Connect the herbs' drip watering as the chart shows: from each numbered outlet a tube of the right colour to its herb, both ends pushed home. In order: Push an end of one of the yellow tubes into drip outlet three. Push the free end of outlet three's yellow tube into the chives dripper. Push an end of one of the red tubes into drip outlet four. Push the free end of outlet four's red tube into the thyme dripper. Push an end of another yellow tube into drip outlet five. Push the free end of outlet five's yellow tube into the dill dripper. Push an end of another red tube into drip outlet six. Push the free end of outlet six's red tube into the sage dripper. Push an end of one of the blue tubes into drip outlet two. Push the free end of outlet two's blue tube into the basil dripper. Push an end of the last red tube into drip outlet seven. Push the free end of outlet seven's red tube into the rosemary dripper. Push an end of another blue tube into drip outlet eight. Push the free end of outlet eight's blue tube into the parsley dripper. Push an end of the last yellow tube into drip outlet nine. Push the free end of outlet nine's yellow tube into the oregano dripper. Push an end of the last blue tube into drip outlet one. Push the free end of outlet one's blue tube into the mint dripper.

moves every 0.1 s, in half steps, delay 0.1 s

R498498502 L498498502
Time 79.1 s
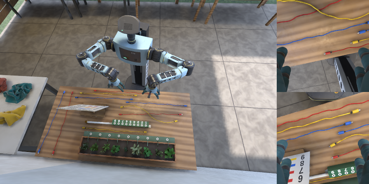C565 R446753378500600500595500469112t519434631i519566631m481566631r481434631e383711421 L520751361500600501405500531112t519566631i519434631m481434631r481566631e587709396

R493484505500504500500
R485462507498512500500
R467452509498526500500
R447458511496542501500
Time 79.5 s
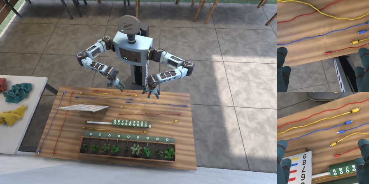C565 R444750379499600500594500465112t519434631i519566631m481566631r481434631e383710421 L520751361500600501405500531112t519566631i519434631m481434631r481566631e587709396

R435476511498552500500
R435492509498552500500
R448500506498540502500
R470502505500522502500
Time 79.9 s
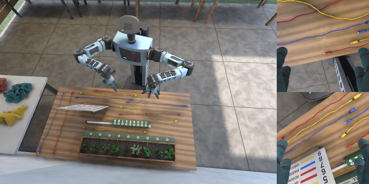C565 R434746380499600498580499440112t519434631i519566631m481566631r481434631e377708426 L520751362500600501405500531112t519566631i519434631m481434631r481566631e587709396

hold
hold
hold
hold
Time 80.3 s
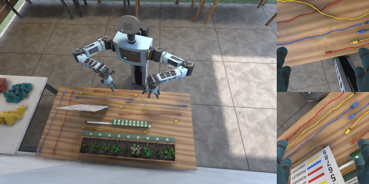C565 R432746380498600498576500435112t519434631i519566631m481566631r481434631e375708428 L520751361500600501405500531112t519566631i519434631m481434631r481566631e587709396

hold
hold
R499498504
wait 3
B500501501
B502507508
B505517520
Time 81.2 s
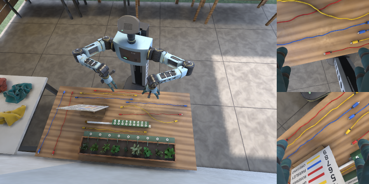C565 R432746380498600498576500435112t519434631i519566631m481566631r481434631e375708428 L520751361500600501405500531112t519566631i519434631m481434631r481566631e587709396

B507528534
L512504496 B509539547
B511548558
B513556566
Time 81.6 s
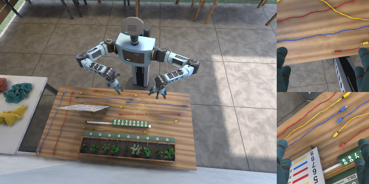C565 R449746371499600498582500442112t519434631i519566631m481566631r481434631e389708413 L538751360501600501403501523112t519566631i519434631m481434631r481566631e603709400

B513561572
B513563575
B513563575
B513561573
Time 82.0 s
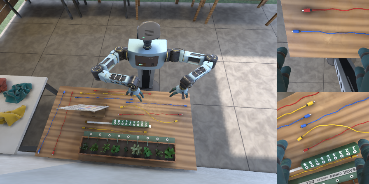C565 R493746353499600498592500460112t519434631i519566631m481566631r481434631e425708383 L583751361500600501400500502112t519566631i519434631m481434631r481566631e637709414

B512557568
R495500503 B511550560
B510541550
B508531538
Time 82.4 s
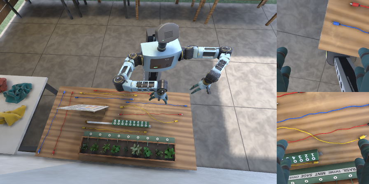C565 R539746347499600498598501479112t519434631i519566631m481566631r481434631e465708362 L626752371500600501402500483112t519566631i519434631m481434631r481566631e668709434

B505520524
B502509510
hold
hold
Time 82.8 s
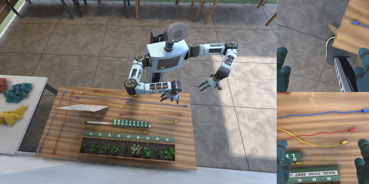C565 R557746346499600498599501487112t519434631i519566631m481566631r481434631e482708356 L642751378500600501403500475112t519566631i519434631m481434631r481566631e678709443

hold
hold
hold
hold
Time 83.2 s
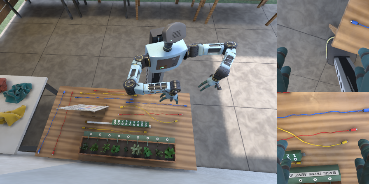C565 R556746346499600498599500486112t519434631i519566631m481566631r481434631e482708356 L641751378500600501403500475112t519566631i519434631m481434631r481566631e678709443

hold
hold
R482504492500512500500
R469510482500526500500
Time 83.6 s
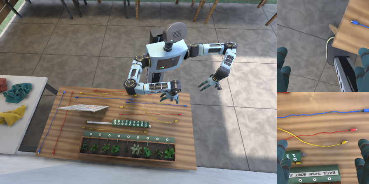C565 R556746346499600498599500487112t519434631i519566631m481566631r481434631e482708356 L641751378500600501403500475112t519566631i519434631m481434631r481566631e678709443

R448520469498542499500
R435526459497552501500
R427534451497558501500
R426538449499558502500
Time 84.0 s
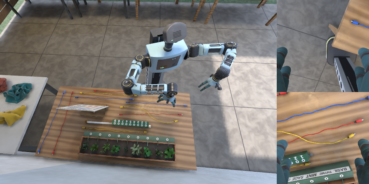C565 R549749341499600497594500467112t519434631i519566631m481566631r481434631e476710357 L641751378500600501403500475112t519566631i519434631m481434631r481566631e678709443

R427542447500558500500
R428544445500558500500
R429546443500558500500e460518518
R429548441500558500500e464516517
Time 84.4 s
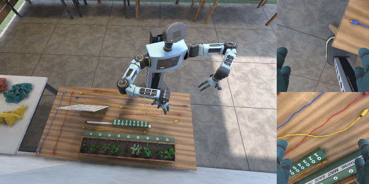C565 R537756332498600498577500436112t519434631i519566631m481566631r481434631e467714360 L641751378500600501403500475112t519566631i519434631m481434631r481566631e678709443

R432552440500558500500e472514514
R432556440500558500500
R433560438498556499500
R435566439498556499500
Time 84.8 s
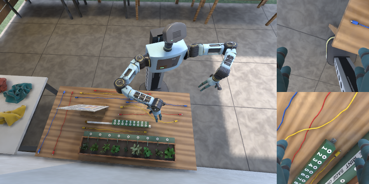C565 R525765321498600500550501414112t519434631i519566631m481566631r481434631e461717363 L641751378500600501403500475112t519566631i519434631m481434631r481566631e678709443

R437572440499554497500
R442578442499554497500
R450582450499550497500
R459584458498544499500
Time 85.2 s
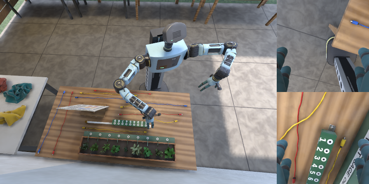C565 R514777311499600501519501402112t519434631i519566631m481566631r481434631e459722364 L641751378500600501403500475112t519566631i519434631m481434631r481566631e678709443

R473576471498534499500
R486562483496524498500
R494540493
hold
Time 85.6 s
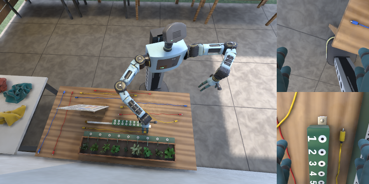C565 R508791304500600501496501400112t519434631i519566631m481566631r481434631e460727363 L641751378500600501403500475112t519566631i519434631m481434631r481566631e678709443

hold
hold
R501498503
hold
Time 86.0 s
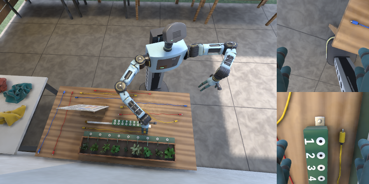C565 R508793304501600500494500400112t519434631i519566631m481566631r481434631e460728363 L641751378500600501403500475112t519566631i519434631m481434631r481566631e678709443

R501498503
R503498503
hold
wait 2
R501508498513500499500
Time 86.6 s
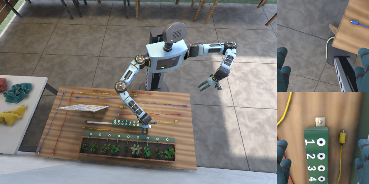C565 R509793304501600500494500400112t519434631i519566631m481566631r481434631e460728363 L641751378500600501403500475112t519566631i519434631m481434631r481566631e678709443

R503520493526500500500
R505532489537500501500
R505538489536500498500
R504542495525500498500
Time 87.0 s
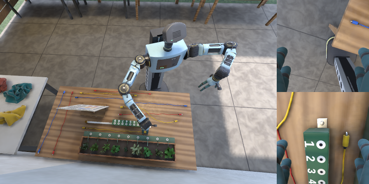C565 R509797303500599515494515401112t519434631i519566631m481566631r481434631e467730360 L641751378500600501403500475112t519566631i519434631m481434631r481566631e678709443

R502542501
R498536504
R498526504e513508495
R499514508e500500500
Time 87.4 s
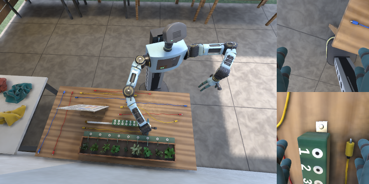C565 R510804303501597524495524403112t519434631i519566631m481566631r481434631e475734357 L641751378500600501403500475112t519566631i519434631m481434631r481566631e678709443

R501504513
R504500526
R510498537
R516498544
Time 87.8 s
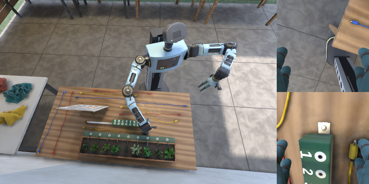C565 R510805305501597523495523403112t519434631i519566631m481566631r481434631e473734358 L641751378500600501403500475112t519566631i519434631m481434631r481566631e678709443

R520498544
R528498532
R536498518
R545500506
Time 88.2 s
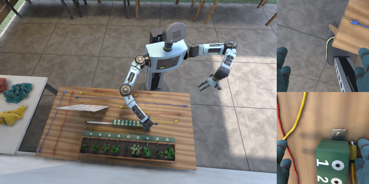C565 R514805311501597522495522403112t519434631i519566631m481566631r481434631e469733359 L641751378500600501403500475112t519566631i519434631m481434631r481566631e678709443

R552500501
R558500501
R560498502
R555498504
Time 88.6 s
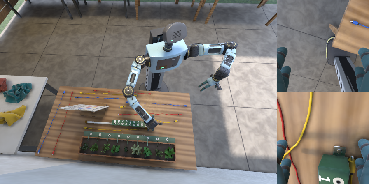C565 R523805312501597523495523403112t519434631i519566631m481567631r481434631e474734357 L641751378500600501403500475112t519566631i519434631m481434631r481566631e678709443

R546498505500500500500e537498490
R528498506
hold
hold
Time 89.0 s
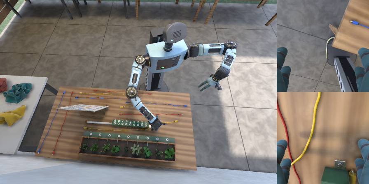C565 R531805312501597523494523403112t519434631i519566631m481566631r481434631e480734356 L641751378500600501403500475112t519566631i519434631m481434631r481566631e678709443

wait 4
R497500501
hold
hold
hold
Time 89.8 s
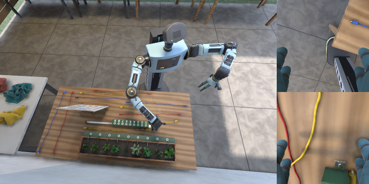C565 R531805312501597523494523403112t519434631i519566631m481566631r481434631e481734356 L641751378500600501403500475112t519566631i519434631m481434631r481566631e678709443

R481480494501506483500
R462462486502510466500
R433456480503514451500
R413464480504512450500
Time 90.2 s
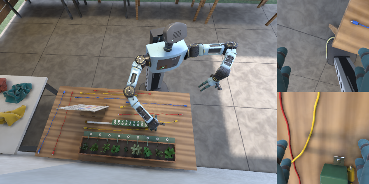C565 R527802310513596524494525403112t519434631i519566631m481566631r481434631e476734357 L641751378500600501403500475112t519566631i519434631m481434631r481566631e678709443

R402484486504508465500
R407504495
R432522501
R459528504
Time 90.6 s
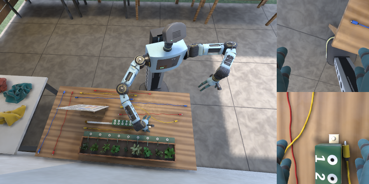C565 R512799308532591525495528404112t519434631i519566631m481566631r481434631e463735363 L640751378500600501403500475112t519566631i519434631m481434631r481566631e678709443

R482524505
R494516508
R500508515
R501502522
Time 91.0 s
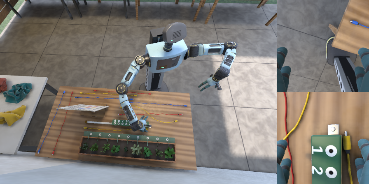C565 R509803309532591525495528404112t519434631i519566631m481566631r481434631e461736364 L641751378500600501403500475112t519566631i519434631m481434631r481566631e678709443

R504498521
R506498516
R509498508e500492500
R514500504
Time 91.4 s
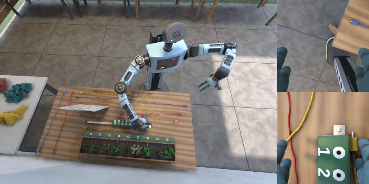C565 R509804312532591525495528404112t519434631i519566631m481566631r481434631e459736366 L641751378500600501403500475112t519566631i519434631m481434631r481566631e678709443

R519498502
R526498500
R530498500
R533498499
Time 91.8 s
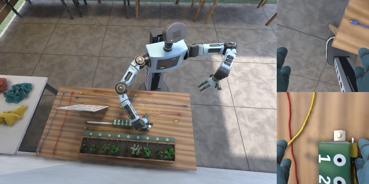C565 R513804312532591525495528404112t519434631i519566631m481566631r481434631e460736365 L641751378500600501403500475112t519566631i519434631m481434631r481566631e678709443

R535498500
R537498501
R541500500
R544500499
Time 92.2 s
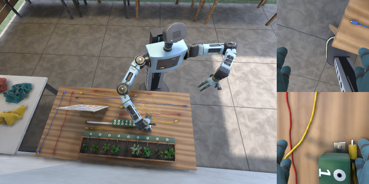C565 R519804311532591525495528404112t519434631i519566631m481566631r481434631e463736363 L641751378500600501403500475112t519566631i519434631m481434631r481566631e678709443

R548500499
R546498500
R532498501
hold
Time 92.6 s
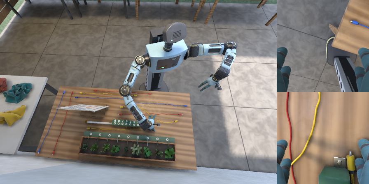C565 R527804311532591525495528404112t519434631i519566631m481566631r481434631e468737361 L641751378500600501403500475112t519566631i519434631m481434631r481566631e678709443

hold
R499498502
hold
Rt500506500i500494500m500494500r500506500
R499490497497500503500t500512500i500488500m500488500r500512500
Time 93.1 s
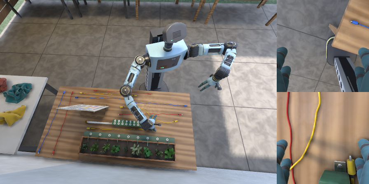C565 R528804311532591525495528404112t519434631i519566631m481566631r481434631e469737360 L641751378500600501403500475112t519566631i519434631m481434631r481566631e678709443

R499482493491498507500t500512500m500488500
R498476490487498510500t500511500i500489500m500489500r500511500
R497476488486498512500t500511500i500489500m500489500r500511500
R497478488488498512500t500511500i500489500m500489500r500511500
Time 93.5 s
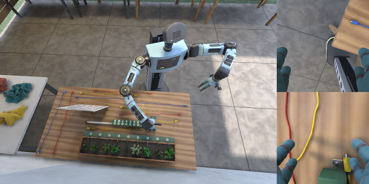C565 R528801310529593521495524403090t519448631i519554631m481554631r481446631e469736360 L641751378500600501403500475112t519566631i519434631m481434631r481566631e678709443

R498482488488496512500t500511500i500489500m500489500r500511500
R498484488486496512500t500511500i500489500m500489500r500511500
R498486488486496512500t500511500i500489500m500489500r500511500
R498490488486498512500t500512500i500489500m500488500r500511500
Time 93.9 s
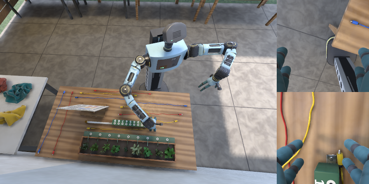C565 R528798307522596515495516401064t519461631i519541632m481541631r481459632e469733359 L641751378500600501403500475112t519566631i519434631m481434631r481566631e678709443

R498494488488496512500t500512500i500489500m500488500r500511500
R498498488488496512500t500508500i500488500m500488500r500512500
R498500490488496512500t500506500i500493500m500493500r500507500e511490494
R497500488486498512500i500494499m500494499r500506499e509488495
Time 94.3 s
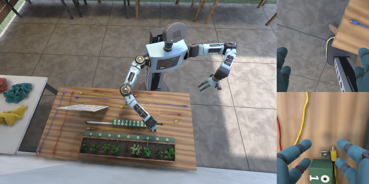C565 R527797304515599508496508400037t519475632i519528632m481528632r481472632e470732359 L641751378500600501403500475112t519566631i519434631m481434631r481566631e678709443

R497500488486498512500t500504499i500495499m500495499r500505499
R497500488t500509497i500486496m500486496r500514496
R497500488t500504499i500495499m500496499r500505499
R495500487t500498501i500501501m500501501r500499501
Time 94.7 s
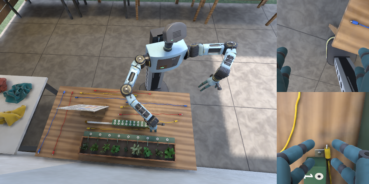C565 R527798302508600501497501400023t519481630i519520630m481520630r481480630e471730358 L641751378500600501403500475112t519566631i519434631m481434631r481566631e678709443

R497500488
R497498492
hold
hold
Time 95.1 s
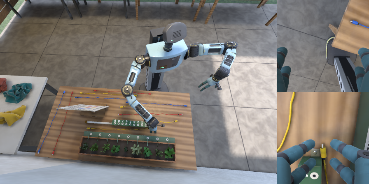C565 R526798299508600501497501400025t519480631i519520631m481520631r481480631e473730357 L641751378500600501403500475112t519566631i519434631m481434631r481566631e678709443

hold
R499518502499498502500t500501500i500499500m500499500r500501500
R498534504498496504500
R500546504500496504500
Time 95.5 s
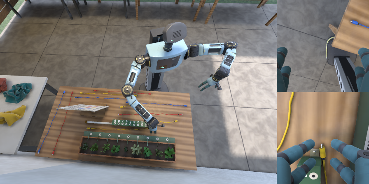C565 R526799299507600500498501400025t519480631i519521631m481520631r481479631e473731357 L641751378500600501403500475112t519566631i519434631m481434631r481566631e678709443

R500546504498496504500
R498538504
R498530504
R499520502m500501500
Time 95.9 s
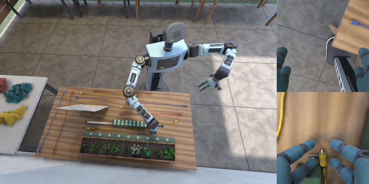C565 R526807300505600500500500400023t519480631i519520631m481520631r481480631e475734357 L641751378500600501403500475112t519566631i519434631m481434631r481566631e678709443

R499512502500500500500
hold
hold
hold
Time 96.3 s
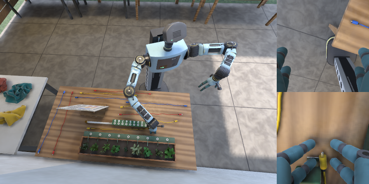C565 R526808300505600500500500400023t519480631i519520631m481520631r481481631e476735357 L641751378500600501403500475112t519566631i519434631m481434631r481566631e678709443

Rt500506500i500494500m500495500r500504500
hold
Rt500506500i500494500m500495500r500505500
Rt500506500i500494500m500495500r500505500
Rt500506500i500494500m500495500
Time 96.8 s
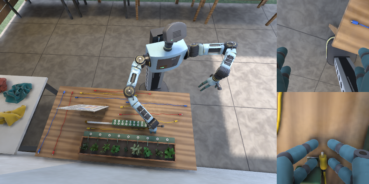C565 R526808300505600500500500400013t519486631i519515631m481516631r481482631e476735357 L641751378500600501403500475112t519566631i519434631m481434631r481566631e678709443

Rt500506500i500494500m500495500r500505500
Rt500506500i500494500m500495500r500499500
Ri500494500m500499500
R501498503t500503498i500496498m500495498r500505498
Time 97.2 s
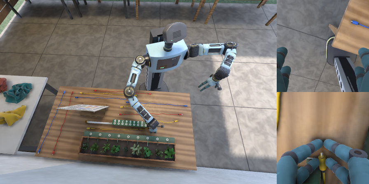C565 R526809299505600500500500400000t519493632i519508631m481511631r481486631e476735357 L641751378500600501403500475112t519566631i519434631m481434631r481566631e678709443

R507500503i500496497
R516500503
R532498503t500504499i500495498m500494498r500506499
R547498503
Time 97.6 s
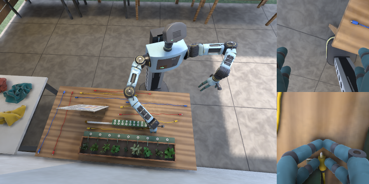C565 R527809300505600500500500400000t519494631i519507631m481510631r481487630e477735357 L641751378500600501403500475112t519566631i519434631m481434631r481566631e678709443

R565498502
R579500504e567500485
R594500504r500506498
R605500504
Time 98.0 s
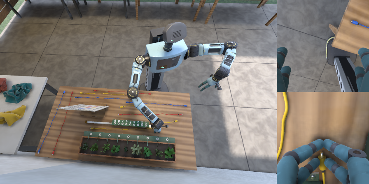C565 R537809300505600501500501400000t519495631i519507631m481510631r481487631e484736355 L641751378500600501403500475112t519566631i519434631m481434631r481566631e678709443

R611498504t500502499
R614500503i500495498
R611500504
R605500504
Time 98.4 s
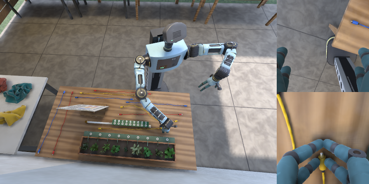C565 R556809300505600501500501400000t519494631i519507631m481510631r481487631e502737354 L641751378500600501403500475112t519566631i519434631m481434631r481566631e678709443

R590500504
R566500504e646498561
R536498507e605498550
Ri500496498
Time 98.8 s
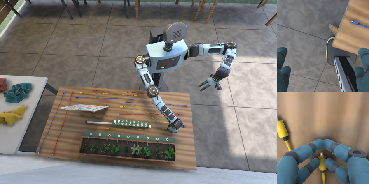C565 R572809300505600501500501400000t519494631i519507631m481510631r481487631e526737361 L641751378500600501403500475112t519566631i519434631m481434631r481566631e678709443

hold
hold
hold
hold
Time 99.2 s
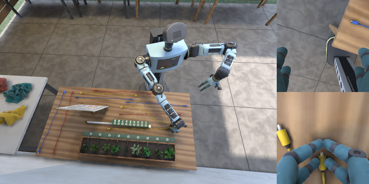C565 R575809300505600500500500400000t519494631i519507631m481510631r481487631e533737365 L641751378500600501403500475112t519566631i519434631m481434631r481566631e678709443

hold
hold
Rt500498499i500499499m500497499r500503499
Rt500491500i500507500m500504500r500497500
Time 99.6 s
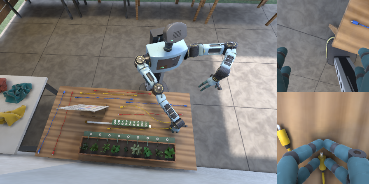C565 R575809300505600500500500400000t519494631i519507631m481510631r481487631e533737365 L641751378500600501403500475112t519566631i519434631m481434631r481566631e678709443

Rt500485500i500514500m500510500r500493500
Rt500486500i500514500m500511500r500492500
Rt500492500m500508500
Ri500504500r500497500
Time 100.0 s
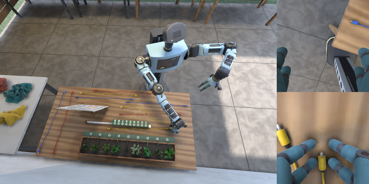C565 R575809300505600500500500400023t519480631i519519631m481519631r481481631e533737365 L641751378500600501403500475112t519566631i519434631m481434631r481566631e678709443

hold
hold
R497478503e458492476
R496452505e430482459
R491422505
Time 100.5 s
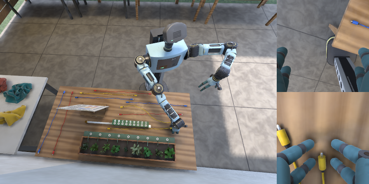C565 R575808300505600500500500400027t519478631i519521631m481521631r481479631e531737364 L641751378500600501403500475112t519566631i519434631m481434631r481566631e678709443

R485388504500500504500
R475372498502500512500
R454384487501500529500t500501500
R442414484501500529500
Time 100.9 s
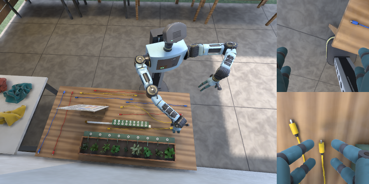C565 R573792300503600499500499400027t519478631i519521631m481521631r481479631e520730357 L641751378500600501403500475112t519566631i519434631m481434631r481566631e678709443

R450450489501500507500
R464476498501502477500
R477492503502502451500e359508463
R486498507500500439500
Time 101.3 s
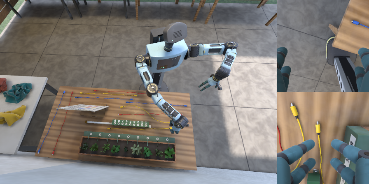C565 R566781297496600500500500400026t519479631i519521631m481521631r481479631e517724356 L641751378500600501403500475112t519566631i519434631m481434631r481566631e678709443

R493498510501500433500
R500502511501500433500
R500504511501500431500
R499510508501500433500
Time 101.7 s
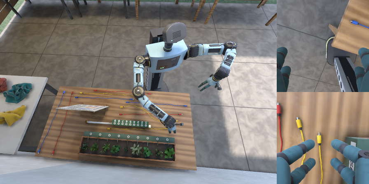C565 R565781298532595500500500400026t519479631i519521631m481521631r481479631e493729353 L641751378500600501403500475112t519566631i519434631m481434631r481566631e678709443

R497514507500500430500
R497520507499500432500
R497526507500500430500
R499534508500500435500
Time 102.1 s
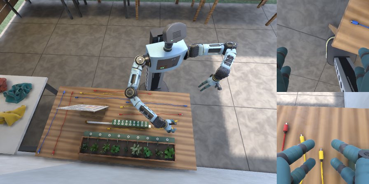C565 R566783299566575500500500400026t519479631i519521631m481521631r481479631e479740357 L641751378500600501403500475112t519566631i519434631m481434631r481566631e678709443

R498542506500502439500
R496546505500502445500
R496548505499502456500
R498542506500502470500
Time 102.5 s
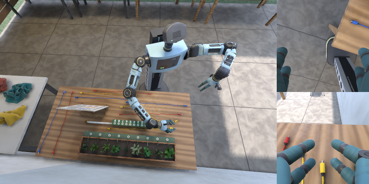C565 R566788300588547500500500400026t519479631i519521631m481521631r481479631e475754364 L641751378500600501403500475112t519566631i519434631m481434631r481566631e678709443

R498528504
hold
R499502502499500497500
hold
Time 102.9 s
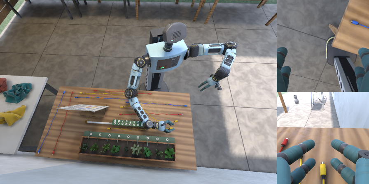C565 R566794301594535500500500400026t519479631i519521631m481521631r481479631e478760367 L641751378500600501403500475112t519566631i519434631m481434631r481566631e678709443

hold
hold
R495514502500498500500m500499500r500501500e511496496
R490530502500494500500t500504499i500493498m500493498r500507498
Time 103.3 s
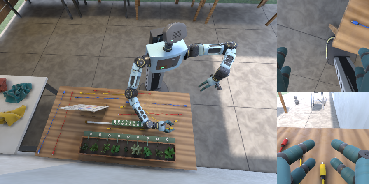C565 R566794301594534500500500400026t519479631i519521631m481521631r481479631e478760367 L641751378500600501403500475112t519566631i519434631m481434631r481566631e678709443

R488544502500494500500t500504500i500496500m500496500r500504500
R488548502500494500500t500504499i500494498m500494498r500506498
R493544501500496500500t500509497i500487496m500487495r500513495
R495540502t500501500i500498500m500497500r500503500
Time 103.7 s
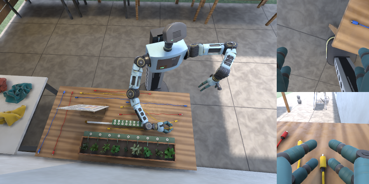C565 R565801301594534503503500400016t519484630i519516630m481516630r481485630e482761366 L641751378500600501403500475112t519566631i519434631m481434631r481566631e678709443

R497532503t500505499i500493498m500492498r500508498
R498524504t500495502i500506503m500507503r500493503
R499514502
R499506502m500508503r500492503
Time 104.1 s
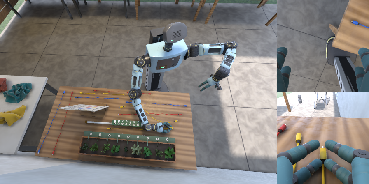C565 R564807301594533504504500400010t519486630i519512629m481512629r481489629e486762366 L641751378500600501403500475112t519566631i519434631m481434631r481566631e678709443

Rm500504501r500496501
hold
Ri500501500r500498500
Rm500503501
Rr500498501
R497504501r500498501
Rm500503501r500498501
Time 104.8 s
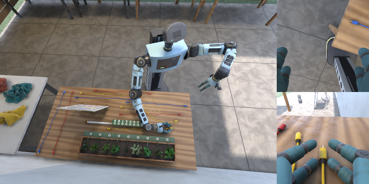C565 R564807301594534504504500400018t519483631i519517631m481516631r481483631e487762366 L641751378500600501403500475112t519566631i519434631m481434631r481566631e678709443

R499504502
hold
Rm500504501
hold
Rt500504500i500495500m500497501r500504500
R499502502m500496500r500505500
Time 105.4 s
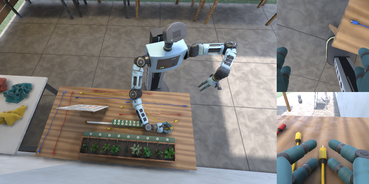C565 R564807301594534504504500400018t519483631i519517631m481516631r481483631e488762366 L641751378500600501403500475112t519566631i519434631m481434631r481566631e678709443

Rt500505500i500495500m500495500
Rt500504500i500495500m500494500r500506500
R498500504t500504500i500495500m500494500r500506500
R498486504t500505500i500495500m500494499r500506499
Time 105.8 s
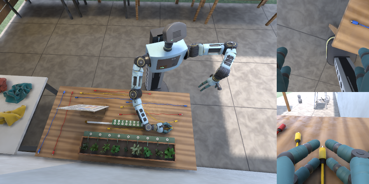C565 R565807300594534504504500400006t519489631i519511631m481513632r481487632e487762366 L641751378500600501403500475112t519566631i519434631m481434631r481566631e678709443

R498470504t500505500i500495500m500493499r500507499
R499448502t500505500i500496500m500498499r500501499
R499434502t500501499i500497499m500495498r500504498
R499430502t500506497i500489495m500487495r500513495
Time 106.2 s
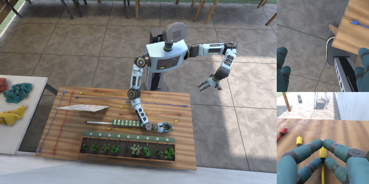C565 R565802301594534504504500400000t519493631i519507632m481511632r481490632e484761366 L641751378500600501403500475112t519566631i519434631m481434631r481566631e678709443

R499438502500498500500t500511494i500482490m500479490r500521490e475478492
R498458504t500514493i500478487m500475487r500525487
hold
hold
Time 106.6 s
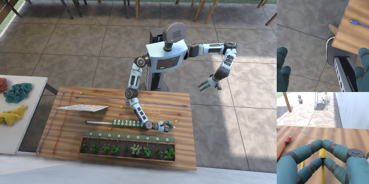C565 R565792301594535504504500400000t519494630i519505630m481509631r481491631e479758366 L641751378500600501403500475112t519566631i519434631m481434631r481566631e678709443

R499498502
hold
hold
Rt500497500i500498498
Rt500493500i500504500m500485493r500515493
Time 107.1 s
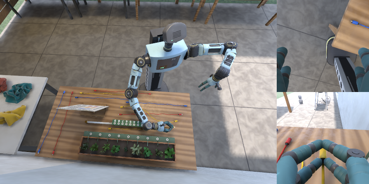C565 R565792301594534504505500400000t519494630i519505630m481509631r481491631e478758365 L641751378500600501403500475112t519566631i519434631m481434631r481566631e678709443

Rt500493500
Rt500492500i500504499
Rt500491501i500504500
Rt500491501i500504500
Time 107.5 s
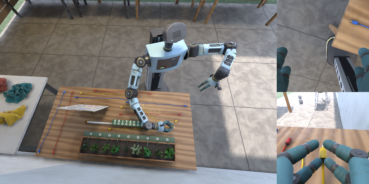C565 R565792301594534504505500400007t519485630i519509630m481509632r481491631e478758365 L641751378500600501403500475112t519566631i519434631m481434631r481566631e678709443

Ri500505501m500490496r500510496
hold
hold
hold
R497472501501506492500
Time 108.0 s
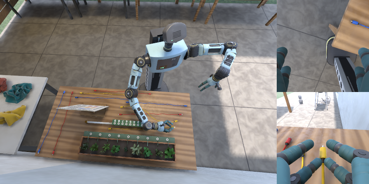C565 R565792301594534504505500400019t519478631i519513631m481509632r481491632e478758365 L641751378500600501403500475112t519566631i519434631m481434631r481566631e678709443

R497442501500510485500
R498404499499516478500
R499380497498518473500
R499364497498520469500e457490514
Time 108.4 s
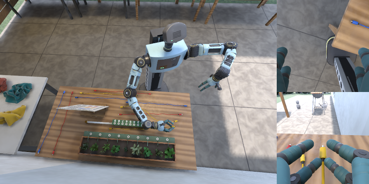C565 R565784300596528500500500400020t519478631i519514631m481509632r481491632e474758367 L641751378500600501403500475112t519566631i519434631m481434631r481566631e678709443

R500358496498520469500
R502356496498520469500
R502354496496520468500
R503354497494520469500
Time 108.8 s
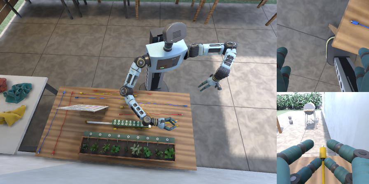C565 R565760299599511488487500401020t519478631i519514631m481509632r481491632e467756369 L641751378500600501403500475112t519566631i519434631m481434631r481566631e678709443

R503354497494520469500e486484498
R503354497493520471500
R503354497493520471500
R503354497491520470500
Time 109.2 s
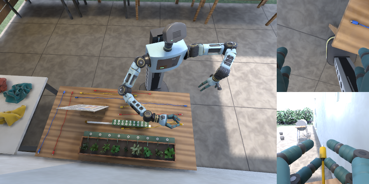C565 R566735298597494476476501403020t519478631i519514631m481509632r481491632e464753369 L641751378500600501403500475112t519566631i519434631m481434631r481566631e678709443

R504354500489520469500
R504356500489520469500
R506356501488522471500
R507356499488522471500
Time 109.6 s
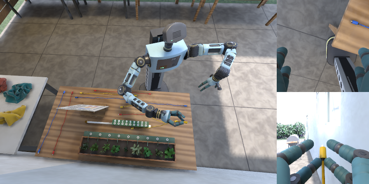C565 R566710297591476465464500407020t519478631i519514631m481509632r481491632e465749367 L641751378500600501403500475112t519566631i519434631m481434631r481566631e678709443

R507356499486522472500
R505358498484522471500
R505360498484522471500
R506362501482524471500e539442471
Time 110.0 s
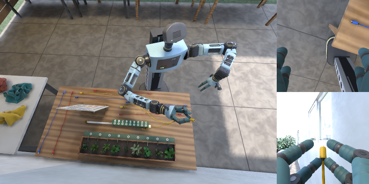C565 R568685296580459457453500412020t519478631i519514631m481509632r481491632e467739362 L641751378500600501403500475112t519566631i519434631m481434631r481566631e678709443

R508366501482524471500
R509378499480526472500
R509396499481524474500
R506430501482522477500
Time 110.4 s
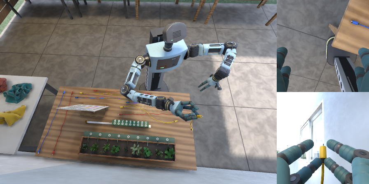C565 R569662295566442452441500419020t519478631i519514631m481509632r481491632e475730357 L641751378500600501403500475112t519566631i519434631m481434631r481566631e678709443

R504462502485518480500
hold
hold
R495500502499502497500
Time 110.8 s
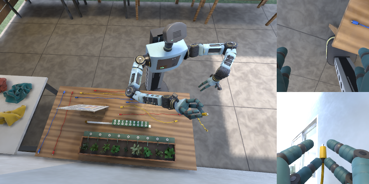C565 R570652295553430452433500426020t519478631i519514631m481509632r481491632e484731354 L641751378500600501403500475112t519566631i519434631m481434631r481566631e678709443

hold
hold
hold
R499498502
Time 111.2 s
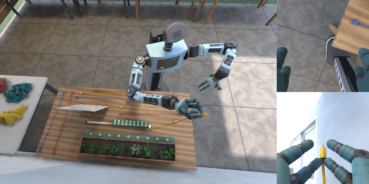C565 R569653295552429452432501426020t519478631i519514631m481509632r481491632e485732354 L641751378500600501403500475112t519566631i519434631m481434631r481566631e678709443

hold
hold
hold
hold
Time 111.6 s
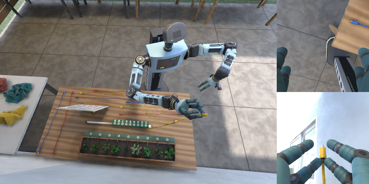C565 R570653295552429452432501426020t519478631i519514631m481509632r481491632e485732354 L641751378500600501403500475112t519566631i519434631m481434631r481566631e678709443

hold
hold
hold
hold
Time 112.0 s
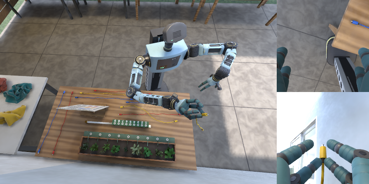C565 R570652295552429452432501426020t519478631i519514631m481509632r481491632e485732354 L641751378500600501403500475112t519566631i519434631m481434631r481566631e678709443

hold
hold
hold
hold
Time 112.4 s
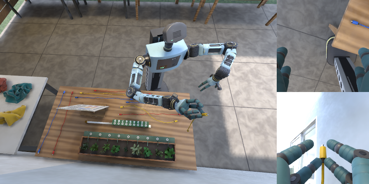C565 R570653295552429452432501426020t519478631i519514631m481509632r481491632e485732354 L641751378500600501403500475112t519566631i519434631m481434631r481566631e678709443

hold
hold
hold
hold
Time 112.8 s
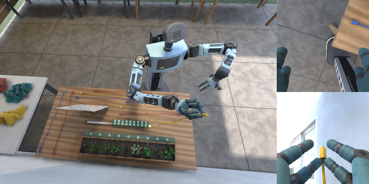C565 R570653295552429452432501426020t519478631i519514631m481509632r481491632e485732354 L641751378500600501403500475112t519566631i519434631m481434631r481566631e678709443

hold
hold
hold
hold
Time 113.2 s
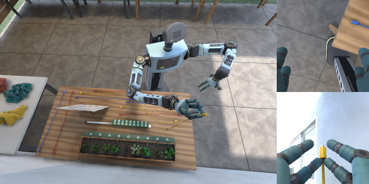C565 R570653295552429452432501426020t519478631i519514631m481509632r481491632e485732354 L641751378500600501403500475112t519566631i519434631m481434631r481566631e678709443

hold
hold
hold
hold
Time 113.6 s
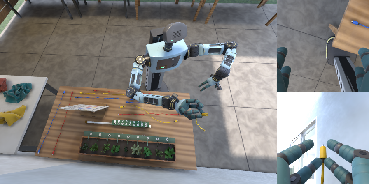C565 R570653295552429452432501426020t519478631i519514631m481509632r481491632e485732354 L641751378500600501403500475112t519566631i519434631m481434631r481566631e678709443

hold
hold
hold
hold
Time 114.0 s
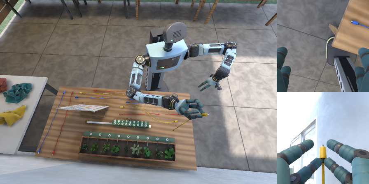C565 R570653295552429452432501426020t519478631i519514631m481509632r481491632e485732354 L641751378500600501403500475112t519566631i519434631m481434631r481566631e678709443

hold
hold
hold
hold
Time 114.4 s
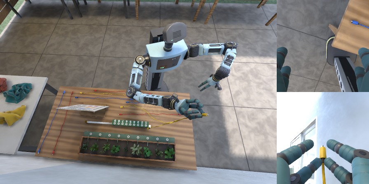C565 R570653295552429452432501426020t519478631i519514631m481509632r481491632e485732354 L641751378500600501403500475112t519566631i519434631m481434631r481566631e678709443

hold
hold
hold
hold
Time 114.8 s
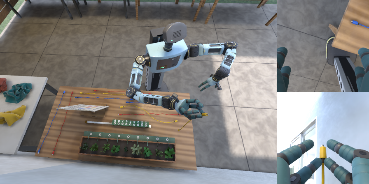C565 R570653295552429452432501426020t519478631i519514631m481509632r481491632e485732354 L641751378500600501403500475112t519566631i519434631m481434631r481566631e678709443

hold
hold
hold
hold
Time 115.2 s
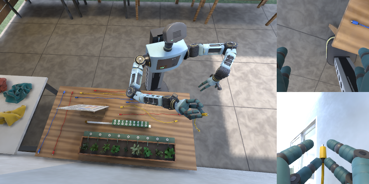C565 R570653295552429452432501426020t519478631i519514631m481509632r481491632e485732354 L641751378500600501403500475112t519566631i519434631m481434631r481566631e678709443

hold
hold
hold
hold
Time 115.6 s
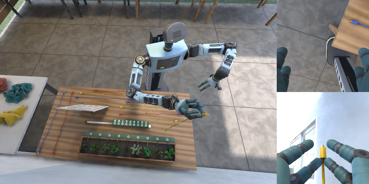C565 R570653295552429452432501426020t519478631i519514631m481509632r481491632e485732354 L641751378500600501403500475112t519566631i519434631m481434631r481566631e678709443

hold
hold
hold
hold
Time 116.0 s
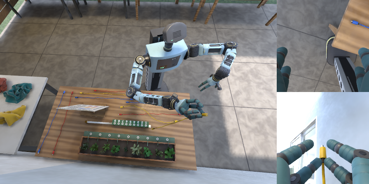C565 R570653295552429452432501426020t519478631i519514631m481509632r481491632e485732354 L641751378500600501403500475112t519566631i519434631m481434631r481566631e678709443

hold
hold
hold
hold
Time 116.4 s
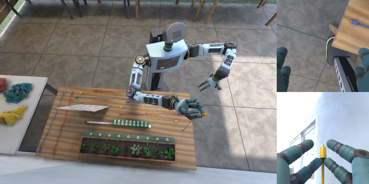C565 R570653295552429452432501426020t519478631i519514631m481509632r481491632e485732354 L641751378500600501403500475112t519566631i519434631m481434631r481566631e678709443

hold
hold
hold
hold
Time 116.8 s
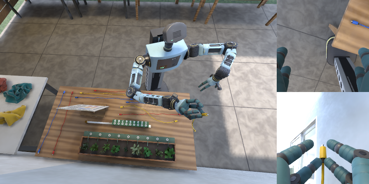C565 R570653295552429452432501426020t519478631i519514631m481509632r481491632e485732354 L641751378500600501403500475112t519566631i519434631m481434631r481566631e678709443

hold
hold
hold
hold
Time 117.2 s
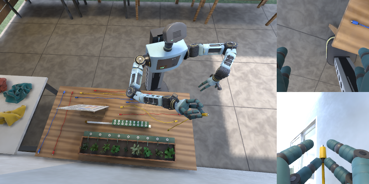C565 R570653295552429452432501426020t519478631i519514631m481509632r481491632e485732354 L641751378500600501403500475112t519566631i519434631m481434631r481566631e678709443

hold
hold
hold
hold
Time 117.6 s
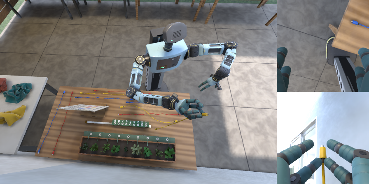C565 R570653295552429452432501426020t519478631i519514631m481509632r481491632e485732354 L641751378500600501403500475112t519566631i519434631m481434631r481566631e678709443

hold
hold
hold
hold
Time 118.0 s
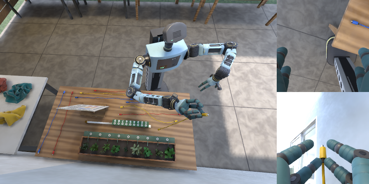C565 R570653295552429452432501426020t519478631i519514631m481509632r481491632e485732354 L641751378500600501403500475112t519566631i519434631m481434631r481566631e678709443

hold
hold
hold
hold
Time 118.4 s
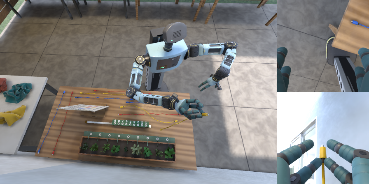C565 R570653295552429452432501426020t519478631i519514631m481509632r481491632e485732354 L641751378500600501403500475112t519566631i519434631m481434631r481566631e678709443

hold
hold
hold
hold
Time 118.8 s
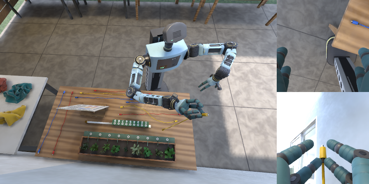C565 R570653295552429452432501426020t519478631i519514631m481509632r481491632e485732354 L641751378500600501403500475112t519566631i519434631m481434631r481566631e678709443

hold
hold
hold
hold
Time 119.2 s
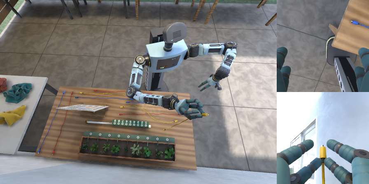C565 R570653295552429452432501426020t519478631i519514631m481509632r481491632e485732354 L641751378500600501403500475112t519566631i519434631m481434631r481566631e678709443

hold
hold
hold
hold
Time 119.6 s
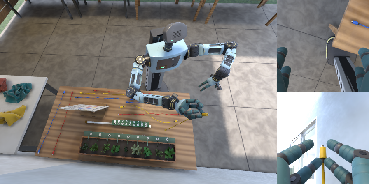C565 R570653295552429452432501426020t519478631i519514631m481509632r481491632e485732354 L641751378500600501403500475112t519566631i519434631m481434631r481566631e678709443

hold
hold
hold
hold
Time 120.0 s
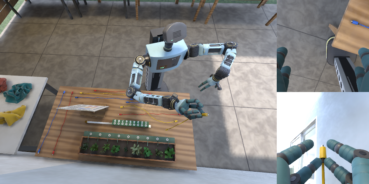C565 R570653295552429452432501426020t519478631i519514631m481509632r481491632e485732354 L641751378500600501403500475112t519566631i519434631m481434631r481566631e678709443

hold
hold
hold
hold
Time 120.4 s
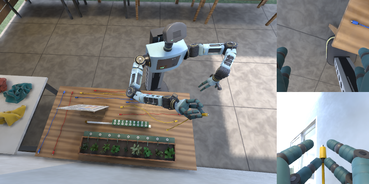C565 R570653295552429452432501426020t519478631i519514631m481509632r481491632e485732354 L641751378500600501403500475112t519566631i519434631m481434631r481566631e678709443

hold
hold
hold
hold
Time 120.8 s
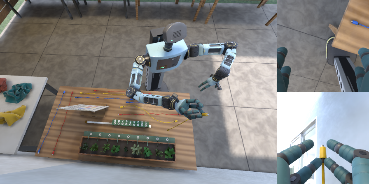C565 R570653295552429452432501426020t519478631i519514631m481509632r481491632e485732354 L641751378500600501403500475112t519566631i519434631m481434631r481566631e678709443

hold
hold
hold
hold
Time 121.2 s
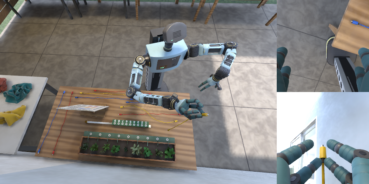C565 R570653295552429452432501426020t519478631i519514631m481509632r481491632e485732354 L641751378500600501403500475112t519566631i519434631m481434631r481566631e678709443

hold
hold
hold
hold
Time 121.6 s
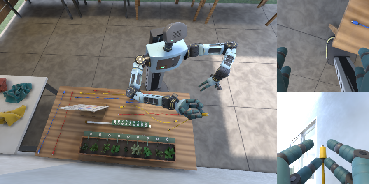C565 R570653295552429452432501426020t519478631i519514631m481509632r481491632e485732354 L641751378500600501403500475112t519566631i519434631m481434631r481566631e678709443

hold
hold
hold
hold
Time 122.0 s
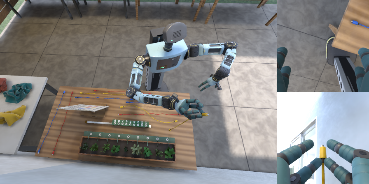C565 R570653295552429452432501426020t519478631i519514631m481509632r481491632e485732354 L641751378500600501403500475112t519566631i519434631m481434631r481566631e678709443

hold
hold
hold
hold
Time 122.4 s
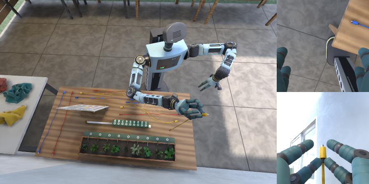C565 R570653295552429452432501426020t519478631i519514631m481509632r481491632e485732354 L641751378500600501403500475112t519566631i519434631m481434631r481566631e678709443

R506512507
R514526513
R520538515i500505500
R522542514
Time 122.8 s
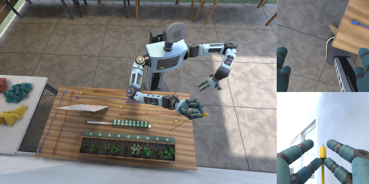C565 R571654295552429452432501426020t519478631i519514631m481509632r481491632e485733354 L641751378500600501403500475112t519566631i519434631m481434631r481566631e678709443

R520540513i500505500
R520536513i500506500
R520528515i500506501
R522522516
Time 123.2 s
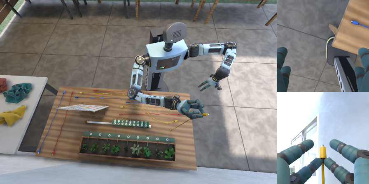C565 R575662297552430452432501426026t519478631i519520631m481509632r481491632e487738355 L641751378500600501403500475112t519566631i519434631m481434631r481566631e678709443

R522518516
R522514514
R522512514
R520510513
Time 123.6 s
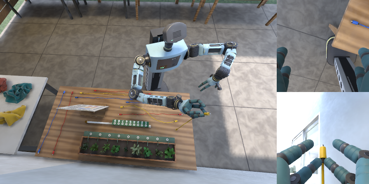C565 R579665299552429452432501426030t519478631i519524632m481509632r481491632e489740355 L641751378500600501403500475112t519566631i519434631m481434631r481566631e678709443

R520510515
R518510514
R512510512
R506510507
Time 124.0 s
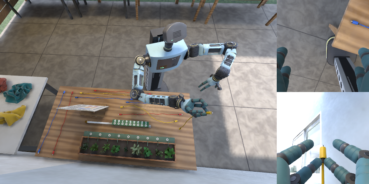C565 R583667301552429452432501426030t519478631i519524632m481509632r481491632e492742356 L641751378500600501403500475112t519566631i519434631m481434631r481566631e678709443

R500510504
R497510501
R497510501
R497510503
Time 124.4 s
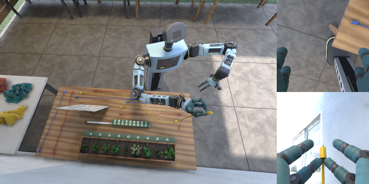C565 R584669302552429452432501426030t519478631i519524632m481509632r481491632e493743356 L641751378500600501403500475112t519566631i519434631m481434631r481566631e678709443

R497510503
R497510503
R497510503
R497510503
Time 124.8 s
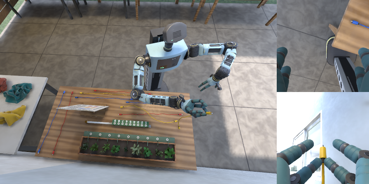C565 R584671302552429452432501426030t519478631i519524632m481509632r481491632e492744356 L641751378500600501403500475112t519566631i519434631m481434631r481566631e678709443

R497508503
hold
hold
hold
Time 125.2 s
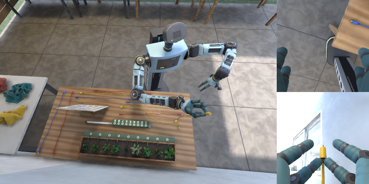C565 R584673302552429452432501426030t519478631i519524632m481509632r481491632e492745357 L641751378500600501403500475112t519566631i519434631m481434631r481566631e678709443

hold
hold
hold
hold
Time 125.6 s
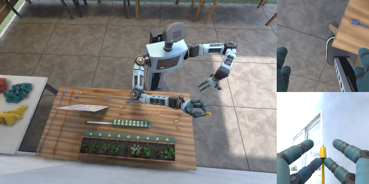C565 R584673302552429452432501426030t519478631i519524632m481509632r481491632e492745357 L641751378500600501403500475112t519566631i519434631m481434631r481566631e678709443

hold
R477500503500510500500
R454506502500522500500
R422522504501536503500
R403538504501544503500e434518517
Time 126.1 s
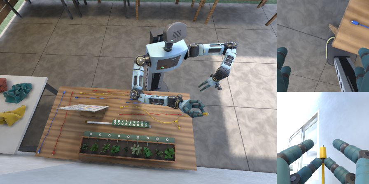C565 R580674302548430448427501431030t519478631i519524632m481509632r481491632e490746357 L641751378500600501403500475112t519566631i519434631m481434631r481566631e678709443

R389548505502548501500
R383552504500550500500
R383550504501552498500
R387548506500554500500
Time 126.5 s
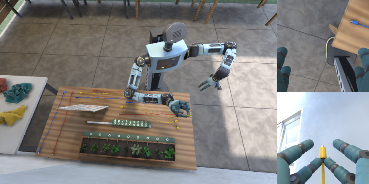C565 R561682302533431436411500454030t519478631i519524632m481509632r481491632e478750361 L641751378500600501403500475112t519566631i519434631m481434631r481566631e678709443

R392544504504554500500
R397538501508556501500e466512524
R405530494515556500500e478506515
R413524489522556501500
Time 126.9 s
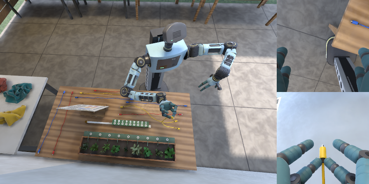C565 R542690302512433427401500484030t519478631i519524632m481509632r481491632e469754367 L641751378500600501403500475112t519566631i519434631m481434631r481566631e678709443

R423516482531552498500
R430510476539550495500
R435516474543546492500
R436528470546544489500
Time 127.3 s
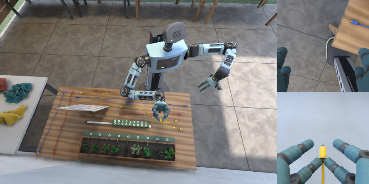C565 R529693298488448416401500514030t519478631i519524632m481509632r481491632e469754367 L641751378500600501403500475112t519566631i519434631m481434631r481566631e678709443

R435540468545542487500
R434546467546542485500e538496484
R435550470543540481500e544500484
R436552472542540479500e558512488
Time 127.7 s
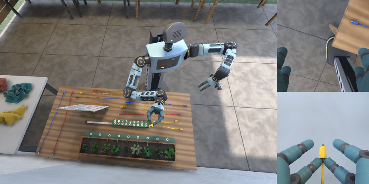C565 R517700292463473411408500538030t519478631i519524632m481509632r481491632e475754365 L641751378500600501403500475112t519566631i519434631m481434631r481566631e678709443

R438556473542540474500e575526493
R439560474542538472500e586528498
R442562477541538470500e590522499
R443564480539538469500e590514499
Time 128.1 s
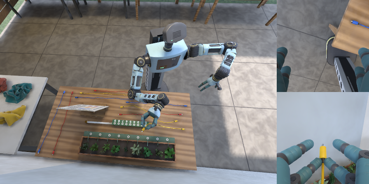C565 R506711286442500419419501558030t519478631i519524632m481509632r481491632e485757363 L641751378500600501403500475112t519566631i519434631m481434631r481566631e678709443

R446566483536538467500e590504499
R447568486535538465500e588494499
R449568491534536462500e584484497
R450568494533536460500e579476495
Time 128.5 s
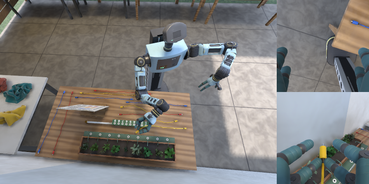C565 R496722283429529436433501575030t519478631i519524632m481509632r481491632e500759363 L641751378500600501403500475112t519566631i519434631m481434631r481566631e678709443

R453570497532534457500e570468493
R457570499530534456500e560460491
R460572502526532455500e552454490
R463572506525532452500e540450489
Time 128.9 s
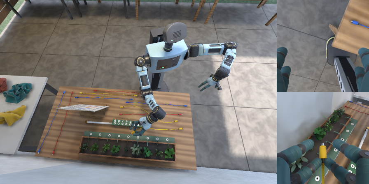C565 R488735283429557459450500587030t519478631i519524632m481509632r481491632e512754362 L641751378500600501403500475112t519566631i519434631m481434631r481566631e678709443

R467574512523530451500e525454487
R470574515522528449500e514456487
R474574519518526447500e507464488
R479572524517524444500e503466488
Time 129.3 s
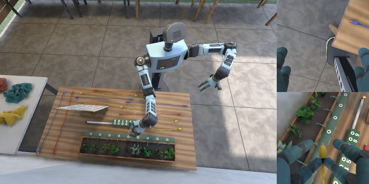C565 R483748285444580480466500594030t519478631i519524632m481509632r481491632e517747360 L641751378500600501403500475112t519566631i519434631m481434631r481566631e678709443

R484572528516522444500e501472492
R487572531514518443500e499478493
R492572534514512443500e497486497
R497572538513506440500e497488497
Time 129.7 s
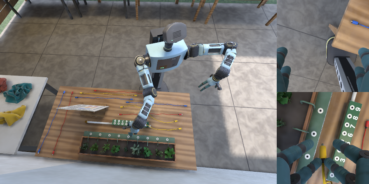C565 R480762289472596493478500598030t519478631i519524632m481509632r481491632e517742359 L641751378500600501403500475112t519566631i519434631m481434631r481566631e678709443

R504570541513502440500e500484496
R510568543513500440500e499478493
R514566548513500440500e497476492
R519562547512500442500e492478492
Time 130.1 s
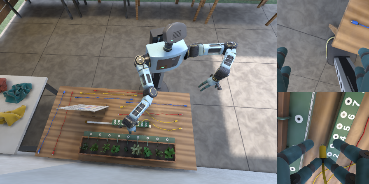C565 R482774296508600501480500598030t519478631i519524632m481509632r481491632e517740358 L641751378500600501403500475112t519566631i519434631m481434631r481566631e678709443

R520554544510500446500e488480493
R521546537509500454500e484484491
R514538528509500465500e482486492
R510532517506500476500e482492492
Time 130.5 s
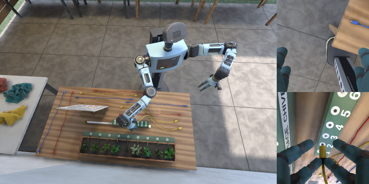C565 R486784303539592507480501598030t519478631i519524632m481509632r481491632e516736357 L641751378500600501403500475112t519566631i519434631m481434631r481566631e678709443

R504528511e487498494
R502524505e494500498
R498516504501500498500
hold
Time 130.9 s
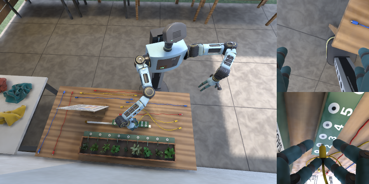C565 R488789305546589509480500598030t519478631i519524632m481509632r481491632e514736356 L641751378500600501403500475112t519566631i519434631m481434631r481566631e678709443

R499500502500500500500
hold
R499498502
hold
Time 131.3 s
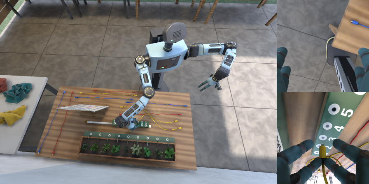C565 R488790305546588509480500598030t519478631i519524632m481509632r481491632e514736356 L641751378500600501403500475112t519566631i519434631m481434631r481566631e678709443

hold
R499500502
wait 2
R499510502504500495500
R497520501508500491500e468498493
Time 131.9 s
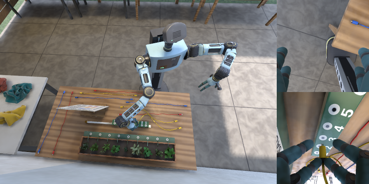C565 R488790305546589509480500598030t519478631i519524632m481509632r481491632e514736356 L641751378500600501403500475112t519566631i519434631m481434631r481566631e678709443

R496526500508500491500e465496491
R497524501e478498495
R499520502e490500498
R499516502e491498496
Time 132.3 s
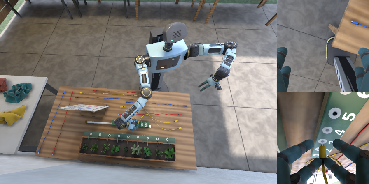C565 R487793305550586513480497598030t519478631i519524632m481509632r481491632e509735355 L641751378500600501403500475112t519566631i519434631m481434631r481566631e678709443

R499510502500500500500
hold
hold
hold
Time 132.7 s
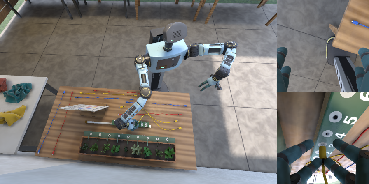C565 R487795305550586513480497598030t519478631i519524632m481509632r481491632e508735355 L641751378500600501403500475112t519566631i519434631m481434631r481566631e678709443

R499510502
R499516502
R499522502
R499526502
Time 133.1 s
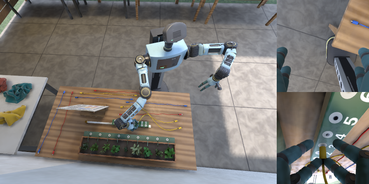C565 R487796305550586513480497598030t519478631i519524632m481509632r481491631e508735355 L641751378500600501403500475112t519566631i519434631m481434631r481566631e678709443

hold
hold
R499504502m500494498r500506498
R499494502e507490499
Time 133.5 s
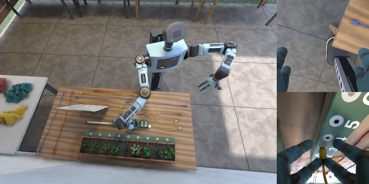C565 R487797305551585513480497598030t519478631i519524632m481509631r481491631e507736355 L641751378500600501403500475112t519566631i519434631m481434631r481566631e678709443

Re507488499
R501494503
R501496503
hold
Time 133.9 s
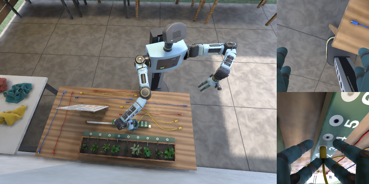C565 R487797305550586513480497598030t519478631i519524632m481510632r481491631e508734355 L641751378500600501403500475112t519566631i519434631m481434631r481566631e678709443

hold
Rt500501500i500497499m500509499r500490499
Rm500514498r500484499
Rm500515498r500483499
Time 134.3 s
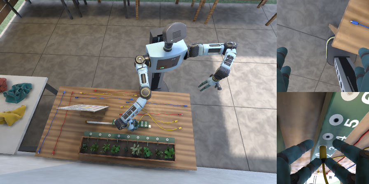C565 R487797305550586513480497598029t519478631i519523631m481513631r481488631e509734355 L641751378500600501403500475112t519566631i519434631m481434631r481566631e678709443

Ri500499500m500507500r500493500
R497494501m500501500r500499500
R489472500m500498501r500503500e494476498
R482444497e486452492
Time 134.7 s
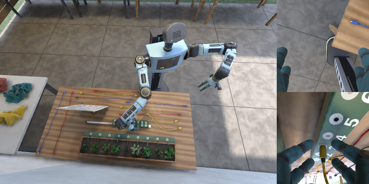C565 R487796305550586513480497598027t519479631i519521631m481523631r481477631e509734355 L641751378500600501403500475112t519566631i519434631m481434631r481566631e678709443

R472414494497504501500e484422491
R467396495497510503500e481404494
R468402497498526506500e496408500
R472420499498540510500e511428505
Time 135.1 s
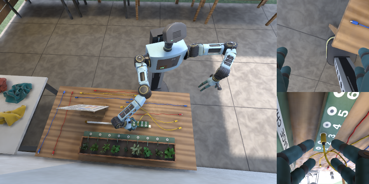C565 R483782303549586510484498599027t519479631i519521631m481521631r481479631e507723353 L641751378500600501403500475112t519566631i519434631m481434631r481566631e678709443

R473442497499550513500
R475454493499554513500
R473462493500554511500
R473468491500554511500
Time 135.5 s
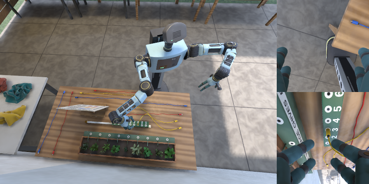C565 R478772302544590495513499599027t519479631i519521631m481521631r481479631e510712355 L641751378500600501403500475112t519566631i519434631m481434631r481566631e678709443

R475474493502550510500
R479480493502544510500
R486486496501528507500
hold
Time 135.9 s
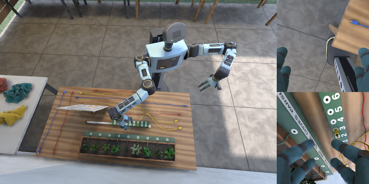C565 R474767300536592484541500591027t519479631i519521631m481521631r481479631e513709356 L641751378500600501403500475112t519566631i519434631m481434631r481566631e678709443

hold
hold
B500501501
B502505510
B506513527
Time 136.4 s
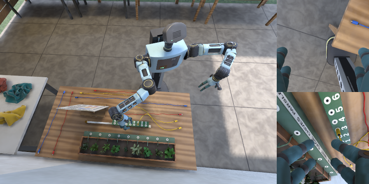C565 R473767300534592483544500590027t519479631i519521631m481521631r481479631e514709356 L641751378500600501403500475112t519566631i519434631m481434631r481566631e678709443

R504498502500500500500 B510523545
B513530557
B514533564
B513533563
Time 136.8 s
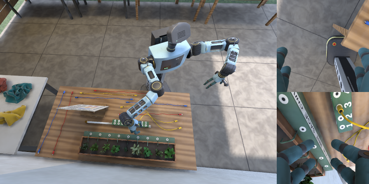C565 R499767291537592487534500594027t519479631i519521631m481521631r481479631e534709352 L657751387500600501407501464112t519566631i519434631m481434631r481566631e687709457

B511529555
B509521541
B505511523
hold
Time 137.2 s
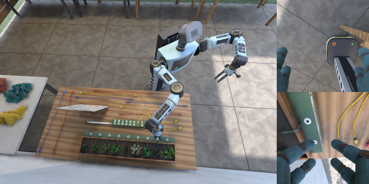C565 R540767285537592493518500598027t519479631i519521631m481521631r481479631e563709349 L680752404499600500413500450112t519566631i519434631m481434631r481566631e698709477

R491504498
hold
hold
hold
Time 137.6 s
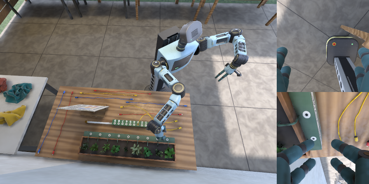C565 R541767284538592494517500599027t519479631i519521631m481521631r481479631e565709349 L680751405500600501414500449112t519566631i519434631m481434631r481566631e698709479

hold
hold
hold
R494496498500512503500
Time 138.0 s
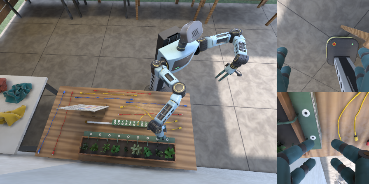C565 R542767284538592493517500599027t519479631i519521631m481521631r481479631e565709349 L681751405500600501414500449112t519566631i519434631m481434631r481566631e698709479

R492490494501528506500
R490486490502544510500
R487484487505556512500
R487484487507560514500
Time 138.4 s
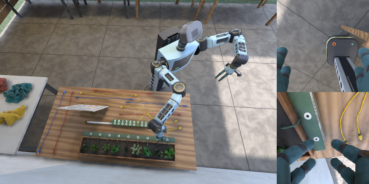C565 R541766283534593489530500595027t519479631i519521631m481521631r481479631e567708350 L681751405500600501414500449112t519566631i519434631m481434631r481566631e698709479

R490486487508564515500
R495488488510564513500
R499492489511564512500
R500492490513562513500
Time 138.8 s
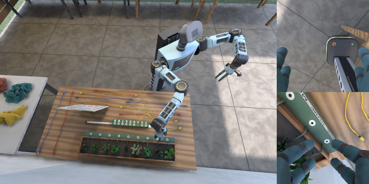C565 R539764280521596484562500578027t519479631i519521631m481521631r481479631e570709352 L681751405500600501414500449112t519566631i519434631m481434631r481566631e698709479

R503494490514562511500
R505496491517562511500
R509498492516564508500
R511500493519564508500
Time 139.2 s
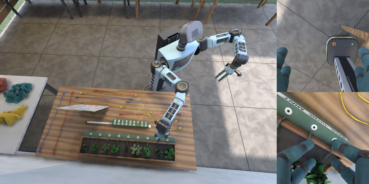C565 R540763278508599486587499550027t519479631i519521631m481521631r481479631e571711353 L681751405500600501414500449112t519566631i519434631m481434631r481566631e698709479

R512500495519564505500
R517504496520562504500
R518504497522562502500
R520504498523560501500
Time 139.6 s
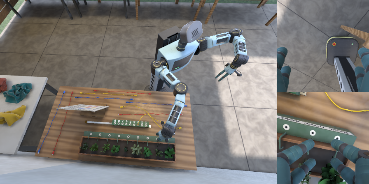C565 R542763277501600496599500514027t519479631i519521631m481521631r481479631e569713350 L681751405500600501414500449112t519566631i519434631m481434631r481566631e698709479

R521506499524562496500
R524508502524560494500
R526510503525560492500
R529512506525560489500
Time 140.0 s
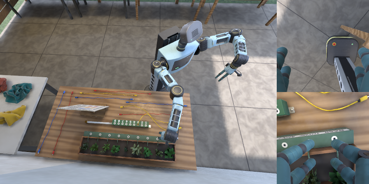C565 R546764277502599510597500477027t519479631i519521631m481521631r481479631e561714346 L681751405500600501414500449112t519566631i519434631m481434631r481566631e698709479

R530514507523560488500
R534514510523560485500
R534516512522560482500
R537518515522558477500
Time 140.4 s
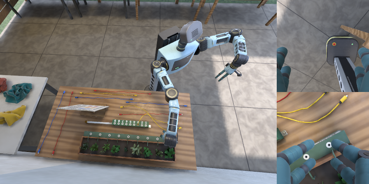C565 R552767278514597521583501444027t519479631i519521631m481521631r481479631e553715342 L681751405500600501414500449112t519566631i519434631m481434631r481566631e698709479

R539520519520558475500
R542522522520556473500
R545524527519556471500
R547528531518554468500
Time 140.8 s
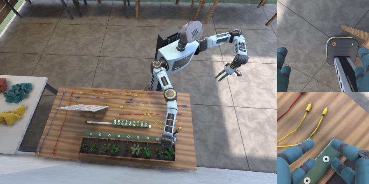C565 R559770280535590525559500419027t519479631i519521631m481521631r481479631e553716342 L681751405500600501414500449112t519566631i519434631m481434631r481566631e698709479

R549532535515552466500
R552536541514550465500
R557540544512546463500
R563548552512536458500
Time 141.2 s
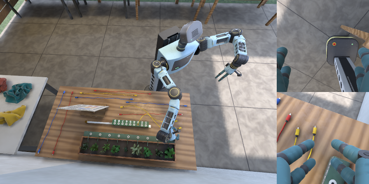C565 R568775285559579518530499405027t519479631i519521631m481521631r481479631e561715346 L681751405500600501414500449112t519566631i519434631m481434631r481566631e698709479

R567556558510526454500
R564564558507514454500
R558564553506508458500
R542560540505502465500
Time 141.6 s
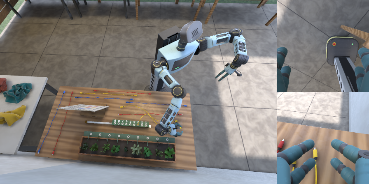C565 R580784294580560510512500401027t519479631i519521631m481521631r481479631e568716349 L681751405500600501414500449112t519566631i519434631m481434631r481566631e698709479

R525552529503500474500
R511532515501498483500
R502514507
hold
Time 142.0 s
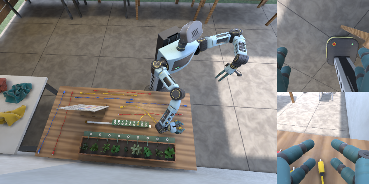C565 R587793300589544510511500401027t519479631i519521631m481521631r481479631e566723348 L681751405500600501414500449112t519566631i519434631m481434631r481566631e698709479

hold
hold
R493516502501508496500t500502499i500498499m500497499r500501500
R489532501500516490500t500506498i500491497m500490497r500508498
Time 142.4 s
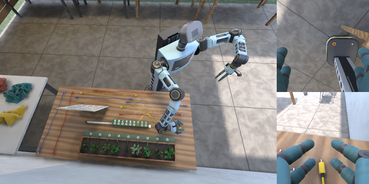C565 R587794300590543511512500401026t519479631i519521631m481521631r481479631e566723348 L681751405500600501414500449112t519566631i519434631m481434631r481566631e698709479

R485546503501520486500t500501500i500498500m500497500r500501500
R485548503501518486500t500506498i500491497m500491497r500509497
R489546504500512490500t500501501i500500501m500501501r500500501
R493542502499508494500t500503500i500495499m500494499r500506499
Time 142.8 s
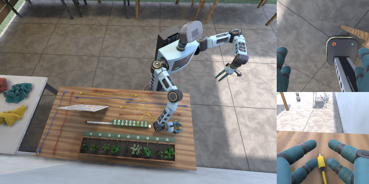C565 R585801300593536501501500400015t519484630i519515629m481514629r481485629e563728346 L681751405500600501414500449112t519566631i519434631m481434631r481566631e698709479

R496534502500504497500t500497502i500504502m500503502r500496502
R497526503t500499501i500503502r500498502
Rm500504501
R499504502
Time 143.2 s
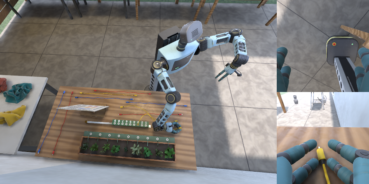C565 R584807300594534499499501400018t519483631i519517631m481515631r481484631e561733346 L681751405500600501414500449112t519566631i519434631m481434631r481566631e698709479

Rr500499500
Rm500502501
hold
Rt500505500i500494500m500497501r500505500
Rm500496500
R499502502t500505500i500494500m500495500r500505500
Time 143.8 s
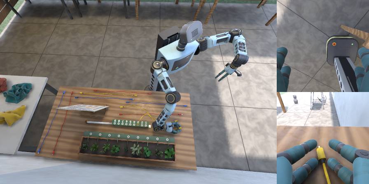C565 R584807300594534499499500400016t519484631i519517631m481516631r481484631e560733346 L681751405500600501414500449112t519566631i519434631m481434631r481566631e698709479

Rt500505500i500494500m500494500r500505500
R499502502t500505500i500494500m500494500r500505500
Rt500505500i500494500m500493500r500505500
R499500502t500505500i500495500m500492499r500505500
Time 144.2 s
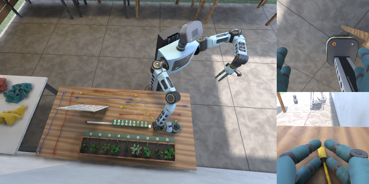C565 R584807300594534499499500400002t519491631i519509632m481513632r481490631e560733346 L681751405500600501414500449112t519566631i519434631m481434631r481566631e698709479

R500488503t500502499i500497499m500495498r500502499
R500472503t500506497i500491496m500488495r500509496
R500450503t500511494i500483491m500481490r500518491
R499436502t500516492i500476486m500474486r500525486
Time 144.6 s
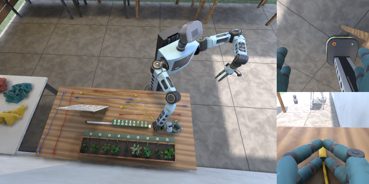C565 R584806300594534499499500400000t519494631i519506632m481510632r481491632e561732346 L681751405500600501414500449112t519566631i519434631m481434631r481566631e698709479

R499432502
R499438502
R499458502
R500478500
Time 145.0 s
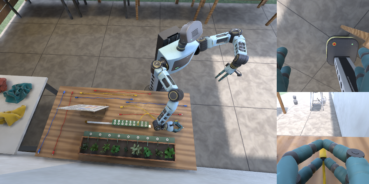C565 R584795300594535499499500400000t519495630i519505631m481510632r481492631e564723347 L681751405500600501414500449112t519566631i519434631m481434631r481566631e698709479

hold
hold
hold
Rt500500498i500495496
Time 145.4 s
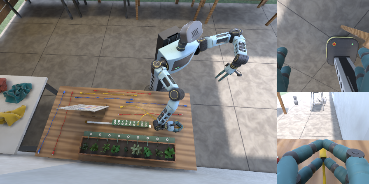C565 R585792300594535499499500400000t519495630i519505631m481510632r481492631e564721347 L681751405500600501414500449112t519566631i519434631m481434631r481566631e698709479

Rt500494499i500504499m500480490r500518491
Rt500494499
Rt500492501
Rt500490501i500504499
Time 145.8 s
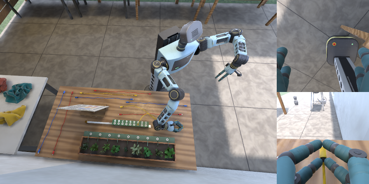C565 R585792300594534499499500400001t519491629i519508630m481510632r481492631e564721347 L681751405500600501414500449112t519566631i519434631m481434631r481566631e698709479

Rt500490501i500504499
Rt500492501i500505500m500483492r500514493
hold
hold
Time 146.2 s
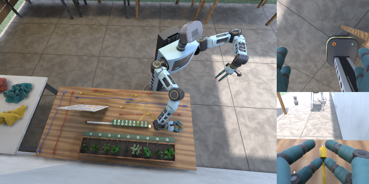C565 R585792300594534499499500400016t519479631i519512629m481510632r481492631e564721347 L681751405500600501414500449112t519566631i519434631m481434631r481566631e698709479

hold
R492472501501500508500
R481444497500500518500e524456518
R459416490500500531500e529438524
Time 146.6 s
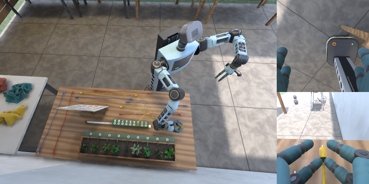C565 R584790300593537499499501400020t519477631i519514630m481510632r481492631e565721347 L681751405500600501414500449112t519566631i519434631m481434631r481566631e698709479

R437408485500498541500
R416414480500498547500
R401424478500496550500e489444507
R391438475499494551500e478456498
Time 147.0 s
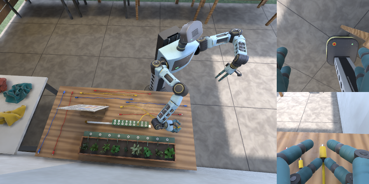C565 R573776297582558499499500400021t519477631i519514630m481510632r481492631e569710351 L681751406500600501414500449112t519566631i519434631m481434631r481566631e698709479

R385446475499490551500e472472490
R383454476499486551500e470488486
R384460477498484550500
R383466478498482550500
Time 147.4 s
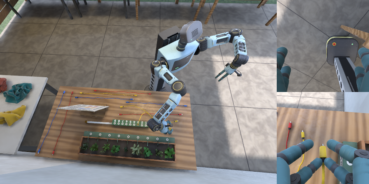C565 R553767293561579503505500400021t519477631i519514630m481510632r481492631e565704350 L681751405500600501414500449112t519566631i519434631m481434631r481566631e698709479

R382472480495480550500
R380476481493478549500
R380482481490476549500
R379486483489476548500
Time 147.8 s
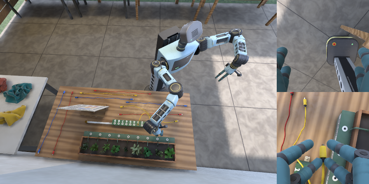C565 R533763289536593506517500401021t519477631i519514630m481510632r481492631e559705347 L681751405500600501414500449112t519566631i519434631m481434631r481566631e698709479

R381490484489474548500
R381494484487474547500
R382500486485474547500
R381506487482474547500
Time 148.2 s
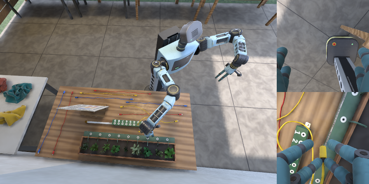C565 R512761286509600503531500405021t519477631i519514630m481509632r481492631e555708344 L681751405500600501414500449112t519566631i519434631m481434631r481566631e698709479

R382512488480472546500
R384518490480472546500
R388526491479472545500
R400538492477474541500
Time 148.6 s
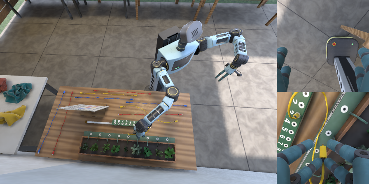C565 R492764283484598491546500411021t519477631i519514630m481509632r481491631e554712343 L681751405500600501414500449112t519566631i519434631m481434631r481566631e698709479

R416546495478476536500
R439550499481480529500
R462548502486486523500
R480534502491492514500
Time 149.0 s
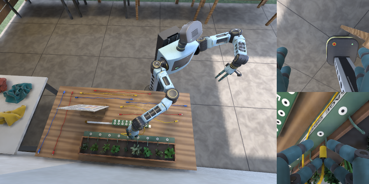C565 R478771282468592476558499418021t519477631i519514630m481509632r481491631e555718343 L681751405500600501414500449112t519566631i519434631m481434631r481566631e698709479

R493516502496496507500
hold
hold
R499512504496500505500
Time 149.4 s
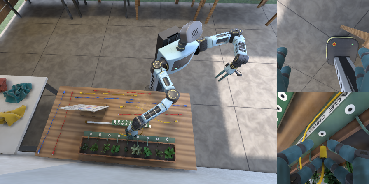C565 R477775281464589473560500420021t519477631i519514630m481509632r481491631e556721343 L681751405500600501414500449112t519566631i519434631m481434631r481566631e698709479

R501526506494500508500
R501534506494500508500
R501534506496500507500
R499530504
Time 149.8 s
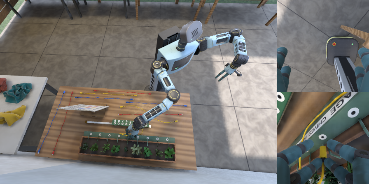C565 R477779282461587471560500420021t519477631i519514630m481509632r481491631e558724344 L681751405500600501414500449112t519566631i519434631m481434631r481566631e698709479

R497526503
R499520502
R499516502
R500510503
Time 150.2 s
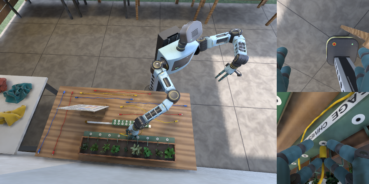C565 R476783282459586470560501420021t519477631i519514630m481509632r481491631e559727344 L681751405500600501414500449112t519566631i519434631m481434631r481566631e698709479

R500510503
hold
hold
R496498499
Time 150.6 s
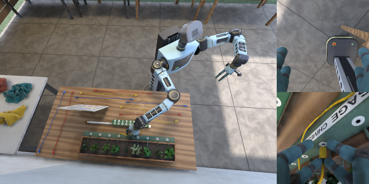C565 R477783282459586470560501420021t519477631i519514630m481509632r481491631e559727344 L681751406500600501414500449112t519566631i519434631m481434631r481566631e698709479

R496490499
R496484499
R499482502
R500484503
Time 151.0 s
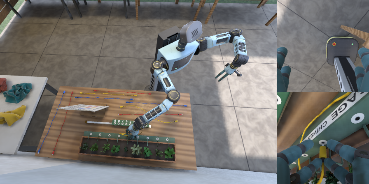C565 R476782282460587471560501420021t519477631i519514630m481509632r481491631e559726344 L681751405500600501414500449112t519566631i519434631m481434631r481566631e698709479

hold
hold
hold
hold
R500506503500500497500
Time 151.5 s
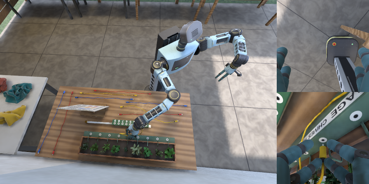C565 R477780282460587471560501420021t519477631i519514630m481509632r481491631e559726344 L681751405500600501414500449112t519566631i519434631m481434631r481566631e698709479

R503510503501500496500
R503514503
R502514501
R499514502
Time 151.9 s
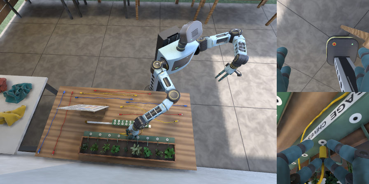C565 R477782282461587471560500420021t519477631i519514630m481509632r481491631e559726344 L681751405500600501414500449112t519566631i519434631m481434631r481566631e698709479

R499512502
hold
hold
hold
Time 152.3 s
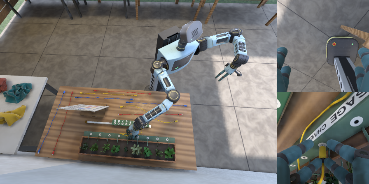C565 R477783282461587471560500420021t519477631i519514630m481509632r481491631e558727344 L681751406500600501414500449112t519566631i519434631m481434631r481566631e698709479

R497506500501500498500
hold
hold
R499512502
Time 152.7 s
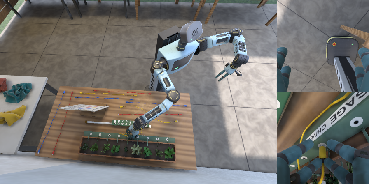C565 R477784282461587471560500420021t519477631i519514630m481509632r481491631e558727344 L681751406500600501414500449112t519566631i519434631m481434631r481566631e698709479

R499518502
R499524502
R496526502
R494526501
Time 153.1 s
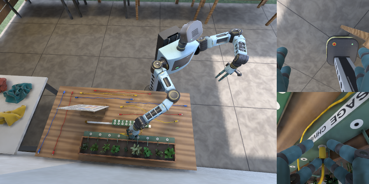C565 R478785282461587470560500420021t519477631i519514630m481509631r481491631e559727344 L681751406500600500414500449112t519566631i519434631m481434631r481566631e698709479

R494522498i500507501m500490496
R494512498
R494502498i500507501r500509497
R494500498i500506501
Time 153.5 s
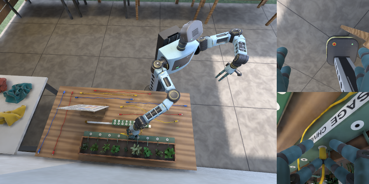C565 R478785282460587470560500420026t519477631i519519631m481510631r481491631e559728344 L681751406500600500414500449112t519566631i519434631m481434631r481566631e698709478

hold
Rm500492497
hold
hold
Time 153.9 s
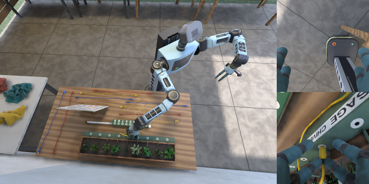C565 R477784282461587471560500420030t519477631i519524631m481510631r481491631e558727344 L681751405500600501414500449112t519566631i519434631m481434631r481566631e698709479

Rt500505500i500494500m500499500r500499500
hold
Rt500505500i500494500
Rm500508499r500492500
Rm500509499r500491500
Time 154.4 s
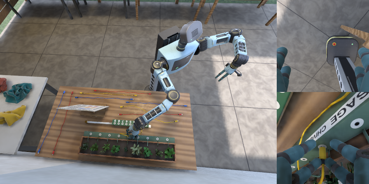C565 R477785282461588471560500420020t519482631i519519631m481510632r481490631e558727344 L681751405500600501414500449112t519566631i519434631m481434631r481566631e698709479

Rm500510499r500491500
Rm500503500r500496500
Rr500501500
Rm500498500r500502500
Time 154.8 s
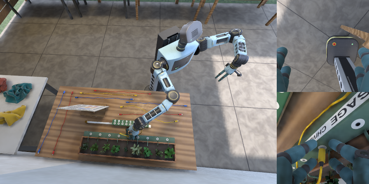C565 R477785282462588471560500420018t519483631i519517631m481519631r481481631e558727344 L681751405500600501414500449112t519566631i519434631m481434631r481566631e698709479

hold
R497498503
R495494503
R493492505
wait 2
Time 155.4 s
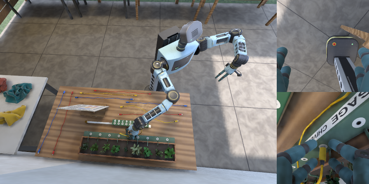C565 R476784282462588471560500420018t519483631i519517631m481518631r481483631e558727344 L681751405500600501414500449112t519566631i519434631m481434631r481566631e698709479

hold
Rt500505500i500494500m500495500r500505500
hold
Rt500506500i500494500m500495500r500505500
Rt500506500i500494500m500495500r500505500
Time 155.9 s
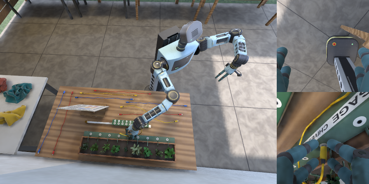C565 R476784282462588471560500420011t519487631i519514632m481515631r481486631e558727344 L681751405500600501414500449112t519566631i519434631m481434631r481566631e698709479

Rt500506500i500494500m500495500r500505500
Rt500506500i500494500m500495500r500505500
Rm500499500r500503500
Rt500503498i500494497m500494497r500506497
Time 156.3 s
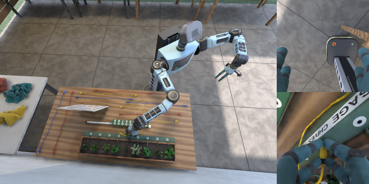C565 R476784282462588471560500420000t519493632i519508632m481510631r481490632e558727344 L681751405500600501414500449112t519566631i519434631m481434631r481566631e698709479

Rm500495498
Rt500505498i500493497m500493498r500507497
Rt500510496i500486493m500486494r500514494
Rt500515493i500478488m500478489r500522489
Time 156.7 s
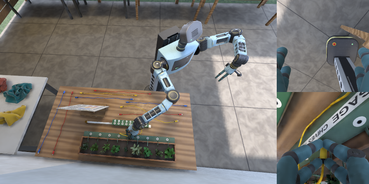C565 R476784282462588471560500420000t519494631i519506631m481510631r481491631e558727344 L681751405500600501414500449112t519566631i519434631m481434631r481566631e698709479

Rt500501498i500494497m500477488r500524488
Rt500495499i500504500
Rt500495499m500485493r500515493
Rt500493500i500504500
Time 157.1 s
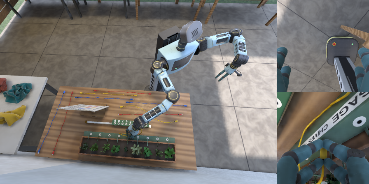C565 R476784282461588471560500420000t519493630i519506631m481505630r481497630e558727344 L681751405500600501414500449112t519566631i519434631m481434631r481566631e698709479

Rt500491501i500504500
Rt500491501i500504500
Rt500491501
Ri500504499
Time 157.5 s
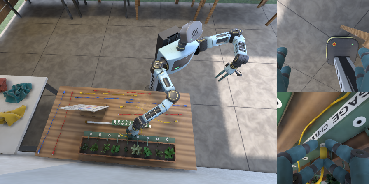C565 R476784283461588471560500420012t519483631i519511631m481506630r481495630e558727344 L681751405500600501414500449112t519566631i519434631m481434631r481566631e698709479

Ri500504499
Ri500504500
Ri500506501
Ri500506501
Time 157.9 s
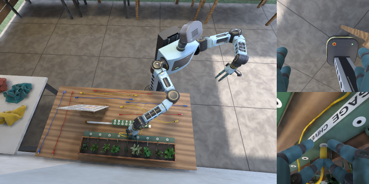C565 R476784283461588471560500420022t519478631i519516630m481506630r481495630e558727344 L681751405500600501414500449112t519566631i519434631m481434631r481566631e698709479

Ri500506500
Ri500505500
hold
R498502499
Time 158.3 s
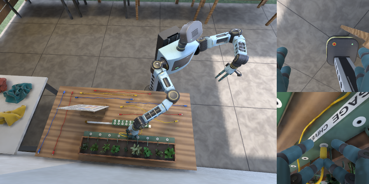C565 R476784283461588471560500420028t519478631i519522631m481506630r481495630e558727344 L681751405500600501414500449112t519566631i519434631m481434631r481566631e698709479

R500504497
R500508497
R500512497
R498518499
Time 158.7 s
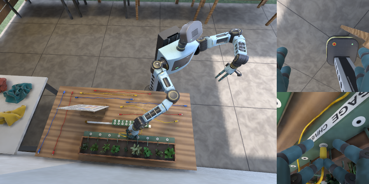C565 R476784282461588471560500420030t519478631i519524631m481506630r481495630e558727344 L681751406500600501414500449112t519566631i519434631m481434631r481566631e698709479

R498522499r500513493
Rr500509496
Rm500492496r500508496
R496498499
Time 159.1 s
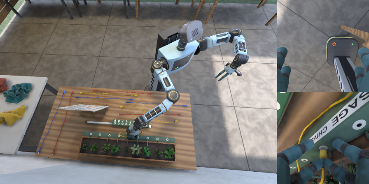C565 R477786282461587471560500420030t519478631i519524631m481506630r481494630e558728344 L681751406500600500414500449112t519566631i519434631m481434631r481566631e698709479

R497484500
R497484500i500501500
R499488502
hold
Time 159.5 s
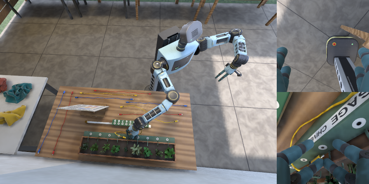C565 R477785282462588471560500420030t519478631i519524631m481506630r481494630e558727344 L681751405500600501414500449112t519566631i519434631m481434631r481566631e698709479

hold
hold
hold
hold
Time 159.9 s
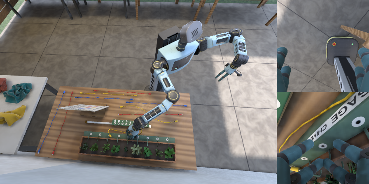C565 R477784282462588471560500420030t519478631i519524631m481506630r481494630e558727344 L681751405500600501414500449112t519566631i519434631m481434631r481566631e698709479

hold
hold
hold
hold
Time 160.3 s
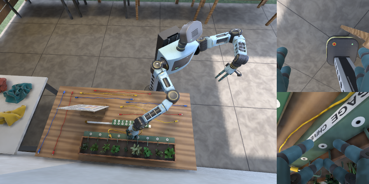C565 R477784282462588471560500420030t519478631i519524631m481506630r481494630e558727344 L681751405500600501414500449112t519566631i519434631m481434631r481566631e698709479

hold
hold
Rt500497500m500512501r500489501
Rt500491500i500507500m500525501r500474501
Rr500476501
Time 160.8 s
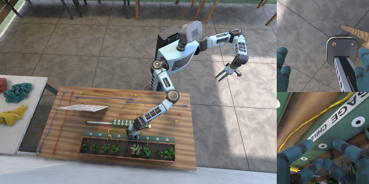C565 R477784282462588471560500420031t519477631i519524631m481507630r481493630e558727344 L681751405500600501414500449112t519566631i519434631m481434631r481566631e698709479

Rr500483500
hold
hold
R500492503
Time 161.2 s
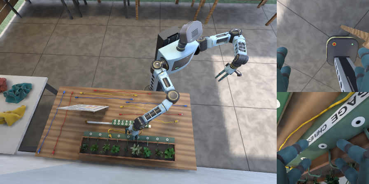C565 R477784282462588471560500420045t519469631i519531631m481530631r481470631e558727344 L681751405500600501414500449112t519566631i519434631m481434631r481566631e698709479

R506466508
R515436513
R522412518502506494500
R522406521506514489500
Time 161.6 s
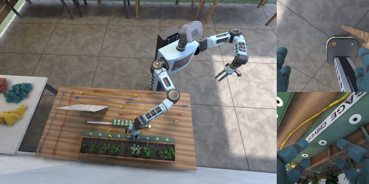C565 R478780283462588471560500420046t519469631i519531631m481531631r481469631e559725344 L681751405500600501414500449112t519566631i519434631m481434631r481566631e698709479

R516422521514528477500
R509444520520538470500
R501460521521544463500
R498468522519546458500
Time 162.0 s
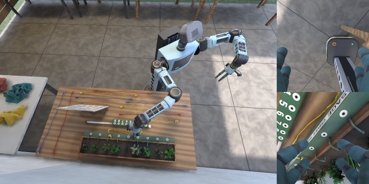C565 R481766286468593481549499413046t519469631i519531631m481531631r481469631e558717344 L681751405500600501414500449112t519566631i519434631m481434631r481566631e698709479

R494470523516546456500
R492470525513546456500
R491470524510546456500
R486472523507546457500
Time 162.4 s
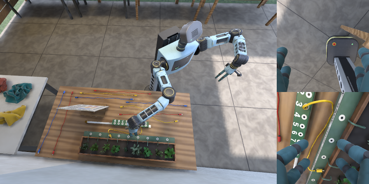C565 R481761290489599497524499403046t519469631i519531631m481531631r481469631e546710341 L681751405500600501414500449112t519566631i519434631m481434631r481566631e698709479

R485474521503546456500
R481476520500546456500
R479476519496548455500
R476476519493548458500
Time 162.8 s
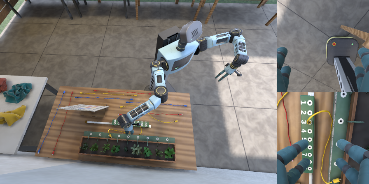C565 R480757293514599499496500400046t519469631i519531631m481531631r481469631e532705340 L681751405500600501414500449112t519566631i519434631m481434631r481566631e698709479

R475478518490548458500
R473482517488548461500
R472484515485550462500
R467486514482550465500
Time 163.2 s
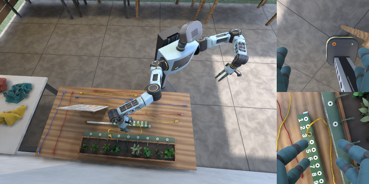C565 R476753296537592487467500405046t519469631i519531631m481531631r481469631e521700342 L681751405500600501414500449112t519566631i519434631m481434631r481566631e698709479

R463486513481550466500
R461490512479550469500
R461492509477552471500
R458494507475552474500
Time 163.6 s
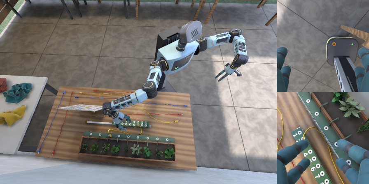C565 R470750297548581465441500420046t519469631i519531631m481531631r481469631e514697345 L681751405500600501414500449112t519566631i519434631m481434631r481566631e698709479

R455496504475554477500
R453500503474554481500
R452504499473554483500
R450508495473554485500
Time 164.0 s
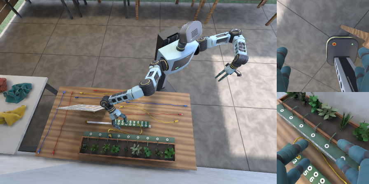C565 R462750297543567439418500442046t519469631i519531631m481531631r481469631e510693348 L681751405500600501414500449112t519566631i519434631m481434631r481566631e698709478

R448510491473554488500
R443516487474556491500
R440522481474556494500
R437530476474556497500
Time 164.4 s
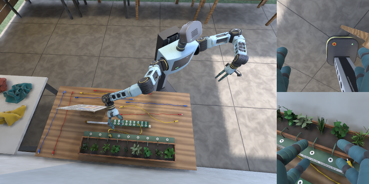C565 R453751295525552418404501471046t519469631i519531631m481531631r481469631e508691350 L681751405500600501414500449112t519566631i519434631m481434631r481566631e698709478

R433540468477556499500
R431552464480552502500
R435568462483542502500
R443576466487530503500
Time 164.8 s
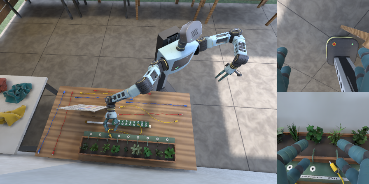C565 R441757289498539408400501503046t519469631i519531631m481531631r481469631e504693350 L681751405500600501414500449112t519566631i519434631m481434631r481566631e698709478

R458574476
R473562485
R488538495
hold
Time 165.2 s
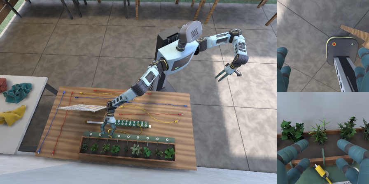C565 R432770284485534407401501516046t519469631i519531631m481531631r481469631e496702351 L680751405500600501414500449112t519566631i519434631m481434631r481566631e698709479

hold
hold
hold
hold
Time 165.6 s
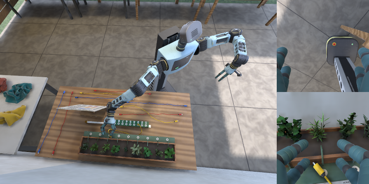C565 R432773283485534407401500516046t519469631i519531631m481531631r481469631e495703351 L681751405500600501414500449112t519566631i519434631m481434631r481566631e698709478

hold
R503498503
hold
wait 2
R499500504t500502500i500499500m500499500r500501500
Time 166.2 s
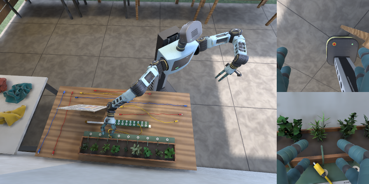C565 R432773283485534407401500516046t519469631i519531631m481531631r481469631e495703351 L681751405500600501414500449112t519566631i519434631m481434631r481566631e698709478

R490512515503496500500t500512500i500488500m500488500r500512500
R480526527504492498500
R475536534506490499500t500503499i500496499m500496499r500504499
R475538534504492498500t500507498i500489497m500489497r500511497
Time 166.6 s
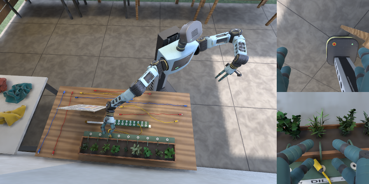C565 R431775286488536407401500513027t519479631i519522631m481522631r481478631e494705351 L681751405500600501414500449112t519566631i519434631m481434631r481566631e698709478

R482534524503494500500t500503499i500497499m500496499r500503499
R490524515t500509498i500489497m500488497r500511497e485524506
R495514509t500511496i500484494m500484494r500516494
Rt500501500i500499500m500499500r500501500
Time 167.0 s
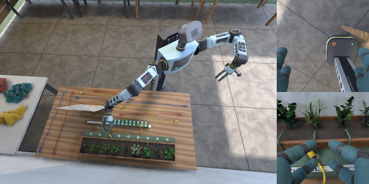C565 R428781289491537408400500510014t519485629i519515629m481514629r481485629e488710354 L680751405500600501414500449112t519566631i519434631m481434631r481566631e698709478

Rt500494502i500507503m500508503r500493503
Rt500492503
hold
R503500503
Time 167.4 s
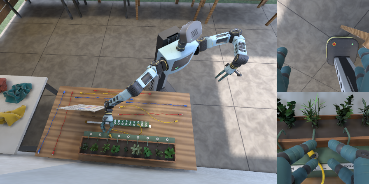C565 R427782289491537408400500510019t519482630i519517630m481517630r481483630e488711354 L681751405500600501414500449112t519566631i519434631m481434631r481566631e698709478

R503512503
R503524503500498500500
R502532504
R501532506
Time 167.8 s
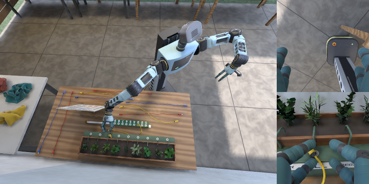C565 R428784289492538408400500509021t519481631i519518631m481519631r481482631e487712354 L681751405500600501414500449112t519566631i519434631m481434631r481566631e698709478

R501526506
R500518503
hold
hold
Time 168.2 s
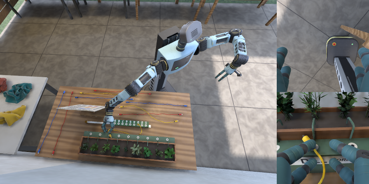C565 R428789290492537408400500509021t519481631i519518631m481519631r481482631e485715356 L681751405500600501414500449112t519566631i519434631m481434631r481566631e698709478

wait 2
Rt500504500i500496500m500496500r500504500
hold
Rt500504500i500496500m500496500
Rt500504500i500496500m500496500r500504500
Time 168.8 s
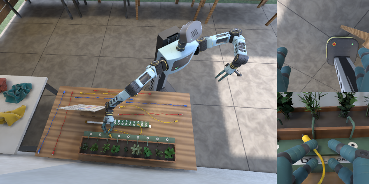C565 R428789290492538408400500509015t519485631i519515631m481516631r481485631e485715356 L681751405500600501414500449112t519566631i519434631m481434631r481566631e698709478

Rt500504500i500496500m500496500
Rt500504500i500496500m500496500r500504500
Rt500504500i500496500m500496500r500504500
Rt500504500i500496500m500496500
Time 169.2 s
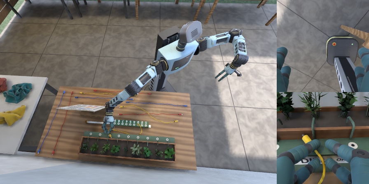C565 R428789290492538408400500509006t519489631i519511631m481511631r481488631e485715356 L681751405500600501414500449112t519566631i519434631m481434631r481566631e698709478

Rt500504500i500496500m500496500r500504500
Rt500504500i500496500m500495500r500504500
Rt500504500i500496500m500495500r500505500
Rt500505500i500495500m500494500r500505500
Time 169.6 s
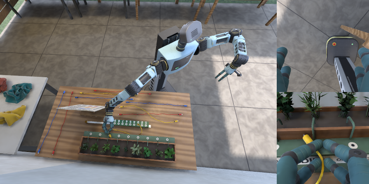C565 R428789290492538408400500509000t519493631i519508631m481509632r481490631e485715356 L681751405500600501414500449112t519566631i519434631m481434631r481566631e698709478

Rt500505500i500495500m500493499r500506499
Rt500506500i500494500m500492499r500508499
R505494504t500504499i500495498m500494498r500506498
R508488506t500509495i500486493m500485493r500515493
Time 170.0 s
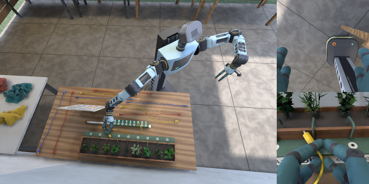C565 R428789290492538408400500509000t519495633i519508633m481508633r481490633e485715356 L681751405500600501414500449112t519566631i519434631m481434631r481566631e698709478

R514474509t500515492i500477488m500476488r500523488
R522458511t500518490i500472484m500471483r500529484
R531442513500500500500
R539432512
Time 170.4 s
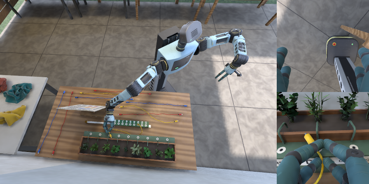C565 R430785291492538408400500509000t519496632i519506632m481507633r481491633e487712354 L680751405500600501414500449112t519566631i519434631m481434631r481566631e698709478

R541426510
R540430508
R529444506e544462487
R517466504
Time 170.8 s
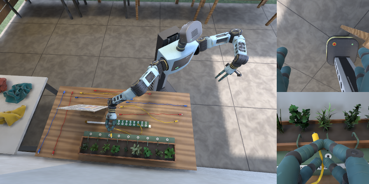C565 R437773292491538408400500509000t519496632i519506632m481507633r481491633e496702351 L681751405500600501414500449112t519566631i519434631m481434631r481566631e698709478

hold
hold
hold
hold
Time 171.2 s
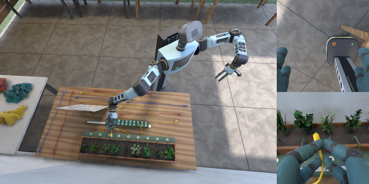C565 R438770293492538408400500509000t519496632i519506632m481507633r481491633e500699350 L681751405500600501414500449112t519566631i519434631m481434631r481566631e698709478

R506468502500496500500
R513434503503490500500
R536400507507482501500
R562386513513474500500
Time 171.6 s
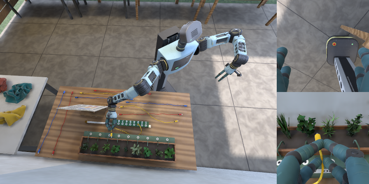C565 R440764293495539408400500506000t519496632i519506632m481507633r481491633e502697350 L680751405500600501414500449112t519566631i519434631m481434631r481566631e698709478

R588388516516468500500
R608402517517464501500e588448503
R621420517517460501500e593456504
R630436519517460501500
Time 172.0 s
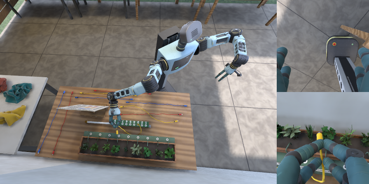C565 R455746295510547412401500488000t519496632i519506632m481507633r481491633e514687350 L681751405500600501414500449112t519566631i519434631m481434631r481566631e698709478

R635452519516458503500
R638466518516458503500
R642480516515456504500
R645492516515456504500
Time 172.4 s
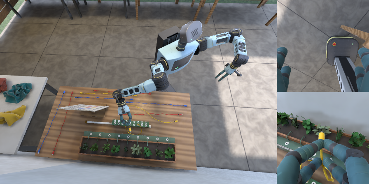C565 R478739298528555422406500465000t519496632i519506632m481507633r481491633e531681352 L681751405500600501414500449112t519566631i519434631m481434631r481566631e698709478

R646504515512456505500
R645514513512456505500
R643528509509456505500
R640540510507456504500
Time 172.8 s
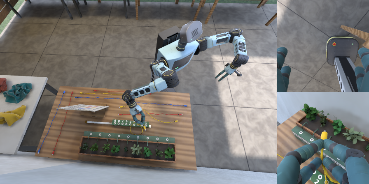C565 R504739300544562435417499444000t519496632i519506632m481507633r481491633e546679355 L681751405500600501414500449112t519566631i519434631m481434631r481566631e698709478

R637552507506458502500
R634560507506458502500e565532510
R628572505503458503500
R624580504502458501500
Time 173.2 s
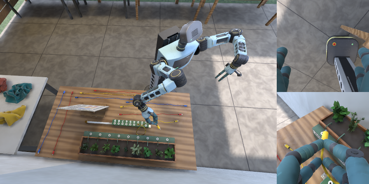C565 R527748301557565449433500425000t519496632i519506632m481507633r481491633e559682358 L681751405500600501414500449112t519566631i519434631m481434631r481566631e698709479

R618592502500458500500
R612600499500460497500
R602610499498462496500
R593618497499462494500
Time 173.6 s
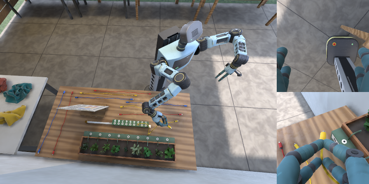C565 R548764301567565464453500412000t519496632i519506632m481507633r481491633e566690358 L681751405500600501414500449112t519566631i519434631m481434631r481566631e698709479

R576620496498466493500
R559614497498470493500
R538596498497478495500
R523576501498484496500
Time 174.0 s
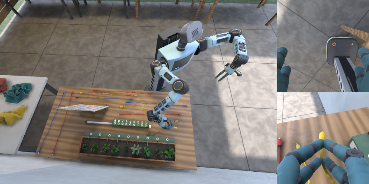C565 R561784301575563478472500404000t519496632i519506632m481507633r481491633e567702352 L681751405500600501414500449112t519566631i519434631m481434631r481566631e698709479

R509548502
hold
R499506502
hold
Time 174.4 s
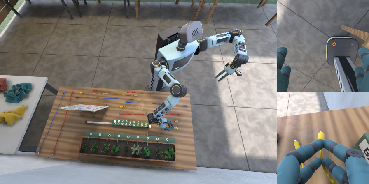C565 R563792301577562482477500403000t519496632i519506632m481507633r481491633e565709349 L681751405500600501414500449112t519566631i519434631m481434631r481566631e698709479

hold
hold
hold
R497500500
hold
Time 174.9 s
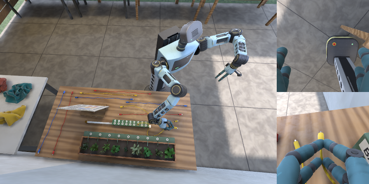C565 R564792301577562482477500403000t519496632i519506632m481507633r481491633e565709349 L681751405500600501414500449112t519566631i519434631m481434631r481566631e698709479

hold
hold
R494514501
R492530501
R489544501
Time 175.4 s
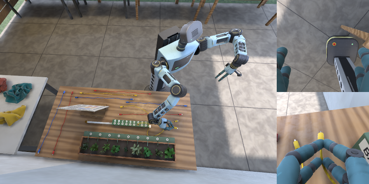C565 R563793301577562482477500403000t519496632i519506632m481507633r481491633e565710349 L681751405500600501414500449112t519566631i519434631m481434631r481566631e698709479

R489546501
R490544502
R493540502
R496532502e500532497
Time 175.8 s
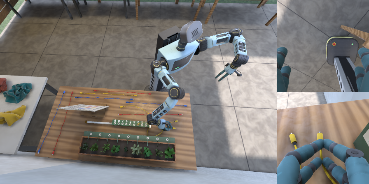C565 R562800301577561482477500403000t519496632i519506632m481507633r481491633e563715346 L681751405500600501414500449112t519566631i519434631m481434631r481566631e698709479

R496524502e501526498
R497514503e498512499
Re500504500
hold
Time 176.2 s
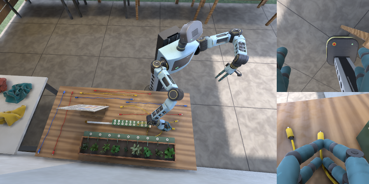C565 R561805301577562482477500403000t519496632i519506632m481507633r481491633e562719346 L681751405500600501414500449112t519566631i519434631m481434631r481566631e698709479

hold
hold
Ri500474485
Rt500511493i500481489m500480488r500521488
Rt500496498i500499496m500498495r500504495
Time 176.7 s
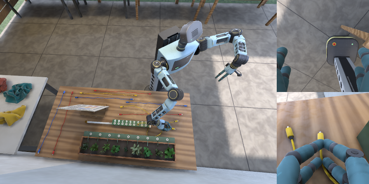C565 R561805301577562482477500403000t519496632i519506632m481507633r481491633e562719346 L681751405500600501414500449112t519566631i519434631m481434631r481566631e698709479

Rt500484499i500512498m500512498r500490498
Rt500484500i500515500m500515499r500488499
Ri500513501m500515500r500487500
Rm500508500r500493500
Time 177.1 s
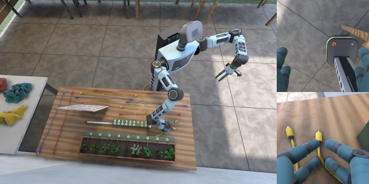C565 R561805301577562482477500403014t519484631i519514631m481515631r481485631e562719346 L681751405500600501414500449112t519566631i519434631m481434631r481566631e698709479

Rm500502500r500498500
hold
hold
R499496502
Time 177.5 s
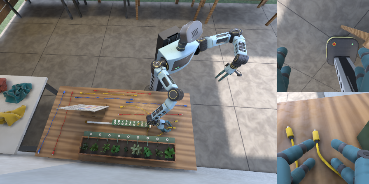C565 R561805301577562482477500403026t519479631i519521631m481522631r481478631e562719346 L681751405500600501414500449112t519566631i519434631m481434631r481566631e698709479

R499484502
R500466500
R510446498
R524432496
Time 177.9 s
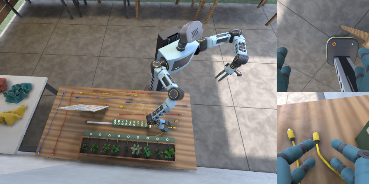C565 R561802301577562482477500403026t519479631i519521631m481521631r481479631e563718346 L681751405500600501414500449112t519566631i519434631m481434631r481566631e698709479

R534438494
R534452494
R522474495
R510488498
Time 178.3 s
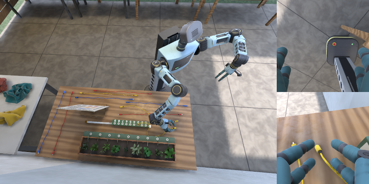C565 R567792300576562482477500403026t519479631i519521631m481521631r481479631e567710350 L681751405500600501414500449112t519566631i519434631m481434631r481566631e698709479

hold
hold
hold
hold
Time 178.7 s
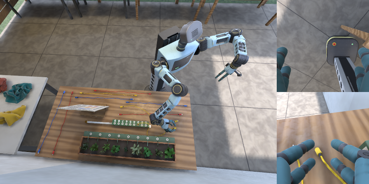C565 R567792299577562482477500403026t519479631i519521631m481521631r481479631e567709350 L681751405500600501414500449112t519566631i519434631m481434631r481566631e698709479

hold
hold
hold
hold
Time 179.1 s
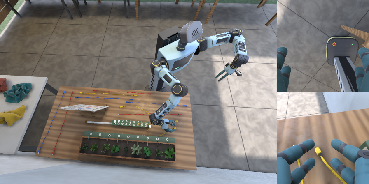C565 R567792299577562482477500403026t519479631i519521631m481521631r481479631e567709350 L681751405500600501414500449112t519566631i519434631m481434631r481566631e698709479

hold
hold
hold
hold
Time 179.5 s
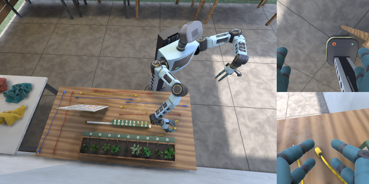C565 R567792299577562482477500403026t519479631i519521631m481521631r481479631e567709350 L681751405500600501414500449112t519566631i519434631m481434631r481566631e698709479

hold
hold
hold
hold
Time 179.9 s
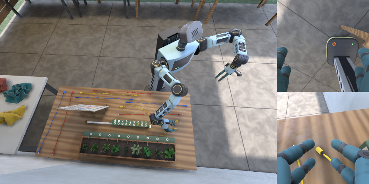C565 R567792299577562482477500403026t519479631i519521631m481521631r481479631e567709350 L681751405500600501414500449112t519566631i519434631m481434631r481566631e698709479

hold
hold
hold
hold
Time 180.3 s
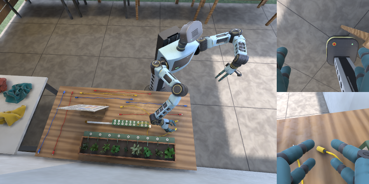C565 R567792299577562482477500403026t519479631i519521631m481521631r481479631e567709350 L681751405500600501414500449112t519566631i519434631m481434631r481566631e698709479

hold
hold
hold
hold
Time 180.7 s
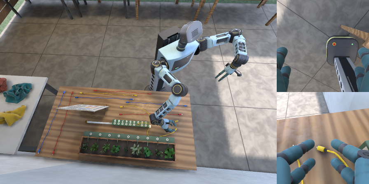C565 R567792299577562482477500403026t519479631i519521631m481521631r481479631e567709350 L681751405500600501414500449112t519566631i519434631m481434631r481566631e698709479

hold
hold
hold
hold
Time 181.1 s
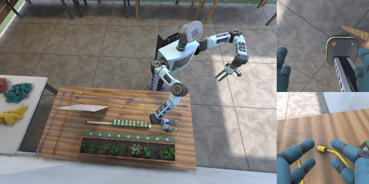C565 R567792299577562482477500403026t519479631i519521631m481521631r481479631e567709350 L681751405500600501414500449112t519566631i519434631m481434631r481566631e698709479

R503480497500488503500
R506464492501476508500
R514456486500458513500
R522462482500446516500
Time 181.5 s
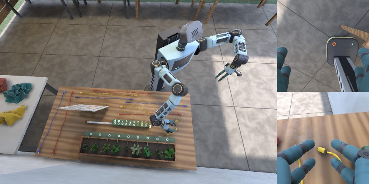C565 R568788299576564489485500401026t519479631i519521631m481521631r481479631e567708350 L681751405500600501414500449112t519566631i519434631m481434631r481566631e698709479

R527474480500438516500
R525486482499436514500
R524498486498436512500
R524506494497436510500
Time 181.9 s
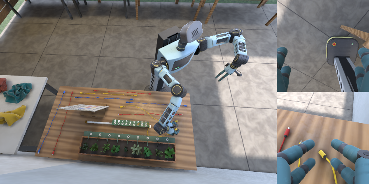C565 R573784296569571515522500402026t519479631i519521631m481521631r481479631e566711349 L681751405500600501414500449112t519566631i519434631m481434631r481566631e698709479

R526512500494436513500
R525518508489438517500
R522522511485444518500
R518524515483452520500
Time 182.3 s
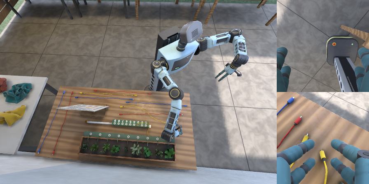C565 R577787296552577536557500418026t519479631i519521631m481521631r481479631e563718346 L681751405500600501414500449112t519566631i519434631m481434631r481566631e698709479

R514522517482464519500
R510520516484478516500
R505512509490490510500
hold
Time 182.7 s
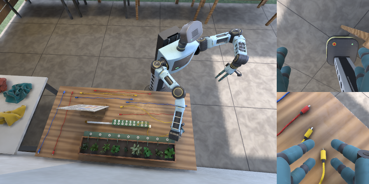C565 R579791298536585538572500431026t519479631i519521631m481521631r481479631e568720349 L681751405500600501414500449112t519566631i519434631m481434631r481566631e698709479

R499502502
hold
hold
R496514499504498495500t500504500i500496500m500496500r500504500
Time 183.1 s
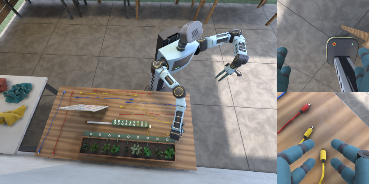C565 R579792298535586537573500431026t519479631i519521631m481521631r481479631e570720350 L681751405500600501414500449112t519566631i519434631m481434631r481566631e698709479

R493528496509498492500t500504499i500493498m500494498r500506498
R488542493510498490500t500503500i500497500m500496500r500504500
R489544491510500490500t500505499i500492498m500493498r500508498
R491542495506500492500t500499500i500501500m500501500r500499500
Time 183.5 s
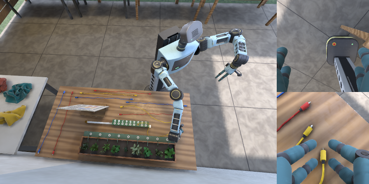C565 R578796298537583542574501432018t519483631i519517631m481517630r481483630e565724347 L681751405500600501414500449112t519566631i519434631m481434631r481566631e698709479

R494538498t500499501m500501501r500499501
R497532500i500503501
R499524502
hold
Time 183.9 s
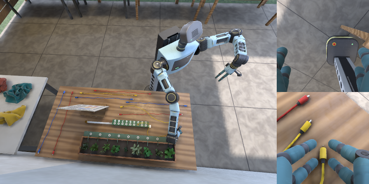C565 R578803297539581544574501432018t519482632i519517631m481517631r481483631e559731345 L681751405500600501414500449112t519566631i519434631m481434631r481566631e698709479

hold
hold
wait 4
R499500504
hold
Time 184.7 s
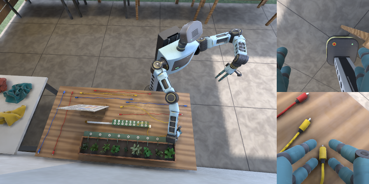C565 R578804297540581543573500432019t519482632i519517631m481517631r481483631e558732345 L681751405500600501414500449112t519566631i519434631m481434631r481566631e698709479

hold
R497498503
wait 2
Rt500506500i500495500m500495500r500506500
hold
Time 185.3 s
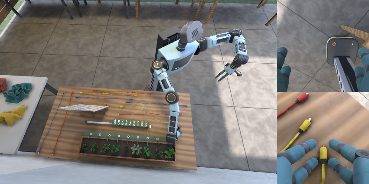C565 R578804297540581543573500432018t519483632i519517631m481517631r481483631e559732345 L681751405500600501414500449112t519566631i519434631m481434631r481566631e698709479

Rt500507500i500495500m500495500r500506500
Rt500507500i500495500m500495500r500506500
Rt500507500i500495500m500495500r500506500
Rt500506499i500495500m500497500r500503500
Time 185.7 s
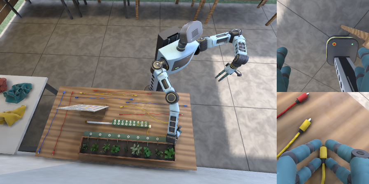C565 R578804297540581543573500432003t519492632i519511631m481512631r481490632e559732345 L681751405500600501414500449112t519566631i519434631m481434631r481566631e698709479

R499490502i500495500m500500499r500500499
R499476502t500506499i500495500m500500499r500500499
R499458502i500494499
R497440503i500493499
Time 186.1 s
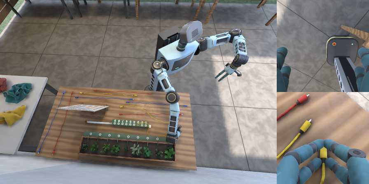C565 R578802297540581543573500432000t519496632i519508632m481512631r481490632e559731345 L681751405500600501414500449112t519566631i519434631m481434631r481566631e698709479

R497434503t500503499m500499500r500502500
R499432504501498498500t500503497i500492496m500495498r500506498
R499448502t500502498i500493497m500496499r500505499
R499468502i500493497m500496499r500504499
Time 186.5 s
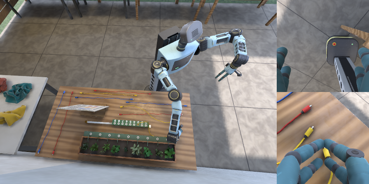C565 R578791297540581543574500432000t519495632i519507633m481509630r481493631e562724346 L681751405500600501414500449112t519566631i519434631m481434631r481566631e698709479

Rt500504498i500493497m500496499r500503499
hold
Rt500504498m500497499
hold
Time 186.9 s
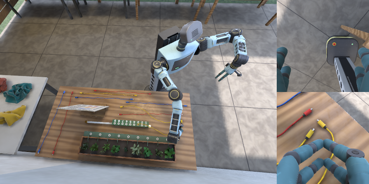C565 R578789297540581544574500433000t519495632i519507632m481508630r481494631e563722346 L681751405500600501414500449112t519566631i519434631m481434631r481566631e698709479

Rt500494499i500505500
Ri500504500
Rt500494499i500504500
Rt500493500i500504500
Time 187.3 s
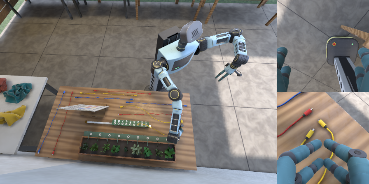C565 R578789297540581544574500433004t519490631i519510632m481508630r481494631e563722346 L681751405500600501414500449112t519566631i519434631m481434631r481566631e698709479

Rt500492500i500504499
Rt500491501
Rt500493500i500504499
hold
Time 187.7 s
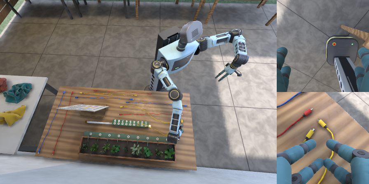C565 R578789297540581544574500433017t519480631i519514631m481508630r481494631e563722346 L681751405500600501414500449112t519566631i519434631m481434631r481566631e698709479

Rt500498500i500504500
Ri500505500
Ri500505500
Ri500505500
Ri500505500
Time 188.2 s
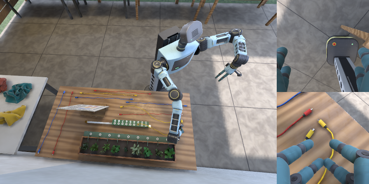C565 R578789297540581544574500433026t519477631i519519631m481508630r481494631e563722346 L681751405500600501414500449112t519566631i519434631m481434631r481566631e698709479

hold
Rt500502500i500499500m500513501r500485501
hold
Rr500487500
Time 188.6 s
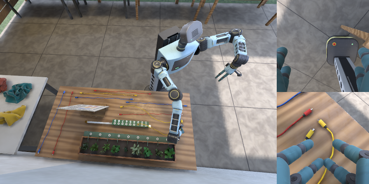C565 R578789297540581544574500433029t519478631i519523631m481509630r481492631e563722346 L681751405500600501414500449112t519566631i519434631m481434631r481566631e698709479

hold
hold
hold
Rr500499500
Re491490495 Le500498497
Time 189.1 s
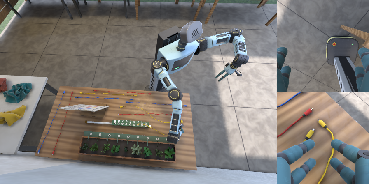C565 R578789297540581544574500433026t519479631i519521631m481521631r481480631e563722346 L681751405500600501414500449112t519566631i519434631m481434631r481566631e698709479

Re482480490
Re476470491
Re473472488
R507502511497494500500t500501500i500499500m500499500r500501500e487472497
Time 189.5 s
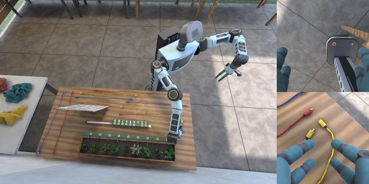C565 R578789297540580544574500433025t519479631i519521631m481521631r481479631e561719345 L681751405500600501414500449112t519566631i519434631m481434631r481566631e698709479

R526510534492480504500e523470514
R545520555486466507500
R555524569484458510500
R555526569484458510500
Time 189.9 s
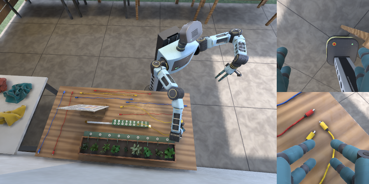C565 R581791301535583544580499440024t519480631i519520631m481520631r481480631e563713347 L681751405500600501414500449112t519566631i519434631m481434631r481566631e698709479

R550526565485462508500
R544526557486464507500
R538526552489468507500
R533526545492472506500
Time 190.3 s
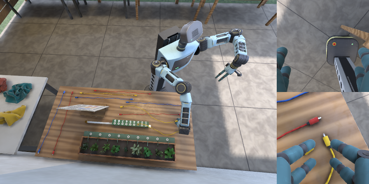C565 R590796312520588542592498460024t519480631i519520631m481520631r481480631e576711356 L681751405500600501414500449112t519566631i519434631m481434631r481566631e698709479

R526526537493478505500
R521524528495482503500
R512524517496490502500
R505522509497494500500
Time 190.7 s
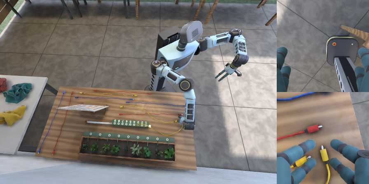C565 R595800319511591540597500474024t519480631i519520631m481520631r481480631e582712362 L681751405500600501414500449112t519566631i519434631m481434631r481566631e698709479

R499520504
R499518502
R497518500
R497516500
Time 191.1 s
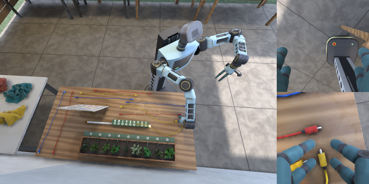C565 R596804320509591540597500477024t519480631i519520631m481520631r481480631e583714363 L681751405500600501414500449112t519566631i519434631m481434631r481566631e698709479

R497512500
R497510500
R496508502
R496506502
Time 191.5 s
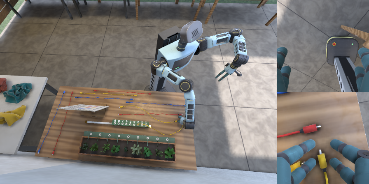C565 R596807320509591540597500477024t519480631i519520631m481520631r481480631e582715362 L681751405500600501414500449112t519566631i519434631m481434631r481566631e698709479

R497504500
R497504500
hold
hold
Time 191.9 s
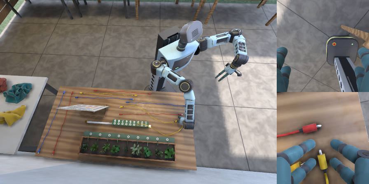C565 R596808320509591540597500477024t519480631i519520631m481520631r481480631e582716362 L681751405500600501414500449112t519566631i519434631m481434631r481566631e698709479

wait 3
R497500500m500501500
hold
hold
Rt500505500i500495500m500495500r500504500
hold
Rt500505500i500495500m500495500r500504500
Rt500505500i500495500m500495500r500504500
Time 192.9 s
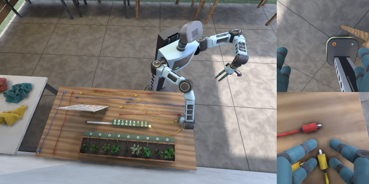C565 R596808320510591540597500477017t519484631i519517631m481518631r481482631e582716362 L681751405500600501414500449112t519566631i519434631m481434631r481566631e698709479

Rt500505500i500495500m500495500r500504500
Rt500505500i500495500m500495500r500504500
Rt500505500i500495500m500494500r500504500
Rt500505500i500495500m500499499r500499500
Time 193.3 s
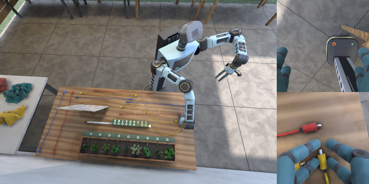C565 R596808320510591540597500477006t519489631i519512631m481514632r481486631e582716362 L681751405500600501414500449112t519566631i519434631m481434631r481566631e698709479

Rt500505500i500495500r500499500
Rt500502500i500497500m500497499r500502500
R498500499500506500500t500502499i500496498m500492498r500507498
R504500493500522500500t500502498m500492498
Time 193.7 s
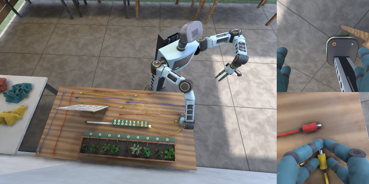C565 R596808320510591540597500477000t519494632i519508632m481514631r481486631e582716362 L681751405500600501414500449112t519566631i519434631m481434631r481566631e698709479

R509500486500538500500
R514500480500552500500
R516500477500562500500
R517500473500570500500
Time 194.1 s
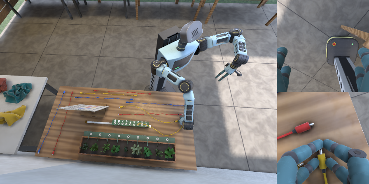C565 R598808318516591537591500460000t519494630i519507631m481512631r481486631e582716361 L681751405500600501414500449112t519566631i519434631m481434631r481566631e698709479

R517500470500576500500
R518500468500582500500
R518500468500584500500
R518500466498584499500
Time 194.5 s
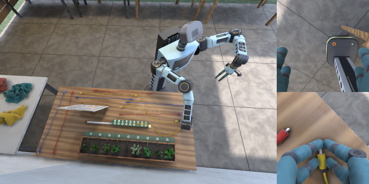C565 R602808312530592527565501424000t519494630i519507631m481511631r481486631e581715361 L681751405500600501414500449112t519566631i519434631m481434631r481566631e698709479

R518500466498582499500
R514500467498578499500e505484509
R513500472500570500500e502484507
R510500475500562500500e499482504
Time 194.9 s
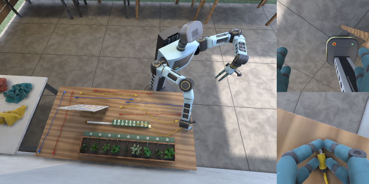C565 R605808306539592509522501402000t519494630i519507631m481511631r481486631e583713363 L681751406500600501414500449112t519566631i519434631m481434631r481566631e698709479

R509500479500550500500e499488502
R506500484498536499500e499490502
R502500491498524499500
hold
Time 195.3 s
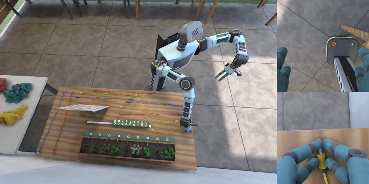C565 R607808302540592496489501401000t519494630i519507631m481511631r481486631e583710364 L681751405500600501414500449112t519566631i519434631m481434631r481566631e698709479

R498500499
hold
hold
hold
Rt500498500i500501500m500498499r500503499
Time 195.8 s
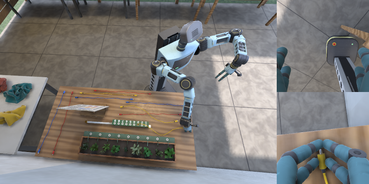C565 R607808301540591494484500401000t519494630i519507631m481511631r481486631e583709364 L681751405500600501414500449112t519566631i519434631m481434631r481566631e698709479

Rt500491500i500508500m500505499r500498499
Rt500486501i500513501m500509500r500494500
Ri500512501m500509500r500493500
Ri500508500m500508500r500493500
Rm500506500r500494500
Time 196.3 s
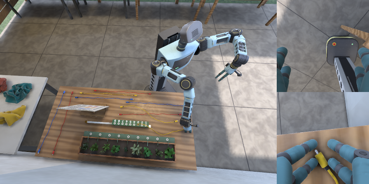C565 R607808301540591494484500401019t519482631i519517631m481518631r481482631e583709364 L681751405500600501414500449112t519566631i519434631m481434631r481566631e698709479

hold
Rm500501500r500499500
R496496502499494492500r500502500
R496492502498488483500
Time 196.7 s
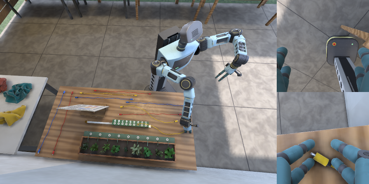C565 R607808301540591494484500401025t519480631i519521631m481523631r481477631e583709364 L681751405500600501414500449112t519566631i519434631m481434631r481566631e698709479

R493484502497484472500m500499500
R490474502495484465500m500498500
R485462503497484456500
R480454502497484451500
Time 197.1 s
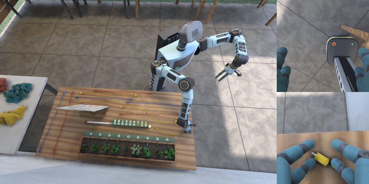C565 R607806301552585496492500400025t519479631i519521631m481522631r481479631e580708361 L681751405500600501414500449112t519566631i519434631m481434631r481566631e698709479

R477450502499482445500e458506460
R476452501500482443500e459524458
R476462501502484444500e464544459
R477474499503488446500e467560462
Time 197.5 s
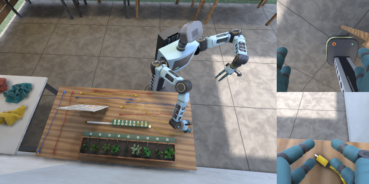C565 R605797302575566502502500400025t519479631i519521631m481521631r481479631e574708355 L681751405500600501414500449112t519566631i519434631m481434631r481566631e698709479

R482486500504492449500e470568467
R484494500503496456500e473566473
R489498501501498470500
hold
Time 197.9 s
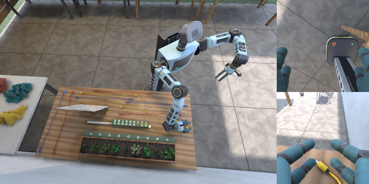C565 R602793302591541507508500400025t519479631i519521631m481521631r481479631e569718350 L681751405500600501414500449112t519566631i519434631m481434631r481566631e698709479

hold
hold
hold
hold
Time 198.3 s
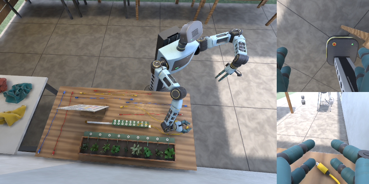C565 R601793302594535508508500400025t519479631i519521631m481521631r481479631e567720349 L681751405500600501414500449112t519566631i519434631m481434631r481566631e698709479

R499516492501494506500e498528499 Le500498497
R501532486500486510500e497552500
R503546481499482514500e493570499
R504548483497482513500e487572500
R502546488498488509500e486566501
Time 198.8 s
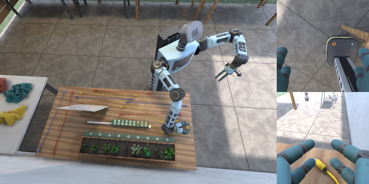C565 R602798300591539514515500401025t519479631i519521631m481521631r481479631e567727349 L681751405500600501414500449112t519566631i519434631m481434631r481566631e698709479

R501542496498494506500e487558500
R500536500500498503500e487542503
R499526502
R499516502
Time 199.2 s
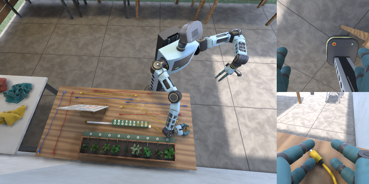C565 R602805298588543519521500402025t519479631i519521631m481521631r481479631e565737349 L681751405500600501414500449112t519566631i519434631m481434631r481566631e698709479

hold
hold
hold
hold
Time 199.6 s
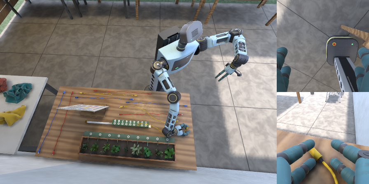C565 R602807298588543519520500402025t519479631i519521631m481521631r481479631e564738349 L681751406500600501414500449112t519566631i519434631m481434631r481566631e698709479

Rt500506499i500495500m500496500r500505500
hold
Rt500506500r500505500
Rt500504500i500495500m500495500r500505500
Rt500504500i500495500r500505500
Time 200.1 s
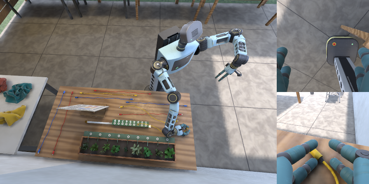C565 R602807298588543518520500402015t519485631i519517631m481520631r481483631e564738349 L681751405500600501414500449112t519566631i519434631m481434631r481566631e698709479

Rt500505500i500495500m500495500r500505500
Rt500505500i500495500m500494500r500505500
Rt500505500i500495500r500505500
Rt500505500i500495500m500493499r500505500
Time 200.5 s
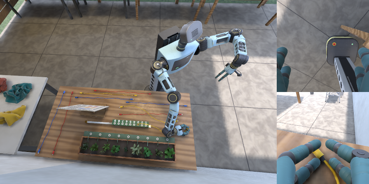C565 R602807298588543518520500402005t519491631i519511631m481518632r481488631e564738349 L681751405500600501414500449112t519566631i519434631m481434631r481566631e698709479

Rt500505500i500495500m500492499r500505500
R500502503t500505500i500495500r500506500
Rt500506500i500494500m500492499r500506500
R500502503i500493499m500492499r500506499
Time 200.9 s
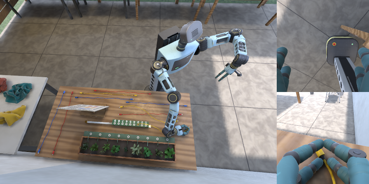C565 R603807298588543518520500402000t519495632i519508632m481515632r481493631e564738349 L681751405500600501414500449112t519566631i519434631m481434631r481566631e698709479

R502502504i500492499m500492499r500500499
Ri500492498m500492499
Rt500504498m500491499
Rm500491498
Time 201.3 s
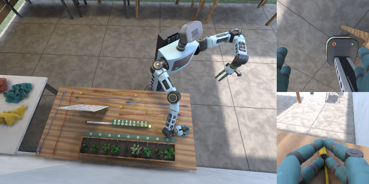C565 R603807298588543518520500402000t519496633i519508634m481512633r481493632e564738349 L681751405500600501414500449112t519566631i519434631m481434631r481566631e698709479

Rm500491498
R499498504m500491498
R499486504t500507497i500490496m500492497r500506498
R497472503t500511495i500483492m500486493r500513494
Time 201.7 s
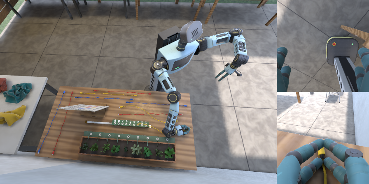C565 R603807298588543518520500402000t519495633i519508634m481508633r481491632e564738349 L681751405500600501414500449112t519566631i519434631m481434631r481566631e698709479

R496458502t500516491i500475486m500479488r500521489
R494454501t500519489i500471483m500475485r500525486
R496456502r500525486
R497466500
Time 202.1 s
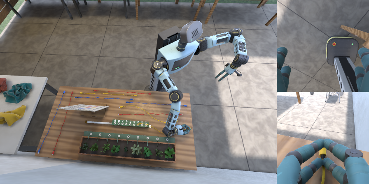C565 R603801298588543518520501402000t519497632i519507633m481506632r481493631e567734349 L681751405500600501414500449112t519566631i519434631m481434631r481566631e698709479

R499480502
hold
hold
hold
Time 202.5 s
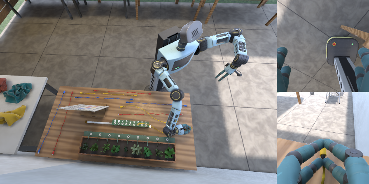C565 R602797298588543518520501402000t519497632i519507633m481506632r481493631e568731350 L681751405500600501414500449112t519566631i519434631m481434631r481566631e698709479

Rt500495499i500504500
hold
Rt500495499
Rt500495499i500504500
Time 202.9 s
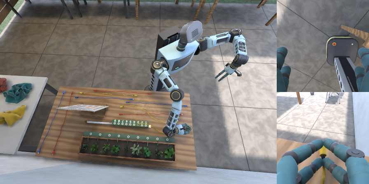C565 R603797298588543519520501402000t519493631i519509633m481506632r481493631e568731350 L681751405500600501414500449112t519566631i519434631m481434631r481566631e698709479

Rt500494499i500504500
Rt500493500
Rt500491501i500504500
Rt500491501
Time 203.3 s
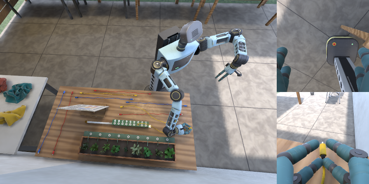C565 R603797298588543519520501402011t519486630i519513633m481506632r481493631e568731350 L681751405500600501414500449112t519566631i519434631m481434631r481566631e698709479

Ri500504500
Ri500504499
hold
Rt500499500i500504499
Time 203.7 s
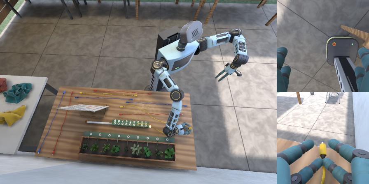C565 R603797298588543519520501402023t519478631i519517633m481506632r481493631e568731350 L681751405500600501414500449112t519566631i519434631m481434631r481566631e698709479

hold
R496502502i500504499
R490516500i500504499
R483532499
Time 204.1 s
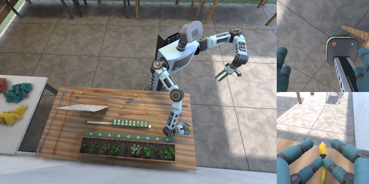C565 R602797298588543519520501402028t519477631i519521632m481506632r481493631e568731350 L681751405500600501414500449112t519566631i519434631m481434631r481566631e698709479

R483542499
R486540499
R493530499
R496520502
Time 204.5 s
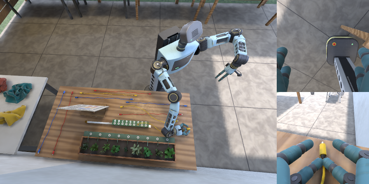C565 R600804297588543519521501402030t519477631i519524631m481506632r481493631e564736348 L681751405500600501414500449112t519566631i519434631m481434631r481566631e698709479

hold
hold
R499500502
hold
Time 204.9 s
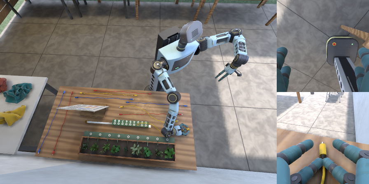C565 R600806297588543519520501402030t519477631i519524631m481506632r481493631e563738348 L681751405500600501414500449112t519566631i519434631m481434631r481566631e698709479

hold
Rt500502500i500497500m500494494r500506495
Rm500519499r500482499
Rm500521498r500479499
Rm500521499r500479500
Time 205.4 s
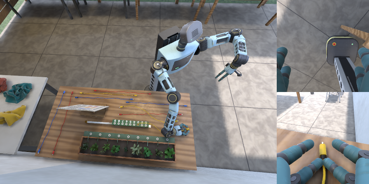C565 R600806297588543519520501402027t519479631i519522631m481509630r481491630e563738348 L681751405500600501414500449112t519566631i519434631m481434631r481566631e698709479

Rm500506500r500494500
Rm500498501r500502501
Rm500495501r500505501
hold
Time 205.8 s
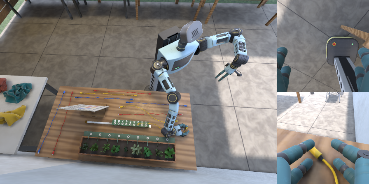C565 R600806297588543519520501402025t519479631i519521631m481525630r481475631e563738348 L681751405500600501414500449112t519566631i519434631m481434631r481566631e698709479

R499496502m500498500r500502500
R499484502
R499472502
R499458502
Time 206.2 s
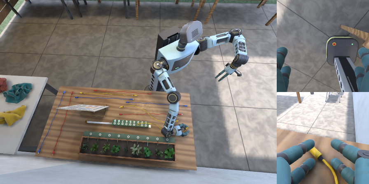C565 R600806297588543519520501402025t519479631i519521631m481522631r481478631e563737348 L681751405500600501414500449112t519566631i519434631m481434631r481566631e698709479

R499452502
R497458503
R497468503
R499480502
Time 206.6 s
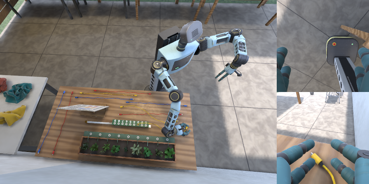C565 R600798297588543518520501402025t519479631i519521631m481522631r481478631e566732349 L681751405500600501414500449112t519566631i519434631m481434631r481566631e698709479

hold
hold
hold
R503512505t500499500i500501500
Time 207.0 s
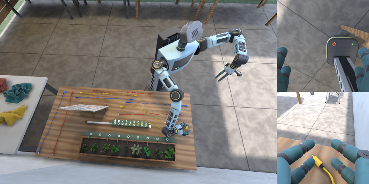C565 R600796297588543519520501402025t519479631i519521631m481522631r481478631e567730349 L681751405500600501414500449112t519566631i519434631m481434631r481566631e698709479

R509526508498502499500
R512536510
R511540509500504497500
R508538506
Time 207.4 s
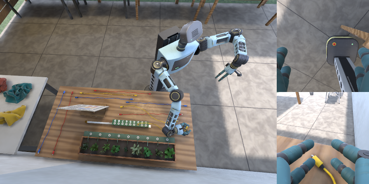C565 R602800298589543518520500402027t519478631i519522631m481522631r481478631e567732349 L681751405500600501414500449112t519566631i519434631m481434631r481566631e698709479

R503534505
R500526503
R499520502
hold
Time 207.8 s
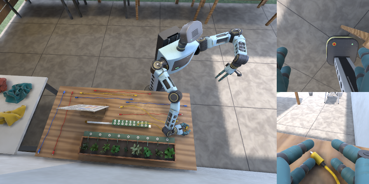C565 R603806299589542517519500402027t519478631i519522631m481522631r481478631e566736349 L681751405500600501414500449112t519566631i519434631m481434631r481566631e698709479

hold
hold
Rt500506500i500494500m500496500r500505500
hold
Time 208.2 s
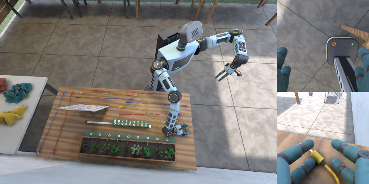C565 R603807299589542517519500402027t519478631i519522631m481521631r481478631e565737349 L681751406500600501414500449112t519566631i519434631m481434631r481566631e698709479

Rt500506500i500494500m500495500r500505500
Rt500506500i500494500m500495500r500506500
Rt500506500i500494500m500495500r500506500
Rt500506500i500494500m500495500r500506500
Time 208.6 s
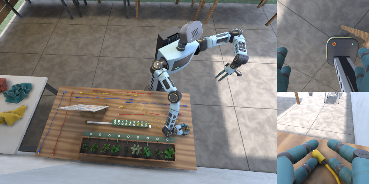C565 R603807299589542517519500402011t519487631i519514631m481517631r481483632e565737349 L681751405500600501414500449112t519566631i519434631m481434631r481566631e698709479

Rt500506500i500494500m500495500r500507500
Rt500506500i500494500m500494500r500507499
Rt500506500i500494500m500494500r500508499
Rt500506500i500494500m500499500r500503499
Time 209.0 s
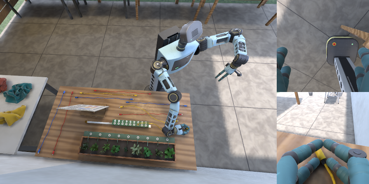C565 R603807299589542517519500402000t519494632i519508632m481513632r481487632e565737349 L681751406500600501414500449112t519566631i519434631m481434631r481566631e698709479

Rt500506499i500493499m500500499
Rt500504498i500494497m500495498r500505498
Rt500509495i500486493m500487495r500513495
Rt500510495i500485493m500486495r500514495
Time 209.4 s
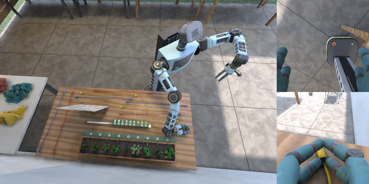C565 R603807299589542517519500402000t519495632i519507633m481512631r481491631e565737349 L681751405500600501414500449112t519566631i519434631m481434631r481566631e698709479

R497500503t500510495i500484492m500486494r500513494
R497490503t500511495i500483492m500485494r500513494
R497478503t500512494i500482491m500484493r500514493
R499462502i500481490m500483492r500516492
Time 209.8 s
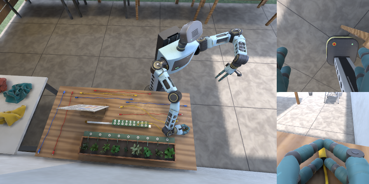C565 R603807299589542517518500402000t519496632i519507632m481510631r481493631e565737349 L681751405500600501414500449112t519566631i519434631m481434631r481566631e698709479

R499454502t500513493i500480489m500482491r500517491
R499454502t500514493i500478488m500481491r500518491
R499460502t500514492i500477487m500480490r500519490
R499474502t500515492i500476486m500479489r500520489
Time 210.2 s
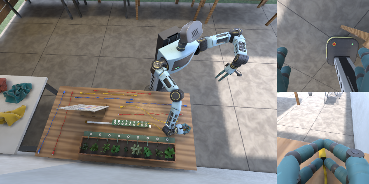C565 R603799299589542517518500402000t519496632i519507632m481510631r481493631e568732350 L681751405500600501414500449112t519566631i519434631m481434631r481566631e698709479

Rt500516491i500475485m500478488r500522488
Rm500477488
hold
hold
Rt500495499i500504500m500482491r500517491
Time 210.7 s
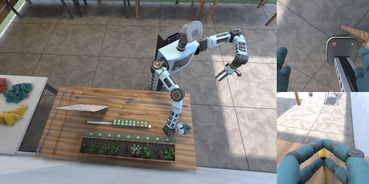C565 R603797299589542517518500402000t519497631i519507632m481509631r481493631e569729350 L681751405500600501414500449112t519566631i519434631m481434631r481566631e698709479

hold
Rt500495498
Rt500493499i500504499
Rt500492500i500504499
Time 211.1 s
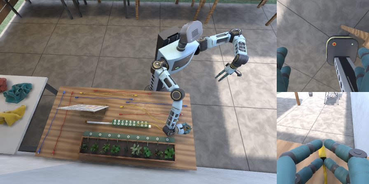C565 R603797299589542517519500402002t519491630i519510632m481509631r481493631e569730350 L681751405500600501414500449112t519566631i519434631m481434631r481566631e698709479

Rt500490501m500484492r500514493
Rt500490501i500504499
hold
hold
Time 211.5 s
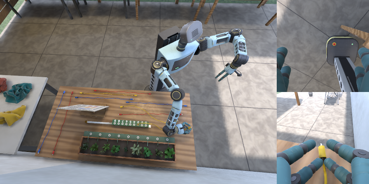C565 R603797299589542517519500402018t519480631i519514631m481509631r481492631e569730350 L681751405500600501414500449112t519566631i519434631m481434631r481566631e698709479

hold
hold
R494472498498498509500e514484509
R485446493496496517500e521464512
R470422483493488530500e518450510
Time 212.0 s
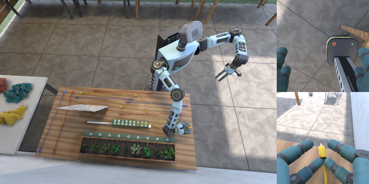C565 R603796299589543517519500402022t519477631i519515630m481509631r481492631e569729350 L681751405500600501414500449112t519566631i519434631m481434631r481566631e698709479

R455416473490482541500e507456504
R437422466487476547500e491462492
R425432462486474548500e481470489
R417442462485474547500e476482485
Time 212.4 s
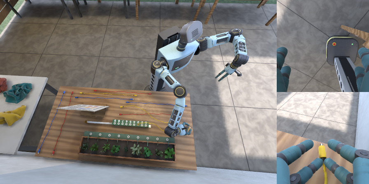C565 R596784295576562521527500404022t519477631i519516630m481509631r481492631e572721352 L681751406500600501414500449112t519566631i519434631m481434631r481566631e698709479

R413446464482472547500e474486484
R407452468480472546500
R405456471479472545500
R401462472476472542500
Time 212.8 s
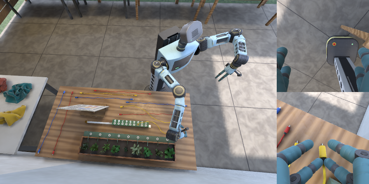C565 R581775288552582524543500409022t519477631i519516630m481509631r481492631e568717349 L681751405500600501414500449112t519566631i519434631m481434631r481566631e698709479

R398464475474470541500
R394468477474470538500
R392470480474470538500
R389472483472470537500
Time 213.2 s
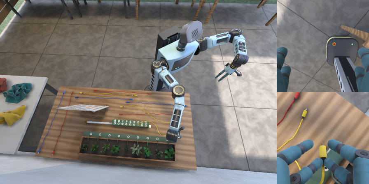C565 R563769283527595518557499418022t519477631i519516630m481509631r481492631e566716348 L681751405500600501414500449112t519566631i519434631m481434631r481566631e698709479

R387474487471470535500
R385478488470468533500
R383480491469468531500
R380482494467468530500
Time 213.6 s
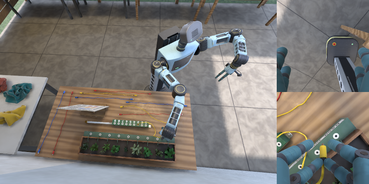C565 R544764280505600504571499430022t519477631i519516630m481509631r481492631e568715349 L681751405500600501414500449112t519566631i519434631m481434631r481566631e698709479

R378484497467468527500
R375486500467468524500
R372490503468468523500
R371494505467466522500
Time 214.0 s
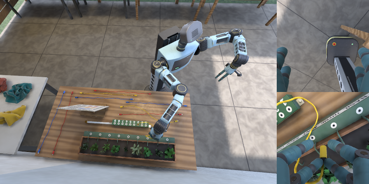C565 R523761278491598484583499445022t519477631i519516630m481509631r481492631e569717350 L681751405500600501414500449112t519566631i519434631m481434631r481566631e698709479

R369498508466466519500
R368504512466464516500
R365510516469464513500
R367524520473464511500
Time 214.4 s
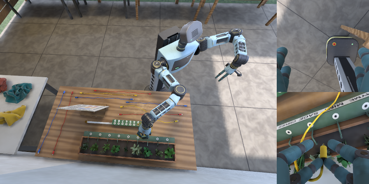C565 R501760279486592463593499463022t519477631i519516630m481509631r481492631e566717348 L681751405500600501414500449112t519566631i519434631m481434631r481566631e698709479

R371536521475464508500
R391554522483466504500
R417564519493470502500
R447566513499478502500
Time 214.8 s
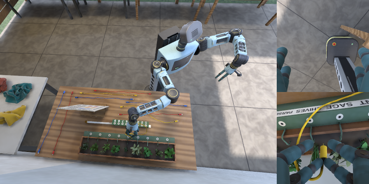C565 R480766281492585448599499484022t519477631i519516630m481509631r481492631e553717342 L681751405500600501414500449112t519566631i519434631m481434631r481566631e698709479

R471562510500486500500
R489548507
R496534505499498502500
R499518504
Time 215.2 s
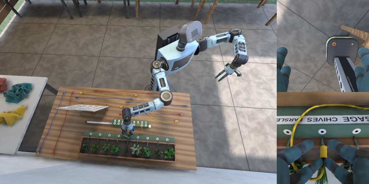C565 R473777283498585447600499495022t519477631i519516630m481509631r481492631e545722339 L681751405500600501414500449112t519566631i519434631m481434631r481566631e698709479

hold
hold
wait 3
R502498501
hold
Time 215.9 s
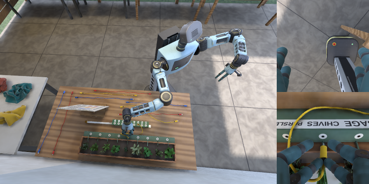C565 R473779283497585447600500495022t519477631i519516630m481509631r481492631e545723339 L681751405500600501414500449112t519566631i519434631m481434631r481566631e698709479

hold
R500498503
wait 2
R499504504508500499500
R498510509517500501500
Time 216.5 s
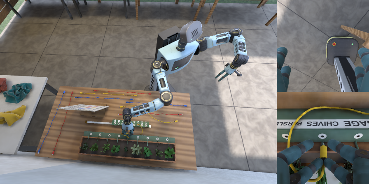C565 R473779283497585447600500495022t519477631i519516630m481509631r481492631e545723340 L681751405500600501414500449112t519566631i519434631m481434631r481566631e698709479

R498516509517500501500
R496518507512500502500
R499516504
R499514504
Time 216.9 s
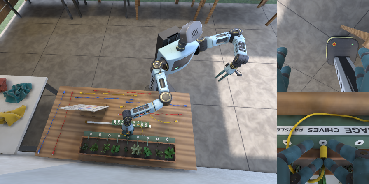C565 R473782284497589455600501495022t519477631i519516630m481509631r481492631e544724339 L681751405500600501414500449112t519566631i519434631m481434631r481566631e698709479

R500508503
hold
hold
hold
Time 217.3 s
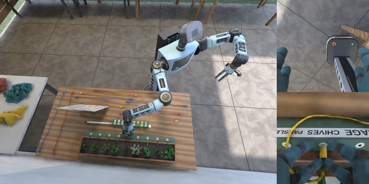C565 R473783285496589455600501495022t519477631i519516630m481509630r481492631e544725339 L681751406500600501414500449112t519566631i519434631m481434631r481566631e698709479

R497510500
R499516502
R499522502
R500526500
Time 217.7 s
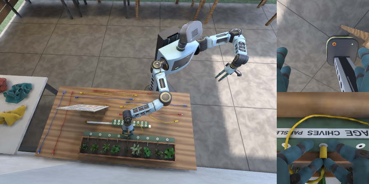C565 R473784285496589455600502495022t519477631i519516630m481508630r481492631e544725339 L681751406500600501414500449112t519566631i519434631m481434631r481566631e698709479

hold
R498518499i500506501
R497508497
R497498497i500506501m500492497r500508497
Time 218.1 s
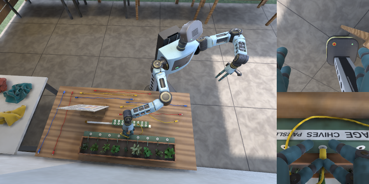C565 R473785285496589454600502494024t519477631i519518631m481506629r481494630e544726339 L681751406500600500414500449112t519566631i519434631m481434631r481566631e698709479

R497496497i500505500
hold
hold
Rr500508496
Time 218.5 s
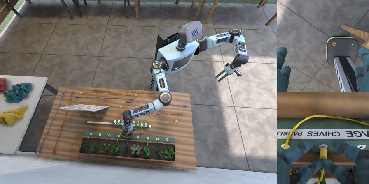C565 R473784284496589455600501495030t519477631i519523631m481506629r481493630e544725339 L681751405500600501414500449112t519566631i519434631m481434631r481566631e698709479

hold
hold
Rt500504501i500495500m500504502r500498501
R498502499
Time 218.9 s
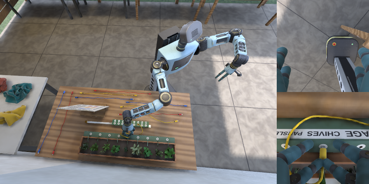C565 R473784284496589455600501495030t519477631i519524631m481506629r481493630e544725339 L681751405500600501414500449112t519566631i519434631m481434631r481566631e698709479

R498500496t500505500i500495500
R499500494t500506500i500495500
R499500492i500495500
R499502489t500503500m500505500r500493500
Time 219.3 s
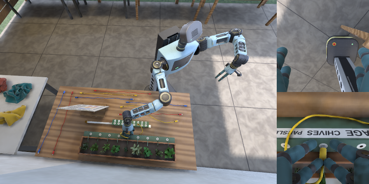C565 R473784284496589455600501495017t519484631i519518631m481509631r481493631e544725339 L681751405500600501414500449112t519566631i519434631m481434631r481566631e698709479

R499502489i500497500m500506500r500492501
R500502490m500506500r500491501
R499502494m500502500r500495500
hold
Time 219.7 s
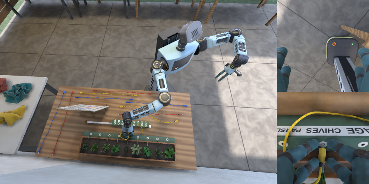C565 R473785282496589455600501495012t519486631i519514631m481515631r481484631e543726339 L681751405500600501414500449112t519566631i519434631m481434631r481566631e698709479

Rr500501500
Rr500502500
Rr500503500
hold
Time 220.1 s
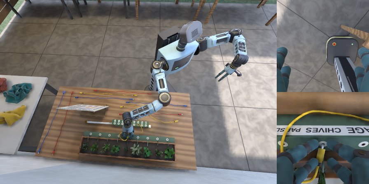C565 R473785281496589455600501495012t519486631i519514631m481515631r481484631e542726339 L681751405500600501414500449112t519566631i519434631m481434631r481566631e698709479

hold
hold
Rr500501500
hold
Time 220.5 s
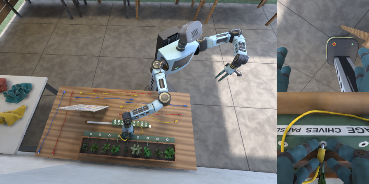C565 R473785281496589455600501495012t519486631i519514631m481514631r481486631e542726339 L681751405500600501414500449112t519566631i519434631m481434631r481566631e698709479

Rr500501500
R497498500507500498500
R494498501514500496500
R494498501527500496500
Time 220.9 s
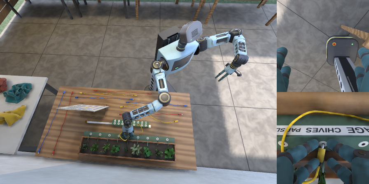C565 R473785281497590457600501495012t519486631i519514631m481514631r481486631e542726339 L681751405500600501414500449112t519566631i519434631m481434631r481566631e698709479

R496500499534500497500
R497504497538500498500
R497506497538500498500
R498510499535500498500
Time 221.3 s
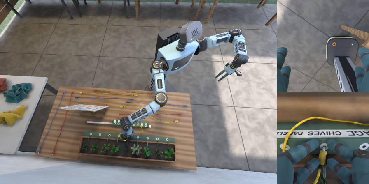C565 R472785281499597475600500495012t519486631i519514631m481514631r481486631e536726338 L681751405500600501414500449112t519566631i519434631m481434631r481566631e698709479

R498510499528500497500r500501499
R500506500517500498500
hold
R500498503
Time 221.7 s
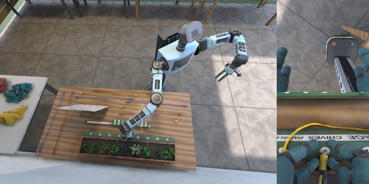C565 R472787281500600491600500494012t519486631i519514631m481515631r481486631e528728338 L681751405500600501414500449112t519566631i519434631m481434631r481566631e698709479

R500498503m500499500r500501500
hold
hold
R500498500504500501500
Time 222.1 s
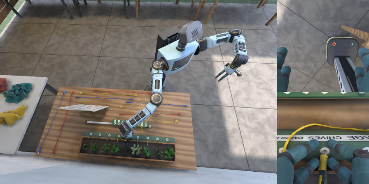C565 R472787281500600491600500495012t519486631i519514631m481514631r481486631e527728338 L681751405500600501414500449112t519566631i519434631m481434631r481566631e698709479

R500498500510498500500
R500498497513498500500
R500500497513500500500
R500500500508500499500
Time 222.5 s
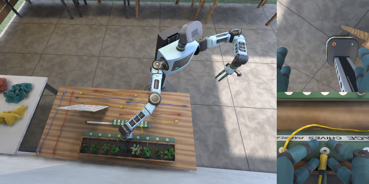C565 R472787281500600497600500495012t519486631i519514631m481514631r481486631e524728338 L681751405500600501414500449112t519566631i519434631m481434631r481566631e698709479

hold
Rm500499499
hold
hold
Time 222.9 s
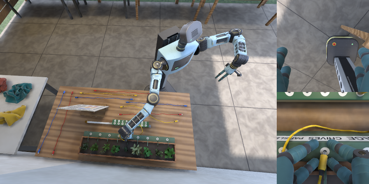C565 R472787281500600500600500495012t519486631i519514631m481514631r481486631e521728339 L681751405500600501414500449112t519566631i519434631m481434631r481566631e698709479

Rt500506500i500495500r500501500
Rm500501500r500500501
Rt500506500i500495500r500500499
Rt500506500i500495500r500500499
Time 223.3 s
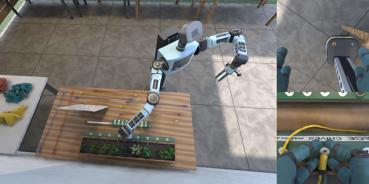C565 R472787281500600500600500495003t519491631i519510631m481515631r481485632e521728339 L681751405500600501414500449112t519566631i519434631m481434631r481566631e698709479

Rt500506500i500495500
Rt500506500i500495500
Rt500506499i500494499r500499500
Rt500505499i500493499
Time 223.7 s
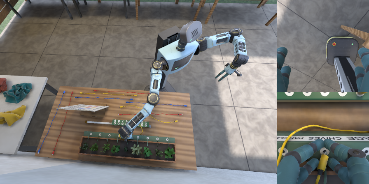C565 R472787281500600500600500495000t519495632i519508632m481516631r481485631e521728339 L681751405500600501414500449112t519566631i519434631m481434631r481566631e698709479

Rt500505497i500493497m500497499r500503499
Rt500512494i500483491m500487495r500513495
Rt500519489i500473484m500476489r500524489
Rt500523485i500467477m500470483r500529483
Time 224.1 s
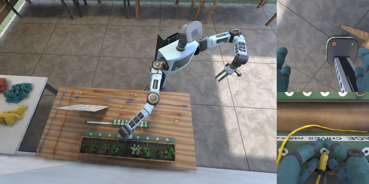C565 R472787281500600500600500495000t519497632i519507632m481513630r481487630e521728339 L681751405500600501414500449112t519566631i519434631m481434631r481566631e698709479

Rt500495498i500504499m500472484r500528484
Rt500493498i500505499m500482491r500518491
Rt500492499r500518492
Rt500489501i500505499
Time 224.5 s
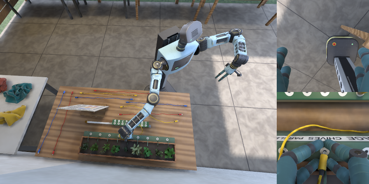C565 R472787281500600500600500495001t519492630i519510631m481512630r481488630e521728339 L681751405500600501414500449112t519566631i519434631m481434631r481566631e698709479

Rt500487501i500505499
Rt500489501i500506499
Ri500507500m500487494r500514494
hold
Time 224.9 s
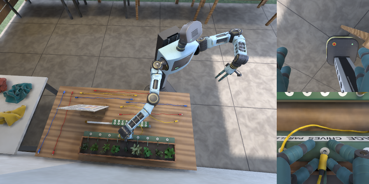C565 R472787281500600500600500495021t519479631i519516630m481512630r481488630e521728339 L681751405500600501414500449112t519566631i519434631m481434631r481566631e698709479

hold
hold
hold
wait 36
R502498504489500504500
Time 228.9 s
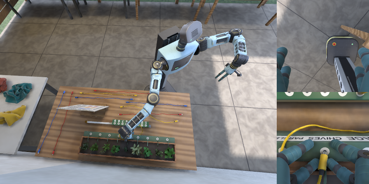C565 R472787281500600500600500495026t519477631i519520631m481512630r481488630e521728339 L681751405500600501414500449112t519566631i519434631m481434631r481566631e698709479

R502498507478500508500
R504500511464500512500
R506502515457500514500
R506504518450500516500
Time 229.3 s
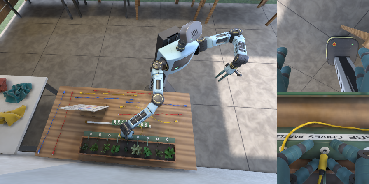C565 R472787281496599485600503495026t519477631i519520631m481512630r481488630e530728338 L681751405500600501414500449112t519566631i519434631m481434631r481566631e698709479

R503504518449500518500
R502504517449502518500e581510518
R503506515455502517500
R503506513463502513500
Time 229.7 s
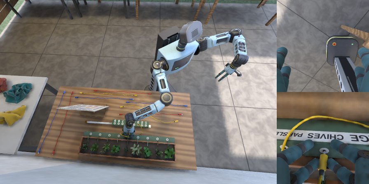C565 R473788283487589456599511493026t519477631i519520631m481512630r481488630e546728340 L681751405500600501414500449112t519566631i519434631m481434631r481566631e698709479

R500504510474500510500
R499502507485500506500
hold
R499500502
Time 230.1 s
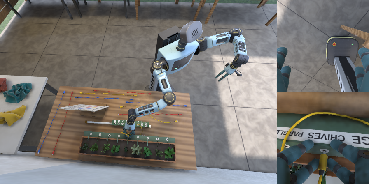C565 R473788284482580443598516490026t519477631i519520631m481512630r481488630e552731342 L681751405500600501414500449112t519566631i519434631m481434631r481566631e698709479

hold
hold
R499502502t500505500i500496500m500503501r500497501
R499504502
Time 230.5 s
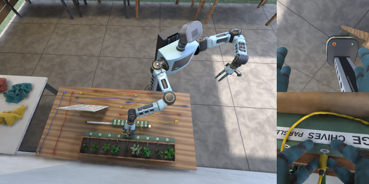C565 R473788284482580443598516490026t519478631i519520631m481513630r481488630e553731342 L681751405500600501414500449112t519566631i519434631m481434631r481566631e698709479

R499506502t500505500m500502501
Rt500505500i500496500
R500504503t500505500
Rt500505500i500496500
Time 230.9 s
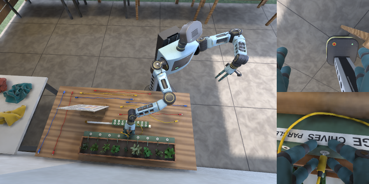C565 R473789284482580443598516490015t519484631i519515631m481515631r481485631e552731342 L681751405500600501414500449112t519566631i519434631m481434631r481566631e698709479

Rt500505500i500496500
Rt500505500
Rt500505500i500496500
R500498500t500505500i500496500
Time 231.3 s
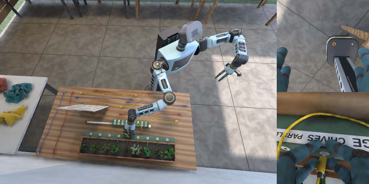C565 R473790284482580443598516490005t519491631i519511631m481515631r481484631e552731342 L681751405500600501414500449112t519566631i519434631m481434631r481566631e698709479

Rt500505500
Rt500505500i500496500
R499496504t500505500i500496500
R501494506t500505500i500495500
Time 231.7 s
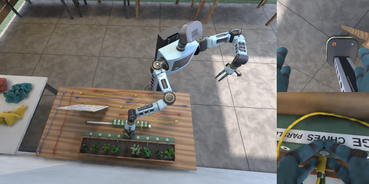C565 R473790284482580443598516490000t519495632i519509631m481515631r481484631e552731342 L681751405500600501414500449112t519566631i519434631m481434631r481566631e698709479

R501492506i500494500
R499492504i500493499
Ri500491498
Rt500511494i500486493m500489496r500511496
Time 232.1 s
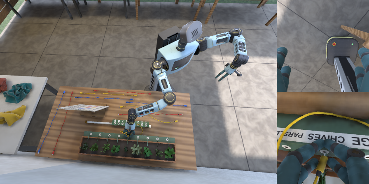C565 R473788284482580443598516490000t519496633i519508633m481515631r481484631e553731342 L681751405500600501414500449112t519566631i519434631m481434631r481566631e698709479

Rt500520488i500472482m500474487r500525488
Rt500529479i500460468m500463475r500537476
R500498503t500530477i500457463m500462471r500538472
Rt500517488i500471480m500486494r500515494
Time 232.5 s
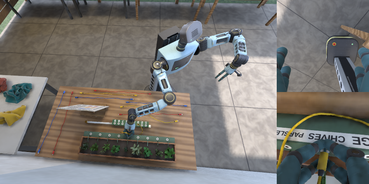C565 R473788284482580443598516490000t519498631i519507632m481504627r481495627e553731342 L681751405500600501414500449112t519566631i519434631m481434631r481566631e698709479

Rt500488499i500507499m500505504r500494504
Rt500487499m500505504
Rt500485500i500507499
Rt500487501i500509500
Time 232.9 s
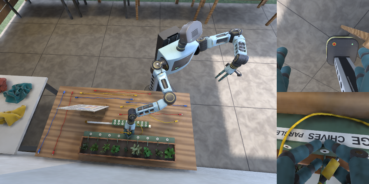C565 R473788284482580443598516490007t519488630i519511631m481508630r481490631e553731342 L681751405500600501414500449112t519566631i519434631m481434631r481566631e698709479

Ri500510500
Ri500510500
hold
hold
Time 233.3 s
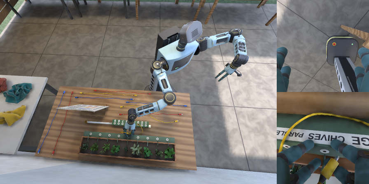C565 R473788284482580443598516490027t519478631i519522631m481509631r481489631e553731342 L681751405500600501414500449112t519566631i519434631m481434631r481566631e698709479

hold
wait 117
Rm500497499r500505499
hold
Rr500504499
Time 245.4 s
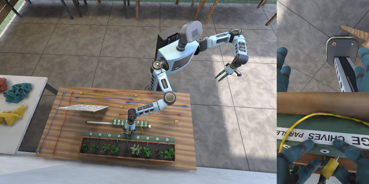C565 R473788284482580443598516490030t519478631i519524631m481509631r481490631e553731342 L681751405500600501414500449112t519566631i519434631m481434631r481566631e698709479

hold
hold
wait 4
R502488501501510496500
R503476503506522489500
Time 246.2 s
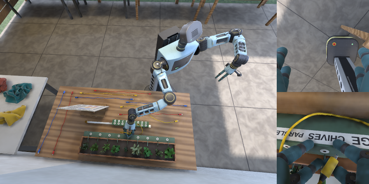C565 R473788284482580443598516490030t519478631i519524631m481507630r481493630e553731342 L681751405500600501414500449112t519566631i519434631m481434631r481566631e698709479

R506464505511544481500
R508456506516562472500
R506450508519580464500
R502446507523592459500
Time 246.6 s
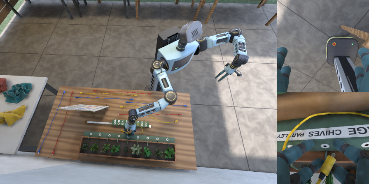C565 R474784285479585452595507470030t519478631i519524631m481507630r481493630e554725342 L681751405500600501414500449112t519566631i519434631m481434631r481566631e698709479

R496444507526598456500
R492446506526600456500
R489448507526596456500
R488452505523592459500
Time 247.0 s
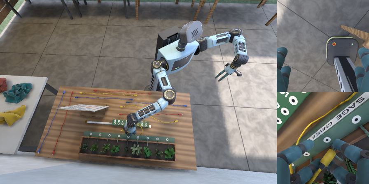C565 R474775286481595476565494424030t519478631i519524631m481507630r481493630e548717341 L681751405500600501414500449112t519566631i519434631m481434631r481566631e698709479

R488456505521584463500
R488460505518576466500
R493470505515560473500
R496478505509542479500
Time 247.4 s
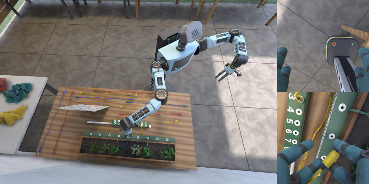C565 R473767287497600495517496402030t519478631i519524631m481507630r481493630e533713339 L681751405500600501414500449112t519566631i519434631m481434631r481566631e698709479

R499488504505524488500
hold
hold
hold
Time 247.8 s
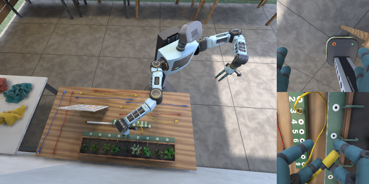C565 R472764288505600500497500400030t519478631i519524631m481507630r481493630e526712339 L681751405500600501414500449112t519566631i519434631m481434631r481566631e698709479

hold
Re496482502
Re492464506
Re487452510
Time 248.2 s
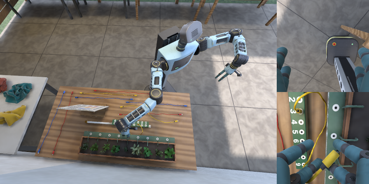C565 R472765288506600500497500400030t519478631i519524631m481507630r481493630e526711339 L681751405500600501414500449112t519566631i519434631m481434631r481566631e698709479

Re483448514
R509496502e493458512
R520496501500500503500e511472506
R536496504502500504500e534482502
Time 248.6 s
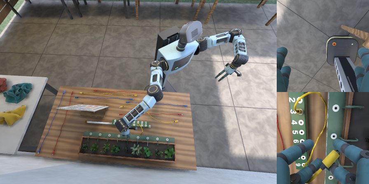C565 R473765288506600500497500400030t519478631i519524631m481507630r481493630e524703341 L681751405500600501414500449112t519566631i519434631m481434631r481566631e698709479

R551496504501500506500
R566496505501498506500
R579496508501498506500
R588498510501500506500
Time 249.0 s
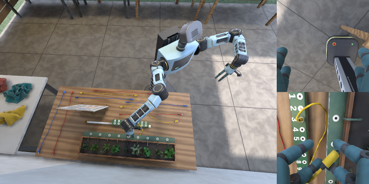C565 R482764288502600500498500400030t519478631i519524631m481507630r481493630e532699342 L681751405500600501414500449112t519566631i519434631m481434631r481566631e698709479

R589498512501500506500
R591500513
R589502514502500504500
R589504514502500504500
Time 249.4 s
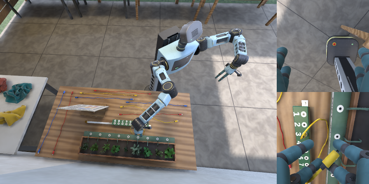C565 R497764289499600499498499400030t519478631i519524631m481507630r481493630e547697345 L681751405500600501414500449112t519566631i519434631m481434631r481566631e698709479

R589506514
R589506514502500501500
R588508516502500501500e560498534
R587510515
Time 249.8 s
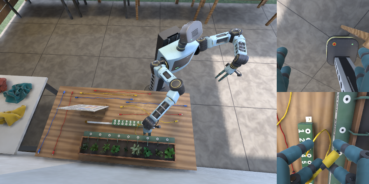C565 R513765292497600500498500400030t519478631i519524631m481507630r481493630e560698350 L681751405500600501414500449112t519566631i519434631m481434631r481566631e698709479

R585514516
R584518515501502498500
R584522515501504496500
R582526514
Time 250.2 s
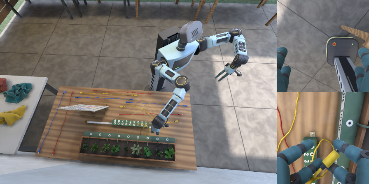C565 R528768294496600500497500400030t519478631i519524631m481507630r481493630e570698356 L681751405500600501414500449112t519566631i519434631m481434631r481566631e698709479

R582530514499504494500
R582530514499504494500e530504527
R581532512499504494500e525500526
R579532511501504493500e516494521
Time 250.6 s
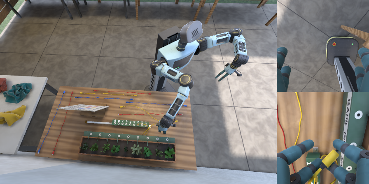C565 R542773296499600500495500400030t519478631i519524631m481507630r481493630e577700361 L681751405500600501414500449112t519566631i519434631m481434631r481566631e698709479

R578532510501504493500e510490516
R579534508500502490500e501482511
R577536507499502489500e495476509
R573534506499502489500e495484503
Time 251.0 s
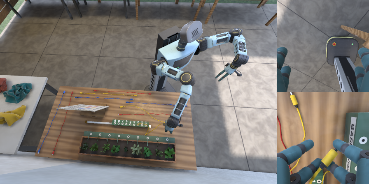C565 R557779298503600500493500400030t519478631i519524631m481507630r481493630e579698365 L681751405500600501414500449112t519566631i519434631m481434631r481566631e698709479

R566532505499502489500e494490501
R553528505499502492500e498500499
R541522503499502492500
R527514502
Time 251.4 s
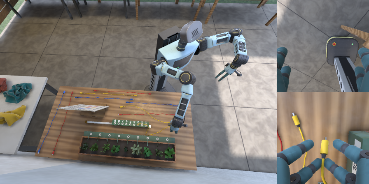C565 R568785298508600500491500400030t519478631i519524631m481507630r481493630e579696365 L681751405500600501414500449112t519566631i519434631m481434631r481566631e698709479

hold
hold
hold
hold
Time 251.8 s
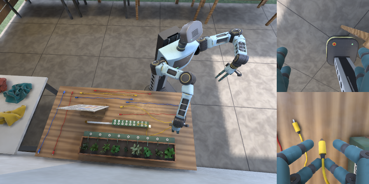C565 R571786298510599499491500400030t519478631i519524631m481507630r481493630e579697365 L681751405500600501414500449112t519566631i519434631m481434631r481566631e698709479

hold
hold
R496500502
hold
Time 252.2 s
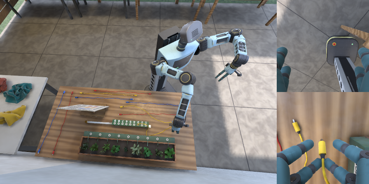C565 R571786298510599499491500400030t519478631i519524631m481507630r481493630e579697365 L681751405500600501414500449112t519566631i519434631m481434631r481566631e698709479

hold
R497500500
hold
hold
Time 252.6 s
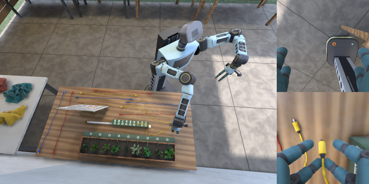C565 R571787298510599499491500400030t519478631i519524631m481507630r481493630e579697365 L681751405500600501414500449112t519566631i519434631m481434631r481566631e698709479

hold
hold
R505502504500502497500
R516504506499502494500
R531510510499504492500e499494502
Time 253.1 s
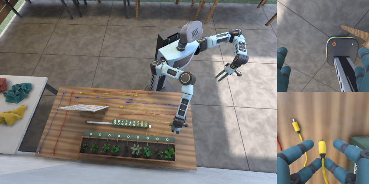C565 R571787298510599499491500400030t519478631i519524631m481507630r481493630e579697365 L681751405500600501414500449112t519566631i519434631m481434631r481566631e698709479

R542514512499504489500
R551516511497504485500
R558518509497504482500
R560520506497504479500
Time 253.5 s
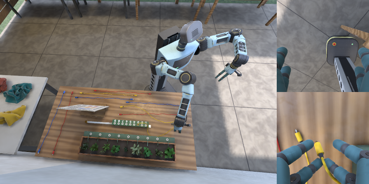C565 R578789300516599498489500401030t519478631i519524631m481507630r481493630e579696366 L681751405500600501414500449112t519566631i519434631m481434631r481566631e698709479

R561522501498504477500
R562522497496504476500
R561522496498504475500
R558528493496502476500
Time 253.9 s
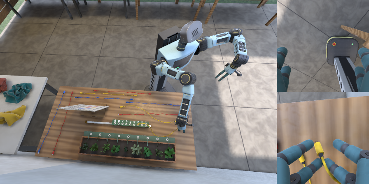C565 R589793300528596496486500401030t519478631i519524631m481507630r481493630e579697365 L681751405500600501414500449112t519566631i519434631m481434631r481566631e698709479

R550532492496502476500e497530482
R536536491497502479500e498536480
R520536491497500485500e497534482
R504534493498500490500e494530479
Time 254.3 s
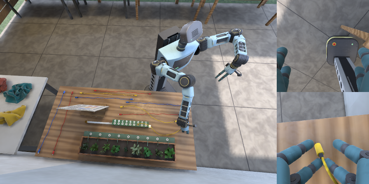C565 R599798299540591495485501401030t519478631i519524631m481507630r481493630e579701363 L681751405500600501414500449112t519566631i519434631m481434631r481566631e698709479

R491532495498500493500e491524482
R483528499e493520486
R484524500498500496500e493518486
R486520501498500496500e495514491
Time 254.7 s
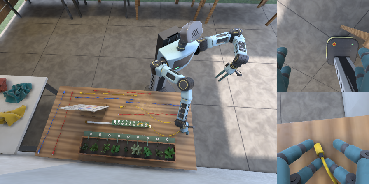C565 R599804298545589494485500401030t519478631i519524631m481507630r481493630e578706360 L681751405500600501414500449112t519566631i519434631m481434631r481566631e698709479

R490516502e495512491
R493510502500500497500e498510496
hold
hold
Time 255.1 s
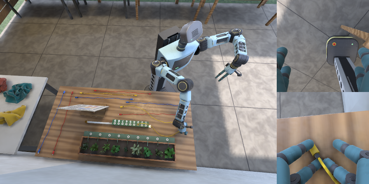C565 R597807298546588493485500401030t519478631i519524631m481507630r481493630e577707358 L681751405500600501414500449112t519566631i519434631m481434631r481566631e698709479

hold
hold
hold
R501494506499498494500
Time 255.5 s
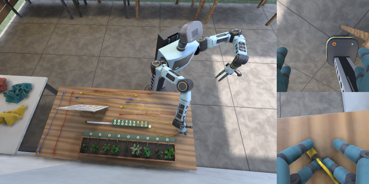C565 R597807298547588493485500401030t519478631i519524631m481507630r481493630e577708358 L681751405500600501414500449112t519566631i519434631m481434631r481566631e698709479

R505488512499498489500
R513484521497496485500e506494508
R519486531498494483500e514498514
R525492536498492483500e519504518
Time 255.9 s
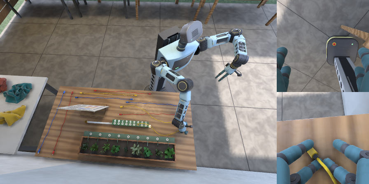C565 R598806299551586493487500401030t519478631i519524631m481507630r481493630e577706359 L681751405500600501414500449112t519566631i519434631m481434631r481566631e698709479

R523500538499494486500e519506518
R516510531e515512513
R505516522499498494500e511516506
R500512513
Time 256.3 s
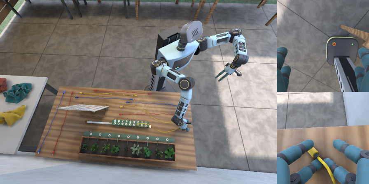C565 R603805305558581494490500401030t519478631i519524631m481507630r481493630e580707362 L681751405500600501414500449112t519566631i519434631m481434631r481566631e698709479

hold
R497502503
hold
hold
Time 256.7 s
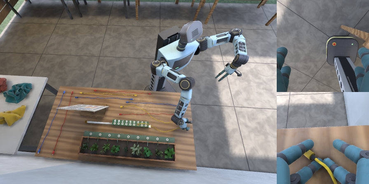C565 R603807307559581495491500400030t519478631i519524631m481507630r481493630e581708363 L681751405500600501414500449112t519566631i519434631m481434631r481566631e698709479

hold
hold
R494488492
R490478484
R486468473
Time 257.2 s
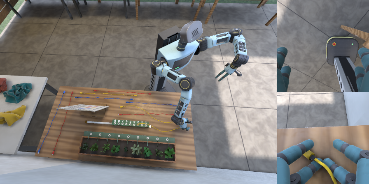C565 R603807307559581495491500400030t519478631i519524631m481507630r481493630e581708362 L681751405500600501414500449112t519566631i519434631m481434631r481566631e698709479

R484466466502500501500
R480466458
R479470457
R481476461
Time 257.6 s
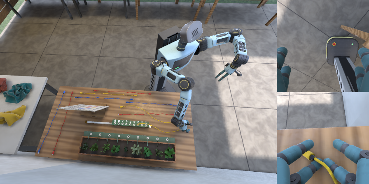C565 R601801301558581495491501400030t519478631i519524631m481507630r481493630e579707361 L681751405500600501414500449112t519566631i519434631m481434631r481566631e698709479

R484482466
R489490478
hold
hold
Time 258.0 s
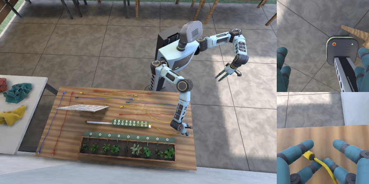C565 R598798295558581495491501400030t519478631i519524631m481507630r481493630e576707358 L681751405500600501414500449112t519566631i519434631m481434631r481566631e698709479

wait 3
R499498502
hold
hold
R506498515498494496500
R513498529498486493500
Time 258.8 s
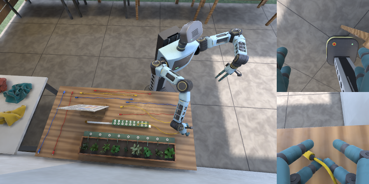C565 R598798294558581495491501400030t519478631i519524631m481507630r481493630e576707358 L681751405500600501414500449112t519566631i519434631m481434631r481566631e698709479

R520500545498478490500
R523502553499470489500
R526506560500462487500
R527512561501456486500
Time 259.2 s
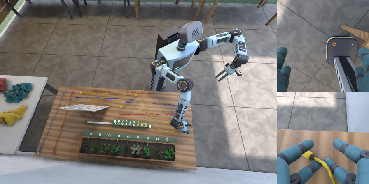C565 R601798301562578501501500400030t519478631i519524631m481507630r481493630e577706359 L681751405500600501414500449112t519566631i519434631m481434631r481566631e698709479

R522524558504454485500
R518534551505456488500
R511538537503464490500
R504536524502474491500
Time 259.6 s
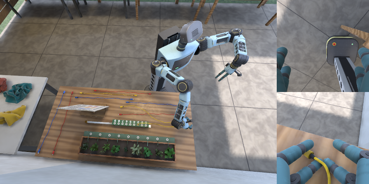C565 R606801311566573519527500404030t519478631i519524631m481507630r481493630e577710357 L681751405500600501414500449112t519566631i519434631m481434631r481566631e698709479

R500526513501484496500
Re498520496
hold
hold
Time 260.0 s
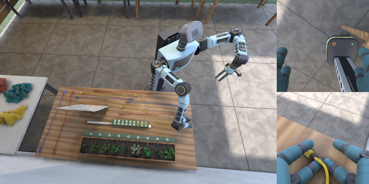C565 R607806314565571528539500408030t519478631i519524631m481507630r481493630e576716355 L681751405500600501414500449112t519566631i519434631m481434631r481566631e698709479

hold
hold
Rt500498500m500514501r500486501
Rt500493500i500505500m500522501r500478501
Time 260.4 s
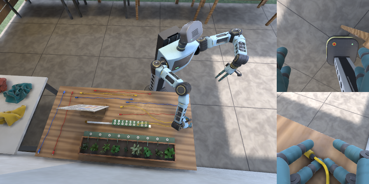C565 R607806314565571528539500408030t519478631i519524631m481507630r481493630e576716356 L681751405500600501414500449112t519566631i519434631m481434631r481566631e698709479

hold
hold
hold
hold
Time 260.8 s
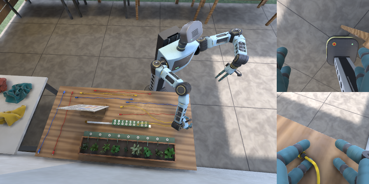C565 R607806314565571528539500408041t519471631i519528631m481527631r481473632e576716356 L681751405500600501414500449112t519566631i519434631m481434631r481566631e698709479

hold
hold
R490500500
R483502496
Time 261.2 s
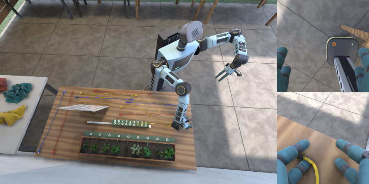C565 R607806314565571528539500408042t519471631i519529631m481529631r481471632e576716356 L681751405500600501414500449112t519566631i519434631m481434631r481566631e698709479

R474502494e494512492
R472500493e495514493
R472498493e497514495
R475498495e498514496
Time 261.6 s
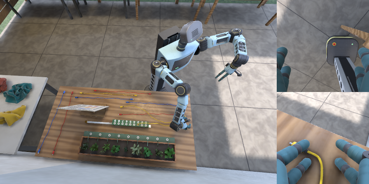C565 R603807313565571528539500408042t519471631i519529631m481529631r481471632e575717355 L681751405500600501414500449112t519566631i519434631m481434631r481566631e698709479

R483498496e498508499
Re502508501
R496498499
hold
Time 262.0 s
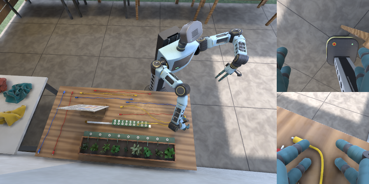C565 R601807312565571528539500408042t519471631i519529631m481529631r481471632e575718355 L681751405500600501414500449112t519566631i519434631m481434631r481566631e698709479

hold
Rt500505500i500495500m500495500r500506500
hold
Rt500505500m500494500r500506500
Rt500505500i500495500m500495500r500505500
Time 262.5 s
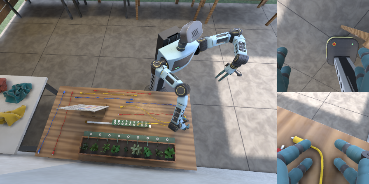C565 R601806312565571528539500408035t519474631i519526631m481526631r481474632e575719355 L681751405500600501414500449112t519566631i519434631m481434631r481566631e698709479

Rt500507499i500489498m500489497r500512497
Rt500502500i500497500m500498500r500502500
R497494500r500499500
R487474497i500503501
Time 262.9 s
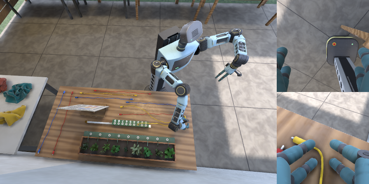C565 R601806312565571528539500408022t519480630i519518630m481518630r481483630e575719355 L681751405500600501414500449112t519566631i519434631m481434631r481566631e698709479

R478448492
R465420489501500498500
R459406490504500495500
R462418505506494489500
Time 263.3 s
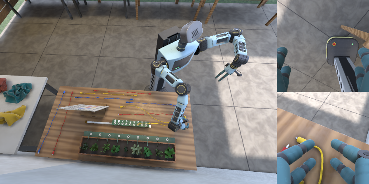C565 R598799311565571527539500408025t519479631i519521631m481521631r481479631e575714355 L681751405500600501414500449112t519566631i519434631m481434631r481566631e698709479

R472444521508490484500
R484472523507490485500
hold
hold
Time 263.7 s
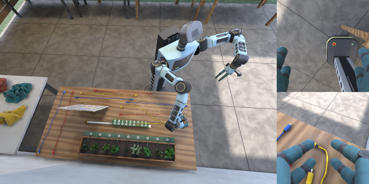C565 R593788313569565532542500409026t519479631i519521631m481521631r481479631e573708355 L681751405500600501414500449112t519566631i519434631m481434631r481566631e698709479

hold
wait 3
R496500502
hold
hold
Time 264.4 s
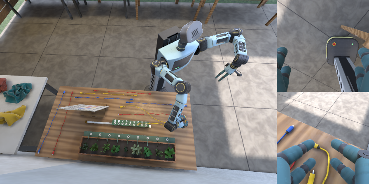C565 R593788313569564534543500410026t519479631i519521631m481521631r481479631e573708354 L681751405500600501414500449112t519566631i519434631m481434631r481566631e698709479

hold
B500499501
B499494509
B497485523
B495475540
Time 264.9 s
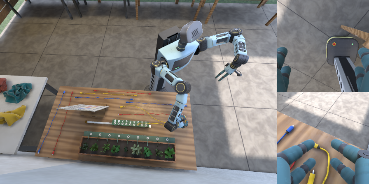C565 R593788313569564534544500410026t519479631i519521631m481521631r481479631e573708354 L681751406500600501414500448112t519566631i519434631m481434631r481566631e697709480

B493465554
B492458564
B492454571
B492453572
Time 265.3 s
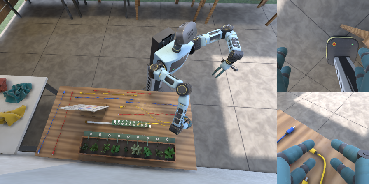C565 R600788313564564544556500417026t519479631i519521631m481521631r481479631e574708350 L673751417500600501423500436112t519566631i519434631m481434631r481566631e679709492

B492455569
B493461561
B494468550
B496478535
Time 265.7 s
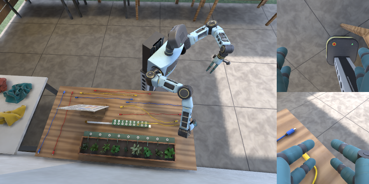C565 R609788314554563555572500430026t519479631i519521631m481521631r481479631e577708345 L661751430500600501437500422112t519566631i519434631m481434631r481566631e652709505

B498488518
hold
hold
hold
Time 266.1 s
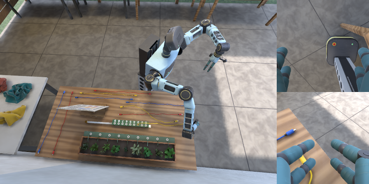C565 R613788314550564559576500435026t519479631i519521631m481521631r481479631e578708344 L656751434500600501442500418112t519566631i519434631m481434631r481566631e643709508

hold
hold
hold
hold
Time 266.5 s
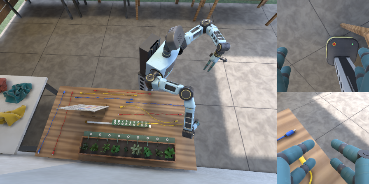C565 R613788314550564559576500435026t519479631i519521631m481521631r481479631e578708344 L657751434500600500442500419112t519566631i519434631m481434631r481566631e643709508

hold
hold
hold
R489496510504490496500
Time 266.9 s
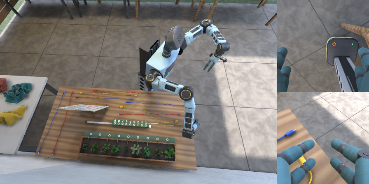C565 R613788314550564559576500435026t519479631i519521631m481521631r481479631e578708344 L657751434499600500442500419112t519566631i519434631m481434631r481566631e643709508

R480496519511478490500
R472500530518464487500
R469508536524454486500
R469518536525452487500
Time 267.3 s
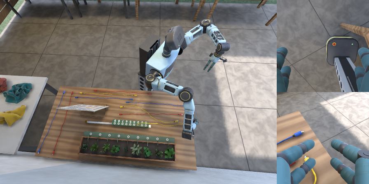C565 R610787318544557569584500446026t519479631i519521631m481521631r481479631e577710342 L657751434499600500442500419112t519566631i519434631m481434631r481566631e643709508

R471526532523454488500
R479530524516462492500
R484530517509470496500
R491520509504482498500
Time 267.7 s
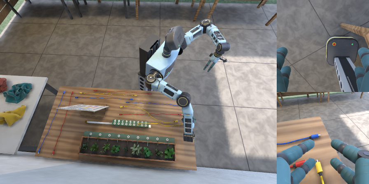C565 R605792323527545585595500470026t519479631i519521631m481521631r481479631e575720336 L657751434500600500442500419112t519566631i519434631m481434631r481566631e643709508

R494510505
hold
hold
hold
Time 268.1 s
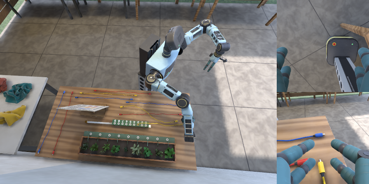C565 R604794324522544587597500475026t519479631i519521631m481521631r481479631e575724335 L656751434500600500442500419112t519566631i519434631m481434631r481566631e643709508

R498514496500488500500t500504500i500496500m500496500r500504500
R498530492500476500500t500503499i500494498m500493498r500506498
R497544490500470500500t500503500i500497500m500497500r500503500
R496548491500472500500t500504499i500493498m500493498r500507498
R496546496500480500500t500501501i500500501m500501501r500500501
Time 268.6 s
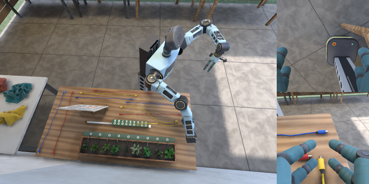C565 R605798323512544589599500486019t519482630i519517630m481517630r481483630e572731333 L657751434499600500442500419112t519566631i519434631m481434631r481566631e643709508

R496542500500488500500t500504499i500493498m500492498r500507498
R496532502t500499501i500502501m500502501r500498501
R496524502
R496514502
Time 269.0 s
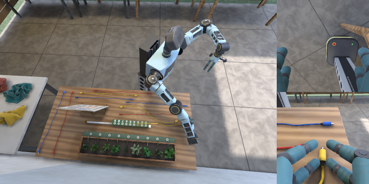C565 R604805323503544590600501496012t519485630i519513630m481513630r481487630e565744329 L656751434500600500442500419112t519566631i519434631m481434631r481566631e643709508

R496506502
hold
Ri500501500m500502500r500499500
hold
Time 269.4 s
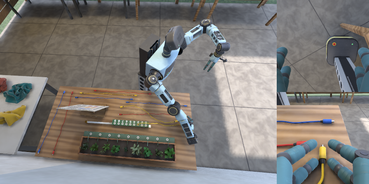C565 R604807323503544590600500496017t519483631i519516631m481516631r481484631e563746328 L656751434500600500442500419112t519566631i519434631m481434631r481566631e643709508

Rt500506500i500496500m500496500r500504500
hold
Rt500506499i500496500
Rt500506500i500496500m500495500r500504500
Rt500505500i500496500m500495500r500504500
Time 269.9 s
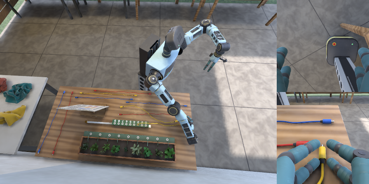C565 R604807323504544590600500496008t519489631i519513631m481514631r481487631e563746328 L657751434499600500442500419112t519566631i519434631m481434631r481566631e643709508

R495500503500500500500t500505500i500496500m500494500r500504500
Rt500504500i500496500m500494499r500504500
Ri500495500m500493499r500505500
R496498502i500495500m500498499r500499500
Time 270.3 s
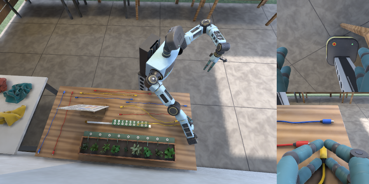C565 R604807322504544590600500496000t519495631i519509631m481512632r481490631e563746328 L657751434499600500442500419112t519566631i519434631m481434631r481566631e643709508

R496488502t500503498i500496498m500493497r500504498
R496472502t500504498i500496497m500492497r500505497
R496448502t500505498i500495497m500492497r500507498
R497434504t500509496i500487494m500485494r500514494
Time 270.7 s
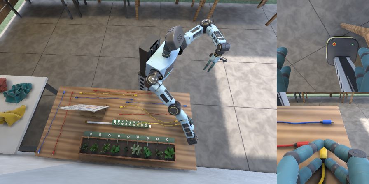C565 R604806322504544590600500496000t519495631i519508631m481510631r481491631e565744329 L656751434500600501442500419112t519566631i519434631m481434631r481566631e643709508

R497430504t500514493i500480489m500478489r500522489e530430512
R497436504t500515492i500478488m500476487r500523487e519438506
R496456502i500478488
hold
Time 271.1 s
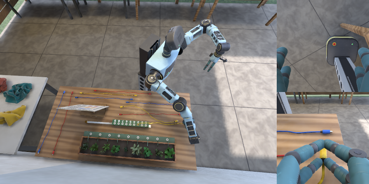C565 R604795323504544590600500495000t519497631i519507631m481509631r481492631e571731331 L657751434499600501442500419112t519566631i519434631m481434631r481566631e643709508

hold
R496498502
hold
hold
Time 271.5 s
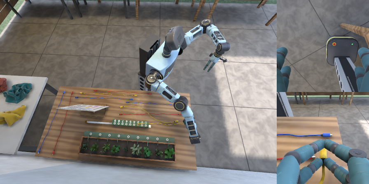C565 R604792323504544590600500496000t519497631i519507631m481509631r481492631e572728332 L657751434499600501442500419112t519566631i519434631m481434631r481566631e643709508

Rt500500498i500497498
Rt500495498i500504499m500485493r500514493
hold
Rt500493500i500504499
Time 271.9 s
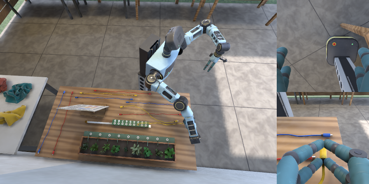C565 R604792323504544590600500496000t519495630i519508630m481509631r481492631e572728332 L657751434500600500442500419112t519566631i519434631m481434631r481566631e643709508

Rt500490501i500505500
Rt500490502i500506501
Rt500490501i500507501m500489495r500511495
hold
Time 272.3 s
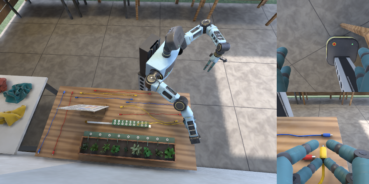C565 R604792323504544590600500496013t519485630i519514630m481509631r481492631e572728332 L657751434499600500442500419112t519566631i519434631m481434631r481566631e643709508

hold
hold
hold
R498516501
R498532501
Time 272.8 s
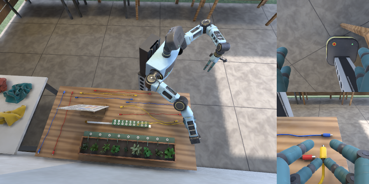C565 R604792323504544590600500496024t519478631i519519631m481509631r481491631e572728332 L657751434499600500442500419112t519566631i519434631m481434631r481566631e643709508

R498546501
R496550500e479562493
R496550500e475564495
R496544502
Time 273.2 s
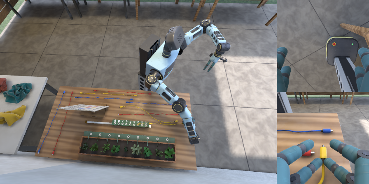C565 R604799322503544590600500496024t519478631i519519631m481509631r481491631e569735330 L657751434499600500442500419112t519566631i519434631m481434631r481566631e643709508

R497536504
R498526501
R496516502
hold
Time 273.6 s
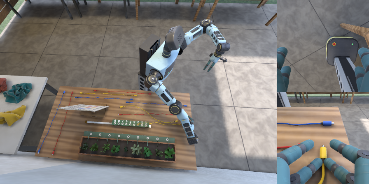C565 R604806323503544590600500496024t519478631i519519631m481509631r481491631e565744329 L657751434499600500442500419112t519566631i519434631m481434631r481566631e643709508

hold
hold
hold
hold
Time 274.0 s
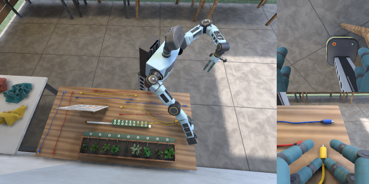C565 R604807322504544590600500496024t519478631i519519631m481509631r481491631e564746328 L657751434499600500442500419112t519566631i519434631m481434631r481566631e643709508

hold
R497496504
hold
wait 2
Rt500501500i500502500m500507499r500493499
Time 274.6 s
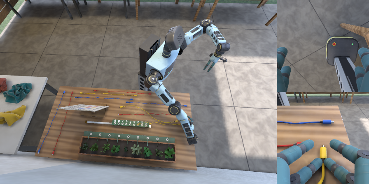C565 R604806323504544590600500496024t519478631i519519631m481509631r481491631e564745329 L657751434499600500442500419112t519566631i519434631m481434631r481566631e643709508

Rm500515499r500484499
Rm500516499r500482499
Rm500509500r500490500
R496494502m500502501r500498501
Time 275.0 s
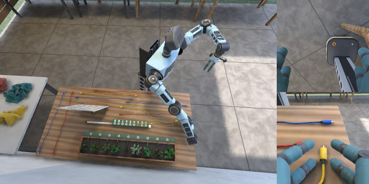C565 R604806323504544590600500496025t519479631i519521631m481522630r481477630e564745329 L656751434499600500442500419112t519566631i519434631m481434631r481566631e643709508

R496480502m500498501r500503501
R497462504
R496446511
R498438519
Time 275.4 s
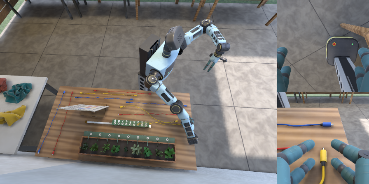C565 R604803323504544590600500496025t519479631i519521631m481522631r481478631e567742330 L656751434500600501442500419112t519566631i519434631m481434631r481566631e643709508

R497444521e535434525
R497456517e521452514
R498474510
hold
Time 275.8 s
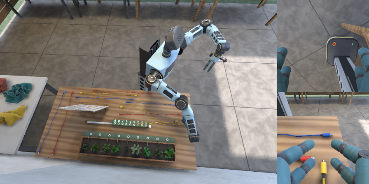C565 R604794326504544590600500495025t519479631i519521631m481521631r481479631e574730335 L657751434499600501442500419112t519566631i519434631m481434631r481566631e643709508

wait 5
R496500500
hold
hold
hold
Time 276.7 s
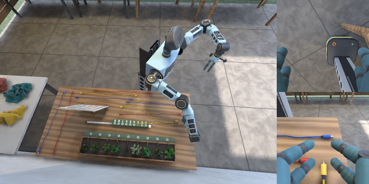C565 R604793326504544590600500496025t519479631i519521631m481521631r481479631e574728335 L657751434499600500442500419112t519566631i519434631m481434631r481566631e643709508

R497516495t500504501i500496501m500496500r500504500
R499532489500502500500t500502499i500495499m500493498r500506498
R499546485t500503500i500497500m500496500r500503500
R499548485499504498500t500505499i500493498m500492498r500508498
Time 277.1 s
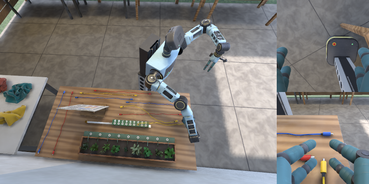C565 R604797325504544590600500496020t519482630i519518631m481517631r481483630e573731334 L657751434499600500442500419112t519566631i519434631m481434631r481566631e643709508

R497546490t500501501i500500501m500500501r500500501
R497542495t500504499i500492498m500493498r500507498e467560487
R497534499t500498501i500502501m500503501r500497501e470556490
R496526502e475546490
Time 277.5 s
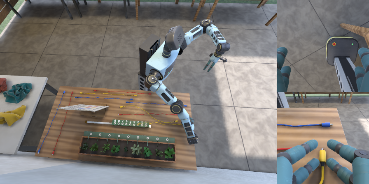C565 R604805322505544590600500495012t519485630i519513630m481513630r481487630e567741330 L656751434500600500442500419112t519566631i519434631m481434631r481566631e643709508

hold
hold
hold
Rm500502500
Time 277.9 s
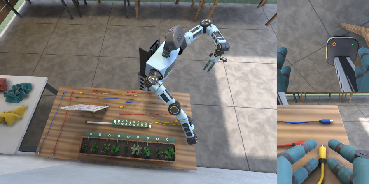C565 R604807323505544590600500495017t519483631i519516631m481516631r481484631e564746329 L656751434500600500442500419112t519566631i519434631m481434631r481566631e643709508

hold
Rt500506500i500495500m500496500r500504500
hold
Rt500506500i500495500
Rt500506500i500495500m500495500r500505500
Rt500506500i500495500m500495500r500505500
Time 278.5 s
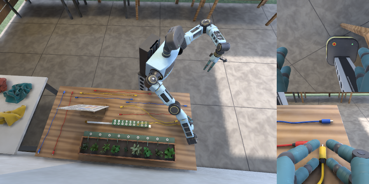C565 R604807323505544590600500494008t519488631i519512631m481513631r481485631e564746329 L656751434500600500442500419112t519566631i519434631m481434631r481566631e643709508

Rt500506500i500495500m500495500r500506500
Ri500495500m500495500r500506499
R498488501m500495500r500507499
R498472501t500504498i500496498m500496498r500506497
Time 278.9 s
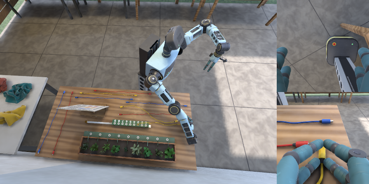C565 R604807322505544590600500494000t519494632i519508632m481508631r481487632e564746329 L656751434500600500442500419112t519566631i519434631m481434631r481566631e643709508

R499448503t500508496i500490495m500491495r500511495
R497434504t500513494i500482491m500483491r500519491
R496430504t500517491i500476486m500477487r500525487e526424503
R496436504e514432497
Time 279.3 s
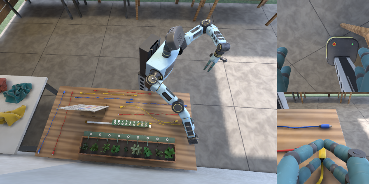C565 R605800322506544590600499494000t519496631i519507631m481507631r481489631e570738332 L657751434499600501442500419112t519566631i519434631m481434631r481566631e643709508

R496456502t500515492i500477487
hold
hold
hold
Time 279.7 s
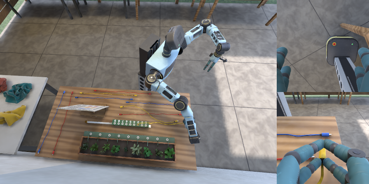C565 R604792323506544589600500494000t519497631i519507631m481507631r481490631e572728332 L656751434499600501442500419112t519566631i519434631m481434631r481566631e643708508

hold
Rt500495498i500504499m500486493r500515493
R496498502502500499500
Rt500495498
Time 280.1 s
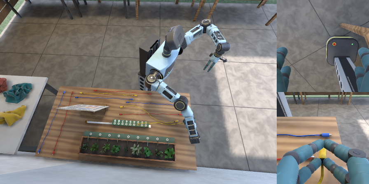C565 R604792323505544590600500494000t519494630i519508631m481508631r481490631e572728332 L657751434499600500442500419112t519566631i519434631m481434631r481566631e643708508

Rt500491501i500504499
Rt500490502i500504500
Rt500489502i500505500m500489495r500511495
Rt500492501i500506501
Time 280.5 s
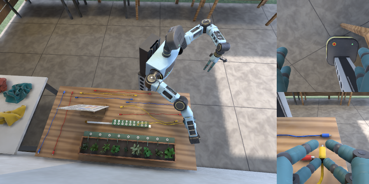C565 R604792323505543590600499494012t519484630i519513630m481508631r481490631e572728332 L657751434499600500442500419112t519566631i519434631m481434631r481566631e643708508

hold
hold
hold
R483478493491500500500
R464458482483500502500
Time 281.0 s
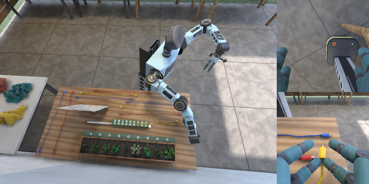C565 R604792323505543590600499494023t519478631i519517631m481508631r481489631e572728332 L657751434499600500442500419112t519566631i519434631m481434631r481566631e643708508

R434438466472500503500
R407432453466500504500
R388430442463498503500
R379434437463498503500
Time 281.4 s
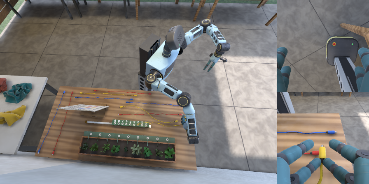C565 R595784318506555583600499493023t519478631i519518631m481508631r481489631e575716336 L657751434499600501442500419112t519566631i519434631m481434631r481566631e643708508

R377440434463498503500e487438506
R377444434462498505500e483444502
R376454435461498506500
R375464437458498505500
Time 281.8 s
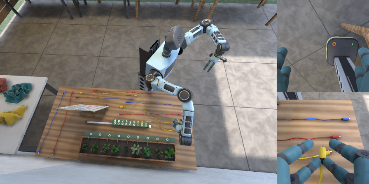C565 R575774306506572569600498493023t519478631i519518631m481508631r481489631e574704338 L656751434499600501442500419112t519566631i519434631m481434631r481566631e643709508

R376480444455498504500
R377494447453498505500
R378508453450498507500
R379520460447498506500e493482504
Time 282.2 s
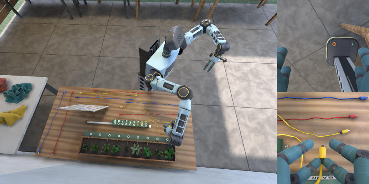C565 R554770295504587548600498494023t519478631i519518631m481508631r481489631e571698338 L656751434499600500442500419112t519566631i519434631m481434631r481566631e643709508

R381528468447498506500
R382534474447500506500
R378532480447500506500
R374526485447500506500
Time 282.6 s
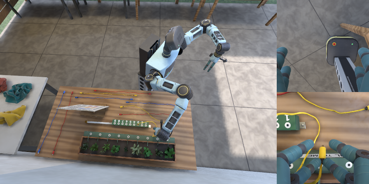C565 R534775288503598520600499494023t519478631i519518631m481508631r481489631e570695338 L656751434499600501442500419112t519566631i519434631m481434631r481566631e643709508

R369516487449500505500
R365508489449500505500
R364498492449500505500
R365490494450500507500
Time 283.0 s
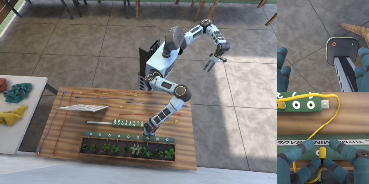C565 R513778285501600490600498495023t519478631i519518631m481508631r481489631e564690335 L657751434499600500442500419112t519566631i519434631m481434631r481566631e643709508

R363482499452502506500
R366478500454502507500
R372476504461502506500
R387480503469502504500
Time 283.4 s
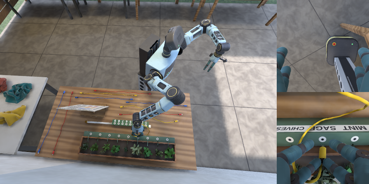C565 R490776283499593463600499495023t519478631i519518631m481507631r481489631e550683328 L656751434499600500442500419112t519566631i519434631m481434631r481566631e643709508

R415498504479500504500
R445518503488500504500
R472528503
R487526502
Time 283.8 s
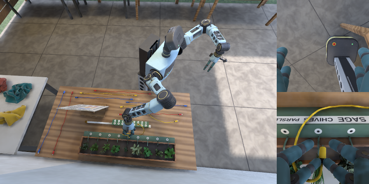C565 R474775283498586450600499495023t519478631i519518631m481507631r481489631e537683321 L656751434499600500442500419112t519566631i519434631m481434631r481566631e643709508

R496516502
hold
hold
hold
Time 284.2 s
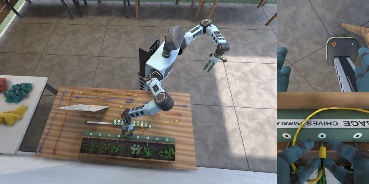C565 R473778283497586449600500495023t519478631i519518631m481507631r481489631e534685319 L656751434500600501442500419112t519566631i519434631m481434631r481566631e643709508

hold
hold
hold
R501500502
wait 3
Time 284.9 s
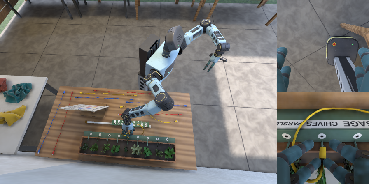C565 R473779283497586449600501495023t519478631i519518631m481507631r481489631e535685319 L656751434500600501442500419112t519566631i519434631m481434631r481566631e643709508

R497506504512500501500
R496512506524500504500
R496518506524500504500
R498520505517500503500
R497520504
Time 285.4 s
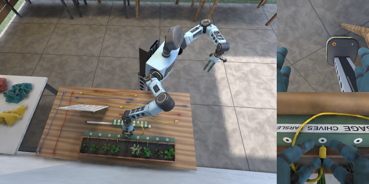C565 R473780284496591458600502495023t519478631i519518631m481507631r481489631e536686319 L656751434500600501442500419112t519566631i519434631m481434631r481566631e643709508

R499516503
R499510503
hold
R498504501
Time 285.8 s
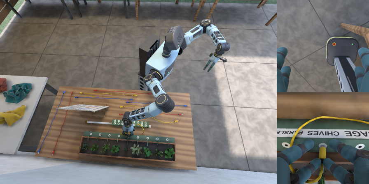C565 R473783284495592461600503495023t519478631i519518631m481507631r481489631e536688318 L656751434500600500442500419112t519566631i519434631m481434631r481566631e643709508

hold
hold
R498510501
R498516501
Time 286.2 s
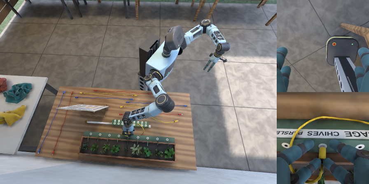C565 R473783284495592460600503495023t519478631i519518631m481507631r481489631e536688318 L656751434499600501442500419112t519566631i519434631m481434631r481566631e643709508

R498522501503500501500
R498524501
R498522501
R497518499
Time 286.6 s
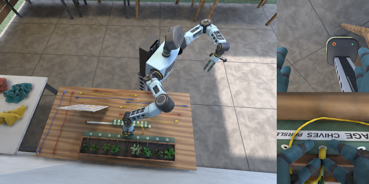C565 R473785285494592460600504495023t519478631i519518631m481507630r481489631e535689317 L657751435499600500442500419112t519566631i519434631m481434631r481566631e643709508

R497502499i500506500
R497494499m500494498r500508497
R497492499r500507497
Rm500493497
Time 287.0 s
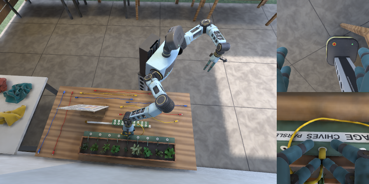C565 R473785285494592461600504495027t519478631i519521631m481507630r481489631e536689317 L657751434499600500442500419112t519566631i519434631m481434631r481566631e643709508

hold
hold
hold
Rt500501500i500498500m500510500r500489500
Rm500517500r500487500
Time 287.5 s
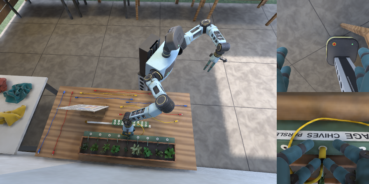C565 R473785284495592462600504495029t519478631i519523631m481508631r481489631e536689317 L656751434500600501442500419112t519566631i519434631m481434631r481566631e643709508

Ri500498500m500519500r500486500
Rm500509500r500495500
R499494503m500501500r500500501
R500472513499500498500m500497500r500502500
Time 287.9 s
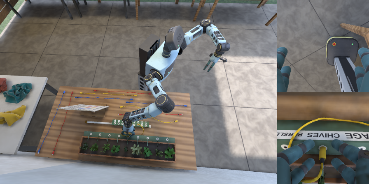C565 R473785284495592462600504495027t519479631i519522631m481524631r481477631e536689317 L656751434500600501442500419112t519566631i519434631m481434631r481566631e643709508

R502440526e518468527
R504404540498498496500
R504384552498494496500
R503392559498478496500
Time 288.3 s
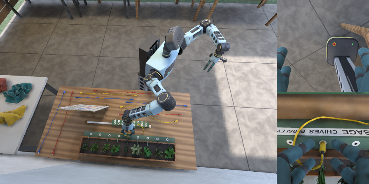C565 R473776288495592461600503495026t519479631i519521631m481521631r481479631e539684321 L656751434500600501442500419112t519566631i519434631m481434631r481566631e643709508

R496414560498462496500
R491444558500454496500
R488466553503456496500
R491484536504470498500
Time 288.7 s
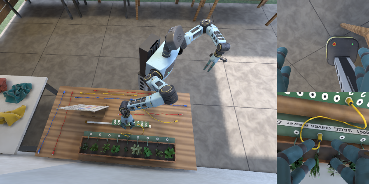C565 R474760298504591460599501512026t519479631i519521631m481521631r481479631e539677327 L657751434499600501442500419112t519566631i519434631m481434631r481566631e643709508

hold
R499498507502494499500
hold
hold
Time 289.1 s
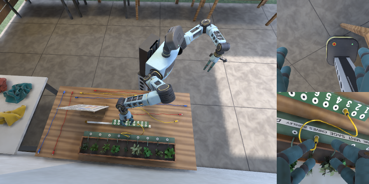C565 R473758302510592462597500525026t519479631i519521631m481521631r481479631e536675328 L656751434500600501442500419112t519566631i519434631m481434631r481566631e643709508

R498500501 B500501499
B496506492
B490517478
B483530461
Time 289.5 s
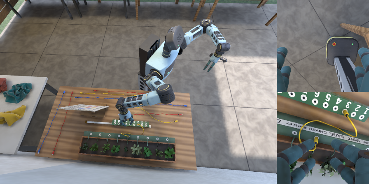C565 R472758303510592462597500525026t519479631i519521631m481521631r481479631e535675329 L656751433500600501441500419112t519566631i519434631m481434631r481566631e643709508

B477542447
B473550438
B471555432
B471556430
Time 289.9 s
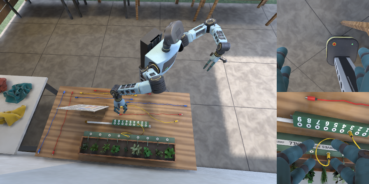C565 R457758332505592461599500511026t519479631i519521631m481521631r481479631e523675348 L658751436500600501431500428112t519566631i519434631m481434631r481566631e655709511

B472554432
B475548440
B479539451
B485528465
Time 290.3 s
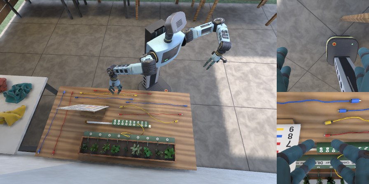C565 R444758374497592461600500492026t519479631i519521631m481521631r481479631e512675377 L661751437500600501418500443112t519566631i519434631m481434631r481566631e673709511

B492515481
hold
hold
hold
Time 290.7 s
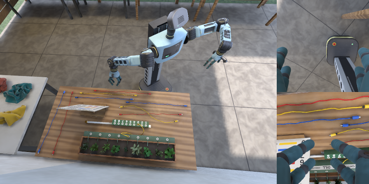C565 R442758390494592461599500485026t519479631i519521631m481521631r481479631e509675388 L662751438500600500414500448112t519566631i519434631m481434631r481566631e679708510

hold
hold
R502494520503488500500
R500494531507474501500
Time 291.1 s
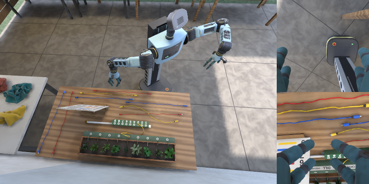C565 R441758389494592461599500485026t519479631i519521631m481521631r481479631e509675387 L662751437500600501415500448112t519566631i519434631m481434631r481566631e679709511

R495496546513458500500
R490498555518448500500
R482498555524444502500
R476500553527442505500
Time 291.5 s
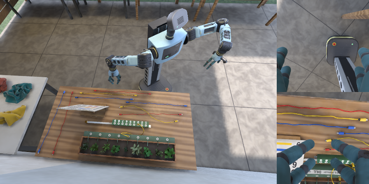C565 R441757395502594467600500506026t519479631i519521631m481521631r481479631e505675388 L662751437500600501415500448112t519566631i519434631m481434631r481566631e679709511

R468502544532444509500
R462506536534444513500
R456506528535446517500
R449508523536448520500
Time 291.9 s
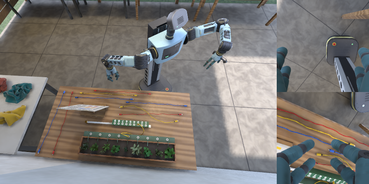C565 R436758404506599486592500539026t519479631i519521631m481521631r481479631e500677387 L662751437500600501415500448112t519566631i519434631m481434631r481566631e679709511

R443508518535450524500
R440512512534452528500
R435512506531454531500
R433514501531456534500
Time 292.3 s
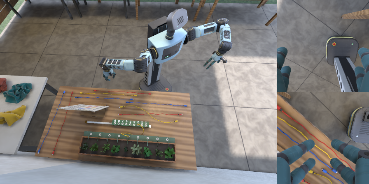C565 R427759407494600507576500565026t519479631i519521631m481521631r481479631e499682383 L662751437500600501415500448112t519566631i519434631m481434631r481566631e679709511

R430516496530458539500
R430518493528460542500
R428522489525462545500
R425526487524462546500
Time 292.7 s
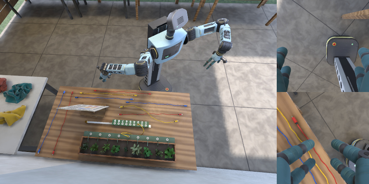C565 R414762407471593520556500583026t519479631i519521631m481521631r481479631e501687380 L662751437500600501415500448112t519566631i519434631m481434631r481566631e679709511

R422530484523464548500
R420534483520466551500
R422542481517468551500
R423550482516470553500
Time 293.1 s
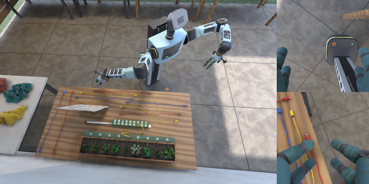C565 R400767404442578523537499593026t519479631i519521631m481521631r481479631e499690378 L662751437500600501415500448112t519566631i519434631m481434631r481566631e679709511

R425560481515476554500
R428572476512480554500
R439586473507486550500
R453594476505490544500e409598512
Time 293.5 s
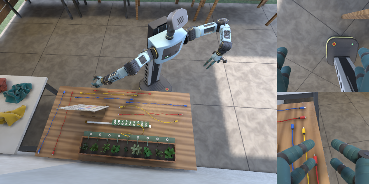C565 R386776401419555519522499597026t519479631i519521631m481521631r481479631e482690385 L662751438500600501415500448112t519566631i519434631m481434631r481566631e679709511

R470588485503496531500e426592513
R484572494500498521500
R493544502
R499522504498500506500
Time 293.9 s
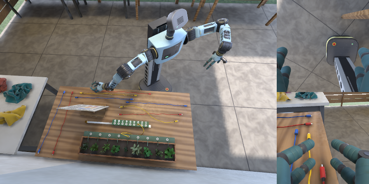C565 R379791397409536518518499598026t519479631i519521631m481521631r481479631e468705387 L661751437500600501415500448112t519566631i519434631m481434631r481566631e679709511

hold
hold
hold
R506514502500494500500t500504500i500496500m500496500r500504500
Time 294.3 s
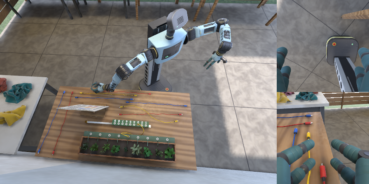C565 R379793397408534517519500598026t519479631i519521631m481521631r481479631e466708388 L662751437500600501415500448112t519566631i519434631m481434631r481566631e679709511

R512530502500488500500t500504499i500494499m500494499r500506499
R516546503500484500500t500503500i500496500m500497500r500504500
R513550503498486499500t500505499i500493498m500493498r500507498
R509548502498490499500t500499500i500501500m500501500r500499500
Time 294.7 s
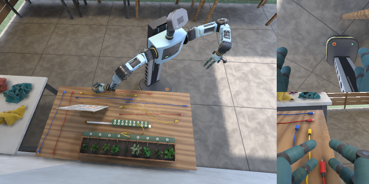C565 R380798397407534513513500599018t519482631i519517630m481517631r481483631e465710389 L662751437500600501414500448112t519566631i519434631m481434631r481566631e679709511

R506542502498494499500t500500501i500501501m500501501r500499501
R503534503500496500500
R502524501
R500514503
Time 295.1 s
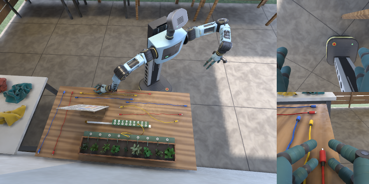C565 R381805397406534508509500600018t519483631i519517631m481517631r481483631e461716391 L662751437500600501415500448112t519566631i519434631m481434631r481566631e679709511

hold
hold
hold
Rt500506500i500495500m500495500r500506500
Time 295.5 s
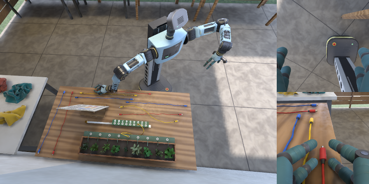C565 R381807397406534508508500600018t519483632i519517631m481517631r481483631e460717392 L662751437500600501415500448112t519566631i519434631m481434631r481566631e679709511

R500500503
Rt500507500i500494500m500494500
R499498502t500507500i500494500m500493500r500506500
R499486502t500506500i500495500m500494500r500506500
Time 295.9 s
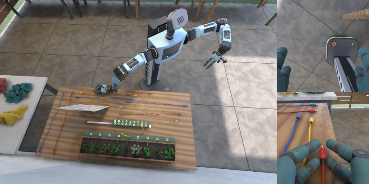C565 R382807397406534508508500600006t519490632i519512631m481514632r481488631e460717392 L662751437500600501415500448112t519566631i519434631m481434631r481566631e679709511

R499470502t500505499i500494499m500493499r500506499
R500448500t500502499i500496500m500497499r500502499
R500434503t500505497i500494497m500492496r500508496
R500432503t500510495i500486493m500483492r500516492
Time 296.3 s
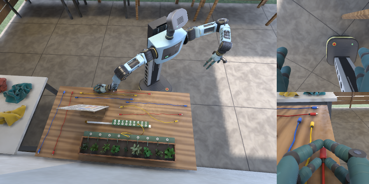C565 R381802397406535507508500600000t519494631i519508632m481510632r481490632e462714390 L661751437500600501415500448112t519566631i519434631m481434631r481566631e679709511

R500438503t500515492i500479488m500476487r500524487e531454485
R500458503t500515492i500478488m500476487r500524487
hold
hold
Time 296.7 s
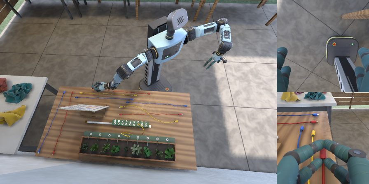C565 R382792397406535507508500600000t519496630i519507631m481509631r481492631e468706387 L662751437500600501414500448112t519566631i519434631m481434631r481566631e679709511

Ri500479488
hold
Rt500500498i500498498
Rt500495499i500504499m500485493r500515493
Rt500494499
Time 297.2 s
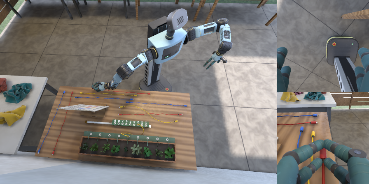C565 R381792397406534508508500600000t519495630i519508631m481509631r481492631e468706387 L662751437500600501415500448112t519566631i519434631m481434631r481566631e679709511

Rt500492500i500504499
Rt500491501i500505500
Rt500490502i500506501
Rt500490501i500506501m500490495r500511495
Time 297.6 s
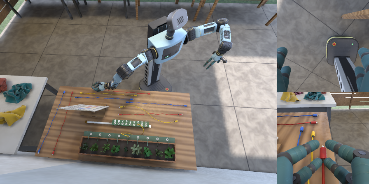C565 R381792397406534508508500600011t519485630i519512630m481509631r481491631e468706387 L662751437500600501415500448112t519566631i519434631m481434631r481566631e679709511

hold
hold
hold
hold
R500516503
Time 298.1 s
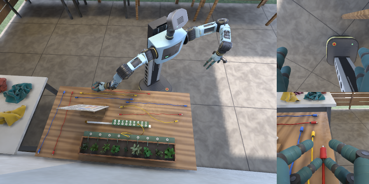C565 R381792397406534508508500600024t519477631i519517631m481510631r481491631e468706387 L662751437500600501415500448112t519566631i519434631m481434631r481566631e679709511

R500534503
R500548503
R499550502
R499548502
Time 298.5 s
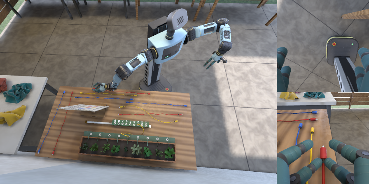C565 R381798397406534508508500600024t519477631i519517631m481510631r481491631e466709388 L662751437500600501415500448112t519566631i519434631m481434631r481566631e679709511

R502544501
R502536501
R502526501
R500514503
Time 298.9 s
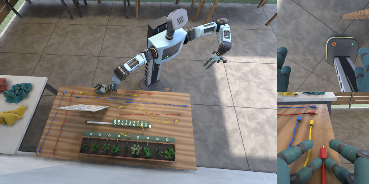C565 R381805397406534508508500600024t519477631i519517631m481510631r481491631e461715391 L662751437500600501415500448112t519566631i519434631m481434631r481566631e679709511

hold
hold
hold
Rt500502500i500504500m500508499r500493499
Rm500514499r500484499
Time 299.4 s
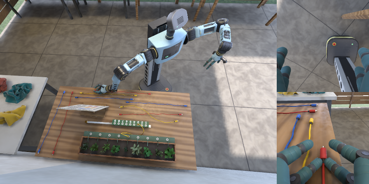C565 R381806397406534508508500600024t519477631i519517631m481510631r481491631e460716392 L662751437500600501415500448112t519566631i519434631m481434631r481566631e679709511

Rm500516499r500482499
Rm500508500r500490500
R500496503m500501501r500498501
R500482503r500502501
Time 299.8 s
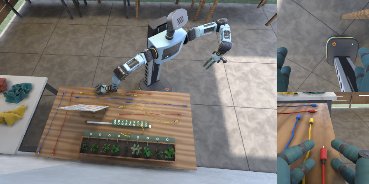C565 R381806397406534508508500600026t519479631i519521631m481524630r481476630e460716392 L662751437500600501415500448112t519566631i519434631m481434631r481566631e679709511

R499464502
R493446502r500502500
R485438503m500499500
R483444504
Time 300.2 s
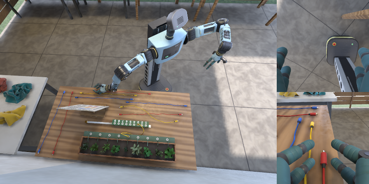C565 R381802397406535507508500600026t519479631i519521631m481522631r481478631e463713389 L662751437500600501415500448112t519566631i519434631m481434631r481566631e679709511

R486458504
R490474502
R496488502
hold
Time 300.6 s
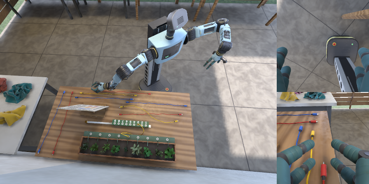C565 R379794397406535507508500600026t519479631i519521631m481521631r481479631e467708387 L662751437500600501414500448112t519566631i519434631m481434631r481566631e679709511

hold
hold
R506516502t500504501i500496501m500496500r500504500e487508510
R512532502
R515546504t500501500i500499500m500497499r500502499
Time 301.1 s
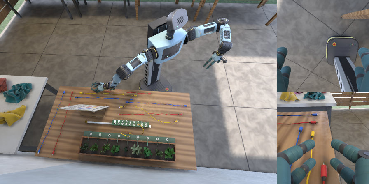C565 R379795397406534508508500600023t519481631i519520631m481520631r481480631e467708387 L662751437500600501415500448112t519566631i519434631m481434631r481566631e679709511

R513548503t500505498i500492497m500491497r500509497
R510546503t500501500i500499500m500499500r500501500
R506542502
R503534503i500502501
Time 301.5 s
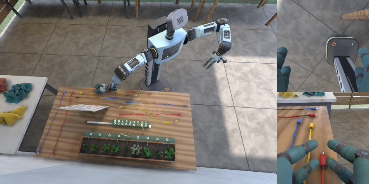C565 R381803397406534508508500600015t519484631i519516630m481515630r481485630e462713390 L662751437500600501415500448112t519566631i519434631m481434631r481566631e679709511

R502524501
R502514501
R502506501500500500500
hold
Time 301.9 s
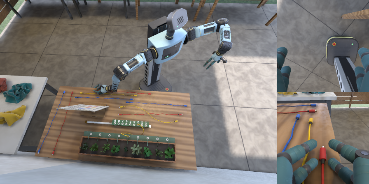C565 R381807397406534508508500600018t519483631i519517631m481517631r481483631e460717392 L662751437500600501415500448112t519566631i519434631m481434631r481566631e679709511

hold
R500502503
Rt500506500i500495500m500495500r500504500
hold
Rt500506500i500495500m500495500r500505500
Rt500506499i500495500m500494499r500505500
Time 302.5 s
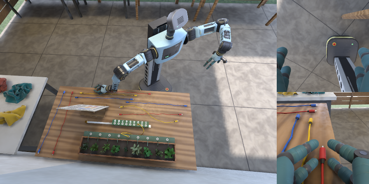C565 R381807397406534508508500600011t519487631i519514631m481516632r481485631e460717392 L662751437500600501415500448112t519566631i519434631m481434631r481566631e679709511

Rt500506500i500495500m500493499r500505500
Rt500505500i500495500m500493499r500505500
R499500502i500495500m500494500r500505500
R499488502i500497500m500498500r500501500
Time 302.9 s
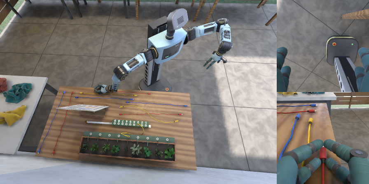C565 R381807397406534508508500600000t519494631i519509631m481511632r481489631e460717392 L662751437500600501415500448112t519566631i519434631m481434631r481566631e679709511

R499472502t500504498i500494497m500493497r500507497
R499450502t500505497m500493496
R500434503t500505498m500493497
R500430503t500509496i500487494m500486494r500514494
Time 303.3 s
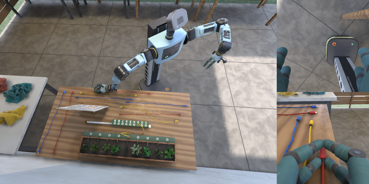C565 R381803397406534508508500600000t519495631i519507631m481510631r481490631e462714390 L661751437500600501415500448112t519566631i519434631m481434631r481566631e679709511

R500436503t500514493i500480489m500478489r500521489
R497458503t500515492i500478487m500477487r500523487
Ri500478488
R497494503
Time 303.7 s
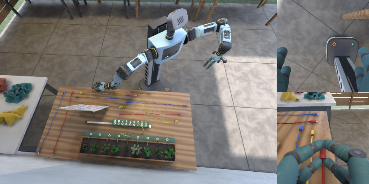C565 R381793397406534508508500600000t519497630i519507631m481509631r481491631e468707386 L662751437500600501415500448112t519566631i519434631m481434631r481566631e679709511

hold
hold
Rt500500498i500497498
Rt500495499i500504500m500486494r500514494
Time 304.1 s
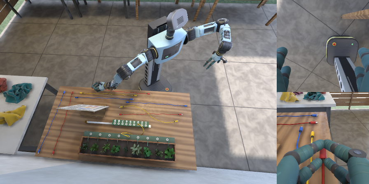C565 R381792397406534508508500600000t519497630i519507631m481509631r481491631e468706386 L662751437500600501415500448112t519566631i519434631m481434631r481566631e679709511

Rt500495499
Rt500493500i500504499m500486493
Rt500491501i500504500
Rt500490501i500505500
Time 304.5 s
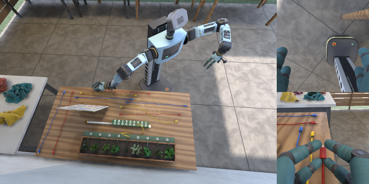C565 R381792397406534508508500600005t519489630i519511630m481509631r481491631e468706386 L662751437500600501415500448112t519566631i519434631m481434631r481566631e679709511

Rt500490501i500506501m500489495r500511495
hold
hold
hold
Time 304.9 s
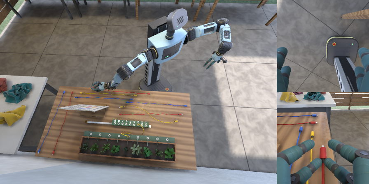C565 R381792397406534508508500600022t519478631i519517631m481509631r481491631e468706386 L662751437500600501415500448112t519566631i519434631m481434631r481566631e679709511

hold
R505470497500500494500
R512438489499500489500e542440491
R529406469497500479500
R546394455496502471500
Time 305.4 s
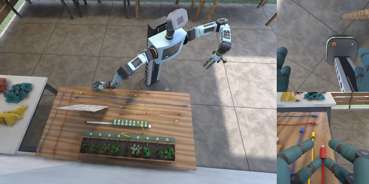C565 R382788396407537508508500600023t519478631i519517631m481509631r481491631e471703385 L661751437500600501415500448112t519566631i519434631m481434631r481566631e679709511

R560394438497502463500
R571404429497502461500
R577416418495500459500
R583428411495500459500
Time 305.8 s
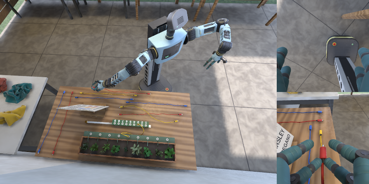C565 R391771387416554508509500600023t519478631i519517631m481509631r481491631e490687383 L662751437500600501415500448112t519566631i519434631m481434631r481566631e679709511

R588438404496500458500
R591446404498502456500
R593450408498504456500
R590454411498504456500
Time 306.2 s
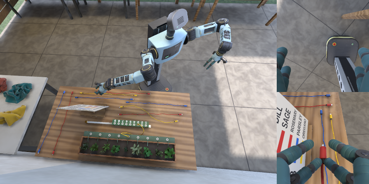C565 R406760371431572506509501600023t519478631i519517631m481509631r481491631e514693375 L662751437500600501414500448112t519566631i519434631m481434631r481566631e679709511

R592458410496504458500
R593462408496502458500
R594466407495502456500
R594470407495502456500
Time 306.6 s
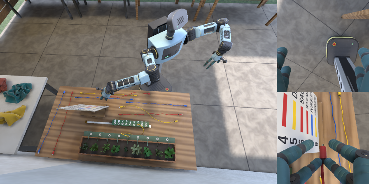C565 R422753355451587505511500599023t519478631i519517631m481509631r481491631e520693376 L662751437500600501415500448112t519566631i519434631m481434631r481566631e679709511

R594474410493504455500
R596478411493504455500
R597484409493504455500
R597488409493504455500
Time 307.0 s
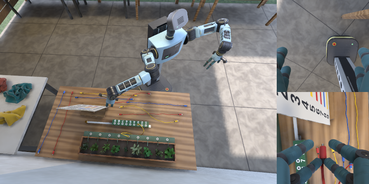C565 R439749339474597503513500599023t519478631i519517631m481509631r481491631e518690377 L662751437500600501415500448112t519566631i519434631m481434631r481566631e679709511

R599496411493504455500
R599502414492504454500
R599514416492504454500
R595528421491506455500
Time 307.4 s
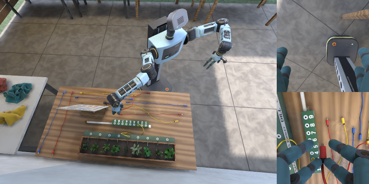C565 R457748324499600501516499599023t519478631i519517631m481509631r481491631e512691376 L662751437500600501415500448112t519566631i519434631m481434631r481566631e679709511

R589554431491506455500
R582578443489508457500
R562608461490508463500
R541626479492508469500
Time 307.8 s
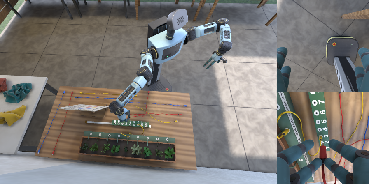C565 R473756311524597496519499598023t519478631i519517631m481509631r481491631e506697374 L662751437500600501415500448112t519566631i519434631m481434631r481566631e679709511

R521630494492506478500
R509618502494504485500
R502596504
R502574504497502495500
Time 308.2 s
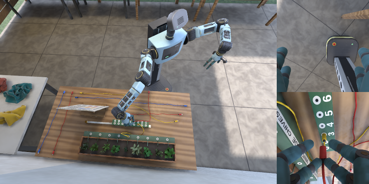C565 R479777308538592492522499598023t519478631i519517631m481509631r481491631e503706371 L662751437500600501415500448112t519566631i519434631m481434631r481566631e679709511

R500552503
R500534503
R500518503
R500506503
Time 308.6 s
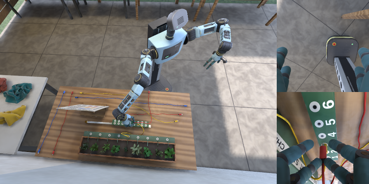C565 R479788308540591491523500597023t519478631i519517631m481509631r481491631e501712370 L662751437500600501415500448112t519566631i519434631m481434631r481566631e679709511

hold
hold
R496510502496500489500
R494522500494500479500
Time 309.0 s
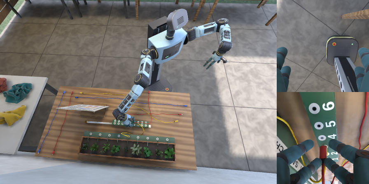C565 R479789308540591490523500597023t519478631i519517631m481509631r481491631e501713370 L662751437500600501415500448112t519566631i519434631m481434631r481566631e679709511

R492528501494500479500
R493526502496500486500
R496520502
R500516503e500526497
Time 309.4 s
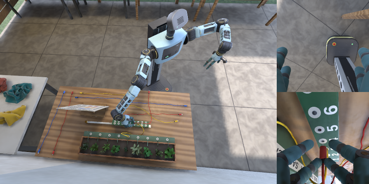C565 R478793308549586488523500597023t519478631i519517631m481509631r481491631e495718371 L661751437500600501415500448112t519566631i519434631m481434631r481566631e679709511

R500510503e503516500
Re504512498
hold
hold
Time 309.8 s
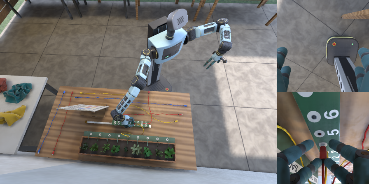C565 R478795308550586488523501597023t519478631i519517631m481509631r481491631e495721371 L662751437500600501415500448112t519566631i519434631m481434631r481566631e679709511

hold
R502500501503500515500
R502500501505500528500
R503502503507500526500
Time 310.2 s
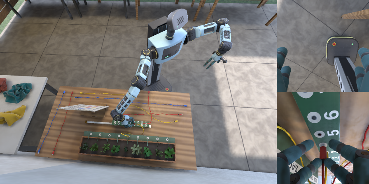C565 R478795308549587488523501597023t519478631i519517631m481509631r481491631e495720371 L662751437500600501415500448112t519566631i519434631m481434631r481566631e679709511

R502510501
R499518502
R496524502
hold
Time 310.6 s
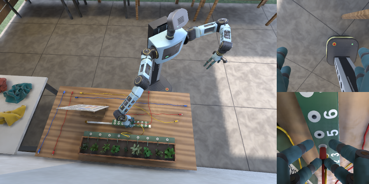C565 R479796308539592490523501597023t519478631i519517631m481509631r481491631e501719370 L662751438500600501415500448112t519566631i519434631m481434631r481566631e679709511

Ri500506500m500493497
R499500502r500507497
R499492502i500506500
R499490502
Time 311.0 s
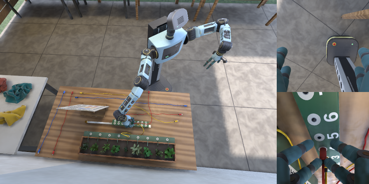C565 R478797308539591490523501597027t519478631i519521631m481510631r481491631e500720370 L662751438500600501415500448112t519566631i519434631m481434631r481566631e679709511

hold
hold
hold
hold
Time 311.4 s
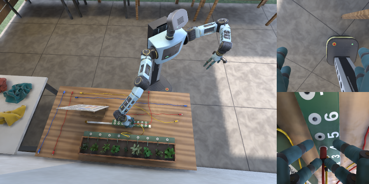C565 R478796308538592491523500597030t519478631i519524631m481510631r481491631e501719370 L662751437500600501415500448112t519566631i519434631m481434631r481566631e679709511

Rt500501500i500497500m500511500r500489500
Rm500515500r500484500
Rm500516500r500483500
Rm500506500r500493500
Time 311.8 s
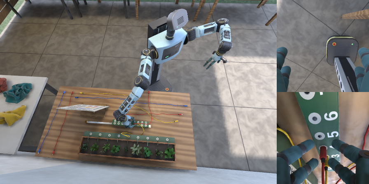C565 R478796308538592491523500597027t519479631i519522631m481519631r481481631e501718370 L662751437500600501415500448112t519566631i519434631m481434631r481566631e679709511

R499494502m500500501r500500501
R493468505m500497500
R486436507499502502500r500502500
R481402513499506504500
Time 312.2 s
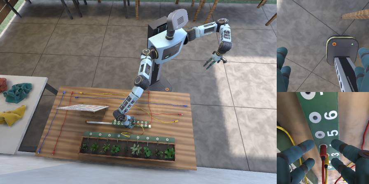C565 R477793308538592491523500597026t519479631i519521631m481522631r481478631e501718370 L662751437500600501415500448112t519566631i519434631m481434631r481566631e679709511

R482384519502514507500
R488388529505528512500
R495404543508542515500
R502424557508552515500
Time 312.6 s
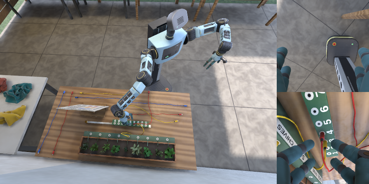C565 R474775311532594487533501594026t519479631i519521631m481521631r481479631e506705371 L661751437500600501415500448112t519566631i519434631m481434631r481566631e679709511

R506438565508556512500
R506450570509558511500
R505458575511560512500
R505464575514560512500
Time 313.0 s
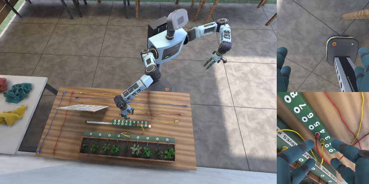C565 R475765322520596482563501578026t519479631i519521631m481521631r481479631e520694376 L662751437500600501415500448112t519566631i519434631m481434631r481566631e679709511

R506470576517558511500
R506474576518558510500
R507478579521556510500
R505482580524556509500
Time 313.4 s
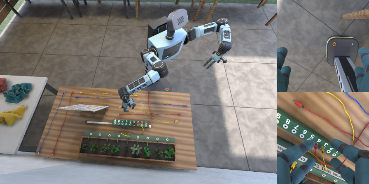C565 R475759335508599485586501552026t519479631i519521631m481521631r481479631e534691381 L662751437500600501415500448112t519566631i519434631m481434631r481566631e679709511

R504486579526554509500
R503488574528548508500
R502492562526540506500
R502494541519526503500
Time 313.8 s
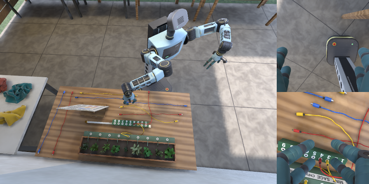C565 R476757348500600498597500523026t519479631i519521631m481521631r481479631e542693384 L662751437500600501415500448112t519566631i519434631m481434631r481566631e679709511

R500498521
hold
hold
hold
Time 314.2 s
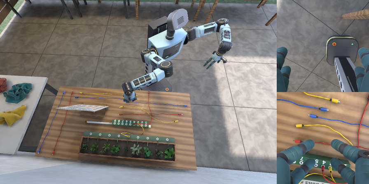C565 R476756352500600504599500515026t519479631i519521631m481521631r481479631e544694384 L662751437500600501415500448112t519566631i519434631m481434631r481566631e679709511

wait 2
B502503500
B508511500
B517523499
B525535499
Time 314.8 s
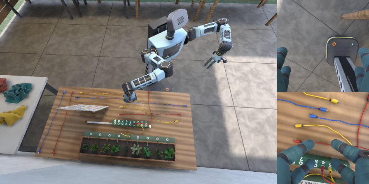C565 R477757352500600504599499515026t519479631i519521631m481521631r481479631e546694384 L663751437500600501415501448112t519566631i519434631m481434631r481566631e681709511

B531544499
R509496502 B534549499
B535550499
B533547499
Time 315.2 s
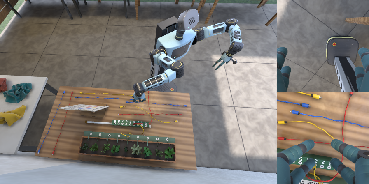C565 R499756350500600504599500515026t519479631i519521631m481521631r481479631e567694382 L685752435500600501414500448112t519566631i519434631m481434631r481566631e701709509

B528540499
B522531499
B514520499
hold
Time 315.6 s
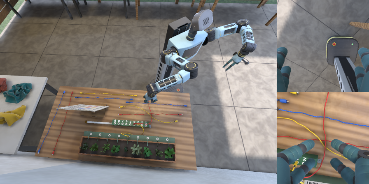C565 R520756349499600504599500515026t519479631i519521631m481521631r481479631e587694381 L706752434499600501414500449112t519566631i519434631m481434631r481566631e722709507

hold
hold
hold
hold
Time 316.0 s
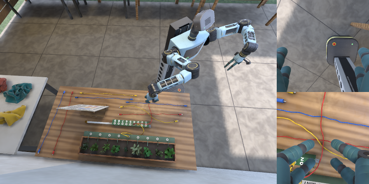C565 R521757349500600504599499514026t519479631i519521631m481521631r481479631e589694381 L707751433500600501414500449112t519566631i519434631m481434631r481566631e725709507

hold
hold
hold
R497500519507508501500
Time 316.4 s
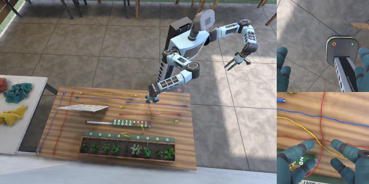C565 R522756349500600504599500515026t519479631i519521631m481521631r481479631e589694381 L708751433500600501414500449112t519566631i519434631m481434631r481566631e725709507

R499498536517518501500
R500500560529528503500
R500502575538532501500
R497510591544524500500
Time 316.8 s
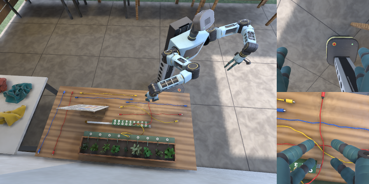C565 R522756354499599512600500506026t519479631i519521631m481521631r481479631e590696380 L707751433500600501414500449112t519566631i519434631m481434631r481566631e725709507

R494516599548514498500
R491530602551506498500
R491540599554502498500
R492550585557500498500
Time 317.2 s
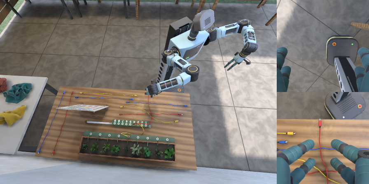C565 R521759371502593538600500495026t519479631i519521631m481521631r481479631e590701378 L707751433500600501414500449112t519566631i519434631m481434631r481566631e725709507

R494556570561500496500
R493562552561500496500
R494566539561500496500
R494574529559500497500e464588481
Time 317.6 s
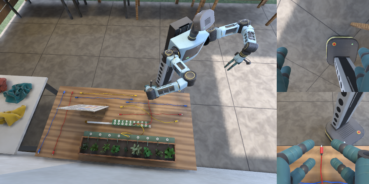C565 R520768384504574567600500495026t519479631i519521631m481521631r481479631e588713374 L707751433500600501414500449112t519566631i519434631m481434631r481566631e725709507

R495582525557500498500
R496590517549500497500
R495592512541500498500
R498584506528500497500
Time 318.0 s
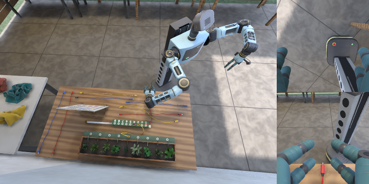C565 R519781388505547588600500495026t519479631i519521631m481521631r481479631e581729370 L707751433500600501414500449112t519566631i519434631m481434631r481566631e725709507

R499570504515500497500
R499544504506500499500
hold
hold
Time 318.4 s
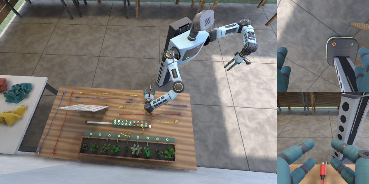C565 R519793389505534594600500495026t519479631i519521631m481521631r481479631e576741371 L707751433500600501414500449112t519566631i519434631m481434631r481566631e725709507

hold
R500500500
R500502500t500504500i500496500m500496500r500504500
R500516497498502499500t500503499i500494498m500494498r500506498
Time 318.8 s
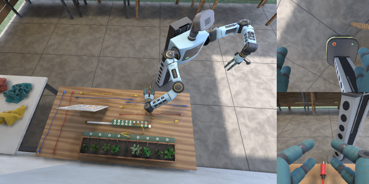C565 R519794389505534594600500495026t519479631i519521631m481521631r481479631e576741371 L707751433500600501414500449112t519566631i519434631m481434631r481566631e725709507

R499530494t500503500i500497500m500497500r500504500
R498542493498504499500t500504499i500493498m500493498r500506498
R498546493t500501501i500500501m500500501r500500501
R498546496t500504499i500493498m500493498r500506498
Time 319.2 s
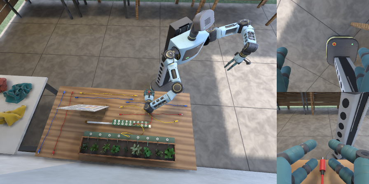C565 R519798388506534594600500494017t519483630i519516630m481516630r481484630e573743371 L707751433500600501414500449112t519566631i519434631m481434631r481566631e725709507

R500542500t500499501i500501501m500501501r500498501
R499534502i500503501m500502501r500498501
R499524502
R500514500i500503501m500503501
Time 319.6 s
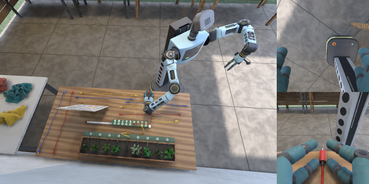C565 R519806388507534594600500493014t519484631i519514630m481514630r481485630e570747372 L707751433500600501414500449112t519566631i519434631m481434631r481566631e725709507

hold
hold
hold
Rt500505500i500495500m500496500r500504500
hold
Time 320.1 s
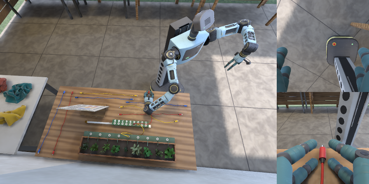C565 R519807387507535594600500493018t519483631i519517631m481516631r481483631e569748372 L707751433500600501414500449112t519566631i519434631m481434631r481566631e725709507

Rt500506500i500495500m500495500
Rt500506500i500495500m500495500r500505500
Rt500506500i500495500m500495500r500506500
Rt500506500i500495500m500495500
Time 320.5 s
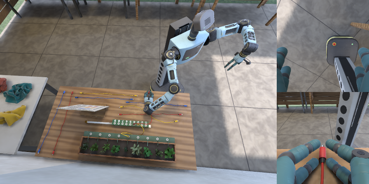C565 R519807387507535594600500493006t519490631i519512631m481512631r481485631e569748372 L707751433500600501414500449112t519566631i519434631m481434631r481566631e725709507

R500502503i500495500m500494500r500507500
Ri500495500m500495500r500507499
R500494503i500498499m500499499r500503498
R500482503t500506498i500492497m500493497r500510496
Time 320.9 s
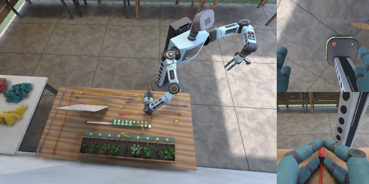C565 R519807387507535594600500493000t519494632i519508632m481508632r481487633e569748372 L707751433500600501414500449112t519566631i519434631m481434631r481566631e725709507

R500462503t500512494i500485492m500485492r500517492
R499442502t500516491i500477487m500477487r500524488
R499432502t500516491i500476486m500477487r500525487
R500434503m500477487r500524487e519460493
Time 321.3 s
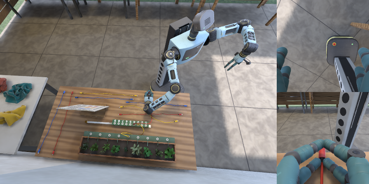C565 R519802387507535593600500493000t519496631i519507631m481507631r481489631e572745371 L707751433500600501414500449112t519566631i519434631m481434631r481566631e725709507

R500448503
hold
R499488502
hold
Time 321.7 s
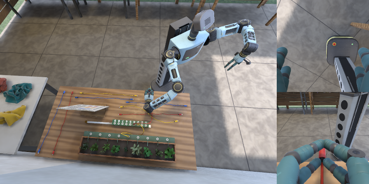C565 R519793388507535593600500493000t519497631i519507631m481507631r481490631e575740370 L707751433500600501414500449112t519566631i519434631m481434631r481566631e725709507

R499498502
hold
Rt500495498i500504499m500484492r500517492
hold
Rt500494499
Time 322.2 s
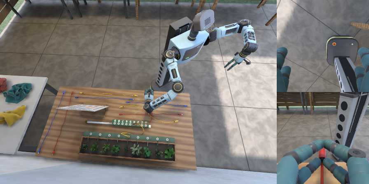C565 R519792388507535594600499493000t519494630i519508631m481507631r481489631e575739370 L707751433500600501414500449112t519566631i519434631m481434631r481566631e725709507

Rt500491501i500504499
Rt500490502i500504500
Rt500490501i500505500m500488494r500514494
Rt500492501i500506501
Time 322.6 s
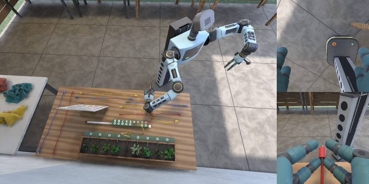C565 R519792388507535594600500493012t519484630i519512630m481507631r481489631e575740370 L707751433500600501414500449112t519566631i519434631m481434631r481566631e725709507

hold
hold
hold
R500480490490502502500
R505462475477504502500
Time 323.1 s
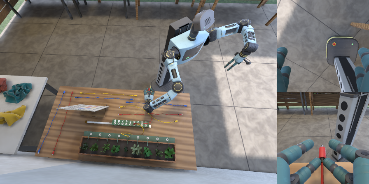C565 R519792388507535594600500493023t519478631i519517631m481508631r481489631e575740370 L707751433500600501414500449112t519566631i519434631m481434631r481566631e725709507

R511450452463504503500
R514450433453504503500
R517456418449504505500
R516462409446506505500
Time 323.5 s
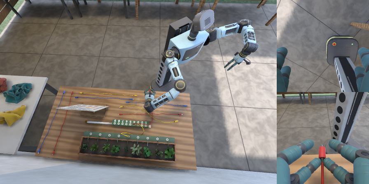C565 R521786380508551586600500491023t519478631i519517631m481508631r481489631e578730369 L707751433500600501414500449112t519566631i519434631m481434631r481566631e725709507

R518468403445506506500
R518470400445506506500
R519470399447506508500
R519472396448506506500
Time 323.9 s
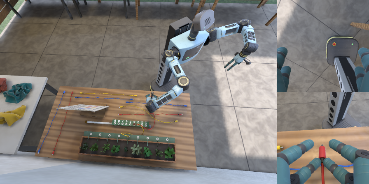C565 R524780363508576565599500488023t519478631i519517631m481508631r481489631e580719370 L707751433500600501414500449112t519566631i519434631m481434631r481566631e725709507

R519472393448506506500e508454509
R518474390450506508500e505456509
R520472389450506508500e509466510
R519472386450506508500e508476509
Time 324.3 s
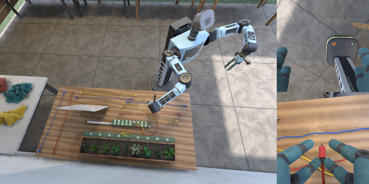C565 R527776344506592539599500484023t519478631i519517631m481508631r481489631e581712371 L707751433500600501414500449112t519566631i519434631m481434631r481566631e725709507

R519472386450504508500e508484506
R519472383451504509500e505484507
R517472382453506510500
R517472379453506510500
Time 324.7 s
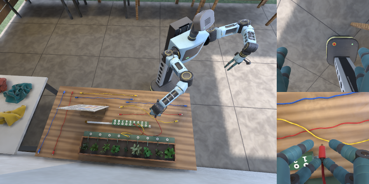C565 R530771324502599511598500481023t519478631i519517631m481508631r481489631e582708372 L707751433500600501414500449112t519566631i519434631m481434631r481566631e725709507

R516474378453506510500
R515476375454504509500
R515484375454504509500
R514496377455504510500
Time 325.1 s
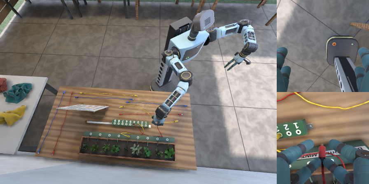C565 R533766302496599485598500478023t519478631i519517631m481508631r481489631e580708372 L707751433500600501414500449112t519566631i519434631m481434631r481566631e725709507

R509522398458502510500
R504548426465500507500
R500562459475500505500
R501562480483500504500
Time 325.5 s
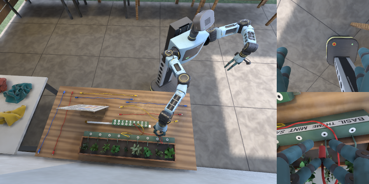C565 R535768283491592463597500477023t519478631i519517631m481508631r481489631e578713370 L707751433500600501414500449112t519566631i519434631m481434631r481566631e725709507

R501550496490500502500
R502536501
R497520503
hold
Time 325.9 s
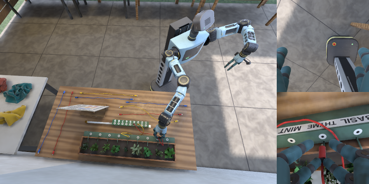C565 R535777280489589456597500477023t519478631i519517631m481508631r481489631e579717369 L707751433500600501414500449112t519566631i519434631m481434631r481566631e725709507

hold
R500500503
hold
R500500503
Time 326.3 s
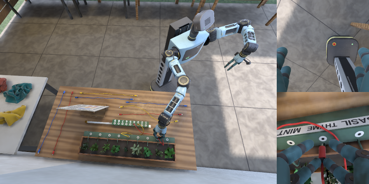C565 R535779280489589456597500477023t519478631i519517631m481508631r481489631e579718369 L707751433500600501414500449112t519566631i519434631m481434631r481566631e725709507

R500508503495500503500
R502516504489500507500
R503522505489500507500
R503522503
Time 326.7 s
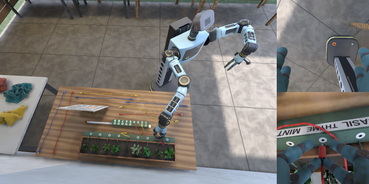C565 R535781280488587453597501477023t519478631i519517631m481508631r481489631e581719370 L707751433500600501414500449112t519566631i519434631m481434631r481566631e725709507

R500520503
R499516502
R499510502
R500506503
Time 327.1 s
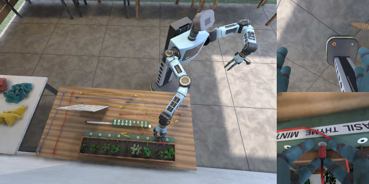C565 R536783280486586451597502477023t519478631i519517631m481508631r481490631e582720371 L707751433500600501414500449112t519566631i519434631m481434631r481566631e725709507

hold
hold
hold
R497510500
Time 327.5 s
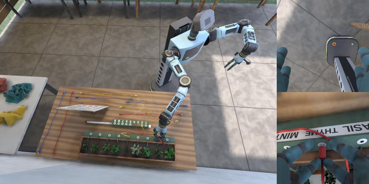C565 R536784280486586451597502477023t519478631i519517631m481508631r481490631e582721371 L708751433500600501414500449112t519566631i519434631m481434631r481566631e725709507

R497518500
R497524500
R497526500
R497524500
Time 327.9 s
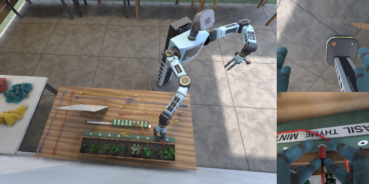C565 R536785280486586451597502477023t519478631i519517631m481508631r481490631e582721370 L708751434500600500414500449112t519566631i519434631m481434631r481566631e725709507

R498520499i500506500
R497510497
R497500497m500492497r500508497
Ri500503500
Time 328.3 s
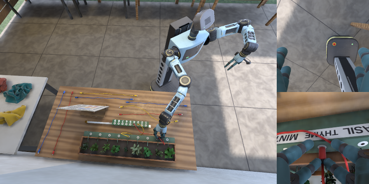C565 R536785280486586450597502477028t519478631i519522631m481508631r481490631e582722371 L708751434500600500414500449112t519566631i519434631m481434631r481566631e725709506

hold
hold
R499502502
hold
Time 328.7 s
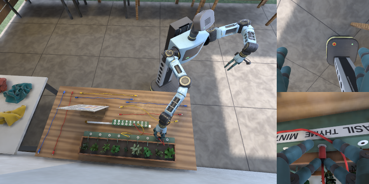C565 R536785280486586451597502477030t519478631i519524631m481509631r481490631e582721371 L707751433500600501414500449112t519566631i519434631m481434631r481566631e725709507

R497502500
R496500502
R493498502
hold
hold
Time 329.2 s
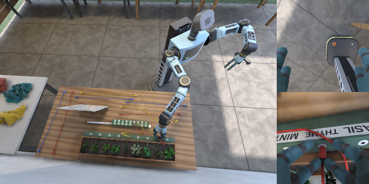C565 R535784280486586451597502477030t519478631i519524631m481509631r481490631e582721370 L707751433500600501414500449112t519566631i519434631m481434631r481566631e725709507

hold
hold
R499506502
R499512502
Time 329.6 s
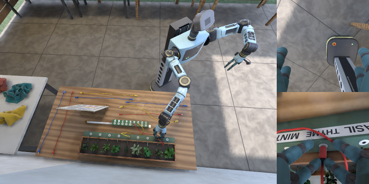C565 R535784280486586451597502477030t519478631i519524631m481509631r481490631e582721370 L707751433500600501414500449112t519566631i519434631m481434631r481566631e725709507

R499518502
R499522502
R497522500m500494498
R498520499r500507498
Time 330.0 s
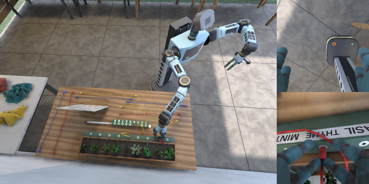C565 R535785281486586450597502477030t519478631i519524631m481508630r481489631e582721370 L708751434500600500414500449112t519566631i519434631m481434631r481566631e725709507

R497510497503500500500
R497500497
R496498499
hold
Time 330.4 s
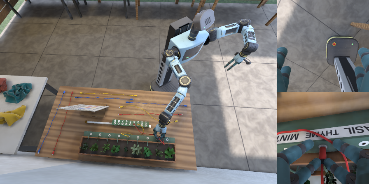C565 R535785280486586451597502477030t519478631i519524631m481509631r481489631e582722370 L708751433500600501414500449112t519566631i519434631m481434631r481566631e725709506

hold
hold
R497504500
R497506497
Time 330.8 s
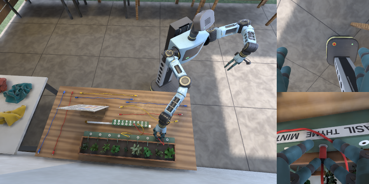C565 R535785280486586451597502477030t519478631i519524631m481509631r481489631e582721371 L707751433500600501414500449112t519566631i519434631m481434631r481566631e725709507

R498512496
R498516496
R498520496
R497522497
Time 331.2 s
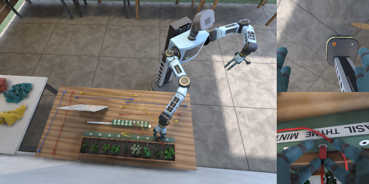C565 R535785280486586451597503477030t519478631i519524631m481509631r481490631e582722370 L708751434500600500414500449112t519566631i519434631m481434631r481566631e725709507

Rr500505498
hold
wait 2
Rm500496499
Rr500505499
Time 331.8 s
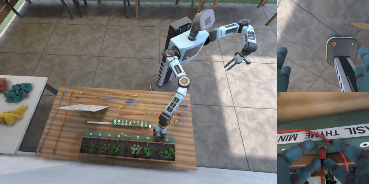C565 R535786280486586450597503477030t519478631i519524631m481508631r481489631e581722370 L708751434500600500414500449112t519566631i519434631m481434631r481566631e725709507

R496502502
R496492502
R496492502
hold
hold
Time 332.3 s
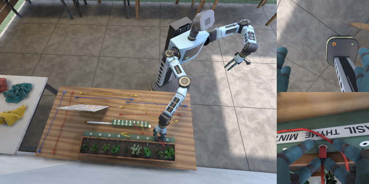C565 R535785280486586451597502477030t519478631i519524631m481509631r481489632e582722370 L707751433500600501414500449112t519566631i519434631m481434631r481566631e725709507

Rr500504499
hold
Rt500501500i500497500m500511500r500489499
Rm500515499r500487499
Rm500515499r500487499
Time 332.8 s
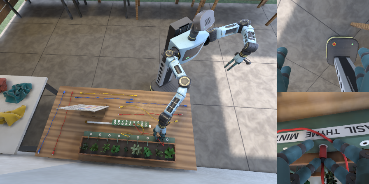C565 R535785280486586451597502477029t519478631i519524631m481511631r481488632e582721370 L707751433500600501414500449112t519566631i519434631m481434631r481566631e725709507

Rm500506500r500495500
R499494504r500499500
R501468511m500498500r500502500
R505438519
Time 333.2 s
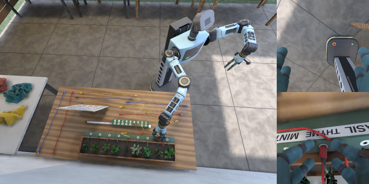C565 R535785280486586451597502477026t519479631i519521631m481523631r481477631e582721370 L707751433500600501414500449112t519566631i519434631m481434631r481566631e725709507

R507402532505498497500
R505382544514496496500m500499500
R500386560525488495500
R490406575535480495500
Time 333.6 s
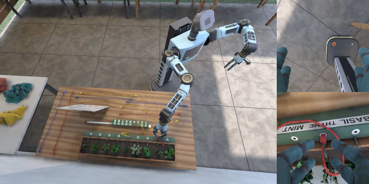C565 R536771284488588453597502478026t519479631i519521631m481521631r481479631e585713373 L707751433500600501414500449112t519566631i519434631m481434631r481566631e725709507

R481432588542472493500
R475448599544468495500e475450502
R471460603545466496500
R468468604545466499500
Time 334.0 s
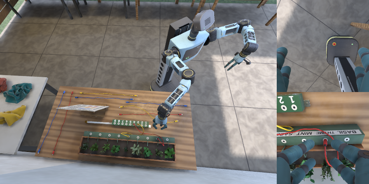C565 R534758298496596471600502492026t519479631i519521631m481521631r481479631e584703374 L707751433500600501414500449112t519566631i519434631m481434631r481566631e725709507

R467474602546466501500
R464480600546464504500
R459484596547464506500
R456488594546464507500
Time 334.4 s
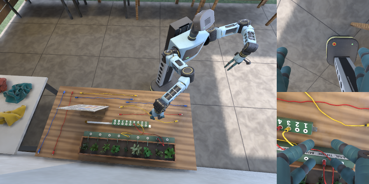C565 R529753316498600496599502513026t519479631i519521631m481521631r481479631e581699375 L707751433500600501414500449112t519566631i519434631m481434631r481566631e725709507

R453490588545462511500
R453494585544462513500
R449496580544460516500
R446500577544460519500
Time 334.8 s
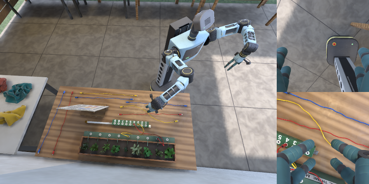C565 R521751331491598520594502535026t519479631i519521631m481521631r481479631e581700374 L707751433500600501414500449112t519566631i519434631m481434631r481566631e725709507

R443504572542460522500e518526500
R441508568539460525500
R438510563536458525500
R436512558535456527500
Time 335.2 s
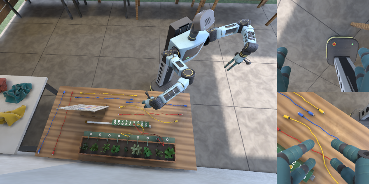C565 R511751344473589538583501556026t519479631i519521631m481521631r481479631e583704374 L707751433500600501414500449112t519566631i519434631m481434631r481566631e725709507

R430516553531454528500
R425520550528452529500
R417526543522450526500
R411530538516448524500
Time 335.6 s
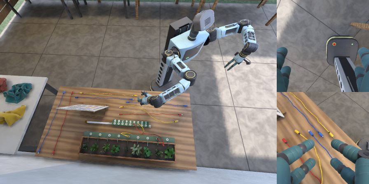C565 R499754353450575543565500576026t519479631i519521631m481521631r481479631e589710375 L707751433500600501414500449112t519566631i519434631m481434631r481566631e725709507

R405536530512448523500
R403540523511448522500
R402546515509448523500
R404552506508448525500
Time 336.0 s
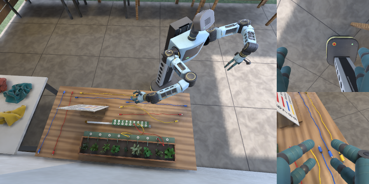C565 R483760358429564531540500592026t519479631i519521631m481521631r481479631e590715374 L707751433500600501414500449112t519566631i519434631m481434631r481566631e725709507

R407560496505450528500
R410568490503452528500
R415576484501454530500
R420586480500456528500
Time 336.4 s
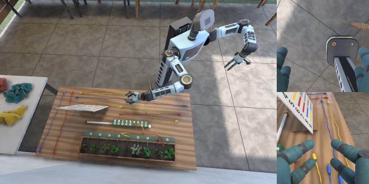C565 R467769358415551510512500599026t519479631i519521631m481521631r481479631e584719371 L707751433500600501414500449112t519566631i519434631m481434631r481566631e725709507

R436594480500460526500
R450598482496464520500
R468588489497472513500
R481572495496480507500
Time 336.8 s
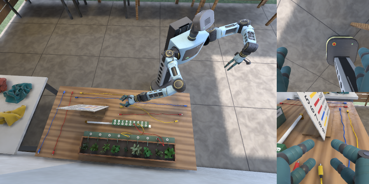C565 R455784353408538490489499599026t519479631i519521631m481521631r481479631e572728368 L707751433500600501414500449112t519566631i519434631m481434631r481566631e725709507

R493544499497488503500
hold
hold
hold
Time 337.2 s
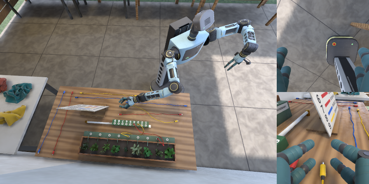C565 R452794352408534481480500598026t519479631i519521631m481521631r481479631e568735368 L707751433500600501414500449112t519566631i519434631m481434631r481566631e725709507

R499500502
R499502502t500504500i500496500m500496500r500504500
R502516501t500504499i500494499m500494499r500505499
R506530502500502500500t500503500i500497500m500497500r500503500
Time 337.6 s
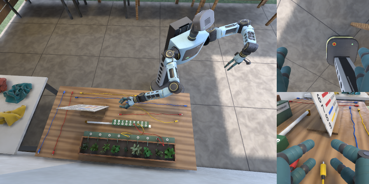C565 R452794352408534481480500598025t519480631i519520631m481520631r481480631e567735368 L707751433500600501414500449112t519566631i519434631m481434631r481566631e725709507

R509544502t500505499i500493498m500493498r500507498
R509548502500504500500t500499500i500500501m500501500r500499500
R507546504t500505499i500492498m500492498r500507498
R505542504t500499501i500503501m500502501r500498501
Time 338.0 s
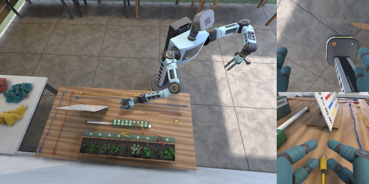C565 R453800352408534482481500598014t519484630i519515630m481515630r481485630e570744370 L707751433500600501414500449112t519566631i519434631m481434631r481566631e725709507

R502534504
R500526503
hold
R500506500i500501500
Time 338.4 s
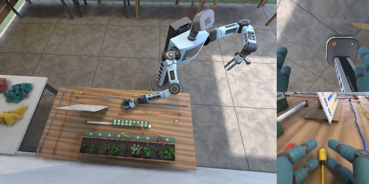C565 R454807353408534483482500598016t519484631i519516631m481516631r481484630e572753375 L707751433500600501414500449112t519566631i519434631m481434631r481566631e725709507

Rm500502501
hold
hold
Rt500506499i500495500m500495500r500504500
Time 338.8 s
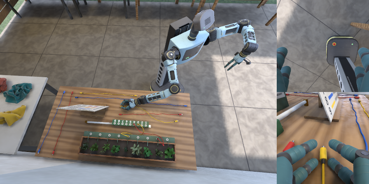C565 R454807352408535483482500598018t519483631i519517631m481516631r481484631e571754375 L707751433500600501414500449112t519566631i519434631m481434631r481566631e725709507

Rt500506500
Rm500494500
Rt500505500i500495500m500494499r500504500
Rt500505500i500495500m500494500r500504500
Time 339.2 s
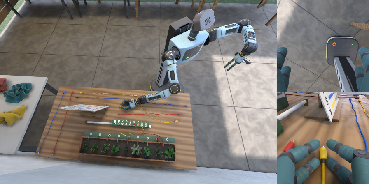C565 R454807352408535483482499598008t519489631i519513631m481513631r481487631e571754375 L708751433500600501414500449112t519566631i519434631m481434631r481566631e725709507

Rt500505500i500495500m500494500r500504500
Rt500504500i500495500m500495500r500504500
Ri500495500m500500499r500499500
R496496502t500503498i500495498m500493497r500505498
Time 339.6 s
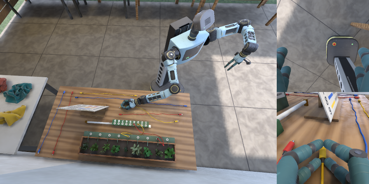C565 R455807352408534483482500598000t519494631i519508631m481510632r481489631e572754375 L708751433500600501414500449112t519566631i519434631m481434631r481566631e725709507

R496482502t500509496i500487494m500484493r500514494
R496462502t500514492i500480488m500477488r500522489
R499442502t500515492i500478487m500476487r500523488
R499434504r500523488
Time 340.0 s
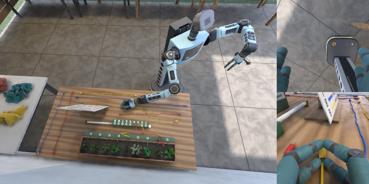C565 R454805352408535483482500598000t519496631i519506631m481508631r481490631e571750373 L707751433500600501414500449112t519566631i519434631m481434631r481566631e725709507

R499434504i500479488
R499448504
R497468503
hold
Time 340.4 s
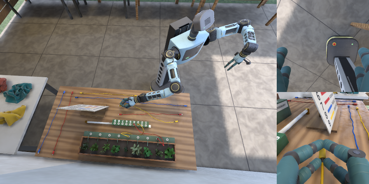C565 R454794353408535483482500598000t519496630i519506631m481508631r481490631e570737368 L707751433500600501414500449112t519566631i519434631m481434631r481566631e725709507

hold
hold
hold
Rt500494499i500504500m500483492r500516493
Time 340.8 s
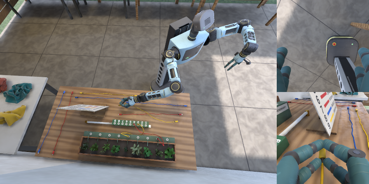C565 R454792353408534483482500598000t519496630i519506631m481508631r481490631e570735368 L707751433500600501414500449112t519566631i519434631m481434631r481566631e725709507

hold
Rt500494500
Rt500491501i500504499
Rt500490501i500504499
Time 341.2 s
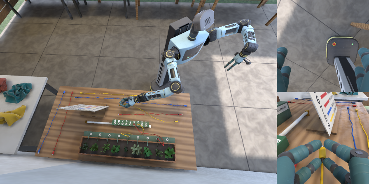C565 R454792353408534483482500598004t519490630i519510631m481508631r481490631e570735368 L707751433500600501414500449112t519566631i519434631m481434631r481566631e725709507

Rt500490501i500504500m500486493r500514494
Rt500493500i500506500
hold
hold
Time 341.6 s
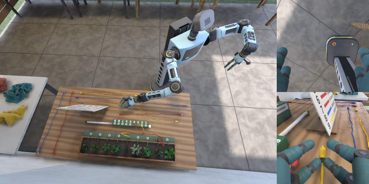C565 R454792353408534483482500598020t519479631i519515630m481508631r481490631e570735368 L707751433500600501414500449112t519566631i519434631m481434631r481566631e725709507

hold
hold
R501470498501502493500
R507442495503506484500
R516414490506510471500
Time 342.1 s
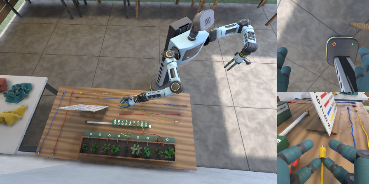C565 R454792352408535483482500598023t519478630i519517630m481508631r481490631e570734368 L707751433500600501414500449112t519566631i519434631m481434631r481566631e725709507

R523404488506512461500
R531402484506514453500
R535408483505516450500
R539416481504518449500e488394537
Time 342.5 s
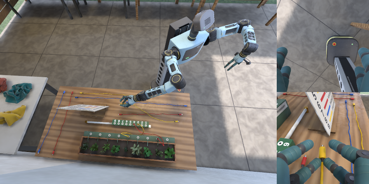C565 R458777350416553490488500599023t519477630i519517630m481508631r481490631e567706368 L707751433500600501414500449112t519566631i519434631m481434631r481566631e725709507

R542422478504518446500e488420534
R546430476501518446500e480436530
R548436477499518445500
R548444480499520445500
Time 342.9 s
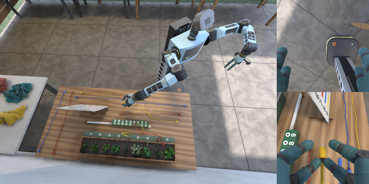C565 R466764346436577499498500600023t519477630i519517630m481508631r481490631e564689375 L707751433500600501414500449112t519566631i519434631m481434631r481566631e725709507

R547450481499520445500
R542460483498518449500
R537470487496514455500
R526482490496510471500
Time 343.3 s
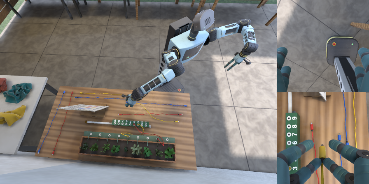C565 R474756343463593504510500600023t519477630i519517630m481508631r481490631e557682379 L707751433500600501414500449112t519566631i519434631m481434631r481566631e725709507

hold
hold
hold
hold
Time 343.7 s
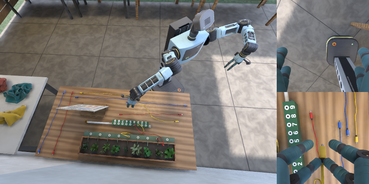C565 R478754342475597504514500599023t519477630i519517630m481508631r481490631e553681380 L707751433500600501414500449112t519566631i519434631m481434631r481566631e725709507

hold
B502492500
B507479500
B512464501
B515453501
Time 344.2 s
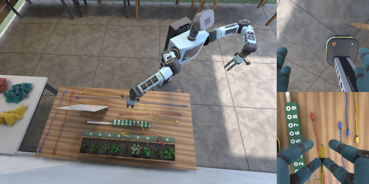C565 R477752340475597503514500599023t519477630i519517630m481508631r481490631e551681377 L706751432499600500414499449112t519566631i519434631m481434631r481566631e722709504

B516446500
B517445500
B516450500
B513459501
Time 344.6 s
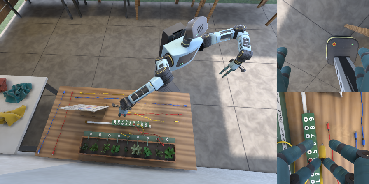C565 R460754322476597504514499599023t519477630i519517630m481508631r481490631e536681361 L690751413500600501414501449112t519566631i519434631m481434631r481566631e708709487

B509472501
B504486500
hold
hold
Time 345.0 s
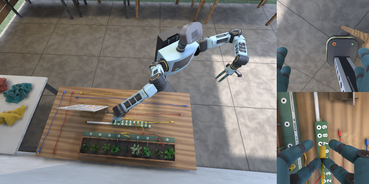C565 R452754311476597504514499599023t519477630i519517630m481508631r481490631e528680351 L681751404500600501414501448112t519566631i519434631m481434631r481566631e699709478

hold
hold
hold
hold
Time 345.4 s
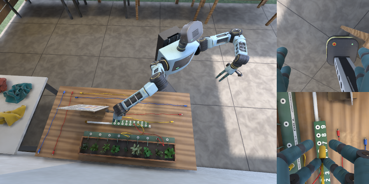C565 R452753313475597504514500599023t519477630i519517630m481508631r481490631e527681351 L682751405500600501414500449112t519566631i519434631m481434631r481566631e699709478

hold
hold
hold
hold
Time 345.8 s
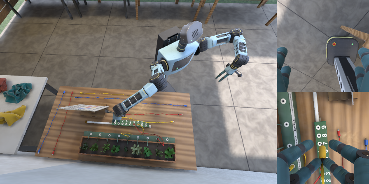C565 R452754312475597504514500599023t519477630i519517630m481508631r481490631e527681351 L681751404500600501414500449112t519566631i519434631m481434631r481566631e699709478

hold
R510496498498504490500
R521492497495508478500
R535494493494514464500
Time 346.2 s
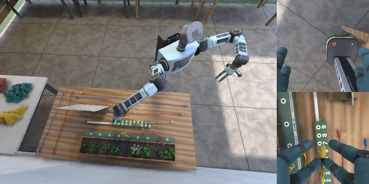C565 R453754312476597504514500599023t519477630i519517630m481508631r481490631e527681351 L681751404500600501414500449112t519566631i519434631m481434631r481566631e699709478

R542500491492516454500
R546512489490518450500
R547524490488518449500
R546546492485518449500
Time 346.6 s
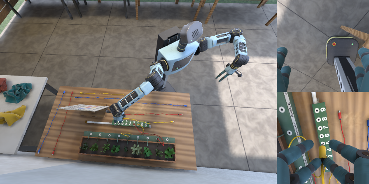C565 R460754310500600500523500597023t519477630i519517630m481508631r481490631e520679353 L681751404500600501414500449112t519566631i519434631m481434631r481566631e699709478

R541570495486514452500
R533596498486510457500
R523612501487504466500
R514614502489502475500
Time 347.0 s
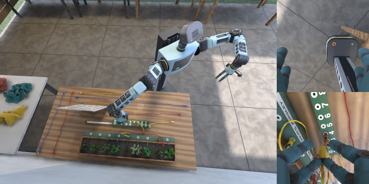C565 R468764309528596492531499595023t519477630i519517630m481508631r481490631e509682354 L681751404500600501414500449112t519566631i519434631m481434631r481566631e699709478

R507604504493500484500
R503586505495500491500
R502566504
R502546504
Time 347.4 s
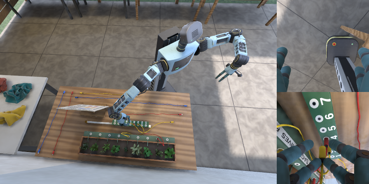C565 R470783308539591488531499595023t519477630i519517630m481508631r481490631e500691353 L681751404500600501414500449112t519566631i519434631m481434631r481566631e699709478

R500530503
hold
R500506503
R500500503
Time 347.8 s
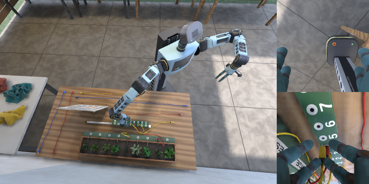C565 R470789308540591487532500595023t519477630i519517630m481508631r481490631e498695352 L681751404500600501414500449112t519566631i519434631m481434631r481566631e699709478

hold
hold
hold
hold
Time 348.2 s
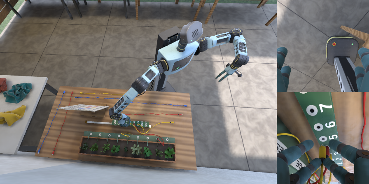C565 R470790308540591487532500595023t519477630i519517630m481508631r481490631e498695352 L681751404500600501414500449112t519566631i519434631m481434631r481566631e699709478

hold
hold
R501506506497500497500
R499516507494500495500
R499522507494502495500
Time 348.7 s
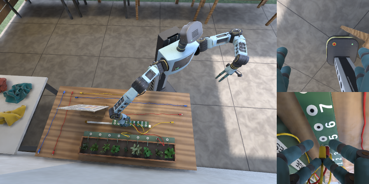C565 R470790309540591486531500595023t519477630i519517630m481508631r481490631e498695352 L681751404500600501414500449112t519566631i519434631m481434631r481566631e699709478

R498522506
R499518504497500497500
R500514503
R500508503
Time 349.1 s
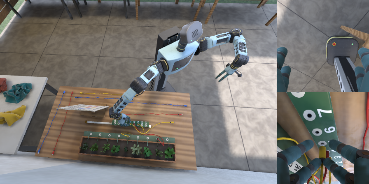C565 R470794309542589484532502595023t519477630i519517630m481508631r481490631e495697353 L681751404500600501414500449112t519566631i519434631m481434631r481566631e699709478

hold
hold
hold
R500510500
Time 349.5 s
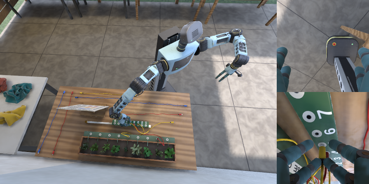C565 R470795309543589483532503595023t519477630i519517630m481508631r481490631e494698353 L681751405500600501414500449112t519566631i519434631m481434631r481566631e699709478

R502516501
R502522501
R502524501
hold
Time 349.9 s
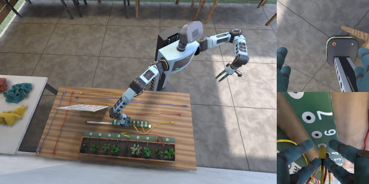C565 R470796309543589483532503595023t519477630i519517630m481508631r481490631e494699353 L682751405500600501414500449112t519566631i519434631m481434631r481566631e699709478

Rt500500501i500507501
R499502502
R497492503
R499490502r500510496
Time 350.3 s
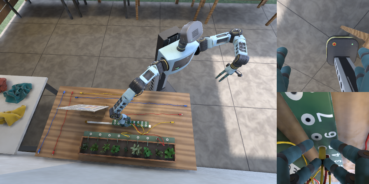C565 R470797309543589483532503595028t519477631i519521631m481508631r481490631e493699353 L682751405500600501414500449112t519566631i519434631m481434631r481566631e699709478

Rm500490496r500509497
hold
hold
hold
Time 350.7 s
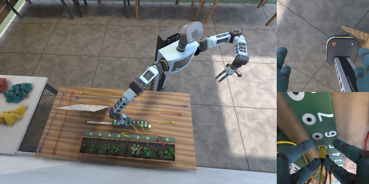C565 R470796309543589484532502595030t519477631i519524631m481508631r481489632e494698353 L681751404500600501414500449112t519566631i519434631m481434631r481566631e699709478

Rt500502500i500497500m500508500r500493499
Rm500518500r500487499
Rm500520499r500486498
Ri500499500m500511500r500492500
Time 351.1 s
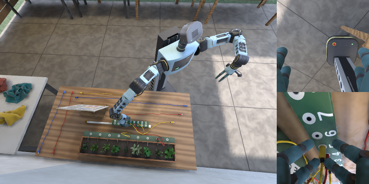C565 R470796309543589484532502595027t519479631i519522631m481513631r481485631e494698353 L681751404500600501414500449112t519566631i519434631m481434631r481566631e699709478

R499494504m500501500r500499500
R492468506
R484436510500502500500
R478400513500508503500
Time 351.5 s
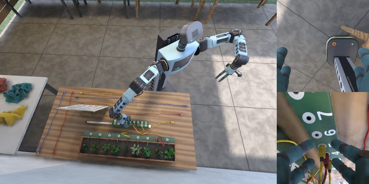C565 R469795309543589484532502595026t519479631i519521631m481523631r481478631e495697353 L681751404500600501414500449112t519566631i519434631m481434631r481566631e699709478

R480378515500518503500e532430521
R492380516502532504500e545422524
R502394517505548504500
R513412516506558505500
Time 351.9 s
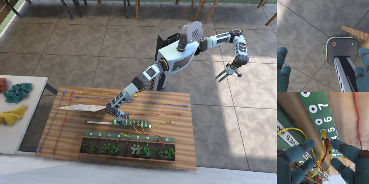C565 R466776311539590480540503591026t519479631i519521631m481521631r481479631e500686356 L681751404500600501414500449112t519566631i519434631m481434631r481566631e699709478

R521426515508562506500
R528438513508562506500
R534448515509564505500
R541456513512564505500
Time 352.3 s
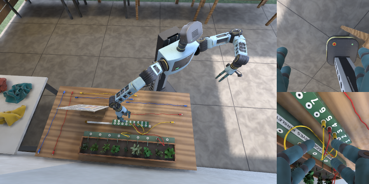C565 R469763313527592471570503572026t519479631i519521631m481521631r481479631e514675359 L681751404500600501414500449112t519566631i519434631m481434631r481566631e699709478

R547462513513564506500
R552468509516562506500
R556474508517560504500
R562480507519560503500
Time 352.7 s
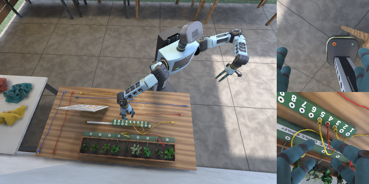C565 R476756315511595470592502540026t519479631i519521631m481521631r481479631e532671360 L681751404500600501414500449112t519566631i519434631m481434631r481566631e699709478

R565484507522560502500
R567488507524560499500
R570490504525558498500
R571494502527558496500
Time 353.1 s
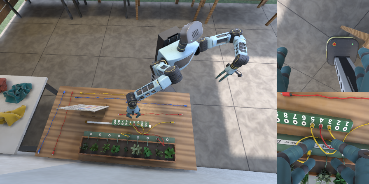C565 R487753316500598479600501504025t519479631i519521631m481521631r481479631e552676360 L681751404500600501414500449112t519566631i519434631m481434631r481566631e699709478

R575498500526556493500e561540499
R577502499529556490500e547538497
R578506500529554487500e534534494
R579508498528554485500e523532491
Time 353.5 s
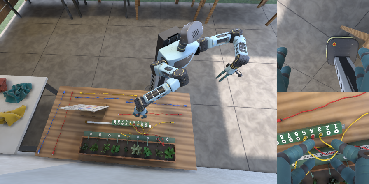C565 R500752317498600495596501470025t519479631i519521631m481521631r481479631e564683360 L682751404500600501414500449112t519566631i519434631m481434631r481566631e699709478

R581512497528554482500e516528490
R581514497528552479500e506524487
R581518497528552476500e500520487
R581520497527550473500
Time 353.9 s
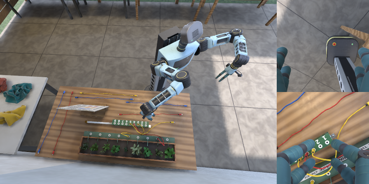C565 R514754316507599510581500441025t519479631i519521631m481521631r481479631e568688359 L682751404500600501414500449112t519566631i519434631m481434631r481566631e699709478

R582522495524550471500
R582526495524548468500
R582530495521548465500e483498489
R582534498519548464500e476486491
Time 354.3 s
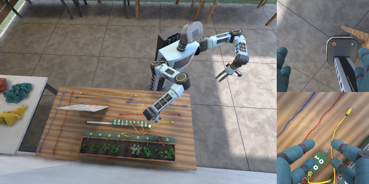C565 R529758316527594520560500420025t519479631i519521631m481521631r481479631e568691357 L682751404500600501414500449112t519566631i519434631m481434631r481566631e699709478

R582538498516546462500e478486492
R584542500515546460500e481496489
R582546498512544458500
R582552498510544456500
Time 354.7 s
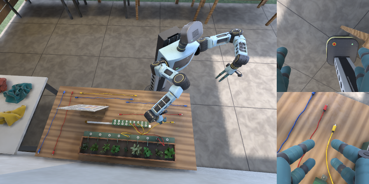C565 R544764315551584519535500406025t519479631i519521631m481521631r481479631e565690355 L681751405500600501414500449112t519566631i519434631m481434631r481566631e699709478

R581558500509542455500
R578566503504540454500e491532477
R573574503502538454500e486540470
R566582503499532457500e481552463
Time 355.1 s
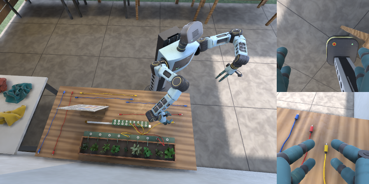C565 R559774315574567508511501401025t519479631i519521631m481521631r481479631e563692353 L682751404500600501414500449112t519566631i519434631m481434631r481566631e699709478

R553586502498524462500
R536582501499516470500
R518568500497508479500
R508542499
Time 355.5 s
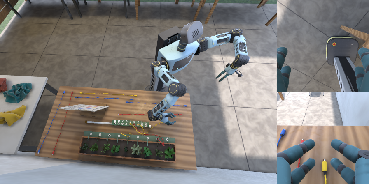C565 R570788315587549496496501400025t519479631i519521631m481521631r481479631e560702346 L682751404500600501414500449112t519566631i519434631m481434631r481566631e699709478

hold
R500504500
R499500502498500499500
hold
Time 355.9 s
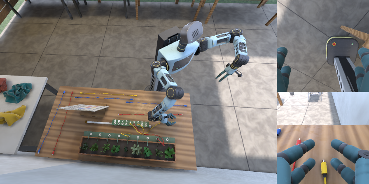C565 R571794315589544495494500400025t519479631i519521631m481521631r481479631e558707344 L681751404500600501414500449112t519566631i519434631m481434631r481566631e699709478

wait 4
R497500500
hold
hold
hold
R493514499501496493500t500504499i500496500m500496500r500504500
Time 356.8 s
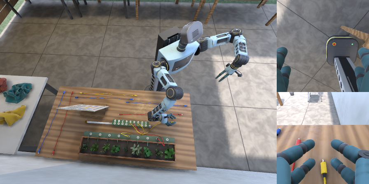C565 R571794315590544495494500400025t519479631i519521631m481521631r481479631e557707343 L682751404500600501414500449112t519566631i519434631m481434631r481566631e699709478

R487530497500492487500
R483546496501488483500t500502500i500498500m500498500r500502500
R481550497502490486500t500506498i500491497m500491497r500508497
R487546500501492490500t500502500i500496499m500496499r500503499
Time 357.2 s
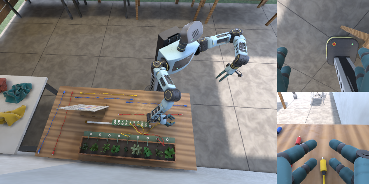C565 R570798314592539499498500400019t519483631i519518631m481518631r481482631e553714341 L682751405500600501414500449112t519566631i519434631m481434631r481566631e699709478

R492540501499496494500t500506498i500489497m500489497r500510497e487552494 Le500498497
R497532503t500497502i500503502m500503502r500498502e500540500
R499524502t500497501e506532502
R499514502m500506502e502516501
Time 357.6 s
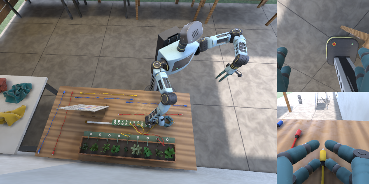C565 R568805314594534503503501400008t519487630i519511629m481511629r481488629e550723339 L681751404500600501414500449112t519566631i519434631m481434631r481566631e699709478

Rr500497501e500510500
hold
Ri500501500
Rm500502500
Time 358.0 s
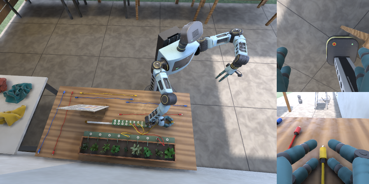C565 R568807314594534502502501400017t519483631i519516631m481516631r481484631e550726339 L681751405500600501414500449112t519566631i519434631m481434631r481566631e699708478

Rt500505500i500494500m500496500r500505500
Ri500494500
Rt500505500i500494500m500496500r500505500
Rt500505500i500494500m500495500r500505500
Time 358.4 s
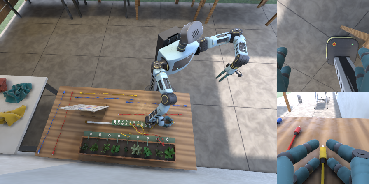C565 R568807314594534502502500400009t519487631i519512631m481515631r481487631e550726339 L682751404500600501414500449112t519566631i519434631m481434631r481566631e699708478

Rt500505500i500494500m500494500r500505500
Rt500505500i500494500m500494500r500505500
R500498503t500505500m500493499r500505500
R500486503t500501499i500498499m500496498r500502499
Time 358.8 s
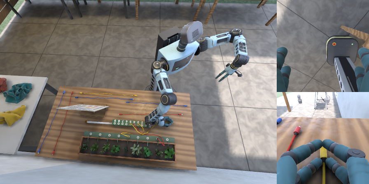C565 R568807314594534502502500400000t519493631i519507632m481512632r481491632e550726339 L681751405500600501414500449112t519566631i519434631m481434631r481566631e699708478

R500470503t500505498i500491496m500489496r500509497
R500450500t500510495i500483491m500482492r500517492
R499436502t500515493i500476487m500475487r500524487
R499432502t500515492i500476486r500524486
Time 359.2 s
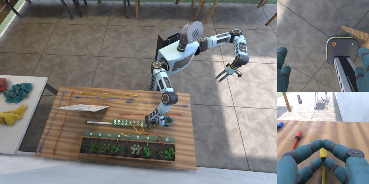C565 R568802314594534502502501400000t519494631i519505631m481510632r481492632e551722340 L681751404500600501414500449112t519566631i519434631m481434631r481566631e699708478

R499438502
R499460502m500475487
R500480500
R499494502
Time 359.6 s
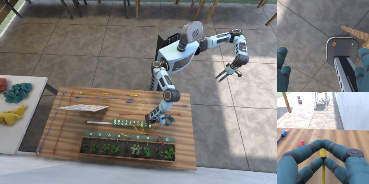C565 R568792314594535502502500400000t519494630i519505631m481510632r481492632e553713341 L682751405500600501414500449112t519566631i519434631m481434631r481566631e699708478

hold
hold
Rt500499499i500495497
Rt500494499i500504499m500482491r500519490
Rt500494499
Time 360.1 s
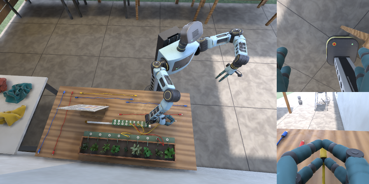C565 R568792314594534502502501400000t519492630i519505631m481510632r481492632e553713341 L682751404500600501414500449112t519566631i519434631m481434631r481566631e699708478

Rt500492500
Rt500490501i500504499
Rt500490501i500504499
Ri500504500m500485493
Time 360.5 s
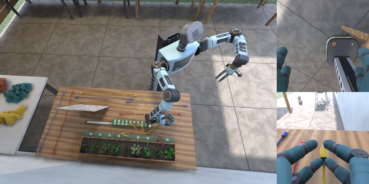C565 R568792314594534502502501400011t519482630i519509630m481510632r481492632e553713341 L682751404500600501414500449112t519566631i519434631m481434631r481566631e699708478

hold
hold
hold
R497468497499498504500
R494434495498494512500
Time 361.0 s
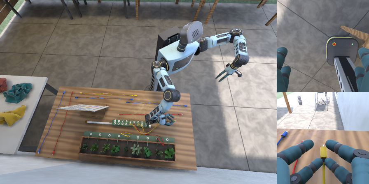C565 R568792314594534502502501400018t519478631i519512630m481510632r481492632e553713341 L682751404500600501414500449112t519566631i519434631m481434631r481566631e699708478

R485396487498490522500
R474376481498486530500
R459370471497482534500
R444376464496478539500e506432534
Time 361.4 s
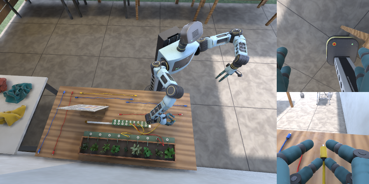C565 R566778312590544506507500400019t519477631i519512630m481510632r481492631e557701346 L681751404500600501414500449112t519566631i519434631m481434631r481566631e699708478

R428390458495476540500e485446521
R419404456492474540500e467452512
R412420458491472542500e459464502
R410430458487470544500e463478498
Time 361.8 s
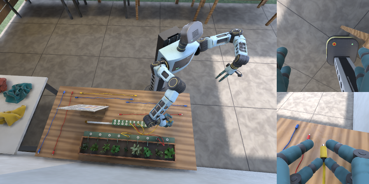C565 R555759306575564515520500402019t519477631i519512630m481510632r481492631e556690350 L682751404500600501414500449112t519566631i519434631m481434631r481566631e699709478

R406442463484468544500
R405450465483466543500
R402462471483464543500
R400474474480464543500
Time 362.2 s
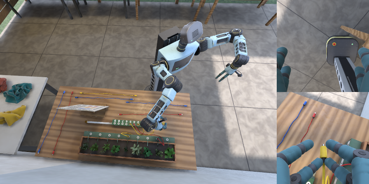C565 R538748299553582521537500407019t519477631i519512630m481510632r481493631e551687350 L681751404500600501414500449112t519566631i519434631m481434631r481566631e699708478

R397486479477462540500
R395498485474462538500
R396504491473460535500
R396506494472460534500e497496500
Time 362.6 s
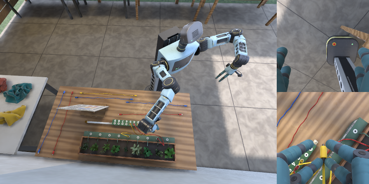C565 R521745295528594519557500418019t519477631i519512630m481510632r481493631e548689348 L681751404500600501414500449112t519566631i519434631m481434631r481566631e699708478

R392506496472460531500e499498502
R388506497470460530500
R381508499468462528500
R377512501467464527500
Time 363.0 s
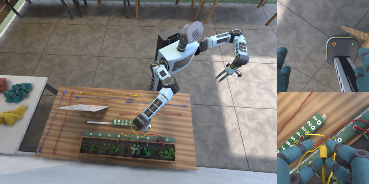C565 R502747293507600506574499433019t519477631i519512630m481510632r481493631e547688348 L681751404500600501414500449112t519566631i519434631m481434631r481566631e699709478

R372518503465468526500
R370524503467470524500
R364530501466472521500
R361534498468474520500
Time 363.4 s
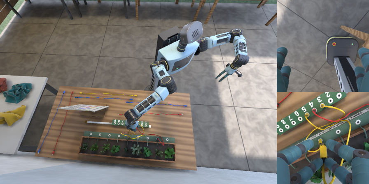C565 R480749293494599487586499450019t519477631i519512630m481510632r481493631e542686348 L681751404500600501414500449112t519566631i519434631m481434631r481566631e699708478

R357538493469474516500
R356542489473476514500
R358554483475478511500e369530500
R366568479478482510500e368546505
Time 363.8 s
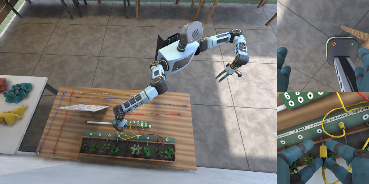C565 R456755291489594469593499464019t519477631i519512630m481510632r481493631e526686347 L681751404500600501414500449112t519566631i519434631m481434631r481566631e699709478

R389580480481486507500e384560505
R416584482e407566506
R449576489492496504500e439558501
R474566494495498503500
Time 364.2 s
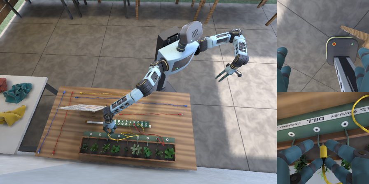C565 R436768287489590459596499473019t519477631i519512630m481510632r481492631e505696348 L681751404500600501414500449112t519566631i519434631m481434631r481566631e699708478

R491550498
R499534502
R500518503
hold
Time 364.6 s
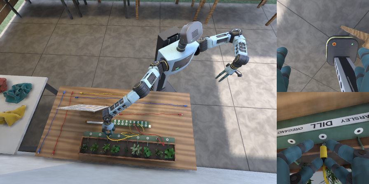C565 R433778286488590457596500474019t519477631i519512630m481510632r481492631e500702348 L681751404500600501414500449112t519566631i519434631m481434631r481566631e699709478

hold
hold
hold
hold
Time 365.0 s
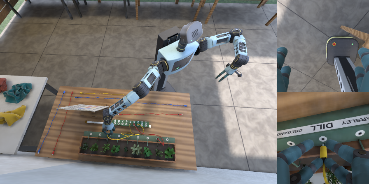C565 R433779286488589457596500474019t519477631i519512630m481510632r481493631e500703348 L681751404500600501414500449112t519566631i519434631m481434631r481566631e699708478

hold
R503496503
hold
hold
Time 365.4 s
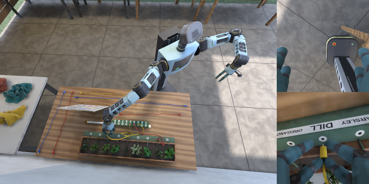C565 R433779286488589457596500474019t519477631i519512630m481510632r481493631e500702347 L681751404500600501414500449112t519566631i519434631m481434631r481566631e699708478

hold
R498508506493500499500
R496516507487500497500
R496522507487500497500
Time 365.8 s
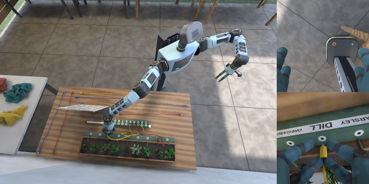C565 R433779286488589456597500474019t519477631i519512630m481510632r481493631e500702348 L681751404500600501414500449112t519566631i519434631m481434631r481566631e699708478

R498520506491500498500
R499518504
R500514503
hold
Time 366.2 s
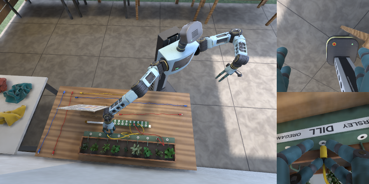C565 R432783287490586451596497474019t519477631i519512630m481510632r481493631e497702349 L681751404500600501414500449112t519566631i519434631m481434631r481566631e699708478

hold
R500504503
hold
hold
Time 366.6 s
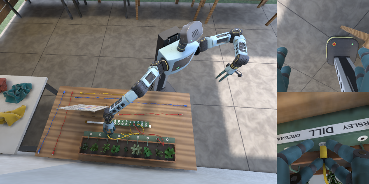C565 R433784287489586450596497474019t519477631i519512630m481511632r481493631e497702349 L681751405500600501414500449112t519566631i519434631m481434631r481566631e699708478

R499510502
R500518500
R498524499
R497526500
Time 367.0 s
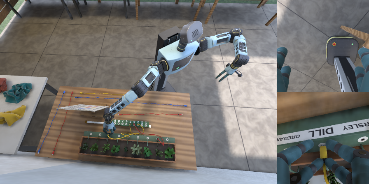C565 R433784286489586450597497474019t519477631i519512630m481511632r481494631e497703349 L682751405500600501414500449112t519566631i519434631m481434631r481566631e699708478

Ri500506501
Rm500482492r500515493
R496510502i500506500r500516492
R496500502i500506500m500489496
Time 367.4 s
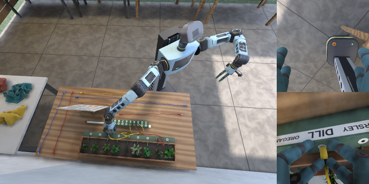C565 R433785287489585449597497474023t519477631i519517631m481513632r481496629e496704349 L682751405500600500414500449112t519566631i519434631m481434631r481566631e699708478

R496498502i500506500r500510495
Ri500505501r500509496
hold
hold
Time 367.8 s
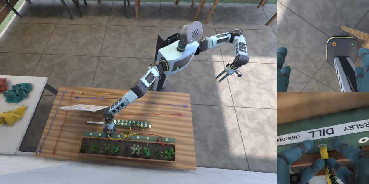C565 R433785286490586450596497474029t519477631i519523631m481514632r481496629e497703349 L681751404500600501414500449112t519566631i519434631m481434631r481566631e699708478

hold
R497502500
R494502501
R496508499
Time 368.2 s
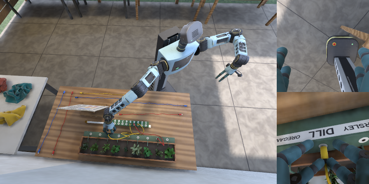C565 R432785286490586450597497474030t519477631i519523631m481514632r481495630e497703349 L681751404500600501414500449112t519566631i519434631m481434631r481566631e699708478

R496516499
R497520500m500492498
R497522500
hold
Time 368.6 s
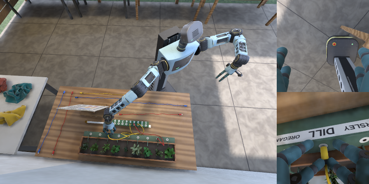C565 R432785286489586450597497474030t519477631i519523631m481514632r481496629e496704349 L682751405500600500414500449112t519566631i519434631m481434631r481566631e699708478

R494518501
R494508501
R495498503
R495498503
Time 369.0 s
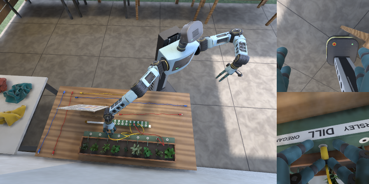C565 R432785286489586449597497474030t519477631i519523631m481515633r481497629e496705349 L682751405500600501414500449112t519566631i519434631m481434631r481566631e699708478

hold
hold
hold
Rm500493498
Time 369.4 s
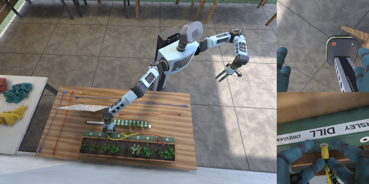C565 R432785286490586450597497474030t519477631i519523631m481515633r481496629e496704349 L681751404500600501414500449112t519566631i519434631m481434631r481566631e699708478

R499500502501502498500
R500500503502508494500
R500500503505518488500
R502500504507524482500
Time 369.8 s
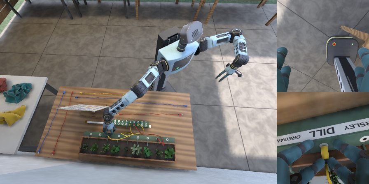C565 R432785286490587451596495472030t519477631i519523631m481515633r481496629e496704349 L681751404500600501414500449112t519566631i519434631m481434631r481566631e699708478

R502500504508528481500
R502500504508526481500
R502500504507522485500
R500500503505514491500
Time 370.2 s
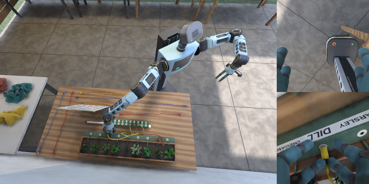C565 R433784286492589456589486457030t519477631i519523631m481516633r481497629e497706348 L681751404500600501414500449112t519566631i519434631m481434631r481566631e699708478

hold
hold
hold
R500506503
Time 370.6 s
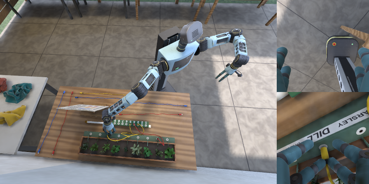C565 R433784287493590457587485453030t519477631i519523631m481516633r481497629e497707348 L681751404500600501414500449112t519566631i519434631m481434631r481566631e699708478

R499512502
R499516502
R497520500
R497520500
Rr500503499
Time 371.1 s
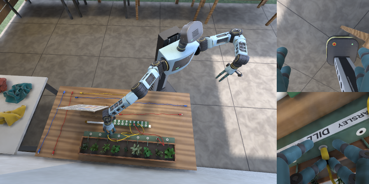C565 R433785287493590457587485453030t519477631i519523631m481517633r481499628e496708348 L682751405500600500414500449112t519566631i519434631m481434631r481566631e699708478

Rr500502500
Rm500489497r500501500
Rm500494499r500503499
R497516500
R496508502
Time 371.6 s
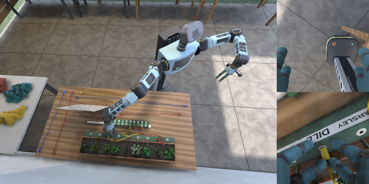C565 R433785286492590456587485453030t519477631i519523631m481518633r481500627e496708348 L682751405500600500414500449112t519566631i519434631m481434631r481566631e699708478

R497500503
R497498503
Rm500495499
hold
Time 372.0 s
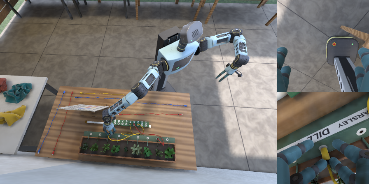C565 R433785286493590457587484453030t519477631i519523631m481518633r481500627e497707348 L682751404500600501414500449112t519566631i519434631m481434631r481566631e699708478

Rr500504498
hold
Rm500493498r500496503
Rm500491497r500494503
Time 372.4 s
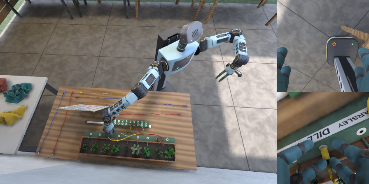C565 R433785287493590457587485453030t519477631i519523631m481518633r481500628e497707348 L681751404500600501414500449112t519566631i519434631m481434631r481566631e699708478

Rr500492503
Rr500492504
Rm500493498r500494503
Rm500494498r500497502
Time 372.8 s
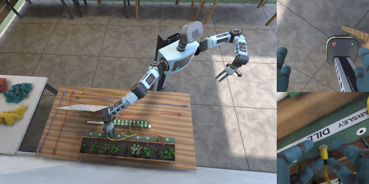C565 R433785287493590457587485453030t519477631i519523631m481514632r481493631e497707348 L681751405500600501414500449112t519566631i519434631m481434631r481566631e699708478

Rm500494498r500500501
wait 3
R501502498505498504500
R503502497508496512500
R503502497510494516500
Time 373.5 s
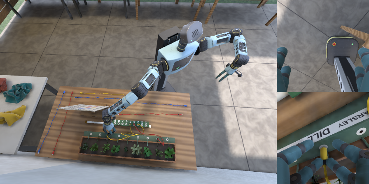C565 R433784287492590458587485453030t519477631i519523631m481513632r481493631e497707348 L681751405500600501414500449112t519566631i519434631m481434631r481566631e699708478

R504504498510496516500
hold
R502504501505498504500
R500504500m500495498
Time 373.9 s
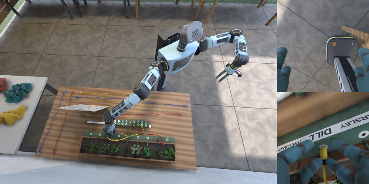C565 R433784286485591462589496455030t519477631i519523631m481512631r481492632e501707345 L682751404500600501414500449112t519566631i519434631m481434631r481566631e699708478

Rm500494498
hold
Rm500494498
R502508501
R502512501m500494498r500502500
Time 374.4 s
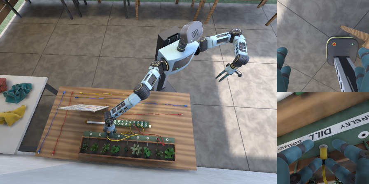C565 R433784286485591462589496455030t519477631i519523631m481511631r481491632e501707345 L682751405500600501414500449112t519566631i519434631m481434631r481566631e699708478

R502516501
R502520501
R499520502
hold
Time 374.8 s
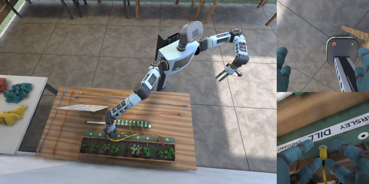C565 R434785286485591462589496455030t519477631i519523631m481511631r481491632e501707345 L682751405500600500414500449112t519566631i519434631m481434631r481566631e699708478

Rm500494498
Rr500501500
hold
Rr500502500
R498512499
hold
R498502499
R497494500
R497492500
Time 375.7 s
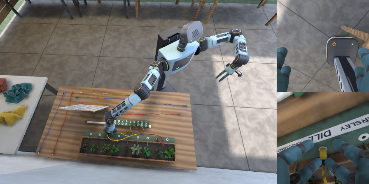C565 R434785286485591462589496455030t519477631i519523631m481510631r481491632e501708345 L682751405500600501414500449112t519566631i519434631m481434631r481566631e699708478

Rm500494498
Rm500493497
hold
hold
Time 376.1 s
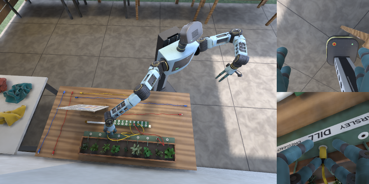C565 R433785286486592463589496456030t519477631i519523631m481509631r481490633e501707345 L681751404500600501414500449112t519566631i519434631m481434631r481566631e699708478

R500506500
R502514501
R502518501
R500522500
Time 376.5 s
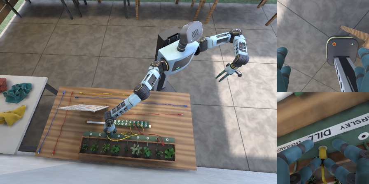C565 R434785286485591462589496456030t519477631i519523631m481508630r481490633e501707345 L682751405500600501414500449112t519566631i519434631m481434631r481566631e699708478

Rr500502500
hold
hold
hold
R498504499m500496499
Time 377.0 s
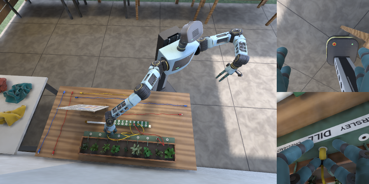C565 R434786286484591462589497455030t519477631i519523631m481508630r481489633e501708345 L682751405500600500414500449112t519566631i519434631m481434631r481566631e699708478

R498494499
R498492499
hold
Rm500495498
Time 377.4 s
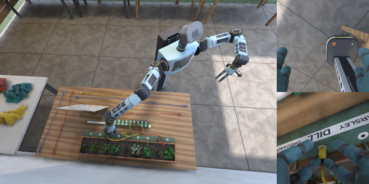C565 R434785286485591462589496455030t519477631i519523631m481508630r481489633e502707345 L681751404500600501414500449112t519566631i519434631m481434631r481566631e699709478

hold
hold
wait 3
R497500503
hold
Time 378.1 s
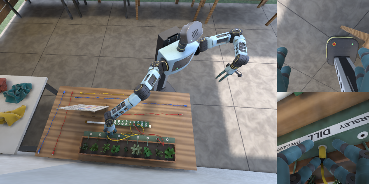C565 R434785286485592463589496456030t519477631i519523631m481508630r481488634e502707345 L681751404500600501414500449112t519566631i519434631m481434631r481566631e699708478

hold
hold
Rt500501500i500498500m500515501r500488497
Rm500518501r500487496
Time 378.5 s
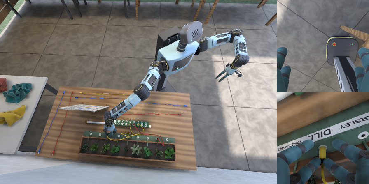C565 R433785286485592463589496456030t519477631i519523631m481508630r481489633e501707345 L681751404500600501414500449112t519566631i519434631m481434631r481566631e699708478

Rm500518501r500488497
Rm500506500r500496499
R503480505i500499500m500499500r500500501
R505452512m500496500r500502501
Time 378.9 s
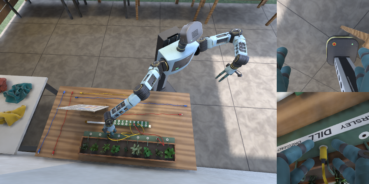C565 R433785286486592463589496455027t519478631i519522631m481525631r481477630e501707345 L681751404500600501414500449112t519566631i519434631m481434631r481566631e699708478

R512418523
R519390537503498500500
R529386556510490498500
R538402573518476494500
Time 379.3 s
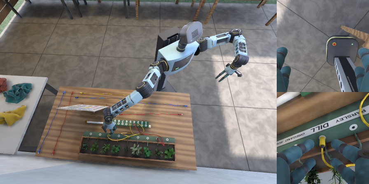C565 R435771290486592463590496456026t519478631i519521631m481521631r481479631e505699346 L681751404500600501414500449112t519566631i519434631m481434631r481566631e699708478

R545426584525464492500
R546446588529458490500
R546460588533454491500e523462516
R543468586535452493500
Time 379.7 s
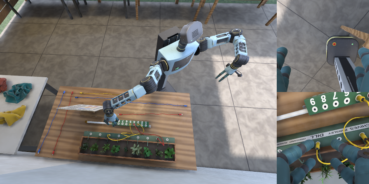C565 R443758304495596474597498474026t519478631i519521631m481521631r481479631e512688349 L681751404500600501414500449112t519566631i519434631m481434631r481566631e699708478

R541476581537452497500
R538480576538452498500
R535486571538450501500
R530490564540450502500
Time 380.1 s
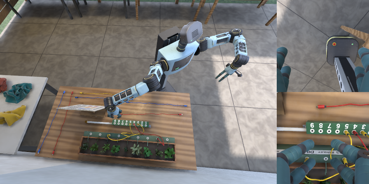C565 R450755318501600494600499502026t519478631i519521631m481521631r481479631e517683351 L681751404500600501414500449112t519566631i519434631m481434631r481566631e699708478

R527496559539450506500
R523500553539450509500
R521506546539450512500
R519510542540450515500
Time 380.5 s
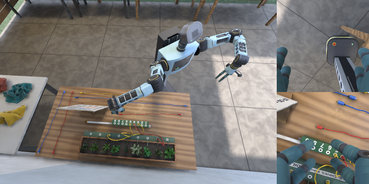C565 R454754328495599515595500531026t519478631i519521631m481521631r481479631e524683349 L681751404500600501414500449112t519566631i519434631m481434631r481566631e699708478

R515514536539450519500
R513518532536450522500
R509524526535450524500e570526488
R506528521534452525500
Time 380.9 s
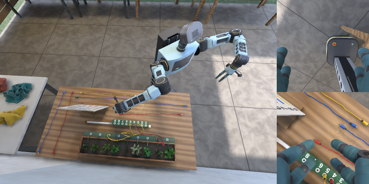C565 R456756334477592532582500557026t519478631i519521631m481521631r481479631e534686347 L681751404500600501414500449112t519566631i519434631m481434631r481566631e699708478

R503534515531452528500
R501538511528452532500
R499544507527452533500
R497548503523454535500
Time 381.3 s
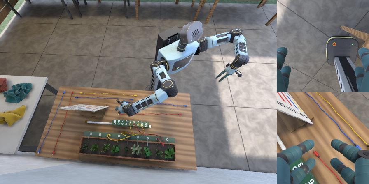C565 R456762336452579538562500578026t519478631i519521631m481521631r481479631e547693345 L681751404500600501414500449112t519566631i519434631m481434631r481566631e699708478

R493556499522454536500
R491562495518454538500
R488570493516454540500
R486578491514456540500
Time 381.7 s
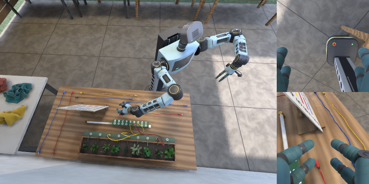C565 R454772336427561530538500592026t519478631i519521631m481521631r481479631e559706344 L681751404500600501414500449112t519566631i519434631m481434631r481566631e699708478

R485584490510458537500
R488588490506462534500
R491584492504468527500
R494572495502476520500
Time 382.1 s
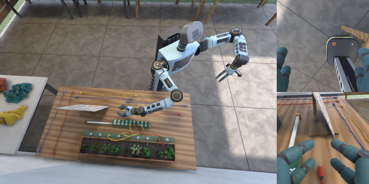C565 R452785333410541514515500599026t519478631i519521631m481521631r481479631e567729347 L682751404500600501414500449112t519566631i519434631m481434631r481566631e699708478

R496552499500484513500
R499530502
hold
hold
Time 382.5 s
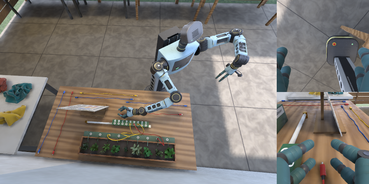C565 R451794332406534506506500600026t519478631i519521631m481521631r481479631e569746353 L681751404500600501414500449112t519566631i519434631m481434631r481566631e699708478

hold
R502516501500496500500t500504500i500496500m500496500r500504500
R504532501500492500500
R506544502500488500500t500500501i500498500m500499500r500501500
R507548504501488498500t500504499i500492498m500493498r500507498
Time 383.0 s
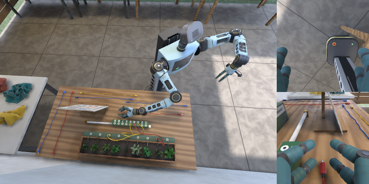C565 R452796332406534504504500600021t519481631i519519631m481519631r481481631e569748354 L682751404500600501414500449112t519566631i519434631m481434631r481566631e699708478

R506546502t500500501i500499500m500499500r500501500
R503542503t500505498i500492497m500492497r500508497
R499534502498498499500t500500501i500502501m500502501r500498501
R499526502i500503501m500502501r500498501
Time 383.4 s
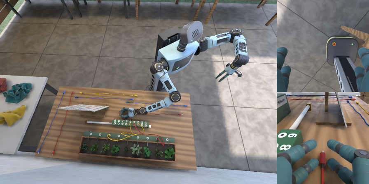C565 R453804333406534499499499600015t519483631i519514630m481515630r481485630e569754358 L682751405500600501414500449112t519566631i519434631m481434631r481566631e699708478

hold
R499506502500500500500
hold
Rt500500499
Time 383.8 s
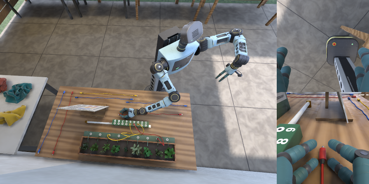C565 R453807333406534498498500600017t519483632i519517631m481516631r481484631e569756359 L682751405500600501414500449112t519566631i519434631m481434631r481566631e699708478

Rm500502500r500499500
Rt500506500i500495500m500496500r500504500
Rt500505500r500505500
Rt500505500i500494500
Rt500505500i500494500m500495500r500506500
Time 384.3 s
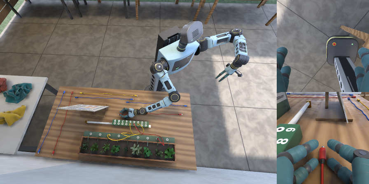C565 R453807333406534499498500600011t519487631i519514631m481514631r481485631e569756359 L682751405500600501414500449112t519566631i519434631m481434631r481566631e699708478

Rt500505500i500494500m500495500r500506500
R499502502t500505500i500494500m500495500r500507499
Rt500505500i500495500m500495500r500507499
Rt500501499i500498499m500499499r500504498
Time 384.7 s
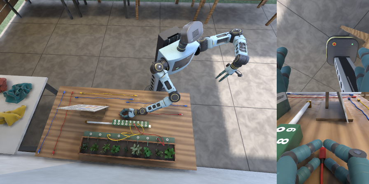C565 R453807332406534498498500600000t519492631i519508631m481510631r481487632e569756359 L682751405500600501414500449112t519566631i519434631m481434631r481566631e699708478

R497500500t500504498i500493497m500494497r500510496
R496488502t500502498i500495497m500495497r500508496
R499472502r500507497
R499450502t500508497i500488494m500488495r500515494
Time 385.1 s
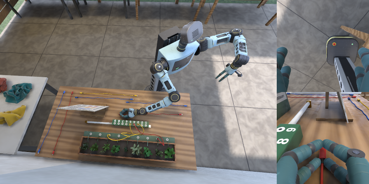C565 R453807332406534499498500600000t519493631i519506631m481509631r481489632e569756359 L682751404500600501414500449112t519566631i519434631m481434631r481566631e699708478

R499436502t500513494i500480489m500480490r500522489
R499432502t500514493i500479488m500478488r500524487
R497440503
R499460502i500479488
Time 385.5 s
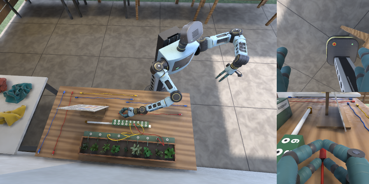C565 R453797332406535498498500600000t519495630i519505631m481508630r481490631e571748355 L682751404500600501414500449112t519566631i519434631m481434631r481566631e699708478

hold
R497494500
hold
hold
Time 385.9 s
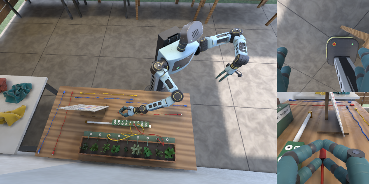C565 R453792333406534499498500600000t519495630i519505631m481508630r481490631e572744354 L682751404500600501414500449112t519566631i519434631m481434631r481566631e699708478

R499500502
hold
Rt500493500i500504500m500499500r500501500
hold
Rt500493500
Rt500491501i500504500
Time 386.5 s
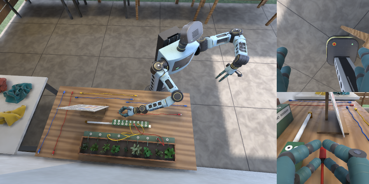C565 R453792333406534499498500600002t519489630i519508630m481509631r481489632e572744354 L682751404500600501414500449112t519566631i519434631m481434631r481566631e699708478

Rt500491501i500504500m500497499
Rt500491501
Ri500504500m500498499
hold
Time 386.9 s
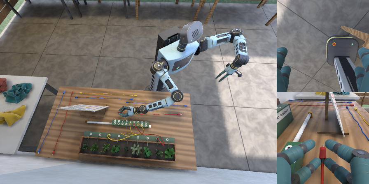C565 R453792332406534499498500600016t519479631i519512631m481509631r481489632e572744354 L682751404500600501414500449112t519566631i519434631m481434631r481566631e699708478

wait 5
R497500500
hold
hold
hold
R500470500499502494500
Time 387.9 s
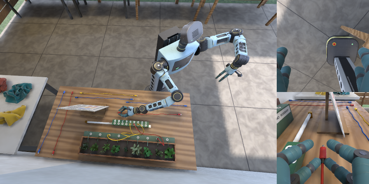C565 R453792332406534499498500600020t519477631i519514631m481510631r481489632e571744354 L682751404500600501414500449112t519566631i519434631m481434631r481566631e699708478

R501438498499506489500
R501406496498512477500
R502392494498516467500
R504390493497520456500
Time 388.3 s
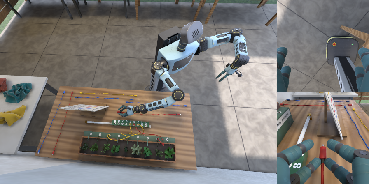C565 R453781332409542502503500600020t519477631i519514631m481510631r481489632e571731350 L682751404500600501414500449112t519566631i519434631m481434631r481566631e699708478

R505394488496522452500
R508402481495524449500i500505501
R513408472493522450500i500505500
R511428468492518447500i500505500
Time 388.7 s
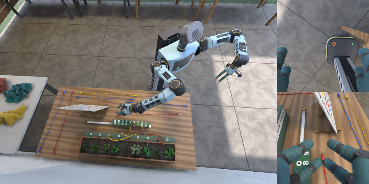C565 R455764329425565512515500599022t519477631i519516631m481508630r481491631e560696349 L681751405500600501414500449112t519566631i519434631m481434631r481566631e699708478

R508452468489512444500i500505500
R504476470487508440500i500506500
R502490470486504439500
R502502470486502439500
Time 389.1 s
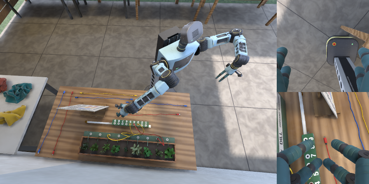C565 R458757324452587512523500597029t519477631i519522631m481508630r481491631e544678354 L682751404500600501414500449112t519566631i519434631m481434631r481566631e699708478

R502512470485500440500
R503524469485500440500
R501532467485500440500
R501544467485500440500
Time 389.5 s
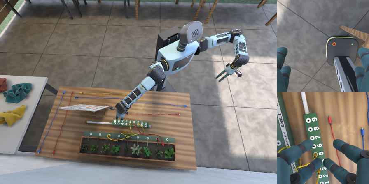C565 R459760318486599504523499597031t519477631i519524631m481508630r481491631e523672359 L681751404500600501414500449112t519566631i519434631m481434631r481566631e699708478

R501558467483500442500
R502574470485500443500e390572494
R502584473485500446500
R502590478486502454500
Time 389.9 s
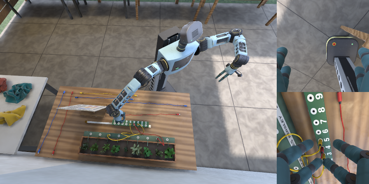C565 R460770312520598496522499597031t519477631i519524631m481508630r481491631e503680359 L681751404500600501414500449112t519566631i519434631m481434631r481566631e699708478

R500588484488502464500
R501576493492502475500
R498562499494500485500
R500546503496502492500
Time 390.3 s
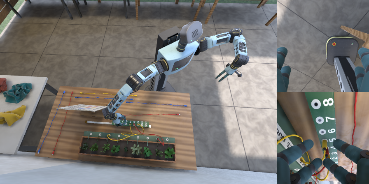C565 R461784309541591491522499597031t519477631i519524631m481508630r481491631e489695358 L681751404500600501414500449112t519566631i519434631m481434631r481566631e699708478

R500532503
R500518503
hold
hold
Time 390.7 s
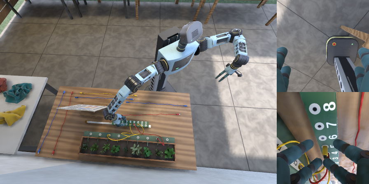C565 R461790309543590490523500597031t519477631i519524631m481508630r481491631e486701358 L681751404500600501414500449112t519566631i519434631m481434631r481566631e699708478

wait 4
R503498503
hold
hold
hold
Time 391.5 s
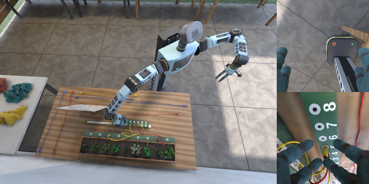C565 R461790309543590490523500597031t519477631i519524631m481508630r481491631e486701358 L681751404500600501414500449112t519566631i519434631m481434631r481566631e699708478

R498470506502496507500t500502500i500497500m500513501r500488500
R496442507504494517500
R491410514507492529500
R490392518508492538500
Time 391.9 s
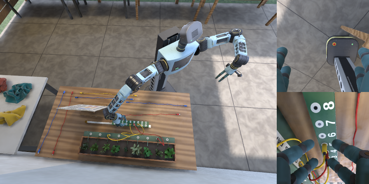C565 R460785309538592492521500598027t519479631i519522631m481518631r481482631e488697358 L681751404500600501414500449112t519566631i519434631m481434631r481566631e699708478

R485386524508490543500
R483390527509488549500
R480402530509486552500
R480414530509486555500e597442508
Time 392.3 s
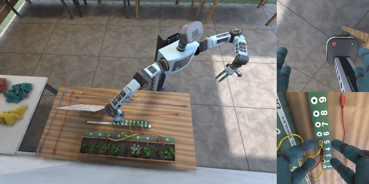C565 R457766313513599497516501599026t519479631i519521631m481521631r481479631e502682358 L681751404500600501414500449112t519566631i519434631m481434631r481566631e699708478

R480430530508486556500
R480446533507486558500
R480464533507486558500
R480482533505486559500
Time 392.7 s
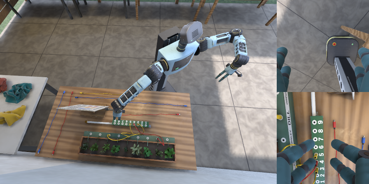C565 R453755318480598500507501600026t519479631i519521631m481521631r481479631e518672360 L681751404500600501414500449112t519566631i519434631m481434631r481566631e699708478

R482502531504486561500
R484520531501486561500
R486542530500486560500
R487560528498486558500
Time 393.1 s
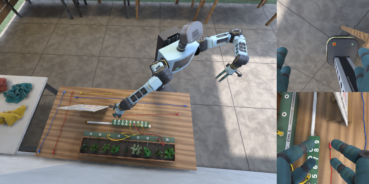C565 R449755323447585499499501600026t519479631i519521631m481521631r481479631e535673358 L681751404500600501414500449112t519566631i519434631m481434631r481566631e699708478

R488578527499488557500
R491592526498488556500
R492606525496488551500
R494614523496488549500
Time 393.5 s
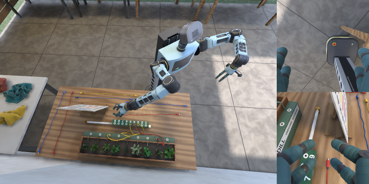C565 R447768327423563493491500600026t519479631i519521631m481521631r481479631e548687349 L681751404500600501414500449112t519566631i519434631m481434631r481566631e699709478

R495614522495488543500
R496610520495490537500
R497594516494492529500
R500574513496494520500
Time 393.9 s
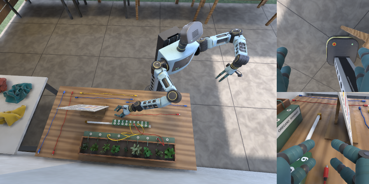C565 R446786329410541486485500599026t519479631i519521631m481521631r481479631e560721343 L681751404500600501414500449112t519566631i519434631m481434631r481566631e699709478

R501544508498496512500
hold
hold
hold
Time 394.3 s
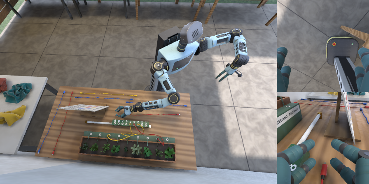C565 R446793331408534484483500598026t519479631i519521631m481521631r481479631e565742348 L681751404500600501414500449112t519566631i519434631m481434631r481566631e699709478

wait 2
R499500502
R497502500
hold
R497500500
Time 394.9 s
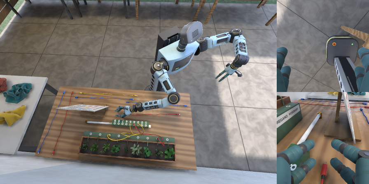C565 R446794331408535484483500598026t519479631i519521631m481521631r481479631e564742348 L682751404500600501414500449112t519566631i519434631m481434631r481566631e699709478

hold
hold
R502516504500496500500t500502499i500498500m500496499r500503499
R505532504500494500500t500507498i500491498m500489497r500511497
R507546504500492500500t500502499i500497499m500496499r500504499
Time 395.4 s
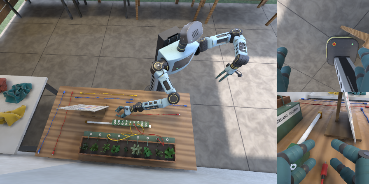C565 R446795331408534483482500598024t519480631i519520631m481519631r481481631e564742348 L682751404500600501414500449112t519566631i519434631m481434631r481566631e699709478

R506548505t500507498i500490497m500490497r500511497
R505548504498496499500t500500501i500499500m500499500r500501500
R503542503t500505498i500491497m500491497r500508497
R502534501t500497502i500504502m500506502r500494502
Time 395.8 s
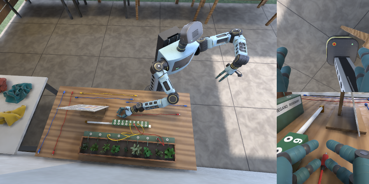C565 R447803331408534480479500598012t519485630i519513629m481511629r481489629e565750352 L682751404500600501414500449112t519566631i519434631m481434631r481566631e699709478

R500526503
R499516502
hold
hold
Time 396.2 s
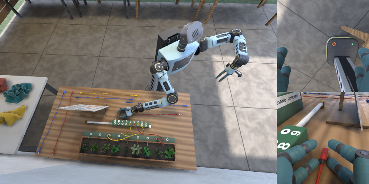C565 R447807331408534479478500598017t519483631i519516631m481515630r481484631e565755355 L682751405500600501414500449112t519566631i519434631m481434631r481566631e699709478

R499502502
hold
Rt500506500i500496501m500497501r500504501
hold
Rt500506499i500495500m500496500r500505500
Rt500506500i500494500m500495500r500506500
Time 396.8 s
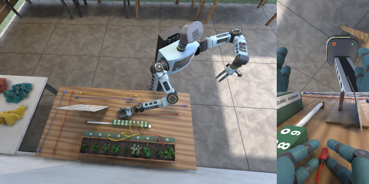C565 R447807331408534479478500598010t519488631i519514632m481514631r481486632e565755355 L682751405500600501414500449112t519566631i519434631m481434631r481566631e699709478

Rt500505500i500494500m500494500r500506500
Rt500505500i500494500m500494500r500506500
R497500497t500504500i500494500m500498499r500501499
R497488497500498500500t500503498i500494497m500493496r500507496
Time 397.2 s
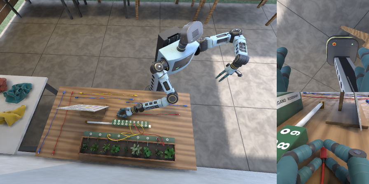C565 R447807331408534480478500598000t519494631i519508632m481512632r481490632e565755355 L682751405500600501414500449112t519566631i519434631m481434631r481566631e699709478

R497472497t500508496i500487493m500485493r500514493
R499450502t500502498i500496497m500494498r500506498
R499436502t500508496i500488494m500486494r500514494e498426465
R497432503t500513493i500481489m500478489r500521489e498424467
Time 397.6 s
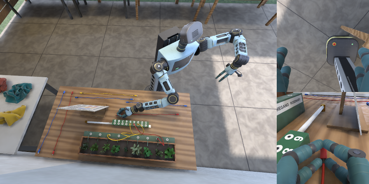C565 R447802331409535479477500597000t519494631i519507631m481511631r481491631e565751352 L681751404500600501414500449112t519566631i519434631m481434631r481566631e699709478

R497440503t500514493i500478488m500476488r500523488e496432473
R497460503i500479488
Rm500477488
hold
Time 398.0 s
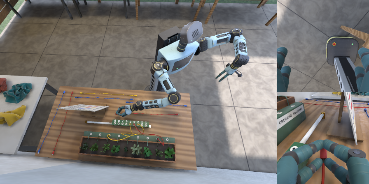C565 R447792331409535479477500597000t519496630i519506630m481510631r481492631e564738347 L682751404500600501414500449112t519566631i519434631m481434631r481566631e699708478

hold
hold
Rt500493500i500504500m500486494r500514494
hold
Rt500493500r500515493
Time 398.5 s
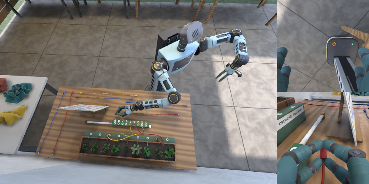C565 R447792331409534479478500597000t519493630i519507630m481510631r481492631e564738347 L681751404500600501414500449112t519566631i519434631m481434631r481566631e699708478

Rt500491501i500504499m500485493
Rt500490501i500504500
Rt500490501i500505500m500488495r500511495
Ri500506501
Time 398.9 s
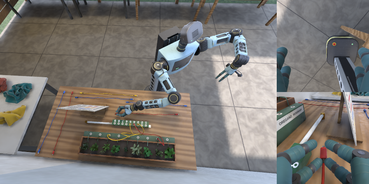C565 R447792331409534479478500597014t519482631i519512630m481510631r481492631e564738347 L681751404500600501414500449112t519566631i519434631m481434631r481566631e699709478

hold
hold
hold
R500470497501502496500
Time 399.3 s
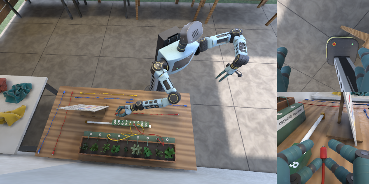C565 R447792331409534479478500597023t519477631i519516631m481510631r481492631e564738347 L681751404500600501414500449112t519566631i519434631m481434631r481566631e699709478

R502438494502506491500
R505404488504510480500
R504390485506512468500
R504394483507514457500
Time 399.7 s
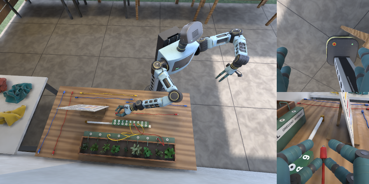C565 R448781329410541483481500598023t519477631i519517631m481510631r481492631e563725345 L682751404500600501414500449112t519566631i519434631m481434631r481566631e699709478

R503408481507514448500
R501424480506514443500
R502436478507512441500
R504444477506512440500
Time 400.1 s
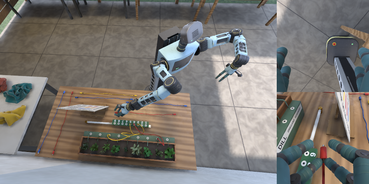C565 R449767326426567492489501599023t519477631i519517631m481510631r481492631e550688349 L682751405500600501414500449112t519566631i519434631m481434631r481566631e699709478

R506452477505512441500
R506460477503512440500
R508470475502514439500
R509480474499514439500
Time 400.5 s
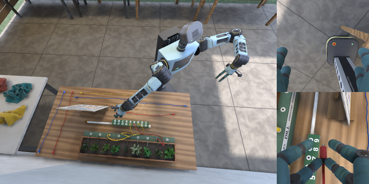C565 R451759322453588499497500600023t519477631i519517631m481510631r481492631e533672358 L681751404500600501414500449112t519566631i519434631m481434631r481566631e699709478

R510490472499514439500
R513502472497514441500
R516514472496516439500
R520532470495518441500e411548488
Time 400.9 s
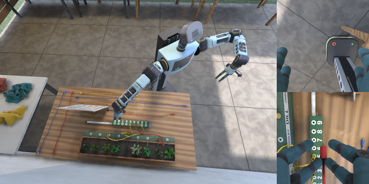C565 R454758317487599501505500600023t519477631i519517631m481510631r481492631e516672362 L681751404500600501414500449112t519566631i519434631m481434631r481566631e699709478

R521550468493518442500e421562479
R521576468491518448500
R520594473490518453500
R517602480491516461500
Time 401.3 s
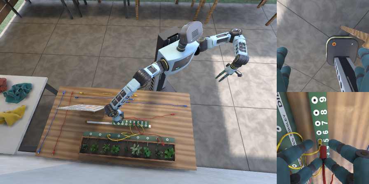C565 R458768312520598497516499599023t519477631i519517631m481510631r481492631e502681359 L681751404500600501414500449112t519566631i519434631m481434631r481566631e699708478

R510598488492514470500
R505584494494510479500
R504568498495506488500
R502548501497504495500
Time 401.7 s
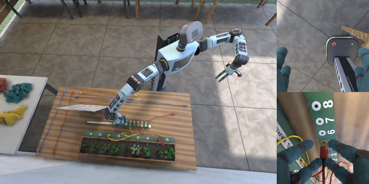C565 R460784309537593492522499597023t519477631i519517631m481510631r481492631e491694358 L681751404500600501414500449112t519566631i519434631m481434631r481566631e699708478

R500532503
R500516503
R500508503
hold
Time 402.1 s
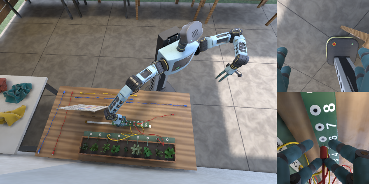C565 R460789309538592491523500597023t519477631i519517631m481510631r481492631e488699357 L681751404500600501414500449112t519566631i519434631m481434631r481566631e699708478

hold
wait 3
R502496504
hold
hold
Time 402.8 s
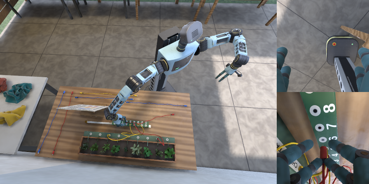C565 R461790309538592491524500597023t519477631i519517631m481510631r481492631e488699357 L681751404500600501414500449112t519566631i519434631m481434631r481566631e699708478

hold
R500508500499500494500
R497516500501500490500
R497524500501500490500
R496522502501500493500
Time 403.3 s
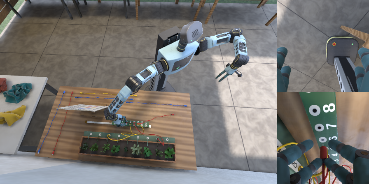C565 R461791309541591491523499597023t519477631i519517631m481510631r481492631e487701357 L681751404500600501414500449112t519566631i519434631m481434631r481566631e699708478

R499520502
R500514503
R503508503
hold
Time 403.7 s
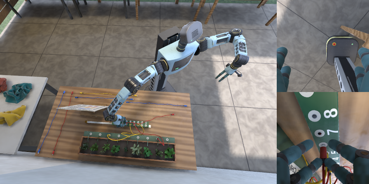C565 R460794309544590491523498597023t519477631i519517631m481510631r481492631e485706358 L681751404500600501414500449112t519566631i519434631m481434631r481566631e699708478

hold
R499502502
hold
hold
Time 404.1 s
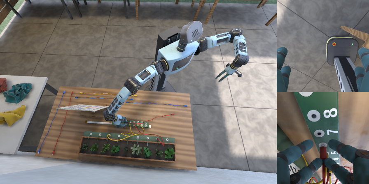C565 R460795309544590491523498597023t519477631i519517631m481510631r481492631e484706358 L681751404500600501414500449112t519566631i519434631m481434631r481566631e699708478

R500508503
R503516503
R503522503
R503524503
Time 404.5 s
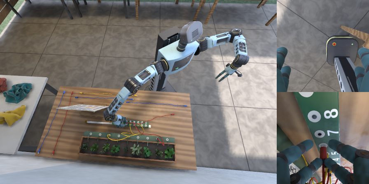C565 R460795309544590491523498597023t519477631i519517631m481510631r481492631e484706358 L681751405500600501414500449112t519566631i519434631m481434631r481566631e699708478

R499522502
R499518502i500506500
R496502502m500493497r500507497
R496492502i500506500
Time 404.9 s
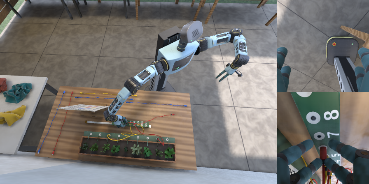C565 R461797309544589491523498597024t519477631i519518631m481510631r481492631e484708358 L682751405500600501414500449112t519566631i519434631m481434631r481566631e699708478

R496492502
R499492502
hold
hold
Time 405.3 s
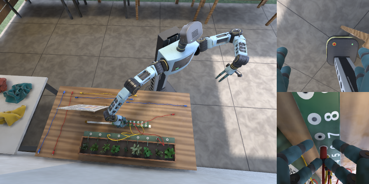C565 R460796308544590491523498597030t519477631i519523631m481510631r481491631e484707358 L681751404500600501414500449112t519566631i519434631m481434631r481566631e699708478

hold
Rt500502500i500498500m500510500r500490500
Rm500514500r500484500
Ri500498500m500515500r500482500
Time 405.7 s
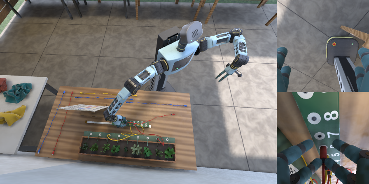C565 R460796309543590491523498597030t519478631i519523631m481511631r481490631e484706358 L681751404500600501414500449112t519566631i519434631m481434631r481566631e699708478

Rm500506500r500492500
R500494503m500500499r500499500
R500466503m500498500r500503500
R502432504m500498500
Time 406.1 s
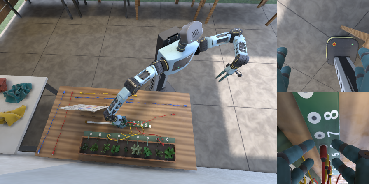C565 R460796309543590491523498597026t519479631i519522631m481523631r481476631e484706358 L681751404500600501414500449112t519566631i519434631m481434631r481566631e699708478

R503394505500508500500
R509374508500518500500
R521372509502532504500e565398507
R532386511504544508500e583396510
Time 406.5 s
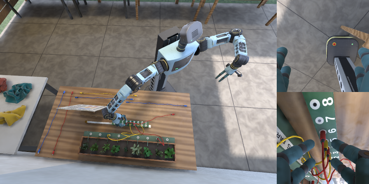C565 R461781309543590489528499596026t519479631i519521631m481521631r481479631e489695358 L681751404500600501414500449112t519566631i519434631m481434631r481566631e699708478

R544404513507552514500
R551420514512556517500
R557432513516558518500
R561442514520558519500
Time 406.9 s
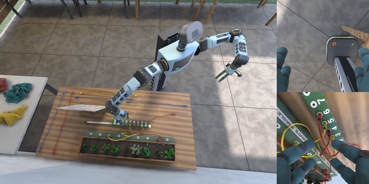C565 R467764310532593481554499584026t519479631i519521631m481521631r481479631e505678360 L681751404500600501414500449112t519566631i519434631m481434631r481566631e699708478

R565452513520558519500
R568458512523556519500
R571464512526556516500
R571468512527556515500
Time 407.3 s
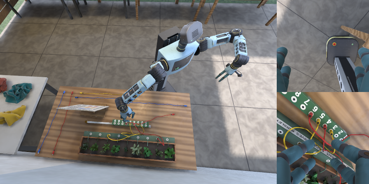C565 R477755312514598483579500561026t519479631i519521631m481521631r481479631e527670361 L681751404500600501414500449112t519566631i519434631m481434631r481566631e699708478

R573474512528556510500
R575478510529556509500
R575482510530556507500
R575486510532556506500
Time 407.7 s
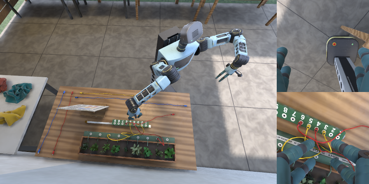C565 R489749314502600496595499531026t519479631i519521631m481521631r481479631e547674360 L682751404500600501414500449112t519566631i519434631m481434631r481566631e699708478

R575490510531556503500e555536491
R578494510531558500500e539532491
R578496510532556496500e525526492
R576500512534556494500e516522490
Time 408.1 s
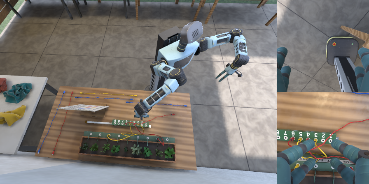C565 R502747316501599513600500498026t519479631i519521631m481521631r481479631e558680358 L682751404500600501414500449112t519566631i519434631m481434631r481566631e699708478

R576502512533556491500e509520489
R576506512532556490500
R576510512530556486500
R576514512530556483500
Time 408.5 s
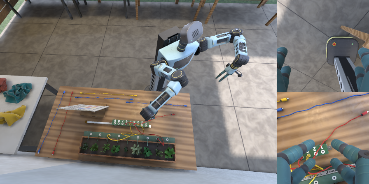C565 R516747318511595529594500465026t519479631i519521631m481521631r481479631e561684357 L682751404500600501414500449112t519566631i519434631m481434631r481566631e699708478

R577518514528556482500e490500494
R578522516528554479500e482484500
R578524518525554476500e482482503
R578528518525554474500e492494501
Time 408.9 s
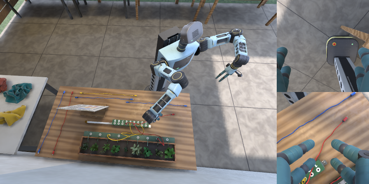C565 R530750320530588537577500437026t519479631i519521631m481521631r481479631e561684356 L682751404500600501414500449112t519566631i519434631m481434631r481566631e699709478

R579534521523554472500e501502498
R579540521522552471500e504506498
R580548525518550469500e507506498
R582554527515550466500e505508497
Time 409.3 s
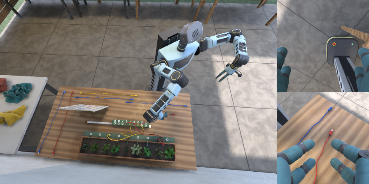C565 R544755323554576535554500416026t519479631i519521631m481521631r481479631e561684357 L682751404500600501414500449112t519566631i519434631m481434631r481566631e699708478

R582562529514548465500e502512491
R581572531512542463500
R581590534511530462500
R578604534511518462500
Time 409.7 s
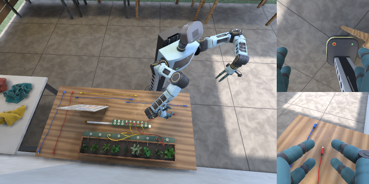C565 R559765327576560522529499404026t519479631i519521631m481521631r481479631e561685356 L682751405500600501414500449112t519566631i519434631m481434631r481566631e699708478

R567612532509510464500
R551612527508504468500
R531598518505502475500
R517578511503502484500e490586468
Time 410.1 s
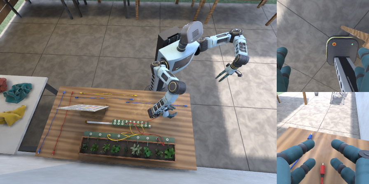C565 R572783332589541519521500402026t519479631i519521631m481521631r481479631e558698347 L682751404500600501414500449112t519566631i519434631m481434631r481566631e699708478

R506548508501502490500e504560485
Re507532495
hold
hold
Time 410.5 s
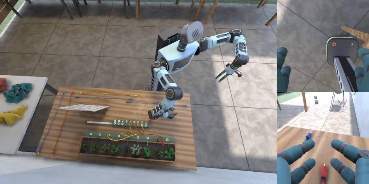C565 R574793333592534519521500402026t519479631i519521631m481521631r481479631e557709343 L681751404500600501414500449112t519566631i519434631m481434631r481566631e699708478

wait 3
R497500500
hold
R496502499
R497500500
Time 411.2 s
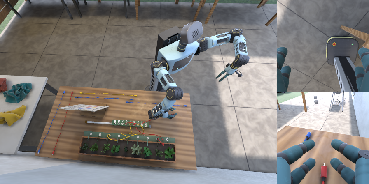C565 R574793333592534519520499402026t519479631i519521631m481521631r481479631e557709343 L682751404500600501414500449112t519566631i519434631m481434631r481566631e699709478

hold
hold
R494516501500504500500t500502500i500498500m500498500r500502500
R489532501502506501500t500507498i500490497m500490497r500510497e498534493
R486546498502508501500t500502499i500497499m500497499r500503499e501548493
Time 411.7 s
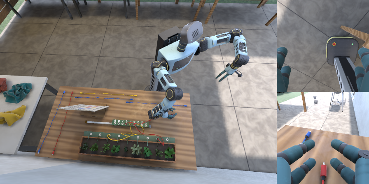C565 R574794333592534518519500402024t519480631i519520631m481520631r481480631e557710343 L682751405500600501414500449112t519566631i519434631m481434631r481566631e699708478

R486550498502508501500t500507498i500489497m500489497r500511497e508556496
R490548499t500500501i500499500m500499500r500501500e507556498
R493544502500504500500t500506498i500492497m500491497r500508497e508548499
R497534503t500497501i500504502m500505502r500495502e506538502
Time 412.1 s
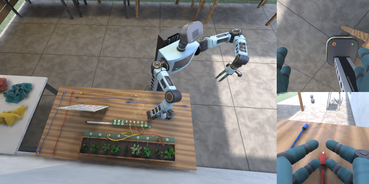C565 R572803333593534515516501401011t519485630i519513629m481512629r481488629e557719342 L682751404500600501414500449112t519566631i519434631m481434631r481566631e699708478

R499526502t500497501e506526502
R499514502499502502500i500506503
hold
hold
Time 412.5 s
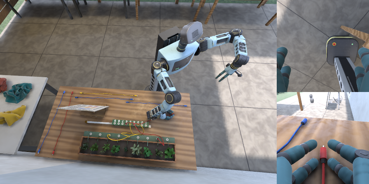C565 R572807333593534514515500401017t519483631i519516631m481516630r481484630e558724342 L682751404500600501414500449112t519566631i519434631m481434631r481566631e699709478

R499500502
hold
Rm500501501
hold
R502500501
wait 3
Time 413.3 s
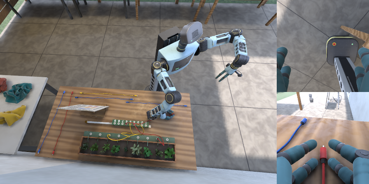C565 R572807333593535514515500401018t519483631i519517631m481517631r481483631e558724342 L682751405500600501414500449112t519566631i519434631m481434631r481566631e699709478

Rt500504500i500495500m500495500r500504500
hold
Rt500504500i500495500m500495500r500504500
Rt500504501i500495500m500494500r500504501
Rt500504500i500495500m500494499r500504500
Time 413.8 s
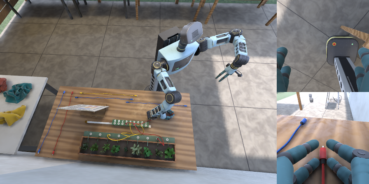C565 R572807333593534514515500401010t519487631i519513631m481514632r481486631e558724342 L682751404500600501414500449112t519566631i519434631m481434631r481566631e699709478

Rt500505500i500495500m500493499r500505500
Rt500506500i500495500m500493499r500505500
Rt500505500i500496500m500498499r500501500
R499500502t500501499i500497498m500495498r500504498
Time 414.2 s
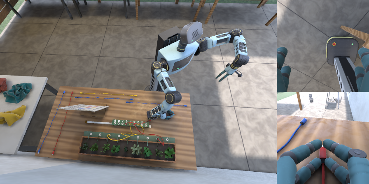C565 R572807333593534514515500401000t519492631i519507631m481510632r481490632e558724342 L682751405500600501414500449112t519566631i519434631m481434631r481566631e699709478

R499488502t500501498i500495497m500493497r500506497
R499470502
R499448502t500505498i500492497m500489496r500510497
R499436502t500511495i500484492m500481491r500518492
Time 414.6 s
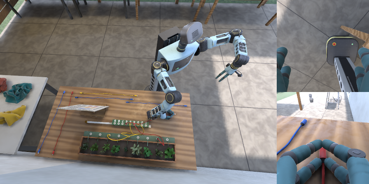C565 R572805333593535514515500401000t519493630i519506630m481510632r481490631e559722342 L682751404500600501414500449112t519566631i519434631m481434631r481566631e699709478

R499432502t500514493i500479488m500476487r500524487
R499440502m500476487
R499460502
R500480500
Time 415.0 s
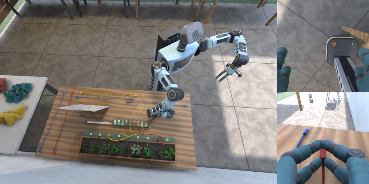C565 R572795333593535513514500401000t519494630i519505630m481509631r481491631e561713344 L682751405500600501414500449112t519566631i519434631m481434631r481566631e699709478

hold
hold
hold
Rt500497500i500498498
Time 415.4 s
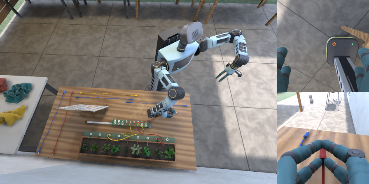C565 R572792333593535514515500401000t519494630i519505630m481509631r481491631e561711345 L682751404500600501414500449112t519566631i519434631m481434631r481566631e699709478

Rt500493500i500504499m500485493r500514493
Rt500492500
Rt500491500
Rt500490501i500505500
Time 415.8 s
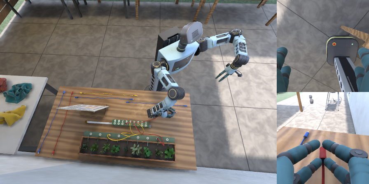C565 R572792333593535514515500401004t519487630i519507629m481509631r481491631e561711345 L682751404500600501414500449112t519566631i519434631m481434631r481566631e699709478

Rt500492501i500506501
Ri500506501m500489495r500511495
hold
hold
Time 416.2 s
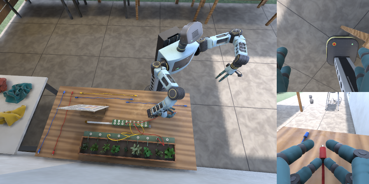C565 R572792333593535514515500401019t519478631i519513630m481509632r481491631e561711345 L682751404500600501414500449112t519566631i519434631m481434631r481566631e699709478

hold
R494470498499500507500
R488440493498500514500
R474408478495498527500e535422542
R460396464495496535500e526408547
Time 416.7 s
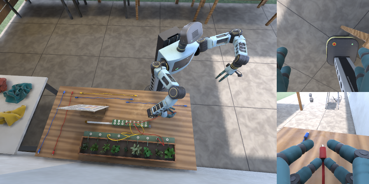C565 R571788332592538514514501401020t519478631i519514630m481509632r481491631e563707346 L681751404500600501414500449112t519566631i519434631m481434631r481566631e699709478

R444396451492492540500e510410545
R432404444491490545500e500428537
R423416439490488546500e491442529
R420426436490486546500e486456520
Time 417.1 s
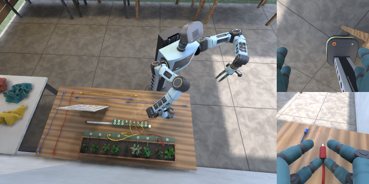C565 R563771325580558514518500402021t519478631i519514630m481509632r481491631e565692354 L682751405500600501414500449112t519566631i519434631m481434631r481566631e699708478

R417436434489486548500e485472508
R415444434487486549500e490490499
R413452435487484549500e492504494
R412460437485484550500e493512489
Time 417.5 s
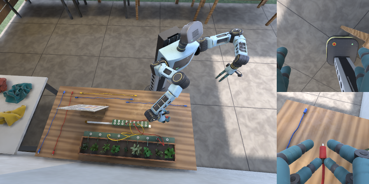C565 R549760314559579516526500403021t519478631i519514630m481509632r481491631e563686356 L682751404500600501414500449112t519566631i519434631m481434631r481566631e699708478

R412468437483482548500e492516485
R412474437480482549500e493518484
R411482439480482549500e494522482
R409490440479482550500e498524483
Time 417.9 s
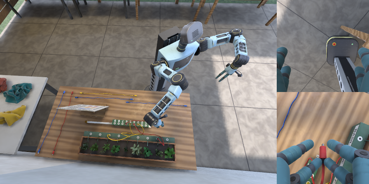C565 R533754303533594513535500406021t519478631i519514630m481509632r481491631e562688354 L682751404500600501414500449112t519566631i519434631m481434631r481566631e699709478

R410500443477482549500
R410508446475482549500
R413520448475482549500
R414532450473482548500
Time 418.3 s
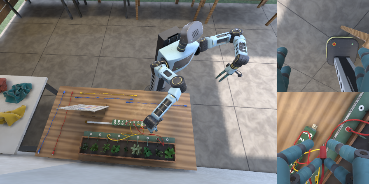C565 R517753292505600502545500411021t519478631i519514630m481509632r481491631e561692351 L682751404500600501414500449112t519566631i519434631m481434631r481566631e699708478

R421550455472480547500
R427566460470482545500
R442580470475484539500
R459584481479488532500e522552495
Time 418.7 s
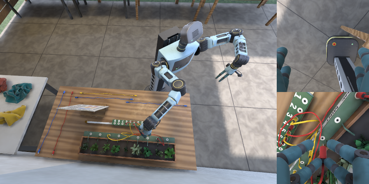C565 R503761283479597486554500416021t519478631i519514630m481509632r481491631e564700349 L681751404500600501414500449112t519566631i519434631m481434631r481566631e699708478

R474580491485490521500e515540497
R487570497491494514500e510530498
R494552501e505526497
R497538503
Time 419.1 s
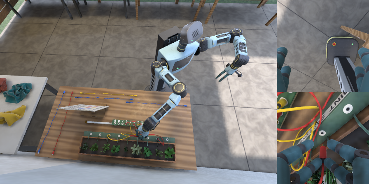C565 R497774280466591475559500419021t519478631i519514630m481509632r481491631e566707348 L682751404500600501414500449112t519566631i519434631m481434631r481566631e699709478

hold
R499510502
hold
hold
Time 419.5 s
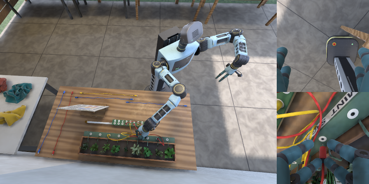C565 R497779280465590475560500420021t519478631i519514630m481509632r481491631e567709348 L681751404500600501414500449112t519566631i519434631m481434631r481566631e699708478

hold
R499506504497500500500
R501514506496500499500
R501520506
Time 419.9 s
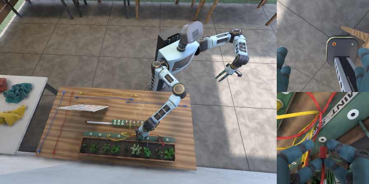C565 R497779280465590474560500420021t519478631i519514630m481509632r481491631e567709348 L681751404500600501414500449112t519566631i519434631m481434631r481566631e699708478

R500520503
R499518502
R499514502
R499510502
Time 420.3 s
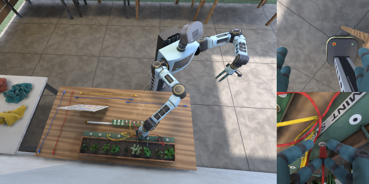C565 R497783281465590473560499420021t519478631i519514630m481509632r481491631e567710348 L682751404500600501414500449112t519566631i519434631m481434631r481566631e699708478

hold
hold
hold
R497510500
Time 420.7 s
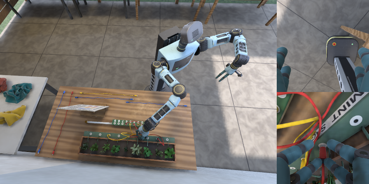C565 R497783281465590473560499420021t519478631i519514630m481509631r481491631e567711348 L682751405500600501414500449112t519566631i519434631m481434631r481566631e699708478

R497516500
R497522500
R497526500
R496524499
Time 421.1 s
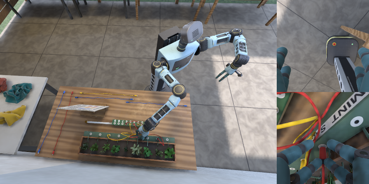C565 R497784281465589472560498420021t519478631i519514630m481509631r481491631e567712348 L682751405500600500414500449112t519566631i519434631m481434631r481566631e699708478

R496520499
R496504499i500506500
R499494502i500506501
R499492502i500506501m500493498r500507498
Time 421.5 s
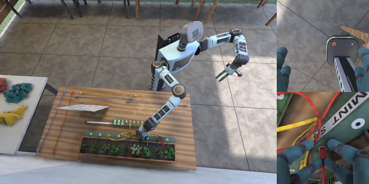C565 R497785281465589472560499420023t519478631i519517630m481509631r481491631e567712347 L682751405500600501414500449112t519566631i519434631m481434631r481566631e699708478

Ri500506500r500507497
Ri500504500
Ri500503500m500493497
hold
Rt500501500i500498500m500510499r500489500
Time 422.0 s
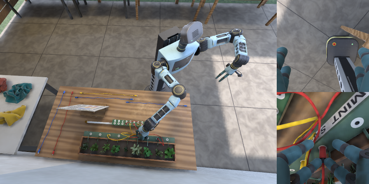C565 R497785281466590473560499420029t519478631i519523631m481510632r481491631e567712347 L681751404500600501414500449112t519566631i519434631m481434631r481566631e699708478

Rm500515499r500485500
Rm500516499r500484500
Rm500507500r500494500
R499496502m500501500
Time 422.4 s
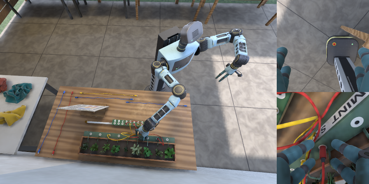C565 R497785281466590473560499420027t519479631i519521631m481523631r481477631e567711348 L682751405500600501414500449112t519566631i519434631m481434631r481566631e699708478

R505470507m500497500r500502500
R511438512r500502500
R516400521502498494500
R517378530508494491500
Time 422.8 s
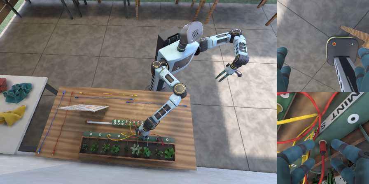C565 R498778282466590473560498420026t519479631i519521631m481521631r481478631e568709349 L681751404500600501414500449112t519566631i519434631m481434631r481566631e699708478

R507380548514484483500e489416525
R496398564521476478500
R483422580526468472500
R476440592529464472500
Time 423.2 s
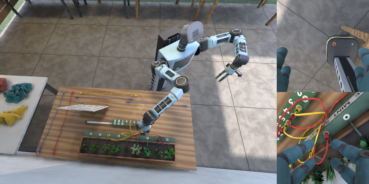C565 R500759290477595477567499426026t519479631i519521631m481521631r481479631e568696354 L682751405500600501414500449112t519566631i519434631m481434631r481566631e699708478

R470454598530462473500
R468464601530460476500
R465470601534460479500e445454504
R461476600535460480500
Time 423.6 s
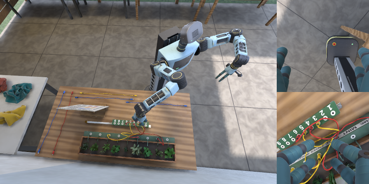C565 R496752307495599491582499443026t519479631i519521631m481521631r481479631e560685356 L681751404500600501414500449112t519566631i519434631m481434631r481566631e699708478

R455482598535460483500
R451488597535458483500
R446492593536458485500
R443494590537458490500
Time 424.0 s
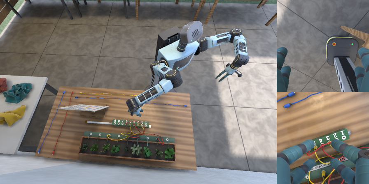C565 R488749324505599511593499464026t519479631i519521631m481521631r481479631e551679356 L681751404500600501414500449112t519566631i519434631m481434631r481566631e699708478

R440496588538458492500e456502487
R437498585538456495500e459504487
R432502581537456497500e462508486
R429504579537456500500
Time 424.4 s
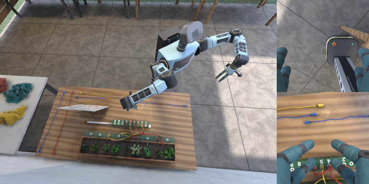C565 R478748339505594533599499488026t519479631i519521631m481521631r481479631e543679354 L681751404500600501414500449112t519566631i519434631m481434631r481566631e699708478

R426508576536454501500
R423510574534454503500
R418514570533454507500
R415514567532454508500
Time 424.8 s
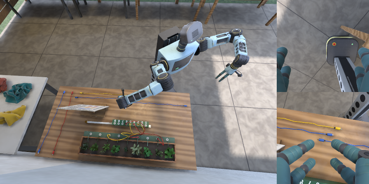C565 R465749352494586551599499515026t519479631i519521631m481521631r481479631e538681351 L681751404500600501414500449112t519566631i519434631m481434631r481566631e699708478

R411516563529452512500e483520483
R408518561527452512500
R403522557524450512500
R400524554521450512500
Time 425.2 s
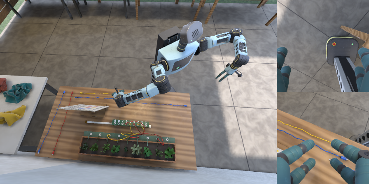C565 R450752363474576560591499541026t519479631i519521631m481521631r481479631e534684348 L681751404500600501414500449112t519566631i519434631m481434631r481566631e699708478

R398526550515450513500
R392528548509450511500
R389530543508450509500
R384532539506450508500
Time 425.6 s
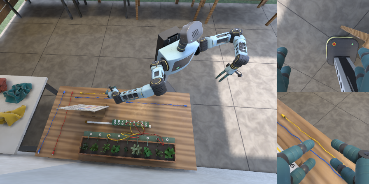C565 R431757371453569556576499565026t519479631i519521631m481521631r481479631e528688346 L681751404500600501414500449112t519566631i519434631m481434631r481566631e699708478

R384532533505450509500
R382534529505450509500
R381536523504450511500
R381538521504450511500
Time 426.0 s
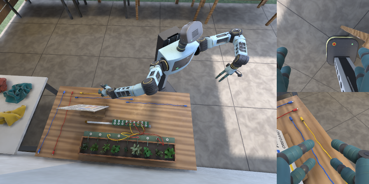C565 R411762376437564543555499583026t519479631i519521631m481521631r481479631e514690347 L681751404500600501414500449112t519566631i519434631m481434631r481566631e699708478

R391536516504454511500
R407532511502462510500
R442520507501474508500
R472510503
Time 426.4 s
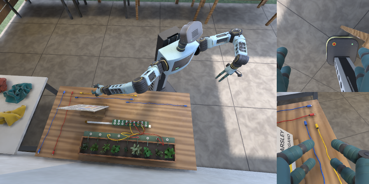C565 R393768378425560527534499594026t519479631i519521631m481521631r481479631e499694352 L681751404500600501414500449112t519566631i519434631m481434631r481566631e699708478

hold
hold
hold
hold
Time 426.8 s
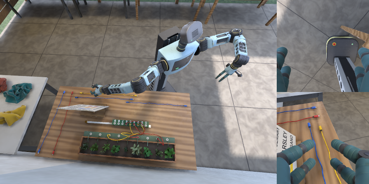C565 R391769377423559524530500595026t519479631i519521631m481521631r481479631e496695353 L681751404500600501414500449112t519566631i519434631m481434631r481566631e699708478

hold
R499498504
hold
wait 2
B497496500
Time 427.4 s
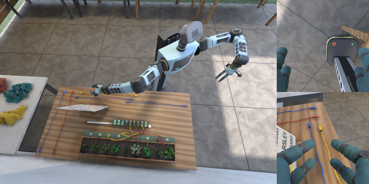C565 R391769378423559524530500595026t519479631i519521631m481521631r481479631e496695353 L681751404500600501414500449112t519566631i519434631m481434631r481566631e699708478

B490486499
B481474499
B474465499
R487510503 B473463499
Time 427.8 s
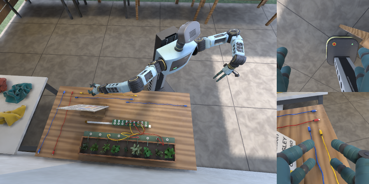C565 R383768379422558524530500595026t519479631i519521631m481521631r481479631e489695354 L674752405499600501414500449112t519566631i519434631m481434631r481566631e692708478

B478469498
B487482499
hold
hold
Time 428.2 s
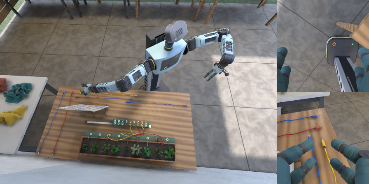C565 R366771381423559524530500595026t519479631i519521631m481521631r481479631e474695355 L657750406501600501414501449112t519566631i519434631m481434631r481566631e677708479

hold
hold
hold
hold
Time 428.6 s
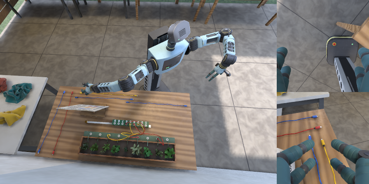C565 R369769381423559525530500595026t519479631i519521631m481521631r481479631e474695355 L660751406500600501414500449112t519566631i519434631m481434631r481566631e677708479

hold
hold
hold
hold
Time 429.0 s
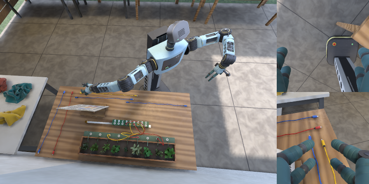C565 R369769381423559525530500595026t519479631i519521631m481521631r481479631e474695355 L660751406500600501414500449112t519566631i519434631m481434631r481566631e677708479

hold
R479508503500492503500
R457516501501484506500
R431528502501474508500
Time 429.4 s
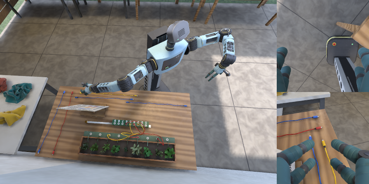C565 R367770381422558523528500596026t519479631i519521631m481521631r481479631e473696355 L659751406500600501414500449112t519566631i519434631m481434631r481566631e677708479

R413538501501466511500
R405546499501462511500
R402548497501460514500
R406552495499460514500
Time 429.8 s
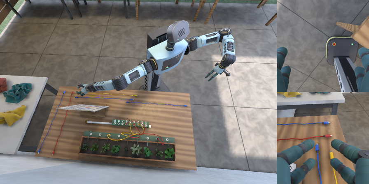C565 R352776380416553508510500600026t519479631i519521631m481521631r481479631e462703361 L659751406500600501414500449112t519566631i519434631m481434631r481566631e677708479

R411558494499460514500
R424562492497462513500
R440564492498466512500
R458558494498472509500
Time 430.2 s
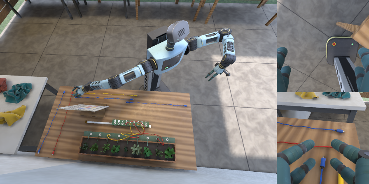C565 R337786378412547489488500599026t519479631i519521631m481521631r481479631e451719372 L659751406500600501414500449112t519566631i519434631m481434631r481566631e677708479

R476548498498478506500
R489530501
R497514503499492502500
hold
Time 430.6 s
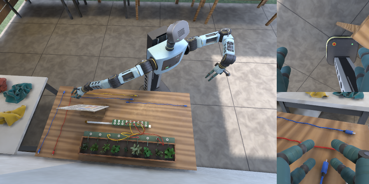C565 R332794377413544479476500597026t519479631i519521631m481521631r481479631e447732381 L659751406500600501414500449112t519566631i519434631m481434631r481566631e677708479

hold
hold
R502512501499516502500t500504500i500496500m500496500r500504500
R504526501500532503500t500503499i500495499m500495499r500505499
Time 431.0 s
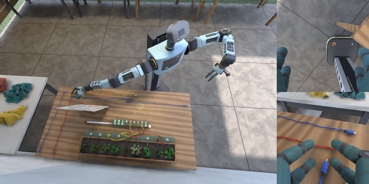C565 R332794377413544478475500597026t519479631i519521631m481521631r481479631e446733381 L659751406500600501414500449112t519566631i519434631m481434631r481566631e677708479

R508538499499538502500t500503500i500497500m500497500r500503500
R509540502500536500500t500504499i500494498m500494498r500507498
R510540500500528497500t500499500i500500501m500500501r500501500
R508538499500518497500t500505498i500491497m500491497r500509497
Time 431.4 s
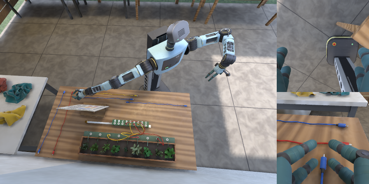C565 R333800377410543497496500600016t519484630i519516630m481515630r481485630e447735381 L659751406500600501414500449112t519566631i519434631m481434631r481566631e677708479

R507538498500510497500t500500501i500501501m500501501r500500501e504540517
R504530501t500505499i500494498m500494498r500506498
R500520503t500498502i500504502m500505502r500495502
R500510503t500498501
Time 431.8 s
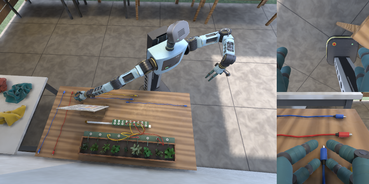C565 R334806377410544502503500600010t519486630i519512629m481512629r481489629e448742382 L659751406500600501414500449112t519566631i519434631m481434631r481566631e677708479

hold
Rr500496501
Rm500504501r500496501
Ri500501500
Rt500505500i500495500m500497501r500503501
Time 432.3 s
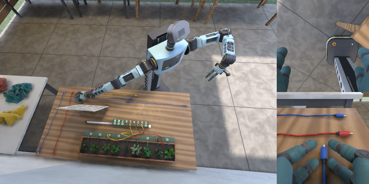C565 R334807377410544502503500600017t519483631i519516631m481515630r481485631e448744384 L659751406500600501414500449112t519566631i519434631m481434631r481566631e677708479

hold
Rt500505500i500495500m500496500r500504500
R499502504t500505500i500495500m500494500r500506500
Rt500505500i500495500m500494500r500506500
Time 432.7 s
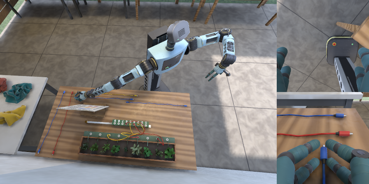C565 R334807377410544502503500600007t519489631i519512631m481513631r481486632e448744384 L660751406500600501414500449112t519566631i519434631m481434631r481566631e677708479

Rt500505500i500495500m500494500r500506500
Rt500505500i500495500m500494499r500507499
Rt500502498i500496498m500494497r500507497
Rt500506496i500489494m500487493r500514493
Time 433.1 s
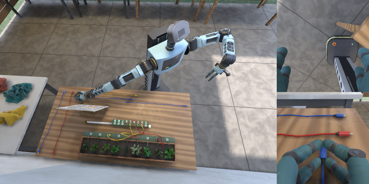C565 R334807377410544502503500600000t519494632i519507632m481510632r481490632e448744384 L660751406500600501414500449112t519566631i519434631m481434631r481566631e677708479

Rt500508496i500488494m500486493r500515493
R502498504t500513494i500481490m500478489r500522489
R501484506500502500500t500515493i500478488m500475487r500525487
R501466506
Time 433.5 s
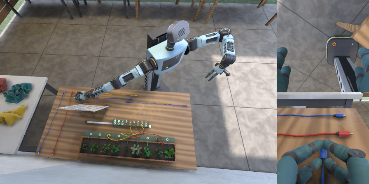C565 R334807377410544502503500600000t519495630i519506630m481509631r481491631e448744384 L659751406500600501414500449112t519566631i519434631m481434631r481566631e677708479

R499442502
R502432501
R504430501
R503442503
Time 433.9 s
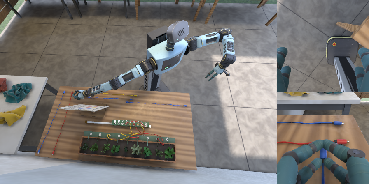C565 R333798377410544503503500600000t519495630i519505631m481509631r481491632e448735379 L659751406500600501414500449112t519566631i519434631m481434631r481566631e677708479

R503462503
hold
hold
hold
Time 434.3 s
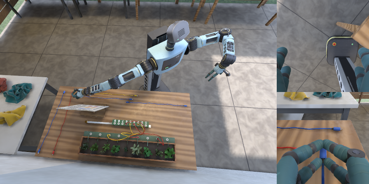C565 R334792377410544503503500600000t519495630i519505631m481509631r481491632e448728376 L659751406500600501414500449112t519566631i519434631m481434631r481566631e677708479

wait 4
R502496501
hold
hold
hold
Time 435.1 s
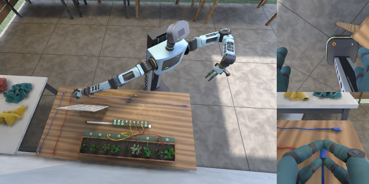C565 R334792377410544503503500600000t519495630i519505631m481509631r481491632e448727376 L659751406500600501414500449112t519566631i519434631m481434631r481566631e677708479

Rt500508496i500486492
Rt500494500i500504500m500485493r500515493
hold
Rt500493500
Rt500492501i500504500m500484493
Rt500491501
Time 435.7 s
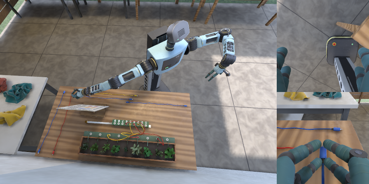C565 R334792377410544503503500600003t519489630i519509630m481509632r481491632e448727376 L659751406500600501414500449112t519566631i519434631m481434631r481566631e677708479

Rt500491501i500504500m500489496r500511496
hold
hold
hold
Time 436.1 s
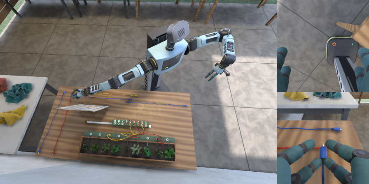C565 R334792377410544503503500600017t519479631i519512630m481509632r481491632e448727376 L659751406500600501414500449112t519566631i519434631m481434631r481566631e677708479

hold
R506470505499504494500
R513440506499508489500
R533406507498516480500
R556390507498522475500
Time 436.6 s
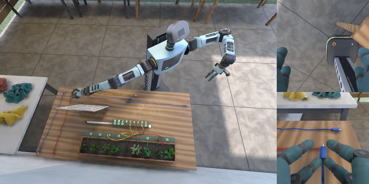C565 R334788377411546504505500600019t519478631i519513631m481509632r481491632e449723375 L659751406500600501414500449112t519566631i519434631m481434631r481566631e677708479

R579386505497524469500
R591394503494526466500
R601404500492528465500
R605412496492530465500
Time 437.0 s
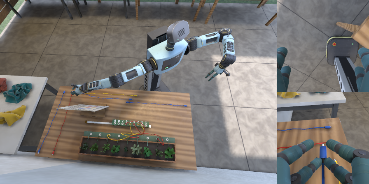C565 R346770378421560514517501598019t519478631i519513631m481509632r481491632e457703367 L659751406500600501414500449112t519566631i519434631m481434631r481566631e677708479

R609418491491530464500
R611424488491530464500
R612432484488530464500
R613438479485530464500
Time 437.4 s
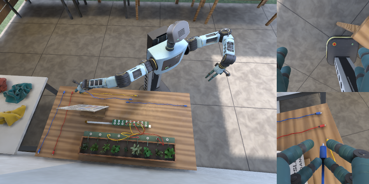C565 R365756377437575522534501594019t519478631i519513631m481509632r481491632e471690360 L659751406500600501414500449112t519566631i519434631m481434631r481566631e677708479

R615444473484530463500
R615448468482530465500
R614454462482530465500
R612460458480528465500
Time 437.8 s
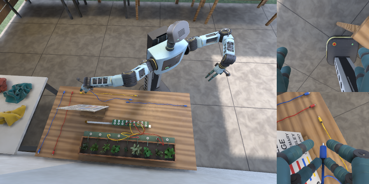C565 R385747372457587523549501587019t519478631i519513631m481509632r481491632e483683358 L659751406500600501414500449112t519566631i519434631m481434631r481566631e677708479

R612466455477528465500
R612470452477528465500
R611474447476530467500
R608480441474528468500
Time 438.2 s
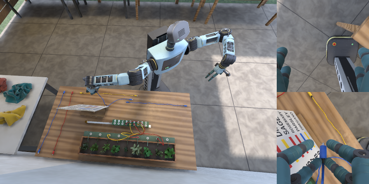C565 R404741364477596517563501578019t519478631i519513631m481509632r481491632e492677358 L659751406500600501414500449112t519566631i519434631m481434631r481566631e677708479

R598486444476526472500
R583490449478522477500e535478514
R554494469484514484500
R526496485
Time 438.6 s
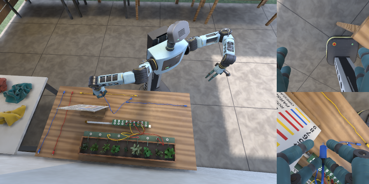C565 R422739354494600506574501567019t519478631i519513631m481509632r481491632e500674360 L659751406500600501414500449112t519566631i519434631m481434631r481566631e677708479

R507498498497502495500
hold
hold
B500501500
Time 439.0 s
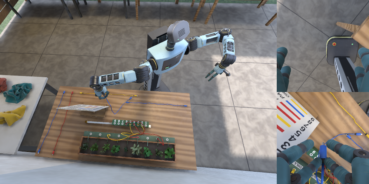C565 R425738352498600502576500565019t519478631i519513631m481509632r481491632e501673361 L659751406500600501414500449112t519566631i519434631m481434631r481566631e677708479

B497508500
B493522501
B488537501
B484548502
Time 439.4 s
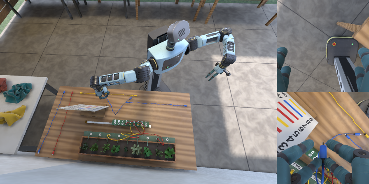C565 R427739354499600503576499565019t519478631i519513631m481509632r481491632e503673364 L661751408500600501414501449112t519566631i519434631m481434631r481566631e680708482

B482554502
B482554502
B484548502
B488536502
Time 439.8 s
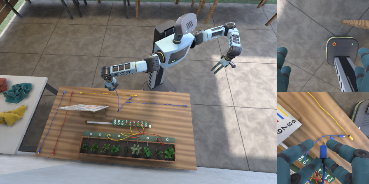C565 R444737372498600502576500565019t519478631i519513631m481509632r481491632e519672380 L678751427499600500414500448112t519566631i519434631m481434631r481566631e694708500

B493521501
hold
hold
hold
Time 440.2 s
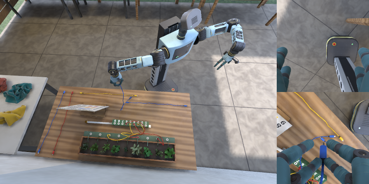C565 R451738380498600502576500565019t519478631i519513631m481509632r481491632e526673388 L685751436499600500414500448112t519566631i519434631m481434631r481566631e701708508

hold
hold
hold
hold
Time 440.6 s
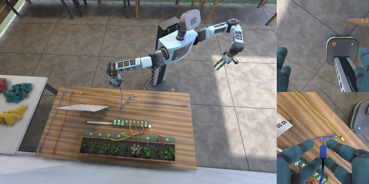C565 R450738379499600502576500565019t519478631i519513631m481509632r481491632e526673388 L684751435500600501414500448112t519566631i519434631m481434631r481566631e701708508

hold
hold
hold
hold
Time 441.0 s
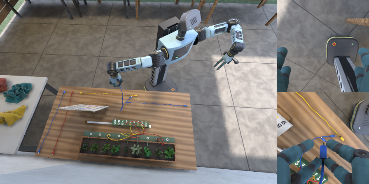C565 R450738379499600502576500565019t519478631i519513631m481509632r481491632e526673388 L684751435500600501414500448112t519566631i519434631m481434631r481566631e701708508

R520500488494506495500
R543500468488512490500
R569504446480518486500
R586506432476524482500
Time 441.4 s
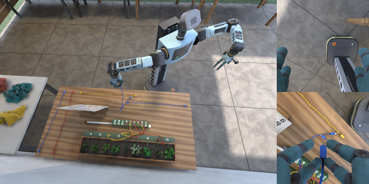C565 R453738376501600499578500563019t519478631i519513631m481509632r481491632e527672388 L684751435500600501414500448112t519566631i519434631m481434631r481566631e701708508

R595512421471526481500
R598516415470526480500
R593524411470526483500
R591530407472526484500
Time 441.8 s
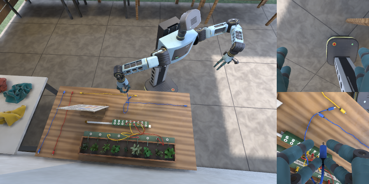C565 R469740363509598483586501551019t519478631i519513631m481509632r481491632e536671389 L684751435500600501414500448112t519566631i519434631m481434631r481566631e701708508

R587538403475528487500e551506501
R587544400476528488500
R582554399481526492500
R578564398484526494500
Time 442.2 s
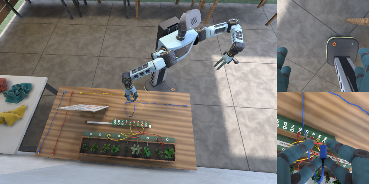C565 R484746346513594467593500537019t519478631i519513631m481509632r481491632e545672389 L684751435500600501414500448112t519566631i519434631m481434631r481566631e701708508

R571578397485524496500
R564590402485524496500
R553604412487522497500
R543614424488522498500
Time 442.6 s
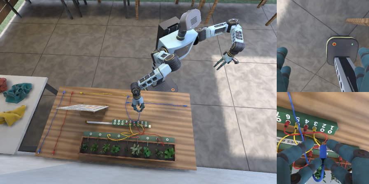C565 R497759328510590458597500523019t519478631i519513631m481509632r481491632e552679385 L684751435500600501414500448112t519566631i519434631m481434631r481566631e701708508

R532614443491516498500
R521608463493512499500e488552464
R508590481
R503572490
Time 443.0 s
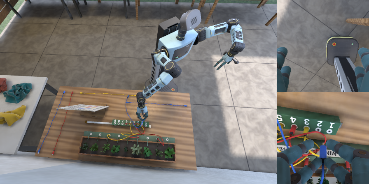C565 R503778316506588453599500513019t519478631i519513631m481509632r481491632e553689378 L684751435500600501414500448112t519566631i519434631m481434631r481566631e701708509

R500554497
R498542499
R495530496
R492518491
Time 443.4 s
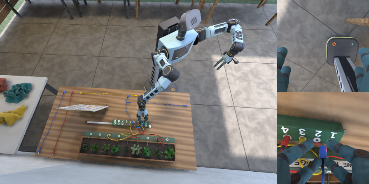C565 R504789315506588452599500512019t519478631i519513631m481509632r481491632e551694375 L684751435500600501414500448112t519566631i519434631m481434631r481566631e701708509

R486510486
R484504481
R486500483
R489498488
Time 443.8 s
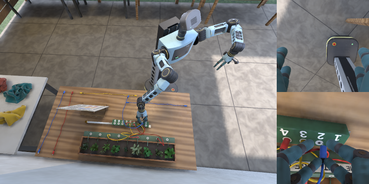C565 R502792312506588452599500512019t519478631i519513631m481509632r481491632e549697373 L684751435500600501414500448112t519566631i519434631m481434631r481566631e701708509

R494498495
hold
hold
R500506500492500501500
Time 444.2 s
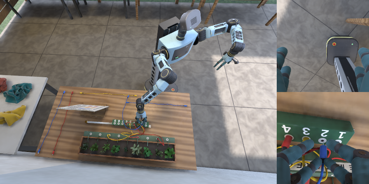C565 R501792310506588452599500512019t519478631i519513631m481509632r481491632e548698372 L684751435500600501414500448112t519566631i519434631m481434631r481566631e701708509

R497512500485500503500
R497516500486500504500
R496514502490500502500
R499512502
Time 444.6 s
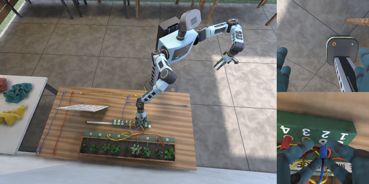C565 R501794310504584446599502512019t519478631i519513631m481509632r481491632e547699372 L684751435500600501414500448112t519566631i519434631m481434631r481566631e701708508

R500510503
hold
hold
hold
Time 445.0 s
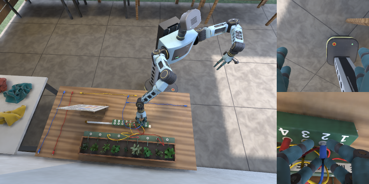C565 R501795310504583445599502512019t519478631i519513631m481509632r481491632e547700371 L684751435500600501414500448112t519566631i519434631m481434631r481566631e701708508

R499502502512500502500
R499500504521500502500
R497498503529500503500
R497500503530500505500
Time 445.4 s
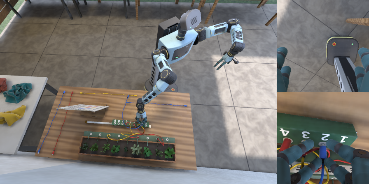C565 R501795310504587451599502512019t519478631i519513631m481509632r481491632e547700372 L684751435500600501414500448112t519566631i519434631m481434631r481566631e701708508

R497506500523500504500
R498514499
R498522499
R497526500
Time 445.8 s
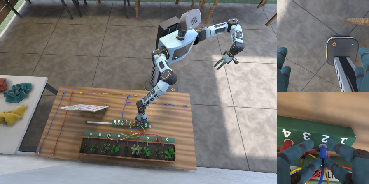C565 R501795310502592461599503512019t519478631i519513631m481509632r481491632e549702371 L684751435500600501414500448112t519566631i519434631m481434631r481566631e701708508

hold
Ri500505500
R497504500e497498500
R497494500i500505501m500494498e499494502
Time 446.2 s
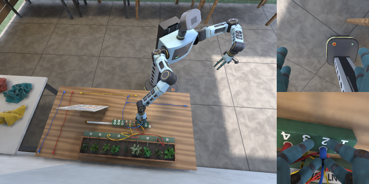C565 R501796311502592460599503512021t519478631i519515631m481509632r481491632e548703371 L684751435500600500414500448112t519566631i519434631m481434631r481566631e701708508

R497494500i500506501e499494502
R499494502i500506500m500493497r500507497
Ri500505500m500492497r500506498
hold
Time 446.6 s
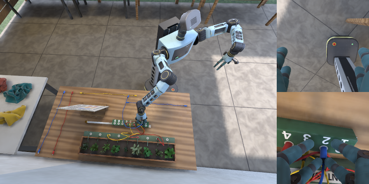C565 R500796311502592461599503512028t519478631i519522631m481510632r481491632e548702371 L684751435500600501414500448112t519566631i519434631m481434631r481566631e701708508

hold
R499498502t500501500i500498500m500508499r500492499
Rm500514498r500485498
Rm500516498r500484497
Rm500508499r500486498
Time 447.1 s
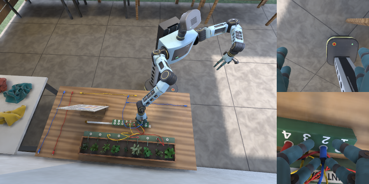C565 R501796311502592462599503512027t519479631i519522631m481515631r481486632e548701371 L684751435500600501414500448112t519566631i519434631m481434631r481566631e701708509

R499494504m500501500r500490498
R498468509
R497434516r500496501
R496394523501500498500
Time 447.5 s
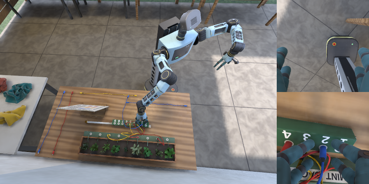C565 R501794311502592462599503512026t519479631i519521631m481522631r481474629e549701371 L684751435500600501414500448112t519566631i519434631m481434631r481566631e701708509

R497368531507502498500r500501502
R491360542517502499500r500506501
R482368555530504502500
R474392572540506502500r500505500
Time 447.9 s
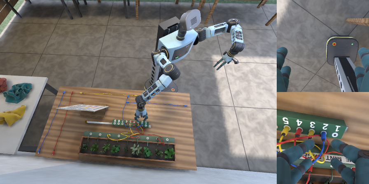C565 R500774316502593464599502512026t519479631i519521631m481521631r481474631e553690377 L684751435500600501414500448112t519566631i519434631m481434631r481566631e701708508

R468416588547510503500
R463442600553512503500
R461460606556512502500
R460478610554512501500
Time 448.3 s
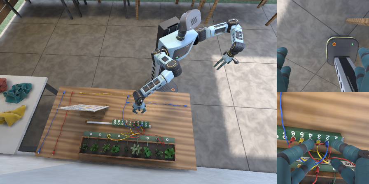C565 R495759330500599488600501507026t519479631i519521631m481521631r481478631e555687380 L684751435500600501414500448112t519566631i519434631m481434631r481566631e701708508

R457492613555514500500e479516482
R457504616554514498500e476520479
R457512613554514498500e471528476
R462518604548512499500
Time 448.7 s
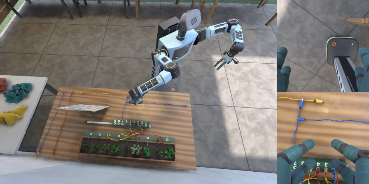C565 R488756349500598519600500500026t519479631i519521631m481521631r481478631e552689378 L684751435500600501414500448112t519566631i519434631m481434631r481566631e701708508

R467520589541510498500
R478516560528508498500
R489508532
hold
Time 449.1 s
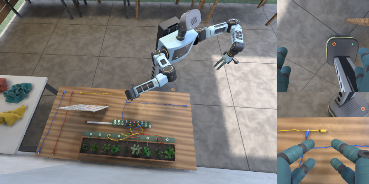C565 R482759365503591542600500493026t519479631i519521631m481521631r481478631e548694374 L684751435500600501414500448112t519566631i519434631m481434631r481566631e701708508

hold
hold
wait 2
R497500500
R497502500
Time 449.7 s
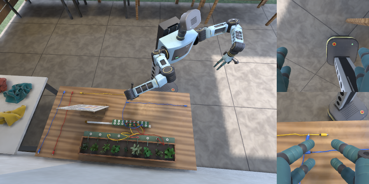C565 R482759366503590544600500493026t519479631i519521631m481521631r481478631e548695374 L684751435500600501414500448112t519566631i519434631m481434631r481566631e701708508

hold
hold
hold
B501499500
B508495500
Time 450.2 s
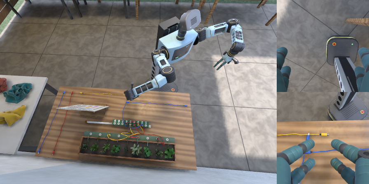C565 R482760366503590544600500493026t519479631i519521631m481521631r481478631e547695373 L684751435500600501414500448112t519566631i519434631m481434631r481566631e701708508

B520487499
B534479498
B543473498
B545471498
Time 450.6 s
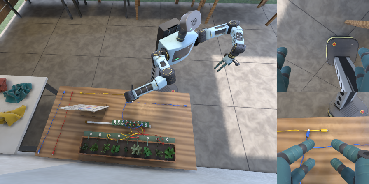C565 R482759359504590543600500492026t519479631i519521631m481521631r481478631e547695365 L684751428500600500414500448112t519566631i519434631m481434631r481566631e701708499

B540474498
B530481498
B516490499
hold
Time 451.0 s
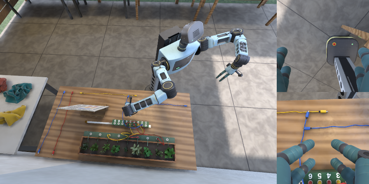C565 R480761337504589545600500492026t519479631i519521631m481521631r481478631e546695345 L683751404500600501414501449112t519566631i519434631m481434631r481566631e700708479

hold
hold
hold
hold
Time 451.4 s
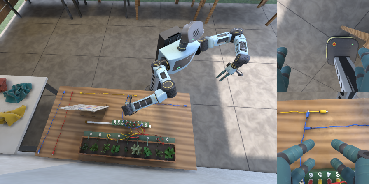C565 R480759338504590544600500492026t519479631i519521631m481521631r481478631e546695344 L683751405500600500414500449112t519566631i519434631m481434631r481566631e700708478

hold
hold
hold
R499498504
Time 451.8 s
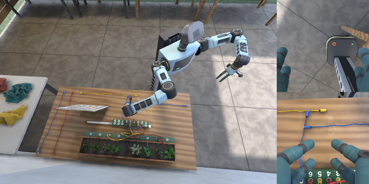C565 R480760337504590544600500492026t519479631i519521631m481521631r481478631e546695344 L683751404500600501414500449112t519566631i519434631m481434631r481566631e700708478

hold
hold
hold
R491508526508502499500
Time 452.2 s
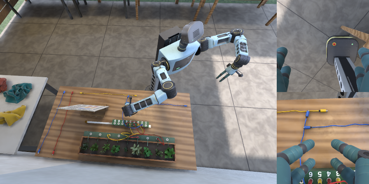C565 R480760337504590544600500492026t519479631i519521631m481521631r481478631e546695344 L683751404500600501414500449112t519566631i519434631m481434631r481566631e700708478

R481518552520506498500
R469536581534510497500
R462548599541514495500
R456560609545516493500
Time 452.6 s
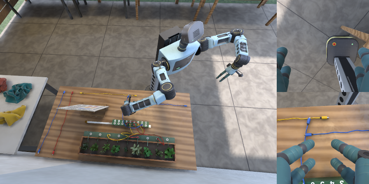C565 R478762344506585552599500489026t519479631i519521631m481521631r481478631e543698342 L683751404500600501414500449112t519566631i519434631m481434631r481566631e700708478

R457568612545516493500
R456578609545516493500
R460586602543516492500e420590491
R464592590540514492500e416590498
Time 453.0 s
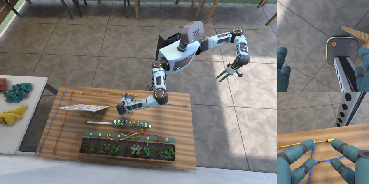C565 R471774363516568572598499479026t519479631i519521631m481521631r481478631e532711338 L683751404500600501414500449112t519566631i519434631m481434631r481566631e700708478

R471592572533514491500
R479580550526510493500
R487564531519508495500
R494538516511504496500
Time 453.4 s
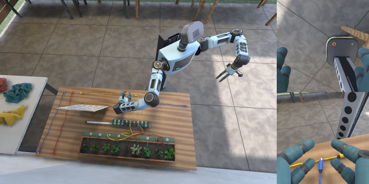C565 R465789377526548584596500471026t519479631i519521631m481521631r481478631e518727339 L683751404500600501414500449112t519566631i519434631m481434631r481566631e700709478

R499518507
R500504503500500500500
hold
hold
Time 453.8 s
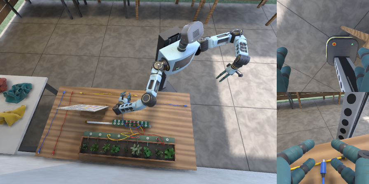C565 R465794378528543586595500469026t519479631i519521631m481521631r481478631e514732340 L683751404500600501414500449112t519566631i519434631m481434631r481566631e700709478

R500514497499502502500t500504500i500496500m500496501r500504501
R498530493
R496544492499504502500t500501500i500499500m500499500r500501500
R496548492t500505498i500493498m500493498r500506498
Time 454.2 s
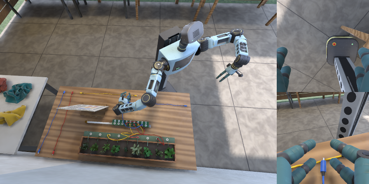C565 R465796378529544585595500468021t519482631i519519631m481519631r481481631e514733340 L683751404500600501414500449112t519566631i519434631m481434631r481566631e700709478

R498544496t500501500i500499500m500499500r500502500
R500540497m500499500
R500532500
R500524500
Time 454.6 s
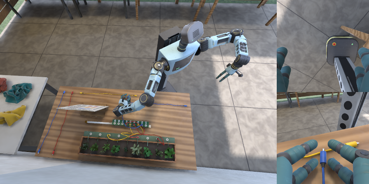C565 R464804376529544585594501467016t519484631i519516631m481516631r481484631e510738342 L683751404500600501414500449112t519566631i519434631m481434631r481566631e700709478

R500514503
hold
hold
hold
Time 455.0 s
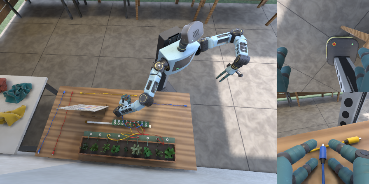C565 R464807376529544585594501467018t519483631i519517631m481516631r481483631e510740343 L683751404500600501414500449112t519566631i519434631m481434631r481566631e700709478

Rt500506500i500495500m500496500r500506500
hold
Rt500506500i500495500m500495500
Rt500506500i500495500m500495500r500506500
Rt500506500i500495500m500495500r500506500
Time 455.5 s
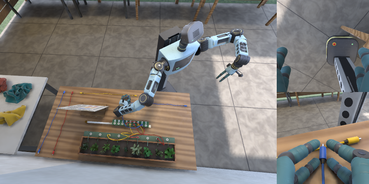C565 R464807376529544585594501467008t519489631i519513631m481514631r481487632e510740343 L683751404500600501414500449112t519566631i519434631m481434631r481566631e700709478

Rt500506500i500495500m500495500r500506500
R499494502i500495500m500494500r500507499
R500480503t500502499i500499499m500497499r500504498
R500460503t500505498i500494497m500493497r500509496
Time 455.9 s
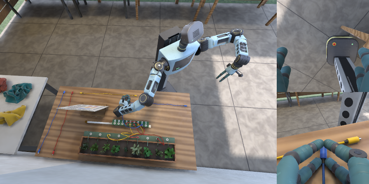C565 R464807376529544585594501467000t519495632i519508632m481511632r481490633e510740343 L683751404500600501414500449112t519566631i519434631m481434631r481566631e700709478

R500442503t500510495i500486493m500485493r500516492
R500432503t500514493i500479490m500478489r500523488
R500434503t500515492i500477488m500475487r500525486
R502448501501502498500t500515492
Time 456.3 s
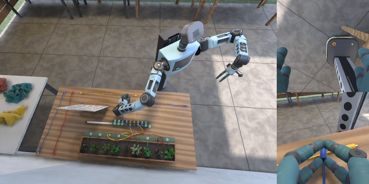C565 R464799376529545585594501467000t519496631i519507631m481510632r481492632e512735341 L683751404500600501414500449112t519566631i519434631m481434631r481566631e700709477

R502470501m500476487
hold
R499496502
hold
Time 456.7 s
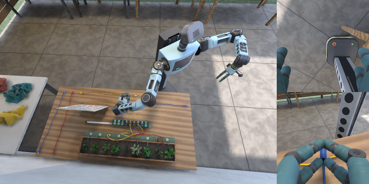C565 R464792376530544584594500466000t519497631i519507631m481509631r481492632e514731340 L683751404500600501414500449112t519566631i519434631m481434631r481566631e700709478

hold
Rt500495499i500504500m500485493r500515493
hold
Rt500495499
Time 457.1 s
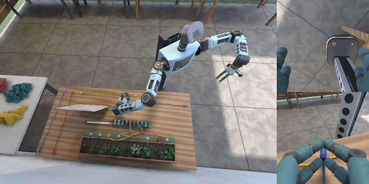C565 R464792376530544585594500466000t519494630i519508631m481509632r481492632e514731340 L683751404500600501414500449112t519566631i519434631m481434631r481566631e700709478

Rt500493500i500504499r500516492
Rt500492501i500504499
Rt500491501i500504500m500489496r500512495
Rt500490501i500506501
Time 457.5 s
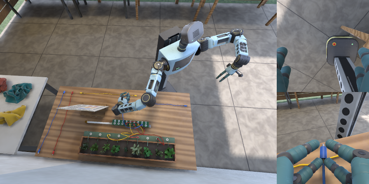C565 R464792376530544585594500466010t519486630i519513630m481510632r481492632e514732340 L683751404500600501414500449112t519566631i519434631m481434631r481566631e700709478

hold
hold
hold
hold
R500516503
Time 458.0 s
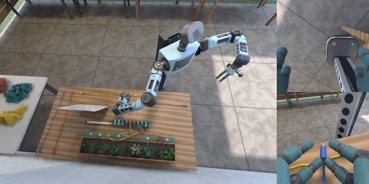C565 R464792376530544585594500466024t519477631i519517631m481510632r481492632e514732340 L683751404500600501414500449112t519566631i519434631m481434631r481566631e700709478

R500534503
R500548503
R499550502
R499548502
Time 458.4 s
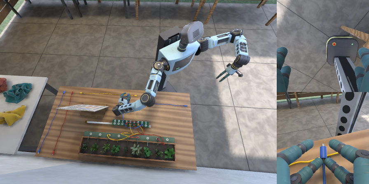C565 R464798376530543585594500466024t519477631i519518631m481510632r481492632e512734341 L683751404500600501414500449112t519566631i519434631m481434631r481566631e700709478

R499544502
R500536503e490512510
R500526503
R500514503
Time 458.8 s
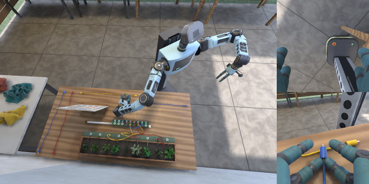C565 R464805376530543585594500466024t519477631i519518631m481510632r481492632e510739343 L683751404500600501414500449112t519566631i519434631m481434631r481566631e700708478

hold
hold
hold
Rt500502500i500504500m500505498r500495498
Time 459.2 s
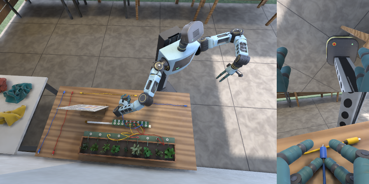C565 R464806376530544585594500466024t519477631i519518631m481510632r481492632e509739343 L683751404500600501414500449112t519566631i519434631m481434631r481566631e700708478

Rm500514498r500483498
Rt500501500i500503500m500516498r500482498
Rm500510500r500488500
Rm500502501r500498501
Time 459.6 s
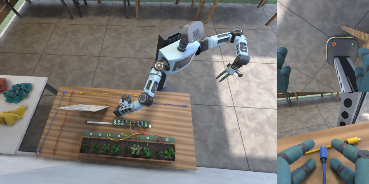C565 R464806376530544585594500466026t519479631i519521631m481522630r481478630e509739343 L683751404500600501414500449112t519566631i519434631m481434631r481566631e700708478

R502482501m500498501r500502501
R500464503
R504446508
R504438517m500499500r500501500
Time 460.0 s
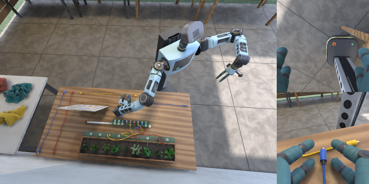C565 R464803376530544585594500466026t519479631i519521631m481522631r481478631e510738343 L683751404500600501414500449112t519566631i519434631m481434631r481566631e700708478

R507444519
R504458517
R504476511
hold
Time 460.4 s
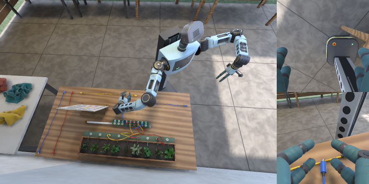C565 R465794379530545584594500466026t519479631i519521631m481521631r481479631e514732340 L683751404500600501414500449112t519566631i519434631m481434631r481566631e700708478

hold
hold
R497516497500498500500t500504500i500496500m500496500r500504500
R496532492t500504499i500494498m500493498r500506498
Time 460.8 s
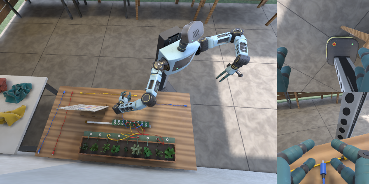C565 R465794379530544585594500466026t519479631i519521631m481521631r481479631e514731340 L683751404500600501414500449112t519566631i519434631m481434631r481566631e700708478

R496544489500496500500t500503500i500497500m500496500r500504500
R498548490t500505499i500493498m500493498r500507498
R498546493t500499500i500501500m500501500r500499500
R498542499t500500501i500501501m500501501r500499501
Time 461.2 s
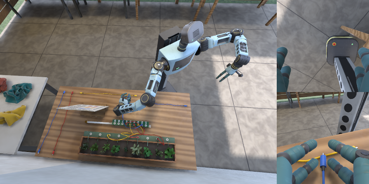C565 R465801377529543585595500468015t519484631i519515630m481515630r481485630e513735341 L683751404500600501414500449112t519566631i519434631m481434631r481566631e700708478

R500534500
R499526502
R499514502
Rt500500499
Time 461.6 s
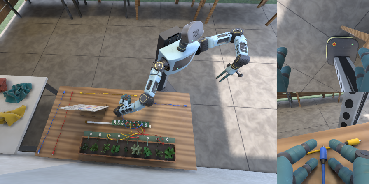C565 R465807377529544585595500468018t519483632i519517631m481517631r481483631e510739343 L683751404500600501414500449112t519566631i519434631m481434631r481566631e700708478

R502502501
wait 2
Rt500504501i500495500m500495500r500506500
hold
R499502502t500505500i500495500m500494500
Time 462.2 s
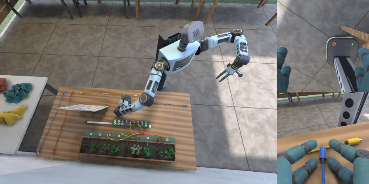C565 R465807377529544585595500468016t519484631i519517631m481516631r481483632e510740343 L683751404500600501414500449112t519566631i519434631m481434631r481566631e700708478

Rt500506500i500495500m500493500r500507500
R497502503t500506500i500495500r500506500
Rt500506500i500495500m500492499r500506500
R497500503t500505500i500495500m500491499r500506500
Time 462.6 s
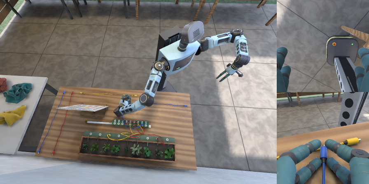C565 R465807377529544585595500468003t519491632i519510631m481514633r481490632e510740343 L683751404500600501414500449112t519566631i519434631m481434631r481566631e700708478

R497488503t500502499i500498499m500494497r500504498
R497472503t500505497i500492496m500487494r500510495
R499450504t500513493i500482490m500478489r500520489
R500436503t500516492i500477487m500473486r500525486
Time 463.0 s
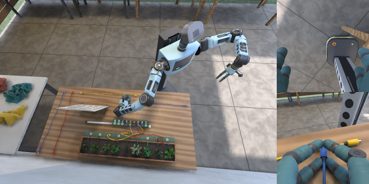C565 R464805377529544585595500468000t519494631i519507631m481511632r481492632e511739343 L683751404500600501414500449112t519566631i519434631m481434631r481566631e700708478

R502432501e519458487
R502438501e512464489
R500458503501500498500e508474494
hold
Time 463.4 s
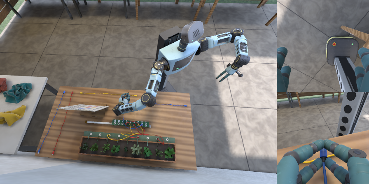C565 R465795377528545585595500468000t519496630i519507630m481509632r481494631e514732340 L683751404500600501414500449112t519566631i519434631m481434631r481566631e700708478

hold
hold
hold
Rt500495499i500504500m500484493r500515493
hold
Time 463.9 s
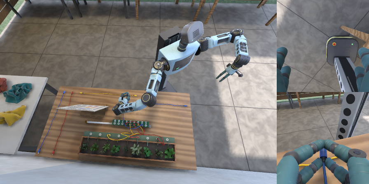C565 R464792377529544585595500468000t519496630i519507630m481509632r481494631e514730340 L683751404500600501414500449112t519566631i519434631m481434631r481566631e700708478

Rt500494500
Rt500491501i500504499
Rt500491501i500504499
Rt500491501i500505500r500512494
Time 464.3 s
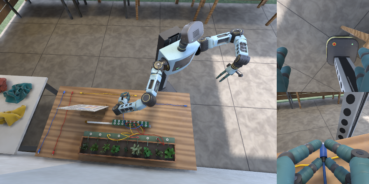C565 R464792377529544585595500468005t519489630i519510630m481510632r481493632e514730340 L683751404500600501414500449112t519566631i519434631m481434631r481566631e700708478

Rt500492501i500506501
hold
hold
hold
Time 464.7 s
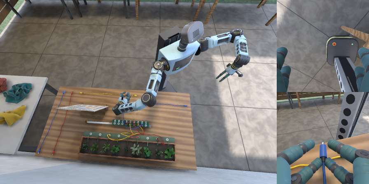C565 R464792377529544585595500468021t519479631i519516630m481509632r481493632e514730340 L683751404500600501414500449112t519566631i519434631m481434631r481566631e700708478

hold
R502516501
R502532501
R499546502
R499550502
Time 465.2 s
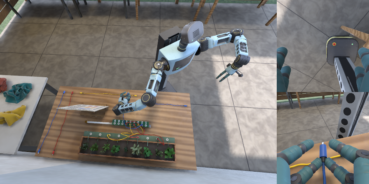C565 R465794377529544585595500468023t519478631i519517631m481509632r481492632e514732340 L683751404500600501414500449112t519566631i519434631m481434631r481566631e700708478

R499548502
R500544503
R500534503
R500526503
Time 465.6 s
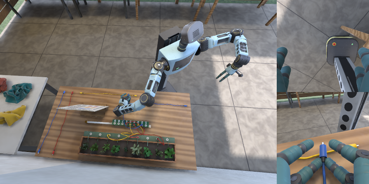C565 R465803377529543585595500468023t519478631i519517631m481509632r481492632e511737342 L683751404500600501414500449112t519566631i519434631m481434631r481566631e700708478

R499516502
hold
hold
hold
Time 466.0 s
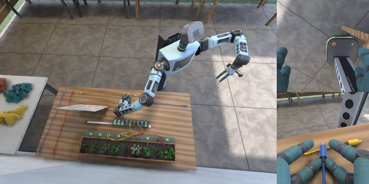C565 R464806377529543585595500468023t519478631i519517631m481509632r481492632e510739343 L683751404500600501414500449112t519566631i519434631m481434631r481566631e700708478

R502498501
Rt500501500i500504501m500502498r500495499
Rm500515499r500483499
Ri500503500m500518498r500481498
Rm500513500r500487500
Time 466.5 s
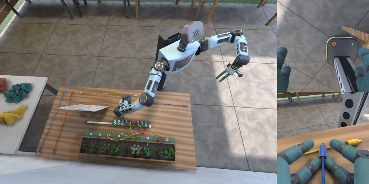C565 R465806377529544585595500468025t519478631i519520631m481512631r481488631e510739343 L683751404500600501414500449112t519566631i519434631m481434631r481566631e700708478

R500496503m500503500r500497500
R500482503m500498501r500503501
R500464503
R502448510m500498500
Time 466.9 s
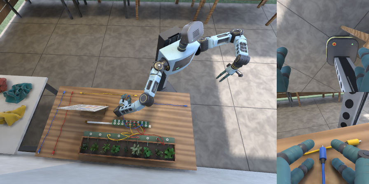C565 R465806377529544585595500468026t519479631i519521631m481523631r481477631e510738343 L683751404500600501414500449112t519566631i519434631m481434631r481566631e700708478

R506440515r500501500
R506446518
R504458517
R502474510
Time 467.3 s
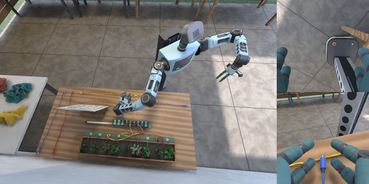C565 R465797379528544585595500468026t519479631i519521631m481521631r481479631e514733340 L683751404500600501414500449112t519566631i519434631m481434631r481566631e700708478

hold
R500496503
hold
hold
R500516497t500502499i500498499m500498499r500503499
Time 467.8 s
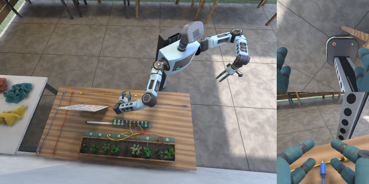C565 R465793380529544585595500468026t519479631i519521631m481521631r481479631e515731340 L683751404500600501414500449112t519566631i519434631m481434631r481566631e700708478

R498532493500498500500t500507498i500490497m500490497r500511497
R496546489t500503499i500497499m500497499r500504499
R495550491t500507498i500490497m500490497r500510497
R497548495t500500501i500500501m500500501r500501500
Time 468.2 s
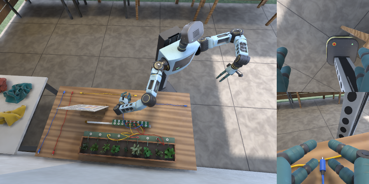C565 R465798379528543586595500469016t519483630i519515629m481516629r481485630e514734341 L683751404500600501414500449112t519566631i519434631m481434631r481566631e700708478

R498542499t500505499i500492498m500492498r500509497
R500534500t500500501i500500501m500500501r500500501
R500526500t500498501i500504502m500504502r500494502
hold
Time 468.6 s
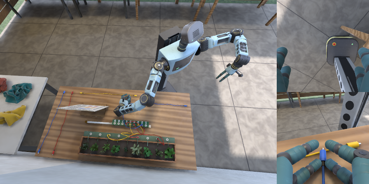C565 R465805378528543586595500469008t519487630i519511629m481511629r481491628e511739342 L683751404500600501414500449112t519566631i519434631m481434631r481566631e700708478

Ri500505502
Rm500503501r500497501
Rm500504501r500497501
hold
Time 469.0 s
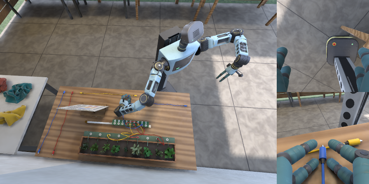C565 R465807377528544586595500469017t519484631i519516631m481514630r481485630e511740343 L683751404500600501414500449112t519566631i519434631m481434631r481566631e700708478

Rt500505500i500495500m500498501r500502501
R500502503500498500500r500503501
Rt500505500i500495500m500497501e496496499
Rt500505500i500495500m500495500r500505500
Rt500505500i500495500m500495500r500505500
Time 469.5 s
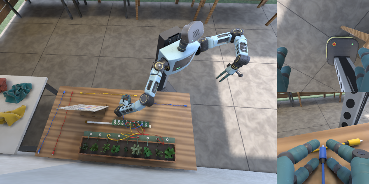C565 R465807377527543586595500470008t519488631i519512631m481514631r481486631e511740343 L683751404500600501414500449112t519566631i519434631m481434631r481566631e700708478

Rt500505500i500495500m500494500r500506500
Rt500505500i500495500m500494500r500506500
Ri500496500m500493499r500507499
R499502502t500501499i500498499m500496498r500504498
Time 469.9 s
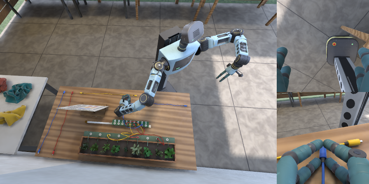C565 R465807377527543586595500470000t519494631i519508632m481511632r481489632e510739343 L683751404500600501414500449112t519566631i519434631m481434631r481566631e700708478

R499490502t500503498i500494497m500493497r500507497
R499472502
R500450503t500506498i500491496m500489496r500510496
R500436503t500511495i500483491m500482491r500518491
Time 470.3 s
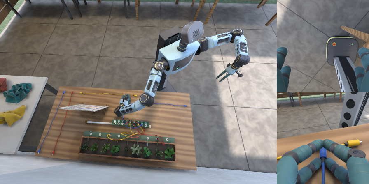C565 R465806377527544586595500470000t519494631i519507631m481510632r481491632e511738342 L683751404500600501414500449112t519566631i519434631m481434631r481566631e700708478

R500432503t500515492i500477487m500476487r500523487
R500438503r500523487
R502458501
hold
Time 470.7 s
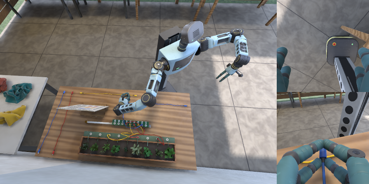C565 R465795377527544586595500470000t519496630i519506631m481509631r481492631e514732340 L683751404500600501414500449112t519566631i519434631m481434631r481566631e700708478

hold
hold
hold
Rt500494499i500504499m500486493r500514493
hold
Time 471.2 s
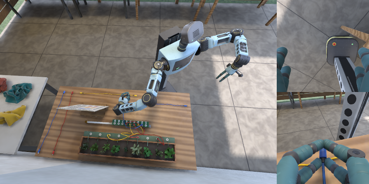C565 R465792377527544586595500470000t519496630i519506631m481509631r481492631e515730340 L683751404500600501414500449112t519566631i519434631m481434631r481566631e700708478

Rt500493500
Rt500491501i500504499m500485493
Rt500490501i500505500
Rt500490501i500505500m500488495r500511495
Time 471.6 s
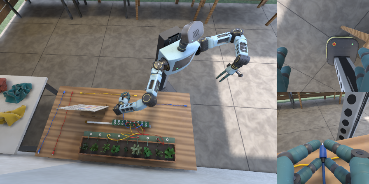C565 R465792377527544586595500470006t519488630i519510630m481509631r481492631e515730340 L683751404500600501414500449112t519566631i519434631m481434631r481566631e700708478

Ri500506501
hold
hold
hold
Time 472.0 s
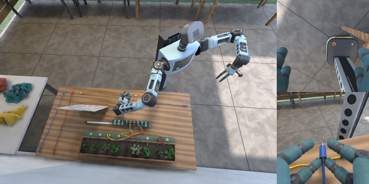C565 R465792377527544586595500470021t519478631i519516630m481509631r481491631e515730340 L683751404500600501414500449112t519566631i519434631m481434631r481566631e700708478

Re494488501
Re480472502
Re469454506
R499498502e462450508
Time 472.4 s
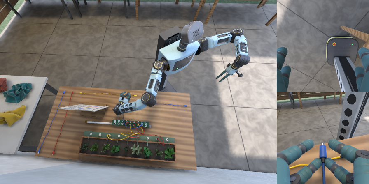C565 R465792377527543586595500470023t519478631i519517630m481509631r481491631e514729340 L683751404500600501414500449112t519566631i519434631m481434631r481566631e700708478

R497478497496500502500e475442508
R495448491490500502500
R491410477483500504500
R489380463478498508500
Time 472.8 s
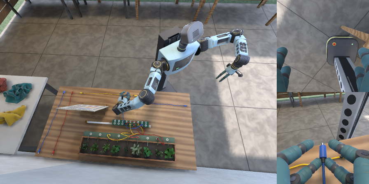C565 R464787376527547584595500470023t519478631i519517630m481509631r481492631e510719341 L683751404500600501414500449112t519566631i519434631m481434631r481566631e700709478

R486368447471498510500
R487368434468496510500e534402515
R487376425464496509500e526408522
R488384415463494511500e521416525
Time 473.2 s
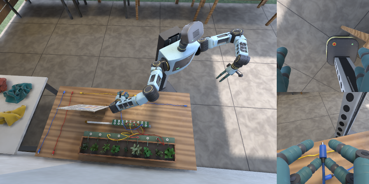C565 R462766366522562575596500472023t519478631i519517630m481509631r481492631e517704342 L683751404500600501414500449112t519566631i519434631m481434631r481566631e700708477

R490394409460494511500
R492402403457494511500
R495410397455492510500
R496418395455492510500
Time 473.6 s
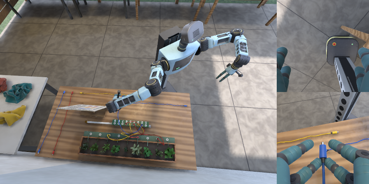C565 R460749350515580558597500475023t519478631i519517630m481509631r481492631e520690346 L683751404500600501414500449112t519566631i519434631m481434631r481566631e700708478

R497432391453490510500
R498446389453490510500
R509460386450490510500e505472519
R524472383448492509500
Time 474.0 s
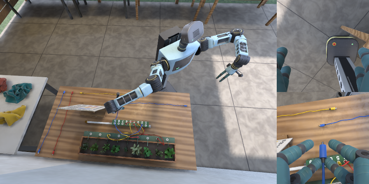C565 R459738330507593536598500480023t519478631i519517630m481509631r481492631e520684350 L683751404500600501414500449112t519566631i519434631m481434631r481566631e700708478

R546480385450492508500
R564488392450490508500
R582496401452486507500
R598504413454482506500
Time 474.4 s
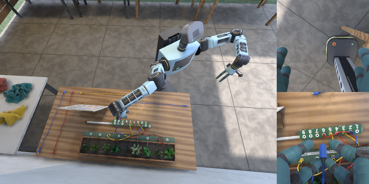C565 R466735310501600508599500485023t519478631i519517630m481509631r481492631e525680352 L683751404500600501414500449112t519566631i519434631m481434631r481566631e700708478

R615510424459478502500e586470527
R624516434463476501500e587472533
R631520445467476499500e584478536
R636524454470476499500e583484538
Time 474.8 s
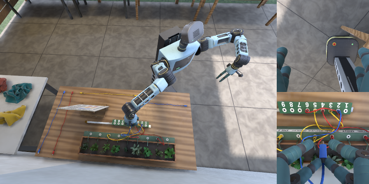C565 R486737296499599484600500498023t519478631i519517630m481509631r481492631e539675356 L683751404500600501414500449112t519566631i519434631m481434631r481566631e700708478

R640528463473476498500e579488539
R642532467474478497500
R642538472475478495500
R640544475475480495500
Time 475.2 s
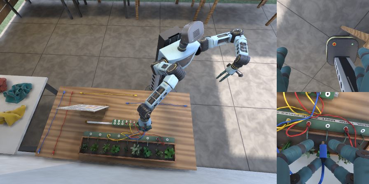C565 R510742289503595468599500512023t519478631i519517630m481509631r481492631e554673363 L683751404500600501414500449112t519566631i519434631m481434631r481566631e700708478

R638552477478482495500
R635562474478486495500
R629576472481488495500
R619592472484490494500
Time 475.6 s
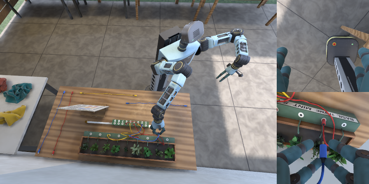C565 R534752284509590457598501521023t519478631i519517630m481509631r481492631e564674368 L683751404500600501414500449112t519566631i519434631m481434631r481566631e700708478

R597600477487494494500
R572600482491496495500
R546590489
R525576495
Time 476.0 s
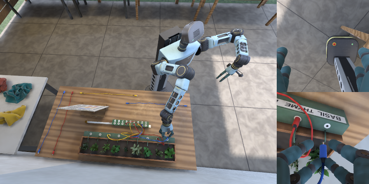C565 R550768280512586451597500525023t519478631i519517630m481509631r481492631e570680367 L683751404500600501414500449112t519566631i519434631m481434631r481566631e700708478

R513556497
R504540498
R502524501
hold
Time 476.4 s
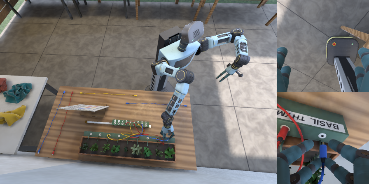C565 R553778279513586451597500525023t519478631i519517630m481509631r481492631e570684362 L683751404500600501414500449112t519566631i519434631m481434631r481566631e700708478

hold
hold
R497508497497500497500
R495516493495500496500
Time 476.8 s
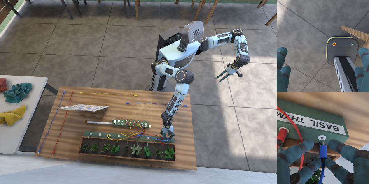C565 R553779279513586450597500525023t519478631i519517630m481509631r481492631e570685362 L683751404500600501414500449112t519566631i519434631m481434631r481566631e700708478

R495524493
R498522496
R498520499
R499516502
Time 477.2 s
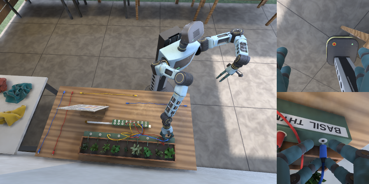C565 R553783278514585449597499525023t519478631i519517630m481509631r481492631e569686359 L683751404500600501414500449112t519566631i519434631m481434631r481566631e700708478

R497510503
hold
hold
R497504500500500500500
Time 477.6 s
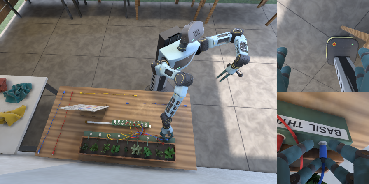C565 R553784278514585449597499525023t519478631i519517630m481509631r481492631e569687359 L683751405500600501414500449112t519566631i519434631m481434631r481566631e700708478

hold
hold
hold
hold
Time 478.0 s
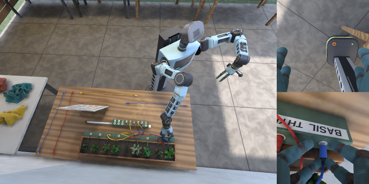C565 R553784278514584448597499525023t519478631i519517630m481509631r481492631e569687359 L683751404500600501414500449112t519566631i519434631m481434631r481566631e700708478

hold
R497502503509500502500
R497500503517500504500
R497498503525500505500
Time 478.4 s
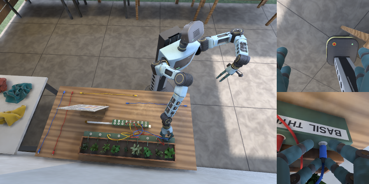C565 R553784278514586450597499525023t519478631i519517630m481509631r481492631e569687359 L683751404500600501414500449112t519566631i519434631m481434631r481566631e700708478

R497500503526500506500
R496506502519500505500
R497514500
R498520499
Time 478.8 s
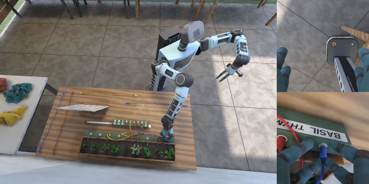C565 R553784278511591461597499525023t519478631i519517630m481509631r481492631e570690358 L683751404500600501414500449112t519566631i519434631m481434631r481566631e700708478

R498524499
Ri500506500
Rr500507497
R497504500i500506500
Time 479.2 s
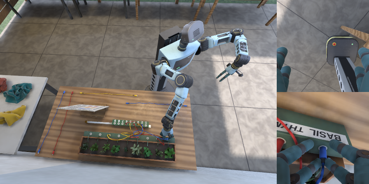C565 R553785278511591461597499525025t519478631i519519631m481509631r481492631e570691357 L683751405500600500414500449112t519566631i519434631m481434631r481566631e700708478

R496494505
R496492505
Rm500491496
R496494505
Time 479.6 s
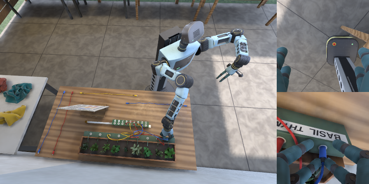C565 R553785278511592462597499525030t519478631i519524631m481508631r481491631e570691358 L683751404500600501414500449112t519566631i519434631m481434631r481566631e700708478

hold
hold
Rt500501500i500497500m500509499r500490500
Rm500516499r500485500
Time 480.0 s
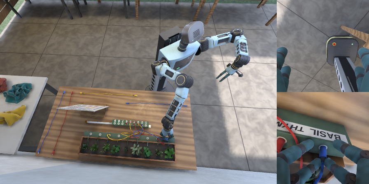C565 R553785278511592462597499525030t519478631i519524631m481509631r481491631e570691358 L683751404500600501414500449112t519566631i519434631m481434631r481566631e700708478

R497498503500500500500m500518499r500484499
Rm500509500r500492500
R499496502m500501500r500499500
R496470507m500497501r500502501
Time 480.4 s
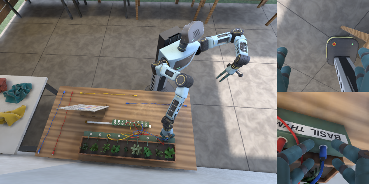C565 R553784279511592462597499525026t519479631i519521631m481524630r481476631e571691358 L683751404500600501414500449112t519566631i519434631m481434631r481566631e700708478

R493436515
R488400521504494501500
R485382521510486503500r500501500
R477386512521472507500
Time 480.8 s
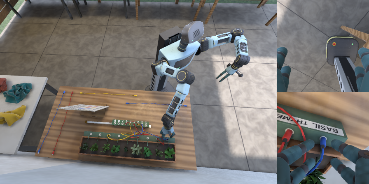C565 R552773281511592463596499527026t519479631i519521631m481521631r481478631e571686362 L683751404500600501414500449112t519566631i519434631m481434631r481566631e700708478

R469402503529462511500
R459422497534454515500
R454438493534452518500
R450450492533450522500
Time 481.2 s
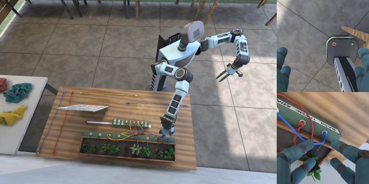C565 R547757282511598481588499547026t519479631i519521631m481521631r481479631e568682362 L683751404500600501414500449112t519566631i519434631m481434631r481566631e700708478

R448458494532450524500
R450466492530450527500
R452472492527450527500
R455478489524448530500
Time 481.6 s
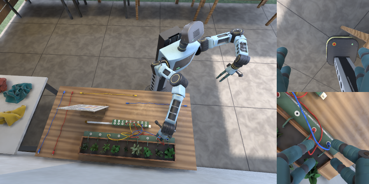C565 R539749281499600501570500571026t519479631i519521631m481521631r481479631e560686354 L683751404500600501414500449112t519566631i519434631m481434631r481566631e700708478

R455484489523448532500
R458488488520448532500
R461490488516448534500
R463492488513448534500e503524490
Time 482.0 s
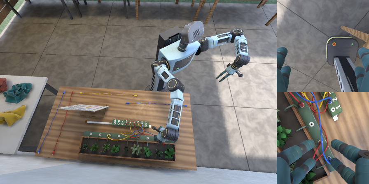C565 R531747278479597511545500589026t519479631i519521631m481521631r481479631e556692348 L683751404500600501414500449112t519566631i519434631m481434631r481566631e700708478

R466494488511446537500e515516497
R469498487509446536500
R469500487506446536500
R473500488502452533500
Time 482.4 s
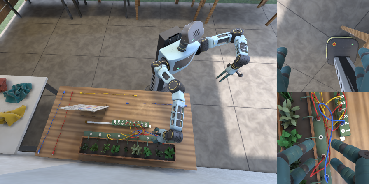C565 R525746276456589507515499599026t519479631i519521631m481521631r481479631e558695348 L683751404500600501414500449112t519566631i519434631m481434631r481566631e700708478

R478502492500458528500
R485500496498472519500
hold
hold
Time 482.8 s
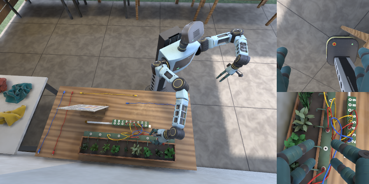C565 R521746274442582496492500600026t519479631i519521631m481521631r481479631e565696351 L683751404500600501414500449112t519566631i519434631m481434631r481566631e700708478

hold
hold
B499499500
B497496500
B495492500
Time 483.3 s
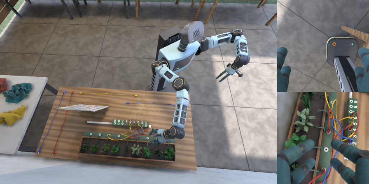C565 R521746274442581495491500600026t519479631i519521631m481521631r481479631e566695352 L683751404500600501414500449112t519566631i519434631m481434631r481566631e700708478

B492487500
B488483500
B485478500
B482474500
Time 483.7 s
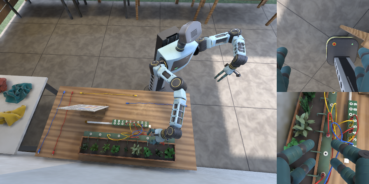C565 R515746274442581495491500600026t519479631i519521631m481521631r481479631e560695352 L677751405500600501414500449112t519566631i519434631m481434631r481566631e694708478

B480470500
B477466500
B474462500
B472458500
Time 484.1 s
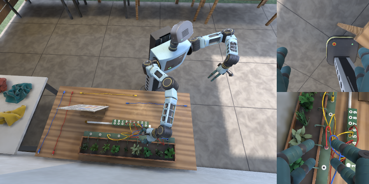C565 R501746275442581495492500600026t519479631i519521631m481521631r481479631e545695353 L663751406500600501414500449112t519566631i519434631m481434631r481566631e680708479

B470455500
B468452500
B465449500
B463446500
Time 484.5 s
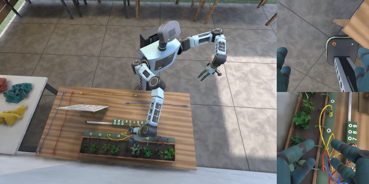C565 R478746276442581495492500600026t519479631i519521631m481521631r481479631e523695354 L640751407500600501414500449112t519566631i519434631m481434631r481566631e658708480

B462444500
B461442500
B460440500
B458438501
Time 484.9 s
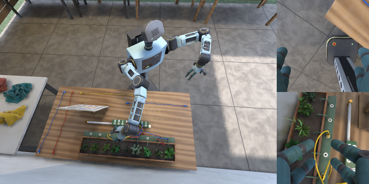C565 R450746278442581495491500600026t519479631i519521631m481521631r481479631e495695356 L612751409500600501414500449112t519566631i519434631m481434631r481566631e630708482

B457437501
B457436500
B457436500
B456435500
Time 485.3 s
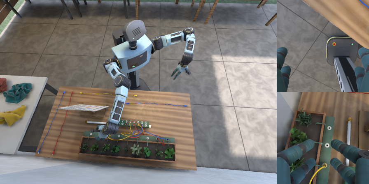C565 R419746280442581495491500600026t519479631i519521631m481521631r481479631e464695358 L581751411500600501414500449112t519566631i519434631m481434631r481566631e598708484

B456435500
B457436500
B457437500
B458438500
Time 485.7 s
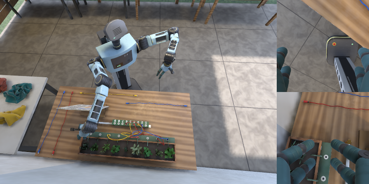C565 R386746281442581495491500600026t519479631i519521631m481521631r481479631e431695359 L548751412500600501414500449112t519566631i519434631m481434631r481566631e566708486

B459439500
B460440500
B461442500
B463445500
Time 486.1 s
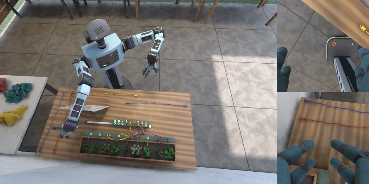C565 R356746283442581495491500600026t519479631i519521631m481521631r481479631e400695361 L517751414500600501414500449112t519566631i519434631m481434631r481566631e535708487

B464448500
B466450500
B468453500
B471456500
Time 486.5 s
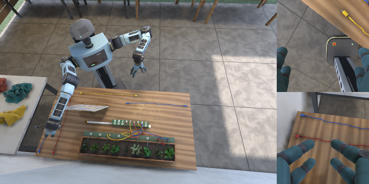C565 R329746285442581495491500600026t519479631i519521631m481521631r481479631e373695363 L490751416500600501414500449112t519566631i519434631m481434631r481566631e508708489

B473460500
B475463500
B478467500
B481471501
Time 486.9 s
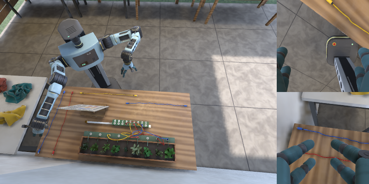C565 R308746285442581495491500600026t519479631i519521631m481521631r481479631e353696364 L470751416500600501414500449112t519566631i519434631m481434631r481566631e487708490

B484476501
B486480500
B489485499
B492489500
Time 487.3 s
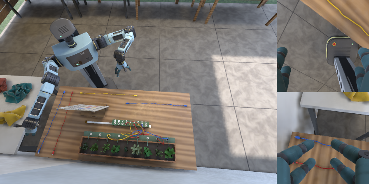C565 R295746286442581495491500600026t519479631i519521631m481521631r481479631e340696364 L457751417500600501414500449112t519566631i519434631m481434631r481566631e474708491

B496493500
hold
hold
hold
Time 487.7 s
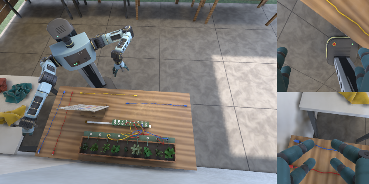C565 R291746286442581495491500600026t519479631i519521631m481521631r481479631e336696365 L453751417500600501414500449112t519566631i519434631m481434631r481566631e471708491

hold
hold
hold
hold
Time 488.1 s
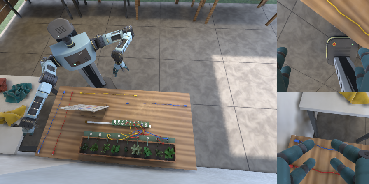C565 R292746287442581495491500600026t519479631i519521631m481521631r481479631e336695365 L453751418500600501414500449112t519566631i519434631m481434631r481566631e471708491

hold
hold
hold
R493502499499488507500
R490504497497476513500
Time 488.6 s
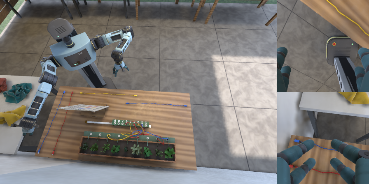C565 R292746286442581495491500600026t519479631i519521631m481521631r481479631e336695365 L453751417500600501414500449112t519566631i519434631m481434631r481566631e471708491

R485508493495462522500
R483508489494452526500
R482512487491446529500
R483516486488442527500
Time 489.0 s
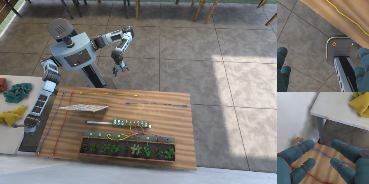C565 R289747284435573479469500595026t519479631i519521631m481521631r481479631e342695369 L453751417500600501414500449112t519566631i519434631m481434631r481566631e471708491

R482520485485440524500
R483520483485440521500
R484524482485440518500
R488526480487438515500
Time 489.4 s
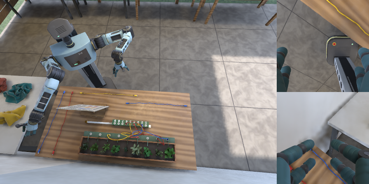C565 R286750280438561451438500579026t519479631i519521631m481521631r481479631e348694375 L453751418500600501414500449112t519566631i519434631m481434631r481566631e471708491

R488530477490436509500
R490532474493436505500
R496538468496436502500
R504542464496434499500
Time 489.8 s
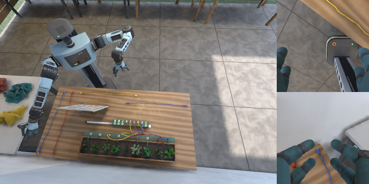C565 R285755276457555428414499551026t519479631i519521631m481521631r481479631e341687374 L454751418500600501414500449112t519566631i519434631m481434631r481566631e471708491

R512548458493434499500
R520552454491436498500e379506449
R529562446487442500500e424548442
R541572438484450500500e475586440
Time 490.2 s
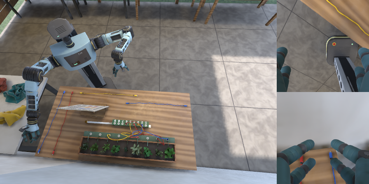C565 R288764268486552416401499516026t519479631i519521631m481521631r481479631e320681366 L453751418500600501414500449112t519566631i519434631m481434631r481566631e471708491

R556586432482464500500e534628443
R567596428480480499500e577664457
R575600435478492498500e590686476
R573598446478496498500e575680495
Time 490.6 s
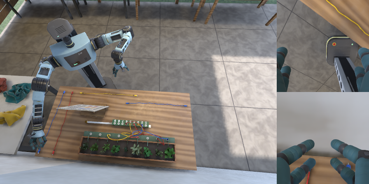C565 R297778255502543410400499497026t519479631i519521631m481521631r481479631e322700356 L453751417500600501414500449112t519566631i519434631m481434631r481566631e471708491

R558586468484498497500e549656507
R538570482488498498500e525616513
R521544494494500498500e511572509
hold
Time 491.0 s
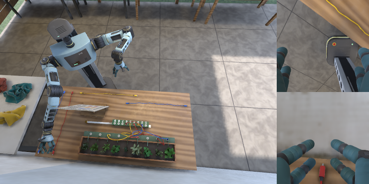C565 R307792249504535406400500496026t519479631i519521631m481521631r481479631e332726356 L453751417500600501414500449112t519566631i519434631m481434631r481566631e471708491

hold
R499500502
R499500502
R499502502t500504501i500496501m500496500r500504500
R498516506500506500500t500503499i500495499m500493498r500507498e506524505
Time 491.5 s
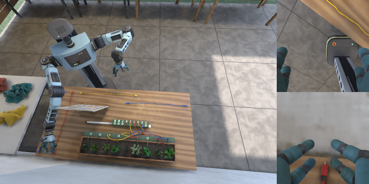C565 R307794249504534406400500496026t519479631i519521631m481521631r481479631e332730357 L453751417500600501414500449112t519566631i519434631m481434631r481566631e471708491

R497530510500510500500t500504500i500497500m500497500r500503500e513542513
R497544513500514500500t500505499i500493498m500492498r500508498
R498548512500512500500t500499500i500501500m500501500r500499500
R498546509498510499500t500499501i500501501m500501501r500499501
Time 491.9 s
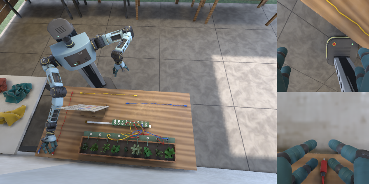C565 R307798250499535406400500501016t519483631i519516630m481516630r481484630e334735359 L453751417500600501414500449112t519566631i519434631m481434631r481566631e471708491

R499542507m500503501r500497501
R498534506
R499526504t500501500
hold
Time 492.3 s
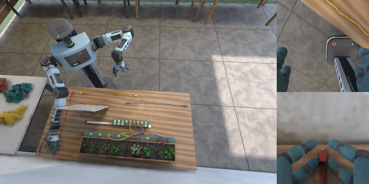C565 R307806251495534406400501505019t519482632i519517631m481516631r481484631e333743360 L453751417500600501414500449112t519566631i519434631m481434631r481566631e471708491

hold
hold
hold
Rt500506500i500495500m500495500r500505500
R497502500
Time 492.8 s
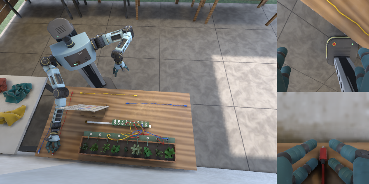C565 R307807251495534406400500505018t519483631i519517631m481517631r481483631e332744360 L453751418500600501414500449112t519566631i519434631m481434631r481566631e471708491

Rt500506500i500494500m500495500r500505500
R497500500500500500500t500506500i500494500m500494500r500505500
R500488500t500506500i500494500m500494500r500505500
R500470500t500506500i500494500m500493500r500505500
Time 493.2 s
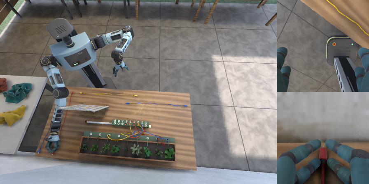C565 R307807251495534406400500505005t519490632i519511631m481515632r481489631e332744360 L453751418500600501414500449112t519566631i519434631m481434631r481566631e471708491

R500448500i500495500m500493499r500505500
R499432502t500503498i500496498m500495497r500504498e521442494
R499430502t500505498i500493497m500492497r500508497
R499438502t500510495i500485493m500485493r500515493
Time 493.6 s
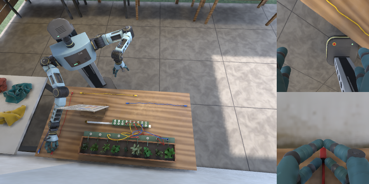C565 R307800250495534406400500505000t519495632i519508632m481510632r481491632e335738360 L453751417500600501414500449112t519566631i519434631m481434631r481566631e471708491

R499458502t500515492i500478488m500477488r500522488
Rt500516492i500476487m500475487r500524487
Rt500516492
hold
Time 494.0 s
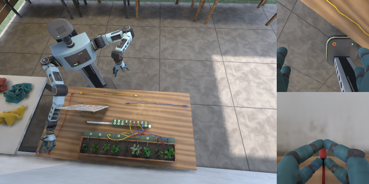C565 R307792251495534406400500505000t519496631i519506631m481509631r481492631e338731360 L453751417500600501414500449112t519566631i519434631m481434631r481566631e471708491

Rm500476487
Rt500501497i500495497
Rt500495499i500504500m500485493r500515493
Rt500495499
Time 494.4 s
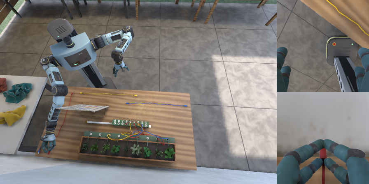C565 R307792251495534406400500505000t519496631i519507631m481509631r481492631e338731360 L453751417500600501414500449112t519566631i519434631m481434631r481566631e471708491

Rt500493500i500504500
Rt500492501i500504500
Rt500491501
Rt500491500i500504499m500489495r500511495
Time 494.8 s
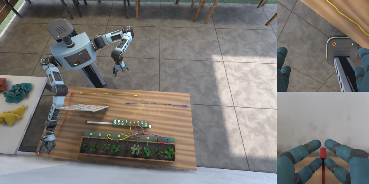C565 R307792251495534406400500505007t519488630i519511631m481509632r481492631e338731360 L453751417500600501414500449112t519566631i519434631m481434631r481566631e471708491

hold
hold
hold
hold
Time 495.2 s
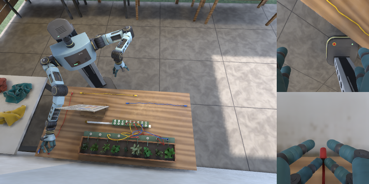C565 R307792251495534406400500505019t519479630i519515630m481510632r481492631e338731360 L453751417500600501414500449112t519566631i519434631m481434631r481566631e471708491

R499516502
R499532502
R499548502
R499552502
R500548503
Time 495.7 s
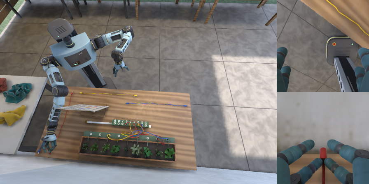C565 R307796251495534406400500505020t519479630i519515630m481510632r481492631e336735360 L453751417500600501414500449112t519566631i519434631m481434631r481566631e471708491

R500542503
R499534504
R497526503
R499516502
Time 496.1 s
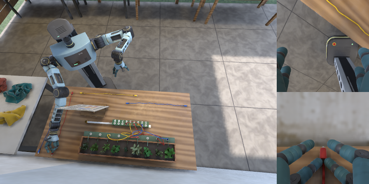C565 R307804251495534406400500505020t519479630i519515630m481510632r481492631e334742361 L453751417500600501414500449112t519566631i519434631m481434631r481566631e471708491

hold
hold
hold
Rt500500501i500506501m500506499r500493499
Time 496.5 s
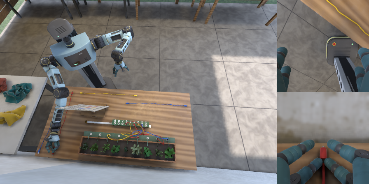C565 R307807251495534406400500505020t519479630i519515630m481510632r481492631e333744361 L453751417500600501414500449112t519566631i519434631m481434631r481566631e471708491

Rm500514499r500484499
Rm500516499r500482499
Rm500509500r500490500
R499494502m500502500r500498500
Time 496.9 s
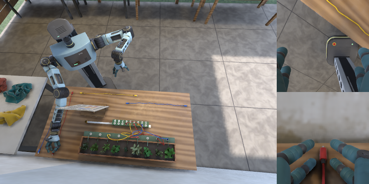C565 R307807251495534406400500505025t519479631i519520631m481522631r481478631e333744361 L453751417500600501414500449112t519566631i519434631m481434631r481566631e471708491

R499480502m500498501r500502501e502480494
R499462502
R499446494m500499500
R497438487m500499500r500501500
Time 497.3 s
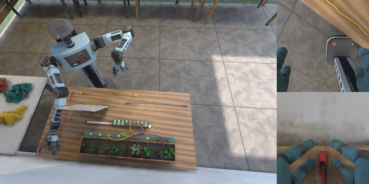C565 R307803251495534406400500505025t519479631i519520631m481522632r481478631e334741360 L453751417500600501414500449112t519566631i519434631m481434631r481566631e471708491

R497444485
R496456486
hold
R498488496
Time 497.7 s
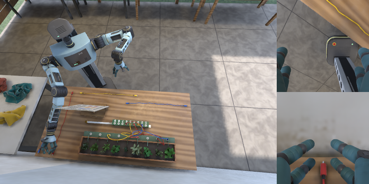C565 R307794248495534406400500505025t519479631i519520631m481521631r481479631e335735359 L453751417500600501414500449112t519566631i519434631m481434631r481566631e471708491

hold
hold
hold
R499514507t500504500i500497500m500496500r500504500
R498530514t500505499i500493498m500493498r500507498
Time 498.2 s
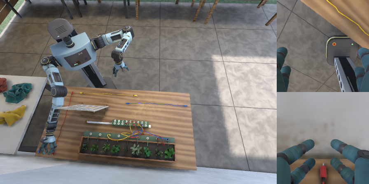C565 R307794248495534406400500505025t519479631i519520631m481521631r481479631e335734359 L453751417500600501414500449112t519566631i519434631m481434631r481566631e471708491

R499546517501500498500t500503500i500497500m500497500r500504500
R498548514t500506498i500491497m500491497r500508497
R498546512t500499500i500501500m500501500r500499500
R498542509t500499501i500502501r500499501e485530503
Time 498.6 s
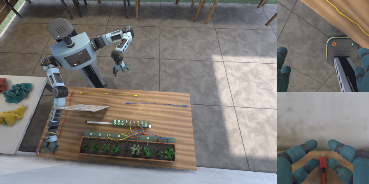C565 R307801250495534406400501505013t519485630i519514630m481514630r481486630e335739360 L453751417500600501414500449112t519566631i519434631m481434631r481566631e471708491

R498534506t500498501
R499526504m500502501
R499514502
hold
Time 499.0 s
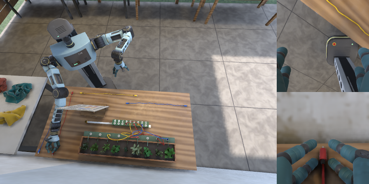C565 R307807250495534406400501505018t519483631i519517631m481517631r481483631e332743360 L453751417500600501414500449112t519566631i519434631m481434631r481566631e471708491

R499502502
hold
hold
Rt500505500i500495500m500496500r500505500
R499500502
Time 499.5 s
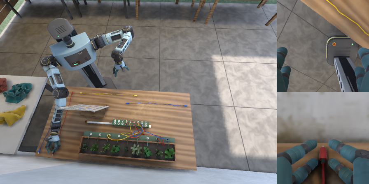C565 R307807250495534406400501505018t519483631i519517631m481517631r481483631e332744360 L453751418500600501414500449112t519566631i519434631m481434631r481566631e471708491

Rt500505500i500495500m500495500r500506500
Rt500505500i500495500m500495500r500506500
Rt500505500i500495500m500494500r500506500
Rt500505500i500495500m500494500r500506500
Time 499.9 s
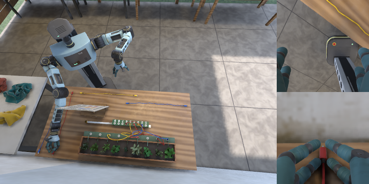C565 R307807250495534406400501505005t519490631i519511631m481514632r481490631e332744360 L453751418500600501414500449112t519566631i519434631m481434631r481566631e471708491

Rt500505500i500495500m500494500r500505500
Rt500502499i500497499m500495498r500504498
R498494499t500505497i500491495m500488494r500511494
R498480499i500490495r500511494
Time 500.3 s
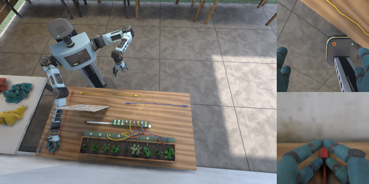C565 R307807251495534406400501505000t519494631i519507631m481513632r481493632e332744360 L453751418500600501414500449112t519566631i519434631m481434631r481566631e471708491

R498460499t500506498m500488496r500510496
R499440502t500511495i500484492m500481491r500518491
R500430503t500515493i500478488m500475487r500524487
R500432503m500475487
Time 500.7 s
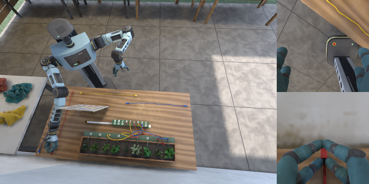C565 R307800250496534406400501505000t519495630i519506630m481511632r481493631e334739360 L453751417500600501414500449112t519566631i519434631m481434631r481566631e471708491

R499446502e509454495
hold
hold
hold
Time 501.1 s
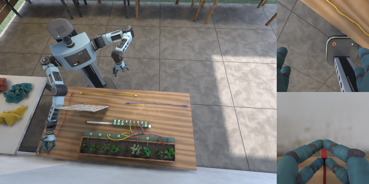C565 R307792250495534406400501505000t519495630i519506631m481511632r481494631e337731360 L453751418500600501414500449112t519566631i519434631m481434631r481566631e471708491

hold
R499498502t500499499i500497498
Rt500494499i500504500m500484493r500515493
Rt500494499
Rt500492500
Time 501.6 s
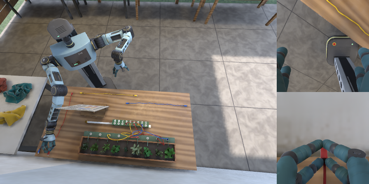C565 R307792250495534406400501505000t519493630i519507630m481511632r481494631e337731359 L453751417500600501414500449112t519566631i519434631m481434631r481566631e471708491

Rt500490501i500504499m500484493
Rt500490501i500504499
Rt500492501i500504500m500489496r500511495
hold
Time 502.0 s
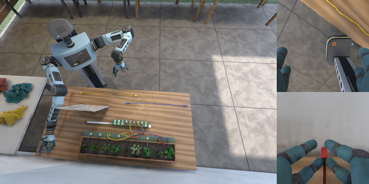C565 R307792250495534406400501505013t519482630i519511630m481511632r481493631e337731359 L453751417500600501414500449112t519566631i519434631m481434631r481566631e471708491

hold
hold
R491472508502492501500
R484442516502484501500
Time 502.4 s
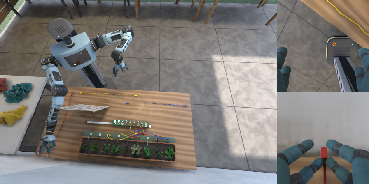C565 R307792250496534406400501505020t519477631i519513630m481512632r481493631e337731359 L453751417500600501414500449112t519566631i519434631m481434631r481566631e471708491

R477410531504472501500
R478396542507462501500
R481394554508456499500e477398496
R484400563510452500500
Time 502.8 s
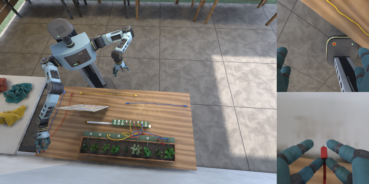C565 R304777255511537408401500488020t519477631i519514630m481512632r481493631e337719359 L453751417500600501414500449112t519566631i519434631m481434631r481566631e471708491

R488410571510448500500
R494416576509446502500
R496422580509446502500
R499426582509446502500
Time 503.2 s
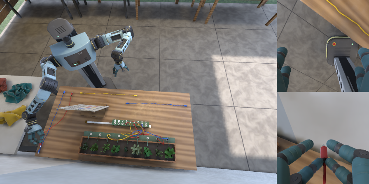C565 R303762267536541416408500460020t519477631i519514630m481512632r481493631e333705359 L453751417500600501414500449112t519566631i519434631m481434631r481566631e471708491

R498428584507446504500
R501430587507446504500e472462503
R502430588507444504500
R504430589507444504500
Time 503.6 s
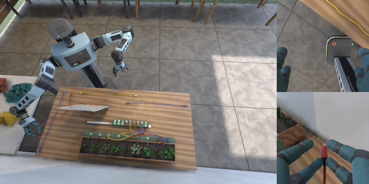C565 R304750282558546433425500434020t519477631i519514630m481512632r481493631e330698360 L453751417500600501414500449112t519566631i519434631m481434631r481566631e471708491

R504432589506446505500e469450513
R506434590506446505500e457430524
R507436594505446507500e449414536
R508438600505446507500e450414544
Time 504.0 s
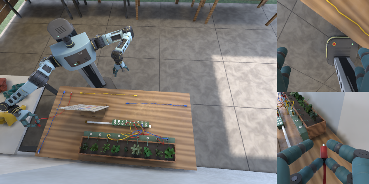C565 R305739298574550455448500414020t519477631i519514630m481512632r481493631e325689363 L453751417500600501414500449112t519566631i519434631m481434631r481566631e471708491

R507444604504448508500e455416554
R509448609504448508500e456420562
R512454614502450510500e460422573
R514456618504450511500e466428581
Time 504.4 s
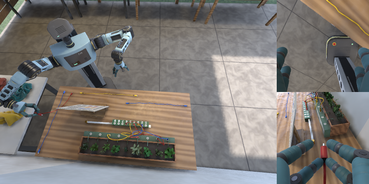C565 R307729316581554479475500403020t519477631i519514630m481512632r481493631e318674372 L453751417500600501414500449112t519566631i519434631m481434631r481566631e471708491

R516462622503452513500e489442579
R517468626503454513500e512458573
R519478633501458511500
R520486636501464508500
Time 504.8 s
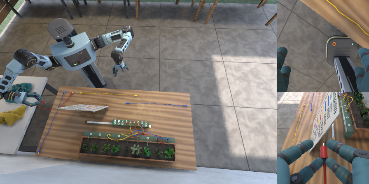C565 R310724337580560501501500400020t519477631i519514630m481512632r481493631e315663385 L453751418500600501414500449112t519566631i519434631m481434631r481566631e471708491

R520492629501470508500
R516496615501476506500
R513498591501480506500
R509500567
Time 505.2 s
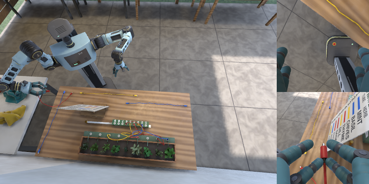C565 R313722359576563513517499401020t519477631i519514630m481512632r481493631e323660398 L453751418500600501414500449112t519566631i519434631m481434631r481566631e471708491

R504500539502492501500
hold
hold
R497500503502498501500
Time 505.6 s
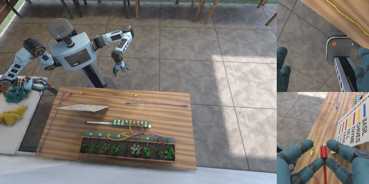C565 R315722365575564516521500402020t519477631i519514630m481512632r481493631e326659404 L454751418500600501414500449112t519566631i519434631m481434631r481566631e471708491

hold
hold
hold
hold
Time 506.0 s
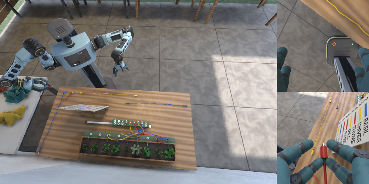C565 R314722365575564517522501402020t519477631i519514630m481512632r481493631e326659404 L453751418500600501414500449112t519566631i519434631m481434631r481566631e471708491

hold
B502503500
B505509500
B510516500
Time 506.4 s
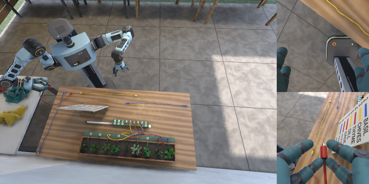C565 R315722365575564517522501402020t519477631i519514630m481512632r481493631e326659404 L454751417500600501414500449112t519566631i519434631m481434631r481566631e471708491

B514524500
B518531500
B521537500
B525542500
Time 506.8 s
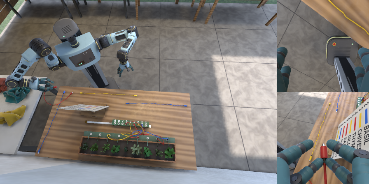C565 R327723365575564517522501402020t519477631i519514630m481512632r481493631e337659404 L466751417500600501414500449112t519566631i519434631m481434631r481566631e482708491

B528548500
B531553500
B533557501
B535559501
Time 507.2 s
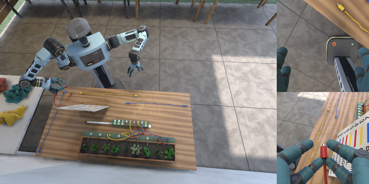C565 R351723366575564517522501402020t519477631i519514630m481512632r481493631e359659404 L490751418500600501414500449112t519566631i519434631m481434631r481566631e504708491

B536562500
B537564500
B538564500
B538564500
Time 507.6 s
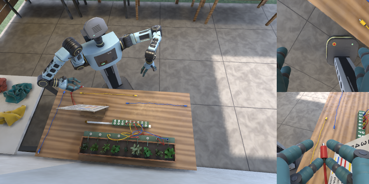C565 R382722366575564517522501402020t519477631i519514630m481512632r481493631e389659404 L520751418500600501414500449112t519566631i519434631m481434631r481566631e534708492

B537563500
B535561500
B534558501
B532555501
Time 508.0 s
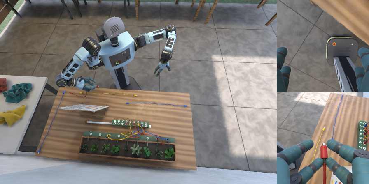C565 R412722366574565517522501402020t519477631i519514630m481512632r481493631e419659404 L551751419500600501414500449112t519566631i519434631m481434631r481566631e564708492

B530550500
B527545500
B523540500
B519534500
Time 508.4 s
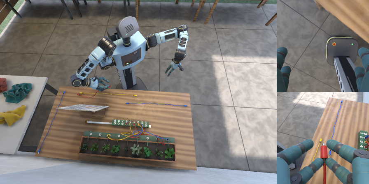C565 R436722366574565517522501403020t519477631i519514630m481512632r481493631e444659404 L575751419500600501414500448112t519566631i519434631m481434631r481566631e589708492

B516527500
B512520500
B508513500
hold
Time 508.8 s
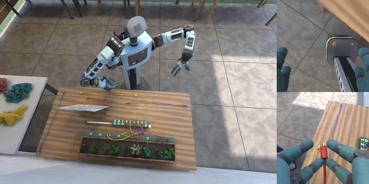C565 R448722367574565517522501402020t519477631i519514630m481512632r481493631e458659405 L587751419500600501414500449112t519566631i519434631m481434631r481566631e603708492

hold
hold
hold
hold
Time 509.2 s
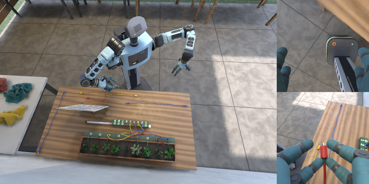C565 R448722367575564517522501402020t519477631i519514630m481512632r481493631e460659405 L587751419500600501414500449112t519566631i519434631m481434631r481566631e604708492

hold
hold
hold
hold
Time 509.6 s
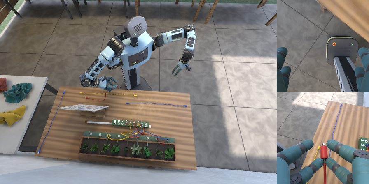C565 R449722366574564517522501402020t519477631i519514630m481512632r481493631e460659405 L587751419500600501414500448112t519566631i519434631m481434631r481566631e604708492

B502501500
B508507500
B518515500
B528523499
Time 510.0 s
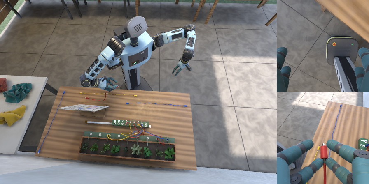C565 R450722366575564517522500402020t519477631i519514630m481512632r481493631e461659404 L589751418500600501414501448112t519566631i519434631m481434631r481566631e606708492

B537529499
B544535499
B549539500
B552542500
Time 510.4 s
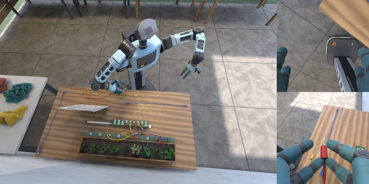C565 R470722359575564517522501402020t519477631i519514630m481512632r481493631e478659398 L609751411500600501414500449112t519566631i519434631m481434631r481566631e623708485

B552542499
B550540499
B545536499
B539532500
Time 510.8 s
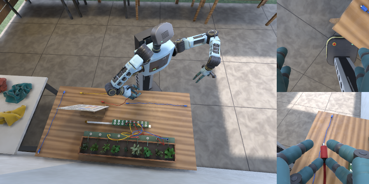C565 R496722349574565517522501402020t519477631i519514630m481512632r481493631e504659388 L635752401499600501414500449112t519566631i519434631m481434631r481566631e649708475

B531525500
B522518500
B512509499
hold
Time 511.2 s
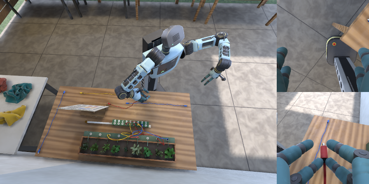C565 R510722344574565517522501402020t519477631i519514630m481512632r481493631e520659382 L649752396499600501414500449112t519566631i519434631m481434631r481566631e665708470

hold
hold
hold
hold
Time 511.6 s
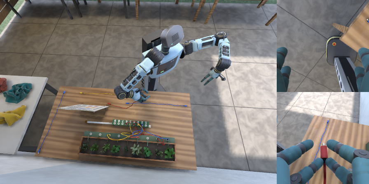C565 R509722344575564517522500402020t519477631i519514630m481512632r481493631e521659382 L648751396500600501414500449112t519566631i519434631m481434631r481566631e666708469

hold
hold
hold
hold
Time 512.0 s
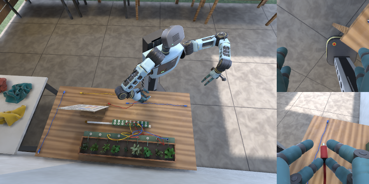C565 R510722344575564517522501402020t519477631i519514630m481512632r481493631e521659382 L649751395500600501414500449112t519566631i519434631m481434631r481566631e666708469

Re513508487
Re528518476
R497502500500502500500e534522471
R487514500499510504500e518512484
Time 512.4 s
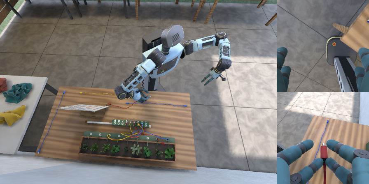C565 R510722344575564517521501402020t519477631i519514630m481512632r481493631e523660380 L649751395500600501414500449112t519566631i519434631m481434631r481566631e666708469

R474528500498522512500e509506495
R459540500498536519500e508504499
R450550498500546526500e517508496
R445552491501552530500
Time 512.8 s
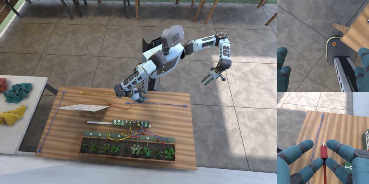C565 R505727343572569505507500400020t519477631i519514630m481512632r481493631e525662378 L649751395500600501414500449112t519566631i519434631m481434631r481566631e666708469

R445550485503554531500e520510498
R443544481505554532500e510502510
R440538479507554532500e501494521
R437532476510556532500e500494516
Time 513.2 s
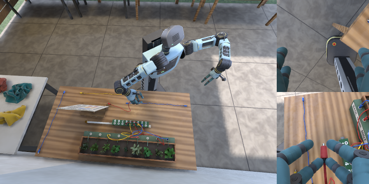C565 R496736340557581487476501403020t519477631i519514630m481512632r481493631e528663377 L649751395500600501414500449112t519566631i519434631m481434631r481566631e666708469

R435530472513556531500e505500504
R436530468514554530500e514512483
R437530463517554530500e524524465
R439530460518554528500
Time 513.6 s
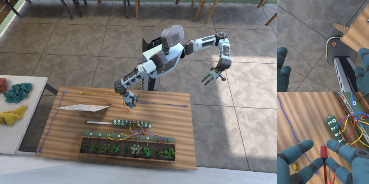C565 R484742335536591478446502416020t519477631i519514630m481512632r481493631e527663378 L649751396500600501414500449112t519566631i519434631m481434631r481566631e666708469

R442528460521554528500
R447530461522554526500
R449530461525554523500
R455532460526554522500
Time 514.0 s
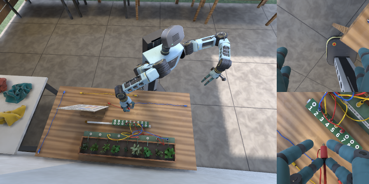C565 R474747328515597483422501437020t519477631i519514630m481512632r481493631e531669368 L649751395500600501414500449112t519566631i519434631m481434631r481566631e666708469

R458532460529554519500e508556431
R461532460530554517500e498558431
R462532461533554514500
R462532461532552511500
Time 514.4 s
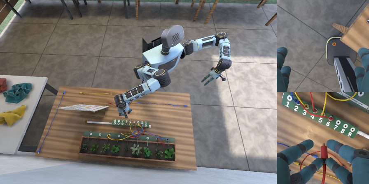C565 R467753321502600498406501466020t519477631i519514630m481512632r481493631e533679356 L649751395500600501414500449112t519566631i519434631m481434631r481566631e666708469

R464532462535552508500
R464534462535552505500
R465538464534552502500
R467548462534552500500
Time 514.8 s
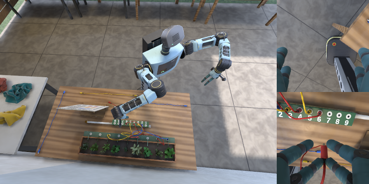C565 R461758315500598520400501496020t519477631i519514630m481512632r481493631e527690343 L649751395500600501414500449112t519566631i519434631m481434631r481566631e666708469

R468556460535550495500e408566442
R469572459535548492500e394572449
R473584460530546491500e389578458
R480594468525536492500e405584471
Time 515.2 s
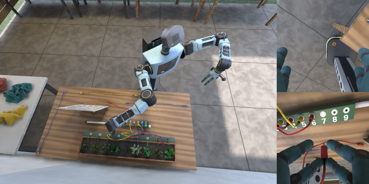C565 R456768308511591539403500526020t519477631i519514630m481512632r481493631e512702333 L649751395500600501414500449112t519566631i519434631m481434631r481566631e666708469

R488596477516524493500e422574482
R495586488509512495500
R499572494
R501550498
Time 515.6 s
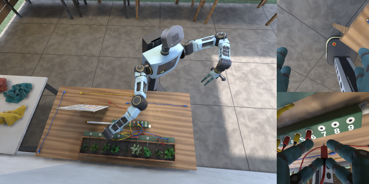C565 R454784304520586548408499539020t519477631i519514630m481512632r481493631e497715329 L648751395500600501414500449112t519566631i519434631m481434631r481566631e666708469

R502534501498500499500
R502518501
hold
hold
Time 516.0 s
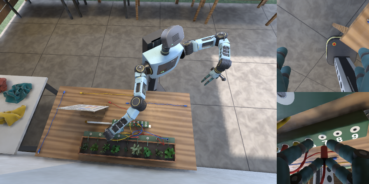C565 R454790304521585548408500540020t519477631i519514630m481512632r481493631e495720328 L649751395500600501414500449112t519566631i519434631m481434631r481566631e666708469

hold
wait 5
R503506503
R506514502501500498500
R506520502
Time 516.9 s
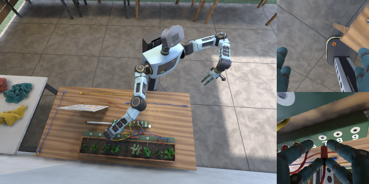C565 R454790304521586547408500540020t519477631i519514630m481512632r481493631e495720328 L649751395500600501414500449112t519566631i519434631m481434631r481566631e666708469

R504520501
R502520501
R500516503
R499510502500500500500
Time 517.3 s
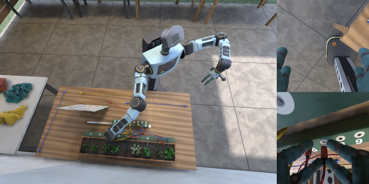C565 R455794304521585548408501540020t519477631i519514630m481512632r481493631e495723328 L649751395500600501414500449112t519566631i519434631m481434631r481566631e666708469

hold
hold
hold
R499500502492500504500
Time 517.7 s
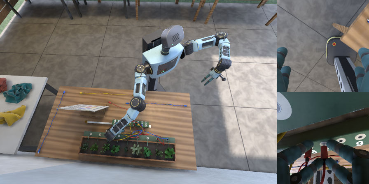C565 R455795304521585548408500540020t519477631i519514630m481512632r481493631e494724328 L649751395500600501414500449112t519566631i519434631m481434631r481566631e666708469

R499498502484500507500
R499498502477500509500
R502498501477500509500
R500504503484500507500e526478500
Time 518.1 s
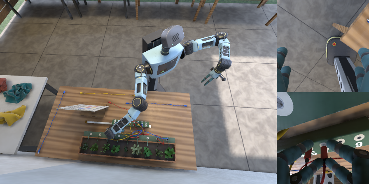C565 R455795304519589542408501540020t519477631i519514630m481512632r481493631e498721328 L649751395500600501414500449112t519566631i519434631m481434631r481566631e666708469

R500512503
R500520503
R499524502
R499522502
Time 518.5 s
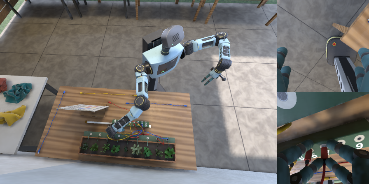C565 R455795304516592536408500540020t519477631i519514630m481512632r481493631e502718328 L649751396500600501414500449112t519566631i519434631m481434631r481566631e666708469

R499516502i500506500
R499502502r500507497
R497492500i500506500
R498492499i500507501
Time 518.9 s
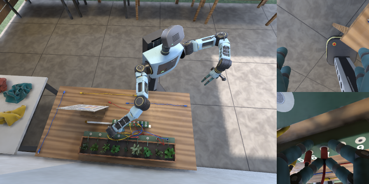C565 R455796304516592536408500540024t519477631i519517630m481512632r481493631e501719328 L649751396500600501414500449112t519566631i519434631m481434631r481566631e666708469

hold
Rm500490496
hold
hold
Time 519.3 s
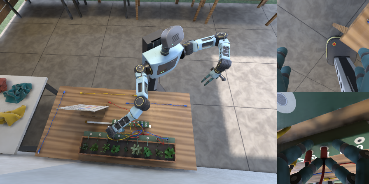C565 R455796303516592536408501540030t519477631i519523631m481511632r481492632e502718328 L648751395500600501414500449112t519566631i519434631m481434631r481566631e666709469

Rt500502500i500497500m500508499r500491499 L495482493500510500500t500494500i500506500m500506500r500494500
Rm500513499r500483499 L486466483498522499500t500488500i500512500m500512500r500488500
Rm500514499r500481499 L472454464494536498500t500488500i500512500m500512500r500488500
Ri500499500m500507500r500491500 L460456448488544495500t500489500i500511500m500511500r500489500
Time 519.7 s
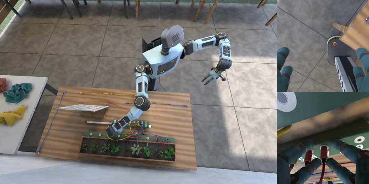C565 R455796303516592536408501540027t519479631i519522631m481516631r481486631e502718328 L648749394500600501412500453104t519560631i519439631m481439631r481561631e666707467

Rm500501500r500499500 L450462438483548496500t500489500i500511500m500511500r500489500
Rm500498500 L444472433478548495500t500489500i500511500m500511500r500489500
L440480432477548497500t500489500i500511500m500511500r500489500e493474455
R499492502 L438486431476548498500t500489500i500511500m500511500r500489500e493478455
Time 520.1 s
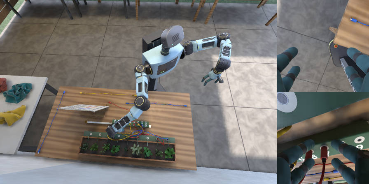C565 R455796303516592536408501540026t519479631i519521631m481522631r481478631e502718328 L640742384502600492402500479076t519545631i519453631m481453631r481547631e665702459

R495468496r500501500 L435492431474548500500t500489500i500511500m500511500r500489500e493484458
R493436489 L432496431472548503500t500488500i500511500m500511500r500489500e495492459
R490402487499492502500 L431502433471546504500t500488500i500512500m500512500r500488500
R491384492496482502500 L430504434471546507500t500489500i500512500m500512500r500488500
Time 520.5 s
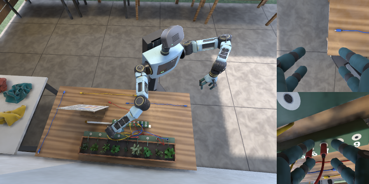C565 R454791302516592536408500540026t519479631i519521631m481522631r481479631e502716329 L629740371499598479400500507050t519532631i519465632m481465632r481535632e664698451

R488390511490468502500e528438513 L429510436471544507500t500494500i500507500m500507500r500493500
R486406533487454503500e544436518 L429512436471544510500i500506499m500506499r500494499
R482424550485446503500e552434525 L427518435470542511500t500496499i500505499m500505499r500495499
R482434560485442503500e554436529 L426520436470542514500t500493498i500511497m500511497r500489497
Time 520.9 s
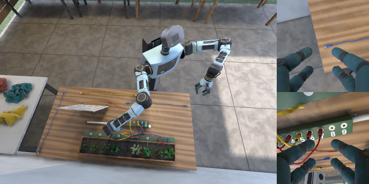C565 R452773303509594533403501525026t519479631i519521631m481521631r481479631e506706331 L616742359488593465406500533030t519522631i519476631m481476631r481524631e663699443

R483442564483440502500 L424526438470542517500t500500499i500502500m500502500r500498500
R485448565484438500500 L425528440472540518500t500502501
R486452564483438499500 L431530446475536518500t500504501
R489458564484438497500e526436544 L440526453477530515500
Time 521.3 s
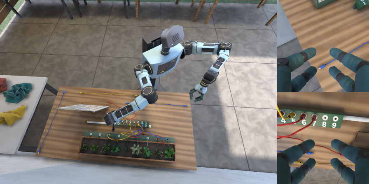C565 R449763313498597524400501490026t519479631i519521631m481521631r481479631e515695336 L603746347470585456417500556022t519520630i519481630m481481630r481519630e662704435

R492460563484438494500 L460518470485520511500
R495464563485438493500
R498466558486438491500
R503468557486438491500
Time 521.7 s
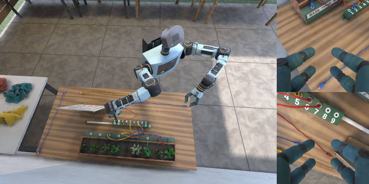C565 R447756323495599512411500455026t519479631i519521631m481521631r481479631e518683344 L595749340458578454426500567026t519521631i519479631m481479631r481521631e661709429

R506472552488438490500e491440555
R509474549489438488500e484440557
R511476546490438487500e480446556
R517478542491438485500e481452554
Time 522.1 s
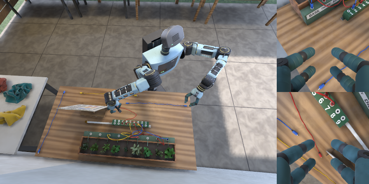C565 R448751331498600502433500426026t519479631i519521631m481521631r481479631e517672354 L595749340458578454426500567026t519521631i519479631m481479631r481521631e661709429

R521482538494438485500e486464545
R524484533494438485500e496480527
R530486527497438485500e508496509
R535488524497438485500e511498506
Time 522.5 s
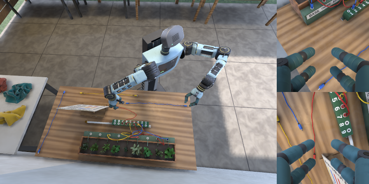C565 R451748338507600497465500406026t519479631i519521631m481521631r481479631e515665362 L595749340458578454426500567026t519521631i519479631m481479631r481521631e661709429

R540490517498438483500e509498508
R545492511500438484500e515502504
R551496504501438483500e517504504
R561500496503438484500e521502509
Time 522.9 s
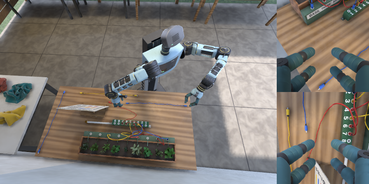C565 R458746341516599500502500400026t519479631i519521631m481521631r481479631e517665364 L595749340458578454426500567026t519521631i519479631m481479631r481521631e661709429

R571504486504440485500e523500513
R580508478503442487500e528502516
R589514467502454491500e537508512
R591520461502466494500e542514509
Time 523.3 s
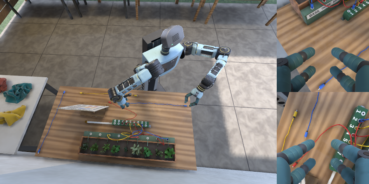C565 R470747339522597510538501407026t519479631i519521631m481521631r481479631e521665366 L595749340458578454426500567026t519521631i519479631m481479631r481521631e661709429

R580526462e537516505
R562528468498492499500e522510505
R537520481e509502505
hold
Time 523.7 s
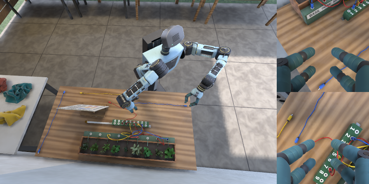C565 R484751332522596515552501414026t519479631i519521631m481521631r481479631e527668367 L595749340458578454426500567026t519521631i519479631m481479631r481521631e661709429

R503502500498502499500
hold
hold
hold
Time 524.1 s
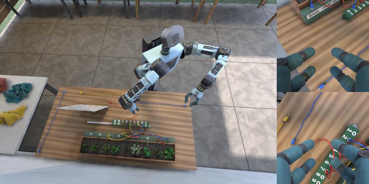C565 R486752331523596514552500414026t519479631i519521631m481521631r481479631e528667368 L595749340458578453426500567026t519521631i519479631m481479631r481521631e661709429

B499499495
B498496485
B497493474
R494500501 L494498501498500499500 B495490464
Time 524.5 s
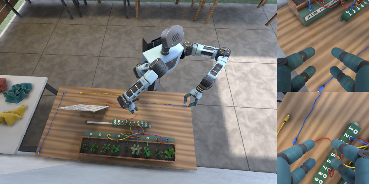C565 R483752333523597513549500413026t519479631i519521631m481521631r481479631e526667368 L591749339456578455428500569026t519521631i519479631m481479631r481521631e660709427

B493488454
B492486445
B491484437
B490482430
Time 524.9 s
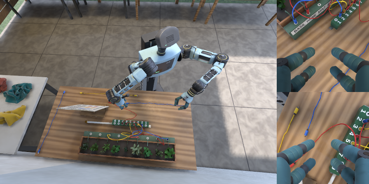C565 R461752342524596510537500407026t519479631i519521631m481521631r481479631e511667370 L570749333451578461438500578026t519521631i519479631m481479631r481521631e652709412

B489481424
B489480420
B488479418
B488479417
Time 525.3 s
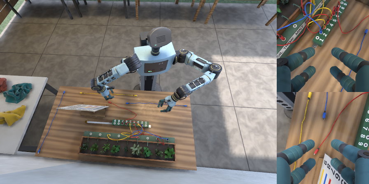C565 R432752362526596504515500401026t519479631i519521631m481521631r481479631e487667378 L536749329443578473457500590026t519521631i519479631m481479631r481521631e634709389

B488479417
B488480419
B488480423
B489482427
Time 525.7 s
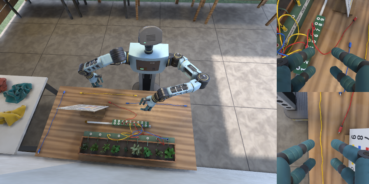C565 R406752390526596498491500400026t519479631i519521631m481521631r481479631e463667393 L499749334439578487479500598026t519521631i519479631m481479631r481521631e609709368

B490483433
B492485440
B493487449
B494489459
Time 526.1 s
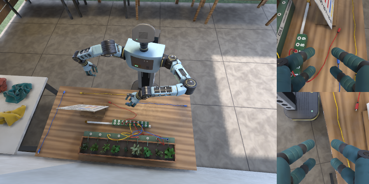C565 R390752416526596493473500404026t519479631i519521631m481521631r481479631e447667409 L472749343437578498498500600026t519521631i519479631m481479631r481521631e585709357

B496492469
B498495479
B499498490
hold
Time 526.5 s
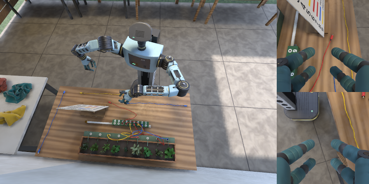C565 R385752429525596490465500406026t519479631i519521631m481521631r481479631e440667418 L460749349437578504506500600026t519521631i519479631m481479631r481521631e572709352

hold
hold
hold
hold
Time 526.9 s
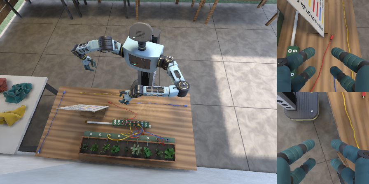C565 R386752428525596491465500406026t519479631i519521631m481521631r481479631e440667419 L461749349437578504506500600026t519521631i519479631m481479631r481521631e572709352

L481508508501506506500
L460520513501514514500
L433536520503524522500
L417546524504528528500
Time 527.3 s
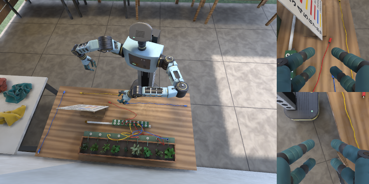C565 R386752428525596491465500406026t519479631i519521631m481521631r481479631e440667419 L456751350434575507511500599026t519521631i519479631m481479631r481521631e570711352

L408556530507528531500
L406566530507526535500
L407576534507518535500e439596501
L411588533507512535500e441602510
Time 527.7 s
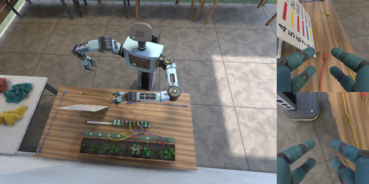C565 R386752428525596491465500406026t519479631i519521631m481521631r481479631e440667418 L440761355424562522528499596026t519521631i519479631m481479631r481521631e560723349

L419598533509506535500e441610521
L429606529509502533500
L444612524508498529500
L461610520507498523500
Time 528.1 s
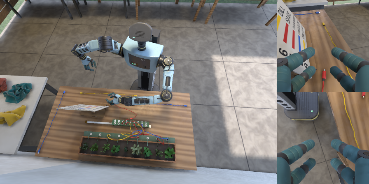C565 R386752428525596491465500406026t519479631i519521631m481521631r481479631e440667419 L426777361415545529532500595026t519521631i519479631m481479631r481521631e549741352

L479596515504498518500
L492574510502498512500
L497544505502498508500
L500520502
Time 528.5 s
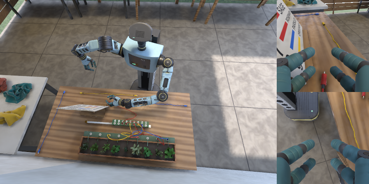C565 R386752428525596491465500406026t519479631i519521631m481521631r481479631e440667419 L421792363411535530532500595026t519521631i519479631m481479631r481521631e545759361

hold
L502500502
hold
hold
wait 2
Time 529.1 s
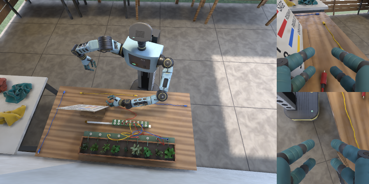C565 R386752428525596491465500406026t519479631i519521631m481521631r481479631e440667419 L421794363411534529531500595026t519521631i519479631m481479631r481521631e545762362

L504496501
hold
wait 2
L505512503500494498500t500496500i500504500m500504500r500496500
L509528502499488496500t500496499i500506499m500506499r500494499
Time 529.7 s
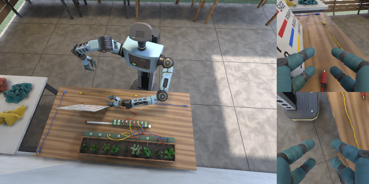C565 R386752428525596491465500406026t519479631i519521631m481521631r481479631e440667419 L422793363411534529531500595026t519521631i519479631m481479631r481521631e545762362

L511540502499484494500t500496500i500503500m500503500r500497500
L510542500497484495500t500495499i500507498m500507498r500493498
L508542500t500501500i500499500m500499500r500501500
L506538501499494496500t500501501i500499501m500499501r500501501
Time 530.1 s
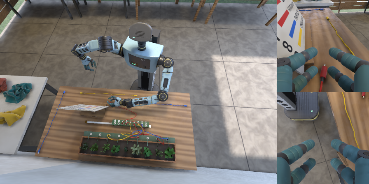C565 R386752428525596491465500406026t519479631i519521631m481521631r481479631e440667419 L423799363410537522524500597016t519516631i519484630m481484630r481516630e546762362

L504532501t500501501
L504524501
L502514502
hold
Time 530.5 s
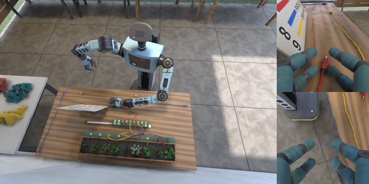C565 R386752428525596491465500406026t519479631i519521631m481521631r481479631e440667419 L423805363410538520521500598018t519517631i519483631m481483631r481517631e546764364

hold
hold
Lt500494500i500506500m500506500r500494500
hold
Lt500494500i500506500m500506500r500494500
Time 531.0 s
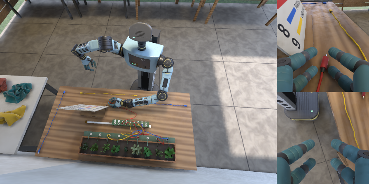C565 R386752428525596491465500406026t519479631i519521631m481521631r481479631e440667419 L423806363410539520521500598015t519516631i519484631m481484631r481516631e546765364

Lt500494500i500506500m500506500r500494500
Lt500494500i500506500m500506500r500494500
Lt500495500i500506500m500506500r500494500
L502496502t500497499i500505498m500505498r500495498e499492494
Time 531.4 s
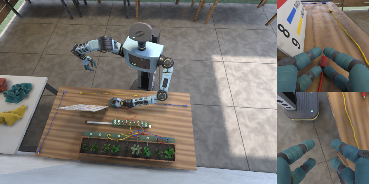C565 R386752428525596491465500406026t519479631i519521631m481521631r481479631e440667419 L423806363410539520521500598000t519507631i519491632m481491632r481509632e546765364

L502482502t500492496i500512494m500513494r500487494
L502466502t500486493i500520489m500521489r500479489
L502448502t500490495i500515493m500514493r500486493
L502436502t500490495i500516492m500514493r500486493
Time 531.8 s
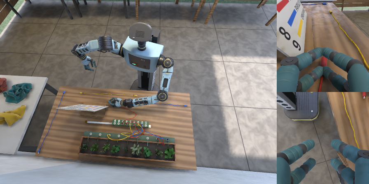C565 R386752428525596491465500406026t519479631i519521631m481521631r481479631e440667419 L423804363410539520521500598000t519505631i519494631m481495630r481505630e546762362

L500432502t500489495i500517492m500516492r500485492
L501438504t500492496i500514493m500512494r500488494
L503458503t500497499i500505498m500504498r500496498
Lt500498499
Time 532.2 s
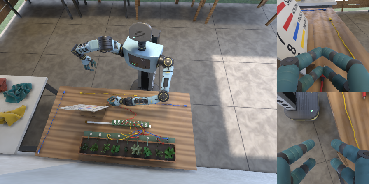C565 R386752428525596491465500406026t519479631i519521631m481521631r481479631e440667419 L423794362410539519521500598000t519505631i519494631m481495631r481505631e547753357

Li500504498m500504498r500496498
L500496502m500504498r500496498
hold
Lt500498499r500496498
Lt500503499i500499499m500499499r500501499
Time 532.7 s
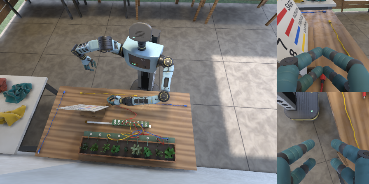C565 R386752428525596491465500406026t519479631i519521631m481521631r481479631e440667419 L423791362410539520521500598000t519506631i519493631m481494631r481506631e547751356

Lt500511500i500490500m500490500r500510500
Lt500516500i500485500m500484500r500516500
Li500486500
hold
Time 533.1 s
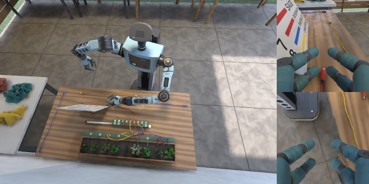C565 R386752428525596491465500406026t519479631i519521631m481521631r481479631e440667419 L423791362410539520521500598019t519518631i519483631m481483631r481517631e547751356

Lt500502500i500497500m500497500r500503500
hold
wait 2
L502516502498506500500t500495500i500505500m500505500r500495500
L502534500498512500500
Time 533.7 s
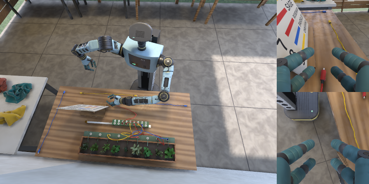C565 R386752428525596491465500406026t519479631i519521631m481521631r481479631e440667419 L423791362410539520521500598028t519522631i519478631m481478631r481522631e547751356

L502550500500516500500t500499500i500502500m500501500r500499500
L502552500500514500500t500495499i500508498m500508498r500493498
L502550502500510500500t500499500i500501500m500501500r500499500
L502546502500506500500t500495499i500507498m500508498r500492498
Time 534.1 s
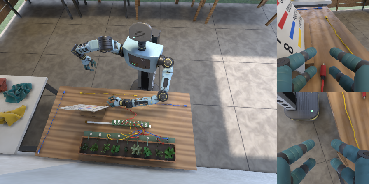C565 R386752428525596491465500406026t519479631i519521631m481521631r481479631e440667419 L423798362412539527529500596019t519518631i519483631m481482631r481518631e546760361

L502538502t500501501i500498501m500498501r500501501
L502528502r500502501
L502518502
Lt500501500
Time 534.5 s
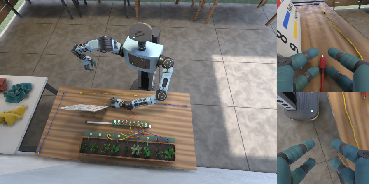C565 R386752428525596491465500406026t519479631i519521631m481521631r481479631e440667419 L423805363413539529532500595015t519516631i519485631m481485631r481515630e544765365

hold
L502498502
hold
Lt500495500i500505500m500505500r500495500
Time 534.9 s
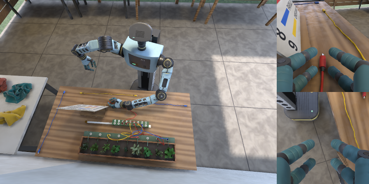C565 R386752428525596491465500406026t519479631i519521631m481521631r481479631e440667419 L423806363413539529531500595018t519517631i519483631m481483631r481517631e543766366

hold
Lt500495500i500505500m500505500r500495500
Lt500495500i500505500m500505500r500495500
Lt500495500i500505500m500505500r500495500
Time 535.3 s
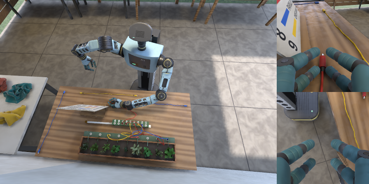C565 R386752428525596491465500406026t519479631i519521631m481521631r481479631e440667419 L423806363413539529531500595008t519512631i519488631m481488631r481512631e543766366

Lt500495500i500505500m500505500r500495500
L502496502t500495500i500505500m500505500r500495500
L502484502t500498499i500502499m500503499r500498499
L502468502t500494497i500510496m500510496r500490496e505480483
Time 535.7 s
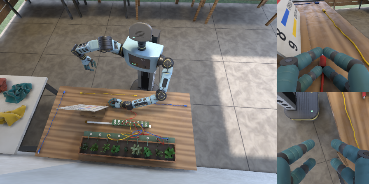C565 R386752428525596491465500406026t519479631i519521631m481521631r481479631e440667419 L423806363413539529531500595000t519507632i519493632m481492632r481508632e543766366

L500448502t500493497m500510496r500490496e507468474
L500434502t500493497i500511495m500510495r500489495e508462470
L502430502t500492497i500512495m500511495r500489495e508462472
L502438502t500495498i500509496m500508496r500492496e507466476
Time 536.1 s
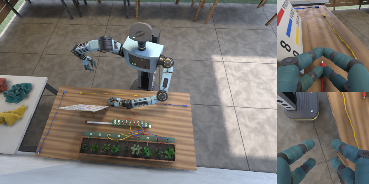C565 R386752428525596491465500406026t519479631i519521631m481521631r481479631e440667419 L423797363413539529531500595000t519505631i519494631m481494631r481506631e545761362

L502458502t500497499i500505498m500504498r500496498e503476485
Lt500498499
Li500504498m500504498r500496498
Lr500496498
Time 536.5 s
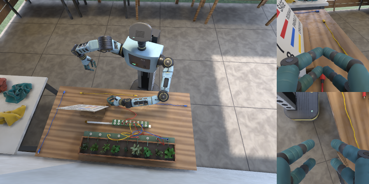C565 R386752428525596491465500406026t519479631i519521631m481521631r481479631e440667419 L423791362413539529531500595000t519506631i519494631m481494631r481506631e546756359

Lm500504498
Lt500498499
L502502502t500502499i500499499m500499499r500501499
L502508502t500511500i500491500m500490500r500510500
L502512502t500515500i500485500m500485500r500515500
L500512502t500513501
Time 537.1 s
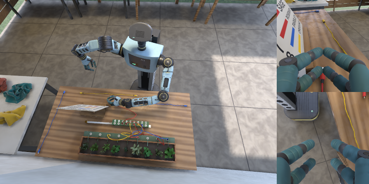C565 R386752428525596491465500406026t519479631i519521631m481521631r481479631e440667419 L423791363413539529531500595002t519509631i519491631m481491630r481509630e546757359

Lt500507500
hold
L502500502
hold
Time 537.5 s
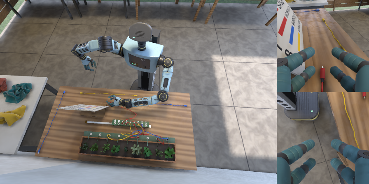C565 R386752428525596491465500406026t519479631i519521631m481521631r481479631e440667419 L423793363413539529531500595028t519522631i519478631m481478631r481522631e546758360

Lt500499500i500501500
L502502502t500495500i500505500m500504500r500496500
L502516502501502504500
L502532502501504506500m500504500
L504544499502504508500t500497499i500506498m500505499r500495499
L504548499501504506500t500499500i500501500m500500501r500501500
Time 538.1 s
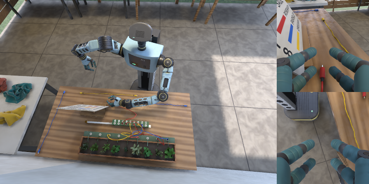C565 R386752428525596491465500406026t519479631i519521631m481521631r481479631e440667419 L423796363412537530532500595019t519518631i519483631m481482631r481518631e545760361

L502546502501502506500t500495499i500507498m500507498r500493498
L502542502t500501501i500498501m500499501r500500501
L502534502
L502526500m500497501
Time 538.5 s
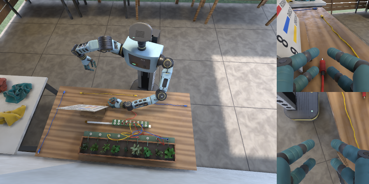C565 R386752428525596491465500406026t519479631i519521631m481521631r481479631e440667419 L423804363412534532534500594011t519514630i519487630m481486630r481514630e543767367

L502514502t500501500
Lr500501500
L502500502
hold
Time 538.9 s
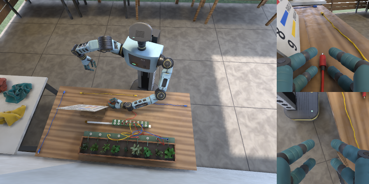C565 R386752428525596491465500406026t519479631i519521631m481521631r481479631e440667419 L423807362411534532534500594017t519517631i519483631m481483631r481517631e542769369

hold
L502500502
L502502502
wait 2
L498500502
L497500503
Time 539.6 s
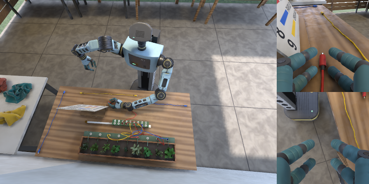C565 R386752428525596491465500406026t519479631i519521631m481521631r481479631e440667419 L423807362411534532534500594017t519517631i519483631m481483631r481517631e542769369

hold
hold
hold
Lt500495500i500505500m500505500r500496500
hold
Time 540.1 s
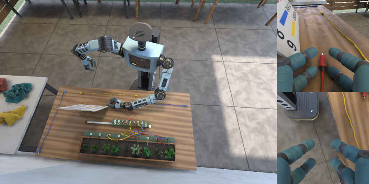C565 R386752428525596491465500406026t519479631i519521631m481521631r481479631e440667418 L423807363412534532534500594017t519517631i519483631m481483631r481517631e542769369

Lt500495500i500505500m500505500r500495500
Lt500495500i500505500m500505500r500495500
Lt500495500i500505500m500505500r500495500
Lt500495500i500505500m500505500r500495500
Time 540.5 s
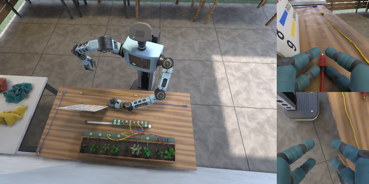C565 R386752428525596491465500406026t519479631i519521631m481521631r481479631e440667419 L423807363412534532534500594004t519510631i519489631m481488631r481513631e542769369

Lt500495500i500505500m500506500r500494500
Lt500499499i500502499m500503498r500496498
Lt500495497i500509495m500510495r500490495
L500486502t500488494i500519490m500520490r500480490
L502470500t500484493i500523488m500525487r500475487
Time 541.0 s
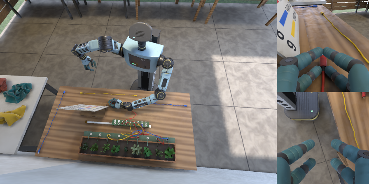C565 R386752428525596491465500406026t519479631i519521631m481521631r481479631e440667419 L423807363412534532534500594000t519506631i519493631m481491631r481511631e542769369

L502448500t500485493m500524487e513472473
L502434502
L500430502i500522487
L502438502
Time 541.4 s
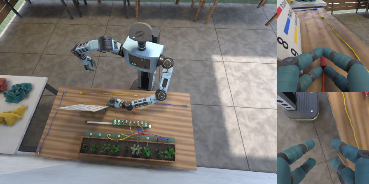C565 R386752428525596491465500406026t519479631i519521631m481521631r481479631e440667419 L423801363411534532534500594000t519505630i519494631m481492631r481510631e544765365

L502458502
hold
hold
hold
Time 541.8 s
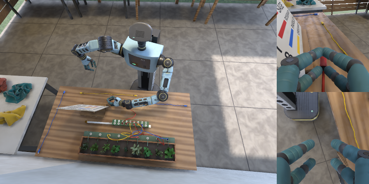C565 R386752428525596491465500406026t519479631i519521631m481521631r481479631e440667419 L423793363412534532534500594000t519505630i519494631m481492631r481510631e545761362

hold
Lt500501498i500503497
Lt500506499i500496499m500515493r500485493
Lt500506499
Lt500508500
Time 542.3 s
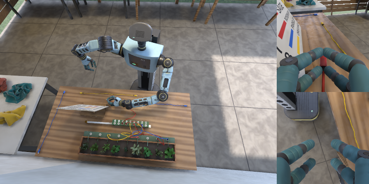C565 R386752428525596491465500406026t519479631i519521631m481521631r481479631e440667419 L423792363412534532534500594000t519508630i519494630m481492631r481510631e545761362

Lt500510501i500495500
Lt500511502i500495500
Li500495500m500511495r500490496
hold
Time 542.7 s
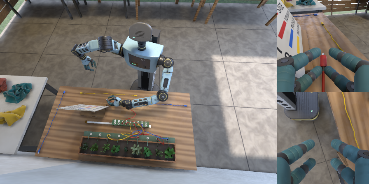C565 R386752428525596491465500406026t519479631i519521631m481521631r481479631e440667419 L423792363412534532534500594014t519519630i519488630m481492631r481510631e545761362

hold
hold
L511474496499502494500
L524448489495504487500
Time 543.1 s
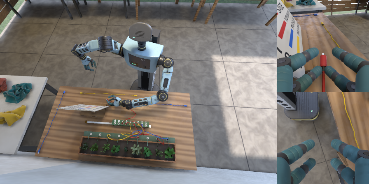C565 R386752428525596491465500406026t519479631i519521631m481521631r481479631e440667419 L423792363412534532534500594021t519522631i519485630m481492631r481510631e545761362

L540422477491510477500
L553414468488518472500
L557418459485524466500
L558426453484530464500e494410471
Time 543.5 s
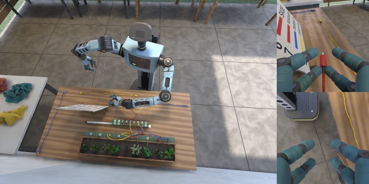C565 R386752428525596491465500406026t519479631i519521631m481521631r481479631e440667419 L429781358419547535540501592021t519522631i519485630m481492631r481510631e549750355

L557438449482534465500
L554448448481538467500
L552456448479540470500
L550464448478542472500
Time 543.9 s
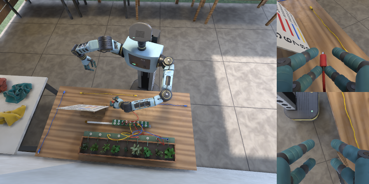C565 R386752428525596491465500406026t519479631i519521631m481521631r481479631e440667419 L439771350438565543557500582021t519523631i519485630m481492631r481510631e547736351

L545470454480538474500
L541478461481534477500
L532486469484526483500
L524490479487520488500
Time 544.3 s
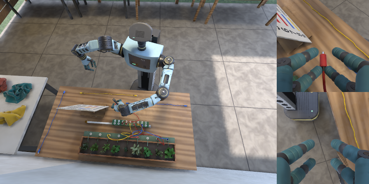C565 R386752428525596491465500406026t519479631i519521631m481521631r481479631e440667419 L447767341458578546573500568021t519522631i519485630m481492631r481510631e540728351

L516494488492512493500
hold
hold
hold
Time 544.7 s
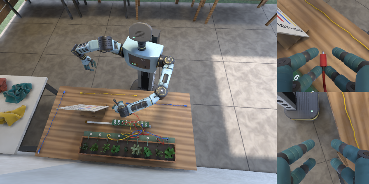C565 R386752428525596491465500406026t519479631i519521631m481521631r481479631e440667419 L450766339464582545578500563021t519522631i519485630m481492631r481510631e536725352

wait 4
L503500503
hold
L502500502
hold
hold
hold
L507498503 B501499499
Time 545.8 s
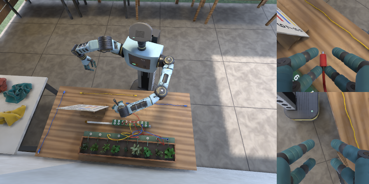C565 R386752428525596491465500406026t519479631i519521631m481521631r481479631e440667419 L449766339464582545578500563021t519522631i519485630m481492631r481510631e536725352

L511498504 B503499497
L517500504 B504498496
L522500506500498500500 B505498494
L528500506500496500500 B506497493
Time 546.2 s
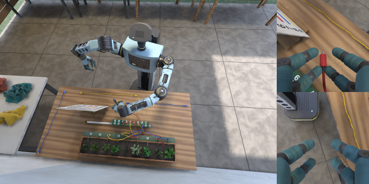C565 R385752428525596490464500407026t519479631i519521631m481521631r481479631e439667418 L449766339465582545578500562021t519522631i519485630m481492631r481510631e536725350

L531498510 B508496492
L537498510500496500500e545496492 B509495491
L539498509500496500500 B510495490
L544498510500494500500 B511495488
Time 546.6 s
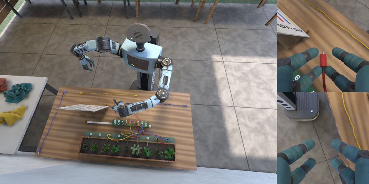C565 R382752429524596490462500407026t519479631i519521631m481521631r481479631e436667418 L449766339464582545578500562021t519522631i519485630m481492631r481510631e538726346

L550498510502494500500 B512494487
L553498513502494499500 B512494486
L556500514502494499500 B513494486
L558500515499494498500 B514493485
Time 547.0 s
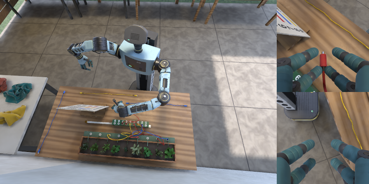C565 R377752430524596489459500409026t519479631i519521631m481521631r481479631e430667417 L449766339464582545578500562021t519522631i519485630m481492631r481510631e541726340

L560498514499494498500 B515492485
L560498513500494500500 B515492484
L562498516502492499500 B515493484
L564500517502492499500 B516493483
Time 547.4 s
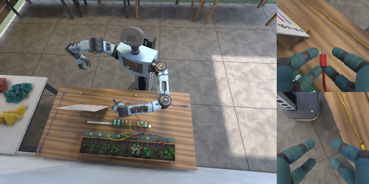C565 R371752431524596488455500411026t519479631i519521631m481521631r481479631e424668415 L448766339464582545578500562021t519522631i519485630m481492631r481510631e542726333

L567500515502492499500e565494510 B516492483
L567500514500494500500 B516492483
L563498515500494500500 B515492484
L564498516499494498500 B515492484
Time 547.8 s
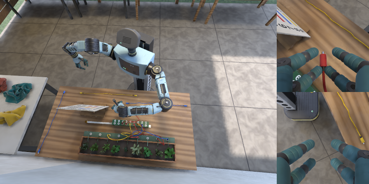C565 R365752433523596487451500413026t519479631i519521631m481521631r481479631e417668415 L449766339464582545578500562021t519522631i519485630m481492631r481510631e544726328

L562498514501492497500 B515492484
L560498514502492499500 B515493484
L557500512502494499500 B514493485
L556500513502494499500 B513494486
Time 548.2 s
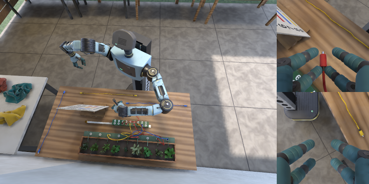C565 R358752435522596486447500415026t519479631i519521631m481521631r481479631e410668414 L449766339464582545578500562021t519522631i519485630m481492631r481510631e544725325

L552500514 B513494487
L549498515500494500500 B512494487
L545498512 B511494488
L540498509499496498500 B510495489
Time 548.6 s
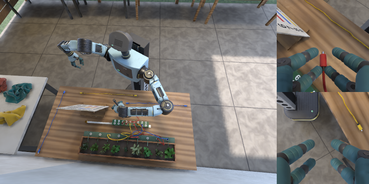C565 R353752436522596485443500418026t519479631i519521631m481521631r481479631e404668414 L449766339464582545578500562021t519522631i519485630m481492631r481510631e544725323

L536500509499496498500 B509496491
L533500508 B507497492
L529500508500496500500 B506497494
L523498506 B505497495
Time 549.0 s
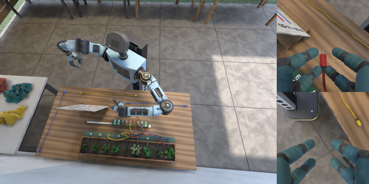C565 R350752438521596484441500419026t519479631i519521631m481521631r481479631e400668414 L449766339465582545578500562021t519522631i519485630m481492631r481510631e545725323

L516500505 B504498496
L509500504
L506500503502500499500
hold
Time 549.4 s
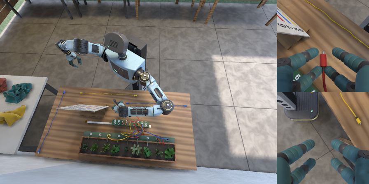C565 R348752439521596484440500420026t519479631i519521631m481521631r481479631e398668414 L449766339464582545578500562021t519522631i519485630m481492631r481510631e545724323

hold
hold
hold
hold
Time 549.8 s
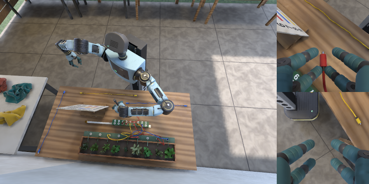C565 R349752438521596484440500420026t519479631i519521631m481521631r481479631e398668414 L450766339465582546578499562021t519522631i519485630m481492631r481510631e545724323

L499484489493508495500
L496470475484518488500
L491454457473530483500
L488446448467538481500
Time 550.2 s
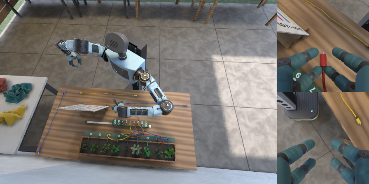C565 R349752438521596484440500420026t519479631i519521631m481521631r481479631e398668414 L450764337469584544581499559021t519522631i519485630m481492631r481510631e543724322

L486446440463544481500
L486450440464548483500
L485460438463552486500
L486468437462554489500
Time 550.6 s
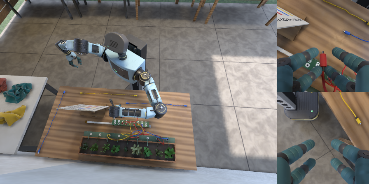C565 R348752438521596484440500420026t519479631i519521631m481521631r481479631e398668414 L448756327487594532593500538021t519522631i519485630m481492631r481510631e530720316

L484478436462556493500
L481482435464556497500e453478493
L477486435468558499500e461480496
L474488435469558501500
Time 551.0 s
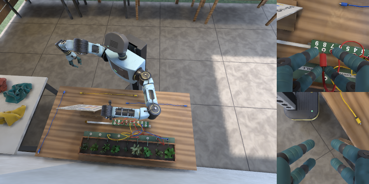C565 R348752438521596484440500420026t519479631i519521631m481521631r481479631e398668414 L445751315499599514600500506021t519522631i519485630m481492631r481510631e519717313

L472490436471558504500
L469494437472560506500
L463498445473560510500
L458502448474560512500
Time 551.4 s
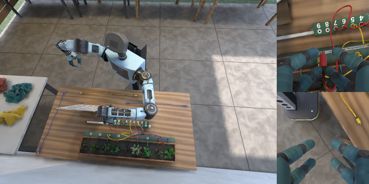C565 R348752438521596484440500420026t519479631i519521631m481521631r481479631e398668414 L440750303500600498596500471021t519522631i519485630m481492631r481510631e514714313

L452508453477560512500
L447512456480562513500
L439518458481562515500
L431522460482560517500
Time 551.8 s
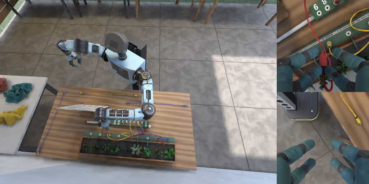C565 R348752439521596484440500420026t519479631i519521631m481521631r481479631e398668414 L432751294490599487580500440021t519522631i519485630m481492631r481510631e511715313

L421530463484556520500e470518498
L408538468485552522500e459520499
L391552475485540524500e445528503
L381566485485526524500e430534506
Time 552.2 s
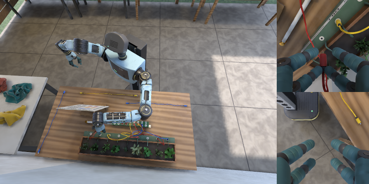C565 R348752438521596484440500420026t519479631i519521631m481521631r481479631e398667414 L418756287476596485555501416021t519522631i519485630m481492631r481510631e505718312

L390576493487514523500
L411580500488508520500
L446574504491504516500
L472566506491502514500
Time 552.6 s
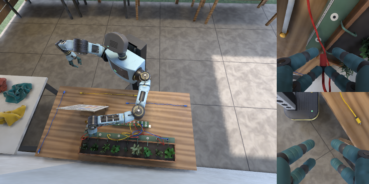C565 R348752438521596484440500420026t519479631i519521631m481521631r481479631e398668414 L399768285463591482544501410021t519522631i519485630m481492631r481510631e494724314

L490552507
L497538506497500506500
L500520504
hold
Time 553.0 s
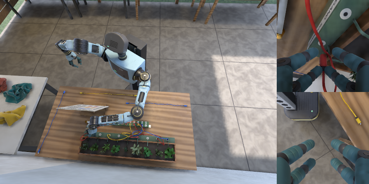C565 R348752439521596484440500420026t519479631i519521631m481521631r481479631e398668414 L395778286458588480543500410021t519522631i519485630m481492631r481510631e494729314

hold
hold
L507504501501500497500
L509510500502500495500
L509514500502500492500
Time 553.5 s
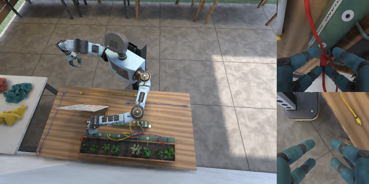C565 R348752439521596484440500420026t519479631i519521631m481521631r481479631e398668414 L395779286457588480543500410021t519522631i519485630m481492631r481510631e494730314

L507514501
L505512502
L502510504
L496506509
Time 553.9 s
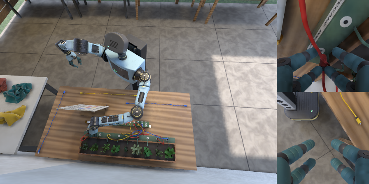C565 R348752439521596484440500420026t519479631i519521631m481521631r481479631e398668414 L396782286460590481543499410021t519522631i519485630m481492631r481510631e493731314

L490502515
L487500518
L489500517
L493498513
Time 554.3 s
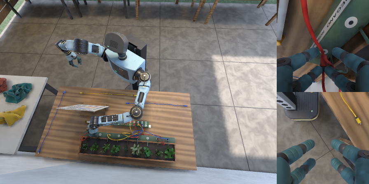C565 R348752439521596484440500420026t519479631i519521631m481521631r481479631e398668414 L395783288460590481543499410021t519522631i519485630m481492631r481510631e492731315

hold
L505492497
L511486492
L512484489
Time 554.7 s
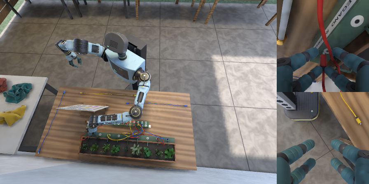C565 R348752439521596484440500420026t519479631i519521631m481521631r481479631e398668414 L394782289460590481543499410021t519522631i519485630m481492631r481510631e491731315

L511486492
L506490494
hold
hold
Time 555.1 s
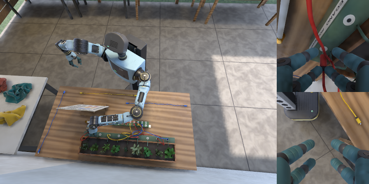C565 R348752439521596484440500420026t519479631i519521631m481521631r481479631e398668414 L395780287460590481543499410021t519522631i519485630m481492631r481510631e492730314

hold
L499502507499500498500
L495506512
L495510512498500496500
L498510508
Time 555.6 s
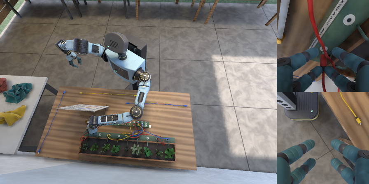C565 R348752439521596484440500420026t519479631i519521631m481521631r481479631e398668414 L395780287461590480543499410021t519522631i519485630m481492631r481510631e492730314

L500508504
L503506501
L510504493e502498499
L518502483e510496497
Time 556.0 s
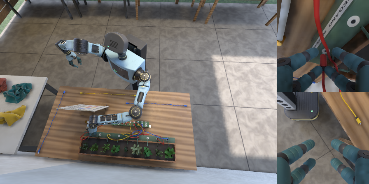C565 R348752439521596484440500420026t519479631i519521631m481521631r481479631e398668414 L394782288462590480543498410021t519522631i519485630m481492631r481510631e491731315

L522498477e512494496
L519498481
L513498486
L507498496
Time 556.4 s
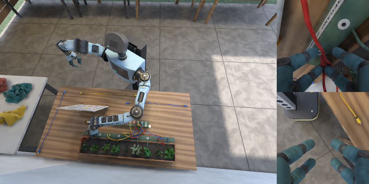C565 R348752439521596484440500420026t519479631i519521631m481521631r481479631e398668414 L397782285462590480543498410021t519522631i519485630m481492631r481510631e493730314

L497492506
L489486517
L487484518
L491486516
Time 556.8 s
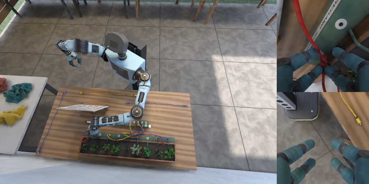C565 R348752438521596484440500420026t519479631i519521631m481521631r481479631e398668414 L397782285462590480543498410021t519522631i519485630m481492631r481510631e493730314

L496490509
hold
hold
hold
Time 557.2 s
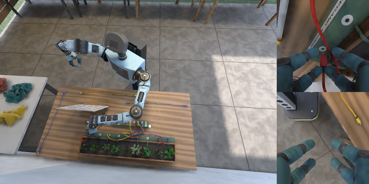C565 R348752439521596484440500420026t519479631i519521631m481521631r481479631e398668414 L396780287462590480543498410021t519522631i519485630m481492631r481510631e492729314

L501506502503500501500
L499512503
L501518502503500501500
L500518500
L503516501501500502500
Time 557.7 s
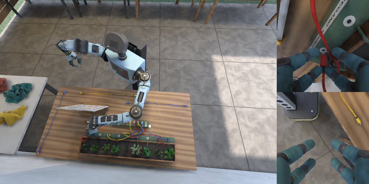C565 R348752439521596484440500420026t519479631i519521631m481521631r481479631e398668414 L395782287462590481543499410021t519522631i519485630m481492631r481510631e492730314

L501512502
hold
hold
hold
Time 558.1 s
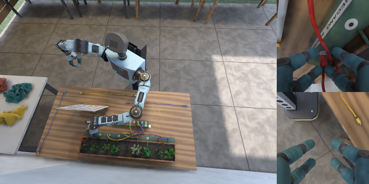C565 R348752439521596484440500420026t519479631i519521631m481521631r481479631e398668414 L395784287461590481543500410021t519522631i519485630m481492631r481510631e492731315

L500510500
L500516500
L500522500
L501524502
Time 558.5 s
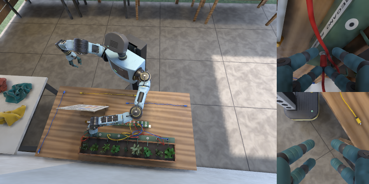C565 R348752439521596484440500420026t519479631i519521631m481521631r481479631e398668414 L395784287461590481543500410021t519522631i519485630m481492631r481510631e492731315

L501522502
hold
L502506499i500493501
L503492501
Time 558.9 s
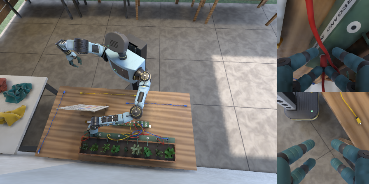C565 R348752439521596484440500420026t519479631i519521631m481521631r481479631e398668414 L395786287460590481543500410021t519522631i519485630m481492631r481511631e491732315

L503490501i500493501m500507497
Li500495501
hold
Li500498500m500509496r500491496
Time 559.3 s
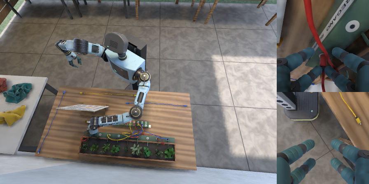C565 R348752438521596484440500420026t519479631i519521631m481521631r481479631e398668414 L395785287461590481543500410028t519522631i519478631m481491631r481510631e492732315

hold
L502496504t500499500i500502500m500491500r500510500
Lm500484500r500514500
Lm500483499r500515499
Lm500492500r500507500
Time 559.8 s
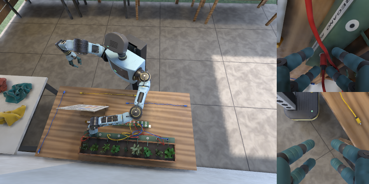C565 R348752439521596484440500420026t519479631i519521631m481521631r481479631e398668414 L395785287461590481543500410028t519522631i519478631m481485631r481516631e492732315

L500496500m500499500r500501500
L495470498
L488438495m500502500r500498500
L486400491
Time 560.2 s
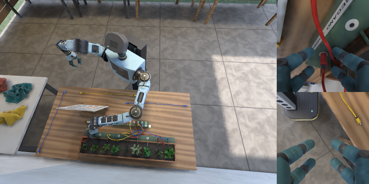C565 R348752438521596484440500420026t519479631i519521631m481521631r481479631e398668414 L395784287461590481543500410027t519522631i519479631m481478631r481522631e491731315

L493376488498502501500e487444500
L527374488497504506500
L569388485494506510500
L610414482494508514500
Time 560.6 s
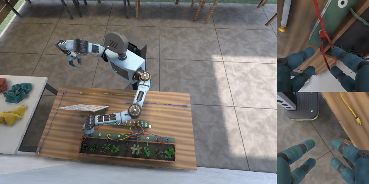C565 R348752439521596484440500420026t519479631i519521631m481521631r481479631e398668414 L394765285460590481542500409027t519522631i519479631m481479631r481521631e490723314

L635438482494510514500
L648460484495510512500
L651476489498510505500
L651486494502510499500e632502526
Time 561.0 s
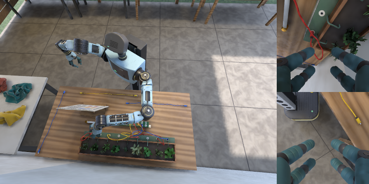C565 R348752438521596484440500420026t519479631i519521631m481521631r481479631e398668414 L414753282451585480538500407027t519522631i519479631m481479631r481521631e513722312

L652494495503510494500e622496537
L652500500503510489500
L651504503506508486500
L651506507507508483500
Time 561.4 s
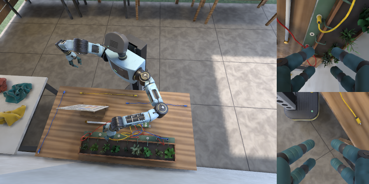C565 R348752438521596484440500420026t519479631i519521631m481521631r481479631e398668414 L440751280451586483533499405027t519522631i519479631m481479631r481521631e536722318

L649510511507508480500
L649512515507510478500
L645514517507510476500
L632514518507508476500
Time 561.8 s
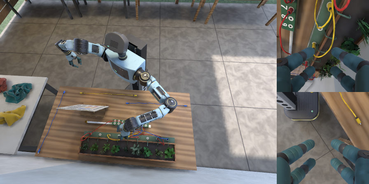C565 R349752438521596484440500420026t519479631i519521631m481521631r481479631e398668414 L465752282459591488528499404027t519522631i519479631m481479631r481521631e551721327

L611514517507506478500
L573510513505504484500
hold
hold
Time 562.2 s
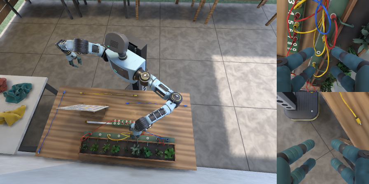C565 R349752438521596484440500420026t519479631i519521631m481521631r481479631e398668414 L486754284470595492524500403027t519522631i519479631m481479631r481521631e560721336

hold
hold
hold
hold
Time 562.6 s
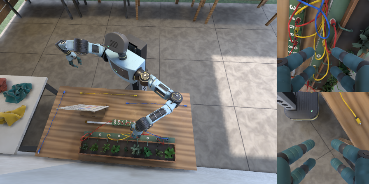C565 R348752438521596484440500420026t519479631i519521631m481521631r481479631e398668414 L487755285471596493524500403027t519522631i519479631m481479631r481521631e560721336

L499498503
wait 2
B496499500
B484496499
B469493498
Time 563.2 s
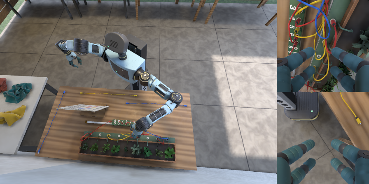C565 R349752439521597485440500420026t519479631i519521631m481521631r481479631e398668414 L487755285472596493523500403027t519522631i519479631m481479631r481521631e560721336

L503492514 B456490497
B449489497
B450489497
B460491497
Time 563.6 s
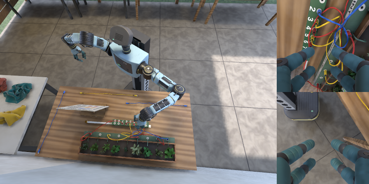C565 R357752458521596484439500420026t519479631i519521631m481521631r481479631e405667430 L494754304471596493523500403027t519522631i519479631m481479631r481521631e567720351

B475494498
hold
hold
hold
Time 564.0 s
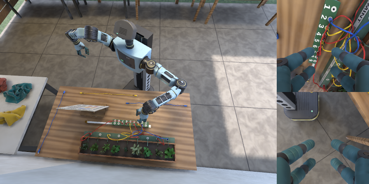C565 R361752467521596484439500421026t519479631i519521631m481521631r481479631e410668441 L497754312471596493522500403027t519522631i519479631m481479631r481521631e571721361

hold
hold
hold
hold
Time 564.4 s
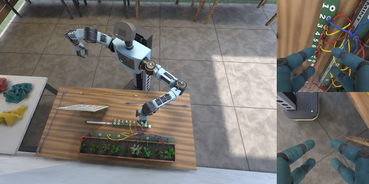C565 R361752466521596484439500421026t519479631i519521631m481521631r481479631e410668441 L497755311471596493522500403027t519522631i519479631m481479631r481521631e571721361

hold
L526504506502502495500
L558508514502504487500
L597512522504506479500
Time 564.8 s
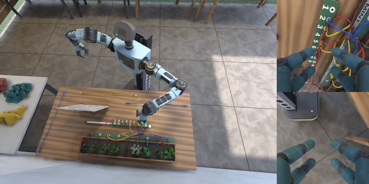C565 R360752466521596484439500421026t519479631i519521631m481521631r481479631e410668441 L499755311473596494522500402027t519522631i519479631m481479631r481521631e571721361

L617518526505506472500
L629522527506506469500
L631524530507508467500
L630526533507508464500
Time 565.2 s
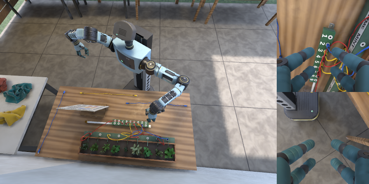C565 R361752466521596484439500421026t519479631i519521631m481521631r481479631e410668441 L519759315487599497518500402027t519522631i519479631m481479631r481521631e577720369

L628526537505508460500
L625528540505508459500e527494556
L622528542506508458500e520490553
L620530543506508458500e519488556
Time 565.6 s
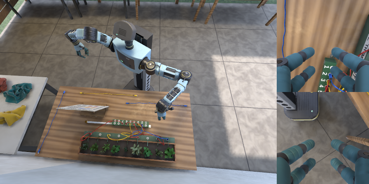C565 R361752466521596484439500421026t519479631i519521631m481521631r481479631e409668441 L541763321509600500513499401027t519522631i519479631m481479631r481521631e582718380

L619532546505508456500
L616532548505508456500
L612534550504508454500
L607534553504506454500
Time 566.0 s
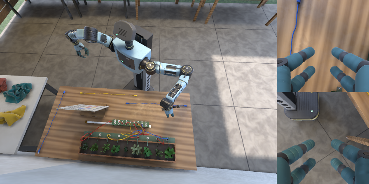C565 R361752466521596484439500421026t519479631i519521631m481521631r481479631e410668441 L562769328533594503508500400027t519522631i519479631m481479631r481521631e586715390

L605536554503506452500e503470546
L601538554502508451500e501470538
L597540556502508451500e500472532
L592542559500508450500
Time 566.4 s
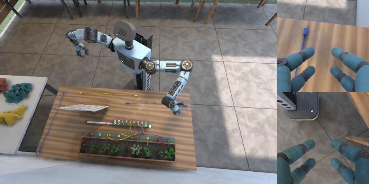C565 R361752466521596484439500421026t519479631i519521631m481521631r481479631e410668441 L581776337558582503504500400027t519522631i519479631m481479631r481521631e586710398

L589546561500508450500
L584548561500508450500
L579552559501508449500e493490467
L569552553500508450500e495506455
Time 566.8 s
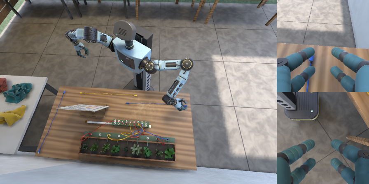C565 R361752466521596484439500421026t519479631i519521631m481521631r481479631e409668441 L597783347579561500500500400027t519522631i519479631m481479631r481521631e585704400

L557552549498508455500
L538548536498506463500
L523540526498506471500
L510526513
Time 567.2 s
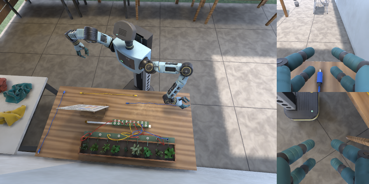C565 R361752466521596484439500421026t519479631i519521631m481521631r481479631e410668441 L606791354592539496496500400027t519522631i519479631m481479631r481521631e584706391

L504512507501502493500
hold
hold
hold
L493516504t500496500i500504500m500504500r500496500
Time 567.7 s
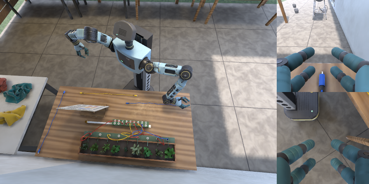C565 R361752466521596484439500421026t519479631i519521631m481521631r481479631e410668441 L607794355594534495494500400027t519522631i519479631m481479631r481521631e584709386

L487532505t500495498i500507498m500506498r500494498
L482544505t500496500i500504500m500504500r500496500
L482546505t500495498i500507498m500507498r500493498
L488544502t500500501i500500501m500500501r500500501
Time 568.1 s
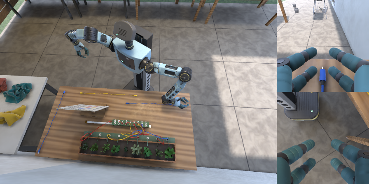C565 R361752466521596484439500421026t519479631i519521631m481521631r481479631e410668441 L606798356594534495494500400018t519517630i519483630m481483630r481517630e583713382

L493540504
L497532502
L497524504
L499514503i500499500
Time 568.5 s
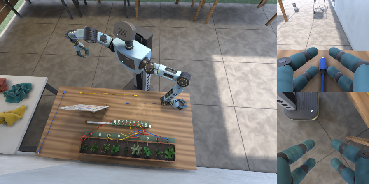C565 R361752466521596484439500421026t519479631i519521631m481521631r481479631e410668441 L604805356594534495494500400017t519517631i519484631m481484631r481516631e581718376

L499506503
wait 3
L501500502
L504500503
Lm500499500
Lr500501500
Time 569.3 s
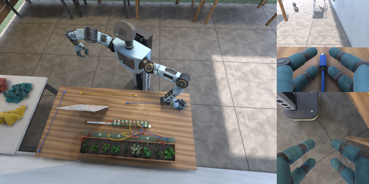C565 R361752466521596484439500421026t519479631i519521631m481521631r481479631e410668441 L604807356594534495494500400018t519517631i519483631m481483631r481517631e580719374

hold
hold
Lt500494500i500505500m500504500r500496500
hold
Lt500494500i500505500m500504500r500496500
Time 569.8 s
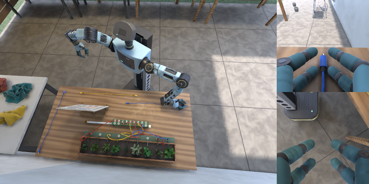C565 R361752466521596484439500421026t519479631i519521631m481521631r481479631e410668441 L604807356594534495494500400013t519514631i519485631m481484631r481516631e580719374

Lt500494500i500505500m500505500r500495500
Lt500494500i500505500m500505500r500495500
Lt500494500i500505500m500505500r500495500
Li500505500m500505500r500495500
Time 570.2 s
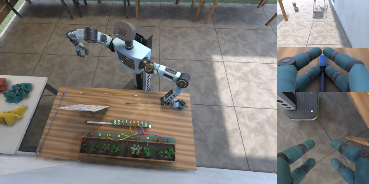C565 R361752466521596484439500421026t519479631i519521631m481521631r481479631e410668441 L604807356594534495494500400000t519507632i519491631m481488631r481511631e580719374

Lt500498499i500502499m500502499r500498499
L501494502t500495497i500507496m500508496r500493496
L501480502t500496498i500505497m500505497r500495497
L501460502i500505498m500506498r500495498
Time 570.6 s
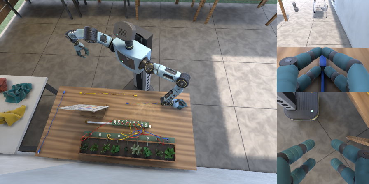C565 R361752466521596484439500421026t519479631i519521631m481521631r481479631e410668441 L604807356594534495494500400000t519505631i519492631m481490631r481510631e580719375

L501440502t500492497i500513495m500513495r500487495
L499432503t500487493i500520489m500520490r500480490
L499432503t500486492i500522487m500522488r500478488
L499448503t500486492m500522488r500478488
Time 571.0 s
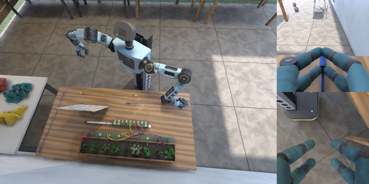C565 R361752466521597484439500421026t519479631i519521631m481521631r481479631e410668441 L604797356594535495494500400000t519504631i519493631m481491631r481509631e582713381

L501468502
Li500521488
hold
hold
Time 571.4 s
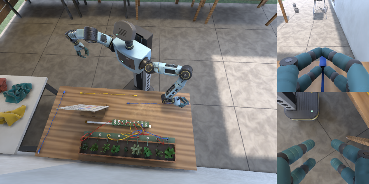C565 R361752466521596484439500421026t519479631i519521631m481521631r481479631e410668441 L604792356594534495494500400000t519504630i519493631m481491631r481509631e583708385

Lt500500498i500503497
Lt500505499i500496500m500513494r500486494
Lt500506500
Lt500508501i500496500
Lt500509501i500496500
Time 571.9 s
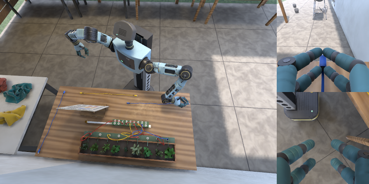C565 R361752466521596484439500421026t519479631i519521631m481521631r481479631e410668441 L604792356594534495494500400001t519508630i519491630m481491631r481509631e583708385

Lt500509501i500496500
Lt500509500i500495500m500511495r500489495
hold
hold
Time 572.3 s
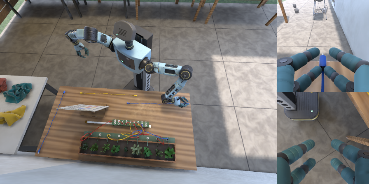C565 R361752466521596484439500421026t519479631i519521631m481521631r481479631e410668441 L604792356594534495494500400016t519519631i519486630m481491631r481509631e583708385

hold
hold
L482486496499498510500e506494524
L462470489500494521500
L435456481500490537500
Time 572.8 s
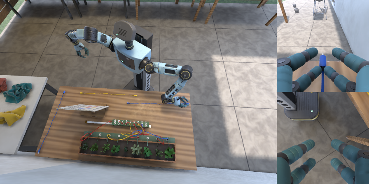C565 R361752466521597484439500421026t519479631i519521631m481521631r481479631e410668441 L604792356593535495494500400022t519522631i519484630m481491631r481509631e583708386

L417450475499488544500
L402452467499488548500e510504543
L395456462499486548500e510524522
L390462458498484547500e505526493
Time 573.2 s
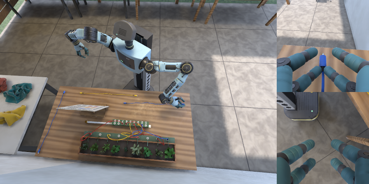C565 R361752466521597484439500421026t519479631i519521631m481521631r481479631e410668441 L591785352583556501501499400022t519522631i519484630m481491631r481509631e585706395

L387468457497482548500e497516470
L385470461496482546500e492506456
L382472465494480547500
L382474469493478545500
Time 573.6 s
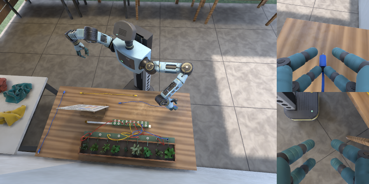C565 R361752466521597484439500421026t519479631i519521631m481521631r481479631e410668441 L571779344564577507511500401022t519522631i519484630m481491631r481509631e585709392

L382476472491476546500
L383478475490476544500
L383480478488474544500
L382482481487472542500
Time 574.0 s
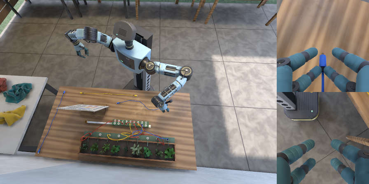C565 R361752466521596484439500421026t519479631i519521631m481521631r481479631e410668441 L550775339541591510524499403022t519522631i519484630m481491631r481509631e584713385

L378484483486470540500
L378484486485468538500
L377486488484464537500
L377488493484462534500
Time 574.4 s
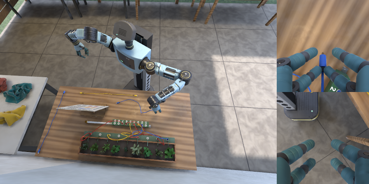C565 R361752466521596484439500421026t519479631i519521631m481521631r481479631e410668441 L530773335517598506541499409022t519522631i519484630m481491631r481509631e581716378

L376488495482460530500
L378488499483458528500
L378490499481456524500
L379492501482454521500
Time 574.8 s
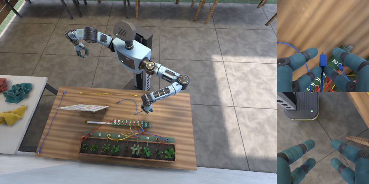C565 R361752466521597484439500421026t519479631i519521631m481521631r481479631e410668441 L508771334500600498561499421022t519522631i519484630m481491631r481509631e577719369

L381496500481452520500
L383498496482450517500
L385500495483448514500e416522423
L389502493484446513500
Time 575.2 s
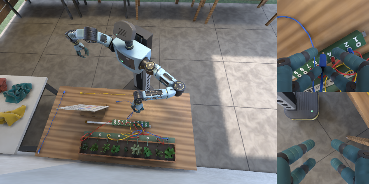C565 R361752466521597484439500421026t519479631i519521631m481521631r481479631e410668441 L488770333492599486580498441022t519522631i519484630m481491631r481509631e567723357

L390502492483446511500
L396504489484444509500e384514439
L398506486485444506500
L405506477484442504500
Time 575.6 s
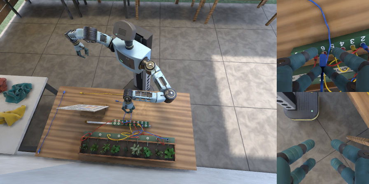C565 R361752466521597484439500421026t519479631i519521631m481521631r481479631e409668441 L469770331493596475595499469022t519522631i519484630m481491631r481509631e549726345

L411510467484442504500
L420524451485444502500
L429538439485446502500
L447556438488454500500
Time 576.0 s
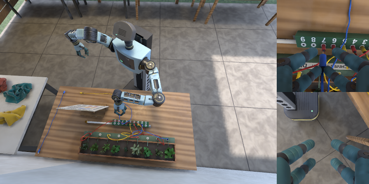C565 R360752466521597484439500421026t519479631i519521631m481521631r481479631e410668441 L454772325502594466600499503022t519522631i519484630m481491631r481509631e529728339

L463568445491464500500
L480570463494478501500
L490562478497486502500
L497550490
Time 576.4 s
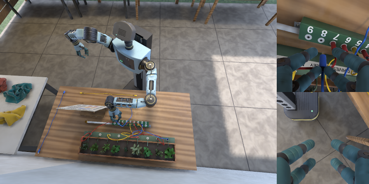C565 R360752466521596484439500421026t519479631i519521631m481521631r481479631e410668441 L447783315512592463597498526022t519522631i519484630m481491631r481509631e517732339

L501536497
L502522499
hold
L501502502
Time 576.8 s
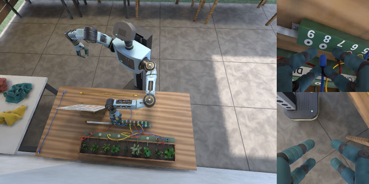C565 R360752466521596484439500421026t519479631i519521631m481521631r481479631e410668441 L446790313512592463596499529022t519522631i519484630m481491631r481509631e516735339

hold
hold
hold
hold
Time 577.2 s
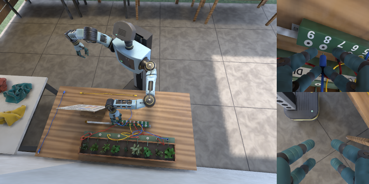C565 R360752466521596484439500421026t519479631i519521631m481521631r481479631e410668441 L446790313512592462596499529022t519522631i519484630m481491631r481509631e516736339

hold
hold
hold
hold
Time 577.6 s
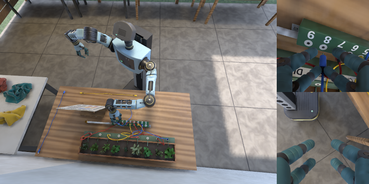C565 R360752466521596484439500421026t519479631i519521631m481521631r481479631e410668441 L446790313512592463596499528022t519522631i519484630m481491631r481509631e516736339

L502506503504500500500
L501512506510500501500e496498500
L501518506
L500518504505500502500
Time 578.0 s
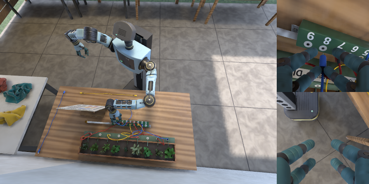C565 R360752466521596484439500421026t519479631i519521631m481521631r481479631e410668441 L446791314512593465596499529022t519522631i519484630m481491631r481509631e516736339

L502518503
L501516502
hold
hold
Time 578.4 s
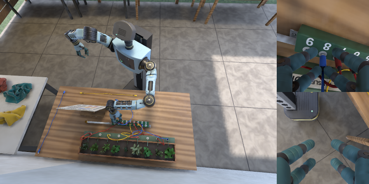C565 R360752466521596484439500421026t519479631i519521631m481521631r481479631e410668441 L446794314511594467596499529022t519522631i519484630m481491631r481509631e516736339

hold
L502508499
L503516498
L503522498502500499500
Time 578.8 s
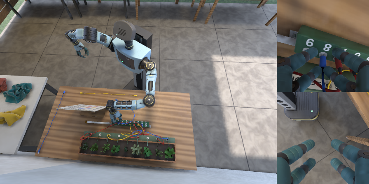C565 R360752466521596484439500421026t519479631i519521631m481521631r481479631e410668441 L446795314511594467596499529022t519522631i519484630m481491631r481509631e516737339

L504524500
hold
Li500494501
L502502499r500493498
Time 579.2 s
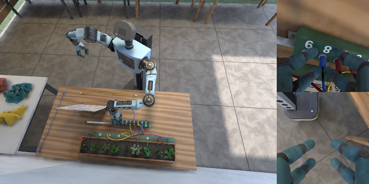C565 R360752467521596484439500421026t519479631i519521631m481521631r481479631e409668441 L446797314512594467596498529022t519522631i519484630m481491630r481509630e515737340

L503492501i500494501
L503490501i500496500m500506497r500493497
Li500497500m500506498
hold
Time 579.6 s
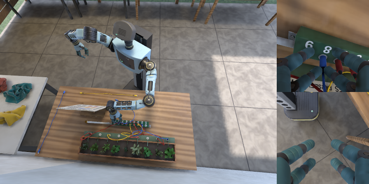C565 R360752466521596484439500421026t519479631i519521631m481521631r481479631e410668441 L446796314512594467596498529028t519522631i519478631m481491630r481510631e516737340

hold
L501496502
Lt500499501i500503500m500489500r500512501
Lm500485500r500516501
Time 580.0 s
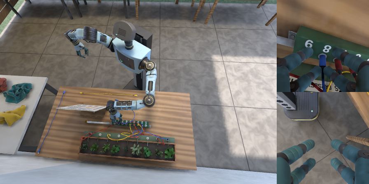C565 R360752466521596484439500421026t519479631i519521631m481521631r481479631e410668441 L446796314512594468596498529030t519522631i519476631m481490631r481509630e516737339

L501494502t500499500m500484500r500517500
L499470507i500501500m500493500r500507500
L497438515m500499500r500501500
L496402521505500502500m500503500r500497500
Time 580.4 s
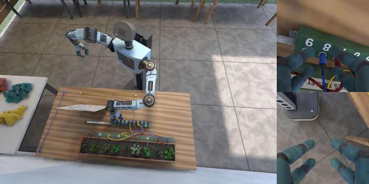C565 R360752466521596484439500421026t519479631i519521631m481521631r481479631e410668441 L446793314512594467596498529026t519521631i519479631m481476631r481524631e516737339

L497386527514496504500
L500398532526490511500
L503426539538480515500e510480497
L506458544546474518500e515492498
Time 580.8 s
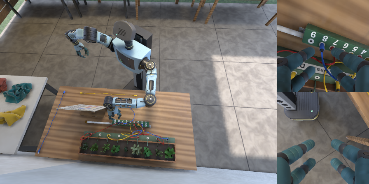C565 R360752466521596484439500421026t519479631i519521631m481521631r481479631e410668441 L445776319508597476595499531026t519521631i519479631m481479631r481521631e516731338

L508476551550470520500
L505490554549468523500
L502498558548468524500
L501502559547468527500
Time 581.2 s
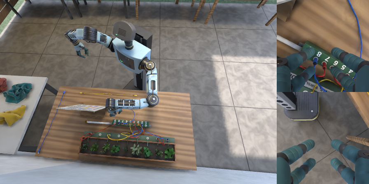C565 R360752466521596484439500421026t519479631i519521631m481521631r481479631e410668441 L445772328498600505588500547026t519521631i519479631m481479631r481521631e520731338

L499506560546468529500
L500510562543468531500
L500514562542468534500
L498516563540468535500
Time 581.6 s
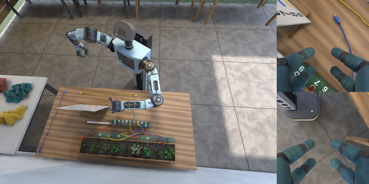C565 R360752466521596484439500421026t519479631i519521631m481521631r481479631e410668441 L445773339478594527578500563026t519521631i519479631m481479631r481521631e529736340

L495518562539468538500
L495520562537468539500
L494524563534468541500
L494528563532468542500
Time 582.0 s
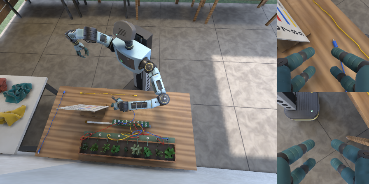C565 R361752466521596484439500421026t519479631i519521631m481521631r481479631e410668441 L443776350453579540565500576026t519521631i519479631m481479631r481521631e542740344

L493532566531468544500
L492538564530468545500e564500538
L489544563525468545500
L490550556522468543500
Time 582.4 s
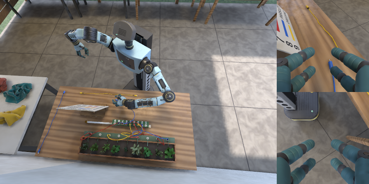C565 R361752466521596484439500421026t519479631i519521631m481521631r481479631e409668441 L441781361428556541549500587026t519521631i519479631m481479631r481521631e554742351

L492556548516470537500
L496558534512474525500
L498556522506480515500
L500538512
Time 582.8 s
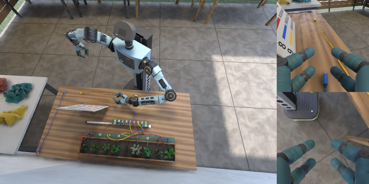C565 R361752466521596484439500421026t519479631i519521631m481521631r481479631e410668441 L439790368413536532534500594026t519521631i519479631m481479631r481521631e560746356

hold
hold
hold
hold
L505516502500502500500t500496500i500504500m500504500r500496500
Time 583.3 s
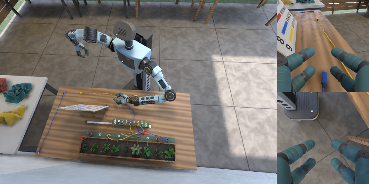C565 R361752466521596484439500421026t519479631i519521631m481521631r481479631e410668441 L439793369411535529531500595026t519521631i519479631m481479631r481521631e560749358

L508532502501506502500t500497499i500506498m500505498r500494498
L511548503501508502500t500497500i500503500m500503500r500497500
L510550501500508500500t500496499i500507498m500507498r500494498
L508548502500506500500t500499501i500500501m500500501r500500501
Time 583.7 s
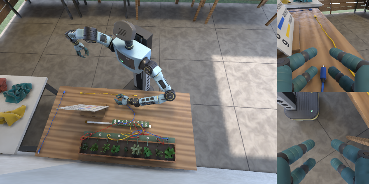C565 R361752466521596484439500421026t519479631i519521631m481521631r481479631e410668441 L440799369412534532534500594018t519518630i519483630m481483630r481517630e560752360

L505542502t500496499i500507498m500506498r500494498
L504534503t500501501i500498501m500497501r500502501
L501526502r500502501
L501516502
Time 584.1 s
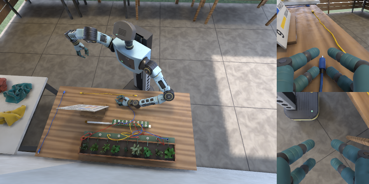C565 R361752466521596484439500421026t519479631i519521631m481521631r481479631e410668441 L441806369412534534536500593013t519516631i519486630m481486630r481515630e559757362

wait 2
Li500499500
Lm500500501
Lt500495500i500505500m500504501r500497501
Li500505500
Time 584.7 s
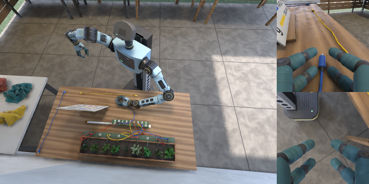C565 R361752466521596484439500421026t519479631i519521631m481521631r481479631e410668441 L441807369412534534536500593017t519517631i519483631m481483631r481516631e558759363

Lt500494500m500505500r500496500
L500502500t500494500i500505501m500506500r500494500
Lt500494499i500505500m500507499r500494499
Lt500494500i500505500m500507500r500494500
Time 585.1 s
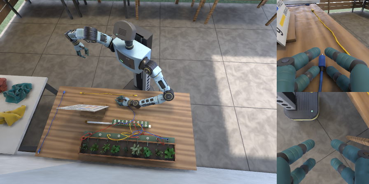C565 R361752466521596484439500421026t519479631i519521631m481521631r481479631e410668441 L441807369412534534536500593004t519509631i519489631m481487632r481514632e558759363

L500500500i500506500m500507499r500493499
L500488500m500504499r500496499
L500472500t500497498i500506497m500507497r500492497
L501450502t500493497i500511495m500511495r500488495
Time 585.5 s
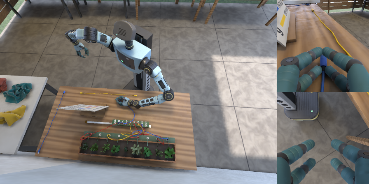C565 R361752466521596484439500421026t519479631i519521631m481521631r481479631e410668441 L441807369412534534536500593000t519506632i519493632m481491632r481511632e558758363

L500436504t500488494i500518491m500519491r500480491
L500432504t500484491i500524486m500525486r500474486
L499438503t500485492
L499458503t500485492
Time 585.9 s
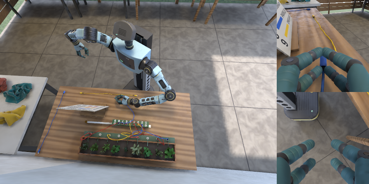C565 R361752466521596484439500421026t519479631i519521631m481521631r481479631e410668441 L441796369412534534536500593000t519504631i519494631m481492631r481510632e560752360

hold
hold
L501498502
hold
hold
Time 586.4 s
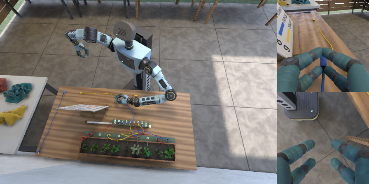C565 R361752466521596484439500421026t519479631i519521631m481521631r481479631e410668441 L441792369412534534536500593000t519504631i519494631m481492631r481510632e561749359

hold
L500500500
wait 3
Lt500500498i500504497
Lt500505499i500496500m500515493r500485493
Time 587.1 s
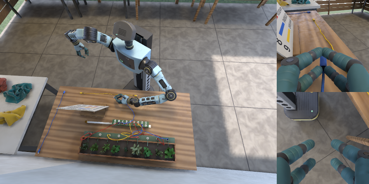C565 R361752466521596484439500421026t519479631i519521631m481521631r481479631e410668441 L441793369412534534536500593000t519504631i519494631m481492631r481510632e561750359

Lt500506499
Lt500507500i500496500
Lt500509501i500496500r500484493
Lt500510502
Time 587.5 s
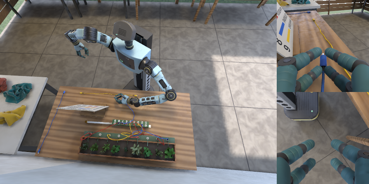C565 R361752466521596484439500421026t519479631i519521631m481521631r481479631e410668441 L441793369412534534536500593006t519512630i519490631m481492632r481510632e561750359

Lt500509501i500496499m500511495r500489495
hold
hold
hold
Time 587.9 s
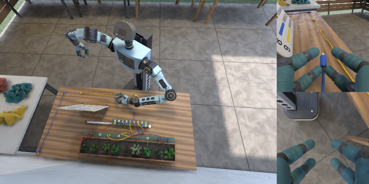C565 R361752466521596484439500421026t519479631i519521631m481521631r481479631e410668441 L441793369412534534536500593020t519522631i519486630m481492632r481511632e561750359

hold
L500468496499500498500
L498434485498502497500
L497400461497504495500
L494384435497510490500e491450471
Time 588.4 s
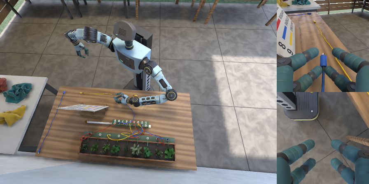C565 R361752466521596484439500421026t519479631i519521631m481521631r481479631e410668441 L440786367413535534537500593020t519522631i519486630m481492632r481511632e561747358

L493388408494516485500e474466466
L493398392492520482500
L495418388485522474500
L497436392481522465500
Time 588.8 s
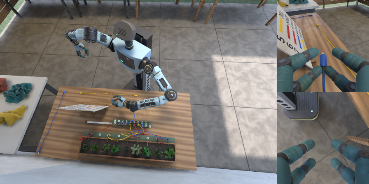C565 R361752466521596484439500421026t519479631i519521631m481521631r481479631e410668441 L439768351420544541545500589021t519522631i519486630m481492632r481511632e558740353

L498454398474522457500
L497464403470520455500
L499474407467520452500
L501480410465520453500
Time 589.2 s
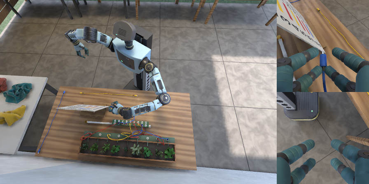C565 R361752466521597484439500421026t519479631i519521631m481521631r481479631e410668441 L440761333439567542557500582021t519522631i519486630m481492632r481511632e543740344

L503488414462520452500
L506496416460520453500
L508502420459520454500
L511508421457520455500
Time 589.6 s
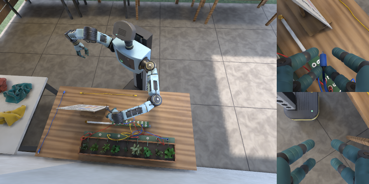C565 R360752466521597484439500421026t519479631i519521631m481521631r481479631e410668441 L441759318465588531566500575021t519522631i519486630m481492632r481511632e525733339

L511514421455520456500
L514518422455518456500
L516524422454518459500
L518528426453520460500
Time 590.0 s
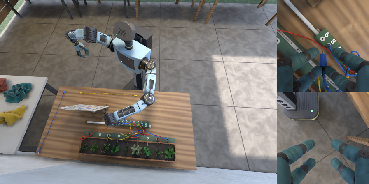C565 R360752466521597484439500421026t519479631i519521631m481521631r481479631e410668441 L444761303491599511574499567021t519522631i519486630m481492632r481511632e512726338

L519536428449522462500
L519542432450522464500e478496505
L519548444453520469500
L517548456460518474500
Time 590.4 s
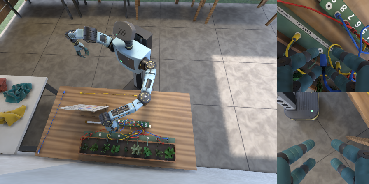C565 R360752466521596484439500421026t519479631i519521631m481521631r481479631e410668441 L447767290513598483581499558021t519522631i519486630m481492632r481511632e505723339

L511548474469514481500
L507546487479510487500
L503542496
L503532501494502497500
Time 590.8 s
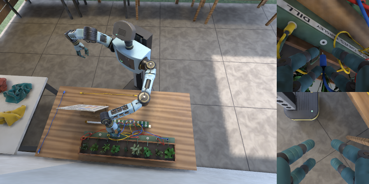C565 R360752466521596484439500421026t519479631i519521631m481521631r481479631e410668441 L449775284522591465585499552021t519522631i519486630m481492632r481511632e505725339

L501520502
hold
hold
hold
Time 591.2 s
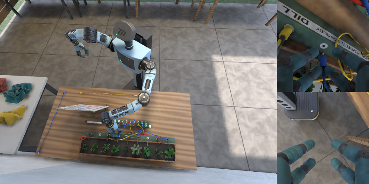C565 R360752466521596484439500421026t519479631i519521631m481521631r481479631e410668441 L449778284523590464586500552021t519522631i519486630m481492632r481510632e505727339

hold
L502506503507500501500
L501514506513500499500
L501520506512500498500
L500522504508500498500
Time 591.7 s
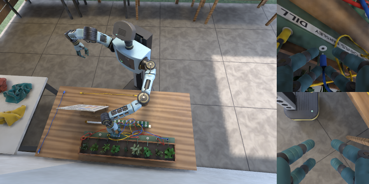C565 R360752466521596484439500421026t519479631i519521631m481521631r481479631e410668441 L449780284523592468585497552021t519522631i519486630m481492632r481510632e504728340

L501520502
L501516502
L502510503
L502506503
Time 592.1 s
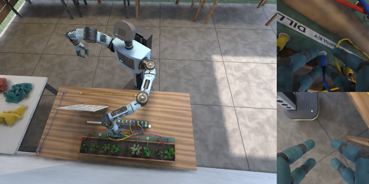C565 R360752466521596484439500421026t519479631i519521631m481521631r481479631e410668441 L449783285524592470585495552021t519522631i519486630m481492632r481510632e503729340

hold
hold
L502510499
L504516500
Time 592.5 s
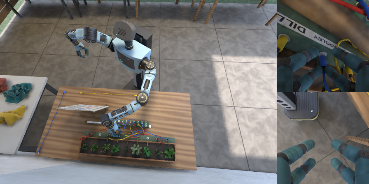C565 R360752466521596484439500421026t519479631i519521631m481521631r481479631e410668441 L449783285524592470585495552021t519522631i519486630m481492631r481510632e503730340

L504522500
L504526500
hold
L503518498i500494501
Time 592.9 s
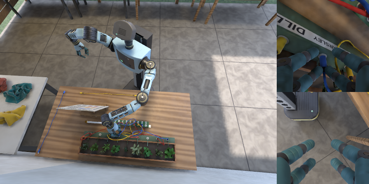C565 R360752467521596484439500421026t519479631i519521631m481521631r481479631e410668441 L449785285524592469585495552021t519522631i519486630m481493631r481511631e502730340

L504502500
L503494501i500494501
L503492501i500494500m500506497r500492497
hold
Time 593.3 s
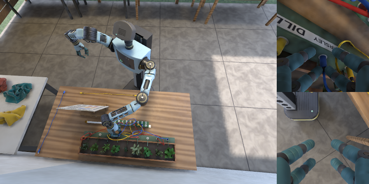C565 R360752466521596484439500421026t519479631i519521631m481521631r481479631e409668441 L449785285524592470586495552026t519522631i519480631m481492631r481511631e502731340

Lm500507497
hold
hold
Lt500499500i500503501m500490500r500509500
Li500503500m500484499r500513499
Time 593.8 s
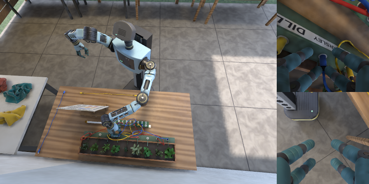C565 R360752466521596484439500421026t519479631i519521631m481521631r481479631e410668441 L449785285523593470585495552030t519522631i519476631m481492631r481511631e503730340

Lm500482499r500514499
Li500501500m500492500r500507500
L502494503m500499500r500501500
L498470508
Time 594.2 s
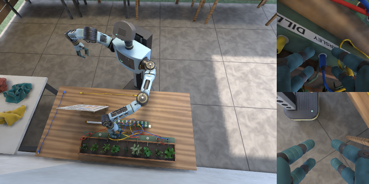C565 R360752466521596484439500421026t519479631i519521631m481521631r481479631e410668441 L449785285523592470585495552026t519521631i519479631m481476631r481523631e503730340

L494440515501500502500r500498500
L490408524505500504500e501458497
L492394539511500508500
L496404564519496514500
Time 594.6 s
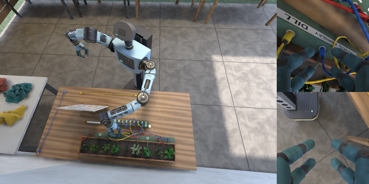C565 R360752466521596484439500421026t519479631i519521631m481521631r481479631e410668441 L448774287522593471586496552026t519521631i519479631m481478631r481521631e503727340

L500424591529492518500
L503444608532486521500
Re500502500 L503454617533482523500e546492493
L500462619534480525500e547492494
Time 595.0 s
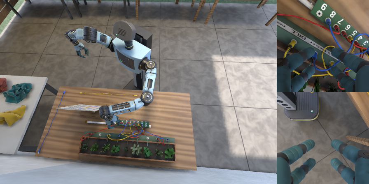C565 R360752466521596484439500421026t519479631i519521631m481521631r481479631e410667441 L447761302512598486583498555026t519521631i519479631m481478631r481521631e509722339

Re497498499 L495464619534478525500e544494496
L490468618535476526500e537504500
L487472617533474527500
L482472613533472530500
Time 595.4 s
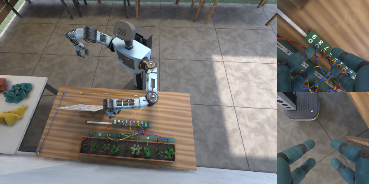C565 R361752466521596484439500421026t519479631i519521631m481521631r481479631e409667441 L446755323497600504576499565026t519521631i519479631m481478631r481521631e518721338

L480474612533472530500
L475476608532472533500
L469478604530472534500
L464482600529472536500
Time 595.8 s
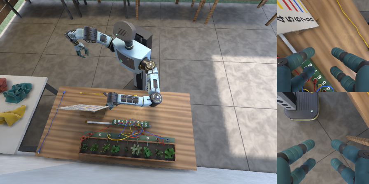C565 R361752466521596484439500421026t519479631i519521631m481521631r481479631e410668441 L441751342477596519564500577026t519521631i519479631m481478631r481521631e525725338

L461486595528470537500
L461490583524472535500
L464492568519476531500
L477494545513484520500
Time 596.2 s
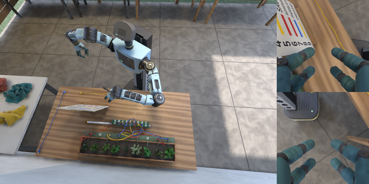C565 R361752466521596484439500421026t519479631i519521631m481521631r481479631e410668441 L434749357455585526550500587026t519521631i519479631m481478631r481521631e530728339

hold
L496498509503498505500
hold
L501500502
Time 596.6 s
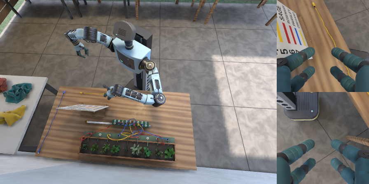C565 R360752466521596484439500421026t519479631i519521631m481521631r481479631e410668441 L431748361448581527545500589026t519521631i519479631m481478631r481521631e532730339

B501499499
B507493491
B517482477
B527471464
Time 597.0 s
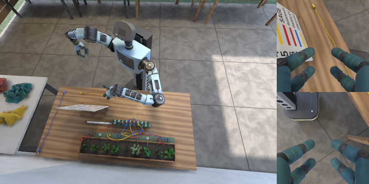C565 R360751468520597484438500422026t519479631i519521631m481521631r481479631e408668442 L429748362448581528547500588026t519521631i519479631m481478631r481521631e529730339

B532464456
B532463456
B527470463
B517482477
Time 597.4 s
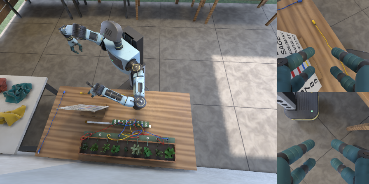C565 R340753482519596481429501430026t519479631i519521631m481521631r481479631e388668450 L395749368453581534557499582026t519521631i519479631m481478631r481521631e497730333

hold
hold
hold
hold
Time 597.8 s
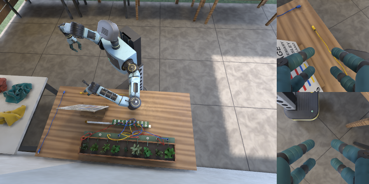C565 R339751486517597481427500432026t519479631i519521631m481521631r481479631e383667453 L392748370453581535559500580026t519521631i519479631m481478631r481521631e487730332

hold
hold
hold
hold
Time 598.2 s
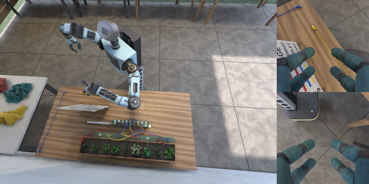C565 R338752486518596481427500432026t519479631i519521631m481521631r481479631e383668453 L391748370453581535560500580026t519521631i519479631m481478631r481521631e486730332

hold
hold
hold
hold
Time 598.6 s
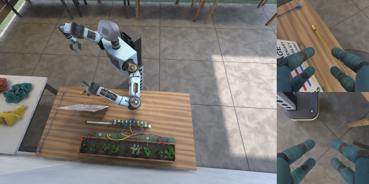C565 R338752485518596481427500432026t519479631i519521631m481521631r481479631e383668453 L391748370453581535559500580026t519521631i519479631m481478631r481521631e487730332

L491500517505494506500
L482500535510486515500
L465504556515476526500
L454506564519470534500
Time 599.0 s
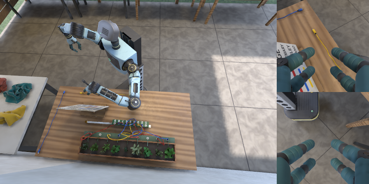C565 R338752485518596481427500432026t519479631i519521631m481521631r481479631e383668453 L389748373447577535555500583026t519521631i519479631m481478631r481521631e486731332

L442512569520466538500
L434518565519464541500
L426526558517464540500
L421534552514464540500
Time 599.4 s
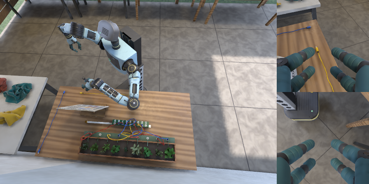C565 R338752485518596481427500432026t519479631i519521631m481521631r481479631e383668453 L378751384426561530537500593026t519521631i519479631m481478631r481521631e485737333

L415546541510464538500
L412556534507462535500
L407570525505462529500
L408584516503462523500e435604579
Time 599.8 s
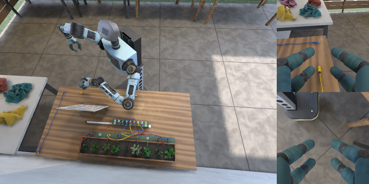C565 R338752485518597481427500432026t519479631i519521631m481521631r481479631e383668453 L362759390411542515517500599026t519521631i519479631m481478631r481521631e475751339

L414602507501466514500e445590582
L424616501499468508500e458578582
L443620499498474504500e472568578
L460616498500480503500e486558570
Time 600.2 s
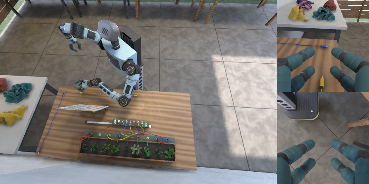C565 R338752486518596481427500432026t519479631i519521631m481521631r481479631e383668453 L347776391406535498498500600026t519521631i519479631m481478631r481521631e465767352

L479600499498486501500e497546554
L489578499498490501500e499532541
L497546500
L502522499500496500500
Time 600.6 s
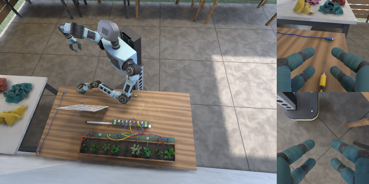C565 R338752486518596481427500432026t519479631i519521631m481521631r481479631e383668453 L343792391407534490490500599026t519521631i519479631m481478631r481521631e463775362

L503506500
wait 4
L502498499
L502496499
hold
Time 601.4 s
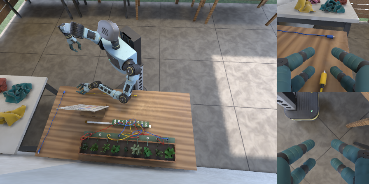C565 R338752486518596481427500432026t519479631i519521631m481521631r481479631e383668453 L343794391407534489489500599026t519521631i519479631m481478631r481521631e463776364

hold
hold
L507516499500510500500t500496500i500504500m500504500r500496500
L513532500500520500500
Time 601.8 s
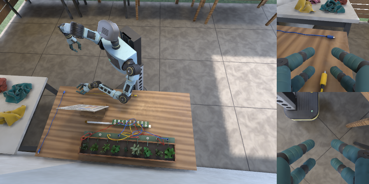C565 R338752486518596481427500432026t519479631i519521631m481521631r481479631e383668453 L342794390407534489489500599026t519521631i519479631m481478631r481521631e463776363

L516546498500526500500
L516548498501526502500t500497499i500505498m500503499r500496499
L512546498501518502500t500493498i500511496m500509497r500490497
L507544499500512500500t500500501i500499500m500501500r500500501
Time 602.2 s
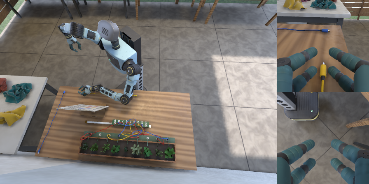C565 R338752486518596481427500432026t519479631i519521631m481521631r481479631e383668453 L344801390406534503503500600016t519516631i519484630m481483630r481516630e466775360

L504536502t500502501i500497501m500499501
L503526500r500505502
L503514500
Lm500499501r500501500
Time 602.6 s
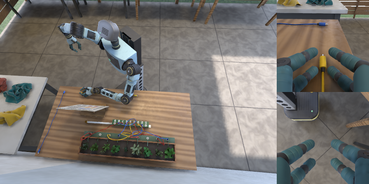C565 R338752486518596481427500432026t519479631i519521631m481521631r481479631e383668453 L345807391406534506506500600017t519517631i519484630m481484630r481516631e468776361

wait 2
Lt500495500i500504500m500505500r500495500
hold
Lt500495500m500505500r500495500
Lt500495500i500504501m500505500r500494500
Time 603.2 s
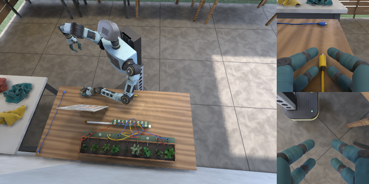C565 R338752486518596481427500432026t519479631i519521631m481521631r481479631e383668453 L345807391406534506506500600012t519514631i519486631m481486631r481515631e468776362

Lt500495500i500504501m500505500r500494500
Lt500495500i500504500m500505500r500493499
Lt500495500i500506500m500505500r500493499
Li500506500m500500499r500498499
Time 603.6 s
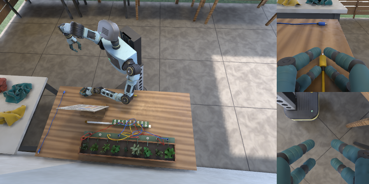C565 R338752486518596481427500432026t519479631i519521631m481521631r481479631e383668453 L345807391406534506506500600002t519508631i519490631m481490632r481511632e468776362

L502494499t500497498i500505498m500506497r500492497e497494492
L502480499t500492496i500512494m500514494r500484493e494488487
L500460500t500487493i500519489m500522489r500477488e493480478
L501440502t500485492i500522487m500525487r500474486e490474472
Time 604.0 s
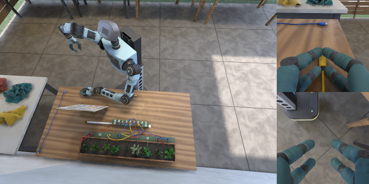C565 R338752486518596481427500432026t519479631i519521631m481521631r481479631e383668453 L345807391406534506506500600000t519505631i519493631m481491631r481510632e468776361

L503432500e491470469
L503432500e490472472
L501448502e491478479
L501470502e494486489
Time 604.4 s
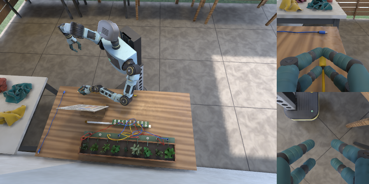C565 R338752486518596481427500432026t519479631i519521631m481521631r481479631e383668453 L345796391406534506506500600000t519504630i519494631m481492631r481509632e466771356

hold
hold
hold
hold
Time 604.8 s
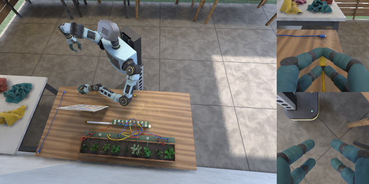C565 R338752486518596481427500432026t519479631i519521631m481521631r481479631e383667453 L345793391406534506506500600000t519504630i519494631m481492631r481509632e466769354

Lt500506499i500496499m500515493r500484492
hold
Lt500507500r500484493
Lt500509501i500496500
Lt500510502i500495501
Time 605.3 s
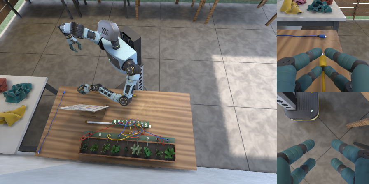C565 R338752486518596481427500432026t519479631i519521631m481521631r481479631e383667453 L345793391406534506506500600004t519511630i519491630m481492631r481509632e466769354

Lt500510501i500494501m500511495r500488495
Li500494501
hold
hold
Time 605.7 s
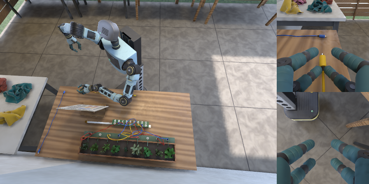C565 R338752486518596481427500432026t519479631i519521631m481521631r481479631e383667453 L345793391406534506506500600021t519522631i519485631m481491631r481510632e466769354

hold
L517474492499506496500
L535446483498512488500
L560418473498520481500
L578406466496526475500
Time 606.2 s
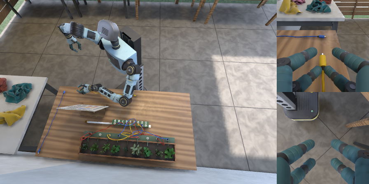C565 R338752486518596481427500432026t519479631i519521631m481521631r481479631e382667453 L347789390407537508509500600023t519522631i519483631m481491631r481510632e467766351

L591400464496530472500e550340409
L597404461495534471500
L601410461493536472500
L601414461490540472500
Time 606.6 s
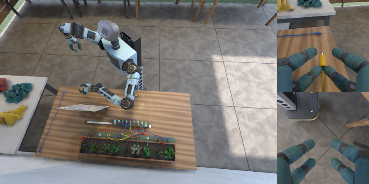C565 R338752485518596481427500432026t519479631i519521631m481521631r481479631e383668453 L361774384416550521525501597023t519522631i519483631m481491631r481510632e475742336

L604422461489540473500
L605428462489542473500
L608440463488544472500
L610448462485544471500
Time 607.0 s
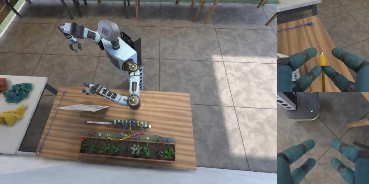C565 R338752486518596481427500432026t519479631i519521631m481521631r481479631e383668453 L379761376431564534545502589023t519522631i519483631m481491631r481510632e489724332

L610458459482544471500
L609464457479544473500
L609470454476542473500
L608476453473542473500
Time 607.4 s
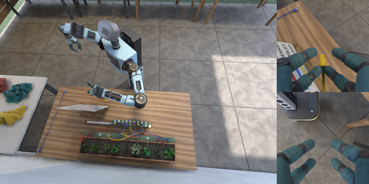C565 R338752485518596481427500432026t519479631i519521631m481521631r481479631e383668453 L398753369451577541566501575023t519522631i519483631m481491631r481510632e500720334

L606486450470540472500
L602496445468538472500
L600506439465536472500
L596512434462534474500e527488512
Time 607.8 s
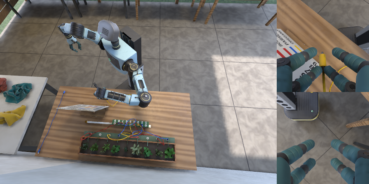C565 R338752485518596481427500432026t519479631i519521631m481521631r481479631e383668453 L417751360473589536582502558023t519522631i519483631m481491631r481510632e506718335

L589520429460532475500
L581526425457528478500
L568536421454524478500
L553546415450520479500
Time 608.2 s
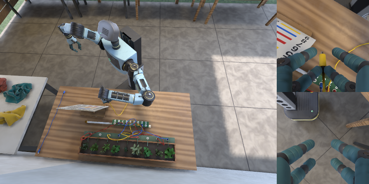C565 R338752485518596481427500432026t519479631i519521631m481521631r481479631e383668453 L432754348490598519591501541023t519522631i519483631m481491631r481510632e512718338

L537558412450516479500
L525568409449512481500
L507578405451510483500
L491584405453508486500
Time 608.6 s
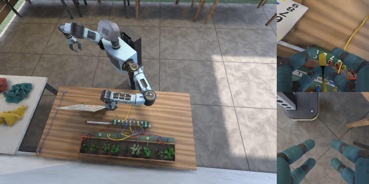C565 R338752485518596481427500432026t519479631i519521631m481521631r481479631e383668453 L440763332502600492595500531023t519522631i519483631m481491631r481510632e515719339

L483588417463506489500
L482588435474502493500
L488580459482502496500
L495568478
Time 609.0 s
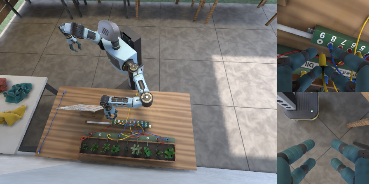C565 R338752485518596481427500432026t519479631i519521631m481521631r481479631e383668453 L438778317509595470596499527023t519522631i519483631m481491631r481510632e510723336

L498550491
L500536497
L500520500
hold
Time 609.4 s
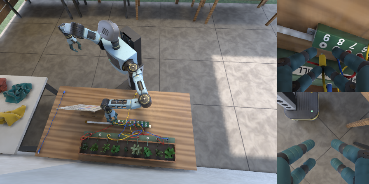C565 R338752485518596481427500432026t519479631i519521631m481521631r481479631e383668453 L437788314510594466596500527023t519522631i519483631m481491631r481510632e508725336

hold
hold
hold
hold
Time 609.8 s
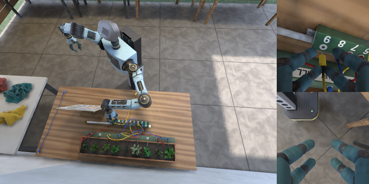C565 R338752485518596481427500432026t519479631i519521631m481521631r481479631e383668453 L437790314509594466596500527023t519522631i519483631m481491631r481510632e508726336

hold
L500500503
hold
hold
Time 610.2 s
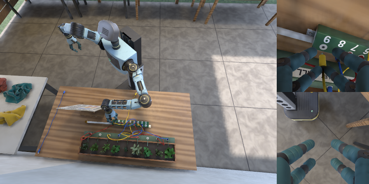C565 R338752485518596481427500432026t519479631i519521631m481521631r481479631e383668453 L437790314509594466596500527023t519522631i519483631m481491631r481510632e508726336

L499508506498500494500
L499516508496500488500e473500491
L499522511496500488500e470500491
L501522507
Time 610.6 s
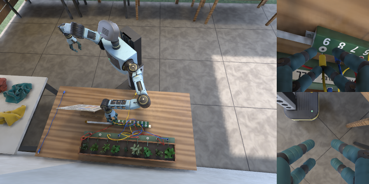C565 R338752485518596481427500432026t519479631i519521631m481521631r481479631e383668453 L437791314513593465596497526023t519522631i519483631m481491631r481510632e506726335

L501518504499500496500
L501516502
L501510502
hold
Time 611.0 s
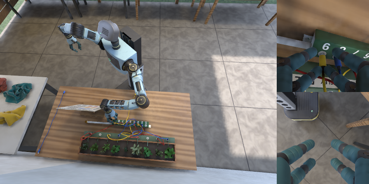C565 R338752485518596481427500432026t519479631i519521631m481521631r481479631e383668453 L437795315516592464596494527023t519522631i519483631m481491631r481510632e503726334

hold
hold
L503510500
L503516500
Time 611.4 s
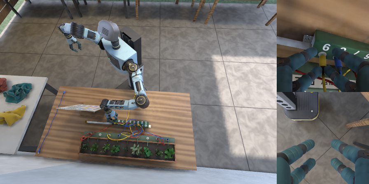C565 R338752486518596481427500432026t519479631i519521631m481521631r481479631e383668453 L437795315516592463596494527023t519522631i519483631m481492631r481510632e503726334

L503522500
L504524499
L503522498
L503516498i500494500
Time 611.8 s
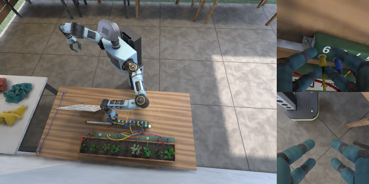C565 R338752486518596481427500432026t519479631i519521631m481521631r481479631e383668453 L437797315516592463596494527023t519522631i519483631m481492631r481510632e502727334

L503502500
L502494503i500494500
L501492502m500506497r500492497
hold
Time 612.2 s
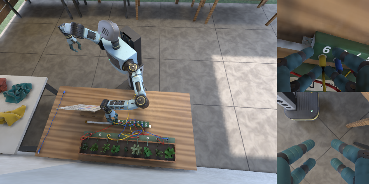C565 R338752485518596481427500432026t519479631i519521631m481521631r481479631e383668453 L437797315516592463596494527029t519522631i519477631m481492631r481510632e502727334

hold
hold
hold
Lt500499500i500503500m500489500r500508499
Lm500484500r500514498
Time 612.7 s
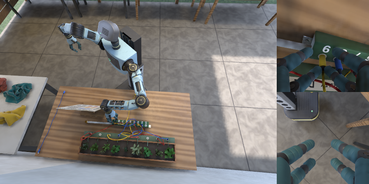C565 R338752485518596481427500432026t519479631i519521631m481521631r481479631e383668453 L437796315516592464596494526030t519522631i519476631m481491631r481510632e503727334

Lm500483500r500516498
Lm500493500r500508499
L501494502m500500501r500501500
L503468498m500503500r500498501
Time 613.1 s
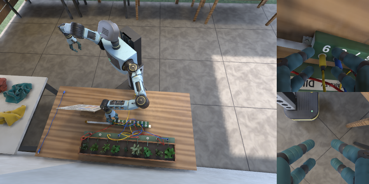C565 R338752485518596481427500432026t519479631i519521631m481521631r481479631e383668453 L437796315516592464596494527027t519521631i519479631m481476631r481524630e503727334

L505434493501500502500r500498501
L508394494505498503500
L510370497512498506500
L521370514525498509500
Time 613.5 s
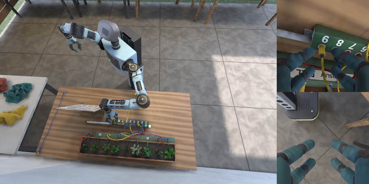C565 R338752485518596481427500432026t519479631i519521631m481521631r481479631e383668453 L437787314515592465596495527026t519521631i519479631m481478631r481522631e505725335

L533388532539500510500
L545418554548504513500
L553444567554508513500
L559468578557512514500
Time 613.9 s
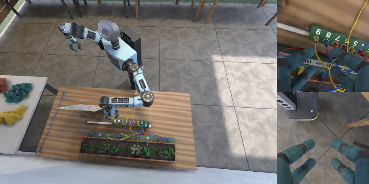C565 R338752485518596481427500432026t519479631i519521631m481521631r481479631e383668453 L442767318509598483597496526026t519521631i519479631m481479631r481521631e513721338

L562484581556516512500
L561496584554518511500
L561504587556520509500
L561512590556520507500
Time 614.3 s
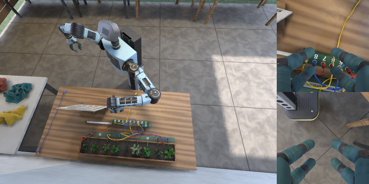C565 R338752485518596481427500432026t519479631i519521631m481521631r481479631e383668453 L452764332501599514599497516026t519521631i519479631m481479631r481521631e525721344

L559518591555520505500
L559524591555522502500
L558528592555522502500
Re500498500 L556534591556522499500e525510526
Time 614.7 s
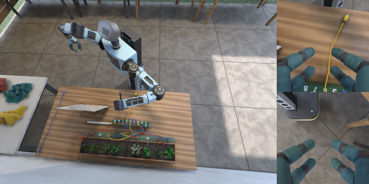C565 R338752485518596481427500432026t519479631i519521631m481521631r481479631e383668453 L462766348501590544600498503026t519521631i519479631m481479631r481521631e533722351

L555538592554520498500
L554542590553522496500
L552548591553522496500
L551556590553522493500
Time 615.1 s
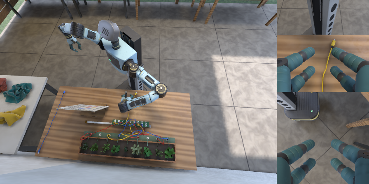C565 R338752485518596481427500432026t519479631i519521631m481521631r481479631e383668453 L472772364508572569599498490026t519521631i519479631m481479631r481521631e537723356

L548564587552522492500
L542570576547520491500
L534572565539518492500
L524570547528514493500
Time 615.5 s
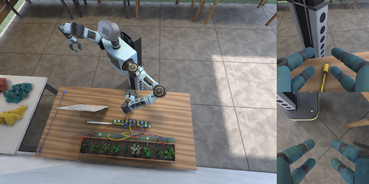C565 R338752485518596481427500432026t519479631i519521631m481521631r481479631e383668453 L480782379521546586597500477026t519521631i519479631m481479631r481521631e535724353

L515560532515512496500
L507540515
L503518508500504500500
hold
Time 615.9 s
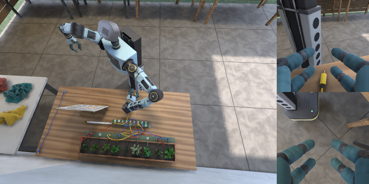C565 R338752485518596481427500432026t519479631i519521631m481521631r481479631e383668453 L484792385529534590595500469026t519521631i519479631m481479631r481521631e528727347

hold
hold
L498516497500506500500t500496500i500504500m500504500r500496500
L495534494500512500500t500497499i500506498m500506498r500494498
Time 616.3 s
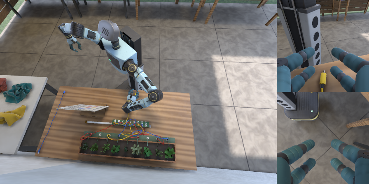C565 R338752485518596481427500432026t519479631i519521631m481521631r481479631e383668453 L484793385529534589595500469026t519521631i519479631m481479631r481521631e527728347

L495548494499516498500t500496500i500503500m500504500r500496500
L495550494497516500500t500496499i500507498m500507498r500493498
L498548497t500499501i500500501m500500501r500500501
L499544498498506501500t500496499i500507498m500506498r500493498
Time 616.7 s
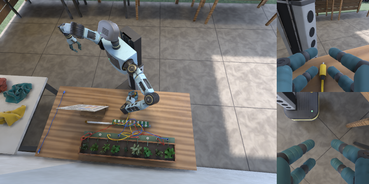C565 R338752485518596481427500432026t519479631i519521631m481521631r481479631e383668453 L483801384537533587592500461015t519516630i519485630m481485630r481515630e520731342

L501536502t500501501i500498501m500498501r500502501e472510487
L501528502
hold
Lm500498501
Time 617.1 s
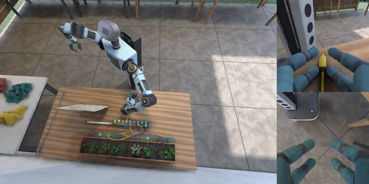C565 R338752485518596481427500432026t519479631i519521631m481521631r481479631e383668453 L483807384539533586591500459016t519516631i519485630m481485630r481515631e515734340

Lm500498501r500502501
hold
Lr500503501
Lt500494500i500504501m500503501r500496501
hold
Lt500494500i500505500m500504500r500495500
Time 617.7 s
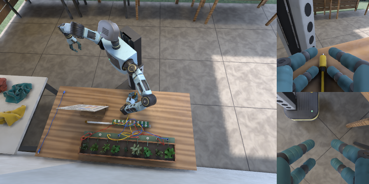C565 R338752485518596481427500432026t519479631i519521631m481521631r481479631e383668453 L483807384539534586591500459015t519516631i519484631m481485631r481515631e515733340

Lt500494500i500506500m500506500r500493500
Lt500494500i500506500m500507500r500492499
Lt500494500i500506500r500492499
Li500505500m500506500r500491499
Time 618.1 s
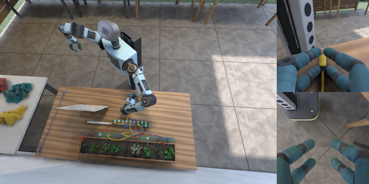C565 R338752485518596481427500432026t519479631i519521631m481521631r481479631e383668453 L483807383539534586591499459001t519508631i519491631m481489632r481514633e515733340

Lt500498499i500503499m500504499r500494498
L500500503t500496498i500506497m500506497r500491496
L501488504
L500472503t500495498i500507497m500507497r500489496
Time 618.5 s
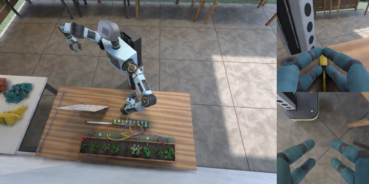C565 R338752485518596481427500432026t519479631i519521631m481521631r481479631e383668453 L483807383539534586591499459000t519505631i519493632m481492632r481513633e515733340

L500450503t500490495i500515493m500515493r500483492
L500436503t500485492i500522488m500522488r500476488
L500432503t500484491i500524486m500524486r500474486
L502438503t500485492
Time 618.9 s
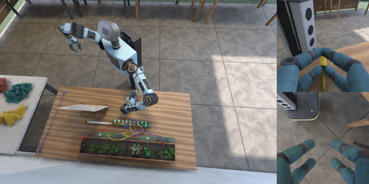C565 R338752485518596481427500432026t519479631i519521631m481521631r481479631e383668453 L483800383538535586591500459000t519504631i519493631m481492631r481510632e519731342

L501458502
hold
hold
hold
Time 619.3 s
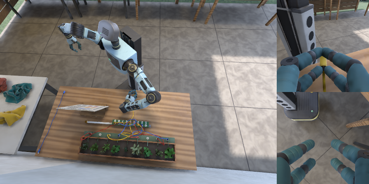C565 R338752485518596481427500432026t519479631i519521631m481521631r481479631e383668453 L483792384538535586591500459000t519504631i519494631m481493631r481510632e524729344

hold
Lt500499498i500505497m500524487
Lt500505499i500496500m500515493r500484493
Lt500505499
Lt500507500i500496500
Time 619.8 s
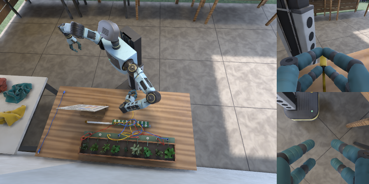C565 R338752485518596481427500432026t519479631i519521631m481521631r481479631e383668453 L483792384538534586591500459000t519506630i519493631m481492631r481510632e523729344

Lt500509501i500496500
Lt500509501
Lt500510501i500496499m500511495r500488495
hold
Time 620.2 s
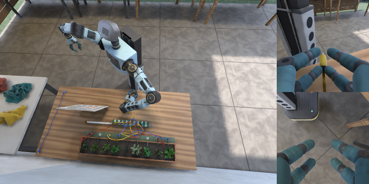C565 R338752485518596481427500432026t519479631i519521631m481521631r481479631e383668453 L483792384539534586591500459011t519516631i519488631m481492631r481510632e523729344

hold
hold
hold
L498484491488500504500
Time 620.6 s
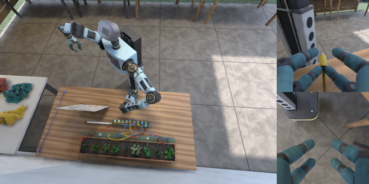C565 R338752485518596481427500432026t519479631i519521631m481521631r481479631e383668453 L483792384539534586591500459021t519522631i519485630m481492631r481510632e523729344

L495470481475498510500
L490454465460496517500
L486446453452494520500
L481444441448494521500
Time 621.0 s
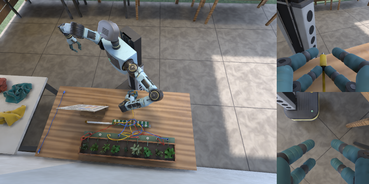C565 R338752485518596481427500432026t519479631i519521631m481521631r481479631e383668453 L482787379535550580592500460021t519522631i519485630m481492631r481510632e529726347

L476446435446494522500
L473452427446494522500
L469456422445492521500
L467456419446494519500
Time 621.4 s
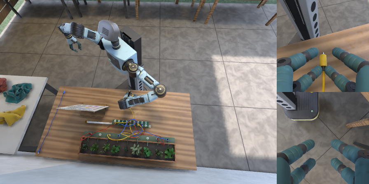C565 R338752485518596481427500432026t519479631i519521631m481521631r481479631e383668453 L477779367523576560593500464021t519522631i519485630m481492631r481510632e536724355

L464454419446498519500
L461450419446502519500
L460450417446506519500e491502489
L456448415449508520500e485502484
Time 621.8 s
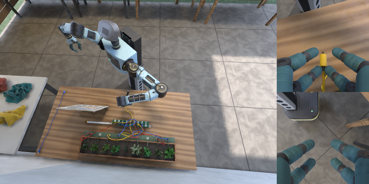C565 R338752485518596481427500432026t519479631i519521631m481521631r481479631e383668453 L471772352513594533594500465021t519522631i519485630m481492631r481510632e537723356

L455448414449510520500e484500480
L450448412451512521500
L448448411452514520500
L444448409453516522500
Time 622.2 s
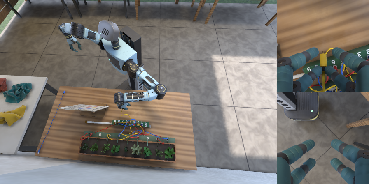C565 R338752485518596481427500432026t519479631i519521631m481521631r481479631e383668453 L463763336502600504592500460021t519522631i519485630m481492631r481510632e535723353

L440448408456518522500
L433454405459520522500
L426462403462524523500
L418478399468526520500
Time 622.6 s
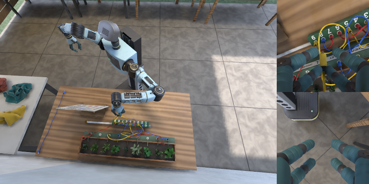C565 R338752485518596481427500432026t519479631i519521631m481521631r481479631e383668453 L452755319489597480587500451021t519522631i519485630m481492631r481510632e530722349

L409496398472528517500e450490466
L399512401478530515500e436488461
L393524406482530512500e426488459
L387542416489524509500e415494457
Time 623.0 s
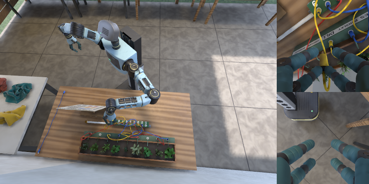C565 R338752485518597481427500432026t519479631i519521631m481521631r481479631e383667453 L435754301475592470578500437021t519523631i519485630m481492631r481510632e521720342

L390560426494518505500e404500459
L409578447498512501500
L434588465
L464584483499504498500
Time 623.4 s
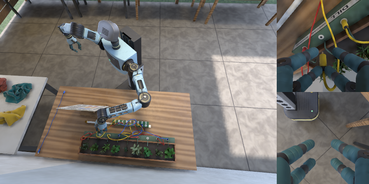C565 R338752485518597481427500432026t519479631i519521631m481521631r481479631e383668453 L418765288471591471571500429021t519523631i519485630m481492631r481510632e506719335

L482572494
L494554499
L497538502500500500500
L500520503
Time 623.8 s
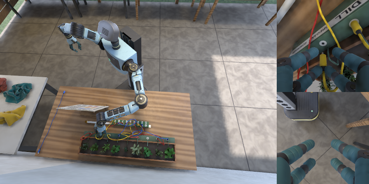C565 R338752485518596481427500432026t519479631i519521631m481521631r481479631e383668453 L414776287471591471570499428021t519523631i519485630m481492631r481510632e501722334

hold
hold
hold
L502508503497500500500
L504518505493500498500
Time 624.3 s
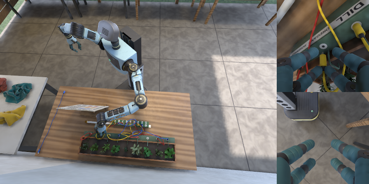C565 R338752485518596481427500432026t519479631i519521631m481521631r481479631e383668453 L414778287471591471570500429021t519523631i519485630m481492631r481510632e500723334

L502524506492500499500
L501524504
L502520503
L502516503
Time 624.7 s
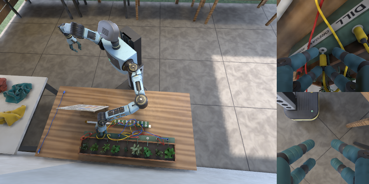C565 R338752485518596481427500432026t519479631i519521631m481521631r481479631e383668453 L415782287472590468570496429021t519523631i519485630m481492631r481510632e501724334

L501510502
hold
hold
hold
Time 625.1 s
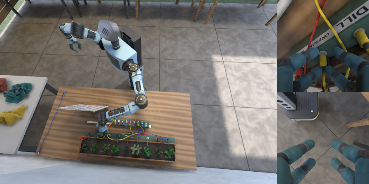C565 R338752486518596481427500432026t519479631i519521631m481521631r481479631e383668453 L415784287471590467570496429021t519523631i519485630m481492631r481510632e501725334

L501510502
L500516500
L500522500
L500524500
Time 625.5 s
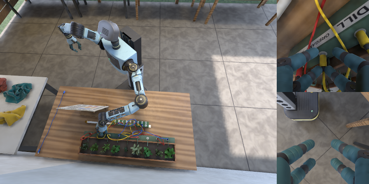C565 R338752486518596481427500432026t519479631i519521631m481521631r481479631e383668453 L415784287471590467570496429021t519523631i519485630m481492631r481510632e501725334

L500522500
Li500494501
L502502499
L504492502i500494501
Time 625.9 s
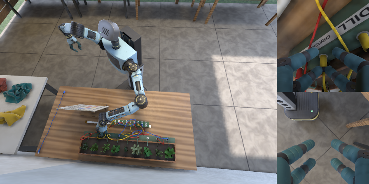C565 R338752486518596481427500432026t519479631i519521631m481521631r481479631e383668453 L414786287471590467570496429022t519523631i519484630m481492631r481511632e500726334

Li500494500m500506497r500492497
L501492502m500507497
hold
hold
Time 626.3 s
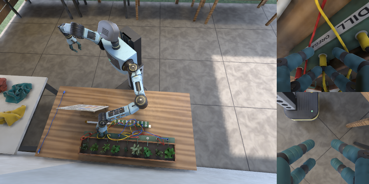C565 R338752485518596481427500432026t519479631i519521631m481521631r481479631e383668453 L415786287472590468570496429029t519523631i519477631m481491631r481511632e501725334

hold
R493492501499512498500 Lt500499500i500503500m500490499r500509499
R480486498495526497500 Lm500484499r500513499
R461486493495544497500 Lm500482499r500515499
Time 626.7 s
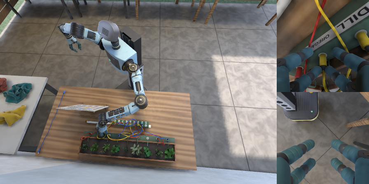C565 R338751485518596480425500434026t519479631i519521631m481521631r481479631e383668453 L415785287472590468570496429029t519522631i519477631m481488631r481513631e501725334

R446494489495554497500 Lt500499500m500492500r500507500
R430504486496560498500 Lm500499500r500501500
R424510484494562499500e455520505 Lm500503501r500498500
R418516483494562499500e455520508 Lr500498500
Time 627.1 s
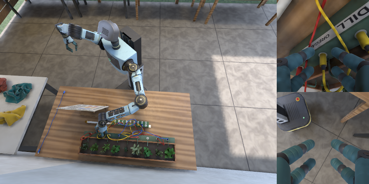C565 R328750483512595473408501461026t519479631i519521631m481521631r481479631e377670453 L415785287472590468570496429026t519521631i519479631m481477630r481523631e501725334

R416518485493562501500 L504494505
R414520484490562500500 L507468509
R412520486488562502500 L514434514
R412520486487562503500 L527400512497500502500
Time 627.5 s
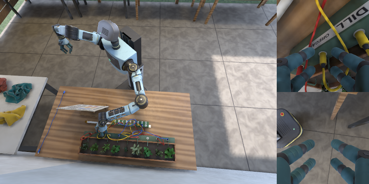C565 R313753479502594466400501496026t519479631i519521631m481521631r481479631e369674454 L415782287472590467570496429026t519521631i519479631m481479631r481521631e501725334

R412520488484560505500 L545380505493500508500
R412520488482560506500e465520517 L573390486487502516500
R412522488482560509500e470520516 L601410466481502521500
R413522487482560512500e474518513 L620432456474500525500
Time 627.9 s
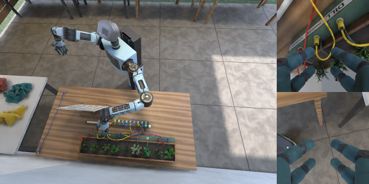C565 R297757477488591459405501531026t519479631i519521631m481521631r481479631e362679457 L423764287466587463570497429026t519521631i519479631m481479631r481521631e510721337

R413522487480558513500 L630444455473496527500
R413520487480558516500 L634450466474486525500
R413522487479556519500e487516500 L632456477477474523500e593514585
R413524487479556522500 L626460492482462516500
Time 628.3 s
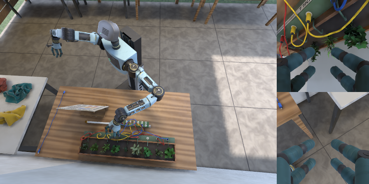C565 R281761474468584457421501561026t519479631i519521631m481521631r481479631e357682459 L445754279456574449573497432026t519521631i519479631m481479631r481521631e530722349

R415524486480556526500 L620462507487456510500
R416526487480554529500 L610468523498450501500
R418526486482552529500 L599470534508446497500
R427526489485548530500 L583474547516444495500
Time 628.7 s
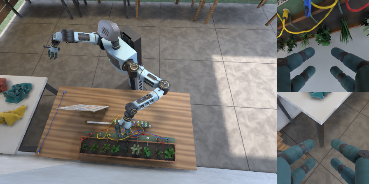C565 R266765471443573462444500583026t519479631i519521631m481521631r481479631e354686459 L466748280467568434589498454026t519521631i519479631m481479631r481521631e542724362

R437524488487542526500 L569478555523444494500e501502504
R462518494494528518500 L554484565531444494500
R482510499497514510500 L543486570536446494500
L531490575540448496500
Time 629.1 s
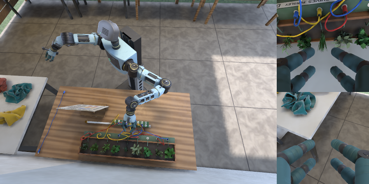C565 R256768469427562471463500593026t519479631i519521631m481521631r481479631e352691457 L478745290490577437599500484026t519521631i519479631m481479631r481521631e544725366

L525492577542450498500
L516496579544452501500
L511498578547454504500
L505500577547456508500
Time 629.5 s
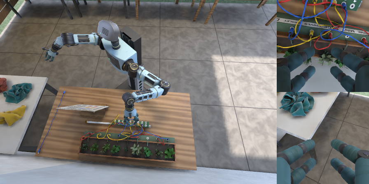C565 R255768469426562472464500593026t519479631i519521631m481521631r481479631e352692456 L483744303506590457599500513026t519521631i519479631m481479631r481521631e542723362

L501504578547458511500
L498506581547458514500
Re500500500 L495510581548458518500e505486506
R501498502 L492512580547460521500e515480522
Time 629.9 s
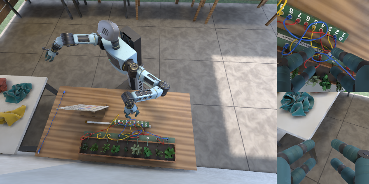C565 R255768469426562472464500593026t519479631i519521631m481521631r481479631e352692456 L483745317506598484593500538026t519521631i519479631m481479631r481521631e540723359

L490516577544460524500e522474534
L487520571541464523500e523474538
L489524560537466524500e525486541
L490528546529472520500
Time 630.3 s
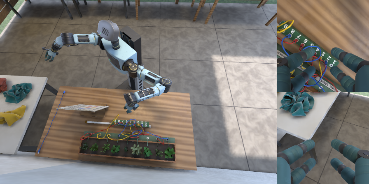C565 R255768469426562472464500593026t519479631i519521631m481521631r481479631e352692456 L481748330494599508581500558026t519521631i519479631m481479631r481521631e544719365

L494526531521476517500
L495520517513486510500
R501500502
L500502503
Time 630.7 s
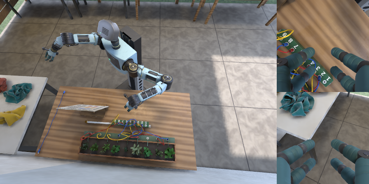C565 R255768469426562472464500593026t519479631i519521631m481521631r481479631e352692456 L479752335483597518573500568026t519521631i519479631m481479631r481521631e547718370

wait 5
R500500503
hold
hold
hold
hold
B501498504
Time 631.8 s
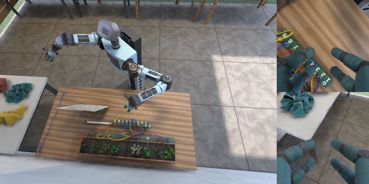C565 R255768469426562472464500593026t519479631i519521631m481521631r481479631e352692456 L479752335483597519573500568026t519521631i519479631m481479631r481521631e547718371

B501493512
B503488521
B504483529
B506478537
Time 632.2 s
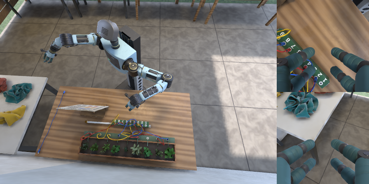C565 R252768463427561469460499592026t519479631i519521631m481521631r481479631e350692454 L482752338482597518570500571026t519521631i519479631m481479631r481521631e547718375

B506473546
B508469553
B509465560
B511462566
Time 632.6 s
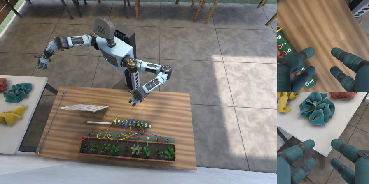C565 R243768441432562459448500585026t519479631i519521631m481521631r481479631e342692446 L487752348480597516560500580026t519521631i519479631m481479631r481521631e548718392

B511459572
B512456576
B513454580
B514453583
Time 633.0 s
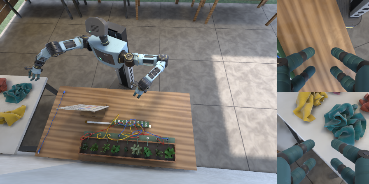C565 R235768405443562446431500573026t519479631i519521631m481521631r481479631e331692432 L493752366477597511542500591026t519521631i519479631m481479631r481521631e543718421

B514451585
B515450586
B515450586
B515451585
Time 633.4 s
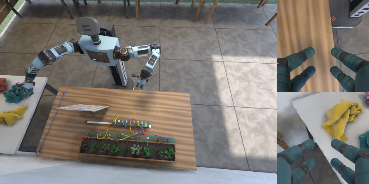C565 R236768362458562434416500554026t519479631i519521631m481521631r481479631e322692411 L496752387475597505518500598026t519521631i519479631m481479631r481521631e531718452

B514452583
B513454581
B513456578
B512458574
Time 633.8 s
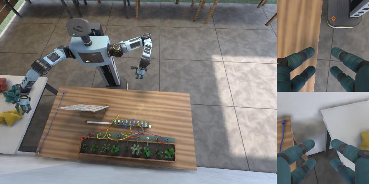C565 R246769321475562425405500532026t519479631i519521631m481521631r481479631e318692390 L493752408474597499494500600026t519521631i519479631m481479631r481521631e511718480

B511460568
B509464562
B509468556
B507472549
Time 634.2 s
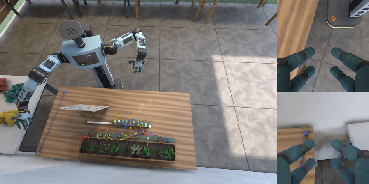C565 R262769291490562422401500513026t519479631i519521631m481521631r481479631e320692372 L487752424475597494475500597026t519521631i519479631m481479631r481521631e490718499

B506476541
B505481533
B504486525
B502491516
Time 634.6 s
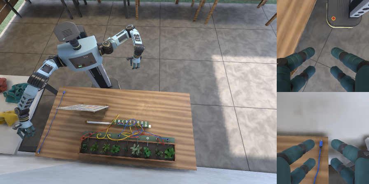C565 R273769275498562421400500502026t519479631i519521631m481521631r481479631e322692361 L482752432476597491464500593026t519521631i519479631m481479631r481521631e476718508

hold
hold
hold
hold
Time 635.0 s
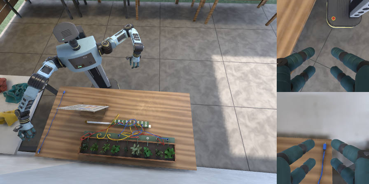C565 R276768273500562421400500500026t519479631i519521631m481521631r481479631e323692358 L481752434476597491462500593026t519521631i519479631m481479631r481521631e472718510

hold
hold
R498506485496508500500
R496514467488518500500
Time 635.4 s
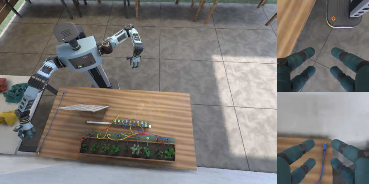C565 R276768273500562421400500500026t519479631i519521631m481521631r481479631e323692358 L481752434476597491462500593026t519521631i519479631m481479631r481521631e472718510

R496526444480528502500
R494540431475532504500
R496558425469528505500
R496572428466522506500
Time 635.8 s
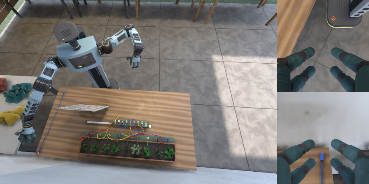C565 R275773263487553416401499515026t519479631i519521631m481521631r481479631e325700355 L482752434476597491462500593026t519521631i519479631m481479631r481521631e472718510

R497586442469512505500
R499592458475506504500
R500584477482502503500
R502566489487500502500e485580505
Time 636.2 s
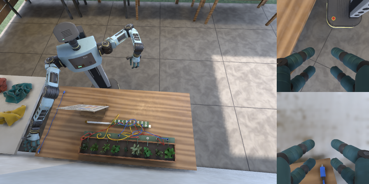C565 R274787252479538410403500523026t519479631i519521631m481521631r481479631e327723352 L482752434476597491462500593026t519521631i519479631m481479631r481521631e472718510

R501540498
hold
R499506502
hold
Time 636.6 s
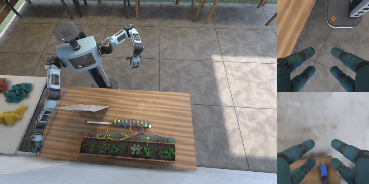C565 R275794251479534408403500522026t519479631i519521631m481521631r481479631e325733352 L481752434476597491462500593026t519521631i519479631m481479631r481521631e472718510

hold
R496514507500496500500t500504500i500496500m500496500r500504500e498518503
R496530511500490500500t500504499i500494498m500495499r500505499e495534509
R496544514500488500500t500503500i500497500m500496500r500503500
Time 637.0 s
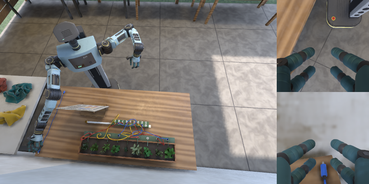C565 R274795251480534408402500521022t519481631i519519631m481520631r481481631e325734353 L482752434476597491462500593026t519521631i519479631m481479631r481521631e472718510

R497546512500488500500t500505499i500492498m500493498r500507498
R498544511t500499500i500501500m500501500r500499500
R498540508500494500500t500505499i500493498m500493498r500508498
R499532506t500498501i500503501m500502501r500498501
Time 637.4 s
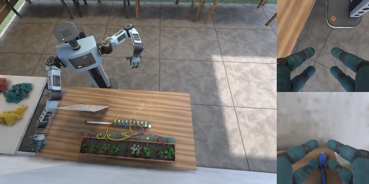C565 R274803253486534407401500515015t519484630i519515630m481516630r481485630e322741354 L481752434476597491462500593026t519521631i519479631m481479631r481521631e472718510

R498524503
R501514503
R499506502m500502501
hold
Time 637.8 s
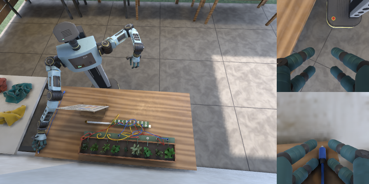C565 R274807254487534407401500514017t519483631i519516631m481516630r481484631e320745355 L481752434476597491462500593026t519521631i519479631m481479631r481521631e472718510

hold
Rr500498501
Rt500505500i500496501m500496501r500503501
Ri500496500m500496500r500504500
Rt500506500i500495500m500495500r500505500
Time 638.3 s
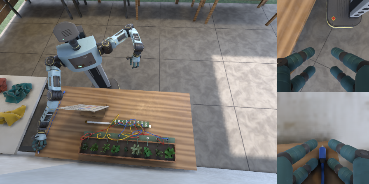C565 R274807254487534407401500514014t519485631i519516631m481515631r481484631e320746355 L482752434476597491462500593026t519521631i519479631m481479631r481521631e472718510

Rt500506500i500494500m500494500r500506500
Rt500506500i500495500m500494500r500505500
Rt500506500i500495500m500494500r500505500
R500500500i500495500m500493499r500506500
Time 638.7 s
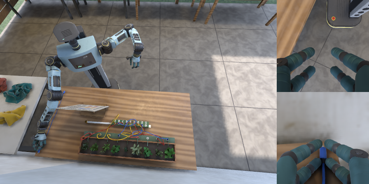C565 R274807254487534407401500514001t519493631i519510631m481512632r481490631e320746355 L482752434476597491462500593026t519521631i519479631m481479631r481521631e472718510

R500488500t500502499i500497499m500495498r500503499
R500472500t500505497i500491496m500488495r500510495
R500448500t500513494i500481491m500479490r500520490
R499434502t500516492i500477487m500474486r500525486
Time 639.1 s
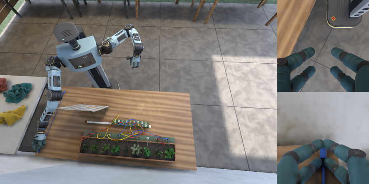C565 R274805253487535407401500514000t519495631i519507631m481510632r481491632e321744355 L481752434476597491462499593026t519521631i519479631m481479631r481521631e472718510

R499430502e522446490
R499438502e517450491
R497458501
hold
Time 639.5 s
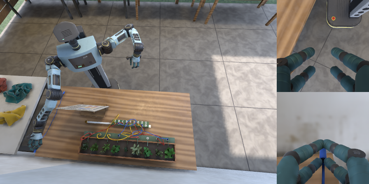C565 R274793254487534407401500514000t519496631i519506631m481509632r481492631e325736353 L482752434476597491462500593026t519521631i519479631m481479631r481521631e472718510

hold
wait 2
Rt500495499i500504500m500485493r500515493
hold
Rt500494499
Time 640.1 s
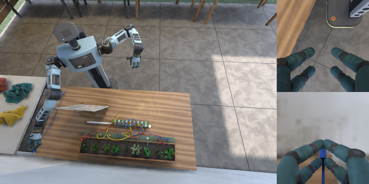C565 R274792254487535407401500514000t519495630i519507631m481509632r481491631e326734353 L481752434476597491462500593026t519521631i519479631m481479631r481521631e472718510

Rt500492501i500504500
Rt500491501i500504499
Rt500490501m500489495r500511495
Rt500491501i500504500
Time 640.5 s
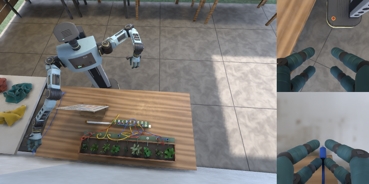C565 R274792254487535407401500514009t519486630i519512631m481509632r481491632e326734353 L481752434476597491462500593026t519521631i519479631m481479631r481521631e472718510

hold
hold
hold
R500470504500494500500
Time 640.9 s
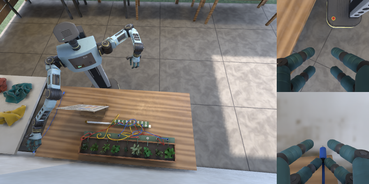C565 R274792254487535407401500514021t519477631i519515631m481510632r481491632e326734353 L481752434476597491462500593026t519521631i519479631m481479631r481521631e472718510

R501436510500488500500
R501396522500478500500
R503376534500470500500e508416498 Le501498498
R504370549500462500500e502410501
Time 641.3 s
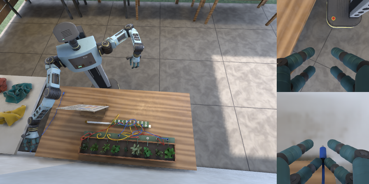C565 R275781256494534406400500506022t519477631i519515631m481510632r481491632e328728352 L481752434476597491462499593026t519521631i519479631m481479631r481521631e472718510

R504378563503456499500
R504388575504452500500
R504398586507452500500
R508408593507450500500
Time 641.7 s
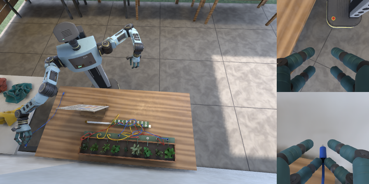C565 R276760266517536408402499481022t519477631i519515631m481510632r481491632e328713353 L481752434476597491462499593026t519521631i519479631m481479631r481521631e472718510

R507414597506450501500
R508420600506448501500
R507422602506448501500e465458505
R510426604506446501500e456442511
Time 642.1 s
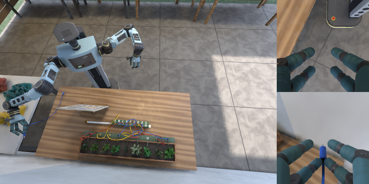C565 R279745283542540418411499454022t519477631i519515631m481510632r481491632e325706354 L481752434476597491462499593026t519521631i519479631m481479631r481521631e472718510

R511430607508446502500e450422521
R512434609507446504500e448412532
R512440609507446504500e449412539
R514448613506446506500e451414548
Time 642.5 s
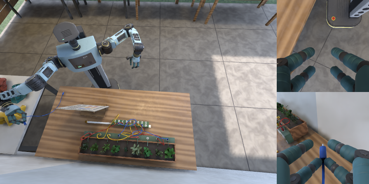C565 R281734301563544436428500430022t519477631i519515631m481510632r481491632e319694357 L481752434476597491462499593026t519521631i519479631m481479631r481521631e472718510

R516456614506446506500e452412557
R518462615507444509500e457414565
R519468616507444509500e462422568
R521472617506444510500e474432568
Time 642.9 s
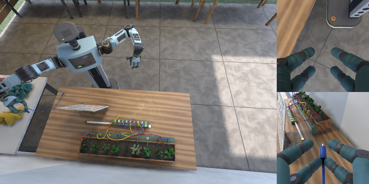C565 R285727321577548458453500412022t519477631i519515631m481510632r481491632e311679366 L481752434476597491462499593026t519521631i519479631m481479631r481521631e472718510

R524476617506446510500e485440568
R529482620505448512500e494442573
R533488624505448512500e511450567
R539492630502452513500e533460562
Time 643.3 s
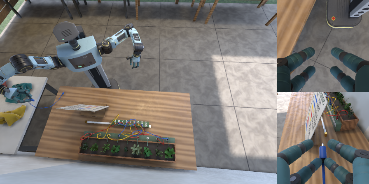C565 R289723341583554484481500402022t519477631i519515631m481510632r481491632e308667378 L481752434476597491462499593026t519521631i519479631m481479631r481521631e472718510

R546496630503454511500e552468554
R551498618501462510500
R550498604502468508500e567484540
R543498584501476505500e561492531
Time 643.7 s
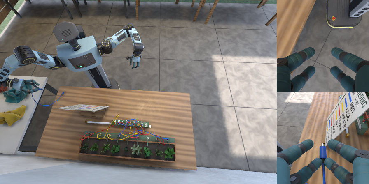C565 R298723363581559503505499400022t519477631i519515631m481510632r481491632e315661389 L481752434476597491462499593026t519521631i519479631m481479631r481521631e472718510

R534500564501482505500
R520500540502488504500
hold
hold
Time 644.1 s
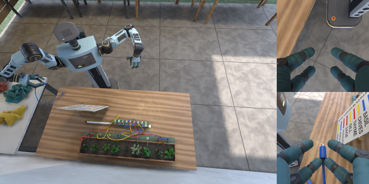C565 R303722373578562511514500401022t519477631i519515631m481510632r481491632e325659394 L482752434476597491462500593026t519521631i519479631m481479631r481521631e472718510

hold
hold
hold
hold
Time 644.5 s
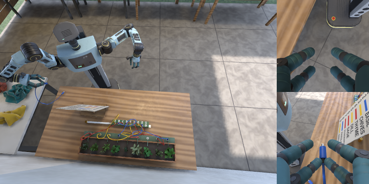C565 R303723373578561512515500401022t519477631i519515631m481510632r481491632e325659394 L481752434476597491462500593026t519521631i519479631m481479631r481521631e472718510

B500501500
B502504500
B505509501
B508515502
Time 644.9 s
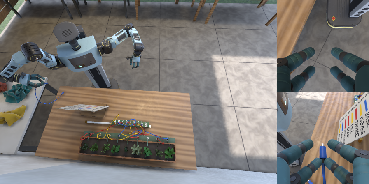C565 R304723374578561512515500401022t519477631i519515631m481510632r481491632e326659394 L482752434476597491462500593026t519521631i519479631m481479631r481521631e473718510

B510520502
B512525502
B515530503
B517535503
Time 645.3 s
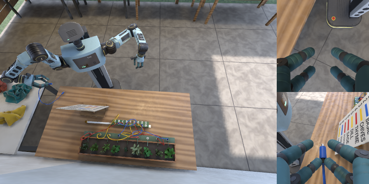C565 R315723372578561513516500401022t519477631i519515631m481510632r481491632e335659393 L492752434476597491462500592026t519521631i519479631m481479631r481521631e481718510

B520539503
B522544504
B524548505
B525552505
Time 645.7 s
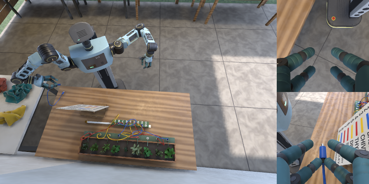C565 R334723370578561513517500401022t519477631i519515631m481510632r481491632e353659391 L511752434476597490461500592026t519521631i519479631m481479631r481521631e499718509

B527555505
B529558505
B530561505
B531563506
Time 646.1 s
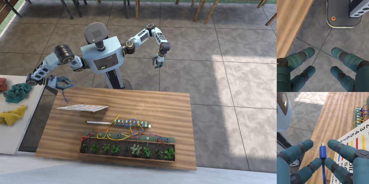C565 R362723368578561514518500402022t519477631i519515631m481510632r481491632e379659389 L538752434477597490459500591026t519521631i519479631m481479631r481521631e523718510

B532565506
B533567506
B534569506
B534569506
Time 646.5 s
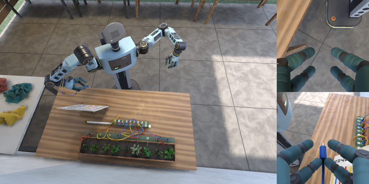C565 R394723366577561516520500402022t519477631i519515631m481510632r481491632e410659388 L569752435477597490458500591026t519521631i519479631m481479631r481521631e552718510

R499500502 B534569506
B534570506
B534570507
B534568507
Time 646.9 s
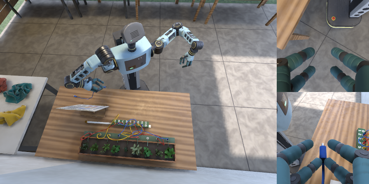C565 R428723364577561517521500402022t519477631i519515631m481510632r481491632e444659386 L602752436477597489456500590026t519521631i519479631m481479631r481521631e583718511

B533566506
B533565506
B531564506
B530561505
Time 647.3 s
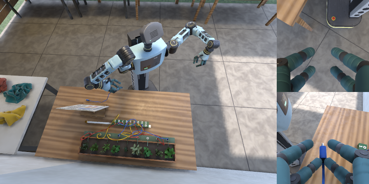C565 R461723363577562519523500403022t519477631i519515631m481510632r481491632e476659385 L633752438477597489455500589026t519521631i519479631m481479631r481521631e614718513

B529558505
B527555505
B525551505
B524547504
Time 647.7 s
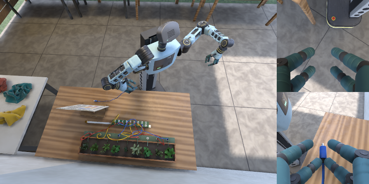C565 R489723362576562520525500403022t519477631i519515631m481510632r481491632e505659385 L660752440477597488453499588026t519521631i519479631m481479631r481521631e640718515

B522543504
B519539503
B517534503
B515530503
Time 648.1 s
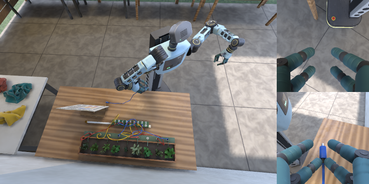C565 R509723362576562521526501403022t519477631i519515631m481510632r481491632e526659385 L680752442477597488452499588026t519521631i519479631m481479631r481521631e660718516

B512525503
B509520502
B507514501
B505509500
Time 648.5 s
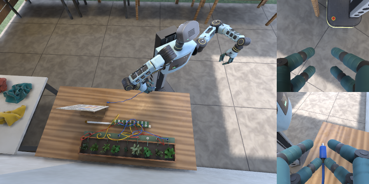C565 R521723363576562521526500404022t519477631i519515631m481510632r481491632e538659385 L691752443477597488452499588026t519521631i519479631m481479631r481521631e671718518

hold
hold
hold
hold
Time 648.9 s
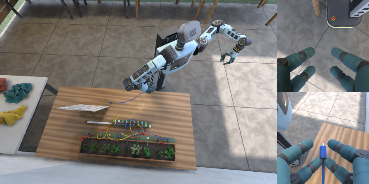C565 R522723362576561521526500404022t519477631i519515631m481510632r481491632e541659385 L692752443477597488452500588026t519521631i519479631m481479631r481521631e674718518

hold
hold
hold
hold
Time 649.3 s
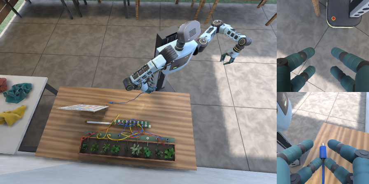C565 R522723362576562521526500404022t519477631i519515631m481510632r481491632e541659385 L692752443477597488452500588026t519521631i519479631m481479631r481521631e674718518

hold
Re491494511
Re473484532
Re455476549
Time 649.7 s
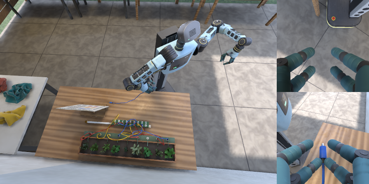C565 R522723362576562521526500404022t519477631i519515631m481510632r481491632e541659386 L692752443477597488452500588026t519521631i519479631m481479631r481521631e674718518

Re446476557
R506500489499504502500e462482546
R522504469498510506500e493494525
R538508441497518513500e529504502
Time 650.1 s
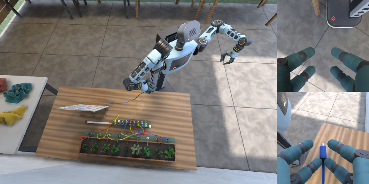C565 R523723362576562520526501403022t519477631i519515631m481510632r481491632e533656394 L692752443477597488452500588026t519521631i519479631m481479631r481521631e674718518

R552512416497528518500e556512490
R553514405497538520500e568516484
R548514401497546520500e569520485
R537512405497552518500
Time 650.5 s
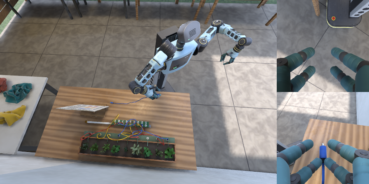C565 R531725347571570508510502400022t519477631i519515631m481510632r481491632e540657393 L692752443477597488452500588026t519521631i519479631m481479631r481521631e674718518

R530510412498556516500
R522508419499558514500
R520508422500558513500e545516507
R515508438500548510500e526508512
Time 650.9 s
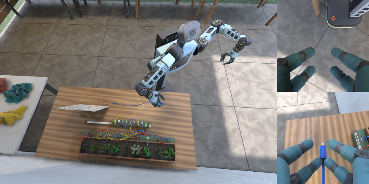C565 R537727332563577487478501403022t519477631i519515631m481510632r481491632e551661391 L692752443477597488452500588026t519521631i519479631m481479631r481521631e674718518

R506504462501530506500e510500513
hold
hold
R497500500497502500500
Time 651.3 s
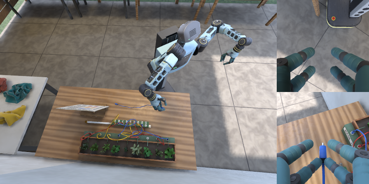C565 R538728325557579477462501408022t519477631i519515631m481510632r481491632e554662392 L692752443477597488452500588026t519521631i519479631m481479631r481521631e674718518

hold
hold
hold
hold
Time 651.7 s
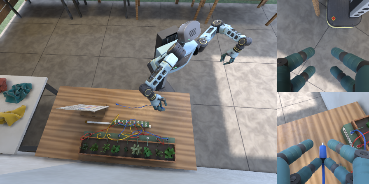C565 R538728325556579476461500408022t519477631i519515631m481510632r481491632e555662393 L692752443477597488452500588026t519521631i519479631m481479631r481521631e674718518

hold
R484518491504502508500
R471538478508502519500
R458562466514504531500
R452578458520506540500
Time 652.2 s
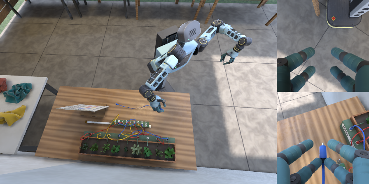C565 R536732323551583478460500408022t519477631i519515631m481510632r481491632e555663390 L692752443477597488452500588026t519521631i519479631m481479631r481521631e674718518

R450586457522506547500e528548431
R452588458522506550500e533556434
R456586462523506553500e537564438
R461584465523506553500e541572440
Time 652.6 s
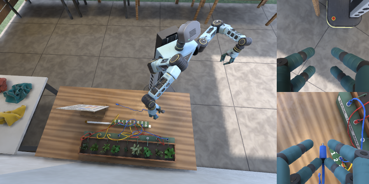C565 R527747315526596489457501410022t519477631i519515631m481510632r481491632e559670378 L692752443477597488452500588026t519521631i519479631m481479631r481521631e674718518

R466582466524504554500
R469584468524504554500
R472584468524502554500
R476584469525500552500
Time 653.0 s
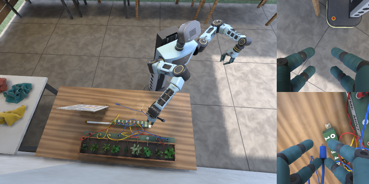C565 R521761310495600504454501411022t519477631i519515631m481510632r481491632e565683368 L692752443477597488452500588026t519521631i519479631m481479631r481521631e674718518

R479582471525500552500
R481584473525500552500e513608460
R483584479522498547500e507602468
R487584485518498539500e499594472
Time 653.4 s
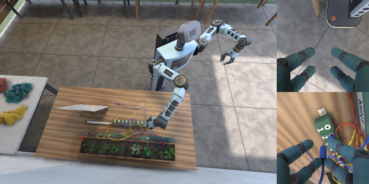C565 R517775305465592520454501411022t519477631i519515631m481510632r481491632e570702360 L692752443477597488452500588026t519521631i519479631m481479631r481521631e674718518

R489576491512498527500e496576479
R491564496508500519500
R493548500504500511500
R496534502
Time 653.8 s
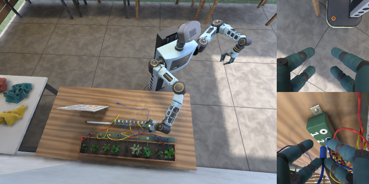C565 R515787303451583527454501411022t519477631i519515631m481510632r481491632e569716356 L692752443477597488452500588026t519521631i519479631m481479631r481521631e674718518

R498520503
hold
hold
hold
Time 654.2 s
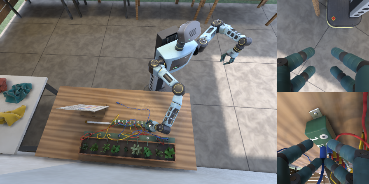C565 R515791303450582527454501411022t519477631i519515631m481510632r481491632e569719355 L692752443477597488452500588026t519521631i519479631m481479631r481521631e674718518

hold
hold
hold
R497504498497500485500
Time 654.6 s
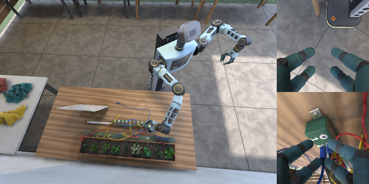C565 R515791303450582527454501411022t519477631i519515631m481510632r481491632e569719355 L692752443477597488452500588026t519521631i519479631m481479631r481521631e674718518

R498508496493500470500
R495514496494500468500
R496516499495500476500
R497516500
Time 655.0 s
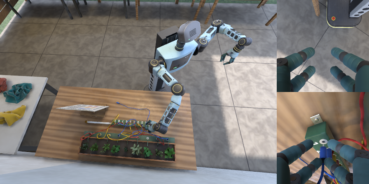C565 R515793303462589524455505411022t519477631i519515631m481510632r481491632e566716354 L692752443477597488452500588026t519521631i519479631m481479631r481521631e674718518

R499514502
hold
R497506500
hold
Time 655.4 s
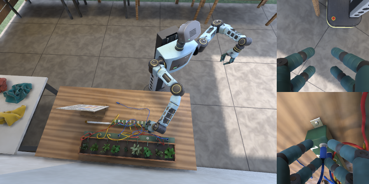C565 R515794303464590524455505411022t519477631i519515631m481509632r481491631e565716353 L692752443477597488452500588026t519521631i519479631m481479631r481521631e674718518

hold
hold
hold
hold
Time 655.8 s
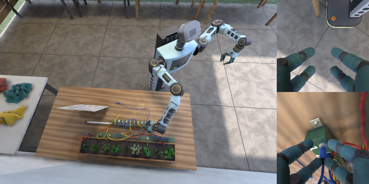C565 R515795302464590524455505411022t519477631i519515631m481509632r481491631e565716353 L692752443477597488452500588026t519521631i519479631m481479631r481521631e674718518

R498506503
hold
R498512503
R498516503
R496522505
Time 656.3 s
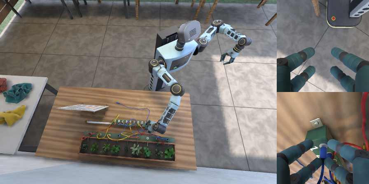C565 R515795303464590524455505411022t519477631i519515631m481509632r481491631e565716353 L692752443477597488452500588026t519521631i519479631m481479631r481521631e674718518

R495524504e495506496
R495524504e495506496
R494518501i500506500e495504496
R499504502e500498500
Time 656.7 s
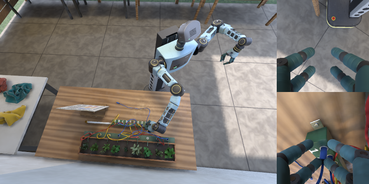C565 R515797303464590523455505411022t519477631i519515631m481509631r481491631e565717352 L692752444477597488452500588026t519521631i519479631m481479631r481521631e674718518

R499494502i500506500e502494501
R499492502i500505500m500494498r500508497e502492501
hold
Rm500493497
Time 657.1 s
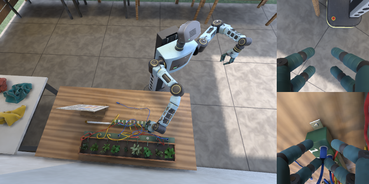C565 R515796303464590524455506411029t519477631i519522631m481509631r481491631e565716353 L692752443477597488452499588026t519521631i519479631m481479631r481521631e674718518

hold
hold
Rt500502499i500497500m500510499r500491499
Rt500502500m500514499r500485499
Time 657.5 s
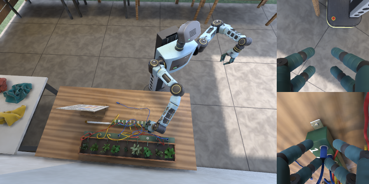C565 R515796303465591524455506411031t519477631i519524631m481510631r481491631e565716353 L692752443477597488452500588026t519521631i519479631m481479631r481521631e674718518

Rm500516499r500483499
Rm500507500r500492500
R500496500m500501500r500499500
R505470496m500497501
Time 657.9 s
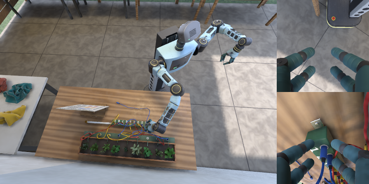C565 R515796303465590524455506411026t519479631i519521631m481524630r481476630e565715353 L692752443477597488452500588026t519521631i519479631m481479631r481521631e674718518

R510436490
R511398486498506499500e498454506
R505376484497516498500e486444502
R483376482495532494500e463444489
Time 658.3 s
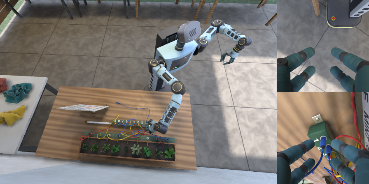C565 R517784301465591524453505412026t519479631i519521631m481521631r481478631e566711354 L692752443477597488452499588026t519521631i519479631m481479631r481521631e674718518

R456390482491544488500e441450478
R433408482488552486500e425456470
R419424484485554483500
R414434487484556485500
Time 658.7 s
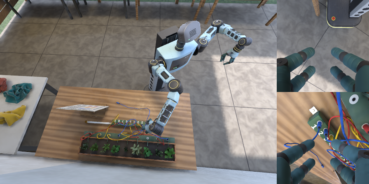C565 R510765298477594526433504426026t519479631i519521631m481521631r481478630e558702351 L692752443477597488452500588026t519521631i519479631m481479631r481521631e674718518

R413444492481556485500
R411452497480558490500
R410456502479558491500
R413462509478556493500e443470499
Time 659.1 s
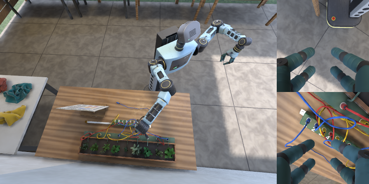C565 R496756296493598520412504453026t519479631i519521631m481521631r481478630e544697348 L692752443477597488452500588026t519521631i519479631m481479631r481521631e674718518

R416466511474556495500e452466506
R421472518471554495500e466464512
R423476522467554497500e478466516
R427480527464554500500e489466517
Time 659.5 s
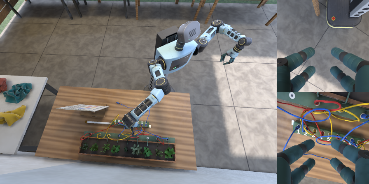C565 R482750298502600505401503484026t519479631i519521631m481521631r481478630e535691348 L692752443477597488452500588026t519521631i519479631m481479631r481521631e674718518

R428484531465554503500e498468519
R432486536465552506500
R435490539464552508500
R439494544464552510500
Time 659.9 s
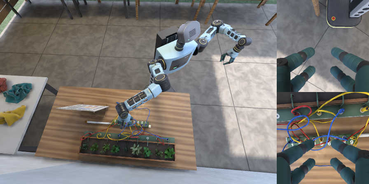C565 R470748302499599484401501515026t519479631i519521631m481521631r481478630e534685351 L692752443477597488452500588026t519521631i519479631m481479631r481521631e674718518

R442496546466554514500
R445502551467554517500e532486517
R448504551468552518500e533488516
R452510556471552521500e537494514
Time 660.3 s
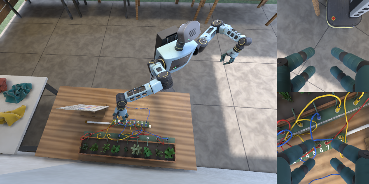C565 R459747309483592466411501546026t519479631i519521631m481521631r481478630e538682354 L692752443477597488452500588026t519521631i519479631m481479631r481521631e674718518

R455514562473552522500
R459518564475554526500
R462522566477554527500
R468528568478554529500
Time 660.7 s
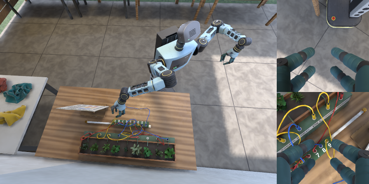C565 R451749319459582460430500571026t519479631i519521631m481521631r481478630e544682356 L692752443477597488452500588026t519521631i519479631m481479631r481521631e674718518

R470534572482554529500
R473540575485554529500
R476546577488554529500
R480554578490554530500
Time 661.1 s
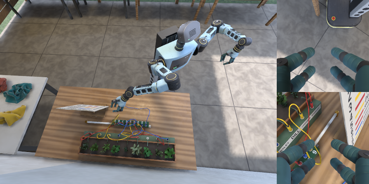C565 R446755332435569468456499590026t519479631i519521631m481521631r481478630e551688355 L692752443477597488452500588026t519521631i519479631m481479631r481521631e674718518

R484560581492552530500
R485568582495552529500
R490576583497552528500
R493588578498550526500
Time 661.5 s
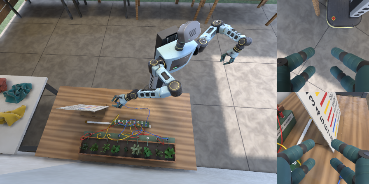C565 R443765346417555489486499599026t519479631i519521631m481521631r481478630e559705351 L692752443477597488452500588026t519521631i519479631m481479631r481521631e674718518

R497598573501546526500
R500608563502538524500
R502610550503530520500
R503596532502520517500
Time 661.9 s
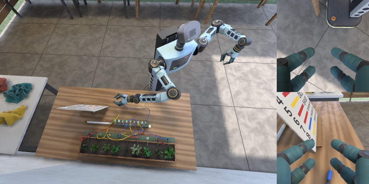C565 R442781358409541511512500599026t519479631i519521631m481521631r481478630e560724349 L692752443477597488452500588026t519521631i519479631m481479631r481521631e674718518

R503578520501510511500
R501548511
hold
R499506502500500500500
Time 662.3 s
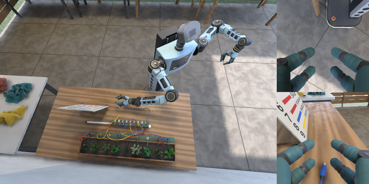C565 R443793362408534518519500598026t519479631i519521631m481521631r481478630e560737351 L692752443477597488452500588026t519521631i519479631m481479631r481521631e674718518

hold
hold
R500516497500510500500t500504500i500496501m500496500r500504501
R504534495500522500500
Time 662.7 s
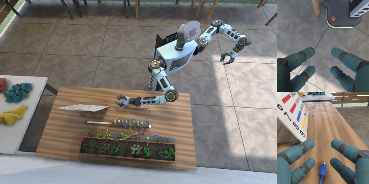C565 R443793362408534518519500598025t519479631i519521631m481521631r481478631e560738351 L692752443477597488452500588026t519521631i519479631m481479631r481521631e674718518

R506546492498530499500i500497500r500504500
R506550492500528497500t500505498i500494498m500493498r500505498
R504548495500520497500t500501500i500499500m500499500r500501500
R501544498t500499500m500501500
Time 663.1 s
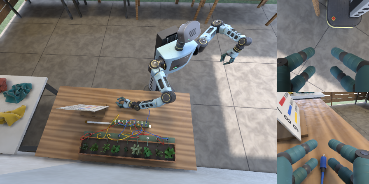C565 R444801361412534532534500594015t519485630i519516631m481515631r481484630e552734346 L692752443477597488452500588026t519521631i519479631m481479631r481521631e674718518

R500534500500506500500
R500526500i500501500
hold
R499508502
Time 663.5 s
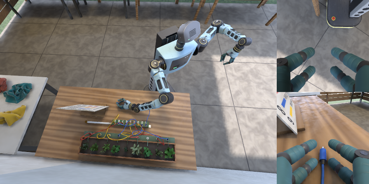C565 R444807361413534536538500593018t519483631i519517631m481517631r481483631e548737345 L692752443477597488452500588026t519521631i519479631m481479631r481521631e674718518

hold
hold
Rt500505500i500495500m500495500r500505500
hold
Rt500505500i500495500m500495500r500506500
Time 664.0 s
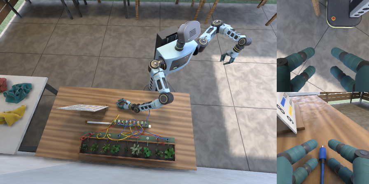C565 R444807361413534536538500593014t519485631i519515631m481515631r481483632e548737345 L692752443477597488452500588026t519521631i519479631m481479631r481521631e674718518

Rt500505500i500495500m500495500r500506500
Rt500505500i500495500m500495500r500507499
Rt500505500i500495500m500495500r500507499
Rt500505500i500495500m500495500r500508499
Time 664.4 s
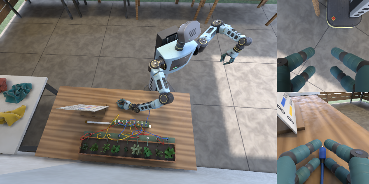C565 R444807361413534535538500593002t519491631i519509631m481510631r481487632e548737345 L692752443477597488452500588026t519521631i519479631m481479631r481521631e674718518

Rt500501499i500498499m500497499r500504498
R499496502t500506497i500490496m500489495r500513495
R497482500t500511494i500482491m500481490r500521490
R497460500t500515493i500478488m500476487r500526487
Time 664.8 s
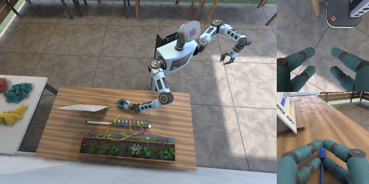C565 R444807361413534535538500593000t519494630i519506631m481508631r481490632e548737345 L692752443477597488452500588026t519521631i519479631m481479631r481521631e674718518

R499442502i500479488m500476487r500525487e511452496
R499434502e511444496
R499434502500500500500e510444497
R497450500
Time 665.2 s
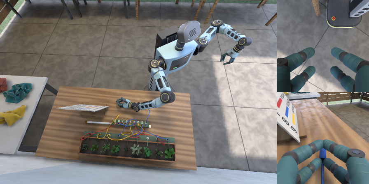C565 R444797361413535535537500593000t519495630i519505631m481508631r481491632e550730345 L692752443477597488452500588026t519521631i519479631m481479631r481521631e674718518

R497470500
hold
hold
hold
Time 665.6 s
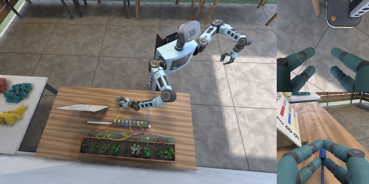C565 R444792361413535535537500593000t519495630i519505631m481508631r481491632e551725345 L692752443477597488452500588026t519521631i519479631m481479631r481521631e674718518

hold
hold
R499502502
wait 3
Rt500498499i500497498
Rt500494500i500504500m500485493r500515493
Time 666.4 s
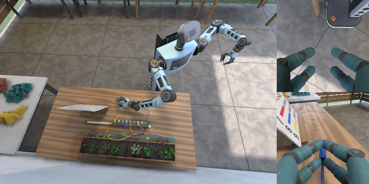C565 R444792361413534535537500593000t519495630i519505631m481508631r481491632e551725345 L692752443477597488452500588026t519521631i519479631m481479631r481521631e674718518

Rt500493500
Rt500492501
Rt500491501i500504500
Rt500491501
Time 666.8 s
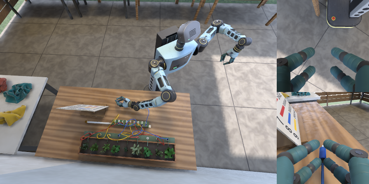C565 R444792361413534535537500593007t519486631i519509631m481508631r481490632e551725345 L692752443477597488452500588026t519521631i519479631m481479631r481521631e674718518

Rt500493500i500504499m500490495r500511495
hold
hold
hold
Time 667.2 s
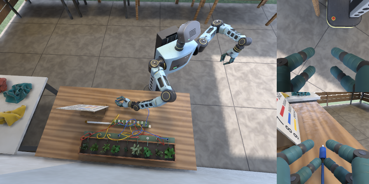C565 R444792361413534535537500593018t519478631i519513630m481509631r481490632e551725345 L692752443477597488452500588026t519521631i519479631m481479631r481521631e674718518

hold
R502470494498502496500
R509438489496506492500
R520402477493514487500
R529384469492520481500
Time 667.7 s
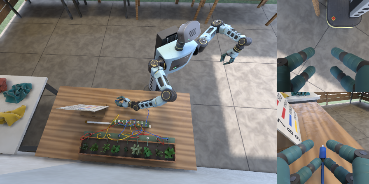C565 R445788360414536536538500592019t519478631i519513630m481509631r481490632e550720345 L692752443477597488452500588026t519521631i519479631m481479631r481521631e674718518

R537378458489528479500
R545384451488534476500e450342552
R553398445485540476500e447376553
R556412440485542476500e449412544
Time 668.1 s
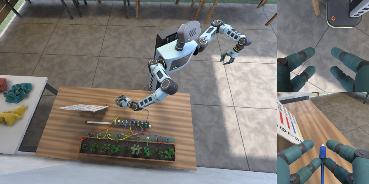C565 R451768353425549544551501586019t519478631i519513630m481509631r481490632e545691350 L692752443477597488452499588026t519521631i519479631m481479631r481521631e674718518

R561426436483544477500e456444532
R563436435481546478500e460464520
R565446434479548479500e460478510
R565454434476548479500
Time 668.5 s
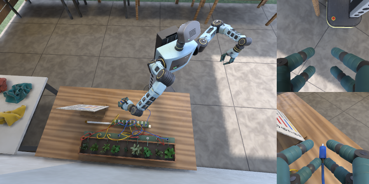C565 R462755343445563555571500571020t519478631i519513630m481509631r481490632e537678357 L692752443477597488452499588026t519521631i519479631m481479631r481521631e674718518

R565462434473548479500
R565466434472548481500
R567472435471548482500
R567476435468546486500e477498500
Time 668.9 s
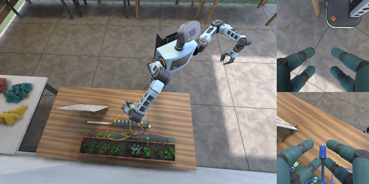C565 R474748331469577556588500548020t519478631i519513630m481509631r481490632e532676358 L692752443477597488452500588026t519521631i519479631m481479631r481521631e674718518

R564484436467546487500e480496503
R563490437464546490500e486494505
R562498439463548492500
R560504438460548492500
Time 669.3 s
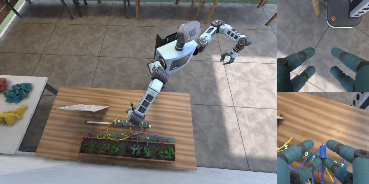C565 R486745320489588546597501523019t519478631i519513630m481509631r481490632e529676358 L692752443477597488452500588026t519521631i519479631m481479631r481521631e674718518

R559508439460546497500
R556510440458546498500
R555514441459546501500
R553516440459546504500
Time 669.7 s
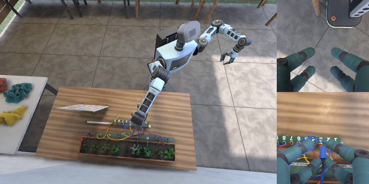C565 R497746309501597526600501496019t519478631i519513630m481509631r481490632e532675360 L692752443477597488452500588026t519521631i519479631m481479631r481521631e674718518

R552520439458546508500e545492517
R551524441459544511500
R548530441460546512500
R547538442461546515500
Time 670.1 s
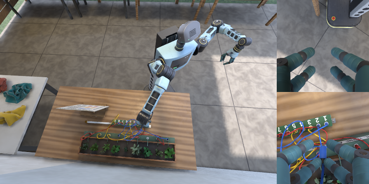C565 R506749298500600502595500469019t519478631i519513630m481509631r481490632e539673362 L692752443477597488452500588026t519521631i519479631m481479631r481521631e674718518

R542550442464546518500
R540560445465544519500
R533570450470538520500
R526574459474530518500
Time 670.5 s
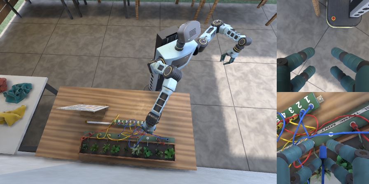C565 R513757287488598482583500445019t519478631i519513630m481509631r481490632e551678362 L692752443477597488452500588026t519521631i519479631m481479631r481521631e674718518

R520570470482522514500
R513560480487514510500
R507542490494508505500
R502522497496504502500
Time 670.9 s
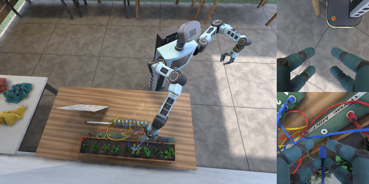C565 R517768281476593474574500433019t519478631i519513630m481509631r481490632e560688360 L692752443477597488452500588026t519521631i519479631m481479631r481521631e674718518

hold
hold
hold
R497500500
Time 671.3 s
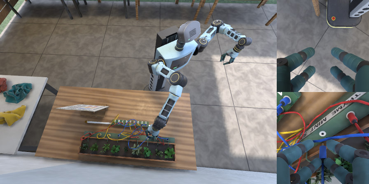C565 R517771281475593473573500432019t519478631i519513630m481509631r481490632e561690359 L692752443477597488452500588026t519521631i519479631m481479631r481521631e674718518

R495500494499500502500
R491500483496500505500
R490504477491500508500
R490514480486500515500e512520497
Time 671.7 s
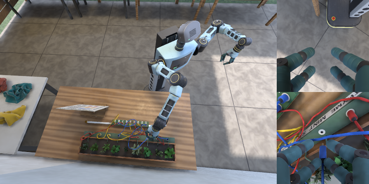C565 R517771279473592472573500432019t519478631i519513630m481509631r481490632e561691359 L692752443477597488452500588026t519521631i519479631m481479631r481521631e674718518

R494526488484500518500
R498534499485500516500
R501538508487500513500
R502534517
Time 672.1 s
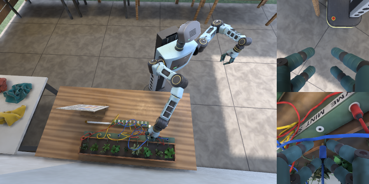C565 R516775276465586464573501431019t519478631i519513630m481509631r481490632e564695358 L692752443477597488452500588026t519521631i519479631m481479631r481521631e674718518

R503530522
R503524520
R502522514
R498520506
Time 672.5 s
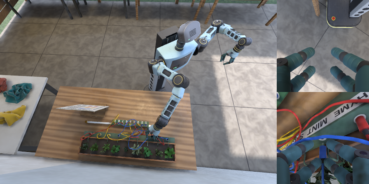C565 R517781279463585462573501431019t519478631i519513630m481509631r481490632e567697360 L692752443477597488452500588026t519521631i519479631m481479631r481521631e674718518

R498518503
R497516500
R499512502
R499508502
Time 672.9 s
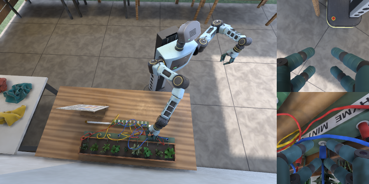C565 R517783280463585462573501431019t519478631i519513630m481509631r481490632e567698359 L692752443477597488452500588026t519521631i519479631m481479631r481521631e674718518

hold
hold
hold
R496502499508500493500
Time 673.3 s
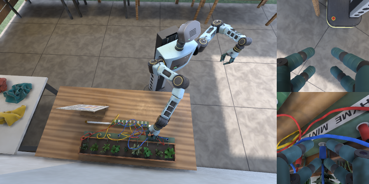C565 R517784280463584462573501431019t519478631i519513630m481509631r481490631e567698359 L692752443477597488452500588026t519521631i519479631m481479631r481521631e674718518

R496500499515500487500
R496498499519500482500
R494500501519500482500
R496506499514500485500
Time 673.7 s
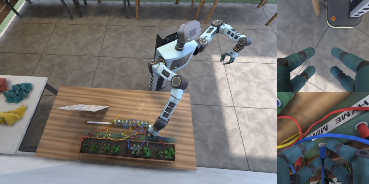C565 R517783280468589468573501432019t519478631i519513630m481509631r481490631e564697357 L692752443477597488452500588026t519521631i519479631m481479631r481521631e674718518

R497514500
R497520500
R497524500
R496524499
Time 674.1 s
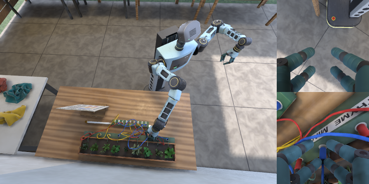C565 R517784280472592472573501431019t519478631i519513630m481509631r481491631e561697355 L692752444477597488452500588026t519521631i519479631m481479631r481521631e674718518

R496520499
R496506499
R497494500i500507501
R497492500
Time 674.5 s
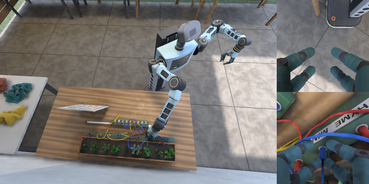C565 R517785280472592472573501431020t519478631i519514630m481509631r481490631e560697355 L692752444477597488452500588026t519521631i519479631m481479631r481521631e674718518

Ri500507501
Ri500507501
hold
Rm500490496r500510496
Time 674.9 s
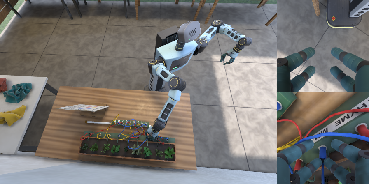C565 R517785280473592473573501432028t519478631i519522631m481509631r481490631e560697355 L692752443477597488452499588026t519521631i519479631m481479631r481521631e674718518

Rt500501500i500498500m500509500r500492499
Rm500516500r500485499
Rm500517499r500484499
Ri500499500m500508500r500492500
R500496503m500501500r500499500
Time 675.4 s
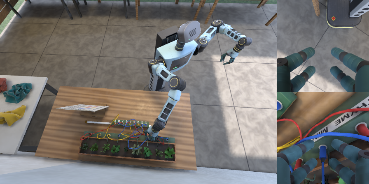C565 R517784280473592473573501432027t519479631i519521631m481521631r481479631e560696355 L692752443477597488452500588026t519521631i519479631m481479631r481521631e674718518

R505470506
R509436512m500498500e509464524
R508396516e508444539
R501368521502500497500e503436545
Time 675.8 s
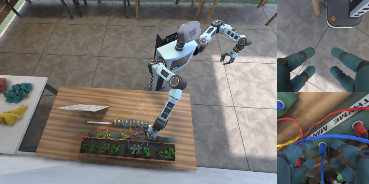C565 R518780280473592472573501432026t519479631i519521631m481522631r481478631e561694357 L692752443477597488452499588026t519521631i519479631m481479631r481521631e674718518

R479356524505500496500e488434541
R454356528508500493500
R430362529509500492500
R414368533510500490500
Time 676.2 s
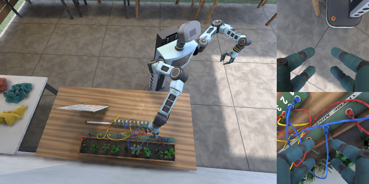C565 R516757284475593474573501432026t519479631i519521631m481522631r481478631e560682364 L692752443477597488452499588026t519521631i519479631m481479631r481521631e674718518

R404376537510500490500
R398384541513500490500
R397402542513500490500e420462502
R401424540512500491500e420470499
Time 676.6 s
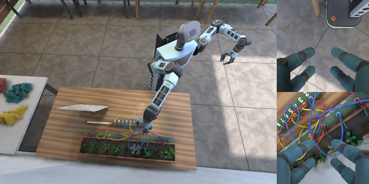C565 R501735290481596479573500432026t519479631i519521631m481522631r481478631e550673367 L692752443477597488452500588026t519521631i519479631m481479631r481521631e674718518

R417466532509502492500
R442500523508502493500
R467514513
hold
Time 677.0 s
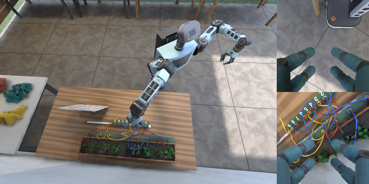C565 R487726296486598485573500432026t519479631i519521631m481522631r481478631e538669367 L692752443477597488452500588026t519521631i519479631m481479631r481521631e674718518

hold
hold
hold
R499500502
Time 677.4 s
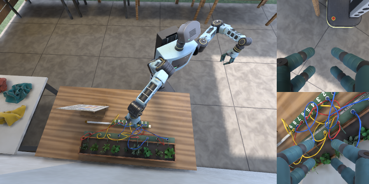C565 R485728297487598486573500432026t519479631i519521631m481522631r481478631e537669366 L692752443477597488452500588026t519521631i519479631m481479631r481521631e674718518

hold
Rt500487500i500513500m500512500r500488500
Rt500475500i500525500m500524500r500476500
Rt500476500i500525500m500525500r500475500
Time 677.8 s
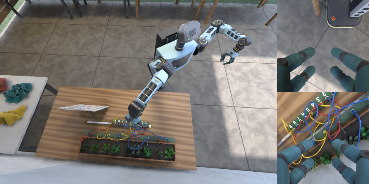C565 R485728297486598486573500431038t519472631i519527631m481527631r481473631e537669366 L692752443477597488452500588026t519521631i519479631m481479631r481521631e674718518

Rr500483500
hold
hold
hold
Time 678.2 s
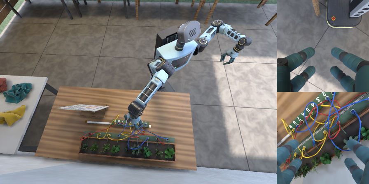C565 R485728297486598486573500431078t519453631i519547631m481547631r481453631e537669366 L692752443477597488452500588026t519521631i519479631m481479631r481521631e674718518

hold
hold
hold
hold
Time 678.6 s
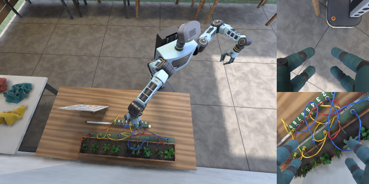C565 R485728297486598486573500431079t519452631i519548631m481548631r481452631e537669366 L692752443477597488452500588026t519521631i519479631m481479631r481521631e674718518

hold
hold
hold
hold
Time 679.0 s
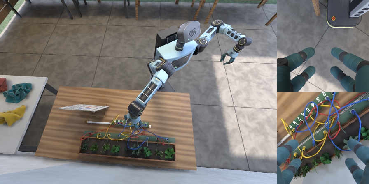C565 R485728297486598486573500431079t519452631i519548631m481548631r481452631e537669366 L692752443477597488452500588026t519521631i519479631m481479631r481521631e674718518

done
